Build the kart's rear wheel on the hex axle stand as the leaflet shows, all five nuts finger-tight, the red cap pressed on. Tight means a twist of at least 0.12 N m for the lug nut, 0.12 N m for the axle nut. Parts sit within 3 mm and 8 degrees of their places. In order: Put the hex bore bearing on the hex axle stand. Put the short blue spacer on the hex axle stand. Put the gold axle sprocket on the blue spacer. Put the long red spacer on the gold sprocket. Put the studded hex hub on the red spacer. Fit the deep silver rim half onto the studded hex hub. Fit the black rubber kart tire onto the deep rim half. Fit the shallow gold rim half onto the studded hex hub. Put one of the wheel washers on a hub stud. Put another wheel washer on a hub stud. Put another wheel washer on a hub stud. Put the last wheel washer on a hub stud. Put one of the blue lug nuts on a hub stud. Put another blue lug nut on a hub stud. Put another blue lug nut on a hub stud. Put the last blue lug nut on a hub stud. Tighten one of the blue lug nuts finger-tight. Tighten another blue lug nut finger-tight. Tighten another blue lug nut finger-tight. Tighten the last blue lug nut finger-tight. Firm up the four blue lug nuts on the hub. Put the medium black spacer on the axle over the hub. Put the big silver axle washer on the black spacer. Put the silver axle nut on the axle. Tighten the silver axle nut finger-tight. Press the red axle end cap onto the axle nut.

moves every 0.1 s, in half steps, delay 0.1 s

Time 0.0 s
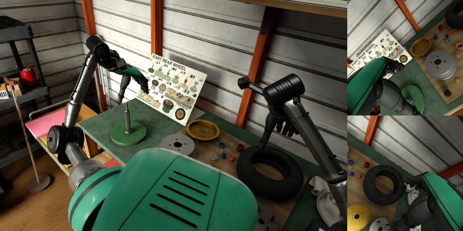C535 R578600373500600501574499567096t515488623i521606624m504606625r487607622l472604602e593603296 L468603430501600501426501433096t515512623i521394624m504394625r487393622l472396602e415627392

hold
R498490499 L498492499
R497472497e494478499 L497476497e498480499
R495456495501500498500e487468499 L497458495501500498500e498464499
R497458495e488470501 L497458495e497462497
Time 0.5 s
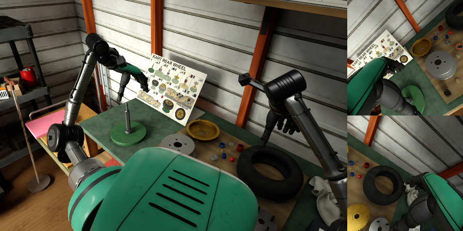C535 R578596372500600501574499567096t515488623i521606624m504606625r487607622l472604602e592601296 L468599429501600501426501433096t515512623i521394624m504394625r487393622l472396602e415626392

R500476498500500500500e493484504 L498474499500500500500e497474497
R503486503e496488501 L503484503e497480497
R503490503e498490500 L505488503e498484499
R502494501e498494500 L502492501e498488499
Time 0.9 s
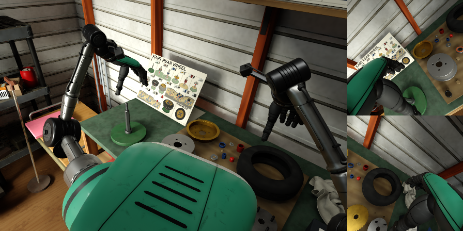C535 R577591372501600501574499567096t515488623i521606624m504606625r487607622l472604602e590596296 L468594429501600501426502433096t515512623i521394624m504394625r487393622l472396602e415619391

R502498501e500496500 L502496501e498492499
R502500501500500500500e500496498
Re502500501 Le500500502
hold
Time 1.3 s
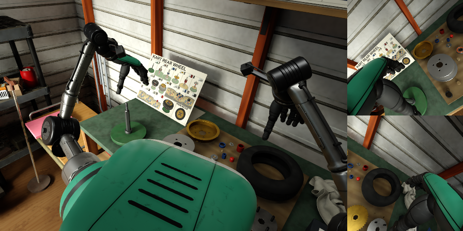C535 R578591372501600501574499567096t515488623i521606624m504606625r487607622l472604602e590595296 L468593429501600501426501433096t515512623i521394624m504394625r487393622l472396602e414617391

hold
R498500499
B500504500
B500510501
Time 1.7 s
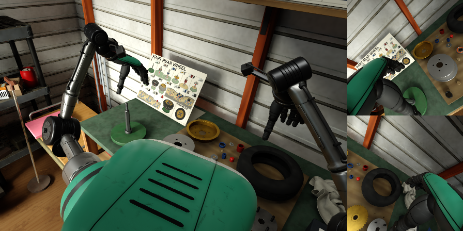C535 R578591373501600501574499567096t515488623i521606624m504606625r487607622l472604602e590596296 L468593430501600501426502433096t515512623i521394624m504394625r487393622l472396602e414618391

B501518502
L495504505498500500500 B501524503
B501531503
B501537503
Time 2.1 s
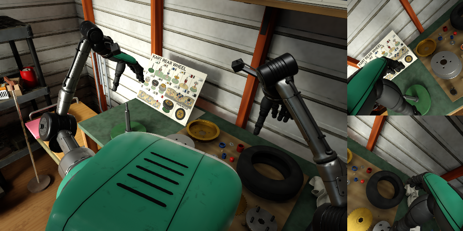C535 R572591379501600501574499568096t515488623i521606624m504606625r487607622l472604602e585596302 L462594436501600501426501432096t515512623i521394624m504394625r487393622l472396602e410617396

B501542504
B501547505
B501552505
B502556505
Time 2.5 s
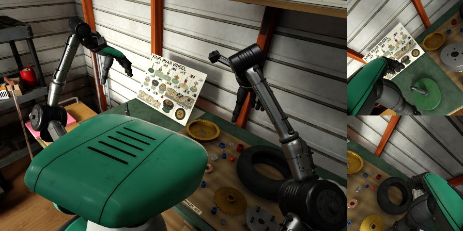C535 R559591394501600501573499569096t515488623i521606624m504606625r487607622l472604602e574596316 L448593449501600501427501431096t515512623i521394624m504394625r487393622l472396602e397617408

L497500503 B502558506
B502560506
B501562506
B501562506
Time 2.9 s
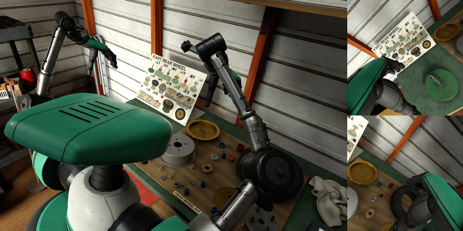C535 R541591414501600501572499570096t515488623i521606624m504606625r487607622l472604602e557596335 L429593467501600500428501430096t515512623i521394624m504394625r487393622l472396602e379617425

B502561506
B502560506
B502558506
B501555506
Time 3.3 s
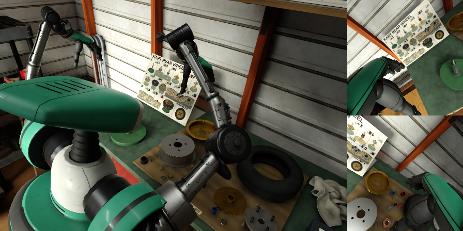C535 R522591434501600501570499571096t515488623i521606624m504606625r487607622l472604602e540596356 L409594486501600500430501429096t515512623i521394624m504394625r487393622l472396602e360617442

B501551505
B501547504
B502542504
B501536504
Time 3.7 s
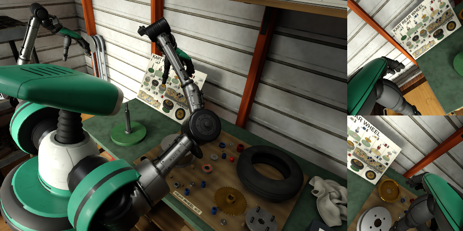C535 R505591451501600501569499572096t515488623i521606624m504606625r487607622l472604602e524596373 L392594500501600500431501428096t515512623i521394624m504394625r487393622l472396602e343617456

B501530503
B501523502
B501516502
B500509501
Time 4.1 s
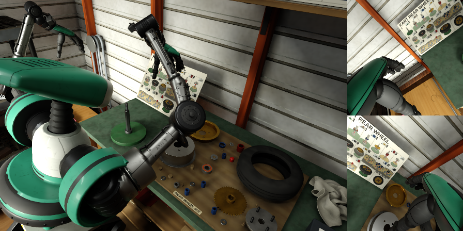C535 R496591460501600501569499573096t515488623i521606624m504606625r487607622l472604602e515596383 L383594509501600500431501427096t515512623i521394624m504394625r487393622l472396602e333617465

R505498495500500502500
R503498495
hold
R500500500
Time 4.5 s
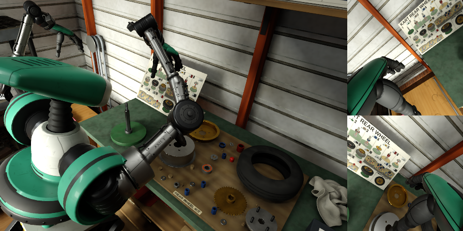C535 R496591460500600501569499573096t515488623i521606624m504606625r487607622l472604602e513596385 L382593509501600500431501427096t515512623i521394624m504394625r487393622l472396602e331617467

hold
hold
hold
hold
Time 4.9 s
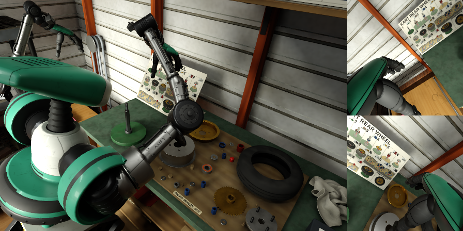C535 R495591461500600501569499573096t515488623i521606624m504606625r487607622l472604602e513596385 L382594509501600500431501427096t515512623i521394624m504394625r487393622l472396602e331617467

Rm500499500
Ri498500500m500488501r500494501l500499500
Ri496500500m500457488r500467498l502482507
Ri495500500m502443464r502439474l505451500
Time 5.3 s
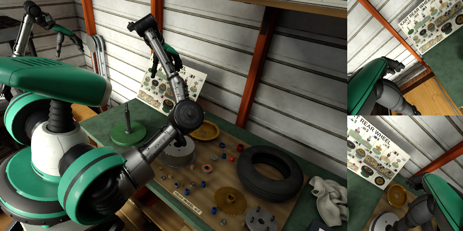C535 R496591461500600501569499573096t515488623i520606624m504597626r487602622l472603603e513596385 L382593509501600500431501427096t515512623i521394624m504394625r487393622l472396602e331617467

Rm502458455r502446453l507438474
Ri498500500m502482467r504472453l505458454
Rl503485462
Rm500498493r500499492l500501483
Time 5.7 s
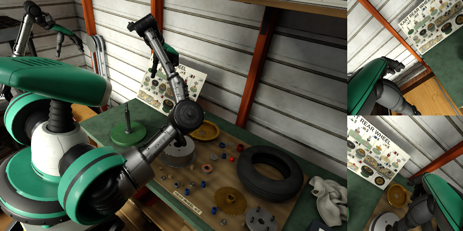C535 R496591460500600501569499573072t515488623i516605624m506544580r490540574l478537571e513596385 L382593509501600500431501427096t515512623i521394624m504394625r487393622l472396602e331617467

Rr500500498l500501494
R506508492500500502500t500505501i500495501m500500497r500501496l501501496e512504489 L501504504493492498500
R520526481503500503500t500510502i500490502e535510465 L502512510479478491500
R539548466506500507500t500512501i500488501r500500497e559514430 L506518515468466485500
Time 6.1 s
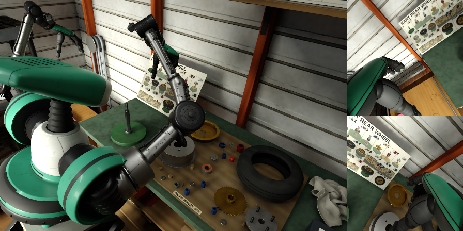C535 R496592460499600501569499573067t515491624i515602625m506543575r490540568l479539560e514596384 L382594510502600497434499425096t515512623i521394624m504394625r487393622l472396602e331617467

R558570449509500510500t500513500i500487500e576520396 L506520517463462484500
R569584436511500514500t500510500i500490500e577534375 L506518515463460484500
R574594429511500514500t500504500i500495500e568564373 L503520514463460484500
R574596429511500514500e552578374 L504520516463462484500
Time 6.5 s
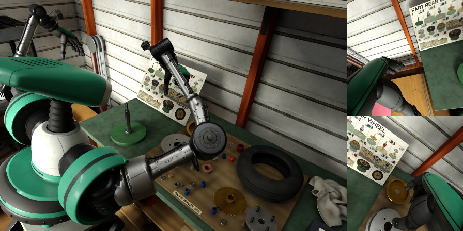C535 R508608449493599509569499572044t515506625i515587625m506543574r490540566l479539559e528601365 L384598512518595473456484412096t515512623i521394624m504394625r487393622l472396602e332617467

R574596431510500514500t500505500i500495500m500500499r500500499 L502522516463462482500
R574598431510500516500t499500500i500499500m501500500r500501500 L501522514463460482500
R574594431512500516500t500501500i500498500r500501500 L500520510465460484500
R576596430511500514500t500501500i500502500r500500501 L500520508465462484500
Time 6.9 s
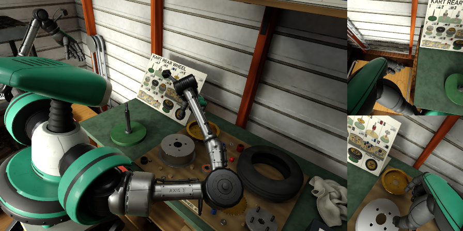C535 R523628435483597517569500573041t515508625i515584626m506543574r490540566l479539559e536617338 L385602515540581457478463410096t515512623i521394624m504394625r487393622l472396602e332619467

R574596431511500514500 L500520508463462484500
R574596431511500514500m499500500 L500522510463462484500
R572598431513500513500 L500528510463460484500
R567604437514500515500 L500534510463460484500e494532491
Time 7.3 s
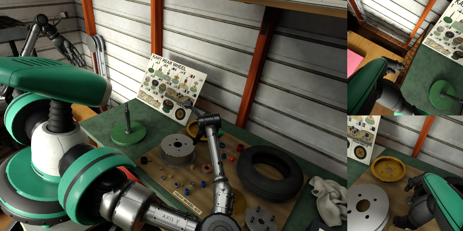C535 R539648421473593525569500573040t515509625i515585626m506543574r490540567l479539559e531624311 L386606516561563452497441419096t515512623i521394624m504394625r487393622l472396602e332623467

R557612447512500516500 L502536508463462484500
R541596464511502510500 L499534506463462482500
R521554483505502505500 L499534502463462482500
L498526500470468487500
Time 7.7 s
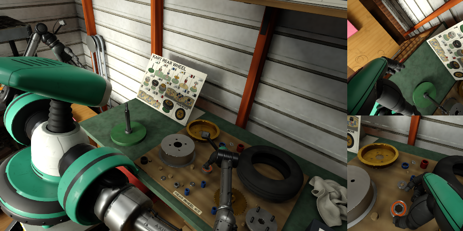C535 R548669411466588532569500573040t515509625i515585626m506543574r490540567l479539559e524623297 L387613518581541458508421439096t515512623i521394624m504394625r487393622l472396602e331631465

L498514499484484494500
hold
hold
hold
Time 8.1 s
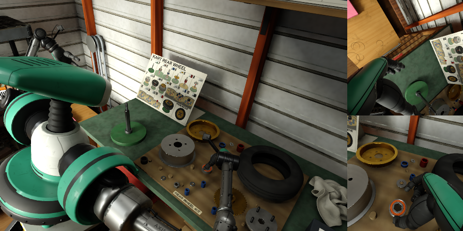C535 R549669411465588532569500573040t515509625i515585626m506543574r490540567l479539559e523623297 L387615518587533463511415449096t515512623i521394624m504394625r487393622l472396602e331636463

R490512502e499490502 L500498500500500500500e497490495
R484524504
R486528501
R492534500500500500500 L500506500
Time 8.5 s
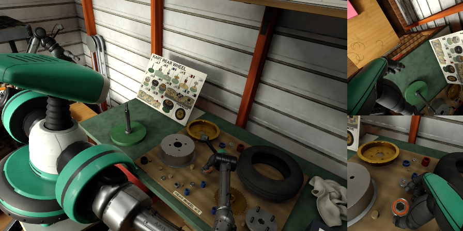C535 R547672412465588532569500573040t515509625i515585626m506543574r490540567l479539559e523622297 L387615518587533463511415449096t515512623i521394624m504394625r487393622l472396602e330635463

R497528503
R499526502
R500516498
hold
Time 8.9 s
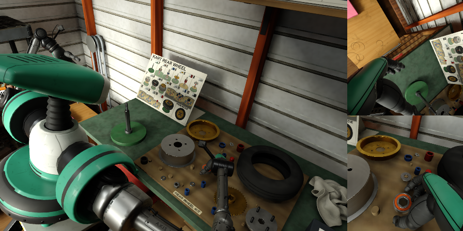C535 R546678412465588532568500573040t515509625i515585626m506543574r490540567l479539559e524624298 L387615518587533463511415449096t515512623i521394624m504394625r487393622l472396602e330635463

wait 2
Rt500501500i500498500
Rt500503500i500495500
hold
Rt500503500i500495500
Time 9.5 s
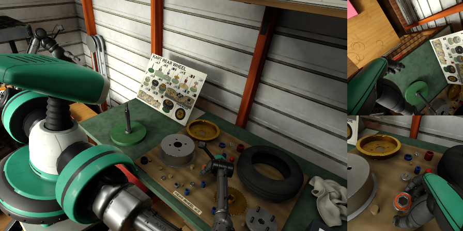C535 R546679412465588532569500573038t515510625i515583626m506543574r490540567l479539559e523624298 L387615518587533463511415449096t515512623i521394624m504394625r487393622l472396602e330635463

Rt500503500i500495500
Rt500503500i500495500
R500500500t500503500i499500500
Rt500504500
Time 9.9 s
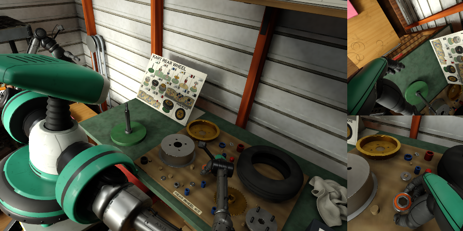C535 R546678412466588532569500573032t515514625i515577626m506543574r490540567l479539559e523624298 L387615518587533463511415449096t515512623i521394624m504394625r487393622l472396602e330635463

Rt500504500i500502500
Rt500504500
Rt500501500i500498500r500500499
Rt500505499i500493499m500500499
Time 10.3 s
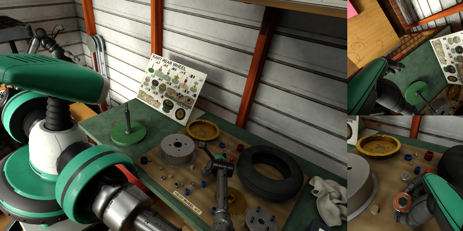C535 R546679412466588532569500573028t515518625i515579626m506543574r490540567l479539559e524624298 L387615518587533463511415449096t515512623i521394624m504394625r487393622l472396602e330635463

Rt501511498i501487498m500500497r500500497l500500498
Rt501517497i502482497r500500497
Rt501516497m500500497r500500497l501500497
Rt501518497i502482497m500500497r500500497
Rt501518496m501500497r500500497l501501498
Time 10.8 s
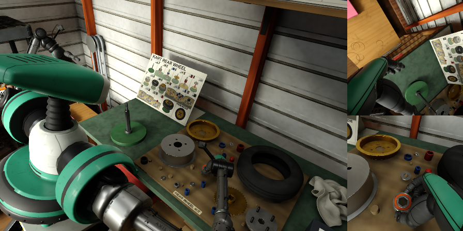C535 R546679412466588532569500573025t515519624i515575625m506543571r490540563l479539556e524624298 L387615518587533463511415449096t515512623i521394624m504394625r487393622l472396602e330635463

Rm501500497r500500497l500500498
hold
R500494500m500500497r500501497l500500498
R500474500
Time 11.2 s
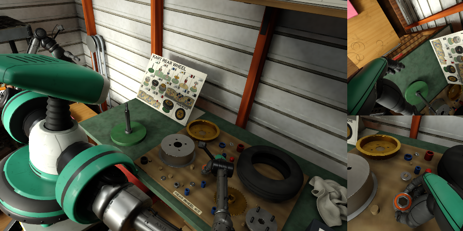C535 R546679412466588532569500573025t515519624i515575626m507544567r490540560l479539554e524624298 L387615518587533463511415449096t515512623i521394624m504394625r487393622l472396602e330635463

R500448500m500500497r500501498l500501498
R500420500
R500402500m500501498r499501498l500501499
R500392500
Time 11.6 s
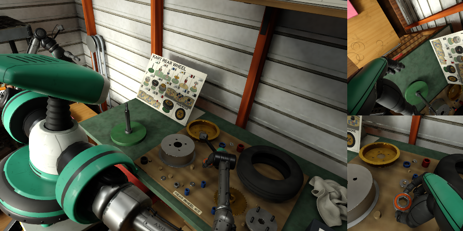C535 R546666412466588532569500573025t515519624i515575626m507544564r490541557l479540552e523622297 L387615518587533463511415449096t515512623i521394624m504394625r487393622l472396602e330635463

R502392500
R502392500t502517496r500502499l500501499
R500392500500498500500
R500392502
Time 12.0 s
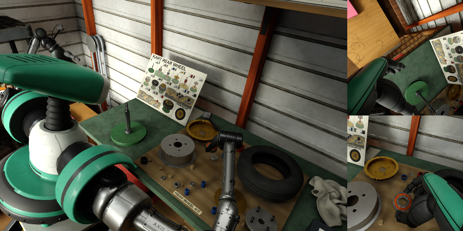C535 R546644412466588532569500573026t515519624i515575626m507545563r490543556l478542551e524620297 L387615518587533463511415449096t515512623i521394624m504394625r487393622l472396602e330635463

R500398502
R500434500
hold
hold
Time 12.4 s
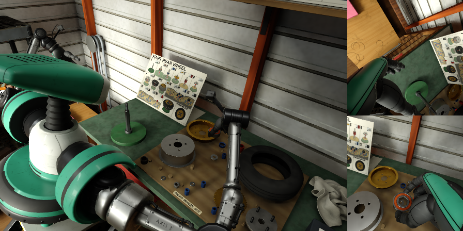C535 R546627412466588532568500573026t515519624i515575626m507545563r490543556l478542551e527619302 L387615518587533463511415449096t515512623i521394624m504394625r487393622l472396602e330635463

hold
B500503501
B501509503
B501513505
B501510504
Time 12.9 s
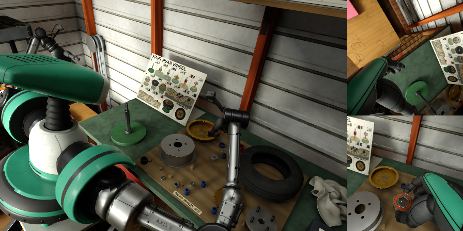C535 R546628413465588532568500573026t515519624i515575626m507545563r490543556l478542551e526619304 L386614519587533464511415448096t515512623i521394624m504394625r487393622l472396602e329635463

hold
hold
hold
hold
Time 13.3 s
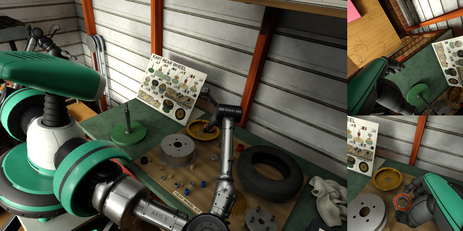C535 R543627417465588532567500574026t515519624i515575626m507545563r490543556l478542551e525619307 L383615521587533464511415449096t515512623i521394624m504394625r487393622l472396602e326635465

hold
hold
hold
hold
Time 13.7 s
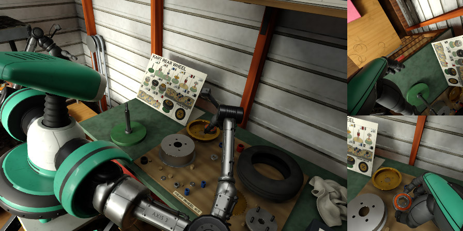C535 R543627417465588532567500574026t515519624i515575626m507545563r490543556l478542551e525619307 L383615521587533464511415449096t515512623i521394624m504394625r487393622l472396602e327635465

hold
hold
R480498511500498500500
R460500524500496500500
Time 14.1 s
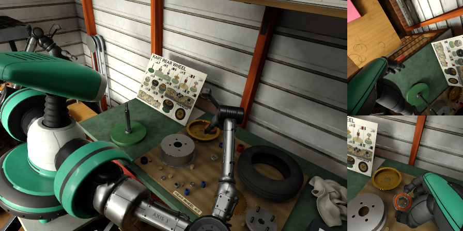C535 R543628416465588532567500574026t515519624i515575626m507545563r490543556l478542551e525619307 L383615521587533464511415449096t515512623i521394624m504394625r487393622l472396602e327635465

R437500540500492500500
R419502550500490500500
R409502557500490500500
R407502557500490500500
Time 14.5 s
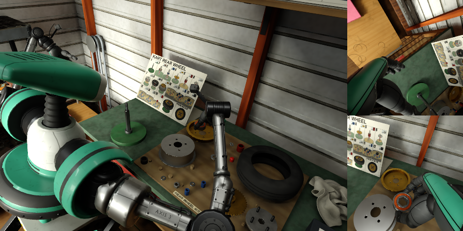C535 R531628424464588530564500577026t515519624i515575626m507545563r490543556l478542551e527621313 L383615521587533464511415449096t515512623i521394624m504394625r487393622l472396602e327635465

R407500557500490500500
R407500557500488500500e517506572
R407502557500488500500
R407500557502490500500
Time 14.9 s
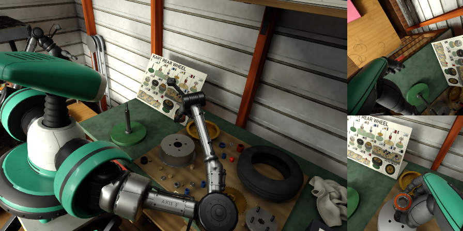C535 R512629436461588527558500582026t515519624i515575626m507545563r490543556l478542551e532624327 L383615521587533464511415449096t515512623i521394624m504394625r487393622l472396602e327635465

R404502556502490500500
R404502556500490500500
R407502557500490500500e493496592
R407500557500488500500e487492593
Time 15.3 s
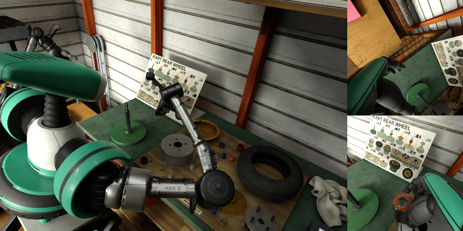C535 R492629448460588524551500586026t515519624i515575626m507545563r490543556l478542551e533625346 L383615521587533464511415449096t515512623i521394624m504394625r487393622l472396602e327635465

R407500557502488500500e481492591
R407502557502490500500e474494590
R409502557502490501500e468492588
R414502551500490502500
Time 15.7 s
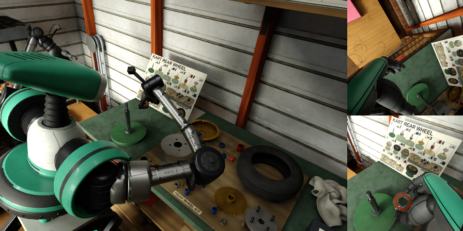C535 R473630461458588521544500590026t515519624i515575626m507545563r490543556l478542551e529623365 L383615521587533464511415449096t515512623i521394624m504394625r487393622l472396602e327635465

R446500533
R480498513t503517497
hold
R503498497502500500500
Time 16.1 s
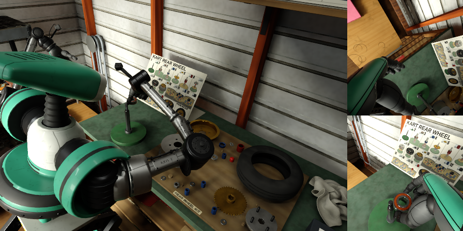C535 R460630468457588518540500592026t516519624i515575626m507545563r490543556l478542551e524622377 L383615521587533464511415449096t515512623i521394624m504394625r487393622l472396602e327635465

hold
R496500501
R480498509
R462498515501498498500
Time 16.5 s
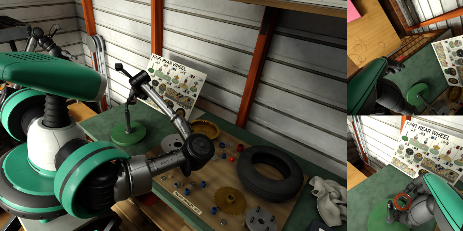C535 R461630468457588519540500592026t517519624i515575626m507545563r490543556l478542551e524622377 L383615521587533464511415449096t515512623i521394624m504394625r487393622l472396602e327635465

R464504515
R476510510501498498500
R489516505t500517497
R496522501
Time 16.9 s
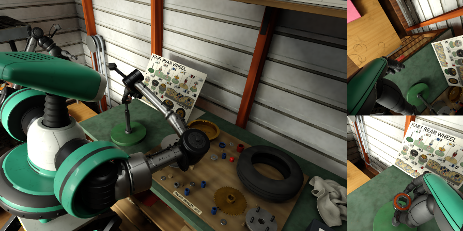C535 R454631471458589519539498592026t517519624i515575626m507545563r490543556l478542551e521622382 L383615521587533464511415449096t515512623i521394624m504394625r487393622l472396602e327635465

R500530498
R500536498
R500538500
R500532500
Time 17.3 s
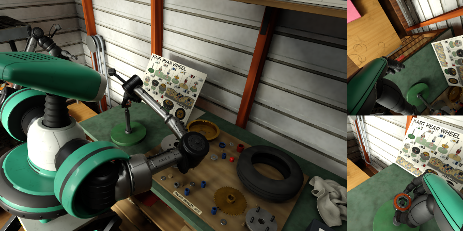C535 R454638471458589519538498592026t516519624i515575626m507545563r490543556l478542551e521625381 L383615521587533464511415449096t515512623i521394624m504394625r487393622l472396602e327635465

R500524498e502506493
R500516498
R501514498
R502512500
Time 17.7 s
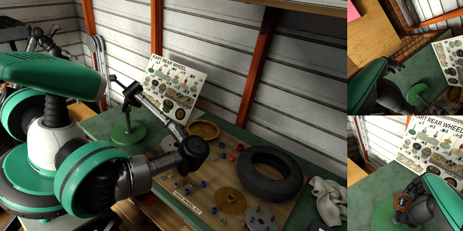C535 R454643471458589519538498592026t516519624i515575626m507545563r490543556l478542551e521627380 L383615521587533464511415449096t515512623i521394624m504394625r487393622l472396602e327635465

R502508500
hold
hold
hold
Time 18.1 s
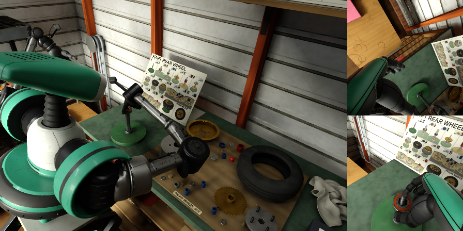C535 R454645471458589519538498592026t516518625i515575626m507545563r490543556l478542551e521628379 L383615521587533464511415449096t515512623i521394624m504394625r487393622l472396602e327635465

R500522500
R500548502
R500574502
R502584500
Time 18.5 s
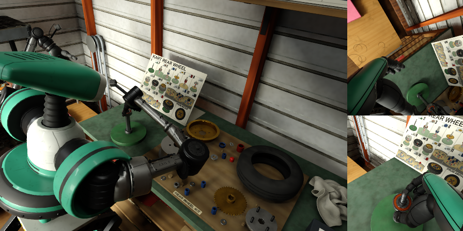C535 R454650471458589519538498592026t516518625i515574626m507545563r490543556l478542551e521631379 L383615521587533464511415449096t515512623i521394624m504394625r487393622l472396602e327635465

R502582500e500536484
R500568500e499526488
R500546500
R500530500
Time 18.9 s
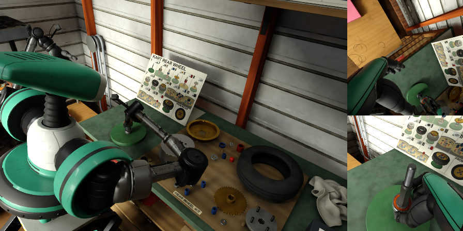C535 R454667471458589519538498592026t516518625i516574626m507545563r490543556l478542551e521638376 L383615521587533464511415449096t515512623i521394624m504394625r487393622l472396602e327635465

R500520500
R500516500
R500512500
R502512500
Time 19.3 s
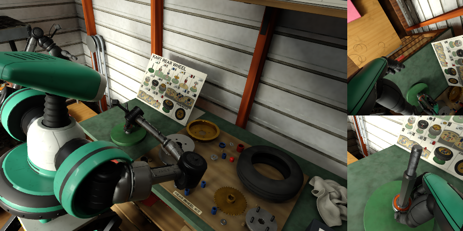C535 R454672471458589519538498592026t516518625i516574626m507545563r490543556l478542551e520641375 L383615521587533464511415449096t515512623i521394624m504394625r487393622l472396602e327635465

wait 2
R500502500
hold
Rt500514498i501488498
Rt500505499i500496499
Rt500499500i500501500
Rt500499500i500501500
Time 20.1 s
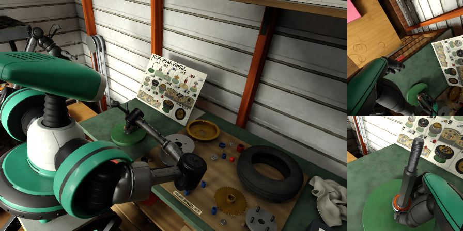C535 R454674471458589519538498592028t516517625i515575626m507545563r490543556l478542551e520642375 L383615521587533464511415449096t515512623i521394624m504394625r487393622l472396602e327635465

Rt500498500i500502500
Rt500498500i500502500
Rt500495500i500505500m500500502r500499501l500499501
Rt499493500i500508500m500499506r500499502
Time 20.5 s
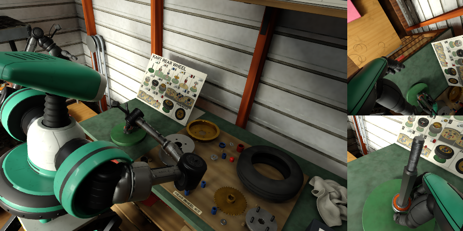C535 R454674471458589519538498592031t516514625i515577626m507545563r490543556l478542551e520642375 L383615521587533464511415449096t515512623i521394624m504394625r487393622l472396602e327635465

Rm500498507r500498506l501498505
Rt499497500m500499507r500499504l501499504
Rm499500505r500499506l501499506
Rr500499505
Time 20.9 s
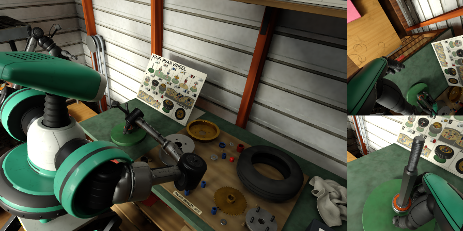C535 R454674471458589519538498592040t515508625i515585626m507543571r490541561l478540555e520642375 L383615521587533464511415449096t515512623i521394624m504394625r487393622l472396602e327635465

Rm500501502r500498503l500499503
Rt500501500r500500502
Rr500500501l500500501
R502496500
R517478494
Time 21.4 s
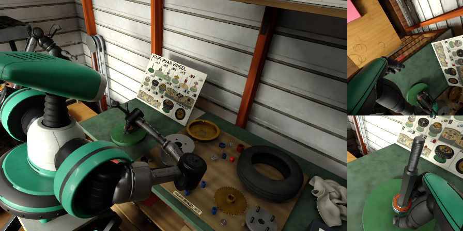C535 R454674471458589519538498592041t515509625i515585626m506544574r490540566l478539559e520642375 L383615521587533464511415449096t515512623i521394624m504394625r487393622l472396602e327635465

R536456485
R558434478
R576426474500504500500e535456450
R599448474500520500500e533466441
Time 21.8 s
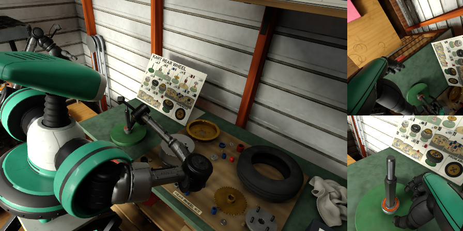C535 R463664468458589520539498592041t515509625i515585626m506544574r490540566l478539560e524638370 L383615521587533464511415449096t515512623i521394624m504394625r487393622l472396602e327635465

R616480477500538502500e525484434
R624502479499546502500e520494436
R629504480498546500500
R629506480498546500500
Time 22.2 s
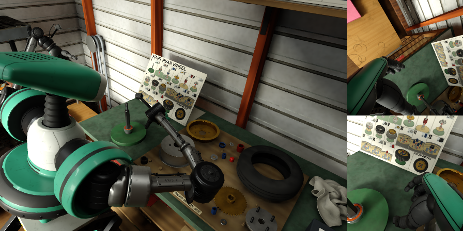C535 R487660463464588530561499579041t515509625i515585626m506544574r490540566l478539560e530633357 L383615521587533464511415449096t515512623i521394624m504394625r487393622l472396602e327635465

R627504482500548500500
R625506480500548500500
R625504480500546500500e503490470
R627504480500546498500e503488477
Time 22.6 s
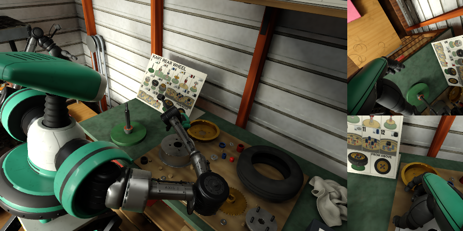C535 R514661459475588540584499554041t515509625i515585626m506544574r490540566l478539560e531633347 L383615521587533464511415449096t515512623i521394624m504394625r487393622l472396602e327635465

R625504482500548498500e503492487
R625506482498548500500e501498496
R625506482498548500500e500498502
R623506483500548500500
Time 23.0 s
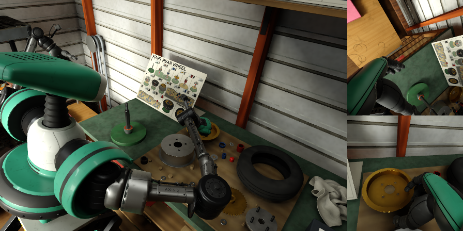C535 R541662455489588546597500523041t515509625i515585626m506544574r490540566l478539560e532632343 L383615521587533464511415449096t515512623i521394624m504394625r487393622l472396602e327635465

R619512482500550500500
R603534486500550500500
R582552489500548498500
R546542495500530498500
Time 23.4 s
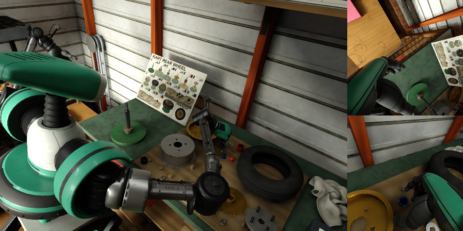C535 R565666452505588547599501487041t515509625i515585626m506544574r490540566l478539560e531632346 L383615521587533464511415449096t515512623i521394624m504394625r487393622l472396602e327635465

R516516498500512498500
hold
hold
hold
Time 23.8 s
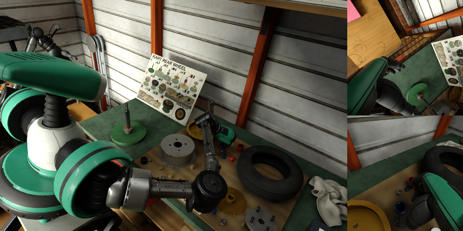C535 R570670451510588546598500478041t515509625i515585626m506544574r490540566l478539560e531634349 L383615521587533464511415449096t515512623i521394624m504394625r487393622l472396602e327635465

hold
R499500502
hold
R498500500
hold
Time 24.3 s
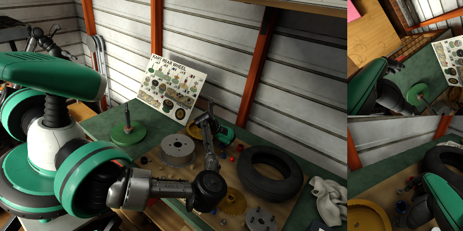C535 R569670451510588546598500478041t515509625i515585626m506544574r490540566l478539560e531634350 L383615521587533464511415449096t515512623i521394624m504394625r487393622l472396602e327635465

hold
hold
R505498495500482500500t500503500i500496500
R508498490500462500500e506488455
R511498487500452500500t500503500i500496500e506486447
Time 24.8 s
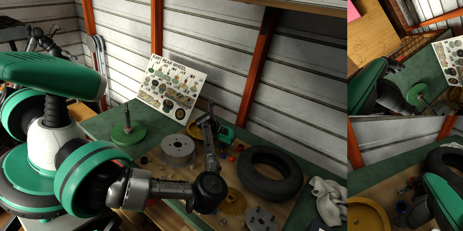C535 R570670451507588546599500486038t515510625i515583626m506544574r490540566l478539560e531634348 L383615521587533464511415449096t515512623i521394624m504394625r487393622l472396602e327635465

R511498487500450502500t500503500i500495500e505488452
R511500487500450502500t500503500
R512498489502454500500t500503500
R509496494502472500500t500500499
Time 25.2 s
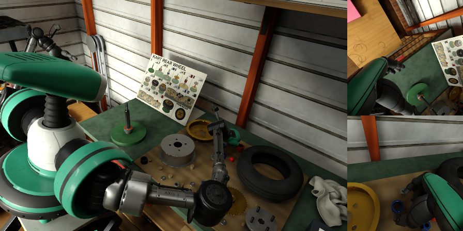C535 R571670448490589545598500521032t515514625i515577626m506544574r490540566l478539560e532632339 L383615521587533464511415449096t515512623i521394624m504394625r487393622l472396602e327635465

Rt500504499i500494499m500500499l501500499
Rt500502500i499500500m500499500l501500500
R500500498500500500500t500503500i500498500
R498502500t500500501i500503500m500500501
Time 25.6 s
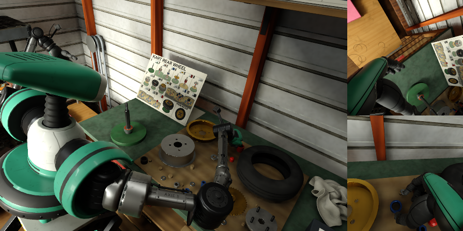C535 R572670448486588545596500529028t515517624i515575625m506543574r490540566l479539559e532632336 L383615521587533464511415449096t515512623i521394624m504394625r487393622l472396602e327635465

R495512512
R493522520
R494528518
R496528511
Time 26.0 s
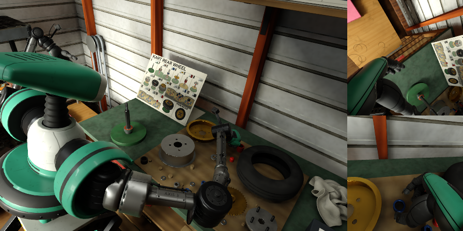C535 R571673450486588545596500529029t515516625i515577625m506544575r490540566l479539559e532633338 L383615521587533464511415449096t515512623i521394624m504394625r487393622l472396602e327635465

R499528504t500500499
R500526500
R498516499
R498506500
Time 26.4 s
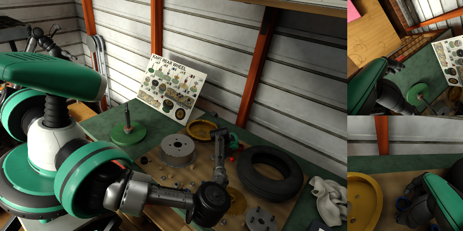C535 R571678451486588545596500529029t515517624i515577625m506544575r490540566l479539559e531635340 L383615521587533464511415449096t515512623i521394624m504394625r487393622l472396602e327635465

hold
Rt500501500
Rt500506500i500495500m500500498r500500499l500500499
Rt501510499i501490499m500500497r500500497l500500498
Rt500514498i501486498m500500497l500500497
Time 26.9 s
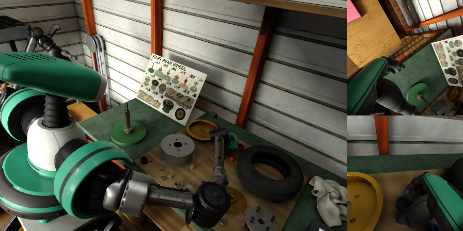C535 R571679451487588545596500529025t515519624i515576625m506544573r490540565l479539559e531635340 L383615521587533464511415449096t515512623i521394624m504394625r487393622l472396602e327635465

Rt500513498i501487498m500500497r500500497
Rt500511498i501490498m500500497r500500497l501501497
Rt500511498i501490498m500500497r500500497
Rt500511498i501489498m500500497r500500497l501501498
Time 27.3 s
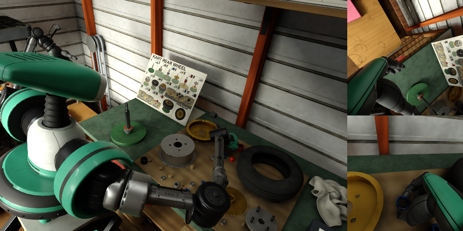C535 R570679451486588545596500529015t516526624i516568624m507544569r490540561l479540555e531635340 L383615521587533464511415449096t515512623i521394624m504394625r487393622l472396602e327635465

R500498500t500512498m500500497r500501497l500500498
R500474500t500512497i501488497m500500497l500500498
R494448499500498500500t500510498i501489498m500500497r500501498l500500498
R464434504500494500500t501509498i501491498m500500497l500501498e504474493
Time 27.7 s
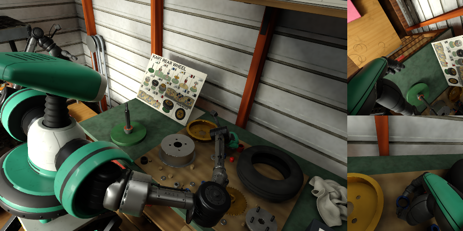C535 R570675451486588545596500529014t515527624i515568625m507544566r490541558l479540553e531635340 L383615521587533464511415449096t515512623i521394624m504394625r487393622l472396602e327635465

R430438508500490500500t500504499i500495499m500501498r499501499e504476491
R406448510500488500500m500501500r499502499l500501500e502484493
R396458512500486500500t501506499i501493499e501490498
R392460513500484500500t501508498i502492498
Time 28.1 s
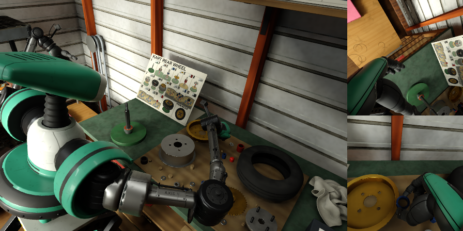C535 R555664453483588544593500536016t515526624i515568625m507545564r490542557l478541551e532631338 L383615521587533464511415449096t515512623i521394624m504394625r487393622l472396602e327635465

R392462513500484502500t501510498i502490498m500500499
R392462513499484502500t501511497i501489497l500500499
R392462513498484500500t501513497i501488497
R392460513500484500500
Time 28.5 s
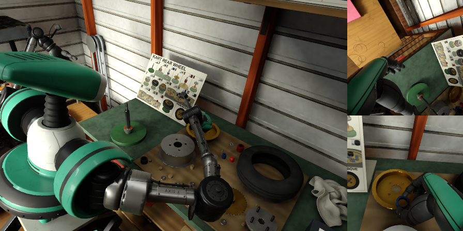C535 R532656456479588542589500546015t516526624i515568625m507545563r490543557l478541551e532629340 L383615521587533464511415449096t515512623i521394624m504394625r487393622l472396602e327635465

R392462513500484502500i502487497r500500499e501486537
R392462513500484502500e498484544
R392462513500486500500t501511497i502489497e496486550
R392460513500486500500t501510498i501490498e493486557
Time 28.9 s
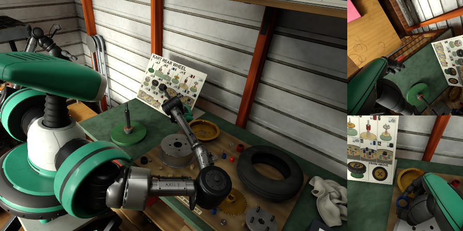C535 R510648459474588539583500555015t516526624i516568625m507545563r490543556l478541551e532627347 L383615521587533464511415449096t515512623i521394624m504394625r487393622l472396602e327635465

R394462513498484500500t501511497i501489497e490484562
R394462513498484500500t501513497i501487497e487484565
R392462513500484500500e481480568
R392462513500484500500t501510497i502489497e478478571
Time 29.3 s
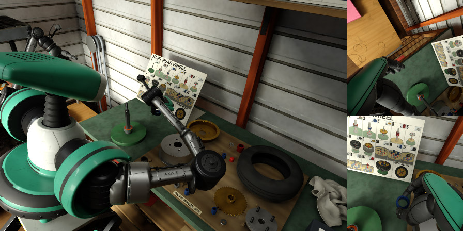C535 R487640462470588536577500564015t516526624i515568625m507545563r490543556l478541551e530624360 L383615521587533464511415449096t515512623i521394624m504394625r487393622l472396602e327635465

R392462513500484502500t501512497i502488496e472476572
R394462513500486502500t501513497i502487496
R400464513500486500500i501488497
R436478507t501511498i501490498
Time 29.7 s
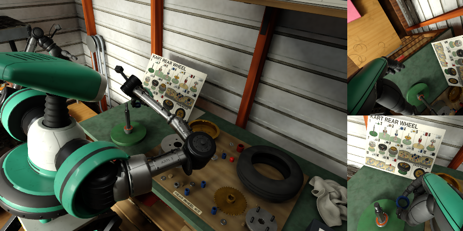C535 R464632465466588533570500572015t515526624i516567625m507545563r490543556l478541551e525619375 L383615521587533464511415449096t515512623i521394624m504394625r487393622l472396602e327635465

R476492502t501512497i501489497
Rt501510498i502489498
Rt500506499i501494499
Rt500504499i501495499m500500501r500500501l500500501
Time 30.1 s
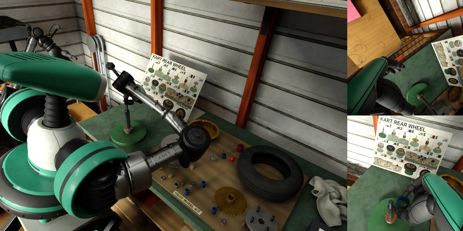C535 R459631465466588532568500573015t516526624i515568625m507545563r490543556l478541551e521617381 L383615521587533464511415449096t515512623i521394624m504394625r487393622l472396602e327635465

Rl501500501
R492498508m500500502r500500501l501500502
R476496520502500500500r500500501
R469500526
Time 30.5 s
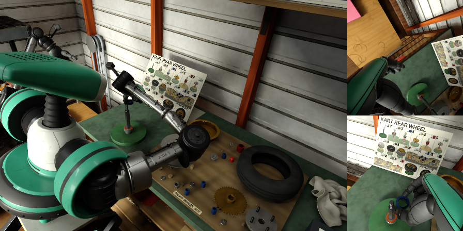C535 R458630467465588532568500574016t515525624i515568625m507545564r490543557l478541552e521617382 L383615521587533464511415449096t515512623i521394624m504394625r487393622l472396602e327635465

R475506523502500500500
R485512514
R495520503
R500528498
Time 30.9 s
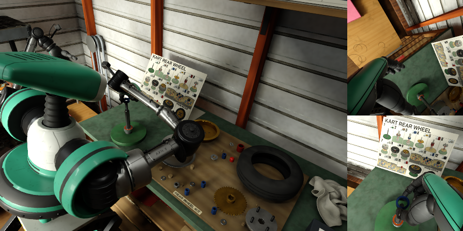C535 R453632471466588533568499573016t515525624i515568625m507545565r490543558l478541552e517617387 L383615521587533464511415449096t515512623i521394624m504394625r487393622l472396602e327635465

R500536500e506512492
R498538500
R500534500
R501528498
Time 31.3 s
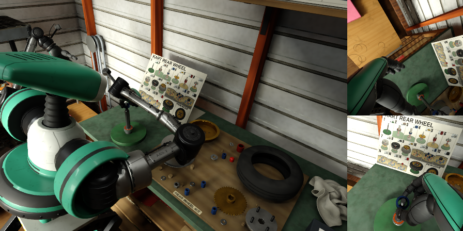C535 R453640471466588533568499574016t515525624i515568625m507545565r490543558l478541552e518620386 L383615521587533464511415449096t515512623i521394624m504394625r487393622l472396602e327635465

R501520498
R500516500
R500516500
R500512500
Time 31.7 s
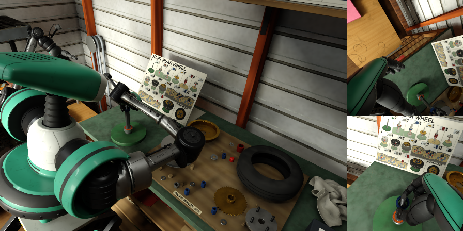C535 R453644471466588533568499573016t515525624i515568625m507545565r490543558l478541552e518622385 L383615521587533464511415449096t515512623i521394624m504394625r487393622l472396602e327635465

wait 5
R500498498
hold
hold
hold
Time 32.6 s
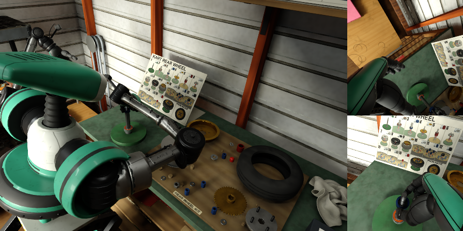C535 R453645471466588533568499573016t515525624i515568625m507545565r490543558l478541552e518623385 L383615521587533464511415449096t515512623i521394624m504394625r487393622l472396602e327635465

R500520498
R500544498
R500566500
R500576500e504532489
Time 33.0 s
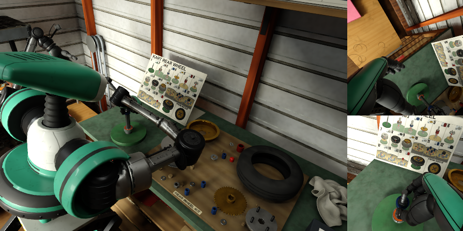C535 R453649471466588533568499573016t515526624i515568625m507545565r490543558l478541552e518625384 L383615521587533464511415449096t515512623i521394624m504394625r487393622l472396602e327635465

R500570498e502528489
R500554498t501506499e502524491
R500538498e501518494
R500526500
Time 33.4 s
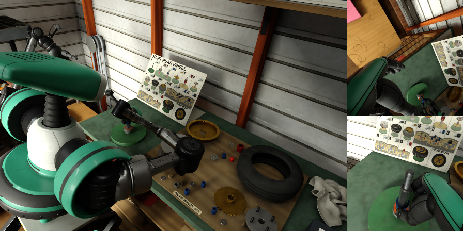C535 R453663471466588533568499574016t515526624i515568625m507545565r490543558l478541552e519632383 L383615521587533464511415449096t515512623i521394624m504394625r487393622l472396602e327635465

R500516500t501505499
R500514500
R500512500
R500512500
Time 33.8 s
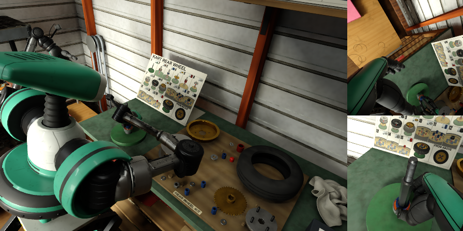C535 R453668471466588533568499574016t516526624i515568625m507545565r490543558l478541552e518634382 L383615521587533464511415449096t515512623i521394624m504394625r487393622l472396602e327635465

hold
R500502498
hold
hold
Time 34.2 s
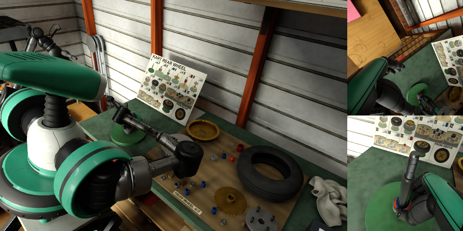C535 R453670471466588533568499573016t516526624i515568625m507545565r490543558l478541552e518635382 L383615521587533464511415449096t515512623i521394624m504394625r487393622l472396602e327635465

Rt500504499i500496499
Rt500501500i500499500
Rt500499500i500501500
Rt500499500i500501500
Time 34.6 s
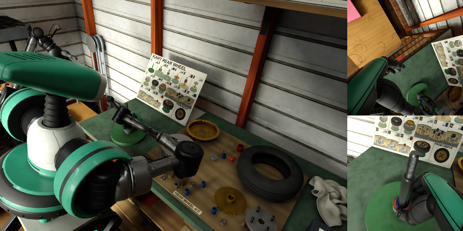C535 R453670471466588533568499573017t516525624i515569625m507545565r490543558l478541552e518635382 L383615521587533464511415449096t515512623i521394624m504394625r487393622l472396602e327635465

Rt500498500i500502500
Rt500497500i500502500
Rt500494500i500505500m500500501r500499501l500499501
Rt499494500i500505500m500499505r500500502
Ri500504500m500499507r500497504l501497503
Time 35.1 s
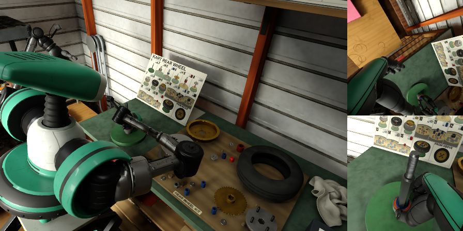C535 R453670471466588533568499574022t516522624i515572625m507545565r490542558l478541553e518635382 L383615521587533464511415449096t515512623i521394624m504394625r487393622l472396602e327635465

Rr500498504l501498503
Rm500500504r500498504l501498503
Rt500499500r500500502l500500502
Rm500500502r500500502
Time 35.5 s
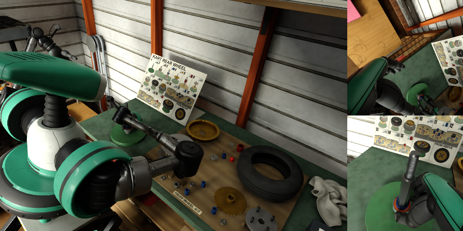C535 R453670471466588533568499574028t515517624i515576625m507544573r490540563l479538557e518635382 L383615521587533464511415449096t515512623i521394624m504394625r487393622l472396602e327635465

Rr500500502l500500501
Rr500500502l500500501
R503496497
R516478488l500501501
R529454475
R548432458l501501501e539466449
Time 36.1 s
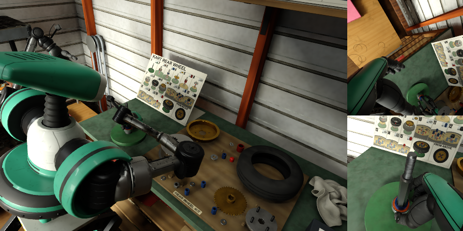C535 R454668470466588533568499574028t515517624i515576625m507544574r490540566l478538558e519634381 L383615521587533464511415449096t515512623i521394624m504394625r487393622l472396602e327635465

R565426443500498500500e546460427
R582452431500494500500e551474393
R596484420500492500500e547488361
R603504414498490500500e536494341
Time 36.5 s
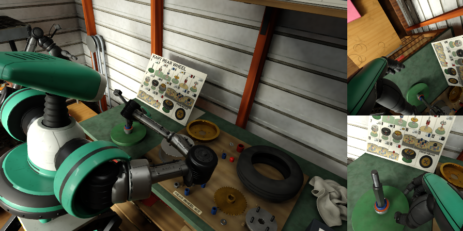C535 R467655459465588533567499575028t515517624i515576625m507544574r490540566l479539559e528628366 L383615521587533464511415449096t515512623i521394624m504394625r487393622l472396602e327635465

R605506413498490500500e518490335
R603506416498490500500e500484336
R603506416500492502500e480478338
R603506416500490502500
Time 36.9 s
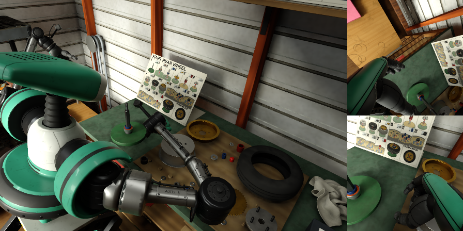C535 R488656440463588530562499579028t515517624i515576625m507544574r490540566l479539559e532626332 L383615521587533464511415449096t515512623i521394624m504394625r487393622l472396602e327635465

R603506416500490500500
R603506416498490500500
R603506416498490500500
R605506415500490500500
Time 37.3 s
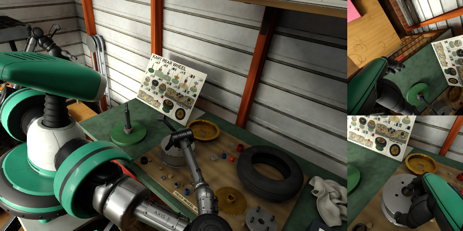C535 R510658422461588527556499583028t515517624i515576625m507544574r490540566l479539559e523620304 L383615521587533464511415449096t515512623i521394624m504394625r487393622l472396602e327635465

R603506416500490500500
R603506416500490500500
R603506416500490500500
R603506416498490500500e483500479
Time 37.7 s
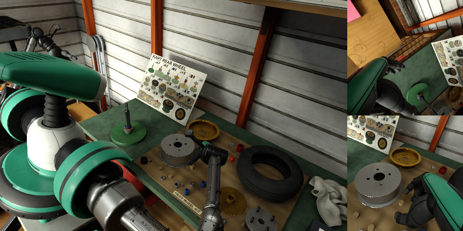C535 R531659404459588525551499586028t515517624i515576625m507544574r490540566l479539559e513615291 L383615521587533464511415449096t515512623i521394624m504394625r487393622l472396602e327635465

R601506416498490500500e494506493
R602506418500490500500
R600514419500490498500
R591536425500488498500
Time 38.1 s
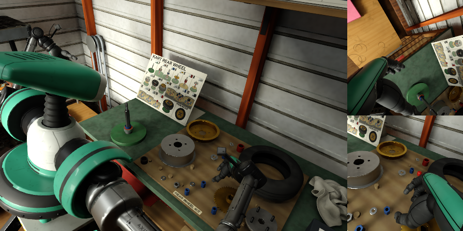C535 R553660386458588522545500589028t515517624i515576625m507544574r490540566l479539559e511615289 L383615521587533464511415449096t515512623i521394624m504394625r487393622l472396602e327635465

R576554439500488500500
R545542465
R515518486498498499500
hold
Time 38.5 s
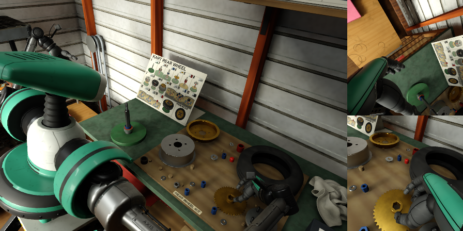C535 R568669374456588519539499592028t515517624i515576625m507544574r490540566l479539559e515617293 L383615521587533464511415449096t515512623i521394624m504394625r487393622l472396602e327635465

hold
hold
hold
R502500501
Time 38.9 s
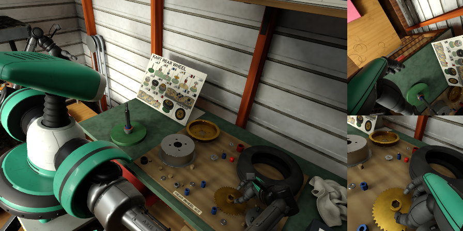C535 R568669373457588518538500592028t515517624i515576625m507544574r490540566l479539559e515617293 L383615521587533464511415449096t515512623i521394624m504394625r487393622l472396602e327635465

hold
hold
hold
R487510507
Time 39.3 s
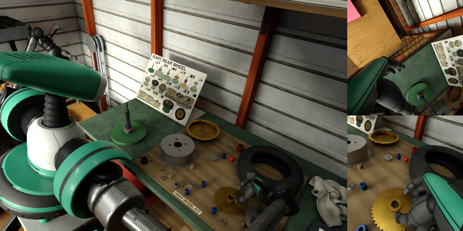C535 R568669373457588518539500592028t515517624i515576625m507544574r490540566l479539559e515617293 L383615521587533464511415449096t515512623i521394624m504394625r487393622l472396602e327635465

R479520513
R480526511
R489528507
R494530501
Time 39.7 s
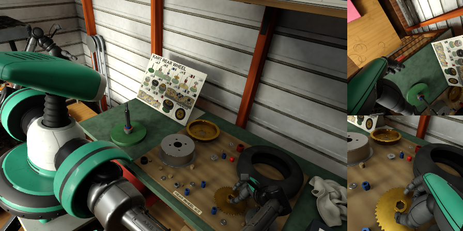C535 R565673375457588518538500592028t515517624i515576625m507544574r490540566l479539559e515617293 L383615521587533464511415449096t515512623i521394624m504394625r487393622l472396602e327635465

R498528500
R500518500
hold
hold
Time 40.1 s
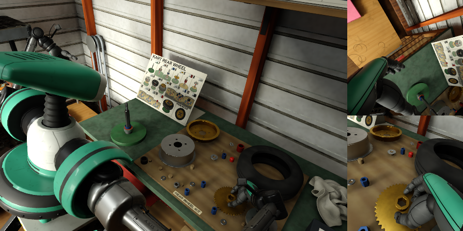C535 R565678376457588518539500592028t515517624i515576625m507544574r490540566l479539559e515618293 L383615521587533464511415449096t515512623i521394624m504394625r487393622l472396602e327635465

hold
Rt500505500i500495500
hold
Ri500495500
Rt500504500i500495500
Ri500495500
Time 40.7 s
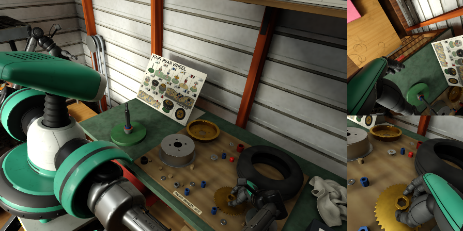C535 R565678376457588518539500592022t515521624i515572625m507544574r490540566l479539559e515618293 L383615521587533464511415449096t515512623i521394624m504394625r487393622l472396602e327635465

Rt500499500i500495500
Rt500501500i500499500
Rt500508498i501493498m500500499r500500499l500500499
Rt501515497i502488497m500500497r500500497l500500497
Rt501518496i502484496
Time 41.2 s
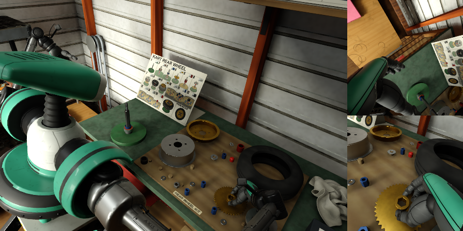C535 R565678376457588518539500592018t515523624i515567625m507544574r490540565l479539559e515618293 L383615521587533464511415449096t515512623i521394624m504394625r487393622l472396602e327635465

Rm500500497r500500497l501500497
Rt502517496i502483495m500500497r500500497
Rm500500497l501501498
Rm500500497r500500497l500500498
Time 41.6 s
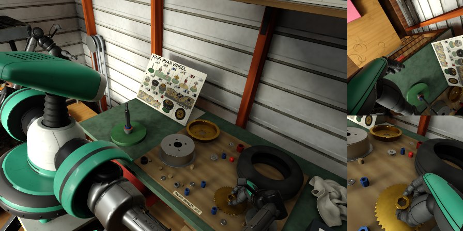C535 R565678376457588518539500592017t515524624i515567625m507544569r490540561l479540555e515618293 L383615521587533464511415449096t515512623i521394624m504394625r487393622l472396602e327635465

hold
R500486498i502484495m500500497r500501497l500500498
R500462500
R488442511m500500497l500501498
R464438531
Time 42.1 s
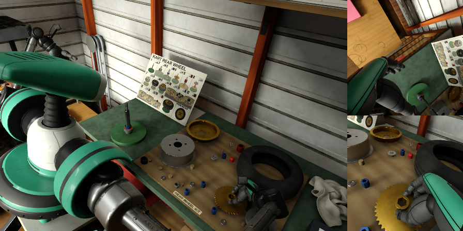C535 R565675376457588518539500592017t515523624i515567625m507544566r490540558l479540553e515617293 L383615521587533464511415449096t515512623i521394624m504394625r487393622l472396602e327635465

R445444552m500501498r500501499l500501499
R431456566
R426464569
R424468570r499501499l500501500
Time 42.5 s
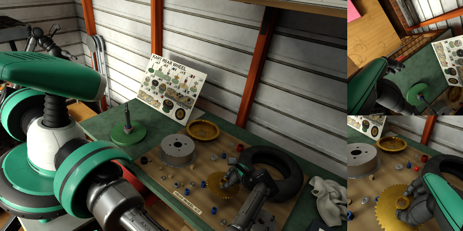C535 R555663385457588518539500592017t515523624i515567625m507545563r490541557l478541551e513616291 L383615521587533464511415449096t515512623i521394624m504394625r487393622l472396602e327635465

R424468570
R424468570
R424466570
R424466570
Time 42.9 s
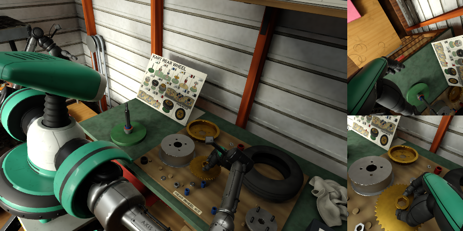C535 R539657400457588518539500592017t515523624i515567625m507545563r490542556l478542551e515616293 L383615521587533464511415449096t515512623i521394624m504394625r487393622l472396602e327635465

R425468571
R425468571
R424468570
R424466570e535502562
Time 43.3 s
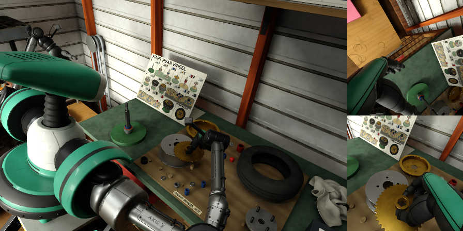C535 R523651415457588518538500592017t515523624i515567625m507545563r490542556l478542551e521618301 L383615521587533464511415449096t515512623i521394624m504394625r487393622l472396602e327635465

R426468569500502500500
R426466569
R424468570
R424468570
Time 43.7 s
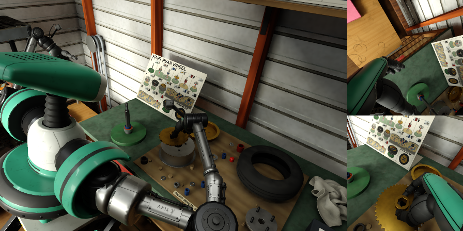C535 R508644430457588518539500592017t515523624i515567625m507545563r490542556l478542551e529619316 L383615521587533464511415449096t515512623i521394624m504394625r487393622l472396602e327635465

R424468570
R424468570e512482600
R424466570
R424466570
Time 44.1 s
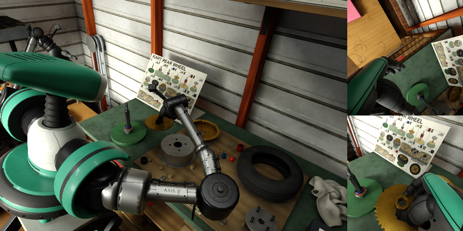C535 R492637445456588518539500592017t515523624i515567625m507545563r490542556l478542551e533617336 L383615521587533464511415449096t515512623i521394624m504394625r487393622l472396602e327635465

R424468570
R426468569
R441474555e479474577
R470486528
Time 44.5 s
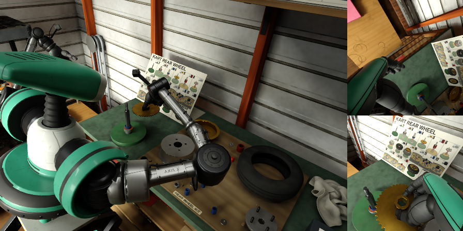C535 R476631460456588518539500592017t515523624i515567625m507545563r490542556l478542551e531613358 L383615521587533464511415449096t515512623i521394624m504394625r487393622l472396602e327635465

hold
hold
hold
hold
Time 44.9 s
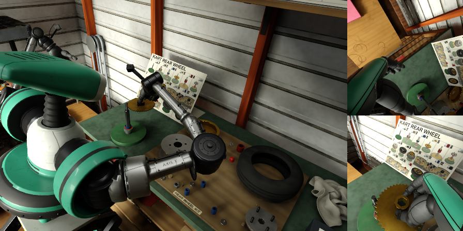C535 R472629464456588519539500592017t515523624i515567625m507545563r490542556l478542551e529610363 L383615521587533464511415449096t515512623i521394624m504394625r487393622l472396602e327635465

R478500509
R453500517502500500500
R438498523
R436498526502498500500
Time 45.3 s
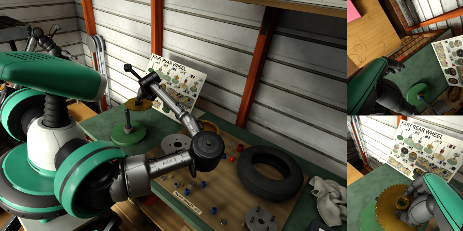C535 R468629466456588519539499592017t515523624i515567625m507545563r490542556l478542551e528610367 L383615521587533464511415449096t515512623i521394624m504394625r487393622l472396602e327635465

R440500525502498501500
R451502520
R470510511502500500500
R488518503502500500500e497500505
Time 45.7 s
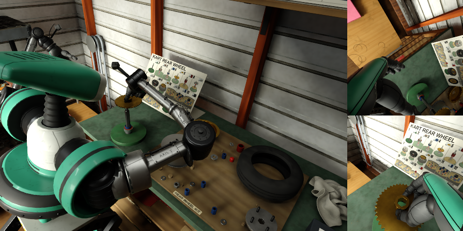C535 R456630471456587520538499592017t515523624i515567625m507545563r490542556l478542551e523609376 L383615521587533464511415449096t515512623i521394624m504394625r487393622l472396602e327635465

R498524499
R501526498
R500538498
R500546500t501518495r500501499
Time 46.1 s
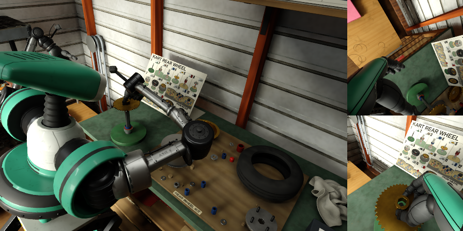C535 R454634471456587520538498592017t515523624i515567625m507545563r490542556l478542551e523610377 L383615521587533464511415449096t515512623i521394624m504394625r487393622l472396602e327635465

R500534500
hold
hold
hold
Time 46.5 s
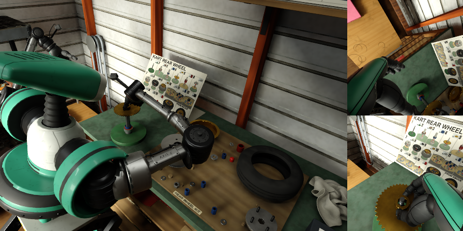C535 R454641471456587520538498592017t515524624i515567625m507545563r490543556l478542551e524614377 L383615521587533464511415449096t515512623i521394624m504394625r487393622l472396602e327635465

hold
R500500498
R497502497500498500500
R497506497
R500510498
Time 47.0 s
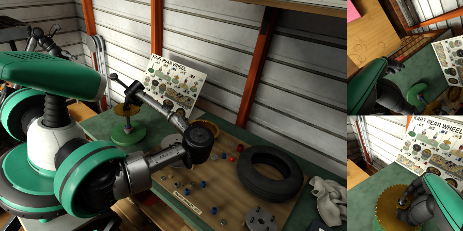C535 R454641471456587520538498593017t515524624i515567625m507545563r490543556l478542551e524614377 L383615521587533464511415449096t515512623i521394624m504394625r487393622l472396602e327635465

R500510500
R500510500
hold
hold
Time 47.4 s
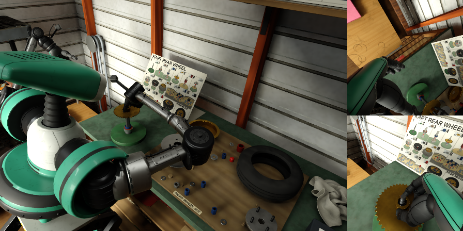C535 R454644471456587520537498593017t515524624i515567625m507545563r490543556l478542551e524615377 L383615521587533464511415449096t515512623i521394624m504394625r487393622l472396602e327635465

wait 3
R500498498
hold
hold
R500524498t501516496i503483495
R500552498e503522497
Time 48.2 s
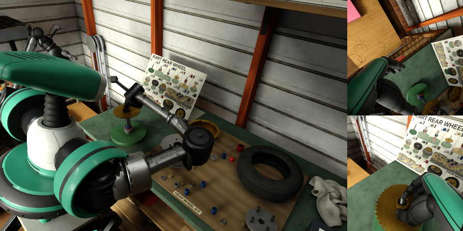C535 R454644471456587520537498593017t515524624i515567625m507545563r490543556l478542551e524615376 L383615521587533464511415449096t515512623i521394624m504394625r487393622l472396602e327635465

R500570498e503530495
R500572498e501534496
R498558499e501528496
R498540499
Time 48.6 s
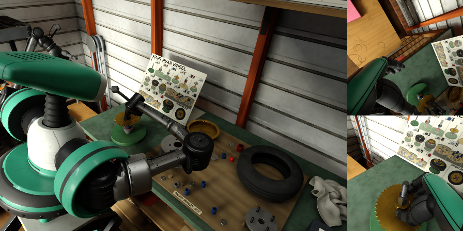C535 R454657471456587520537498593017t515524624i516567625m507545563r490543556l478542551e524621376 L383615521587533464511415449096t515512623i521394624m504394625r487393622l472396602e327635465

R498524499
R500518498
R500514498
R500514498
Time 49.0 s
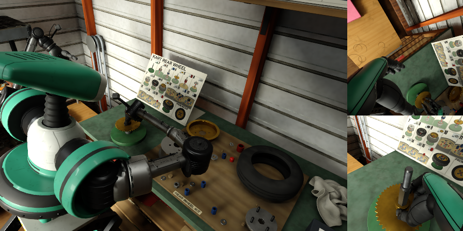C535 R454664471456587520537498593017t515524624i516567625m507545563r490543556l478542551e524625376 L383615521587533464511415449096t515512623i521394624m504394625r487393622l472396602e327635465

hold
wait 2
R498500499t501508499i501491498
Rt499500500i500499500
Rt500499500i500501500
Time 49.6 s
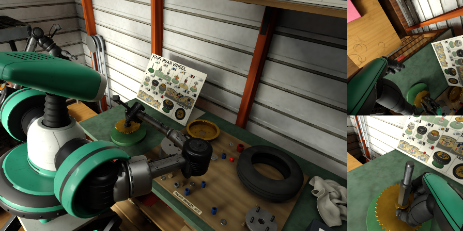C535 R454666471456587520537498593018t515524624i516569626m507545563r490543556l478542551e524626376 L383615521587533464511415449096t515512623i521394624m504394625r487393622l472396602e327635465

Rt500498500i500501500
Rt500498500i500501500
Rt500497500i500502500
Rt500491500i500508500m500499504r500499504l501498502
Rt500490500m500498507l500499503
Rt500491500m500498507r500498507l501498505
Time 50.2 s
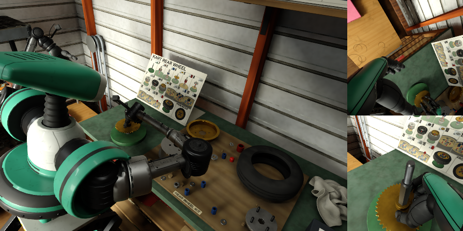C535 R453666471456587520537498593027t515518624i516575626m507544565r490542558l478541552e524626376 L383615521587533464511415449096t515512623i521394624m504394625r487393622l472396602e327635465

Rt500494500m499500506l500499504
Rm499501504r500500503
Rm500501503r500500502l500500502
Rt500500501i500499500r500500502
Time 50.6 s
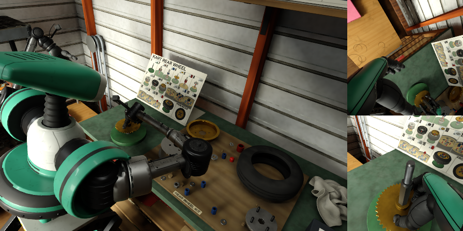C535 R453666471456587520537498593035t515511624i516578626m506543573r490541563l478540557e524626376 L383615521587533464511415449096t515512623i521394624m504394625r487393622l472396602e327635465

Rt500501501m500500501l501500502
Rt499502500r500500502
Rt499503500
R509488496
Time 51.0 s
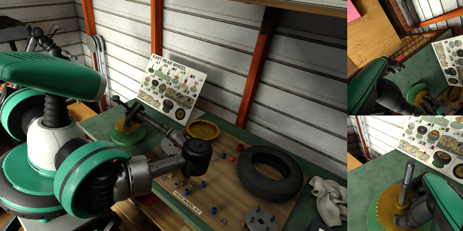C535 R453666471456587520537498593034t515512625i516578626m506543574r490541566l479539559e524626376 L383615521587533464511415449096t515512623i521394624m504394625r487393622l472396602e327635465

R526466490t499503500
R547444483502502501500
R568428476500504500500t500502500e528460444
R590440472498516500500e526462436
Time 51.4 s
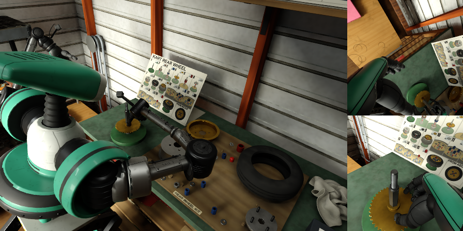C535 R460658468456587521538497592031t514515625i516578626m506543574r490541566l479539559e526623371 L383615521587533464511415449096t515512623i521394624m504394625r487393622l472396602e327635465

R611474474498536500500e523480433
R623506473496552501500e518498436
R627518472496558499500e513502443
R625518474496560499500e509502453
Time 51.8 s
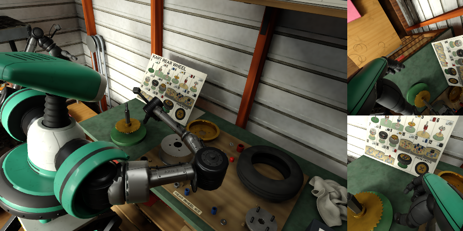C535 R484653463462587531562499578030t515516625i516578626m506543574r490541566l479539559e531619357 L383615521587533464511415449096t515512623i521394624m504394625r487393622l472396602e327635465

R625518474494560499500e507502459
R625518474494560499500e503502470
R628518476496560499500e503502477
R626520476496558499500e502504483
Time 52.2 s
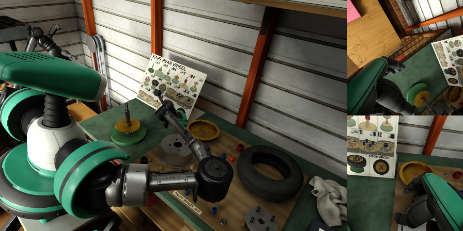C535 R510657457477588541589502546030t515516625i516578626m506543574r490541566l479539559e533619348 L383615521587533464511415449096t515512623i521394624m504394625r487393622l472396602e327635465

R626518476496558499500e501502494
R626518476493560498500e499502504
R626518476493560498500e499504513
R626516478496560499500e498502519
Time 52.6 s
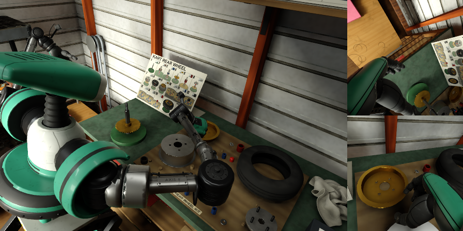C535 R538661452496590544600502505030t515516625i516578626m506543574r490541566l479539559e533620346 L383615521587533464511415449096t515512623i521394624m504394625r487393622l472396602e327635465

R624520479496560499500e498504525
R624518479496560499500e495504538
R624518479496558499500e493506547
R627518480495558497500e489506556
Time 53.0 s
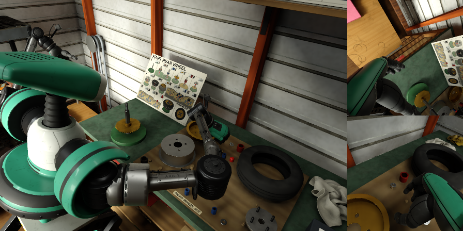C535 R565664447513591539593503463030t515516625i516578626m506543574r490541566l479539559e532620351 L383615521587533464511415449096t515512623i521394624m504394625r487393622l472396602e327635465

R627518480493560498500e481506576
R599514485496548499500e479504569
R548506493498524499500
hold
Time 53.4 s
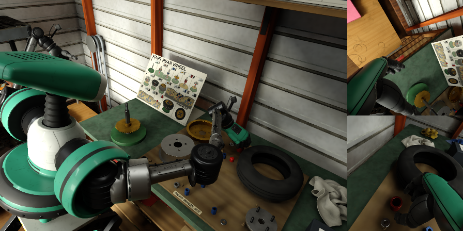C535 R588668442525592529574501433030t515516625i516578626m506543574r490541566l479539559e529621364 L383615521587533464511415449096t515512623i521394624m504394625r487393622l472396602e327635465

hold
hold
hold
hold
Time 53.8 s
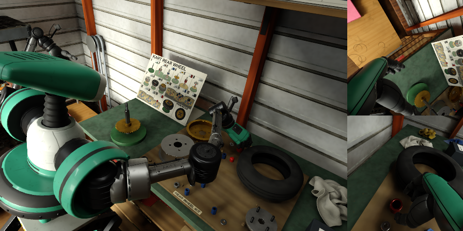C535 R588668442526592529573500432030t515516625i516578626m506543574r490541566l479539559e529621365 L383615521587533464511415449096t515512623i521394624m504394625r487393622l472396602e327635465

R500500502
R500500502
hold
hold
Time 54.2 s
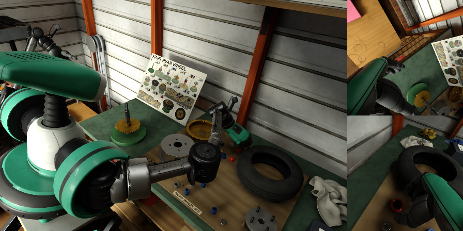C535 R588668443526592529574500432030t515516625i516578626m506543574r490541566l479539559e529621366 L383615521587533464511415449096t515512623i521394624m504394625r487393622l472396602e327635465

R506512507t500501500i499499500
R511522512
R511528510
R505528505
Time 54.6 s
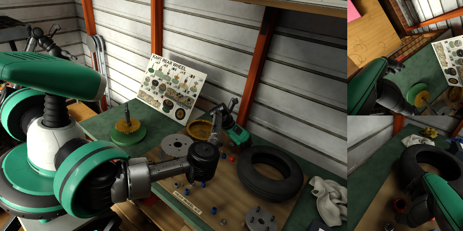C535 R590671444526592529574500432029t515516625i515577626m506543574r490541566l479539559e528623368 L383615521587533464511415449096t515512623i521394624m504394625r487393622l472396602e327635465

R502528501
R500524500
R500518498
hold
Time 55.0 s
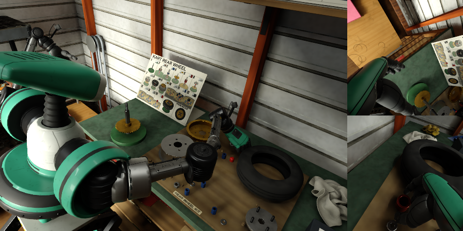C535 R590676445526592528574500432028t515516625i515576626m506543574r490541566l479539559e527625370 L383615521587533464511415449096t515512623i521394624m504394625r487393622l472396602e326635465

Ri500501499
hold
Rt500503500i500496500
Rt500505499i500496500
Rt500506500i500496500
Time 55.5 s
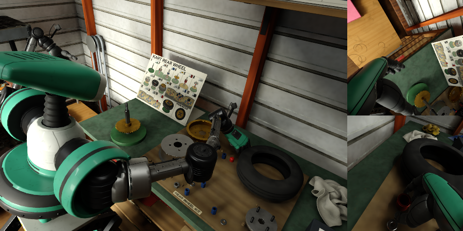C535 R590677445526592528574500432026t515518625i515574625m506543574r490541566l479539559e527626370 L383615521587533464511415449096t515512623i521394624m504394625r487393622l472396602e326635465

Rt500505500i500495500
Rt500504500
Rt500504500i500496500
Rt500504500i500495500
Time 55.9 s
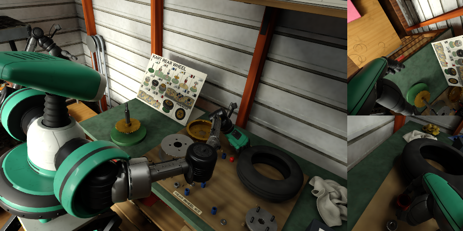C535 R590677445527592528573500432017t515524624i515569626m506543574r490541566l479539559e527626370 L383615521587533464511415449096t515512623i521394624m504394625r487393622l472396602e327635465

Rt500501500i500498500
Rt501506498i501494498m500500499r500500499
Rt501511497i501488497m500500497r500500497l500500497
Rt501514496i501486496m500500497
Rm500500497r500500497
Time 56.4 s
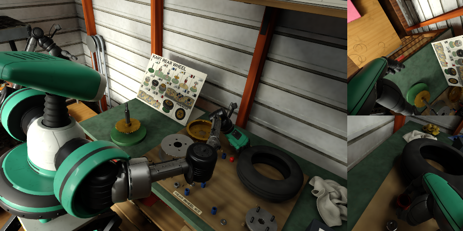C535 R590677445527592528573500432015t515525624i515567625m506543572r490541564l479540558e527626370 L383615521587533464511415449096t515512623i521394624m504394625r487393622l472396602e327635465

Rt501514497m500500497r500500497l501501498
Rm500500497l501501498
Rm500500497r500500497l501501498
R500494500m500500497l500500498
R500472500m500500497r500501497l500500498
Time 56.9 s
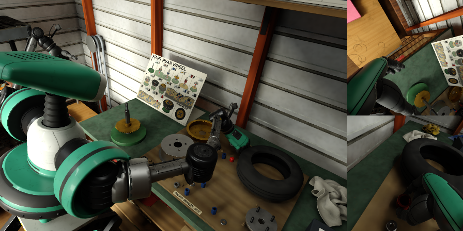C535 R590677445526592529573500432014t515526624i515567625m506543567r490541560l479541554e527626369 L383615521587533464511415449096t515512623i521394624m504394625r487393622l472396602e327635465

R494448501502498500500
R466438504500488500500i502486497m500501498r500501498l500501498
R434442508500478500500e517472459
R412454511500470500500m500501499r500501498e517476453
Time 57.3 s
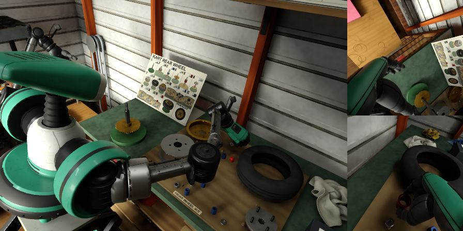C535 R586667445525592530577500436015t515526624i515567625m506544564r490541558l479541552e528623367 L383615521587533464511415449096t515512623i521394624m504394625r487393622l472396602e327635465

R400464513500466500500e513484458
R395470515499462502500e510490465
R393468515500462502500e506488474
R392472513499462502500e505490478
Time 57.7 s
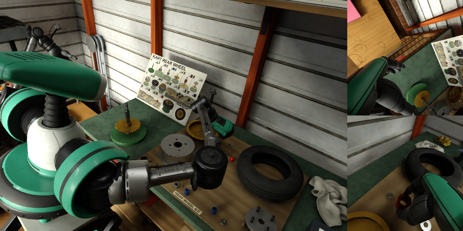C535 R565659449517592536590500457015t515526624i515567626m506544563r490542556l478541551e531618358 L383615521587533464511415449096t515512623i521394624m504394625r487393622l472396602e327635465

R395466515500462500500e503486485
R395470517500462500500e501490496
R395468517500464502500e500488500
R393470515499464502500e499486504
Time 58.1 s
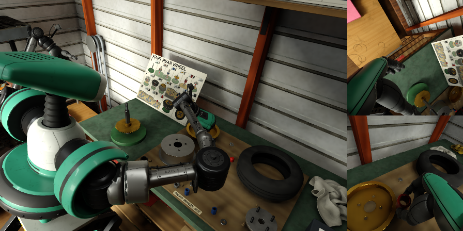C535 R542653452508592539598499483015t515526624i515567626m506544563r490542556l478541551e532616355 L383615521587533464511415449096t515512623i521394624m504394625r487393622l472396602e327635465

R395468517500462502500t500513497i503486496m500501499r499501500
R395468517500462500500
R395468517500462500500
R395468517499462502500
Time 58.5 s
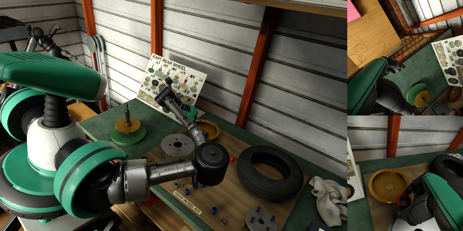C535 R520646456497592540600499509015t514526624i516567625m506545562r490543556l478541551e531614357 L383615521587533464511415449096t515512623i521394624m504394625r487393622l472396602e327635465

R395468517500462502500e490482529
R395468517500464500500e489478531
R395468515500464500500
R395466517500462502500
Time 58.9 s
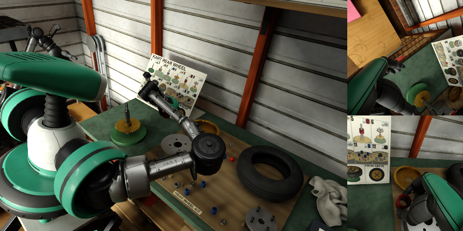C535 R497640460487592537594499535015t514526624i516567625m506545562r490543556l478541551e529611363 L383615521587533464511415449096t515512623i521394624m504394625r487393622l472396602e327635465

R397470516500462502500
R397468516500464500500e478480544
R395468517500464500500
R395468517500464502500t502514496i501487496
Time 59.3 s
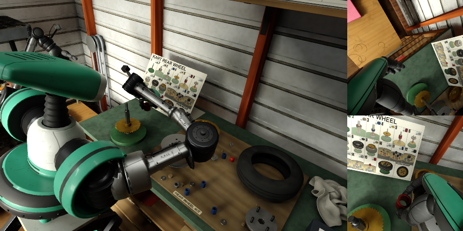C535 R475633463478592532581499559015t514526624i516567625m506545562r490543556l478541551e525607372 L383615521587533464511415449096t515512623i521394624m504394625r487393622l472396602e327635465

R403470517500466502500
R439480510500478500500
R478492503
R500498498500498502500
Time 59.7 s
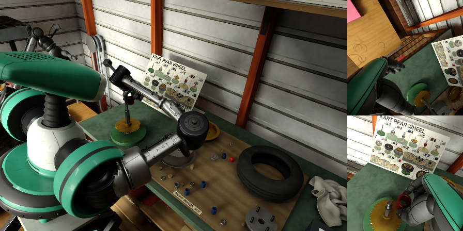C535 R459628466472592527568500573015t515526624i515567625m506545562r490543556l478541551e520605381 L383615521587533464511415449096t515512623i521394624m504394625r487393622l472396602e327635465

hold
hold
hold
hold
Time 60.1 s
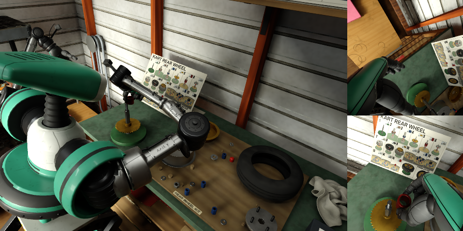C535 R459628466471592527568500574015t515526624i515567625m506545562r490543556l478541551e520605381 L383615521587533464511415449096t515512623i521394624m504394625r487393622l472396602e327635465

R483500516500500498500
R468502530e470486536
R466506529499500496500
R478510520
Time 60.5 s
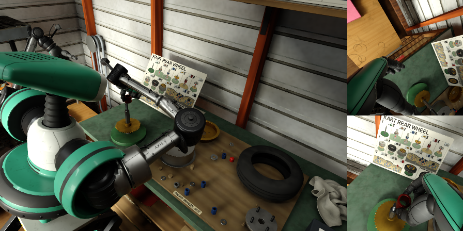C535 R455629470472592526568500574015t515526624i515567625m506545562r490543556l478541551e517604385 L383615521587533464511415449096t515512623i521394624m504394625r487393622l472396602e327635465

R490516509
R498522500
R500532498
R500538500
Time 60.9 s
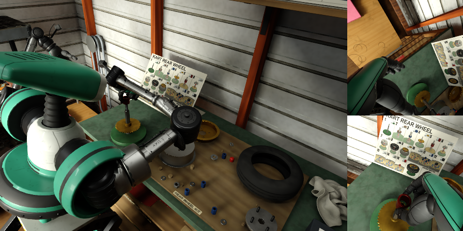C535 R453633471473593526568499574015t515526624i515567625m506545562r490543556l478541551e514604388 L383615521587533464511415449096t515512623i521394624m504394625r487393622l472396602e327635465

R500536500
R500532500
R500524500
R500518498
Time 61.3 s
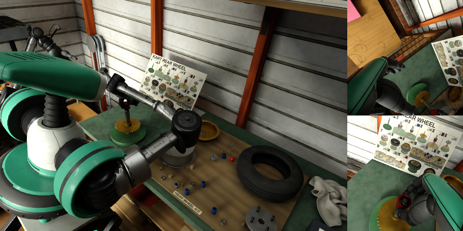C535 R453640471473593526568499574015t515526624i515567625m506545562r490543556l478541551e515608388 L383615521587533464511415449096t515512623i521394624m504394625r487393622l472396602e327635465

R500516498
R500514500
R500508500
hold
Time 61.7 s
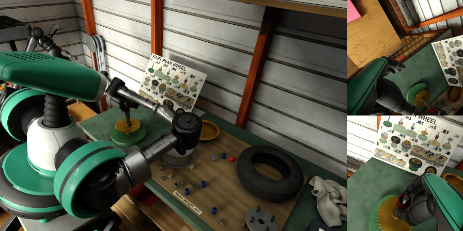C535 R453643471473593526568499574015t515526624i515567625m506545562r490543556l478541551e516610388 L383615521587533464511415449096t515512623i521394624m504394625r487393622l472396602e327635465

hold
hold
hold
hold
R501498498
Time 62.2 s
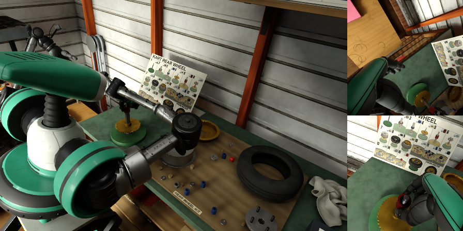C535 R453644471473593526568499574015t515526624i515567625m506545562r490543556l478541551e516610388 L383615521587533464511415449096t515512623i521394624m504394625r487393622l472396602e327635465

hold
hold
hold
R500522500e500502500
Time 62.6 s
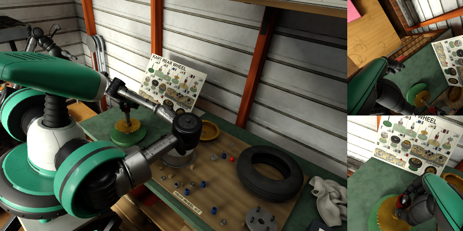C535 R453643471473593526568499574015t515526624i515567625m506545562r490543556l478541551e516610388 L383615521587533464511415449096t515512623i521394624m504394625r487393622l472396602e327635465

R498544500
R500554498t503514497
R500552498
R500540500
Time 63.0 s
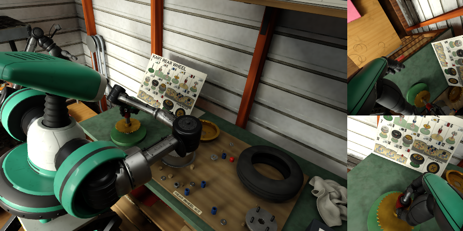C535 R453652471473593526568499574015t516526624i515567625m506545562r490543556l478541551e516613388 L383615521587533464511415449096t515512623i521394624m504394625r487393622l472396602e327635465

R500526500
R500516500
R500516500
R500516500
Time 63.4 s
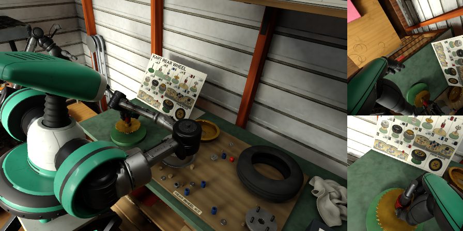C535 R453658471473593526568499574015t516526624i515567625m506545562r490543556l478541551e516616388 L383615521587533464511415449096t515512623i521394624m504394625r487393622l472396602e327635465

R500514500t500514496
hold
hold
hold
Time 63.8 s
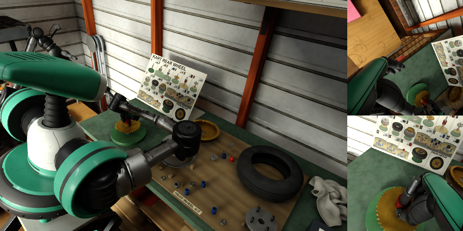C535 R453660471473593526568499574015t516526624i515567625m506545562r490543556l478541551e516618388 L383615521587533464511415449096t515512623i521394624m504394625r487393622l472396602e327635465

Rt501507499i501493499
Rt501500500i500499500
Rt500499500i500501500
Rt500499500i500501500
Rt500498500i500502500
Rt500497500i500502500
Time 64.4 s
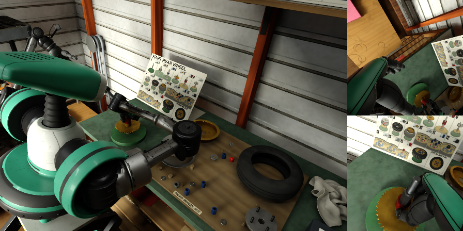C535 R453660471473593526568499574018t516524624i515569626m506545562r490543556l478541551e516618388 L383615521587533464511415449096t515512623i521394624m504394625r487393622l472396602e327635465

Rt500493500i500507500m500499504r500498503l500499501
Rm500498507r501497504l501498505
Rm500499508r501497504l500499504
Ri500502500m500500507r500499505l500499502
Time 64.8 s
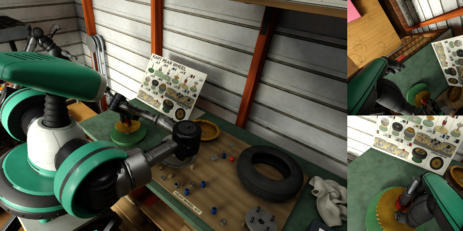C535 R453660471473593526568499574026t515518624i515575626m506544566r490541559l478540553e516618388 L383615521587533464511415449096t515512623i521394624m504394625r487393622l472396602e327635465

Rm500500505r500500504l500500502
R500500498r500501503
Rr500500502
Rr500500502l500500502
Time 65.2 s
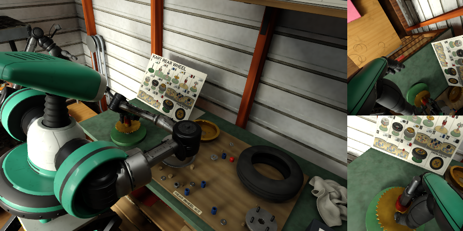C535 R453660471473593526568499574029t515516624i515577626m506543574r490540564l478540557e516618388 L383615521587533464511415449096t515512623i521394624m504394625r487393622l472396602e327635465

hold
hold
R507488494l501500501e506488492
R515474486e514482482
R524458478e520478473
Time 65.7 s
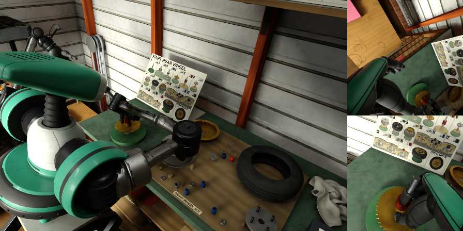C535 R453660471473593526568499574029t515516624i515577626m506543574r490540566l478540559e517617387 L383615521587533464511415449096t515512623i521394624m504394625r487393622l472396602e327635465

R530450472e525478465
R536444469e526476461
R534446469e522476462
R520464481e514486474
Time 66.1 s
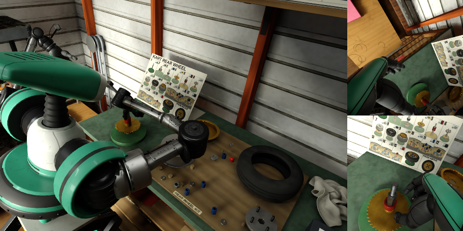C535 R459650465473593526568499574029t515516624i515577626m506543574r490540566l479540559e521612380 L383615521587533464511415449096t515512623i521394624m504394625r487393622l472396602e327635465

R506486492500500500500
hold
hold
hold
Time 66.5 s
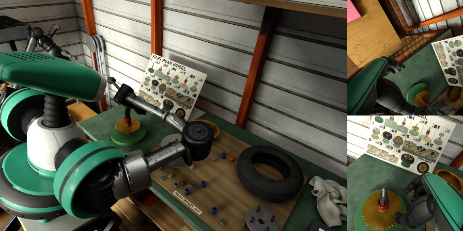C535 R462645463473593527568499573029t515516624i515577626m506543574r490540566l479540559e523611377 L383615521587533464511415449096t515512623i521394624m504394625r487393622l472396602e327635465

hold
Rt499499500i500503499m500500501
Rt499487501i500517498m499502511r499500506l500499502
Rt497469497i502531494m498526534r498509529l500499516
Rt499459489i505544485m498565538r496544547l497519540
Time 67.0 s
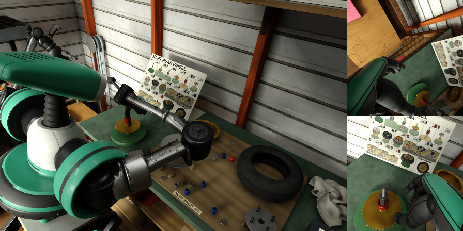C535 R462645463473593526568499573035t515513625i515582625m506543577r490540567l479539560e523611377 L383615521587533464511415449096t515512623i521394624m504394625r487393622l472396602e327635465

Rt501462482i505532486m499579520r496578534l492561538
Rt501477485i504518490m500556500r498572510l488582507
Rt501489491i502508494r502542493l492560487
Rm500510495r502515494l499526483
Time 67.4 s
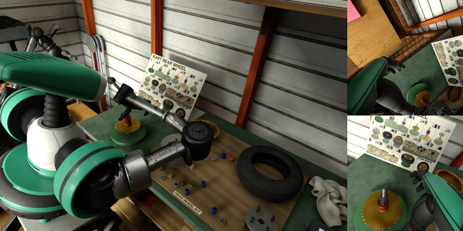C535 R462645463473593526568499573096t513470612i520625610m504621613r486610614l471596604e523611377 L383615521587533464511415449096t515512623i521394624m504394625r487393622l472396602e327635465

Rr501510494l501509491
R510500491t500508507i500494506m500496505r500499503l503498502
R525502477500498498500t500512510i500488510m500489510r500497504l503494506
R545506456497494497500t500505504i500498501m500499501l502496504
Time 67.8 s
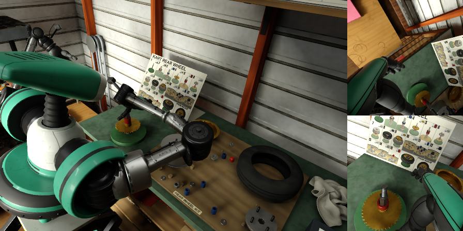C535 R462645462473593526568499573096t515465608i521628608m504629610r488628607l469623586e524611376 L383615521587533464511415449096t515512623i521394624m504394625r487393622l472396602e327635465

R565508437497490495500t500498499i500498502m500498501l500501500
R582510423497490495500t500500499i500496502m500496502r500495503l500498502e540508382
R591512417496490493500i500495504e532508365
R595512414496488493500t500503502i500496503m500496503e518510352
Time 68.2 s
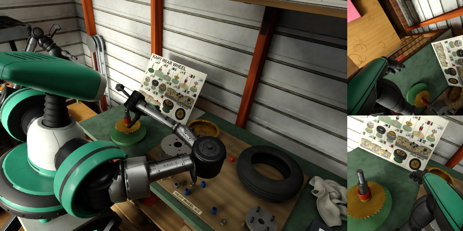C535 R475647450475594523564498577096t515470613i521622614m504622615r488622612l471618591e531613359 L383615521587533464511415449096t515512623i521394624m504394625r487393622l472396602e327635465

R594514412494488493500i500499501r500499501l500501499
R594514412494488493500t500502501
R594514412494488493500t500502501
R596512411494488493500t500502501i500498501m500499500
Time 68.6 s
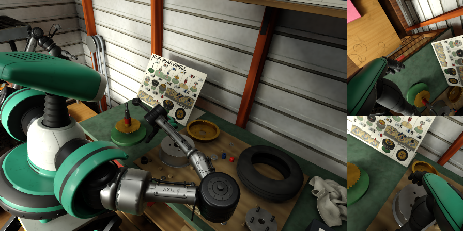C535 R495650432478596519557497582096t515474615i521618617m504618618r488619614l472613596e532616327 L383615521587533464511415449096t515512623i521394624m504394625r487393622l472396602e327635465

R596512411496488491500i500499500m499500500
R594512412496490491500i500501500m500501500
R594514412494490493500i500501500m500501500
R597514413494488493500
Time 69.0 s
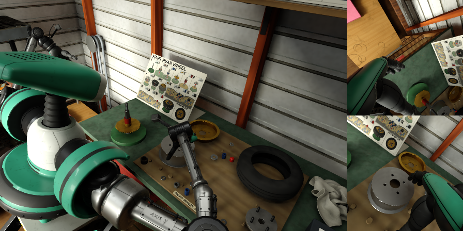C535 R515653413483598514550496587096t515476616i521617617m504618618r488619614l472614595e521617300 L383615521587533464511415449096t515512623i521394624m504394625r487393622l472396602e327635465

R597514413496488493500e444500437
R595512414496488491500e451506450
R594512412496488491500
R594514412494488493500
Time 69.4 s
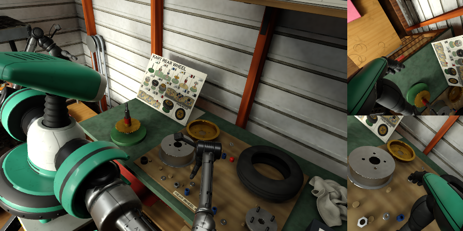C535 R535656394487599510542497590096t515476616i521618617m504619618r488619614l472614595e509617286 L383615521587533464511415449096t515512623i521394624m504394625r487393622l472396602e327635465

R596516411494488493500
R597514413496488491500
R597514413496488491500
R594514412496488491500e502510501
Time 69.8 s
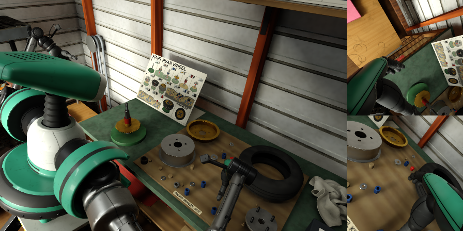C535 R555659375492599506534497594096t515476616i521618617m504619618r488619614l472614595e503617282 L383615521587533464511415449096t515512623i521394624m504394625r487393622l472396602e327635465

R594514412494488491500
R595512414494488491500
R595514414496488491500
R574510431496492493500
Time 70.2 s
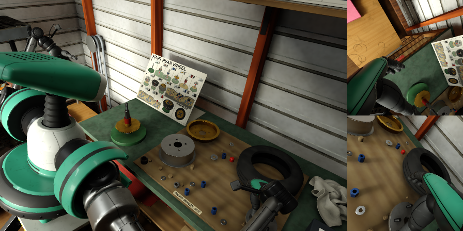C535 R575662357497600502526499597096t515476616i521618617m504619618r488619614l472614595e505618284 L383615521587533464511415449096t515512623i521394624m504394625r487393622l472396602e327635465

R537506465497496497500
hold
hold
hold
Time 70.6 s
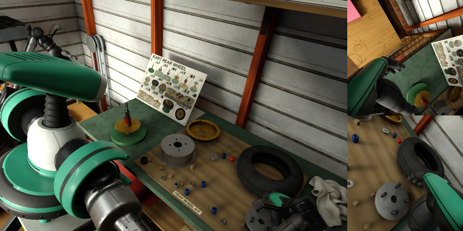C535 R585664347499600501522499598096t515476616i521618617m504619618r488619614l472614595e508618286 L383615521587533464511415449096t515512623i521394624m504394625r487393622l472396602e327635465

hold
R495518505
R490536509
R490542509
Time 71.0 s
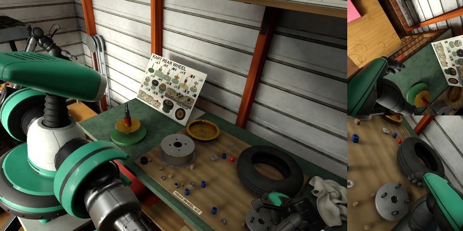C535 R584665348500600500522500598096t515476616i521618617m504619618r488619614l472614595e508618286 L383615521587533464511415449096t515512623i521394624m504394625r487393622l472396602e327635465

R493538506
R497536503
R498532500
R500520500
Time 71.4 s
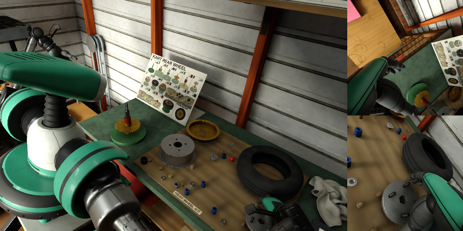C535 R583673349500600500522500598096t515476616i521618617m504619618r488619614l472614595e508618286 L383615521587533464511415449096t515512623i521394624m504394625r487393622l472396602e327635465

hold
hold
hold
Rt500505503i500494504m500494504r500495503l499495504
hold
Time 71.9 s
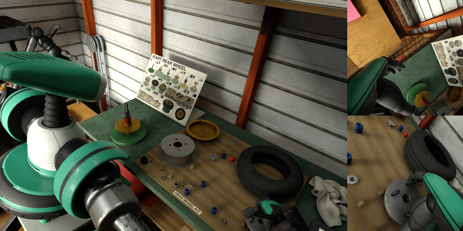C535 R583676349500600500522500598096t515476616i521618617m504619618r488619614l472614595e508618286 L383615521587533464511415449096t515512623i521394624m504394625r487393622l472396602e327635465

Ri500493504m500494503r500496503l500494504
Ri500496502m500494503r500496503l500494504
Rt500501501i500498501m500495503r500496503l500494504
Rt500501501m500495503r500495503l500496503
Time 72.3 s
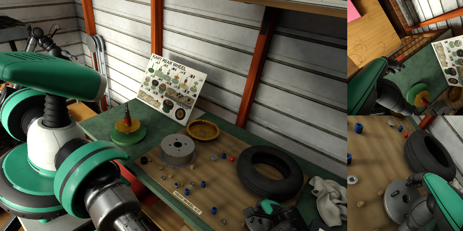C535 R583676349500600500522500598096t515481619i521612621m504611623r488613618l472604602e508618286 L383615521587533464511415449096t515512623i521394624m504394625r487393622l472396602e327635465

R500500498t500504503i500499500m500500499r500494502l500497502
Rt500506503m500501499r500494501l500496502
Rt500506503r500495501l500496502
Rt500506502r500494500
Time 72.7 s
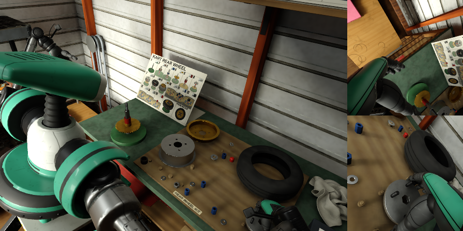C535 R583676349500600500522500598096t515484622i521611621m504610623r488606621l472599605e508618286 L383615521587533464511415449096t515512623i521394624m504394625r487393622l472396602e327635465

Rt500505502r500494500l500497501
Rt500506501r499500500l500496502
Rt500505501r500502500l500498501
Rt500510503i500495502m500497501r500504500l500510495
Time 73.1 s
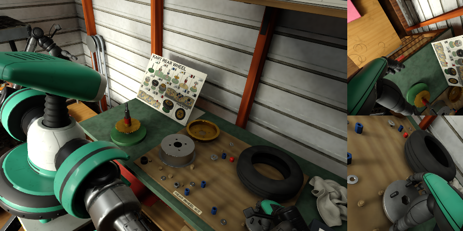C535 R583676349500600500522500597096t515491624i521611621m504610623r487601621l472594607e508618286 L383615521587533464511415449096t515512623i521394624m504394625r487393622l472396602e327635465

Rt500519503i500490503m500494501
Rt501527503i500487504m500492501
Rr500499501
Ri499486504m500492501r500496501l499501499
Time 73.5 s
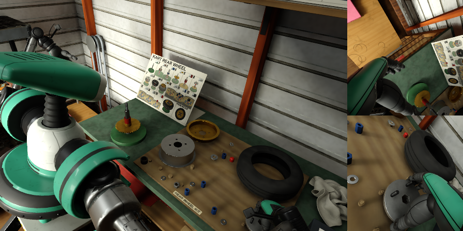C535 R583676349500600500522500597096t515496625i521610622m504609624r487605621l473602604e508618286 L383615521587533464511415449096t515512623i521394624m504394625r487393622l472396602e327635465

hold
hold
R500474500
R495448505500498500500
R476436528500492500500
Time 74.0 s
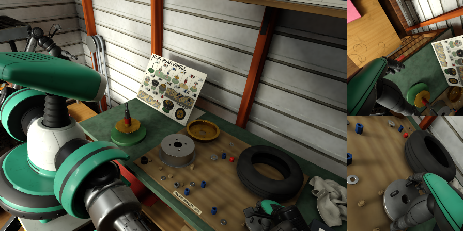C535 R582674349500600500522500598096t515496625i521610622m504609624r487603622l472600605e508618286 L383615521587533464511415449096t515512623i521394624m504394625r487393622l472396602e327635465

R451442553500482500500
R435452571500476500500
R428464577500474500500e507506504
R425472582500474500500
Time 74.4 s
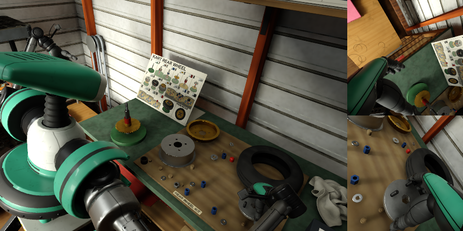C535 R574663358500600500512500599096t516496625i521610622m504609624r487603622l472600605e508617285 L383615521587533464511415449096t515512623i521394624m504394625r487393622l472396602e327635465

R425472582502474500500
R424472580500474502500t499525502m501491502r501499500
R424470580500474502500
R424472580500474500500
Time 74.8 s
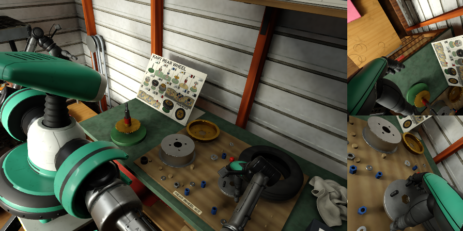C535 R559657376500600500493500600096t516496625i521610622m504609624r487604622l472600605e511618288 L383615521587533464511415449096t515512623i521394624m504394625r487393622l472396602e327635465

R424472580502474500500
R424470580502474501500
R424470580500474502500
R427472581500474500500
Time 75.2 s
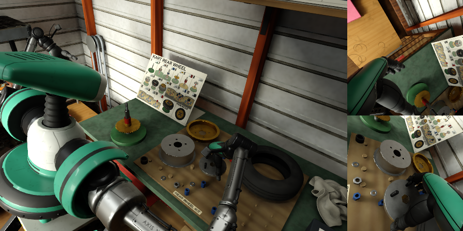C535 R543652393500600500474500597096t515496625i521610622m504609624r488604622l472600605e518617296 L383615521587533464511415449096t515512623i521394624m504394625r487393622l472396602e327635465

R427472581500474500500
R424472580502474501500e538486571
R424472580502474501500e533478578
R426470579502474500500
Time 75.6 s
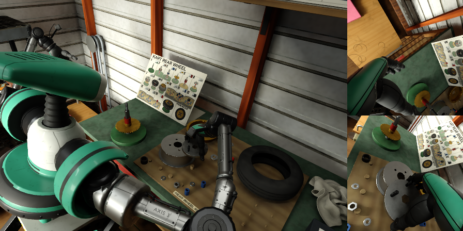C535 R527646410500600500456500590096t515496625i521610622m504609624r488604622l472600605e526615310 L383615521587533464511415449096t515512623i521394624m504394625r487393622l472396602e327635465

R424470580500474500500
R424474580500474500500
R424472580502472500500t501524502r500498501
R426470579502474501500e506482601
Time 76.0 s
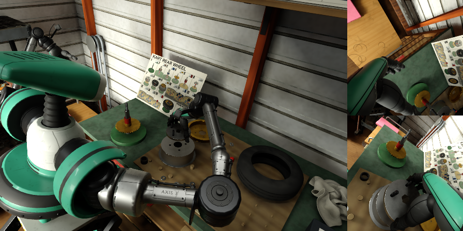C535 R512641427500600499439501580096t515496625i521610622m504609624r488604622l472600605e532611329 L383615521587533464511415449096t515512623i521394624m504394625r487393622l472396602e326635465

R426470579502474501500e496474606
R424470580502474500500e488476606
R424472580502474500500e479480610
R424472580500474500500e470486608
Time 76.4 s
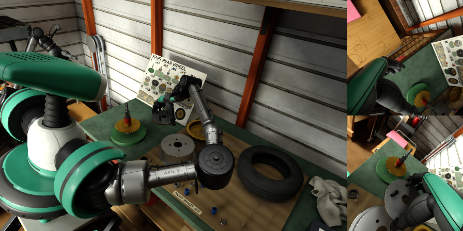C535 R497635444500600500425500566096t515497625i521610622m504609624r487604622l472600605e532607351 L383615521587533464511415449096t515512623i521394624m504394625r487393622l472396602e327635465

R426474579500474502500e460484608
R425476582502474501500e449484607
R425480582502474500500e440486601
R422484580502474500500e428488602
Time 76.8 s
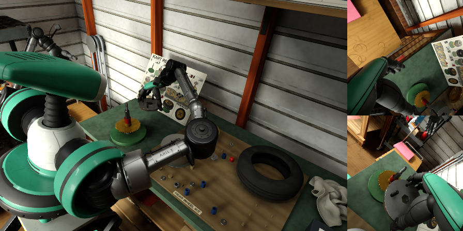C535 R481630461500600499414500551096t515497625i521610622m504609624r487604622l472600604e523604375 L383615521587533464511415449096t515512623i521394624m504394625r487393622l472396602e327635465

R423488582502474500500e415492599
R423492584502474500500e397492594
R428498577502476500500e388484582
R454496548502486500500e421480548
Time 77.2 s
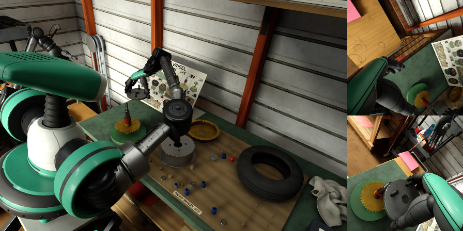C535 R465628479500600499406500533096t515497625i521610622m504609624r487604622l472600604e505602396 L383615521587533464511415449096t515512623i521394624m504394625r487393622l472396602e327635465

R483496516
R504496499502500500500
Rt500523502i498485504r501497501
R502498500
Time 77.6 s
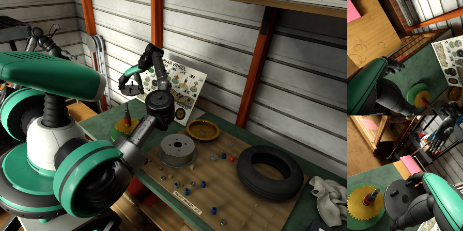C535 R459627485500600500404500527096t515497625i521610622m504609624r487604622l472601604e495599403 L383615521587533464511415449096t515512623i521394624m504394625r487393622l472396602e327635465

R498498499
R493496479
R490494457
R488494441500498502500
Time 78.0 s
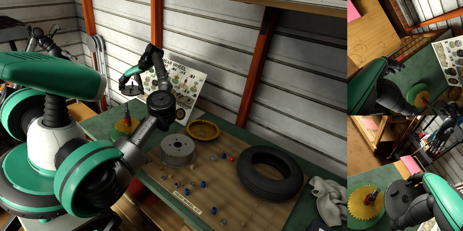C535 R458628484501600500404501527096t515497625i521610622m504609624r487604622l472601604e497599402 L383615521587533464511415449096t515512623i521394624m504394625r487393622l472396602e327635465

R486494440
R486498452
R488504468
R494512483e514502489
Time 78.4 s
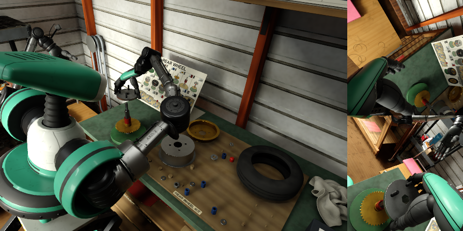C535 R456627473500600501403500526096t515497625i521610622m504609624r487604622l472601604e507599394 L383615521587533464511415449096t515512623i521394624m504394625r487393622l472396602e327635465

R499518494e507502494
R501520498
R500524500
R500534500
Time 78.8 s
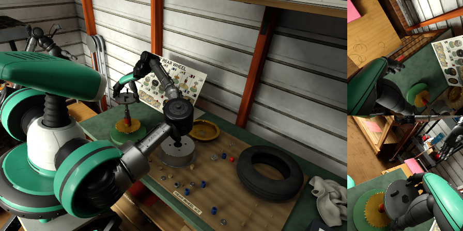C535 R455631470500600500403500526096t515497625i521610622m504609624r487604622l472601604e509600392 L383615521587533464511415449096t515512623i521394624m504394625r487393622l472396602e327635465

R500542500
R500530498
R500510498
hold
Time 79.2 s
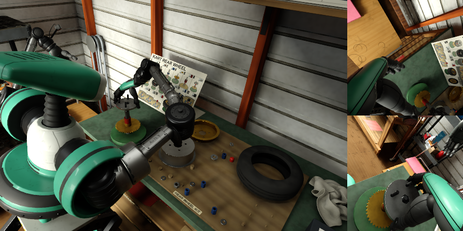C535 R455638471500600500403500526096t515497625i521610622m504609624r487604622l472601604e511604392 L383615521587533464511415449096t515512623i521394624m504394625r487393622l472396602e327635465

hold
R500500500t499523502i500485504r500498500
R500504500
R500506500
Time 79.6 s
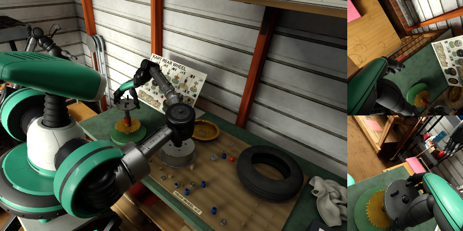C535 R455639471500600500403500526096t515496625i521610622m504609624r487604622l472601604e511604392 L383615521587533464511415449096t515512623i521394624m504394625r487393622l472396602e327635465

R500508498
R500510498
R500510498
hold
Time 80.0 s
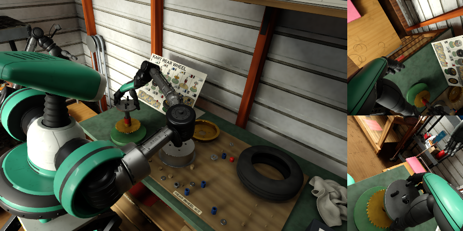C535 R455640471500600500403499526096t515496625i521609622m504609624r487604622l472602604e511605392 L383615521587533464511415449096t515512623i521394624m504394625r487393622l472396602e327635465

R500510500
hold
hold
R500496500
R500486500t501523502i498485504r501497501e496484501
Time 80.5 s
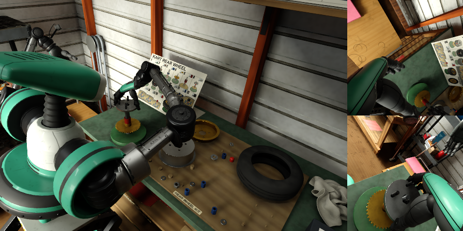C535 R455640470499600501403499526096t514496625i521609622m504609624r487604622l472602604e511606392 L383615521587533464511415449096t515512623i521394624m504394625r487393622l472396602e327635465

R498484500
hold
R500494498
hold
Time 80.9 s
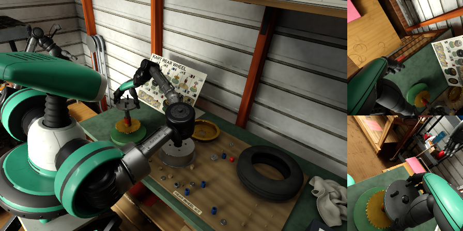C535 R455638471500600500403500526096t515496625i521609622m504608624r487603622l472602604e511604392 L383615521587533464511415449096t515512623i521394624m504394625r487393622l472396602e327635465

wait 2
R498500500
R494502501500500498500
R494506501
R496508501
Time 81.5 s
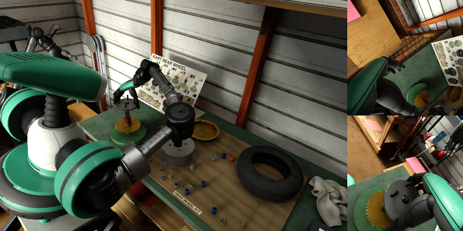C535 R454639471500600500403500526096t515496625i521609622m504608624r487603622l472602604e510604392 L383615521587533464511415449096t515512623i521394624m504394625r487393622l472396602e327635465

R498512500
R498512499
hold
hold
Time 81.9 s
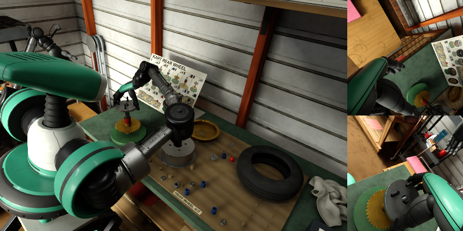C535 R454641471501600500403501526096t515495625i521609622m504608625r488603623l472602604e510605393 L383615521587533464511415449096t515512623i521394624m504394625r487393622l472396602e327635465

R500498500
hold
R500500500
R500514500
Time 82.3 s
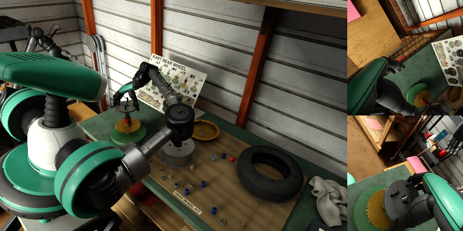C535 R454642471501600500403501526096t515495625i521608622m504608625r488603623l472602604e510605393 L383615521587533464511415449096t515512623i521394624m504394625r487393622l472396602e327635465

R498528500
R498530500t500525503i500487504m500493501r500499500
R500524500502500500500
R500518500
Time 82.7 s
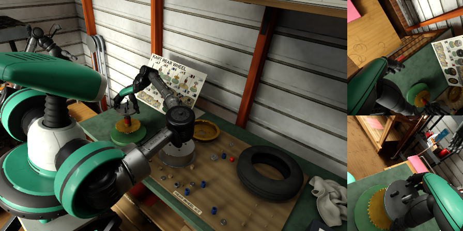C535 R454646471501600500403501526096t516495625i521608622m504607625r488603623l472602604e511607393 L383615521587533464511415449096t515512623i521394624m504394625r487393622l472396602e327635465

R498514500
R498510500
R498510500
hold
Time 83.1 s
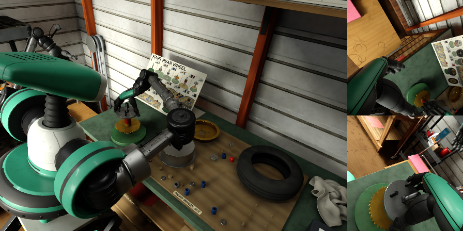C535 R454650471501600500403501526096t516495625i522609622m504608625r488603622l472602604e511609392 L383615521587533464511415449096t515512623i521394624m504394625r487393622l472396602e327635465

hold
R500498500
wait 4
R500498500
hold
Rt499525502i498486503m501493500r500498500
Rt499523502i498487503
Rt499511502i499494502m500497501r500499500l500501500
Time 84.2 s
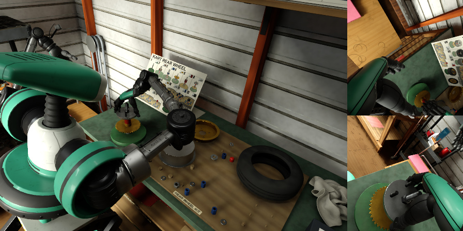C535 R454651471501600500403501526096t516495625i521609622m504608625r487603622l472602604e512610392 L383615521587533464511415449096t515512623i521394624m504394625r487393622l472396602e327635465

R500498500t500499500i501500500m500500501r500500501
Rt500499500i500501500m500501500r500501500
Rt500499500i500502499m500502499r500502500l500501499
Rt500499500i500502499m500502498r500503499l500502499
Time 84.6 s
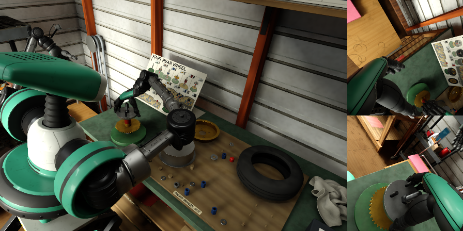C535 R454650471501600500403501526096t516493625i522611622m504609624r487604622l472602603e512610392 L383615521587533464511415449096t515512623i521394624m504394625r487393622l472396602e327635465

Rt500498500i500503498m500503498r500504499
Rt500487494i500508494m500508495r500508495l500511492
Rt498485493i500507495m500507496r500508495
Ri499504498m500503498r500508495
Ri499499501r500505497l500503497
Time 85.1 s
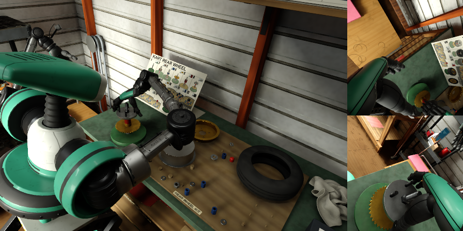C535 R454650471501600500403501526096t515482620i522618617m504617620r487612618l472610598e512610392 L383615521587533464511415449096t515512623i521394624m504394625r487393622l472396602e327635465

Rt500498498l499503497
Rt501499499i500498501
hold
Rt501500500
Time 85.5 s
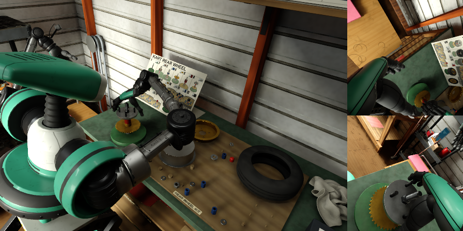C535 R454650471501600500403501526096t515477617i521616618m504617620r487617615l472611597e512610392 L383615521587533464511415449096t515512623i521394624m504394625r487393622l472396602e327635465

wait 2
R498484500 L500494500
R498464500 L500490500
R500440500
R500426500
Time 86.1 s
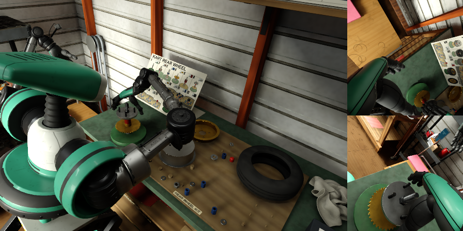C535 R454647471501600500403501526096t515477617i521616618m504617620r487617615l472611597e511608393 L383614521587533464511415449096t515512623i521394624m504394625r487393622l472396602e327635465

R500416500e484456504
R500418500
R500446500
hold
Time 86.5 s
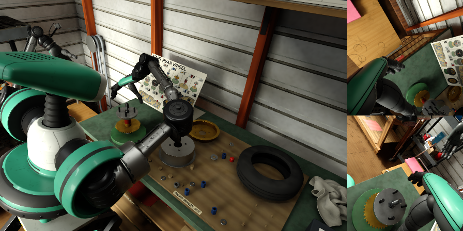C535 R454631471501600501403501526096t515477617i521616618m504617620r487617615l472611597e509601393 L383614521587533464511415449096t515512623i521394624m504394625r487393622l472396602e327634465

R500498500
hold
hold
B498494500
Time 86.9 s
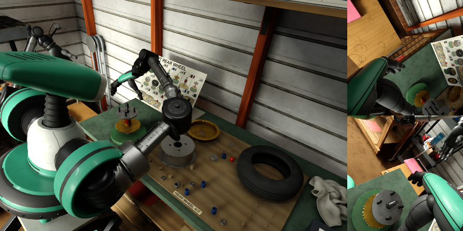C535 R454628471501600500403501526096t515477617i521616618m504617620r487617615l472611597e508600393 L383614521587533464511415449096t515512623i521394624m504394625r487393622l472396602e327634465

B495484500
B491472499
B488461499
B485453499
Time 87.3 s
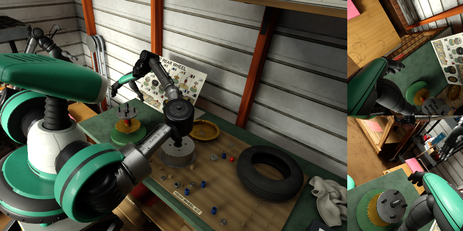C535 R456629466501600500403501526096t515477617i521616618m504617620r487617615l472611597e511600388 L386615517587533464511415449096t515512623i521394624m504394625r487393622l472396602e330634460

B483448499
B482445499
B483445499
B484448499
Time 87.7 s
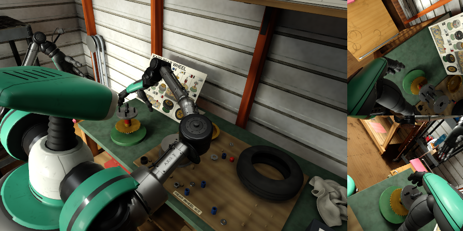C535 R468628446501600500403501526096t515477617i521616618m504617620r487617615l472611597e522600368 L398614496587533464511415449096t515512623i521394624m504394625r487393622l472396602e341634441

B485454499
B488461499
B491472499
B495484499
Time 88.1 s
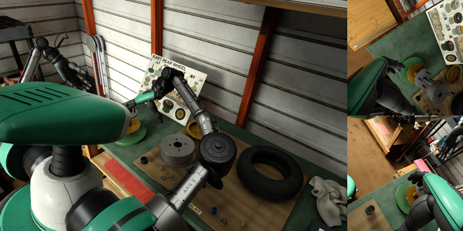C535 R479628427501600501404500527096t515477617i521616618m504617620r487617615l472611597e532600350 L409613478587533464511415448096t515512623i521394624m504394625r487393622l472396602e351634423

hold
hold
hold
hold
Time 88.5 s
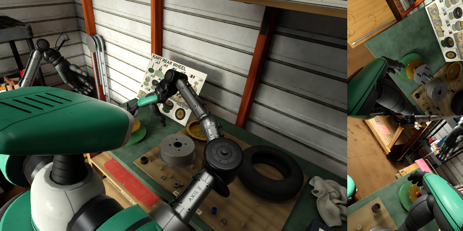C535 R481628424501600500404501527096t515477617i521616618m504617620r487617615l472611597e534600346 L411614475587533463511415449096t515512623i521394624m504394625r487393622l472396602e354634420

hold
hold
hold
hold
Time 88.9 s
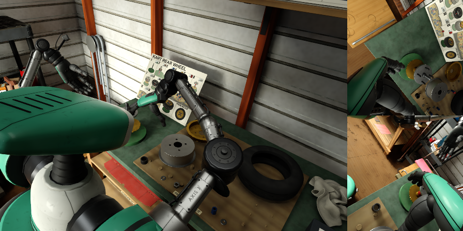C535 R481628424501600500404501527096t515477617i521616618m504617620r487617615l472611597e534600346 L411614475587533463511415449096t515512623i521394624m504394625r487393622l472396602e354634420

hold
Rt500502501i500497502m500499500r500500501
Rt500505504i500493505m500496503r500498502l499502499
Rt500509505i500490506m500492505r500494504l500499501
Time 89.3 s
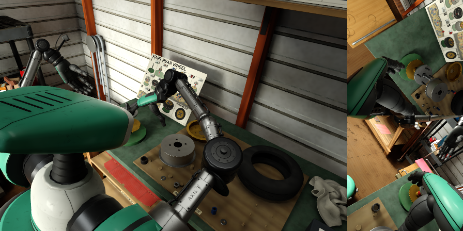C535 R481628424501600500404501527096t515478618i521616618m504616620r487617615l472611597e534600346 L411614475587533463511415449096t515512623i521394624m504394625r487393622l472396602e354634420

Rt500509504m500491505r500492505l500495504
Rr500492504l500494505
Rl500495504
hold
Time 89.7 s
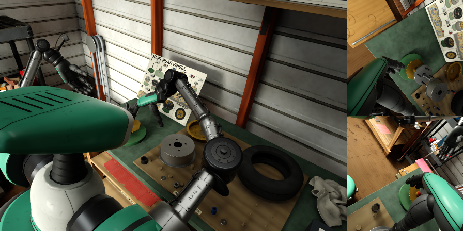C535 R481628424501600500404501527096t515487623i521606624m504607625r487609621l472607600e534600346 L411614475587533463511415449096t515512623i521394624m504394625r487393622l472396602e354634420

hold
R515504501487520507500 L524500490
R530508503477540516500 L551500480
R540510503472550519500 L578502467498498500500
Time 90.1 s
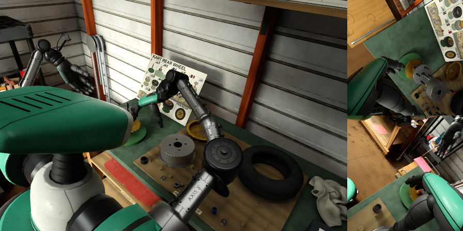C535 R482629424497600495406499535096t515488623i521606624m504606625r487607621l472605602e535600346 L414614474587533463511415449096t515512623i521394624m504394625r487393622l472396602e354635420

R540508503472550519500 L597502458
R540510503472548519500e522506478 L607510456496498501500
R537512501470548520500e521504476 L608518454
R537510501470550520500 L609526456
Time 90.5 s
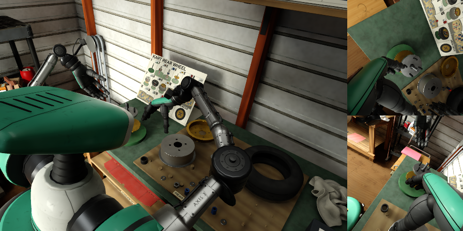C535 R490631424478595479425497566096t515488623i521606624m504606625r487607621l472605602e539603342 L434616466587533464512414451096t515512623i521394624m504394625r487393622l472396602e354634420

R539512501472550519500 L611532455498498500500
R539512501472548519500 L609538456496498501500
R539512499472548519500 L606540454
R537512499471548517500e521502468 L607540456498498499500
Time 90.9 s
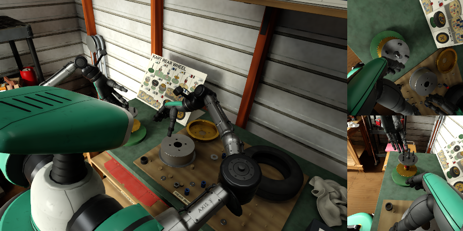C535 R497633424455585471453505588096t515488623i521606624m504606625r487607621l472605602e544605337 L457623456587533464513413452096t515512623i521394624m504394625r487393622l472396602e355628422

R539512499471548517500e519496469 L607540456498498500500
R538512497472548519500e519496469 L605542457498498500500
R538512497472550519500 L601548457498498500500e551390523
R538512495470550520500 L588564465496496501500e561416524
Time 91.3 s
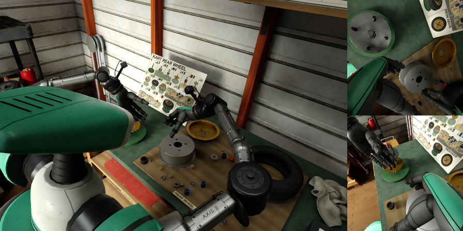C535 R504635424435571475484520597096t515488623i521606624m504606625r487607621l472605602e548605330 L479632447587533464513412454096t515512623i521394624m504394625r487393622l472396602e359608426

R536510496470548520500 L571574471
R536514497472548519500 L539554484
R534512498471548517500 L513520495
R534512494469548518500
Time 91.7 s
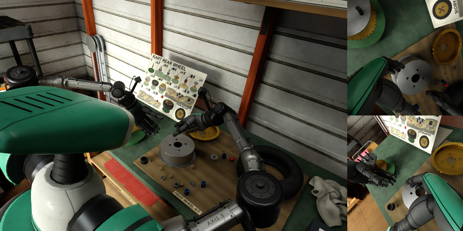C535 R512638424418556488514540591096t515488623i521606624m504606625r487607621l472605602e552604323 L492644442587532464514412455096t515512623i521394624m504394625r487393622l472396602e370595430

R534510494471548517500
R535512494472550519500e506480474 L500498500500500500500
R535512494470550520500
R534512494470548520500
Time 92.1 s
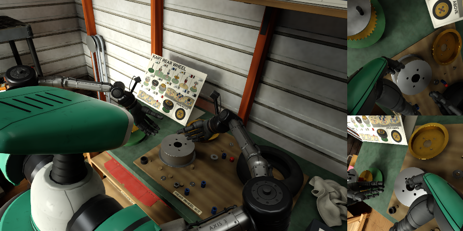C535 R519640423410543508536561571096t515488623i521606624m504606625r487607621l472605602e554602317 L492643441588532464514412455096t515512623i521394624m504394625r487393622l472396602e370595431

R534512494471548517500
R534510494471548517500
R532510495470550520500
R530510495470550520500 L500500500
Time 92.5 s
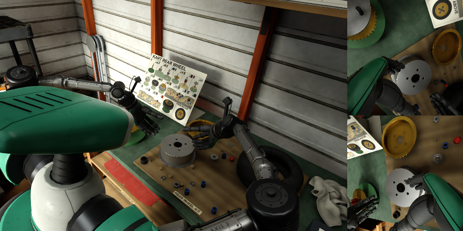C535 R526642423412535532546579541096t515488623i521606624m504606625r487607621l472605602e554598313 L492643442588532464514412455096t515512623i521394624m504394625r487393622l472396602e370595431

R529510493473546517500
R519506495482528510500e501498496
Re501504498
hold
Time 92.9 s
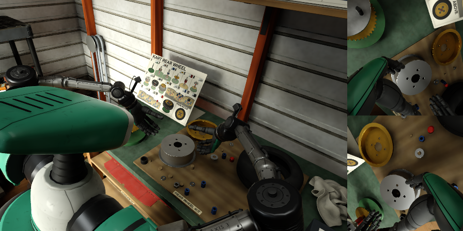C535 R531643423419532549544588516096t515488623i521606624m504606625r487607621l472605602e554595310 L492643442588532464514412455096t515512623i521394624m504394625r487393622l472396602e370595431

hold
hold
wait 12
R499516502 L505516497
R497534505 L511534495
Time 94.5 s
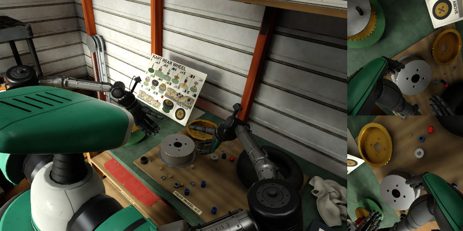C535 R531643423419532549544588516096t515488623i521606624m504606625r487607621l472605602e554596311 L492643442588532464514412455096t515512623i521394624m504394625r487393622l472396602e371595431

R496546507 L513546495
R494546508 L513546495
R491544506 L511544493
R489540505 L509540494
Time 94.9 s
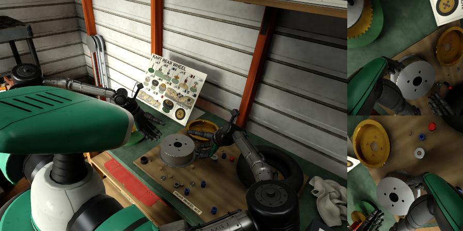C535 R530652424419532549544588516096t515488623i521606624m504606625r487607621l472605602e554599313 L494652441588532464514412455096t515512623i521394624m504394625r487393622l472396602e375594432

R492526502 L505524497
hold
hold
hold
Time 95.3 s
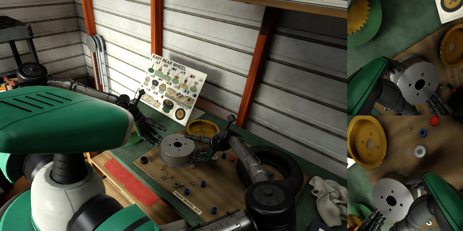C535 R529657425419532549544588516096t515488623i521606624m504606625r487607621l472605602e555602314 L496657440588532464514412455096t515512623i521394624m504394625r487393622l472396602e378593433

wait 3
R494498501 L503500497
R491498504 L509500496
R487500505 L513500495
R487500505 L513500495
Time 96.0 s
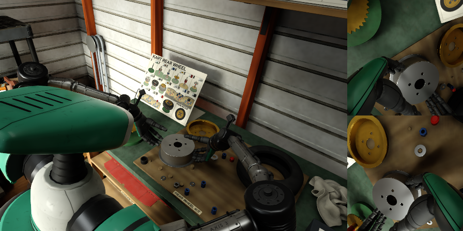C535 R528657425419532549544588516096t515488623i521606624m504607625r487607621l472605602e554601314 L497657439588532464514412455096t515512623i521394624m504393625r487393622l472396602e379593434

R483500506 L515500492
R483500506m500497501 L515500492m500503501
R483502508m500495502 L515500492i500502501m501505502
R483502508m500493502 L515502492m501506502
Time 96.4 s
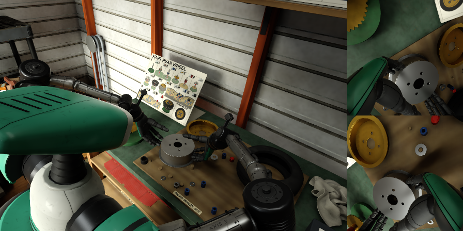C535 R527657426420534550546588515096t515488623i521608623m504611624r487607621l472605602e554600315 L498657439587534465516412455096t515512623i521392623m504389624r487393622l472396602e381590434

R481502509i500497501 L517502492m501507503
R480504509i501496501m500491502 L517502492i500504502m501509503
Ri501495502m500489503 L519502491i500505502m501510503
R480504509m500488503 Lm501511503
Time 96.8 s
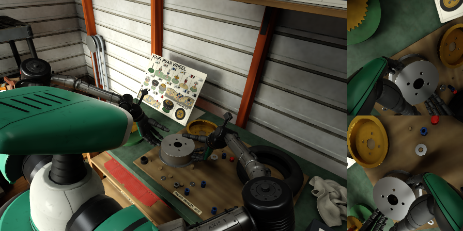C535 R527657426421535550547587514096t515488623i521609623m504612623r487607621l472605602e554600316 L498657439587536466518413454096t515512623i521391623m504388624r487393622l472396602e382589434

R480502509i501494502m500487504 L519502491i500506502m501512503
R477502508m500486504 L519500491m501513503
Ri501493502m500485504 L520500491i500507503m501514504
R478502509m500484504 Lm501515504
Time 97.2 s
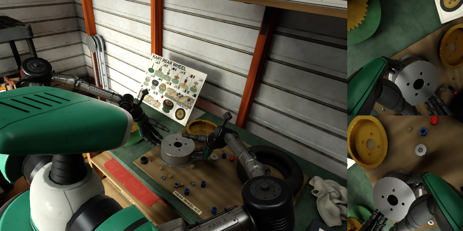C535 R527657426421536550548587513096t515488623i521608623m504612624r487607621l472605602e553599316 L498657439587537466519413454096t515512623i521392623m503389624r487393622l472396602e383588434

Ri500492503m500483504 Li501508503m502516504
Rm500482504 Li501508503m502517504
R475502508i500492503m500481504 L518500488m502518503
Ri500492503m501480504 Lm501518503
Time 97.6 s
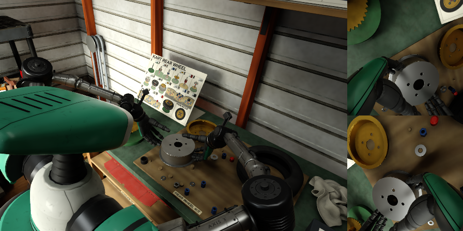C535 R527657426422537550549586513096t515488623i521608623m504612624r487607621l472605602e553599316 L499657439587537467520413454096t515512623i521393624m504389625r487393622l472396602e384588434

Ri500492502m501479503 Lm501519503
Rm501479503 Li500508503m501519503
Ri500492502m500478503 Lm501520503
Ri500492503m500477503 Lm501521503
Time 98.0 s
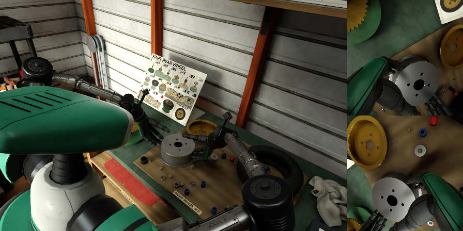C535 R527657426422537550549586513096t515488623i521606624m504610624r487607621l472605602e553599316 L499658439587537467520413454096t515512623i522394624m504390625r487393622l472396602e383588434

R473498508i500491503 L518496488
R473488508m500476503 L517486486i499508503m501522503
R473478508 L517476486
R473470506m501475503 L517468486m501524503
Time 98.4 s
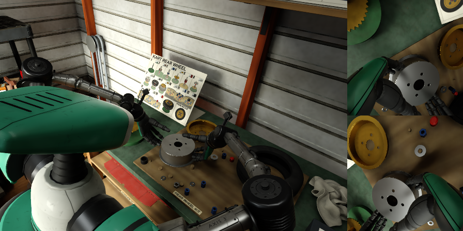C535 R527656426422537550549586512096t515488623i521606624m503610625r487607621l472605602e553599316 L499657439586537466520413454096t515512623i521393624m504390625r487393622l472396602e383588433

R471468507i501491502m501474503 L517464486m501524502
R471460507 L520458487m501524502
R471450509i501491502m501473502 L520448487m502524502
R471432509i501489503 L518430488m502525502
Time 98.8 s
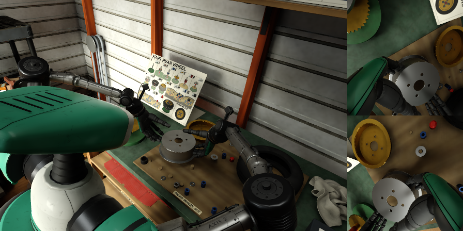C535 R527650426422537550549586512096t515488623i521605624m503610625r487607621l472605602e553597315 L499650439586538467520413454096t515512623i521395624m503391625r487393622l472396602e381587432

R467416510i501488503m502473502e493482504 L514412489
R456404515507496511500i500487503m502473502e487472507 L504404493
R441408518e484472512 L493404498m502525502
R426416524507498511500m501474502e480470519 L477414506495510487500m502526502
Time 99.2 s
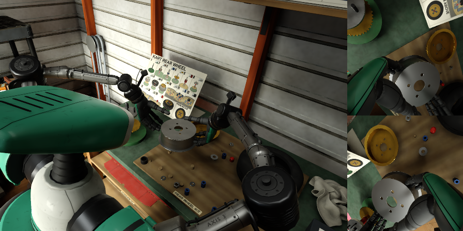C535 R526633427422538551549586512096t515488623i522602625m504607625r487607621l472605602e551590314 L497634440586538467520414454096t515512623i521395624m503392625r487393622l472396602e378586430

R412422529507500511500 L466420512495512487500
R405428531507500513500 L459426516495514487500i501506502
R400430530507500513500 L457430517495512487500m502527501
R398436530507500511500m501475502 L452436515495512487500
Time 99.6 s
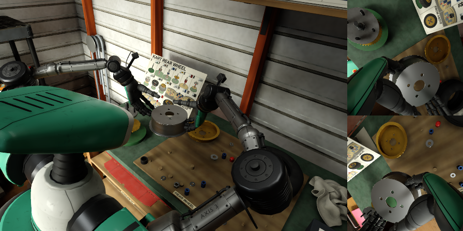C535 R514618431424537554550586510096t515488623i521602625m504606625r487607621l472605602e546582317 L485618446585538463518414453096t515512623i521395624m504392625r487393622l472396602e369590428

R395444533507500511500 L448444516495514487500m502528501
R388460537507500513500e460474538 L441458518495514487500
R382472538507502513500m501475502 L435474522493512487500i500505501
R378486539507502511500 L433486522493512487500i499505501
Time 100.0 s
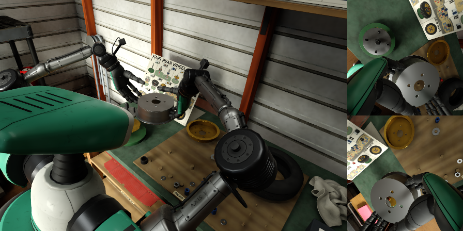C535 R498609436427538557550586507096t515488623i521602625m504606625r487607621l472605602e538574323 L470609453583538460516414452096t515512623i522395625m504392625r487393622l472396602e362597426

R384492538509500510500i499489503m500476503e467504551 L439494519493512489500m501528502
R414496529 L466498506493512489500i499503501
L500500490m501528502
L518498481i499502500
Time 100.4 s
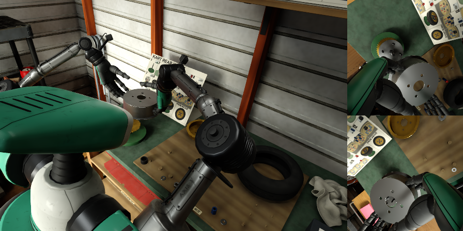C535 R483608441429538559551586505096t515488623i520604625m503607626r487607621l472605602e530571330 L457608459582537456514413452096t515512623i521397625m504393625r487393622l472396602e358607425

Rm502474502
Li499502500
Li500501500m502529502
Rm502473501 Li500500499
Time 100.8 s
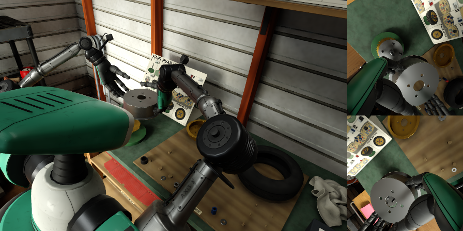C535 R484608441429538559551586505096t515488623i520604625m503607626r487607621l472605602e530571330 L457608458582538456514413452096t515512623i521396625m504393625r487393622l472396602e358607425

Li500499499
Ri501488503 Lm502530502
Li500498499
Li500498499
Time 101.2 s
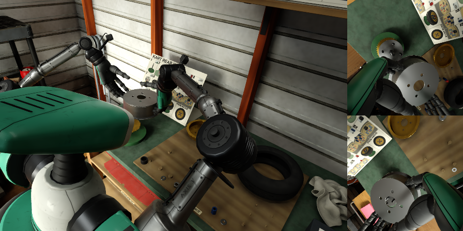C535 R484608441429538559551586505096t515488623i521603625m504606625r487607621l472605602e530571330 L457608459582538456514413452096t515512623i521395624m504392625r487393622l472396602e358607425

Li500497499m502531502
Li500497498
hold
R470496511i499489502 L517498484
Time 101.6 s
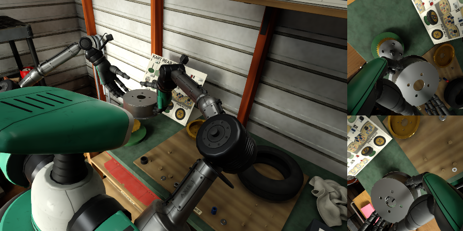C535 R484608441429538560551586506096t515488623i522602625m504606625r487607621l472605602e530571330 L457608459582538456514413452096t515512623i521393624m504390625r487393622l472396602e358607425

R458496522m501475501 L504500493495504487500m502533501
R443498536509492510500i499490502 L487500507m502534501
R422500553509490510500i499490502 L468502522494502485500
R409502565509490510500i499490502m501477501 L455504533494502485500i500498499
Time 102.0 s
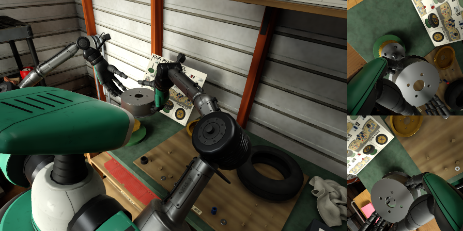C535 R480608445429538559551586506096t515488623i521601625m504605625r487607621l472605602e528572333 L453608462582538457515414452096t515512623i521393624m504390625r487393622l472396602e357609425

R402502571509490510500 L448504539494500485500
R401502569509488510500e451554580 L450506539m502535501
R418522554m501478501e473566568 L467524524495502487500m502535500
R439548537m501478502e499572548 L488546509
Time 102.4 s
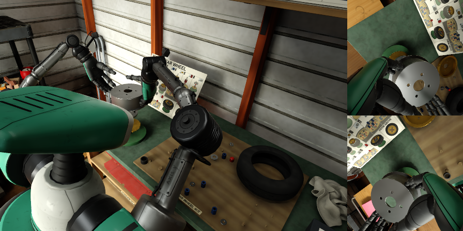C535 R467609457427539556552585508096t515488623i521601626m504604625r487607621l472605602e517577346 L439610473584537460515414452096t515512623i521393623m504390625r487393622l472396602e356616424

R456566521509494512500m502479502e516570533 L507564494
R464572511e524568523 L518570488493506487500m502535500
R466572506m502479502e524560515 L521572483i500498498e492556483
R466572504m501480502e520558514 L520572481e491550481
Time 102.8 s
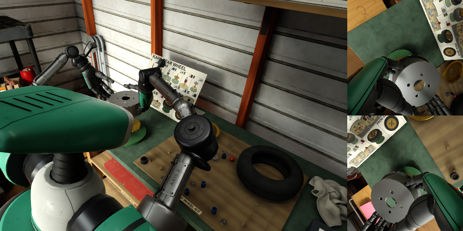C535 R465623460427539556552585508096t515488623i521601625m504605625r487607621l472605602e519588353 L436623475585536461515414452096t515512623i521393624m504391624r487393622l472396602e355625423

R466548504e511546514 L518550481
R466520506 Li500497498
hold
Rm502480502 L521498483
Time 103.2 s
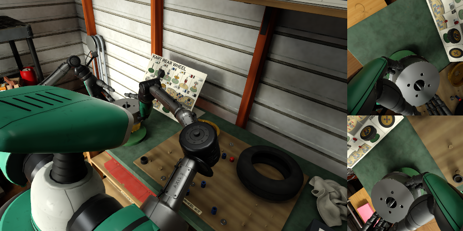C535 R465631460427539557552585509096t515488623i521601625m504605625r487607621l472605602e522594354 L436632475585536461515414452096t515512623i521393623m504391624r487393622l472396602e353631420

hold
Rm501481502 Lm502534501
Li501497498
hold
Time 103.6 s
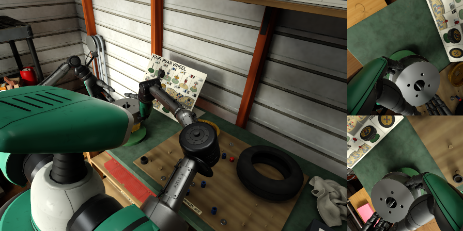C535 R465632460427539557552585509096t515488623i521601625m504605625r487607621l472605602e522595354 L436632475585536461515414452096t515512623i521393623m504392624r487393622l472396602e353631420

Rm501481503 Lm502533501
hold
Rm501481503
Li500496498
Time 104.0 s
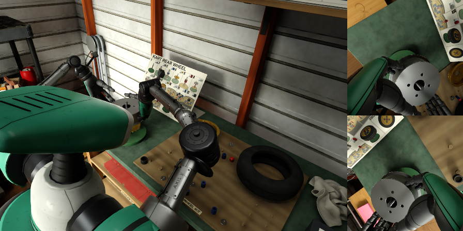C535 R464631460427539557552585509096t515488623i521602625m504607625r487607621l472605602e522595354 L436632475585536461515413452096t515512623i521393624m504391624r487393622l472396602e353631420

Lm502533502
hold
Rm501479502
Lm501533502
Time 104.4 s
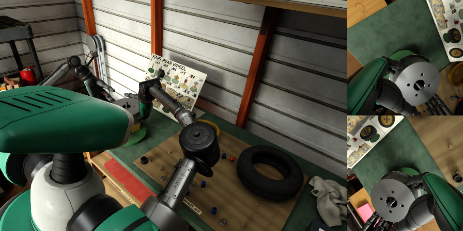C535 R464632460427539557552585509096t515488623i521603625m504607626r487607621l472605602e522595354 L436632475585536461515413452096t515512623i521392623m505391624r487393622l472396602e353631420

hold
hold
Rm501479502
Ri500488503
hold
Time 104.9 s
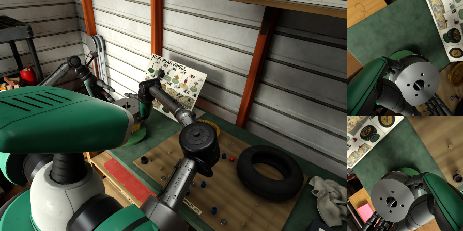C535 R464632460427539557552585509096t515488623i521603625m504607625r487607621l472605602e522595354 L436632475585536461515413452096t515512623i521392623m505390624r487393622l472396602e353631420

R468500504504496518500i500489502m501478501 L521496487492510492500
R468502504503498520500 L524496488491512496500m501534501
R468504504505498519500i500489502 L524498488i499498498
R468504505 L521504485
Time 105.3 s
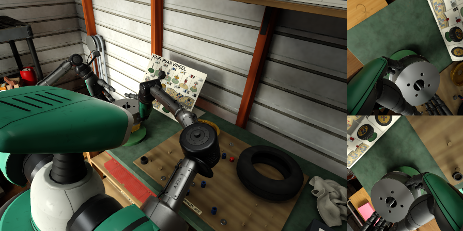C535 R464632460427538557549587506096t515488623i521602625m504606625r487607621l472605602e522595354 L437632476582539458517413453096t515512623i521392623m504390624r487393622l472396602e354628422

R468504505 L519506483
R466504506 L519506483
R468506505m500479502 L519506483
R469504507 L519506483i500498499m501534502
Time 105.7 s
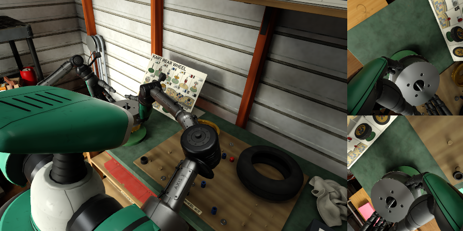C535 R464634460427537558549587506096t515488623i521602625m504606625r487607621l472605602e523596354 L437634476582539458517413453096t515512623i521392623m504391624r487393622l472396602e354628422

R469500507
Li501498499
hold
Ri499489503m500479503 Lm502534501
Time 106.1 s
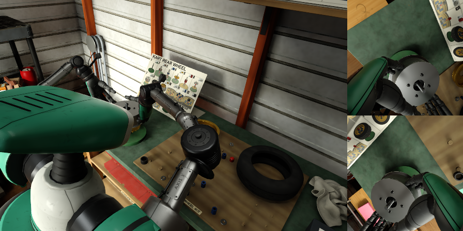C535 R464635460427537558549587506096t515488623i521602625m504606625r487607621l472605602e523597354 L437634476582539458517413453096t515512623i521392623m503391624r487393622l472396602e354628421

hold
hold
hold
Rm501477502
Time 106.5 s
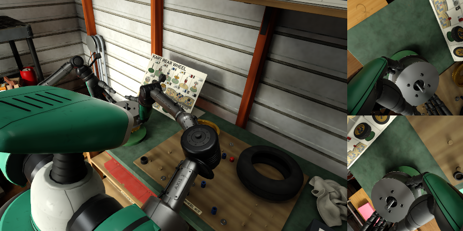C535 R464635460427537558549587506096t515488623i520604625m503608625r487607621l472605602e523597354 L437634476582539458517413453096t515512623i521392623m504391624r487393622l472396602e354628421

hold
L519500483
R468502505i501488503m502476502 L519504483
R468508505 L521510483
R469512507 L521514483
R469512507 L519514483m502533502
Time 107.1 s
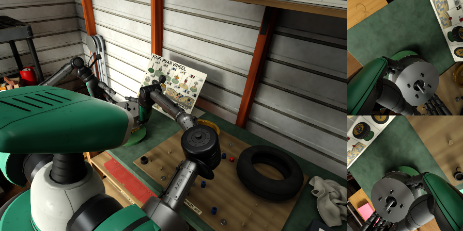C535 R464636460427537558549587506096t515488623i521604625m504608625r487607621l472605602e523597354 L437636476582539458517413453096t515512623i521392623m504391624r487393622l472396602e354629421

R468512505e502534510 L519514483
R468510505m500475502e504534507 L520514481
Re500526508 L520508481
R468498505 Li501497498
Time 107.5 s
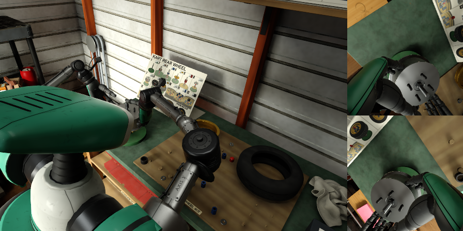C535 R464639460427537558549587506096t515488623i521603625m505607625r487607621l472605602e524600355 L437639476582539458517413453096t515512623i521392623m504391624r487393622l472396602e354631421

Ri499489502
hold
hold
R478498501i499489503m500476502 L510500489
R488498495i500488503 L499500494
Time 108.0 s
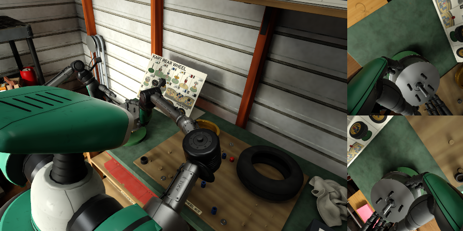C535 R464640460427537558549587506096t515488623i521602625m504606625r487607621l472605602e524600354 L437639476582539458517414453096t515512623i522392623m504391624r487393622l472396602e354631420

R498496490i500490502 L492498500i500497498
R502496489i500494501 L488498501i499500500m501526500
R507496488i499498500m500487500 L484498504i499501500m500518500
R513496487i499501500m500493500 L482498504m500509500
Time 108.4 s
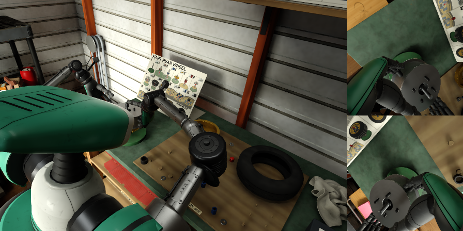C535 R466640458425534557546588508089t515488623i521593627m504591627r487607621l472605602e528601352 L433639478583536456514412454092t515512623i521394624m506415627r487393622l472396602e353632420

R512498491i500510498m500503500 L487498505m499493501
Ri501512497m500516499 Lm499478500
Rm500518498 Lm499477499
Rm500514498 Lm499484498
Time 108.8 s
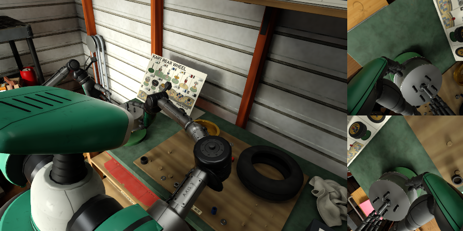C535 R468639456424531557544589510096t515488623i521602625m504596627r487607621l472605602e530602350 L431639478583534455511412455095t515512623i521398625m505405627r487393622l472396602e354633420

Ri500504499 Lm499493498
hold
R501498498 L500498498m500499500
L501498498m500499500
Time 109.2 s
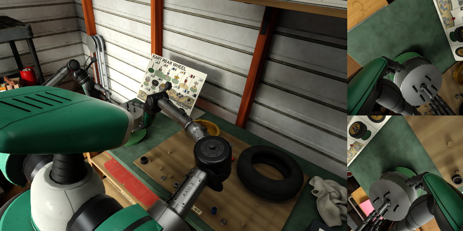C535 R468639456424531557544589510096t515488623i521606624m504606625r487607621l472605602e531603350 L431639478583533455511411455096t515512623i521398625m504394625r487393622l472396602e354633420

hold
hold
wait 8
R504480499 L498478500
R505456497 L494456501
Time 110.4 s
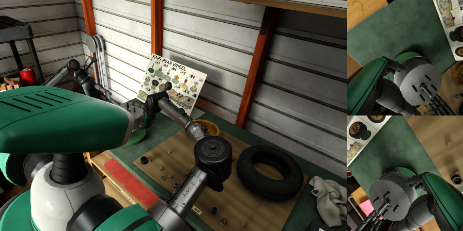C535 R468639456424531557544589510096t515488623i521606624m504606625r487607621l472605602e531602350 L432639478583533455511411455096t515512623i521398625m504394625r487393622l472396602e354633420

R505432497 L495430503
R503418497 L495416503
R501410498e487462497 L496406501
R500414498e484462500 L498412500
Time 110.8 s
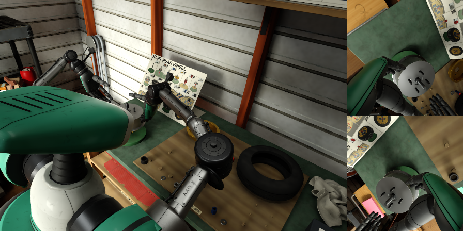C535 R469627455424531557544589510096t515488623i521606624m504606625r487607621l472605602e530598349 L431626479583533455511411455096t515512623i521398625m504394625r487393622l472396602e354626422

R500444500 L500444500
R500476500 L500478498
R500500500500500500500
hold
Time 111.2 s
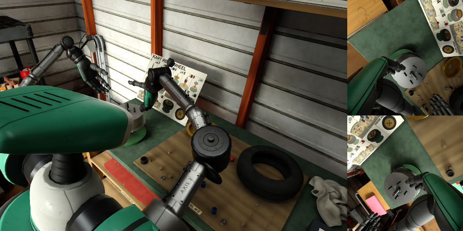C535 R469615455424531557544589510096t515488623i521606624m504606625r487607621l472605602e528593349 L430614479583533455511411455096t515512623i521398625m504394625r487393622l472396602e355617424

hold
hold
hold
B500498500
B501491500
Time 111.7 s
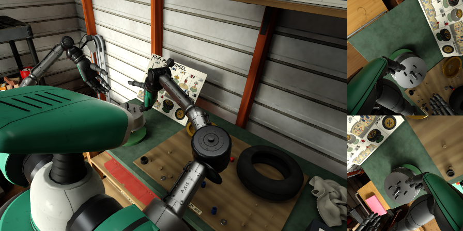C535 R469615455424531557544589510096t515488623i521606624m504606625r487607621l472605602e528593349 L430614479583533455511411455096t515512623i521398625m504394625r487393622l472396602e355617424

L502498500 B504481500
B506470501
B508460501
B509452501
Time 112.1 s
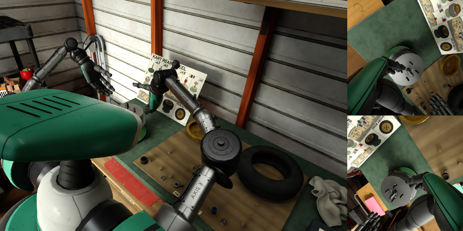C535 R476615451424531557544589510096t515488623i521606624m504606625r487607621l472605602e534593345 L437614474583533455511411455096t515512623i521398625m504394625r487393622l472396602e362617420

B510445501
B511439501
R501498498 B513434501
B513432501
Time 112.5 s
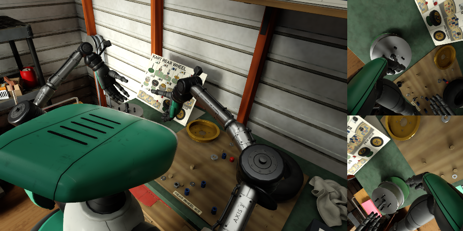C535 R496615437424531557544589510096t515488623i521606624m504606625r487607621l472605602e553593333 L458614461583533455511411455096t515512623i521398625m504394625r487393622l472396602e380617408

B513431502
B513432502
B512436501
B511441501
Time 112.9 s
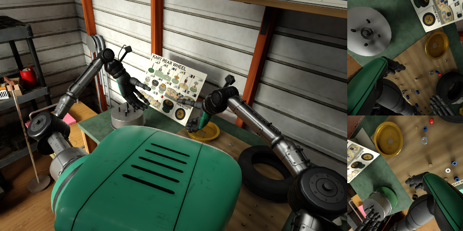C535 R521615422423531556544589510096t515488623i521606624m504606625r487607621l472605602e578593318 L482614445583533456512411455096t515512623i521398625m504394625r487393622l472396602e405617392

B510447501
B509455501
B506465500
B504475501
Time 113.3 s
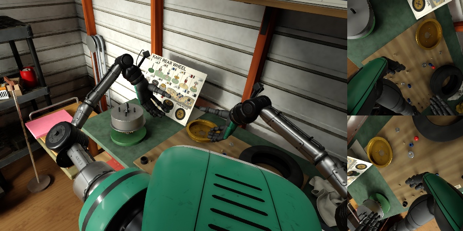C535 R539615410423531556544589511096t515488623i521606624m504606625r487607621l472605602e597593306 L500614434583534456512412455096t515512623i521398625m504394625r487393622l472396602e424617380

B503485501
hold
hold
hold
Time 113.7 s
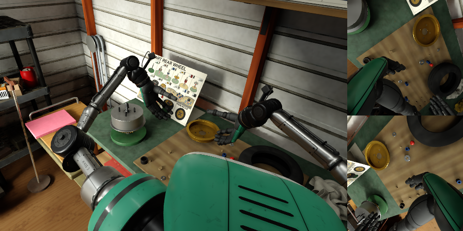C535 R543615408423531556544589511096t515488623i521606624m504606625r487607621l472605602e603593303 L504614431583533456512411455096t515512623i521398625m504394625r487393622l472396602e430617375

hold
hold
hold
hold
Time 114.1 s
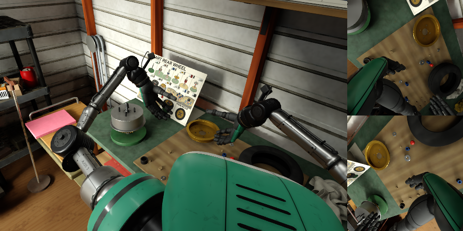C535 R543615408423531556544589511096t515488623i521606624m504606625r487607621l472605602e603593303 L504614431584533456512411455096t515512623i521398625m504394625r487393622l472396602e430617376

hold
hold
R503500497 L504500499
R523506492 L522506497
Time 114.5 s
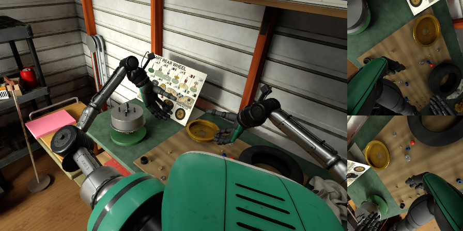C535 R543615408423531556544589510096t515488623i521606624m504606625r487607621l472605602e603593303 L504614431584533456512411455096t515512623i521398625m504394625r487393622l472396602e430617376

R547514489 L544516494
R576522482498502500500 L570526492498502500500
R597528475 L588534489
R612532471e558522449 L600538488
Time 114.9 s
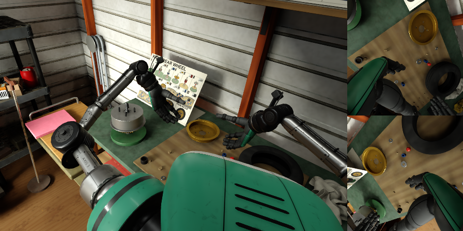C535 R554618405424531557544589509096t515488623i521606624m504606625r487607621l472605602e609596299 L514618430583533455511411456096t515512623i521398625m504394625r487393622l472396602e430614376

R616532470498500500500 L606540489498500500500
R618534468496502501500 L610542488
R616534468 L610542488498500500500
R616534470498502500500 L608542489
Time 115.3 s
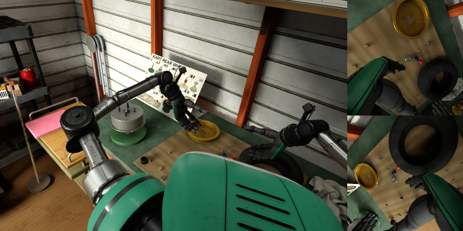C535 R579626399424532557544590508096t515488623i521606624m504606625r487607621l472605602e620601289 L537627427582533454511410457096t515512623i521398625m504394625r487393622l472396602e437602380

R616534470 L609540491498500500500
R618536470498502500500e524520463 L611542490498502500500
R618534470 L610542488
R618534470498502500500 L610540488500500500500
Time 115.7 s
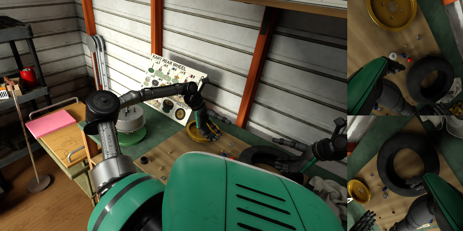C535 R603633392425532557543590506096t515488623i521606624m504606625r487607621l472605602e627608279 L560636425581533451511410458096t515512623i521398625m504394625r487393622l472396602e453592385

R616536470 L602538490500500500500e588502524
R616534470498502500500 L568524492e558510517
R608530472498502500500 L526510498e520506506
R568520482 L502498500500498500500e502502501
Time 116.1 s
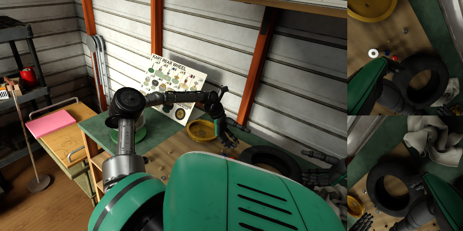C535 R628641386425532558543590505096t515488623i521606624m504606625r487607621l472605602e629612275 L577643423581533451511410459096t515512623i521398625m504394625r487393622l472396602e469591390

hold
hold
R498500500
hold
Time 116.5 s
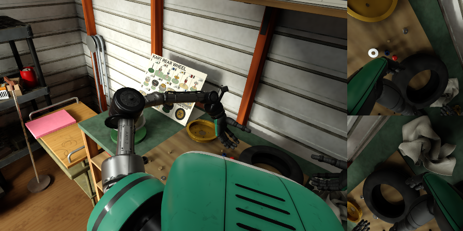C535 R634642384425533558543590504096t515488623i521606624m504606625r487607621l472605602e629614275 L577642423581533451512410459096t515512623i521398625m504394625r487393622l472396602e469591390

hold
hold
hold
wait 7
R500518502 L503516497
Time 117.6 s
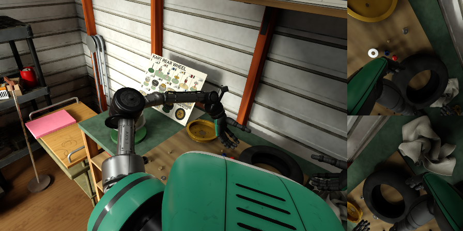C535 R634642384425533558543590504096t515488623i521606624m504606625r487607621l472605602e629614275 L577642423581533451512410459096t515512623i521398625m504394625r487393622l472396602e469591390

R501536504 L509534494
R499546506 L512546491
R498544507 L513544493
R493544506 L510544491
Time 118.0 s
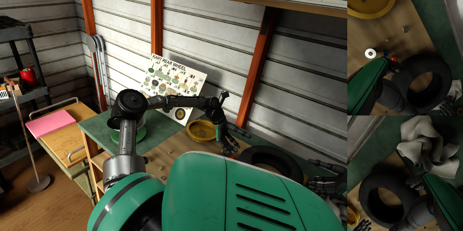C535 R634650385425533558543590504096t515488623i521606624m504606625r487607621l472605602e629616276 L579650421581533451512410459096t515512623i521398625m504394625r487393622l472396602e471593391

R491542504 L510540491
R493526504 L507526494
hold
hold
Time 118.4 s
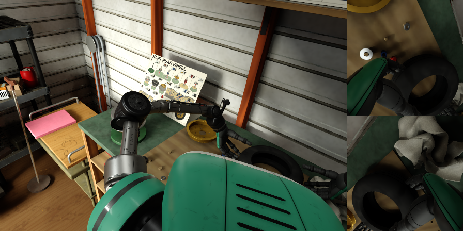C535 R633657386425533558543590504096t515488623i521606624m504606625r487607621l472605602e629620276 L581657420581533451512410459096t515512623i521398625m504394625r487393622l472396602e473595392

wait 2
R498500500
R493500504 L505500497
R489500507 L511500493
R487498507 L512498491
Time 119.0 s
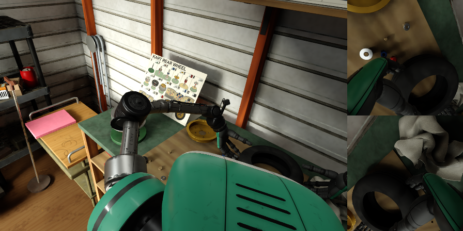C535 R632657386425533558543590504096t515488623i521606624m504606625r487607621l472605602e629620276 L581656420581533451512410459096t515512623i521398625m504394625r487393622l472396602e473595392

R485498508 L514498489i501496499
R484500510 L516500488i501496499
R484502510 L518502488i501497499m501503501
R482504512501498504500m500496502 L518504488m501505502
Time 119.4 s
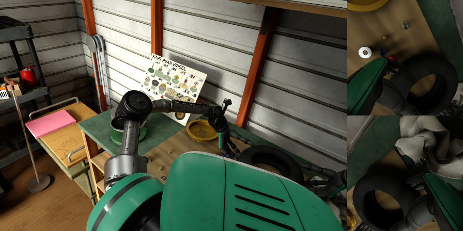C535 R631656387426534558544590503096t515488623i521607624m504609624r487607621l472605602e628620277 L582656419581534452513410458096t515512623i521394624m503390624r487393622l472396602e475594391

R482504512i500498501m500495503 L518506488
R480504513m500494503 L520506487m501508503
R480506513i500497501m500493503 L521506487i501501500m501509503
R479506515m500491503 Li501502501m501510504
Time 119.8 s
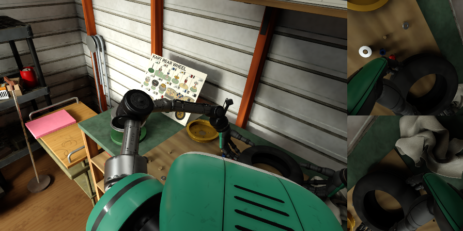C535 R630656387427536558546589502096t515488623i521608623m504611624r487607621l472605602e628619277 L583656419581536453515411457096t515512623i521392623m504389623r487393622l472396602e476593391

Ri500497501m500490503 L521506487m501511504
Ri500497501 Lm501512504
R477506516m500489503 L523506486i502503501m501513504
Rm500489504 L523506484m502514504
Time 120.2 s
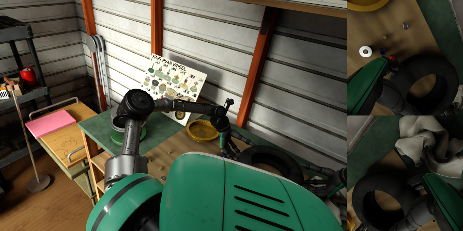C535 R630656388428537559546589501096t515488623i521606624m504610624r487607621l472605602e628619278 L583656419580537454516411457096t515512623i521392623m503389624r487393622l472396602e476593391

Rm500488504 L523506484i502503501m502514504
Lm502515505
Rm501487504 Li501504502m501516505
Lm502517505
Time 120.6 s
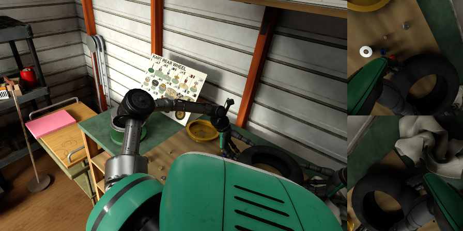C535 R631656388428538559547588500096t515488623i521605624m504609625r487607621l472605602e628619278 L583656419580538454517412457096t515512623i521393624m504389624r487393622l472396602e477592391

R475504516m501486503 Lm502518504
Li501503501
Rm501485503 Lm502518503
hold
Rm501485503 Lm502519504
R475498514i500499500m501484503 L524496482
R475486514 L524486482m502519503
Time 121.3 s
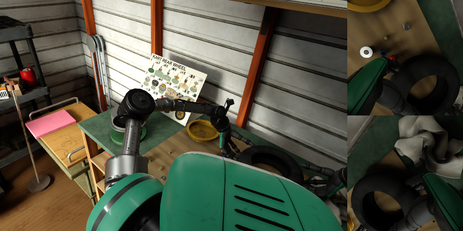C535 R631656388428538558547588500096t515488623i521605624m504609625r487607621l472605602e628619278 L583656419580538454517412456096t515512623i521395625m504391625r487393622l472396602e477592391

R475476516m501483503 L524476482m502520503
R475466514i500499500 L523468482m502523503
R472456511m501479503 L518456481i500503501e491512504
R471444509m501477503 L516444482m501526503e493510504
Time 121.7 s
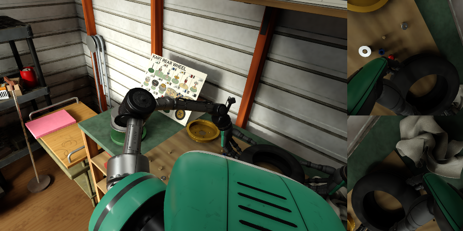C535 R631654388428538558546589499096t515488623i521607623m504613624r487607621l472605602e628618278 L584654419580538453517411457096t515512623i522393624m505388625r487393622l472396602e476591391

R470428511i501496501m501475503 L514428482495504489500i500504501m500527502e494498499
R470412511m501474503 L514412480m500528502
R466400502m501473502 L510400471m501529502
R456398488i501495501m501472502 L500398457m501529501
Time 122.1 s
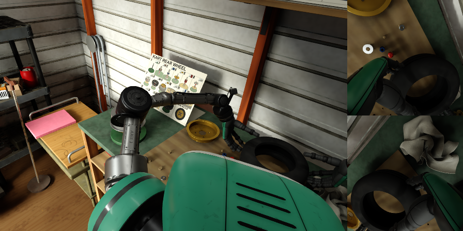C535 R631641388428538558546589499096t515488623i521607623m504613624r487607621l472605602e628612279 L584641419580538454517411457096t515512623i521394624m504389625r487393622l472396602e474589390

R444406472m501471502e511470467 L488404443m501530501
R433414462m501470502 L479414431
R428422456i501496501m501470502 L474424426m502530501
R425422454i501496501m501469502 L471426423m502530501
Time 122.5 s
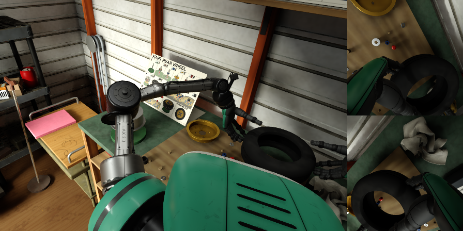C535 R626624381429538559547588499096t515488623i521606624m504611624r487607621l472605602e629605272 L578624412580538454517412457096t515512623i521396625m503391624r487393622l472396602e466584386

R422430451m501468502 L468430419
R419436445 L466436416m502531501
R416450440i501497500m502467501 L463450412
R415464436i501498500m502466501e508498440 L459468407i501501500m502532501
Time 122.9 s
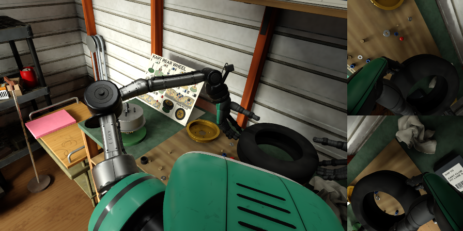C535 R616611369429538559547588499096t515488623i521606624m503611624r487607621l472605602e632601261 L568611400580538454517412456096t515512623i521396625m504391624r487393622l472396602e454582381

R412480435m501465501 L458482403
R410486433 L456488403m501533501
R422492449i500499500m501464501 L469494421i500501500
R447492478 L492496450i500500499m501534501
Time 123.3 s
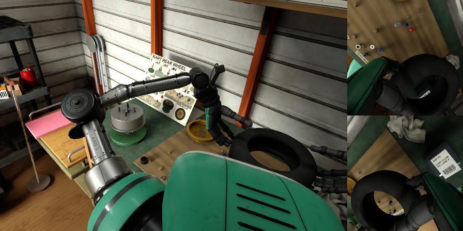C535 R603607353429538559547588499096t515488623i521606624m504611624r487607621l472605602e633600248 L556607384580539455518412456096t515512623i522395624m504391624r487393622l472396602e441587377

Ri501500500
R474496512i501500499
hold
Ri501501499 Li500499499
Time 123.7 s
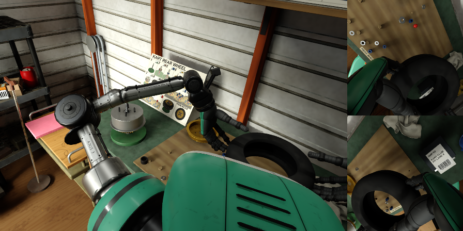C535 R600607349429539559547588499096t515488623i521607624m504611624r487607621l472605602e633601244 L553607380580539454518412456096t515512623i521395624m503391624r487393622l472396602e439590376

Lm502534500
Rm502463500 Li501498499 B500504500
Ri500501499 Li501498499 B499510500
R471494515509494510500 Li501498499m503535501 B499517499
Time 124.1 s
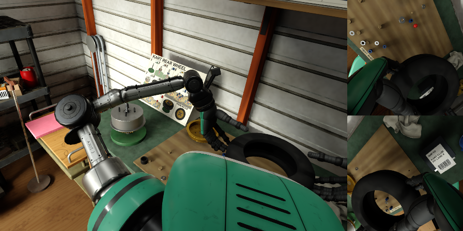C535 R600607349428539558547588499096t515488623i522607624m504611624r487607621l472605602e632601245 L553607380580539454518412456096t515512623i521394624m503391624r487393622l472396602e438590377

Ri500502499 Li501498499 B499523499
B498529500
Li500497498 B498535500
B498540499
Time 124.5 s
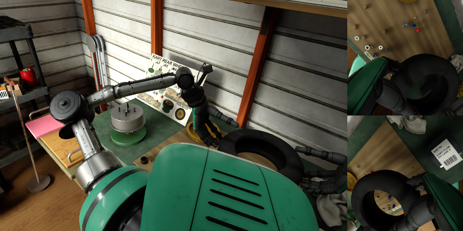C535 R593607355429539558547588499096t515488623i521607624m504611624r487607621l472605602e625601251 L546607386579539454518412456096t515512623i522394624m504390624r487393622l472396602e431590382

L513494485i500497498 B497545498
Ri500502498 Li500497498m502536500 B497549499
B497553499
B497557499
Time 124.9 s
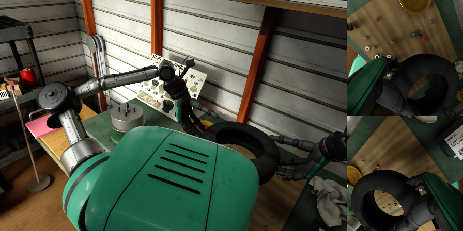C535 R579607366429539558547588499096t515488623i521607624m504611624r487607621l472605602e611601262 L532607397579539453518412456096t515512623i522393624m504390624r487393622l472396602e417590394

Ri500503498 Li499497498 B496560499
B496562499
B496563498
B497564498
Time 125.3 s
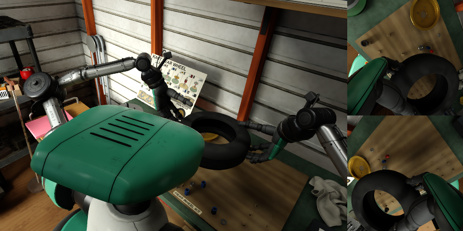C535 R560607382429539559547588499096t515488623i521608623m504611624r487607621l472605602e592601277 L513607413579539453517412456096t515512623i521392623m504389624r487393622l472396602e399590410

B496565499
B496565499
B496564499
Ri499503498 B497562499
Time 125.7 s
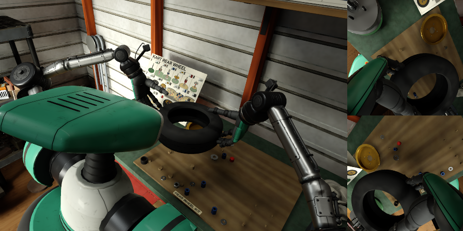C535 R539607399429539559547588499096t515488623i521608623m504611624r487607621l472605602e571601294 L493607430579539453517412456096t515512623i521392623m504389624r487393622l472396602e378590428

Ri499503498 B496560499
B497557498
Ri500502498 B497553498
B497550499
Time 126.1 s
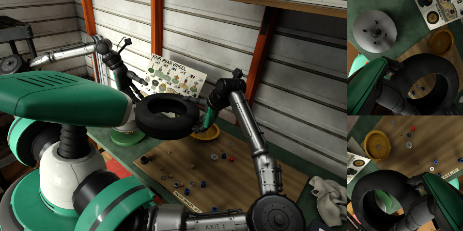C535 R520607415429539559547588498096t515488623i521608623m504611624r487607621l472605602e551601310 L474607446579539452517412456096t515512623i521392623m504389624r487393622l472396602e359590444

B497546499
B498541499
Li499497498m501537500 B498535499
B498529500
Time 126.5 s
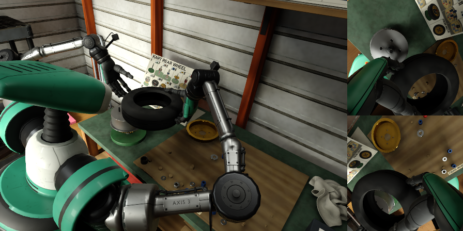C535 R505607427430539559547588498096t515488623i521608623m504611624r487607621l472605602e536601322 L459607459579539452517412456096t515512623i521392623m504389624r487393622l472396602e345590457

B498524500
B499518500
Lm503537501 B499512499
Li501497498
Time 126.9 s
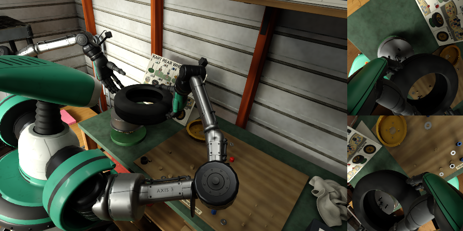C535 R497607434430539559547588498096t515488623i521608623m504611624r487607621l472605602e528601328 L451607465579539452516412456096t515512623i520392623m503389623r487393622l472396602e337590464

Li501498498
hold
hold
hold
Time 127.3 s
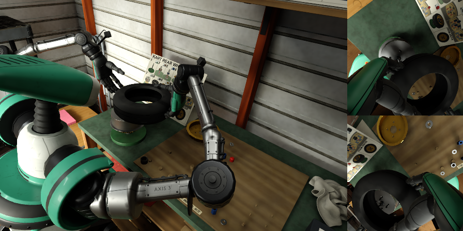C535 R497607434430539560547588498096t515488623i521608623m504611624r487607621l472605602e527601329 L451607466579539452517412456096t515512623i521392623m503389624r487393622l472396602e336590464

hold
Lm503537501
hold
hold
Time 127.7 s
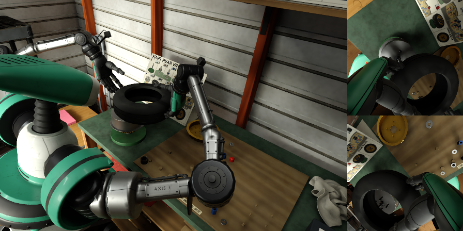C535 R496607434430539559547588498096t515488623i521608623m504611624r487607621l472605602e527601329 L450607466579539452517412456096t515512623i521392623m504389624r487393622l472396602e336590464

hold
hold
hold
hold
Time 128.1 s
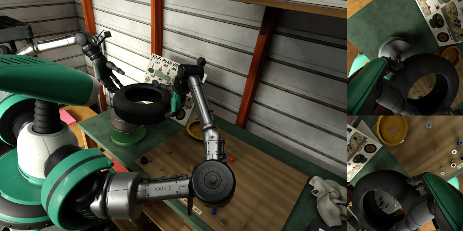C535 R497607434430539559547588498096t515488623i521608623m504611624r487607621l472605602e527601329 L450607466579539452517412456096t515512623i522392623m504389624r487393622l472396602e336590464

Lm502537501
hold
hold
hold
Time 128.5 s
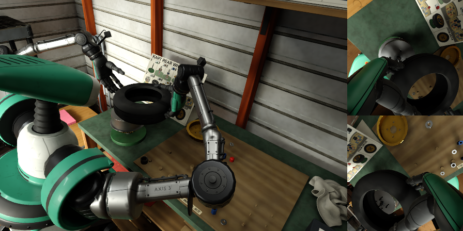C535 R497607434430539559547588498096t515488623i521608623m504611624r487607621l472605602e527601329 L450607466579539452517412456096t515512623i522392623m504389624r487393622l472396602e336590464

Ri500502499
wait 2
Li499498498
R472494511 L513494485
R458492522 L499494496
R439492537 L480494511
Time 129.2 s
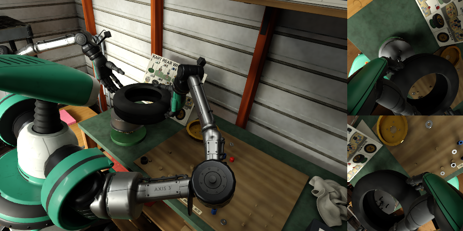C535 R496607434430539560547588498096t515488623i521608623m504611624r487607621l472605602e527601329 L450607466579539452517412456096t515512623i521392623m504389624r487393622l472396602e336590464

R418490554m502463501 L459494528494504485500
R404490564511496510500 L445494538
R397490570510496508500 L440494543
R399494567i500501499e485482567 L442498541m501536501
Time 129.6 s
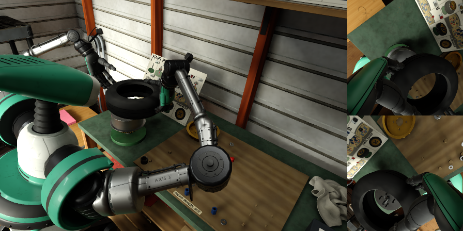C535 R484607444430539560548588498096t515488623i521608623m504611624r487607621l472605602e527598338 L438606475579538452516412455096t515512623i521392623m504389624r487393622l472396602e331600464

R416512553511494510500i500501499 L457516529
R435534538 L476540512
R456556523 L497560497495506487500
R468564514 L511568487
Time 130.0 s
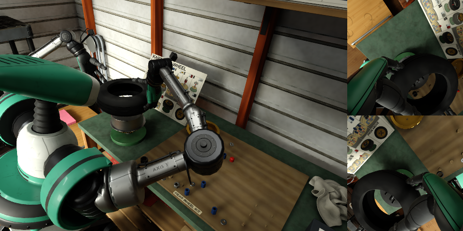C535 R473612452430540559549587499096t515488623i521608623m504611624r487607621l472605602e524595348 L427612484579538453516412455096t515512623i521392623m503389623r487393622l472396602e327614464

R475544508 L516546482493504487500
L516518482
hold
Lm503536502
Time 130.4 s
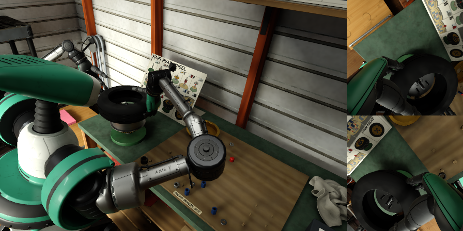C535 R473621453430540559548587499096t515488623i521608623m504611624r487607621l472605602e525599348 L427621484580538453515412455096t515512623i520392623m503389623r487393622l472396602e326623463

L516496482i501498499
R476494510
hold
Li500499499m502537501
Li500499499
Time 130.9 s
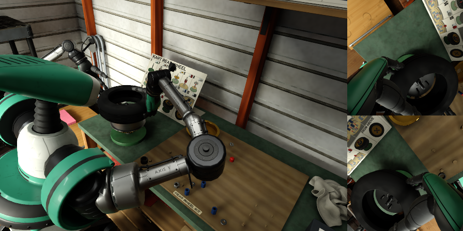C535 R473621452430540559549587499096t515488623i521608623m504611624r487607621l472605602e525599348 L427620484579538453515412455096t515512623i521392623m504389624r487393622l472396602e326623463

Li500499499
Li500499499
Li500499499
Li500499499
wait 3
Ri499501499
hold
hold
R476498510i500501499 L516502482
R476504510 L516510482i499499499
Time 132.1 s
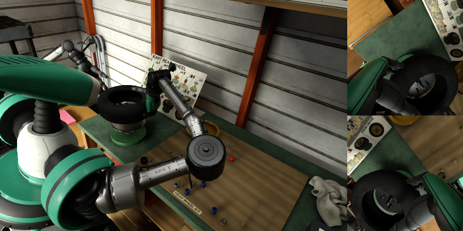C535 R473621452430540559549587499096t515488623i521608623m504611624r487607621l472605602e525599348 L427620484579538453515412455096t515512623i521392623m504389624r487393622l472396602e326623463

R476510510 L516516482
R476512510m503462500 L516516482i499500499m501538501
R476514510i500501499 L516518482
R473512508 L516516482
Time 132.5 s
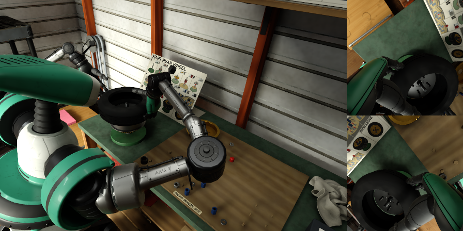C535 R473624453430540559549587499096t515488623i521608623m504611624r487607621l472605602e526601348 L427624484580538453515412455096t515512623i521392623m504389624r487393622l472396602e326626463

R473506508m502463501 L514510482
Li501499499
Ri499501499 Li501499499
Ri499501499m501463501 L516496482i501499499
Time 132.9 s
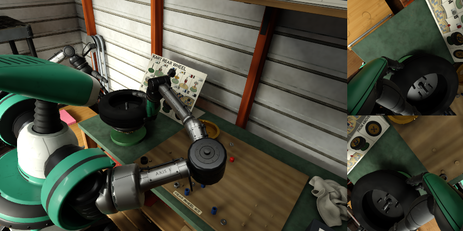C535 R473627453430540560549587499096t515488623i522608623m505611624r487607621l472605602e526602348 L427626484580538453515412455096t515512623i521392623m503389624r487393622l472396602e326628462

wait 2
Ri499501499 Lm502537501
Ri499501499
Ri499501499
L516498482m502537501
R476504510 L516508482
R476516510 L516522482e496524491
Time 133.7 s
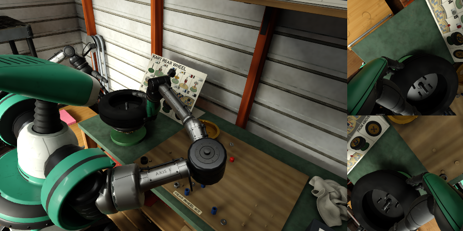C535 R473627453430540560549587499096t515488623i521608623m504611624r487607621l472605602e526602348 L427627484580538453515412455096t515512623i521392623m504389624r487393622l472396602e326628462

R474524510 L516530482i501499499e493526487
R473524508 L516530482e495530487
R473526508 L516528482
R473524508 L516528482
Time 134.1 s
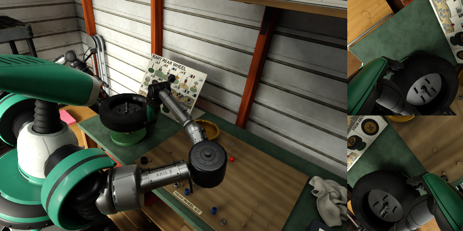C535 R473633453430540559549587499096t515488623i521608623m504611624r487607621l472605602e527604347 L427633484580538453515412455096t515512623i521392623m504389624r487393622l472396602e325631461

R476514510 L516518480493506487500
L516506482
Li500499499
Ri500502499 Li500499499
Li500499499
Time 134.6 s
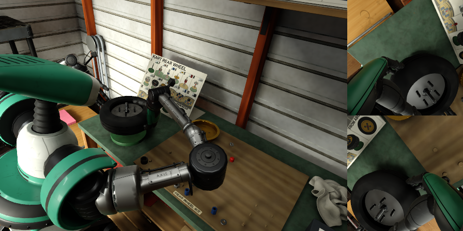C535 R473637453430540560549587499096t515488623i521608623m504611624r487607621l472605602e527606347 L427637485579538453515412455096t515512623i521392623m504389624r487393622l472396602e325634459

Li500499499
R482494504 L509498486
R491494498 L498498492
R501494494511496510500e505508478 L491496498
R506492490i500502499 L486496501i500497499
R509492486i500501500 L482496504i500499499m501526499
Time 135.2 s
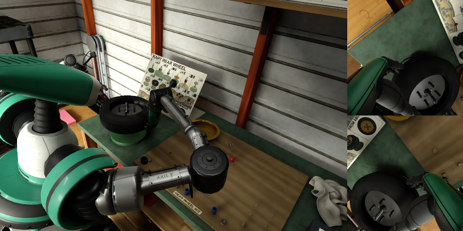C535 R475637452429538560547588500096t515488623i521606624m506602626r487607621l472605602e528606344 L426637486580536452513411455096t515512623i521395624m505400626r487393622l472396602e325636458

R513492485i501500500m500482499 L481496507i500499500m501517499
R514500489i500501500m499506501 L485498508m499488501
Rm498522502 Lm498476500
Rm498523501 Lm498475499
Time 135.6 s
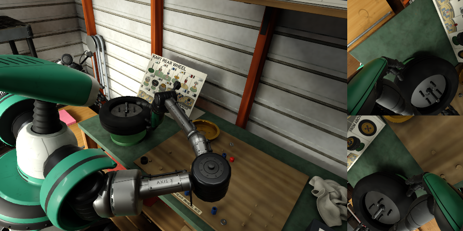C535 R477636449428534560545589504089t515488623i521606624m506578626r487607621l472605602e528608340 L422636487580533450510410457090t515512623i521393624m506420626r487393622l472396602e325639457

Rm499519498 Lm499484499
hold
hold
Rm500502500
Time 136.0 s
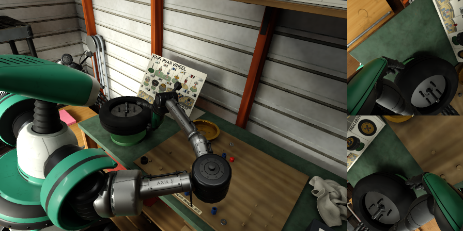C535 R478636449427534560545589504096t515488623i521605625m504604625r487607621l472605602e528608340 L422636487580532450509410457096t515512623i521394624m504395625r487393622l472396602e325640457

L500500500
hold
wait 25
R504470499 L496474501
R510446500500498498500 L491450506
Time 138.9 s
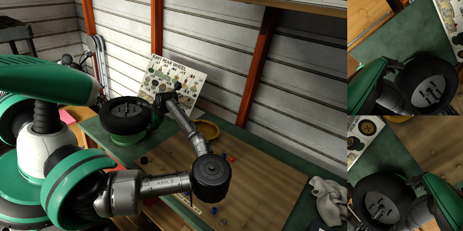C535 R478636449427534560545589504096t515488623i521605625m504606625r487607621l472605602e528608340 L422636487580532450509410457096t515512623i521394624m504394625r487393622l472396602e325640457

R533452511499488486500 L473436523502498500500
R559482523497476472500 L451440543503494497500
R578510535497468462500 L430452562507492496500
R586530541498466457500e490492545 L421466572509490496500
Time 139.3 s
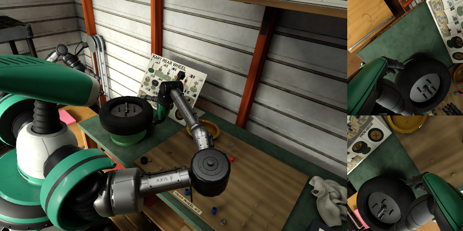C535 R484628450426542553553585507096t515488623i521605625m504606625r487607621l472605602e528605343 L416625492582532452510411456096t515512623i521394624m504394625r487393622l472396602e325635459

R589540545498464455500e488492546 L416472578509490496500
R588540543497464453500e486494553 L413474576507490496500
R588542543497464453500e485500549 L413474576508490498500
R586542543499464453500e483500551 L419476573510490498500
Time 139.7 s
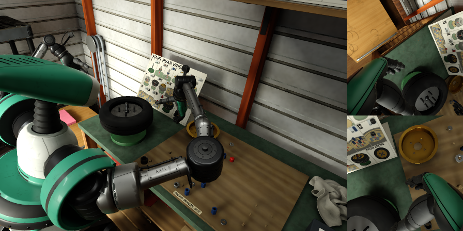C535 R503636458432565533573565522096t515488623i521605625m504606625r487607621l472605602e525604353 L399618508586532460510413452096t515512623i521394624m504394625r487393622l472396602e325635459

R586544543499462451500e482502545 L447484546
R586544541497464451500e480504546
R586544541497464453500e480510544 L499500502
R584544542499464453500e480512544
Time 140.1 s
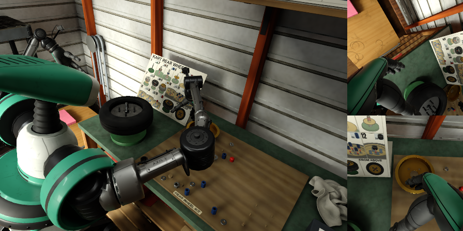C535 R522645466451586515582540542096t515488623i521605625m504606625r487607621l472605602e521604363 L388615518588533465511415449096t515512623i521394624m504394625r487393622l472396602e325632460

R577546537499464453500e482514535
R566546534499464451500
R556562528499464451500
R544572522498466457500
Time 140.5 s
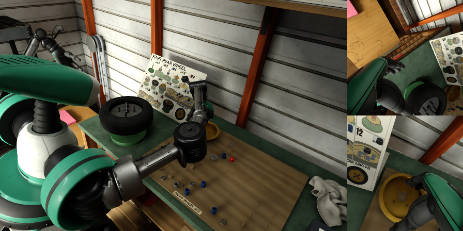C535 R539655473479598503577515562096t515488623i521605625m504606625r487607621l472605602e517607372 L388615518588533465511415449096t515512623i521394624m504394625r487393622l472396602e325632460

R526554512500478473500
R510520506501492487500
L500498498
R498498500
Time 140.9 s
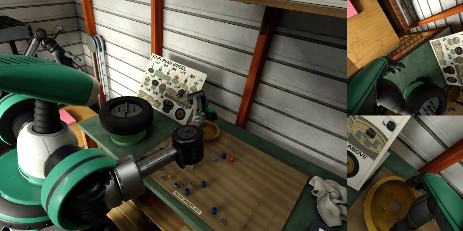C535 R546665476499600499567501574096t515488623i521605625m504606625r487607621l472605602e517612374 L388615518588533465511415449096t515512623i521394624m504394625r487393622l472396602e325632460

hold
hold
R500502500
R498502500 L500500502
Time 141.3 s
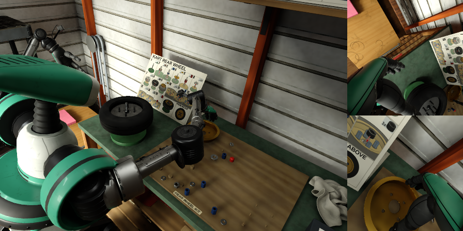C535 R546665476500600500567500574096t515488623i521605625m504606625r487607621l472605602e516612374 L388615518588533465511415449096t515512623i521394624m504394625r487393622l472396602e325632460

hold
hold
R500500500
hold
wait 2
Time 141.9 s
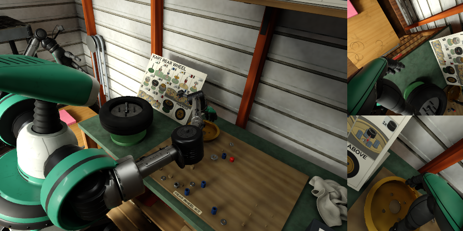C535 R546666476500600500568500574096t515488623i521605625m504606625r487607621l472605602e516612374 L388615518588533465511415449096t515512623i521394624m504394625r487393622l472396602e325632460

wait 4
R501518498t500503501i500498501m500496500r500496500l500497502
R503538495
R502546493
R501540496
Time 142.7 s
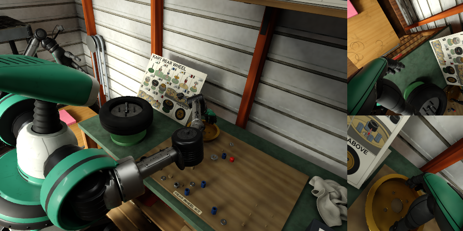C535 R546671476500600500568500574096t515491624i521603625m504603625r487603621l472602604e517614374 L388615518588533465511415449096t515512623i521394624m504394625r487393622l472396602e325632460

R500534498e499508504
R500532498
R500518500
hold
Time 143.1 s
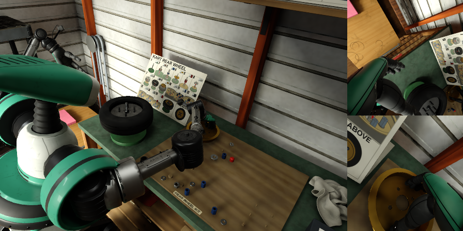C535 R546678476500600500568500574096t515491624i521602625m504603625r487603621l472602604e517616374 L388615518588533465511415449096t515512623i521394624m504394625r487393622l472396602e325632460

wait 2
L500500500
Rt499492497i501509496m500511498r499509498l500493503
Rt498483493i502507497m500513497r499512496
Rt498483492i502509496m501513497r499512496
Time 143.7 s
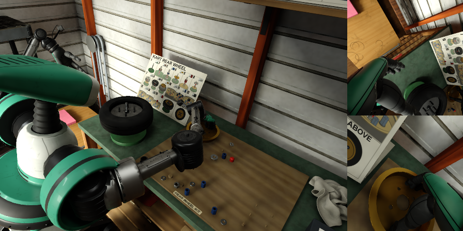C535 R546678476500600500568499574096t515490623i521604625m504605625r487605621l472600605e517617374 L388615518588533465511415449096t515512623i521394624m504394625r487393622l472396602e325632460

Rt498484492i501512495m500513496r499509497l501497502
Rt498482491i501512494m501513496r499510496l501497501
Rt497481490i501511494r498512494l501498501
Rt497480489i501511493m500513495r498512494
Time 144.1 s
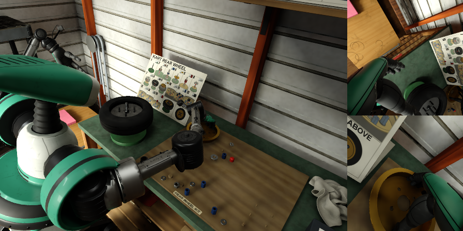C535 R546678476500600500568500574096t510487622i523615620m504613624r487614619l473593608e517617374 L388615518588533465511415449096t515512623i521394624m504394625r487393622l472396602e325632460

Rt500479489i501511493m500513495r497512494l500501500
Rt503478489i501509494m500513495r497511494l499502499
hold
hold
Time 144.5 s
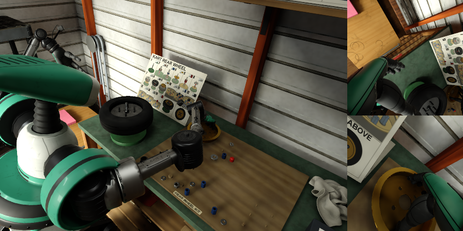C535 R546678476500600500568500574096t506491623i522618619m504618623r486618617l473593608e517617374 L388615518588533465511415449096t515512623i521394624m504394625r487393622l472396602e325632460

hold
Rt505481493i501505497m500507498r499504499
R498494500t508478491i502505497m500508497
Rt510479491m499511495r498505498
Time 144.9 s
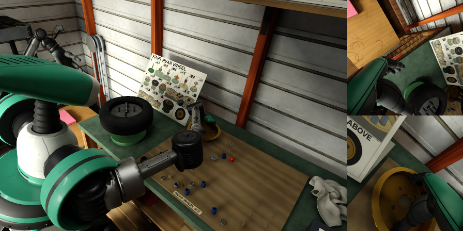C535 R546678476500600500567500574096t508491623i522618619m504619623r486618617l473591608e517617374 L388615518588533465511415449096t515512623i521394624m504394625r487393622l472396602e325632460

Rt510479491i502505497m499512494r498509495
Rt506477489i502505497r497512494
Rt499478490m499512494r496511494
hold
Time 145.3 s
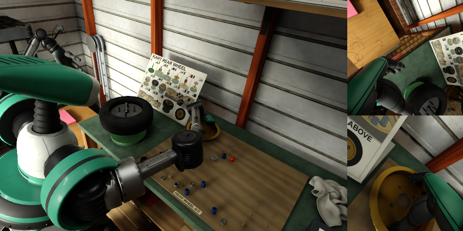C535 R546678476500600500567500574096t514491624i524620618m504620623r487618618l473591608e517617374 L388615518588533465511415449096t515512623i521394624m504394625r487393622l472396602e325632460

Rt499485494i500503498m500502499r500502499l500503499
Rt506487496i501507496m501509497r500508496l500504499
Rt506479491i501506497m501511495r500510494
Rt509477489i501505497m501512494r499512493
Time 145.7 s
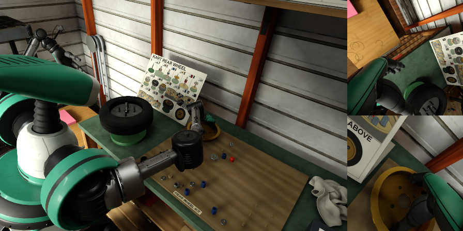C535 R546678476500600500567500574096t512492624i524620617m504622623r487619617l473593608e517616374 L388615518588533465511415449096t515512623i521394624m504394625r487393622l472396602e325632460

R500498500t509475488i501506496m500512493r498511493
Rt511475488i501510493r496511493
Rt505474488m498512493r495511493
Rt497474489i500509494m497512493r493511493
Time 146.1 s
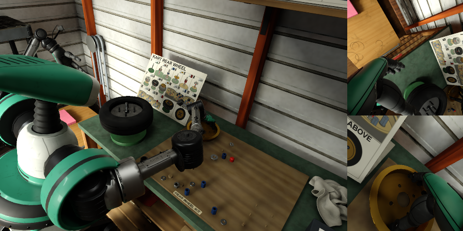C535 R546678476500600500567500574096t518494624i525623616m505624622r487620617l473593608e517616374 L388615518588533465511415449096t515512623i521394624m504394625r487393622l472396602e325632460

hold
hold
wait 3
R501500498
hold
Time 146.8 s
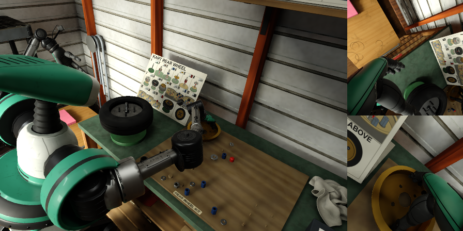C535 R546678476500600500568500574096t513495625i523624615m502625621r485622616l473594608e517616374 L388615518588533465511415449096t515512623i521394624m504394625r487393622l472396602e325632460

hold
hold
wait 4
R500476500
R498448499
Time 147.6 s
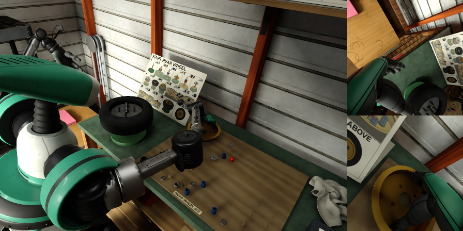C535 R546678475499600499568501574096t513495625i522624615m502625621r485622616l473594608e517616374 L388615518588533465511415449096t515512623i521394624m504394625r487393622l472396602e325632460

R477424499
R452418497
R429418496e502452489
R419424495e498452492
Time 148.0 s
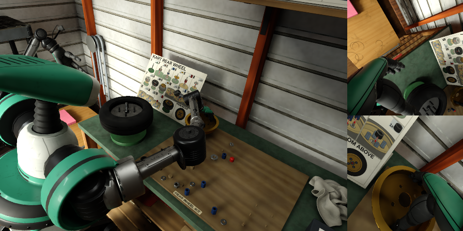C535 R540663475500600500568500574096t512495625i522624615m502626621r485622616l473594608e518611372 L388615518588533465511415449096t515512623i521394624m504394625r487393622l472396602e325632460

R415430496e493456498
R417430495e490458500
R415430496e485458506
R415430496
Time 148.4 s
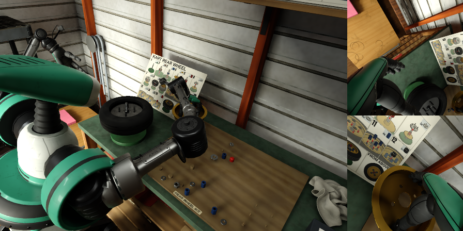C535 R523649474500600500568500574096t512495625i522624615m502626621r485622616l473594608e517601371 L388615518588533465511415449096t515512623i521394624m504394625r487393622l472396602e325632460

R413432496
R413434496
R408438495
R406446494e470466520
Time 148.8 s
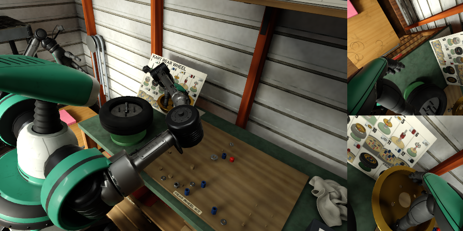C535 R504635474500600500568500574096t512495625i522624615m502626621r485622616l473594608e513594373 L388615518588533465511415449096t515512623i521394624m504394625r487393622l472396602e325632460

R402458493e468468520
R396470494e461468526
R394482494
R394490494
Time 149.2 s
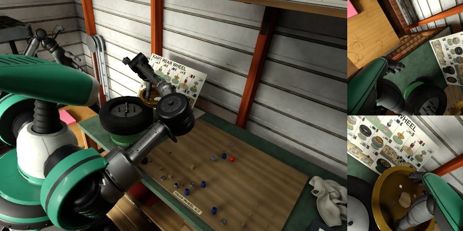C535 R483628473500600500568500574096t512495625i522624615m502626621r485622616l473594608e506587377 L388615518588533465511415449096t515512623i521394624m504394625r487393622l472396602e325632460

R394494494
R394496494
R393498493e444484534
R400496493
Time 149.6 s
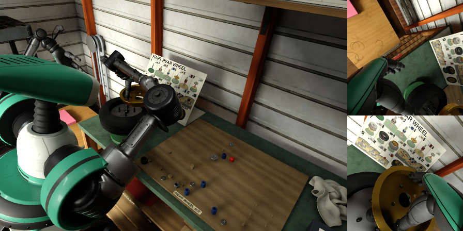C535 R461627472500600500568500574096t512495625i523624615m502626621r484622616l473594608e497584384 L388615518588533465511415449096t515512623i521394624m504394625r487393622l472396602e325632460

R435496495
hold
hold
R504498499
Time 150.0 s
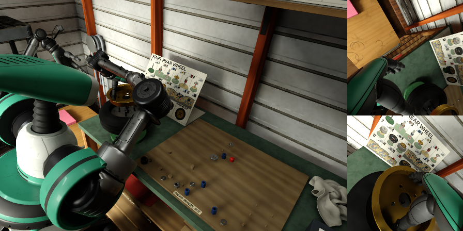C535 R449627471500600500568500574096t512495625i523624615m502626621r485622616l473594608e489582388 L388615518588533465511415449096t515512623i521394624m504394625r487393622l472396602e325632460

hold
hold
hold
hold
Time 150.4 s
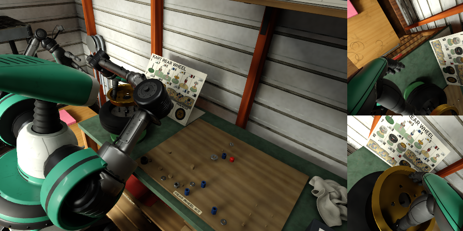C535 R450627471499600500567500574096t512495625i523624615m502626621r485622616l473594608e489582388 L388615518588533465511415449096t515512623i521394624m504394625r487393622l472396602e325632460

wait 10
R500500498
R495508497496502501500
R492516494492502502500
R490524494495502503500
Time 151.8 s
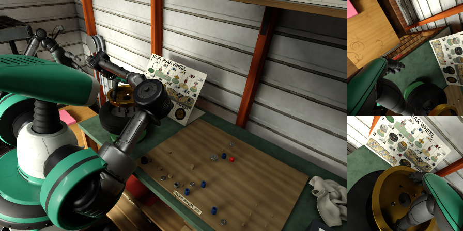C535 R449628471499600498568502573096t512495625i523624615m502626621r485622616l473594608e489583388 L388615518588533465511415449096t515512623i521394624m504394625r487393622l472396602e325632460

R495530497497502503500
R498534499
R500532498
R500520498
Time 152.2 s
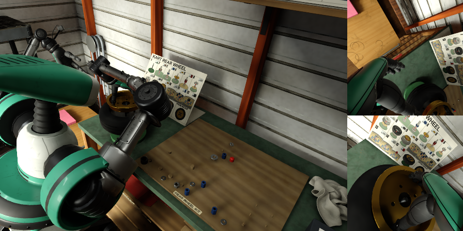C535 R448635470497600496569505573096t512495625i523624615m502626621r484622616l473594608e489586390 L388615518588533465511415449096t515512623i521394624m504394625r487393622l472396602e325632460

hold
hold
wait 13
R502500500
R504504499502498500500
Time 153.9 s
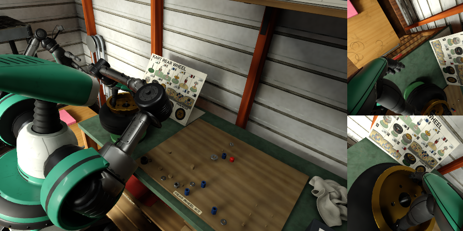C535 R448637470497600496569505573096t512495625i523624615m502626621r484622616l473594608e490587390 L388615518588533465511415449096t515512623i521394624m504394625r487393622l472396602e325632460

R503506497
R503506497500498500500
R501508498
R500508500
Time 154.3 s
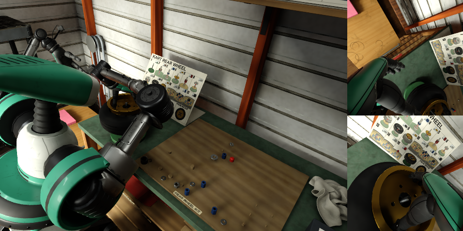C535 R449638470497600497568504573096t512495625i523624615m502626621r484622616l473594608e491587390 L388615518588533465511415449096t515512623i521394624m504394625r487393622l472396602e325632460

R500510500
R500508500
R500506500
hold
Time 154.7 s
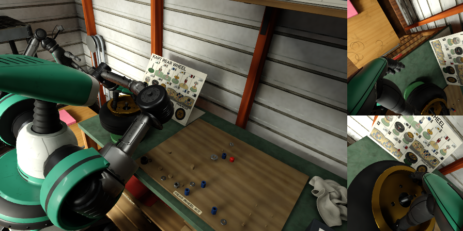C535 R449641470497600496568504574096t512495625i523624615m502626621r484622616l473594608e491588390 L388615518588533465511415449096t515512623i521394624m504394625r487393622l472396602e325632460

hold
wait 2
R501500498
R501504498
R500506500
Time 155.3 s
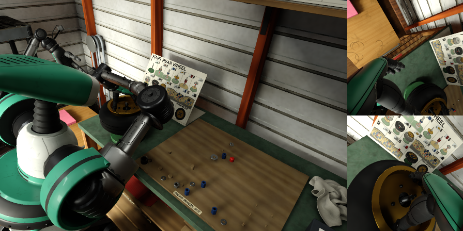C535 R449641470497600496568505574096t512495625i523624615m502626621r484622616l473594608e491589390 L388615518588533465511415449096t515512623i521394624m504394625r487393622l472396602e325632460

R500508500
R500508500
R500508500e505518505
R500508500e506522507
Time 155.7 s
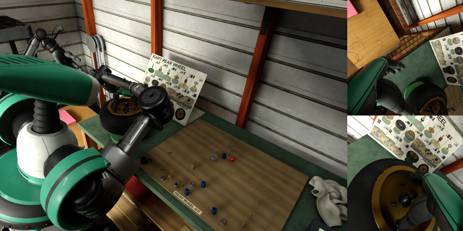C535 R449643470497600496568504574096t512495625i523624615m502626621r484622616l473594608e492589391 L388615518588533465511415449096t515512623i521394624m504394625r487393622l472396602e325632460

R502510500e508524506
R500506498e505514503
R500508498
R500506500
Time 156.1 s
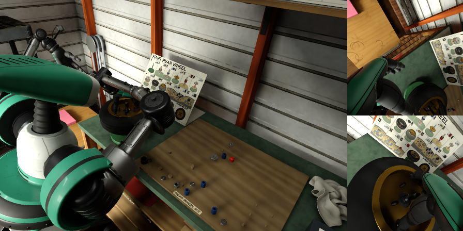C535 R449645470497600497568504573096t512496625i523624615m502626621r484622616l473594608e493594392 L388615518588533465511415449096t515512623i521394624m504394625r487393622l472396602e325632460

R500498500 L500500500
hold
hold
hold
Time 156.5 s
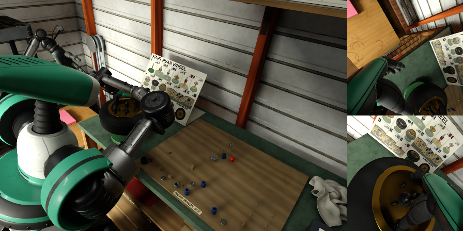C535 R449645470497600496568504573096t512496625i523624615m502626621r484622616l473594608e493594392 L388615518588533465511415449096t515512623i521394624m504394625r487393622l472396602e325632460

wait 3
Rt503498499i498473510m502476504r503480506l499504498
Rt503501500
Rt503503500i498477508
Rm501491502r501492501
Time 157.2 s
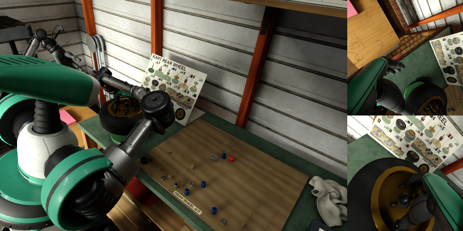C535 R449645470498600497568504573094t514495625i521600624m504608624r487605621l473594607e493594392 L388615518588533465511415449096t515512623i521394624m504394625r487393622l472396602e325632460

R500504498m500492502r500494500
hold
Rm500493501r500498500
hold
Rm500494501
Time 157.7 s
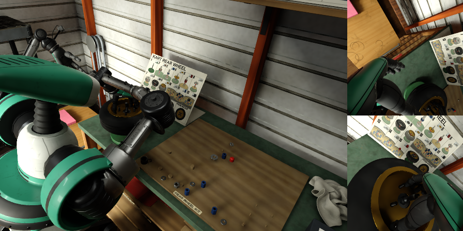C535 R449645470498600497568503574088t515497624i521597625m504603625r487598621l473594607e493594392 L388615518588533465511415449096t515512623i521394624m504394625r487393622l472396602e325632460

Rm500494501
Rm500493501
R498498499m500492501
R498482499m500492501
R500458498
R500436500m500501500
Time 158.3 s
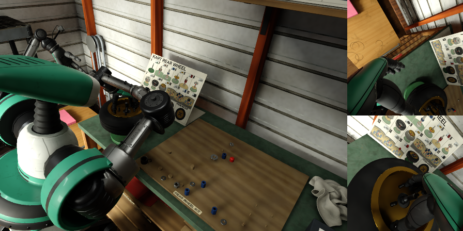C535 R449643470498600497568504574084t515497624i521597625m504595626r487598621l473594607e493593392 L388615518588533465511415449096t515512623i521394624m504394625r487393622l472396602e325632460

R500442500m500503499
R500468498
Rm500502500
R500498500
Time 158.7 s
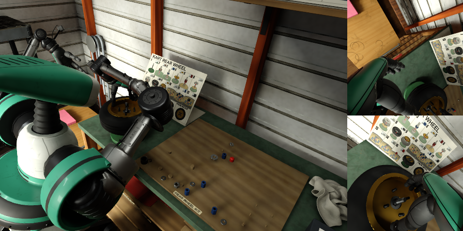C535 R449633470497600496568504574085t515497624i521597625m504596625r487598621l473594607e492590391 L388615518588533465511415449096t515512623i521394624m504394625r487393622l472396602e325632460

hold
R500500500
Rm500499500
Rt500498500i499502500m500488498r500495500
Rt500495500i497505500m500467488r500476496l501489503
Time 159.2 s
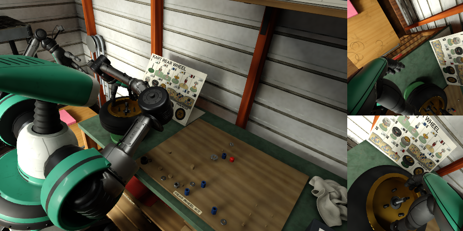C535 R449633470497600496568505574085t515497624i521597625m504596625r487597621l473595607e492590391 L388615518588533465511415449096t515512623i521394624m504394625r487393622l472396602e325632460

Rt500493499i496507499m501453466r501452477l505459496
Rt500494499i496506499m502464458r503452454l506446471
Rt500496499m502482465r503472452l504463452
Rm501495483l501488461
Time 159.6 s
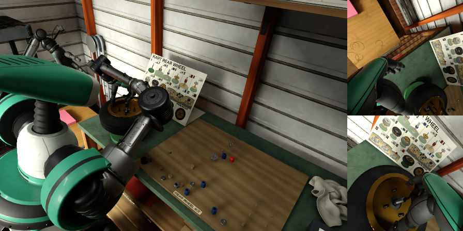C535 R449633470497600496568505573072t515489623i516606624m505546586r490543586l478541590e492590391 L388615518588533465511415449096t515512623i521394624m504394625r487393622l472396602e325632460

Rm501498493r500499490l500502483
Rr500500498l501500496
Rm500500499r500500499l501500498
R503498497t500503501i499497501l500500497
R518498481500494500500t500508501i499492501
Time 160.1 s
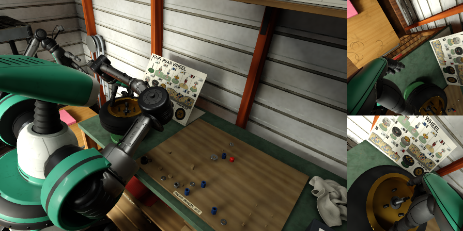C535 R449633470497600496568505573071t515488623i516604624m507543575r490540567l479538562e492590391 L388615518588533465511415449096t515512623i521394624m504394625r487393622l472396602e325632460

R541500464500486498500t500511501i500488501e550492461
R565502443499480496500t500512500i500488497
R579504428501474496500t500510497i500490491
R588514419501470496500t500510491i501489484
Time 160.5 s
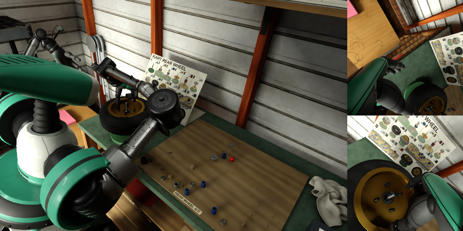C535 R457633463499600496561503579053t515499624i515590625m506543575r490540566l478539560e501589384 L388615518588533465511415449096t515512623i521394624m504394625r487393622l472396602e325632460

R591520417499470496500t500512483i501490485e589526390
R590530419497470497500t500509486i501490492e579530382
R588536419499470496500t501511491i501495498
R586540420499470494500t501509497i501495500
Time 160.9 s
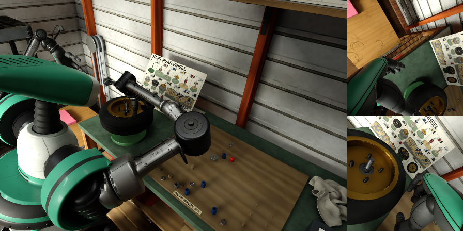C535 R475638446503600497543501590030t516514609i516576608m506543575r490540566l478539560e520595361 L388616518588533465511415449096t515512623i521394624m504394625r487393622l472396602e325632460

R586546420499470494500t500503499
R586546422499470496500t500502500
R586546422499470496500t500501500i500499500e506544363
R586544420499470496500t500498500i500499500e490538365
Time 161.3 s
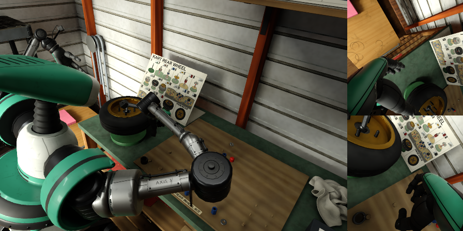C535 R493647430508600498522500598021t516521607i517571608m506543575r490540566l478539560e528605334 L388615518588533465511415449096t515512623i521394624m504394625r487393622l472396602e325632460

R586544420499470496500t500502499i500496499m500500498r500500498l501500499e478538372
R586544422501470496500t500501500i500499500m500500499r500500499l501500500e467538378
R588544421501470494500i500501500e460526392
R586548422501470494500m500500501r500500501
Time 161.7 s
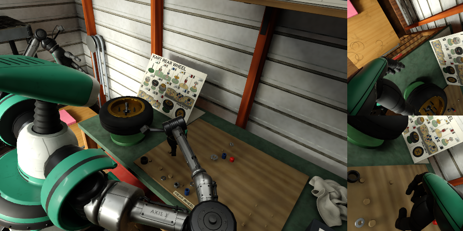C535 R511656413511599501501499600018t516523606i517569607m506544573r490540565l479539559e524614306 L388615518588533465511415449096t515512623i521394624m504394625r487393622l472396602e325632460

R583552425499468494500
R573568433499466494500
R557578447501468496500
R534554469501480496500
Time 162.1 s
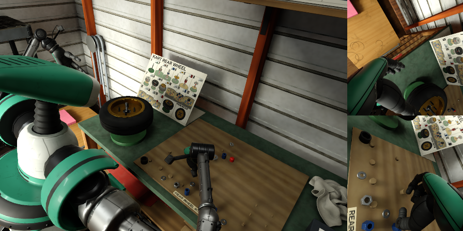C535 R528668398515599504478500598019t516523607i517571608m506543574r490540566l479539560e516618291 L388615518588533465511415449096t515512623i521394624m504394625r487393622l472396602e325632460

R512520489
hold
hold
hold
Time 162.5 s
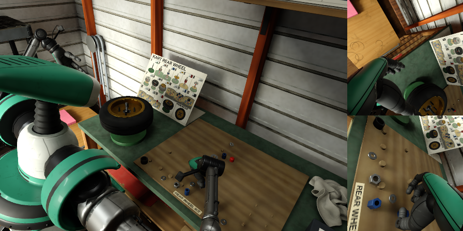C535 R533675394517598505470500595019t516523607i517571608m506543574r490540566l479539560e514619289 L388615518588533465511415449096t515512623i521394624m504394625r487393622l472396602e325632460

hold
R500498502
hold
hold
hold
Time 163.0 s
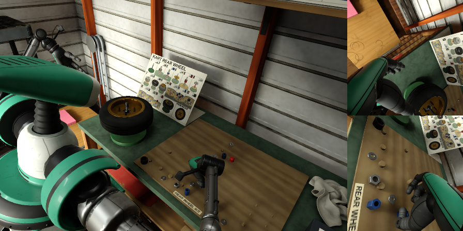C535 R533675394517598505470500595019t516523607i517571608m506544574r490540566l479539560e515619289 L388615518588533465511415449096t515512623i521394624m504394625r487393622l472396602e325632460

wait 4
R498502500
R492516500
R485528499
R487534499
R494530499
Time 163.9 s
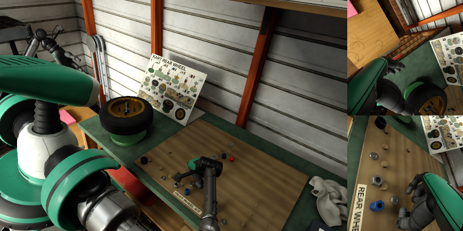C535 R531678394517598505470500595019t516523607i517571608m506544574r490540566l479539560e515619289 L388615518588533465511415449096t515512623i521394624m504394625r487393622l472396602e325632460

R498518500
hold
hold
hold
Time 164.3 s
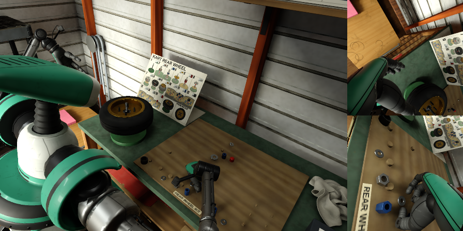C535 R530682394517598505470500595019t516523607i517571608m506544574r490540566l479539560e515619289 L388615518588533465511415449096t515512623i521394624m504394625r487393622l472396602e325632460

hold
R500500500
R500506500
R500510500
R500510500
R500510500
R500500500
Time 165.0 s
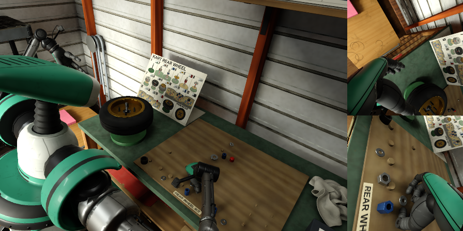C535 R531683394517598505470500595019t516523607i517570607m506544574r490540566l479539560e515619290 L388615518588533465511415449096t515512623i521394624m504394625r487393622l472396602e325632460

R500498498
hold
hold
Ri499500501
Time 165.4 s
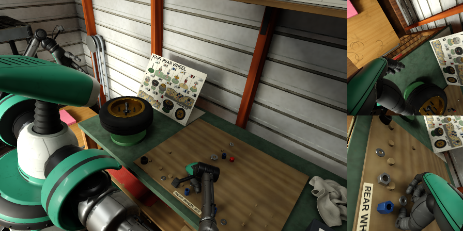C535 R530683394517598505470500595019t516523607i517570607m506544574r490540566l479539560e515619289 L388615518588533465511415449096t515512623i521394624m504394625r487393622l472396602e325632460

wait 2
Rt501501500i500499501
Rt501505500i501495500
hold
Ri501495500
Rt500502500i500495500
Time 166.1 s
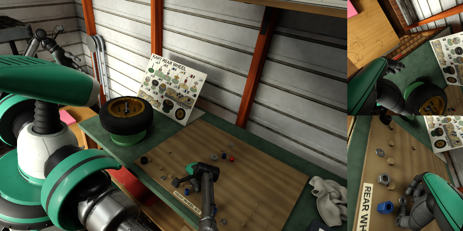C535 R530683394517598505470500595014t517527607i518566608m506543574r490540566l479539560e515619289 L388615518588533465511415449096t515512623i521394624m504394625r487393622l472396602e325632460

Rt500502500i500495500
Rt500502500i500495500
Rt500503500i500495500
Rt500500499i500499500
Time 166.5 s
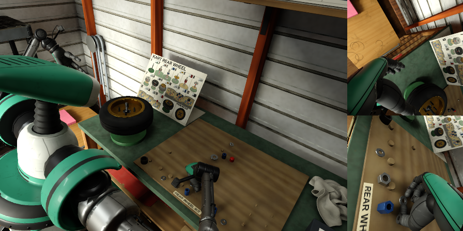C535 R530683394517598505470500595008t517529607i518561608m506543574r490540566l479539560e515619289 L388615518588533465511415449096t515512623i521394624m504394625r487393622l472396602e325632460

Rt500502498i500498498m500500499r500500499l500500499
Rt501504498i501497498m500500497r500500497l500500497
Rl501500497
Ri501495498m500500497r500500497
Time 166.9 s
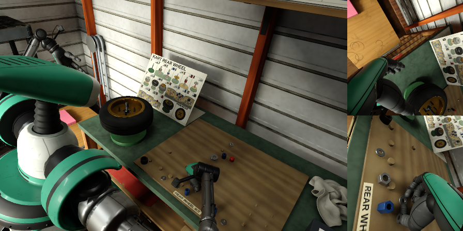C535 R531683394517598505470500595008t518530607i518561608m506544572r490540564l479539558e515619289 L388615518588533465511415449096t515512623i521394624m504394625r487393622l472396602e325632460

Rt500503498m500500497r500500497l501501497
Rm500500497
Rm500500497r500500497l500500498
Ri501495498m500500497r500501497l500500498
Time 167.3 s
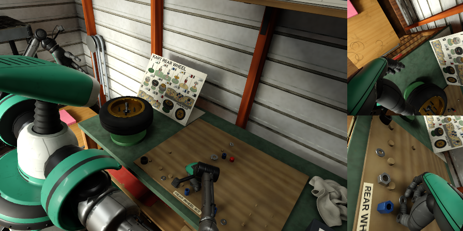C535 R530683394517598505470500595007t518530607i518561608m506544568r490540561l479540555e515619289 L388615518588533465511415449096t515512623i521394624m504394625r487393622l472396602e325632460

R500496500
R500488500m500501498l500501499
R500480500
R500478500m500501499r500501499l500501499
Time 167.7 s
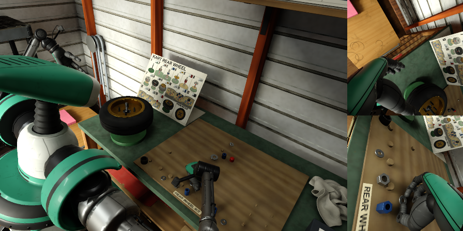C535 R530682394517598505470500595008t518530607i518562608m506544565r490541558l479540553e515619289 L388615518588533465511415449096t515512623i521394624m504394625r487393622l472396602e325632460

R497470503
R492454508
R477444526498502500500
R457446551498506500500
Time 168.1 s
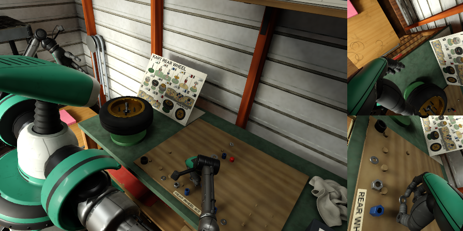C535 R529674395517598505470500595008t518530607i518562608m506545565r490542558l478541552e515619289 L388615518588533465511415449096t515512623i521394624m504394625r487393622l472396602e325632460

R441450570500508500500
R434450575500508500500
R433450573500508500500
R433452573500506500500e534478584
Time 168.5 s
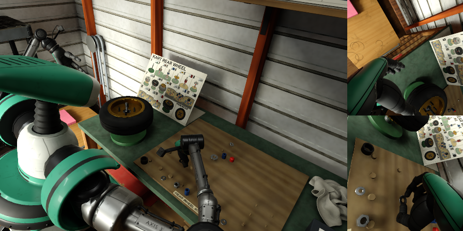C535 R517663410517599504475501597008t518531607i518562608m506545565r490542558l478541552e521617300 L388615518588533465511415449096t515512623i521394624m504394625r487393622l472396602e325632460

R434452575502506500500e529468588
R434452575500508500500
R433450573500508500500
R433450573500508500500
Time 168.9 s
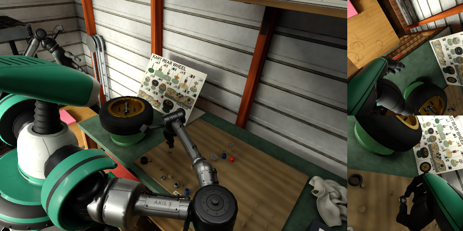C535 R503653425517599503480501598008t518531607i518562608m506545565r490542558l478541552e528611318 L388615518588533465511415449096t515512623i521394624m504394625r487393622l472396602e325632460

R434450575502508500500
R434452575502508500500e489458601
R433454573502508500500
R434456575500508500500
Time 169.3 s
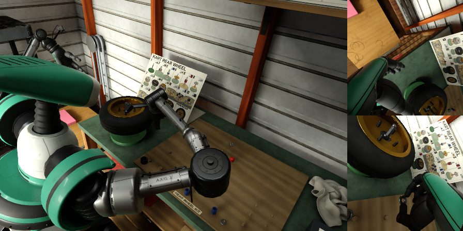C535 R490643441517599502486501599008t518531607i518562608m506545565r490542558l478541552e528604341 L388615518588533465511415449096t515512623i521394624m504394625r487393622l472396602e325632460

R430462578500508500500
R428472579502508500500e452466600
R428482579502506500500
R434492575502506500500
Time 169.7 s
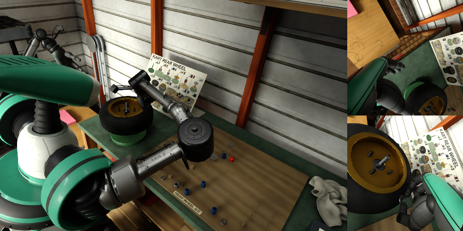C535 R475636458517599501492501600008t518531607i518562608m506545565r490542558l478541552e520597362 L388615518588533465511415449096t515512623i521394624m504394625r487393622l472396602e325632460

R443504563502506500500
R456516549502506500500
R472528531
R485536516
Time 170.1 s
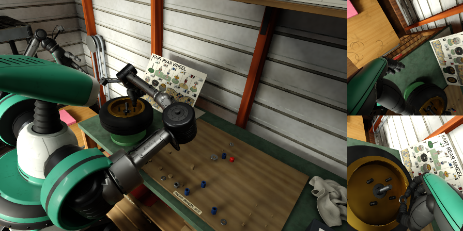C535 R464638470517599500496501600008t518531607i518562608m506545565r490542558l478541552e510595378 L388615518588533465511415449096t515512623i521394624m504394625r487393622l472396602e325632460

R493532506e498508507
R499516502t499502499i501494497r499501500
hold
hold
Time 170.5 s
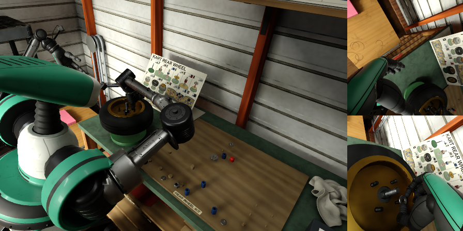C535 R463643472517599500496501600008t518530607i518561608m506545565r490542558l478541552e508597380 L388615518588533465511415449096t515512623i521394624m504394625r487393622l472396602e325633460

hold
hold
hold
R501500498
hold
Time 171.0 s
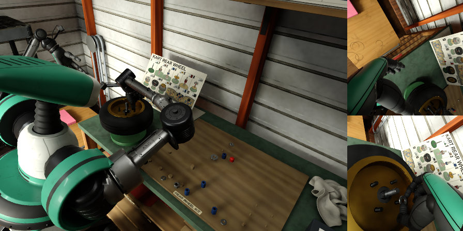C535 R463643472517599500496500600008t518530607i518561608m506545565r490543558l478541552e508597380 L388615518588533465511415449096t515512623i521394624m504394625r487393622l472396602e325633460

hold
R500500500
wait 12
R503506505
R506514509
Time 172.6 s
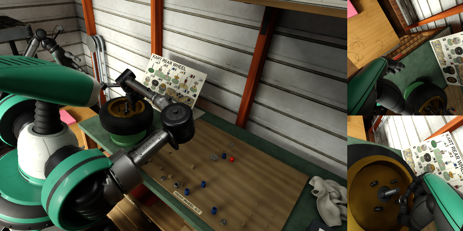C535 R463643472517599500496500600008t518530607i518561608m506545565r490543558l478541552e508597380 L388615518588533465511415449096t515512623i521394624m504394625r487393622l472396602e325633460

R506518507500500498500
R503514503
R500518502
R502524501500500500500
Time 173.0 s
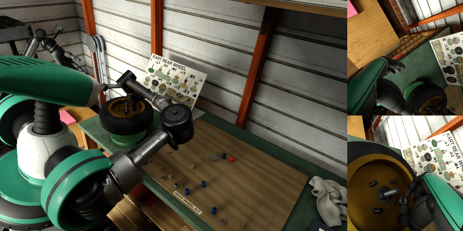C535 R463645473518598501496500600008t517530606i518562608m506545565r490543558l478541552e508598381 L388615518588533465511415448096t515512623i521394624m504394625r487393622l472396602e325633460

R502530500
R500530500
R498514500t501503499i500498500
R500498498
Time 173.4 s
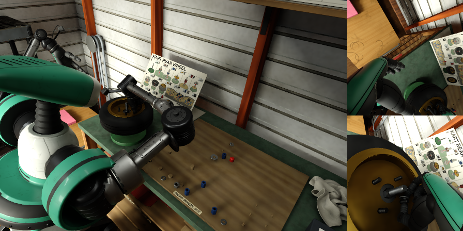C535 R464650473518598501496500600003t517532606i519556605m506545565r490543558l478541552e509600381 L388616518588533465511415449096t515512623i521394624m504394625r487393622l472396602e325633460

Rt501503499i500499501
Rt501503499i500498500
Ri500497500
hold
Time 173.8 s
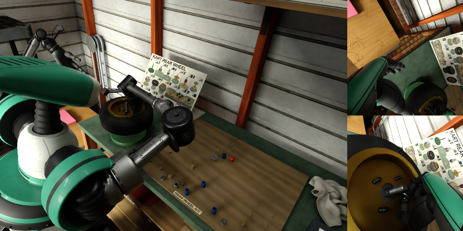C535 R464650473518598501496500600000t517535606i519555606m506545565r490543558l478541552e509600381 L388615518588533465511415449096t515512623i521394624m504394625r487393622l472396602e325633460

Rt501503499
Ri501497499
Rt501504499
hold
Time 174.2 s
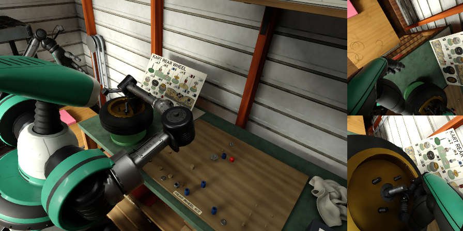C535 R464649473518598501496500600000t517535606i519554607m506545565r490543558l478541552e509600381 L388615518588533465511415449096t515512623i521394624m504394625r487393622l472396602e325633460

Ri500497499
hold
hold
hold
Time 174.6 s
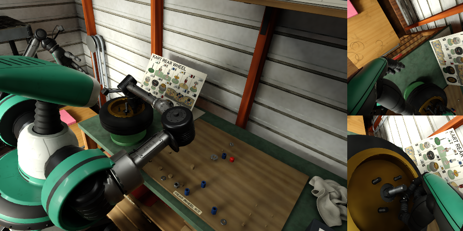C535 R464649473518598501496500600000t517535606i519554607m506545565r490543558l478541552e509600381 L388615518588533465511415449096t515512623i521394624m504394625r487393622l472396602e325633460

L500500500
hold
hold
hold
hold
hold
hold
hold
hold
hold
hold
hold
hold
Rt500504498
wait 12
R502500500
R504500501t501504498i501496498m500500499r500500499
R506500501l500501499
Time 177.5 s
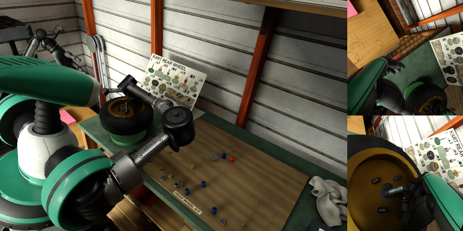C535 R464649473518598501496500600000t517535606i519554607m506545565r490543558l478541552e509600381 L388615518588533465511415449096t515512623i521394624m504394625r487393622l472396602e325633460

R506498501t501504498m500500499
R506498499t501503499
R506498499t501501501i500499500m500500501l501499501
R506500501m500499502r500500502l501499502
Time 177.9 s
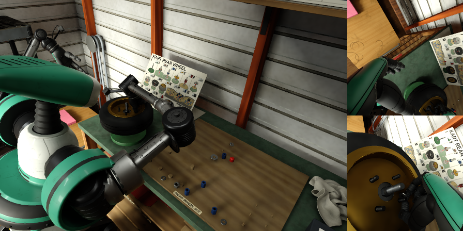C535 R465649473518598501496500600000t517537605i520552606m506545564r490542557l478542551e509600380 L388615518588533465511415449096t515512623i521394624m504394625r487393622l472396602e325633460

R506500501t500501500m500499503r500499502
R506500501t500502499i500498499m500500502
Rm500501501
Rt500503499i500497499m500501500r500501499l500500499
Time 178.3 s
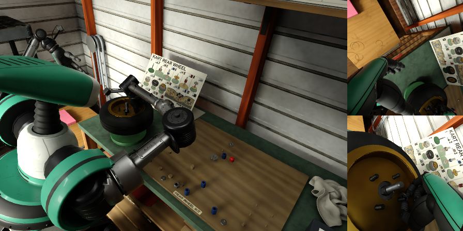C535 R466649473518598501495500600000t517537606i519552607m506543565r490542559l479541553e510601380 L388615518588533465511415449096t515512623i521394624m504394625r487393622l472396602e325633460

Ri501497498m500501499r500501498
Rm500501499
Rt501504499i501496498m500501499r500501498l500501499
Rm500501499
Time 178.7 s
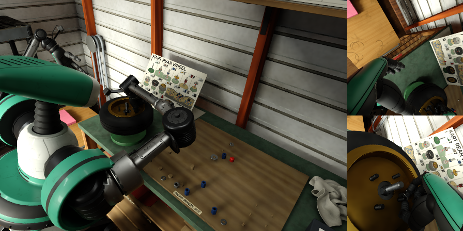C535 R466649473518598501495500600000t517538606i520551606m506544564r490542557l478541552e510601380 L388615518588533465511415449096t515512623i521394624m504394625r487393622l472396602e325633460

hold
Ri500496498
hold
hold
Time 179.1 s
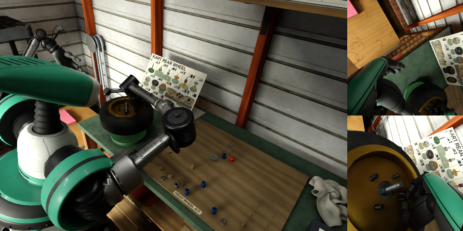C535 R466649473518598501495500600000t517538606i519551606m506545563r490543556l478542551e510601380 L388615518588533465511415449096t515512623i521394624m504394625r487393622l472396602e325633460

hold
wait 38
Rt500504498
hold
hold
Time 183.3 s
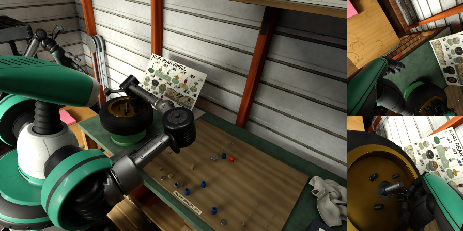C535 R466649473518598501495500600000t517538606i519551606m506545563r490543556l478542551e510601380 L388615518588533465511415449096t515512623i521394624m504394625r487393622l472396602e325633460

Rt501503498i501497499
Rt500501500i500499500
Rt500499500i500501500
Rt500499500
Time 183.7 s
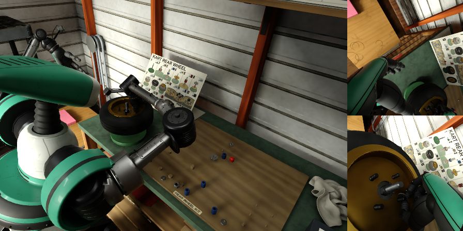C535 R466649473518598501495500600000t517538607i519551607m506545563r490543556l478542551e510601380 L388615518588533465511415449096t515512623i521394624m504394625r487393622l472396602e325633460

Rt500498500i500502500
Rt500497500i499502500
Ri499503500
hold
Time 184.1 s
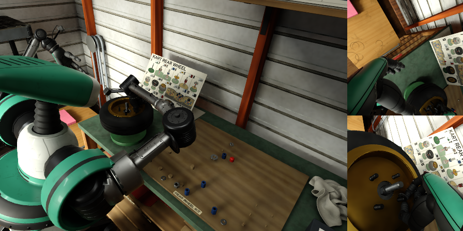C535 R466649473518598501495500600000t517535607i519554607m506545563r490543556l478542551e510601380 L388615518588533465511415449096t515512623i521394624m504394625r487393622l472396602e325633460

Rt500501500
hold
R502498500
R502492500
R502486501
R500482502
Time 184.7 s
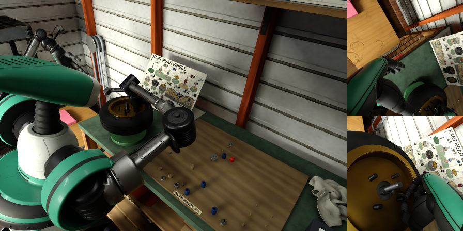C535 R466648473518598501496500600000t517535607i519556607m506545563r490543556l478542551e510600380 L388615518588533465511415449096t515512623i521394624m504394625r487393622l472396602e325633460

R498482499i500502500m500498503r500498503l501498503
R497482497500496500500m500499503r500499503l500499503
R497484495500494500500t501500500i500502501m500499507r500498506l500499504
R494488491500488502500m500500506r500499504
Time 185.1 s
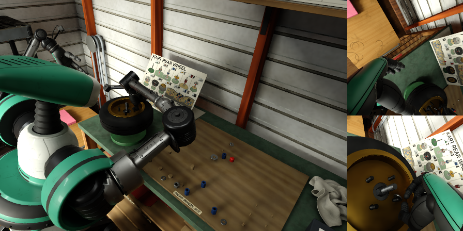C535 R466645473518598501494500600000t517535607i519558607m506544566r490542559l478540554e510599380 L388615518588533465511415449096t515512623i521394624m504394625r487393622l472396602e325633460

R491492488500484502500m500500503
R490494486500480502500m500500502r500500502l500500502
R490494486498482500500m500500502r500500502
R494496491500488500500r500500502
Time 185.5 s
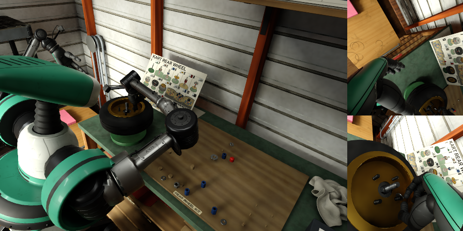C535 R464643471517599503482500598001t518535607i519558608m506543571r490541563l478540557e511600378 L388615518588533465511415449096t515512623i521394624m504394625r487393622l472396602e325633460

R497498497500496500500m500500502r500500502l501500501
Rm500500502
Rl501500501
Rl500499501
hold
hold
Rl501500501
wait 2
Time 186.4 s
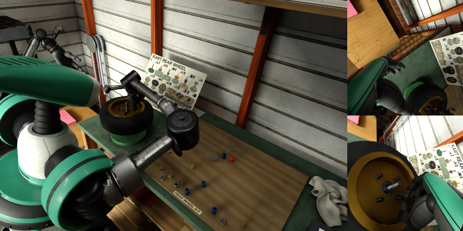C535 R464643470517599503479500598001t518535607i519558608m506543574r490541566l479539560e512600377 L388615518588533465511415449096t515512623i521394624m504394625r487393622l472396602e325633460

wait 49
R499500504
R498500509
R496502511
R496502511
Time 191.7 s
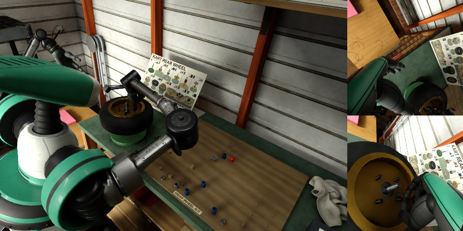C535 R463643471517599503479500598001t518535607i519558608m506543574r490541566l479539560e512600378 L388615518588533465511415449096t515512623i521394624m504394625r487393622l472396602e325633460

R496502511
R496500511e492496508
R498502511e493494506
R499502506
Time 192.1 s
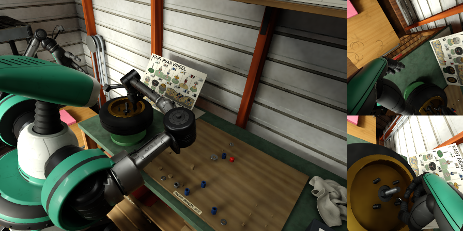C535 R463643474517599503479500598001t518535607i519558608m506543574r490541566l479539560e510600380 L388615518588533465511415449096t515512623i521394624m504394625r487393622l472396602e325633460

R499506502
R500504502
R500506500
R500498498
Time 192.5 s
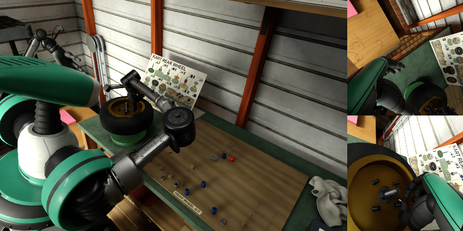C535 R463644474517599503479500598000t518535606i519558608m506543574r490541566l479539560e509600380 L388615518588533465511415449096t515512623i521394624m504394625r487393622l472396602e325633461

hold
R500498500
hold
hold
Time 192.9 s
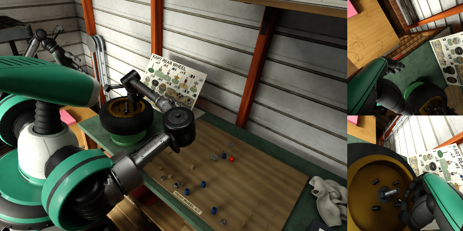C535 R463644474517599503479500598000t518535606i519558608m506543574r490541566l479539560e510600380 L388615518588533465511415449096t515512623i521394624m504394625r487393622l472396602e325633461

hold
hold
R500500502
R499500504
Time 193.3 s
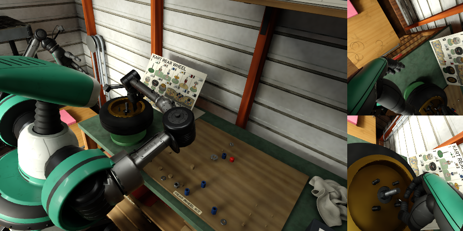C535 R463644474517599503479500598000t518535606i519558608m506543574r490541566l479539560e510600380 L388615518588533465511415449096t515512623i521394624m504394625r487393622l472396602e325633461

R499500506
R499500506
R501500506
R501498506
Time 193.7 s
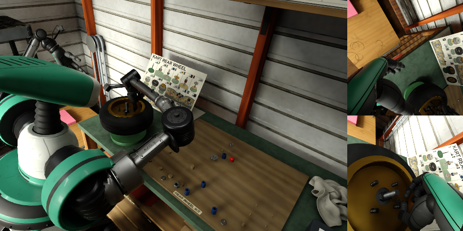C535 R462644476517599503479500598000t518535606i519558608m506543574r490541566l479539560e509600381 L388615518588533465511415449096t515512623i521394624m504394625r487393622l472396602e325633461

R499496504
R499492504
R499490504
R499488504
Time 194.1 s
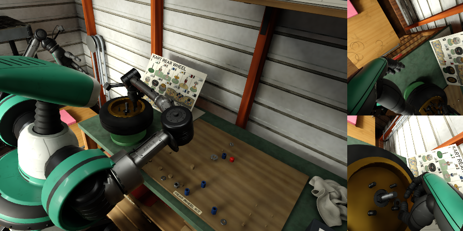C535 R463643477517599503479500598000t518535606i519558608m506543574r490541566l479539560e508600382 L388615518588533465511415449096t515512623i521394624m504394625r487393622l472396602e325633461

hold
hold
hold
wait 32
R501498498501488496500t500498500i500502500
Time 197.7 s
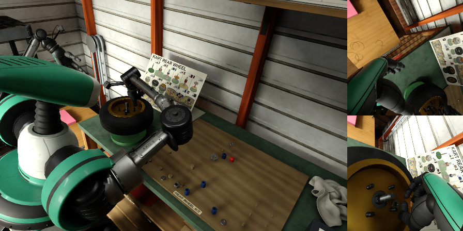C535 R462642477517599503479500598000t518535606i519558608m506543574r490541566l479539560e508600382 L388615518588533465511415449096t515512623i521394624m504394625r487393622l472396602e325633461

R501498496504474493500t500493501i499508500
R501498496504468491500t499490500i498511500
R501498496504468491500
R503496495506468490500t499495500
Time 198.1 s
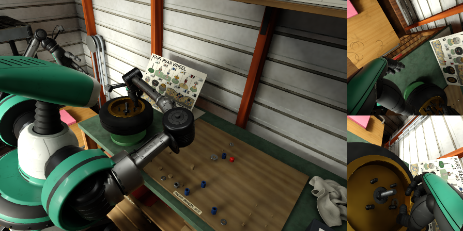C535 R463642477521597509462500593013t517527607i517567608m506543574r490541566l479539560e509601381 L388615518588533465511415449096t515512623i521394624m504394625r487393622l472396602e325633461

R501496496506470490500t500498500
R501498498502480493500
hold
hold
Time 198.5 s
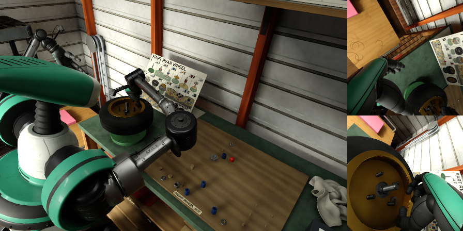C535 R463641476525596516447500585017t517524607i517570608m506543574r490541566l479539560e511603379 L388615518588533465511415449096t515512623i521394624m504394625r487393622l472396602e325633461

hold
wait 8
R500504498e500492498
R500508498e501498498
R500512500e500500500
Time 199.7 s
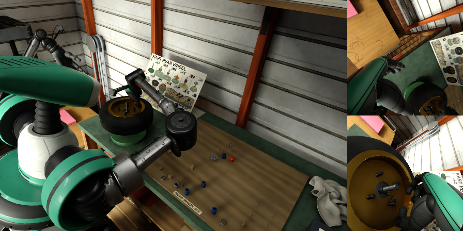C535 R463642476525596515447500585017t517524607i517570608m506543574r490541566l479539560e511603379 L388615518588533465511415449096t515512623i521394624m504394625r487393622l472396602e325633461

R498512500e500508502
R498514500e500508502
R500518498e502506500
R502516500e502506500
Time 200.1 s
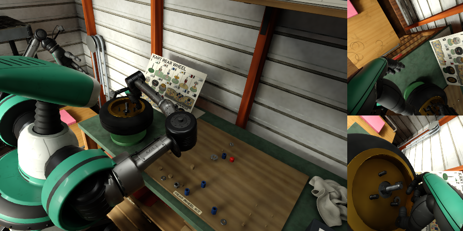C535 R463645476525596515447500585017t517524607i517570608m506543574r490541566l479539560e511604380 L388615518588533465511415449096t515512623i521394624m504394625r487393622l472396602e325633461

R500514500e502506500
R500510500
hold
hold
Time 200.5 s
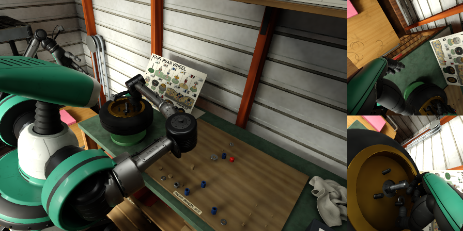C535 R463648477525596515447500585017t517524607i517570608m506543574r490541566l479539560e511605379 L388615518588533465511415449096t515512623i521394624m504394625r487393622l472396602e325633461

hold
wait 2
R500504500
R500508498
R500510498
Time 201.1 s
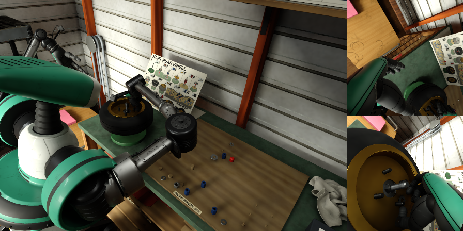C535 R463648477525596515447500585017t517524607i517570608m506543574r490541566l479539560e512605379 L388615518588533465511415449096t515512623i521394624m504394625r487393622l472396602e325633461

R500508500
R500500500
hold
hold
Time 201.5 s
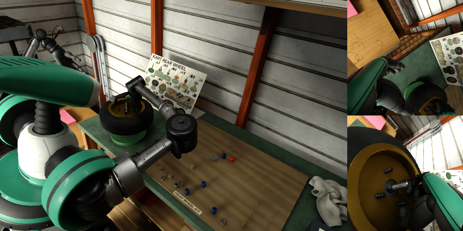C535 R463649476525596515447500585017t517524607i517570608m506543574r490541566l479539560e512606379 L388615518588533465511415449096t515512623i521394624m504394625r487393622l472396602e325633461

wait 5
Rt501505500i501495500
hold
Rt500504500i500495500
Ri501495500
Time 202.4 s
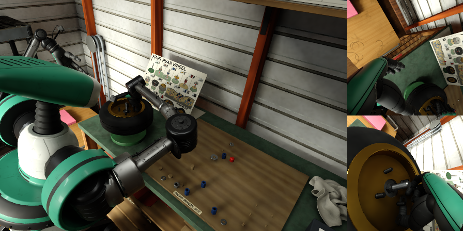C535 R463649476525596515447500585011t518528607i518565608m506543574r490541566l479539560e512606379 L388615518588533465511415449096t515512623i521394624m504394625r487393622l472396602e325633461

Rt499497500i500495500
Ri501495500
Ri500495500
Ri500495500
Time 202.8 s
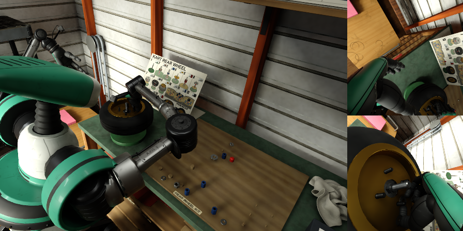C535 R463649477525596515447500585010t517526607i518560608m506543574r490541566l479539560e512606379 L388615518588533465511415449096t515512623i521394624m504394625r487393622l472396602e325633461

Rt501502499i500499499l500500499
Rt501505498i501498498m500500497r500500497l500500497
hold
R500502500t500504499i501496498m500500497r500500497l500500497
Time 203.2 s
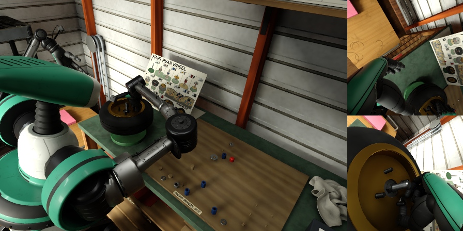C535 R463649476525596515447500585009t517528606i518560608m506543572r490541564l479539558e512606379 L388615518588533465511415449096t515512623i521394624m504394625r487393622l472396602e325633461

Rm500500497r500500497l501500498
Rm500500497l501501498
R500502500m500500497r500500497l500501498
hold
Rm500500497r500501498l500500498
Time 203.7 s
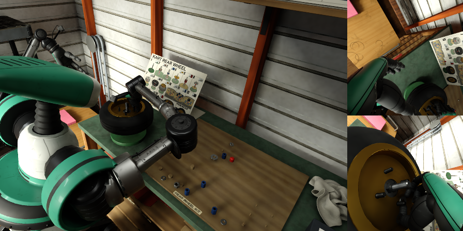C535 R463649476525596515447500585008t517529607i519560608m506543567r490541560l479540554e512606379 L388615518588533465511415449096t515512623i521394624m504394625r487393622l472396602e325633461

hold
hold
Rm500501499r499501499l500501499
R500498500
R500492500
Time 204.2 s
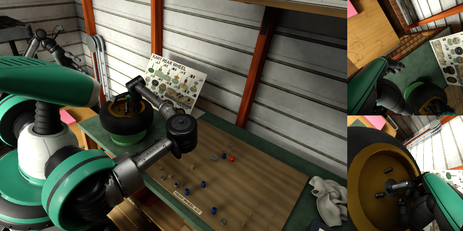C535 R463649476525596515447500585008t517529607i519560608m506544564r490542558l478541552e512606379 L388615518588533465511415449096t515512623i521394624m504394625r487393622l472396602e325633461

R500486500
R500480500t499501498i500496498
R500478498i500497499m500500502r500500501l501499501
R500474498500502500500l501499502
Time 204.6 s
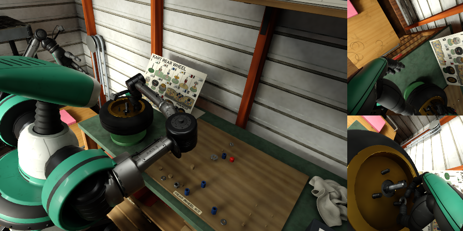C535 R463646476525596515447500585009t517529607i518560608m506544564r489542558l478541552e512605379 L388615518588533465511415449096t515512623i521394624m504394625r487393622l472396602e325633461

R499476496500508500500t500501499i501496499m500500503r500499502
R500484490500520500500i501496498
R498494484500532500500
R499498480500540500500
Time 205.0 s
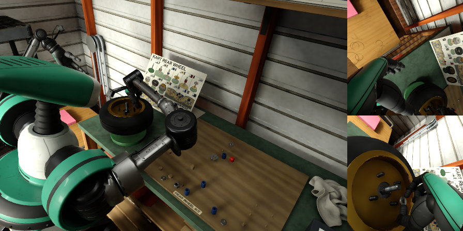C535 R463642475526596513455500590009t517529607i518560609m506544567r490541560l479540554e511602379 L388615518588533465511415449096t515512623i521394624m504394625r487393622l472396602e325633461

R500500482500536498500
R500498490500522498500e494482499
Re494488501
hold
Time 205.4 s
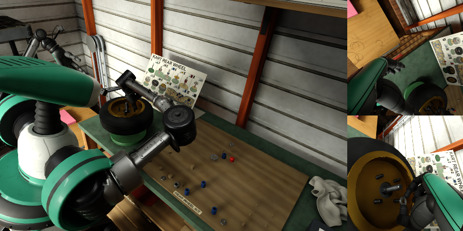C535 R463642472528596507475500597009t517529607i518560608m506544568r490541560l479540554e510598379 L388615518588533465511415449096t515512623i521394624m504394625r487393622l472396602e325633461

hold
Rl500500501
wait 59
R498506500500500502500
R499512502
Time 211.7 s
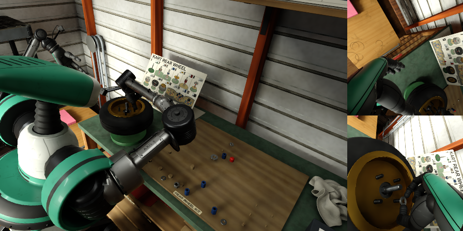C535 R463642472528596507475500597009t517529607i518560608m506544568r490541560l478540555e509597379 L388615518588533465511415449096t515512623i521394624m504394625r487393622l472396602e325633460

R499514502
R498512500
R498514499
R500516498
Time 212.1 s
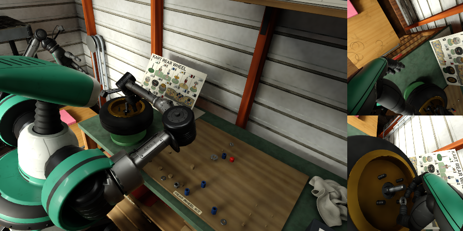C535 R463645472527596507475500597009t517529607i518560608m506544568r490541560l478540555e510599380 L388615518588533465511415449096t515512623i521394624m504394625r487393622l472396602e325633461

hold
R502504500
hold
R500500500
hold
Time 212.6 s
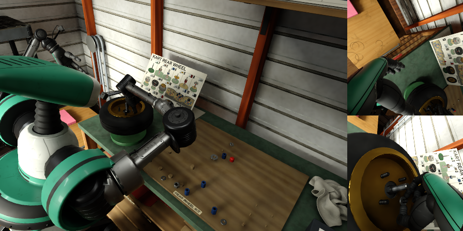C535 R463647472527596507475500597009t517529607i518560608m506544568r490541560l478540555e510600380 L388615518588533465511415449096t515512623i521394624m504394625r487393622l472396602e325633461

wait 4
Rt499500500i500497499
Rt500500499i500499500
Rt500499500i500501500
Rt500498500i500502500
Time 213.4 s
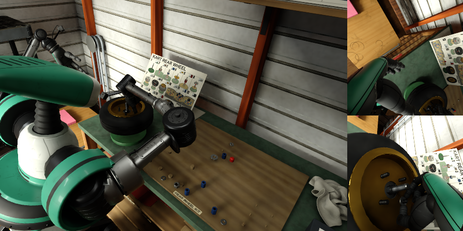C535 R463647472527596507475500597009t517528607i518560609m506544568r490541560l478540555e510600380 L388615518588533465511415449096t515512623i521394624m504394625r487393622l472396602e325633460

Rt500497500i500504500
Rt500496500i499508500m500499503r500500502l500500502
Rt500499500i499506499m500499505r500500503
Rt500501500m500500505r500501503
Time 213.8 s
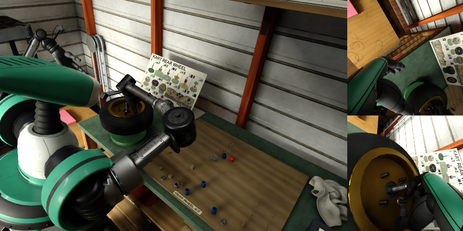C535 R463647472527596507475500597016t517524607i518566608m506544569r490541561l478540556e510600380 L388615518588533465511415449096t515512623i521394624m504394625r487393622l472396602e325633460

Rr500500502l500500502
Rm500500502r500500502
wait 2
Rr500499501l501499501
hold
Rr500499501
hold
R500494500
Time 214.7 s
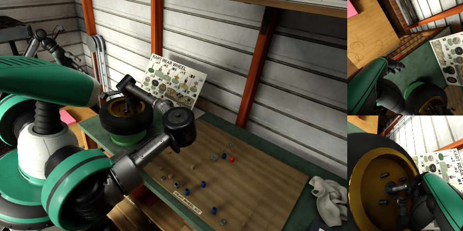C535 R463647472527596507475500597015t517526607i517568608m506543574r490540566l479539559e510600380 L388615518588533465511415449096t515512623i521394624m504394625r487393622l472396602e325633460

R500468500
R506444492
R531448460502502501500e527478457
R560468426500504502500e553490422
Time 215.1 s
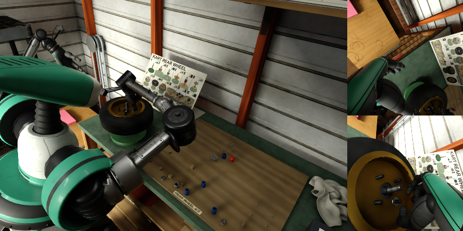C535 R463641472527596507475500597015t517526607i517568608m506543574r490540566l479539559e510598379 L388615518588533465511415449096t515512623i521394624m504394625r487393622l472396602e325633460

R582490402499506504500e564500396
R588506395499508504500
R586522393499508502500
R584530396499508502500
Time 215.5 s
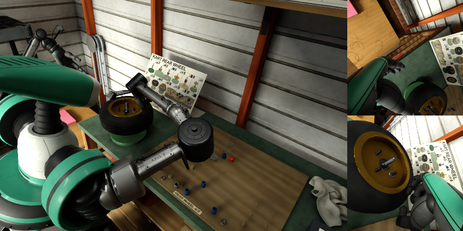C535 R478638454526596507479498598015t517526607i517568608m506543574r490540566l479539559e522598359 L388615518588533465511415449096t515512623i521394624m504394625r487393622l472396602e325633460

R585536398497508503500e531536369
R584540396497508503500e515532365
R584540396497508503500
R584540396497508503500
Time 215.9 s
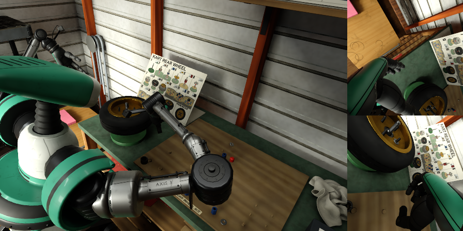C535 R495645432524597506484498599015t517526607i517568608m506543574r490540566l479539559e528605332 L388616518588533465511415449096t515512623i521394624m504394625r487393622l472396602e325633461

R583540398497508505500
R583542398499508504500
R583540398499506502500
R583540398499506502500
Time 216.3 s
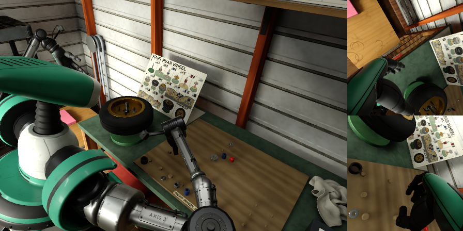C535 R512653411522597504490498599015t517526607i517568608m506543574r490540566l479539559e523614303 L388615518588533465511415449096t515512623i521394624m504394625r487393622l472396602e325633461

R583540398499508502500
R583540400499508502500
R583538400499508502500e436516431
R585538400499508502500e440516446
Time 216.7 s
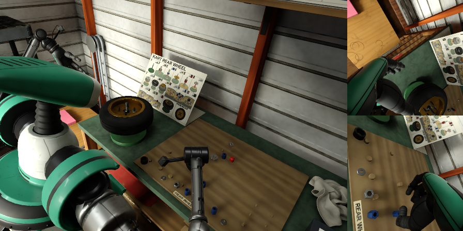C535 R529662389521598503495498600015t517526607i517568608m506543574r490540566l479539559e508619282 L388615518588533465511415449096t515512623i521394624m504394625r487393622l472396602e325633461

R583538400499508502500e447514457
R583540398497508503500e458508471
R583540400499506502500e468508479
R579536407499506502500e478508487
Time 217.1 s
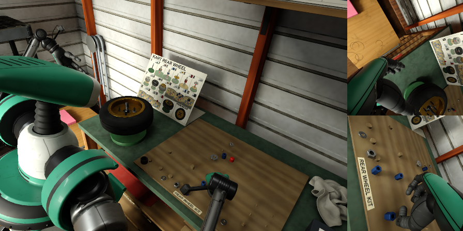C535 R547670368519598501501499600015t517526607i517568608m506543574r490540566l479539559e497622272 L388615518588533465511415449096t515512623i521394624m504394625r487393622l472396602e325633461

R550522441
R517510475498502500500
hold
hold
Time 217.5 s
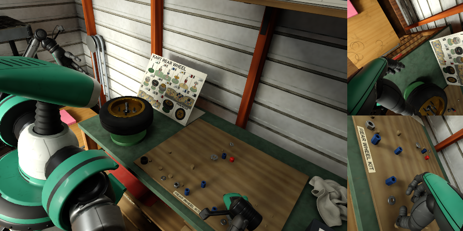C535 R557676354517599500504499600015t517526607i517568608m506543574r490540566l479539559e494623270 L388615518588533465511415449096t515512623i521394624m504394625r487393622l472396602e325633461

hold
R500500500
hold
hold
hold
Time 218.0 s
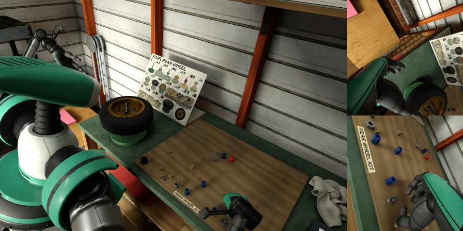C535 R557676355517598500504500600015t517526607i517568608m506543574r490540566l479539559e494623270 L388615518588533465511415449096t515512623i521394624m504394625r487393622l472396602e325633461

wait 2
R492514500
R483528498
R485532497
R491528498
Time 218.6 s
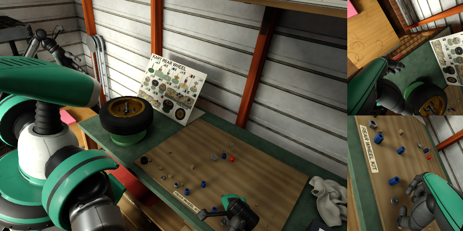C535 R556678355517598499504500600015t517526607i517568608m506543574r490540566l479539559e493623270 L388615518588533465511415449096t515512623i521394624m504394625r487393622l472396602e325633461

R498518499
hold
R500500500
hold
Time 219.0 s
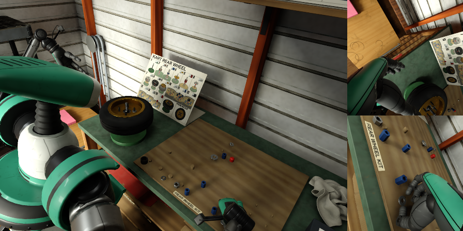C535 R555682354517598500504500600015t517526607i517568608m506543574r490540566l479539559e493622270 L388615518588533465511415449096t515512623i521394624m504394625r487393622l472396602e325633461

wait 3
R500500500
R500506500
R500510500
R500510498
R500500500
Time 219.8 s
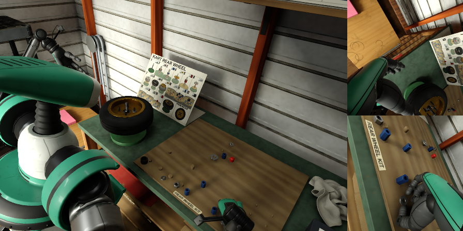C535 R555684354517598500504500600015t517526607i517568607m506543574r490540566l479539559e493622270 L388615518588533465511415449096t515512623i521394624m504394625r487393622l472396602e325633461

R500498498
hold
Ri500500501
hold
R500500500
hold
Rt500501500i500499500
Rt501505500i501495500
hold
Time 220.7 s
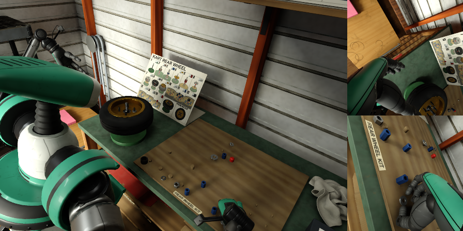C535 R555683354517598500504500600014t517526607i517568608m506543574r490540566l479539559e493622270 L388615518588533465511415449096t515512623i521394624m504394625r487393622l472396602e325633461

Ri500495500
Rt500502500i500495500
Ri500495500
Rt500499499i500499499
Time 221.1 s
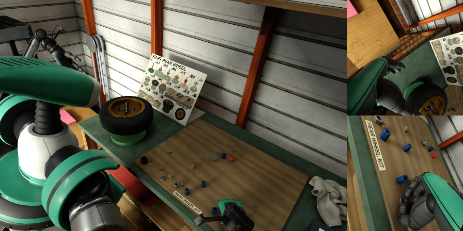C535 R555683354517598500504500600007t518530607i518562608m506543574r490540566l479539559e493622270 L388615518588533465511415449096t515512623i521394624m504394625r487393622l472396602e325633461

Rt500502498i500497498m500500497r500500497l500500498
Rl501500497
R500502500t501504498i501496499m500500497r500500497
Rm500500497r500500497l501501498
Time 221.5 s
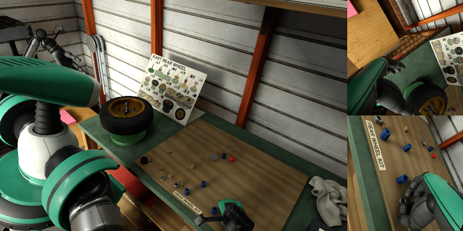C535 R555683354517598499504500600007t518530606i518562608m506543572r490540564l479539557e493622270 L388615518588533465511415449096t515512623i521394624m504394625r487393622l472396602e325633461

R500502500t500503498m500500497l500500498
Rm500500497r500500497l500500498
Rm500500497l500500498
hold
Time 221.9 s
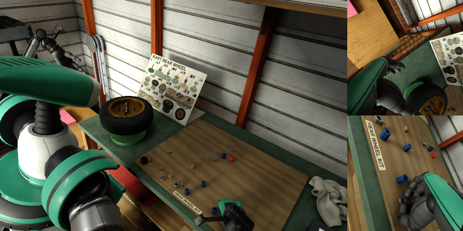C535 R555683354517598500504500600007t518530607i518562608m506543568r490540561l479539555e493622270 L388615518588533465511415449096t515512623i521394624m504394625r487393622l472396602e325633461

Rm500501498r500501498l500501498
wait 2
Rm500500499r500502499l500501500
R500498500
R500490500
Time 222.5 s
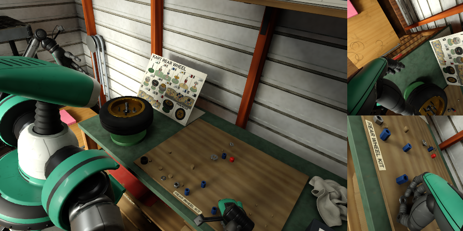C535 R555683354517598500504500600008t518531607i518562608m506544565r490541558l478541552e493622270 L388615518588533465511415449096t515512623i521394624m504394625r487393622l472396602e325633461

R500482500
R500478500
R497470503
R489458513500496500500
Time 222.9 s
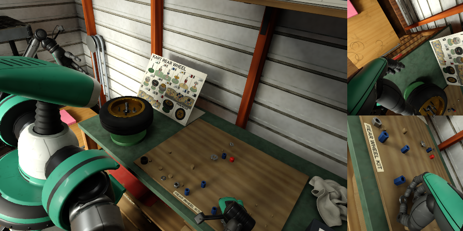C535 R555680354517598500504500600007t518531606i518562608m506544565r490542557l478541552e492622270 L388615518588533465511415449096t515512623i521394624m504394625r487393622l472396602e325633461

R476448530500490500500
R454454556500482500500
R436464577500478502500
R430468587500474502500
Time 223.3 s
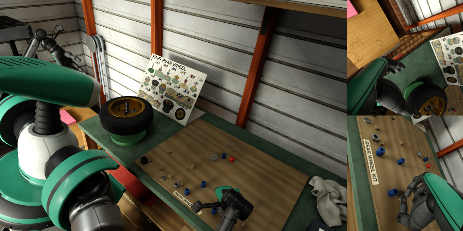C535 R550671361518598501497500600007t518531606i518562608m506544565r490542557l478541552e494621270 L388615518588533465511415449096t515512623i521394624m504394625r487393622l472396602e325633461

R430468587500474500500
R430468585500474500500t500502499i501494497
R430468585500474500500
R430468585500474500500
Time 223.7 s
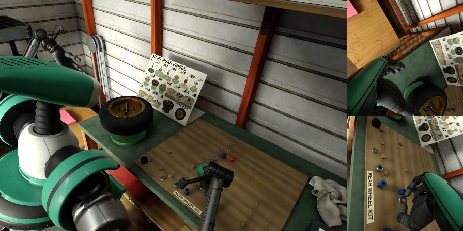C535 R535665379517598504479500598007t518531606i518562608m506544565r490542557l478541552e503619277 L388615518588533465511415449096t515512623i521394624m504394625r487393622l472396602e325633461

R428468585500474502500
R430468587500474502500
R430468587502474500500e556482579
R430468585502476500500e550476587
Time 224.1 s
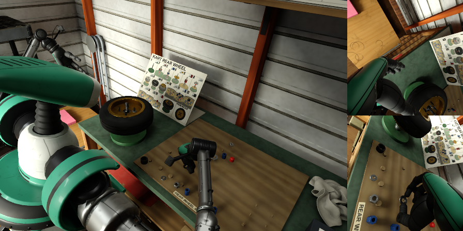C535 R520658397516599506461500592008t518531607i518562608m506544565r490542557l478541552e516617291 L388615518588533465511415449096t515512623i521394624m504394625r487393622l472396602e325633461

R430468585502476500500e544474590
R430470585500474502500e538474600
R432468586500474502500e530474608
R432466586502474500500e521474606
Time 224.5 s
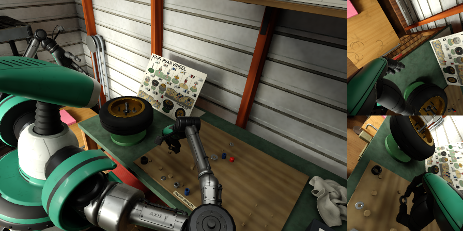C535 R505651415514599509444500583008t518531607i518562608m506544565r490542557l478541552e526612310 L388616518588533465511415449096t515512623i521394624m504394625r487393622l472396602e325633461

R430468585502474500500e512476610
R430468585502474500500e502476613
R430468585502474501500e493480611
R430468585502474501500e485482608
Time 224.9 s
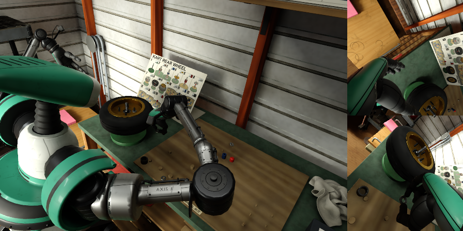C535 R491644434513599512430501571008t518531607i518562608m506544565r490542557l478541552e528606334 L388615518588533465511415449096t515512623i521394624m504394625r487393622l472396602e325633461

R430466587502474501500e475484611
R430470587502474500500e465486611
R430472587502474500500e456492609
R428478587500474500500e445492606
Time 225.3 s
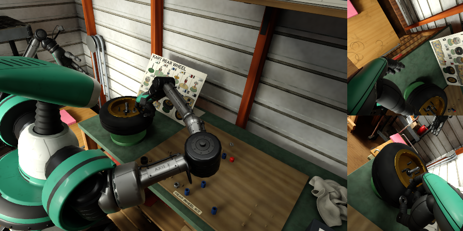C535 R476638452510599514417500556008t518531607i518562608m506544565r490542557l478541552e523603358 L388615518588533465511415449096t515512623i521394624m504394625r487393622l472396602e325633461

R428486587500476500500
R432490584502476500500
R438500576502478501500
R450512559502482501500
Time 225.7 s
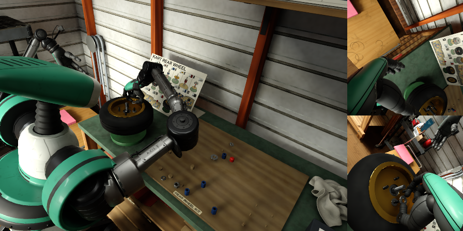C535 R461634471507599515408501540008t518531607i518562608m506544565r490542557l478541552e510602380 L388615518588533465511415449096t515512623i521394624m504394625r487393622l472396602e325633461

R467524541502488500500
R481532525504494499500e477514524
R493534514e492510510
R499522504
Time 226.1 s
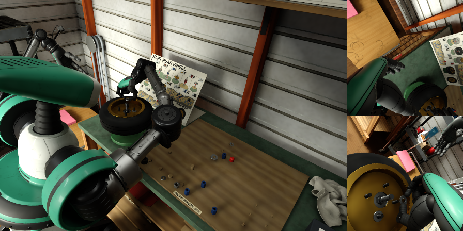C535 R453639480505599516405500531008t518531607i518562608m506544565r490542557l478541552e500606391 L388615518588533465511415449096t515512623i521394624m504394625r487393622l472396602e325633461

hold
hold
R500500500
hold
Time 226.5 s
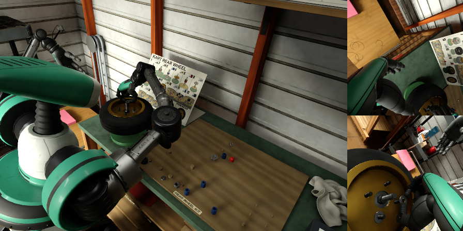C535 R453642481505598517405500531008t518531607i518562608m506544565r490542557l478541552e500607391 L388615518588533465511415449096t515512623i521394624m504394625r487393622l472396602e325633461

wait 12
R500506500498500500500
R500514500
R498516500498500500500
R500512500
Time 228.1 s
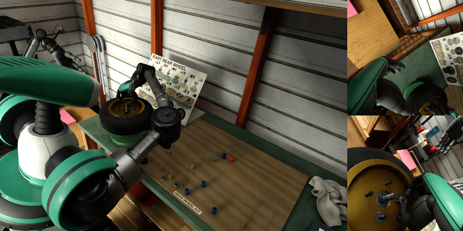C535 R453644481505599516405500531008t518531607i518562608m506544565r490542557l478541552e500607391 L388615518588533465511415449096t515512623i521394624m504394625r487393622l472396602e325633461

R500512500
R500512500
R500516500
R500518498
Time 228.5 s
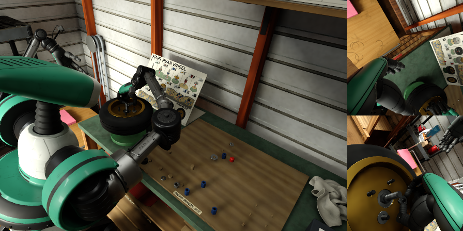C535 R453646481505599516405500531008t518531607i518562608m506544565r490542557l478541552e500609391 L388615518588533465511415449096t515512623i521394624m504394625r487393622l472396602e325633461

R500512498
hold
R500500500
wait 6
Rt500501499i501496498
Rt500501500i500499500
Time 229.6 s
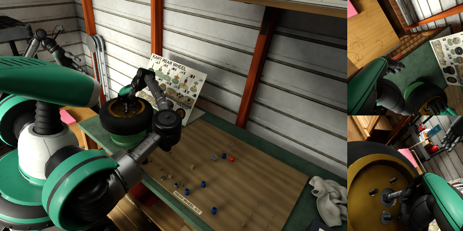C535 R453649481505599516405500531008t518531607i518562608m506544565r490542557l478541552e500610391 L388615518588533465511415449096t515512623i521394624m504394625r487393622l472396602e325633461

Rt500499500i500501500
Rt500498500i500502500
Rt500497500i500503500
Rt499496500i499506499m500499504r500498503l500500502
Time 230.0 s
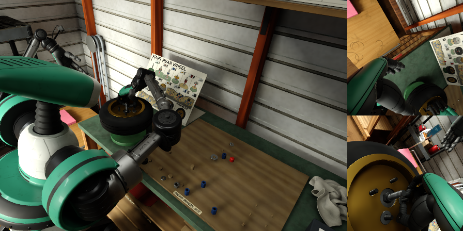C535 R453649481505599516405500531009t518530607i518563608m506544565r490542557l478541552e500610391 L388615518588533465511415449096t515512623i521394624m504394625r487393622l472396602e325633461

Rm500500506r500497504l501498505
Ri499503500m500499507r500497504
Rm500500505r500500505l500500503
Rm500500503l500500502
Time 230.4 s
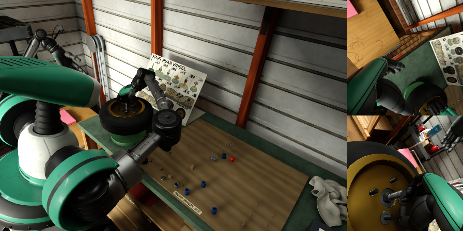C535 R453649481505599516405500531015t517526607i517568607m506544570r490539561l479539557e500610391 L388615518588533465511415449096t515512623i521394624m504394625r487393622l472396602e325633461

Rm500500502r500501503l500500502
Rr500500502
hold
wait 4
R500470500
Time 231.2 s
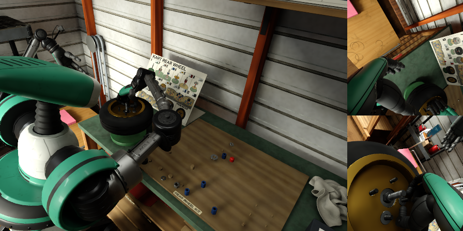C535 R453649481505599516405500531015t517525607i517568608m506543574r490540566l478540559e500610391 L388615518588533465511415449096t515512623i521394624m504394625r487393622l472396602e325633461

R508446498500502500500
R541446490500512500500e518472481
R582466482499526504500e546478458
R614486477499534506500e561490444
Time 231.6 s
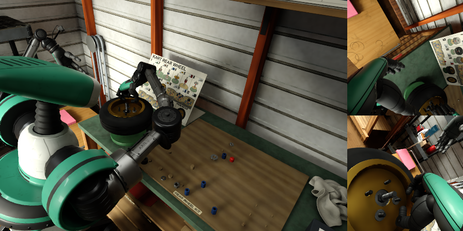C535 R456641481506599515406500534015t517525607i517568608m506543574r490540566l478540559e501607390 L388615518588533465511415449096t515512623i521394624m504394625r487393622l472396602e325633461

R626502476499538506500e563502436
R626516476499542504500e558506433
R624522477499544504500
R622524475499542506500
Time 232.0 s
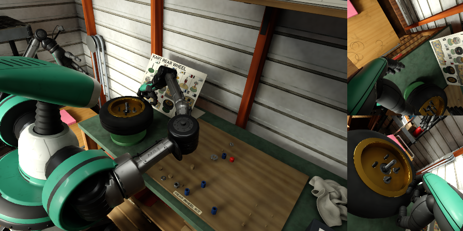C535 R481640476505599514419496558015t517525607i517568608m506543574r490540566l478540559e514606377 L388616518588533465511415449096t515512623i521394624m504394625r487393622l472396602e325633461

R622530475499542506500
R623532475499540504500e529510450
R623534475499540504500e524508453
R622530477499542504500e519510458
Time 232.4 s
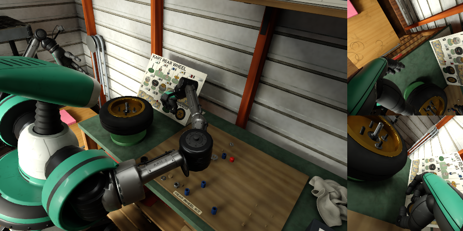C535 R506646470505599512440493580015t517525607i517568608m506543574r490540566l478540559e522609364 L388615518588533465511415449096t515512623i521394624m504394625r487393622l472396602e325633461

R622532477499542504500e516516463
R622532475499540504500e512512472
R623534475499540504500e509512477
R622530477499542506500e505512485
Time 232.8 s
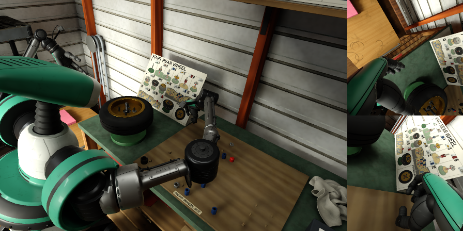C535 R532653465504599510467492594015t517525607i517568608m506543574r490540566l478540559e525612357 L388616518588533465511415449096t515512623i521394624m504394625r487393622l472396602e325633461

R622534477499542504500e503516495
R622530477501540504500e500514502
R622532477501542504500e497516513
R622534477499544504500e488516528
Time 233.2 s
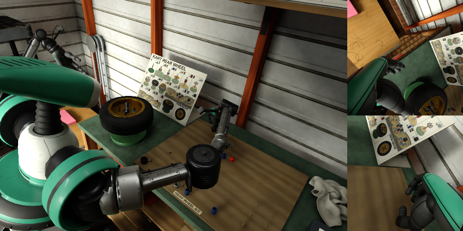C535 R558660460502600509496491600015t517525607i517568608m506543574r490540566l478540559e526615356 L388616518588533465511415449096t515512623i521394624m504394625r487393622l472396602e325633461

R616538478499544504500e484520543
R603556482499544504500e476530553
R581570487499542504500e470538563
R546550493500526502500e476526545
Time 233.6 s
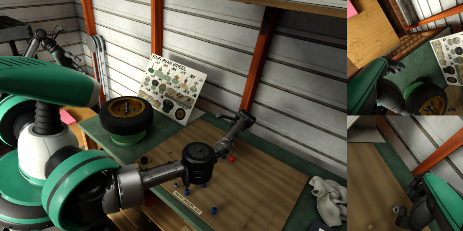C535 R582669454500600508528492596015t517525607i517568608m506543574r490540566l478540559e523620364 L388616518588533465511415449096t515512623i521394624m504394625r487393622l472396602e325633461

R516520498500510498500
hold
hold
hold
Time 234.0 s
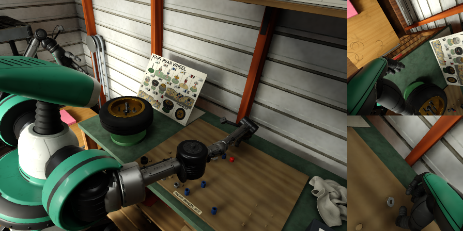C535 R588676453500600508539493592015t517525607i517568608m506543574r490540566l478540559e520623370 L388615518588533465511415449096t515512623i521394624m504394625r487393622l472396602e325633461

hold
R500498502
R499498502
hold
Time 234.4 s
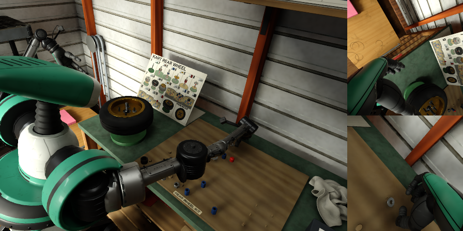C535 R588676453500600508539493592015t517525607i517568608m506543574r490540566l478540559e519623370 L388615518588533465511415449096t515512623i521394624m504394625r487393622l472396602e325633461

hold
hold
hold
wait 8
R489514498500500498500
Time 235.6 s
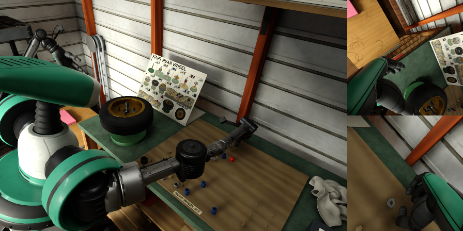C535 R588676454500600508539493592015t517525607i517568608m506543574r490540566l478540559e519623370 L388615518588533465511415449096t515512623i521394624m504394625r487393622l472396602e325633461

R479530497499500496500
R479538497
R484534502
R493520504
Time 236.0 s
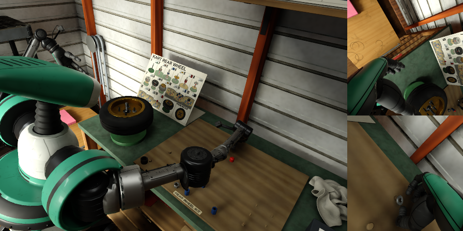C535 R585681454502600507539493592015t517525607i517568608m506543574r490540566l478540559e523624364 L388615518588533465511415449096t515512623i521394624m504394625r487393622l472396602e325633461

R498508500
hold
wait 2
Rt501501500i500498500
Rt501505500i501495500
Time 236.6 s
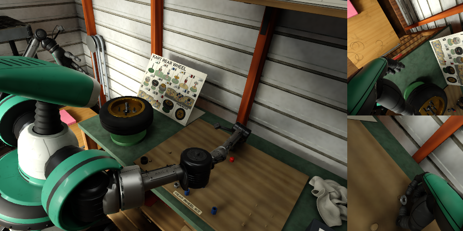C535 R584683454502600507539493592015t517526606i517568608m506543574r490540566l478540559e523625364 L388615518588533465511415449096t515512623i521394624m504394625r487393622l472396602e325633461

Ri501495500
Ri500495500
Ri500495500
Rt500497500i500499499
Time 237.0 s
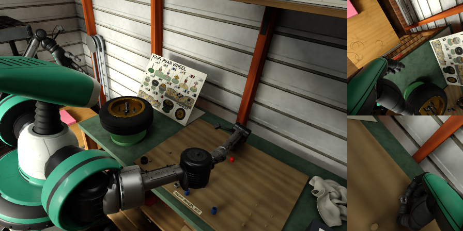C535 R584683454502600507539493592008t517530606i518563608m506543574r490540566l478540559e523625364 L388615518588533465511415449096t515512623i521394624m504394625r487393622l472396602e325633461

Rt500500499i501497498m500500499r500500498l501500499
Rt500501499m500500497r500500497l501500497
Rt500503500i500496499r500500497
Rm500500497r500500497l500500498
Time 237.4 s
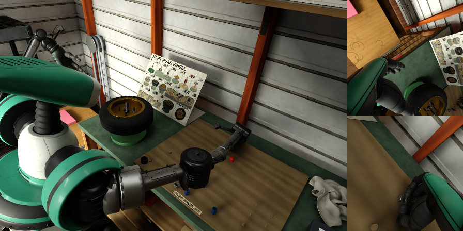C535 R584683454502600507539493592008t517530605i518561607m507543572r490540564l479540557e523625364 L388615518588533465511415449096t515512623i521394624m504394625r487393622l472396602e325633461

Rt500503499m500500497r500500497l500500498
Rm500500497r500500497l500500498
Rm500500497r500500497l500501498
Ri501496499m500500497r500501498l500501498
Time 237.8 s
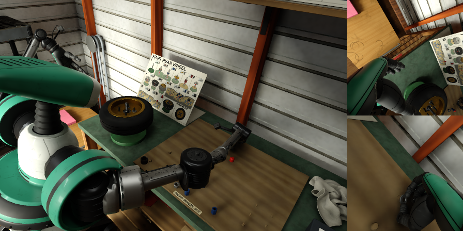C535 R584683454502600507539493592006t518531606i518561608m507543568r490540560l479540555e523625364 L388615518588533465511415449096t515512623i521394624m504394625r487393622l472396602e325633461

hold
hold
R498494500m500501498r499501499l500501499
R500486500
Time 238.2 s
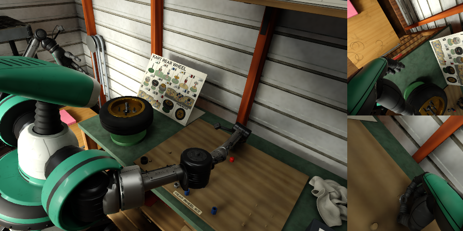C535 R584683454502600507539493592006t518531606i518561608m507543566r490541559l479541553e523625364 L388615518588533465511415449096t515512623i521394624m504394625r487393622l472396602e325633461

R502478500m500501499r500501499
R501472498t500501499i500497499m500500501r500501500l500499500
R495458495m500500502r500500501l501499501
R485446495500496498500
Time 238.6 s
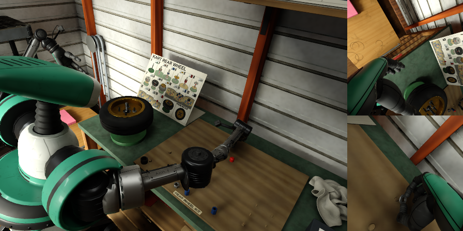C535 R584678454502600507539493592007t518531606i518561608m507544565r490542558l478541552e523623363 L388615518588533465511415449096t515512623i521394624m504394625r487393622l472396602e325633461

R449448502499492496500r500500501e516452453
R412456509499490494500e518448446
R389462510496488493500
R385466511496488493500t499502498
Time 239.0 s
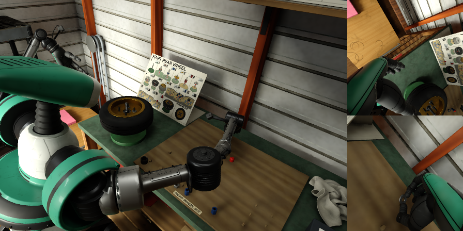C535 R571668454505600507534492594007t518531607i518561608m507544566r490542559l479541553e526615354 L388615518588533465511415449096t515512623i521394624m504394625r487393622l472396602e325633461

R388464514496488493500t500504498i501495499r500500499
R390464514497486495500m500500499l500500499
R388462514497486495500r500501499e493462498
R388464514499488494500r500501499e491458504
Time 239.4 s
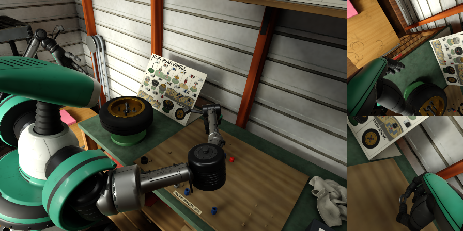C535 R548661457510599505524492597006t518531607i518560608m507544566r490542558l479541553e527607348 L388615518588533465511415449096t515512623i521394624m504394625r487393622l472396602e325633461

R388464514498488492500
R390466512496486493500
R388460514496486493500
R388464514497488495500
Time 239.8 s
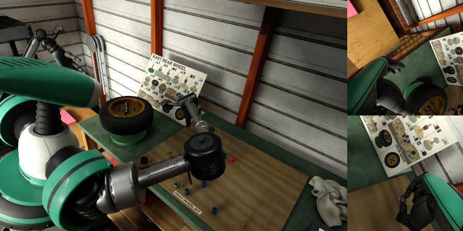C535 R525653461516599505515493599006t518531607i518560608m507544565r490542558l479541552e525599350 L388615518588533465511415449096t515512623i521394624m504394625r487393622l472396602e325633461

R388464514497488495500e477462532
R390464514496488493500
R390462514498488492500
R390464514498486492500
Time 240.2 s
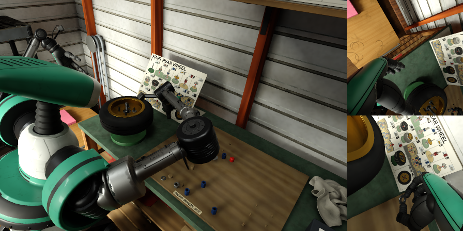C535 R502646464521598505506494600006t518531607i518560608m507544565r490542558l479541552e520592357 L388615518588533465511415449096t515512623i521394624m504394625r487393622l472396602e325633461

R390464514496486493500
R390464514496488493500e455462546
R388464514499488494500
R388462514499486494500
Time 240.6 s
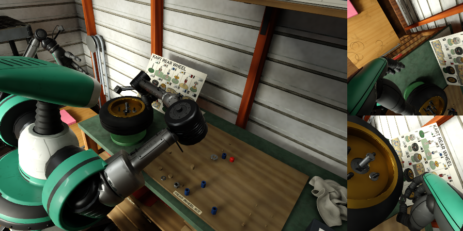C535 R479638467526597505496496600006t518531607i518560608m507544565r490542558l479541552e513585366 L388615518588533465511415449096t515512623i521394624m504394625r487393622l472396602e325633461

R390466512496486493500
R390468514498488492500e435472548
R394480513498486492500e435476544
R404496511498486492500
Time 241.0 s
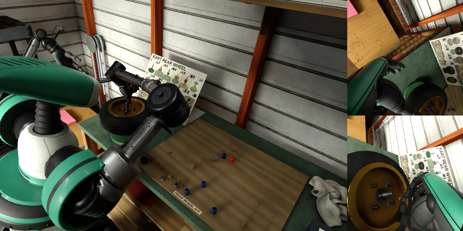C535 R456631470530595506487498599006t518531607i518560608m507544565r490542558l479541552e501580377 L388615518588533465511415449096t515512623i521394624m504394625r487393622l472396602e325633461

R440524506499490494500
R478544503500494498500
R500552500
R501548498t499504497m500500499
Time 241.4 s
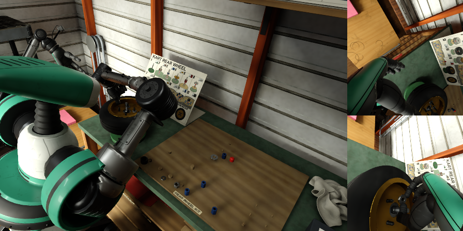C535 R445637472533594506480500598006t518531607i518560608m507544565r490542558l479541552e493579383 L388615518588533465511415449096t515512623i521394624m504394625r487393622l472396602e325633461

R500530498
hold
hold
hold
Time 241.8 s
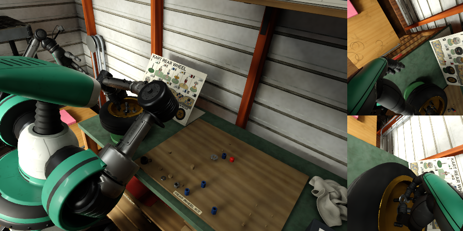C535 R445643471533594507480500598006t518531607i518560608m507544564r490542558l479541552e494582385 L388615518588533465511415449096t515512623i521394624m504394625r487393622l472396602e325633461

hold
R500500500500500498500
hold
hold
hold
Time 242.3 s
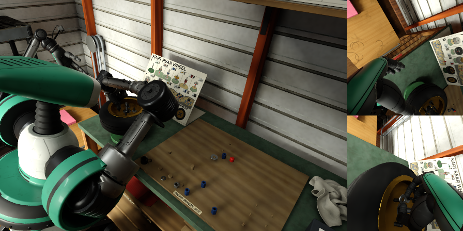C535 R445643472534594506480500598006t518531607i518560608m507544564r490542558l479541552e493582385 L388615518588533465511415449096t515512623i521394624m504394625r487393622l472396602e325633461

hold
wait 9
R502504501493500498500
R504508501487500497500e500524516
R504512501489500496500e502530518
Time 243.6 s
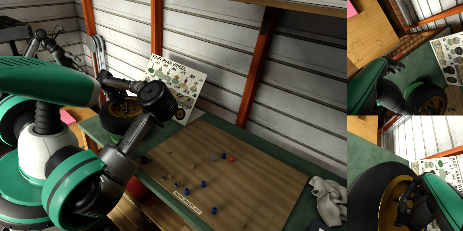C535 R446643472535594504480504598006t518531607i518560608m507544564r490542558l479541552e493582385 L388615518588533465511415449096t515512623i521394624m504394625r487393622l472396602e325633461

R502512501e507528513
R500514500e508524508
R500516498e508520506
Re505512503
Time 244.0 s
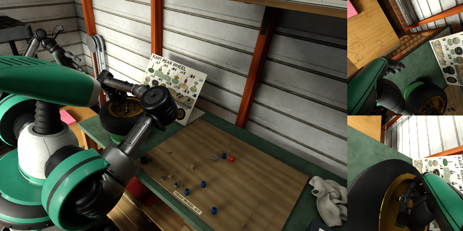C535 R446646472535594500480507598006t518531607i518560608m507544564r490542558l479541552e494588388 L388615518588533465511415449096t515512623i521394624m504394625r487393622l472396602e325633461

hold
R500500500
hold
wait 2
R500500498
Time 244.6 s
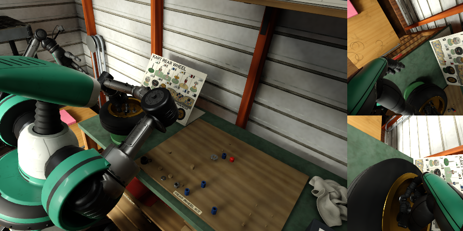C535 R446647472536593500480507598006t518531607i518560608m507544564r490542558l479541552e495589389 L388615518588533465511415449096t515512623i521394624m504394625r487393622l472396602e325633461

hold
hold
R500498498
hold
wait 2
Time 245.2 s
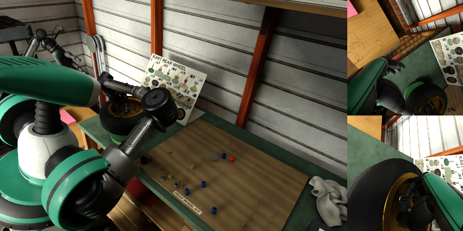C535 R446647471536593500480507598006t518531607i518561608m507544564r490542558l479541552e495589388 L388615518588533465511415449096t515512623i521394624m504394625r487393622l472396602e325633461

hold
Rt499502498i500497499
Rt500501500i500499500
Rt500499500i500501500
Rt500498500i500501500
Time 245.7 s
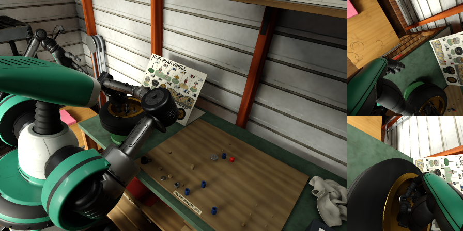C535 R446647471536593500480507598006t518531607i518561609m507544564r490542558l479541552e495589388 L388615518588533465511415449096t515512623i521394624m504394625r487393622l472396602e325633461

Rt500497501i500502500
Rt500497500i500503500
Rt499495499i499507499m500500502r500500502l500500502
Rt499497499i499505499m500499506l501498503
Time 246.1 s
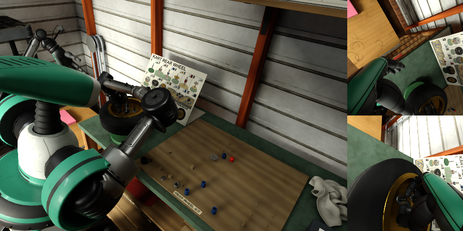C535 R446647471536593500480507598011t518528608i518563609m507544564r490542558l479541552e495589388 L388615518588533465511415449096t515512623i521394624m504394625r487393622l472396602e325633461

Rm500499507r500497504
Rm500500506r500498504l501498503
Rm500500504r500498504l500500502
Rr500500502l500500502
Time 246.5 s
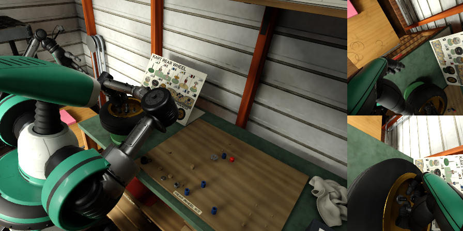C535 R446647471536593500480507598016t517525606i517568608m507543571r490540562l479538556e495589388 L388615518588533465511415449096t515512623i521394624m504394625r487393622l472396602e325633461

Rr500500502
Rr500500502l500500502
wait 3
Rm500500501
hold
hold
R500472500e507514502
R501444498500502500500e506506499
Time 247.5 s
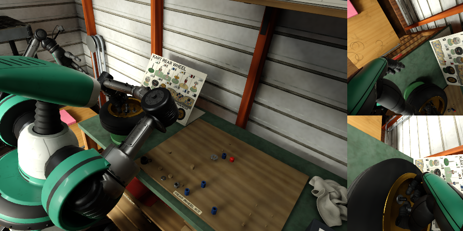C535 R446647471536593500480507598016t517525606i517568608m507543574r490540566l479539559e495589388 L388615518588533465511415449096t515512623i521394624m504394625r487393622l472396602e325633461

R510422489502516501500
R517416477504532501500
R533440455504544501500
R546474435504552501500
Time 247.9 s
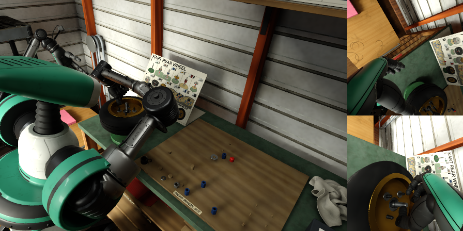C535 R448633469535594498491505599016t517525606i517568608m507543574r490540566l479539559e495587387 L388615518588533465511415449096t515512623i521394624m504394625r487393622l472396602e325633461

R561502418505556503500e531474456
R568516408505558503500e537478448
R566526408504558501500e531478449
R560536416504558501500e525484457
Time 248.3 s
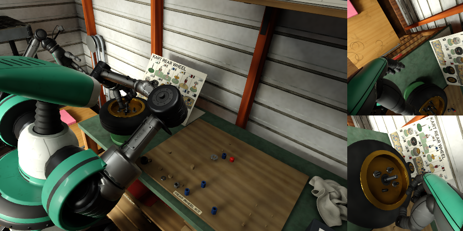C535 R459631453530595490529501596016t517525606i517568608m507543574r490540566l479539559e502581377 L388615518588533465511415449096t515512623i521394624m504394625r487393622l472396602e325633461

R559546418502558501500e526494463
R561552418502558501500e528506469
R562556415504558501500e529512468
R562558415504558501500e526504463
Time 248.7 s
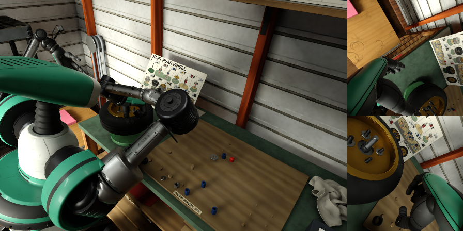C535 R471640435522596483565499576016t517525606i517568608m507543574r490540566l479539559e508580369 L388615518588533465511415449096t515512623i521394624m504394625r487393622l472396602e325633461

R562558413502558501500e523500460
R560558414502558501500e518492457
R560558414504558501500e520500456
R560556416505558503500e528514452
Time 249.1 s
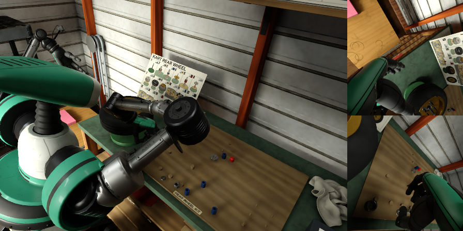C535 R483652418512597479590498543016t517525606i517568608m507543574r490540566l479539559e513580360 L388615518588533465511415449096t515512623i521394624m504394625r487393622l472396602e325633461

R555556421505558503500e531526458
R551558428504558501500e529530464
R543572438504556501500e524538480
R534578451502550501500
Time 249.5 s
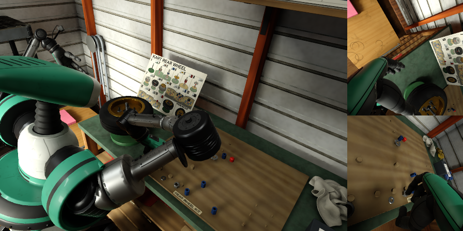C535 R494664401502598481600499503016t517525606i517568608m507543574r490540566l479539559e519584350 L388615518588533465511415449096t515512623i521394624m504394625r487393622l472396602e325633461

R518554471500532502500
R506520490
hold
hold
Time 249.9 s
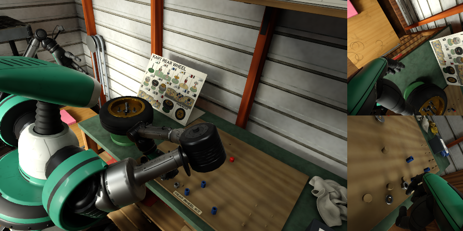C535 R499675395496598483598501479016t517525606i517568608m507543574r490540566l479539559e522591349 L388615518588533465511415449096t515512623i521394624m504394625r487393622l472396602e325633461

hold
hold
hold
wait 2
R501514512
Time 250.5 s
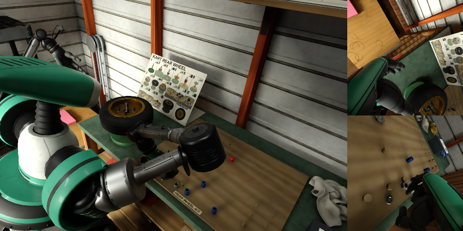C535 R499675395496598483598500479016t517525606i517568608m507543574r490540566l479539559e522591349 L388615518588533465511415449096t515512623i521394624m504394625r487393622l472396602e325633461

R502528524
R502534524
R499530515502500500500
R499518506
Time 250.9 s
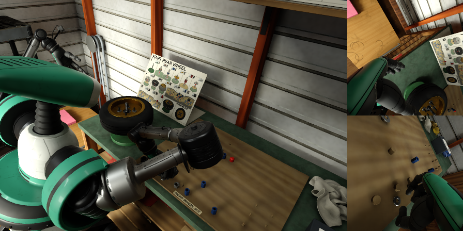C535 R499680399496598482598500479016t517525606i517568608m507543574r490540566l479539559e522593354 L388615518588533465511415449096t515512623i521394624m504394625r487393622l472396602e325633461

hold
hold
hold
hold
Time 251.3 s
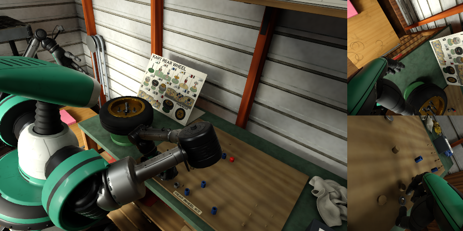C535 R499682400496599483598500479016t517525606i517568608m507543574r490540566l479539559e522594355 L388615518588533465511415449096t515512623i521394624m504394625r487393622l472396602e325633461

hold
R500504498
R500508498
R500510500
R500510500
R500510500
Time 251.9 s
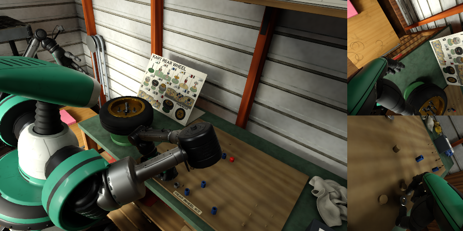C535 R499683399496599483598500479016t517525606i517568608m507543574r490540566l479539559e522595356 L388615518588533465511415449096t515512623i521394624m504394625r487393622l472396602e325633461

R500498500
hold
hold
hold
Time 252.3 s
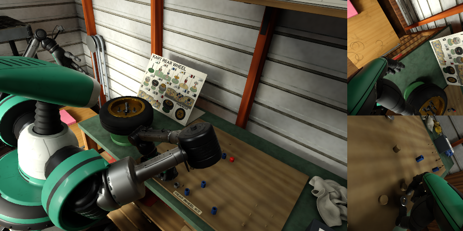C535 R499683400496599483598500479016t517525606i517568608m507543574r490540566l479539559e522595356 L388615518588533465511415449096t515512623i521394624m504394625r487393622l472396602e325633461

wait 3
Rt500504500i500496500
Rt501505500i501495500
Ri501495500
Ri500495500
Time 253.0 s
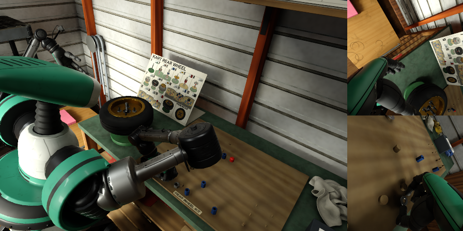C535 R499683399496599483598500479011t517528607i517565608m507543574r490540566l479539559e522595356 L388615518588533465511415449096t515512623i521394624m504394625r487393622l472396602e325633461

Rt500502500i501495500
Rt499499500i500499500
Rt499500499i500498499m500500499
Rt500502498i500497498m500500497r500500497l501501498
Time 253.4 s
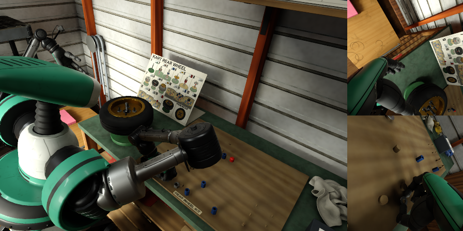C535 R499683399496599483598500479008t518530607i518562608m507543574r490540566l479539559e522595356 L388615518588533465511415449096t515512623i521394624m504394625r487393622l472396602e325633461

R500502500
Rt501504498i501496498m500500497r500500497l501500497
R500502498m500500497r500500497l500500498
Rm500500497r500500497l500500498
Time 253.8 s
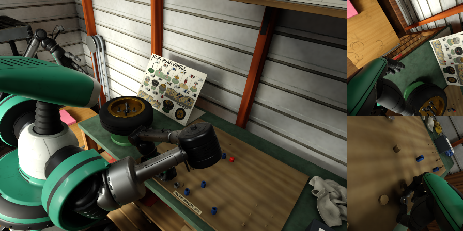C535 R499683400496599483598500479008t518530606i518562608m507543571r490540563l479539557e522595356 L388615518588533465511415449096t515512623i521394624m504394625r487393622l472396602e325633461

Rm500500497r500500497l500500498
hold
Rm500500497r499501498l500501498
hold
hold
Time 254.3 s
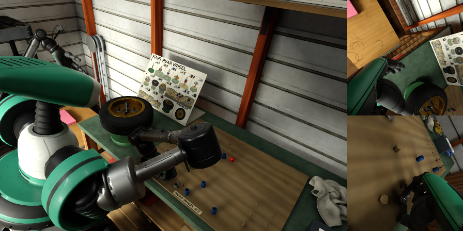C535 R499683399496599483598500479008t518530606i518562608m507543566r490540559l479540553e522595356 L388615518588533465511415449096t515512623i521394624m504394625r487393622l472396602e325633461

Rm500501499r500501499l500501499
R500498500
R500492500
R500486500r500502499
R500480498
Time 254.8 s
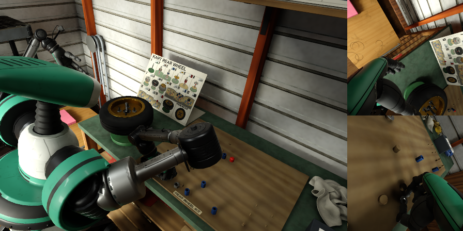C535 R499682399496599483598500479008t518530606i518562608m507544565r490541558l478541552e522595355 L388615518588533465511415449096t515512623i521394624m504394625r487393622l472396602e325633461

R500474500
R497460505
R489446515500496500500
R472436538500488500500
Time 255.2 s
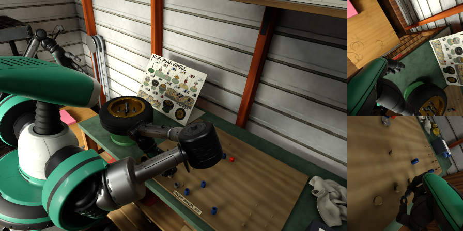C535 R498676400496599484598500479008t518530606i518562608m507544565r490543557l478541552e522593353 L388615518588533465511415449096t515512623i521394624m504394625r487393622l472396602e325633461

R456432558498482500500e463458544
R449432570498480500500e449442551
R445432573500480500500e442442549
R445434573500478500500e436442544
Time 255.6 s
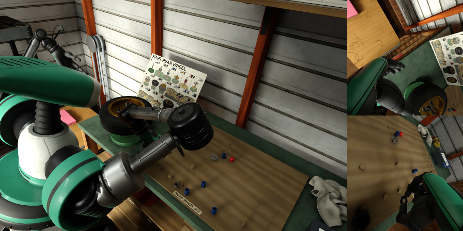C535 R490662412499598482600500491008t519531606i518562608m507544565r490543557l478541552e515584360 L388615518588533465511415449096t515512623i521394624m504394625r487393622l472396602e325633461

R447434570500478500500e439454539
R447432570500480500500e447466535
R447434570500480502500
R446436575502478501500
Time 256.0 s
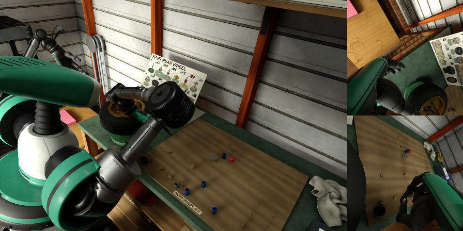C535 R478647427502598482600500507008t519531606i518562608m507544565r490543557l478541552e502574369 L388615518588533465511415449096t515512623i521394624m504394625r487393622l472396602e325633461

R442444576502476501500
R439454580500478500500
R437466583500478500500
R437482583502478500500e455536562
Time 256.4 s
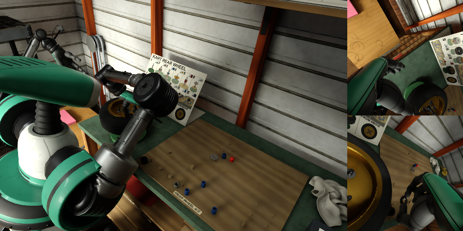C535 R466636444504598482597500523008t519531606i518562608m507544565r490543557l478541552e492573379 L388615518588533465511415449096t515512623i521394624m504394625r487393622l472396602e325633461

R442496577502480501500e459544559
R455514560502486501500e464540548
R467524543502488500500e473532533
R479532525e490534525
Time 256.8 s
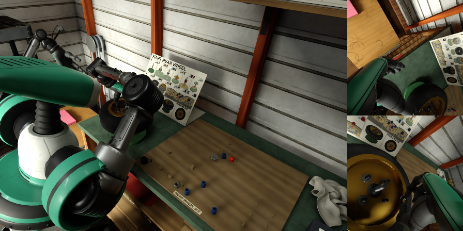C535 R455636458506598483594500535008t519531606i518562608m507544565r490543557l478541552e482580390 L388616518588533465511415449096t515512623i521394624m504394625r487393622l472396602e325633461

R489536513e503538520
R497526505e507526511
hold
hold
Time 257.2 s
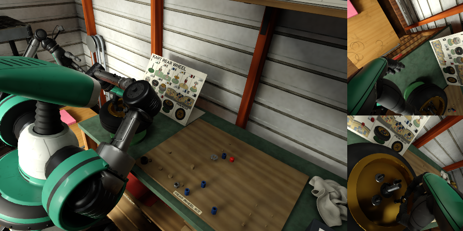C535 R453642461507598483593500537008t519531606i518562608m507544565r490543557l478541552e481587395 L388616518588533465511415449096t515512623i521394624m504394625r487393622l472396602e325633461

hold
hold
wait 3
Rt499502499i501494498
hold
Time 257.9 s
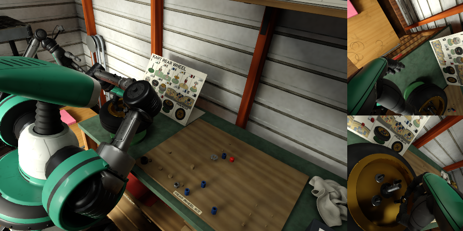C535 R453642461507598483593500537008t519531606i518562608m507544565r490543557l478541552e481587395 L388615518588533465511415449096t515512623i521394624m504394625r487393622l472396602e325633461

hold
hold
hold
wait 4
R500506500502500501500
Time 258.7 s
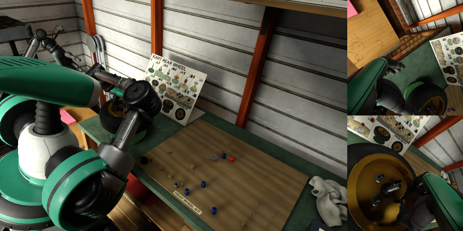C535 R453642461507598484593500537008t518530607i518562608m507544565r490543557l478541552e481587395 L388615518588533465511415449096t515512623i521394624m504394625r487393622l472396602e325633461

R500512500
R500512500
R500510500
R500512500
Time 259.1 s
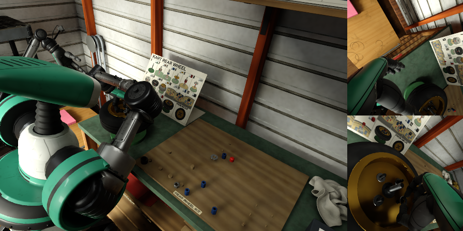C535 R453644461506599485593500537008t518530607i518562608m507544565r490543557l478541552e482588395 L388615518588533465511415449096t515512623i521394624m504394625r487393622l472396602e325633461

R500512500
R500516500
R500518500e505516505
R500512498e507516504
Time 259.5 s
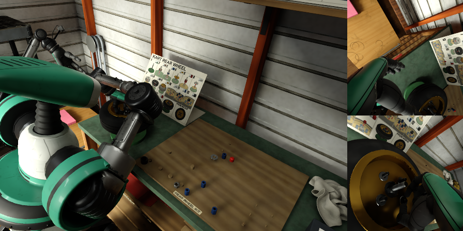C535 R453647461506599484593500537008t518530607i518562608m507544565r490543557l478541552e482589395 L388615518588533465511415449096t515512623i521394624m504394625r487393622l472396602e325633461

hold
hold
hold
R500500500
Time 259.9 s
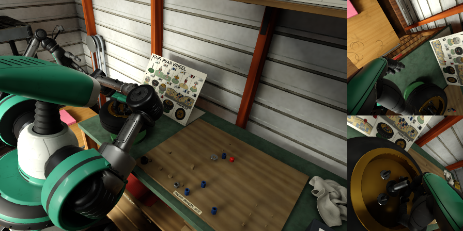C535 R453649461506599485593500537008t518530607i518562608m507544565r490543557l478541552e483591396 L388615518588533465511415449096t515512623i521394624m504394625r487393622l472396602e325633460

hold
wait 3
Rt500501499i500497498
Rt500501500i500499500
Rt500499500i500501500
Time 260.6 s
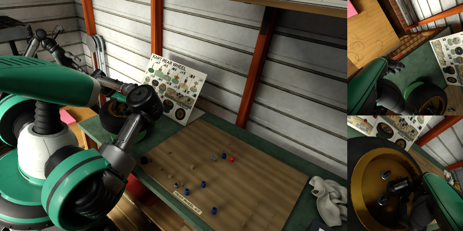C535 R453649461506599484593500537008t518530607i518562608m507544565r490543557l478541552e483591396 L388615518588533465511415449096t515512623i521394624m504394625r487393622l472396602e325633460

Rt500498500i500502500
Rt500497500i500503500
Rt499496500i499506500m500499504r500500503l500500502
Rm500500506r500498506l500500503
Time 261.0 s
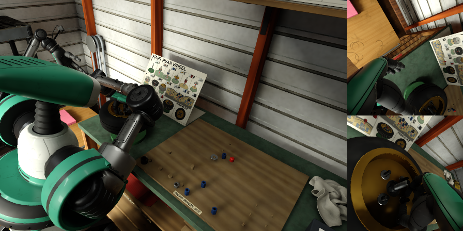C535 R453649461506599484593500537011t518528607i518564608m507544565r490543557l478541552e483591396 L388615518588533465511415449096t515512623i521394624m504394625r487393622l472396602e325633461

Ri499503499m500500506r500499504l500499504
Rm500500505r500500503l501497504
Rt499500499r500500502l501498503
Rl501499503
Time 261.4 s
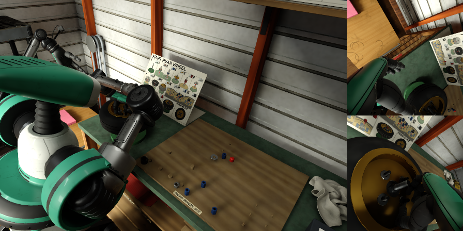C535 R453649461506599484593500537015t517526607i517568608m507544572r490542562l478540556e483591396 L388615518588533465511415449096t515512623i521394624m504394625r487393622l472396602e325633461

Rm499500501r500500502
Rr500500502
Rm500500501r500499501
Rr500499501
hold
Rt500499501
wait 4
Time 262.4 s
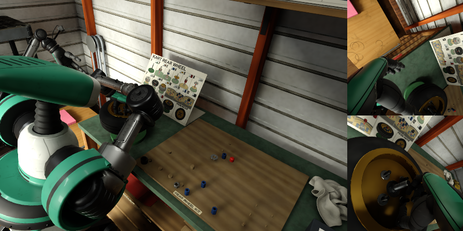C535 R453649461506599484593500537015t517526607i517568608m506543574r490540566l479539559e483591396 L388615518588533465511415449096t515512623i521394624m504394625r487393622l472396602e325633461

hold
hold
hold
hold
hold
Rt500499500
hold
hold
hold
hold
hold
Rt499500500
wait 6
R500484500
R500466500
R500446500
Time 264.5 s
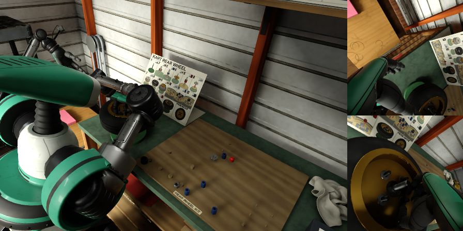C535 R453648461506599484593500537015t517526606i517568608m506543574r490540566l479539559e483591396 L388615518588533465511415449096t515512623i521394624m504394625r487393622l472396602e325633461

R500440498
R500458500t501500500
hold
hold
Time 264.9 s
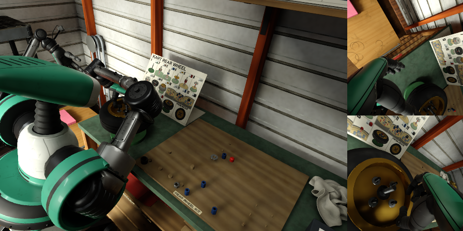C535 R453637461506599485593500537015t517526606i517568608m506543574r490540566l479539559e482587394 L388615518588533465511415449096t515512623i521394624m504394625r487393622l472396602e325633460

hold
hold
R500498498i500500501
Rt500496507i500506509m499500508
Rt501484516i500520517m498509529
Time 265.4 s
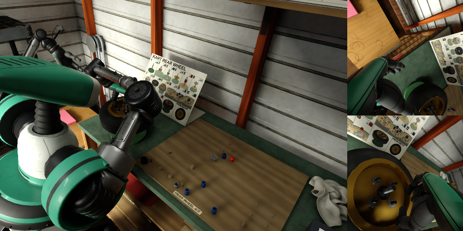C535 R453637461506599485593500537016t517525607i517569609m506543575r490540566l479539559e482587395 L388615518588533465511415449096t515512623i521394624m504394625r487393622l472396602e325633461

Rt501474517i502530515m499537546
Rt498470509i506528506m500559539
Rt497478501i506515499m502544520
Ri505505499m502525502
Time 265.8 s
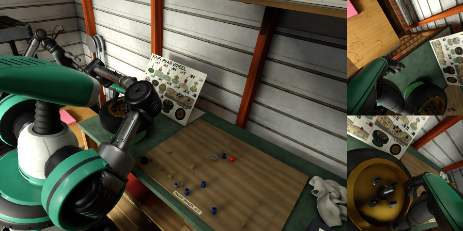C535 R453637461506599484593500537086t517495625i521603625m505589625r490540566l479539559e482587395 L388615518588533465511415449096t515512623i521394624m504394625r487393622l472396602e325633461

Rm501511499
hold
hold
hold
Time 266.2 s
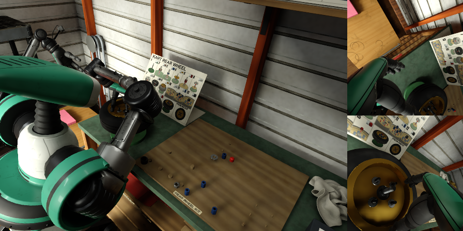C535 R453637461506599485593500537096t515488623i524605624m506606625r490540566l479539559e482587395 L388615518588533465511415449096t515512623i521394624m504394625r487393622l472396602e325633461

R513482487500492502500t500509501i500493501m500494500
R530466470503484503500t500515501i500487501m500489500
R556476443503474503500t500515501i500487500m500488500e582466431
R579500419503468503500t499512500i500489500m500488500e602464402
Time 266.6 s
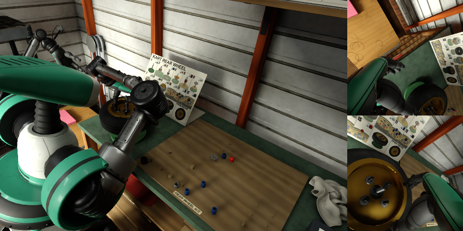C535 R457633458506599486590501544082t516500624i524595626m506598625r490540566l479539559e487585391 L388616518588533465511415449096t515512623i521394624m504394625r487393622l472396602e325633461

R591518406501466506500t499513500i500488500m500488500e614482382
R592524404501468506500t500514500i500487500m500488500
R590530404501470504500t500512500i500488500m500488500
R591530406501470504500t500510500i500488500m500488500
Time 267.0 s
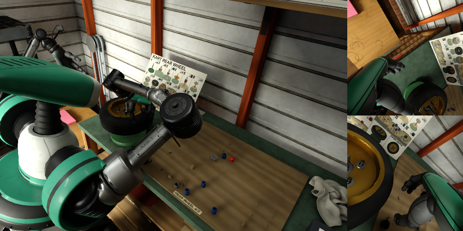C535 R476637438506599490577502564050t515516625i524579625m506582625r490540566l479539559e509582368 L388615518588533465511415449096t515512623i521394624m504394625r487393622l472396602e325633461

R591528406501470504500t500508500i500495500m500488500
R593528406501470504500t500502500i500494500m500495500
R593528406501470504500t500503500i500497500m500496500
R591528406501470504500t500503499i499496499m500498499
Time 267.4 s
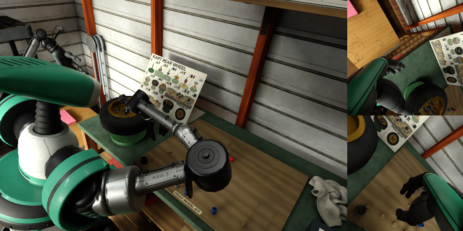C535 R495643419505600493561502580032t515523625i524570626m506570625r490540566l479539559e525594337 L388615518588533465511415449096t515512623i521394624m504394625r487393622l472396602e325633461

R591528406501470504500t500501500i500499500m500498500
R593528406503472503500t500501500
R593530406503472503500
R593530406501470504500
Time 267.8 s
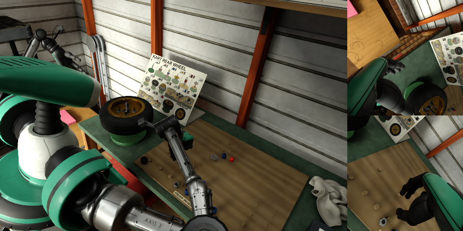C535 R514650399504600496542502591028t515525624i524568625m506568625r490540566l479539559e521611301 L388615518588533465511415449096t515512623i521394624m504394625r487393622l472396602e325633461

R593528408501468504500
R593528408503468503500e429540428
R593530408503468503500e443534450
R589536409503468503500e460528470
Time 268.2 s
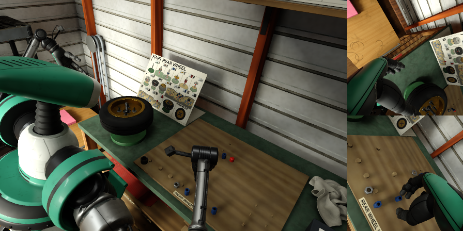C535 R533656380502600498521501598027t515526624i524568625m506568625r490540566l479539559e506621279 L388616518588533465511415449096t515512623i521394624m504394625r487393622l472396602e325633461

R579552419503466503500
R565568435503468503500
R538552462500480502500
R515520486
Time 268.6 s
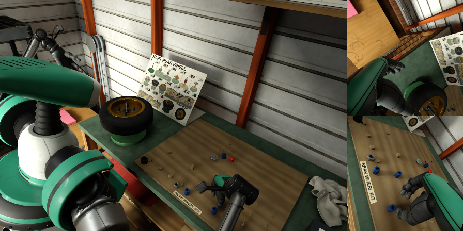C535 R548667364499600501499499600027t515526624i524568625m506568625r490540566l479539559e500625275 L388615518588533465511415449096t515512623i521394624m504394625r487393622l472396602e325633461

R502500500500498498500
R498498500
hold
hold
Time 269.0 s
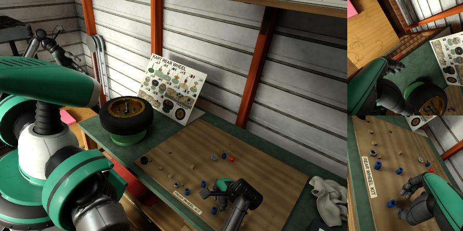C535 R549668364500600501497499600027t515526624i524568625m506568625r490540566l479539559e500625275 L388615518588533465511415449096t515512623i521394624m504394625r487393622l472396602e325633461

hold
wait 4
R492510500500502500500
R484522502500504500500
R485528499
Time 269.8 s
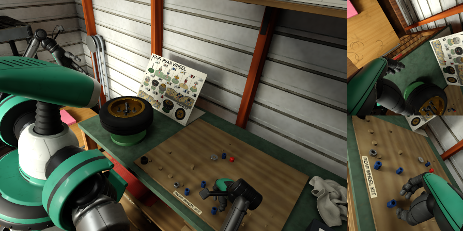C535 R548669364500600500498500600027t515526624i524568625m506568625r490540566l479539559e500625275 L388615518588533465511415449096t515512623i521394624m504394625r487393622l472396602e325633461

R492526500
R498528499
R500526500
R500516500
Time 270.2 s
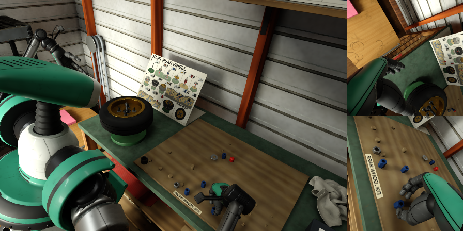C535 R546675364500600500499500600027t515526624i524568625m506568625r490540566l479539559e498625274 L388615518588533465511415449096t515512623i521394624m504394625r487393622l472396602e325633461

hold
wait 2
Rt500501500i500498500m500498500
Rt500505500i500495500m500495500
Ri500494500m500495500
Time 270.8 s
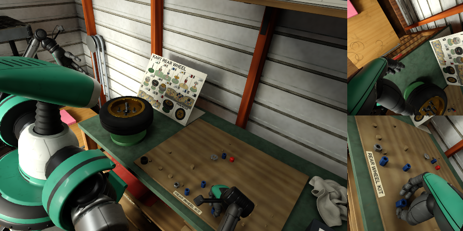C535 R546677364500600500499500600026t515526624i524567626m506567625r490540566l479539559e499625274 L388615518588533465511415449096t515512623i521394624m504394625r487393622l472396602e325633461

Rt500505500i500494500m500495500
Rt500504500i500494500m500495500
Rt500504500i500494500m500495500
Rt500499500i500499500m500495500
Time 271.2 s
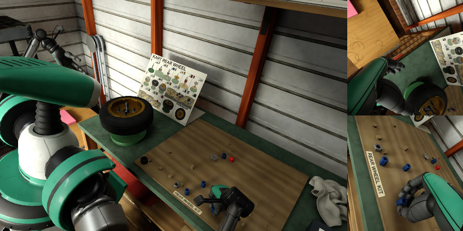C535 R546677364500600500499500600014t515532625i524560626m506561626r490540566l479539559e499625274 L388615518588533465511415449096t515512623i521394624m504394625r487393622l472396602e325633461

Rt500502499i499498499m500499499
Rt501507498i499496499m500498499
Rt501511497i499495498m500498498r500500497l500500498
Rl501500497
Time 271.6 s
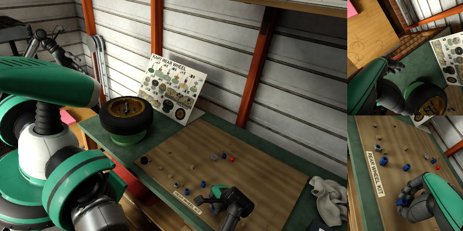C535 R546677364500600500499500600012t515532624i524559626m506559625r490540566l479539559e499625274 L388615518588533465511415449096t515512623i521394624m504394625r487393622l472396602e325633461

Rt501509498m500497499r500500497
Ri499495499r500500497l501500497
R500486500
R500460500i499494498m499496498r500500497l500500498e498506500
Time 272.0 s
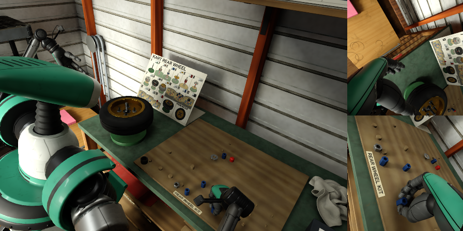C535 R546677364500600500499500600011t515533624i524559626m507559625r490540561l480539556e499625274 L388615518588533465511415449096t515512623i521394624m504394625r487393622l472396602e325633461

R489440513r500500497l500500498e505504505
R469436540e515496511
R449446563r499501498l500501498e527488520
R439454578e535484527
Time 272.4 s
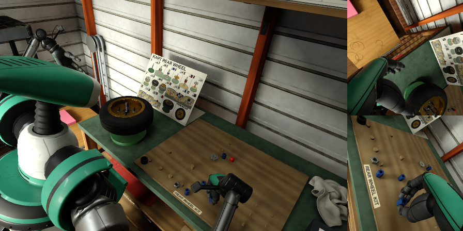C535 R542665369500600501499499600011t515533624i524558625m506559625r491540558l479539553e500625275 L388615518588533465511415449096t515512623i521394624m504394625r487393622l472396602e325633461

R433462582498498500500t501510497r500501498l500501499
R433464582r500501499l500501499
R435464581i498494498
R434464584t501510497m500496498r500501499l500501499
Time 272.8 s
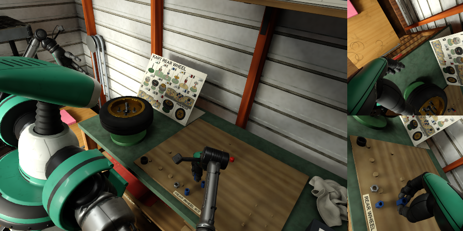C535 R528657386500600499498501600011t515533624i524559625m506559625r490541557l478540552e508621281 L388615518588533465511415449096t515512623i521394624m504394625r487393622l472396602e325633461

R434464584r500501499l500501499
R434464584t501511497i499493498r500501499e548462571
R433462582e545456578
R433462582502498500500e535452586
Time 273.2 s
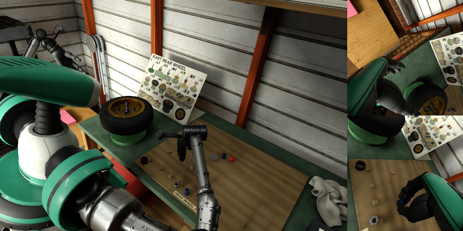C535 R515650404500600499498501600011t515533624i524559626m506559625r490543556l478542551e519614295 L388615518588533465511415449096t515512623i521394624m504394625r487393622l472396602e325633461

R435466581e530452592
R436464583e523450595
R436464583
R434462584
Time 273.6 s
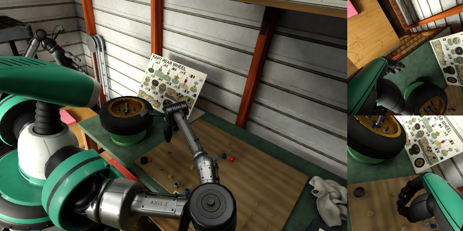C535 R501642421500600500497500600011t514533624i524558626m506559625r490543556l478542551e525604314 L388616518588533465511415449096t515512623i521394624m504394625r487393622l472396602e325633461

R433462582
R433462582e487454602
R435464581500498500500e477454602
R434468584e471462602
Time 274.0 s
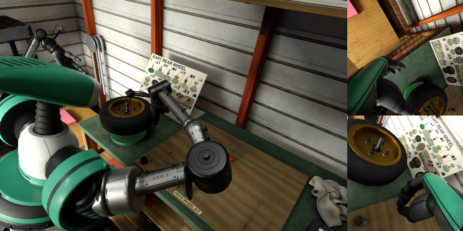C535 R487634439500600500497500600011t514533624i524558626m506559625r490543556l478542551e525594336 L388615518588533465511415449096t515512623i521394624m504394625r487393622l472396602e325633461

R434474584e466472599
R432478586e459474594
R434486584e454482591
R435494581e449486586
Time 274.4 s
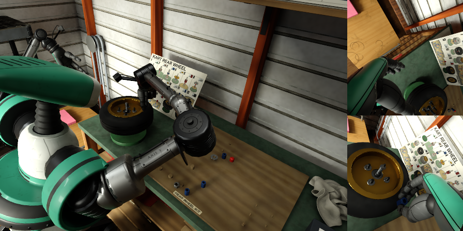C535 R473629457500600499496501600011t514533624i524558626m506559625r490543556l478542551e518587357 L388615518588533465511415449096t515512623i521394624m504394625r487393622l472396602e325633461

R444504569502498500500
R459514553
R475528533
R488536517
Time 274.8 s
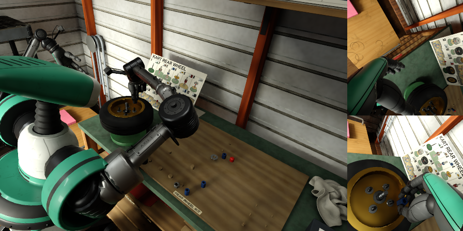C535 R462631470500600499495501600011t514533624i524558626m506559625r490543556l478542551e509586373 L388615518588533465511415449096t515512623i521394624m504394625r487393622l472396602e325633461

R496532507
R499518502
hold
hold
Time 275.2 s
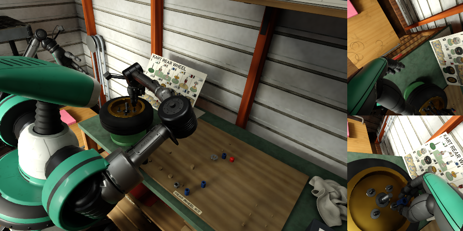C535 R461636472500600499495501600011t514533624i524558626m506559625r490543556l478542551e508588376 L388615518588533465511415449096t515512623i521394624m504394625r487393622l472396602e325633461

hold
hold
hold
R502498500
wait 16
R500500498
R499504496501500504500
R501508496t502512496i498493497m500496499
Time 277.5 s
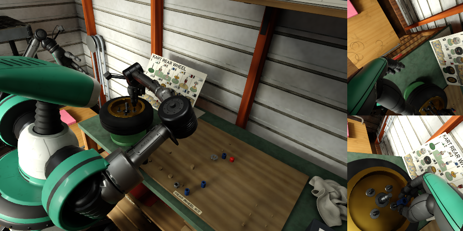C535 R461636472500600499495501600011t514533624i524558626m506559625r490543556l478542551e508588376 L388615518588533465511415449096t515512623i521394624m504394625r487393622l472396602e325633461

R501508496501500504500
R501508498
R500510498
R500510500
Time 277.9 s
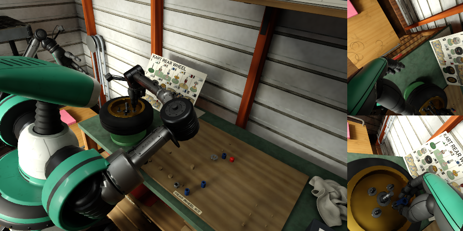C535 R461638471497600500495500600011t515533624i524559625m506559625r490543556l478542551e509589375 L388615518588533465511415449096t515512623i521394624m504394625r487393622l472396602e325633461

R500510500
R500510500
R500510498
R500508500
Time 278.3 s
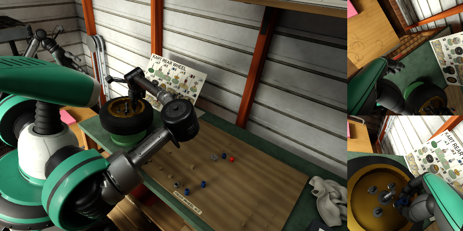C535 R461640471497600500495500600011t515533624i524559625m506559625r490543556l478542551e510590375 L388615518588533465511415449096t515512623i521394624m504394625r487393622l472396602e325633461

R500508500
R500508500
R500500500
hold
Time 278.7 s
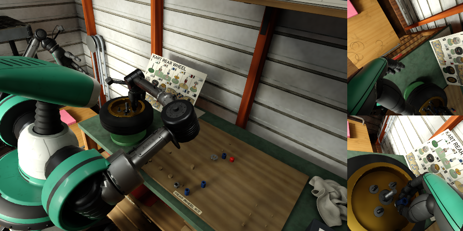C535 R462641471497600500495499600011t515533624i523558625m506559625r490543556l478542551e510591375 L388615518588533465511415449096t515512623i521394624m504394625r487393622l472396602e325633461

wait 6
Rt500506498i500497499m500498499
Rt501500500i500499500m500499500
Rt500499500i500501500m500501500
Rt500499500i500502500m500502500
Rt500499500i500503500m500503500
Rt500498500i500503500m500503500
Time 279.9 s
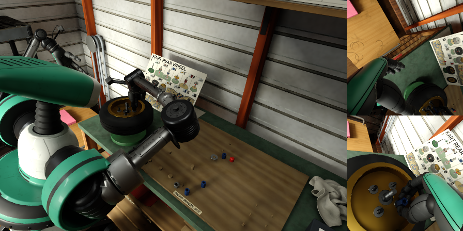C535 R461641472497600500495500600015t514530624i524560625m506561625r490543556l478542551e510591375 L388615518588533465511415449096t515512623i521394624m504394625r487393622l472396602e325633461

Rt500494500i500507500m500507500r500500503l500499503
Rr500499503
Rt501497500i500505500r500498507l501498506
Rr500499504l501499503
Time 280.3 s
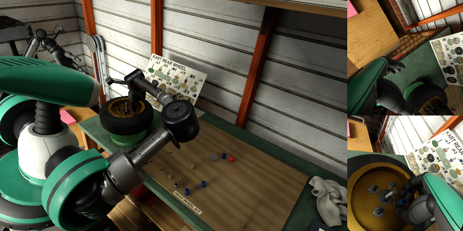C535 R461641472497600500495500600027t514525624i524567625m506567625r490542559l478540553e510591375 L388615518588533465511415449096t515512623i521394624m504394625r487393622l472396602e325633461

Rr500500504
Rr500500502l500500502
hold
Rr500500502
Rl500500502
Rr500500502
Rr500499501
hold
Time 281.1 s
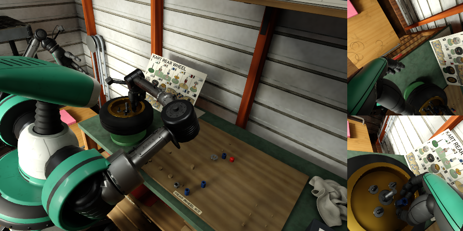C535 R461641472497600500495500600028t515525624i524568625m506568625r490541566l478539559e510591375 L388615518588533465511415449096t515512623i521394624m504394625r487393622l472396602e325633461

hold
R500468498
R503442495
R525436476500494500500
R550456451500488500500
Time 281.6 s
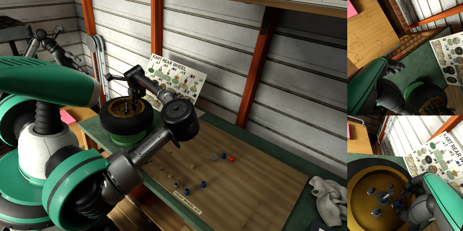C535 R462635471497600500495500600028t515525624i524568625m506568625r490540566l478539559e509589374 L388615518588533465511415449096t515512623i521394624m504394625r487393622l472396602e325633461

R574488429500486500500e554510417
R587520416500486500500
R591536408500486500500
R591540406498486500500
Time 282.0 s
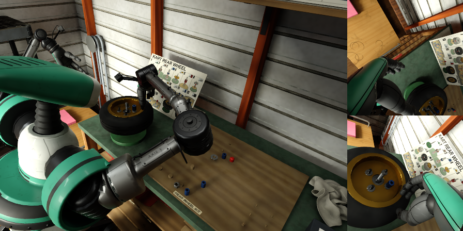C535 R475632458498600501487499599028t515525624i524568625m506568625r490540566l478539559e519592359 L388615518588533465511415449096t515512623i521394624m504394625r487393622l472396602e325633461

R591540408498486499500e536544391
R591540408498486499500e523540390
R591540408498486500500e513544392
R591542408498486500500e504546396
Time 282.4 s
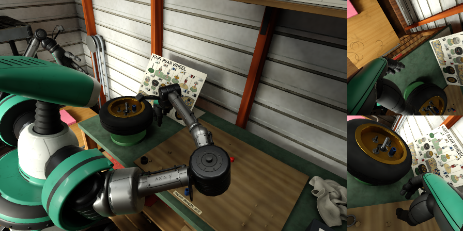C535 R494640439499600501477499597028t515525624i524568625m506568625r490540566l478539559e527601336 L388615518588533465511415449096t515512623i521394624m504394625r487393622l472396602e325633461

R592540410500486500500e495544400
R591540408500486500500e487538411
R591540408498486500500e482534416
R592538410498486499500e478526427
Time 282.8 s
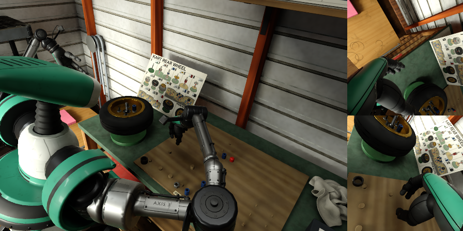C535 R513649420499600501468499595028t515525624i524568625m506568625r490540566l478539559e527611315 L388615518588533465511415449096t515512623i521394624m504394625r487393622l472396602e325633461

R592542410498486499500e477522438
R588546413500486500500
R578564424500486500500
R563576438500486498500
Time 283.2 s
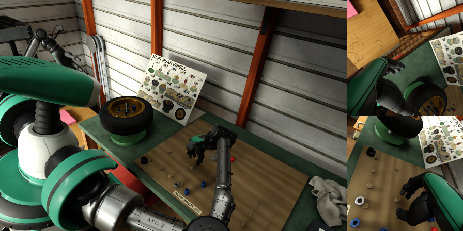C535 R532657401499600500459499591028t515525624i524568625m506568625r490540566l478539559e522616301 L388615518588533465511415449096t515512623i521394624m504394625r487393622l472396602e325633461

R537554465
R513520487
hold
hold
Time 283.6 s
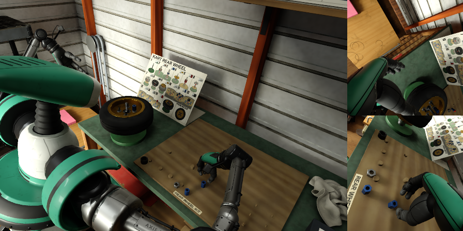C535 R541668392500600500453500588028t515525624i524568625m506568625r490540566l478539559e520618297 L388615518588533465511415449096t515512623i521394624m504394625r487393622l472396602e325633461

hold
hold
hold
hold
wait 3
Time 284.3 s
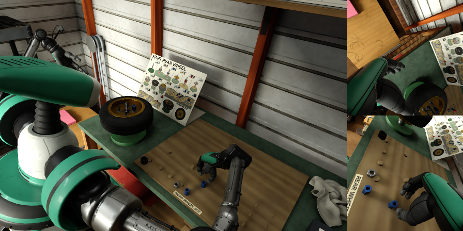C535 R541668392500600500453500588028t515525624i524568625m506568625r490540566l478539559e520618297 L388615518588533465511415449096t515512623i521394624m504394625r487393622l472396602e325633461

R495512497
R491524496
R491528496
R495526497
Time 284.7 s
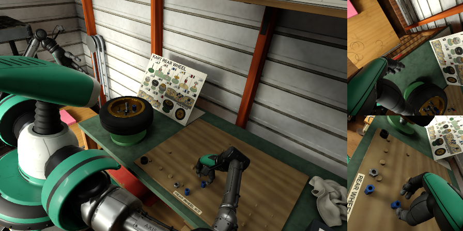C535 R539671392500600500453500588028t515525624i524568625m506568625r490540566l478539559e520618297 L388615518588533465511415449096t515512623i521394624m504394625r487393622l472396602e325633461

R500528498
R500526500
R500514500
hold
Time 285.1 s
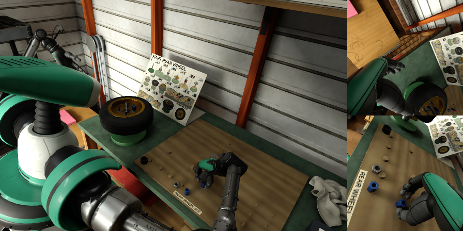C535 R539677392500600500453500588028t515525624i524568625m506568625r490540566l478539559e520619297 L388615518588533465511415449096t515512623i521394624m504394625r487393622l472396602e325633461

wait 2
Rt500502500i500498500m500498500
R500500500t500505500i500496500m500495500
Ri500496500
Rt500504500i500495500m501495500
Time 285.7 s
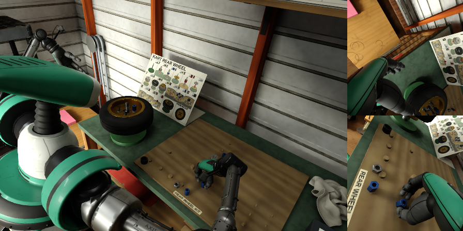C535 R539677392500600500453500588022t515528624i524566625m506565625r490540566l478539559e520619297 L388615518588533465511415449096t515512623i521394624m504394625r487393622l472396602e325633461

Rt500504500i500495500m501495500
Ri500495500m500495500
Rt500504500i500495500m500495500
Rt500499500i500495500m500500499
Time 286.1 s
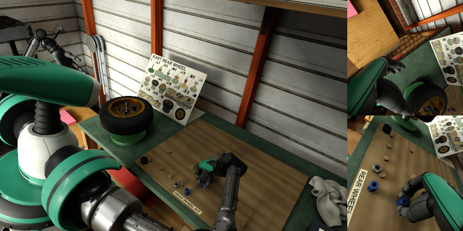C535 R539677392500600500453500588014t515531625i524560625m506560626r490540566l478539559e520619297 L388615518588533465511415449096t515512623i521394624m504394625r487393622l472396602e325633461

Rt500501500i500498500m500498499
Rt500506498i499499499m500496498
Rt501511497i499498499m499495499r500500497l501500497
hold
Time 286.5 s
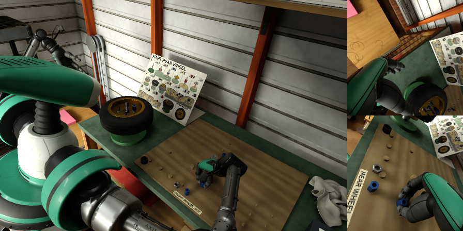C535 R539677392500600500453500588012t515531624i524558625m507559625r490540566l478539559e520619297 L388615518588533465511415449096t515512623i521394624m504394625r487393622l472396602e325633461

Ri499497499r500500497
Rt500508498m500495498r500500497l500500498
Rl500500498
R500484500i500496499r500500497l500501498
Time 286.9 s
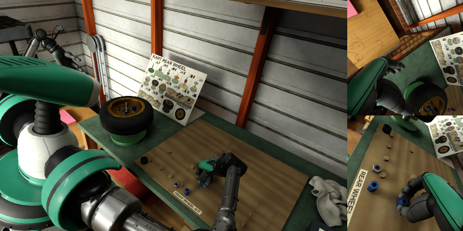C535 R539677392500600500453500588011t516532624i523558625m506559626r491540562l479539556e520619297 L388615518588533465511415449096t515512623i521394624m504394625r487393622l472396602e325633461

R500458500
R485438514500498500500r499501497l500501498
R462436538500496500500
R442442559498492500500
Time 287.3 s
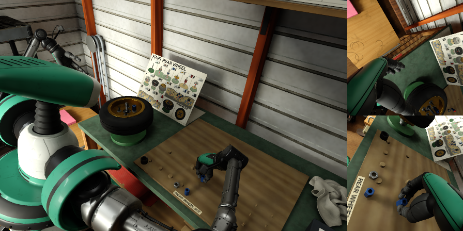C535 R537668394500600500452500588011t515532624i524558625m506559626r490540558l478541553e520618297 L388615518588533465511415449096t515512623i521394624m504394625r487393622l472396602e325633461

R432450570498490500500i499497499r500501499l500501498e524480550
R427456573500490500500
R427458573500490500500
R425460571500490502500r500502499
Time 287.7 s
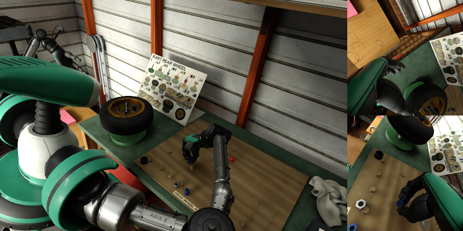C535 R523658408500600499447501585011t515532624i524558625m506559626r490541557l478542551e524615306 L388615518588533465511415449096t515512623i521394624m504394625r487393622l472396602e325633461

R427458573502490501500e517478572
R427460573502490500500e513470579
R427458573500490500500
R425458573500490500500
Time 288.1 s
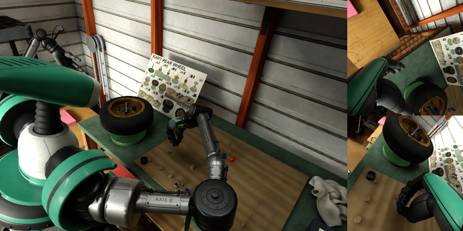C535 R508649424500600499440500580011t515532624i524558625m506559626r490543556l478542551e528610322 L388615518588533465511415449096t515512623i521394624m504394625r487393622l472396602e325633461

R427458573502490500500
R427460573502490500500e490470589
R427460573500490502500e484470588
R425458573500490502500t500510497i499496498e477472592
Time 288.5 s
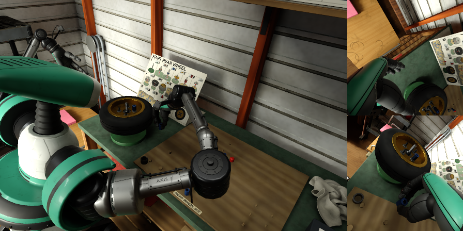C535 R492641439500600499434501576011t515532624i524558625m506559626r490543556l478542551e528605340 L388615518588533465511415449096t515512623i521394624m504394625r487393622l472396602e325633461

R427458573502490500500t500511497m500494497e471476587
R427460573502488500500e464478589
R425462573502488500500t500511497m500493497e455478589
R424470576502490500500e448484591
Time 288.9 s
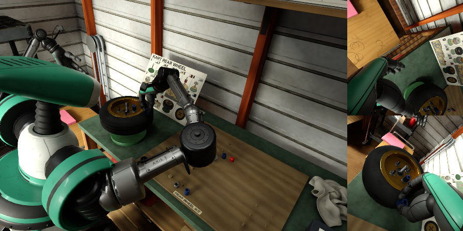C535 R477632455500600499428500570009t515534624i523556624m506559625r490543556l478542551e522599360 L388615518588533465511415449096t515512623i521394624m504394625r487393622l472396602e325633461

R422476576502490500500e440486586
R425486575502490501500e436492583
R428494571502492500500e432500578
R440506560502492500500e439502562
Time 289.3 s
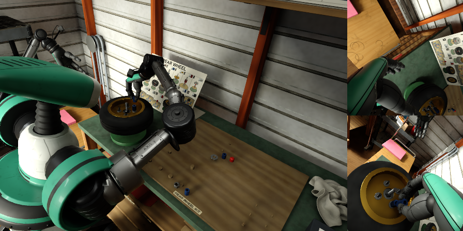C535 R461628471500600499424500564007t516535624i523556624m507558625r490543556l478542551e509596379 L388616518588533465511415449096t515512623i521394624m504394625r487393622l472396602e325633461

R453516546502494500500e451510547
R472530529e475516524
R485538516e491518514
R496530507e501512504
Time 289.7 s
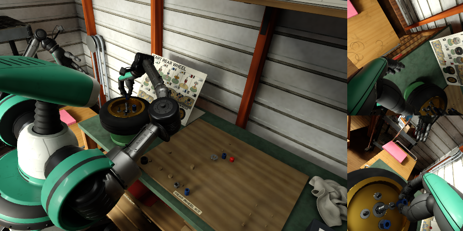C535 R452632480500600499421500562007t516535624i523556624m507558625r490543556l478542551e499598389 L388616518588533465511415449096t515512623i521394624m504394625r487393622l472396602e325633461

R499514502t499504499i500499500m499495498
hold
hold
Rt499506498
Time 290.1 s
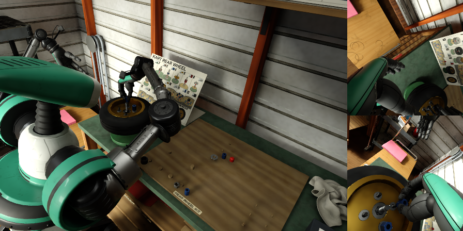C535 R452635481500600500421500562007t515535624i523556624m506558625r490543556l478542551e499600390 L388615518588533465511415449096t515512623i521394624m504394625r487393622l472396602e325633461

hold
hold
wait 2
R500500498500498500500
hold
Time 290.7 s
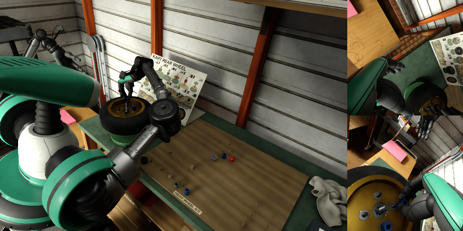C535 R452635481500600500421500562007t515535624i523556624m506558625r490543556l478542551e499600390 L388615518588533465511415449096t515512623i521394624m504394625r487393622l472396602e325633461

hold
R500498500
hold
hold
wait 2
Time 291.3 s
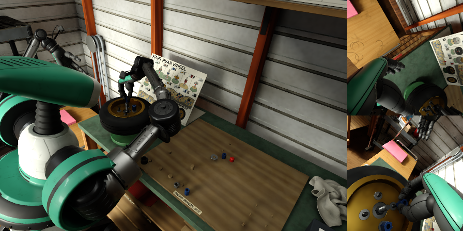C535 R452635480500600500421500561007t515535624i523556624m506558625r490543556l478542551e499600390 L388615518588533465511415449096t515512623i521394624m504394625r487393622l472396602e325633461

R500500498
R499504496504500499500
R499508496506500499500
R499510494506500499500
R499510496504500499500
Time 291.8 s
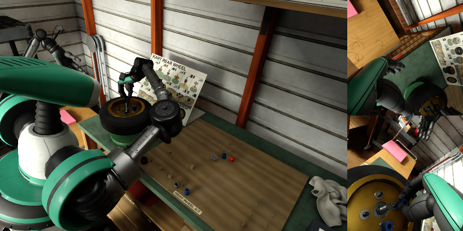C535 R452636480501600502421499561007t515535624i523556624m506558625r490543556l478542551e500600389 L388615518588533465511415449096t515512623i521394624m504394625r487393622l472396602e325633461

R501510498t498505499m500494498
R500512500
R500512500
R500510498
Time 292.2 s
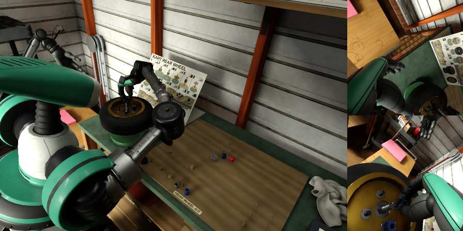C535 R452638480501600504421498561008t515534624i523556624m506558626r490543556l478542551e502601388 L388615518588533465511415449096t515512623i521394624m504394625r487393622l472396602e325633461

R500510498
R500510500
R500510500
R500500500t498508497i500498499m500494497
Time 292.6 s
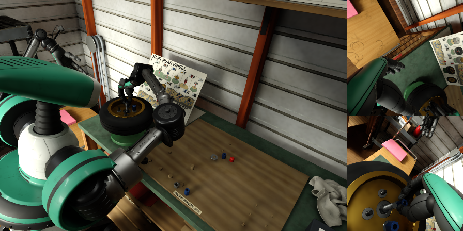C535 R452641480501600504421499561009t515533625i523556624m506558626r490543556l478542551e502602388 L388615518588533465511415449096t515512623i521394624m504394625r487393622l472396602e325633461

Rt499510497
Rm500493497
hold
hold
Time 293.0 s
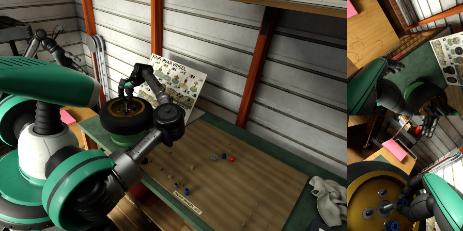C535 R452641480501600504421499561009t515533624i523555624m506559626r490543556l478542551e502602388 L388615518588533465511415449096t515512623i521394624m504394625r487393622l472396602e325633461

hold
Rt498509497i499499500
Rm499494497
Rt499506498i500499500m500496498
Rt500502500m500499500
Rt500499500i500500499m500501500
Rt500499500i500502500m500501500
Rt500498500i500503500m500502500
Rt500498500i500503500m500503500
Rt500494500i500507501m500507500r500499502l500499501
Ri500509501m500507500r500498503l501498503
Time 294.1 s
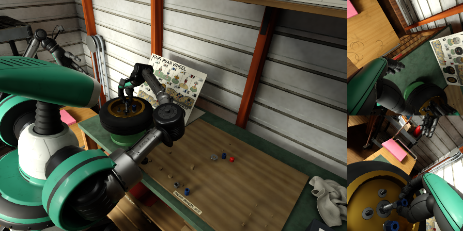C535 R452641480501600504421499561015t515530625i523558624m506562626r490543556l478542551e502602388 L388615518588533465511415449096t515512623i521394624m504394625r487393622l472396602e325633461

Rr500497504l501498505
Ri500504500m500502499r500499506l500500504
Ri500502500l500500502
Rr500500504l500500502
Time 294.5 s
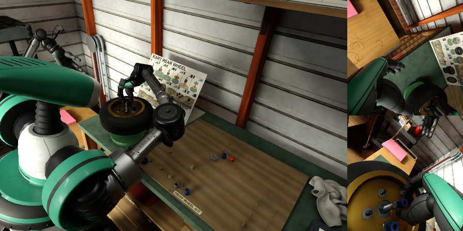C535 R452641480501600504421499561028t515525625i523567625m506568626r490540561l478540556e502602388 L388615518588533465511415449096t515512623i521394624m504394625r487393622l472396602e325633461

hold
Rt500501500r500500502l500500502
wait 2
Rl501500501
hold
R500490498
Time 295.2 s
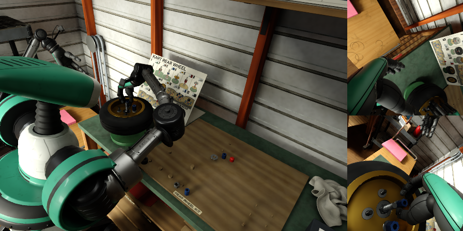C535 R452641480501600504421499561028t515526625i524568625m506569625r490540566l479540559e502602388 L388615518588533465511415449096t515512623i521394624m504394625r487393622l472396602e325633461

R500464498l500499501
R506440492
R522430472500496500500
R541436447500494500500e536472454
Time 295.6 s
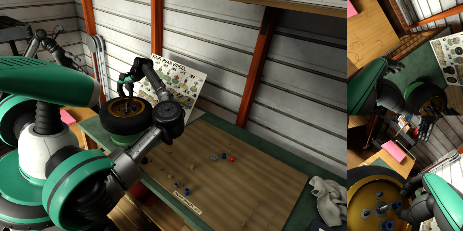C535 R452633479501600504421498561028t515526625i524568625m506569625r490540566l479539560e501600388 L388615518588533465511415449096t515512623i521394624m504394625r487393622l472396602e325633461

R561464420500492500500e562488432
R575494402498490500500e573506419
R580518395496490501500e575522408
R578528397498492500500e567528402
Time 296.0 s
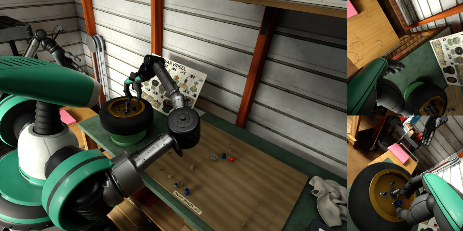C535 R465627461501600504417498556028t515526625i524568625m506569625r490540566l479539560e513598375 L388615518588533465511415449096t515512623i521394624m504394625r487393622l472396602e325633461

R575538400498492500500e557532402
R575542400496490501500e547538403
R575546400496490501500e537538399
R575546400498490500500e527534399
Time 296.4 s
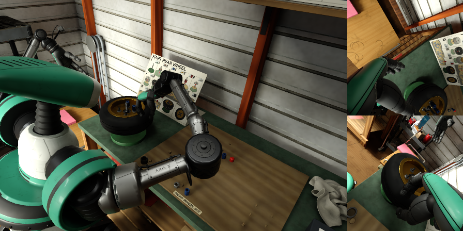C535 R481635441500600504414498551028t515526625i524568625m506569625r490540566l479539560e525604354 L388615518588533465511415449096t515512623i521394624m504394625r487393622l472396602e325633461

R573548400496492501500e519534399
R573546400496492501500e510534403
R573546400496490501500e501530401
R575546400498490499500e493526403
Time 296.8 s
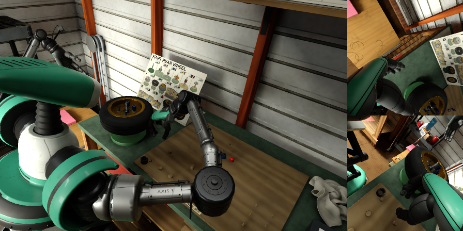C535 R496644420500600503411499546028t515526625i524568625m506569625r490540566l479539560e529611333 L388615518588533465511415449096t515512623i521394624m504394625r487393622l472396602e325633461

R573548400498492499500e486522409
R573548402498492500500e482520414
R573548402496490501500
R570556407496490501500
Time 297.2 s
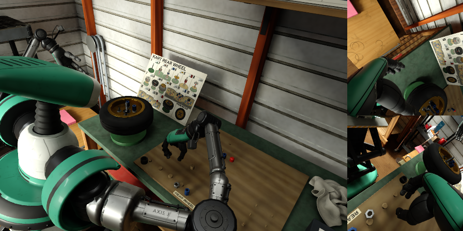C535 R511654400500600503409499541028t515526625i524568625m506569625r490540566l479539560e527616313 L388615518588533465511415449096t515512623i521394624m504394625r487393622l472396602e325633461

R561574420498490500500
R547578437498492500500
R525550465
hold
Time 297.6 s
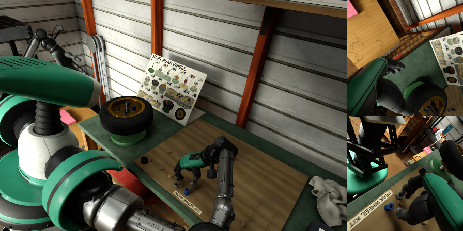C535 R522668384499600501406499535028t515526625i524568625m506569625r490540566l479539560e522620301 L388615518588533465511415449096t515512623i521394624m504394625r487393622l472396602e325633461

hold
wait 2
R500500498
hold
hold
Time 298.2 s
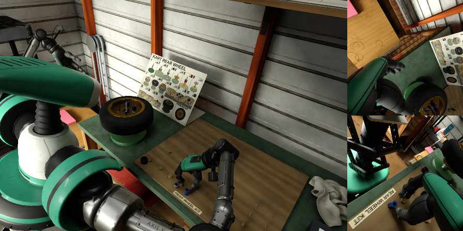C535 R523668384500600501406500535028t515526625i524568625m506569625r490540566l479539560e522620300 L388615518588533465511415449096t515512623i521394624m504394625r487393622l472396602e325633461

hold
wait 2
R499512494
R498524490500502500500
R498528490
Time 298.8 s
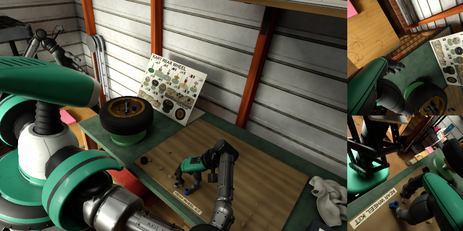C535 R522670383500600500406500535028t515526625i524568625m506569625r490540566l479539560e522620300 L388615518588533465511415449096t515512623i521394624m504394625r487393622l472396602e325633461

R499526496
R500526498
R500524500
R500516500
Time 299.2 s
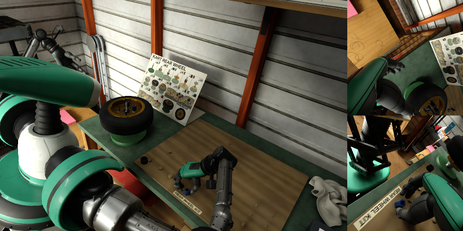C535 R522676382500600500407500536028t515526625i524568625m506569625r490540566l479539560e521621299 L388615518588533465511415449096t515512623i521394624m504394625r487393622l472396602e325633461

hold
hold
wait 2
Rt500505500i500497500m500496500
Rt500506500i500496500
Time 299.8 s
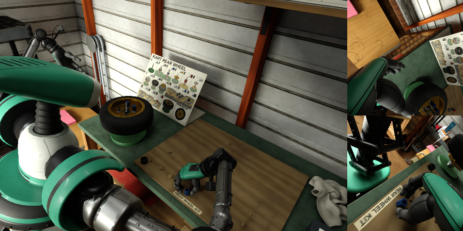C535 R522677382500600501407500536027t515526625i524568625m506568625r490540566l479539560e521621299 L388615518588533465511415449096t515512623i521394624m504394625r487393622l472396602e325633461

Ri500496500m500496500
Rt499505500i500496500m500496500
Rt499505500i500496500m500496500
Rt500505500i500496500m500495500
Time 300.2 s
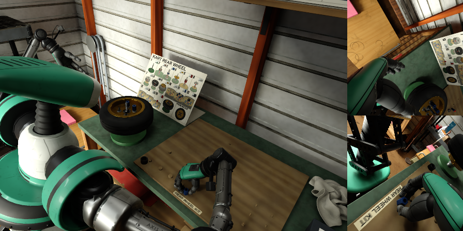C535 R522677382500600501407500536015t515533625i524562625m506563625r490540566l479539560e521621299 L388615518588533465511415449096t515512623i521394624m504394625r487393622l472396602e325633461

Rt500500499i500496500m500500501
Rt500504498i500499499m500499499
Rt501509497i499498499m500497498r500500498l500501498
Rt501510497m500496498r500500497l501500497
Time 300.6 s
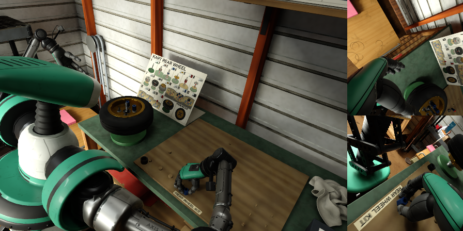C535 R522677382500600501407500536013t515533624i524561625m506562625r490540566l479539560e521621299 L388615518588533465511415449096t515512623i521394624m504394625r487393622l472396602e325633461

Rt501509498i499497499l501500497
Rt501508498r500500497l501501497
Ri500496499r500500497l501500497
Rr500500497l500500498
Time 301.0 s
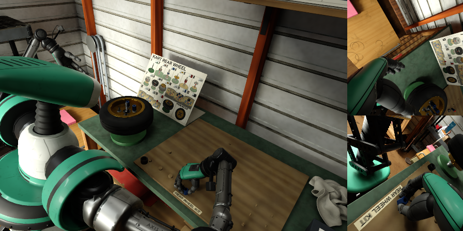C535 R522677382500600501407500536012t515535624i523561625m507562625r490540562l479540556e521621299 L388615518588533465511415449096t515512623i521394624m504394625r487393622l472396602e325633461

Rr500500497l500500498
hold
R498494500r500501497l500501498
R500472500
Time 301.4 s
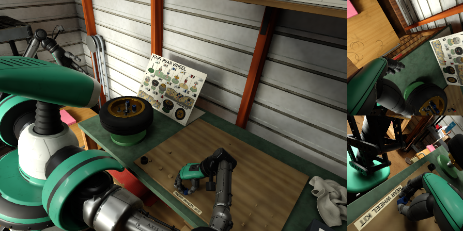C535 R522677382500600501407500536012t515535624i524561625m507562625r491540559l479540553e521621299 L388615518588533465511415449096t515512623i521394624m504394625r487393622l472396602e325633461

R495448503
R479436524500496500500r499501499l500501499
R459434545500492500500e519486539
R445442562500490500500
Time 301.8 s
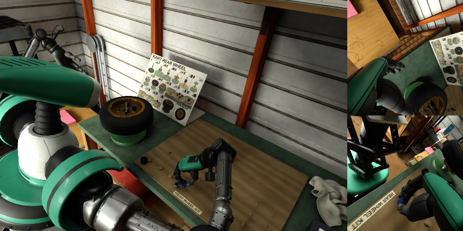C535 R519667385500600501406500534011t515535624i524561625m507562625r490542557l478541552e522620300 L388615518588533465511415449096t515512623i521394624m504394625r487393622l472396602e325633461

R439450570498490499500m499495498r500501499
R435452573500490500500
R435454573500490500500
R437454571500488500500
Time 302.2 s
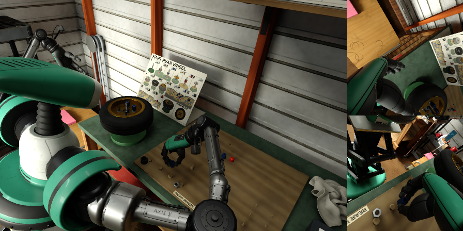C535 R507656400500600500404500527011t515535624i524561625m506562625r490542556l478541551e527618313 L388615518588533465511415449096t515512623i521394624m504394625r487393622l472396602e326633461

R435454573500488500500t501507498m500496498e511478588
R435452573502490501500t501508498m500495498e504476585
R435454573502490501500t500507498m500496498e497474591
R437456571502488500500t500508498e492476595
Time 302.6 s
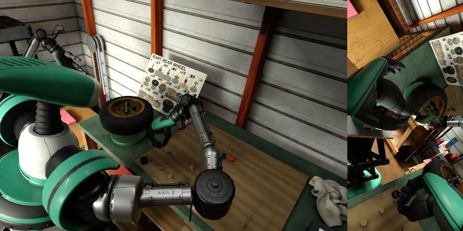C535 R493646416500600500402500519011t515535624i524561625m506561625r490542556l478541551e529613332 L388615518588533465511415449096t515512623i521394624m504394625r487393622l472396602e325633461

R437454573500488500500t500510497i499496498m500495498e484474596
R435454573500490500500t501511497i499495498e477474594
R435454573502490500500m500494498e469472594
R433460573502488500500i499496499e461476594
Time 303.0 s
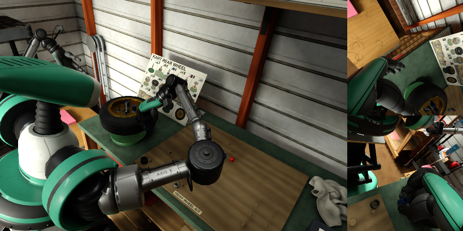C535 R480637431500600500401500511010t515536624i524560624m506562625r490542556l478541551e526608352 L388615518588533465511415449096t515512623i521394624m504394625r487393622l472396602e325633461

R434462575502488500500t500509497e452474592
R432472576502490500500e444476592
R432482576500490500500e438484585
R433492573500490500500e433488580
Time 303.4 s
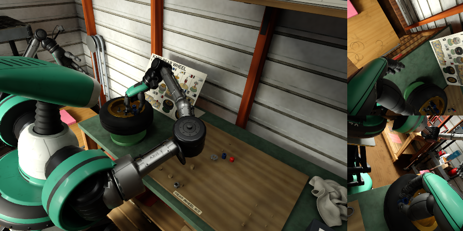C535 R466630447500600500400500502007t516538624i523558624m506561625r490542556l478541551e516603372 L388615518588533465511415449096t515512623i521394624m504394625r487393622l472396602e325633461

R440502568502490500500
R455514552502492500500
R470524536
R482532521502498501500t498506498m500494497
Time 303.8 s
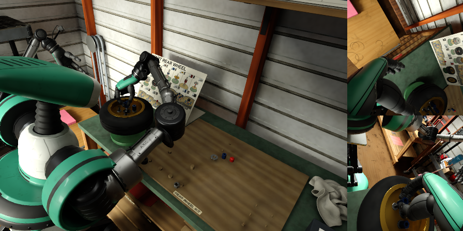C535 R454631460501600499400501496006t516538623i523557624m506561625r490542556l478541551e503601387 L388615518588533465511415449096t515512623i521394624m504394625r487393622l472396602e325633461

R492534510
R499522504
R500508502
hold
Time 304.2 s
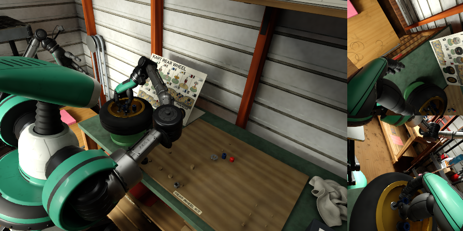C535 R453636462500600500400500495006t515538623i523557624m506561624r490542556l478541551e501605390 L388615518588533465511415449096t515512623i521394624m504394625r487393622l472396602e325633461

hold
hold
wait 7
Rt498507498i500500501
hold
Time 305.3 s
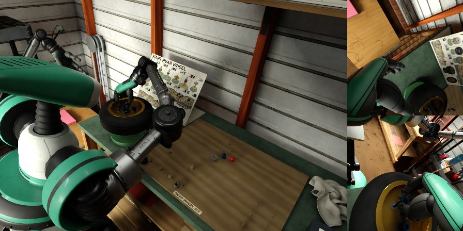C535 R453636462500600500400500495006t515538623i523557624m506561624r490542556l478541551e501605390 L388615518588533465511415449096t515512623i521394624m504394625r487393622l472396602e325633461

hold
Ri500497499m500493498
hold
R501500498
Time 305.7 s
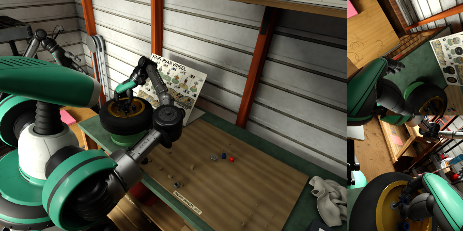C535 R453636462500600500400500495007t514537624i523557625m506561624r490542556l478541551e501605390 L388615518588533465511415449096t515512623i521394624m504394625r487393622l472396602e325633461

R503504497500500502500
R505508497499500504500
R503508497499500504500
R501508498t500509497
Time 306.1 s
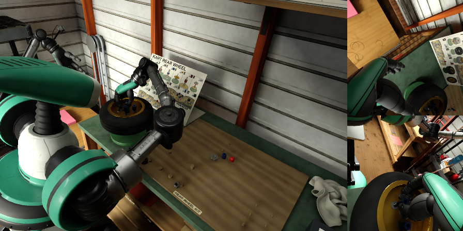C535 R453637462499600500400499495006t514537624i523557625m507560625r490542556l478541551e502606389 L388615518588533465511415449096t515512623i521394624m504394625r487393622l472396602e325633461

R500508498500500502500
R500510498
R502510500
R502510500e501498498
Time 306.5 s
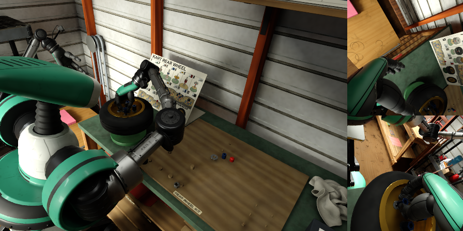C535 R453639462497600500400497495006t514537624i523557625m507560625r490542556l478541551e503608389 L388615518588533465511415449096t515512623i521394624m504394625r487393622l472396602e325633461

R500510500
R498508499t501509498m499493497
R500510498
R500500500t501508498
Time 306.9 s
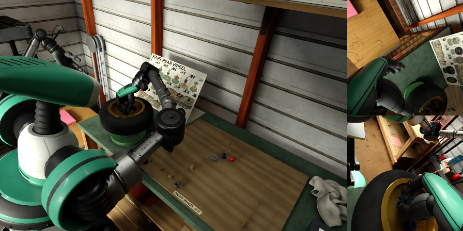C535 R453641462497600500400497495007t514536624i523557625m506561625r490542556l478541551e503608389 L388615518588533465511415449096t515512623i521394624m504394625r487393622l472396602e325633461

Rt501510497
hold
hold
hold
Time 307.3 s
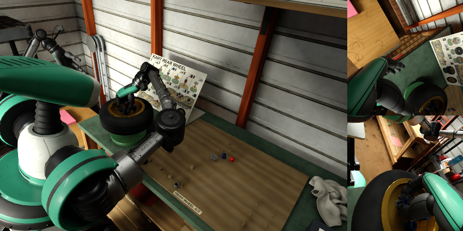C535 R453641462497600500400497495008t515535625i523557625m506561625r490542556l478541551e503608389 L388615518588533465511415449096t515512623i521394624m504394625r487393622l472396602e325633461

R500500500
Rt499509497i499499499m500494497
Rt499508498m500494498
Rt500504499i500499500m500497499
Rt501500500i500499500m500499500
Rt500499500i501500500m500501500
Rt500499500i500502500m500502500
Rt500498500i500503500m500502500
Rt500498500i500503500m500503500
Rt500491499i500508500m500507500r500500503l500499502
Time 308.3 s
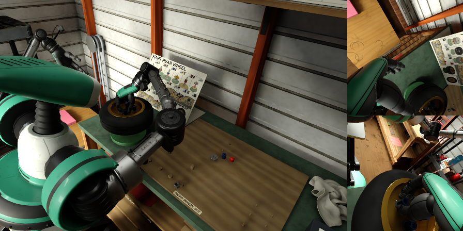C535 R453641462497600500400497495014t515533625i524559625m506563625r490542556l478541551e503608389 L388615518588533465511415449096t515512623i521394624m504394625r487393622l472396602e325633461

Rt500493500m500505500r500499504l500498505
Rt500495500i500506501m500502500r500497504
Rt500499500r500499505
Rr500499505l501500502
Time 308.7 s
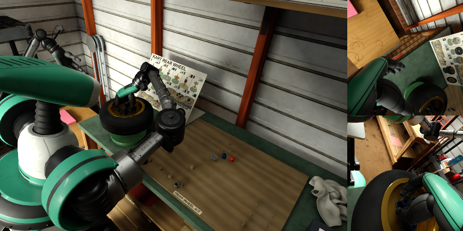C535 R453641462497600500400497495028t515525625i524567625m506569625r490541560l478539555e503608389 L388615518588533465511415449096t515512623i521394624m504394625r487393622l472396602e325633461

Rr500500504
Rl501500502
Rr500500501l500500502
Rr500500501
hold
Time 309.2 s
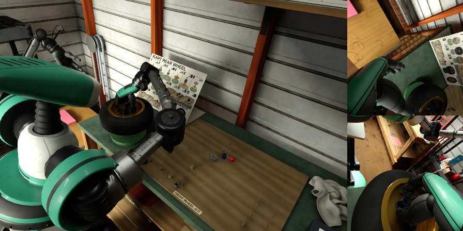C535 R453641462497600500400497495028t515526625i524568626m506568625r490540566l478539559e503608389 L388615518588533465511415449096t515512623i521394624m504394625r487393622l472396602e325633461

R502490500
R506466499
R523450494500504500500
R566464484500516498500
R609486474500526498500e558496443
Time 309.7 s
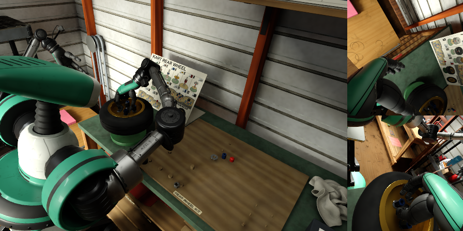C535 R455636461497600500400497496028t515526625i524568626m506568625r490540566l478539559e503606388 L388615518588533465511415449096t515512623i521394624m504394625r487393622l472396602e325633461

R630506469500528500500e564502431
R631514471498528500500e554506434
R627522472498530500500e548512433
R625530472498532499500e542518436
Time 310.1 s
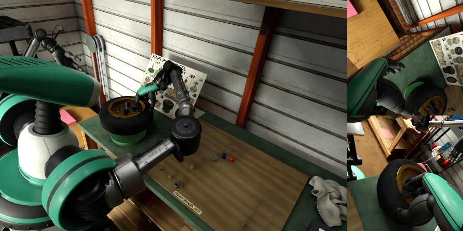C535 R480635455497600501401497516028t515526625i524568626m506568625r490540566l478539559e515606375 L388615518588533465511415448096t515512623i521394624m504394625r487393622l472396602e325633460

R627532472500532498500e536514442
R627536472500530498500
R625534470500530498500
R625536470500530498500
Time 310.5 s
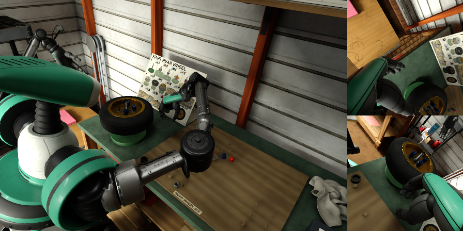C535 R507642449498600501407498538028t515526625i524568626m506568625r490540566l478539559e523609363 L388615518588533465511415449096t515512623i521394624m504394625r487393622l472396602e325633461

R625536472500530498500
R625536472500530498500e510508481
R625536472500528498500e504506491
R625534472500530498500e501508504
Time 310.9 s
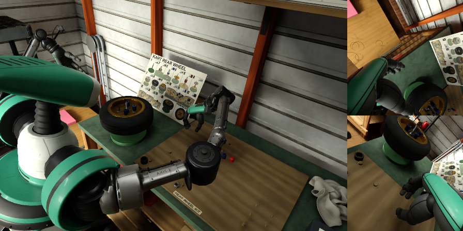C535 R533650443498600500418498557028t515526625i524568626m506568625r490540566l478539559e526613356 L388615518588533465511415449096t515512623i521394624m504394625r487393622l472396602e325633460

R623538473500530498500e494512518
R620546476499532496500e489514531
R604564477499532496500
R578572483499530496500
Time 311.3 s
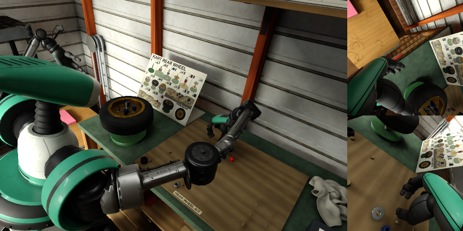C535 R559658437499600500432499574028t515526625i524568626m506568625r490540566l478539559e524615359 L388615518588533465511415449096t515512623i521394624m504394625r487393622l472396602e325633460

R543546492500518498500
hold
hold
hold
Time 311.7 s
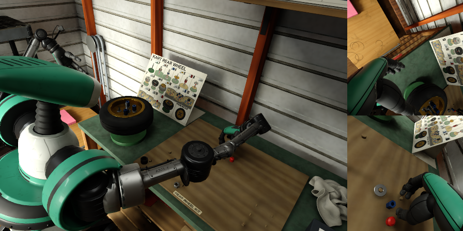C535 R570668434499600500443500582028t515526625i524568626m506568625r490540566l478539559e522619365 L388615518588533465511415449096t515512623i521394624m504394625r487393622l472396602e325633461

hold
R500500502
hold
R499500502
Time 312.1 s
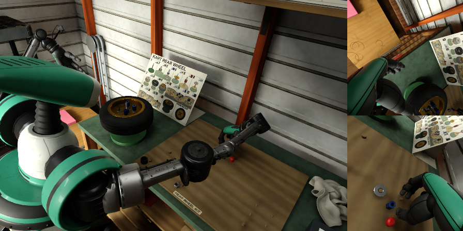C535 R570668434500600500443500582028t515526625i524568626m506568625r490540566l478539559e522619365 L388615518588533465511415449096t515512623i521394624m504394625r487393622l472396602e325633461

hold
hold
hold
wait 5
R496510491500502500500
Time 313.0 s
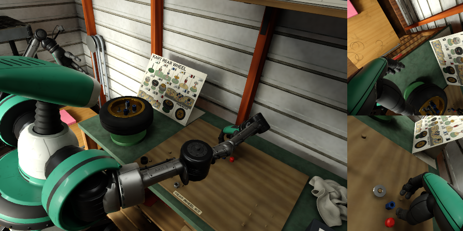C535 R569668435500600500443500582028t515526625i524568626m506568625r490540566l478539559e522619366 L388615518588533465511415449096t515512623i521394624m504394625r487393622l472396602e325633461

R492522483500504500500
R492528483
R496526491
R497528497
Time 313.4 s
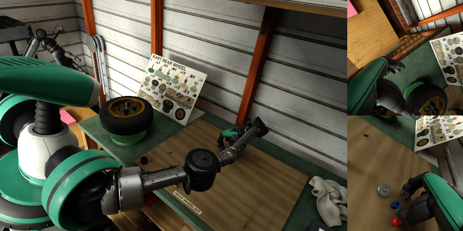C535 R568672432500600500445500583028t515526625i524568626m506568625r490540566l478539559e525621357 L388615518588533465511415449096t515512623i521394624m504394625r487393622l472396602e325633461

R498526500
R500516500
hold
hold
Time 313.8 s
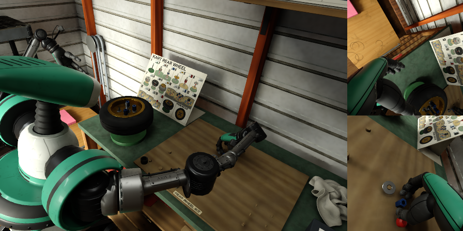C535 R568677432500600500445500583028t515526625i524568626m506568625r490540566l478539559e525624357 L388615518588533465511415449096t515512623i521394624m504394625r487393622l472396602e325633461

hold
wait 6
Rt500506500i500494500m500495500
hold
Rt500506500i500494500m500495500
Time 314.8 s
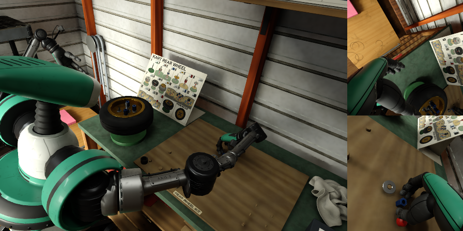C535 R568677432500600500445500583025t515527625i524567626m506567625r490540566l478539559e525624357 L388615518588533465511415449096t515512623i521394624m504394625r487393622l472396602e325633461

Rt500505500i500494500m500495500
Rt500505500i500494500m500495500
Rt500500499i500498500m500495500
R500500498t500503499i500497499m500499499
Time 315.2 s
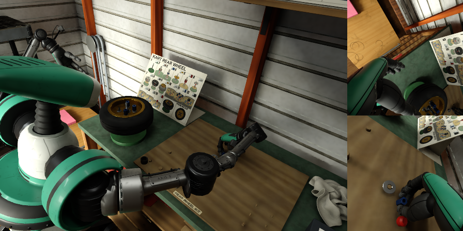C535 R568677432500600500445500583013t515532625i524560626m506560626r490540566l478539559e525624357 L388615518588533465511415449096t515512623i521394624m504394625r487393622l472396602e325633461

Rt500508498i499495499m500498499r500500499
Rt501513497i499494498m500497498r500500497l501500498
Rt501513496m500496498
Ri499493498m500495498r500500497l501500497
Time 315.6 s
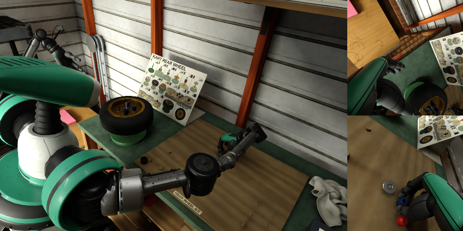C535 R568677432500600500445500583011t515533625i524559626m506560625r490540565l479539559e526624356 L388615518588533465511415449096t515512623i521394624m504394625r487393622l472396602e325633461

Ri498492498r500500497
R500494500i498492497r500500497l500500498
R500472500t502512497r500500497l500500498
R494446501
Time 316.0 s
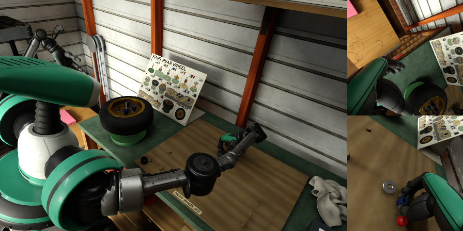C535 R568677432500600500445500583011t515534624i524559626m506559625r490540561l479539556e526624356 L388615518588533465511415449096t515512623i521394624m504394625r487393622l472396602e325633461

R465434510500504500500r500501497l500501498e511466458
R431436521500510500500l500501498
R408448526500512500500t502513496m500495498l500501498
R398456528500512500500r500501498l500501498
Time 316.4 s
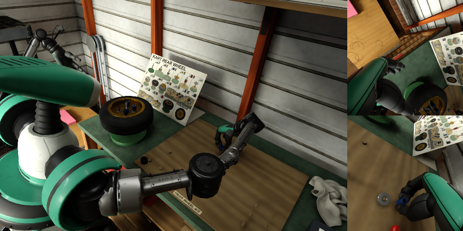C535 R561665434500600500447500585011t515533625i524559626m506559625r490541558l479540553e528618349 L388615518588533465511415449096t515512623i521394624m504394625r487393622l472396602e325633461

R394460531500514500500
R394460531500514502500e502472481
R396460531500512502500r499502499
R396458531500512502500
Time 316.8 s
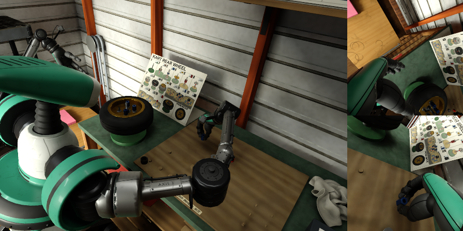C535 R540656441501600500456501590011t515534625i524559626m506559625r491541556l478541551e529613341 L388615518588533465511415449096t515512623i521394624m504394625r487393622l472396602e325633461

R396460531500514500500
R397460533500514500500e494466516
R397460533500514500500e490460527
R396460531500514500500e487460532
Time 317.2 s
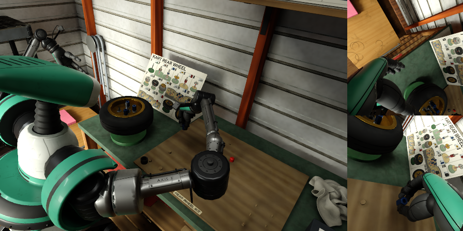C535 R518648448501600500464500593011t515534625i524559626m506559625r490543556l478541551e528607343 L388615518588533465511415449096t515512623i521394624m504394625r487393622l472396602e325633461

R396458531500512502500e484462537
R396460531500512502500e480460544
R396458531500514500500e474454545
R396462531500514500500e469456551
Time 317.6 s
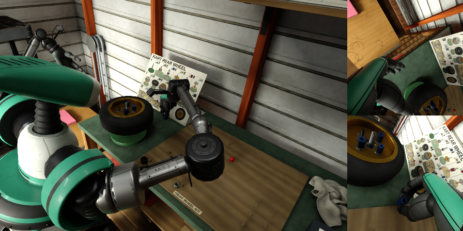C535 R497639455500600500473500596011t515534625i524559626m506559625r490543556l478541551e525599351 L388615518588533465511415448096t515512623i521394624m504394625r487393622l472396602e325632460

R397462533500514500500e462456556
R395466533500514500500e456454556
R394468531502514500500
R392478532502514500500
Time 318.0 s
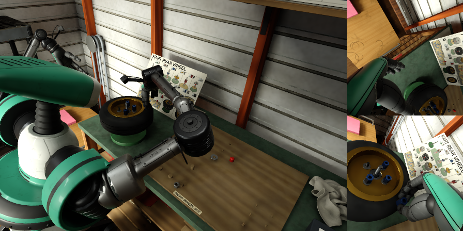C535 R475631462500600500483500599011t515534625i524559626m506559625r490543556l478541551e517589362 L388615518588533465511415449096t515512623i521394624m504394625r487393622l472396602e325633461

R396488531500512500500
R402498530500512500500e437472556
R422508525500510500500e445478544
R443520518502508500500
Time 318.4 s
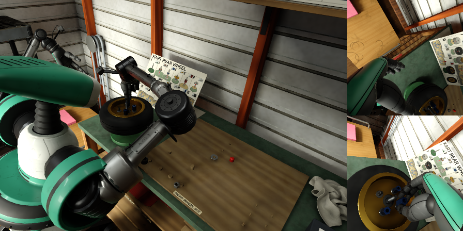C535 R453629468500600499492501600011t515534625i524559626m506559625r490543556l478541551e504582375 L388615518588533465511415449096t515512623i521394624m504394625r487393622l472396602e325633461

R465532508
R482536504t503513496m499494498
R494526501500500502500
hold
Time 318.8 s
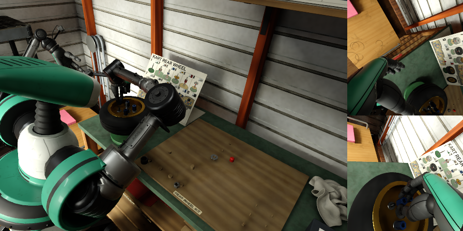C535 R444634471500600500496500600011t515534625i524559626m506559625r490543556l478541551e499582380 L388615518588533465511415449096t515512623i521394624m504394625r487393622l472396602e325633461

hold
R500498498
hold
hold
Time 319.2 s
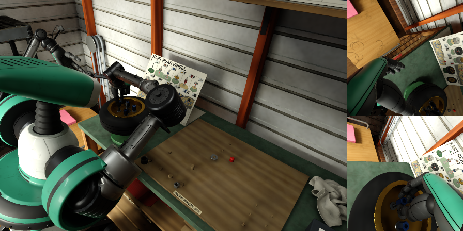C535 R444636471500600500496500600010t516533625i524559626m506559625r490543556l478541551e499582381 L388615518588533465511415449096t515512623i521394624m504394625r487393622l472396602e325633461

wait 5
Rt501513496
hold
hold
hold
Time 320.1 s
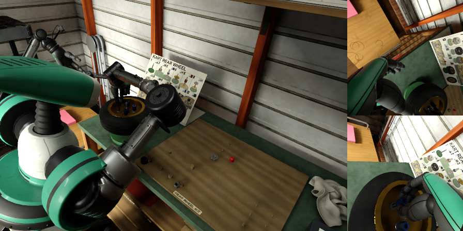C535 R444636471500600500496500600010t516534625i524559626m506559625r490543556l478541551e499582381 L388615518588533465511415449096t515512623i521394624m504394625r487393622l472396602e325633461

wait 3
R500504498500500498500
R499508496
R499508494501500498500
R499508496
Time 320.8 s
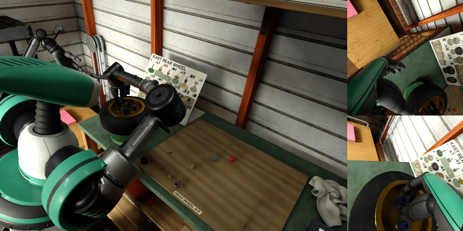C535 R444637471501600500496500600010t516534625i524559626m506559625r490543556l478541551e499582381 L388615518588533465511415449096t515512623i521394624m504394625r487393622l472396602e325633461

R500508498
R500510500t500513496
R500510500
R500510500
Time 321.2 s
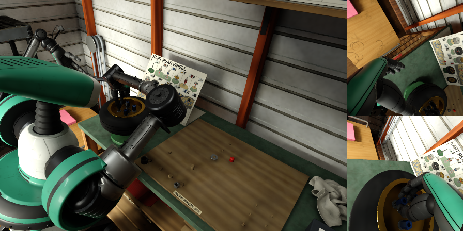C535 R444639471501600501496499600010t516534625i524559626m506559625r490543556l478541551e499583381 L388615518588533465511415449096t515512623i521394624m504394625r487393622l472396602e325633461

R500510498
R500510498
R500510500
R500508500e496496501
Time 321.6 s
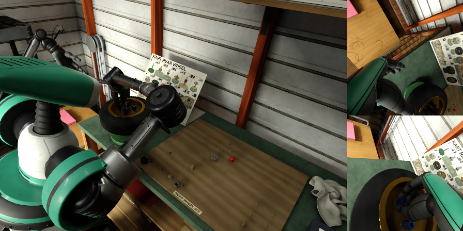C535 R444641470501600501496499600010t515534625i524559626m506559626r490543556l478541551e499583381 L388615518588533465511415449096t515512623i521394624m504394625r487393622l472396602e325633461

R500498500
R502498500
hold
hold
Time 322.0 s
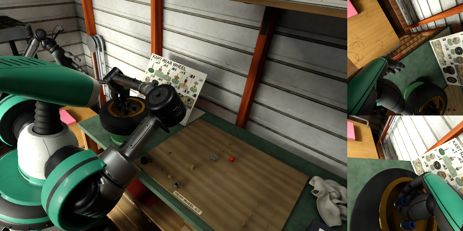C535 R444641471501600501496499600010t515534625i524559626m506559625r490543556l478541551e499583381 L388615518588533465511415449096t515512623i521394624m504394625r487393622l472396602e325633461

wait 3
Rt501512496i499494498
Rt500505499i499497499m500498499e503508503
Rt500499500i500501500m500501500
hold
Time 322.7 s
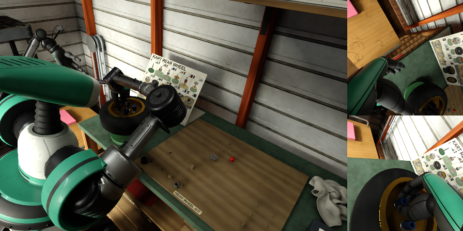C535 R444641471501600501496499600012t515533625i524559626m506559626r490543556l478541551e499583381 L388615518588533465511415449096t515512623i521394624m504394625r487393622l472396602e325633461

Rt500499500i500502500m500502500
Rt500498500i500502500m500502500
Rt500496500i500504500m500504500
Rt500493500i500507500m500507500r500498504l500500503
Rt500495500r500499504l500499503
Rr500498507l501498506
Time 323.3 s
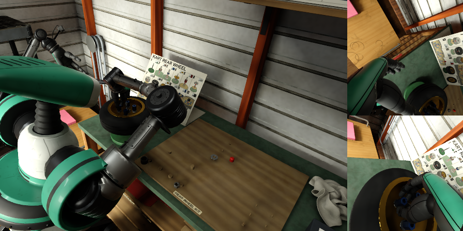C535 R444641471501600501496500600022t515528625i524565626m506564626r490542557l478541552e500584381 L388615518588533465511415449096t515512623i521394624m504394625r487393622l472396602e325633461

Rm501501500l500499503
Rr500500504l500500503
Rr500500502l500500502
Rr500500502
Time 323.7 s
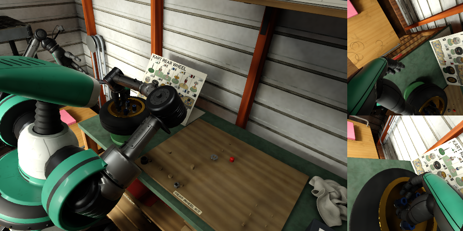C535 R444641471501600501496500600028t515525625i524568626m506568626r490541564l478540557e500584381 L388615518588533465511415449096t515512623i521394624m504394625r487393622l472396602e325633461

hold
Rr500500501l501500501
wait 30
R500488498
R500476498
R500464500
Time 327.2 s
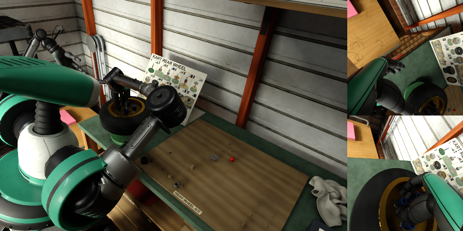C535 R444640470501600501496500600028t515525625i524568626m507568626r490541566l479540559e500584381 L388615518588533465511415449096t515512623i521394624m504394625r487393622l472396602e325633461

R500462500
R500474500
hold
R500498500
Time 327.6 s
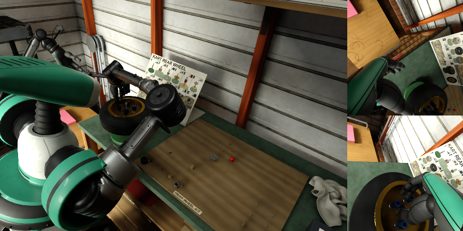C535 R444634471501600501496499600028t515525625i524568626m507568626r490541566l479540559e499582380 L388615518588533465511415449096t515512623i521394624m504394625r487393622l472396602e325633461

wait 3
Rt500497500i499504501m499498498
Rt500487501i497516502m499485488
Rt500474501i495526501m499476469
Rt501470498i496530497m500482462
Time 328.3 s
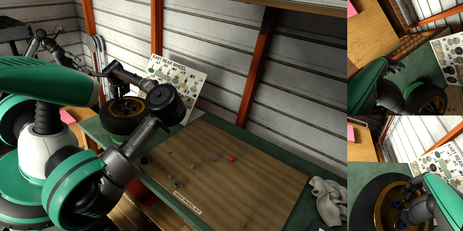C535 R444634471501600501496499600033t515521625i523575627m506562621r490541566l479540559e499582380 L388615518588533465511415449096t515512623i521394624m504394625r487393622l472396602e325633461

Rt500477497i494520496m501493469
Rt500487497m501498484
Ri497503499m500498493
Rm500500494
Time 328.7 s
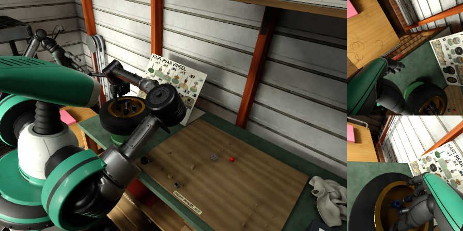C535 R444634471501600501496499600070t515489623i516605624m506544580r490541566l479540559e499582380 L388615518588533465511415449096t515512623i521394624m504394625r487393622l472396602e325633461

hold
Rt501501500i500499500
R508488498t500506501i499495501
R518470500t500511501i500490501
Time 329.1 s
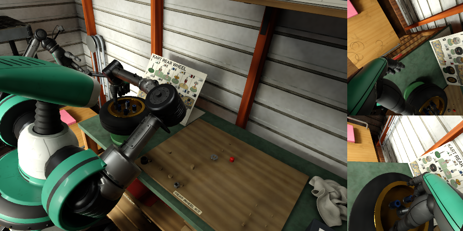C535 R444634471501600501496499600071t515488623i515604624m506544574r490541566l479540559e499582380 L388615518588533465511415449096t515512623i521394624m504394625r487393622l472396602e325633461

R546474501500498502500t500515501i500490500e518498481
R575496503499498502500t500514500
R570510502t500513500i500492499
R537508499t500514500i500489500
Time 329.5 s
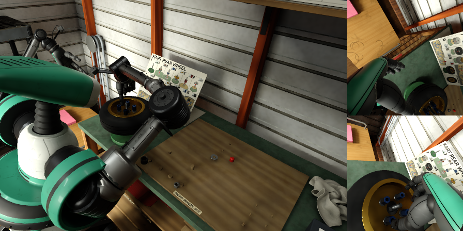C535 R453630471500600500495500600049t515504624i515590626m506544574r490541566l479540559e503582377 L388615518588533465511415449096t515512623i521394624m504394625r487393622l472396602e325633461

Rt500514500i500488500
Rt500511500i500488500
Rt500509500i500488500
Rt500508500i500488500
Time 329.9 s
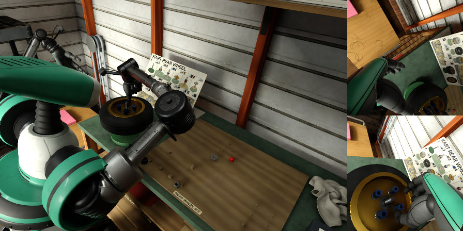C535 R457631471500600500495500600026t515520624i515577625m506544574r490541566l479540559e506584375 L388615518588533465511415449096t515512623i521394624m504394625r487393622l472396602e325633461

R502500500t500509500i500488500
Rt500508500i500494500
Rt500503500i500495500
Ri500498500
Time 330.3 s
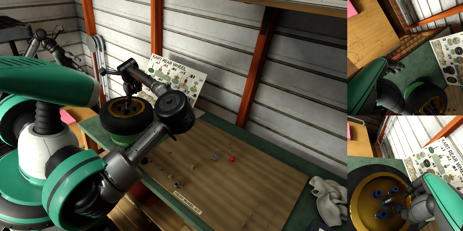C535 R457631471500600500495500600008t515530624i515563626m506544574r490541566l479540559e505584375 L388615518588533465511415449096t515512623i521394624m504394625r487393622l472396602e325633461

Rt500503499i501494499m500500499
R500508502t500502500i500499500m500499500
R500522502m500500501
R500530502m500500501
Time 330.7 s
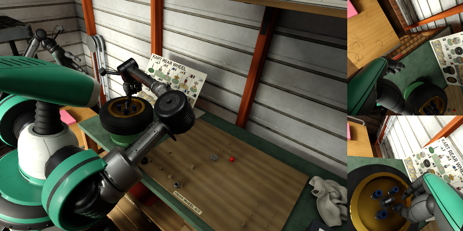C535 R457632471500600500495500600004t515533624i516559625m506544574r490541566l479540559e506584375 L388615518588533465511415449096t515512623i521394624m504394625r487393622l472396602e325633461

R500530502
R500528500
R500526498
R504518493
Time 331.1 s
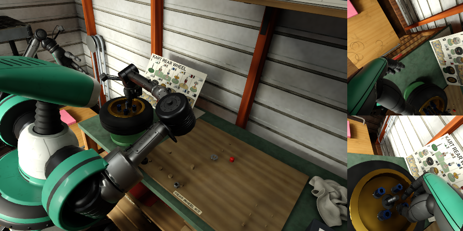C535 R457638471500600500495500600004t515533624i516560626m506544575r490541566l479540559e506587376 L388615518588533465511415449096t515512623i521394624m504394625r487393622l472396602e325633461

R513508485
R525502484
R535500492e516500480
R542500502
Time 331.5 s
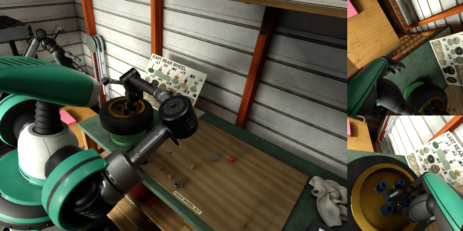C535 R459640469500600500495500600006t515533624i516563626m506544575r490541566l479540559e509588374 L388615518588533465511415449096t515512623i521394624m504394625r487393622l472396602e325633461

R538500514i500493498
R519500520i500492498
R496498526
R474498521i499500500
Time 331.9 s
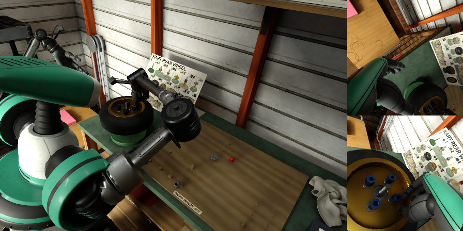C535 R466640472500600500495500600004t515533624i516560625m506544575r490541566l479540559e510589374 L389615518588533465511415449096t515512623i521394624m504394625r487393622l472396602e325633461

R463500509i500501500
R462500495
R465500482t508504500i500501500
R476498475t510507499e501484487
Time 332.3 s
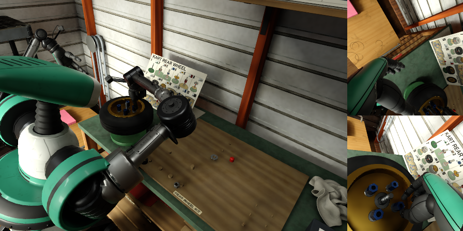C535 R461640474501600500496500600009t506528624i516560625m506544575r490541566l479540559e507589377 L389615518588533465511415449096t515512623i521394624m504394625r487393622l472396602e325633461

R498498476t508508499
R522500480t502502500
R539500491t499499500
R542500504
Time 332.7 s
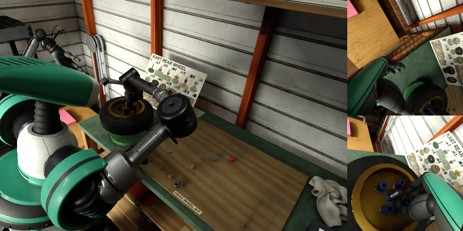C535 R459640469500600500495500600003t517535624i516561626m506544575r490541566l479540559e508587374 L388615518588533465511415449096t515512623i521394624m504394625r487393622l472396602e325633461

R541500515t498499500i499495499
R519500520i500493498
R493498524i500497499
R474500521i500499500
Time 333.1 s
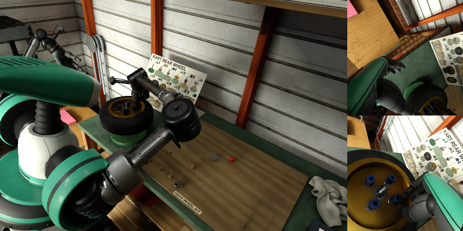C535 R466640472500600500495500600004t515533624i516561625m506544575r490541566l479540559e510589374 L389615518588533465511415449096t515512623i521394624m504394625r487393622l472396602e325633461

R463500509i500501501
R462500495
R465500482t508504500e493486498
R476498475t511507500e501484487
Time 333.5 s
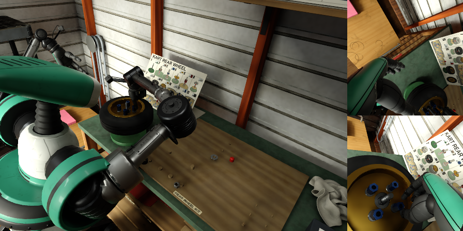C535 R461640474501600500496500600009t505528624i516561626m506544575r490541566l479540559e507589377 L389615518588533465511415449096t515512623i521394624m504394625r487393622l472396602e325633461

R498498476t510509499
R520500481t503503500
R537500491t499499500
R540500505
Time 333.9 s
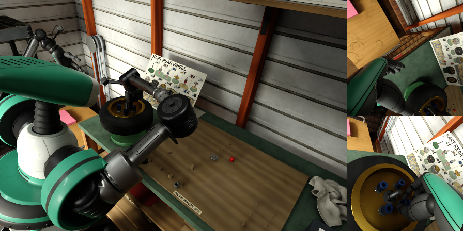C535 R459640469500600500495500600003t518535624i516562626m506544575r490541566l479540559e508587374 L388615518588533465511415449096t515512623i521394624m504394625r487393622l472396602e325633461

R541502515
R517502521i500493498
R493498524i500497499
R474498521i499500500
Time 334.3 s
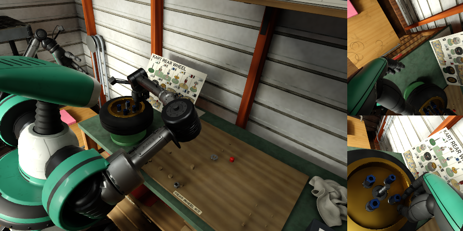C535 R466641472500600500495500600004t515533624i516561626m506544575r490541566l479540559e510589374 L389615518588533465511415449096t515512623i521394624m504394625r487393622l472396602e325633461

R465498508i500501500
R465500500e486490510
Rt508505500e490488502
Rt510507499
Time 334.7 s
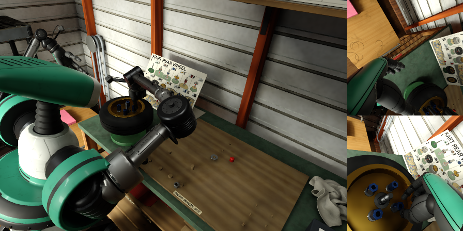C535 R462640474501600500496500600009t506528624i516560625m506544575r490541566l479540559e507589377 L389615518588533465511415449096t515512623i521394624m504394625r487393622l472396602e325633461

Rt512510499
Rt513511498
Rt511513498
R496498499t507512497
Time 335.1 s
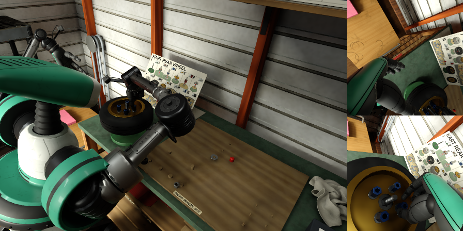C535 R459641474500600500495500600009t515528625i516560625m506544575r490541566l479540559e506588378 L388615518588533465511415449096t515512623i521394624m504394625r487393622l472396602e325633461

R491498488t502509498
R492498477t498503499
R504498472t494496501
R519498477t494494501
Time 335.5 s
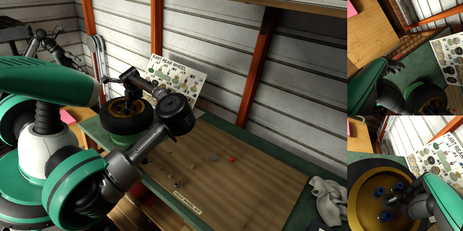C535 R458640472500600500495500600000t521539623i516560625m506544575r490541566l479540559e506587376 L388615518588533465511415449096t515512623i521394624m504394625r487393622l472396602e325633461

R532500488t496495501
R542502502t498497501
R543502515
R525502521i499493499
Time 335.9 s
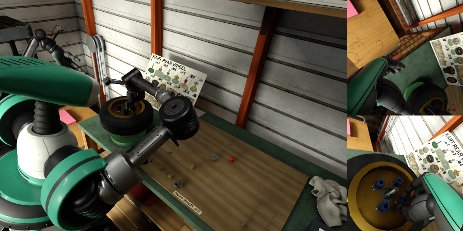C535 R462640470500600500495500600007t516534624i516567626m506544575r490541566l479540559e510588373 L387616518588533465511415449096t515512623i521394624m504394625r487393622l472396602e325633461

R500498525
R478498522i500499500
R465500510
R460500497i500501500e484488510
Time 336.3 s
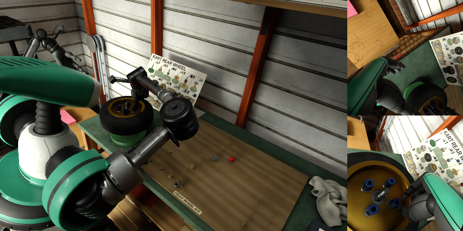C535 R464640474500600500495500600005t513531625i516560626m506544575r490541566l479540559e508589376 L388615518588533465511415449096t515512623i521394624m504394625r487393622l472396602e325633461

R463500484t507504500e492486500
R472500476t510506500e502488489
R492498475t511508499e510490481
R516500480t504504499
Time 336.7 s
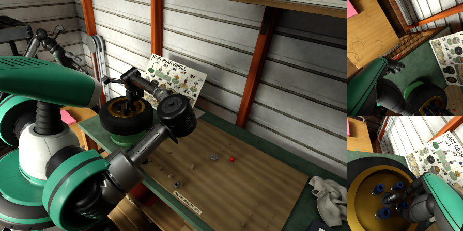C535 R458640471500600500495500600006t513531625i516561625m506544575r490541566l479540559e507587376 L388615518588533465511415449096t515512623i521394624m504394625r487393622l472396602e325633461

R535498490t500500499
R541500500t498499500
R540500513i499496499
R521502520i500493498
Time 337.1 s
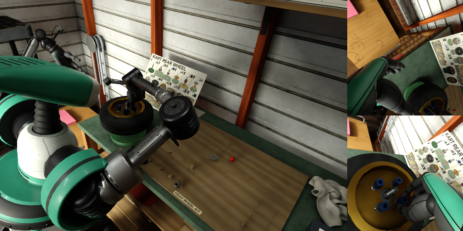C535 R463640470500600500495500600006t516534624i515567627m506544575r490541566l479540559e510588373 L388616518588533465511415449096t515512623i521394624m504394625r487393622l472396602e325633461

R497500523t499499500i500497499
R478498522
R466498512i500501500
R463500499t502502500
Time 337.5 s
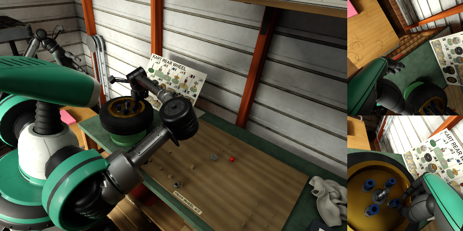C535 R464640474500600500495500600006t513531624i516560625m506544575r490541566l479540559e508589376 L388615518588533465511415449096t515512623i521394624m504394625r487393622l472396602e325633461

R463500484t507505500e492486500
R472498476t510507500e499482488
R492498475t512509499
R518500479t504504499
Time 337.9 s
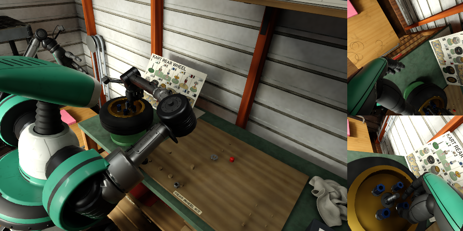C535 R458640472500600500495500600007t513531625i516561625m506544575r490541566l479540559e506587376 L388615518588533465511415449096t515512623i521394624m504394625r487393622l472396602e325633461

R534498488t500499500
R539500501t497498500
R540500513
R521500520i500493499
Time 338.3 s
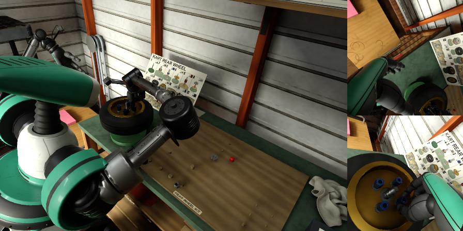C535 R463640470500600500495500600007t516533624i516567626m506544575r490541566l479540559e510588373 L388616518588533465511415449096t515512623i521394624m504394625r487393622l472396602e325633461

R497500523
R478500522i500499500
R468500512
R463498499t502502500i500501500
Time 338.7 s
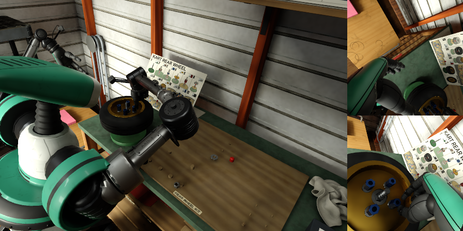C535 R464640474500600500495500600006t513531624i516560625m506544575r490541566l479540559e508589376 L388615518588533465511415449096t515512623i521394624m504394625r487393622l472396602e325633461

R463500484t507505500e492486500
R470500476t510507500e500486490
R492498475t511509499e508488482
R511500479t504504499
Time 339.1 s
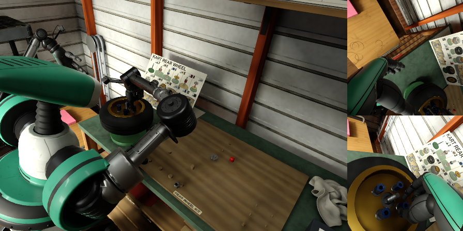C535 R458640471500600500495500600006t514531625i516561625m506544575r490541566l479540559e507587376 L388615518588533465511415449096t515512623i521394624m504394625r487393622l472396602e325633461

R513498487t500499500
Rt498498500
hold
Ri499497500
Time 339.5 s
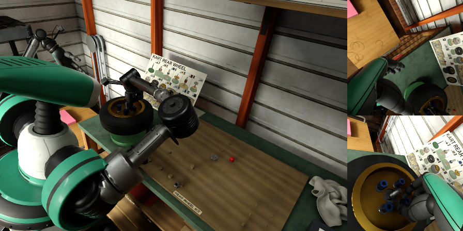C535 R459640469500600500495500600005t516534624i516563626m506544575r490541566l479540559e508586374 L388615518588533465511415449096t515512623i521394624m504394625r487393622l472396602e325633461

hold
R510500500
R525500500i500497499
R540500503i500496499
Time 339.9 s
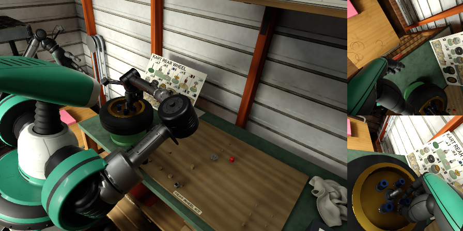C535 R459640469500600500495500600005t516533624i515562626m506544575r490541566l479540559e508586374 L388615518588533465511415449096t515512623i521394624m504394625r487393622l472396602e325633461

R544502512
R529502518i500491498
R503500522
R481498523i500501500
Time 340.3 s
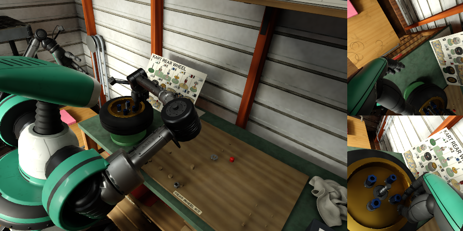C535 R466641471500600500495500600003t516533624i516559625m506544575r490541566l479540559e510589373 L389615518588533465511415449096t515512623i521394624m504394625r487393622l472396602e325633461

R466498514
R463498501t501501500i500503500
R464500486t506504500
R470500478t509506500e498486492
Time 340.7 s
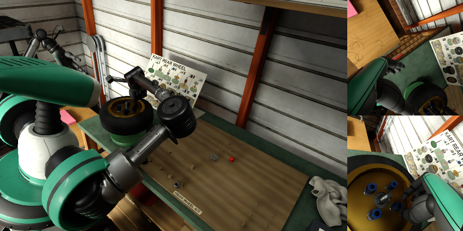C535 R462640474501600500496500600009t507528624i516560625m506544575r490541566l479540559e507589377 L389615518588533465511415449096t515512623i521394624m504394625r487393622l472396602e325633461

R488498476t510509500e508488482
R513498476e515492476
R532500486t500501500
R539500499t498498500
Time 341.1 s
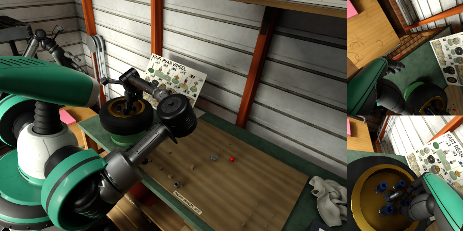C535 R459640469500600500495500600003t517535625i516561625m506544575r490541566l479540559e508587374 L388615518588533465511415449096t515512623i521394624m504394625r487393622l472396602e325633461

R542500511i499496500
R527500518i500492499
R504500524i500495499
R481500523i500499500
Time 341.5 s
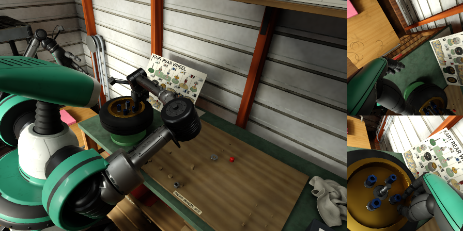C535 R466640471500600500495500600004t516533625i516561626m506544575r490541566l479540559e510588373 L388615518588533465511415449096t515512623i521394624m504394625r487393622l472396602e325633461

R466500514i500501500
R461498501
R464498486t506504499
R470500476t509506499e498486492
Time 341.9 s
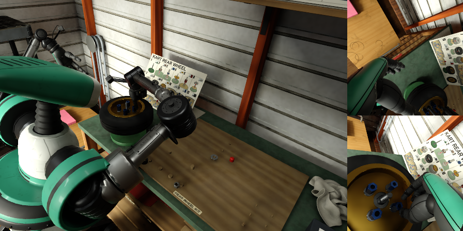C535 R462640474501600500496500600008t506528624i516560625m506544575r490541566l479540559e507589377 L389615518588533465511415449096t515512623i521394624m504394625r487393622l472396602e325633461

R488498476t511509499e508488482
R511500477e515496478
R532500486t501500500e518502479
R541500499t498498500
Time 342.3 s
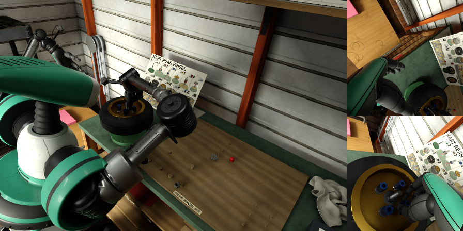C535 R459640470500600500495500600002t517535624i516560625m506544575r490541566l479540559e508587374 L388615518588533465511415449096t515512623i521394624m504394625r487393622l472396602e325633461

R542500513
R527502518i500493499
R504498524i500496499
R483498523t500500501i500499500
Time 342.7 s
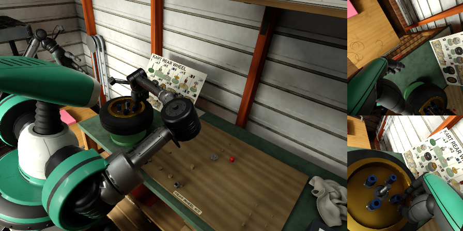C535 R466641471500600500495500600004t515533624i516561626m506544575r490541566l479540559e510588373 L388615518588533465511415449096t515512623i521394624m504394625r487393622l472396602e325633461

R466500512i500501500
R461500501
R464500486
R470500476t509506499e498486492
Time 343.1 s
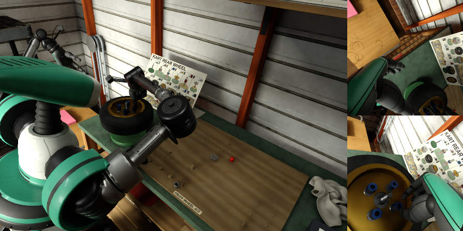C535 R462640474501600500496500600009t506529625i516561625m506544575r490541566l479540559e507588377 L389615518588533465511415449096t515512623i521394624m504394625r487393622l472396602e325633461

R488498474t511508499e508488482
R511500479t506506499e515496478
R532500486t501500500e518502479
R540500497t498499500
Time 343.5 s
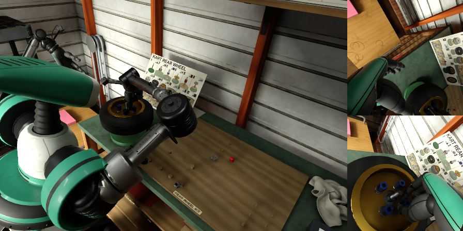C535 R459640470500600500495500600003t517534624i516561626m506544575r490541566l479540559e508587374 L388616518588533465511415449096t515512623i521394624m504394625r487393622l472396602e325633461

R542500511t498498500i499496499
R527502518i500492498
R502498524i500495499
R485498524i500499500
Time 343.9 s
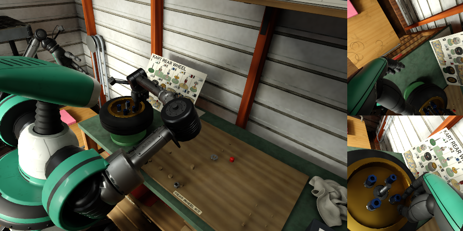C535 R466641471500600500495500600004t515533624i516561625m506544575r490541566l479540559e510588373 L388615518588533465511415449096t515512623i521394624m504394625r487393622l472396602e325633461

R485500516i500501500
hold
Rt503504500
Rt503505500
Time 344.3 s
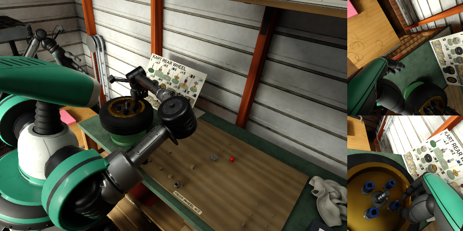C535 R464640474500600500495500600008t513529625i516560625m506544575r490541566l479540559e508589376 L388615518588533465511415449096t515512623i521394624m504394625r487393622l472396602e325633461

R498500500t504505500
R494500499t504505499
R481500498t504506499
R467500498t505506499
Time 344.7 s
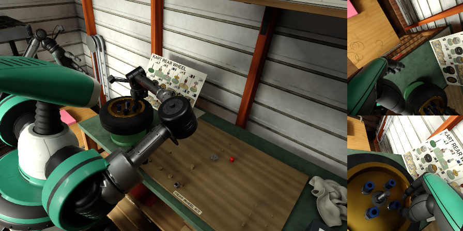C535 R464640474500600500495500600007t512530625i516560625m506544575r490541566l479540559e508589376 L388615518588533465511415449096t515512623i521394624m504394625r487393622l472396602e325633461

R460500489t508506499
R464500478500498502500t511507499e497486495
R481498474t513509499
R509498475t508507498
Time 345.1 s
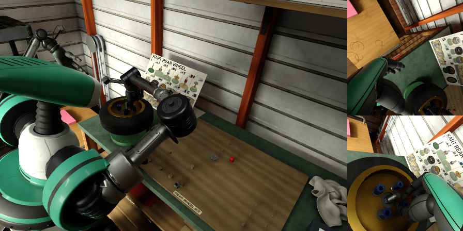C535 R458640471500600500494500600003t516534624i516560625m506544575r490541566l479540559e507587376 L388615518588533465511415449096t515512623i521394624m504394625r487393622l472396602e325633461

R529502485t500498500
R540500497t497496501
R544500512t496496501
R538502520i499494499
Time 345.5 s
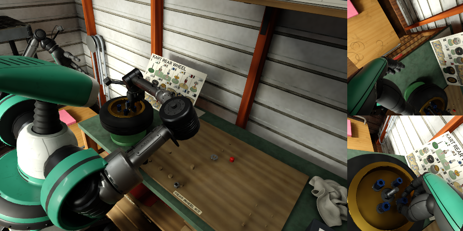C535 R462640470500600501494499600006t517534624i516567626m506544575r490541566l479540559e509588373 L387616518588533465511415449096t515512623i521394624m504394625r487393622l472396602e325633460

R508502523i500494499
R485498522i499499500
R466498514e478490520
R462500503i500501500
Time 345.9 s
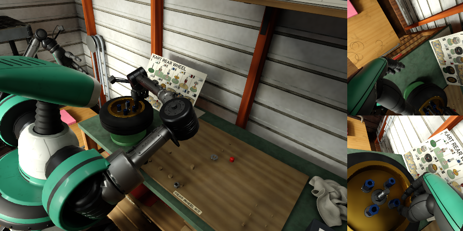C535 R464640474500600500495500600006t513531625i516560625m506544575r490541566l479540559e509589376 L388615518588533465511415449096t515512623i521394624m504394625r487393622l472396602e325633461

R462500488
R468500477t509505500
R486498475t511508499
R509498477t506506499
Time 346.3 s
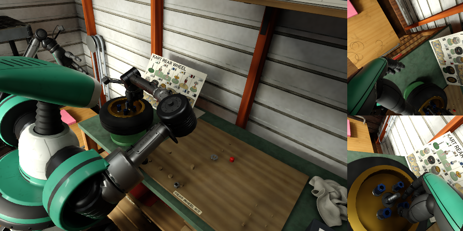C535 R458641471500600500494500600006t514531625i516561625m506544575r490541566l479540559e507587376 L388615518588533465511415449096t515512623i521394624m504394625r487393622l472396602e325633461

R529498485t501501500
R540500497t499499500
R542502511t498498500
R531502517i500492499
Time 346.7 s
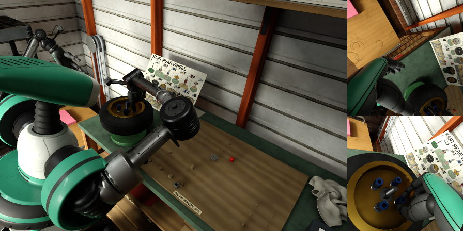C535 R463640470500600500494500600006t516534624i516566626m506544575r490541566l479540559e510588373 L388616518588533465511415449096t515512623i521394624m504394625r487393622l472396602e325633461

R506500523
R483498525i500499500e482498521
R466500514e478490520
R462498503
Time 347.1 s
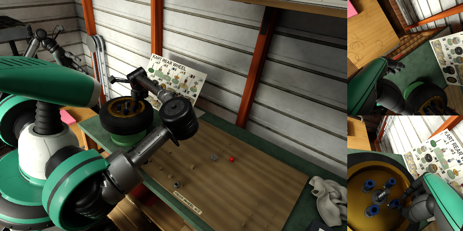C535 R464641474500600500495500600007t513530624i516560626m506544575r490541566l479540559e508589376 L388615518588533465511415449096t515512623i521394624m504394625r487393622l472396602e325633461

R464500488t505504500
R468500477t509506500
R486498475t511509500
R509498477t506506499
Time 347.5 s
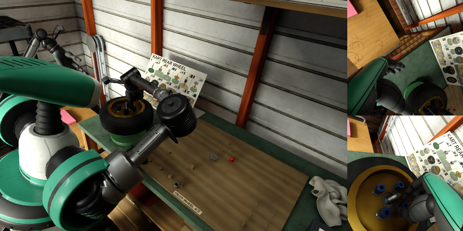C535 R458641471500600500494500600005t514532624i516560625m506544575r490541566l479540559e507587376 L388615518588533465511415449096t515512623i521394624m504394625r487393622l472396602e326633461

R531500484t501501500
R540500497t499498500
R544500510t498498500
R538502520e499504504
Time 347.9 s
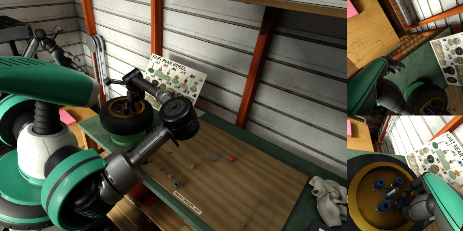C535 R462640470500600500494500600007t516534624i516567627m506544575r490541566l479540559e510588373 L387616518588533465511415449096t515512623i521394624m504394625r487393622l472396602e325633461

R509502522i499494498
R485498522i500499499
R464498515
R460498503
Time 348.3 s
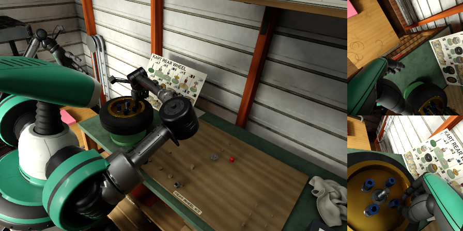C535 R464641474500600500495500600006t513531624i516560625m506544575r490541566l479540559e508589375 L388615518588533465511415449096t515512623i521394624m504394625r487393622l472396602e326633461

R462500488t505504500i500501501
R468500479t509507500
R478498485t511510499
Rt504505499
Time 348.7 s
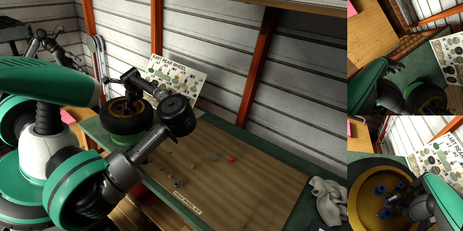C535 R458641472500600500494500600005t515532625i516561626m506544575r490541566l479540559e507587377 L388615518588533465511415449096t515512623i521394624m504394625r487393622l472396602e325633461

Rt500500499
Rt499498501
Rt498498501
hold
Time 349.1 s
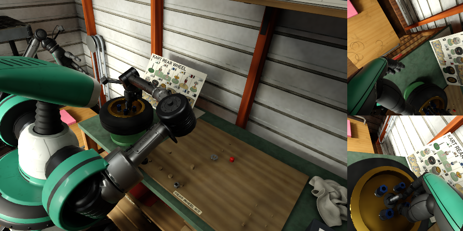C535 R458641471500600500495500600004t516533624i516561626m506544575r490541566l479540559e507587376 L388615518588533465511415449096t515512623i521394624m504394625r487393622l472396602e325633461

hold
hold
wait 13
R500470500
R496444499499500496500e485474497
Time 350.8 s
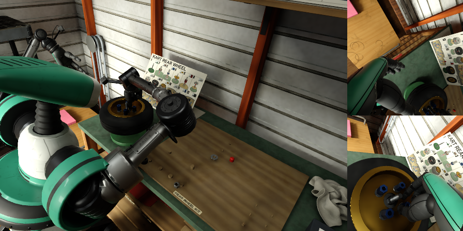C535 R457640471500600500495500600005t515533625i516561626m506544575r490541566l479540559e507587376 L388615518588533465511415449096t515512623i521394624m504394625r487393622l472396602e325633461

R470436497502502481500e456448506
R439450496501502463500
R408482495502502448500e398450545
R396512494502502446500e391480561
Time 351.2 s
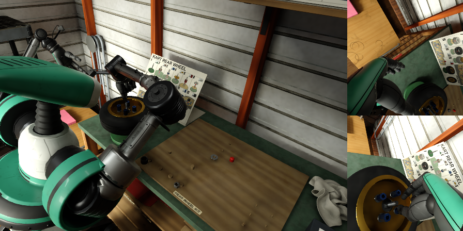C535 R450629471517598501496500600005t515533625i516561626m506544575r490541566l479540559e498578378 L388615518588533465511415449096t515512623i521394624m504394625r487393622l472396602e325633461

R427518495502500465500e428500544
Re473502517
R501500498501500498500
hold
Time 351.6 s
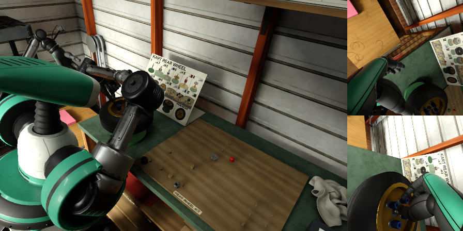C535 R438631470537593501496500600005t515533625i516561626m506544575r490541566l479540559e483576387 L388616518588533465511415449096t515512623i521394624m504394625r487393622l472396602e325633461

hold
hold
hold
R500498502
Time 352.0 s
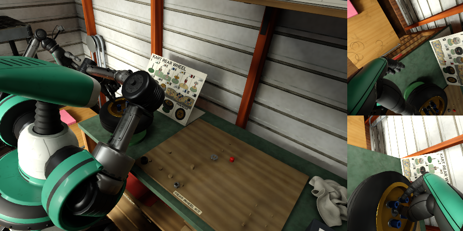C535 R438631470538593501496500600005t515533625i516561626m506544575r490541566l479540559e483576387 L388615518588533465511415449096t515512623i521394624m504394625r487393622l472396602e325633461

hold
hold
R498500499
hold
hold
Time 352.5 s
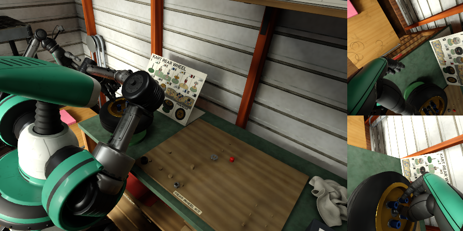C535 R438631470538593501496500600005t515533625i516561626m506544575r490541566l479540559e483576387 L388615518588533465511415449096t515512623i521394624m504394625r487393622l472396602e325633461

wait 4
R500502500
R499516502e509520510
R499530502e514534517
R498534500e514534517
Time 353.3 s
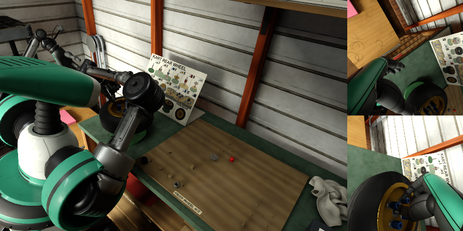C535 R438633471538593501496500600005t515533625i516561626m506544575r490541566l479540559e483577388 L388615518588533465511415449096t515512623i521394624m504394625r487393622l472396602e325633461

R498528500e511526512
R500524498e511524510
R501524496e511526510
R508514490e521522501
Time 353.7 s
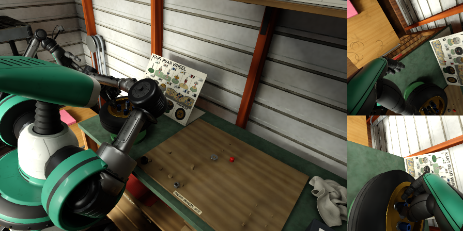C535 R438639471538593501496500600005t515533625i516561626m506544575r490541566l479540559e486584391 L388615518588533465511415449096t515512623i521394624m504394625r487393622l472396602e325633461

R519506483e532526496
R532500486
R536500496
R542500511
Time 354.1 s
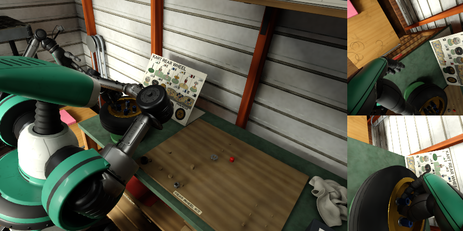C535 R441640469537593502495500600006t515533625i516565627m506544575r490541566l479540559e491588390 L388615518588533465511415449096t515512623i521394624m504394625r487393622l472396602e325633461

R535502518i499494498
R509500522i499493498
R485500522i500498500
R467498516i500500501
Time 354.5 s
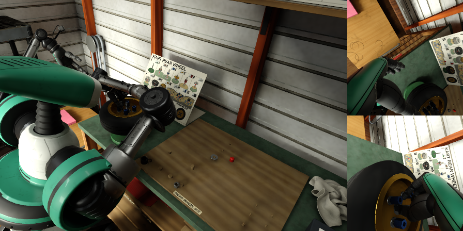C535 R446641472538593501497500600004t514532625i516560625m506544575r490541566l479540559e493590390 L389615518588533465511415449096t515512623i521394624m504394625r487393622l472396602e325633461

R460498503t502502499i500501500
R461498491t506506499
R473498480t507510498
R496500474
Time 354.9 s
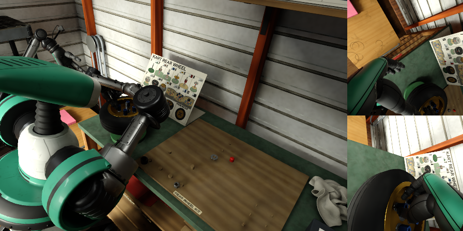C535 R439641472538593501496500600006t515531625i516560625m506544575r490541566l479540559e488590393 L388615518588533465511415449096t515512623i521394624m504394625r487393622l472396602e325633461

R515500476t500501500e519488483
R531498484
R538498497
R544500510t499499500
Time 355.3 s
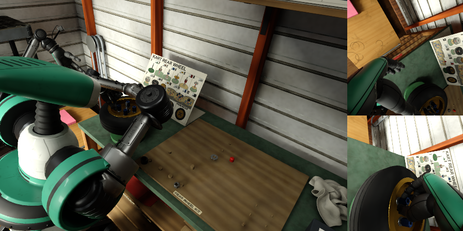C535 R441640468537593502495500600006t516534624i516565626m506544575r490541566l479540559e491588390 L388616518588533465511415449096t515512623i521394624m504394625r487393622l472396602e325633461

R536502520i499495499
R509502522i499494499
R485500522i500498500
R466500514500500500500
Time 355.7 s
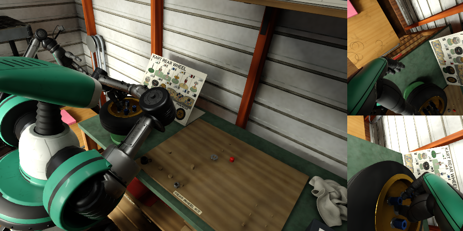C535 R446641472538593501497500600005t514532624i516560625m506544575r490541566l479540559e493590390 L389615518588533465511415449096t515512623i521394624m504394625r487393622l472396602e326633461

R460498503i500501500
R463498490t505507499
R473498482t506509499
R494498475t504507499
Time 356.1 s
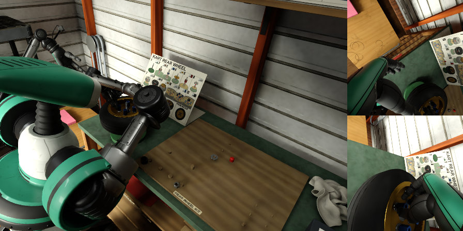C535 R439641472537593501496500600006t514531625i516560625m506544575r490541566l479540559e488590393 L388615518588533465511415449096t515512623i521394624m504394625r487393622l472396602e325633461

R514498474t501501500
R531498484t499499500e524492482
R538500497
R544502510
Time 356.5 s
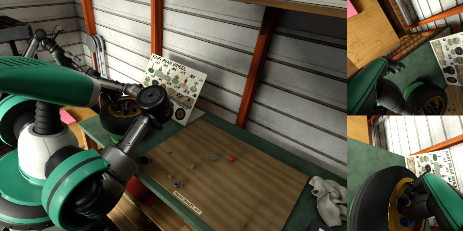C535 R441640469537593502495500600006t516534624i516565626m506544575r490541566l479540559e491589391 L388615518588533465511415449096t515512623i521394624m504394625r487393622l472396602e325633461

R538504520i499494499
R510502524i500493499
R485500522i500498500
R466498514i500501500
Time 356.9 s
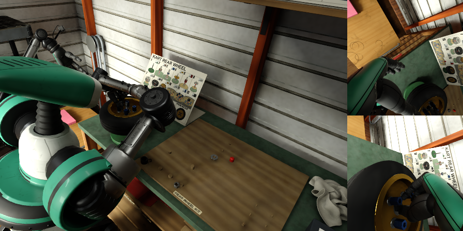C535 R446641472537593501497500600005t514532624i516559625m506544575r490541566l479540559e493590390 L389615518588533465511415449096t515512623i521394624m504394625r487393622l472396602e326633461

R460498505
R469498501t505506499
Rt507510499
Rt505510498
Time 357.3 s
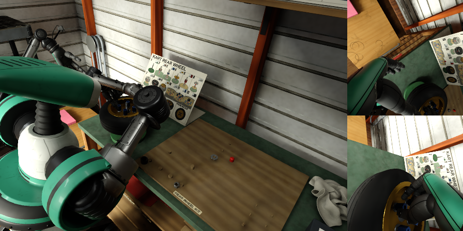C535 R440641473537593501496500600010t514527625i516561625m506544575r490541566l479540559e488590393 L388615518588533465511415449096t515512623i521394624m504394625r487393622l472396602e325633461

Rt503509498
Rt501508498
R500500500t499507498
R494500491
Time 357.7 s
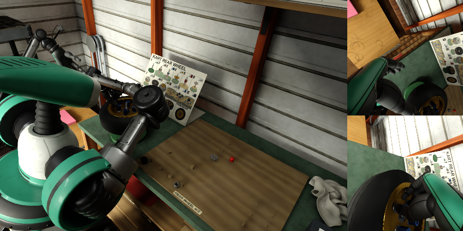C535 R440641474537593501496500600003t518534624i516561625m506544575r490541566l479540559e488590393 L388615518588533465511415449096t515512623i521394624m504394625r487393622l472396602e325633461

R487500480t497504499
R496498474t498500500
R512498474t498496501e517490486
R529498483t499495501e524492482
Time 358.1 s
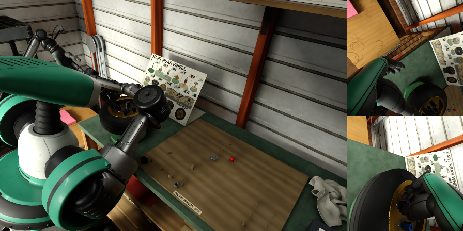C535 R439641470538593501496500600000t516538623i516561625m506544575r490541566l479540559e489590392 L388615518588533465511415449096t515512623i521394624m504394625r487393622l472396602e325633461

R538500495e525498484
R543502508
R538502520i499494499
R512502524i500493498
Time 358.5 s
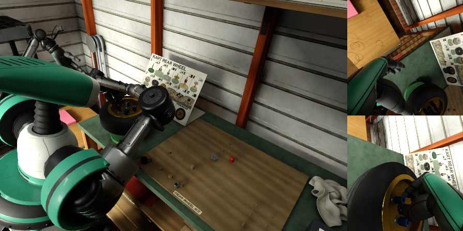C535 R445641470538593501496500600005t515533624i515564626m506544575r490541566l479540559e493589389 L388616518588533465511415449096t515512623i521394624m504394625r487393622l472396602e325633461

R487500524i500498499
R468500514
R460498503t502502500i500502501
R461498491t506506500
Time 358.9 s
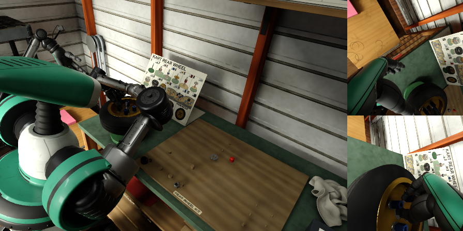C535 R444641473538593501497501600010t510527625i516560625m506544575r490541566l479540559e491590391 L388615518588533465511415449096t515512623i521394624m504394625r487393622l472396602e326633461

R469498483t507509499
R492498477t505508499
R512500474t500501500
R531498482e524492482
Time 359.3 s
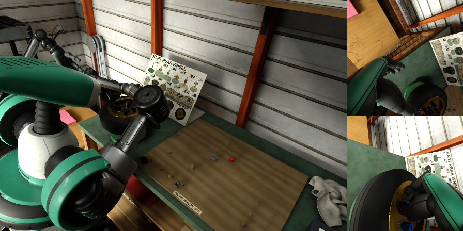C535 R439641470538593501496500600003t517535624i516561626m506544575r490541566l479540559e489589392 L388616518588533465511415449096t515512623i521394624m504394625r487393622l472396602e325633461

R538500495t498498500
R541500509i499496499
R537502518
R512502524i500493498
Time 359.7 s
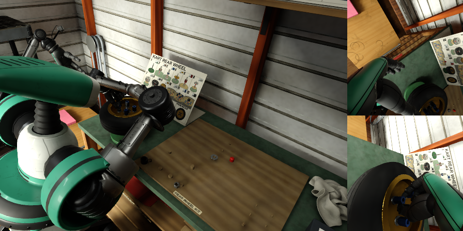C535 R445641470537593501496500600006t515533624i515563626m506544575r490541566l479540559e493589389 L388616518588533465511415449096t515512623i521394624m504394625r487393622l472396602e325633461

R487500524i500498499
R469498516i500501500
R460498505
R461498491t505506499
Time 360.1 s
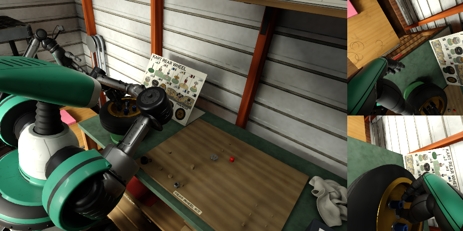C535 R444641473538593501497501600010t510527625i516560625m506544575r490541566l479540559e491590392 L388615518588533465511415449096t515512623i521394624m504394625r487393622l472396602e326633461

R469498481t507510498
R492498475t505509498
R512500474t501502500e517490486
R531498484t499499500e524492482
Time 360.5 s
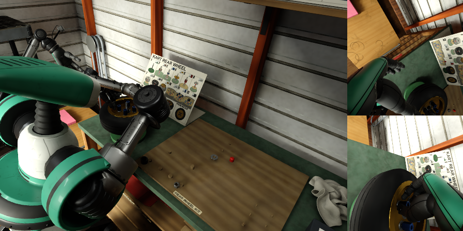C535 R439641470538593501496500600002t517535624i516561625m506544575r490541566l479540559e489590392 L388615518588533465511415449096t515512623i521394624m504394625r487393622l472396602e325633461

R538498495t498498501
R543500508
R537502518i499494499
R512502524i500493499
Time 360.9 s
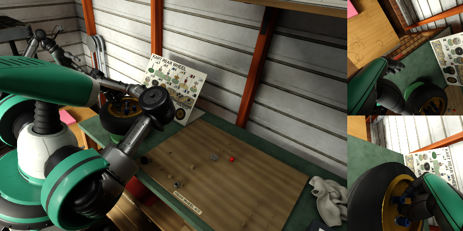C535 R445641470537593501496500600006t515533625i516564626m506544575r490541566l479540559e493589389 L388616518588533465511415449096t515512623i521394624m504394625r487393622l472396602e325633461

R487500524i500498500
R469500516
R460498505i500501500
R461498491t506506499
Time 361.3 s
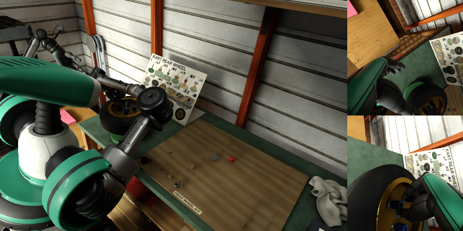C535 R444641473538593501497501600010t509527625i516560626m506544575r490541566l479540559e491590392 L388615518588533465511415449096t515512623i521394624m504394625r487393622l472396602e326633461

R469498481t508509498
R490498476t506509498e506488490
R510498475t501502500
R516498482t499499500
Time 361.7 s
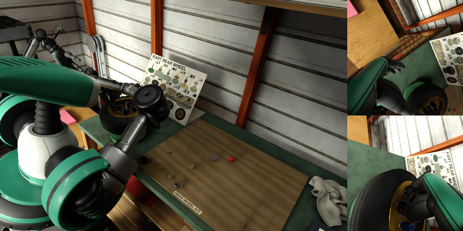C535 R439641470538593501496500600002t517535624i516560625m506544575r490541566l479540559e489589392 L388616518588533465511415449096t515512623i521394624m504394625r487393622l472396602e325633461

Rt498498500
hold
hold
hold
R523500501i499497499
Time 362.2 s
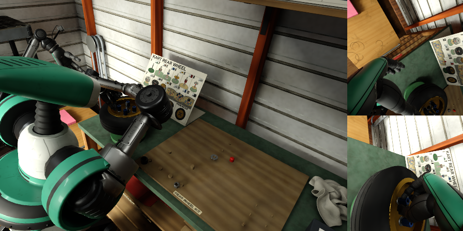C535 R440641468537593502496500600005t516533624i516563626m506544575r490541566l479540559e491589391 L388615518588533465511415449096t515512623i521394624m504394625r487393622l472396602e325633461

R540502503
R548502511i499496499
R539502517
R509500522i500493499
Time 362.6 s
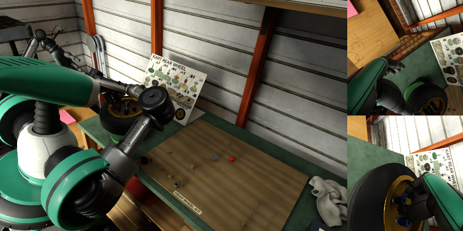C535 R445641470538593502496500600006t516533624i515564626m506544575r490541566l479540559e494589389 L388616519588533465511415449096t515512623i521394624m504394625r487393622l472396602e325633461

R483500523i500499500
R466500514i500502500
R460500503
R463498490t506505500e479490507
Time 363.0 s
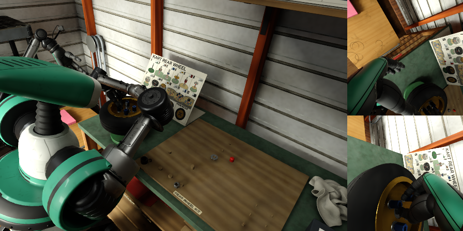C535 R445641473538593501497501600008t510528624i516559625m506544575r490541566l479540559e491591392 L388615518588533465511415449096t515512623i521394624m504394625r487393622l472396602e326633461

R471496480t508509499
R494498475t505509499
R514500474t501502500
R531500484t499499500
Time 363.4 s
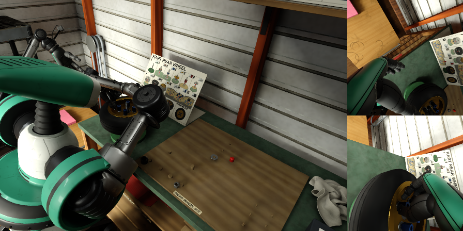C535 R439641470538593501496500600003t517534624i516561625m506544575r490541566l479540559e489589392 L388615518588533465511415449096t515512623i521394624m504394625r487393622l472396602e325633461

R538500497t498498500
R544502510
R535502518i499493499
R509500522i500493499
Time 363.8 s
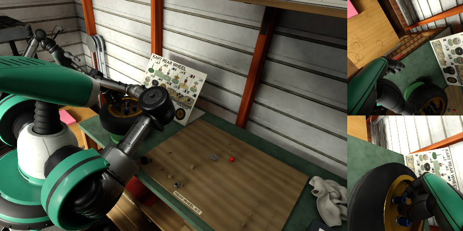C535 R445641470538593502496500600006t515533624i516565626m506544575r490541566l479540559e494590389 L388616518588533465511415449096t515512623i521394624m504394625r487393622l472396602e325633461

R485498524i500498500
R467498516i500501500
R460500503e470492513
R462498488
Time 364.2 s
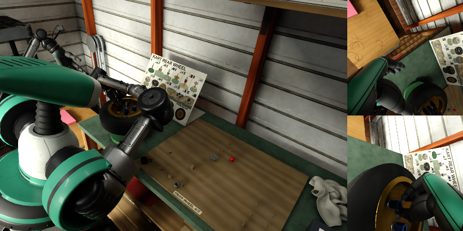C535 R445641473538593501497501600009t510528625i516560625m506544575r490541566l479540559e491591392 L388615518588533465511415449096t515512623i521394624m504394625r487393622l472396602e326633461

R471498480t508509499
R492498477t505509499
R515500476t501502500
R533498484t499499500
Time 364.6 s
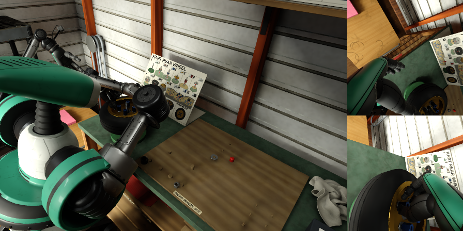C535 R439641470538593501496500600003t517534624i516560625m506544575r490541566l479540559e489589392 L388615518588533465511415449096t515512623i521394624m504394625r487393622l472396602e325633461

R540500495t498498500
R541502509
R533502519i499493499
R508500523i500494499
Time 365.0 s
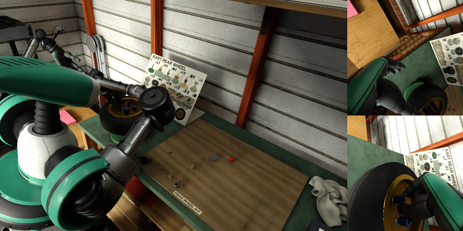C535 R445641470538593502496500600006t515533624i515565626m506544575r490541566l479540559e494590389 L388616518588533465511415449096t515512623i521394624m504394625r487393622l472396602e325633461

R485500522i500499500
R466500514
R460498503
R461498491t507505500i500501500e479490507
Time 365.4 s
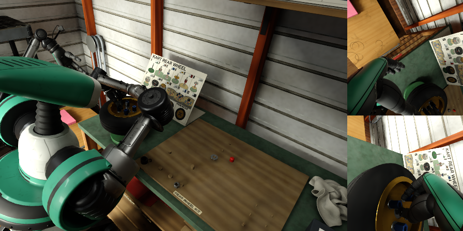C535 R445641473538593501497501600008t509528625i516560625m506544575r490541566l479540559e491591392 L388615518588533465511415449096t515512623i521394624m504394625r487393622l472396602e326633461

R471498480t509508499
R494498475t506509499
R514500474t501502499
R531498484t498499500
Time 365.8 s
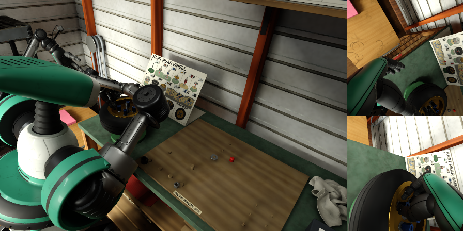C535 R439641470538593501496500600003t517534624i516560625m506544575r490541566l479540559e489589392 L388615518588533465511415449096t515512623i521394624m504394625r487393622l472396602e325633460

R540500497
R544502510i499496499
R535502518i499493498
R508500523i500494498
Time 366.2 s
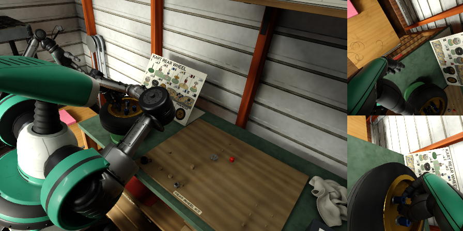C535 R445641470537593501496500600006t515533624i515565626m506544575r490541566l479540559e494590389 L388616518588533465511415449096t515512623i521394624m504394625r487393622l472396602e325633461

R487498524i500499500
R483498516
Ri500501501
Rt504505499
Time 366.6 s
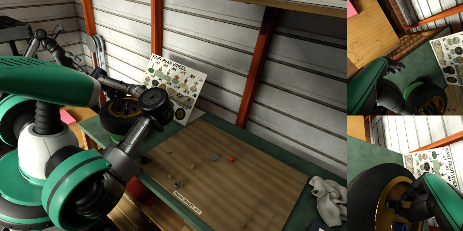C535 R445641473538593501497501600008t512529625i516560625m506544575r490541566l479540559e491591391 L388615518588533465511415449096t515512623i521394624m504394625r487393622l472396602e325633461

Rt505506499
Rt505506499
R494500501t505507499
R480500501t506507499
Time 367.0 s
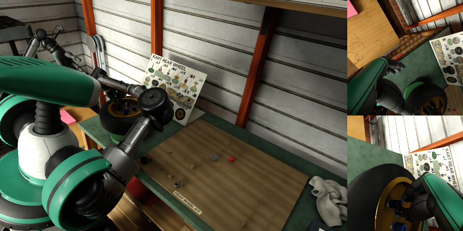C535 R445641474538593501497500600008t512530625i516561626m506544575r490541566l479540559e491591391 L388615518588533465511415449096t515512623i521394624m504394625r487393622l472396602e325633461

R465500498e476492510
R458498489t509509499
R465498482t510512498
R489498478t507512497
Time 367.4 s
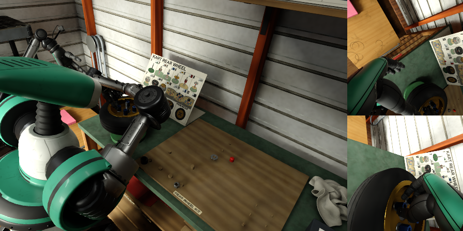C535 R440641472537593501496500600005t517532625i516561626m506544575r490541566l479540559e489590393 L388615518588533465511415449096t515512623i521394624m504394625r487393622l472396602e325633461

R512500474t499500500
R531498482t496495501
R537498493
R541500509t497497500
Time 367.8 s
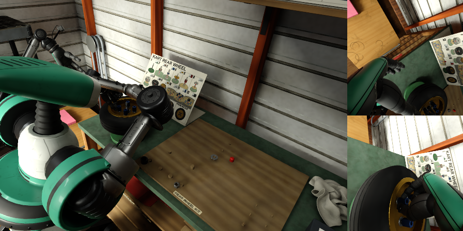C535 R441641469537593502495500600004t517535624i516565627m506544575r490541566l479540559e491589391 L388615518588533465511415449096t515512623i521394624m504394625r487393622l472396602e325633461

R538502520i499494498
R514502523i500493498
R489500523i500498499
R469498516e473496515
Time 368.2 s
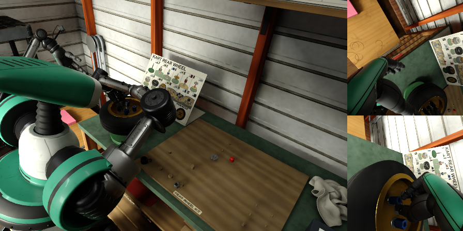C535 R447641472537593501497500600004t515533624i516560625m506544575r490541566l479540559e493591390 L389615518588533465511415449096t515512623i521394624m504394625r487393622l472396602e326633461

R460498505i500501500e470492513
R461498491t506505500
R468500479t508509499
R490498476t506509499
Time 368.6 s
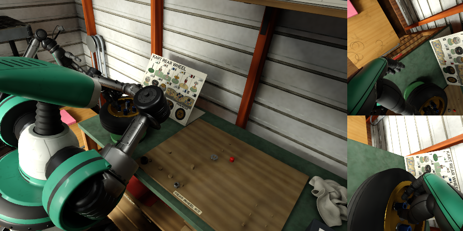C535 R440641472537593501496500600007t514530625i516560625m506544575r490541566l479540559e488590393 L388615518588533465511415449096t515512623i521394624m504394625r487393622l472396602e326633461

R512500474t501502500
R529498483t499499500
R538498495t498498500
R543500508i499497500
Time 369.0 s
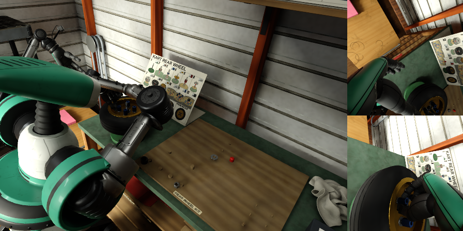C535 R441641469537593502495500600006t516534624i516565626m506544575r490541566l479540559e491589391 L388615518588533465511415449096t515512623i521394624m504394625r487393622l472396602e325633461

R537502518
R511502522i500493499
R487500524i500498499
R469500516i500500499e473496515
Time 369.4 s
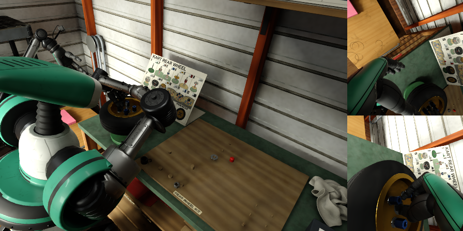C535 R447641472537593501497500600004t515532624i516560625m506544575r490541566l479540559e493591390 L389615518588533465511415449096t515512623i521394624m504394625r487393622l472396602e326633461

R460498505i500501500
R461498491t506506500
R466498479t510509499
R490498476t507509498
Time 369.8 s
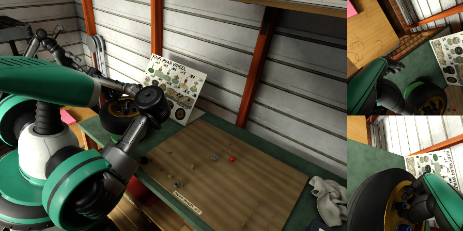C535 R440641472537593501496500600007t513530625i516560625m506544575r490541566l479540559e489590393 L388615518588533465511415449096t515512623i521394624m504394625r487393622l472396602e325633461

R513500476t502502499
R531500484t499499500
R538500495t498498501
R543500508
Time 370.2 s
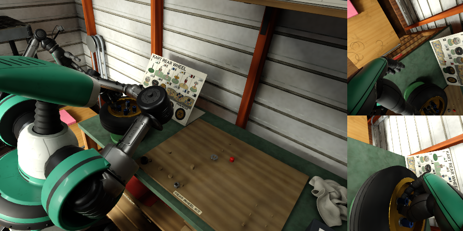C535 R441641469537593502495500600005t517534624i517564626m506544575r490541566l479540559e491589391 L388615518588533465511415449096t515512623i521394624m504394625r487393622l472396602e325633461

R540502519t499499500
R524502523i499493499
R491500523i500498500e480498511
R469498516
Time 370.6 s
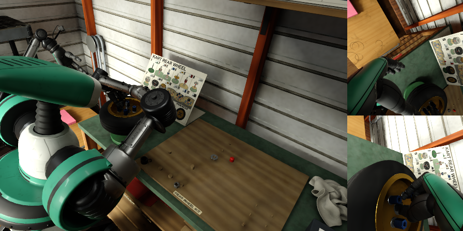C535 R447641472537593501497500600004t515533624i516560626m506544575r490541566l479540559e493591390 L389615518587533465511415449096t515512623i521394624m504394625r487393622l472396602e325633461

R458498506i500501500
R461498491t504505500
R466498479t509508500
R477498483t510511499
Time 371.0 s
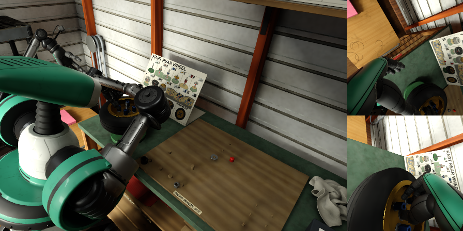C535 R440641472537593501496500600009t512528625i516561626m506544575r490541566l479540559e489590393 L389615518588533465511415449096t515512623i521394624m504394625r487393622l472396602e326633461

Rt503504499
Rt499500500
Rt498498500
hold
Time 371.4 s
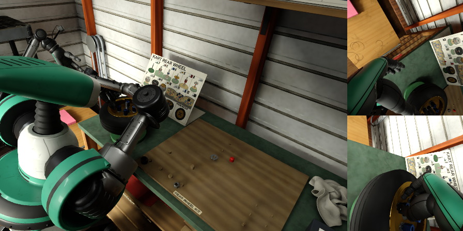C535 R438641471538593501496500600003t516534624i516561626m506544575r490541566l479540559e488590393 L388615518588533465511415449096t515512623i521394624m504394625r487393622l472396602e325633461

hold
hold
R501498498
hold
hold
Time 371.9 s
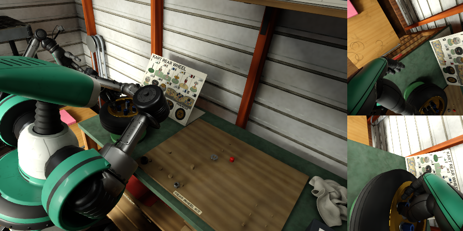C535 R438641471537593501496500600004t515533624i516561626m506544575r490541566l479540559e488590393 L388615518588533465511415449096t515512623i521394624m504394625r487393622l472396602e325633461

R500500500
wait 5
R501472498500498500500
R505450495500492500500
R510454489500474500500e533488474
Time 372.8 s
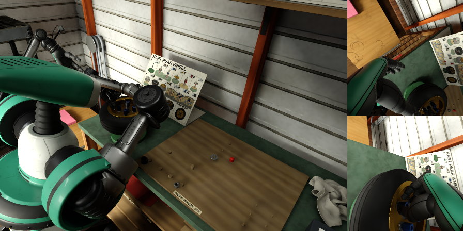C535 R438639471537593501496500600004t515533624i516561626m506544575r490541566l479540559e488589392 L388615518588533465511415449096t515512623i521394624m504394625r487393622l472396602e325633461

R515478484500452500500e558506466
R520492481500440502500e569518461
R522496480500438502500
R522496478500440502500
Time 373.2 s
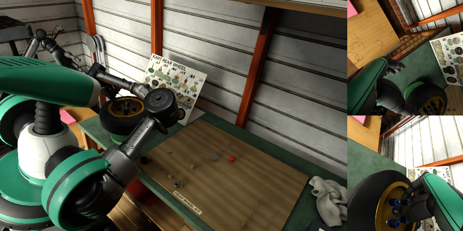C535 R441633468536593512467500595004t515533624i516561626m506544575r490541566l479540559e498589386 L388615518588533465511415449096t515512623i521394624m504394625r487393622l472396602e325633461

R522498478500440500500
R522496480500438500500
R522498480499438502500
R522498480499438502500
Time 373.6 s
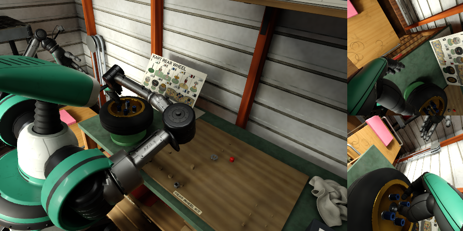C535 R445632464527592527430500571004t515533624i516561626m506544575r490541566l479540559e510597378 L388615518588533465511415449096t515512623i521394624m504394625r487393622l472396602e325633460

R524496480499440502500
R524496482500440500500
R523498482500438500500
R523498482498438500500e501534506
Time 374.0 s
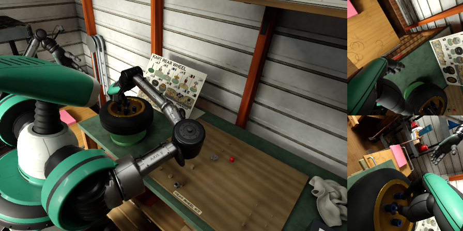C535 R450632461513592536406500535004t515533624i516561626m506544575r490541566l479540559e516608374 L388615518588533465511415449096t515512623i521394624m504394625r487393622l472396602e325633460

R521498483498442500500e496524511
R514498490498462500500
R505498497
hold
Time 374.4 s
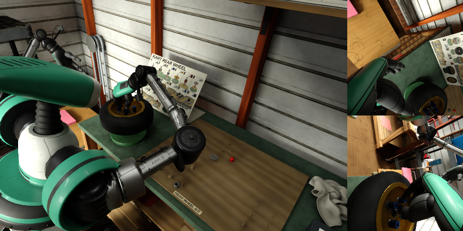C535 R453632458499592538400499498004t515533624i516561626m506544575r490541566l479540559e516614375 L388616518588533465511415449096t515512623i521394624m504394625r487393622l472396602e325633461

hold
hold
hold
hold
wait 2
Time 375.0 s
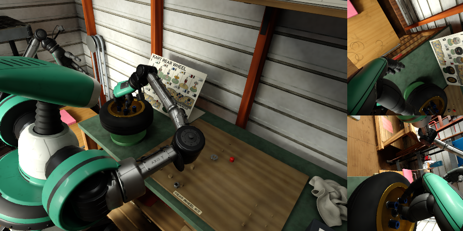C535 R453631458499593537400500497004t515533624i516561626m506544575r490541566l479540559e516614376 L388615518588533465511415449096t515512623i521394624m504394625r487393622l472396602e325633461

R500512498
R500526498
R500530498
R500524498
R500518498
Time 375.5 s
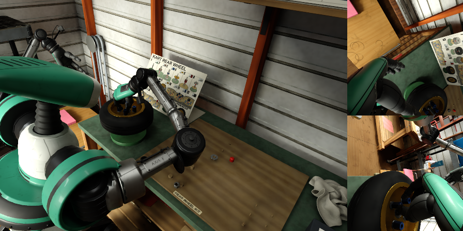C535 R453636457499593537400500497004t515533624i516561626m506544575r490541566l479540559e516616375 L388615518588533465511415449096t515512623i521394624m504394625r487393622l472396602e325633461

R500518500
R500518500
R502518501
R510512508
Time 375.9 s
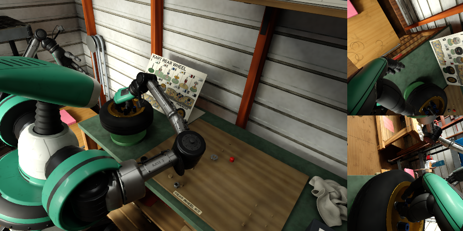C535 R453640457499593537400500497004t515533624i516561626m506544575r490541566l479540559e517618375 L388615518588533465511415449096t515512623i521394624m504394625r487393622l472396602e325633461

R518504516
R513500528
R503500536e483490523
R493500539i499497499
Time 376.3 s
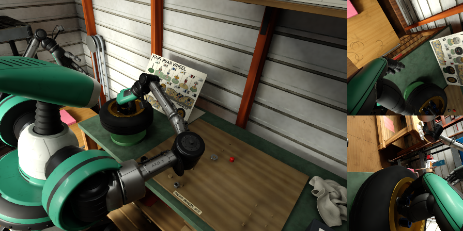C535 R455641460498593537400499497006t515533624i516564626m506544575r490541566l479540559e516619376 L388615518588533465511415448096t515512623i521394624m504394625r487393622l472396602e325633461

R485500530i500493498
R477500508i500493498
R476498485i500499500
R484498467
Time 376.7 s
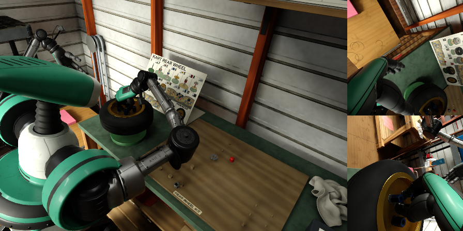C535 R452642466499593537400500497004t515533624i516560625m506544575r490541566l479540559e512618380 L388616519588533465511415449096t515512623i521394624m504394625r487393622l472396602e325633461

R497498460
R508498463t505505499
R516498473t507508499
R523498492t504508499
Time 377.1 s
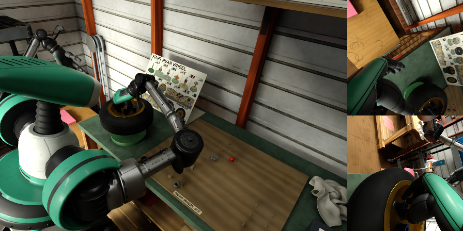C535 R452641459499593538400500497009t513528625i516560625m506544575r490541566l479540559e516619376 L388616518588533465511415449096t515512623i521394624m504394625r487393622l472396602e325633461

R524500513t500502500
R515500529t499499500e489492515
R505500538
R495502540t499499500
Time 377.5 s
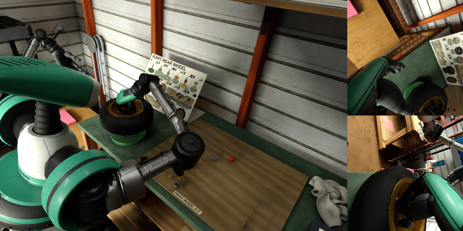C535 R455641460498593537400499496005t516534624i516564626m506544575r490541566l479540559e516619376 L388615518588533465511415449096t515512623i521394624m504394625r487393622l472396602e325633461

R485504530i500493499
R477500508i500494499
R476496485i500499500
R484496467i500501500
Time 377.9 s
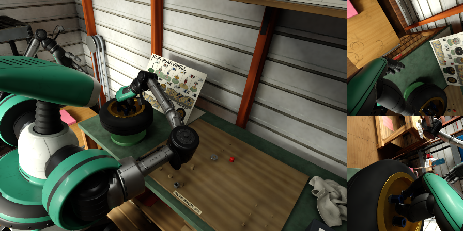C535 R453642466499593537400500497004t515533624i516560626m506544575r490541566l479540559e512618380 L388616519588533465511415449096t515512623i521394624m504394625r487393622l472396602e325633461

R495498460
R508498463t505505499
R516498472t507508499
R523500492t505508499e511496485
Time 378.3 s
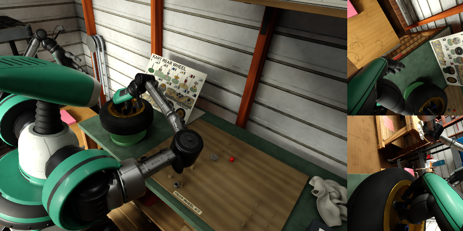C535 R452641459499593538400500497009t513528625i516560625m506544575r490541566l479540559e516619376 L388615518588533465511415449096t515512623i521394624m504394625r487393622l472396602e325633461

R524500513t501502500
R516500531t499499500
R505500540t498498500
R495502540
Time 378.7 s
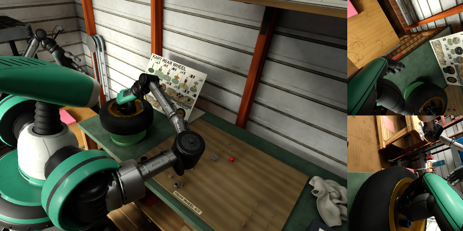C535 R455641460498593537400499496005t516534624i516564626m506544575r490541566l479540559e516618376 L388615518588533465511415448096t515512623i521394624m504394625r487393622l472396602e325633461

R485502530i499493498
R477500506i500494498
R474498488i500499500
R484498485
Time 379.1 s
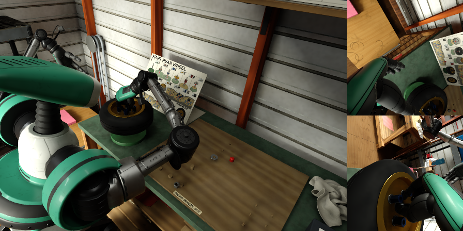C535 R452642466499593537400500497004t515533624i516560625m506544575r490541566l479540559e512618380 L388616519588533465511415449096t515512623i521394624m504394625r487393622l472396602e325633461

R492498492
Rt503504500
Rt504505500
hold
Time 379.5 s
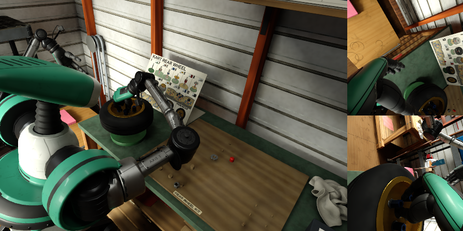C535 R451642464499593537400500497008t512529625i515560626m506544575r490541566l479540559e513618380 L388616518588533465511415449096t515512623i521394624m504394625r487393622l472396602e325633461

R497498495t505506499
R497500480t506507498
R498500466
R505498462t507508498
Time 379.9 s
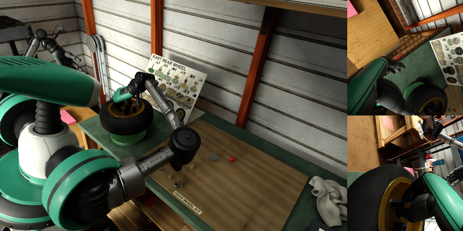C535 R451642463499593538400500497009t511528625i515560626m506544575r490541566l479540559e513618379 L388616519588533465511415449096t515512623i521394624m504394625r487393622l472396602e325633461

R515496468t508511498
R522496489t505510498
R524500513t499500500e501494498
R515502529t496496501
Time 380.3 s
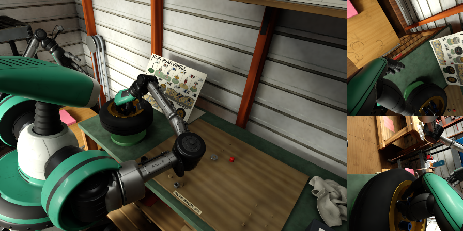C535 R454641458499593538400500497000t519538623i515560626m506544575r490541566l479540559e517619374 L388615518588533465511415448096t515512623i521394624m504394625r487393622l472396602e325633461

R505500538
R495500540
R485502532
R477500508i500495499
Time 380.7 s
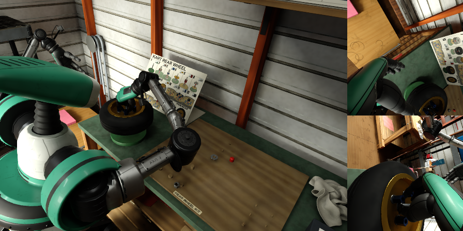C535 R454641465499593537400500497004t515534624i515562626m506544575r490541566l479540559e514618379 L388615518588533465511415449096t515512623i521394624m504394625r487393622l472396602e325633460

R476498485i500499500
R484498469
R493500461i500501500
R505498462t505505499
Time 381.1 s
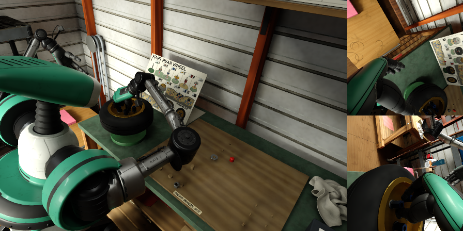C535 R451642463499593538400500497010t510527625i516560626m506544575r490541566l479540559e513618379 L388616518588533465511415449096t515512623i521394624m504394625r487393622l472396602e325633461

R515496470t507508499
R522498491t506509498
R525500510t501502500e501494498
R517502529t499499500
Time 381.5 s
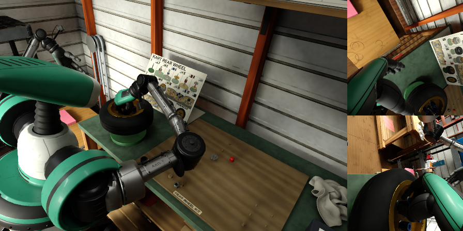C535 R454641458499593538400500497002t517535624i516560625m506544575r490541566l479540559e517619375 L388615518588533465511415448096t515512623i521394624m504394625r487393622l472396602e325633461

R505500538
R495500540
R485502532i499493498
R477500508
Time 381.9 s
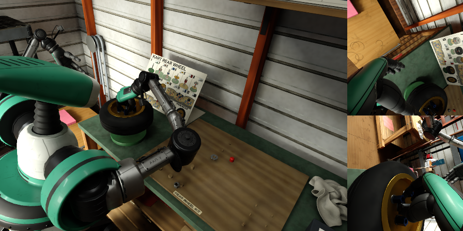C535 R454641465498593537400500497005t515533624i515562626m506544575r490541566l479540559e514618378 L388615518588533465511415449096t515512623i521394624m504394625r487393622l472396602e325633460

R474498486i500499500
R484498469
R493500461i500501500
R505498462t505506499
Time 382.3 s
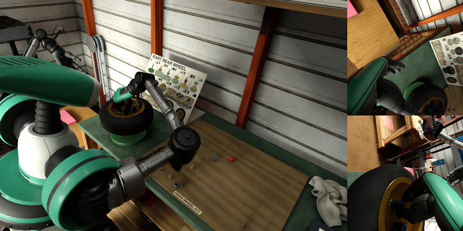C535 R451642462499593538400500497010t510527625i516560625m506544575r490541566l479540559e513618379 L388616518588533465511415449096t515512623i521394624m504394625r487393622l472396602e325633461

R515496470t506508499
R522498491t505509499
R525500510t501502500e502494500
R517502529t499499500
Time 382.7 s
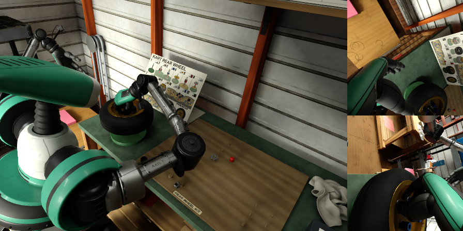C535 R454641458499593538400500497002t517535624i516560625m506544575r490541566l479540559e517619375 L388615518588533465511415449096t515512623i521394624m504394625r487393622l472396602e325633461

R505500538
R495500540
R485502532i499493499
R477500508i500494499
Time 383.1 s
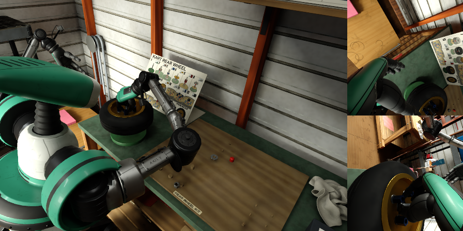C535 R454641465499593537400500497005t515533624i516563625m506544575r490541566l479540559e514618379 L388615518588533465511415449096t515512623i521394624m504394625r487393622l472396602e325633461

R474498486i500499500
R482498469
R493500461
R507498461
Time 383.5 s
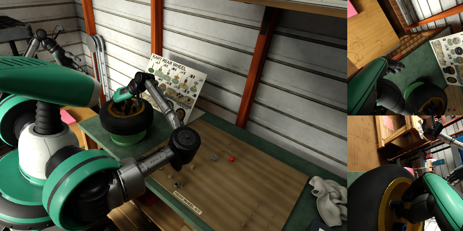C535 R451642463499593538400500497010t510527625i516560625m506544575r490541566l479540559e513618379 L388616518588533465511415449096t515512623i521394624m504394625r487393622l472396602e325633461

R517498469t507509499
R522498491t505509499e511496485
R523500511t501502500
R516500515t499499500
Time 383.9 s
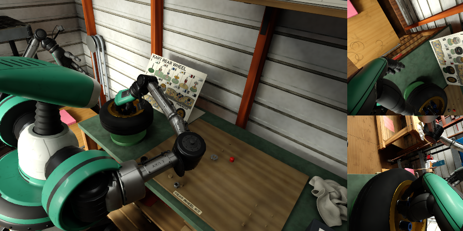C535 R454641458499593538400500497002t517535624i516560625m506544575r490541566l479540559e517619374 L388615518588533465511415449096t515512623i521394624m504394625r487393622l472396602e325633461

hold
R505500505
Rt499499500
Ri499497499
hold
R504500516i500496499
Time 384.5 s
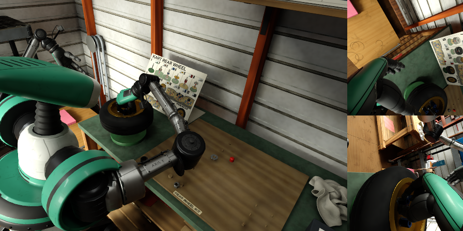C535 R455641459498593537400500496005t515533624i516563626m506544575r490541566l479540559e517619375 L388615518588533465511415449096t515512623i521394624m504394625r487393622l472396602e325633461

R504500532i500496499
R498500542i500495499
R488502538
R479502517i500492498
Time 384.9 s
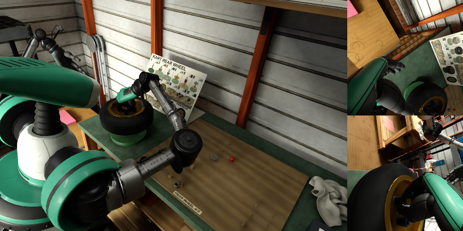C535 R455641463498593537400500497006t515533624i515565626m506544575r490541566l479540559e514618378 L388615518588533465511415448096t515512623i521394624m504394625r487393622l472396602e325633461

R475500491i500498499
R479498472i500502500
R491498463
R503498462t504504500
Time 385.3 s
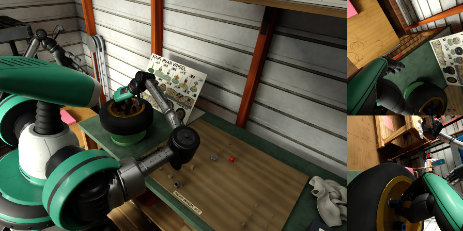C535 R451642464499593538400500497007t511529625i516558624m506544575r490541566l479540559e513618380 L388615518588533465511415449096t515512623i521394624m504394625r487393622l472396602e325633461

R514498466t508508499e520498473
R521498483t507509499
R524498505t503504499
R518500524t499500500
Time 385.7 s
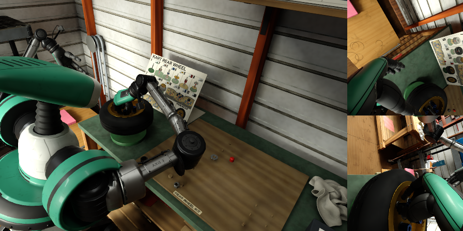C535 R453641458499593538400500497003t516533624i516560625m506544575r490541566l479540559e517618374 L388615518588533465511415449096t515512623i521394624m504394625r487393622l472396602e325633461

R509500537
R500502541t498498500i499498500
R488502536t499499500
R479502515i500494499
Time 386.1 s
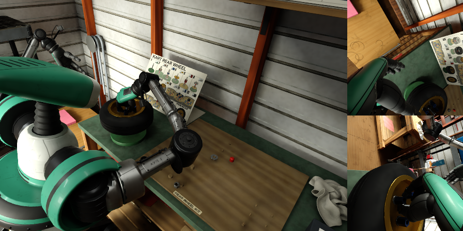C535 R455641463498593537400500497006t515533624i516565626m506544575r490541566l479540559e514619378 L388615518588533465511415448096t515512623i521394624m504394625r487393622l472396602e325633461

R476498493i500498500
R481498474i500500501
R491498461i500501500
R503498460t504504500e522496470
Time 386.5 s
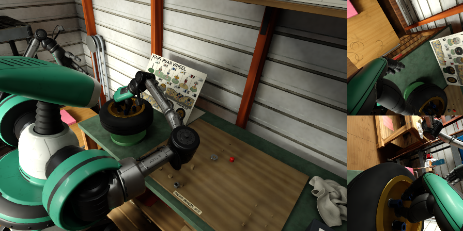C535 R451642464499593538400500497008t511529625i515560626m506544575r490541566l479540559e513618380 L388615518588533465511415449096t515512623i521394624m504394625r487393622l472396602e325633461

R514496466t507508499
R521496483t507509499
R524500505t502504499
R519502526t499500500
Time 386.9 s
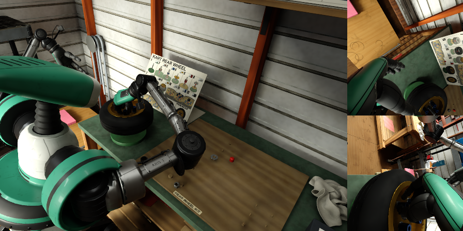C535 R453641458499593538400500497004t516534624i516560625m506544575r490541566l479540559e517618374 L388615518588533465511415448096t515512623i521394624m504394625r487393622l472396602e325633461

R509502537t498498500
R499502539
R488500536i499494499
R479500517i500493499
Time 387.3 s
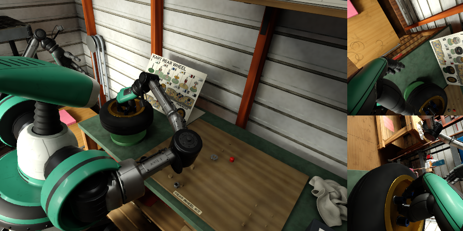C535 R455641463498593537400500497006t515533624i515565626m506544575r490541566l479540559e514619378 L388615518588533465511415448096t515512623i521394624m504394625r487393622l472396602e325633460

R476498493i500498500
R479498472
R491498461i500501500
R503498460
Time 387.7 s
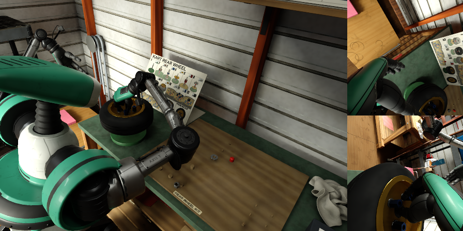C535 R451642464499593538400500497008t511529625i516560626m506544575r490541566l479540559e513618380 L388615518588533465511415449096t515512623i521394624m504394625r487393622l472396602e325633461

R514498466t507508499e522496470
R521498483t507509499e514496480
R524498507t502504499
R519500526t499500500
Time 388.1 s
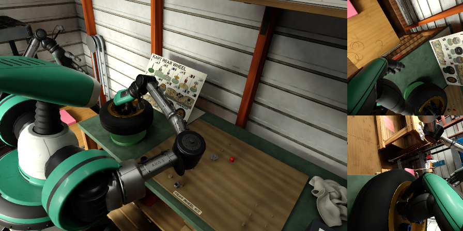C535 R453641458499593538400500497004t516533624i516560625m506544575r490541566l479540559e517618374 L388615518588533465511415448096t515512623i521394624m504394625r487393622l472396602e325633461

R509500537
R499502539
R488502536
R479502515t500499500i500494498
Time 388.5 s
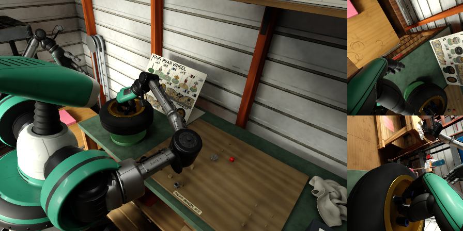C535 R455641463498593537400500497006t515534624i515565626m506544575r490541566l479540559e514618378 L388615518588533465511415448096t515512623i521394624m504394625r487393622l472396602e325633460

R475498491i500498499
R480498484
R489498490i500501501
Rt503504500
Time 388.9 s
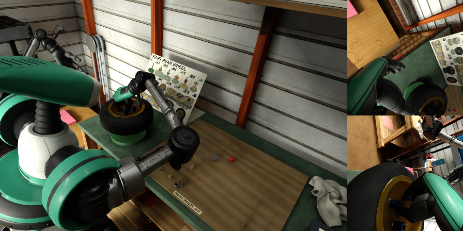C535 R451642465499593537400500497007t512530625i516560625m506544575r490541566l479540559e513618380 L388615518588533465511415449096t515512623i521394624m504394625r487393622l472396602e325633461

hold
Rt505506499
Rt505507499
R497498486t506507499
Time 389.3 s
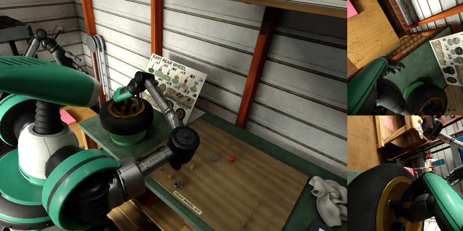C535 R451642464499593537400500497008t512529625i516561626m506544575r490541566l479540559e513618380 L388615518588533465511415449096t515512623i521394624m504394625r487393622l472396602e325633461

R497498470t506508499
R503498460t507508498e522496472
R514498462t509510498
R520498479t508512497
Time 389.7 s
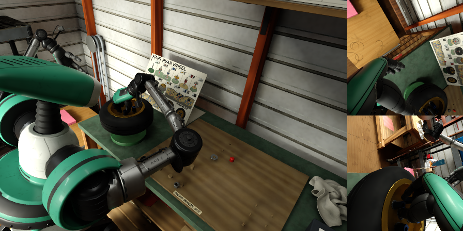C535 R451642461499593538400500497010t512527626i516561626m506544575r490541566l479540559e515618377 L388616519588533465511415449096t515512623i521394624m504394625r487393622l472396602e325633461

R523500503t501504499
R520500524t497497501
R509500537t496495501
R499500539t497496501
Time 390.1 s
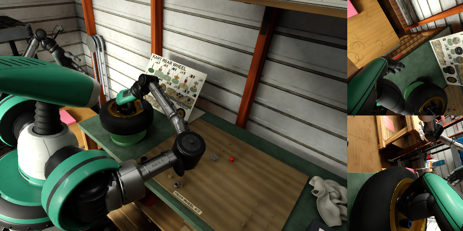C535 R455642459498593537400500497001t518537624i516562626m506544575r490541566l479540559e516619375 L388615518588533465511415449096t515512623i521394624m504394625r487393622l472396602e325633461

R488500536
R479500517t499499500i500494498
R476498493i500498499
R479498474
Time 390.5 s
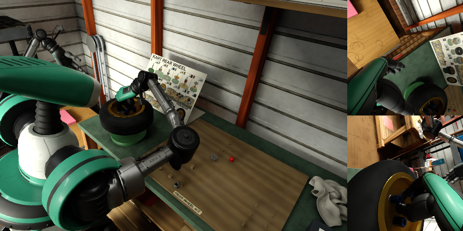C535 R453642466499593537400500497004t515533624i516561626m506544575r490541566l479540559e513618380 L388616519588533465511415449096t515512623i521394624m504394625r487393622l472396602e325633461

R489498464
R501498461500500500500e520498473
R514498466t507508499i500501500e522496470
R520498481t507510498
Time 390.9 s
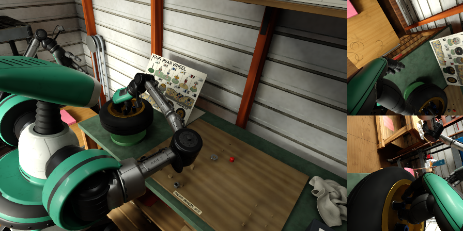C535 R451642460499593538400500497011t511526625i516560625m506544575r490541566l479540559e515618377 L388616519588533465511415449096t515512623i521394624m504394625r487393622l472396602e325633461

R525500502t503505499
R520500522t499500500
R509500537t498498501
R500500541
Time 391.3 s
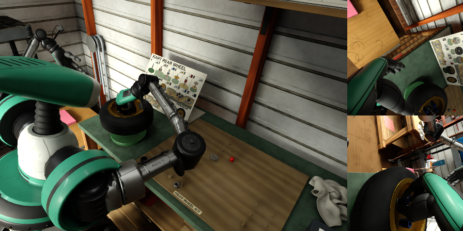C535 R455641459499593537400500497003t517535624i516562625m506544575r490541566l479540559e516618375 L388615518588533465511415449096t515512623i521394624m504394625r487393622l472396602e325633461

R488502538i499495499
R480502519i500493499
R476500493i500497500
R479498474i500500501
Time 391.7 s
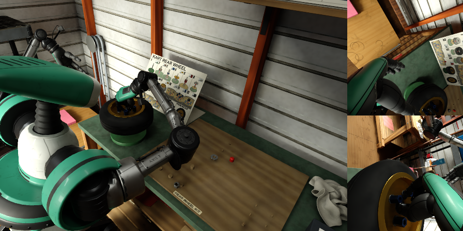C535 R453642466499593537400500497004t515533625i516561625m506544575r490541566l479540559e513618380 L388616519588533465511415449096t515512623i521394624m504394625r487393622l472396602e325633461

R489498464i500501500
R501498461
R514498464t507507499e522498470
R520498481t507509498
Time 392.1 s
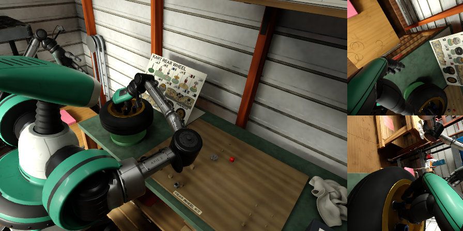C535 R451642460499593538400500497011t511526626i516560625m506544575r490541566l479540559e515619377 L388616519588533465511415449096t515512623i521394624m504394625r487393622l472396602e325633461

R524498505t503505498
R520500524t499500500
R510500535
R499500539
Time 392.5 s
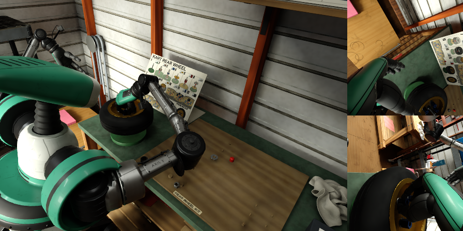C535 R455641459499593537400500497004t517535624i516563626m506544575r490541566l479540559e516619375 L388615518588533465511415449096t515512623i521394624m504394625r487393622l472396602e325633460

R488502538
R480502519i500493499
R476498495i500498500
R479496474
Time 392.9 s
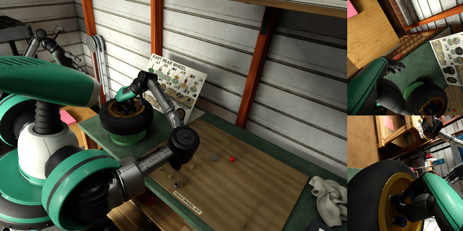C535 R453642466499593537400500497004t515533624i516561625m506544575r490541566l479540559e513618380 L388616519588533465511415449096t515512623i521394624m504394625r487393622l472396602e325633461

R489498464i500501500
R501498461e522498472
R514498464t509507499
R514498474t508510498
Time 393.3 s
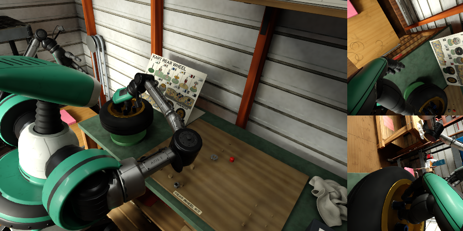C535 R451642461499593538400500497011t510526625i516560625m506544575r490541566l479540559e515618377 L388616519588533465511415449096t515512623i521394624m504394625r487393622l472396602e325633461

R510500489t503505499
Rt499500500
hold
R500498500
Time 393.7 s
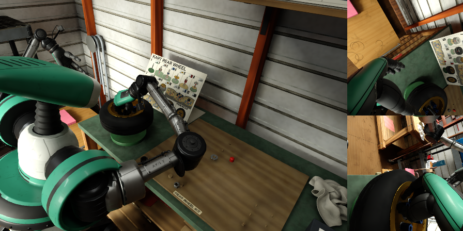C535 R453642457499593538400500497002t517535624i516560625m506544575r490541566l479540559e517619374 L388615518588533465511415449096t515512623i521394624m504394625r487393622l472396602e325633461

hold
hold
Rt500499500
hold
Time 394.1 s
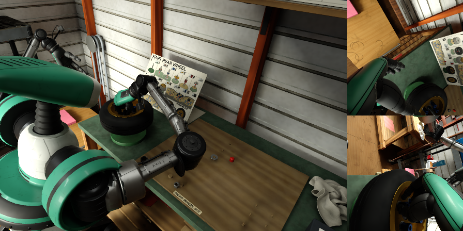C535 R453642457499593537400500497004t515533624i516560625m506544575r490541566l479540559e517618374 L388615518588533465511415449096t515512623i521394624m504394625r487393622l472396602e325633461

hold
R500484500
R500460500
R498442511492508502500
R497438530480520503500
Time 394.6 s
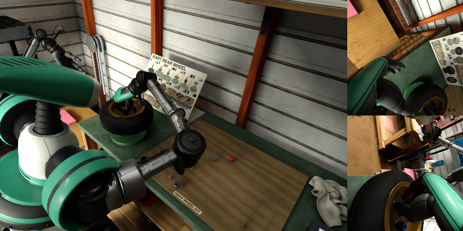C535 R453636457499593537400500498004t515533624i516560625m506544575r490541566l479540559e517617375 L388615518588533465511415449096t515512623i521394624m504394625r487393622l472396602e325633461

R495452548470530503500e455446546
R494480559464536504500
R494504569464538504500
R492516578465538506500
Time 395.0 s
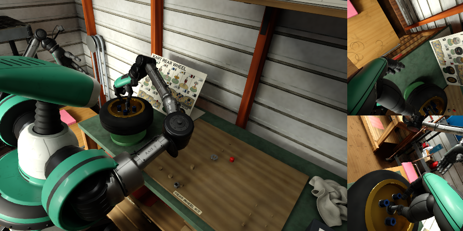C535 R452629467501599515402498520004t515533624i516560625m506544575r490541566l479540559e508607384 L388615518588533465511415449096t515512623i521394624m504394625r487393622l472396602e325633461

R494514563474530504500e433482547
R497508530488514501500
hold
R501500498
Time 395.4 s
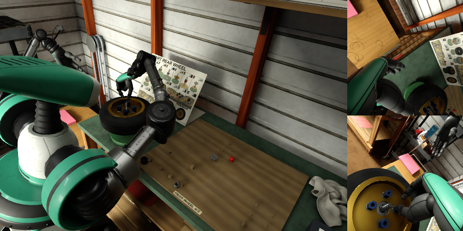C535 R451631477500600499407500536004t515533624i516560625m506544575r490541566l479540559e495604394 L388616519588533465511415449096t515512623i521394624m504394625r487393622l472396602e325633461

R502500500
hold
hold
hold
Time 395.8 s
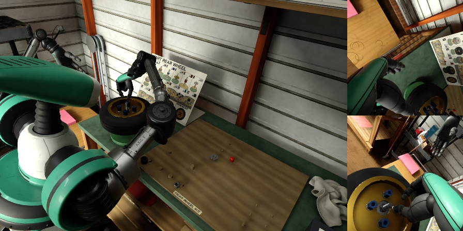C535 R451631477500600500407500536004t515533624i516560625m506544575r490541566l479540559e495604394 L388615518588533465511415449096t515512623i521394624m504394625r487393622l472396602e325633461

hold
hold
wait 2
R500516498e507496494
R500530498e510496491
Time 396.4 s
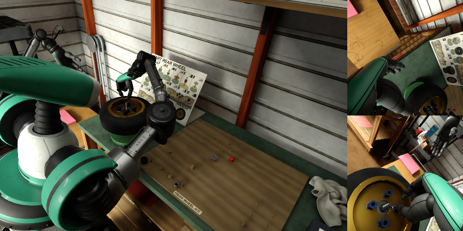C535 R451632477500600500407500536004t515533624i516560625m506544575r490541566l479540559e495604394 L388615518588533465511415449096t515512623i521394624m504394625r487393622l472396602e325633461

R501534498e511502493
R500528500e507502494
R500526500e505504497
R502522500e505502497
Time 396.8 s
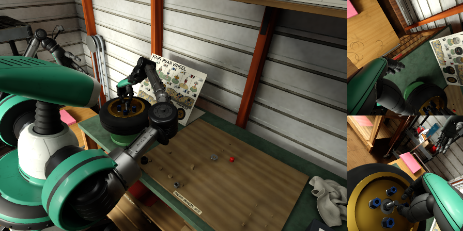C535 R451639476500600500407500536004t515533624i516560625m506544575r490541566l479540559e497604392 L388615518588533465511415449096t515512623i521394624m504394625r487393622l472396602e325633461

R513514503
R525504509
R524500521
R519500535500502500500
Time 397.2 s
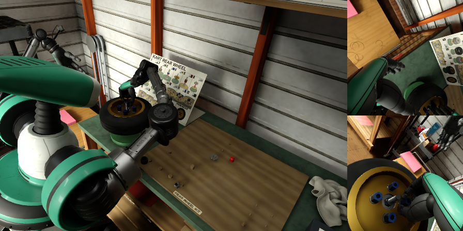C535 R454641477500600500406500535006t515533624i516563626m506544575r490541566l479540559e498605392 L388615518588533465511415449096t515512623i521394624m504394625r487393622l472396602e325633461

R510502541
R498502533i500492498
R480500513i500493498
R470498495i500499500
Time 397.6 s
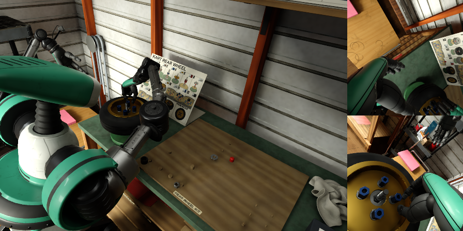C535 R455641484500600499407500536004t515533624i516560625m506544575r490541566l479540559e490606397 L388616519588533465511415449096t515512623i521394624m504394625r487393622l472396602e325633461

R474496477
R482498467e538490477
R495500462t505504500
R506498464t508506500
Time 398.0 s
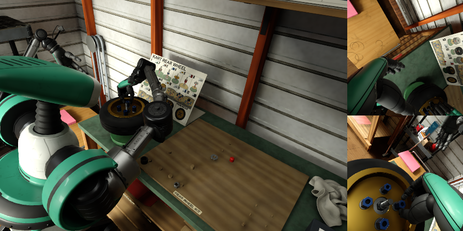C535 R451641480500600500407500536009t509528625i516560625m506544575r490541566l479540559e493605395 L388616519588533465511415449096t515512623i521394624m504394625r487393622l472396602e325633461

R518498481t506507500
R527500502t501502500
R526500523t499499500
R521500536
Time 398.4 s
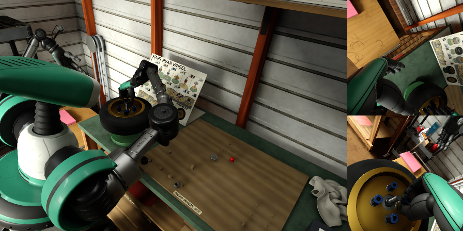C535 R454641477500600500407500536004t516534625i516562626m506544575r490541566l479540559e498605392 L388615518588533465511415448096t515512623i521394624m504394625r487393622l472396602e325633461

R510502541
R498502533i499493498
R481500515i500493498
R472498494i500499500
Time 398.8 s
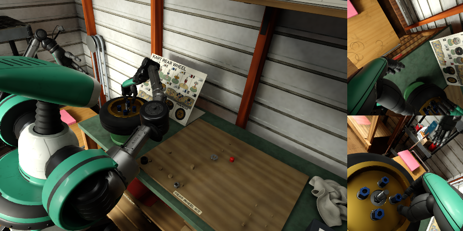C535 R455641484500600499407500536004t515533625i515561625m506544575r490541566l479540559e490606397 L388616519588533465511415449096t515512623i521394624m504394625r487393622l472396602e325633461

R474498477
R482498467e537488475
R493500463
R506498466t508506499
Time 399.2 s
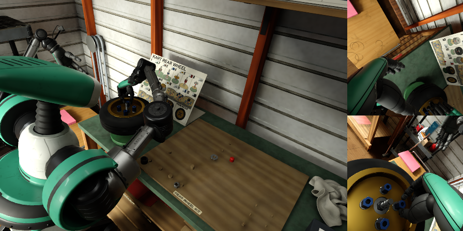C535 R451641480500600500407500536009t510528625i516560626m506544575r490541566l479540559e493605395 L388616519588533465511415449096t515512623i521394624m504394625r487393622l472396602e325633461

R519498483t506507499
R527498502t501502500
R526500523t499499500
R521500536
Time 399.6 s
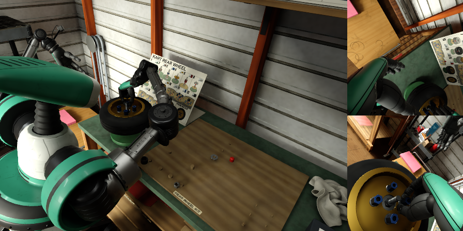C535 R454641477500600500407500536004t516534624i516562626m506544575r490541566l479540559e498605392 L388615518588533465511415449096t515512623i521394624m504394625r487393622l472396602e325633461

R510502541i499497499
R498502533i500493498
R480500513i500494498
R472498494i500499500
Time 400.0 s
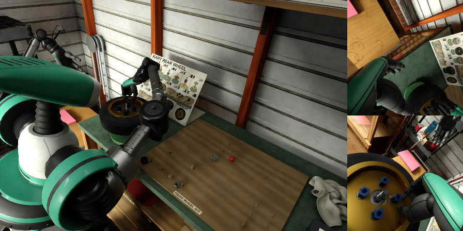C535 R455641484500600499407500536004t515533624i516561625m506544575r490541566l479540559e490606397 L388616519588533465511415449096t515512623i521394624m504394625r487393622l472396602e325633461

R474498477
R480498470
R488500474t505503500i500501500
Rt508506500
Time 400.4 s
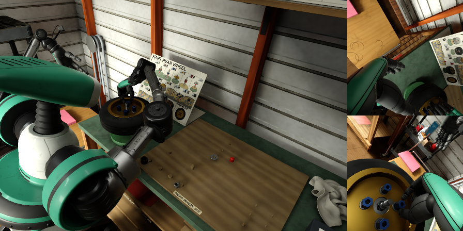C535 R451641480500600500407500536009t509528625i515560626m506544575r490541566l479540559e493606395 L388616519588533465511415449096t515512623i521394624m504394625r487393622l472396602e325633461

Rt507508499
Rt506508499
Rt504509498
R497500497t502509498
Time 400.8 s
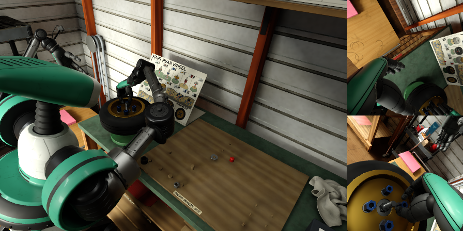C535 R450641479500600500407500536008t517529625i516561625m506544575r490541566l479540559e494606395 L388615518588533465511415449096t515512623i521394624m504394625r487393622l472396602e325633461

R501498487t500509498e512492491
R507498480t500509498e523494484
R520498487t499507498e519494485
R527502502t498500500e505502497
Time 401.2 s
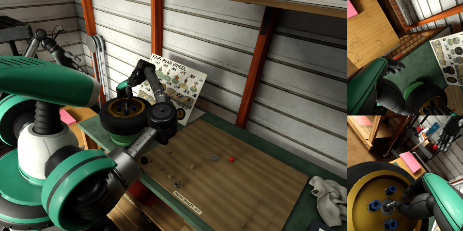C535 R451641477500600500407500536000t518538623i516561625m506544575r490541566l479540559e497605393 L388615518588533465511415449096t515512623i521394624m504394625r487393622l472396602e325633461

R527500520t498495501
R522500534t498494501i500497499
R511500536i500494499
R497502532i500492498
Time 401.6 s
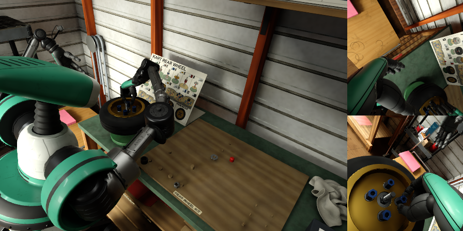C535 R455641481500600500407500536006t516534624i515567626m506544575r490541566l479540559e495605394 L388615518588533465511415449096t515512623i521394624m504394625r487393622l472396602e325633461

R481500515i500493498
R471498499i500499500
R473498480
R482500467i500502501
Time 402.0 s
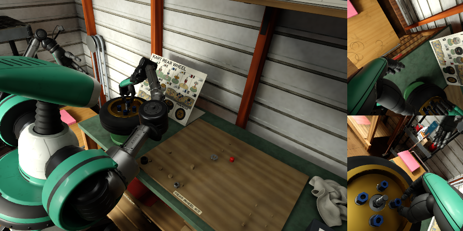C535 R452641483500600500407500536006t513530624i516559625m506544575r490541566l479540559e489606398 L388615518588533465511415449096t515512623i521394624m504394625r487393622l472396602e325633461

R493500463
R504498464t508506500e537492475
R516498480t507507500
R527498500t502503500
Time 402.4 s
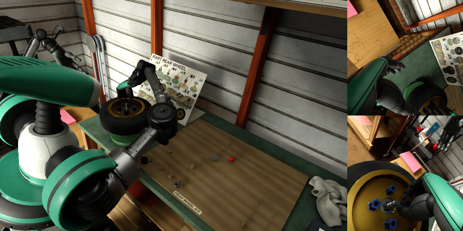C535 R451641477500600500407500536005t516533624i516561626m506544575r490541566l479540559e497605393 L388615518588533465511415449096t515512623i521394624m504394625r487393622l472396602e325633461

R527502520t499500500
R520500534t498498500
R510500541i499497499
R498502535t499499500i499493498
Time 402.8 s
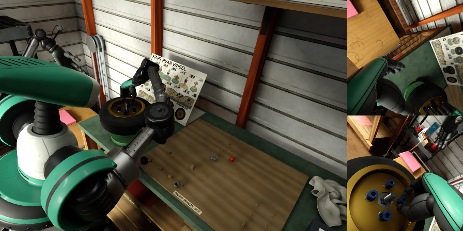C535 R455641481500600500407500536007t516533625i516567627m506544575r490541566l479540559e495605394 L388615518588533465511415449096t515512623i521394624m504394625r487393622l472396602e325633460

R483502516i500493498
R472498496i500499500
R472498478
R480498468
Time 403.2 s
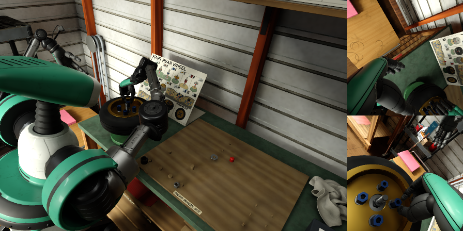C535 R452641483500600500407500536006t513531625i516560625m506544575r490541566l479540559e489606398 L388615518588533465511415449096t515512623i521394624m504394625r487393622l472396602e325633461

R493500463t505503499e543490471
R504498464t509505500e539490472
R518498479t508507499
R527498500t502503500
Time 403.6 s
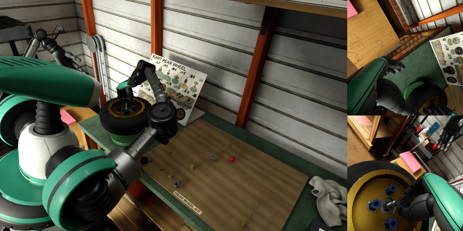C535 R451641477500600500407500536005t515532625i515560626m506544575r490541566l479540559e497604393 L388615518588533465511415449096t515512623i521394624m504394625r487393622l472396602e325633461

R527500520t499500500
R521500536
R512502540
R498502533i500493498
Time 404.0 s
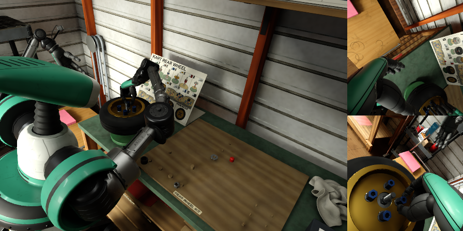C535 R455641481500600500407500536007t515533624i515566627m506544575r490541566l479540559e495605394 L388615518588533465511415449096t515512623i521394624m504394625r487393622l472396602e325633460

R481500515i500494498
R472498496i500499500
R475498479
R482498467
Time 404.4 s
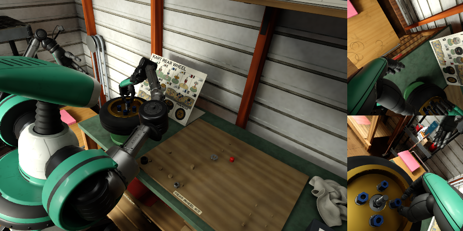C535 R452641483500600500407500536006t513531625i516560625m506544575r490541566l479540559e489606397 L388615518588533465511415449096t515512623i521394624m504394625r487393622l472396602e325633461

R493500463i500501500
R504498464t509505500e537492475
R516498480t507506499
R526498498t502502499
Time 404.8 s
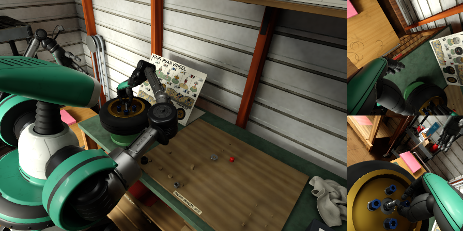C535 R451641477500600500407500536005t516532625i516561625m506544575r490541566l479540559e497605393 L388615518588533465511415449096t515512623i521394624m504394625r487393622l472396602e325633461

R522502505t499500500
R512500505
hold
Ri499498500
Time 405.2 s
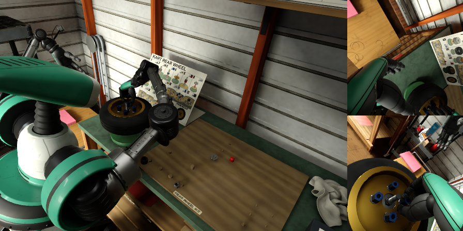C535 R454641477500600500407500536005t516533624i516562626m506544575r490541566l479540559e498605392 L388615518588533465511415449096t515512623i521394624m504394625r487393622l472396602e325633460

hold
Ri499497499
R511502520
R519504537
R517504543501502498500
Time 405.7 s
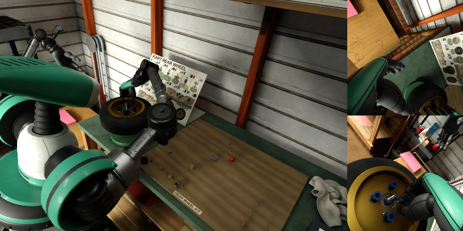C535 R454641478499600500406500535007t515533625i515565626m506544575r490541566l479540559e497605393 L388615518588533465511415448096t515512623i521394624m504394625r487393622l472396602e325633461

R505506538i500491498
R486502518i501492498
R471498499i500499500
R471496480i500502501
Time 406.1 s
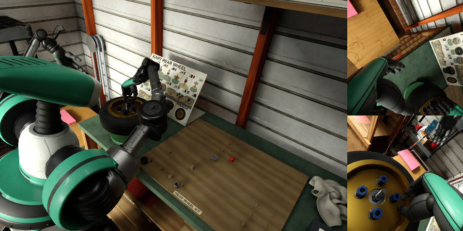C535 R454642485500600500407500536003t515533625i516558625m506544575r490541566l479540559e489606398 L388616519588533465511415449096t515512623i521394624m504394625r487393622l472396602e325633461

R480498468
R494500465e543492473
R506500466e539492474
R518498479t505505499
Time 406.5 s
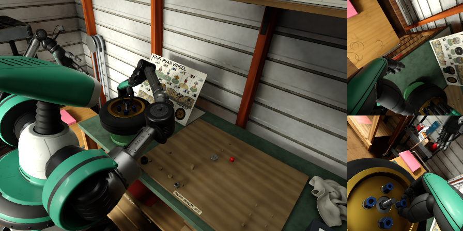C535 R452642479501600500407501536007t513530625i516560626m506544575r490541566l479540559e494605394 L388616518588533465511415449096t515512623i521394624m504394625r487393622l472396602e325633461

R526498498
R527500518t500501500i500498499
R526500533t499499500i500495498
R515502538t499499500i500492498
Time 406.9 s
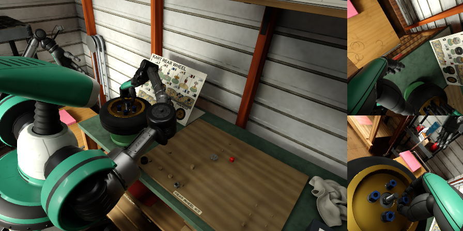C535 R455641479500600500407500536007t516533624i515568627m506544575r490541566l479540559e496605393 L388615518588533465511415449096t515512623i521394624m504394625r487393622l472396602e325633461

R500502533i500490497
R481500517i501492498
R471498499i500499500
R473498482i500502501
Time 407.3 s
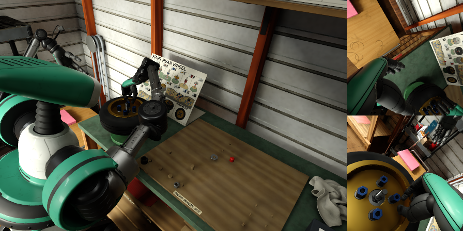C535 R454642485500600500407500536003t515533624i516558624m506544575r490541566l479540559e489606398 L388615518588533465511415449096t515512623i521394624m504394625r487393622l472396602e325633461

R482498469
R493500463t503502500e543490473
R504500464t505505499
R516498480t505506499
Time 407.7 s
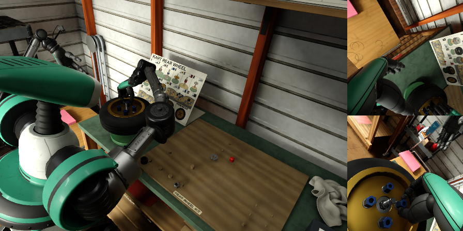C535 R452642479501600500407501536007t513530625i516560625m506544575r490541566l479540559e495605394 L389616518588533465511415449096t515512623i521394624m504394625r487393622l472396602e325633461

R527498500t502502499
R529500518t500500501
R527500535t499499500i499497499
R516502539
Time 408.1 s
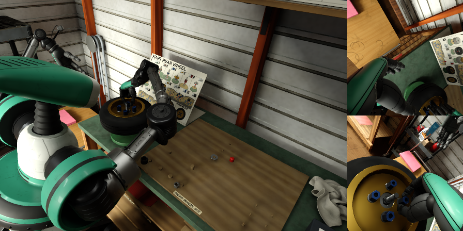C535 R455641479500600500407500536008t516533624i516568627m506544575r490541566l479540559e497605393 L388615518588533465511415449096t515512623i521394624m504394625r487393622l472396602e325633461

R500502533i500490498
R481500515
R471498499i500499500
R473498482i500502500
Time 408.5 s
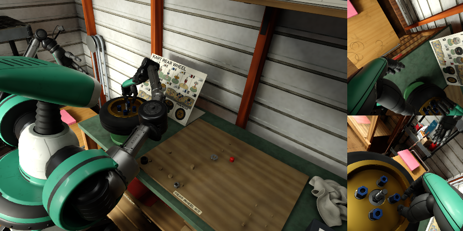C535 R454642485500600500407500536003t515533624i516559625m506544575r490541566l479540559e489606398 L388615518588533465511415449096t515512623i521394624m504394625r487393622l472396602e325633461

R480498470
R494500465t503502500e543492471
R504498464e539492474
R517498477t506506500e526494481
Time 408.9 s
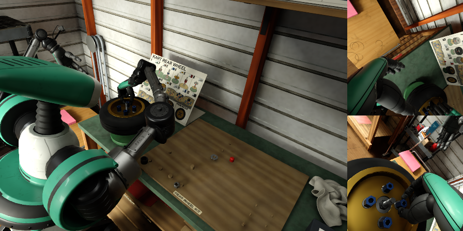C535 R452642479501600500407501536008t513530625i516561625m506544575r490541566l479540559e494605394 L389615518588533465511415449096t515512623i521394624m504394625r487393622l472396602e325633461

R526498498t502504499i500499500m500500499
R527500520t500506498i500494498m500500498r500500499l500500499
R525502535t500507498i501489497m500500497r500500497l500500497
R516502539m500500497
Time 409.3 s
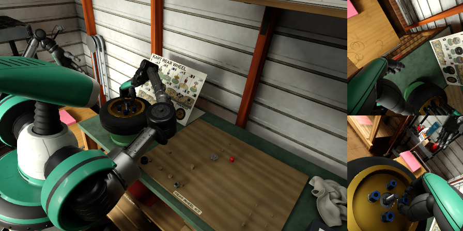C535 R454641479500600500407500535003t516537623i515566626m506544573r490541565l479540559e496605393 L388615518588533465511415449096t515512623i521394624m504394625r487393622l472396602e325633461

R504502534t500505499i502485496m500500497r500500497l501501498
R485500516t499493502i500499500m500500503r500500502l500499502
R473498498i499506502m500500502r500500502l500499503
R476498493m500500502r500500502
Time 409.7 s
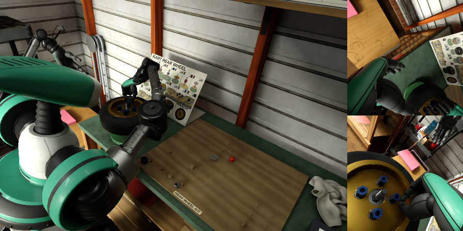C535 R454642485500600500407500536000t516537623i516557624m506544573r490540564l479539557e489606398 L388615518588533465511415449096t515512623i521394624m504394625r487393622l472396602e325633461

Rm500500501r500500502
hold
hold
Rt501501500
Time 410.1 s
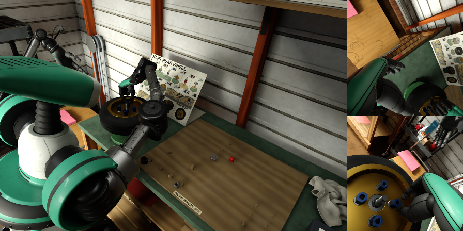C535 R452642484500600500407500536005t514532625i516560625m506544574r490540566l478539559e489606398 L388615518588533465511415449096t515512623i521394624m504394625r487393622l472396602e325633461

hold
R495498487
R487500470t502502499
R488500460500498502500
R499498459t508504499
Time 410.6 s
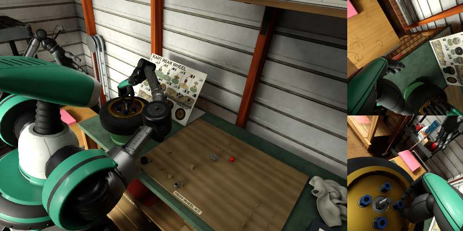C535 R451642481501600500407501536008t508529624i516560625m506544574r490540566l478539559e492606396 L388616519588533465511415449096t515512623i521394624m504394625r487393622l472396602e325633461

R512498472t509507499e528494481
R525498494
R526500514t499500500
R522500532
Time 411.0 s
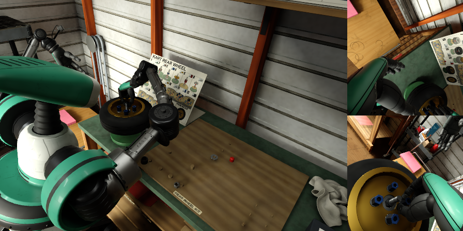C535 R453641477500600500406499535003t518535624i516562626m506544574r490540566l478539559e498605392 L388615518588533465511415449096t515512623i521394624m504394625r487393622l472396602e325633460

R516500539
R503502540i499495499
R487502522t499499501i500493499
R474500502
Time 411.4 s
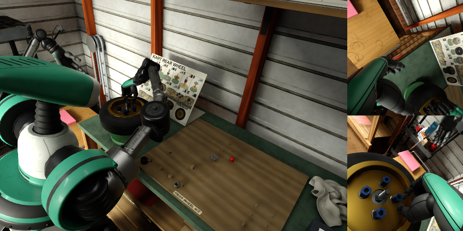C535 R455642484499600500407499535004t516533624i515562626m506544574r490540566l478539559e491606397 L388616519588533465511415449096t515512623i521394624m504394625r487393622l472396602e325633461

R473498484i500499500
R478498470i500501500
R489498464t503503499
R501498463t508505499e539492474
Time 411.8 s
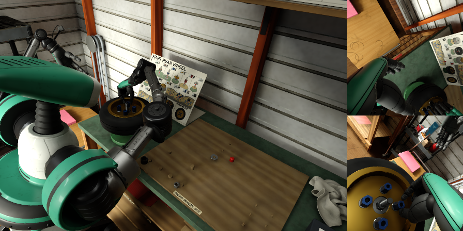C535 R451642481500600501407500536009t508528625i516560626m506544574r490540566l478539559e493606396 L388616518588533465511415449096t515512623i521394624m504394625r487393622l472396602e325633461

R512498474t508507499
R523498494
R526500514t500501500
R524500531t499499500
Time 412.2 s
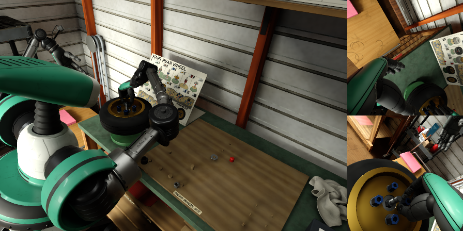C535 R453641477500600500406499535004t517534624i516562626m506544574r490540566l478539559e498605392 L388615518588533465511415449096t515512623i521394624m504394625r487393622l472396602e325633460

R516502539t498499500
R503502538t499499500i500494498
R487502522i500492498
R474498502i500497499
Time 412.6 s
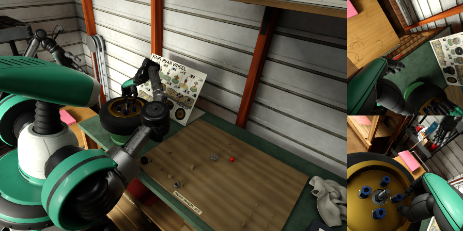C535 R455642484499600500407499535004t515533624i516561625m506544574r490540566l478539559e491606397 L388616519588533465511415449096t515512623i521394624m504394625r487393622l472396602e325633461

R472498484i500500501
R478498470
R489498464i500501500e541490474
R501498461t508504500
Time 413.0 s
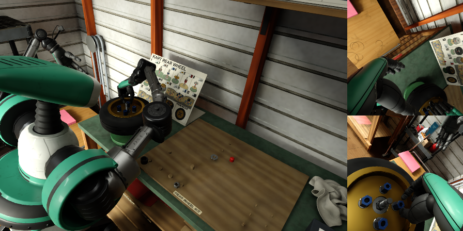C535 R451642481500600501407500536009t508528624i516560626m506544574r490540566l478539559e492606396 L388616519588533465511415449096t515512623i521394624m504394625r487393622l472396602e325633461

R512498474t508506500
R525498494
R528500514t500501500
R524500531t498499500
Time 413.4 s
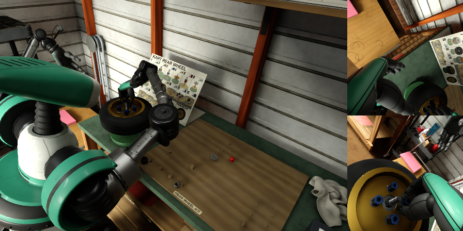C535 R453641477500600500406499535004t517534625i516562626m506544574r490540566l478539559e498605392 L388615518588533465511415449096t515512623i521394624m504394625r487393622l472396602e325633461

R514502540
R501502539i499494499
R487502522i500492499
R474498502i500497500
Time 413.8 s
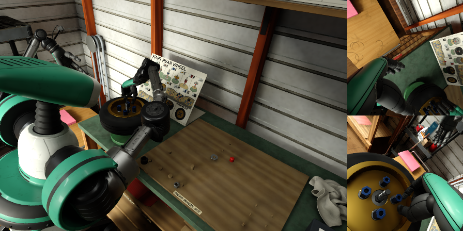C535 R455642484499600500407499535005t515533625i515561626m506544574r490540566l478539559e491606397 L388616519588533465511415449096t515512623i521394624m504394625r487393622l472396602e325633461

R473498484i500500499
R478498470i500501500e532490480
R489500464
R501500461t509504500
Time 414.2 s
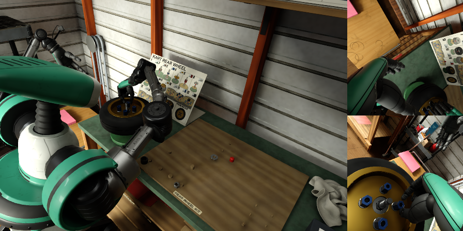C535 R451642481500600501407500536009t507528625i516560625m506544574r490540566l478539559e492606396 L388615519588533465511415449096t515512623i521394624m504394625r487393622l472396602e325633461

R506498472t509507499
R505498488t504504499
Rt500501500
Rt498499500
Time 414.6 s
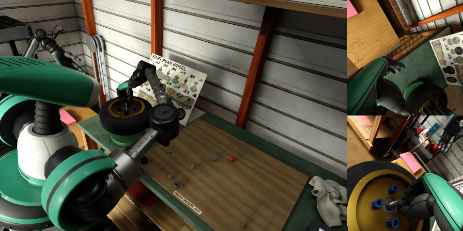C535 R451642476500600501407500536003t517534624i516560626m506544574r490540566l478539559e498605392 L388615518588533465511415449096t515512623i521394624m504394625r487393622l472396602e325633460

hold
hold
hold
hold
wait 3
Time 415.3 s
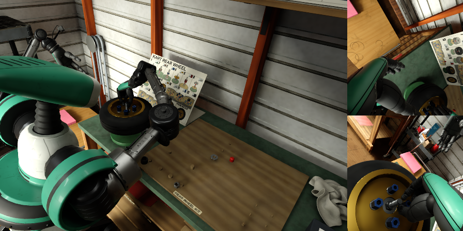C535 R451642476500600500407500536004t515533624i516560626m506544574r490540566l478539559e498605392 L388615518588533465511415449096t515512623i521394624m504394625r487393622l472396602e325633461

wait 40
R500486498
R500472498
R500458500
R500454500
R500468500
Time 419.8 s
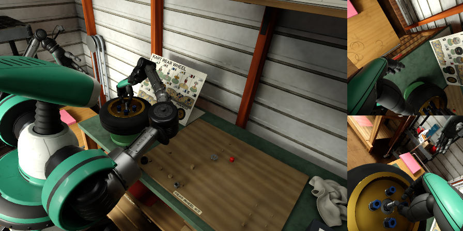C535 R451637476500600500407500535004t515533624i516560626m506544574r490540566l478539559e497603392 L388615518588533465511415449096t515512623i521394624m504394625r487393622l472396602e325633461

hold
hold
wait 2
Rt500499500i500502500
Rt500491502i500511502m499500510
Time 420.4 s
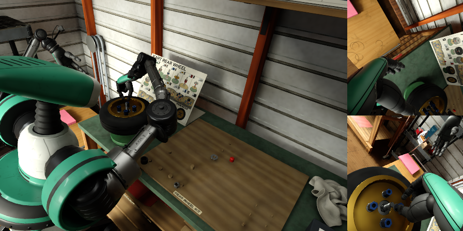C535 R451633476500600500407500536004t515533624i516560626m506544574r490540566l478539559e496602392 L388615518588533465511415449096t515512623i521394624m504394625r487393622l472396602e325633461

Rt499475503i501525503m498508530
Rt500467501i506535501m498535546
Rt501467497i507530497m500558537
Rt501478496i506519496m501551518
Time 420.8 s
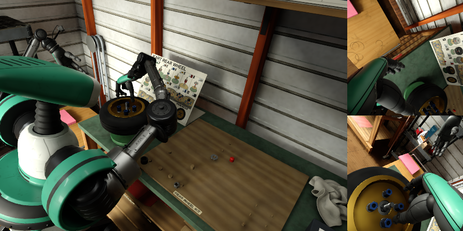C535 R451633476500600500407500536059t515504627i519591628m504564617r490540566l478539559e496602392 L388615518588533465511415449096t515512623i521394624m504394625r487393622l472396602e325633461

Ri503510498m502528503
Rm501510500
hold
hold
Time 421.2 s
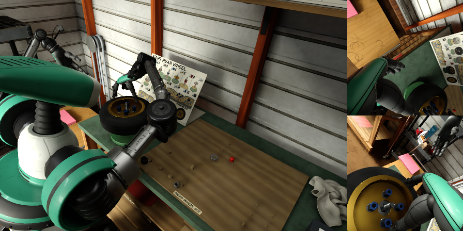C535 R451633476500600500407500536096t515488623i523605625m506605626r490540566l478539559e496602392 L388615518588533465511415449096t515512623i521394624m504394625r487393622l472396602e325633461

R511500495500520500500t499508501i500496500m500497499e522484480
R520500491500540498500t499513501i500490500m500491499e542476459
R528500487500550500500t500515501i500490500m500489500
R526500488500550500500t500512500i500493499m501487500
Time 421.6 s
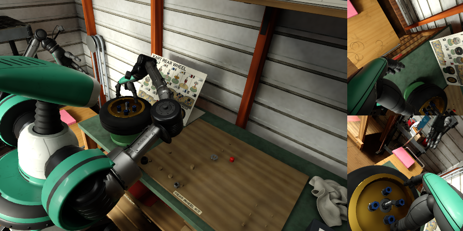C535 R454633475500600500415500552084t515498624i523596626m506599625r490540566l478539559e500599388 L388615518588533465511415449096t515512623i521394624m504394625r487393622l472396602e325633461

R526500488500550500500t500512500i500492499m501488500
R524498488500550500500t500513500i500489500m500488500
R524498490500550500500t500513500i501488500m500488500e515460461
R524500490500546500500t500510500i501488500m500488500e508458465
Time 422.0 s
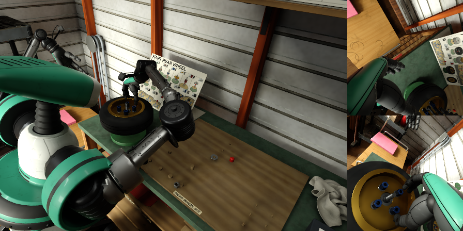C535 R459633473500600500439500579055t515514625i523584625m506584625r490540566l478539559e508594379 L388615518588533465511415449096t515512623i521394624m504394625r487393622l472396602e325633461

R515500492500528500500t500509500i500488500m500488500
R505498497500510500500t500501500i500495500m500496500
Rt500503499i499498499m500498499r500500499
Rt500501500i500498500m500498500r500499500
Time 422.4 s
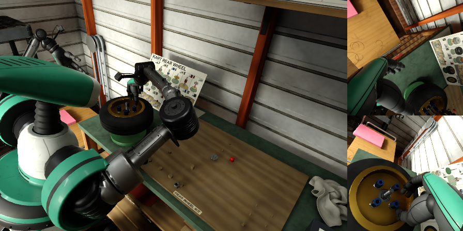C535 R462633472500600500453499588035t515522625i524572625m506572625r490540566l478539559e509588374 L388615518588533465511415449096t515512623i521394624m504394625r487393622l472396602e325633461

Rt500503500i500496500m500496500r500500501
Rt500503500m500496500r500500501
Rt500502500i500499500m500499500
Rt500506499i500498500m500498500r500500498l500500499
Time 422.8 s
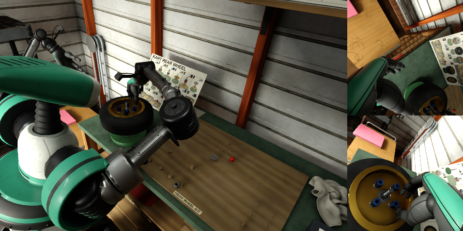C535 R462633472500600500453500588028t515526624i524569625m506568625r490540567l478539559e509588375 L388615518588533465511415449096t515512623i521394624m504394625r487393622l472396602e325633461

Rt500501500m500499500r500500499l501500500
R500506500t500502500
R498522500t500498500r500500501l500500501
R498534499t500498500
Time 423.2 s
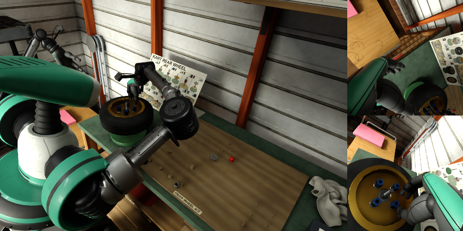C535 R462634472500600500453500588024t515528624i524567625m506567625r490540566l479539559e509588375 L388615518588533465511415449096t515512623i521394624m504394625r487393622l472396602e325633461

R498534499
R500528500
R500524500
R500520500
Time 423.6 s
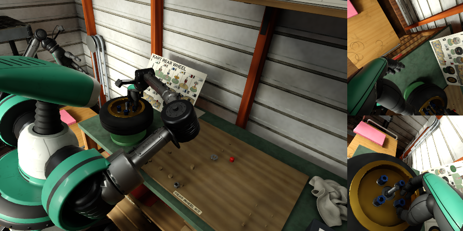C535 R462641472500600500453500588026t515526624i524567625m506567625r490540566l478539560e510591375 L388615518588533465511415449096t515512623i521394624m504394625r487393622l472396602e325633461

hold
R500502498
hold
hold
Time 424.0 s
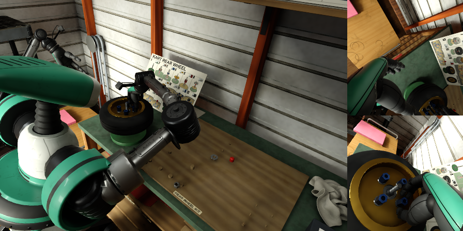C535 R462643472500600500453500588026t515526624i524567625m506567625r490540566l478539560e510592375 L388615518588533465511415449096t515512623i521394624m504394625r487393622l472396602e325633461

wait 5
Rt500504500i500496500m500496500
R500500500
Rt500504500i500496500m500496500
Rt500503500i500496500m500496500
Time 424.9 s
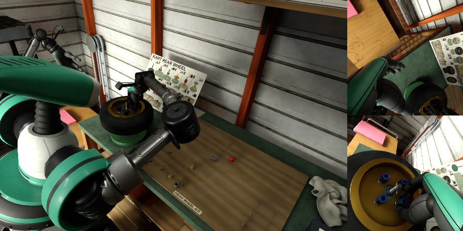C535 R462643472500600500453500588019t515530624i524564625m506564625r490540566l478539560e510592375 L388615518588533465511415449096t515512623i521394624m504394625r487393622l472396602e325633461

Rt500503500i500496500m500496500
Rt500503500i500496500m500496500
Rt500499500i500495500m500496500
Rt500501500i500499500m500499500
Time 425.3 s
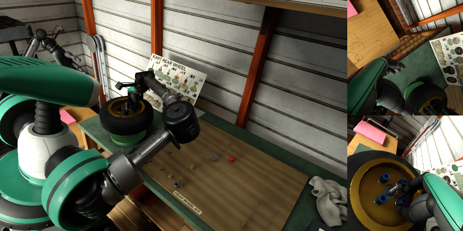C535 R462643472500600500453500588013t515531624i524559626m506560625r490540566l478539560e510592375 L388615518588533465511415449096t515512623i521394624m504394625r487393622l472396602e325633461

Rt501510497i499496498m500497498r500500498l501500499
Rt502520494i498493497m499493496r500500497l501500497
Rt503524491i498489496m499490495r500500497
R500498500500502500500r500500497l501500497
Ri498488496m500490496r500500497
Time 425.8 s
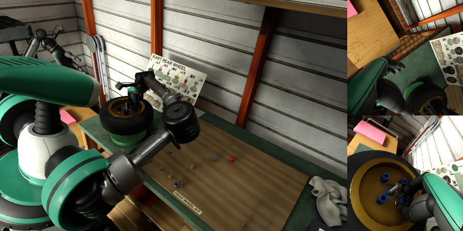C535 R462643472500600500453500588010t514534624i524559625m506558624r490540563l479539557e510592375 L388615518588533465511415449096t515512623i521394624m504394625r487393622l472396602e325633461

Rr500500497l501501498
Rt503519493i498490496m500492496r500500497l500500498
Rt503515495i498492497m500494497l500500498
Rr500501497l500500498
Rl500501498
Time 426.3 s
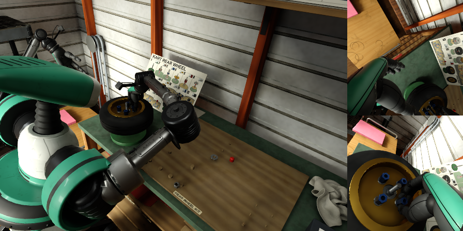C535 R462643472500600500454500589010t514534624i524559625m506558625r490540560l479539554e510592375 L388615518588533465511415449096t515512623i521394624m504394625r487393622l472396602e325633461

hold
hold
Rr499501499l500501499
R498500499500510500500e492482500
R498500499500520498500
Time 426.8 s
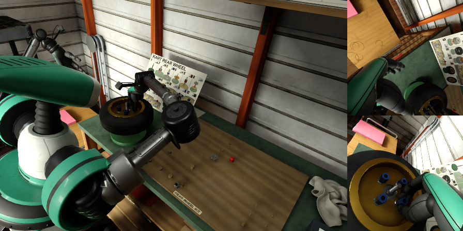C535 R462643472500600500454500589010t514533624i524559625m507558625r490541557l479541552e510592375 L388615518588533465511415449096t515512623i521394624m504394625r487393622l472396602e325633461

R498498500500526498500t504517494i498491497m499493497r500502499l500501500
R500500500500526500500t504519493i498490496m499492496
R500500500500516500500t505521492i498490496m499491496
Rt506523492i498489496m499490496
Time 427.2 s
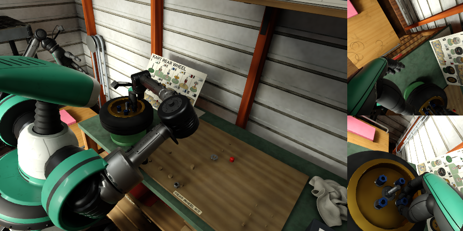C535 R461643472500600500468500595010t513533624i524558625m506559625r490543556l478542551e508586374 L388615518588533465511415449096t515512623i521394624m504394625r487393622l472396602e325633461

Rt507523491
hold
hold
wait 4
R500498502500512500500
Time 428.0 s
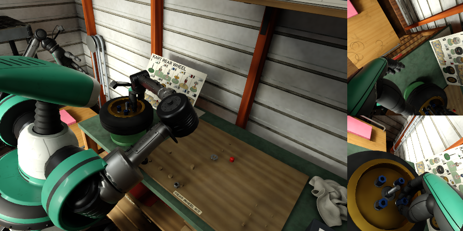C535 R462643472500600500470500596009t513534624i524558625m505558625r490543556l478542551e507585374 L388615518588533465511415449096t515512623i521394624m504394625r487393622l472396602e325633461

R500498502500524500500
R500500502500528500500
R500500502500526500500e477470499
R500500502500516500500
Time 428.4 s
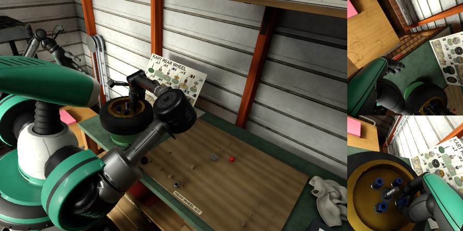C535 R461643472500600500485500599009t513534624i524557625m505558625r490543556l478542551e505582374 L388615518588533465511415449096t515512623i521394624m504394625r487393622l472396602e325633461

hold
Rt508523491m500489495
hold
hold
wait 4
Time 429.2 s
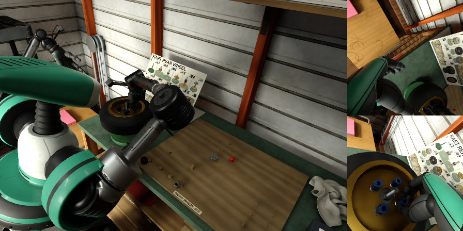C535 R461643472500600500489500599010t513533624i524557625m506558625r490543556l478542551e503580374 L388615518588533465511415449096t515512623i521394624m504394625r487393622l472396602e325633461

R502500501500512498500
R502498501500524498500
R502498501500528500500
R504500501500526500500
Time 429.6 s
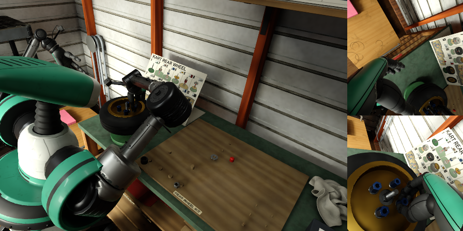C535 R461643472500600500499500600008t517534624i524556625m506558625r490543556l478542551e501577374 L388615518588533465511415449096t515512623i521394624m504394625r487393622l472396602e325633461

R504500499500518500500
Rt502522492
hold
hold
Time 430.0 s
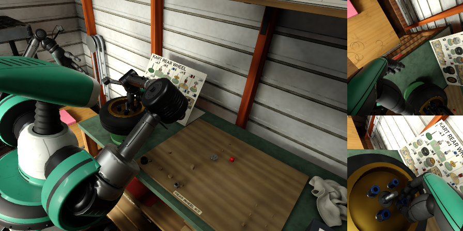C535 R461643472500600500509500600008t517534624i524556625m506559625r490543556l478542551e498575374 L388615518588533465511415449096t515512623i521394624m504394625r487393622l472396602e325633461

hold
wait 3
R504500501500510500500t501522491m500489494
R504500501500522500500e476482504
R504500501500528498500
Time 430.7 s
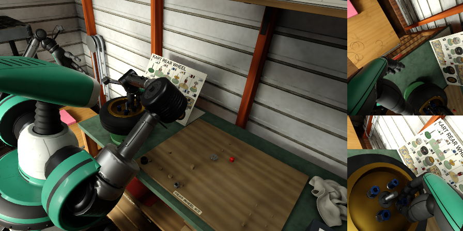C535 R461643472500600500513500599008t516534624i523555624m506559625r490543556l478542551e498574375 L388615518588533465511415449096t515512623i521394624m504394625r487393622l472396602e325633461

R506500501500526498500e481490507
R506498501500518500500
R506498501500508500500i498493497m499487494
hold
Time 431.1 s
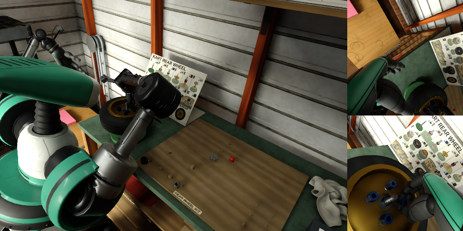C535 R461643472500600500528500596008t514534624i523555624m506560625r490543556l478542551e494572376 L388615518588533465511415449096t515512623i521394624m504394625r487393622l472396602e325633461

hold
hold
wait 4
R506500501500512500500
R506500501500522500500e494502508
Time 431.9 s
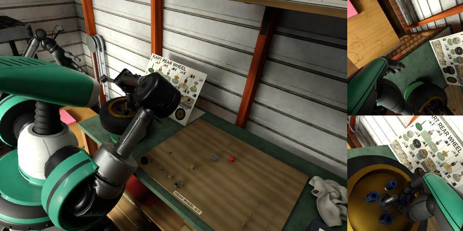C535 R461643472500600500528500596008t514534624i523555624m506560625r490543556l478542551e494572376 L388615518588533465511415449096t515512623i521394624m504394625r487393622l472396602e325633461

R506498501500526498500e495508514
R506498501500526498500
R506498501500518500500t506522492i499495498
hold
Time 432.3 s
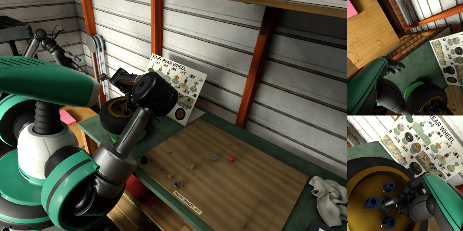C535 R461643472500600500544500590008t512534624i523554624m506560625r490543556l478542551e492572378 L388615518588533465511415449096t515512623i521394624m504394625r487393622l472396602e325633461

hold
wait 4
Rt507523491m500486493
R506498501500504500500
R507498502500514498500
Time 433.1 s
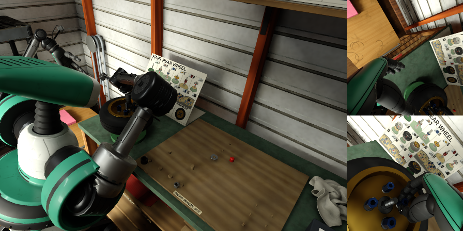C535 R461643472500600500545500589008t513534624i524554624m506560625r490543556l478542551e491572378 L388615518588533465511415449096t515512623i521394624m504394625r487393622l472396602e325633461

R507498502500522498500
R506498501500526500500e489504513
R506498501500526500500e497512513
R506498501500518500500
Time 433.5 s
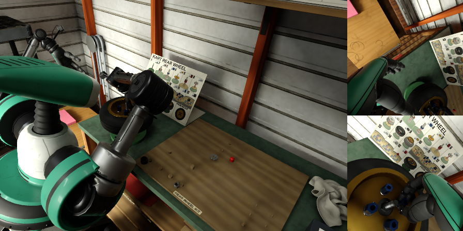C535 R461643472500600500558500582009t513534624i524554624m507560625r490543556l478542551e489572380 L388615518588533465511415449096t515512623i521394624m504394625r487393622l472396602e325633461

Rt509523491
R506498501
hold
hold
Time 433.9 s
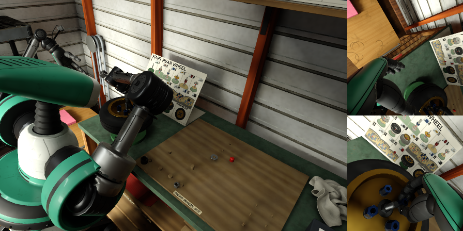C535 R461643472500600500562500579009t513534624i524554624m507560625r490543556l478542551e489573381 L388615518588533465511415449096t515512623i521394624m504394625r487393622l472396602e325633461

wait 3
Rt510523491m498485493
R502500500500500500500
hold
hold
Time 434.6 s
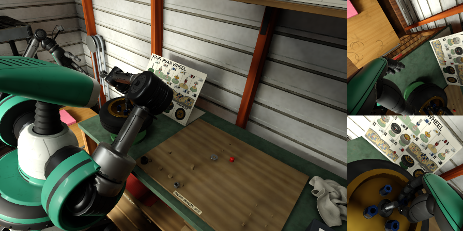C535 R461643472500600500561500579008t513534624i524555624m505559625r490543556l478542551e489573381 L388615518588533465511415449096t515512623i521394624m504394625r487393622l472396602e325633461

hold
R500500500500500500500
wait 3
R500500500500500500500
Rt510523491i498494498
hold
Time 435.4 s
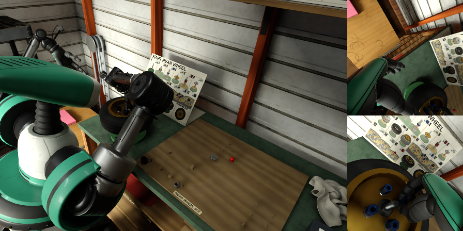C535 R461643472500600500561500580008t514534624i524555624m505559625r490543556l478542551e489573381 L388615518588533465511415449096t515512623i521394624m504394625r487393622l472396602e325633461

hold
Rt510521492m500487493
Rt505511497i499497499m500494497
Rt500499500i500500499m501500500
Ri500501500m500501500
Rt500499500i500502500m500502500
Rt500499500i500502500m500502500
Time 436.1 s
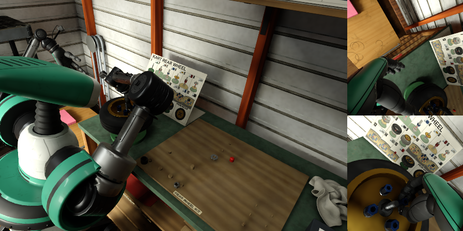C535 R461643472500600500561500579011t513532624i524556624m505560625r490543556l478542551e489573381 L388615518588533465511415449096t515512623i521394624m504394625r487393622l472396602e325633461

Rt501497500i500503500m500504500
Rt501495500i500509500m501506500r500500503l500500502
Ri499509501r500499504l501498505
Ri500506501r500498507l500499503
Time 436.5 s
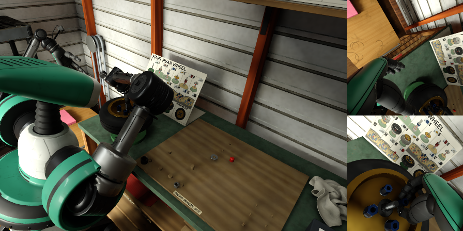C535 R461643472500600500561500579018t514529624i524561624m505564625r490543557l478542552e489573381 L388615518588533465511415449096t515512623i521394624m504394625r487393622l472396602e325633461

Rt501500500i500501501m501503501r500499504l501498505
Rr500500503
Rm501502501r500500502
Rm501502501r500500502l500500502
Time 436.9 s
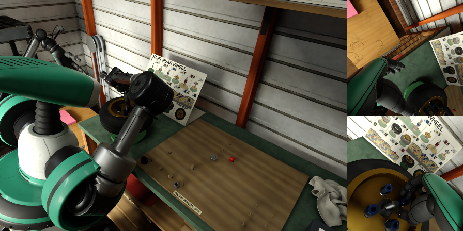C535 R461643472500600500561500579024t515527624i524566626m506566625r490541563l479539558e489573381 L388615518588533465511415449096t515512623i521394624m504394625r487393622l472396602e325633461

hold
Rr500499501
Rr500499501
hold
hold
hold
Rm499502500
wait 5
Rm500501501
hold
hold
Rm500501500
hold
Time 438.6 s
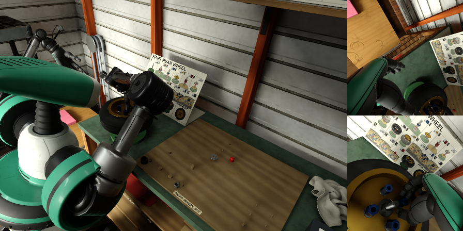C535 R461643472500600500561500579024t515527624i524566626m506566625r490540566l478539559e489573381 L388615518588533465511415449096t515512623i521394624m504394625r487393622l472396602e325633461

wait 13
Rm499502500
hold
hold
hold
hold
hold
Rm500502500
hold
hold
Rm501502501
hold
hold
R504470501500502500500m500502501e512508499
R507442502500498500500e517506494
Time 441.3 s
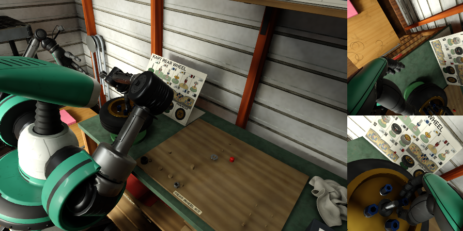C535 R461642472500600500561500579024t515527624i524566626m507567625r490540566l478539559e489573381 L388615518588533465511415449096t515512623i521394624m504394625r487393622l472396602e325633461

R503436503500478500500m499500500
R494448501500454500500m500499500
R477468497500442502500
R464486496500438502500m500499500
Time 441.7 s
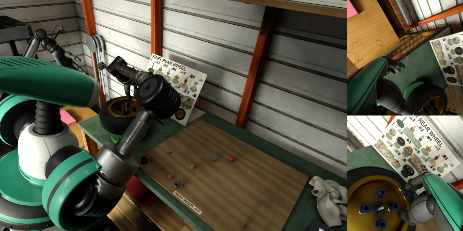C535 R461630472501600500543500590024t515527624i524566626m506567626r490540566l478539559e494574378 L388615518588533465511415449096t515512623i521394624m504394625r487393622l472396602e325633461

R460498497499438502500e528524497
R463502499498440500500
R463502499500440502500
R460506497500440502500
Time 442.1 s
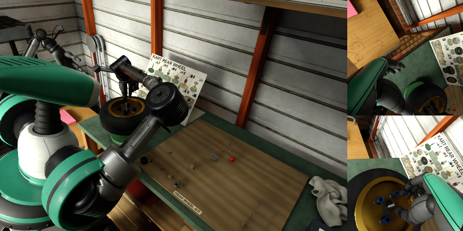C535 R453630472501600499501501600024t515527624i524566626m506567626r490540566l478539559e500579377 L388615518588533465511415449096t515512623i521394624m504394625r487393622l472396602e325633461

R458508496500440502500
R458508498500444502500e505538521
R473506498500464502500
R489502498500486500500
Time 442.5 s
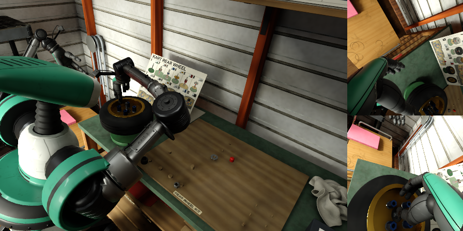C535 R444632471500600500461500592024t515527624i524566626m506567626r490540566l478539559e503588380 L388616518588533465511415449096t515512623i521394624m504394625r487393622l472396602e325633461

R500498498
hold
hold
hold
hold
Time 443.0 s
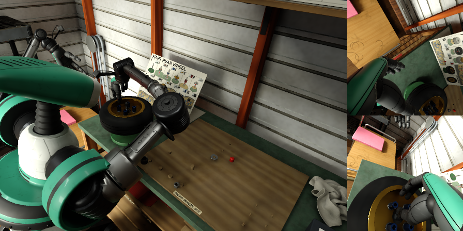C535 R444632471500600500458500591024t515527624i524566626m506567626r490540566l478539559e503589381 L388615518588533465511415449096t515512623i521394624m504394625r487393622l472396602e325633461

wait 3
R500518500
R500534498500498500500
R500538498
R502528500
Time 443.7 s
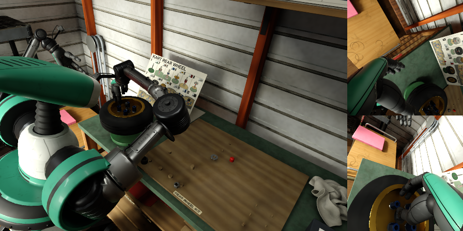C535 R444635471500600499458501591024t515527624i524566626m506567626r490540566l478539559e504590381 L388615518588533465511415449096t515512623i521394624m504394625r487393622l472396602e325633461

R500524500
R500522498
R500514498
hold
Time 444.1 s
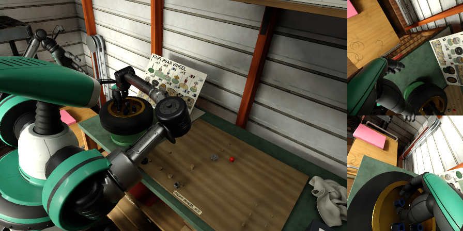C535 R444641471500600500458501591024t515527624i524566626m506567626r490540566l478539559e505593382 L388615518588533465511415449096t515512623i521394624m504394625r487393622l472396602e325633461

R500500500
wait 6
Rt500503501i500495500m500495500
Rt500504501i500494500m500494500
Rt500505500i500493499m500494499
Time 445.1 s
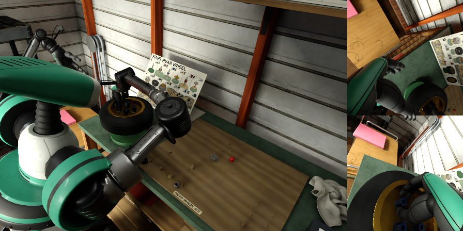C535 R444642471500600500458501591022t515528624i524565626m506566626r490540566l478539559e505593382 L388615518588533465511415449096t515512623i521394624m504394625r487393622l472396602e325633461

Rt500506500i500493500m500494500
Rt500506500i500496500m500495500
Rt500501500i499500500m500495500
Rt501511496i498494497m500496497l500500499
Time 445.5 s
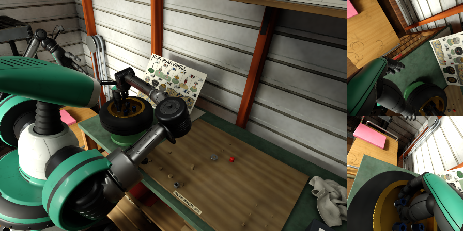C535 R444641471500600500458500591012t515532625i525559626m506559626r490540566l478539559e505593382 L388615518588533465511415449096t515512623i521394624m504394625r487393622l472396602e325633461

Rt502520492i498489496m499492495r500500497l500500497
Rt502521492i498489496l501500497
Rt502519494r500500497
Rr500500497l501501498
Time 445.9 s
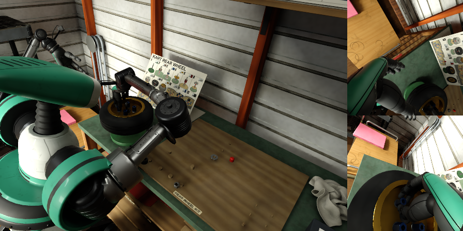C535 R444642471500600500458501591009t514534624i524559626m506557625r490540563l479539557e505593382 L388615518588533465511415449096t515512623i521394624m504394625r487393622l472396602e325633461

Ri498489496l501501498
Rr500500497l500500498
Rr500500497l500500498
hold
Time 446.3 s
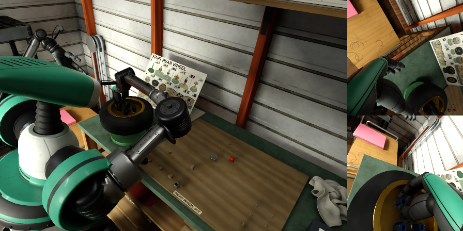C535 R444642471500600500458501591009t514534624i524559626m505557625r490540560l479540554e505593382 L388615518588533465511415449096t515512623i521394624m504394625r487393622l472396602e325633461

Rm500494497r500501498l500501498
R498500499502508500500
R498500499502520500500e491476496
R498498499500526500500t503519493i497488496m500493497r500501499l500501499
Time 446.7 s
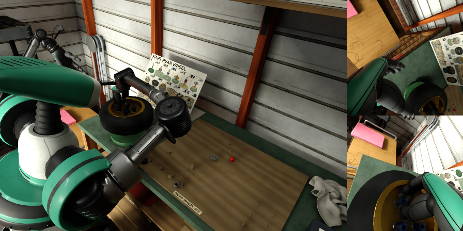C535 R444642471500600500461500592009t514534624i524558626m505557625r490541558l478541552e505593382 L388615518588533465511415449096t515512623i521394624m504394625r487393622l472396602e325633461

R498500500500526500500
R498500500500526500500t505518494i498489496m500493497r499501499
R500500500500526500500t506521492i498489496m500492496r499501499
R500500500500526500500t507524491i497488496m500490496e483474498
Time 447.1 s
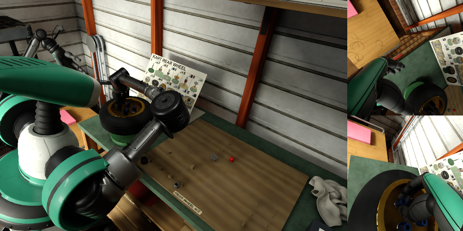C535 R444642471500600500480500598009t512534624i524557625m506558625r490542557l478542551e502587381 L388615518588533465511415449096t515512623i521394624m504394625r487393622l472396602e325633461

R500500500500526500500t508526490i497487495m500489495r500501499
R500500500500528498500
R500500500500528498500t510525490
R500500498500526500500
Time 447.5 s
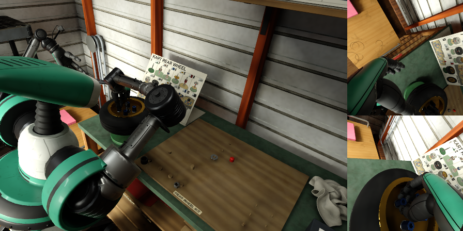C535 R444642471500600500499500600008t511534624i525556625m507558625r490543556l478542551e499583381 L388615518588533465511415449096t515512623i521394624m504394625r487393622l472396602e325633461

R500500498500526500500
R500500500500526500500
R500500500500526498500t512525490m498487494
R500500500500522498500
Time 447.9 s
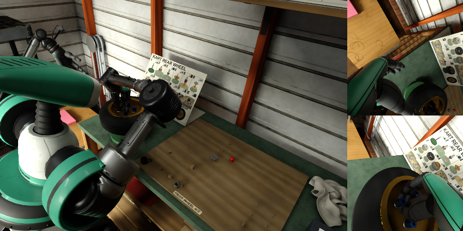C535 R444642471500600501517499599008t510535624i525556625m507558625r490543556l478542551e495580382 L388615518588533465511415449096t515512623i521394624m504394625r487393622l472396602e325633461

R500500498500516500500
R500500498500510500500t513525490
R500500498500508500500t514525490i495487494m500488494
R498500500498510500500
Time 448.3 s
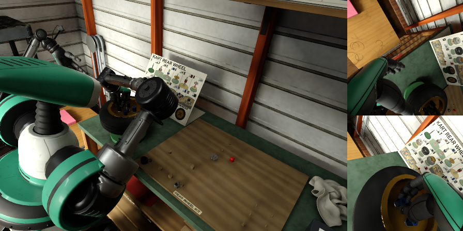C535 R444642471500600501527499596007t511535624i525557626m505558625r490543556l478542551e492578383 L388615518588533465511415449096t515512623i521394624m504394625r487393622l472396602e325633461

R498500500498510500500
R498498499500510500500e495502505
R500498498500508500500e498506507
R500500498500510500500e499508506
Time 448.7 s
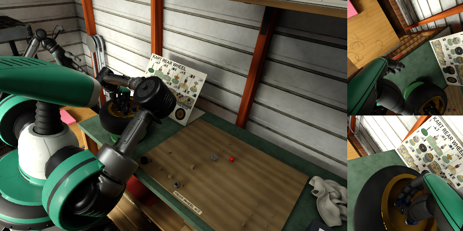C535 R444642471500600500533500594008t511535624i523559626m505558625r490543556l478542551e491578384 L388615518588533465511415449096t515512623i521394624m504394625r487393622l472396602e325633461

R500500500500510498500t514525490i497484494e496508509
R498498500500510498500
R498498499500510500500e498506507
R500500498500510500500e501510506
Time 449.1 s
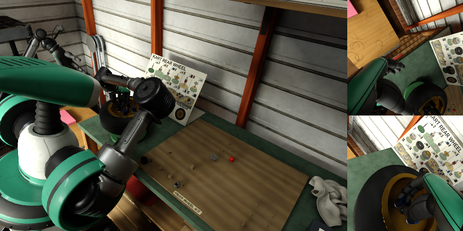C535 R444642471501600500539500592009t511535624i524558626m505558625r490543556l478542551e491580385 L388615518588533465511415449096t515512623i521394624m504394625r487393622l472396602e325633461

R500500500500510500500t515525489i497484493e501510506
R500500500500510500500e498508507
R500498500500510500500e496506507
R498498500500510500500e498508507
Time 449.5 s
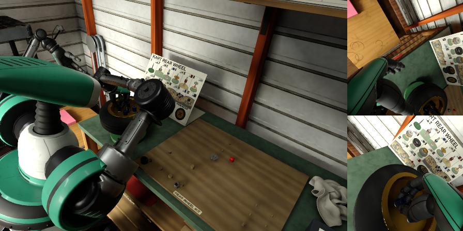C535 R444642471500600501545499589007t515535624i525558626m505556624r490543556l478542551e491581386 L388615518588533465511415449096t515512623i521394624m504394625r487393622l472396602e325633461

R498498500500510500500t505523491i495483493m500491495e496506507
R498498500500514500500e495512512
R500498500500520500500t502522491i496484493e494522518
R500498500500518500500
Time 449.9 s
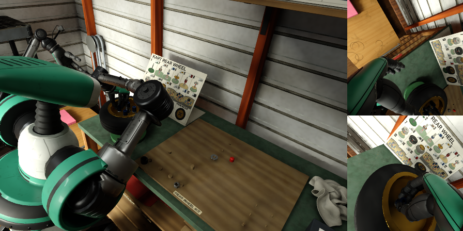C535 R443642471500600500552499585006t520536624i524558626m504557625r490543556l478542551e490583388 L388615518588533465511415449096t515512623i521394624m504394625r487393622l472396602e325633461

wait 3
Rt503522491m501489494
R502498500
R504498499t502522491
hold
hold
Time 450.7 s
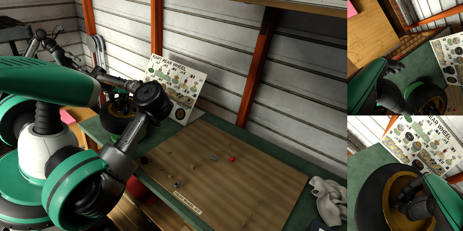C535 R443642471500600500557499582007t519536624i525558625m505557625r490543556l478542551e489585390 L388615518588533465511415449096t515512623i521394624m504394625r487393622l472396602e325633461

Rt500522491i496485494
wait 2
Rt500514495i497489496m501493497
Rt500503499i499497499m500498499
Rt500499500i500501500m500501500
Rt500499500i500502500m500501500
Rt500499500i500502500m500502500
R502500500t500499500i500502500m500503500
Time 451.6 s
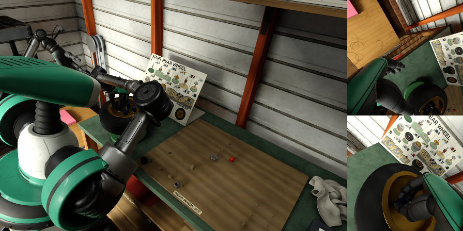C535 R444641471500600501557499582011t518533624i525560626m505559625r490543556l478542551e489585390 L388615518588533465511415449096t515512623i521394624m504394625r487393622l472396602e325633461

Rt499494499i500506499m500508500r500499502l500499501
R500500500t498492499i500508499m501507500r500497503l500500503
Rt497494500i499505500r500498506l500499504
Rt498498500r500499504
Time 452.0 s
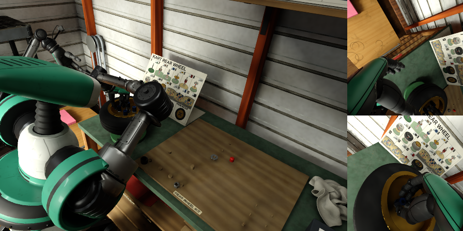C535 R444641471500600501557499582023t518528624i525566625m505565625r490541558l478541552e490585390 L388615518588533465511415449096t515512623i521394624m504394625r487393622l472396602e325633461

Rl501497504
Rt499501500i499499500r500500502l501498503
Rr500500502l501499503
Rr500500502
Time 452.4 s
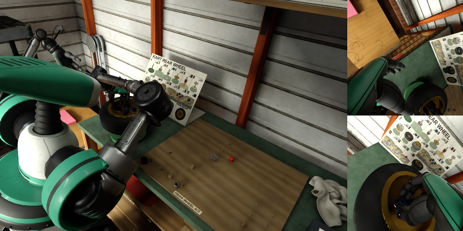C535 R444641471500600501557499582026t516526624i524568626m506567625r490540562l479539557e489585390 L388615518588533465511415449096t515512623i521394624m504394625r487393622l472396602e325633461

Rr500500502l500500502
Rr500500502
Rr500500502
hold
R498500499
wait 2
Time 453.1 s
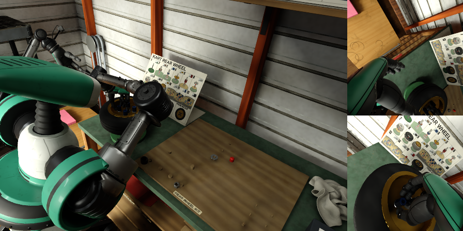C535 R444642471500600500557499582026t515526624i524567625m506567625r490540566l478539560e489585390 L388615518588533465511415449096t515512623i521394624m504394625r487393622l472396602e325633461

hold
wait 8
R500500500498462500500e541534492
R500500500499422502500
R504500499500404502500
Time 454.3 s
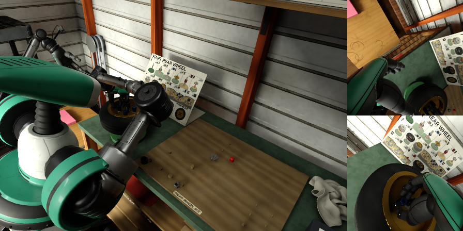C535 R443642471500600500549500587026t515526624i524567625m506567625r490540566l478539560e492587389 L388615518588533465511415449096t515512623i521394624m504394625r487393622l472396602e325633461

R501498498502404501500
R498498499500402502500e547552481
R498498500500408502500
R500498502502442501500
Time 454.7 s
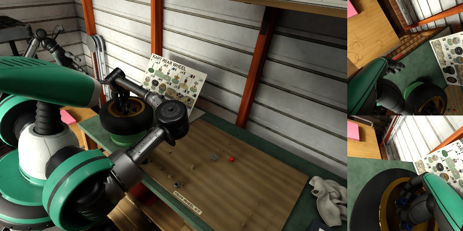C535 R444642471501600499483501599026t515526624i524567625m506567625r490540566l478539560e505598384 L388615518588533465511415449096t515512623i521394624m504394625r487393622l472396602e325633461

R500498500502478501500
R498498499500496502500
hold
R500500500
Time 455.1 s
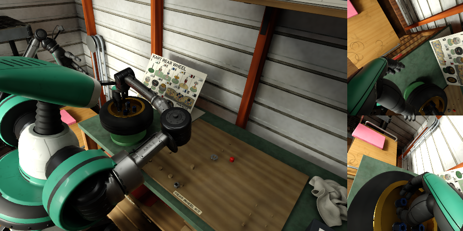C535 R444642471500600501458500591026t515526624i524567625m506567625r490540566l478539560e507603384 L388615518588533465511415449096t515512623i521394624m504394625r487393622l472396602e325633461

hold
hold
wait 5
R502502500t500504501i500495500m501496501
R502502501500498500500
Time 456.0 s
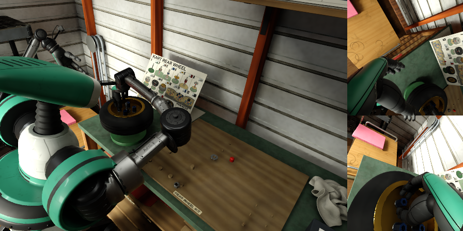C535 R444642471500600500458500591026t515526624i524567625m506567625r490540566l478539560e507603384 L388615518588533465511415449096t515512623i521394624m504394625r487393622l472396602e325633461

Rt500504500i500494500m500495500
R500500500t500506500i500494500m500494500
Rt500506500i500494500m500494500
Rt500505500i500499500m500497500
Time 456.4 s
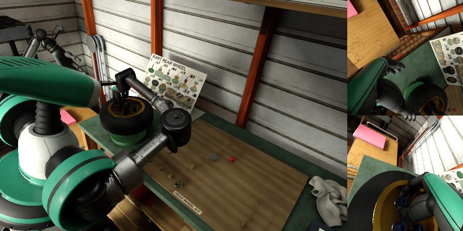C535 R444642471500600500457500591015t515531625i524561626m506561626r490540566l478539560e507604384 L388615518588533465511415449096t515512623i521394624m504394625r487393622l472396602e325633461

Rt501506498i499496499m500497498l501500499
Rt502515494i498492496m499492495r500500497l501501498
Rt503524490i498487495m499488494l501500497
Rt503525490i498487495m499487494r500500497l501500497
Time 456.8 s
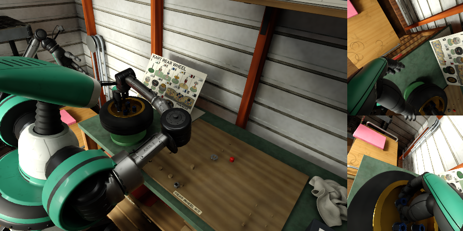C535 R444642471500600500457500590010t515534624i524559625m506559625r490540565l479539558e507604384 L388615518588533465511415449096t515512623i521394624m504394625r487393622l472396602e325633461

Rr500500497
Rr500500497l500500497
Rr500500497
Rr500500497l500500498
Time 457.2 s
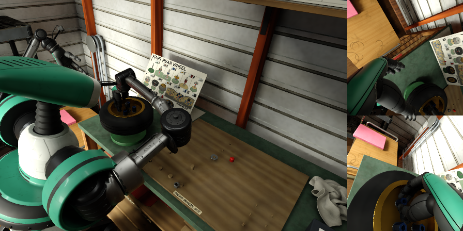C535 R444642471500600500457500590008t515535624i524557625m505559625r490540561l479539555e507604384 L388615518588533465511415449096t515512623i521394624m504394625r487393622l472396602e325633461

Rr500501497l500501498
hold
R500500500500508500500
R500500500500518500500r500501499l500501499
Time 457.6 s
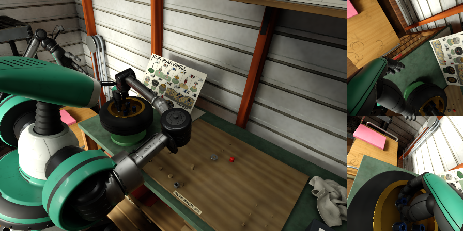C535 R444642471500600500458500591008t515535624i524557625m505559625r490541558l479540553e507604384 L388615518588533465511415449096t515512623i521394624m504394625r487393622l472396602e325633461

R500500500500526498500e493474498
R500500500498528499500
R500498500500526500500r499501499l500501499
R500500500500526500500
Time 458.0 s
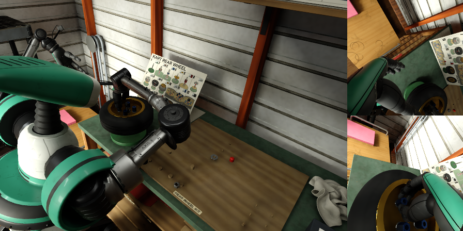C535 R444642471500600500475500597008t513535624i525557625m505559625r490542557l478541552e506600384 L388615518588533465511415449096t515512623i521394624m504394625r487393622l472396602e325633461

R502500501500526500500
R502500501500526498500
R502500501500528498500t508524490r500501499
R502500501500528500500
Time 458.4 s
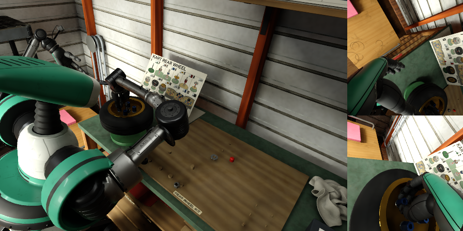C535 R443642471500600500493500600007t511535624i525556625m505559625r490542556l478542551e504597384 L388615518588533465511415449096t515512623i521394624m504394625r487393622l472396602e325633461

R504498501500522500500
R504498501498514500500t511523490m500487493
R504500501498512499500
R500500500500498500500
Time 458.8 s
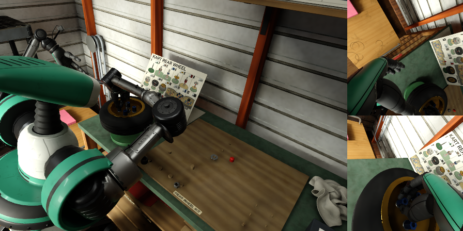C535 R443642471499600500506500600007t510536623i525555625m506560625r490543556l478542551e502595385 L388615518588533465511415449096t515512623i521394624m504394625r487393622l472396602e325633461

Rt513523491i496490496
hold
hold
Rt514524490i497489495
hold
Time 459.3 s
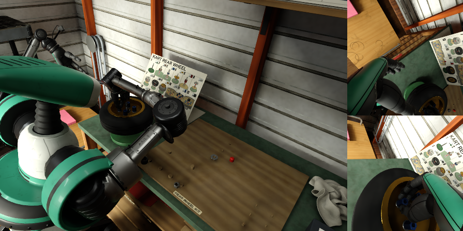C535 R443642471500600500504500600008t510535623i524556625m506560625r490543556l478542551e503596385 L388615518588533465511415449096t515512623i521394624m504394625r487393622l472396602e325633461

R502500500500502500500
R502498500500510500500t515524490i497488495
R504498501500518498500
R504498501500520498500
R504498501500516498500t516525490
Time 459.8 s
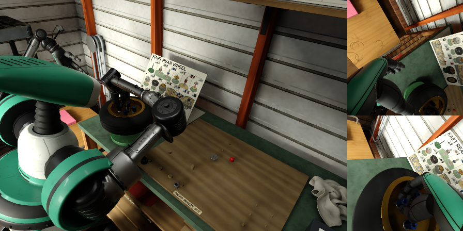C535 R443642471500600500510500600008t510535623i524556625m506559625r490543556l478542551e502595386 L388615518588533465511415449096t515512623i521394624m504394625r487393622l472396602e325633461

R500500498500494500500
Ri496485494m500490496
hold
R494500499
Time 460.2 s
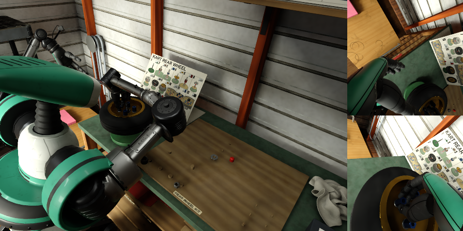C535 R444642471500600501510499599008t514535624i524559625m506557624r490543556l478542551e502595386 L388615518588533465511415449096t515512623i521394624m504394625r487393622l472396602e325633461

hold
hold
R491500498499510502500
R489500498499518502500
R487500499498522500500
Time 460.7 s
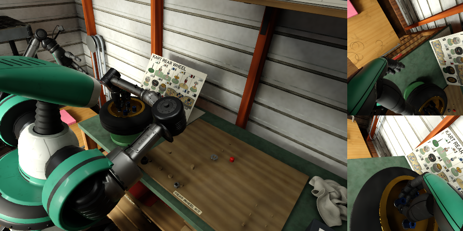C535 R444642471500600500513500599008t514535624i524559625m506557624r490543556l478542551e501595386 L388615518588533465511415449096t515512623i521394624m504394625r487393622l472396602e325633461

R489500498500522500500
R498498499500494500500
Rt515526489
hold
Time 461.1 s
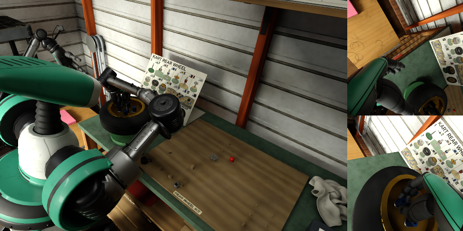C535 R444642471500600500521500598008t513535624i524558625m507557625r490543556l478542551e500594387 L388615518588533465511415449096t515512623i521394624m504394625r487393622l472396602e325633461

hold
hold
hold
R498498499500500500500
hold
hold
hold
R500498498500500500500
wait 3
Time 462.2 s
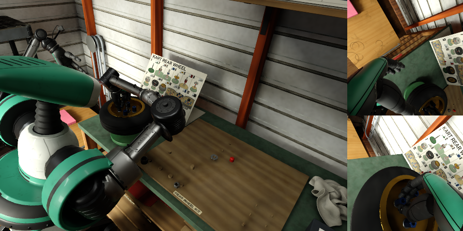C535 R444642471500600500517500599008t514534624i524559626m507557624r490543556l478542551e501595386 L388615518588533465511415449096t515512623i521394624m504394625r487393622l472396602e325633461

Rt511522491i497486494m499493496
Rt505509497i499494498m500497499
Rt500499500i500501500m500501500
Rt500499500
Rt501498500i500501500m500502500
R500500500t501498500i500502500m500502500
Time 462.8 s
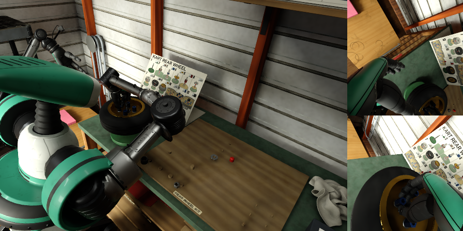C535 R444642471500600500517500599012t513533624i524561626m507559625r490543556l478542551e501595386 L388615518588533465511415449096t515512623i521394624m504394625r487393622l472396602e325633461

Rt501496500i500504500m500504500r500500501
R500500500t501493500i499507499m500508500r500499502l500499501
Rt501495500i500505499r500498506l501498505
Rt501498500r500499504l500499504
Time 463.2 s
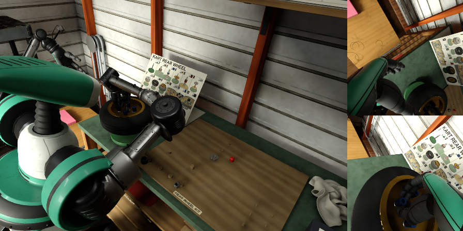C535 R444642471500600500517500599024t514527624i523566625m507565625r490542557l478541552e501595386 L388615518588533465511415449096t515512623i521394624m504394625r487393622l472396602e325633461

Rr500497504l501499506
Rr500498504
Rl501499503
hold
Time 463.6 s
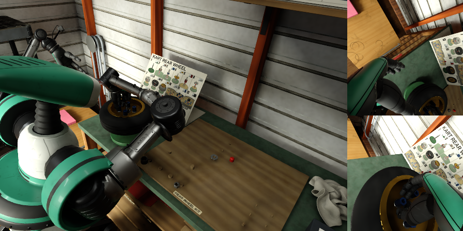C535 R444642471500600500517500599026t515526624i524568625m507568625r490539563l479539558e501595386 L388615518588533465511415449096t515512623i521394624m504394625r487393622l472396602e325633461

Rr500501501l500500501
Rr500501501
Rr500501501
hold
Rr500500501
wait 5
R498500499500468500500
R498500499500434502500
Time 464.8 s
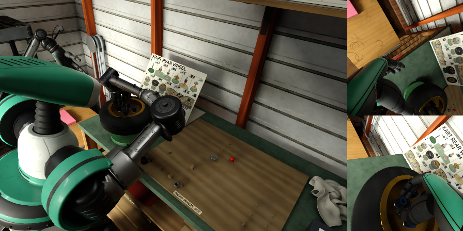C535 R444642471500600500517500599026t515526624i524568625m507568625r490540566l479539560e501595386 L388615518588533465511415449096t515512623i521394624m504394625r487393622l472396602e325633461

R500498500500416502500
R502498501500420502500e523544492
R500498500502448501500
R498498500
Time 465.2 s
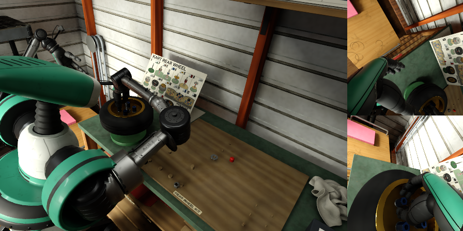C535 R444642471500600500466500594026t515526624i524568625m507568625r490540566l479539560e507603384 L388615518588533465511415449096t515512623i521394624m504394625r487393622l472396602e325633461

hold
hold
hold
hold
hold
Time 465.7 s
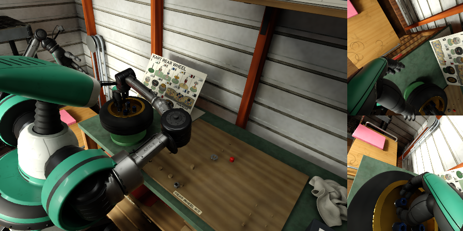C535 R444642471500600501458499591026t515526624i524568625m507568625r490540566l479539560e507604384 L388615518588533465511415449096t515512623i521394624m504394625r487393622l472396602e325633460

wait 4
R500500498t500504500i500497500m500496500
hold
R500500498t500504500i500496500m500496500
Rt500503500i500496500m500496500
Rt500503500m500496500
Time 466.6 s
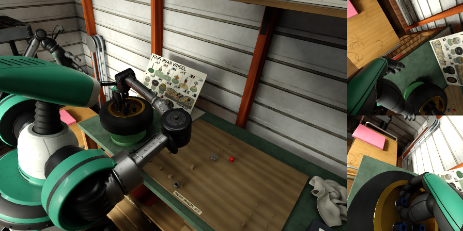C535 R444642471500600501458499591018t515530624i524564625m507563625r490540566l479539560e507604384 L388615518588533465511415449096t515512623i521394624m504394625r487393622l472396602e325633460

Rt500503500i500496500m500496500
Rt500503500i500496500m500501500
R500500498t500499500i500496500
Ri500498500
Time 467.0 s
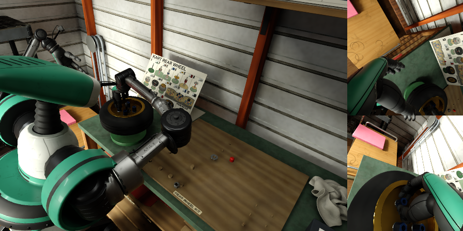C535 R444642471500600501458499591013t515533624i524560625m507562625r490540566l479539560e507604384 L388615518588533465511415449096t515512623i521394624m504394625r487393622l472396602e325633460

Rt501509498i499497499m499493498r500500499l500500499
Rt501517495i498494498m499490497r500500497l501500497
Rt501515495
Rt501516494i499493497m500491496r500500497l501501497
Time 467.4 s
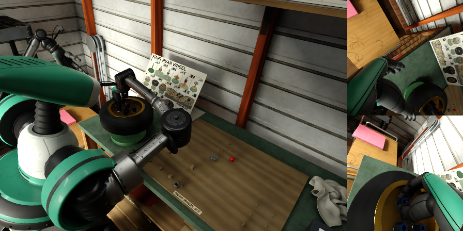C535 R444642471500600501458499591010t515535624i523558625m506561625r490540564l479539558e507604384 L388615518588533465511415449096t515512623i521394624m504394625r487393622l472396602e325633460

Rr500500497
Rr500500497l500500498
Rt501516494m499490496r500500497l500500498
R500498500498508499500
R500498500498518499500t501517494i498494498r500501497l500501498
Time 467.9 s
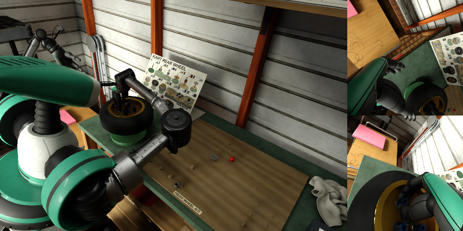C535 R444642471500600500458499591009t515535624i524557624m506561625r490540560l479540554e507605384 L388615518588533465511415449096t515512623i521394624m504394625r487393622l472396602e325633460

R500498502500524500500l500501498
R502498500500526500500t502517494l500501498
R502498500500528500500t503520492i498493497m500488494r500501499
R502500501500528500500t504522491i498492497m500487494l500501499
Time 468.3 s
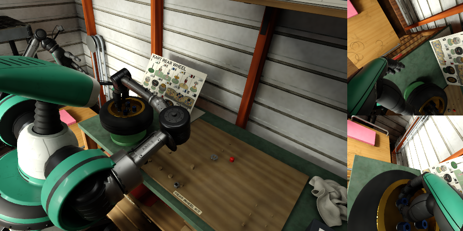C535 R443642471500600500474500597009t513535624i524557624m506561625r490541557l478541552e506602384 L388615518588533465511415449096t515512623i521394624m504394625r487393622l472396602e325633460

R502500501500528498500t505522491r499501499
R504498501500526498500m499487494r499501499
R504498501500526500500r500502499e488478503
R504500501500526500500
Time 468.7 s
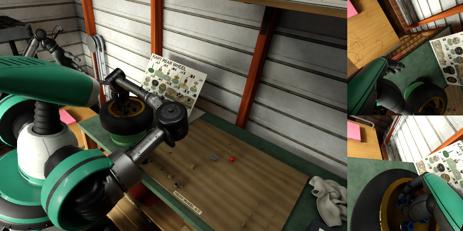C535 R443642471500600500493500600008t512536623i524556624m506561625r490542556l478542551e505599385 L388615518588533465511415449096t515512623i521394624m504394625r487393622l472396602e325633460

R504500501500522498500t509522491
R506498501500516498500
R506498501500512500500m499485493
R502500500500496500500
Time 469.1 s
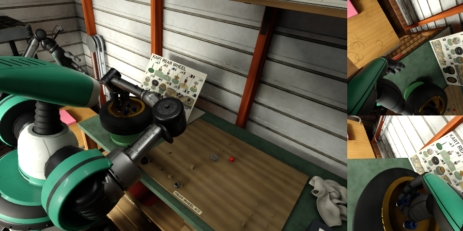C535 R443642471500600500506500600008t510536623i524556624m506562625r490543556l478542551e502596385 L388615518588533465511415449096t515512623i521394624m504394625r487393622l472396602e325633461

Rt511522491
hold
hold
Rt512521491
hold
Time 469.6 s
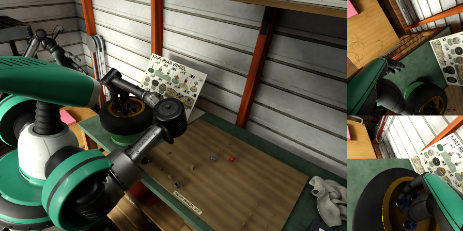C535 R443642471500600500503500600007t511536623i524556624m505561625r490543556l478542551e503596385 L388615518588533465511415449096t515512623i521394624m504394625r487393622l472396602e325633461

R502500501500504500500
R507498502500512500500
R509498504500520498500
R500500500500496500500t513522491i498492497
hold
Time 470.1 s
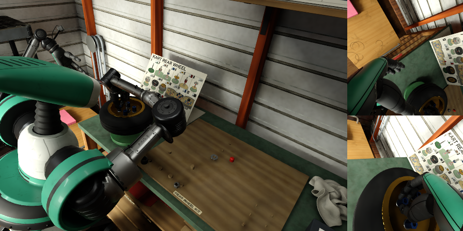C535 R443642471500600500509500600007t511536623i524556624m505561625r490543556l478542551e502595386 L388615518588533465511415449096t515512623i521394624m504394625r487393622l472396602e325633461

hold
hold
hold
hold
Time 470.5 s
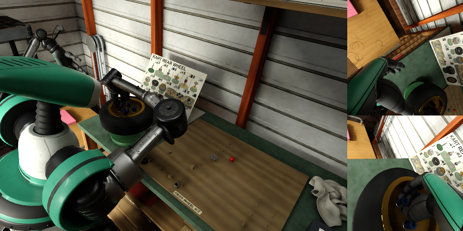C535 R443642471500600500504500600007t512536623i524556624m505561625r490543556l478542551e503597385 L388615518588533465511415449096t515512623i521394624m504394625r487393622l472396602e325633461

Rt509516495i498494498m501490496
Rt503505499i499498499m500497499
Rt500499500i500501500m500501500
Rt500499500
Rt501498500i500502500m500502500
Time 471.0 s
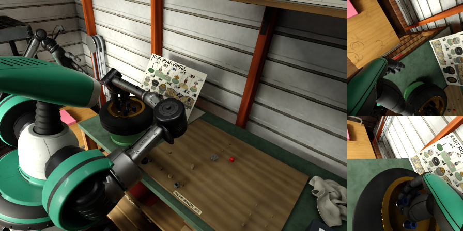C535 R443642471500600500504500600009t511535623i524556624m505562625r490543556l478542551e503597385 L388615518588533465511415449096t515512623i521394624m504394625r487393622l472396602e325633461

Rt501498500i500503500m500502500
Rt502494500i500508501m500506500r500499502l500499501
Ri500510501m501506500r500498504l500498503
Rt502495501i499508501m501503500r500497505l501498506
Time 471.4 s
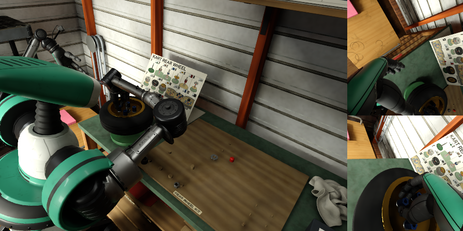C535 R443642471500600500504500600020t513530624i525563625m505567625r490542557l478542552e503597386 L388615518588533465511415449096t515512623i521394624m504394625r487393622l472396602e325633461

Ri499503500m501499500r500499506l500499504
Rl500500502
Rt501500500i500499500r500500504l500500502
hold
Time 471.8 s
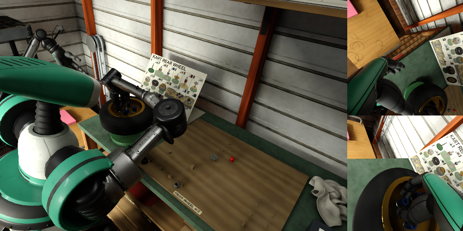C535 R443642471500600500504500600026t514526624i524568625m506567625r490541563l478540556e503597385 L388615518588533465511415449096t515512623i521394624m504394625r487393622l472396602e325633461

hold
Rl501500501
Rr500500501
hold
Rl500499501
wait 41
R500494500
R500472502
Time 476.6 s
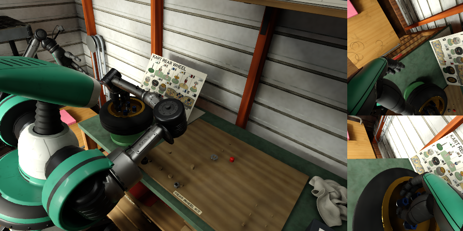C535 R443642471500600500504500600025t515527624i524567625m506567625r490540566l479539559e503597385 L388615518588533465511415449096t515512623i521394624m504394625r487393622l472396602e325633461

R503450503500496500500
R508452506500478500500
R513466511500458500500e513510493
R518476516500446500500
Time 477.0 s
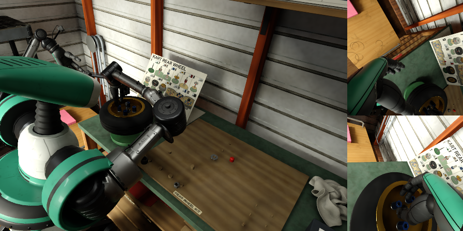C535 R444635472500600500498500600025t515527624i524567625m506567625r490540566l479539559e503595385 L388615518588533465511415449096t515512623i521394624m504394625r487393622l472396602e325633461

R521478518500444502500
R518482516500444502500
R518482516500442500500
R516484517500442500500
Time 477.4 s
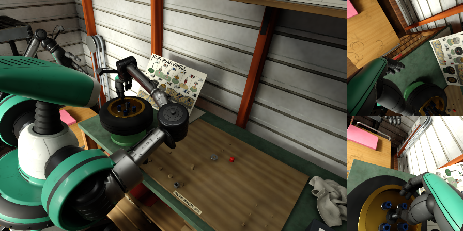C535 R448630475500600500460500592025t515527624i524567625m506567625r490540566l479539559e505601385 L388615518588533465511415449096t515512623i521394624m504394625r487393622l472396602e325633461

R514488515500442502500
R513494511502444501500e475510524
R513500509502444500500e467494526
R510506508500444500500e459486526
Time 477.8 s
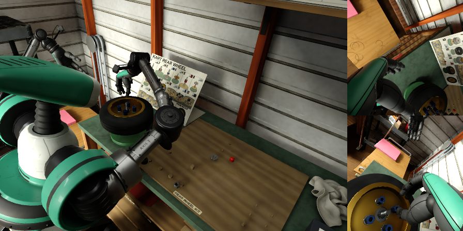C535 R451628478499600500426500568025t515527624i524567625m506567625r490540566l479539559e500606390 L388615518588533465511415449096t515512623i521394624m504394625r487393622l472396602e325633461

R506512507500442500500e449484529
R505518505502442500500e443486530
R503522503502446500500e436496534
R502514501500466500500e452498522
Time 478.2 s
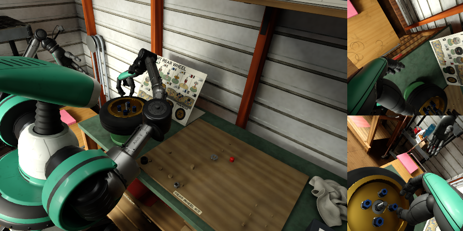C535 R452631480500600500405500532025t515527624i524567625m506567625r490540566l479539559e490603396 L388615518588533465511415449096t515512623i521394624m504394625r487393622l472396602e325633461

R500506500
hold
hold
hold
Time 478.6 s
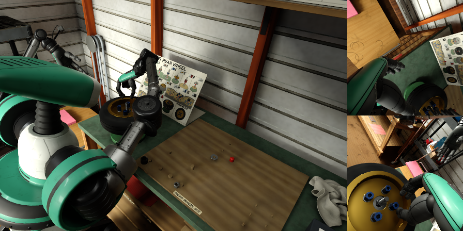C535 R453632480500600499402500518025t515527624i524567625m506567625r490540566l479539559e484603399 L388615518588533465511415449096t515512623i521394624m504394625r487393622l472396602e325633461

hold
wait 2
R502520500
R504538501
R502542501
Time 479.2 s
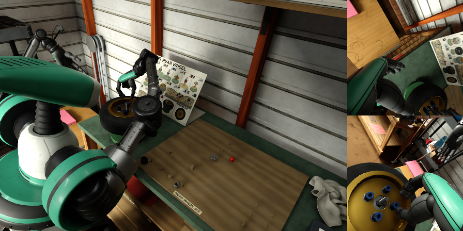C535 R453634480500600499402500518025t515527624i524567625m506567625r490540566l479539559e485603399 L388615518588533465511415449096t515512623i521394624m504394625r487393622l472396602e325633461

R502532500502500500500
R500526498
R500522500
R500514500
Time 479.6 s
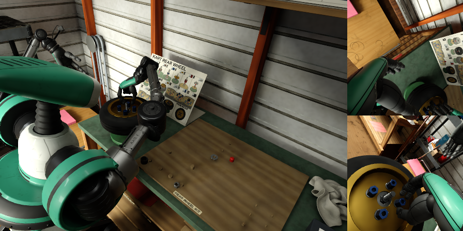C535 R453641480500600500402500518025t515527624i524567625m506567625r490540566l479539559e488607398 L388615518588533465511415449096t515512623i521394624m504394625r487393622l472396602e325633461

hold
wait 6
Rm500499500
Rt500504500i500495500m500495500
hold
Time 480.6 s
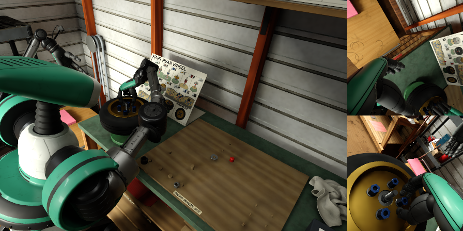C535 R453643480500600500402500518025t515527624i524567625m506566625r490540566l479539559e488608398 L388615518588533465511415449096t515512623i521394624m504394625r487393622l472396602e325633461

Rt500504500i500495500m500495500
Rt500504500i500495500m500495500
Rt500504500i500495500m500495500
Rt500504500i500499500m500499500
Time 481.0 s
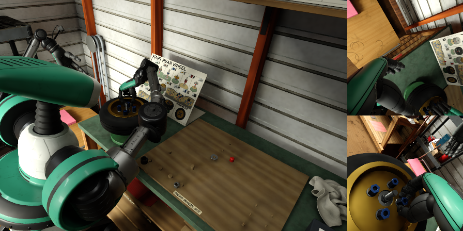C535 R453643480500600500402500518014t515532624i524561626m506560626r490540566l479539559e488608398 L388615518588533465511415449096t515512623i521394624m504394625r487393622l472396602e325633461

Rt500504499i499497499m500497499
R502500500t501514495i498492497m500493496r500500497l500501498
Rt502522491i498487495m500488494l501500497
Rt503523491i498486495m499488494r500500497l501500497
Rr500500497l501501498
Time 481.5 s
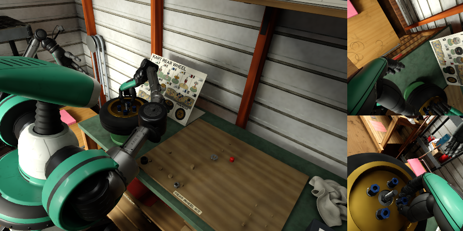C535 R453643480500600500402500518009t515535624i525559625m506559625r491540564l479539557e488608398 L388615518588533465511415449096t515512623i521394624m504394625r487393622l472396602e325633461

Rl500500498
Rr499500497l500500498
Rm501490495r499500497l500500498
Rt502518493i497490496m501492496l500501498
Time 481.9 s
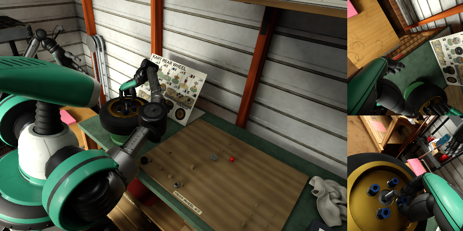C535 R453643480500600500402500518007t515535624i525558625m505557625r490540560l479540554e488608398 L388615518588533465511415449096t515512623i521394624m504394625r487393622l472396602e325633461

Rt501514495i497492497m501494497r500501497l500501498
R500498498500508500500t501515495i497491497l500501498
R500498498498518500500t501515494i497490496m500493497
R500498498498524500500t501516494r500501499l500501499
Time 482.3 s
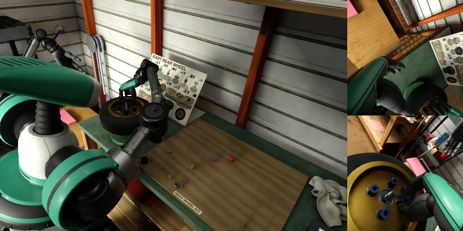C535 R453643480500600500402500522008t516535624i525559625m506558625r490541557l478541552e489608398 L388615518588533465511415449096t515512623i521394624m504394625r487393622l472396602e325633461

R500498498500526500500t501517494i497489496e531492482
R500498498500526500500t501518493m500492496r500501499
R500498498500526500500r500501499
R498500499500526500500r500502499
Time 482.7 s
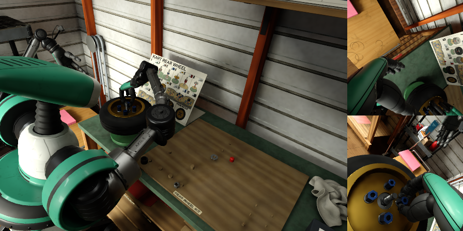C535 R453643480500600500408500539008t515535624i525559625m505558625r490542556l478542551e495607394 L388615518588533465511415449096t515512623i521394624m504394625r487393622l472396602e325633461

R500500500500526500500
R500498500500526500500t502519493i497489496e517480484
R500498500500526498500t502520492i497488495m500491496
R500500500500526500500
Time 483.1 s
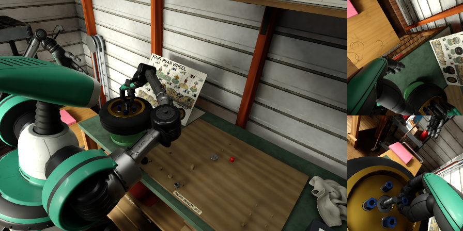C535 R453643480500600500417500556008t515535624i525558625m505558625r490543556l478542551e500605391 L388615518588533465511415449096t515512623i521394624m504394625r487393622l472396602e325633461

R500500500500524500500
R500500500500524500500
R500500500500526498500
R500500500500526500500
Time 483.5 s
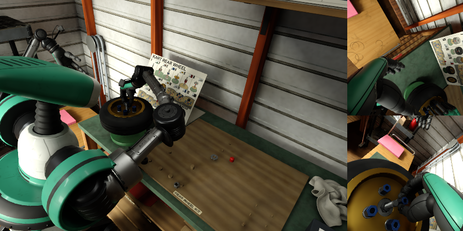C535 R453643480500600500428500570008t514535623i525558625m505558625r490543556l478542551e502602388 L388615518588533465511415449096t515512623i521394624m504394625r487393622l472396602e325633461

R500500500500526500500
R500500500500526500500
R500500502498526500500t504521492
R502500501498518500500
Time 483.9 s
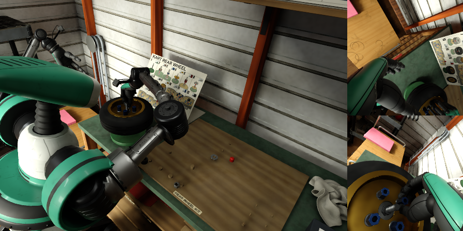C535 R453643480500600500443500582008t514535623i525557625m505558625r490543556l478542551e503598385 L388615518588533465511415449096t515512623i521394624m504394625r487393622l472396602e325633461

Rt505522491i496488495m500490495
hold
hold
hold
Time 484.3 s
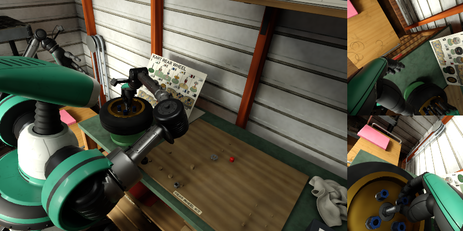C535 R453643480500600500447500585008t514535623i524558625m505558625r490543556l478542551e503596385 L388615518588533465511415449096t515512623i521394624m504394625r487393622l472396602e325633461

Rt503515495i498492497m500493497
Rt501503499i499498499m500498499
Rt500499500i500501500m500501500
Rt500499500i500501500m500502500
Rt500498500i500501500m500502500
R500500500t500498500i500501500m500503500
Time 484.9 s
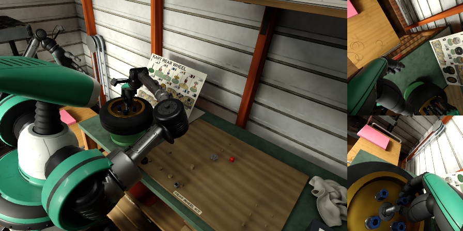C535 R453643480500600500447500585012t514533624i525561625m505559625r490543556l478542551e503596385 L388615518588533465511415449096t515512623i521394624m504394625r487393622l472396602e325633461

Rt500495500i499505500m500508500r500499502l501499502
Ri500507500m501510501r500497504l500500503
Rt501496501i499505500m501511502r500498507l500499504
Rm502511502r500500504
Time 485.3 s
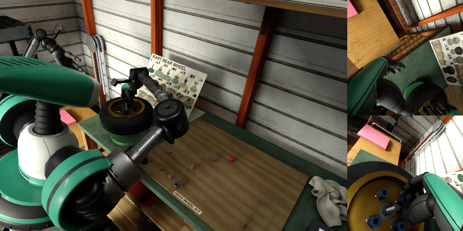C535 R453643480500600500448500585021t514528624i525566625m506562624r490541559l478541553e503596385 L388615518588533465511415449096t515512623i521394624m504394625r487393622l472396602e325633461

Rm501510502r500500502l501497504
Rm501510502r500500502l501498503
Rm500510502r500499504l501499503
Rm500510503
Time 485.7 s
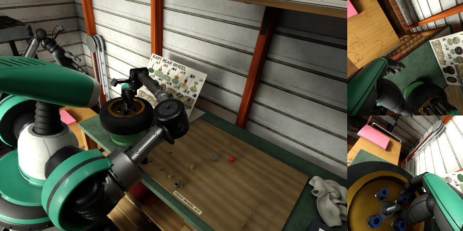C535 R453643480500600500447500585025t515527625i524567625m507566624r490541563l478538558e504596385 L388615518588533465511415449096t515512623i521394624m504394625r487393622l472396602e325633461

hold
Rl500500501
hold
hold
Rm499508502
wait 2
Rm499508501
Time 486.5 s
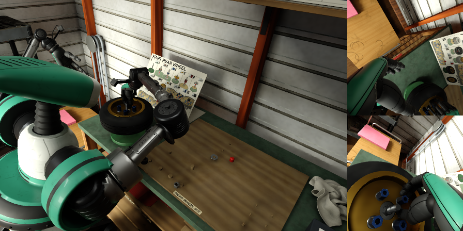C535 R453643479500600500447500585026t515527625i524567625m507567626r491540566l478539560e504596385 L388615518588533465511415448096t515512623i521394624m504394625r487393622l472396602e325633461

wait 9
Rm499509502
hold
hold
hold
hold
hold
hold
hold
hold
R499496504m500509501
R501472504e494482499
R501450504500498500500
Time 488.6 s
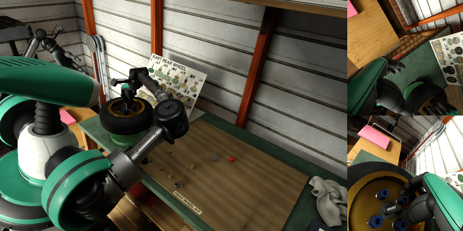C535 R453643479500600500447500585026t515527625i524567625m506568625r491540566l478539560e504596385 L388615518588533465511415449096t515512623i521394624m504394625r487393622l472396602e325633461

R499458502500484498500m500503501
R498480499500468500500m500494499
R498490499500460500500m500492499
R498490500500460500500
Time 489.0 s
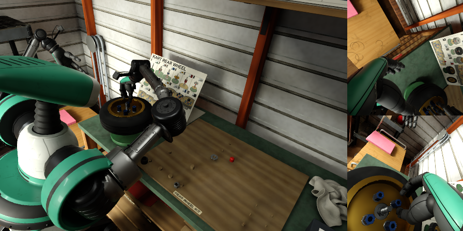C535 R453636480500600500435500576028t515527625i524567625m506572626r491540566l478539560e502596386 L388615518588533465511415449096t515512623i521394624m504394625r487393622l472396602e325633461

R498490500500460500500
R496492501500460502500
R498492500500462500500e471510525
R499492502500464500500e466502522
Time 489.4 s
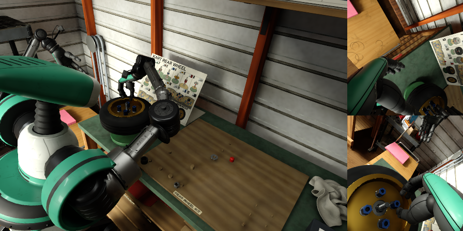C535 R453634480500600500416500555026t515527625i524567625m506568625r491540566l478539560e498601391 L388615518588533465511415449096t515512623i521394624m504394625r487393622l472396602e325633461

R498494500500476500500e477504516
hold
hold
hold
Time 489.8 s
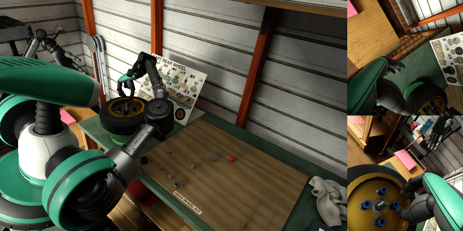C535 R453633480500600500409500542026t515527625i524567625m506568625r491540566l478539560e494602394 L388615518588533465511415449096t515512623i521394624m504394625r487393622l472396602e325633461

R500500500
R500500500
R503500497 B500501500
R507500494 B500503500
R508500492 B500506500
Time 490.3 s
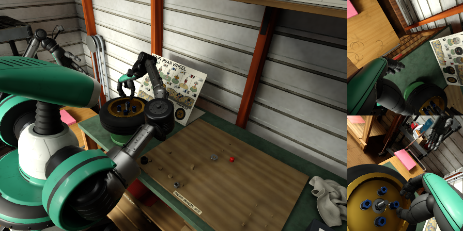C535 R453633480500600500410500543026t515527625i524567625m506568625r491540566l478539560e494602394 L388615518588533465511415449096t515512623i521394624m504394625r487393622l472396602e325633461

R510500489 B500509500
R515498486 B500511500
R517498484 B500512500
R520498481 B500514500
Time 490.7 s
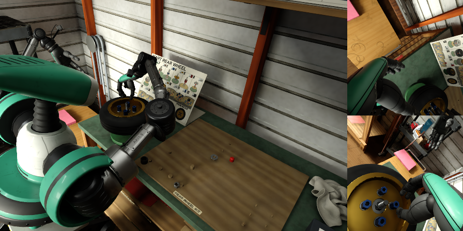C535 R453633480500600500410500543026t515527625i524567625m506568625r491540566l478539560e495602394 L385615521588533465511415449096t515512623i521394624m504394625r487393622l472396602e323633463

R522500478 B500515500
R522500480 B500516500
R522500480e522496480 B500516500
R522498478 B500515500
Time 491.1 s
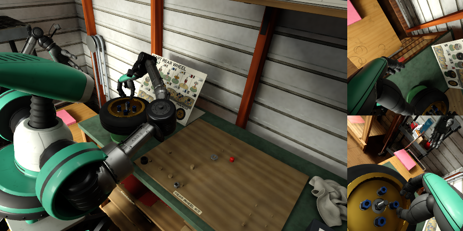C535 R453633480500600500410500543026t515527625i524567625m506568625r491540566l478539560e496603394 L381615525588533465511415449096t515512623i521394624m504394625r487393622l472396602e318633467

R520498481 B500514500
R520500481 B500513500
R517500484 B500511499
R512498489 B500508500
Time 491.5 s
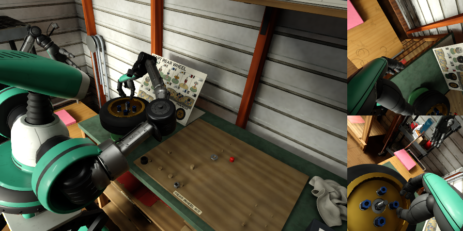C535 R453633480500600500410500543026t515527625i524567625m506568625r491540566l478539560e496602394 L376615529588533465511415449096t515512623i521394624m504394625r487393622l472396602e314633471

R508498492 B500506500
hold
hold
R501500498
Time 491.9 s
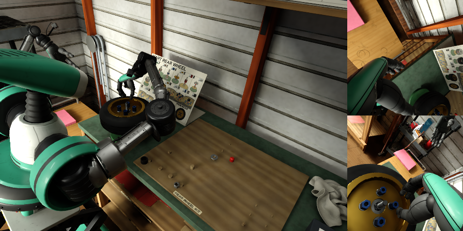C535 R452633481500600500410500543026t515527625i524567625m506568625r491540566l478539560e495603395 L375616531588533465511415449096t515512623i521394624m504394625r487393622l472396602e312633473

hold
hold
hold
hold
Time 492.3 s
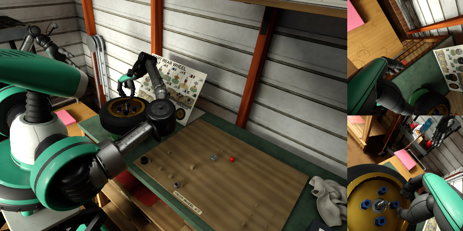C535 R453633480500600500410500543026t515527625i524567625m506568625r491540566l478539560e496603394 L375615531588533465511415449096t515512623i521394624m504394625r487393622l472396602e312633473

R500498500500478500500t500499500
R500498500500458500500
R498500500500448502500
R500500500500446500500
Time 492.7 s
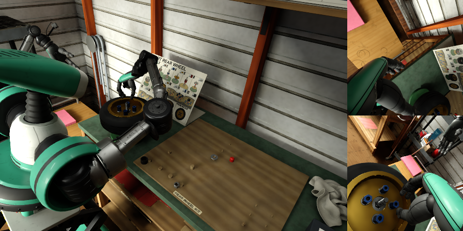C535 R453633480500600500403500525027t515526625i524567625m506568625r491540566l478539560e493604398 L375615531588533465511415449096t515512623i521394624m504394625r487393622l472396602e312633473

R500500498500446500500e444488542
R498498499500450500500
R500496500500468500500
hold
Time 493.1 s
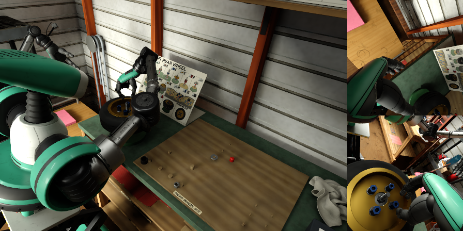C535 R453633480500600500401500488027t515526625i524567625m506568625r491540566l478539560e482603406 L375615531588533465511415449096t515512623i521394624m504394625r487393622l472396602e312633473

hold
R500500498
hold
hold
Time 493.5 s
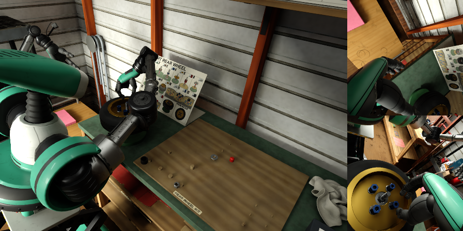C535 R453633480500600500401500486027t515526625i524567625m506568625r491540566l478539560e480603408 L375615531588533465511415449096t515512623i521394624m504394625r487393622l472396602e312633473

hold
hold
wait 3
R500518500e501500498 Le497492495
R500536500
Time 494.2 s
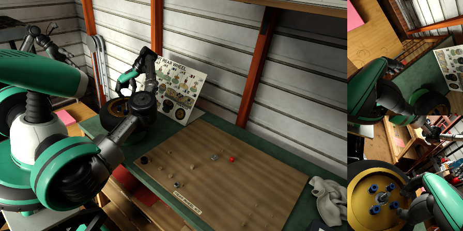C535 R453633480500600500401500486027t515526625i524567625m506568625r491540566l478539560e480603408 L375615531588533465511415449096t515512623i521394624m504394625r487393622l472396602e312633473

R500538498
R501536498
R502524500
R500522500
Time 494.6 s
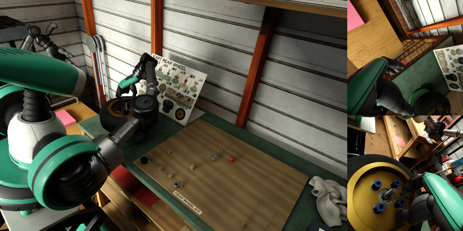C535 R453641480500600500401500486027t515526625i524567625m506568625r491540566l478539560e481606407 L375616531588533465511415449096t515512623i521394624m504394625r487393622l472396602e312632473

R500514500
hold
hold
hold
hold
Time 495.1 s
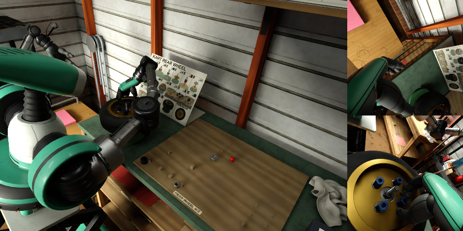C535 R453644480500600500401500486027t515526625i524567625m506568625r491540566l478539560e482608406 L375615531588533465511415449096t515512623i521394624m504394625r487393622l472396602e312632473

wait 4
Rt500505500i500497500m500496500
Rt500506500i500495500m500495500
Rt500506500i500495500m500494500
Rt500506500i500495500m500494500
Rt500505500i500495500m500494500
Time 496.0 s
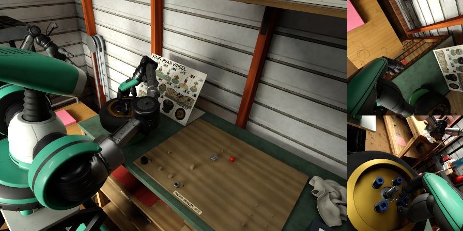C535 R453643480500600500401500486017t515531625i524563625m506563626r491540566l478539560e482608406 L375615531588533465511415449096t515512623i521394624m504394625r487393622l472396602e312632473

Ri500495500m500497500
Rt501507498i499497499m500497498l500500499
Rt502517494i498493497m500493496r499500497l501501498
Rt503526489i497489495m499489494l501501497
Ri498487495r500500497
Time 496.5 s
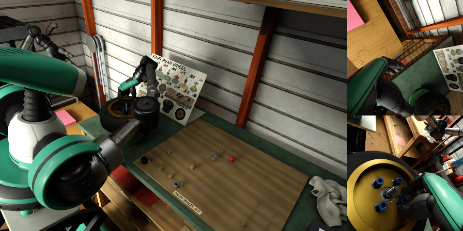C535 R453643480500600500401500486010t515534625i524561626m506559625r490540565l479539559e482608407 L375615531588533465511415449096t515512623i521394624m504394625r487393622l472396602e312632473

Rt503525490i498485495m500488495r500500497l501500498
R498498499r500500497l500500498
Rt501517494i497489496m500493497r500500497l500500498
Rt501520492i497488496m500492496r500500497l500500498
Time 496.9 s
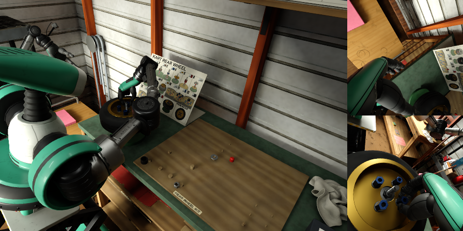C535 R453644481500600500401500486008t516536624i525560626m506557625r490540561l479540556e482608407 L375615531588533465511415449096t515512623i521394624m504394625r487393622l472396602e312632473

Rt501523491i497487495m499491496l500501498
Rm500491496r500501497l500501498
Rt502525489i496486494m500490495l500501498
Ri496486495l500501498
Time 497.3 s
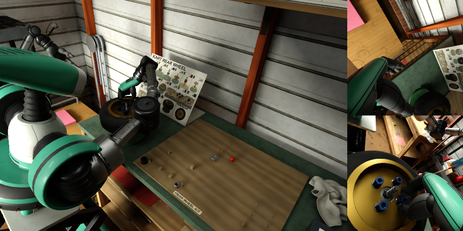C535 R453644480500600500401500486008t515536624i525560625m506557625r490540558l478541553e482608406 L375615531588533465511415449096t515512623i521394624m504394625r487393622l472396602e312632473

Rr500501499
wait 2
Rr499501499
R500498498500502498500
R500498498500510498500
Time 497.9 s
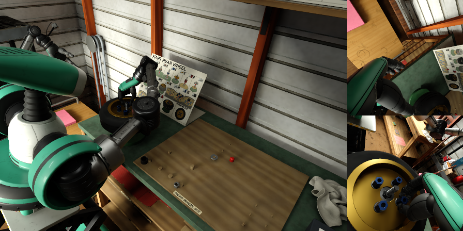C535 R453644480500600500401500486009t515536624i524561626m506557625r490542556l478541551e482608406 L375615531588533465511415449096t515512623i521394624m504394625r487393622l472396602e312632473

R500498498500520500500
R501498498500524500500
R500498498500526500500
R500498498500526500500e527492477
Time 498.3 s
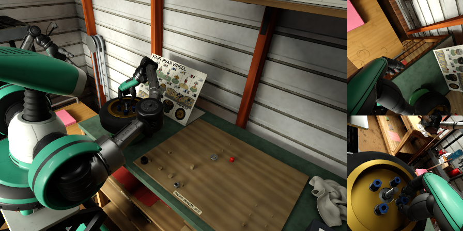C535 R453643480500600500400500498009t514536624i523560626m507558625r490542556l478542551e486608404 L375615531588533465511415449096t515512623i521394624m504394625r487393622l472396602e312632473

R500498498500526500500
R500498498500526500500t504518494i499490497m499493497r500501500
R500498500500526500500t505518494
R500498500500526500500t506518494
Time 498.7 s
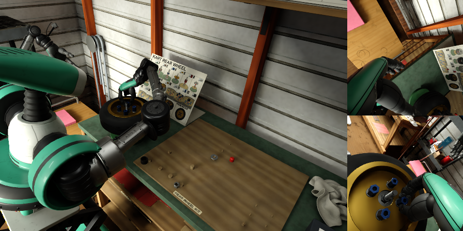C535 R453643480500600500401500517008t512535624i524559625m507558625r490543556l478542551e491607399 L375615531588533465511415449096t515512623i521394624m504394625r487393622l472396602e312632473

R500498498500526500500t507518494i498491496
R500500498500526500500t507519493i497490496m500492496
R500500500500526500500t508522492i497490496m500491496
R500498500500526500500t509524490i497488495m499490495e514484480
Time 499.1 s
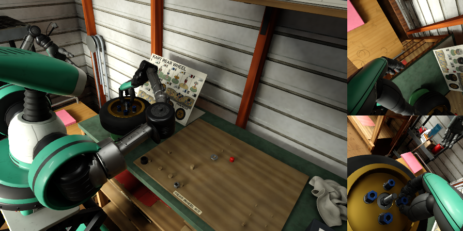C535 R453643480500600500406500535008t511536624i524559625m506558625r490543556l478542551e496606395 L375615531588533465511415449096t515512623i521394624m504394625r487393622l472396602e312632473

R500498498500526498500t510525490m499489495
R500498498500526498500
R500500500500526500500
R500500498500520500500
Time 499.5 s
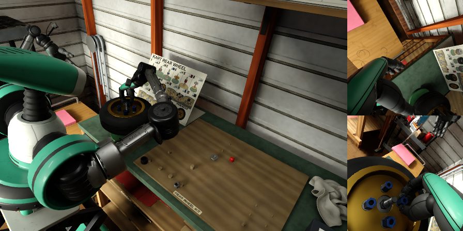C535 R453643480500600500414501552007t511536624i524559625m506558625r490543556l478542551e498603391 L375615531588533465511415449096t515512623i521394624m504394625r487393622l472396602e312632473

R500498498500514500500t511525489
R500498498500510500500
R498500500500508500500
R498498500500508500500t513525490
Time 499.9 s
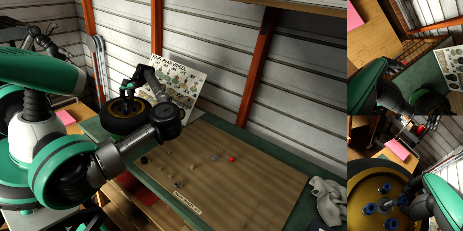C535 R453643480500600500421500561007t511536624i524559625m506558625r490543556l478542551e500602389 L375615531588533465511415449096t515512623i521394624m504394625r487393622l472396602e312632473

R498498499500510500500
R500498498500510500500
R500498498500510500500
R498498499502510500500t514525489i497487495
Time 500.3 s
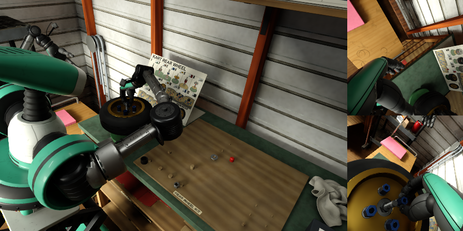C535 R453643480500600500424500566007t511536624i524558625m506558625r490543556l478542551e500601388 L375615531588533465511415449096t515512623i521394624m504394625r487393622l472396602e312632473

R498498499500510500500
R498498499500508500500t515526489
R498500499500508498500
hold
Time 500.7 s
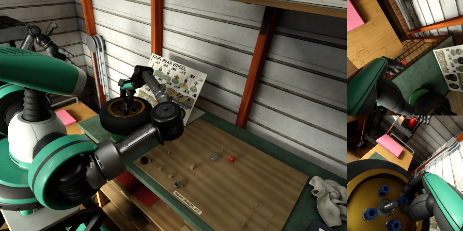C535 R453643480500600500429500570007t511536624i523559625m506558625r490543556l478542551e501600387 L375615531588533465511415449096t515512623i521394624m504394625r487393622l472396602e312632473

R498498499500504500500
Rt516526489
hold
hold
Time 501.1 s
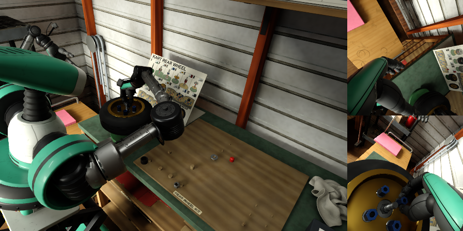C535 R453643480500600500431500572007t511536624i523559625m506558625r490543556l478542551e501600387 L375615531588533465511415449096t515512623i521394624m504394625r487393622l472396602e312632473

Rt512523491i498488495m499490495
Rt506509497i499495498m499496498
Rt500499500i500501500m500501500
Rt500499500
Rt501499500i500502500m501502500
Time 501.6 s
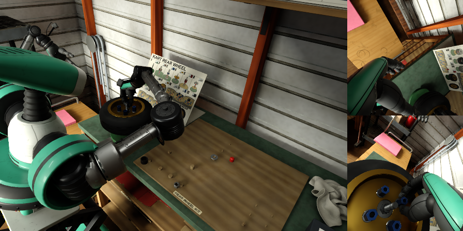C535 R453643480500600500431500572010t510534624i524560625m506559625r490543556l478542551e501600387 L375615531588533465511415449096t515512623i521394624m504394625r487393622l472396602e312632473

Rt502499500i500502500m500502500
Rt502496500i500505500m500505500
Rt504492500i500507500m500507500r500500503l500499501
R500500500t505492500i500505500r500497506l501498505
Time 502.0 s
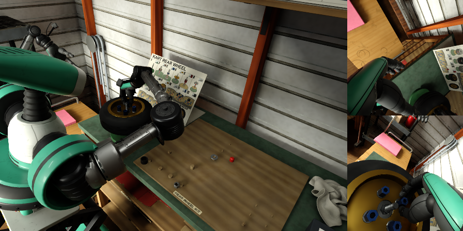C535 R453643480500600500431500572017t511531624i524564625m506562625r490543556l478542551e501600387 L375615531588533465511415449096t515512623i521394624m504394625r487393622l472396602e312632473

Rt503496500m500506500r500499504l501499504
Rt501500500m500506501r500498506l500499503
Rr500499505l501498503
Rm500506502r500499503l501499503
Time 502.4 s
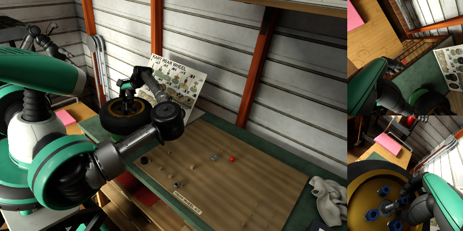C535 R453643480500600500431500572026t515525624i524567625m506564624r490541563l478539556e501600387 L375615531588533465511415449096t515512623i521394624m504394625r487393622l472396602e312632473

Rm500507502r500500502
Rl500500501
Rm499507502l500500501
Rm499507502
Rm499508502l500501501
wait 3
Rm500508501
hold
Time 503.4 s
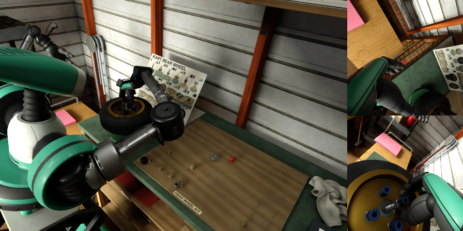C535 R453643480500600500431500572026t515526624i524567625m506566625r490540566l478539560e501600386 L375615530588533465511415448096t515512623i521394624m504394625r487393622l472396602e312632473

Rm500509502
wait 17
R500474502m499509501e496482499
R501450496500496500500
R501454487500478500500m500503500
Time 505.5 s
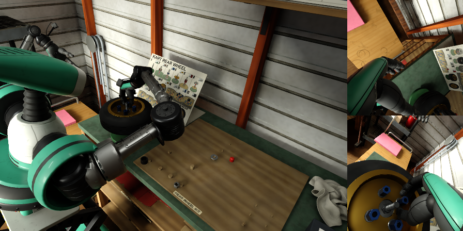C535 R453642480500600500431500572028t515526624i524567625m506571626r490540566l478539560e501598386 L375615531588533465511415448096t515512623i521394624m504394625r487393622l472396602e312632473

R503472477500456500500m501494499
R503488470500446500500m501493499
R502492467500444500500m500494499e495516514
R500494467498442500500e490512517
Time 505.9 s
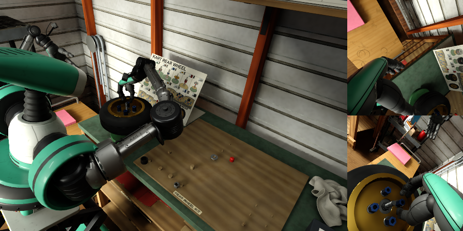C535 R453635476500600501415500552028t515526624i524567625m506570626r490540566l478539560e500600387 L375615531588533465511415449096t515512623i521394624m504394625r487393622l472396602e312632473

R500492467498442500500m500499500e488510517
R500494467498442500500e486512520
R500494467500444500500e486506520
R501494469500444500500
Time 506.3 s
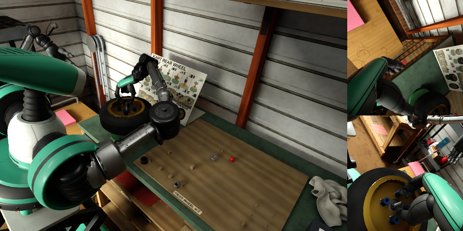C535 R453634468500600500401500513027t515526624i524567625m506568625r490540566l478539560e498602391 L375615531588533465511415449096t515512623i521394624m504394625r487393622l472396602e312632473

R501494469498446500500
R501496479498466500500
hold
hold
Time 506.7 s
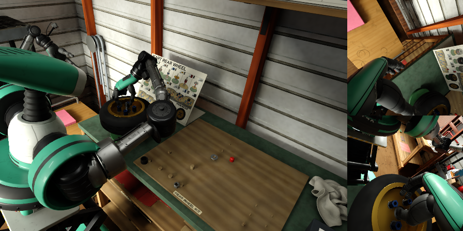C535 R453633463500600500402500478027t515526624i524567625m506568625r490540566l478539560e496604394 L375615531588533465511415449096t515512623i521394624m504394625r487393622l472396602e312632473

hold
hold
hold
R500498500500498500500
hold
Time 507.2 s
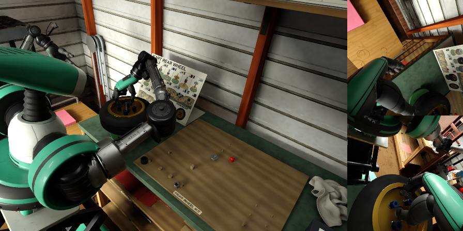C535 R453633463500600500402500478027t515526624i524567625m506568625r490540566l478539560e496604394 L375615531588533465511415449096t515512623i521394624m504394625r487393622l472396602e312632473

R500500500500500500500
R498514499
R497532497
R499536496
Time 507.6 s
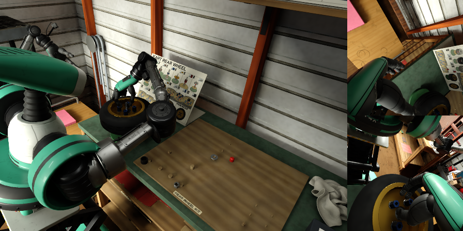C535 R453635463500600500403500478027t515526624i524567625m506568625r490540566l478539560e496604394 L375615531588533465511415449096t515512623i521394624m504394625r487393622l472396602e312632473

R501530498e507508494
R500526498
R500522498
R500516498
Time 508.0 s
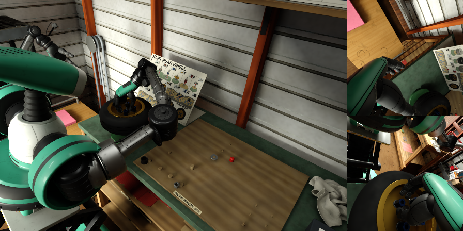C535 R453641462500600500403500478027t515526624i524567625m506568625r490540566l478539560e497607393 L375615531588533465511415449096t515512623i521394624m504394625r487393622l472396602e312632473

R500506500
hold
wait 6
Rt500501500i500499500m500498500
Rt500504500i500496500m500495500
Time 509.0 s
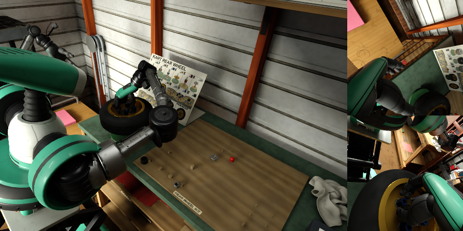C535 R453643462500600500403500478027t515526624i524567625m506567625r490540566l478539560e497608393 L375615531588533465511415449096t515512623i521394624m504394625r487393622l472396602e312632473

Rm500495500
Rt500504500i500496500m500495500
Rt500503500i500496500m500495500
Rt500503500i500496500m500495500
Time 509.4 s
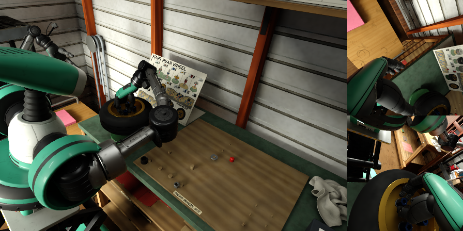C535 R453643462500600500403500478017t515530624i524563625m506562626r490540566l478539560e497608393 L375615531588533465511415449096t515512623i521394624m504394625r487393622l472396602e312632473

Rt500503500i500496500m500500499
Rt500499500i500496500
Rt500502500i499499500m500497499
Rt501510497i499496498m499492498r500500498l501500498
Rt501512497i499495498r500500497
Rt501513496i499494498m500492497r500500497l501500497
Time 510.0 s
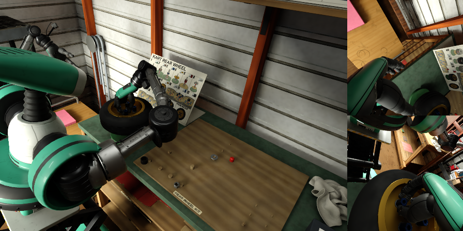C535 R453642462500600500403500478012t515532624i524559625m506559625r490540566l479539559e497608393 L375615531588533465511415449096t515512623i521394624m504394625r487393622l472396602e312632473

Rt501515495i498493498r500500497
Rt501516494i498492497m500492496r500500497l501500498
Rr500500497l500500498
Rr500500497l500500498
Rt501516494l500500498
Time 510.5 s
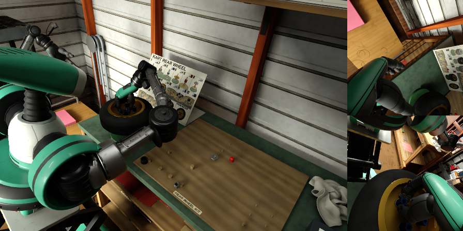C535 R453643462500600500403500478010t515534624i524559625m506558625r490540561l479540555e497608393 L375615531588533465511415449096t515512623i521394624m504394625r487393622l472396602e312632473

Rr500501497l500501498
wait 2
Rt501516495m500491496r500501499l500501498
R500498500500504500500
R500498498500514500500
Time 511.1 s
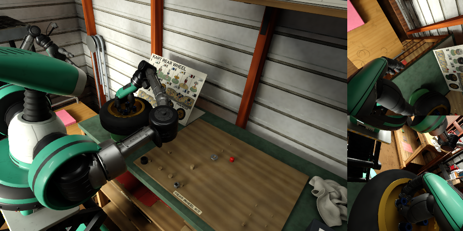C535 R453643462500600500403500478010t515533624i524559625m506558625r490541557l478541552e498608393 L375615531588533465511415449096t515512623i521394624m504394625r487393622l472396602e312632473

R501498498500522500500r499501499
R501498498500526500500
R500498498500526498500t502519493i498491497m499490495r500501499
R500500500500526498500t503522492i498490496m499488494r500501499
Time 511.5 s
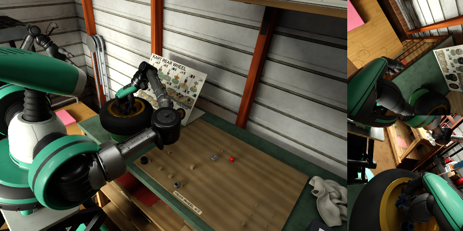C535 R453643462500600500400500491010t514533624i524559625m507558625r490542556l478541551e500608390 L375615531588533465511415449096t515512623i521394624m504394625r487393622l472396602e312632473

R500500500500526500500t504523491e515490476
R500498500500528500500i498490496m499488494
R500498500500528500500
R500498500500526500500t506522492i498489496
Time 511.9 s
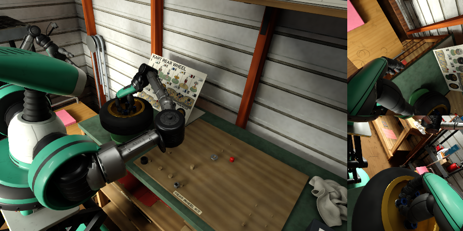C535 R453643462500600500401500510009t512534623i524558625m506558625r490543556l478541551e503607386 L375615531588533465511415449096t515512623i521394624m504394625r487393622l472396602e312632473

R500498498500526500500
R500498498500526500500
R500498498500526500500
R500498498500526500500
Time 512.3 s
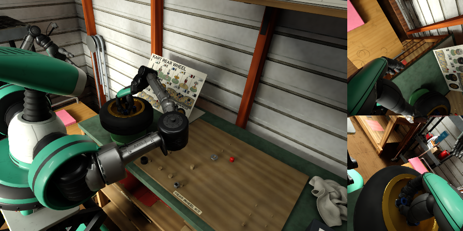C535 R453643462500600500404500529008t512534623i524558625m506557625r490543556l478541551e505606382 L375615531588533465511415449096t515512623i521394624m504394625r487393622l472396602e312632473

R500498498500528500500
R500500500500526498500e507480478
R500500500500526498500t508522491
R500498498500526500500
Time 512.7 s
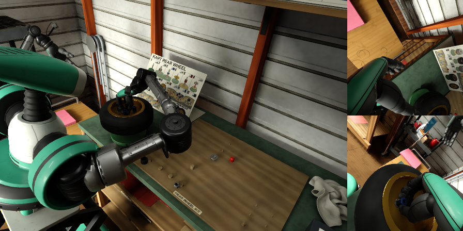C535 R453643462500600500411500547008t512535623i524558625m506557625r490543556l478541551e507604378 L375615531588533465511415449096t515512623i521394624m504394625r487393622l472396602e312632473

R500500498502528500500
R500500498500528500500
R500498498500522500500
R500498498500512500500
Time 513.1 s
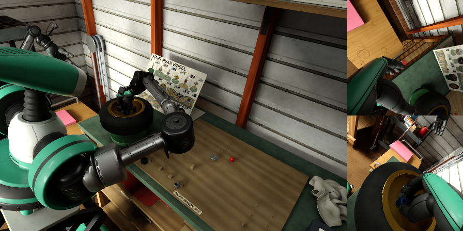C535 R453643462500600500422500563008t512535623i524558625m506557625r490543556l478541551e508601374 L375615531588533465511415449096t515512623i521394624m504394625r487393622l472396602e312632473

Rt509521492m500488494
hold
hold
Rt510521492
Rt507515495i498492497m499491496
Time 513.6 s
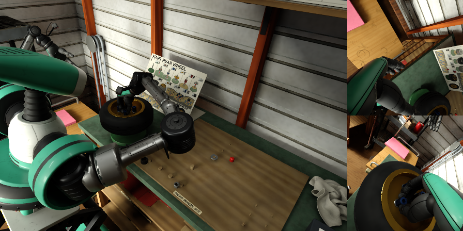C535 R453642462500600500426500567008t513535623i524558625m507557625r490543556l478541551e509600373 L375615531588533465511415449096t515512623i521394624m504394625r487393622l472396602e312632473

Rt502505499i499498499m499497499
Rt500499500i500501500m500501500
R500500498t500499500i500501500m500501500
Rt501498500i500502500m500502500
Rt501498500i500502500m500502500
Rt501494500i500506500m500508500r500499502l500499501
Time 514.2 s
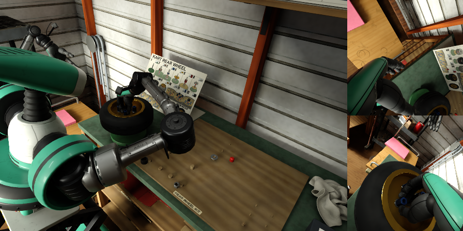C535 R453642462500600500426500567013t512532624i524561625m507560625r490543556l478541551e508600373 L375615531588533465511415449096t515512623i521394624m504394625r487393622l472396602e312632473

Rt502494500m500508499r500499504l500499503
Rt502496501m500505500r500498507l501498506
hold
Ri499501500r500500504
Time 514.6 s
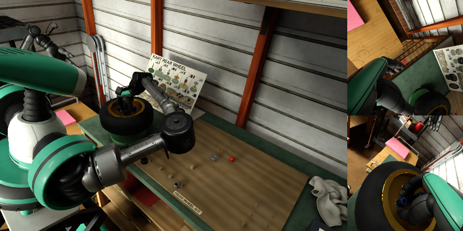C535 R453643462500600500426500567025t514526624i524566625m507568625r490541560l478540554e508600373 L375615531588533465511415449096t515512623i521394624m504394625r487393622l472396602e312632473

Rt501500500r500500502l500500502
Rr500500502
Rr500500502l500500502
Rr500500502
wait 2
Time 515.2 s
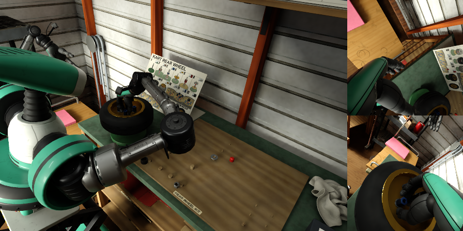C535 R453643462500600500426500567026t515526624i523567625m507568625r490541566l478539559e508600373 L375615531588533465511415449096t515512623i521394624m504394625r487393622l472396602e312632473

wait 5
R500498500500464500500
R500498500500430500500e486530544
R500500500500412502500
R498500500500412500500
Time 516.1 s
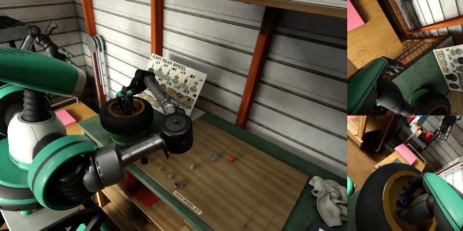C535 R453642462500600500412500547026t515526624i523567625m507567625r490541566l478539559e507603377 L375615531588533465511415449096t515512623i521394624m504394625r487393622l472396602e312632473

R498500500500410500500e456518572
R498498500500416500500
R500498498499446502500
R500500498498480500500
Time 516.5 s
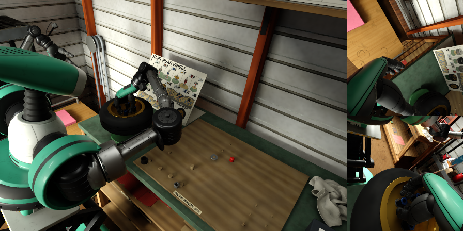C535 R453643462500600501401500487026t515526624i523567625m507567625r490541566l478539559e499608391 L375615531588533465511415449096t515512623i521394624m504394625r487393622l472396602e312632473

hold
hold
R500498500
hold
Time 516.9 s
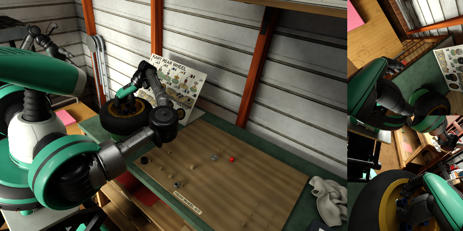C535 R453643462500600500402500478026t515526624i523567625m507567625r490541566l478539559e498608393 L375615531588533465511415449096t515512623i521394624m504394625r487393622l472396602e312632473

hold
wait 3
Rt500501500
Rt500505500i500496500m500495500
hold
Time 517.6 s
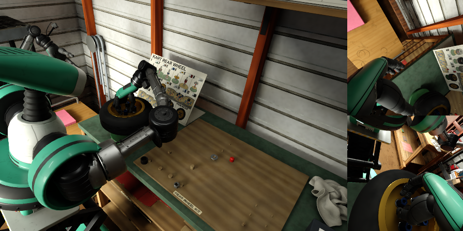C535 R453642462500600500402500478025t515527624i523567625m507567625r490541566l478539559e497608393 L375615531588533465511415449096t515512623i521394624m504394625r487393622l472396602e312632473

Rt500505500i500496500m500495500
Rt500504500i500496500m500495500
Rt500504500i500496500m500495500
Rt500499500i500496500m500497500
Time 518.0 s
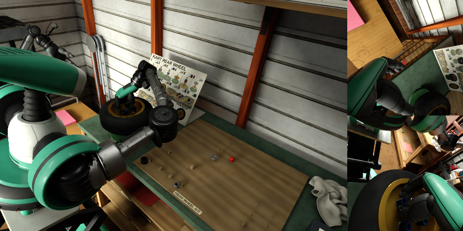C535 R453642462500600500402500478014t515532625i523561625m507561626r490541566l478539559e497608393 L375615531588533465511415449096t515512623i521394624m504394625r487393622l472396602e312632473

Ri500496500m500500499
R500500500
Rt501512497i499497499m499494498r500500499
Rt502520494i499493497m499490497r500500497l501500497
Rt501517495m499491497
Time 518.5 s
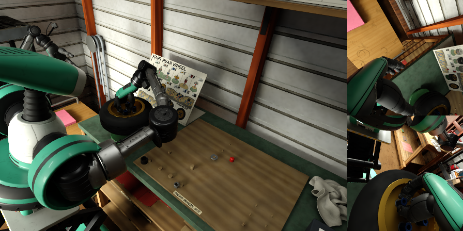C535 R453642462500600500402500478011t515533624i523559625m506559625r490541565l478539559e497608393 L375615531588533465511415449096t515512623i521394624m504394625r487393622l472396602e312632473

Rt501518494i499492497m500491496r500500497
Rr500500497l501501498
Rl501501498
Rr500500497l500500498
Rl500500498
R500498500500508500500r500501497l500500498
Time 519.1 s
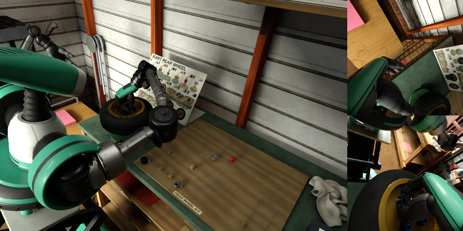C535 R453642462500600500402500478010t516533624i524558625m507559625r490541561l479540554e497608393 L375615531588533465511415449096t515512623i521394624m504394625r487393622l472396602e312632473

R500498500500518500500
R500500500502524500500t500517494m499490496r500501498l500501498
R500500500502526500500
R500500500500526500500m499490495r499501498e515490478
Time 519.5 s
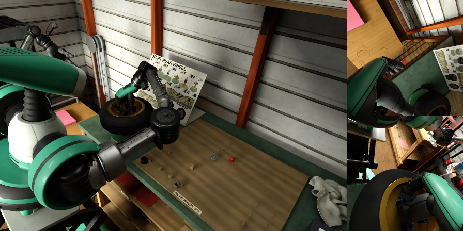C535 R453642462500600500401500488010t515534624i524557625m507559625r490541558l479540552e499608391 L375615531588533465511415449096t515512623i521394624m504394625r487393622l472396602e312632473

R500500502500528500500i498494498l500501499
R500500502500528500500t503519494m499489495r500501499
R500500502500526500500t504521492i498493497m499487494
R500500502500526500500t505523491i498492497m498486493r500501500
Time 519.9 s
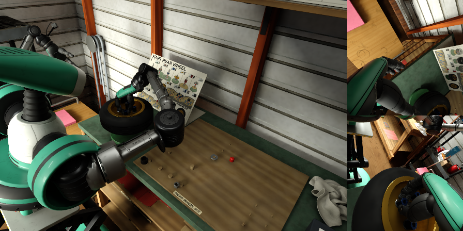C535 R453642462500600500400500508010t513534624i523557625m507560625r490542556l478542551e503607386 L375615531588533465511415449096t515512623i521394624m504394625r487393622l472396602e312632473

R500500502500526500500t506524491m498485493
R500500502500522500500
R500500502500516500500t507524491
R501500504500510500500
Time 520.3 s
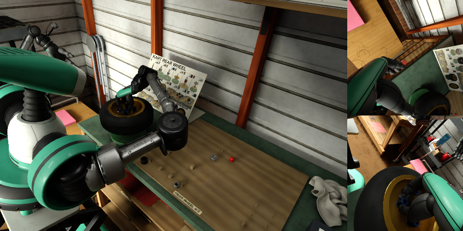C535 R453642462500600500403500525009t512534624i523556624m506560625r490543556l478542550e505606382 L375615531588533465511415449096t515512623i521394624m504394625r487393622l472396602e312632473

R501500504500510498500
R501500504500510498500t509524491m499484492
R500500502502510500500
R500500502502514500500
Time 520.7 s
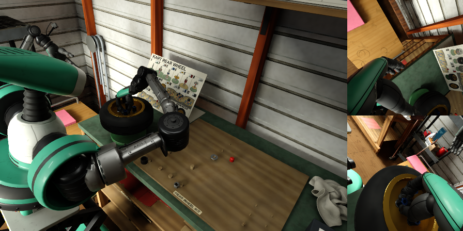C535 R453642462500600500405501532008t512535624i524556625m505559625r490543556l478542550e506606381 L375615531588533465511415449096t515512623i521394624m504394625r487393622l472396602e312632473

R500500502500522500500i498491496e506486484
R501500504500520500500
R501500504500514500500
R500498502500510500500
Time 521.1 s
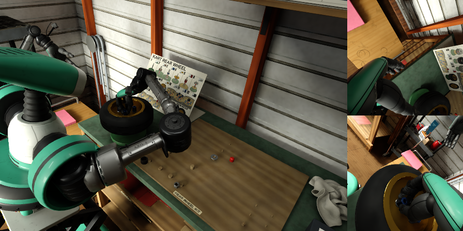C535 R453642462500600500410500543006t512536624i524557624m504557625r490543556l478542550e507604378 L375615531588533465511415449096t515512623i521394624m504394625r487393622l472396602e312632473

R500498502500510500500
R501500504500510500500
R501500504500510498500
R500500502500510498500t510523491i497490496
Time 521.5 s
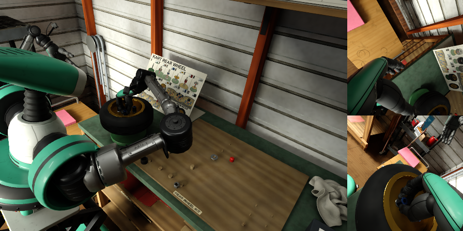C535 R453642462500600500413500549006t512536624i524557624m504557625r490543556l478542550e508603377 L375615531588533465511415449096t515512623i521394624m504394625r487393622l472396602e312632473

R501500504500510500500
R501500504500510500500
R501500504502510500500
R501500504502510500500
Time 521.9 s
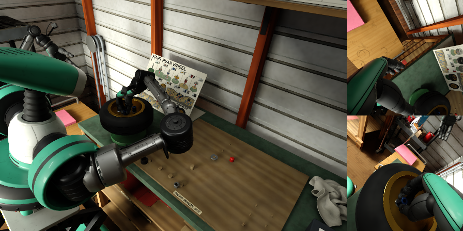C535 R453642462500600500416500554006t512536624i525557624m504557625r490543556l478542550e508602376 L375615531588533465511415448096t515512623i521394624m504394625r487393622l472396602e312632473

R501500504500510500500
R501500504500510498500
R501500504500510498500
R501500504500510500500t511523490
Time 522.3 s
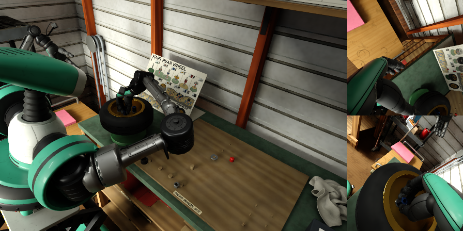C535 R453642462500600500420500559006t512536624i525556624m504557625r490543556l478542550e508602375 L375615531588533465511415449096t515512623i521394624m504394625r487393622l472396602e312632473

R503500503500510500500
R503500503500510500500
R500500502500498500500
hold
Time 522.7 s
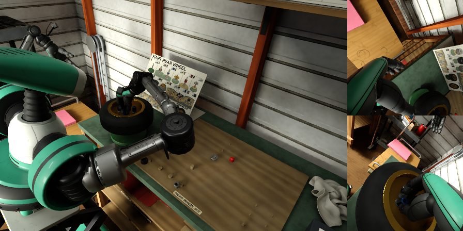C535 R453642462500600500423500564006t513536624i525557624m504558625r490543556l478542550e508601373 L375615531588533465511415449096t515512623i521394624m504394625r487393622l472396602e312632473

hold
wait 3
Rt508516494i497492497m501490495
Rt502505499i499498499m501497499
Rt500499500i500501500m500501500
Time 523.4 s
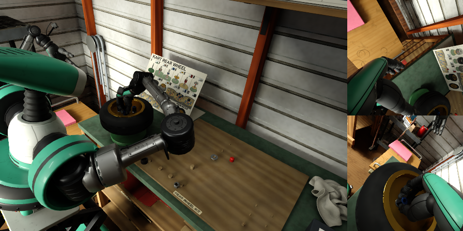C535 R453642462500600500422500562006t513536624i525557624m504557625r490543556l478542550e509601374 L375615531588533465511415449096t515512623i521394624m504394625r487393622l472396602e312632473

Rt500499500i500502500m500501500
Rt500499500i500502500m499502500
Rt501498500i500502500m499503500
R500500500t501494500i500506500m500507500r500499502l500499501
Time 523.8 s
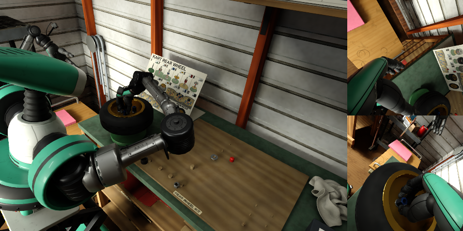C535 R453642462500600500422500562011t513533624i525560625m504559625r490543556l478542550e508601374 L375615531588533465511415449096t515512623i521394624m504394625r487393622l472396602e312632473

Rt502492500i500508500m502506500r500497503l500499503
Rt501495500i499506500m502505500r500498506l501498506
Rt501498500i499502500m502502500r500499505
Rl500500502
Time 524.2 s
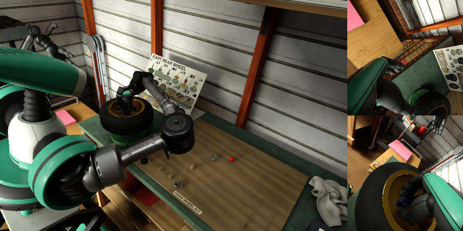C535 R453643462500600500422500562026t514526624i525567625m505566625r490540560l478540554e508601374 L375615531588533465511415449096t515512623i521394624m504394625r487393622l472396602e312632473

Rr500500502l500500502
Rr500500502
Rr500500502
Rr500500502l500500502
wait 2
Rl501500501
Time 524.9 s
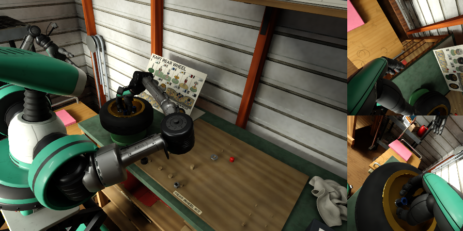C535 R453643462500600500422500562026t515526624i524567625m506567625r490540566l479539560e508601374 L375615531588533465511415449096t515512623i521394624m504394625r487393622l472396602e312632473

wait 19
R500500500500460500500
R500498500500420500500e479534557
R498500500500400502500
R498498500500398502500e453520579
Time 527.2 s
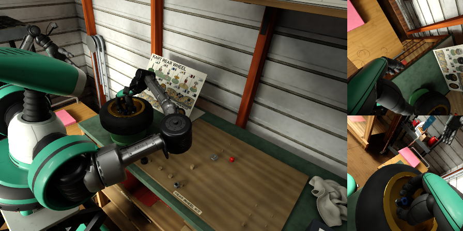C535 R453643462500600500408500539026t515526624i524567625m506567625r490540566l479539560e507605379 L375615531588533465511415449096t515512623i521394624m504394625r487393622l472396602e312632473

R498500500500398502500
R500498500500404500500
R500498500500438500500
hold
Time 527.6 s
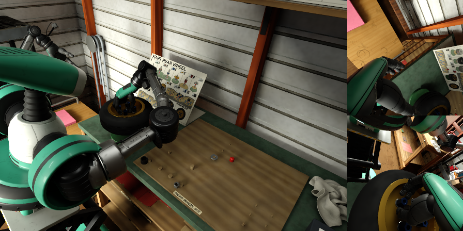C535 R453643462499600500405500470026t515526624i524567625m506567625r490540566l479539560e496609395 L375615531588533465511415449096t515512623i521394624m504394625r487393622l472396602e312632473

R500498498500496498500
R500500498
hold
hold
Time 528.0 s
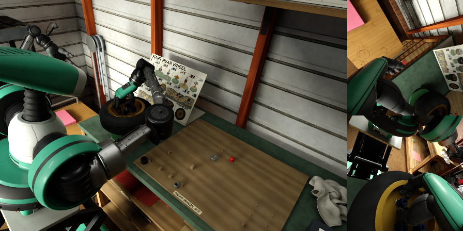C535 R453642462500600500408500460026t515526624i524567625m506567625r490540566l479539560e494609397 L375615531588533465511415449096t515512623i521394624m504394625r487393622l472396602e312632473

hold
hold
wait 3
R500500500t500504500i499497500m500496500
R498502500
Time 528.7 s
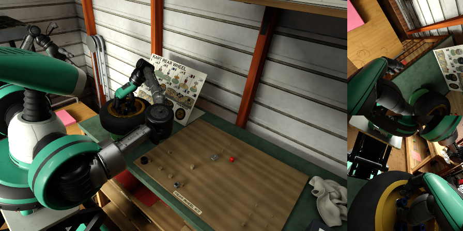C535 R453643462500600500408500460026t515526624i524567625m506567625r490540566l479539560e494609397 L375615531588533465511415449096t515512623i521394624m504394625r487393622l472396602e312632473

Rt500504500i500497500m500496500
Rt500504500i500497500m500496500
R500500500i500497500m501496500
Rt500503500i500497500m501496500
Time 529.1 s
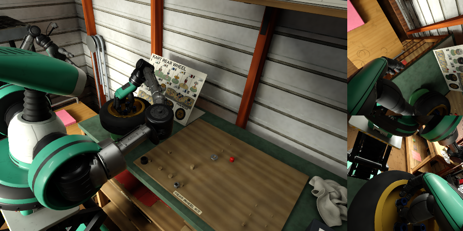C535 R453643462500600500408500460016t515531624i524563625m506561625r490540566l479539560e494609398 L375615531588533465511415449096t515512623i521394624m504394625r487393622l472396602e312632473

Rt500499500i500497500m500498500
Ri500497500m500501500
Rt500501500i500501500m500499500
Rt501510498i499498499m500495498r500500499l500500499
Rt502517495i499494498m499492497r500500497l500500497
Rt501515495
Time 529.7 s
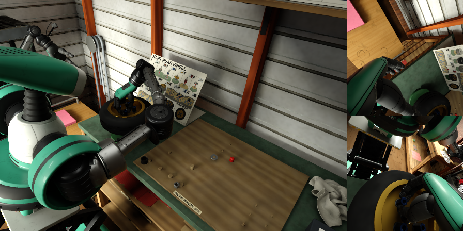C535 R453643462500600500408500460012t515533624i523561625m507559625r490540565l479539559e494609398 L375615531588533465511415449096t515512623i521394624m504394625r487393622l472396602e312632473

Rt501516495i499492498m499492497r500500497l501500497
Rt501516494i498492497m500493497r500500497
Rt502517494i498491497m500492497l501501498
Rr500500497l500500498
hold
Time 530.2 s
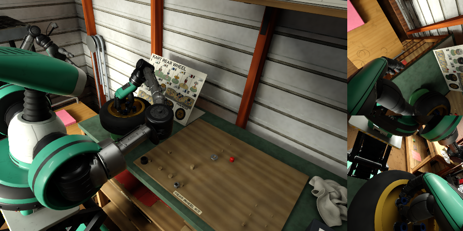C535 R453643462500600500408500460009t515534624i523560625m506557625r490540561l479540555e494609398 L375615531588533465511415449096t515512623i521394624m504394625r487393622l472396602e312632473

R500498498500504500500t501518494r500501497l500500498
R500498498500514500500e511492487
R500498498500522500500
R500498498500524498500r499501498l500501498
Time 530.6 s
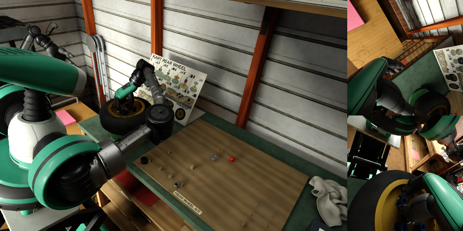C535 R453643462500600500407500464009t515534624i523560625m506557625r490541558l479540553e495609397 L375616531588533465511415449096t515512623i521394624m504394625r487393622l472396602e312632473

R500498498500524500500t503519493i499491497m500492496
R500498498500526500500t503520493i499490497r500501499
R500498498500526500500t504522491m500491495r500502499l500501499
R500498498500524500500t505524491m499490495
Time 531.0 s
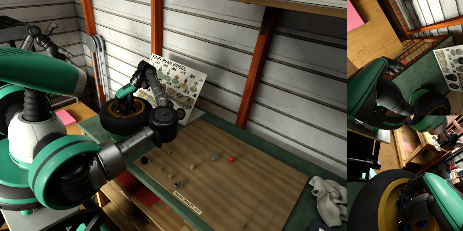C535 R453643462500600500402500481009t513534624i524559625m506557625r490542556l478541551e498608393 L375615531588533465511415449096t515512623i521394624m504394625r487393622l472396602e312632473

R500500498500524500500t506525490i497490496m499488494
R500498498500526500500t507525490i497489496
R500498498500526500500e515490478
R500498498500526500500t509525490
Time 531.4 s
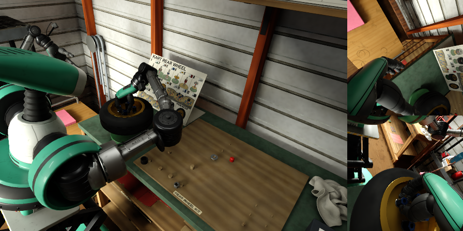C535 R453643462500600500400500499008t511535624i523558625m506557625r490543555l478542550e501609389 L375615531588533465511415449096t515512623i521394624m504394625r487393622l472396602e312632473

R500498500500522500500
R500498500500516500500
R500498500500512500500t512525490
R500498500500510500500
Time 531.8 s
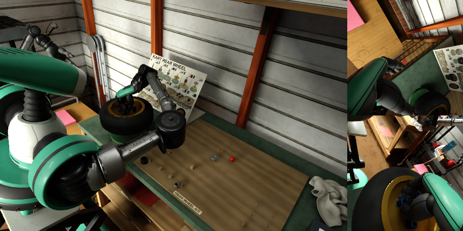C535 R453643462500600500401500514007t509535623i523558625m506558625r490543555l478542550e503607385 L375615531588533465511415449096t515512623i521394624m504394625r487393622l472396602e312632473

R500500498500508500500
R500500498500508500500
R500498498500510500500t514525490
R500498498500510498500
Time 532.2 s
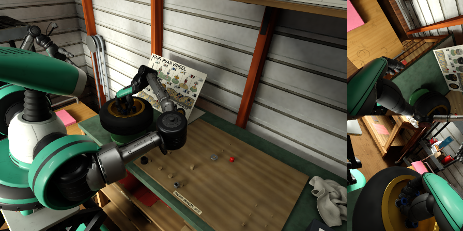C535 R453643462500600500402500520007t509535623i523558625m506558625r490543555l478542550e504607384 L375615531588533465511415449096t515512623i521394624m504394625r487393622l472396602e312632473

R500500498500496500500
hold
Rt515525489i498489495
hold
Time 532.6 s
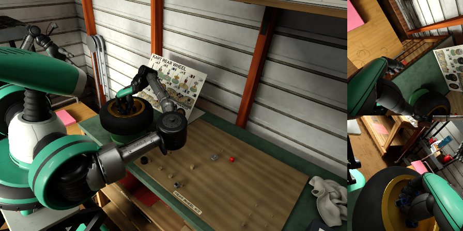C535 R453643463500600500402500520007t510535624i524558625m506557625r490543555l478542550e504607384 L375615531588533465511415449096t515512623i521394624m504394625r487393622l472396602e312632473

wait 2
R500498498
hold
Rt515524490i496487495
hold
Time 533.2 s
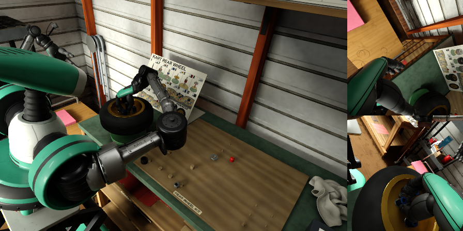C535 R453643463500600499402500520007t512536623i524559625m506557625r490543555l478542550e504608384 L375615531588533465511415449096t515512623i521394624m504394625r487393622l472396602e312632473

Rt511517494i497490497m500491496
Rt503505499i500497499m500497499
Rt500499500i501500500m500501500
Ri501501500m500502500
Rt501499500i500502500m500502500
Rt501498500i500502500m500502500
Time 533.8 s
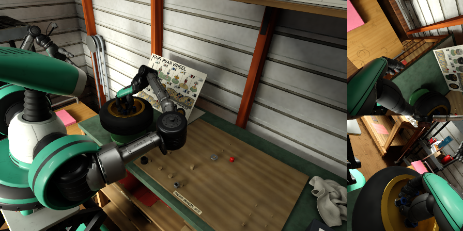C535 R453643463500600499402500520011t510534624i525561625m506559625r490543555l478542550e504607384 L375615531588533465511415449096t515512623i521394624m504394625r487393622l472396602e312632473

Rt502493500i500506500m500507500r500499502l500499501
Rt504492500i500506500m500509500r500498504l500499503
Ri499504500m501506500r500496505l501498506
Rt502498501m501502500r500498506l500499504
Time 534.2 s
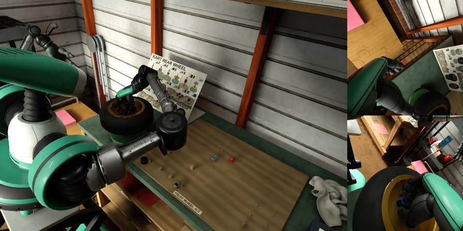C535 R453643462500600499402500520025t513527624i525567625m506567625r490542558l478541553e504607384 L375615531588533465511415449096t515512623i521394624m504394625r487393622l472396602e312632473

Rl500500502
Rm500499500r500500502l500500502
Rt501501500r500500502
Rr500500502
Rr500500502l501500502
Rr500500502
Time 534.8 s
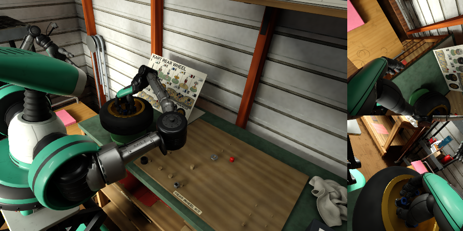C535 R453643462500600499402500520026t515526625i524567625m506567625r490540565l478540558e504607384 L375615531588533465511415449096t515512623i521394624m504394625r487393622l472396602e312632473

hold
Rl500499501
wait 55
R502500500
R503500497
R506500499
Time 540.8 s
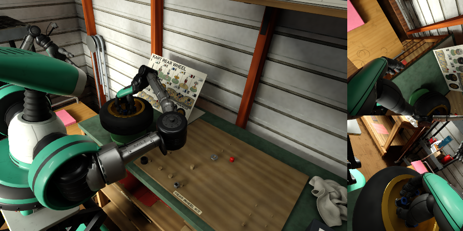C535 R453643462500600499402500520026t515527624i524567625m506567625r490540566l478539560e504607384 L375615531588533465511415449096t515512623i521394624m504394625r487393622l472396602e312632473

R506498499
R506498499
R506500499
hold
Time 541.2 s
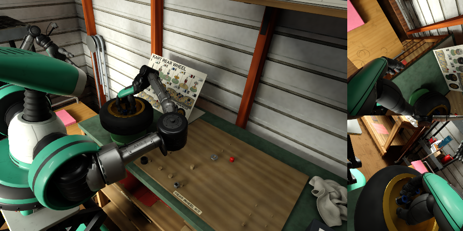C535 R454643462500600499402500520026t515527624i524567625m506567625r490540566l478539560e505608384 L375615531588533465511415449096t515512623i521394624m504394625r487393622l472396602e312632473

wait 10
Ri500499501
hold
hold
Ri499499499
hold
hold
hold
hold
hold
Ri500498500
hold
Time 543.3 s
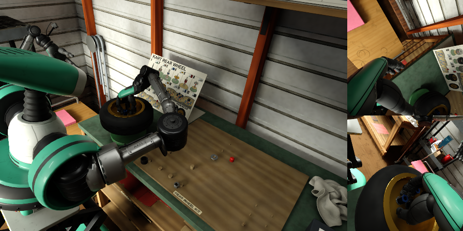C535 R455643462500600499402500520026t515527624i523567626m506567625r490540566l478539560e505608383 L375615531588533465511415449096t515512623i521394624m504394625r487393622l472396602e312632473

hold
Ri500499499
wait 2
R504498501i500499500
R506498501
Ri500498500
hold
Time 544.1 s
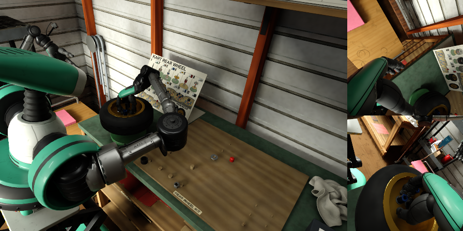C535 R455643462500600499402500520027t515527624i524568626m506568626r490540566l478539560e505608383 L375615531588533465511415449096t515512623i521394624m504394625r487393622l472396602e312632473

hold
hold
hold
Ri499496499
Rm500498499
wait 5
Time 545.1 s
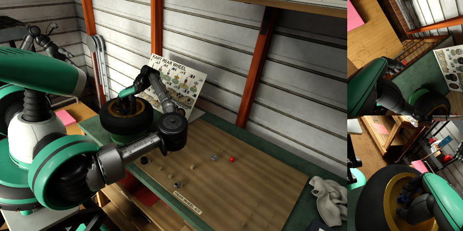C535 R455643462500600499402500520026t515527624i524568625m506568625r490540566l478539560e505608383 L375615531588533465511415449096t515512623i521394624m504394625r487393622l472396602e312632473

Ri499496499
hold
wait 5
R500492500m500498500
R498482500
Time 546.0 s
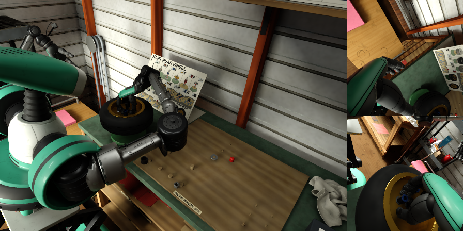C535 R455643462500600499402500520026t515527624i524567625m506568625r490540566l478539560e505608383 L375615531588533465511415449096t515512623i521394624m504394625r487393622l472396602e312632473

R496466501
R498456500
R500468498i500499500m500500499
R500488498i501502501m500501500
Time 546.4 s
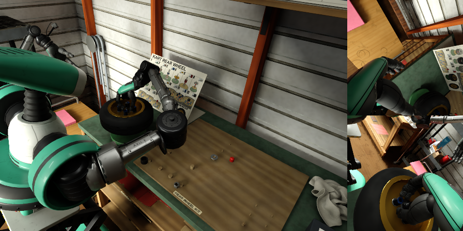C535 R455637462500600500402500520024t515527624i523564624m506566625r490540566l478539560e504606384 L375615531588533465511415449096t515512623i521394624m504394625r487393622l472396602e312632473

Ri501503501
hold
Rm500501500
hold
Rt500497501i500504501m500498499
Rt500487502i498516502m499487489
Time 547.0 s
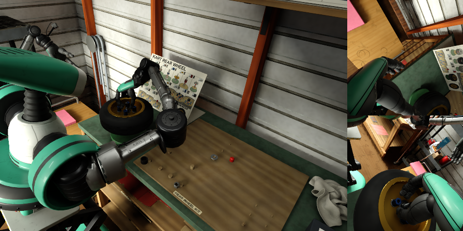C535 R455635462500600499402500520026t515527624i524567626m506567625r490540566l478539560e504605384 L375615531588533465511415449096t515512623i521394624m504394625r487393622l472396602e312632473

Rt500474501i497528501m499479473
Rt500468498i494530498m500480461
Rt500474496i494521496m501492466
Rt500486497i494510497m501498482
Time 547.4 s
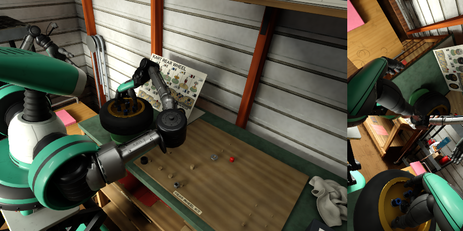C535 R455635462500600499402500520059t515497625i519599626m506544589r490540566l478539560e504605384 L375615531588533465511415449096t515512623i521394624m504394625r487393622l472396602e312632473

Rm500499493
Ri499503499m500499495
Rm500500496
hold
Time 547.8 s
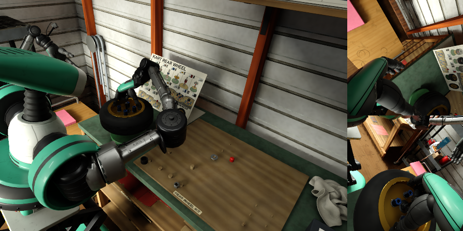C535 R455635462500600499402500520071t515488623i515605624m506543576r490540566l478539560e504605384 L375615531588533465511415449096t515512623i521394624m504394625r487393622l472396602e312632473

R503500495t500508501i500497501
R515500476498506500500t500514501i499491501e516496472
R532500451496512501500t500515501i500489501e531496441
R547498423495518503500t500513500i500488500e543500412
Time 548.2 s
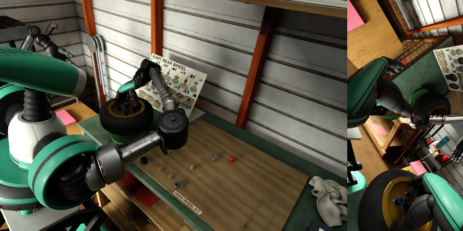C535 R457636459500600499403500523057t515499624i515598625m506543575r490540566l478539560e505605382 L375615531588533465511415449096t515512623i521394624m504394625r487393622l472396602e312632473

R557500404493522504500t500513500i500488500
R564502396493524504500t500512500i500487500
R565510394493526504500t500506500i500488500
R562528399491526504500t500504500i500495500e517520373
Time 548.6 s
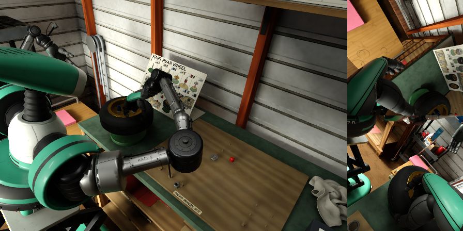C535 R468636439496600495407498538034t515514624i515582625m506543575r490540566l478539560e514606361 L375615531588533465511415449096t515512623i521394624m504394625r487393622l472396602e312632473

R555550411491526504500t500499500e505522384
R539582437489528505500t501507499i501493499m500500498r500501498l501500499e499530410
R523610466489530505500t500501500i500498500m500500499r500501500l501500500e496534441
R509624487489528505500t500504500i500495500
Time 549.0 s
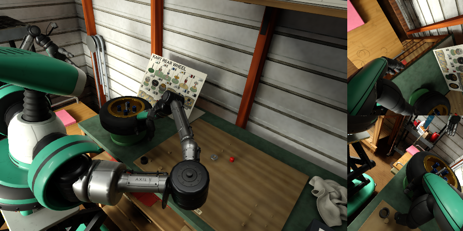C535 R478649423492599490417498556026t515518624i516575625m506543573r490540565l479539559e515611337 L375615530588533465511415449096t515512623i521394624m504394625r487393622l472396602e312632473

R501612498492524502500t500498501i500502501m500500501r500500501
R500570498496514501500i500502500
Rt500498500
hold
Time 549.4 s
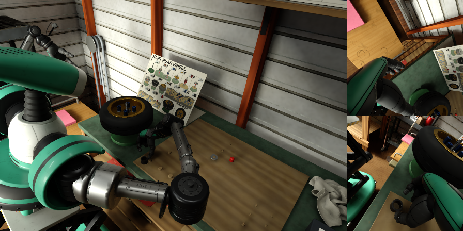C535 R479668422488598487426500567028t515517625i515576625m506543574r490540566l479539560e515618332 L375615531588533465511415449096t515512623i521394624m504394625r487393622l472396602e312632473

hold
hold
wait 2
R500500502
hold
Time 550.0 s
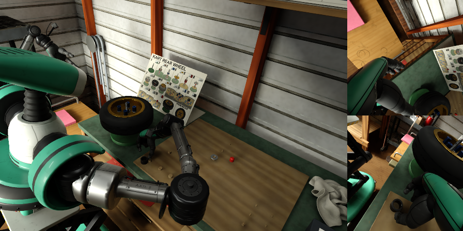C535 R479668422488598487426500567029t515517624i515577625m506543574r490540566l479539560e515618332 L375615531588533465511415449096t515512623i521394624m504394625r487393622l472396602e312632473

hold
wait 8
R496510499
R494524499
R496530499
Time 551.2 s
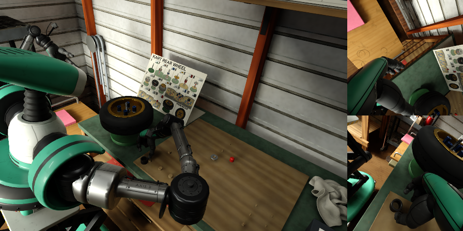C535 R478669422488598487426500567029t515517624i515577625m506543574r490540566l479539560e515619332 L375615531588533465511415449096t515512623i521394624m504394625r487393622l472396602e312632473

R498528499
R500526500
R500524500
R500516498
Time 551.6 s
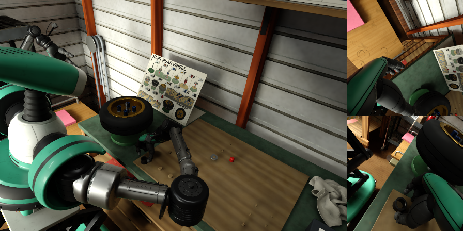C535 R478675422488598487426500567029t515517624i515577625m506543574r490540566l479539560e515621333 L375615531588533465511415449096t515512623i521394624m504394625r487393622l472396602e312632473

hold
R500498500
hold
hold
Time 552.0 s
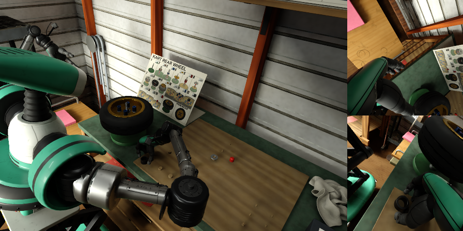C535 R478677422488598487426500567029t515517624i515577625m506543574r490540566l479539560e515621333 L375615531588533465511415449096t515512623i521394624m504394625r487393622l472396602e312632473

Rt500503500i500498500
Rt500506500i500496500
Ri500496500
Rt500504500i500496500
Rt500504500i500496500
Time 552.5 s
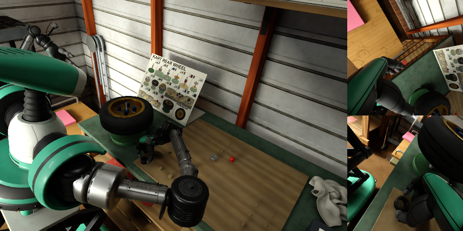C535 R478677422488598487426500567022t515521624i515574625m506543574r490540566l479539560e515621333 L375615531588533465511415449096t515512623i521394624m504394625r487393622l472396602e312632473

Rt500504500i500496500
Rt500504500i500496500
Rt500504500i500496500
Rt500501500i500499500
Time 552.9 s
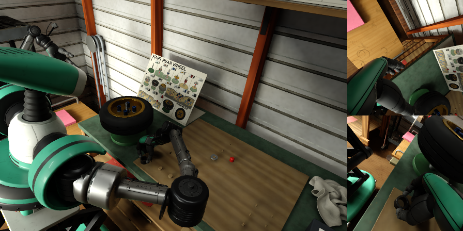C535 R478677422488598487426500567016t515525625i515569626m506543574r490540566l479539560e515621333 L375615531588533465511415449096t515512623i521394624m504394625r487393622l472396602e312632473

Rt500505499i500495499m500500499r500500499l500500499
Rt501510498i501491498m500500497r500500497l500500497
Rt501511497i501489497
Rt501512497i501488497m500500497r500500497l501500497
Rm500500497r500500497l501501497
Rm500500497r500500497
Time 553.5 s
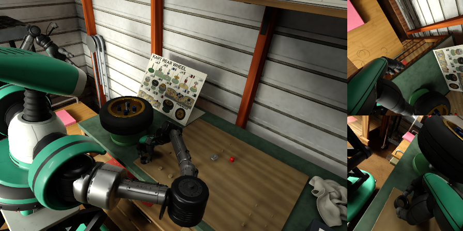C535 R478677422488598487426500567014t515527624i515568625m506543570r490540563l479539556e515621333 L375615531588533465511415449096t515512623i521394624m504394625r487393622l472396602e312632473

R500492500m500500497r500500497l500500498
R500466500m500500497r500500497l500500498
R500436500e501474496
R500408500500502500500t500512497m500500497r500501498l500501498
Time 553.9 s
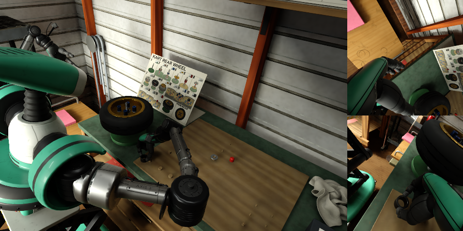C535 R478672422488598487426500567014t515527624i515568625m506544566r490540559l479540553e515621333 L375615531588533465511415449096t515512623i521394624m504394625r487393622l472396602e312632473

R500392500
R499384504
R494388516m500501498r499501499l500501499e502462524
R485400539498502499500e503458549
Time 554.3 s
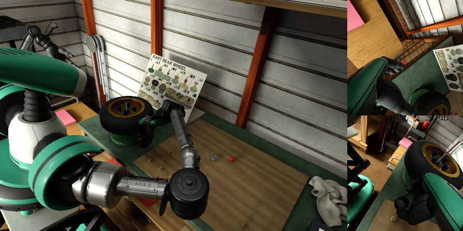C535 R478650423488599488426499568014t515527624i515568625m506544564r491541557l479540552e515614333 L375615531588533465511415449096t515512623i521394624m504394625r487393622l472396602e312632473

R474418564e502458578
R463446587498502500500m500501500r500501499l500501500
R459466602
R458478607502502500500
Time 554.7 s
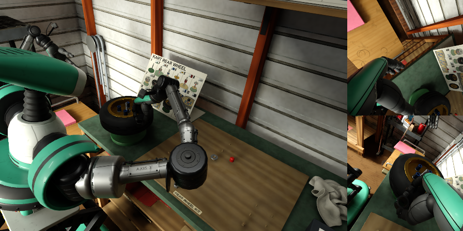C535 R472635437488598487427501569015t515527624i515568625m506545563r490542556l478542551e515606347 L375615531588533465511415449096t515512623i521394624m504394625r487393622l472396602e312632473

R457482605502502500500e474478605
R457484605e464474601
R456484607502502500500
R456484607
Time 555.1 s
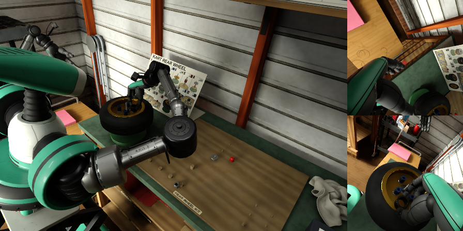C535 R463631460488598487428501569015t515527624i515568625m506545563r490542556l478542551e510601370 L375615531588533465511415448096t515512623i521394624m504394625r487393622l472396602e312632473

R461486596502502500500
R478494555
R494500518
R504500499
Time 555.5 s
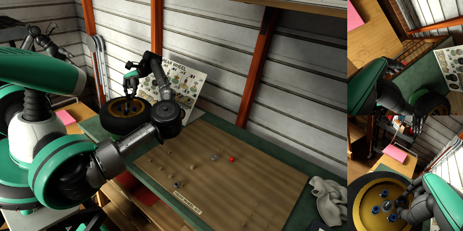C535 R456628475488598486428501570015t514527624i515568625m506545563r490542556l478542551e500600388 L375616531588533465511415449096t515512623i521394624m504394625r487393622l472396602e312632473

R503500497502502500500
hold
hold
hold
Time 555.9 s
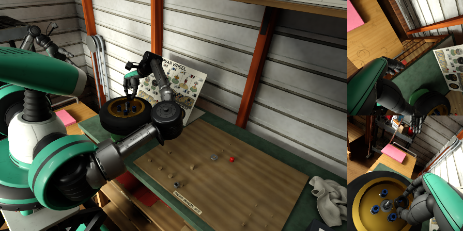C535 R457628475488599488429500570015t514527624i515568625m506545563r490542556l478542551e500600387 L375615531588533465511415449096t515512623i521394624m504394625r487393622l472396602e312632473

hold
hold
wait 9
R489498486500500502500
R477498475e512494481
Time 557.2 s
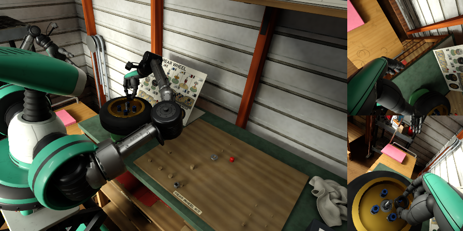C535 R457628475488599488429500570015t514527624i515568625m506545563r490542556l478542551e500600387 L375615531588533465511415449096t515512623i521394624m504394625r487393622l472396602e312632473

R480504476e510494483
R489512486
R497520495
R500522500
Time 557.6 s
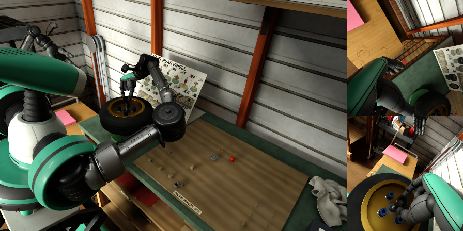C535 R453630471488598488429500570015t514527624i515568625m506545563r490542556l478542551e502599384 L375615531588533465511415449096t515512623i521394624m504394625r487393622l472396602e312632473

R500532500
R500538498
R500536498
R500530500
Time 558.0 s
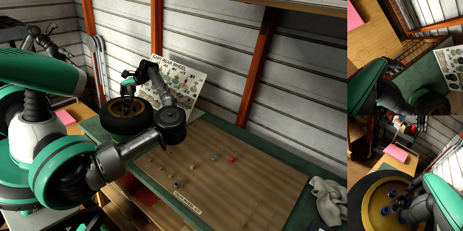C535 R453636471487598488429500570015t514527624i515568625m506545563r490542556l478542551e504603384 L375615531588533465511415449096t515512623i521394624m504394625r487393622l472396602e312632473

R500522500
R500516500
R500514500e501502498
R500512498e501502498
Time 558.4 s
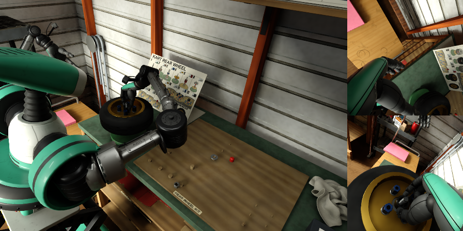C535 R453641471487598488429500570015t514527624i515568625m506545563r490542556l478542551e504605384 L375615531588533465511415449096t515512623i521394624m504394625r487393622l472396602e312632473

R500506498
hold
hold
hold
hold
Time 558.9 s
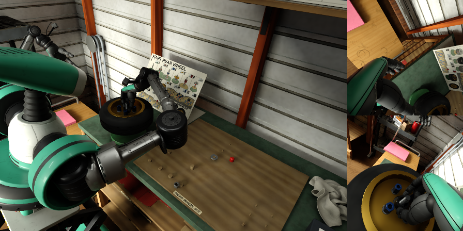C535 R453643471487598488429500570015t514527624i515568625m506545563r490542556l478542551e504606383 L375615531588533465511415449096t515512623i521394624m504394625r487393622l472396602e312632473

R500502500
R500508500
R500510500
R500510500
hold
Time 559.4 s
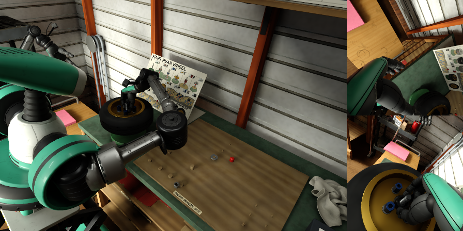C535 R453644471487598488429500570015t515527624i515568625m506545563r490542556l478542551e504606383 L375615531588533465511415449096t515512623i521394624m504394625r487393622l472396602e312632473

R500498500
hold
hold
hold
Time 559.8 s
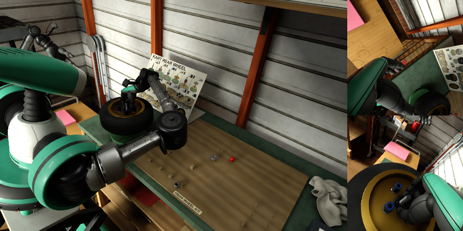C535 R453644471487598488429500570015t515527624i515568625m506545563r490542556l478542551e504606384 L375615531588533465511415449096t515512623i521394624m504394625r487393622l472396602e312632473

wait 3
Rt501509498i501491498
Rt500503500i500497500
Rt500499500i500501500
Rt500499500i500501500
Rt500498500i500502500
Rt500498500i500502500
Rt500495500i500504500m500499502r500499501l500499501
Rm500499505r500497503l500500503
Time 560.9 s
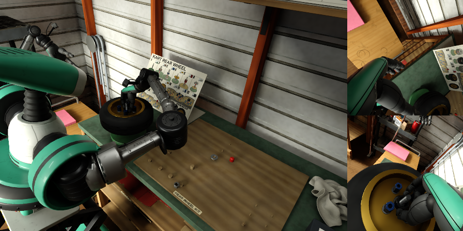C535 R453644471487598488429500570019t514524625i514571625m506545563r490542556l478542551e504606384 L375615531588533465511415449096t515512623i521394624m504394625r487393622l472396602e312632473

Rm500500506r500498506l500499504
Rt501498500m500500506l501498506
Rm500500505r500500503
Rm500500502r500500502l500500502
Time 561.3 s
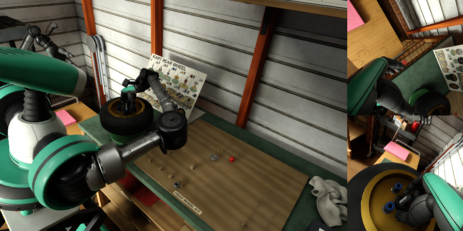C535 R453644471487598488429500570025t514520625i514574625m506545569r490540562l478541556e504606384 L375615531588533465511415449096t515512623i521394624m504394625r487393622l472396602e312632473

Rm500500502r500500502l500500502
Rm500500502r500500502
Rr500500502
Rr500500502l501499501
Rm500499501
R500500498
hold
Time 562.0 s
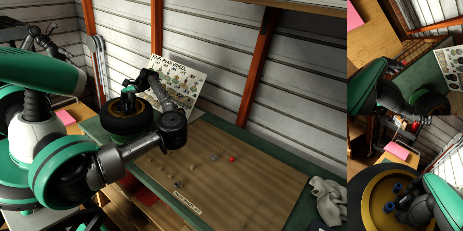C535 R453644471487598488429500570025t515519625i515574625m506543574r490540566l479539560e504606384 L375615531588533465511415449096t515512623i521394624m504394625r487393622l472396602e312632473

R500500498
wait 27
R500482500
R500462500
R500442500
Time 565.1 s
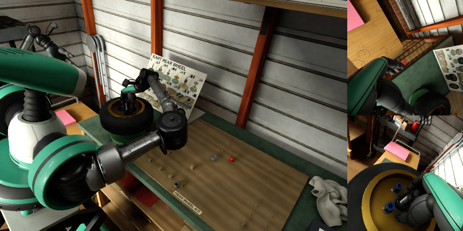C535 R453643471487598488429500570025t515519625i515574625m506543574r490540566l479539560e504606383 L375615531588533465511415449096t515512623i521394624m504394625r487393622l472396602e312632473

R500434500
R500454500
R500482500
hold
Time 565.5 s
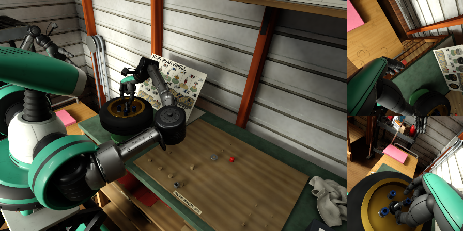C535 R453632471487598488429499570025t515519625i515574625m506543574r490540566l479539560e503602384 L375615531588533465511415449096t515512623i521394624m504394625r487393622l472396602e312632473

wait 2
Ri501501500
Rt500494501i500507501
Rt500484501i500515501
Rt500477500i500524499
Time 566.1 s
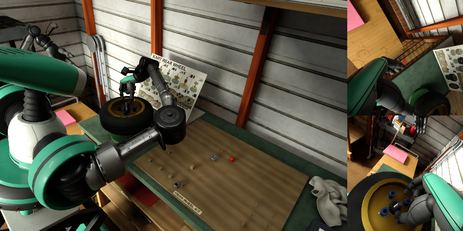C535 R453632471487598488429500570027t515518625i515577626m506543574r490540566l479539560e503602384 L375615531588533465511415449096t515512623i521394624m504394625r487393622l472396602e312632473

Rt500477498i500523497
Rt500484497
hold
Rt500496499
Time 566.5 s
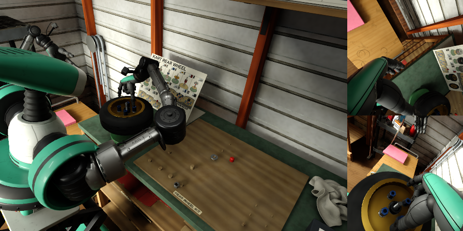C535 R453632471487598488429500570067t515491624i515604624m506543574r490540566l479539560e503602384 L375615531588533465511415449096t515512623i521394624m504394625r487393622l472396602e312632473

Ri501501500
hold
R501498498t500507502i500492502
R522500491500508498500t500512502i500485502e510492481
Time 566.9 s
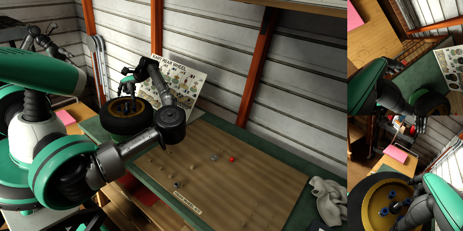C535 R453632471487598488429500570072t515487623i515606623m506543574r490540566l479539560e503602384 L375615531588533465511415449096t515512623i521394624m504394625r487393622l472396602e312632473

R549500480499518494500t500511501i500484497e519484460
R577502469500528490500t500510499i500488492e528482438
R597504460501536487500t500508495i500489485
R611514455501540485500t500510489i501490486
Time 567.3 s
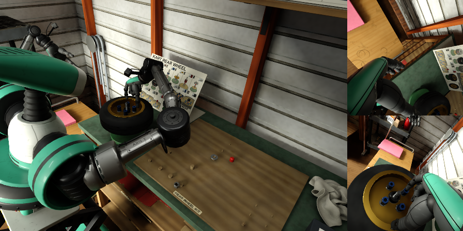C535 R462632468490599489438502578049t515501625i515587621m506543574r490540566l479539560e507599377 L375615531588533465511415449096t515512623i521394624m504394625r487393622l472396602e312632473

R614520454500542484500t500512484i500496493
R613528455500542484500t500508488i500498497e520498421
R611534455498542484500t499502500i500497499r500500499l500500499e513494427
R609540456498544484500t500498501i500500499r500501500
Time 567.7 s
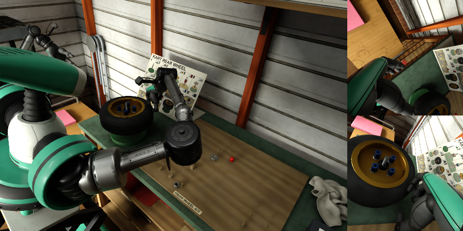C535 R486636458497600492464507593031t516515609i516578609m506543574r490540566l479539560e512599359 L375615531588533465511415449096t515512623i521394624m504394625r487393622l472396602e312632473

R609542458500544482500t500500499i500499500
R609544458500542482500t501504496i501497499m500500499r500500499
R609544458500542484500t501503496i500499500m500501500r500500501
R609544458498542484500t500501500i500499500r499500500e501510454
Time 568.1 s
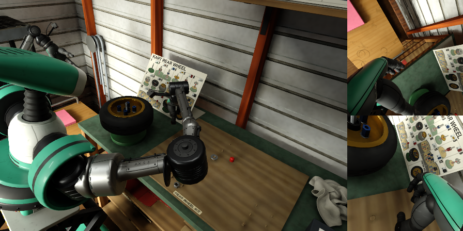C535 R509645449506599491496509599029t515515609i516575608m506543574r490540566l479539559e514601346 L375615531588533465511415449096t515512623i521394624m504394625r487393622l472396602e312632473

R609544458500542484500t500500498i499502500m500500501r500500501l500500501e499508463
R609542458500542482500t500500499e499510471
R609544458500542482500i500501500e501516477
R608546460500544482500e501516487
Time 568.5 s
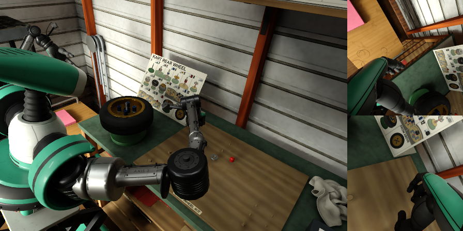C535 R532654439513598488527508596028t516517607i516576607m506544574r490540566l479539560e514603338 L375615531588533465511415449096t515512623i521394624m504394625r487393622l472396602e312632473

R604552461500546482500e502512500
R591564466500546482500
R572578473498542484500
R542556486499528488500
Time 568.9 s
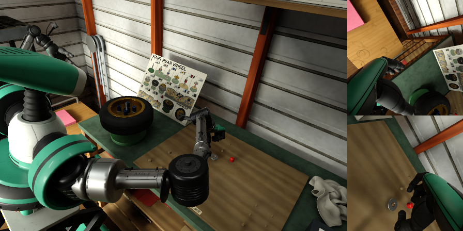C535 R554665431520596482557503582028t516517607i516576607m506543575r490540567l479539560e515606337 L375615531588533465511415449096t515512623i521394624m504394625r487393622l472396602e312632473

R516522496
R500502500
hold
hold
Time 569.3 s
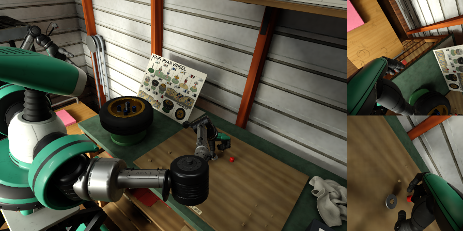C535 R559673429522595479567500574028t516517607i516576607m506543575r490540567l479539560e515609339 L375615531588533465511415449096t515512623i521394624m504394625r487393622l472396602e312632473

hold
R500500502
R500500502
hold
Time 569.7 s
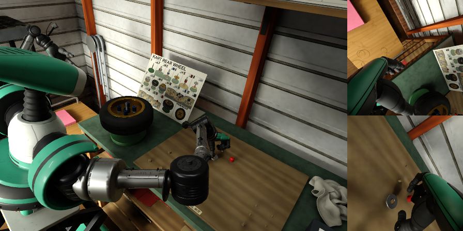C535 R559673429523595479567500574028t516517607i516576607m506543575r490540567l479539560e515609339 L375615531588533465511415449096t515512623i521394624m504394625r487393622l472396602e312632473

hold
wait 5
R496514499
R492526500
R492532500
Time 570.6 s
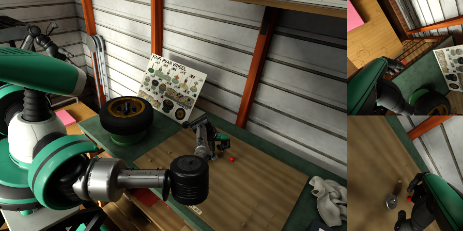C535 R559674429523595479567500574028t516517607i516576607m506543575r490540567l479539560e515609339 L375615531588533465511415449096t515512623i521394624m504394625r487393622l472396602e312632473

R494526499
R496526499
R498524500
R500514500
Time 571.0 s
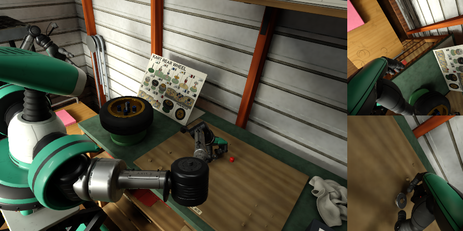C535 R558680429522595479567501574028t516517607i516576607m506543575r490540567l479539560e516611340 L375615531588533465511415449096t515512623i521394624m504394625r487393622l472396602e312632473

hold
hold
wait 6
Rt501505500i501495500
hold
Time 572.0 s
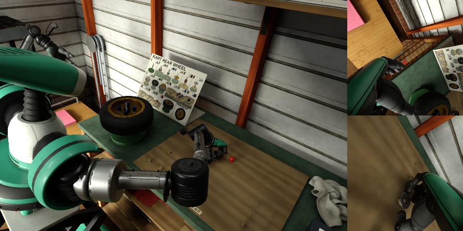C535 R558682429523595479567500574028t516517607i516576607m506543575r490540567l479539560e516612340 L375615531588533465511415449096t515512623i521394624m504394625r487393622l472396602e312632473

Ri500495500
Rt500502500i500495500
Rt500502500i500495500
Ri501495500
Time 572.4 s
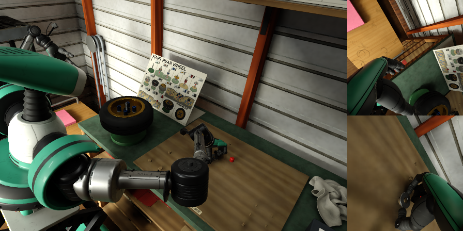C535 R558682429523595479567500574020t517522607i517570608m506543575r490540567l479539560e516612340 L375615531588533465511415449096t515512623i521394624m504394625r487393622l472396602e312632473

Rt500500499i500499499r500500499l500500499
Rt500503499i500498499m500500497r500500497l500500498
Rl501500497
Rt500504499i500496499m500500497r500500497
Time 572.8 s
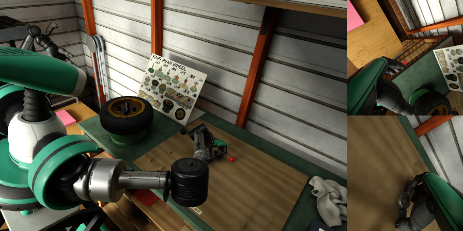C535 R558682429523595479567500574018t517522606i517568607m506543574r490540565l478539559e516612340 L375615531588533465511415449096t515512623i521394624m504394625r487393622l472396602e312632473

Ri501495499m500500497r500500497l501501497
Rm500500497r500500497
R500496500m500500497r500500497l500500498
R500490500m500500497r500500497l500500498
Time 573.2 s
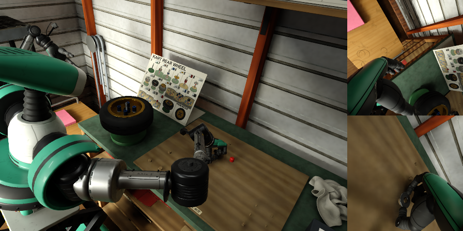C535 R558682429523595479567500574017t517524606i517568608m506544569r490540561l479540555e516612340 L375615531588533465511415449096t515512623i521394624m504394625r487393622l472396602e312632473

R500482500
R500478500t500503499m500500497r500501498l500501498
R498474500e499488496
R492462502e498478500
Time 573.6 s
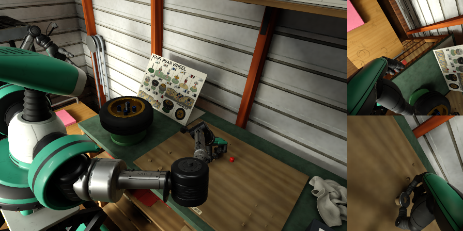C535 R558679429523595479567500574016t517524607i517568608m507544566r490540559l479540553e516611339 L375615531588533465511415449096t515512623i521394624m504394625r487393622l472396602e312632473

R481450507m500501499r499501499l500501500e498478499
R451444520
R423454529
R408454536500502500500
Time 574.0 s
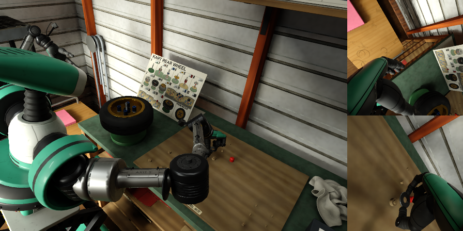C535 R553670431522595479567500574017t517524607i517568608m506544564r490542557l478541552e515607339 L375615531588533465511415449096t515512623i521394624m504394625r487393622l472396602e312632473

R406456535e496472536
R406456535
R406456535
R406458535
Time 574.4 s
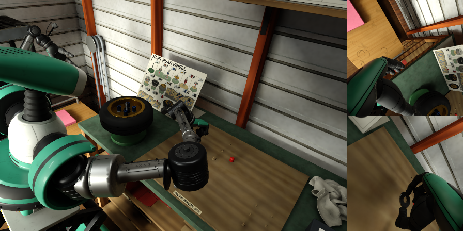C535 R534661438523595480568500574017t517524607i517568608m506545564r490542557l478541552e514602346 L375615531588533465511415449096t515512623i521394624m504394625r487393622l472396602e312632473

R406456537e489470556
R406456537498502500500e482466562
R406456535e478464563
R407458534e477470559
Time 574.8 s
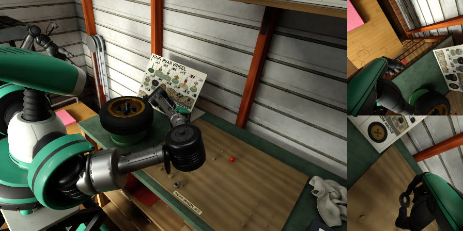C535 R514651446522595479568500573017t517524607i517568608m506545564r490542557l478541552e512596357 L375615531588533465511415448096t515512623i521394624m504394625r487393622l472396602e312632472

R408454536e470470565
R406458537e466472566
R404460537500500500500e460472567
R404466535e456474566
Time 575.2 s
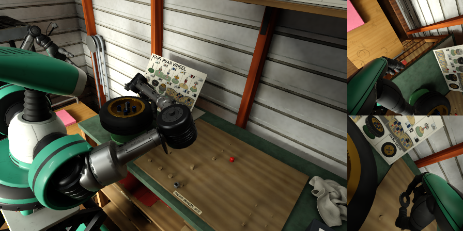C535 R494643454522595479568500573017t517524607i517568608m506545564r490542557l478541552e506590370 L375615531588533465511415449096t515512623i521394624m504394625r487393622l472396602e312632473

R402470536
R400478538
R400486538500502500500
R400494538e434490567
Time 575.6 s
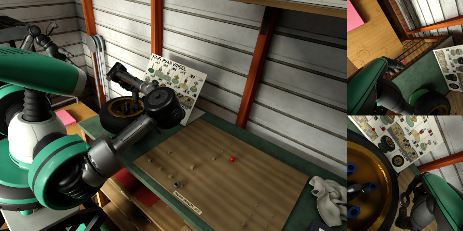C535 R474637462522595479568500573017t517524607i517568608m506545564r490542557l478541552e496585384 L375615531588533465511415449096t515512623i521394624m504394625r487393622l472396602e312632473

R407498534
R443498520
hold
R502498500
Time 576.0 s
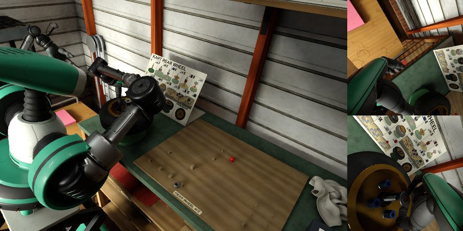C535 R456636468522595478569500572017t517524607i517568608m506545564r490542557l478541552e484584396 L375616531588533465511415449096t515512623i521394624m504394625r487393622l472396602e312632473

hold
R500500500
hold
hold
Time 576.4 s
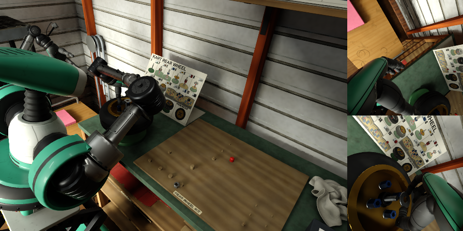C535 R456636468522595479569500572017t517524607i517568608m506545564r490542557l478541552e484584396 L375615531588533465511415449096t515512623i521394624m504394625r487393622l472396602e312632473

hold
hold
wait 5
Rt501502499i501495497r500501500
hold
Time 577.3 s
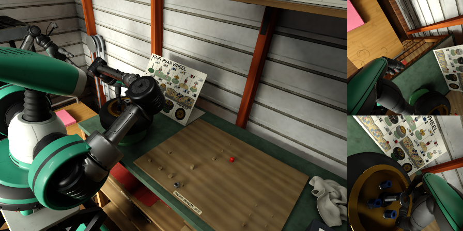C535 R456636468522595479569500572017t517524607i517568608m506545564r490542557l478541552e484584396 L375615531588533465511415449096t515512623i521394624m504394625r487393622l472396602e312632473

hold
hold
R493506504
R487512507502500501500
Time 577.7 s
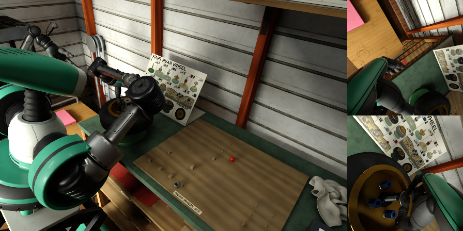C535 R456636468522595479569500572017t518524607i518568607m506545564r490542558l478541552e484584396 L375615531588533465511415449096t515512623i521394624m504394625r487393622l472396602e312632473

R489514507
R495514503
R498514500
R498514500
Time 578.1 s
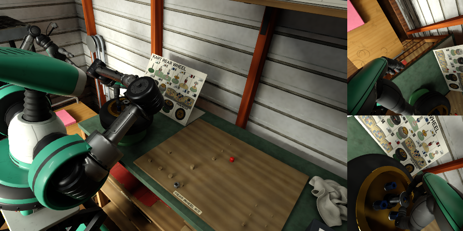C535 R454638470522595479569500572017t518524607i518568607m506545564r490542558l478541552e483586398 L375615531588533465511415449096t515512623i521394624m504394625r487393622l472396602e312632473

R500514500
R500518500
R500520500
R498522500
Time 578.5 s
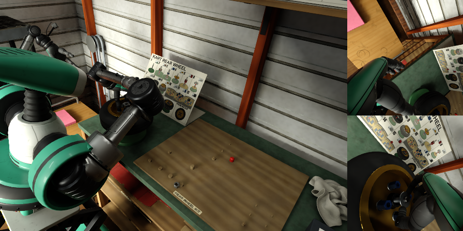C535 R454642470521596480569500572017t518524607i518568607m506545564r490542558l478541552e484587398 L375615531588533465511415449096t515512623i521394624m504394625r487393622l472396602e312632473

R498514500
hold
hold
hold
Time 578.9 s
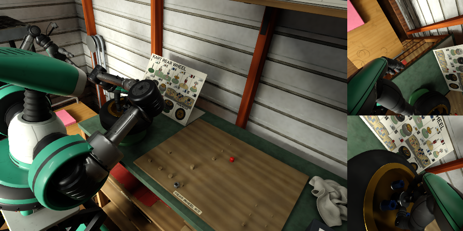C535 R454645470521596480569500572017t518524607i518568607m506545563r490542558l478541552e484588399 L375615531588533465511415449096t515512623i521394624m504394625r487393622l472396602e312632473

hold
hold
hold
hold
R500500500
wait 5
R500500500
hold
hold
Rt499501499i500497499
Rt500501500i500499500
Rt500499500i500501500
Rt500498500i500501500
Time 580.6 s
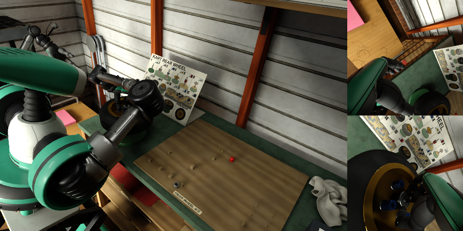C535 R454644470521596480569500572017t518524607i517568607m506545564r490542558l478541552e484588399 L375615531588533465511415449096t515512623i521394624m504394625r487393622l472396602e312632473

Rt500497500i500502499
Rt500497500i500503499
Rt499496500i499505500m500499503r500500502l500500502
Rm500499506r500500503
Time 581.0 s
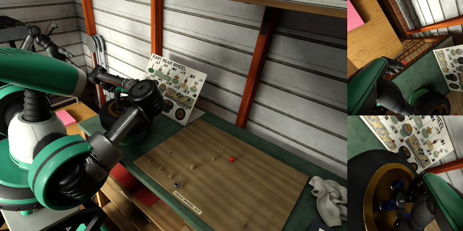C535 R454644470521596480569500572022t518521607i517571607m506545564r490542558l478541552e484588399 L375615531588533465511415449096t515512623i521394624m504394625r487393622l472396602e312632473

Rr500500504l501498503
Rt499500500m500500511r500498505l501498503
Rm500501511l500500503
Rm499501511r500499503l500500503
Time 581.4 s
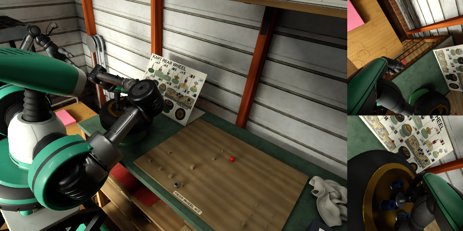C535 R454644470521596480569500572026t517518607i516575607m507543568r490541562l479540556e484588399 L375615531588533465511415449096t515512623i521394624m504394625r487393622l472396602e312632473

Rr500500502
Rm500501504
Rm500501503
hold
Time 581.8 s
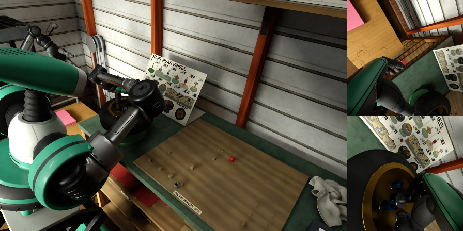C535 R454644470521596480569500572026t516518607i516575607m506544579r490540566l478540559e484588399 L375615531588533465511415449096t515512623i521394624m504394625r487393622l472396602e312632473

Rl500499501
hold
Rm501500500
Rm500500499l501500500
Rm500500498
Rm500499498
Rm500499497
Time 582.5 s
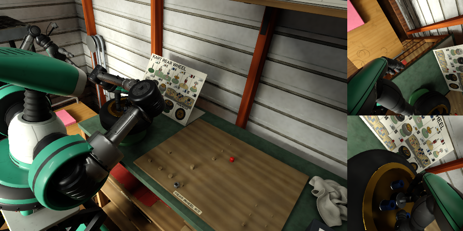C535 R454645470521596480569500572026t516518607i516575607m506545579r490540566l479539560e484588399 L375615531588533465511415449096t515512623i521394624m504394625r487393622l472396602e312632473

Rm500499497
Rm500499496
Rm500499496
Rm501499496
Rm501498496
hold
Rm500498498
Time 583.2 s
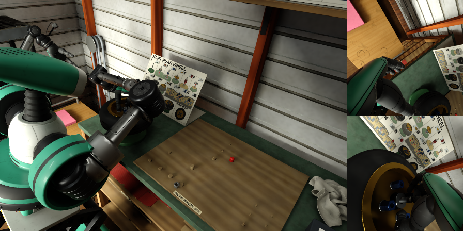C535 R455645470521596480569500572026t516518607i516575607m507544573r490540566l479539560e484588399 L375615531588533465511415449096t515512623i521394624m504394625r487393622l472396602e312632473

hold
Rm500499500
hold
Rm500500501
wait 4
Rm499500501
hold
R496492501
R496480501
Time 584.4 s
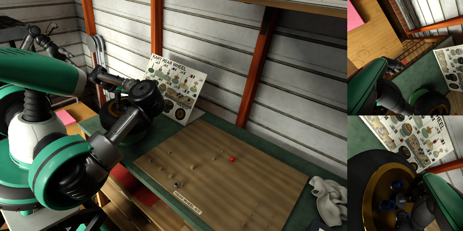C535 R454644470521596480569500572026t516518607i516575607m505544574r490540566l479539560e484588399 L375615531588533465511415449096t515512623i521394624m504394625r487393622l472396602e312632473

R496462501
R498448499500500498500m501500500
R500456498
hold
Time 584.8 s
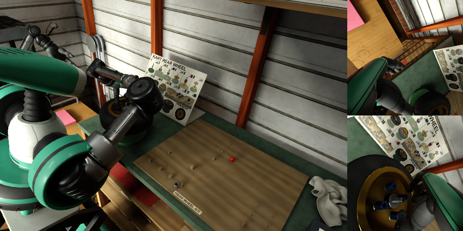C535 R454636470522595480569500572026t516518607i516575607m506543574r490540566l479539560e483586398 L375615531588533465511415449096t515512623i521394624m504394625r487393622l472396602e312632473

hold
hold
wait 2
Rt500499501i500502503
Rt501495508i500508511m499501511
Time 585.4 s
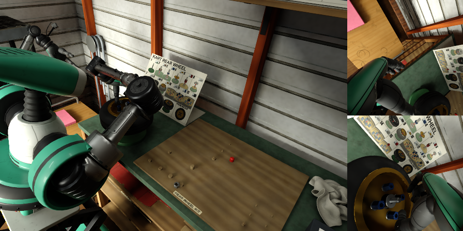C535 R454635470522595479569500572026t516518607i516575607m506544574r490540566l479539560e483585398 L375615531588533465511415449096t515512623i521394624m504394625r487393622l472396602e312632473

Rt501486515i501519516m498510531
Rt499476514i505525512m499538546
Rt498477508i505520505m501559537
Rt501485502i506509501m502543517
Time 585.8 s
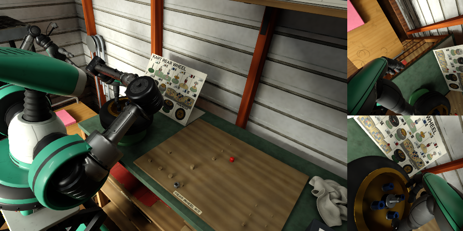C535 R454635470522595479569500572070t516499623i519600624m504566618r490540566l479539560e483585398 L375615531588533465511415449096t515512623i521394624m504394625r487393622l472396602e312632473

Rt500495500i504502500m502524501
Rt499497499i502500500m500511499
Rm500507500
hold
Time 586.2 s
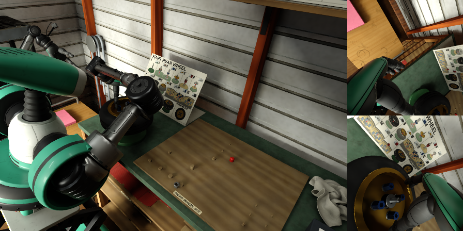C535 R454635470522595479569500572096t516489623i524604625m506605625r490540566l479539560e483585398 L375615531588533465511415449096t515512623i521394624m504394625r487393622l472396602e312632473

R501498498500498500500t500506501i500499500m500497500
R514498482500492502500t500512502i500493501m500491500
R531498460501484504500t500516501i500490500m500488500
R552500434500474508500t500513500m500488500e579500419
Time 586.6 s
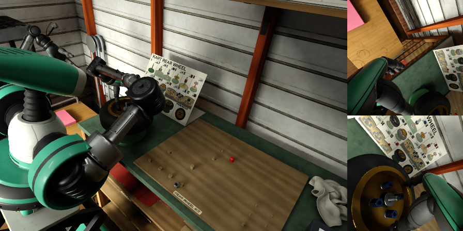C535 R455635468522596480566500575086t515497625i523596627m506600625r490540566l479539560e485585396 L375616531588533465511415449096t515512623i521394624m504394625r487393622l472396602e312632473

R566500416500468510500t500510500i501497498m500488500e595508389
R576498404500462510500t500511500i501494499m500488500e597522364
R579500399500460510500t500514500i500489500m500488500e587538348
R579506401501460512500i500489500m500488500e570554337
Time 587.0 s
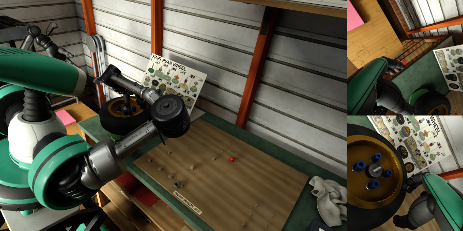C535 R469635450520597487546503589059t515512625i524588626m506584625r490540566l479539560e503587375 L375615531588533465511415449096t515512623i521394624m504394625r487393622l472396602e312632473

R577514401499460513500t500508500i500489500m500489500e548560330
R577526401499458513500t500502500i500490500m500495500
R576534404501458512500t500502500i500494500m500497500
R574546406501460512500t500500499i500499500
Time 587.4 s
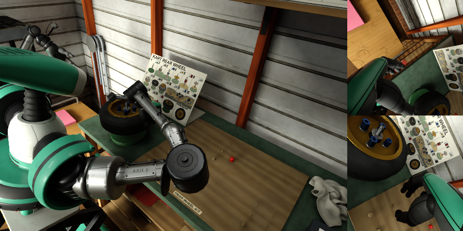C535 R485639430515599493517505598037t515521625i524574626m506573625r490540566l479539560e514600339 L375615531588533465511415449096t515512623i521394624m504394625r487393622l472396602e312632473

R573552411500460510500t500505499i500498499m500496499r500500499l500500499
R571554411500460510500t500501500i500498500m500499500r500500501l500501500
R571554411500458510500t500504500i500496500m500498500r500500499l500500499
R572558413501456512500t500498500i500499500m500502500r500500501l500500501
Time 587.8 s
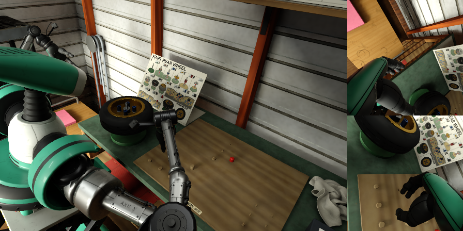C535 R500650411509600497488504599032t515524624i524571625m506570625r490540566l479539559e506613309 L375615531588533465511415449096t515512623i521394624m504394625r487393622l472396602e312632473

R570562415501456512500
R560574426500456510500i500501500
R548582443500460510500i500501500
R527560467499474506500
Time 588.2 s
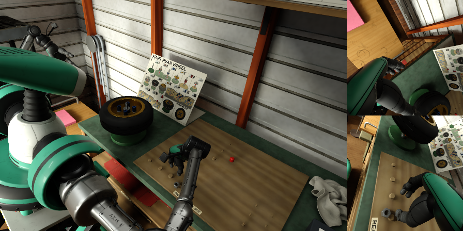C535 R513665394502600500458501591034t515522624i524571625m506572625r490540566l478539560e497617296 L375615531588533465511415449096t515512623i521394624m504394625r487393622l472396602e312632473

R509524487500488502500
R500502498
hold
hold
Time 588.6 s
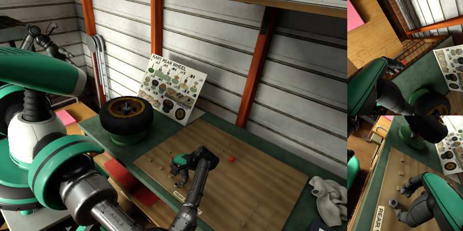C535 R515670391500600500450500587035t515522624i524571625m506572625r490540566l478539560e497617296 L375615531588533465511415449096t515512623i521394624m504394625r487393622l472396602e312632473

hold
hold
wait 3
R494512499
R489524498500502500500
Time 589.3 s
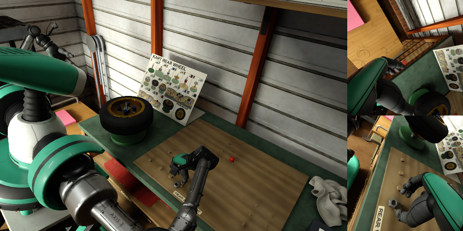C535 R515670391500600500450500587035t515522624i524571625m506572625r490540566l478539560e497617296 L375615531588533465511415449096t515512623i521394624m504394625r487393622l472396602e312632473

R489528498
R494526499
R498526499
R500526500
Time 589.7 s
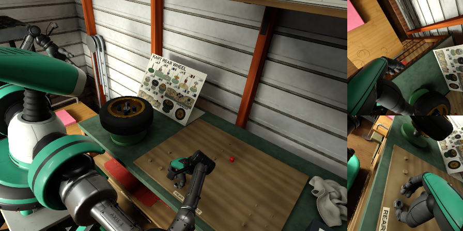C535 R513676391500600500451500587035t515522624i524571625m506572625r490540566l478539560e497618296 L375615531588533465511415449096t515512623i521394624m504394625r487393622l472396602e312632473

R500516500
hold
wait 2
Rt500501500i500498500m500498500
Rt500504500i500496500m500496500
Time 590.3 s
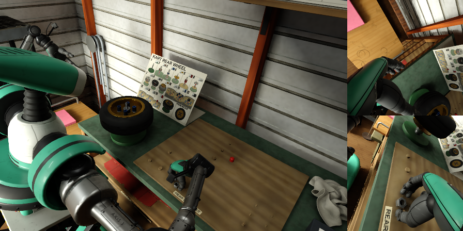C535 R513679391500600500451500587034t515522624i524571625m506572625r490540566l478539560e497618296 L375615531588533465511415449096t515512623i521394624m504394625r487393622l472396602e312632473

Ri500496500m500496500
Ri500496500m500496500
R500500498t500503500i500496500m500496500
Ri500496500m500496500
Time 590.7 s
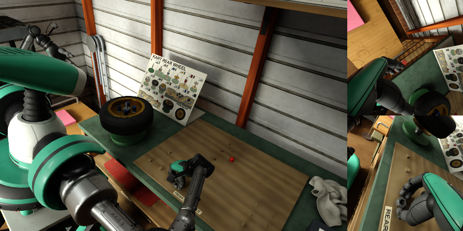C535 R513679391500600500451500587026t515526624i524566625m506567625r490540566l478539560e497618296 L375615531588533465511415449096t515512623i521394624m504394625r487393622l472396602e312632473

Rt500503500i500495500m500496500
Rt500503500i500495500m500496500
Rt500503500i499500500m500496500
Rt500498500i500501500m500495500
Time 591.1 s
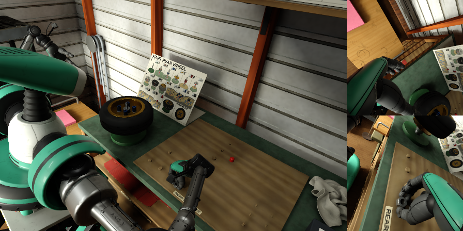C535 R513679391500600500451500587019t515528624i524562626m506562625r490540566l478539560e497618296 L375615531588533465511415449096t515512623i521394624m504394625r487393622l472396602e312632473

R500500500t500501500i500498500m501500500
Rt500505499i500495499m500499499r500500499l500500499
Rt501510498i499494498m500498498r500500497l501500497
Rt501512497i499493498m499496498
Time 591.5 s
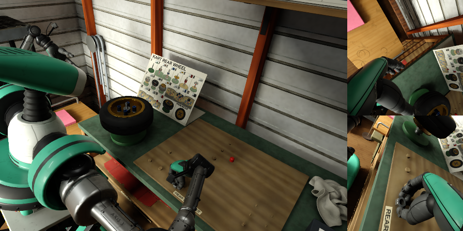C535 R513679391500600500451500587017t515529624i524561626m507560625r490540566l478539559e497618296 L375615531588533465511415449096t515512623i521394624m504394625r487393622l472396602e312632473

Rt501507498i499495498m500498499r500500497l501501497
Rr500500497l501500497
Rt501507499i499494499m500499500r500500497l500500498
Ri499494499r500500497l500500498
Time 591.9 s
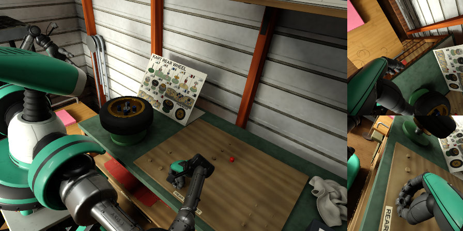C535 R513679391500600500451500587015t515530624i524561625m506558624r490540562l479539555e497618296 L375615531588533465511415449096t515512623i521394624m504394625r487393622l472396602e312632473

Rr500500497l500500498
Rt501508498m500498499l500501498
Rr500501497l500501498
Rt502509498
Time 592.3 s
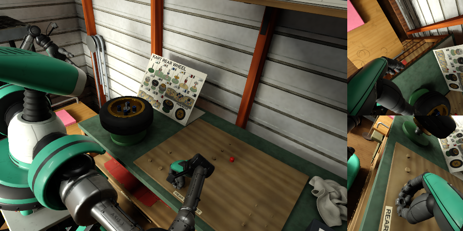C535 R513679391500600500451500587015t515530624i524561626m506558624r490540559l479540553e497618296 L375615531588533465511415449096t515512623i521394624m504394625r487393622l472396602e312632473

Ri499494498l500501499
Rr500501499l500501499
Ri498493498
R500490500r499501499
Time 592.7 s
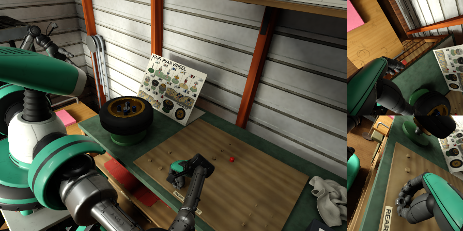C535 R513679391500600500451500587015t515530624i524561626m506558624r490542557l478541551e497618296 L375615531588533465511415449096t515512623i521394624m504394625r487393622l472396602e312632473

R500468500t502510497r499502499
R494446510
R478434530500496500500
R461434552498494500500i499492497m500498499
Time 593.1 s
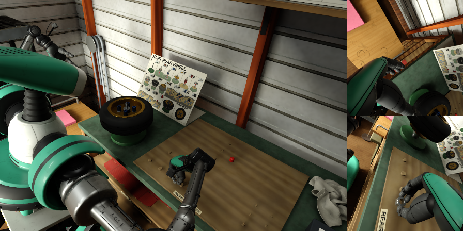C535 R512671393500600500451500587015t515530624i523562626m506558624r490543556l478542551e497618296 L375615531588533465511415449096t515512623i521394624m504394625r487393622l472396602e312632473

R451440569498492500500
R446448577500492500500
R444452577500492500500
R442452577500492500500
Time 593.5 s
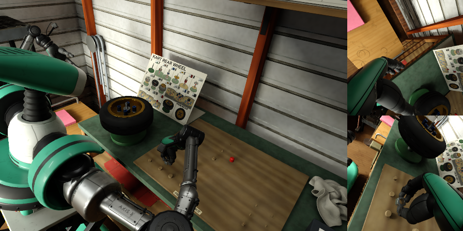C535 R502659407500600500446500584015t515530624i524561626m506558624r490543556l478542551e504617305 L375615531588533465511415449096t515512623i521394624m504394625r487393622l472396602e312632473

R442450577500492500500e537480579
R444450577502492500500
R444452577502492500500
R442452577500490500500
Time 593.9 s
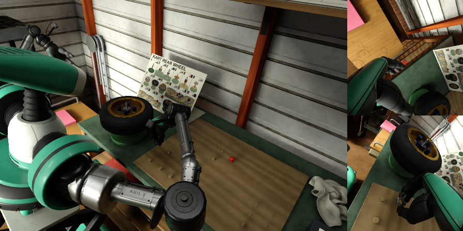C535 R490649423500600499441501581015t515530624i524561626m506558624r490543556l478542551e512613322 L375615531588533465511415449096t515512623i521394624m504394625r487393622l472396602e312632473

R444450577500490500500e514470595
R444452577502492500500e506466593
R442454577502492500500
R440456578502492501500
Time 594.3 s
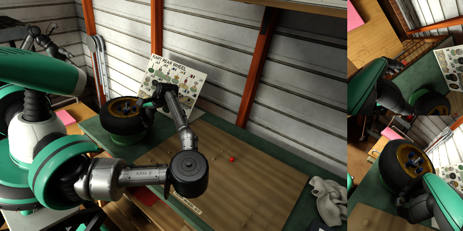C535 R479639440501600499436501577015t515530624i524561626m506558624r490543556l478542551e515607342 L375615531588533465511415449096t515512623i521394624m504394625r487393622l472396602e312632473

R441462580502492501500
R439470582502492500500e476474598
R438480585500492500500e468472598
R438486585500492500500
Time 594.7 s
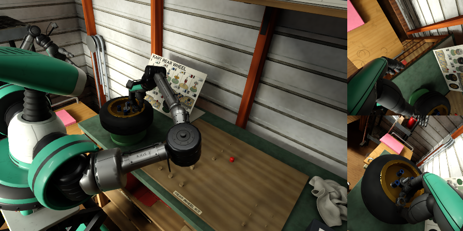C535 R466632457500600499431501572015t515530624i524561626m506558624r490543556l478542551e512602363 L375615531588533465511415449096t515512623i521394624m504394625r487393622l472396602e312632473

R438494587502492500500
R448496574504492499500
R470500540
R492500510
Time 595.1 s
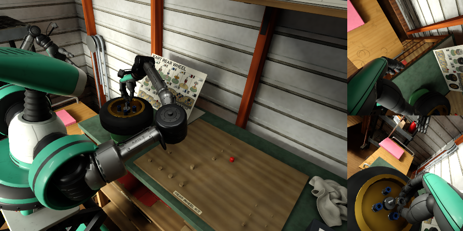C535 R454630474500600499427501568015t515530624i524561626m506558624r490543556l478542551e504600382 L375616531588533465511415449096t515512623i521394624m504394625r487393622l472396602e312632473

hold
hold
hold
hold
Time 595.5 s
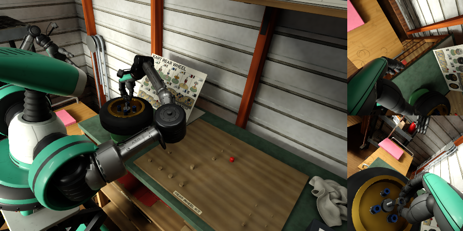C535 R454630474500600500427500568015t515530624i524561626m506558624r490543556l478542551e503600384 L375615531588533465511415449096t515512623i521394624m504394625r487393622l472396602e312632473

hold
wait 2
Rt500510498m500498500
hold
hold
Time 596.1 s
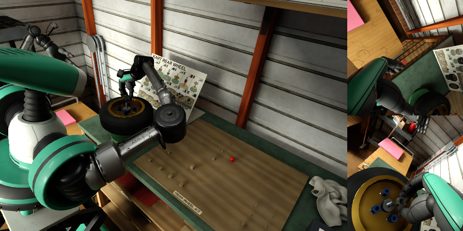C535 R454630474500600500427500568015t515530624i524561626m506558624r490543556l478542551e503600384 L375615531588533465511415449096t515512623i521394624m504394625r487393622l472396602e312632473

hold
hold
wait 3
Rt502510497
hold
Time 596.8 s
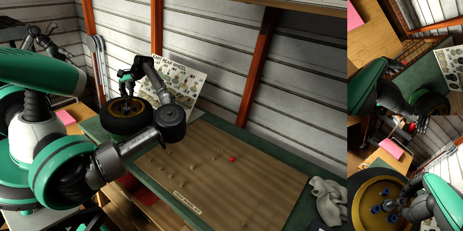C535 R454630474500600500427500568015t514530624i524561625m506558625r490543556l478542551e503600384 L375615531588533465511415449096t515512623i521394624m504394625r487393622l472396602e312632473

hold
hold
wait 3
R499502496
R497504495499500502500
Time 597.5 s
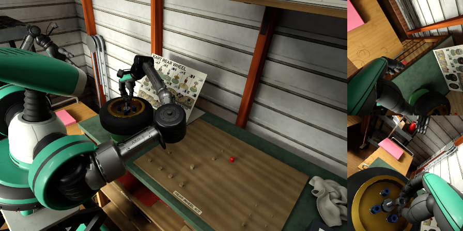C535 R454630474500600500427500568015t514530624i524561625m506558625r490543556l478542551e503600384 L375615531588533465511415449096t515512623i521394624m504394625r487393622l472396602e312632473

R496506493
R496506493
R499508494
R499508494
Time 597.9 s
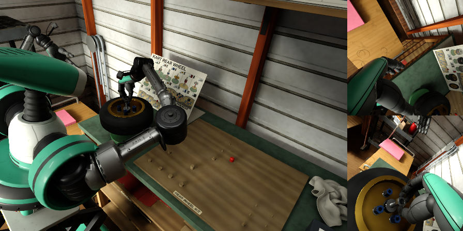C535 R453632472499600499427500568015t514530624i524561625m506558625r490543556l478542551e504601383 L375615531588533465511415449096t515512623i521394624m504394625r487393622l472396602e312632473

R499508496
R500508498e502498493
R500510498
R500510498
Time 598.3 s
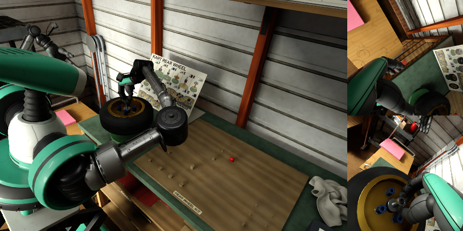C535 R453634472499600500427500568015t514530624i524561625m506558625r490543556l478542551e504601382 L375615531588533465511415449096t515512623i521394624m504394625r487393622l472396602e312632473

R500512500
R500510500t503510497m500497498
R500510500
R500510498
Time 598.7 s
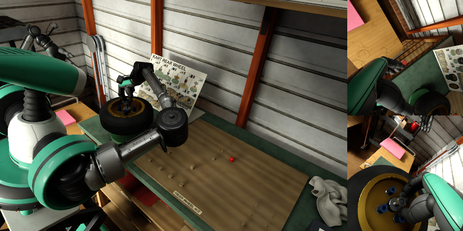C535 R453636472499600499427500568015t515530624i524561625m506558624r490543556l478542551e505602382 L375615531588533465511415449096t515512623i521394624m504394625r487393622l472396602e312632473

R500510498
R500510500
R500510500
R498510500
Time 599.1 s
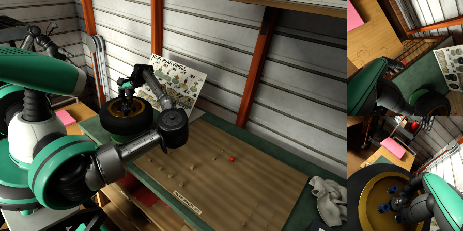C535 R453639472499600499427500568015t516530624i524562626m506558624r490543556l478542551e505603382 L375615531588533465511415449096t515512623i521394624m504394625r487393622l472396602e312632473

R500498500
R500498498
hold
hold
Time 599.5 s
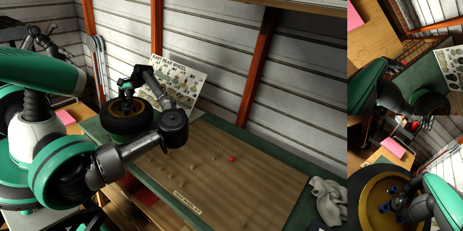C535 R453639472499600499427500568015t516530624i524561625m506558624r490543556l478542551e505603382 L375615531588533465511415449096t515512623i521394624m504394625r487393622l472396602e312632473

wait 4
Rt500505499i499496499m500499500
Rt500499500i500499500m500499500
Ri500501500m500501500
Rt500499500i500502500m500502500
Rt500498500i500502500m500503500
Rt500497500i500503500m500503500
Rt500494500i500507500m500510501r500498504l500499503
Rt500496500r500499503
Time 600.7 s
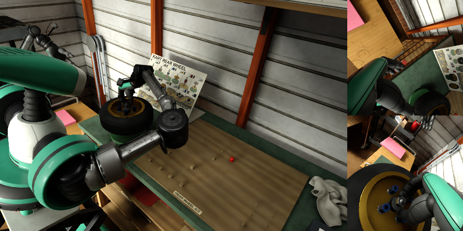C535 R453639472499600499427500568022t515526624i524565626m506562624r490543556l478542551e505603382 L375615531588533465511415449096t515512623i521394624m504394625r487393622l472396602e312632473

Rt500498500r500498507l501498506
Rr500500504
Rr500500504l500500503
Rr500500502l500500502
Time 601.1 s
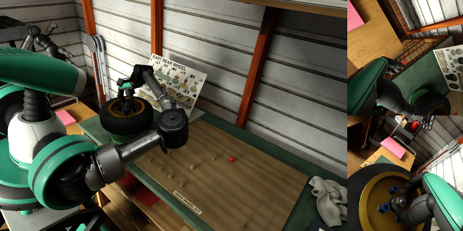C535 R453639472499600499427500568032t515523624i524571626m506570625r490541563l478539557e505603382 L375615531588533465511415449096t515512623i521394624m504394625r487393622l472396602e312632473

Rr500500502
hold
Rr500499501l501500501
hold
Rr500499501
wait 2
R500488500
R500476500
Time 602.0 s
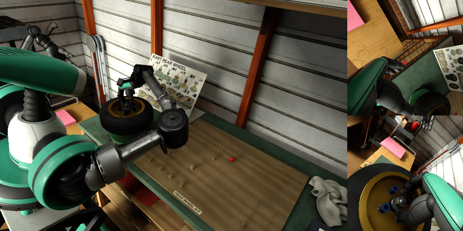C535 R453639472499600499427500568032t515523624i524571626m506570625r490540566l479539560e505603382 L375615531588533465511415449096t515512623i521394624m504394625r487393622l472396602e312632473

R500464500
R500462498
R500474498
R500490500
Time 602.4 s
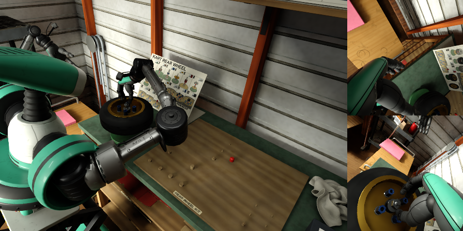C535 R453632472499600500427500568032t515523624i524571626m506570625r490540566l479539560e504601382 L375615531588533465511415449096t515512623i521394624m504394625r487393622l472396602e312632473

hold
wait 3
Rt500497501i499504501m500497499
Rt500487502i498515502m499485488
Rt500477501i496523501m499474469
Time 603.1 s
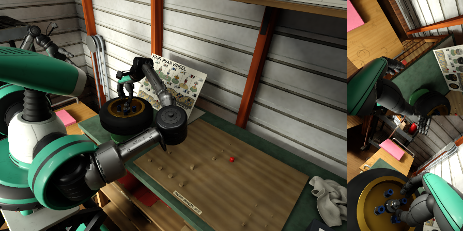C535 R453631472499600499427500568033t515522624i524572626m506569625r490540566l479539560e504601382 L375615531588533465511415449096t515512623i521394624m504394625r487393622l472396602e312632473

Rt500473499i495528498m500479459
Rt500477497i494520496m501491465
Rt500487497i495511497m501498484
Rm500499494
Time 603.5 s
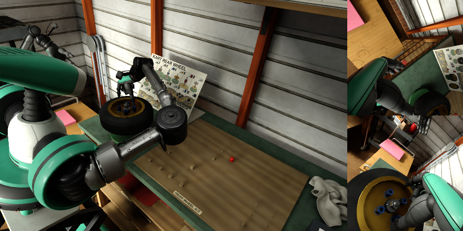C535 R453631472499600499427500568065t515493625i518602625m506543582r490540566l479539560e504601382 L375615531588533465511415449096t515512623i521394624m504394625r487393622l472396602e312632473

Rm500500497
hold
Rt500505501i500499500
R494498491512500491500t500512502i500494502
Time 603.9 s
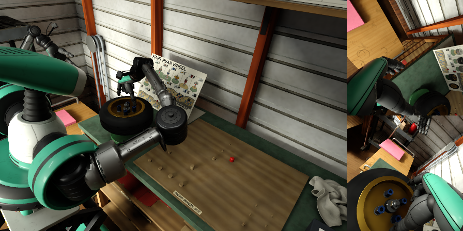C535 R453631472499600499427500568072t515488623i515606624m506543574r490540566l479539560e504601382 L375615531588533465511415449096t515512623i521394624m504394625r487393622l472396602e312632473

R485498481527502475500t500516501i500489501e512472464
R477500473537502465500t500513500i500485501e512458454
R475500471539502464500t500510500i500488500e506456457
R483500479529500475500t500511500i500489500
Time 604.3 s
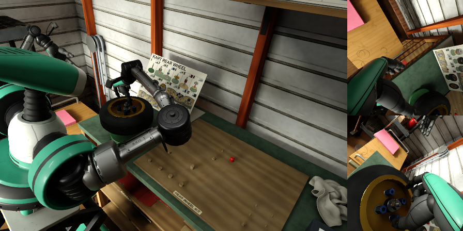C535 R451631469518597519428500569047t515505624i515591625m506543574r490540566l479539560e506596376 L375615531588533465511415449096t515512623i521394624m504394625r487393622l472396602e312632473

R492498492t500515500i500488500
R500502498501500498500t500513500i500488500
Rt500510500i500488500
Rt500508500i500488500
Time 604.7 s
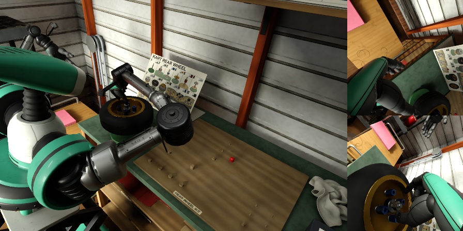C535 R449631467526593527428500569024t515520625i515577625m506543574r490540566l479539560e506592373 L375616531588533465511415449096t515512623i521394624m504394625r487393622l472396602e312632472

Rt500509500i500488500
Rt500501499i500496499
Rt501507498i501492498m500500498r500500498l500500498
Rt500503500i500498500m500501500r500500501l500499500
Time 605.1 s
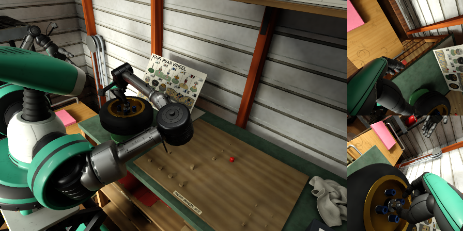C535 R449631467525593527428500569012t515527624i515565625m506543574r490540566l479539559e506592373 L375615531588533465511415449096t515512623i521394624m504394625r487393622l472396602e312632472

R500502500t500502500i500498500r500500501l500499500
R498514499t500504499i500495499m500500499r500500499l500500499
R498524499t500500501i500500501m500500501r500501500l500501500
R500524498t500501500i500499500m500500501r500501500
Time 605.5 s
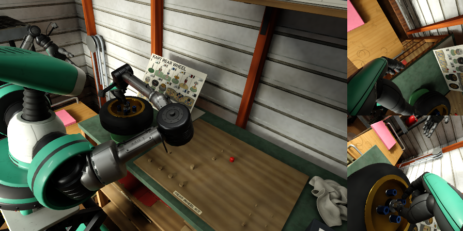C535 R449633467525593527428500569004t515532623i516560624m506544573r490540565l478539558e506593373 L375615531588533465511415449096t515512623i521394624m504394625r487393622l472396602e312632472

R500520498t500505499i501495499m500500499r500500499l501500499
R500518498t500499500i500501500m500500501r500499501l501500501
R502516500m500500501
R516510498i499505501m500500501r500500501l500500501
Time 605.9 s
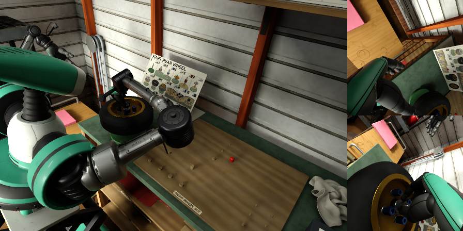C535 R449637467525593527428500569003t515533624i516560625m506543574r490540566l479539559e507595373 L375615531588533465511415449096t515512623i521394624m504394625r487393622l472396602e312632472

R529504501
R534500512
R533500527e499506506
R526502539i499494499e492498518
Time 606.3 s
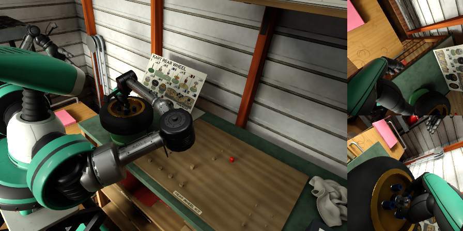C535 R453638468525593527427499569011t515531624i516570627m506544575r490540566l479539560e508597372 L375615530588533465511415448096t515512623i521394624m504394625r487393622l472396602e312632472

R511502536i500490498
R488500519i501491498
R472498505i500498500
R464500488i500501501
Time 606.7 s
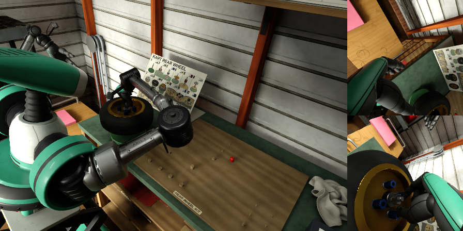C535 R454638474525593527428500569007t516530624i516560625m506543574r490540566l479539560e506596376 L376615531588533465511415449096t515512623i521394624m504394625r487393622l472396602e312632473

R467500473
R479498464t505506499i500501500
R492498465t506510499
R513498478t504509499
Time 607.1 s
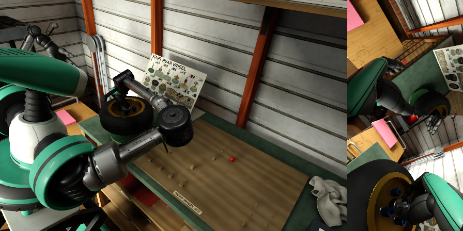C535 R449638469525593527428500569010t515528625i516562626m506543574r490540566l479539560e506595375 L375615531588533465511415449096t515512623i521394624m504394625r487393622l472396602e312632473

R528500495t500502500
R534500512
R533500527e499502504
R527502537t499498500
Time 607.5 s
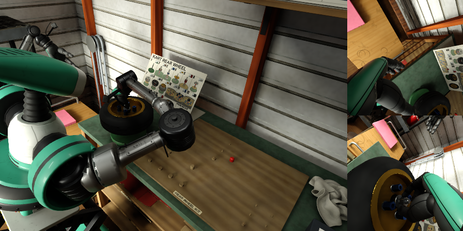C535 R453638468525593527427499569009t516532624i516569627m506544574r490540566l479539560e508596372 L375615530588533465511415449096t515512623i521394624m504394625r487393622l472396602e312632473

R513502536i499491498
R489502521i500492498
R470500505i500498499
R464502488i500501500
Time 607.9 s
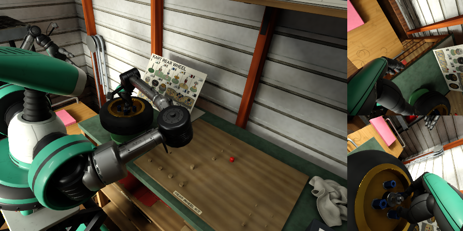C535 R454638474525593527428500569008t515530624i515561625m506543574r490540566l479539560e506596376 L376615531588533465511415449096t515512623i521394624m504394625r487393622l472396602e312632473

R467500475t501502500
R479498464t505506500
R492496465t507510499
R513496478t505510498
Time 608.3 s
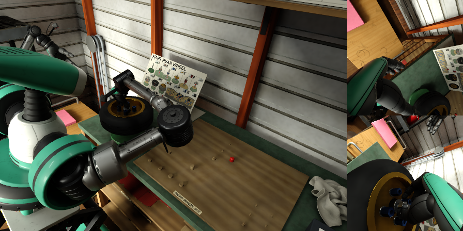C535 R449639469525593527428500569010t514528625i516562625m506544575r490540566l479539560e506595375 L375615531588533465511415449096t515512623i521394624m504394625r487393622l472396602e312632473

R527500494t501502499
R534502512t500499500
R533500527t499497501e498500507
R527502537
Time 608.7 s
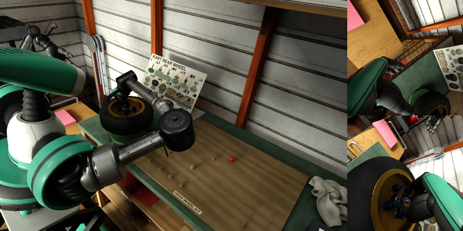C535 R453638468525593527427499569009t516532624i516569626m506544575r490540566l479539560e508597372 L375615531588533465511415449096t515512623i521394624m504394625r487393622l472396602e312632472

R511502536i500491499
R489500521i500491499
R472500505i500497500
R464502488t499503499i500501500
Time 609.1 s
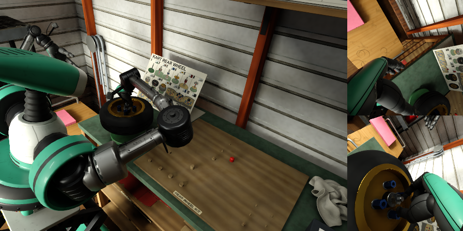C535 R454638474525593527428500569008t516529625i515561625m506543574r490540566l479539560e506596376 L376615531588533465511415448096t515512623i521394624m504394625r487393622l472396602e312632473

R467500475
R480498466
R492498465t506510499
R511498479t505510498
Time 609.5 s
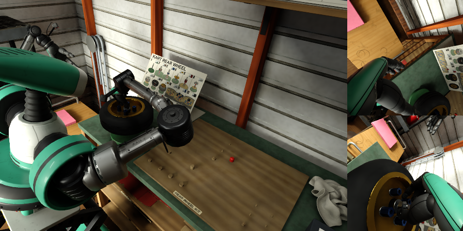C535 R449639469525593527428500569010t514527625i515562625m506544575r490540566l479539560e506595375 L375615531588533465511415449096t515512623i521394624m504394625r487393622l472396602e312632473

R525500492t502503500
R522502497t500499500
Rt499497501
hold
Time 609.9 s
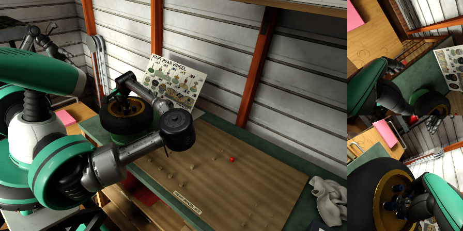C535 R452638467525593527427499569007t516533624i516566626m506544575r490540566l479539560e508596371 L375615531588533465511415449096t515512623i521394624m504394625r487393622l472396602e312632473

R507502502i499495499
hold
R509502504i500494499
R522502515i500493499
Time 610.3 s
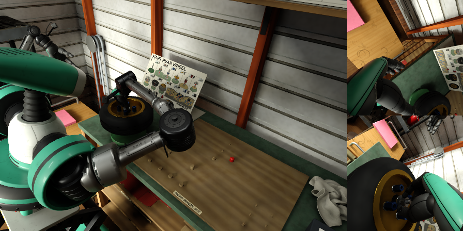C535 R452639467525593527427499569009t515531625i515566626m506544575r490540566l479539560e508596371 L375615531588533465511415449096t515512623i521394624m504394625r487393622l472396602e312632473

R536504529500502498500e496500509
R535504537i500491498
R521504536i501486497
R493502522i501489497
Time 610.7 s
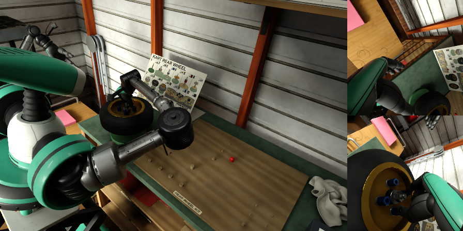C535 R456639472526593527428500569009t517530625i515564626m506543574r490540566l479539560e507596373 L375615531588533465511415449096t515512623i521394624m504394625r487393622l472396602e312632473

R476504512
R466506496t497503499i499500500
R466504479i499502500
R478500466t502504499i499505501
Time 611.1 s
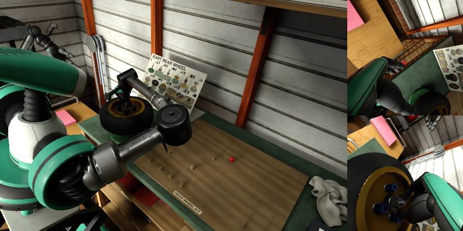C535 R452639473526593526428501570009t511526625i516557624m506543574r490540566l479539560e506596376 L375616531588533465511415449096t515512623i521394624m504394625r487393622l472396602e312632473

R491498461t505507499i499505501
R508496473t506509499
R524498490t503504499
R533500511t501500500e504500491
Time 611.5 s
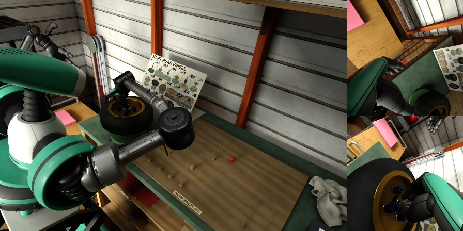C535 R451639467526593527428500569006t515533624i515564626m506544575r490540566l479539560e507596372 L375615530588533465511415448096t515512623i521394624m504394625r487393622l472396602e312632473

R539502526
R534502537t499498501i500493499
R515504536i500488498
R489500523i501490498
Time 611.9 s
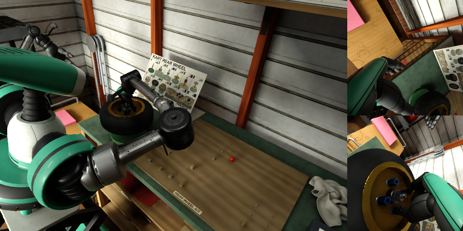C535 R456639472526593527428500569009t517531624i515566626m506543574r490540566l479539560e507596373 L375615531588533465511415449096t515512623i521394624m504394625r487393622l472396602e312632473

R476504512i500498500
R468506497t498503499i500502500
R468504479
R478500466
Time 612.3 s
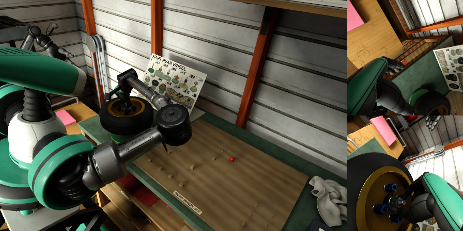C535 R452639473526593526428501569010t511527625i516561625m506544574r490540566l479539560e506596376 L375616531588533465511415449096t515512623i521394624m504394625r487393622l472396602e312632473

R489496462t506506499
R508496473t506508499
R524500490t502504499
R533502511t501501500e504504493
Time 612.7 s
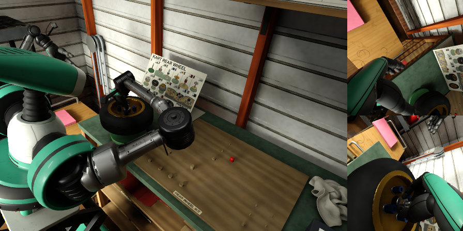C535 R451639467526593527428500569006t515533624i516564625m506544575r490540566l479539560e507595372 L375615531588533465511415448096t515512623i521394624m504394625r487393622l472396602e312632473

R539502526e500504502
R534502537t500498501i499494500e495502514
R517502535i500489499
R489502523t499499500i500490498
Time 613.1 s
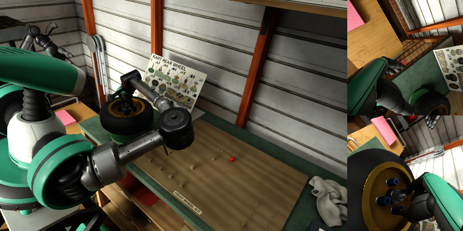C535 R456639472526593527428500569008t517531624i515566626m506543574r490540566l479539560e507596373 L375615531588533465511415449096t515512623i521394624m504394625r487393622l472396602e312632473

R474506512t497500500i500498499
R468506497t497503499i500501500
R469504481
R478500466i500503500
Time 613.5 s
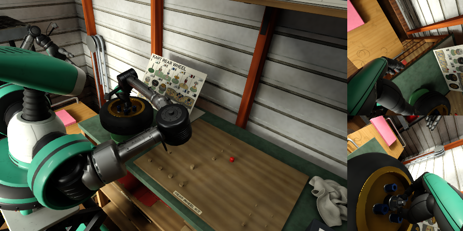C535 R452639473526593526428501569010t511527625i516561625m506544574r490540566l479539560e506595376 L375616531588533465511415449096t515512623i521394624m504394625r487393622l472396602e312632472

R489498462t506506499i500502500
R508496473t507508499
R524498490t503504499
R535500510t501504499i500496499m500500499r500500499l500500499
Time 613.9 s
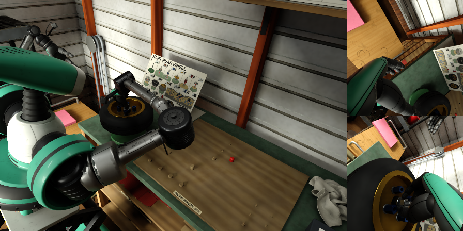C535 R451639467526593527428500569006t515533624i516564625m506544575r490540566l479539560e507595372 L375615531588533465511415448096t515512623i521394624m504394625r487393622l472396602e312632472

R539502526t501505499i501491498m500500497r500500497l501500497
R533502535t500507498i501485496e492500518
R517502535t500506498i501481495m500500497r500500497l501501497
R491500523t499493502i500497500m500500502r500500502l500500502
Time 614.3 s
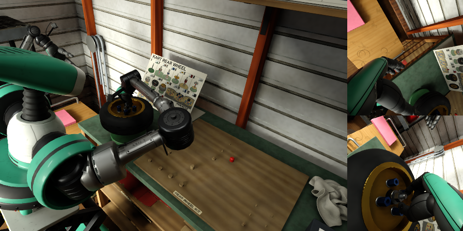C535 R456639473526593527428500569000t516539622i516562625m506544572r490540563l479539557e507597373 L375616531588533465511415449096t515512623i521394624m504394625r487393622l472396602e312632472

R471496507i499505502r500500502l500500502
R464498488
R468500477t500497501i499504501r500500501l500500502
R476500479t504501500i499503501l500500501
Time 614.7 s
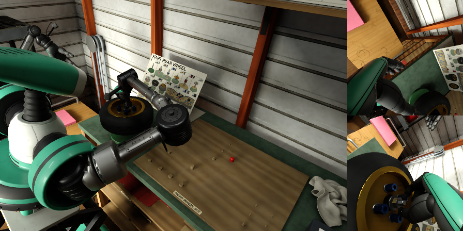C535 R452639473526593527428500569011t510527625i515562625m507544574r490540565l479539558e506596376 L375615531588533465511415449096t515512623i521394624m504394625r487393622l472396602e312632473

R485500489500500500500t506505499i500501500
Rt507508499
Rt505510498
Rt504511498
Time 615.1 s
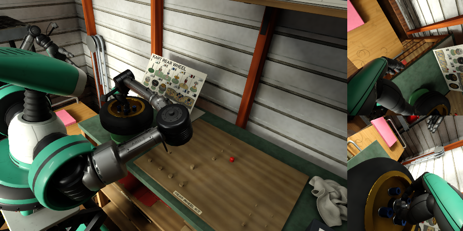C535 R450639471526593527428500570014t515524625i515563625m506544574r490540566l479539559e506595376 L375615531588533465511415449096t515512623i521394624m504394625r487393622l472396602e312632473

Rt503512498
R493500489t502512497
R490500476t501513497
R503500479t500511497
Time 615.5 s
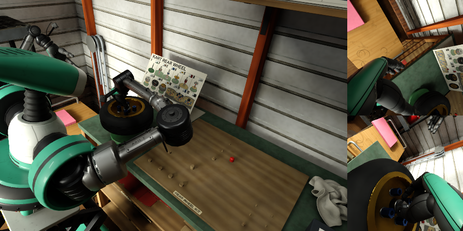C535 R449639469526593527428500569007t518531624i515563625m506544574r490540566l479539559e506595375 L375615531588533465511415449096t515512623i521394624m504394625r487393622l472396602e312632473

R520500489500498502500t498503500
R530502505t498495501e507506488
R532500521t498493502
R524500533i500497499
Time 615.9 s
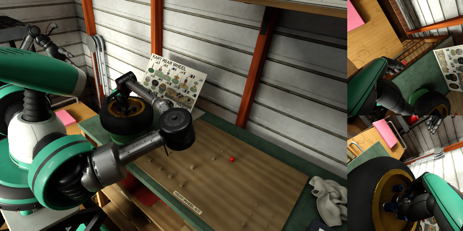C535 R452639468525593528427499569006t516535623i515567626m506544574r490540566l479539559e508596372 L375615531588533465511415449096t515512623i521394624m504394625r487393622l472396602e312632473

R515502538t499497501i500493499
R494500526i500492498
R476498510i500497499
R465498492
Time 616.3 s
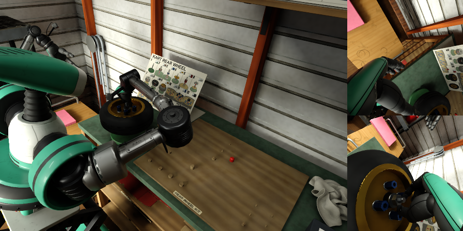C535 R454639474525593527428500569006t515531625i516559624m507544574r490540566l479539559e506596376 L376615531588533465511415449096t515512623i521394624m504394625r487393622l472396602e312632473

R464500478i499503501
R474500467500500500500t505506499
R485498462t507511499
R504498474t506512498e509494477
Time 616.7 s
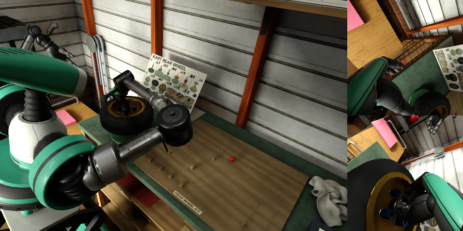C535 R449640470526593527428500569013t513525625i515562625m507544574r490540566l479539559e506595375 L376615531588533465511415449096t515512623i521394624m504394625r487393622l472396602e312632473

R523500486i500501500e511500477
R532504505t501501499e507506488
R534502521t500497500
R527502535t500496501i500498500
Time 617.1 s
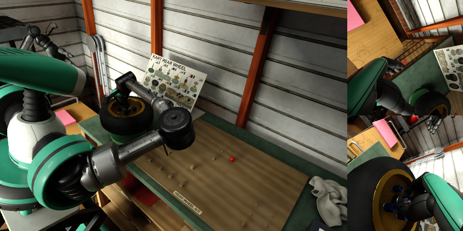C535 R452639468525593527427499569006t516535623i516567626m507544574r490540566l479539559e508595372 L375615531588533465511415449096t515512623i521394624m504394625r487393622l472396602e312632473

R515502538t499497501i500493499
R492500527i500492499
R474496510
R465498492
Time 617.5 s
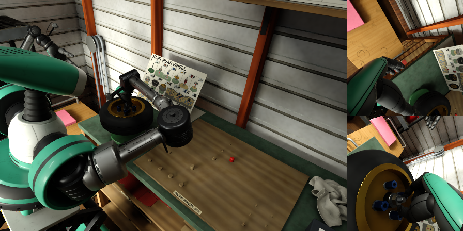C535 R454640474526593527428500569005t515531624i516558625m507544574r490540566l479539559e506596376 L376615531588533465511415449096t515512623i521394624m504394625r487393622l472396602e312632473

R463498476t500501500i499504501
R473498465t504505499
R485496462t508510499i500502500e507490480
R506498474t507512498e509496477
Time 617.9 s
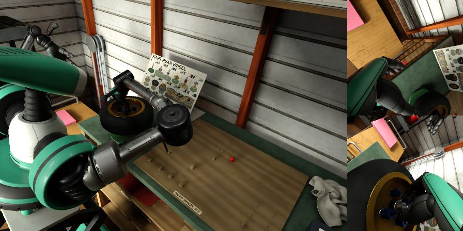C535 R449640470526593527428500569013t512524625i515561625m506544574r490540566l479539559e506595375 L376615531588533465511415449096t515512623i521394624m504394625r487393622l472396602e312632473

R524502488t503506499i500501500e510502481
R532504507t501501500e508508490
R534502523
R526500533t499496501
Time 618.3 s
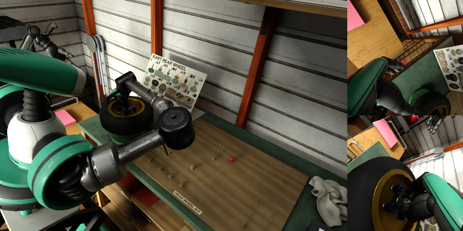C535 R452639468525593527427499569006t516534624i516567626m506544574r490540566l479539559e507595372 L375615531588533465511415449096t515512623i521394624m504394625r487393622l472396602e312632473

R515500536i500493499
R491500525i500493498
R474498510i500497499
R465498492t499499500
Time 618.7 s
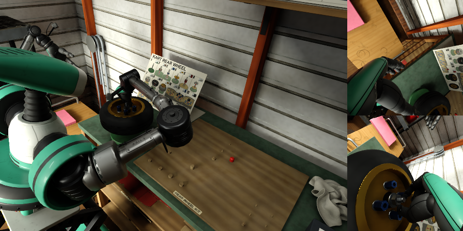C535 R454640474526593527428500569005t515531624i516559624m507544574r490540566l479539559e506596376 L376615531588533465511415449096t515512623i521394624m504394625r487393622l472396602e312632473

R464500478i499503501
R473500465i500503501
R485498462t508510499
R506498474t508512498e509496475
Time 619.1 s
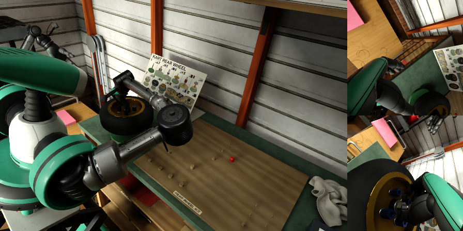C535 R449640470526593527428500569014t512524625i515562625m507544574r490540566l479539559e506595375 L376615531588533465511415449096t515512623i521394624m504394625r487393622l472396602e312632473

R523500486t503506499e507498478
R532504505t501501500
R534502521t500497501
R528500522t499496501
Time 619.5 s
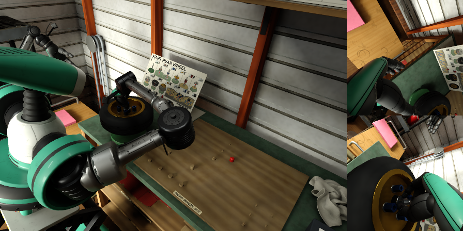C535 R452639468525593527427499569006t516534624i516566626m506544574r490540566l479539559e507595372 L375615531588533465511415449096t515512623i521394624m504394625r487393622l472396602e312632473

R519502512i499494499
Ri500491498
Ri500491498
Ri501490498
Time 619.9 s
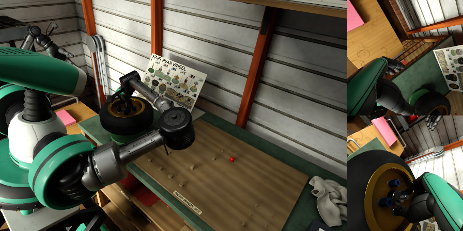C535 R455640471525593527427500569010t515531624i514568626m507544574r490540566l479539559e508596372 L375616531588533465511415449096t515512623i521394624m504394625r487393622l472396602e312632473

Ri501489497
R503500505i501488497
R504500518i502487497
R494498518
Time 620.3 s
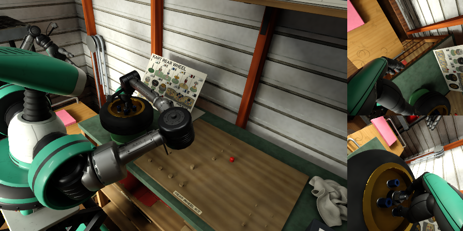C535 R455640472526593527428500569008t517531624i515564625m507544574r490540566l479539559e507596373 L375615531588533465511415449096t515512623i521394624m504394625r487393622l472396602e312632473

R480498511i501492498
R470498497501500498500t495503499
R466500479i500498500
R474498467500500500500t500505499i499500500
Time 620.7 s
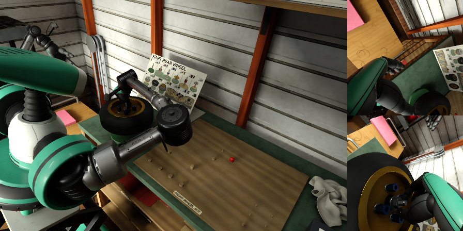C535 R452640473527592527428501570010t512526625i516557624m507544574r490540566l479539559e506595376 L376616531588533465511415449096t515512623i521394624m504394625r487393622l472396602e312632473

R484498461t504509499i499500500e505488478
R505498470t505510499i499501500
R523498486i499504501
R534502506t503500500i499505501
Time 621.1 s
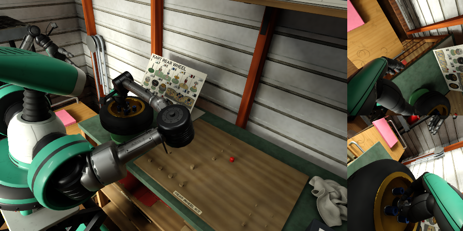C535 R450639467527592528428500569000t513536623i516558624m507544574r490540566l479539559e507593372 L375615531588533465511415449096t515512623i521394624m504394625r487393622l472396602e312632473

R539502524t503496501
R535504535t502495501i499500500
R524502541t500497501i499494499
R503502530i500490498
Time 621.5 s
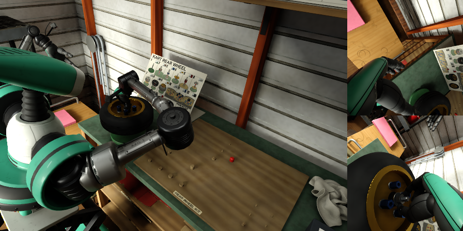C535 R455639471526593527428500569008t516533624i515568627m507544574r490540566l479539559e507596372 L374615531588533465511415449096t515512623i521394624m504394625r487393622l472396602e312632472

R479498513t497499500
R468498497t494502499i500499500
R465500482i500501500
R474500469e502484483
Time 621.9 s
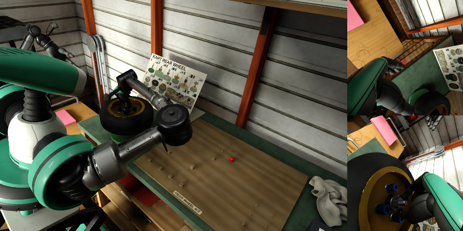C535 R452640473527593527428501570012t511526625i515562625m507544574r490540566l479539559e506595376 L375615531588533465511415449096t515512623i521394624m504394625r487393622l472396602e312632473

R487498462t505508499i500501500e505488478
R503496470t507510499
R523500486t503503500
R532502505
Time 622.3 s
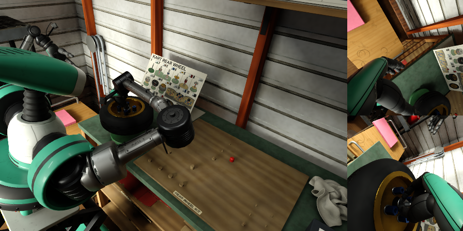C535 R450639467527592527428500569004t513534623i515563625m507544574r490540566l479539559e507594372 L375615531588533465511415449096t515512623i521394624m504394625r487393622l472396602e312632473

R536502520t503496501
R530502532t502495501
R521502538i499491499
R501502529t499499500i500488498
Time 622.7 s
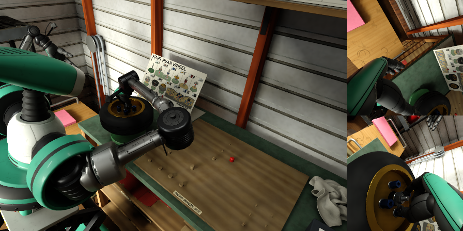C535 R455640471526593527428500569010t516531624i515568626m507544574r490540566l479539559e507596372 L375615531588533465511415449096t515512623i521394624m504394625r487393622l472396602e312632473

R479498513i500493499
R467498498t495503499i500499499
R465498482i500502500e498484499
R474498469t500505499e501484485
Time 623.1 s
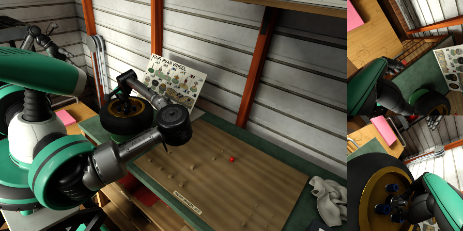C535 R452640473527593527428501570011t511526625i516560625m507544574r490540566l479539559e506596376 L375615531588533465511415449096t515512623i521394624m504394625r487393622l472396602e312632473

R487496462t505508499i500502501
R505500470t506511499
R521498487t503503500i500501500
R532502505
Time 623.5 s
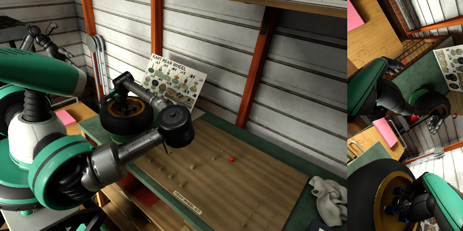C535 R451639467527592527428500569003t513535623i516563626m507544574r490540566l479539559e507594372 L375615531588533465511415449096t515512623i521394624m504394625r487393622l472396602e312632473

R536502520t503496501
R530502532t502495501i499495499
R521502538t500497500i499491498
R501502529i500488498
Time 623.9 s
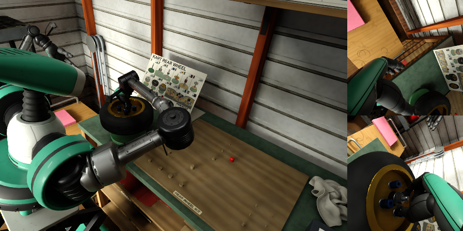C535 R455640471526593527428501569009t516532624i515568626m507544574r490540566l479539559e507596372 L375615531588533465511415449096t515512623i521394624m504394625r487393622l472396602e312632473

R479498513t498500500
R467496498t495503500i500499500e490484511
R465498482i500502501e495482497
R474498469
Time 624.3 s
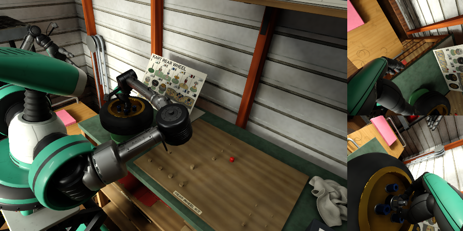C535 R452640473527593527428501570012t512525625i516560625m507544574r490540566l479539559e506595376 L375615531588533465511415449096t515512623i521394624m504394625r487393622l472396602e312632473

R487500462t505509498i500502500
R495498472t507511498
R499500486t502503500
R497502495
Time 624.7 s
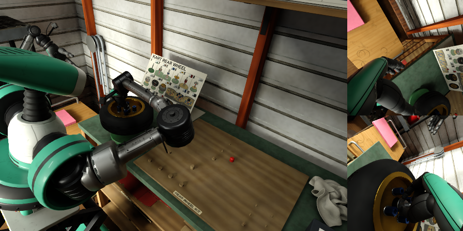C535 R450639467527592528428500569004t514534623i515563625m507544574r490540566l479539559e507593373 L375615531588533465511415449096t515512623i521394624m504394625r487393622l472396602e312632473

Rt502497501
hold
Rt503496500
Rt503495501
Rt503495501
Rt503494501
Ri500501501
Rt504493502
Rt504493502
Rt504492502
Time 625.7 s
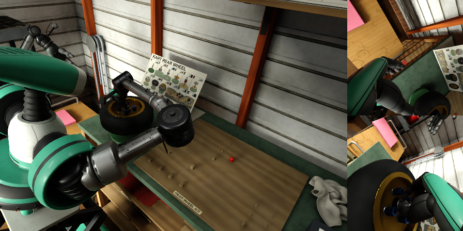C535 R449639467527592528428500569005t514533624i515562626m507544574r490540566l479539559e507593372 L375615531588533465511415449096t515512623i521394624m504394625r487393622l472396602e312632473

Ri500502500
hold
Rt505491502
hold
Rt505490502
Ri500503500
Rt505490502
hold
Rt505489502
Ri499503501
hold
Rt506488502
hold
hold
Rt506488503
Ri499504501
Rt506487502
Rt506487502
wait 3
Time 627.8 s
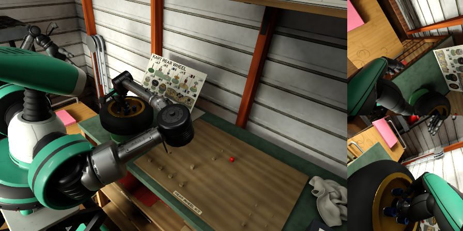C535 R449639468527592528428500569006t515532625i515562625m507544574r490540566l479539559e507593373 L375616531588533465511415449096t515512623i521394624m504394625r487393622l472396602e312632473

Rt507487502
Rt507486502
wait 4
Rt507486501
hold
Rt507486501
Rt507486502
Ri499504501
hold
hold
Ri499505501
hold
hold
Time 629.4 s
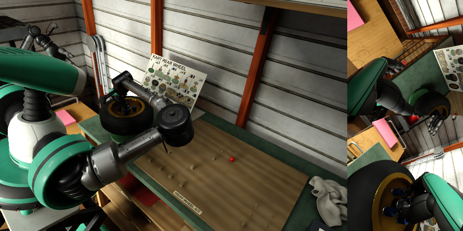C535 R449639468527592528428500569008t515531624i515562626m507544574r490540566l479539559e507593373 L375616531588533465511415449096t515512623i521394624m504394625r487393622l472396602e312632473

R501504494
R501496494t508487503
R501484494
R501470494i500500499
R501460498t501501500i501497499
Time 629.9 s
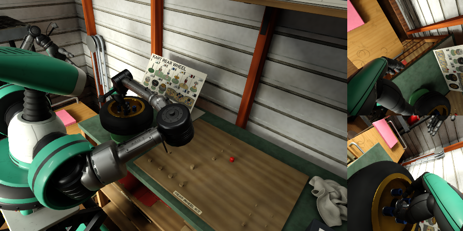C535 R449637467526593527428500569020t521520626i515567626m507544574r490540566l479539559e506593372 L375615531588533465511415449096t515512623i521394624m504394625r487393622l472396602e312632473

R500472500t494510498
Rt493511498i500498500
Rt495508498
hold
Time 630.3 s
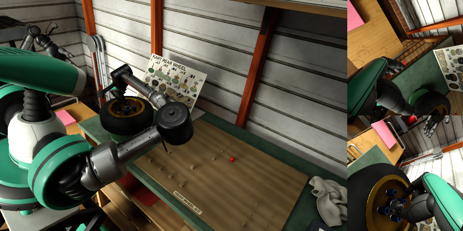C535 R449632467526593527428500569010t516528625i515563626m507544574r490540566l479539559e506591372 L375615531588533465511415449096t515512623i521394624m504394625r487393622l472396602e312632473

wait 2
Rt500497501i500505501m499500503
Rt499484502i499515502m499501517
Rt500473502i504526502m498519540
Rt500464498i506529499m499550545
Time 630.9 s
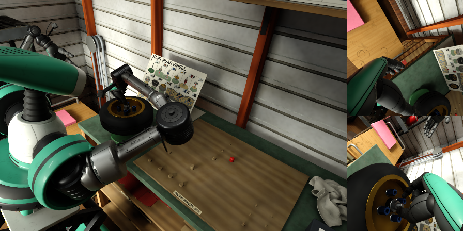C535 R449632467526593527428500569015t515526625i515569627m506543580r490540566l479539559e506591372 L375615531588533465511415449096t515512623i521394624m504394625r487393622l472396602e312632473

Rt501473497i505521498m500559530
Rt500484497i505514498m502541510
Ri503508498m502519500
Ri503505498m501506499
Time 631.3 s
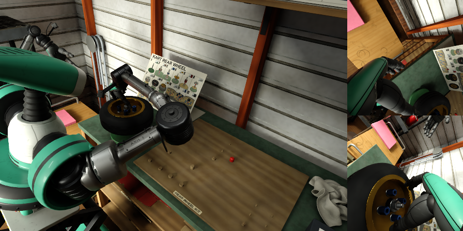C535 R449632467526593527428500569096t515490624i521600626m505601626r490540566l479539559e506591372 L375615531588533465511415449096t515512623i521394624m504394625r487393622l472396602e312632473

Ri501504499
Ri501503499m500499500
R508498506490494509500t500505501i500496500m500494500
R516494515472484521500t500511501i500488500m500488500
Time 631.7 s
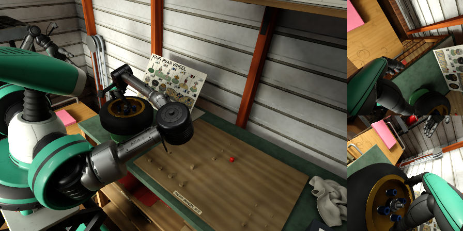C535 R449632467526593527428500569096t515488623i524604625m506606625r490540566l479539559e506591372 L375615531588533465511415449096t515512623i521394624m504394625r487393622l472396602e312632473

R520494522462476530500t500513501i500487500m500488500
R520494524459474534500t500512500i500489500m500488500
R514496517469480526500t500512500i500488500m500488500e482524543
R506496507487490513500t500512500i500488500m500488500e489510523
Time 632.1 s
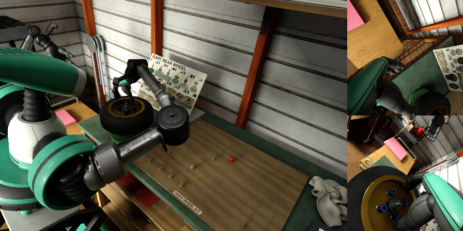C535 R452632470506600506419501558073t515502624i524589625m506592625r490540566l479539559e504599381 L375615531588533465511415449096t515512623i521394624m504394625r487393622l472396602e312632473

R500496500497498503500t500512500i500488500m500488500e497502505
Rt500511500i500488500m500488500
Rt500510500i500495500m500489500
Rt500508500i500496500m500495500
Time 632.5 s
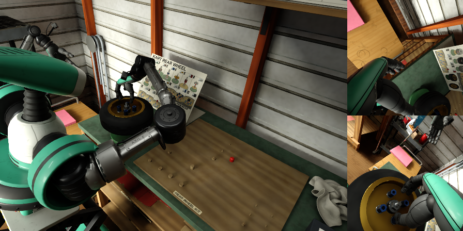C535 R453631470500600500416500554043t515517624i524573626m506576625r490540566l479539559e503601384 L375615531588533465511415449096t515512623i521394624m504394625r487393622l472396602e312632473

Rt500503500m500497500
hold
Rt501504499i500496499m500496499r500501499l500500499
R500502498t500501500i500499500m500499500r500500501l500499500
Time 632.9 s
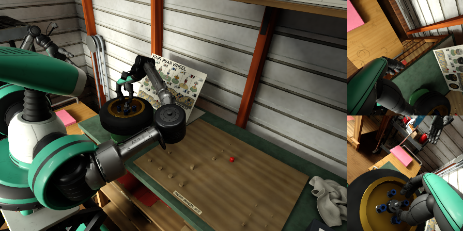C535 R453631471500600500416500554031t515523624i524569625m506570625r490540566l479539559e503601384 L375615531588533465511415449096t515512623i521394624m504394625r487393622l472396602e312632473

R502514501i500501500r500500501
R503528503l500500501
R503532503i500501500m500501500
R500528500
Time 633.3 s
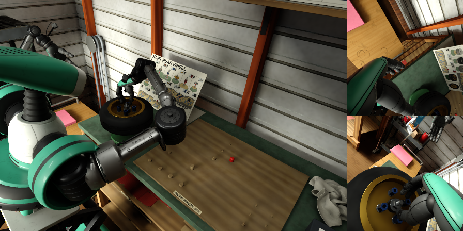C535 R453635471500600500416500554030t515524625i524569625m506569625r490540566l478539560e503602384 L375615531588533465511415449096t515512623i521394624m504394625r487393622l472396602e312632473

R500522500
R500520498
R500514500
hold
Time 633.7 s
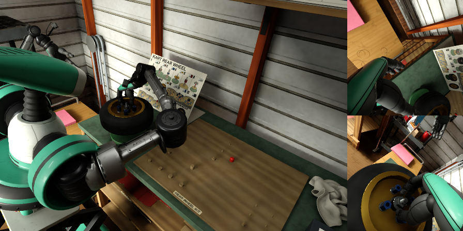C535 R453640471500600500416500554030t515524625i524569625m506569625r490540566l478539560e504605384 L375615531588533465511415449096t515512623i521394624m504394625r487393622l472396602e312632473

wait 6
Rt500501500
Rt500506500i500496500m500495500
hold
Rt500505500i500495500m500495500
Rt500505500i500495500m500495500
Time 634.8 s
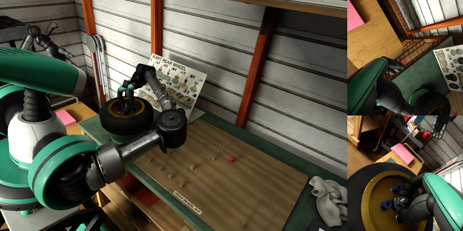C535 R453640471500600500416500554022t515529625i524566625m506566625r490540566l478539560e504605384 L375615531588533465511415449096t515512623i521394624m504394625r487393622l472396602e312632473

Rt500499500i500495500m500495500
Rt500501500i500499500m500499500
Rt501512497i499496499m500496498r500500498l501500499
Rt502522493i499492497m500492496r500500497l501500497
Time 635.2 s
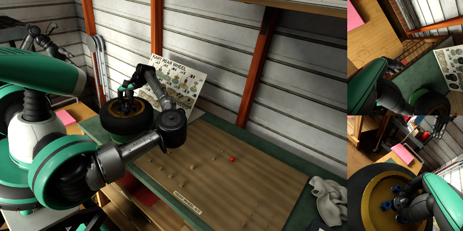C535 R453640471500600500416500554019t515529625i524563626m506562626r490540566l478539560e504605384 L375615531588533465511415449096t515512623i521394624m504394625r487393622l472396602e312632473

Rt503527490i498488496m499489495r500500497
Rm499489495r500500497l501500497
Ri498486495m499488495r500500497
Rr500500497l501500498
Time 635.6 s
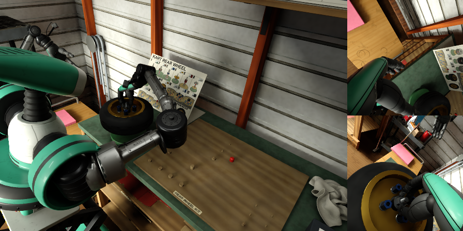C535 R453640471500600500416500554014t514533624i524563625m506561625r490540563l479539557e504605384 L375615531588533465511415449096t515512623i521394624m504394625r487393622l472396602e312632473

Rt504525490r500500497l500500498
hold
Rr500501497l500500498
hold
hold
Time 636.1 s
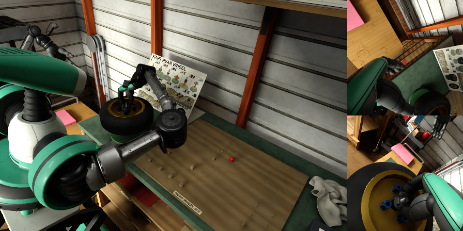C535 R453640471500600500416500554014t514533624i525562625m505560625r490540559l479539554e504605384 L375615531588533465511415449096t515512623i521394624m504394625r487393622l472396602e312632473

Rr499501499l500501499
R498498499500502498500
R498498499500510498500
R498498499500520500500r500501499l500501499e505484486
R498498499500526500500
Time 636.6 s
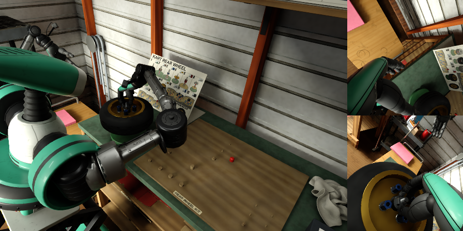C535 R453640471501600500418501557014t514533624i525562625m505560625r490541557l479540552e504604383 L375615531588533465511415449096t515512623i521394624m504394625r487393622l472396602e312632473

R498498499502526500500
R498498499502526500500t507525490r500501499l500501499
R500500500500526500500
R500500500500526500500
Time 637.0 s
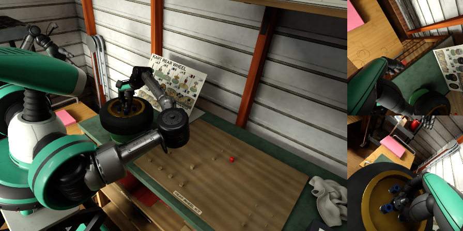C535 R453640471500600500429500571014t511532624i525561625m505561625r490542556l478541551e505601380 L375615531588533465511415449096t515512623i521394624m504394625r487393622l472396602e312632473

R500498500500526500500t510526490
R500498500500520500500
R500500500500514500500e498480492
R500500500500510500500t512526490
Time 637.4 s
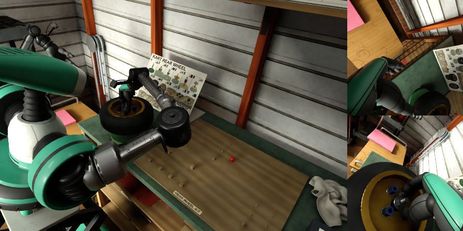C535 R453640471500600500442500581014t511532624i525561625m506561625r490543556l478542551e506598378 L375615531588533465511415449096t515512623i521394624m504394625r487393622l472396602e312632473

R500500500500500500500
hold
hold
hold
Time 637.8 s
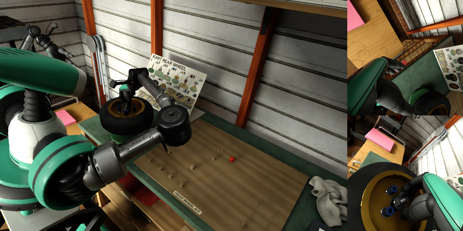C535 R453640471500600500443500582014t511532624i525561625m506561625r490543556l478542551e506597377 L375615531588533465511415449096t515512623i521394624m504394625r487393622l472396602e312632473

Rt513526490i496487495
hold
hold
Rt507514496i499493498m500494498
Rt499500500i501500500m501500500
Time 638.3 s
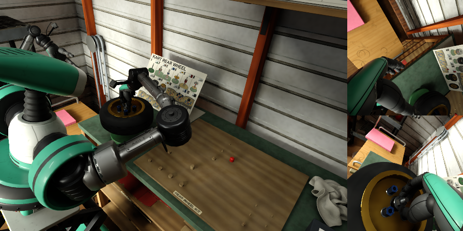C535 R453640471500600500443500582014t512532624i524561625m505561625r490543556l478542551e506597377 L375615531588533465511415449096t515512623i521394624m504394625r487393622l472396602e312632473

Rt500499500i501501500m500501500
Rt500499500i500501500m500502500
Rt501499500i500502500m499502500
Rt501498500i500503500m500504500
Rt502494500i499506500m500508501r500500503l500499503
Rt503495500i499504500m501509501r500499503
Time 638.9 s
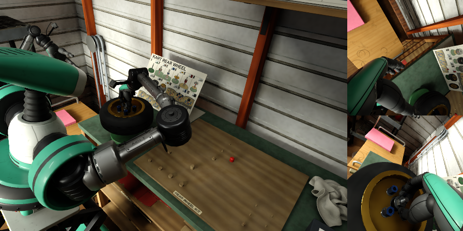C535 R453640471500600500443500582021t512528624i525565625m505563624r490543556l478542551e506597377 L375615531588533465511415449096t515512623i521394624m504394625r487393622l472396602e312632473

Rm501510501r500498507l501498506
Rm501509501r500499504l501499503
Rt501500500m501509502l501498503
Rr500500502l501499503
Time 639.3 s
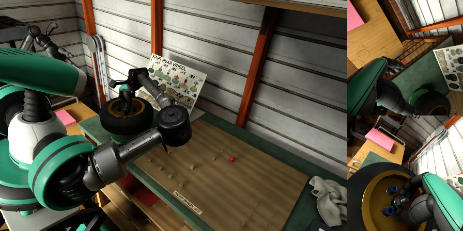C535 R453640471500600500443500582029t515524624i524568625m507568624r490541562l479539557e506597377 L375615531588533465511415449096t515512623i521394624m504394625r487393622l472396602e312632473

Rm500508503
Rm500509503r500500502
Rr500500502l500500501
Rm500509503
Rr500499501
hold
Rm500510503
hold
hold
Rm500510503
hold
Rm500511503
hold
hold
Rm500511503
hold
hold
Rm500512503
hold
Rm500512504
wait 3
Rm500513502
hold
hold
R497472505
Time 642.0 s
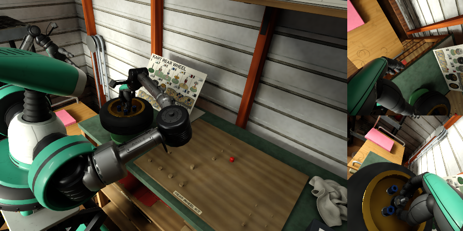C535 R453640470500600501444499583029t515524624i524568625m506569626r490540566l479539559e506597377 L375615530588533465511415448096t515512623i521394624m504394625r487393622l472396602e312632473

R503444503500502500500
R534438494500516500500m500506501
R568460476500532500500m500492498
R602494463500538500500m500489498
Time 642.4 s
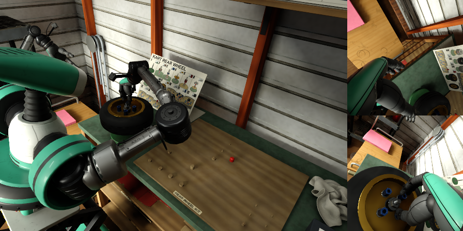C535 R456632471500600500447500585035t515524624i524568625m506580628r490540566l479539559e505594376 L375616531588533465511415449096t515512623i521394624m504394625r487393622l472396602e312632473

R619524457500538500500m500492498e529506421
R624542458498538500500m500496499
R622542459500538498500
R622544459500536498500
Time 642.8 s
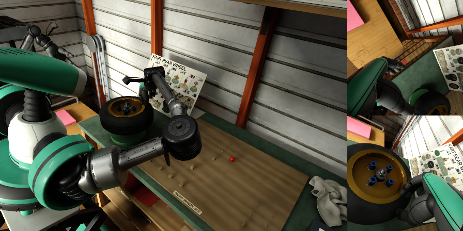C535 R479634462500600501473499596030t515524624i524568625m506570625r490540566l479539559e511595359 L375615531588533465511415448096t515512623i521394624m504394625r487393622l472396602e312632473

R624544458500536498500e513524435
R624544458498536500500e507518443
R624542458500536500500e504518448
R624542458500536498500e502520458
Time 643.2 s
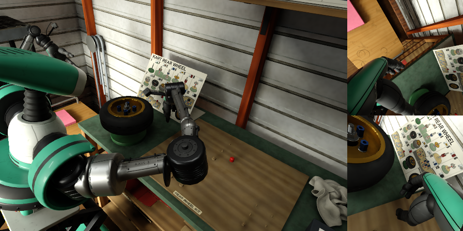C535 R505644453500600500499500600029t515524624i524568625m506569625r490540566l479539559e514600345 L375615531588533465511415449096t515512623i521394624m504394625r487393622l472396602e312632473

R624544458500536498500e502520465
R622544459500536498500
R622546459500536500500
R624542460500536498500
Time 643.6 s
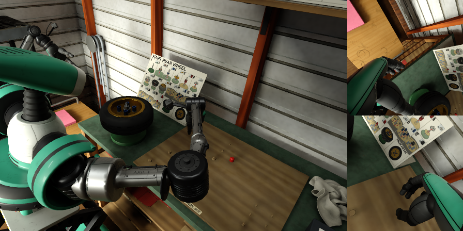C535 R530653444500600500525500597029t515524624i524568625m506569625r490540566l479539559e514605337 L375616531588533465511415449096t515512623i521394624m504394625r487393622l472396602e312632473

R624544458500536498500
R622544459500536498500e503512503
R624542458500536498500e503508512
R624542460500536498500e503512520
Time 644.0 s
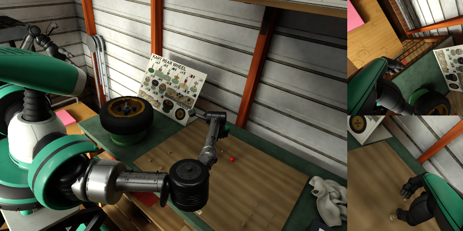C535 R556662435500600500549500587029t515524624i524568625m506569625r490540566l479539559e515609335 L375615531588533465511415449096t515512623i521394624m504394625r487393622l472396602e312632473

R614538462500534498500e505514530
R573526477500522498500
hold
R501498504
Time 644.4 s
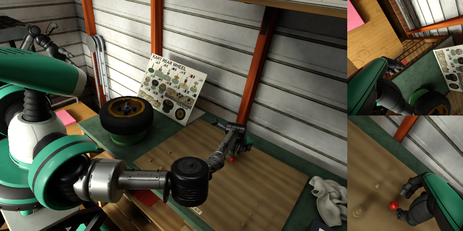C535 R578670427499600499567501574029t515524624i524568625m506569625r490540566l479539559e516611340 L375616531588533465511415449096t515512623i521394624m504394625r487393622l472396602e312632473

hold
hold
hold
hold
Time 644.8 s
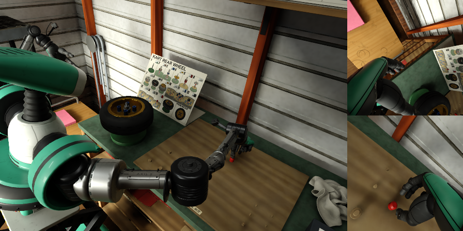C535 R579670428500600500568500574029t515524624i524568625m506569625r490540566l479539559e516611340 L375615531588533465511415449096t515512623i521394624m504394625r487393622l472396602e312632473

hold
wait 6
R494512501
R490524502
R492530500
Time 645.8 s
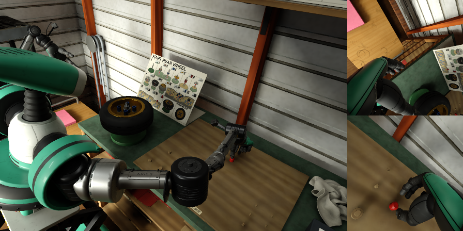C535 R578672428500600500567500574029t515524624i524568625m506569625r490540566l479539559e516612340 L375615531588533465511415449096t515512623i521394624m504394625r487393622l472396602e312632473

R496526499
R498526499
R498526499
R500516500
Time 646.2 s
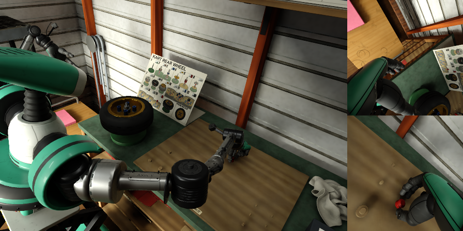C535 R577678428500600500567500574029t515524624i524568625m506569625r490540566l479539559e516614340 L375615531588533465511415449096t515512623i521394624m504394625r487393622l472396602e312632473

hold
Rt500501500
Ri499501500
hold
Rt500502500i500499500m500499500
Rt500506500i500496500m500495500
hold
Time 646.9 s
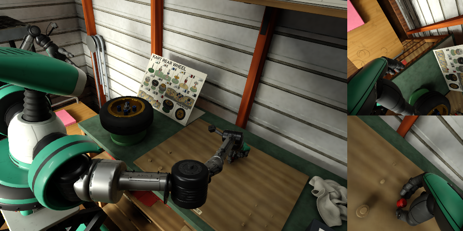C535 R577679428500600500567500574029t515524625i523568625m506569625r490540566l479539559e516614340 L375615531588533465511415449096t515512623i521394624m504394625r487393622l472396602e312632473

Rt500506500i500496500m500495500
Rt500506500i500496500m500495500
Rt500506499i500496500m500495500
Rt500507499i500496500m500495500
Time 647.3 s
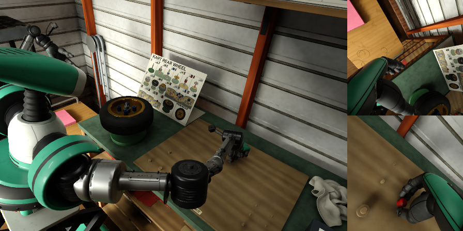C535 R577678428500600500567500574019t515528625i524563625m506562625r490540566l479539559e516614340 L375615531588533465511415449096t515512623i521394624m504394625r487393622l472396602e312632473

Rt500502499i500496500m500497500
Ri500497500m500500499
Rt501506499i500499500m500498499
Rt501511497i499498499m500496498r500501498l500501498
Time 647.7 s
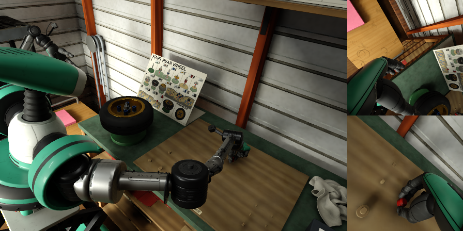C535 R577678428500600500567500574015t515530625i524560626m506559625r490540566l479539559e516614340 L375615531588533465511415449096t515512623i521394624m504394625r487393622l472396602e312632473

Rt502515496i499497498m500494498r500500497l501500497
Rt501513496i499496498r500500497l501500497
Ri499495498r500500497l501501497
Rr500500497l501500497
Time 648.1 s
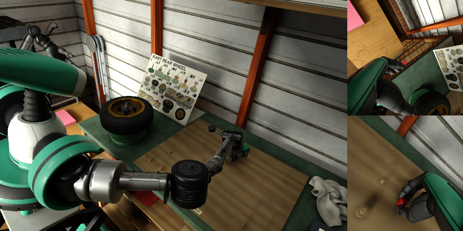C535 R577679428500600500567500574013t515532624i523560625m506559625r490540563l479539557e516614340 L375615531588533465511415449096t515512623i521394624m504394625r487393622l472396602e312632473

R500502500
Rr500500497l500500498
hold
hold
R500476500r499501498l500501499
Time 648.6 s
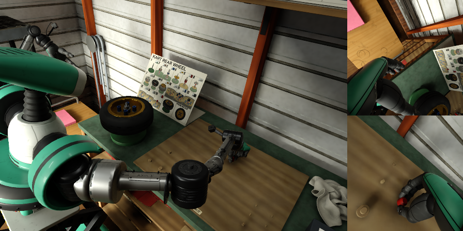C535 R577679428500600500567500574013t515532624i523560625m507559625r491540559l479539553e516614340 L375615531588533465511415449096t515512623i521394624m504394625r487393622l472396602e312632473

R496450501
R472434511e497472486
R439438519t501511497m499493497r500501499l500501499e496468482
R416446526e496474484
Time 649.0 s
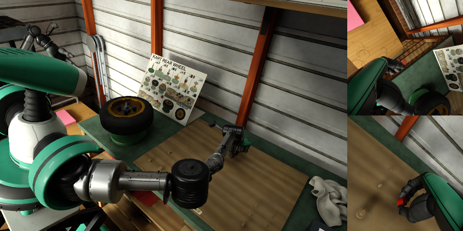C535 R575671429500600500567500574013t515532624i523561625m507559625r490541557l479540552e516611339 L375615531588533465511415449096t515512623i521394624m504394625r487393622l472396602e312632473

R407456531e495476487
R405460533m500494498r500502499
R403462531
R401462532
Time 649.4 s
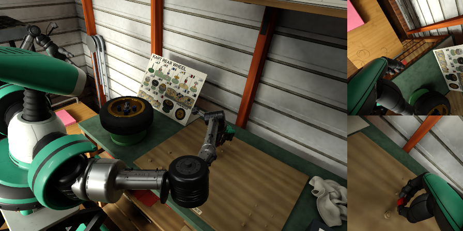C535 R556661435501600500567499574012t515532624i523560625m506559625r490542556l478541551e515606336 L375615531588533465511415449096t515512623i521394624m504394625r487393622l472396602e312632473

R403460531
R403460533e497472521 Le500502500
R403462533e496470528
R403462531e495472532
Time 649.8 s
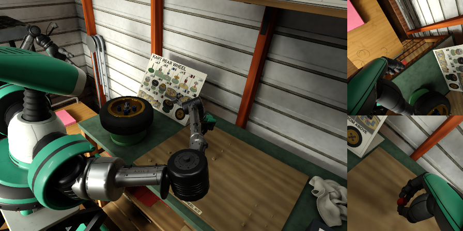C535 R536653442501600500567499574012t515532624i523560625m506559626r490543556l478541551e514602338 L375615531588533465511415449096t515512623i521394624m504394625r487393622l472396602e312632473

R403460531e493468539
R403462531
R403460533
R403460533
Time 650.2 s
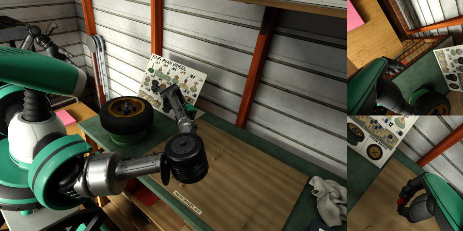C535 R515645449500600500567500574012t515532624i523560625m506559626r490543556l478541551e513595346 L375615531588533465511415449096t515512623i521394624m504394625r487393622l472396602e312632473

R401460532e480464556
R401462532e477462557
R403464531e471462560
R401468534e468466563
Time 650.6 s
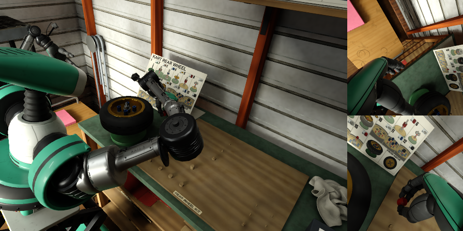C535 R495637456500600500567500574012t515532624i523560625m506559626r490543556l478541551e509588357 L375615531588533465511415449096t515512623i521394624m504394625r487393622l472396602e312632473

R399474534e462468567
R399480534
R397486535
R397494533
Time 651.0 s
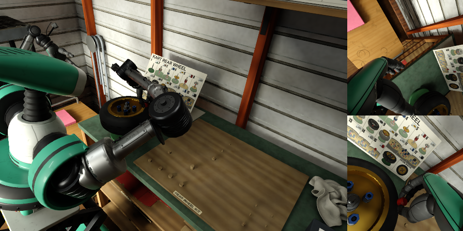C535 R474631463500600500567500574012t515532624i523560625m506559626r490543556l478541551e501582371 L375615531588533465511415449096t515512623i521394624m504394625r487393622l472396602e312632473

R403496531e445482564
R439498519
R477500506
hold
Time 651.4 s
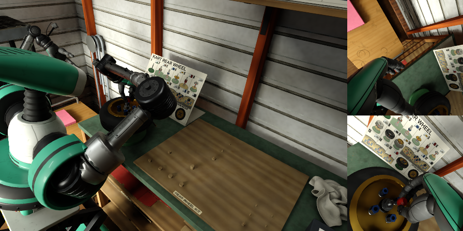C535 R455630470500600500567500574012t515532624i523560625m506559626r490543556l478541551e492578384 L375616531588533465511415449096t515512623i521394624m504394625r487393622l472396602e312632473

hold
hold
hold
hold
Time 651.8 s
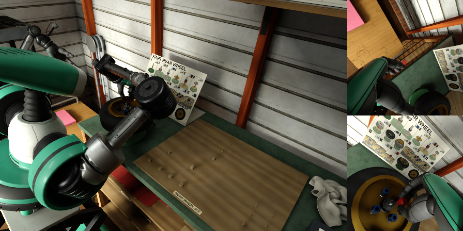C535 R455630469500600500567500574012t515532624i523560625m506559626r490543556l478541551e492578384 L375615531588533465511415449096t515512623i521394624m504394625r487393622l472396602e312632473

hold
hold
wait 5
Rt500511497m500494497
hold
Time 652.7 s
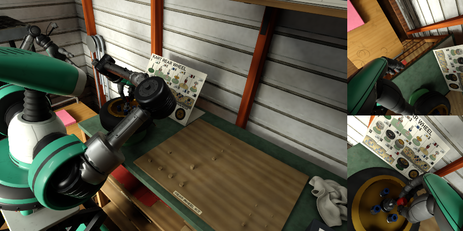C535 R455630469500600500567500574012t515532624i523560625m506559626r490543556l478541551e492578384 L375615531588533465511415449096t515512623i521394624m504394625r487393622l472396602e312632473

hold
hold
R499502502500500498500
R495504503
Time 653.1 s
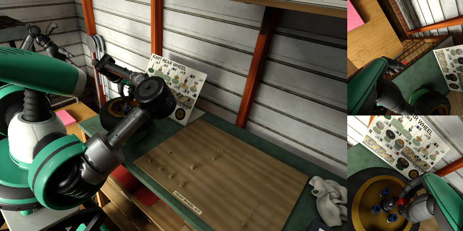C535 R455630469500600500567500574012t514532624i523560625m506558625r490543556l478541551e492578384 L375615531588533465511415449096t515512623i521394624m504394625r487393622l472396602e312632473

R493506504499500496500
R493506504
R493506504497500497500
R493506504
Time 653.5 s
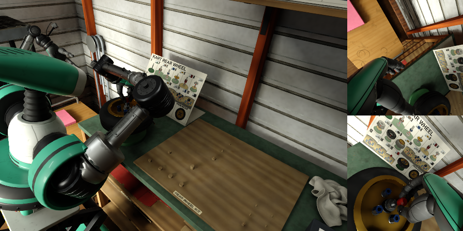C535 R454631470502600500567499574012t514532624i523560625m506558625r490543556l478541551e490578385 L375615531588533465511415449096t515512623i521394624m504394625r487393622l472396602e312632473

R495506503500500498500
R496508501500500498500
R498508500
R498510500
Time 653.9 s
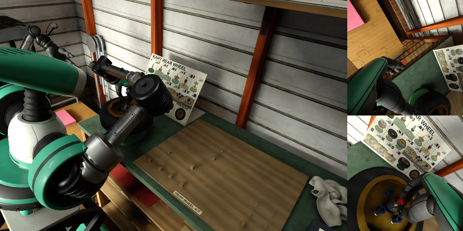C535 R453633471503600498567499574012t514532624i523560625m506558625r490543556l478541551e489579387 L375615531588533465511415449096t515512623i521394624m504394625r487393622l472396602e312632473

R500510500
R500510498
R500508500
R500510500
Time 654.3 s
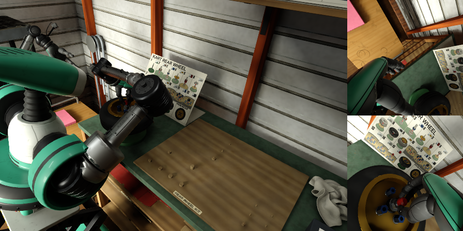C535 R453635471504600498567499574012t514532624i523560625m506558625r490543556l478541551e489579388 L375615531588533465511415449096t515512623i521394624m504394625r487393622l472396602e312632473

hold
R500500500
hold
hold
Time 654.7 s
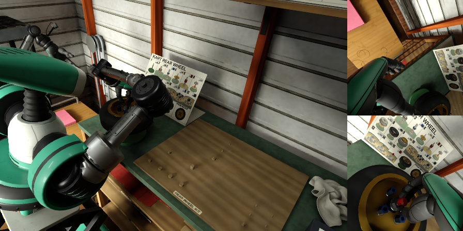C535 R453636471504600498567499574012t514532624i523560625m506558625r490543556l478541551e489580388 L375615531588533465511415449096t515512623i521394624m504394625r487393622l472396602e312632473

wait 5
R500500498t501514496i499494498m500493497
Rt503523492i499489497m499489495r500500501
Rt503528489i498487495m499487493
hold
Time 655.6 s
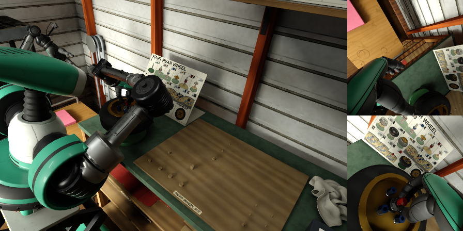C535 R453636471504600498567499574012t514532624i524560625m506558625r490543556l478541551e489580388 L375615531588533465511415449096t515512623i521394624m504394625r487393622l472396602e312632473

R500504500m499486493r500500499
R500506500t504527489
R500508500
R502510500
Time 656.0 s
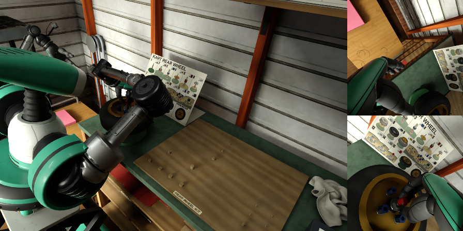C535 R452636471504600498567499574010t514533624i523559625m505557624r490543556l478541551e489580388 L375615531588533465511415449096t515512623i521394624m504394625r487393622l472396602e312632473

R502512500
R502514500
hold
Ri498487495m501488494
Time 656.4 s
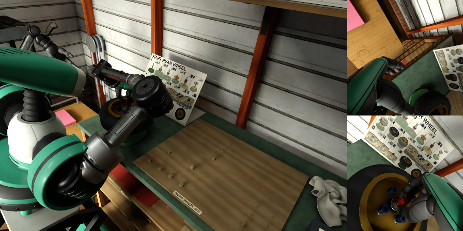C535 R452636471504600499567499574010t514533624i523559625m504557624r490543556l478541551e489580388 L375615531588533465511415449096t515512623i521394624m504394625r487393622l472396602e312632473

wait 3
R500508500
R500504500
R500502500
R500498500
R500496500
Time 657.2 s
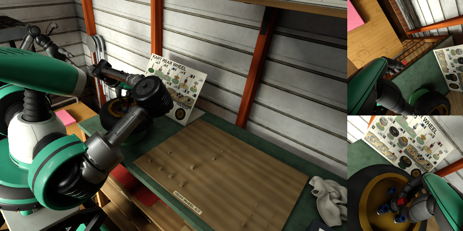C535 R453636471503600498567499574010t514533624i524559625m505557624r490543556l478541551e489580388 L375615531588533465511415449096t515512623i521394624m504394625r487393622l472396602e312632473

R500494500
R500492500
hold
hold
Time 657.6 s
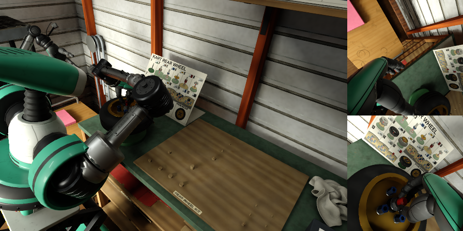C535 R453636471504600498567499574010t515533624i524559625m505557625r490543556l478541551e489580388 L375615531588533465511415449096t515512623i521394624m504394625r487393622l472396602e312632473

hold
R500498498
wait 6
Ri497486495m500488494
Rt502522492i497488496m500490495
Rt501509498i499495499m500496499
Rt500499500i500500499m499500500
Rt500499500i500501500m500501500
R500500498t500499499i500502499m500502499
Rt500498500i500502500
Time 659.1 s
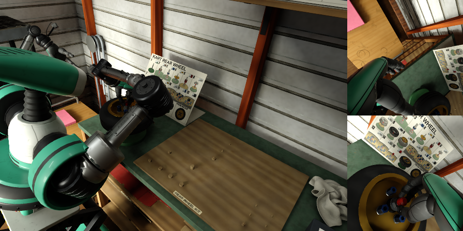C535 R453636471504600498567499574014t515531625i524561625m505559626r490543556l478541551e489580388 L375615531588533465511415449096t515512623i521394624m504394625r487393622l472396602e312632473

Rt500495500i500505500m500506500r500500501l500500501
Rt500491500i500510500m500511500r500497503l500500503
Rt500493500i500508500m501510500r500498506l500499503
Ri500504500r500500504l501498505
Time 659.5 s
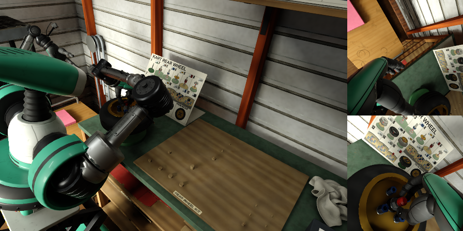C535 R452636471504600498567499574025t515526624i524567625m505566625r490542557l478541552e489580388 L375615531588533465511415449096t515512623i521394624m504394625r487393622l472396602e312632473

Rr500500503l500499503
Rr500500502l500500503
Rl500500502
Rr500500502
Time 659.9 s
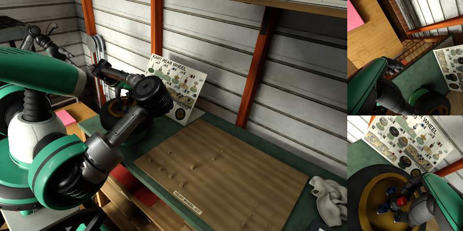C535 R452636471504600498567499574035t514522624i524571625m506572625r490541563l478540558e489580388 L375615531588533465511415449096t515512623i521394624m504394625r487393622l472396602e312632473

Rr500500502l501500501
Rl501500501
Rr500500502
Rr500499501l500499501
Rr500499501
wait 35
R502476500
R503452497
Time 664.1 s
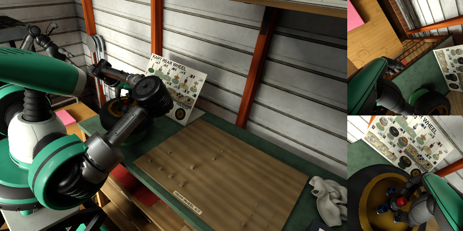C535 R452636471504600498567499574035t514522624i524571625m506572625r490540566l479539560e489580388 L375615531588533465511415449096t515512623i521394624m504394625r487393622l472396602e312632473

R511438485
R523440468
R536450446e529482442
R550462433e538488427
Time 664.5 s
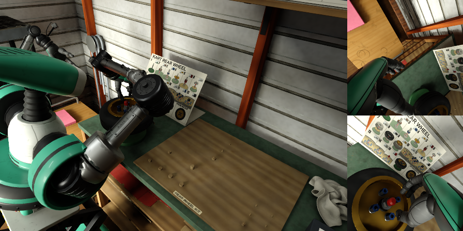C535 R455625468504600498567499574035t514522624i524571625m506572625r490540566l479539560e491577383 L375615531588533465511415449096t515512623i521394624m504394625r487393622l472396602e312632473

R552468426e541496422
R552470426e539502421
R550470426
R547472431
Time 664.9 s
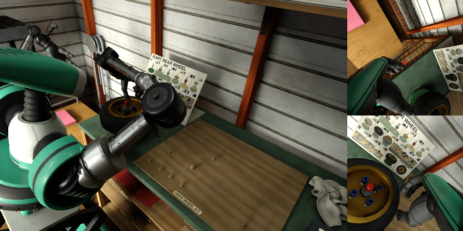C535 R465618453504600499567498574035t514522624i524571625m506572625r490540566l479539560e499576367 L375615531588533465511415449096t515512623i521394624m504394625r487393622l472396602e312632473

R531480456
R512492483
hold
hold
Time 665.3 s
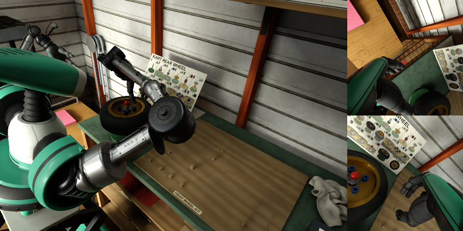C535 R472614443503600499567499574035t514522624i524571625m506572625r490540566l479539560e503577357 L375615530588533465511415449096t515512623i521394624m504394625r487393622l472396602e312632473

hold
hold
hold
R500500500
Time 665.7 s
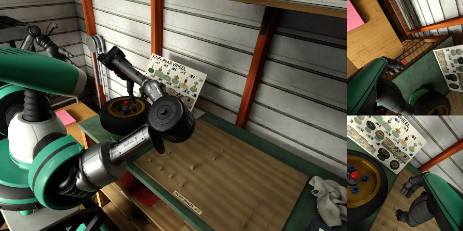C535 R472614443504600498567499574035t514522624i524571625m506572625r490540566l479539560e503577357 L375615531588533465511415449096t515512623i521394624m504394625r487393622l472396602e312632473

hold
hold
hold
hold
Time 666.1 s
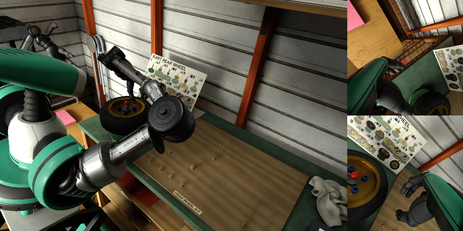C535 R472614443504600498567499574035t514522624i524571625m506572625r490540566l479539560e503577357 L375615531588533465511415449096t515512623i521394624m504394625r487393622l472396602e312632473

hold
hold
hold
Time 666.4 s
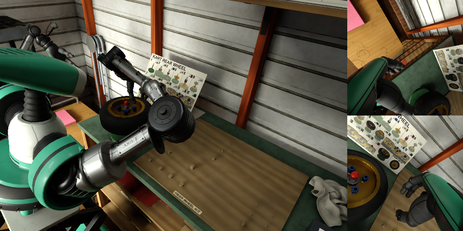C535 R472614443504600498567499574035t514522624i524571625m506572625r490540566l479539560e503577357 L375615531588533465511415449096t515512623i521394624m504394625r487393622l472396602e312632473

hold
hold
hold
hold
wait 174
done
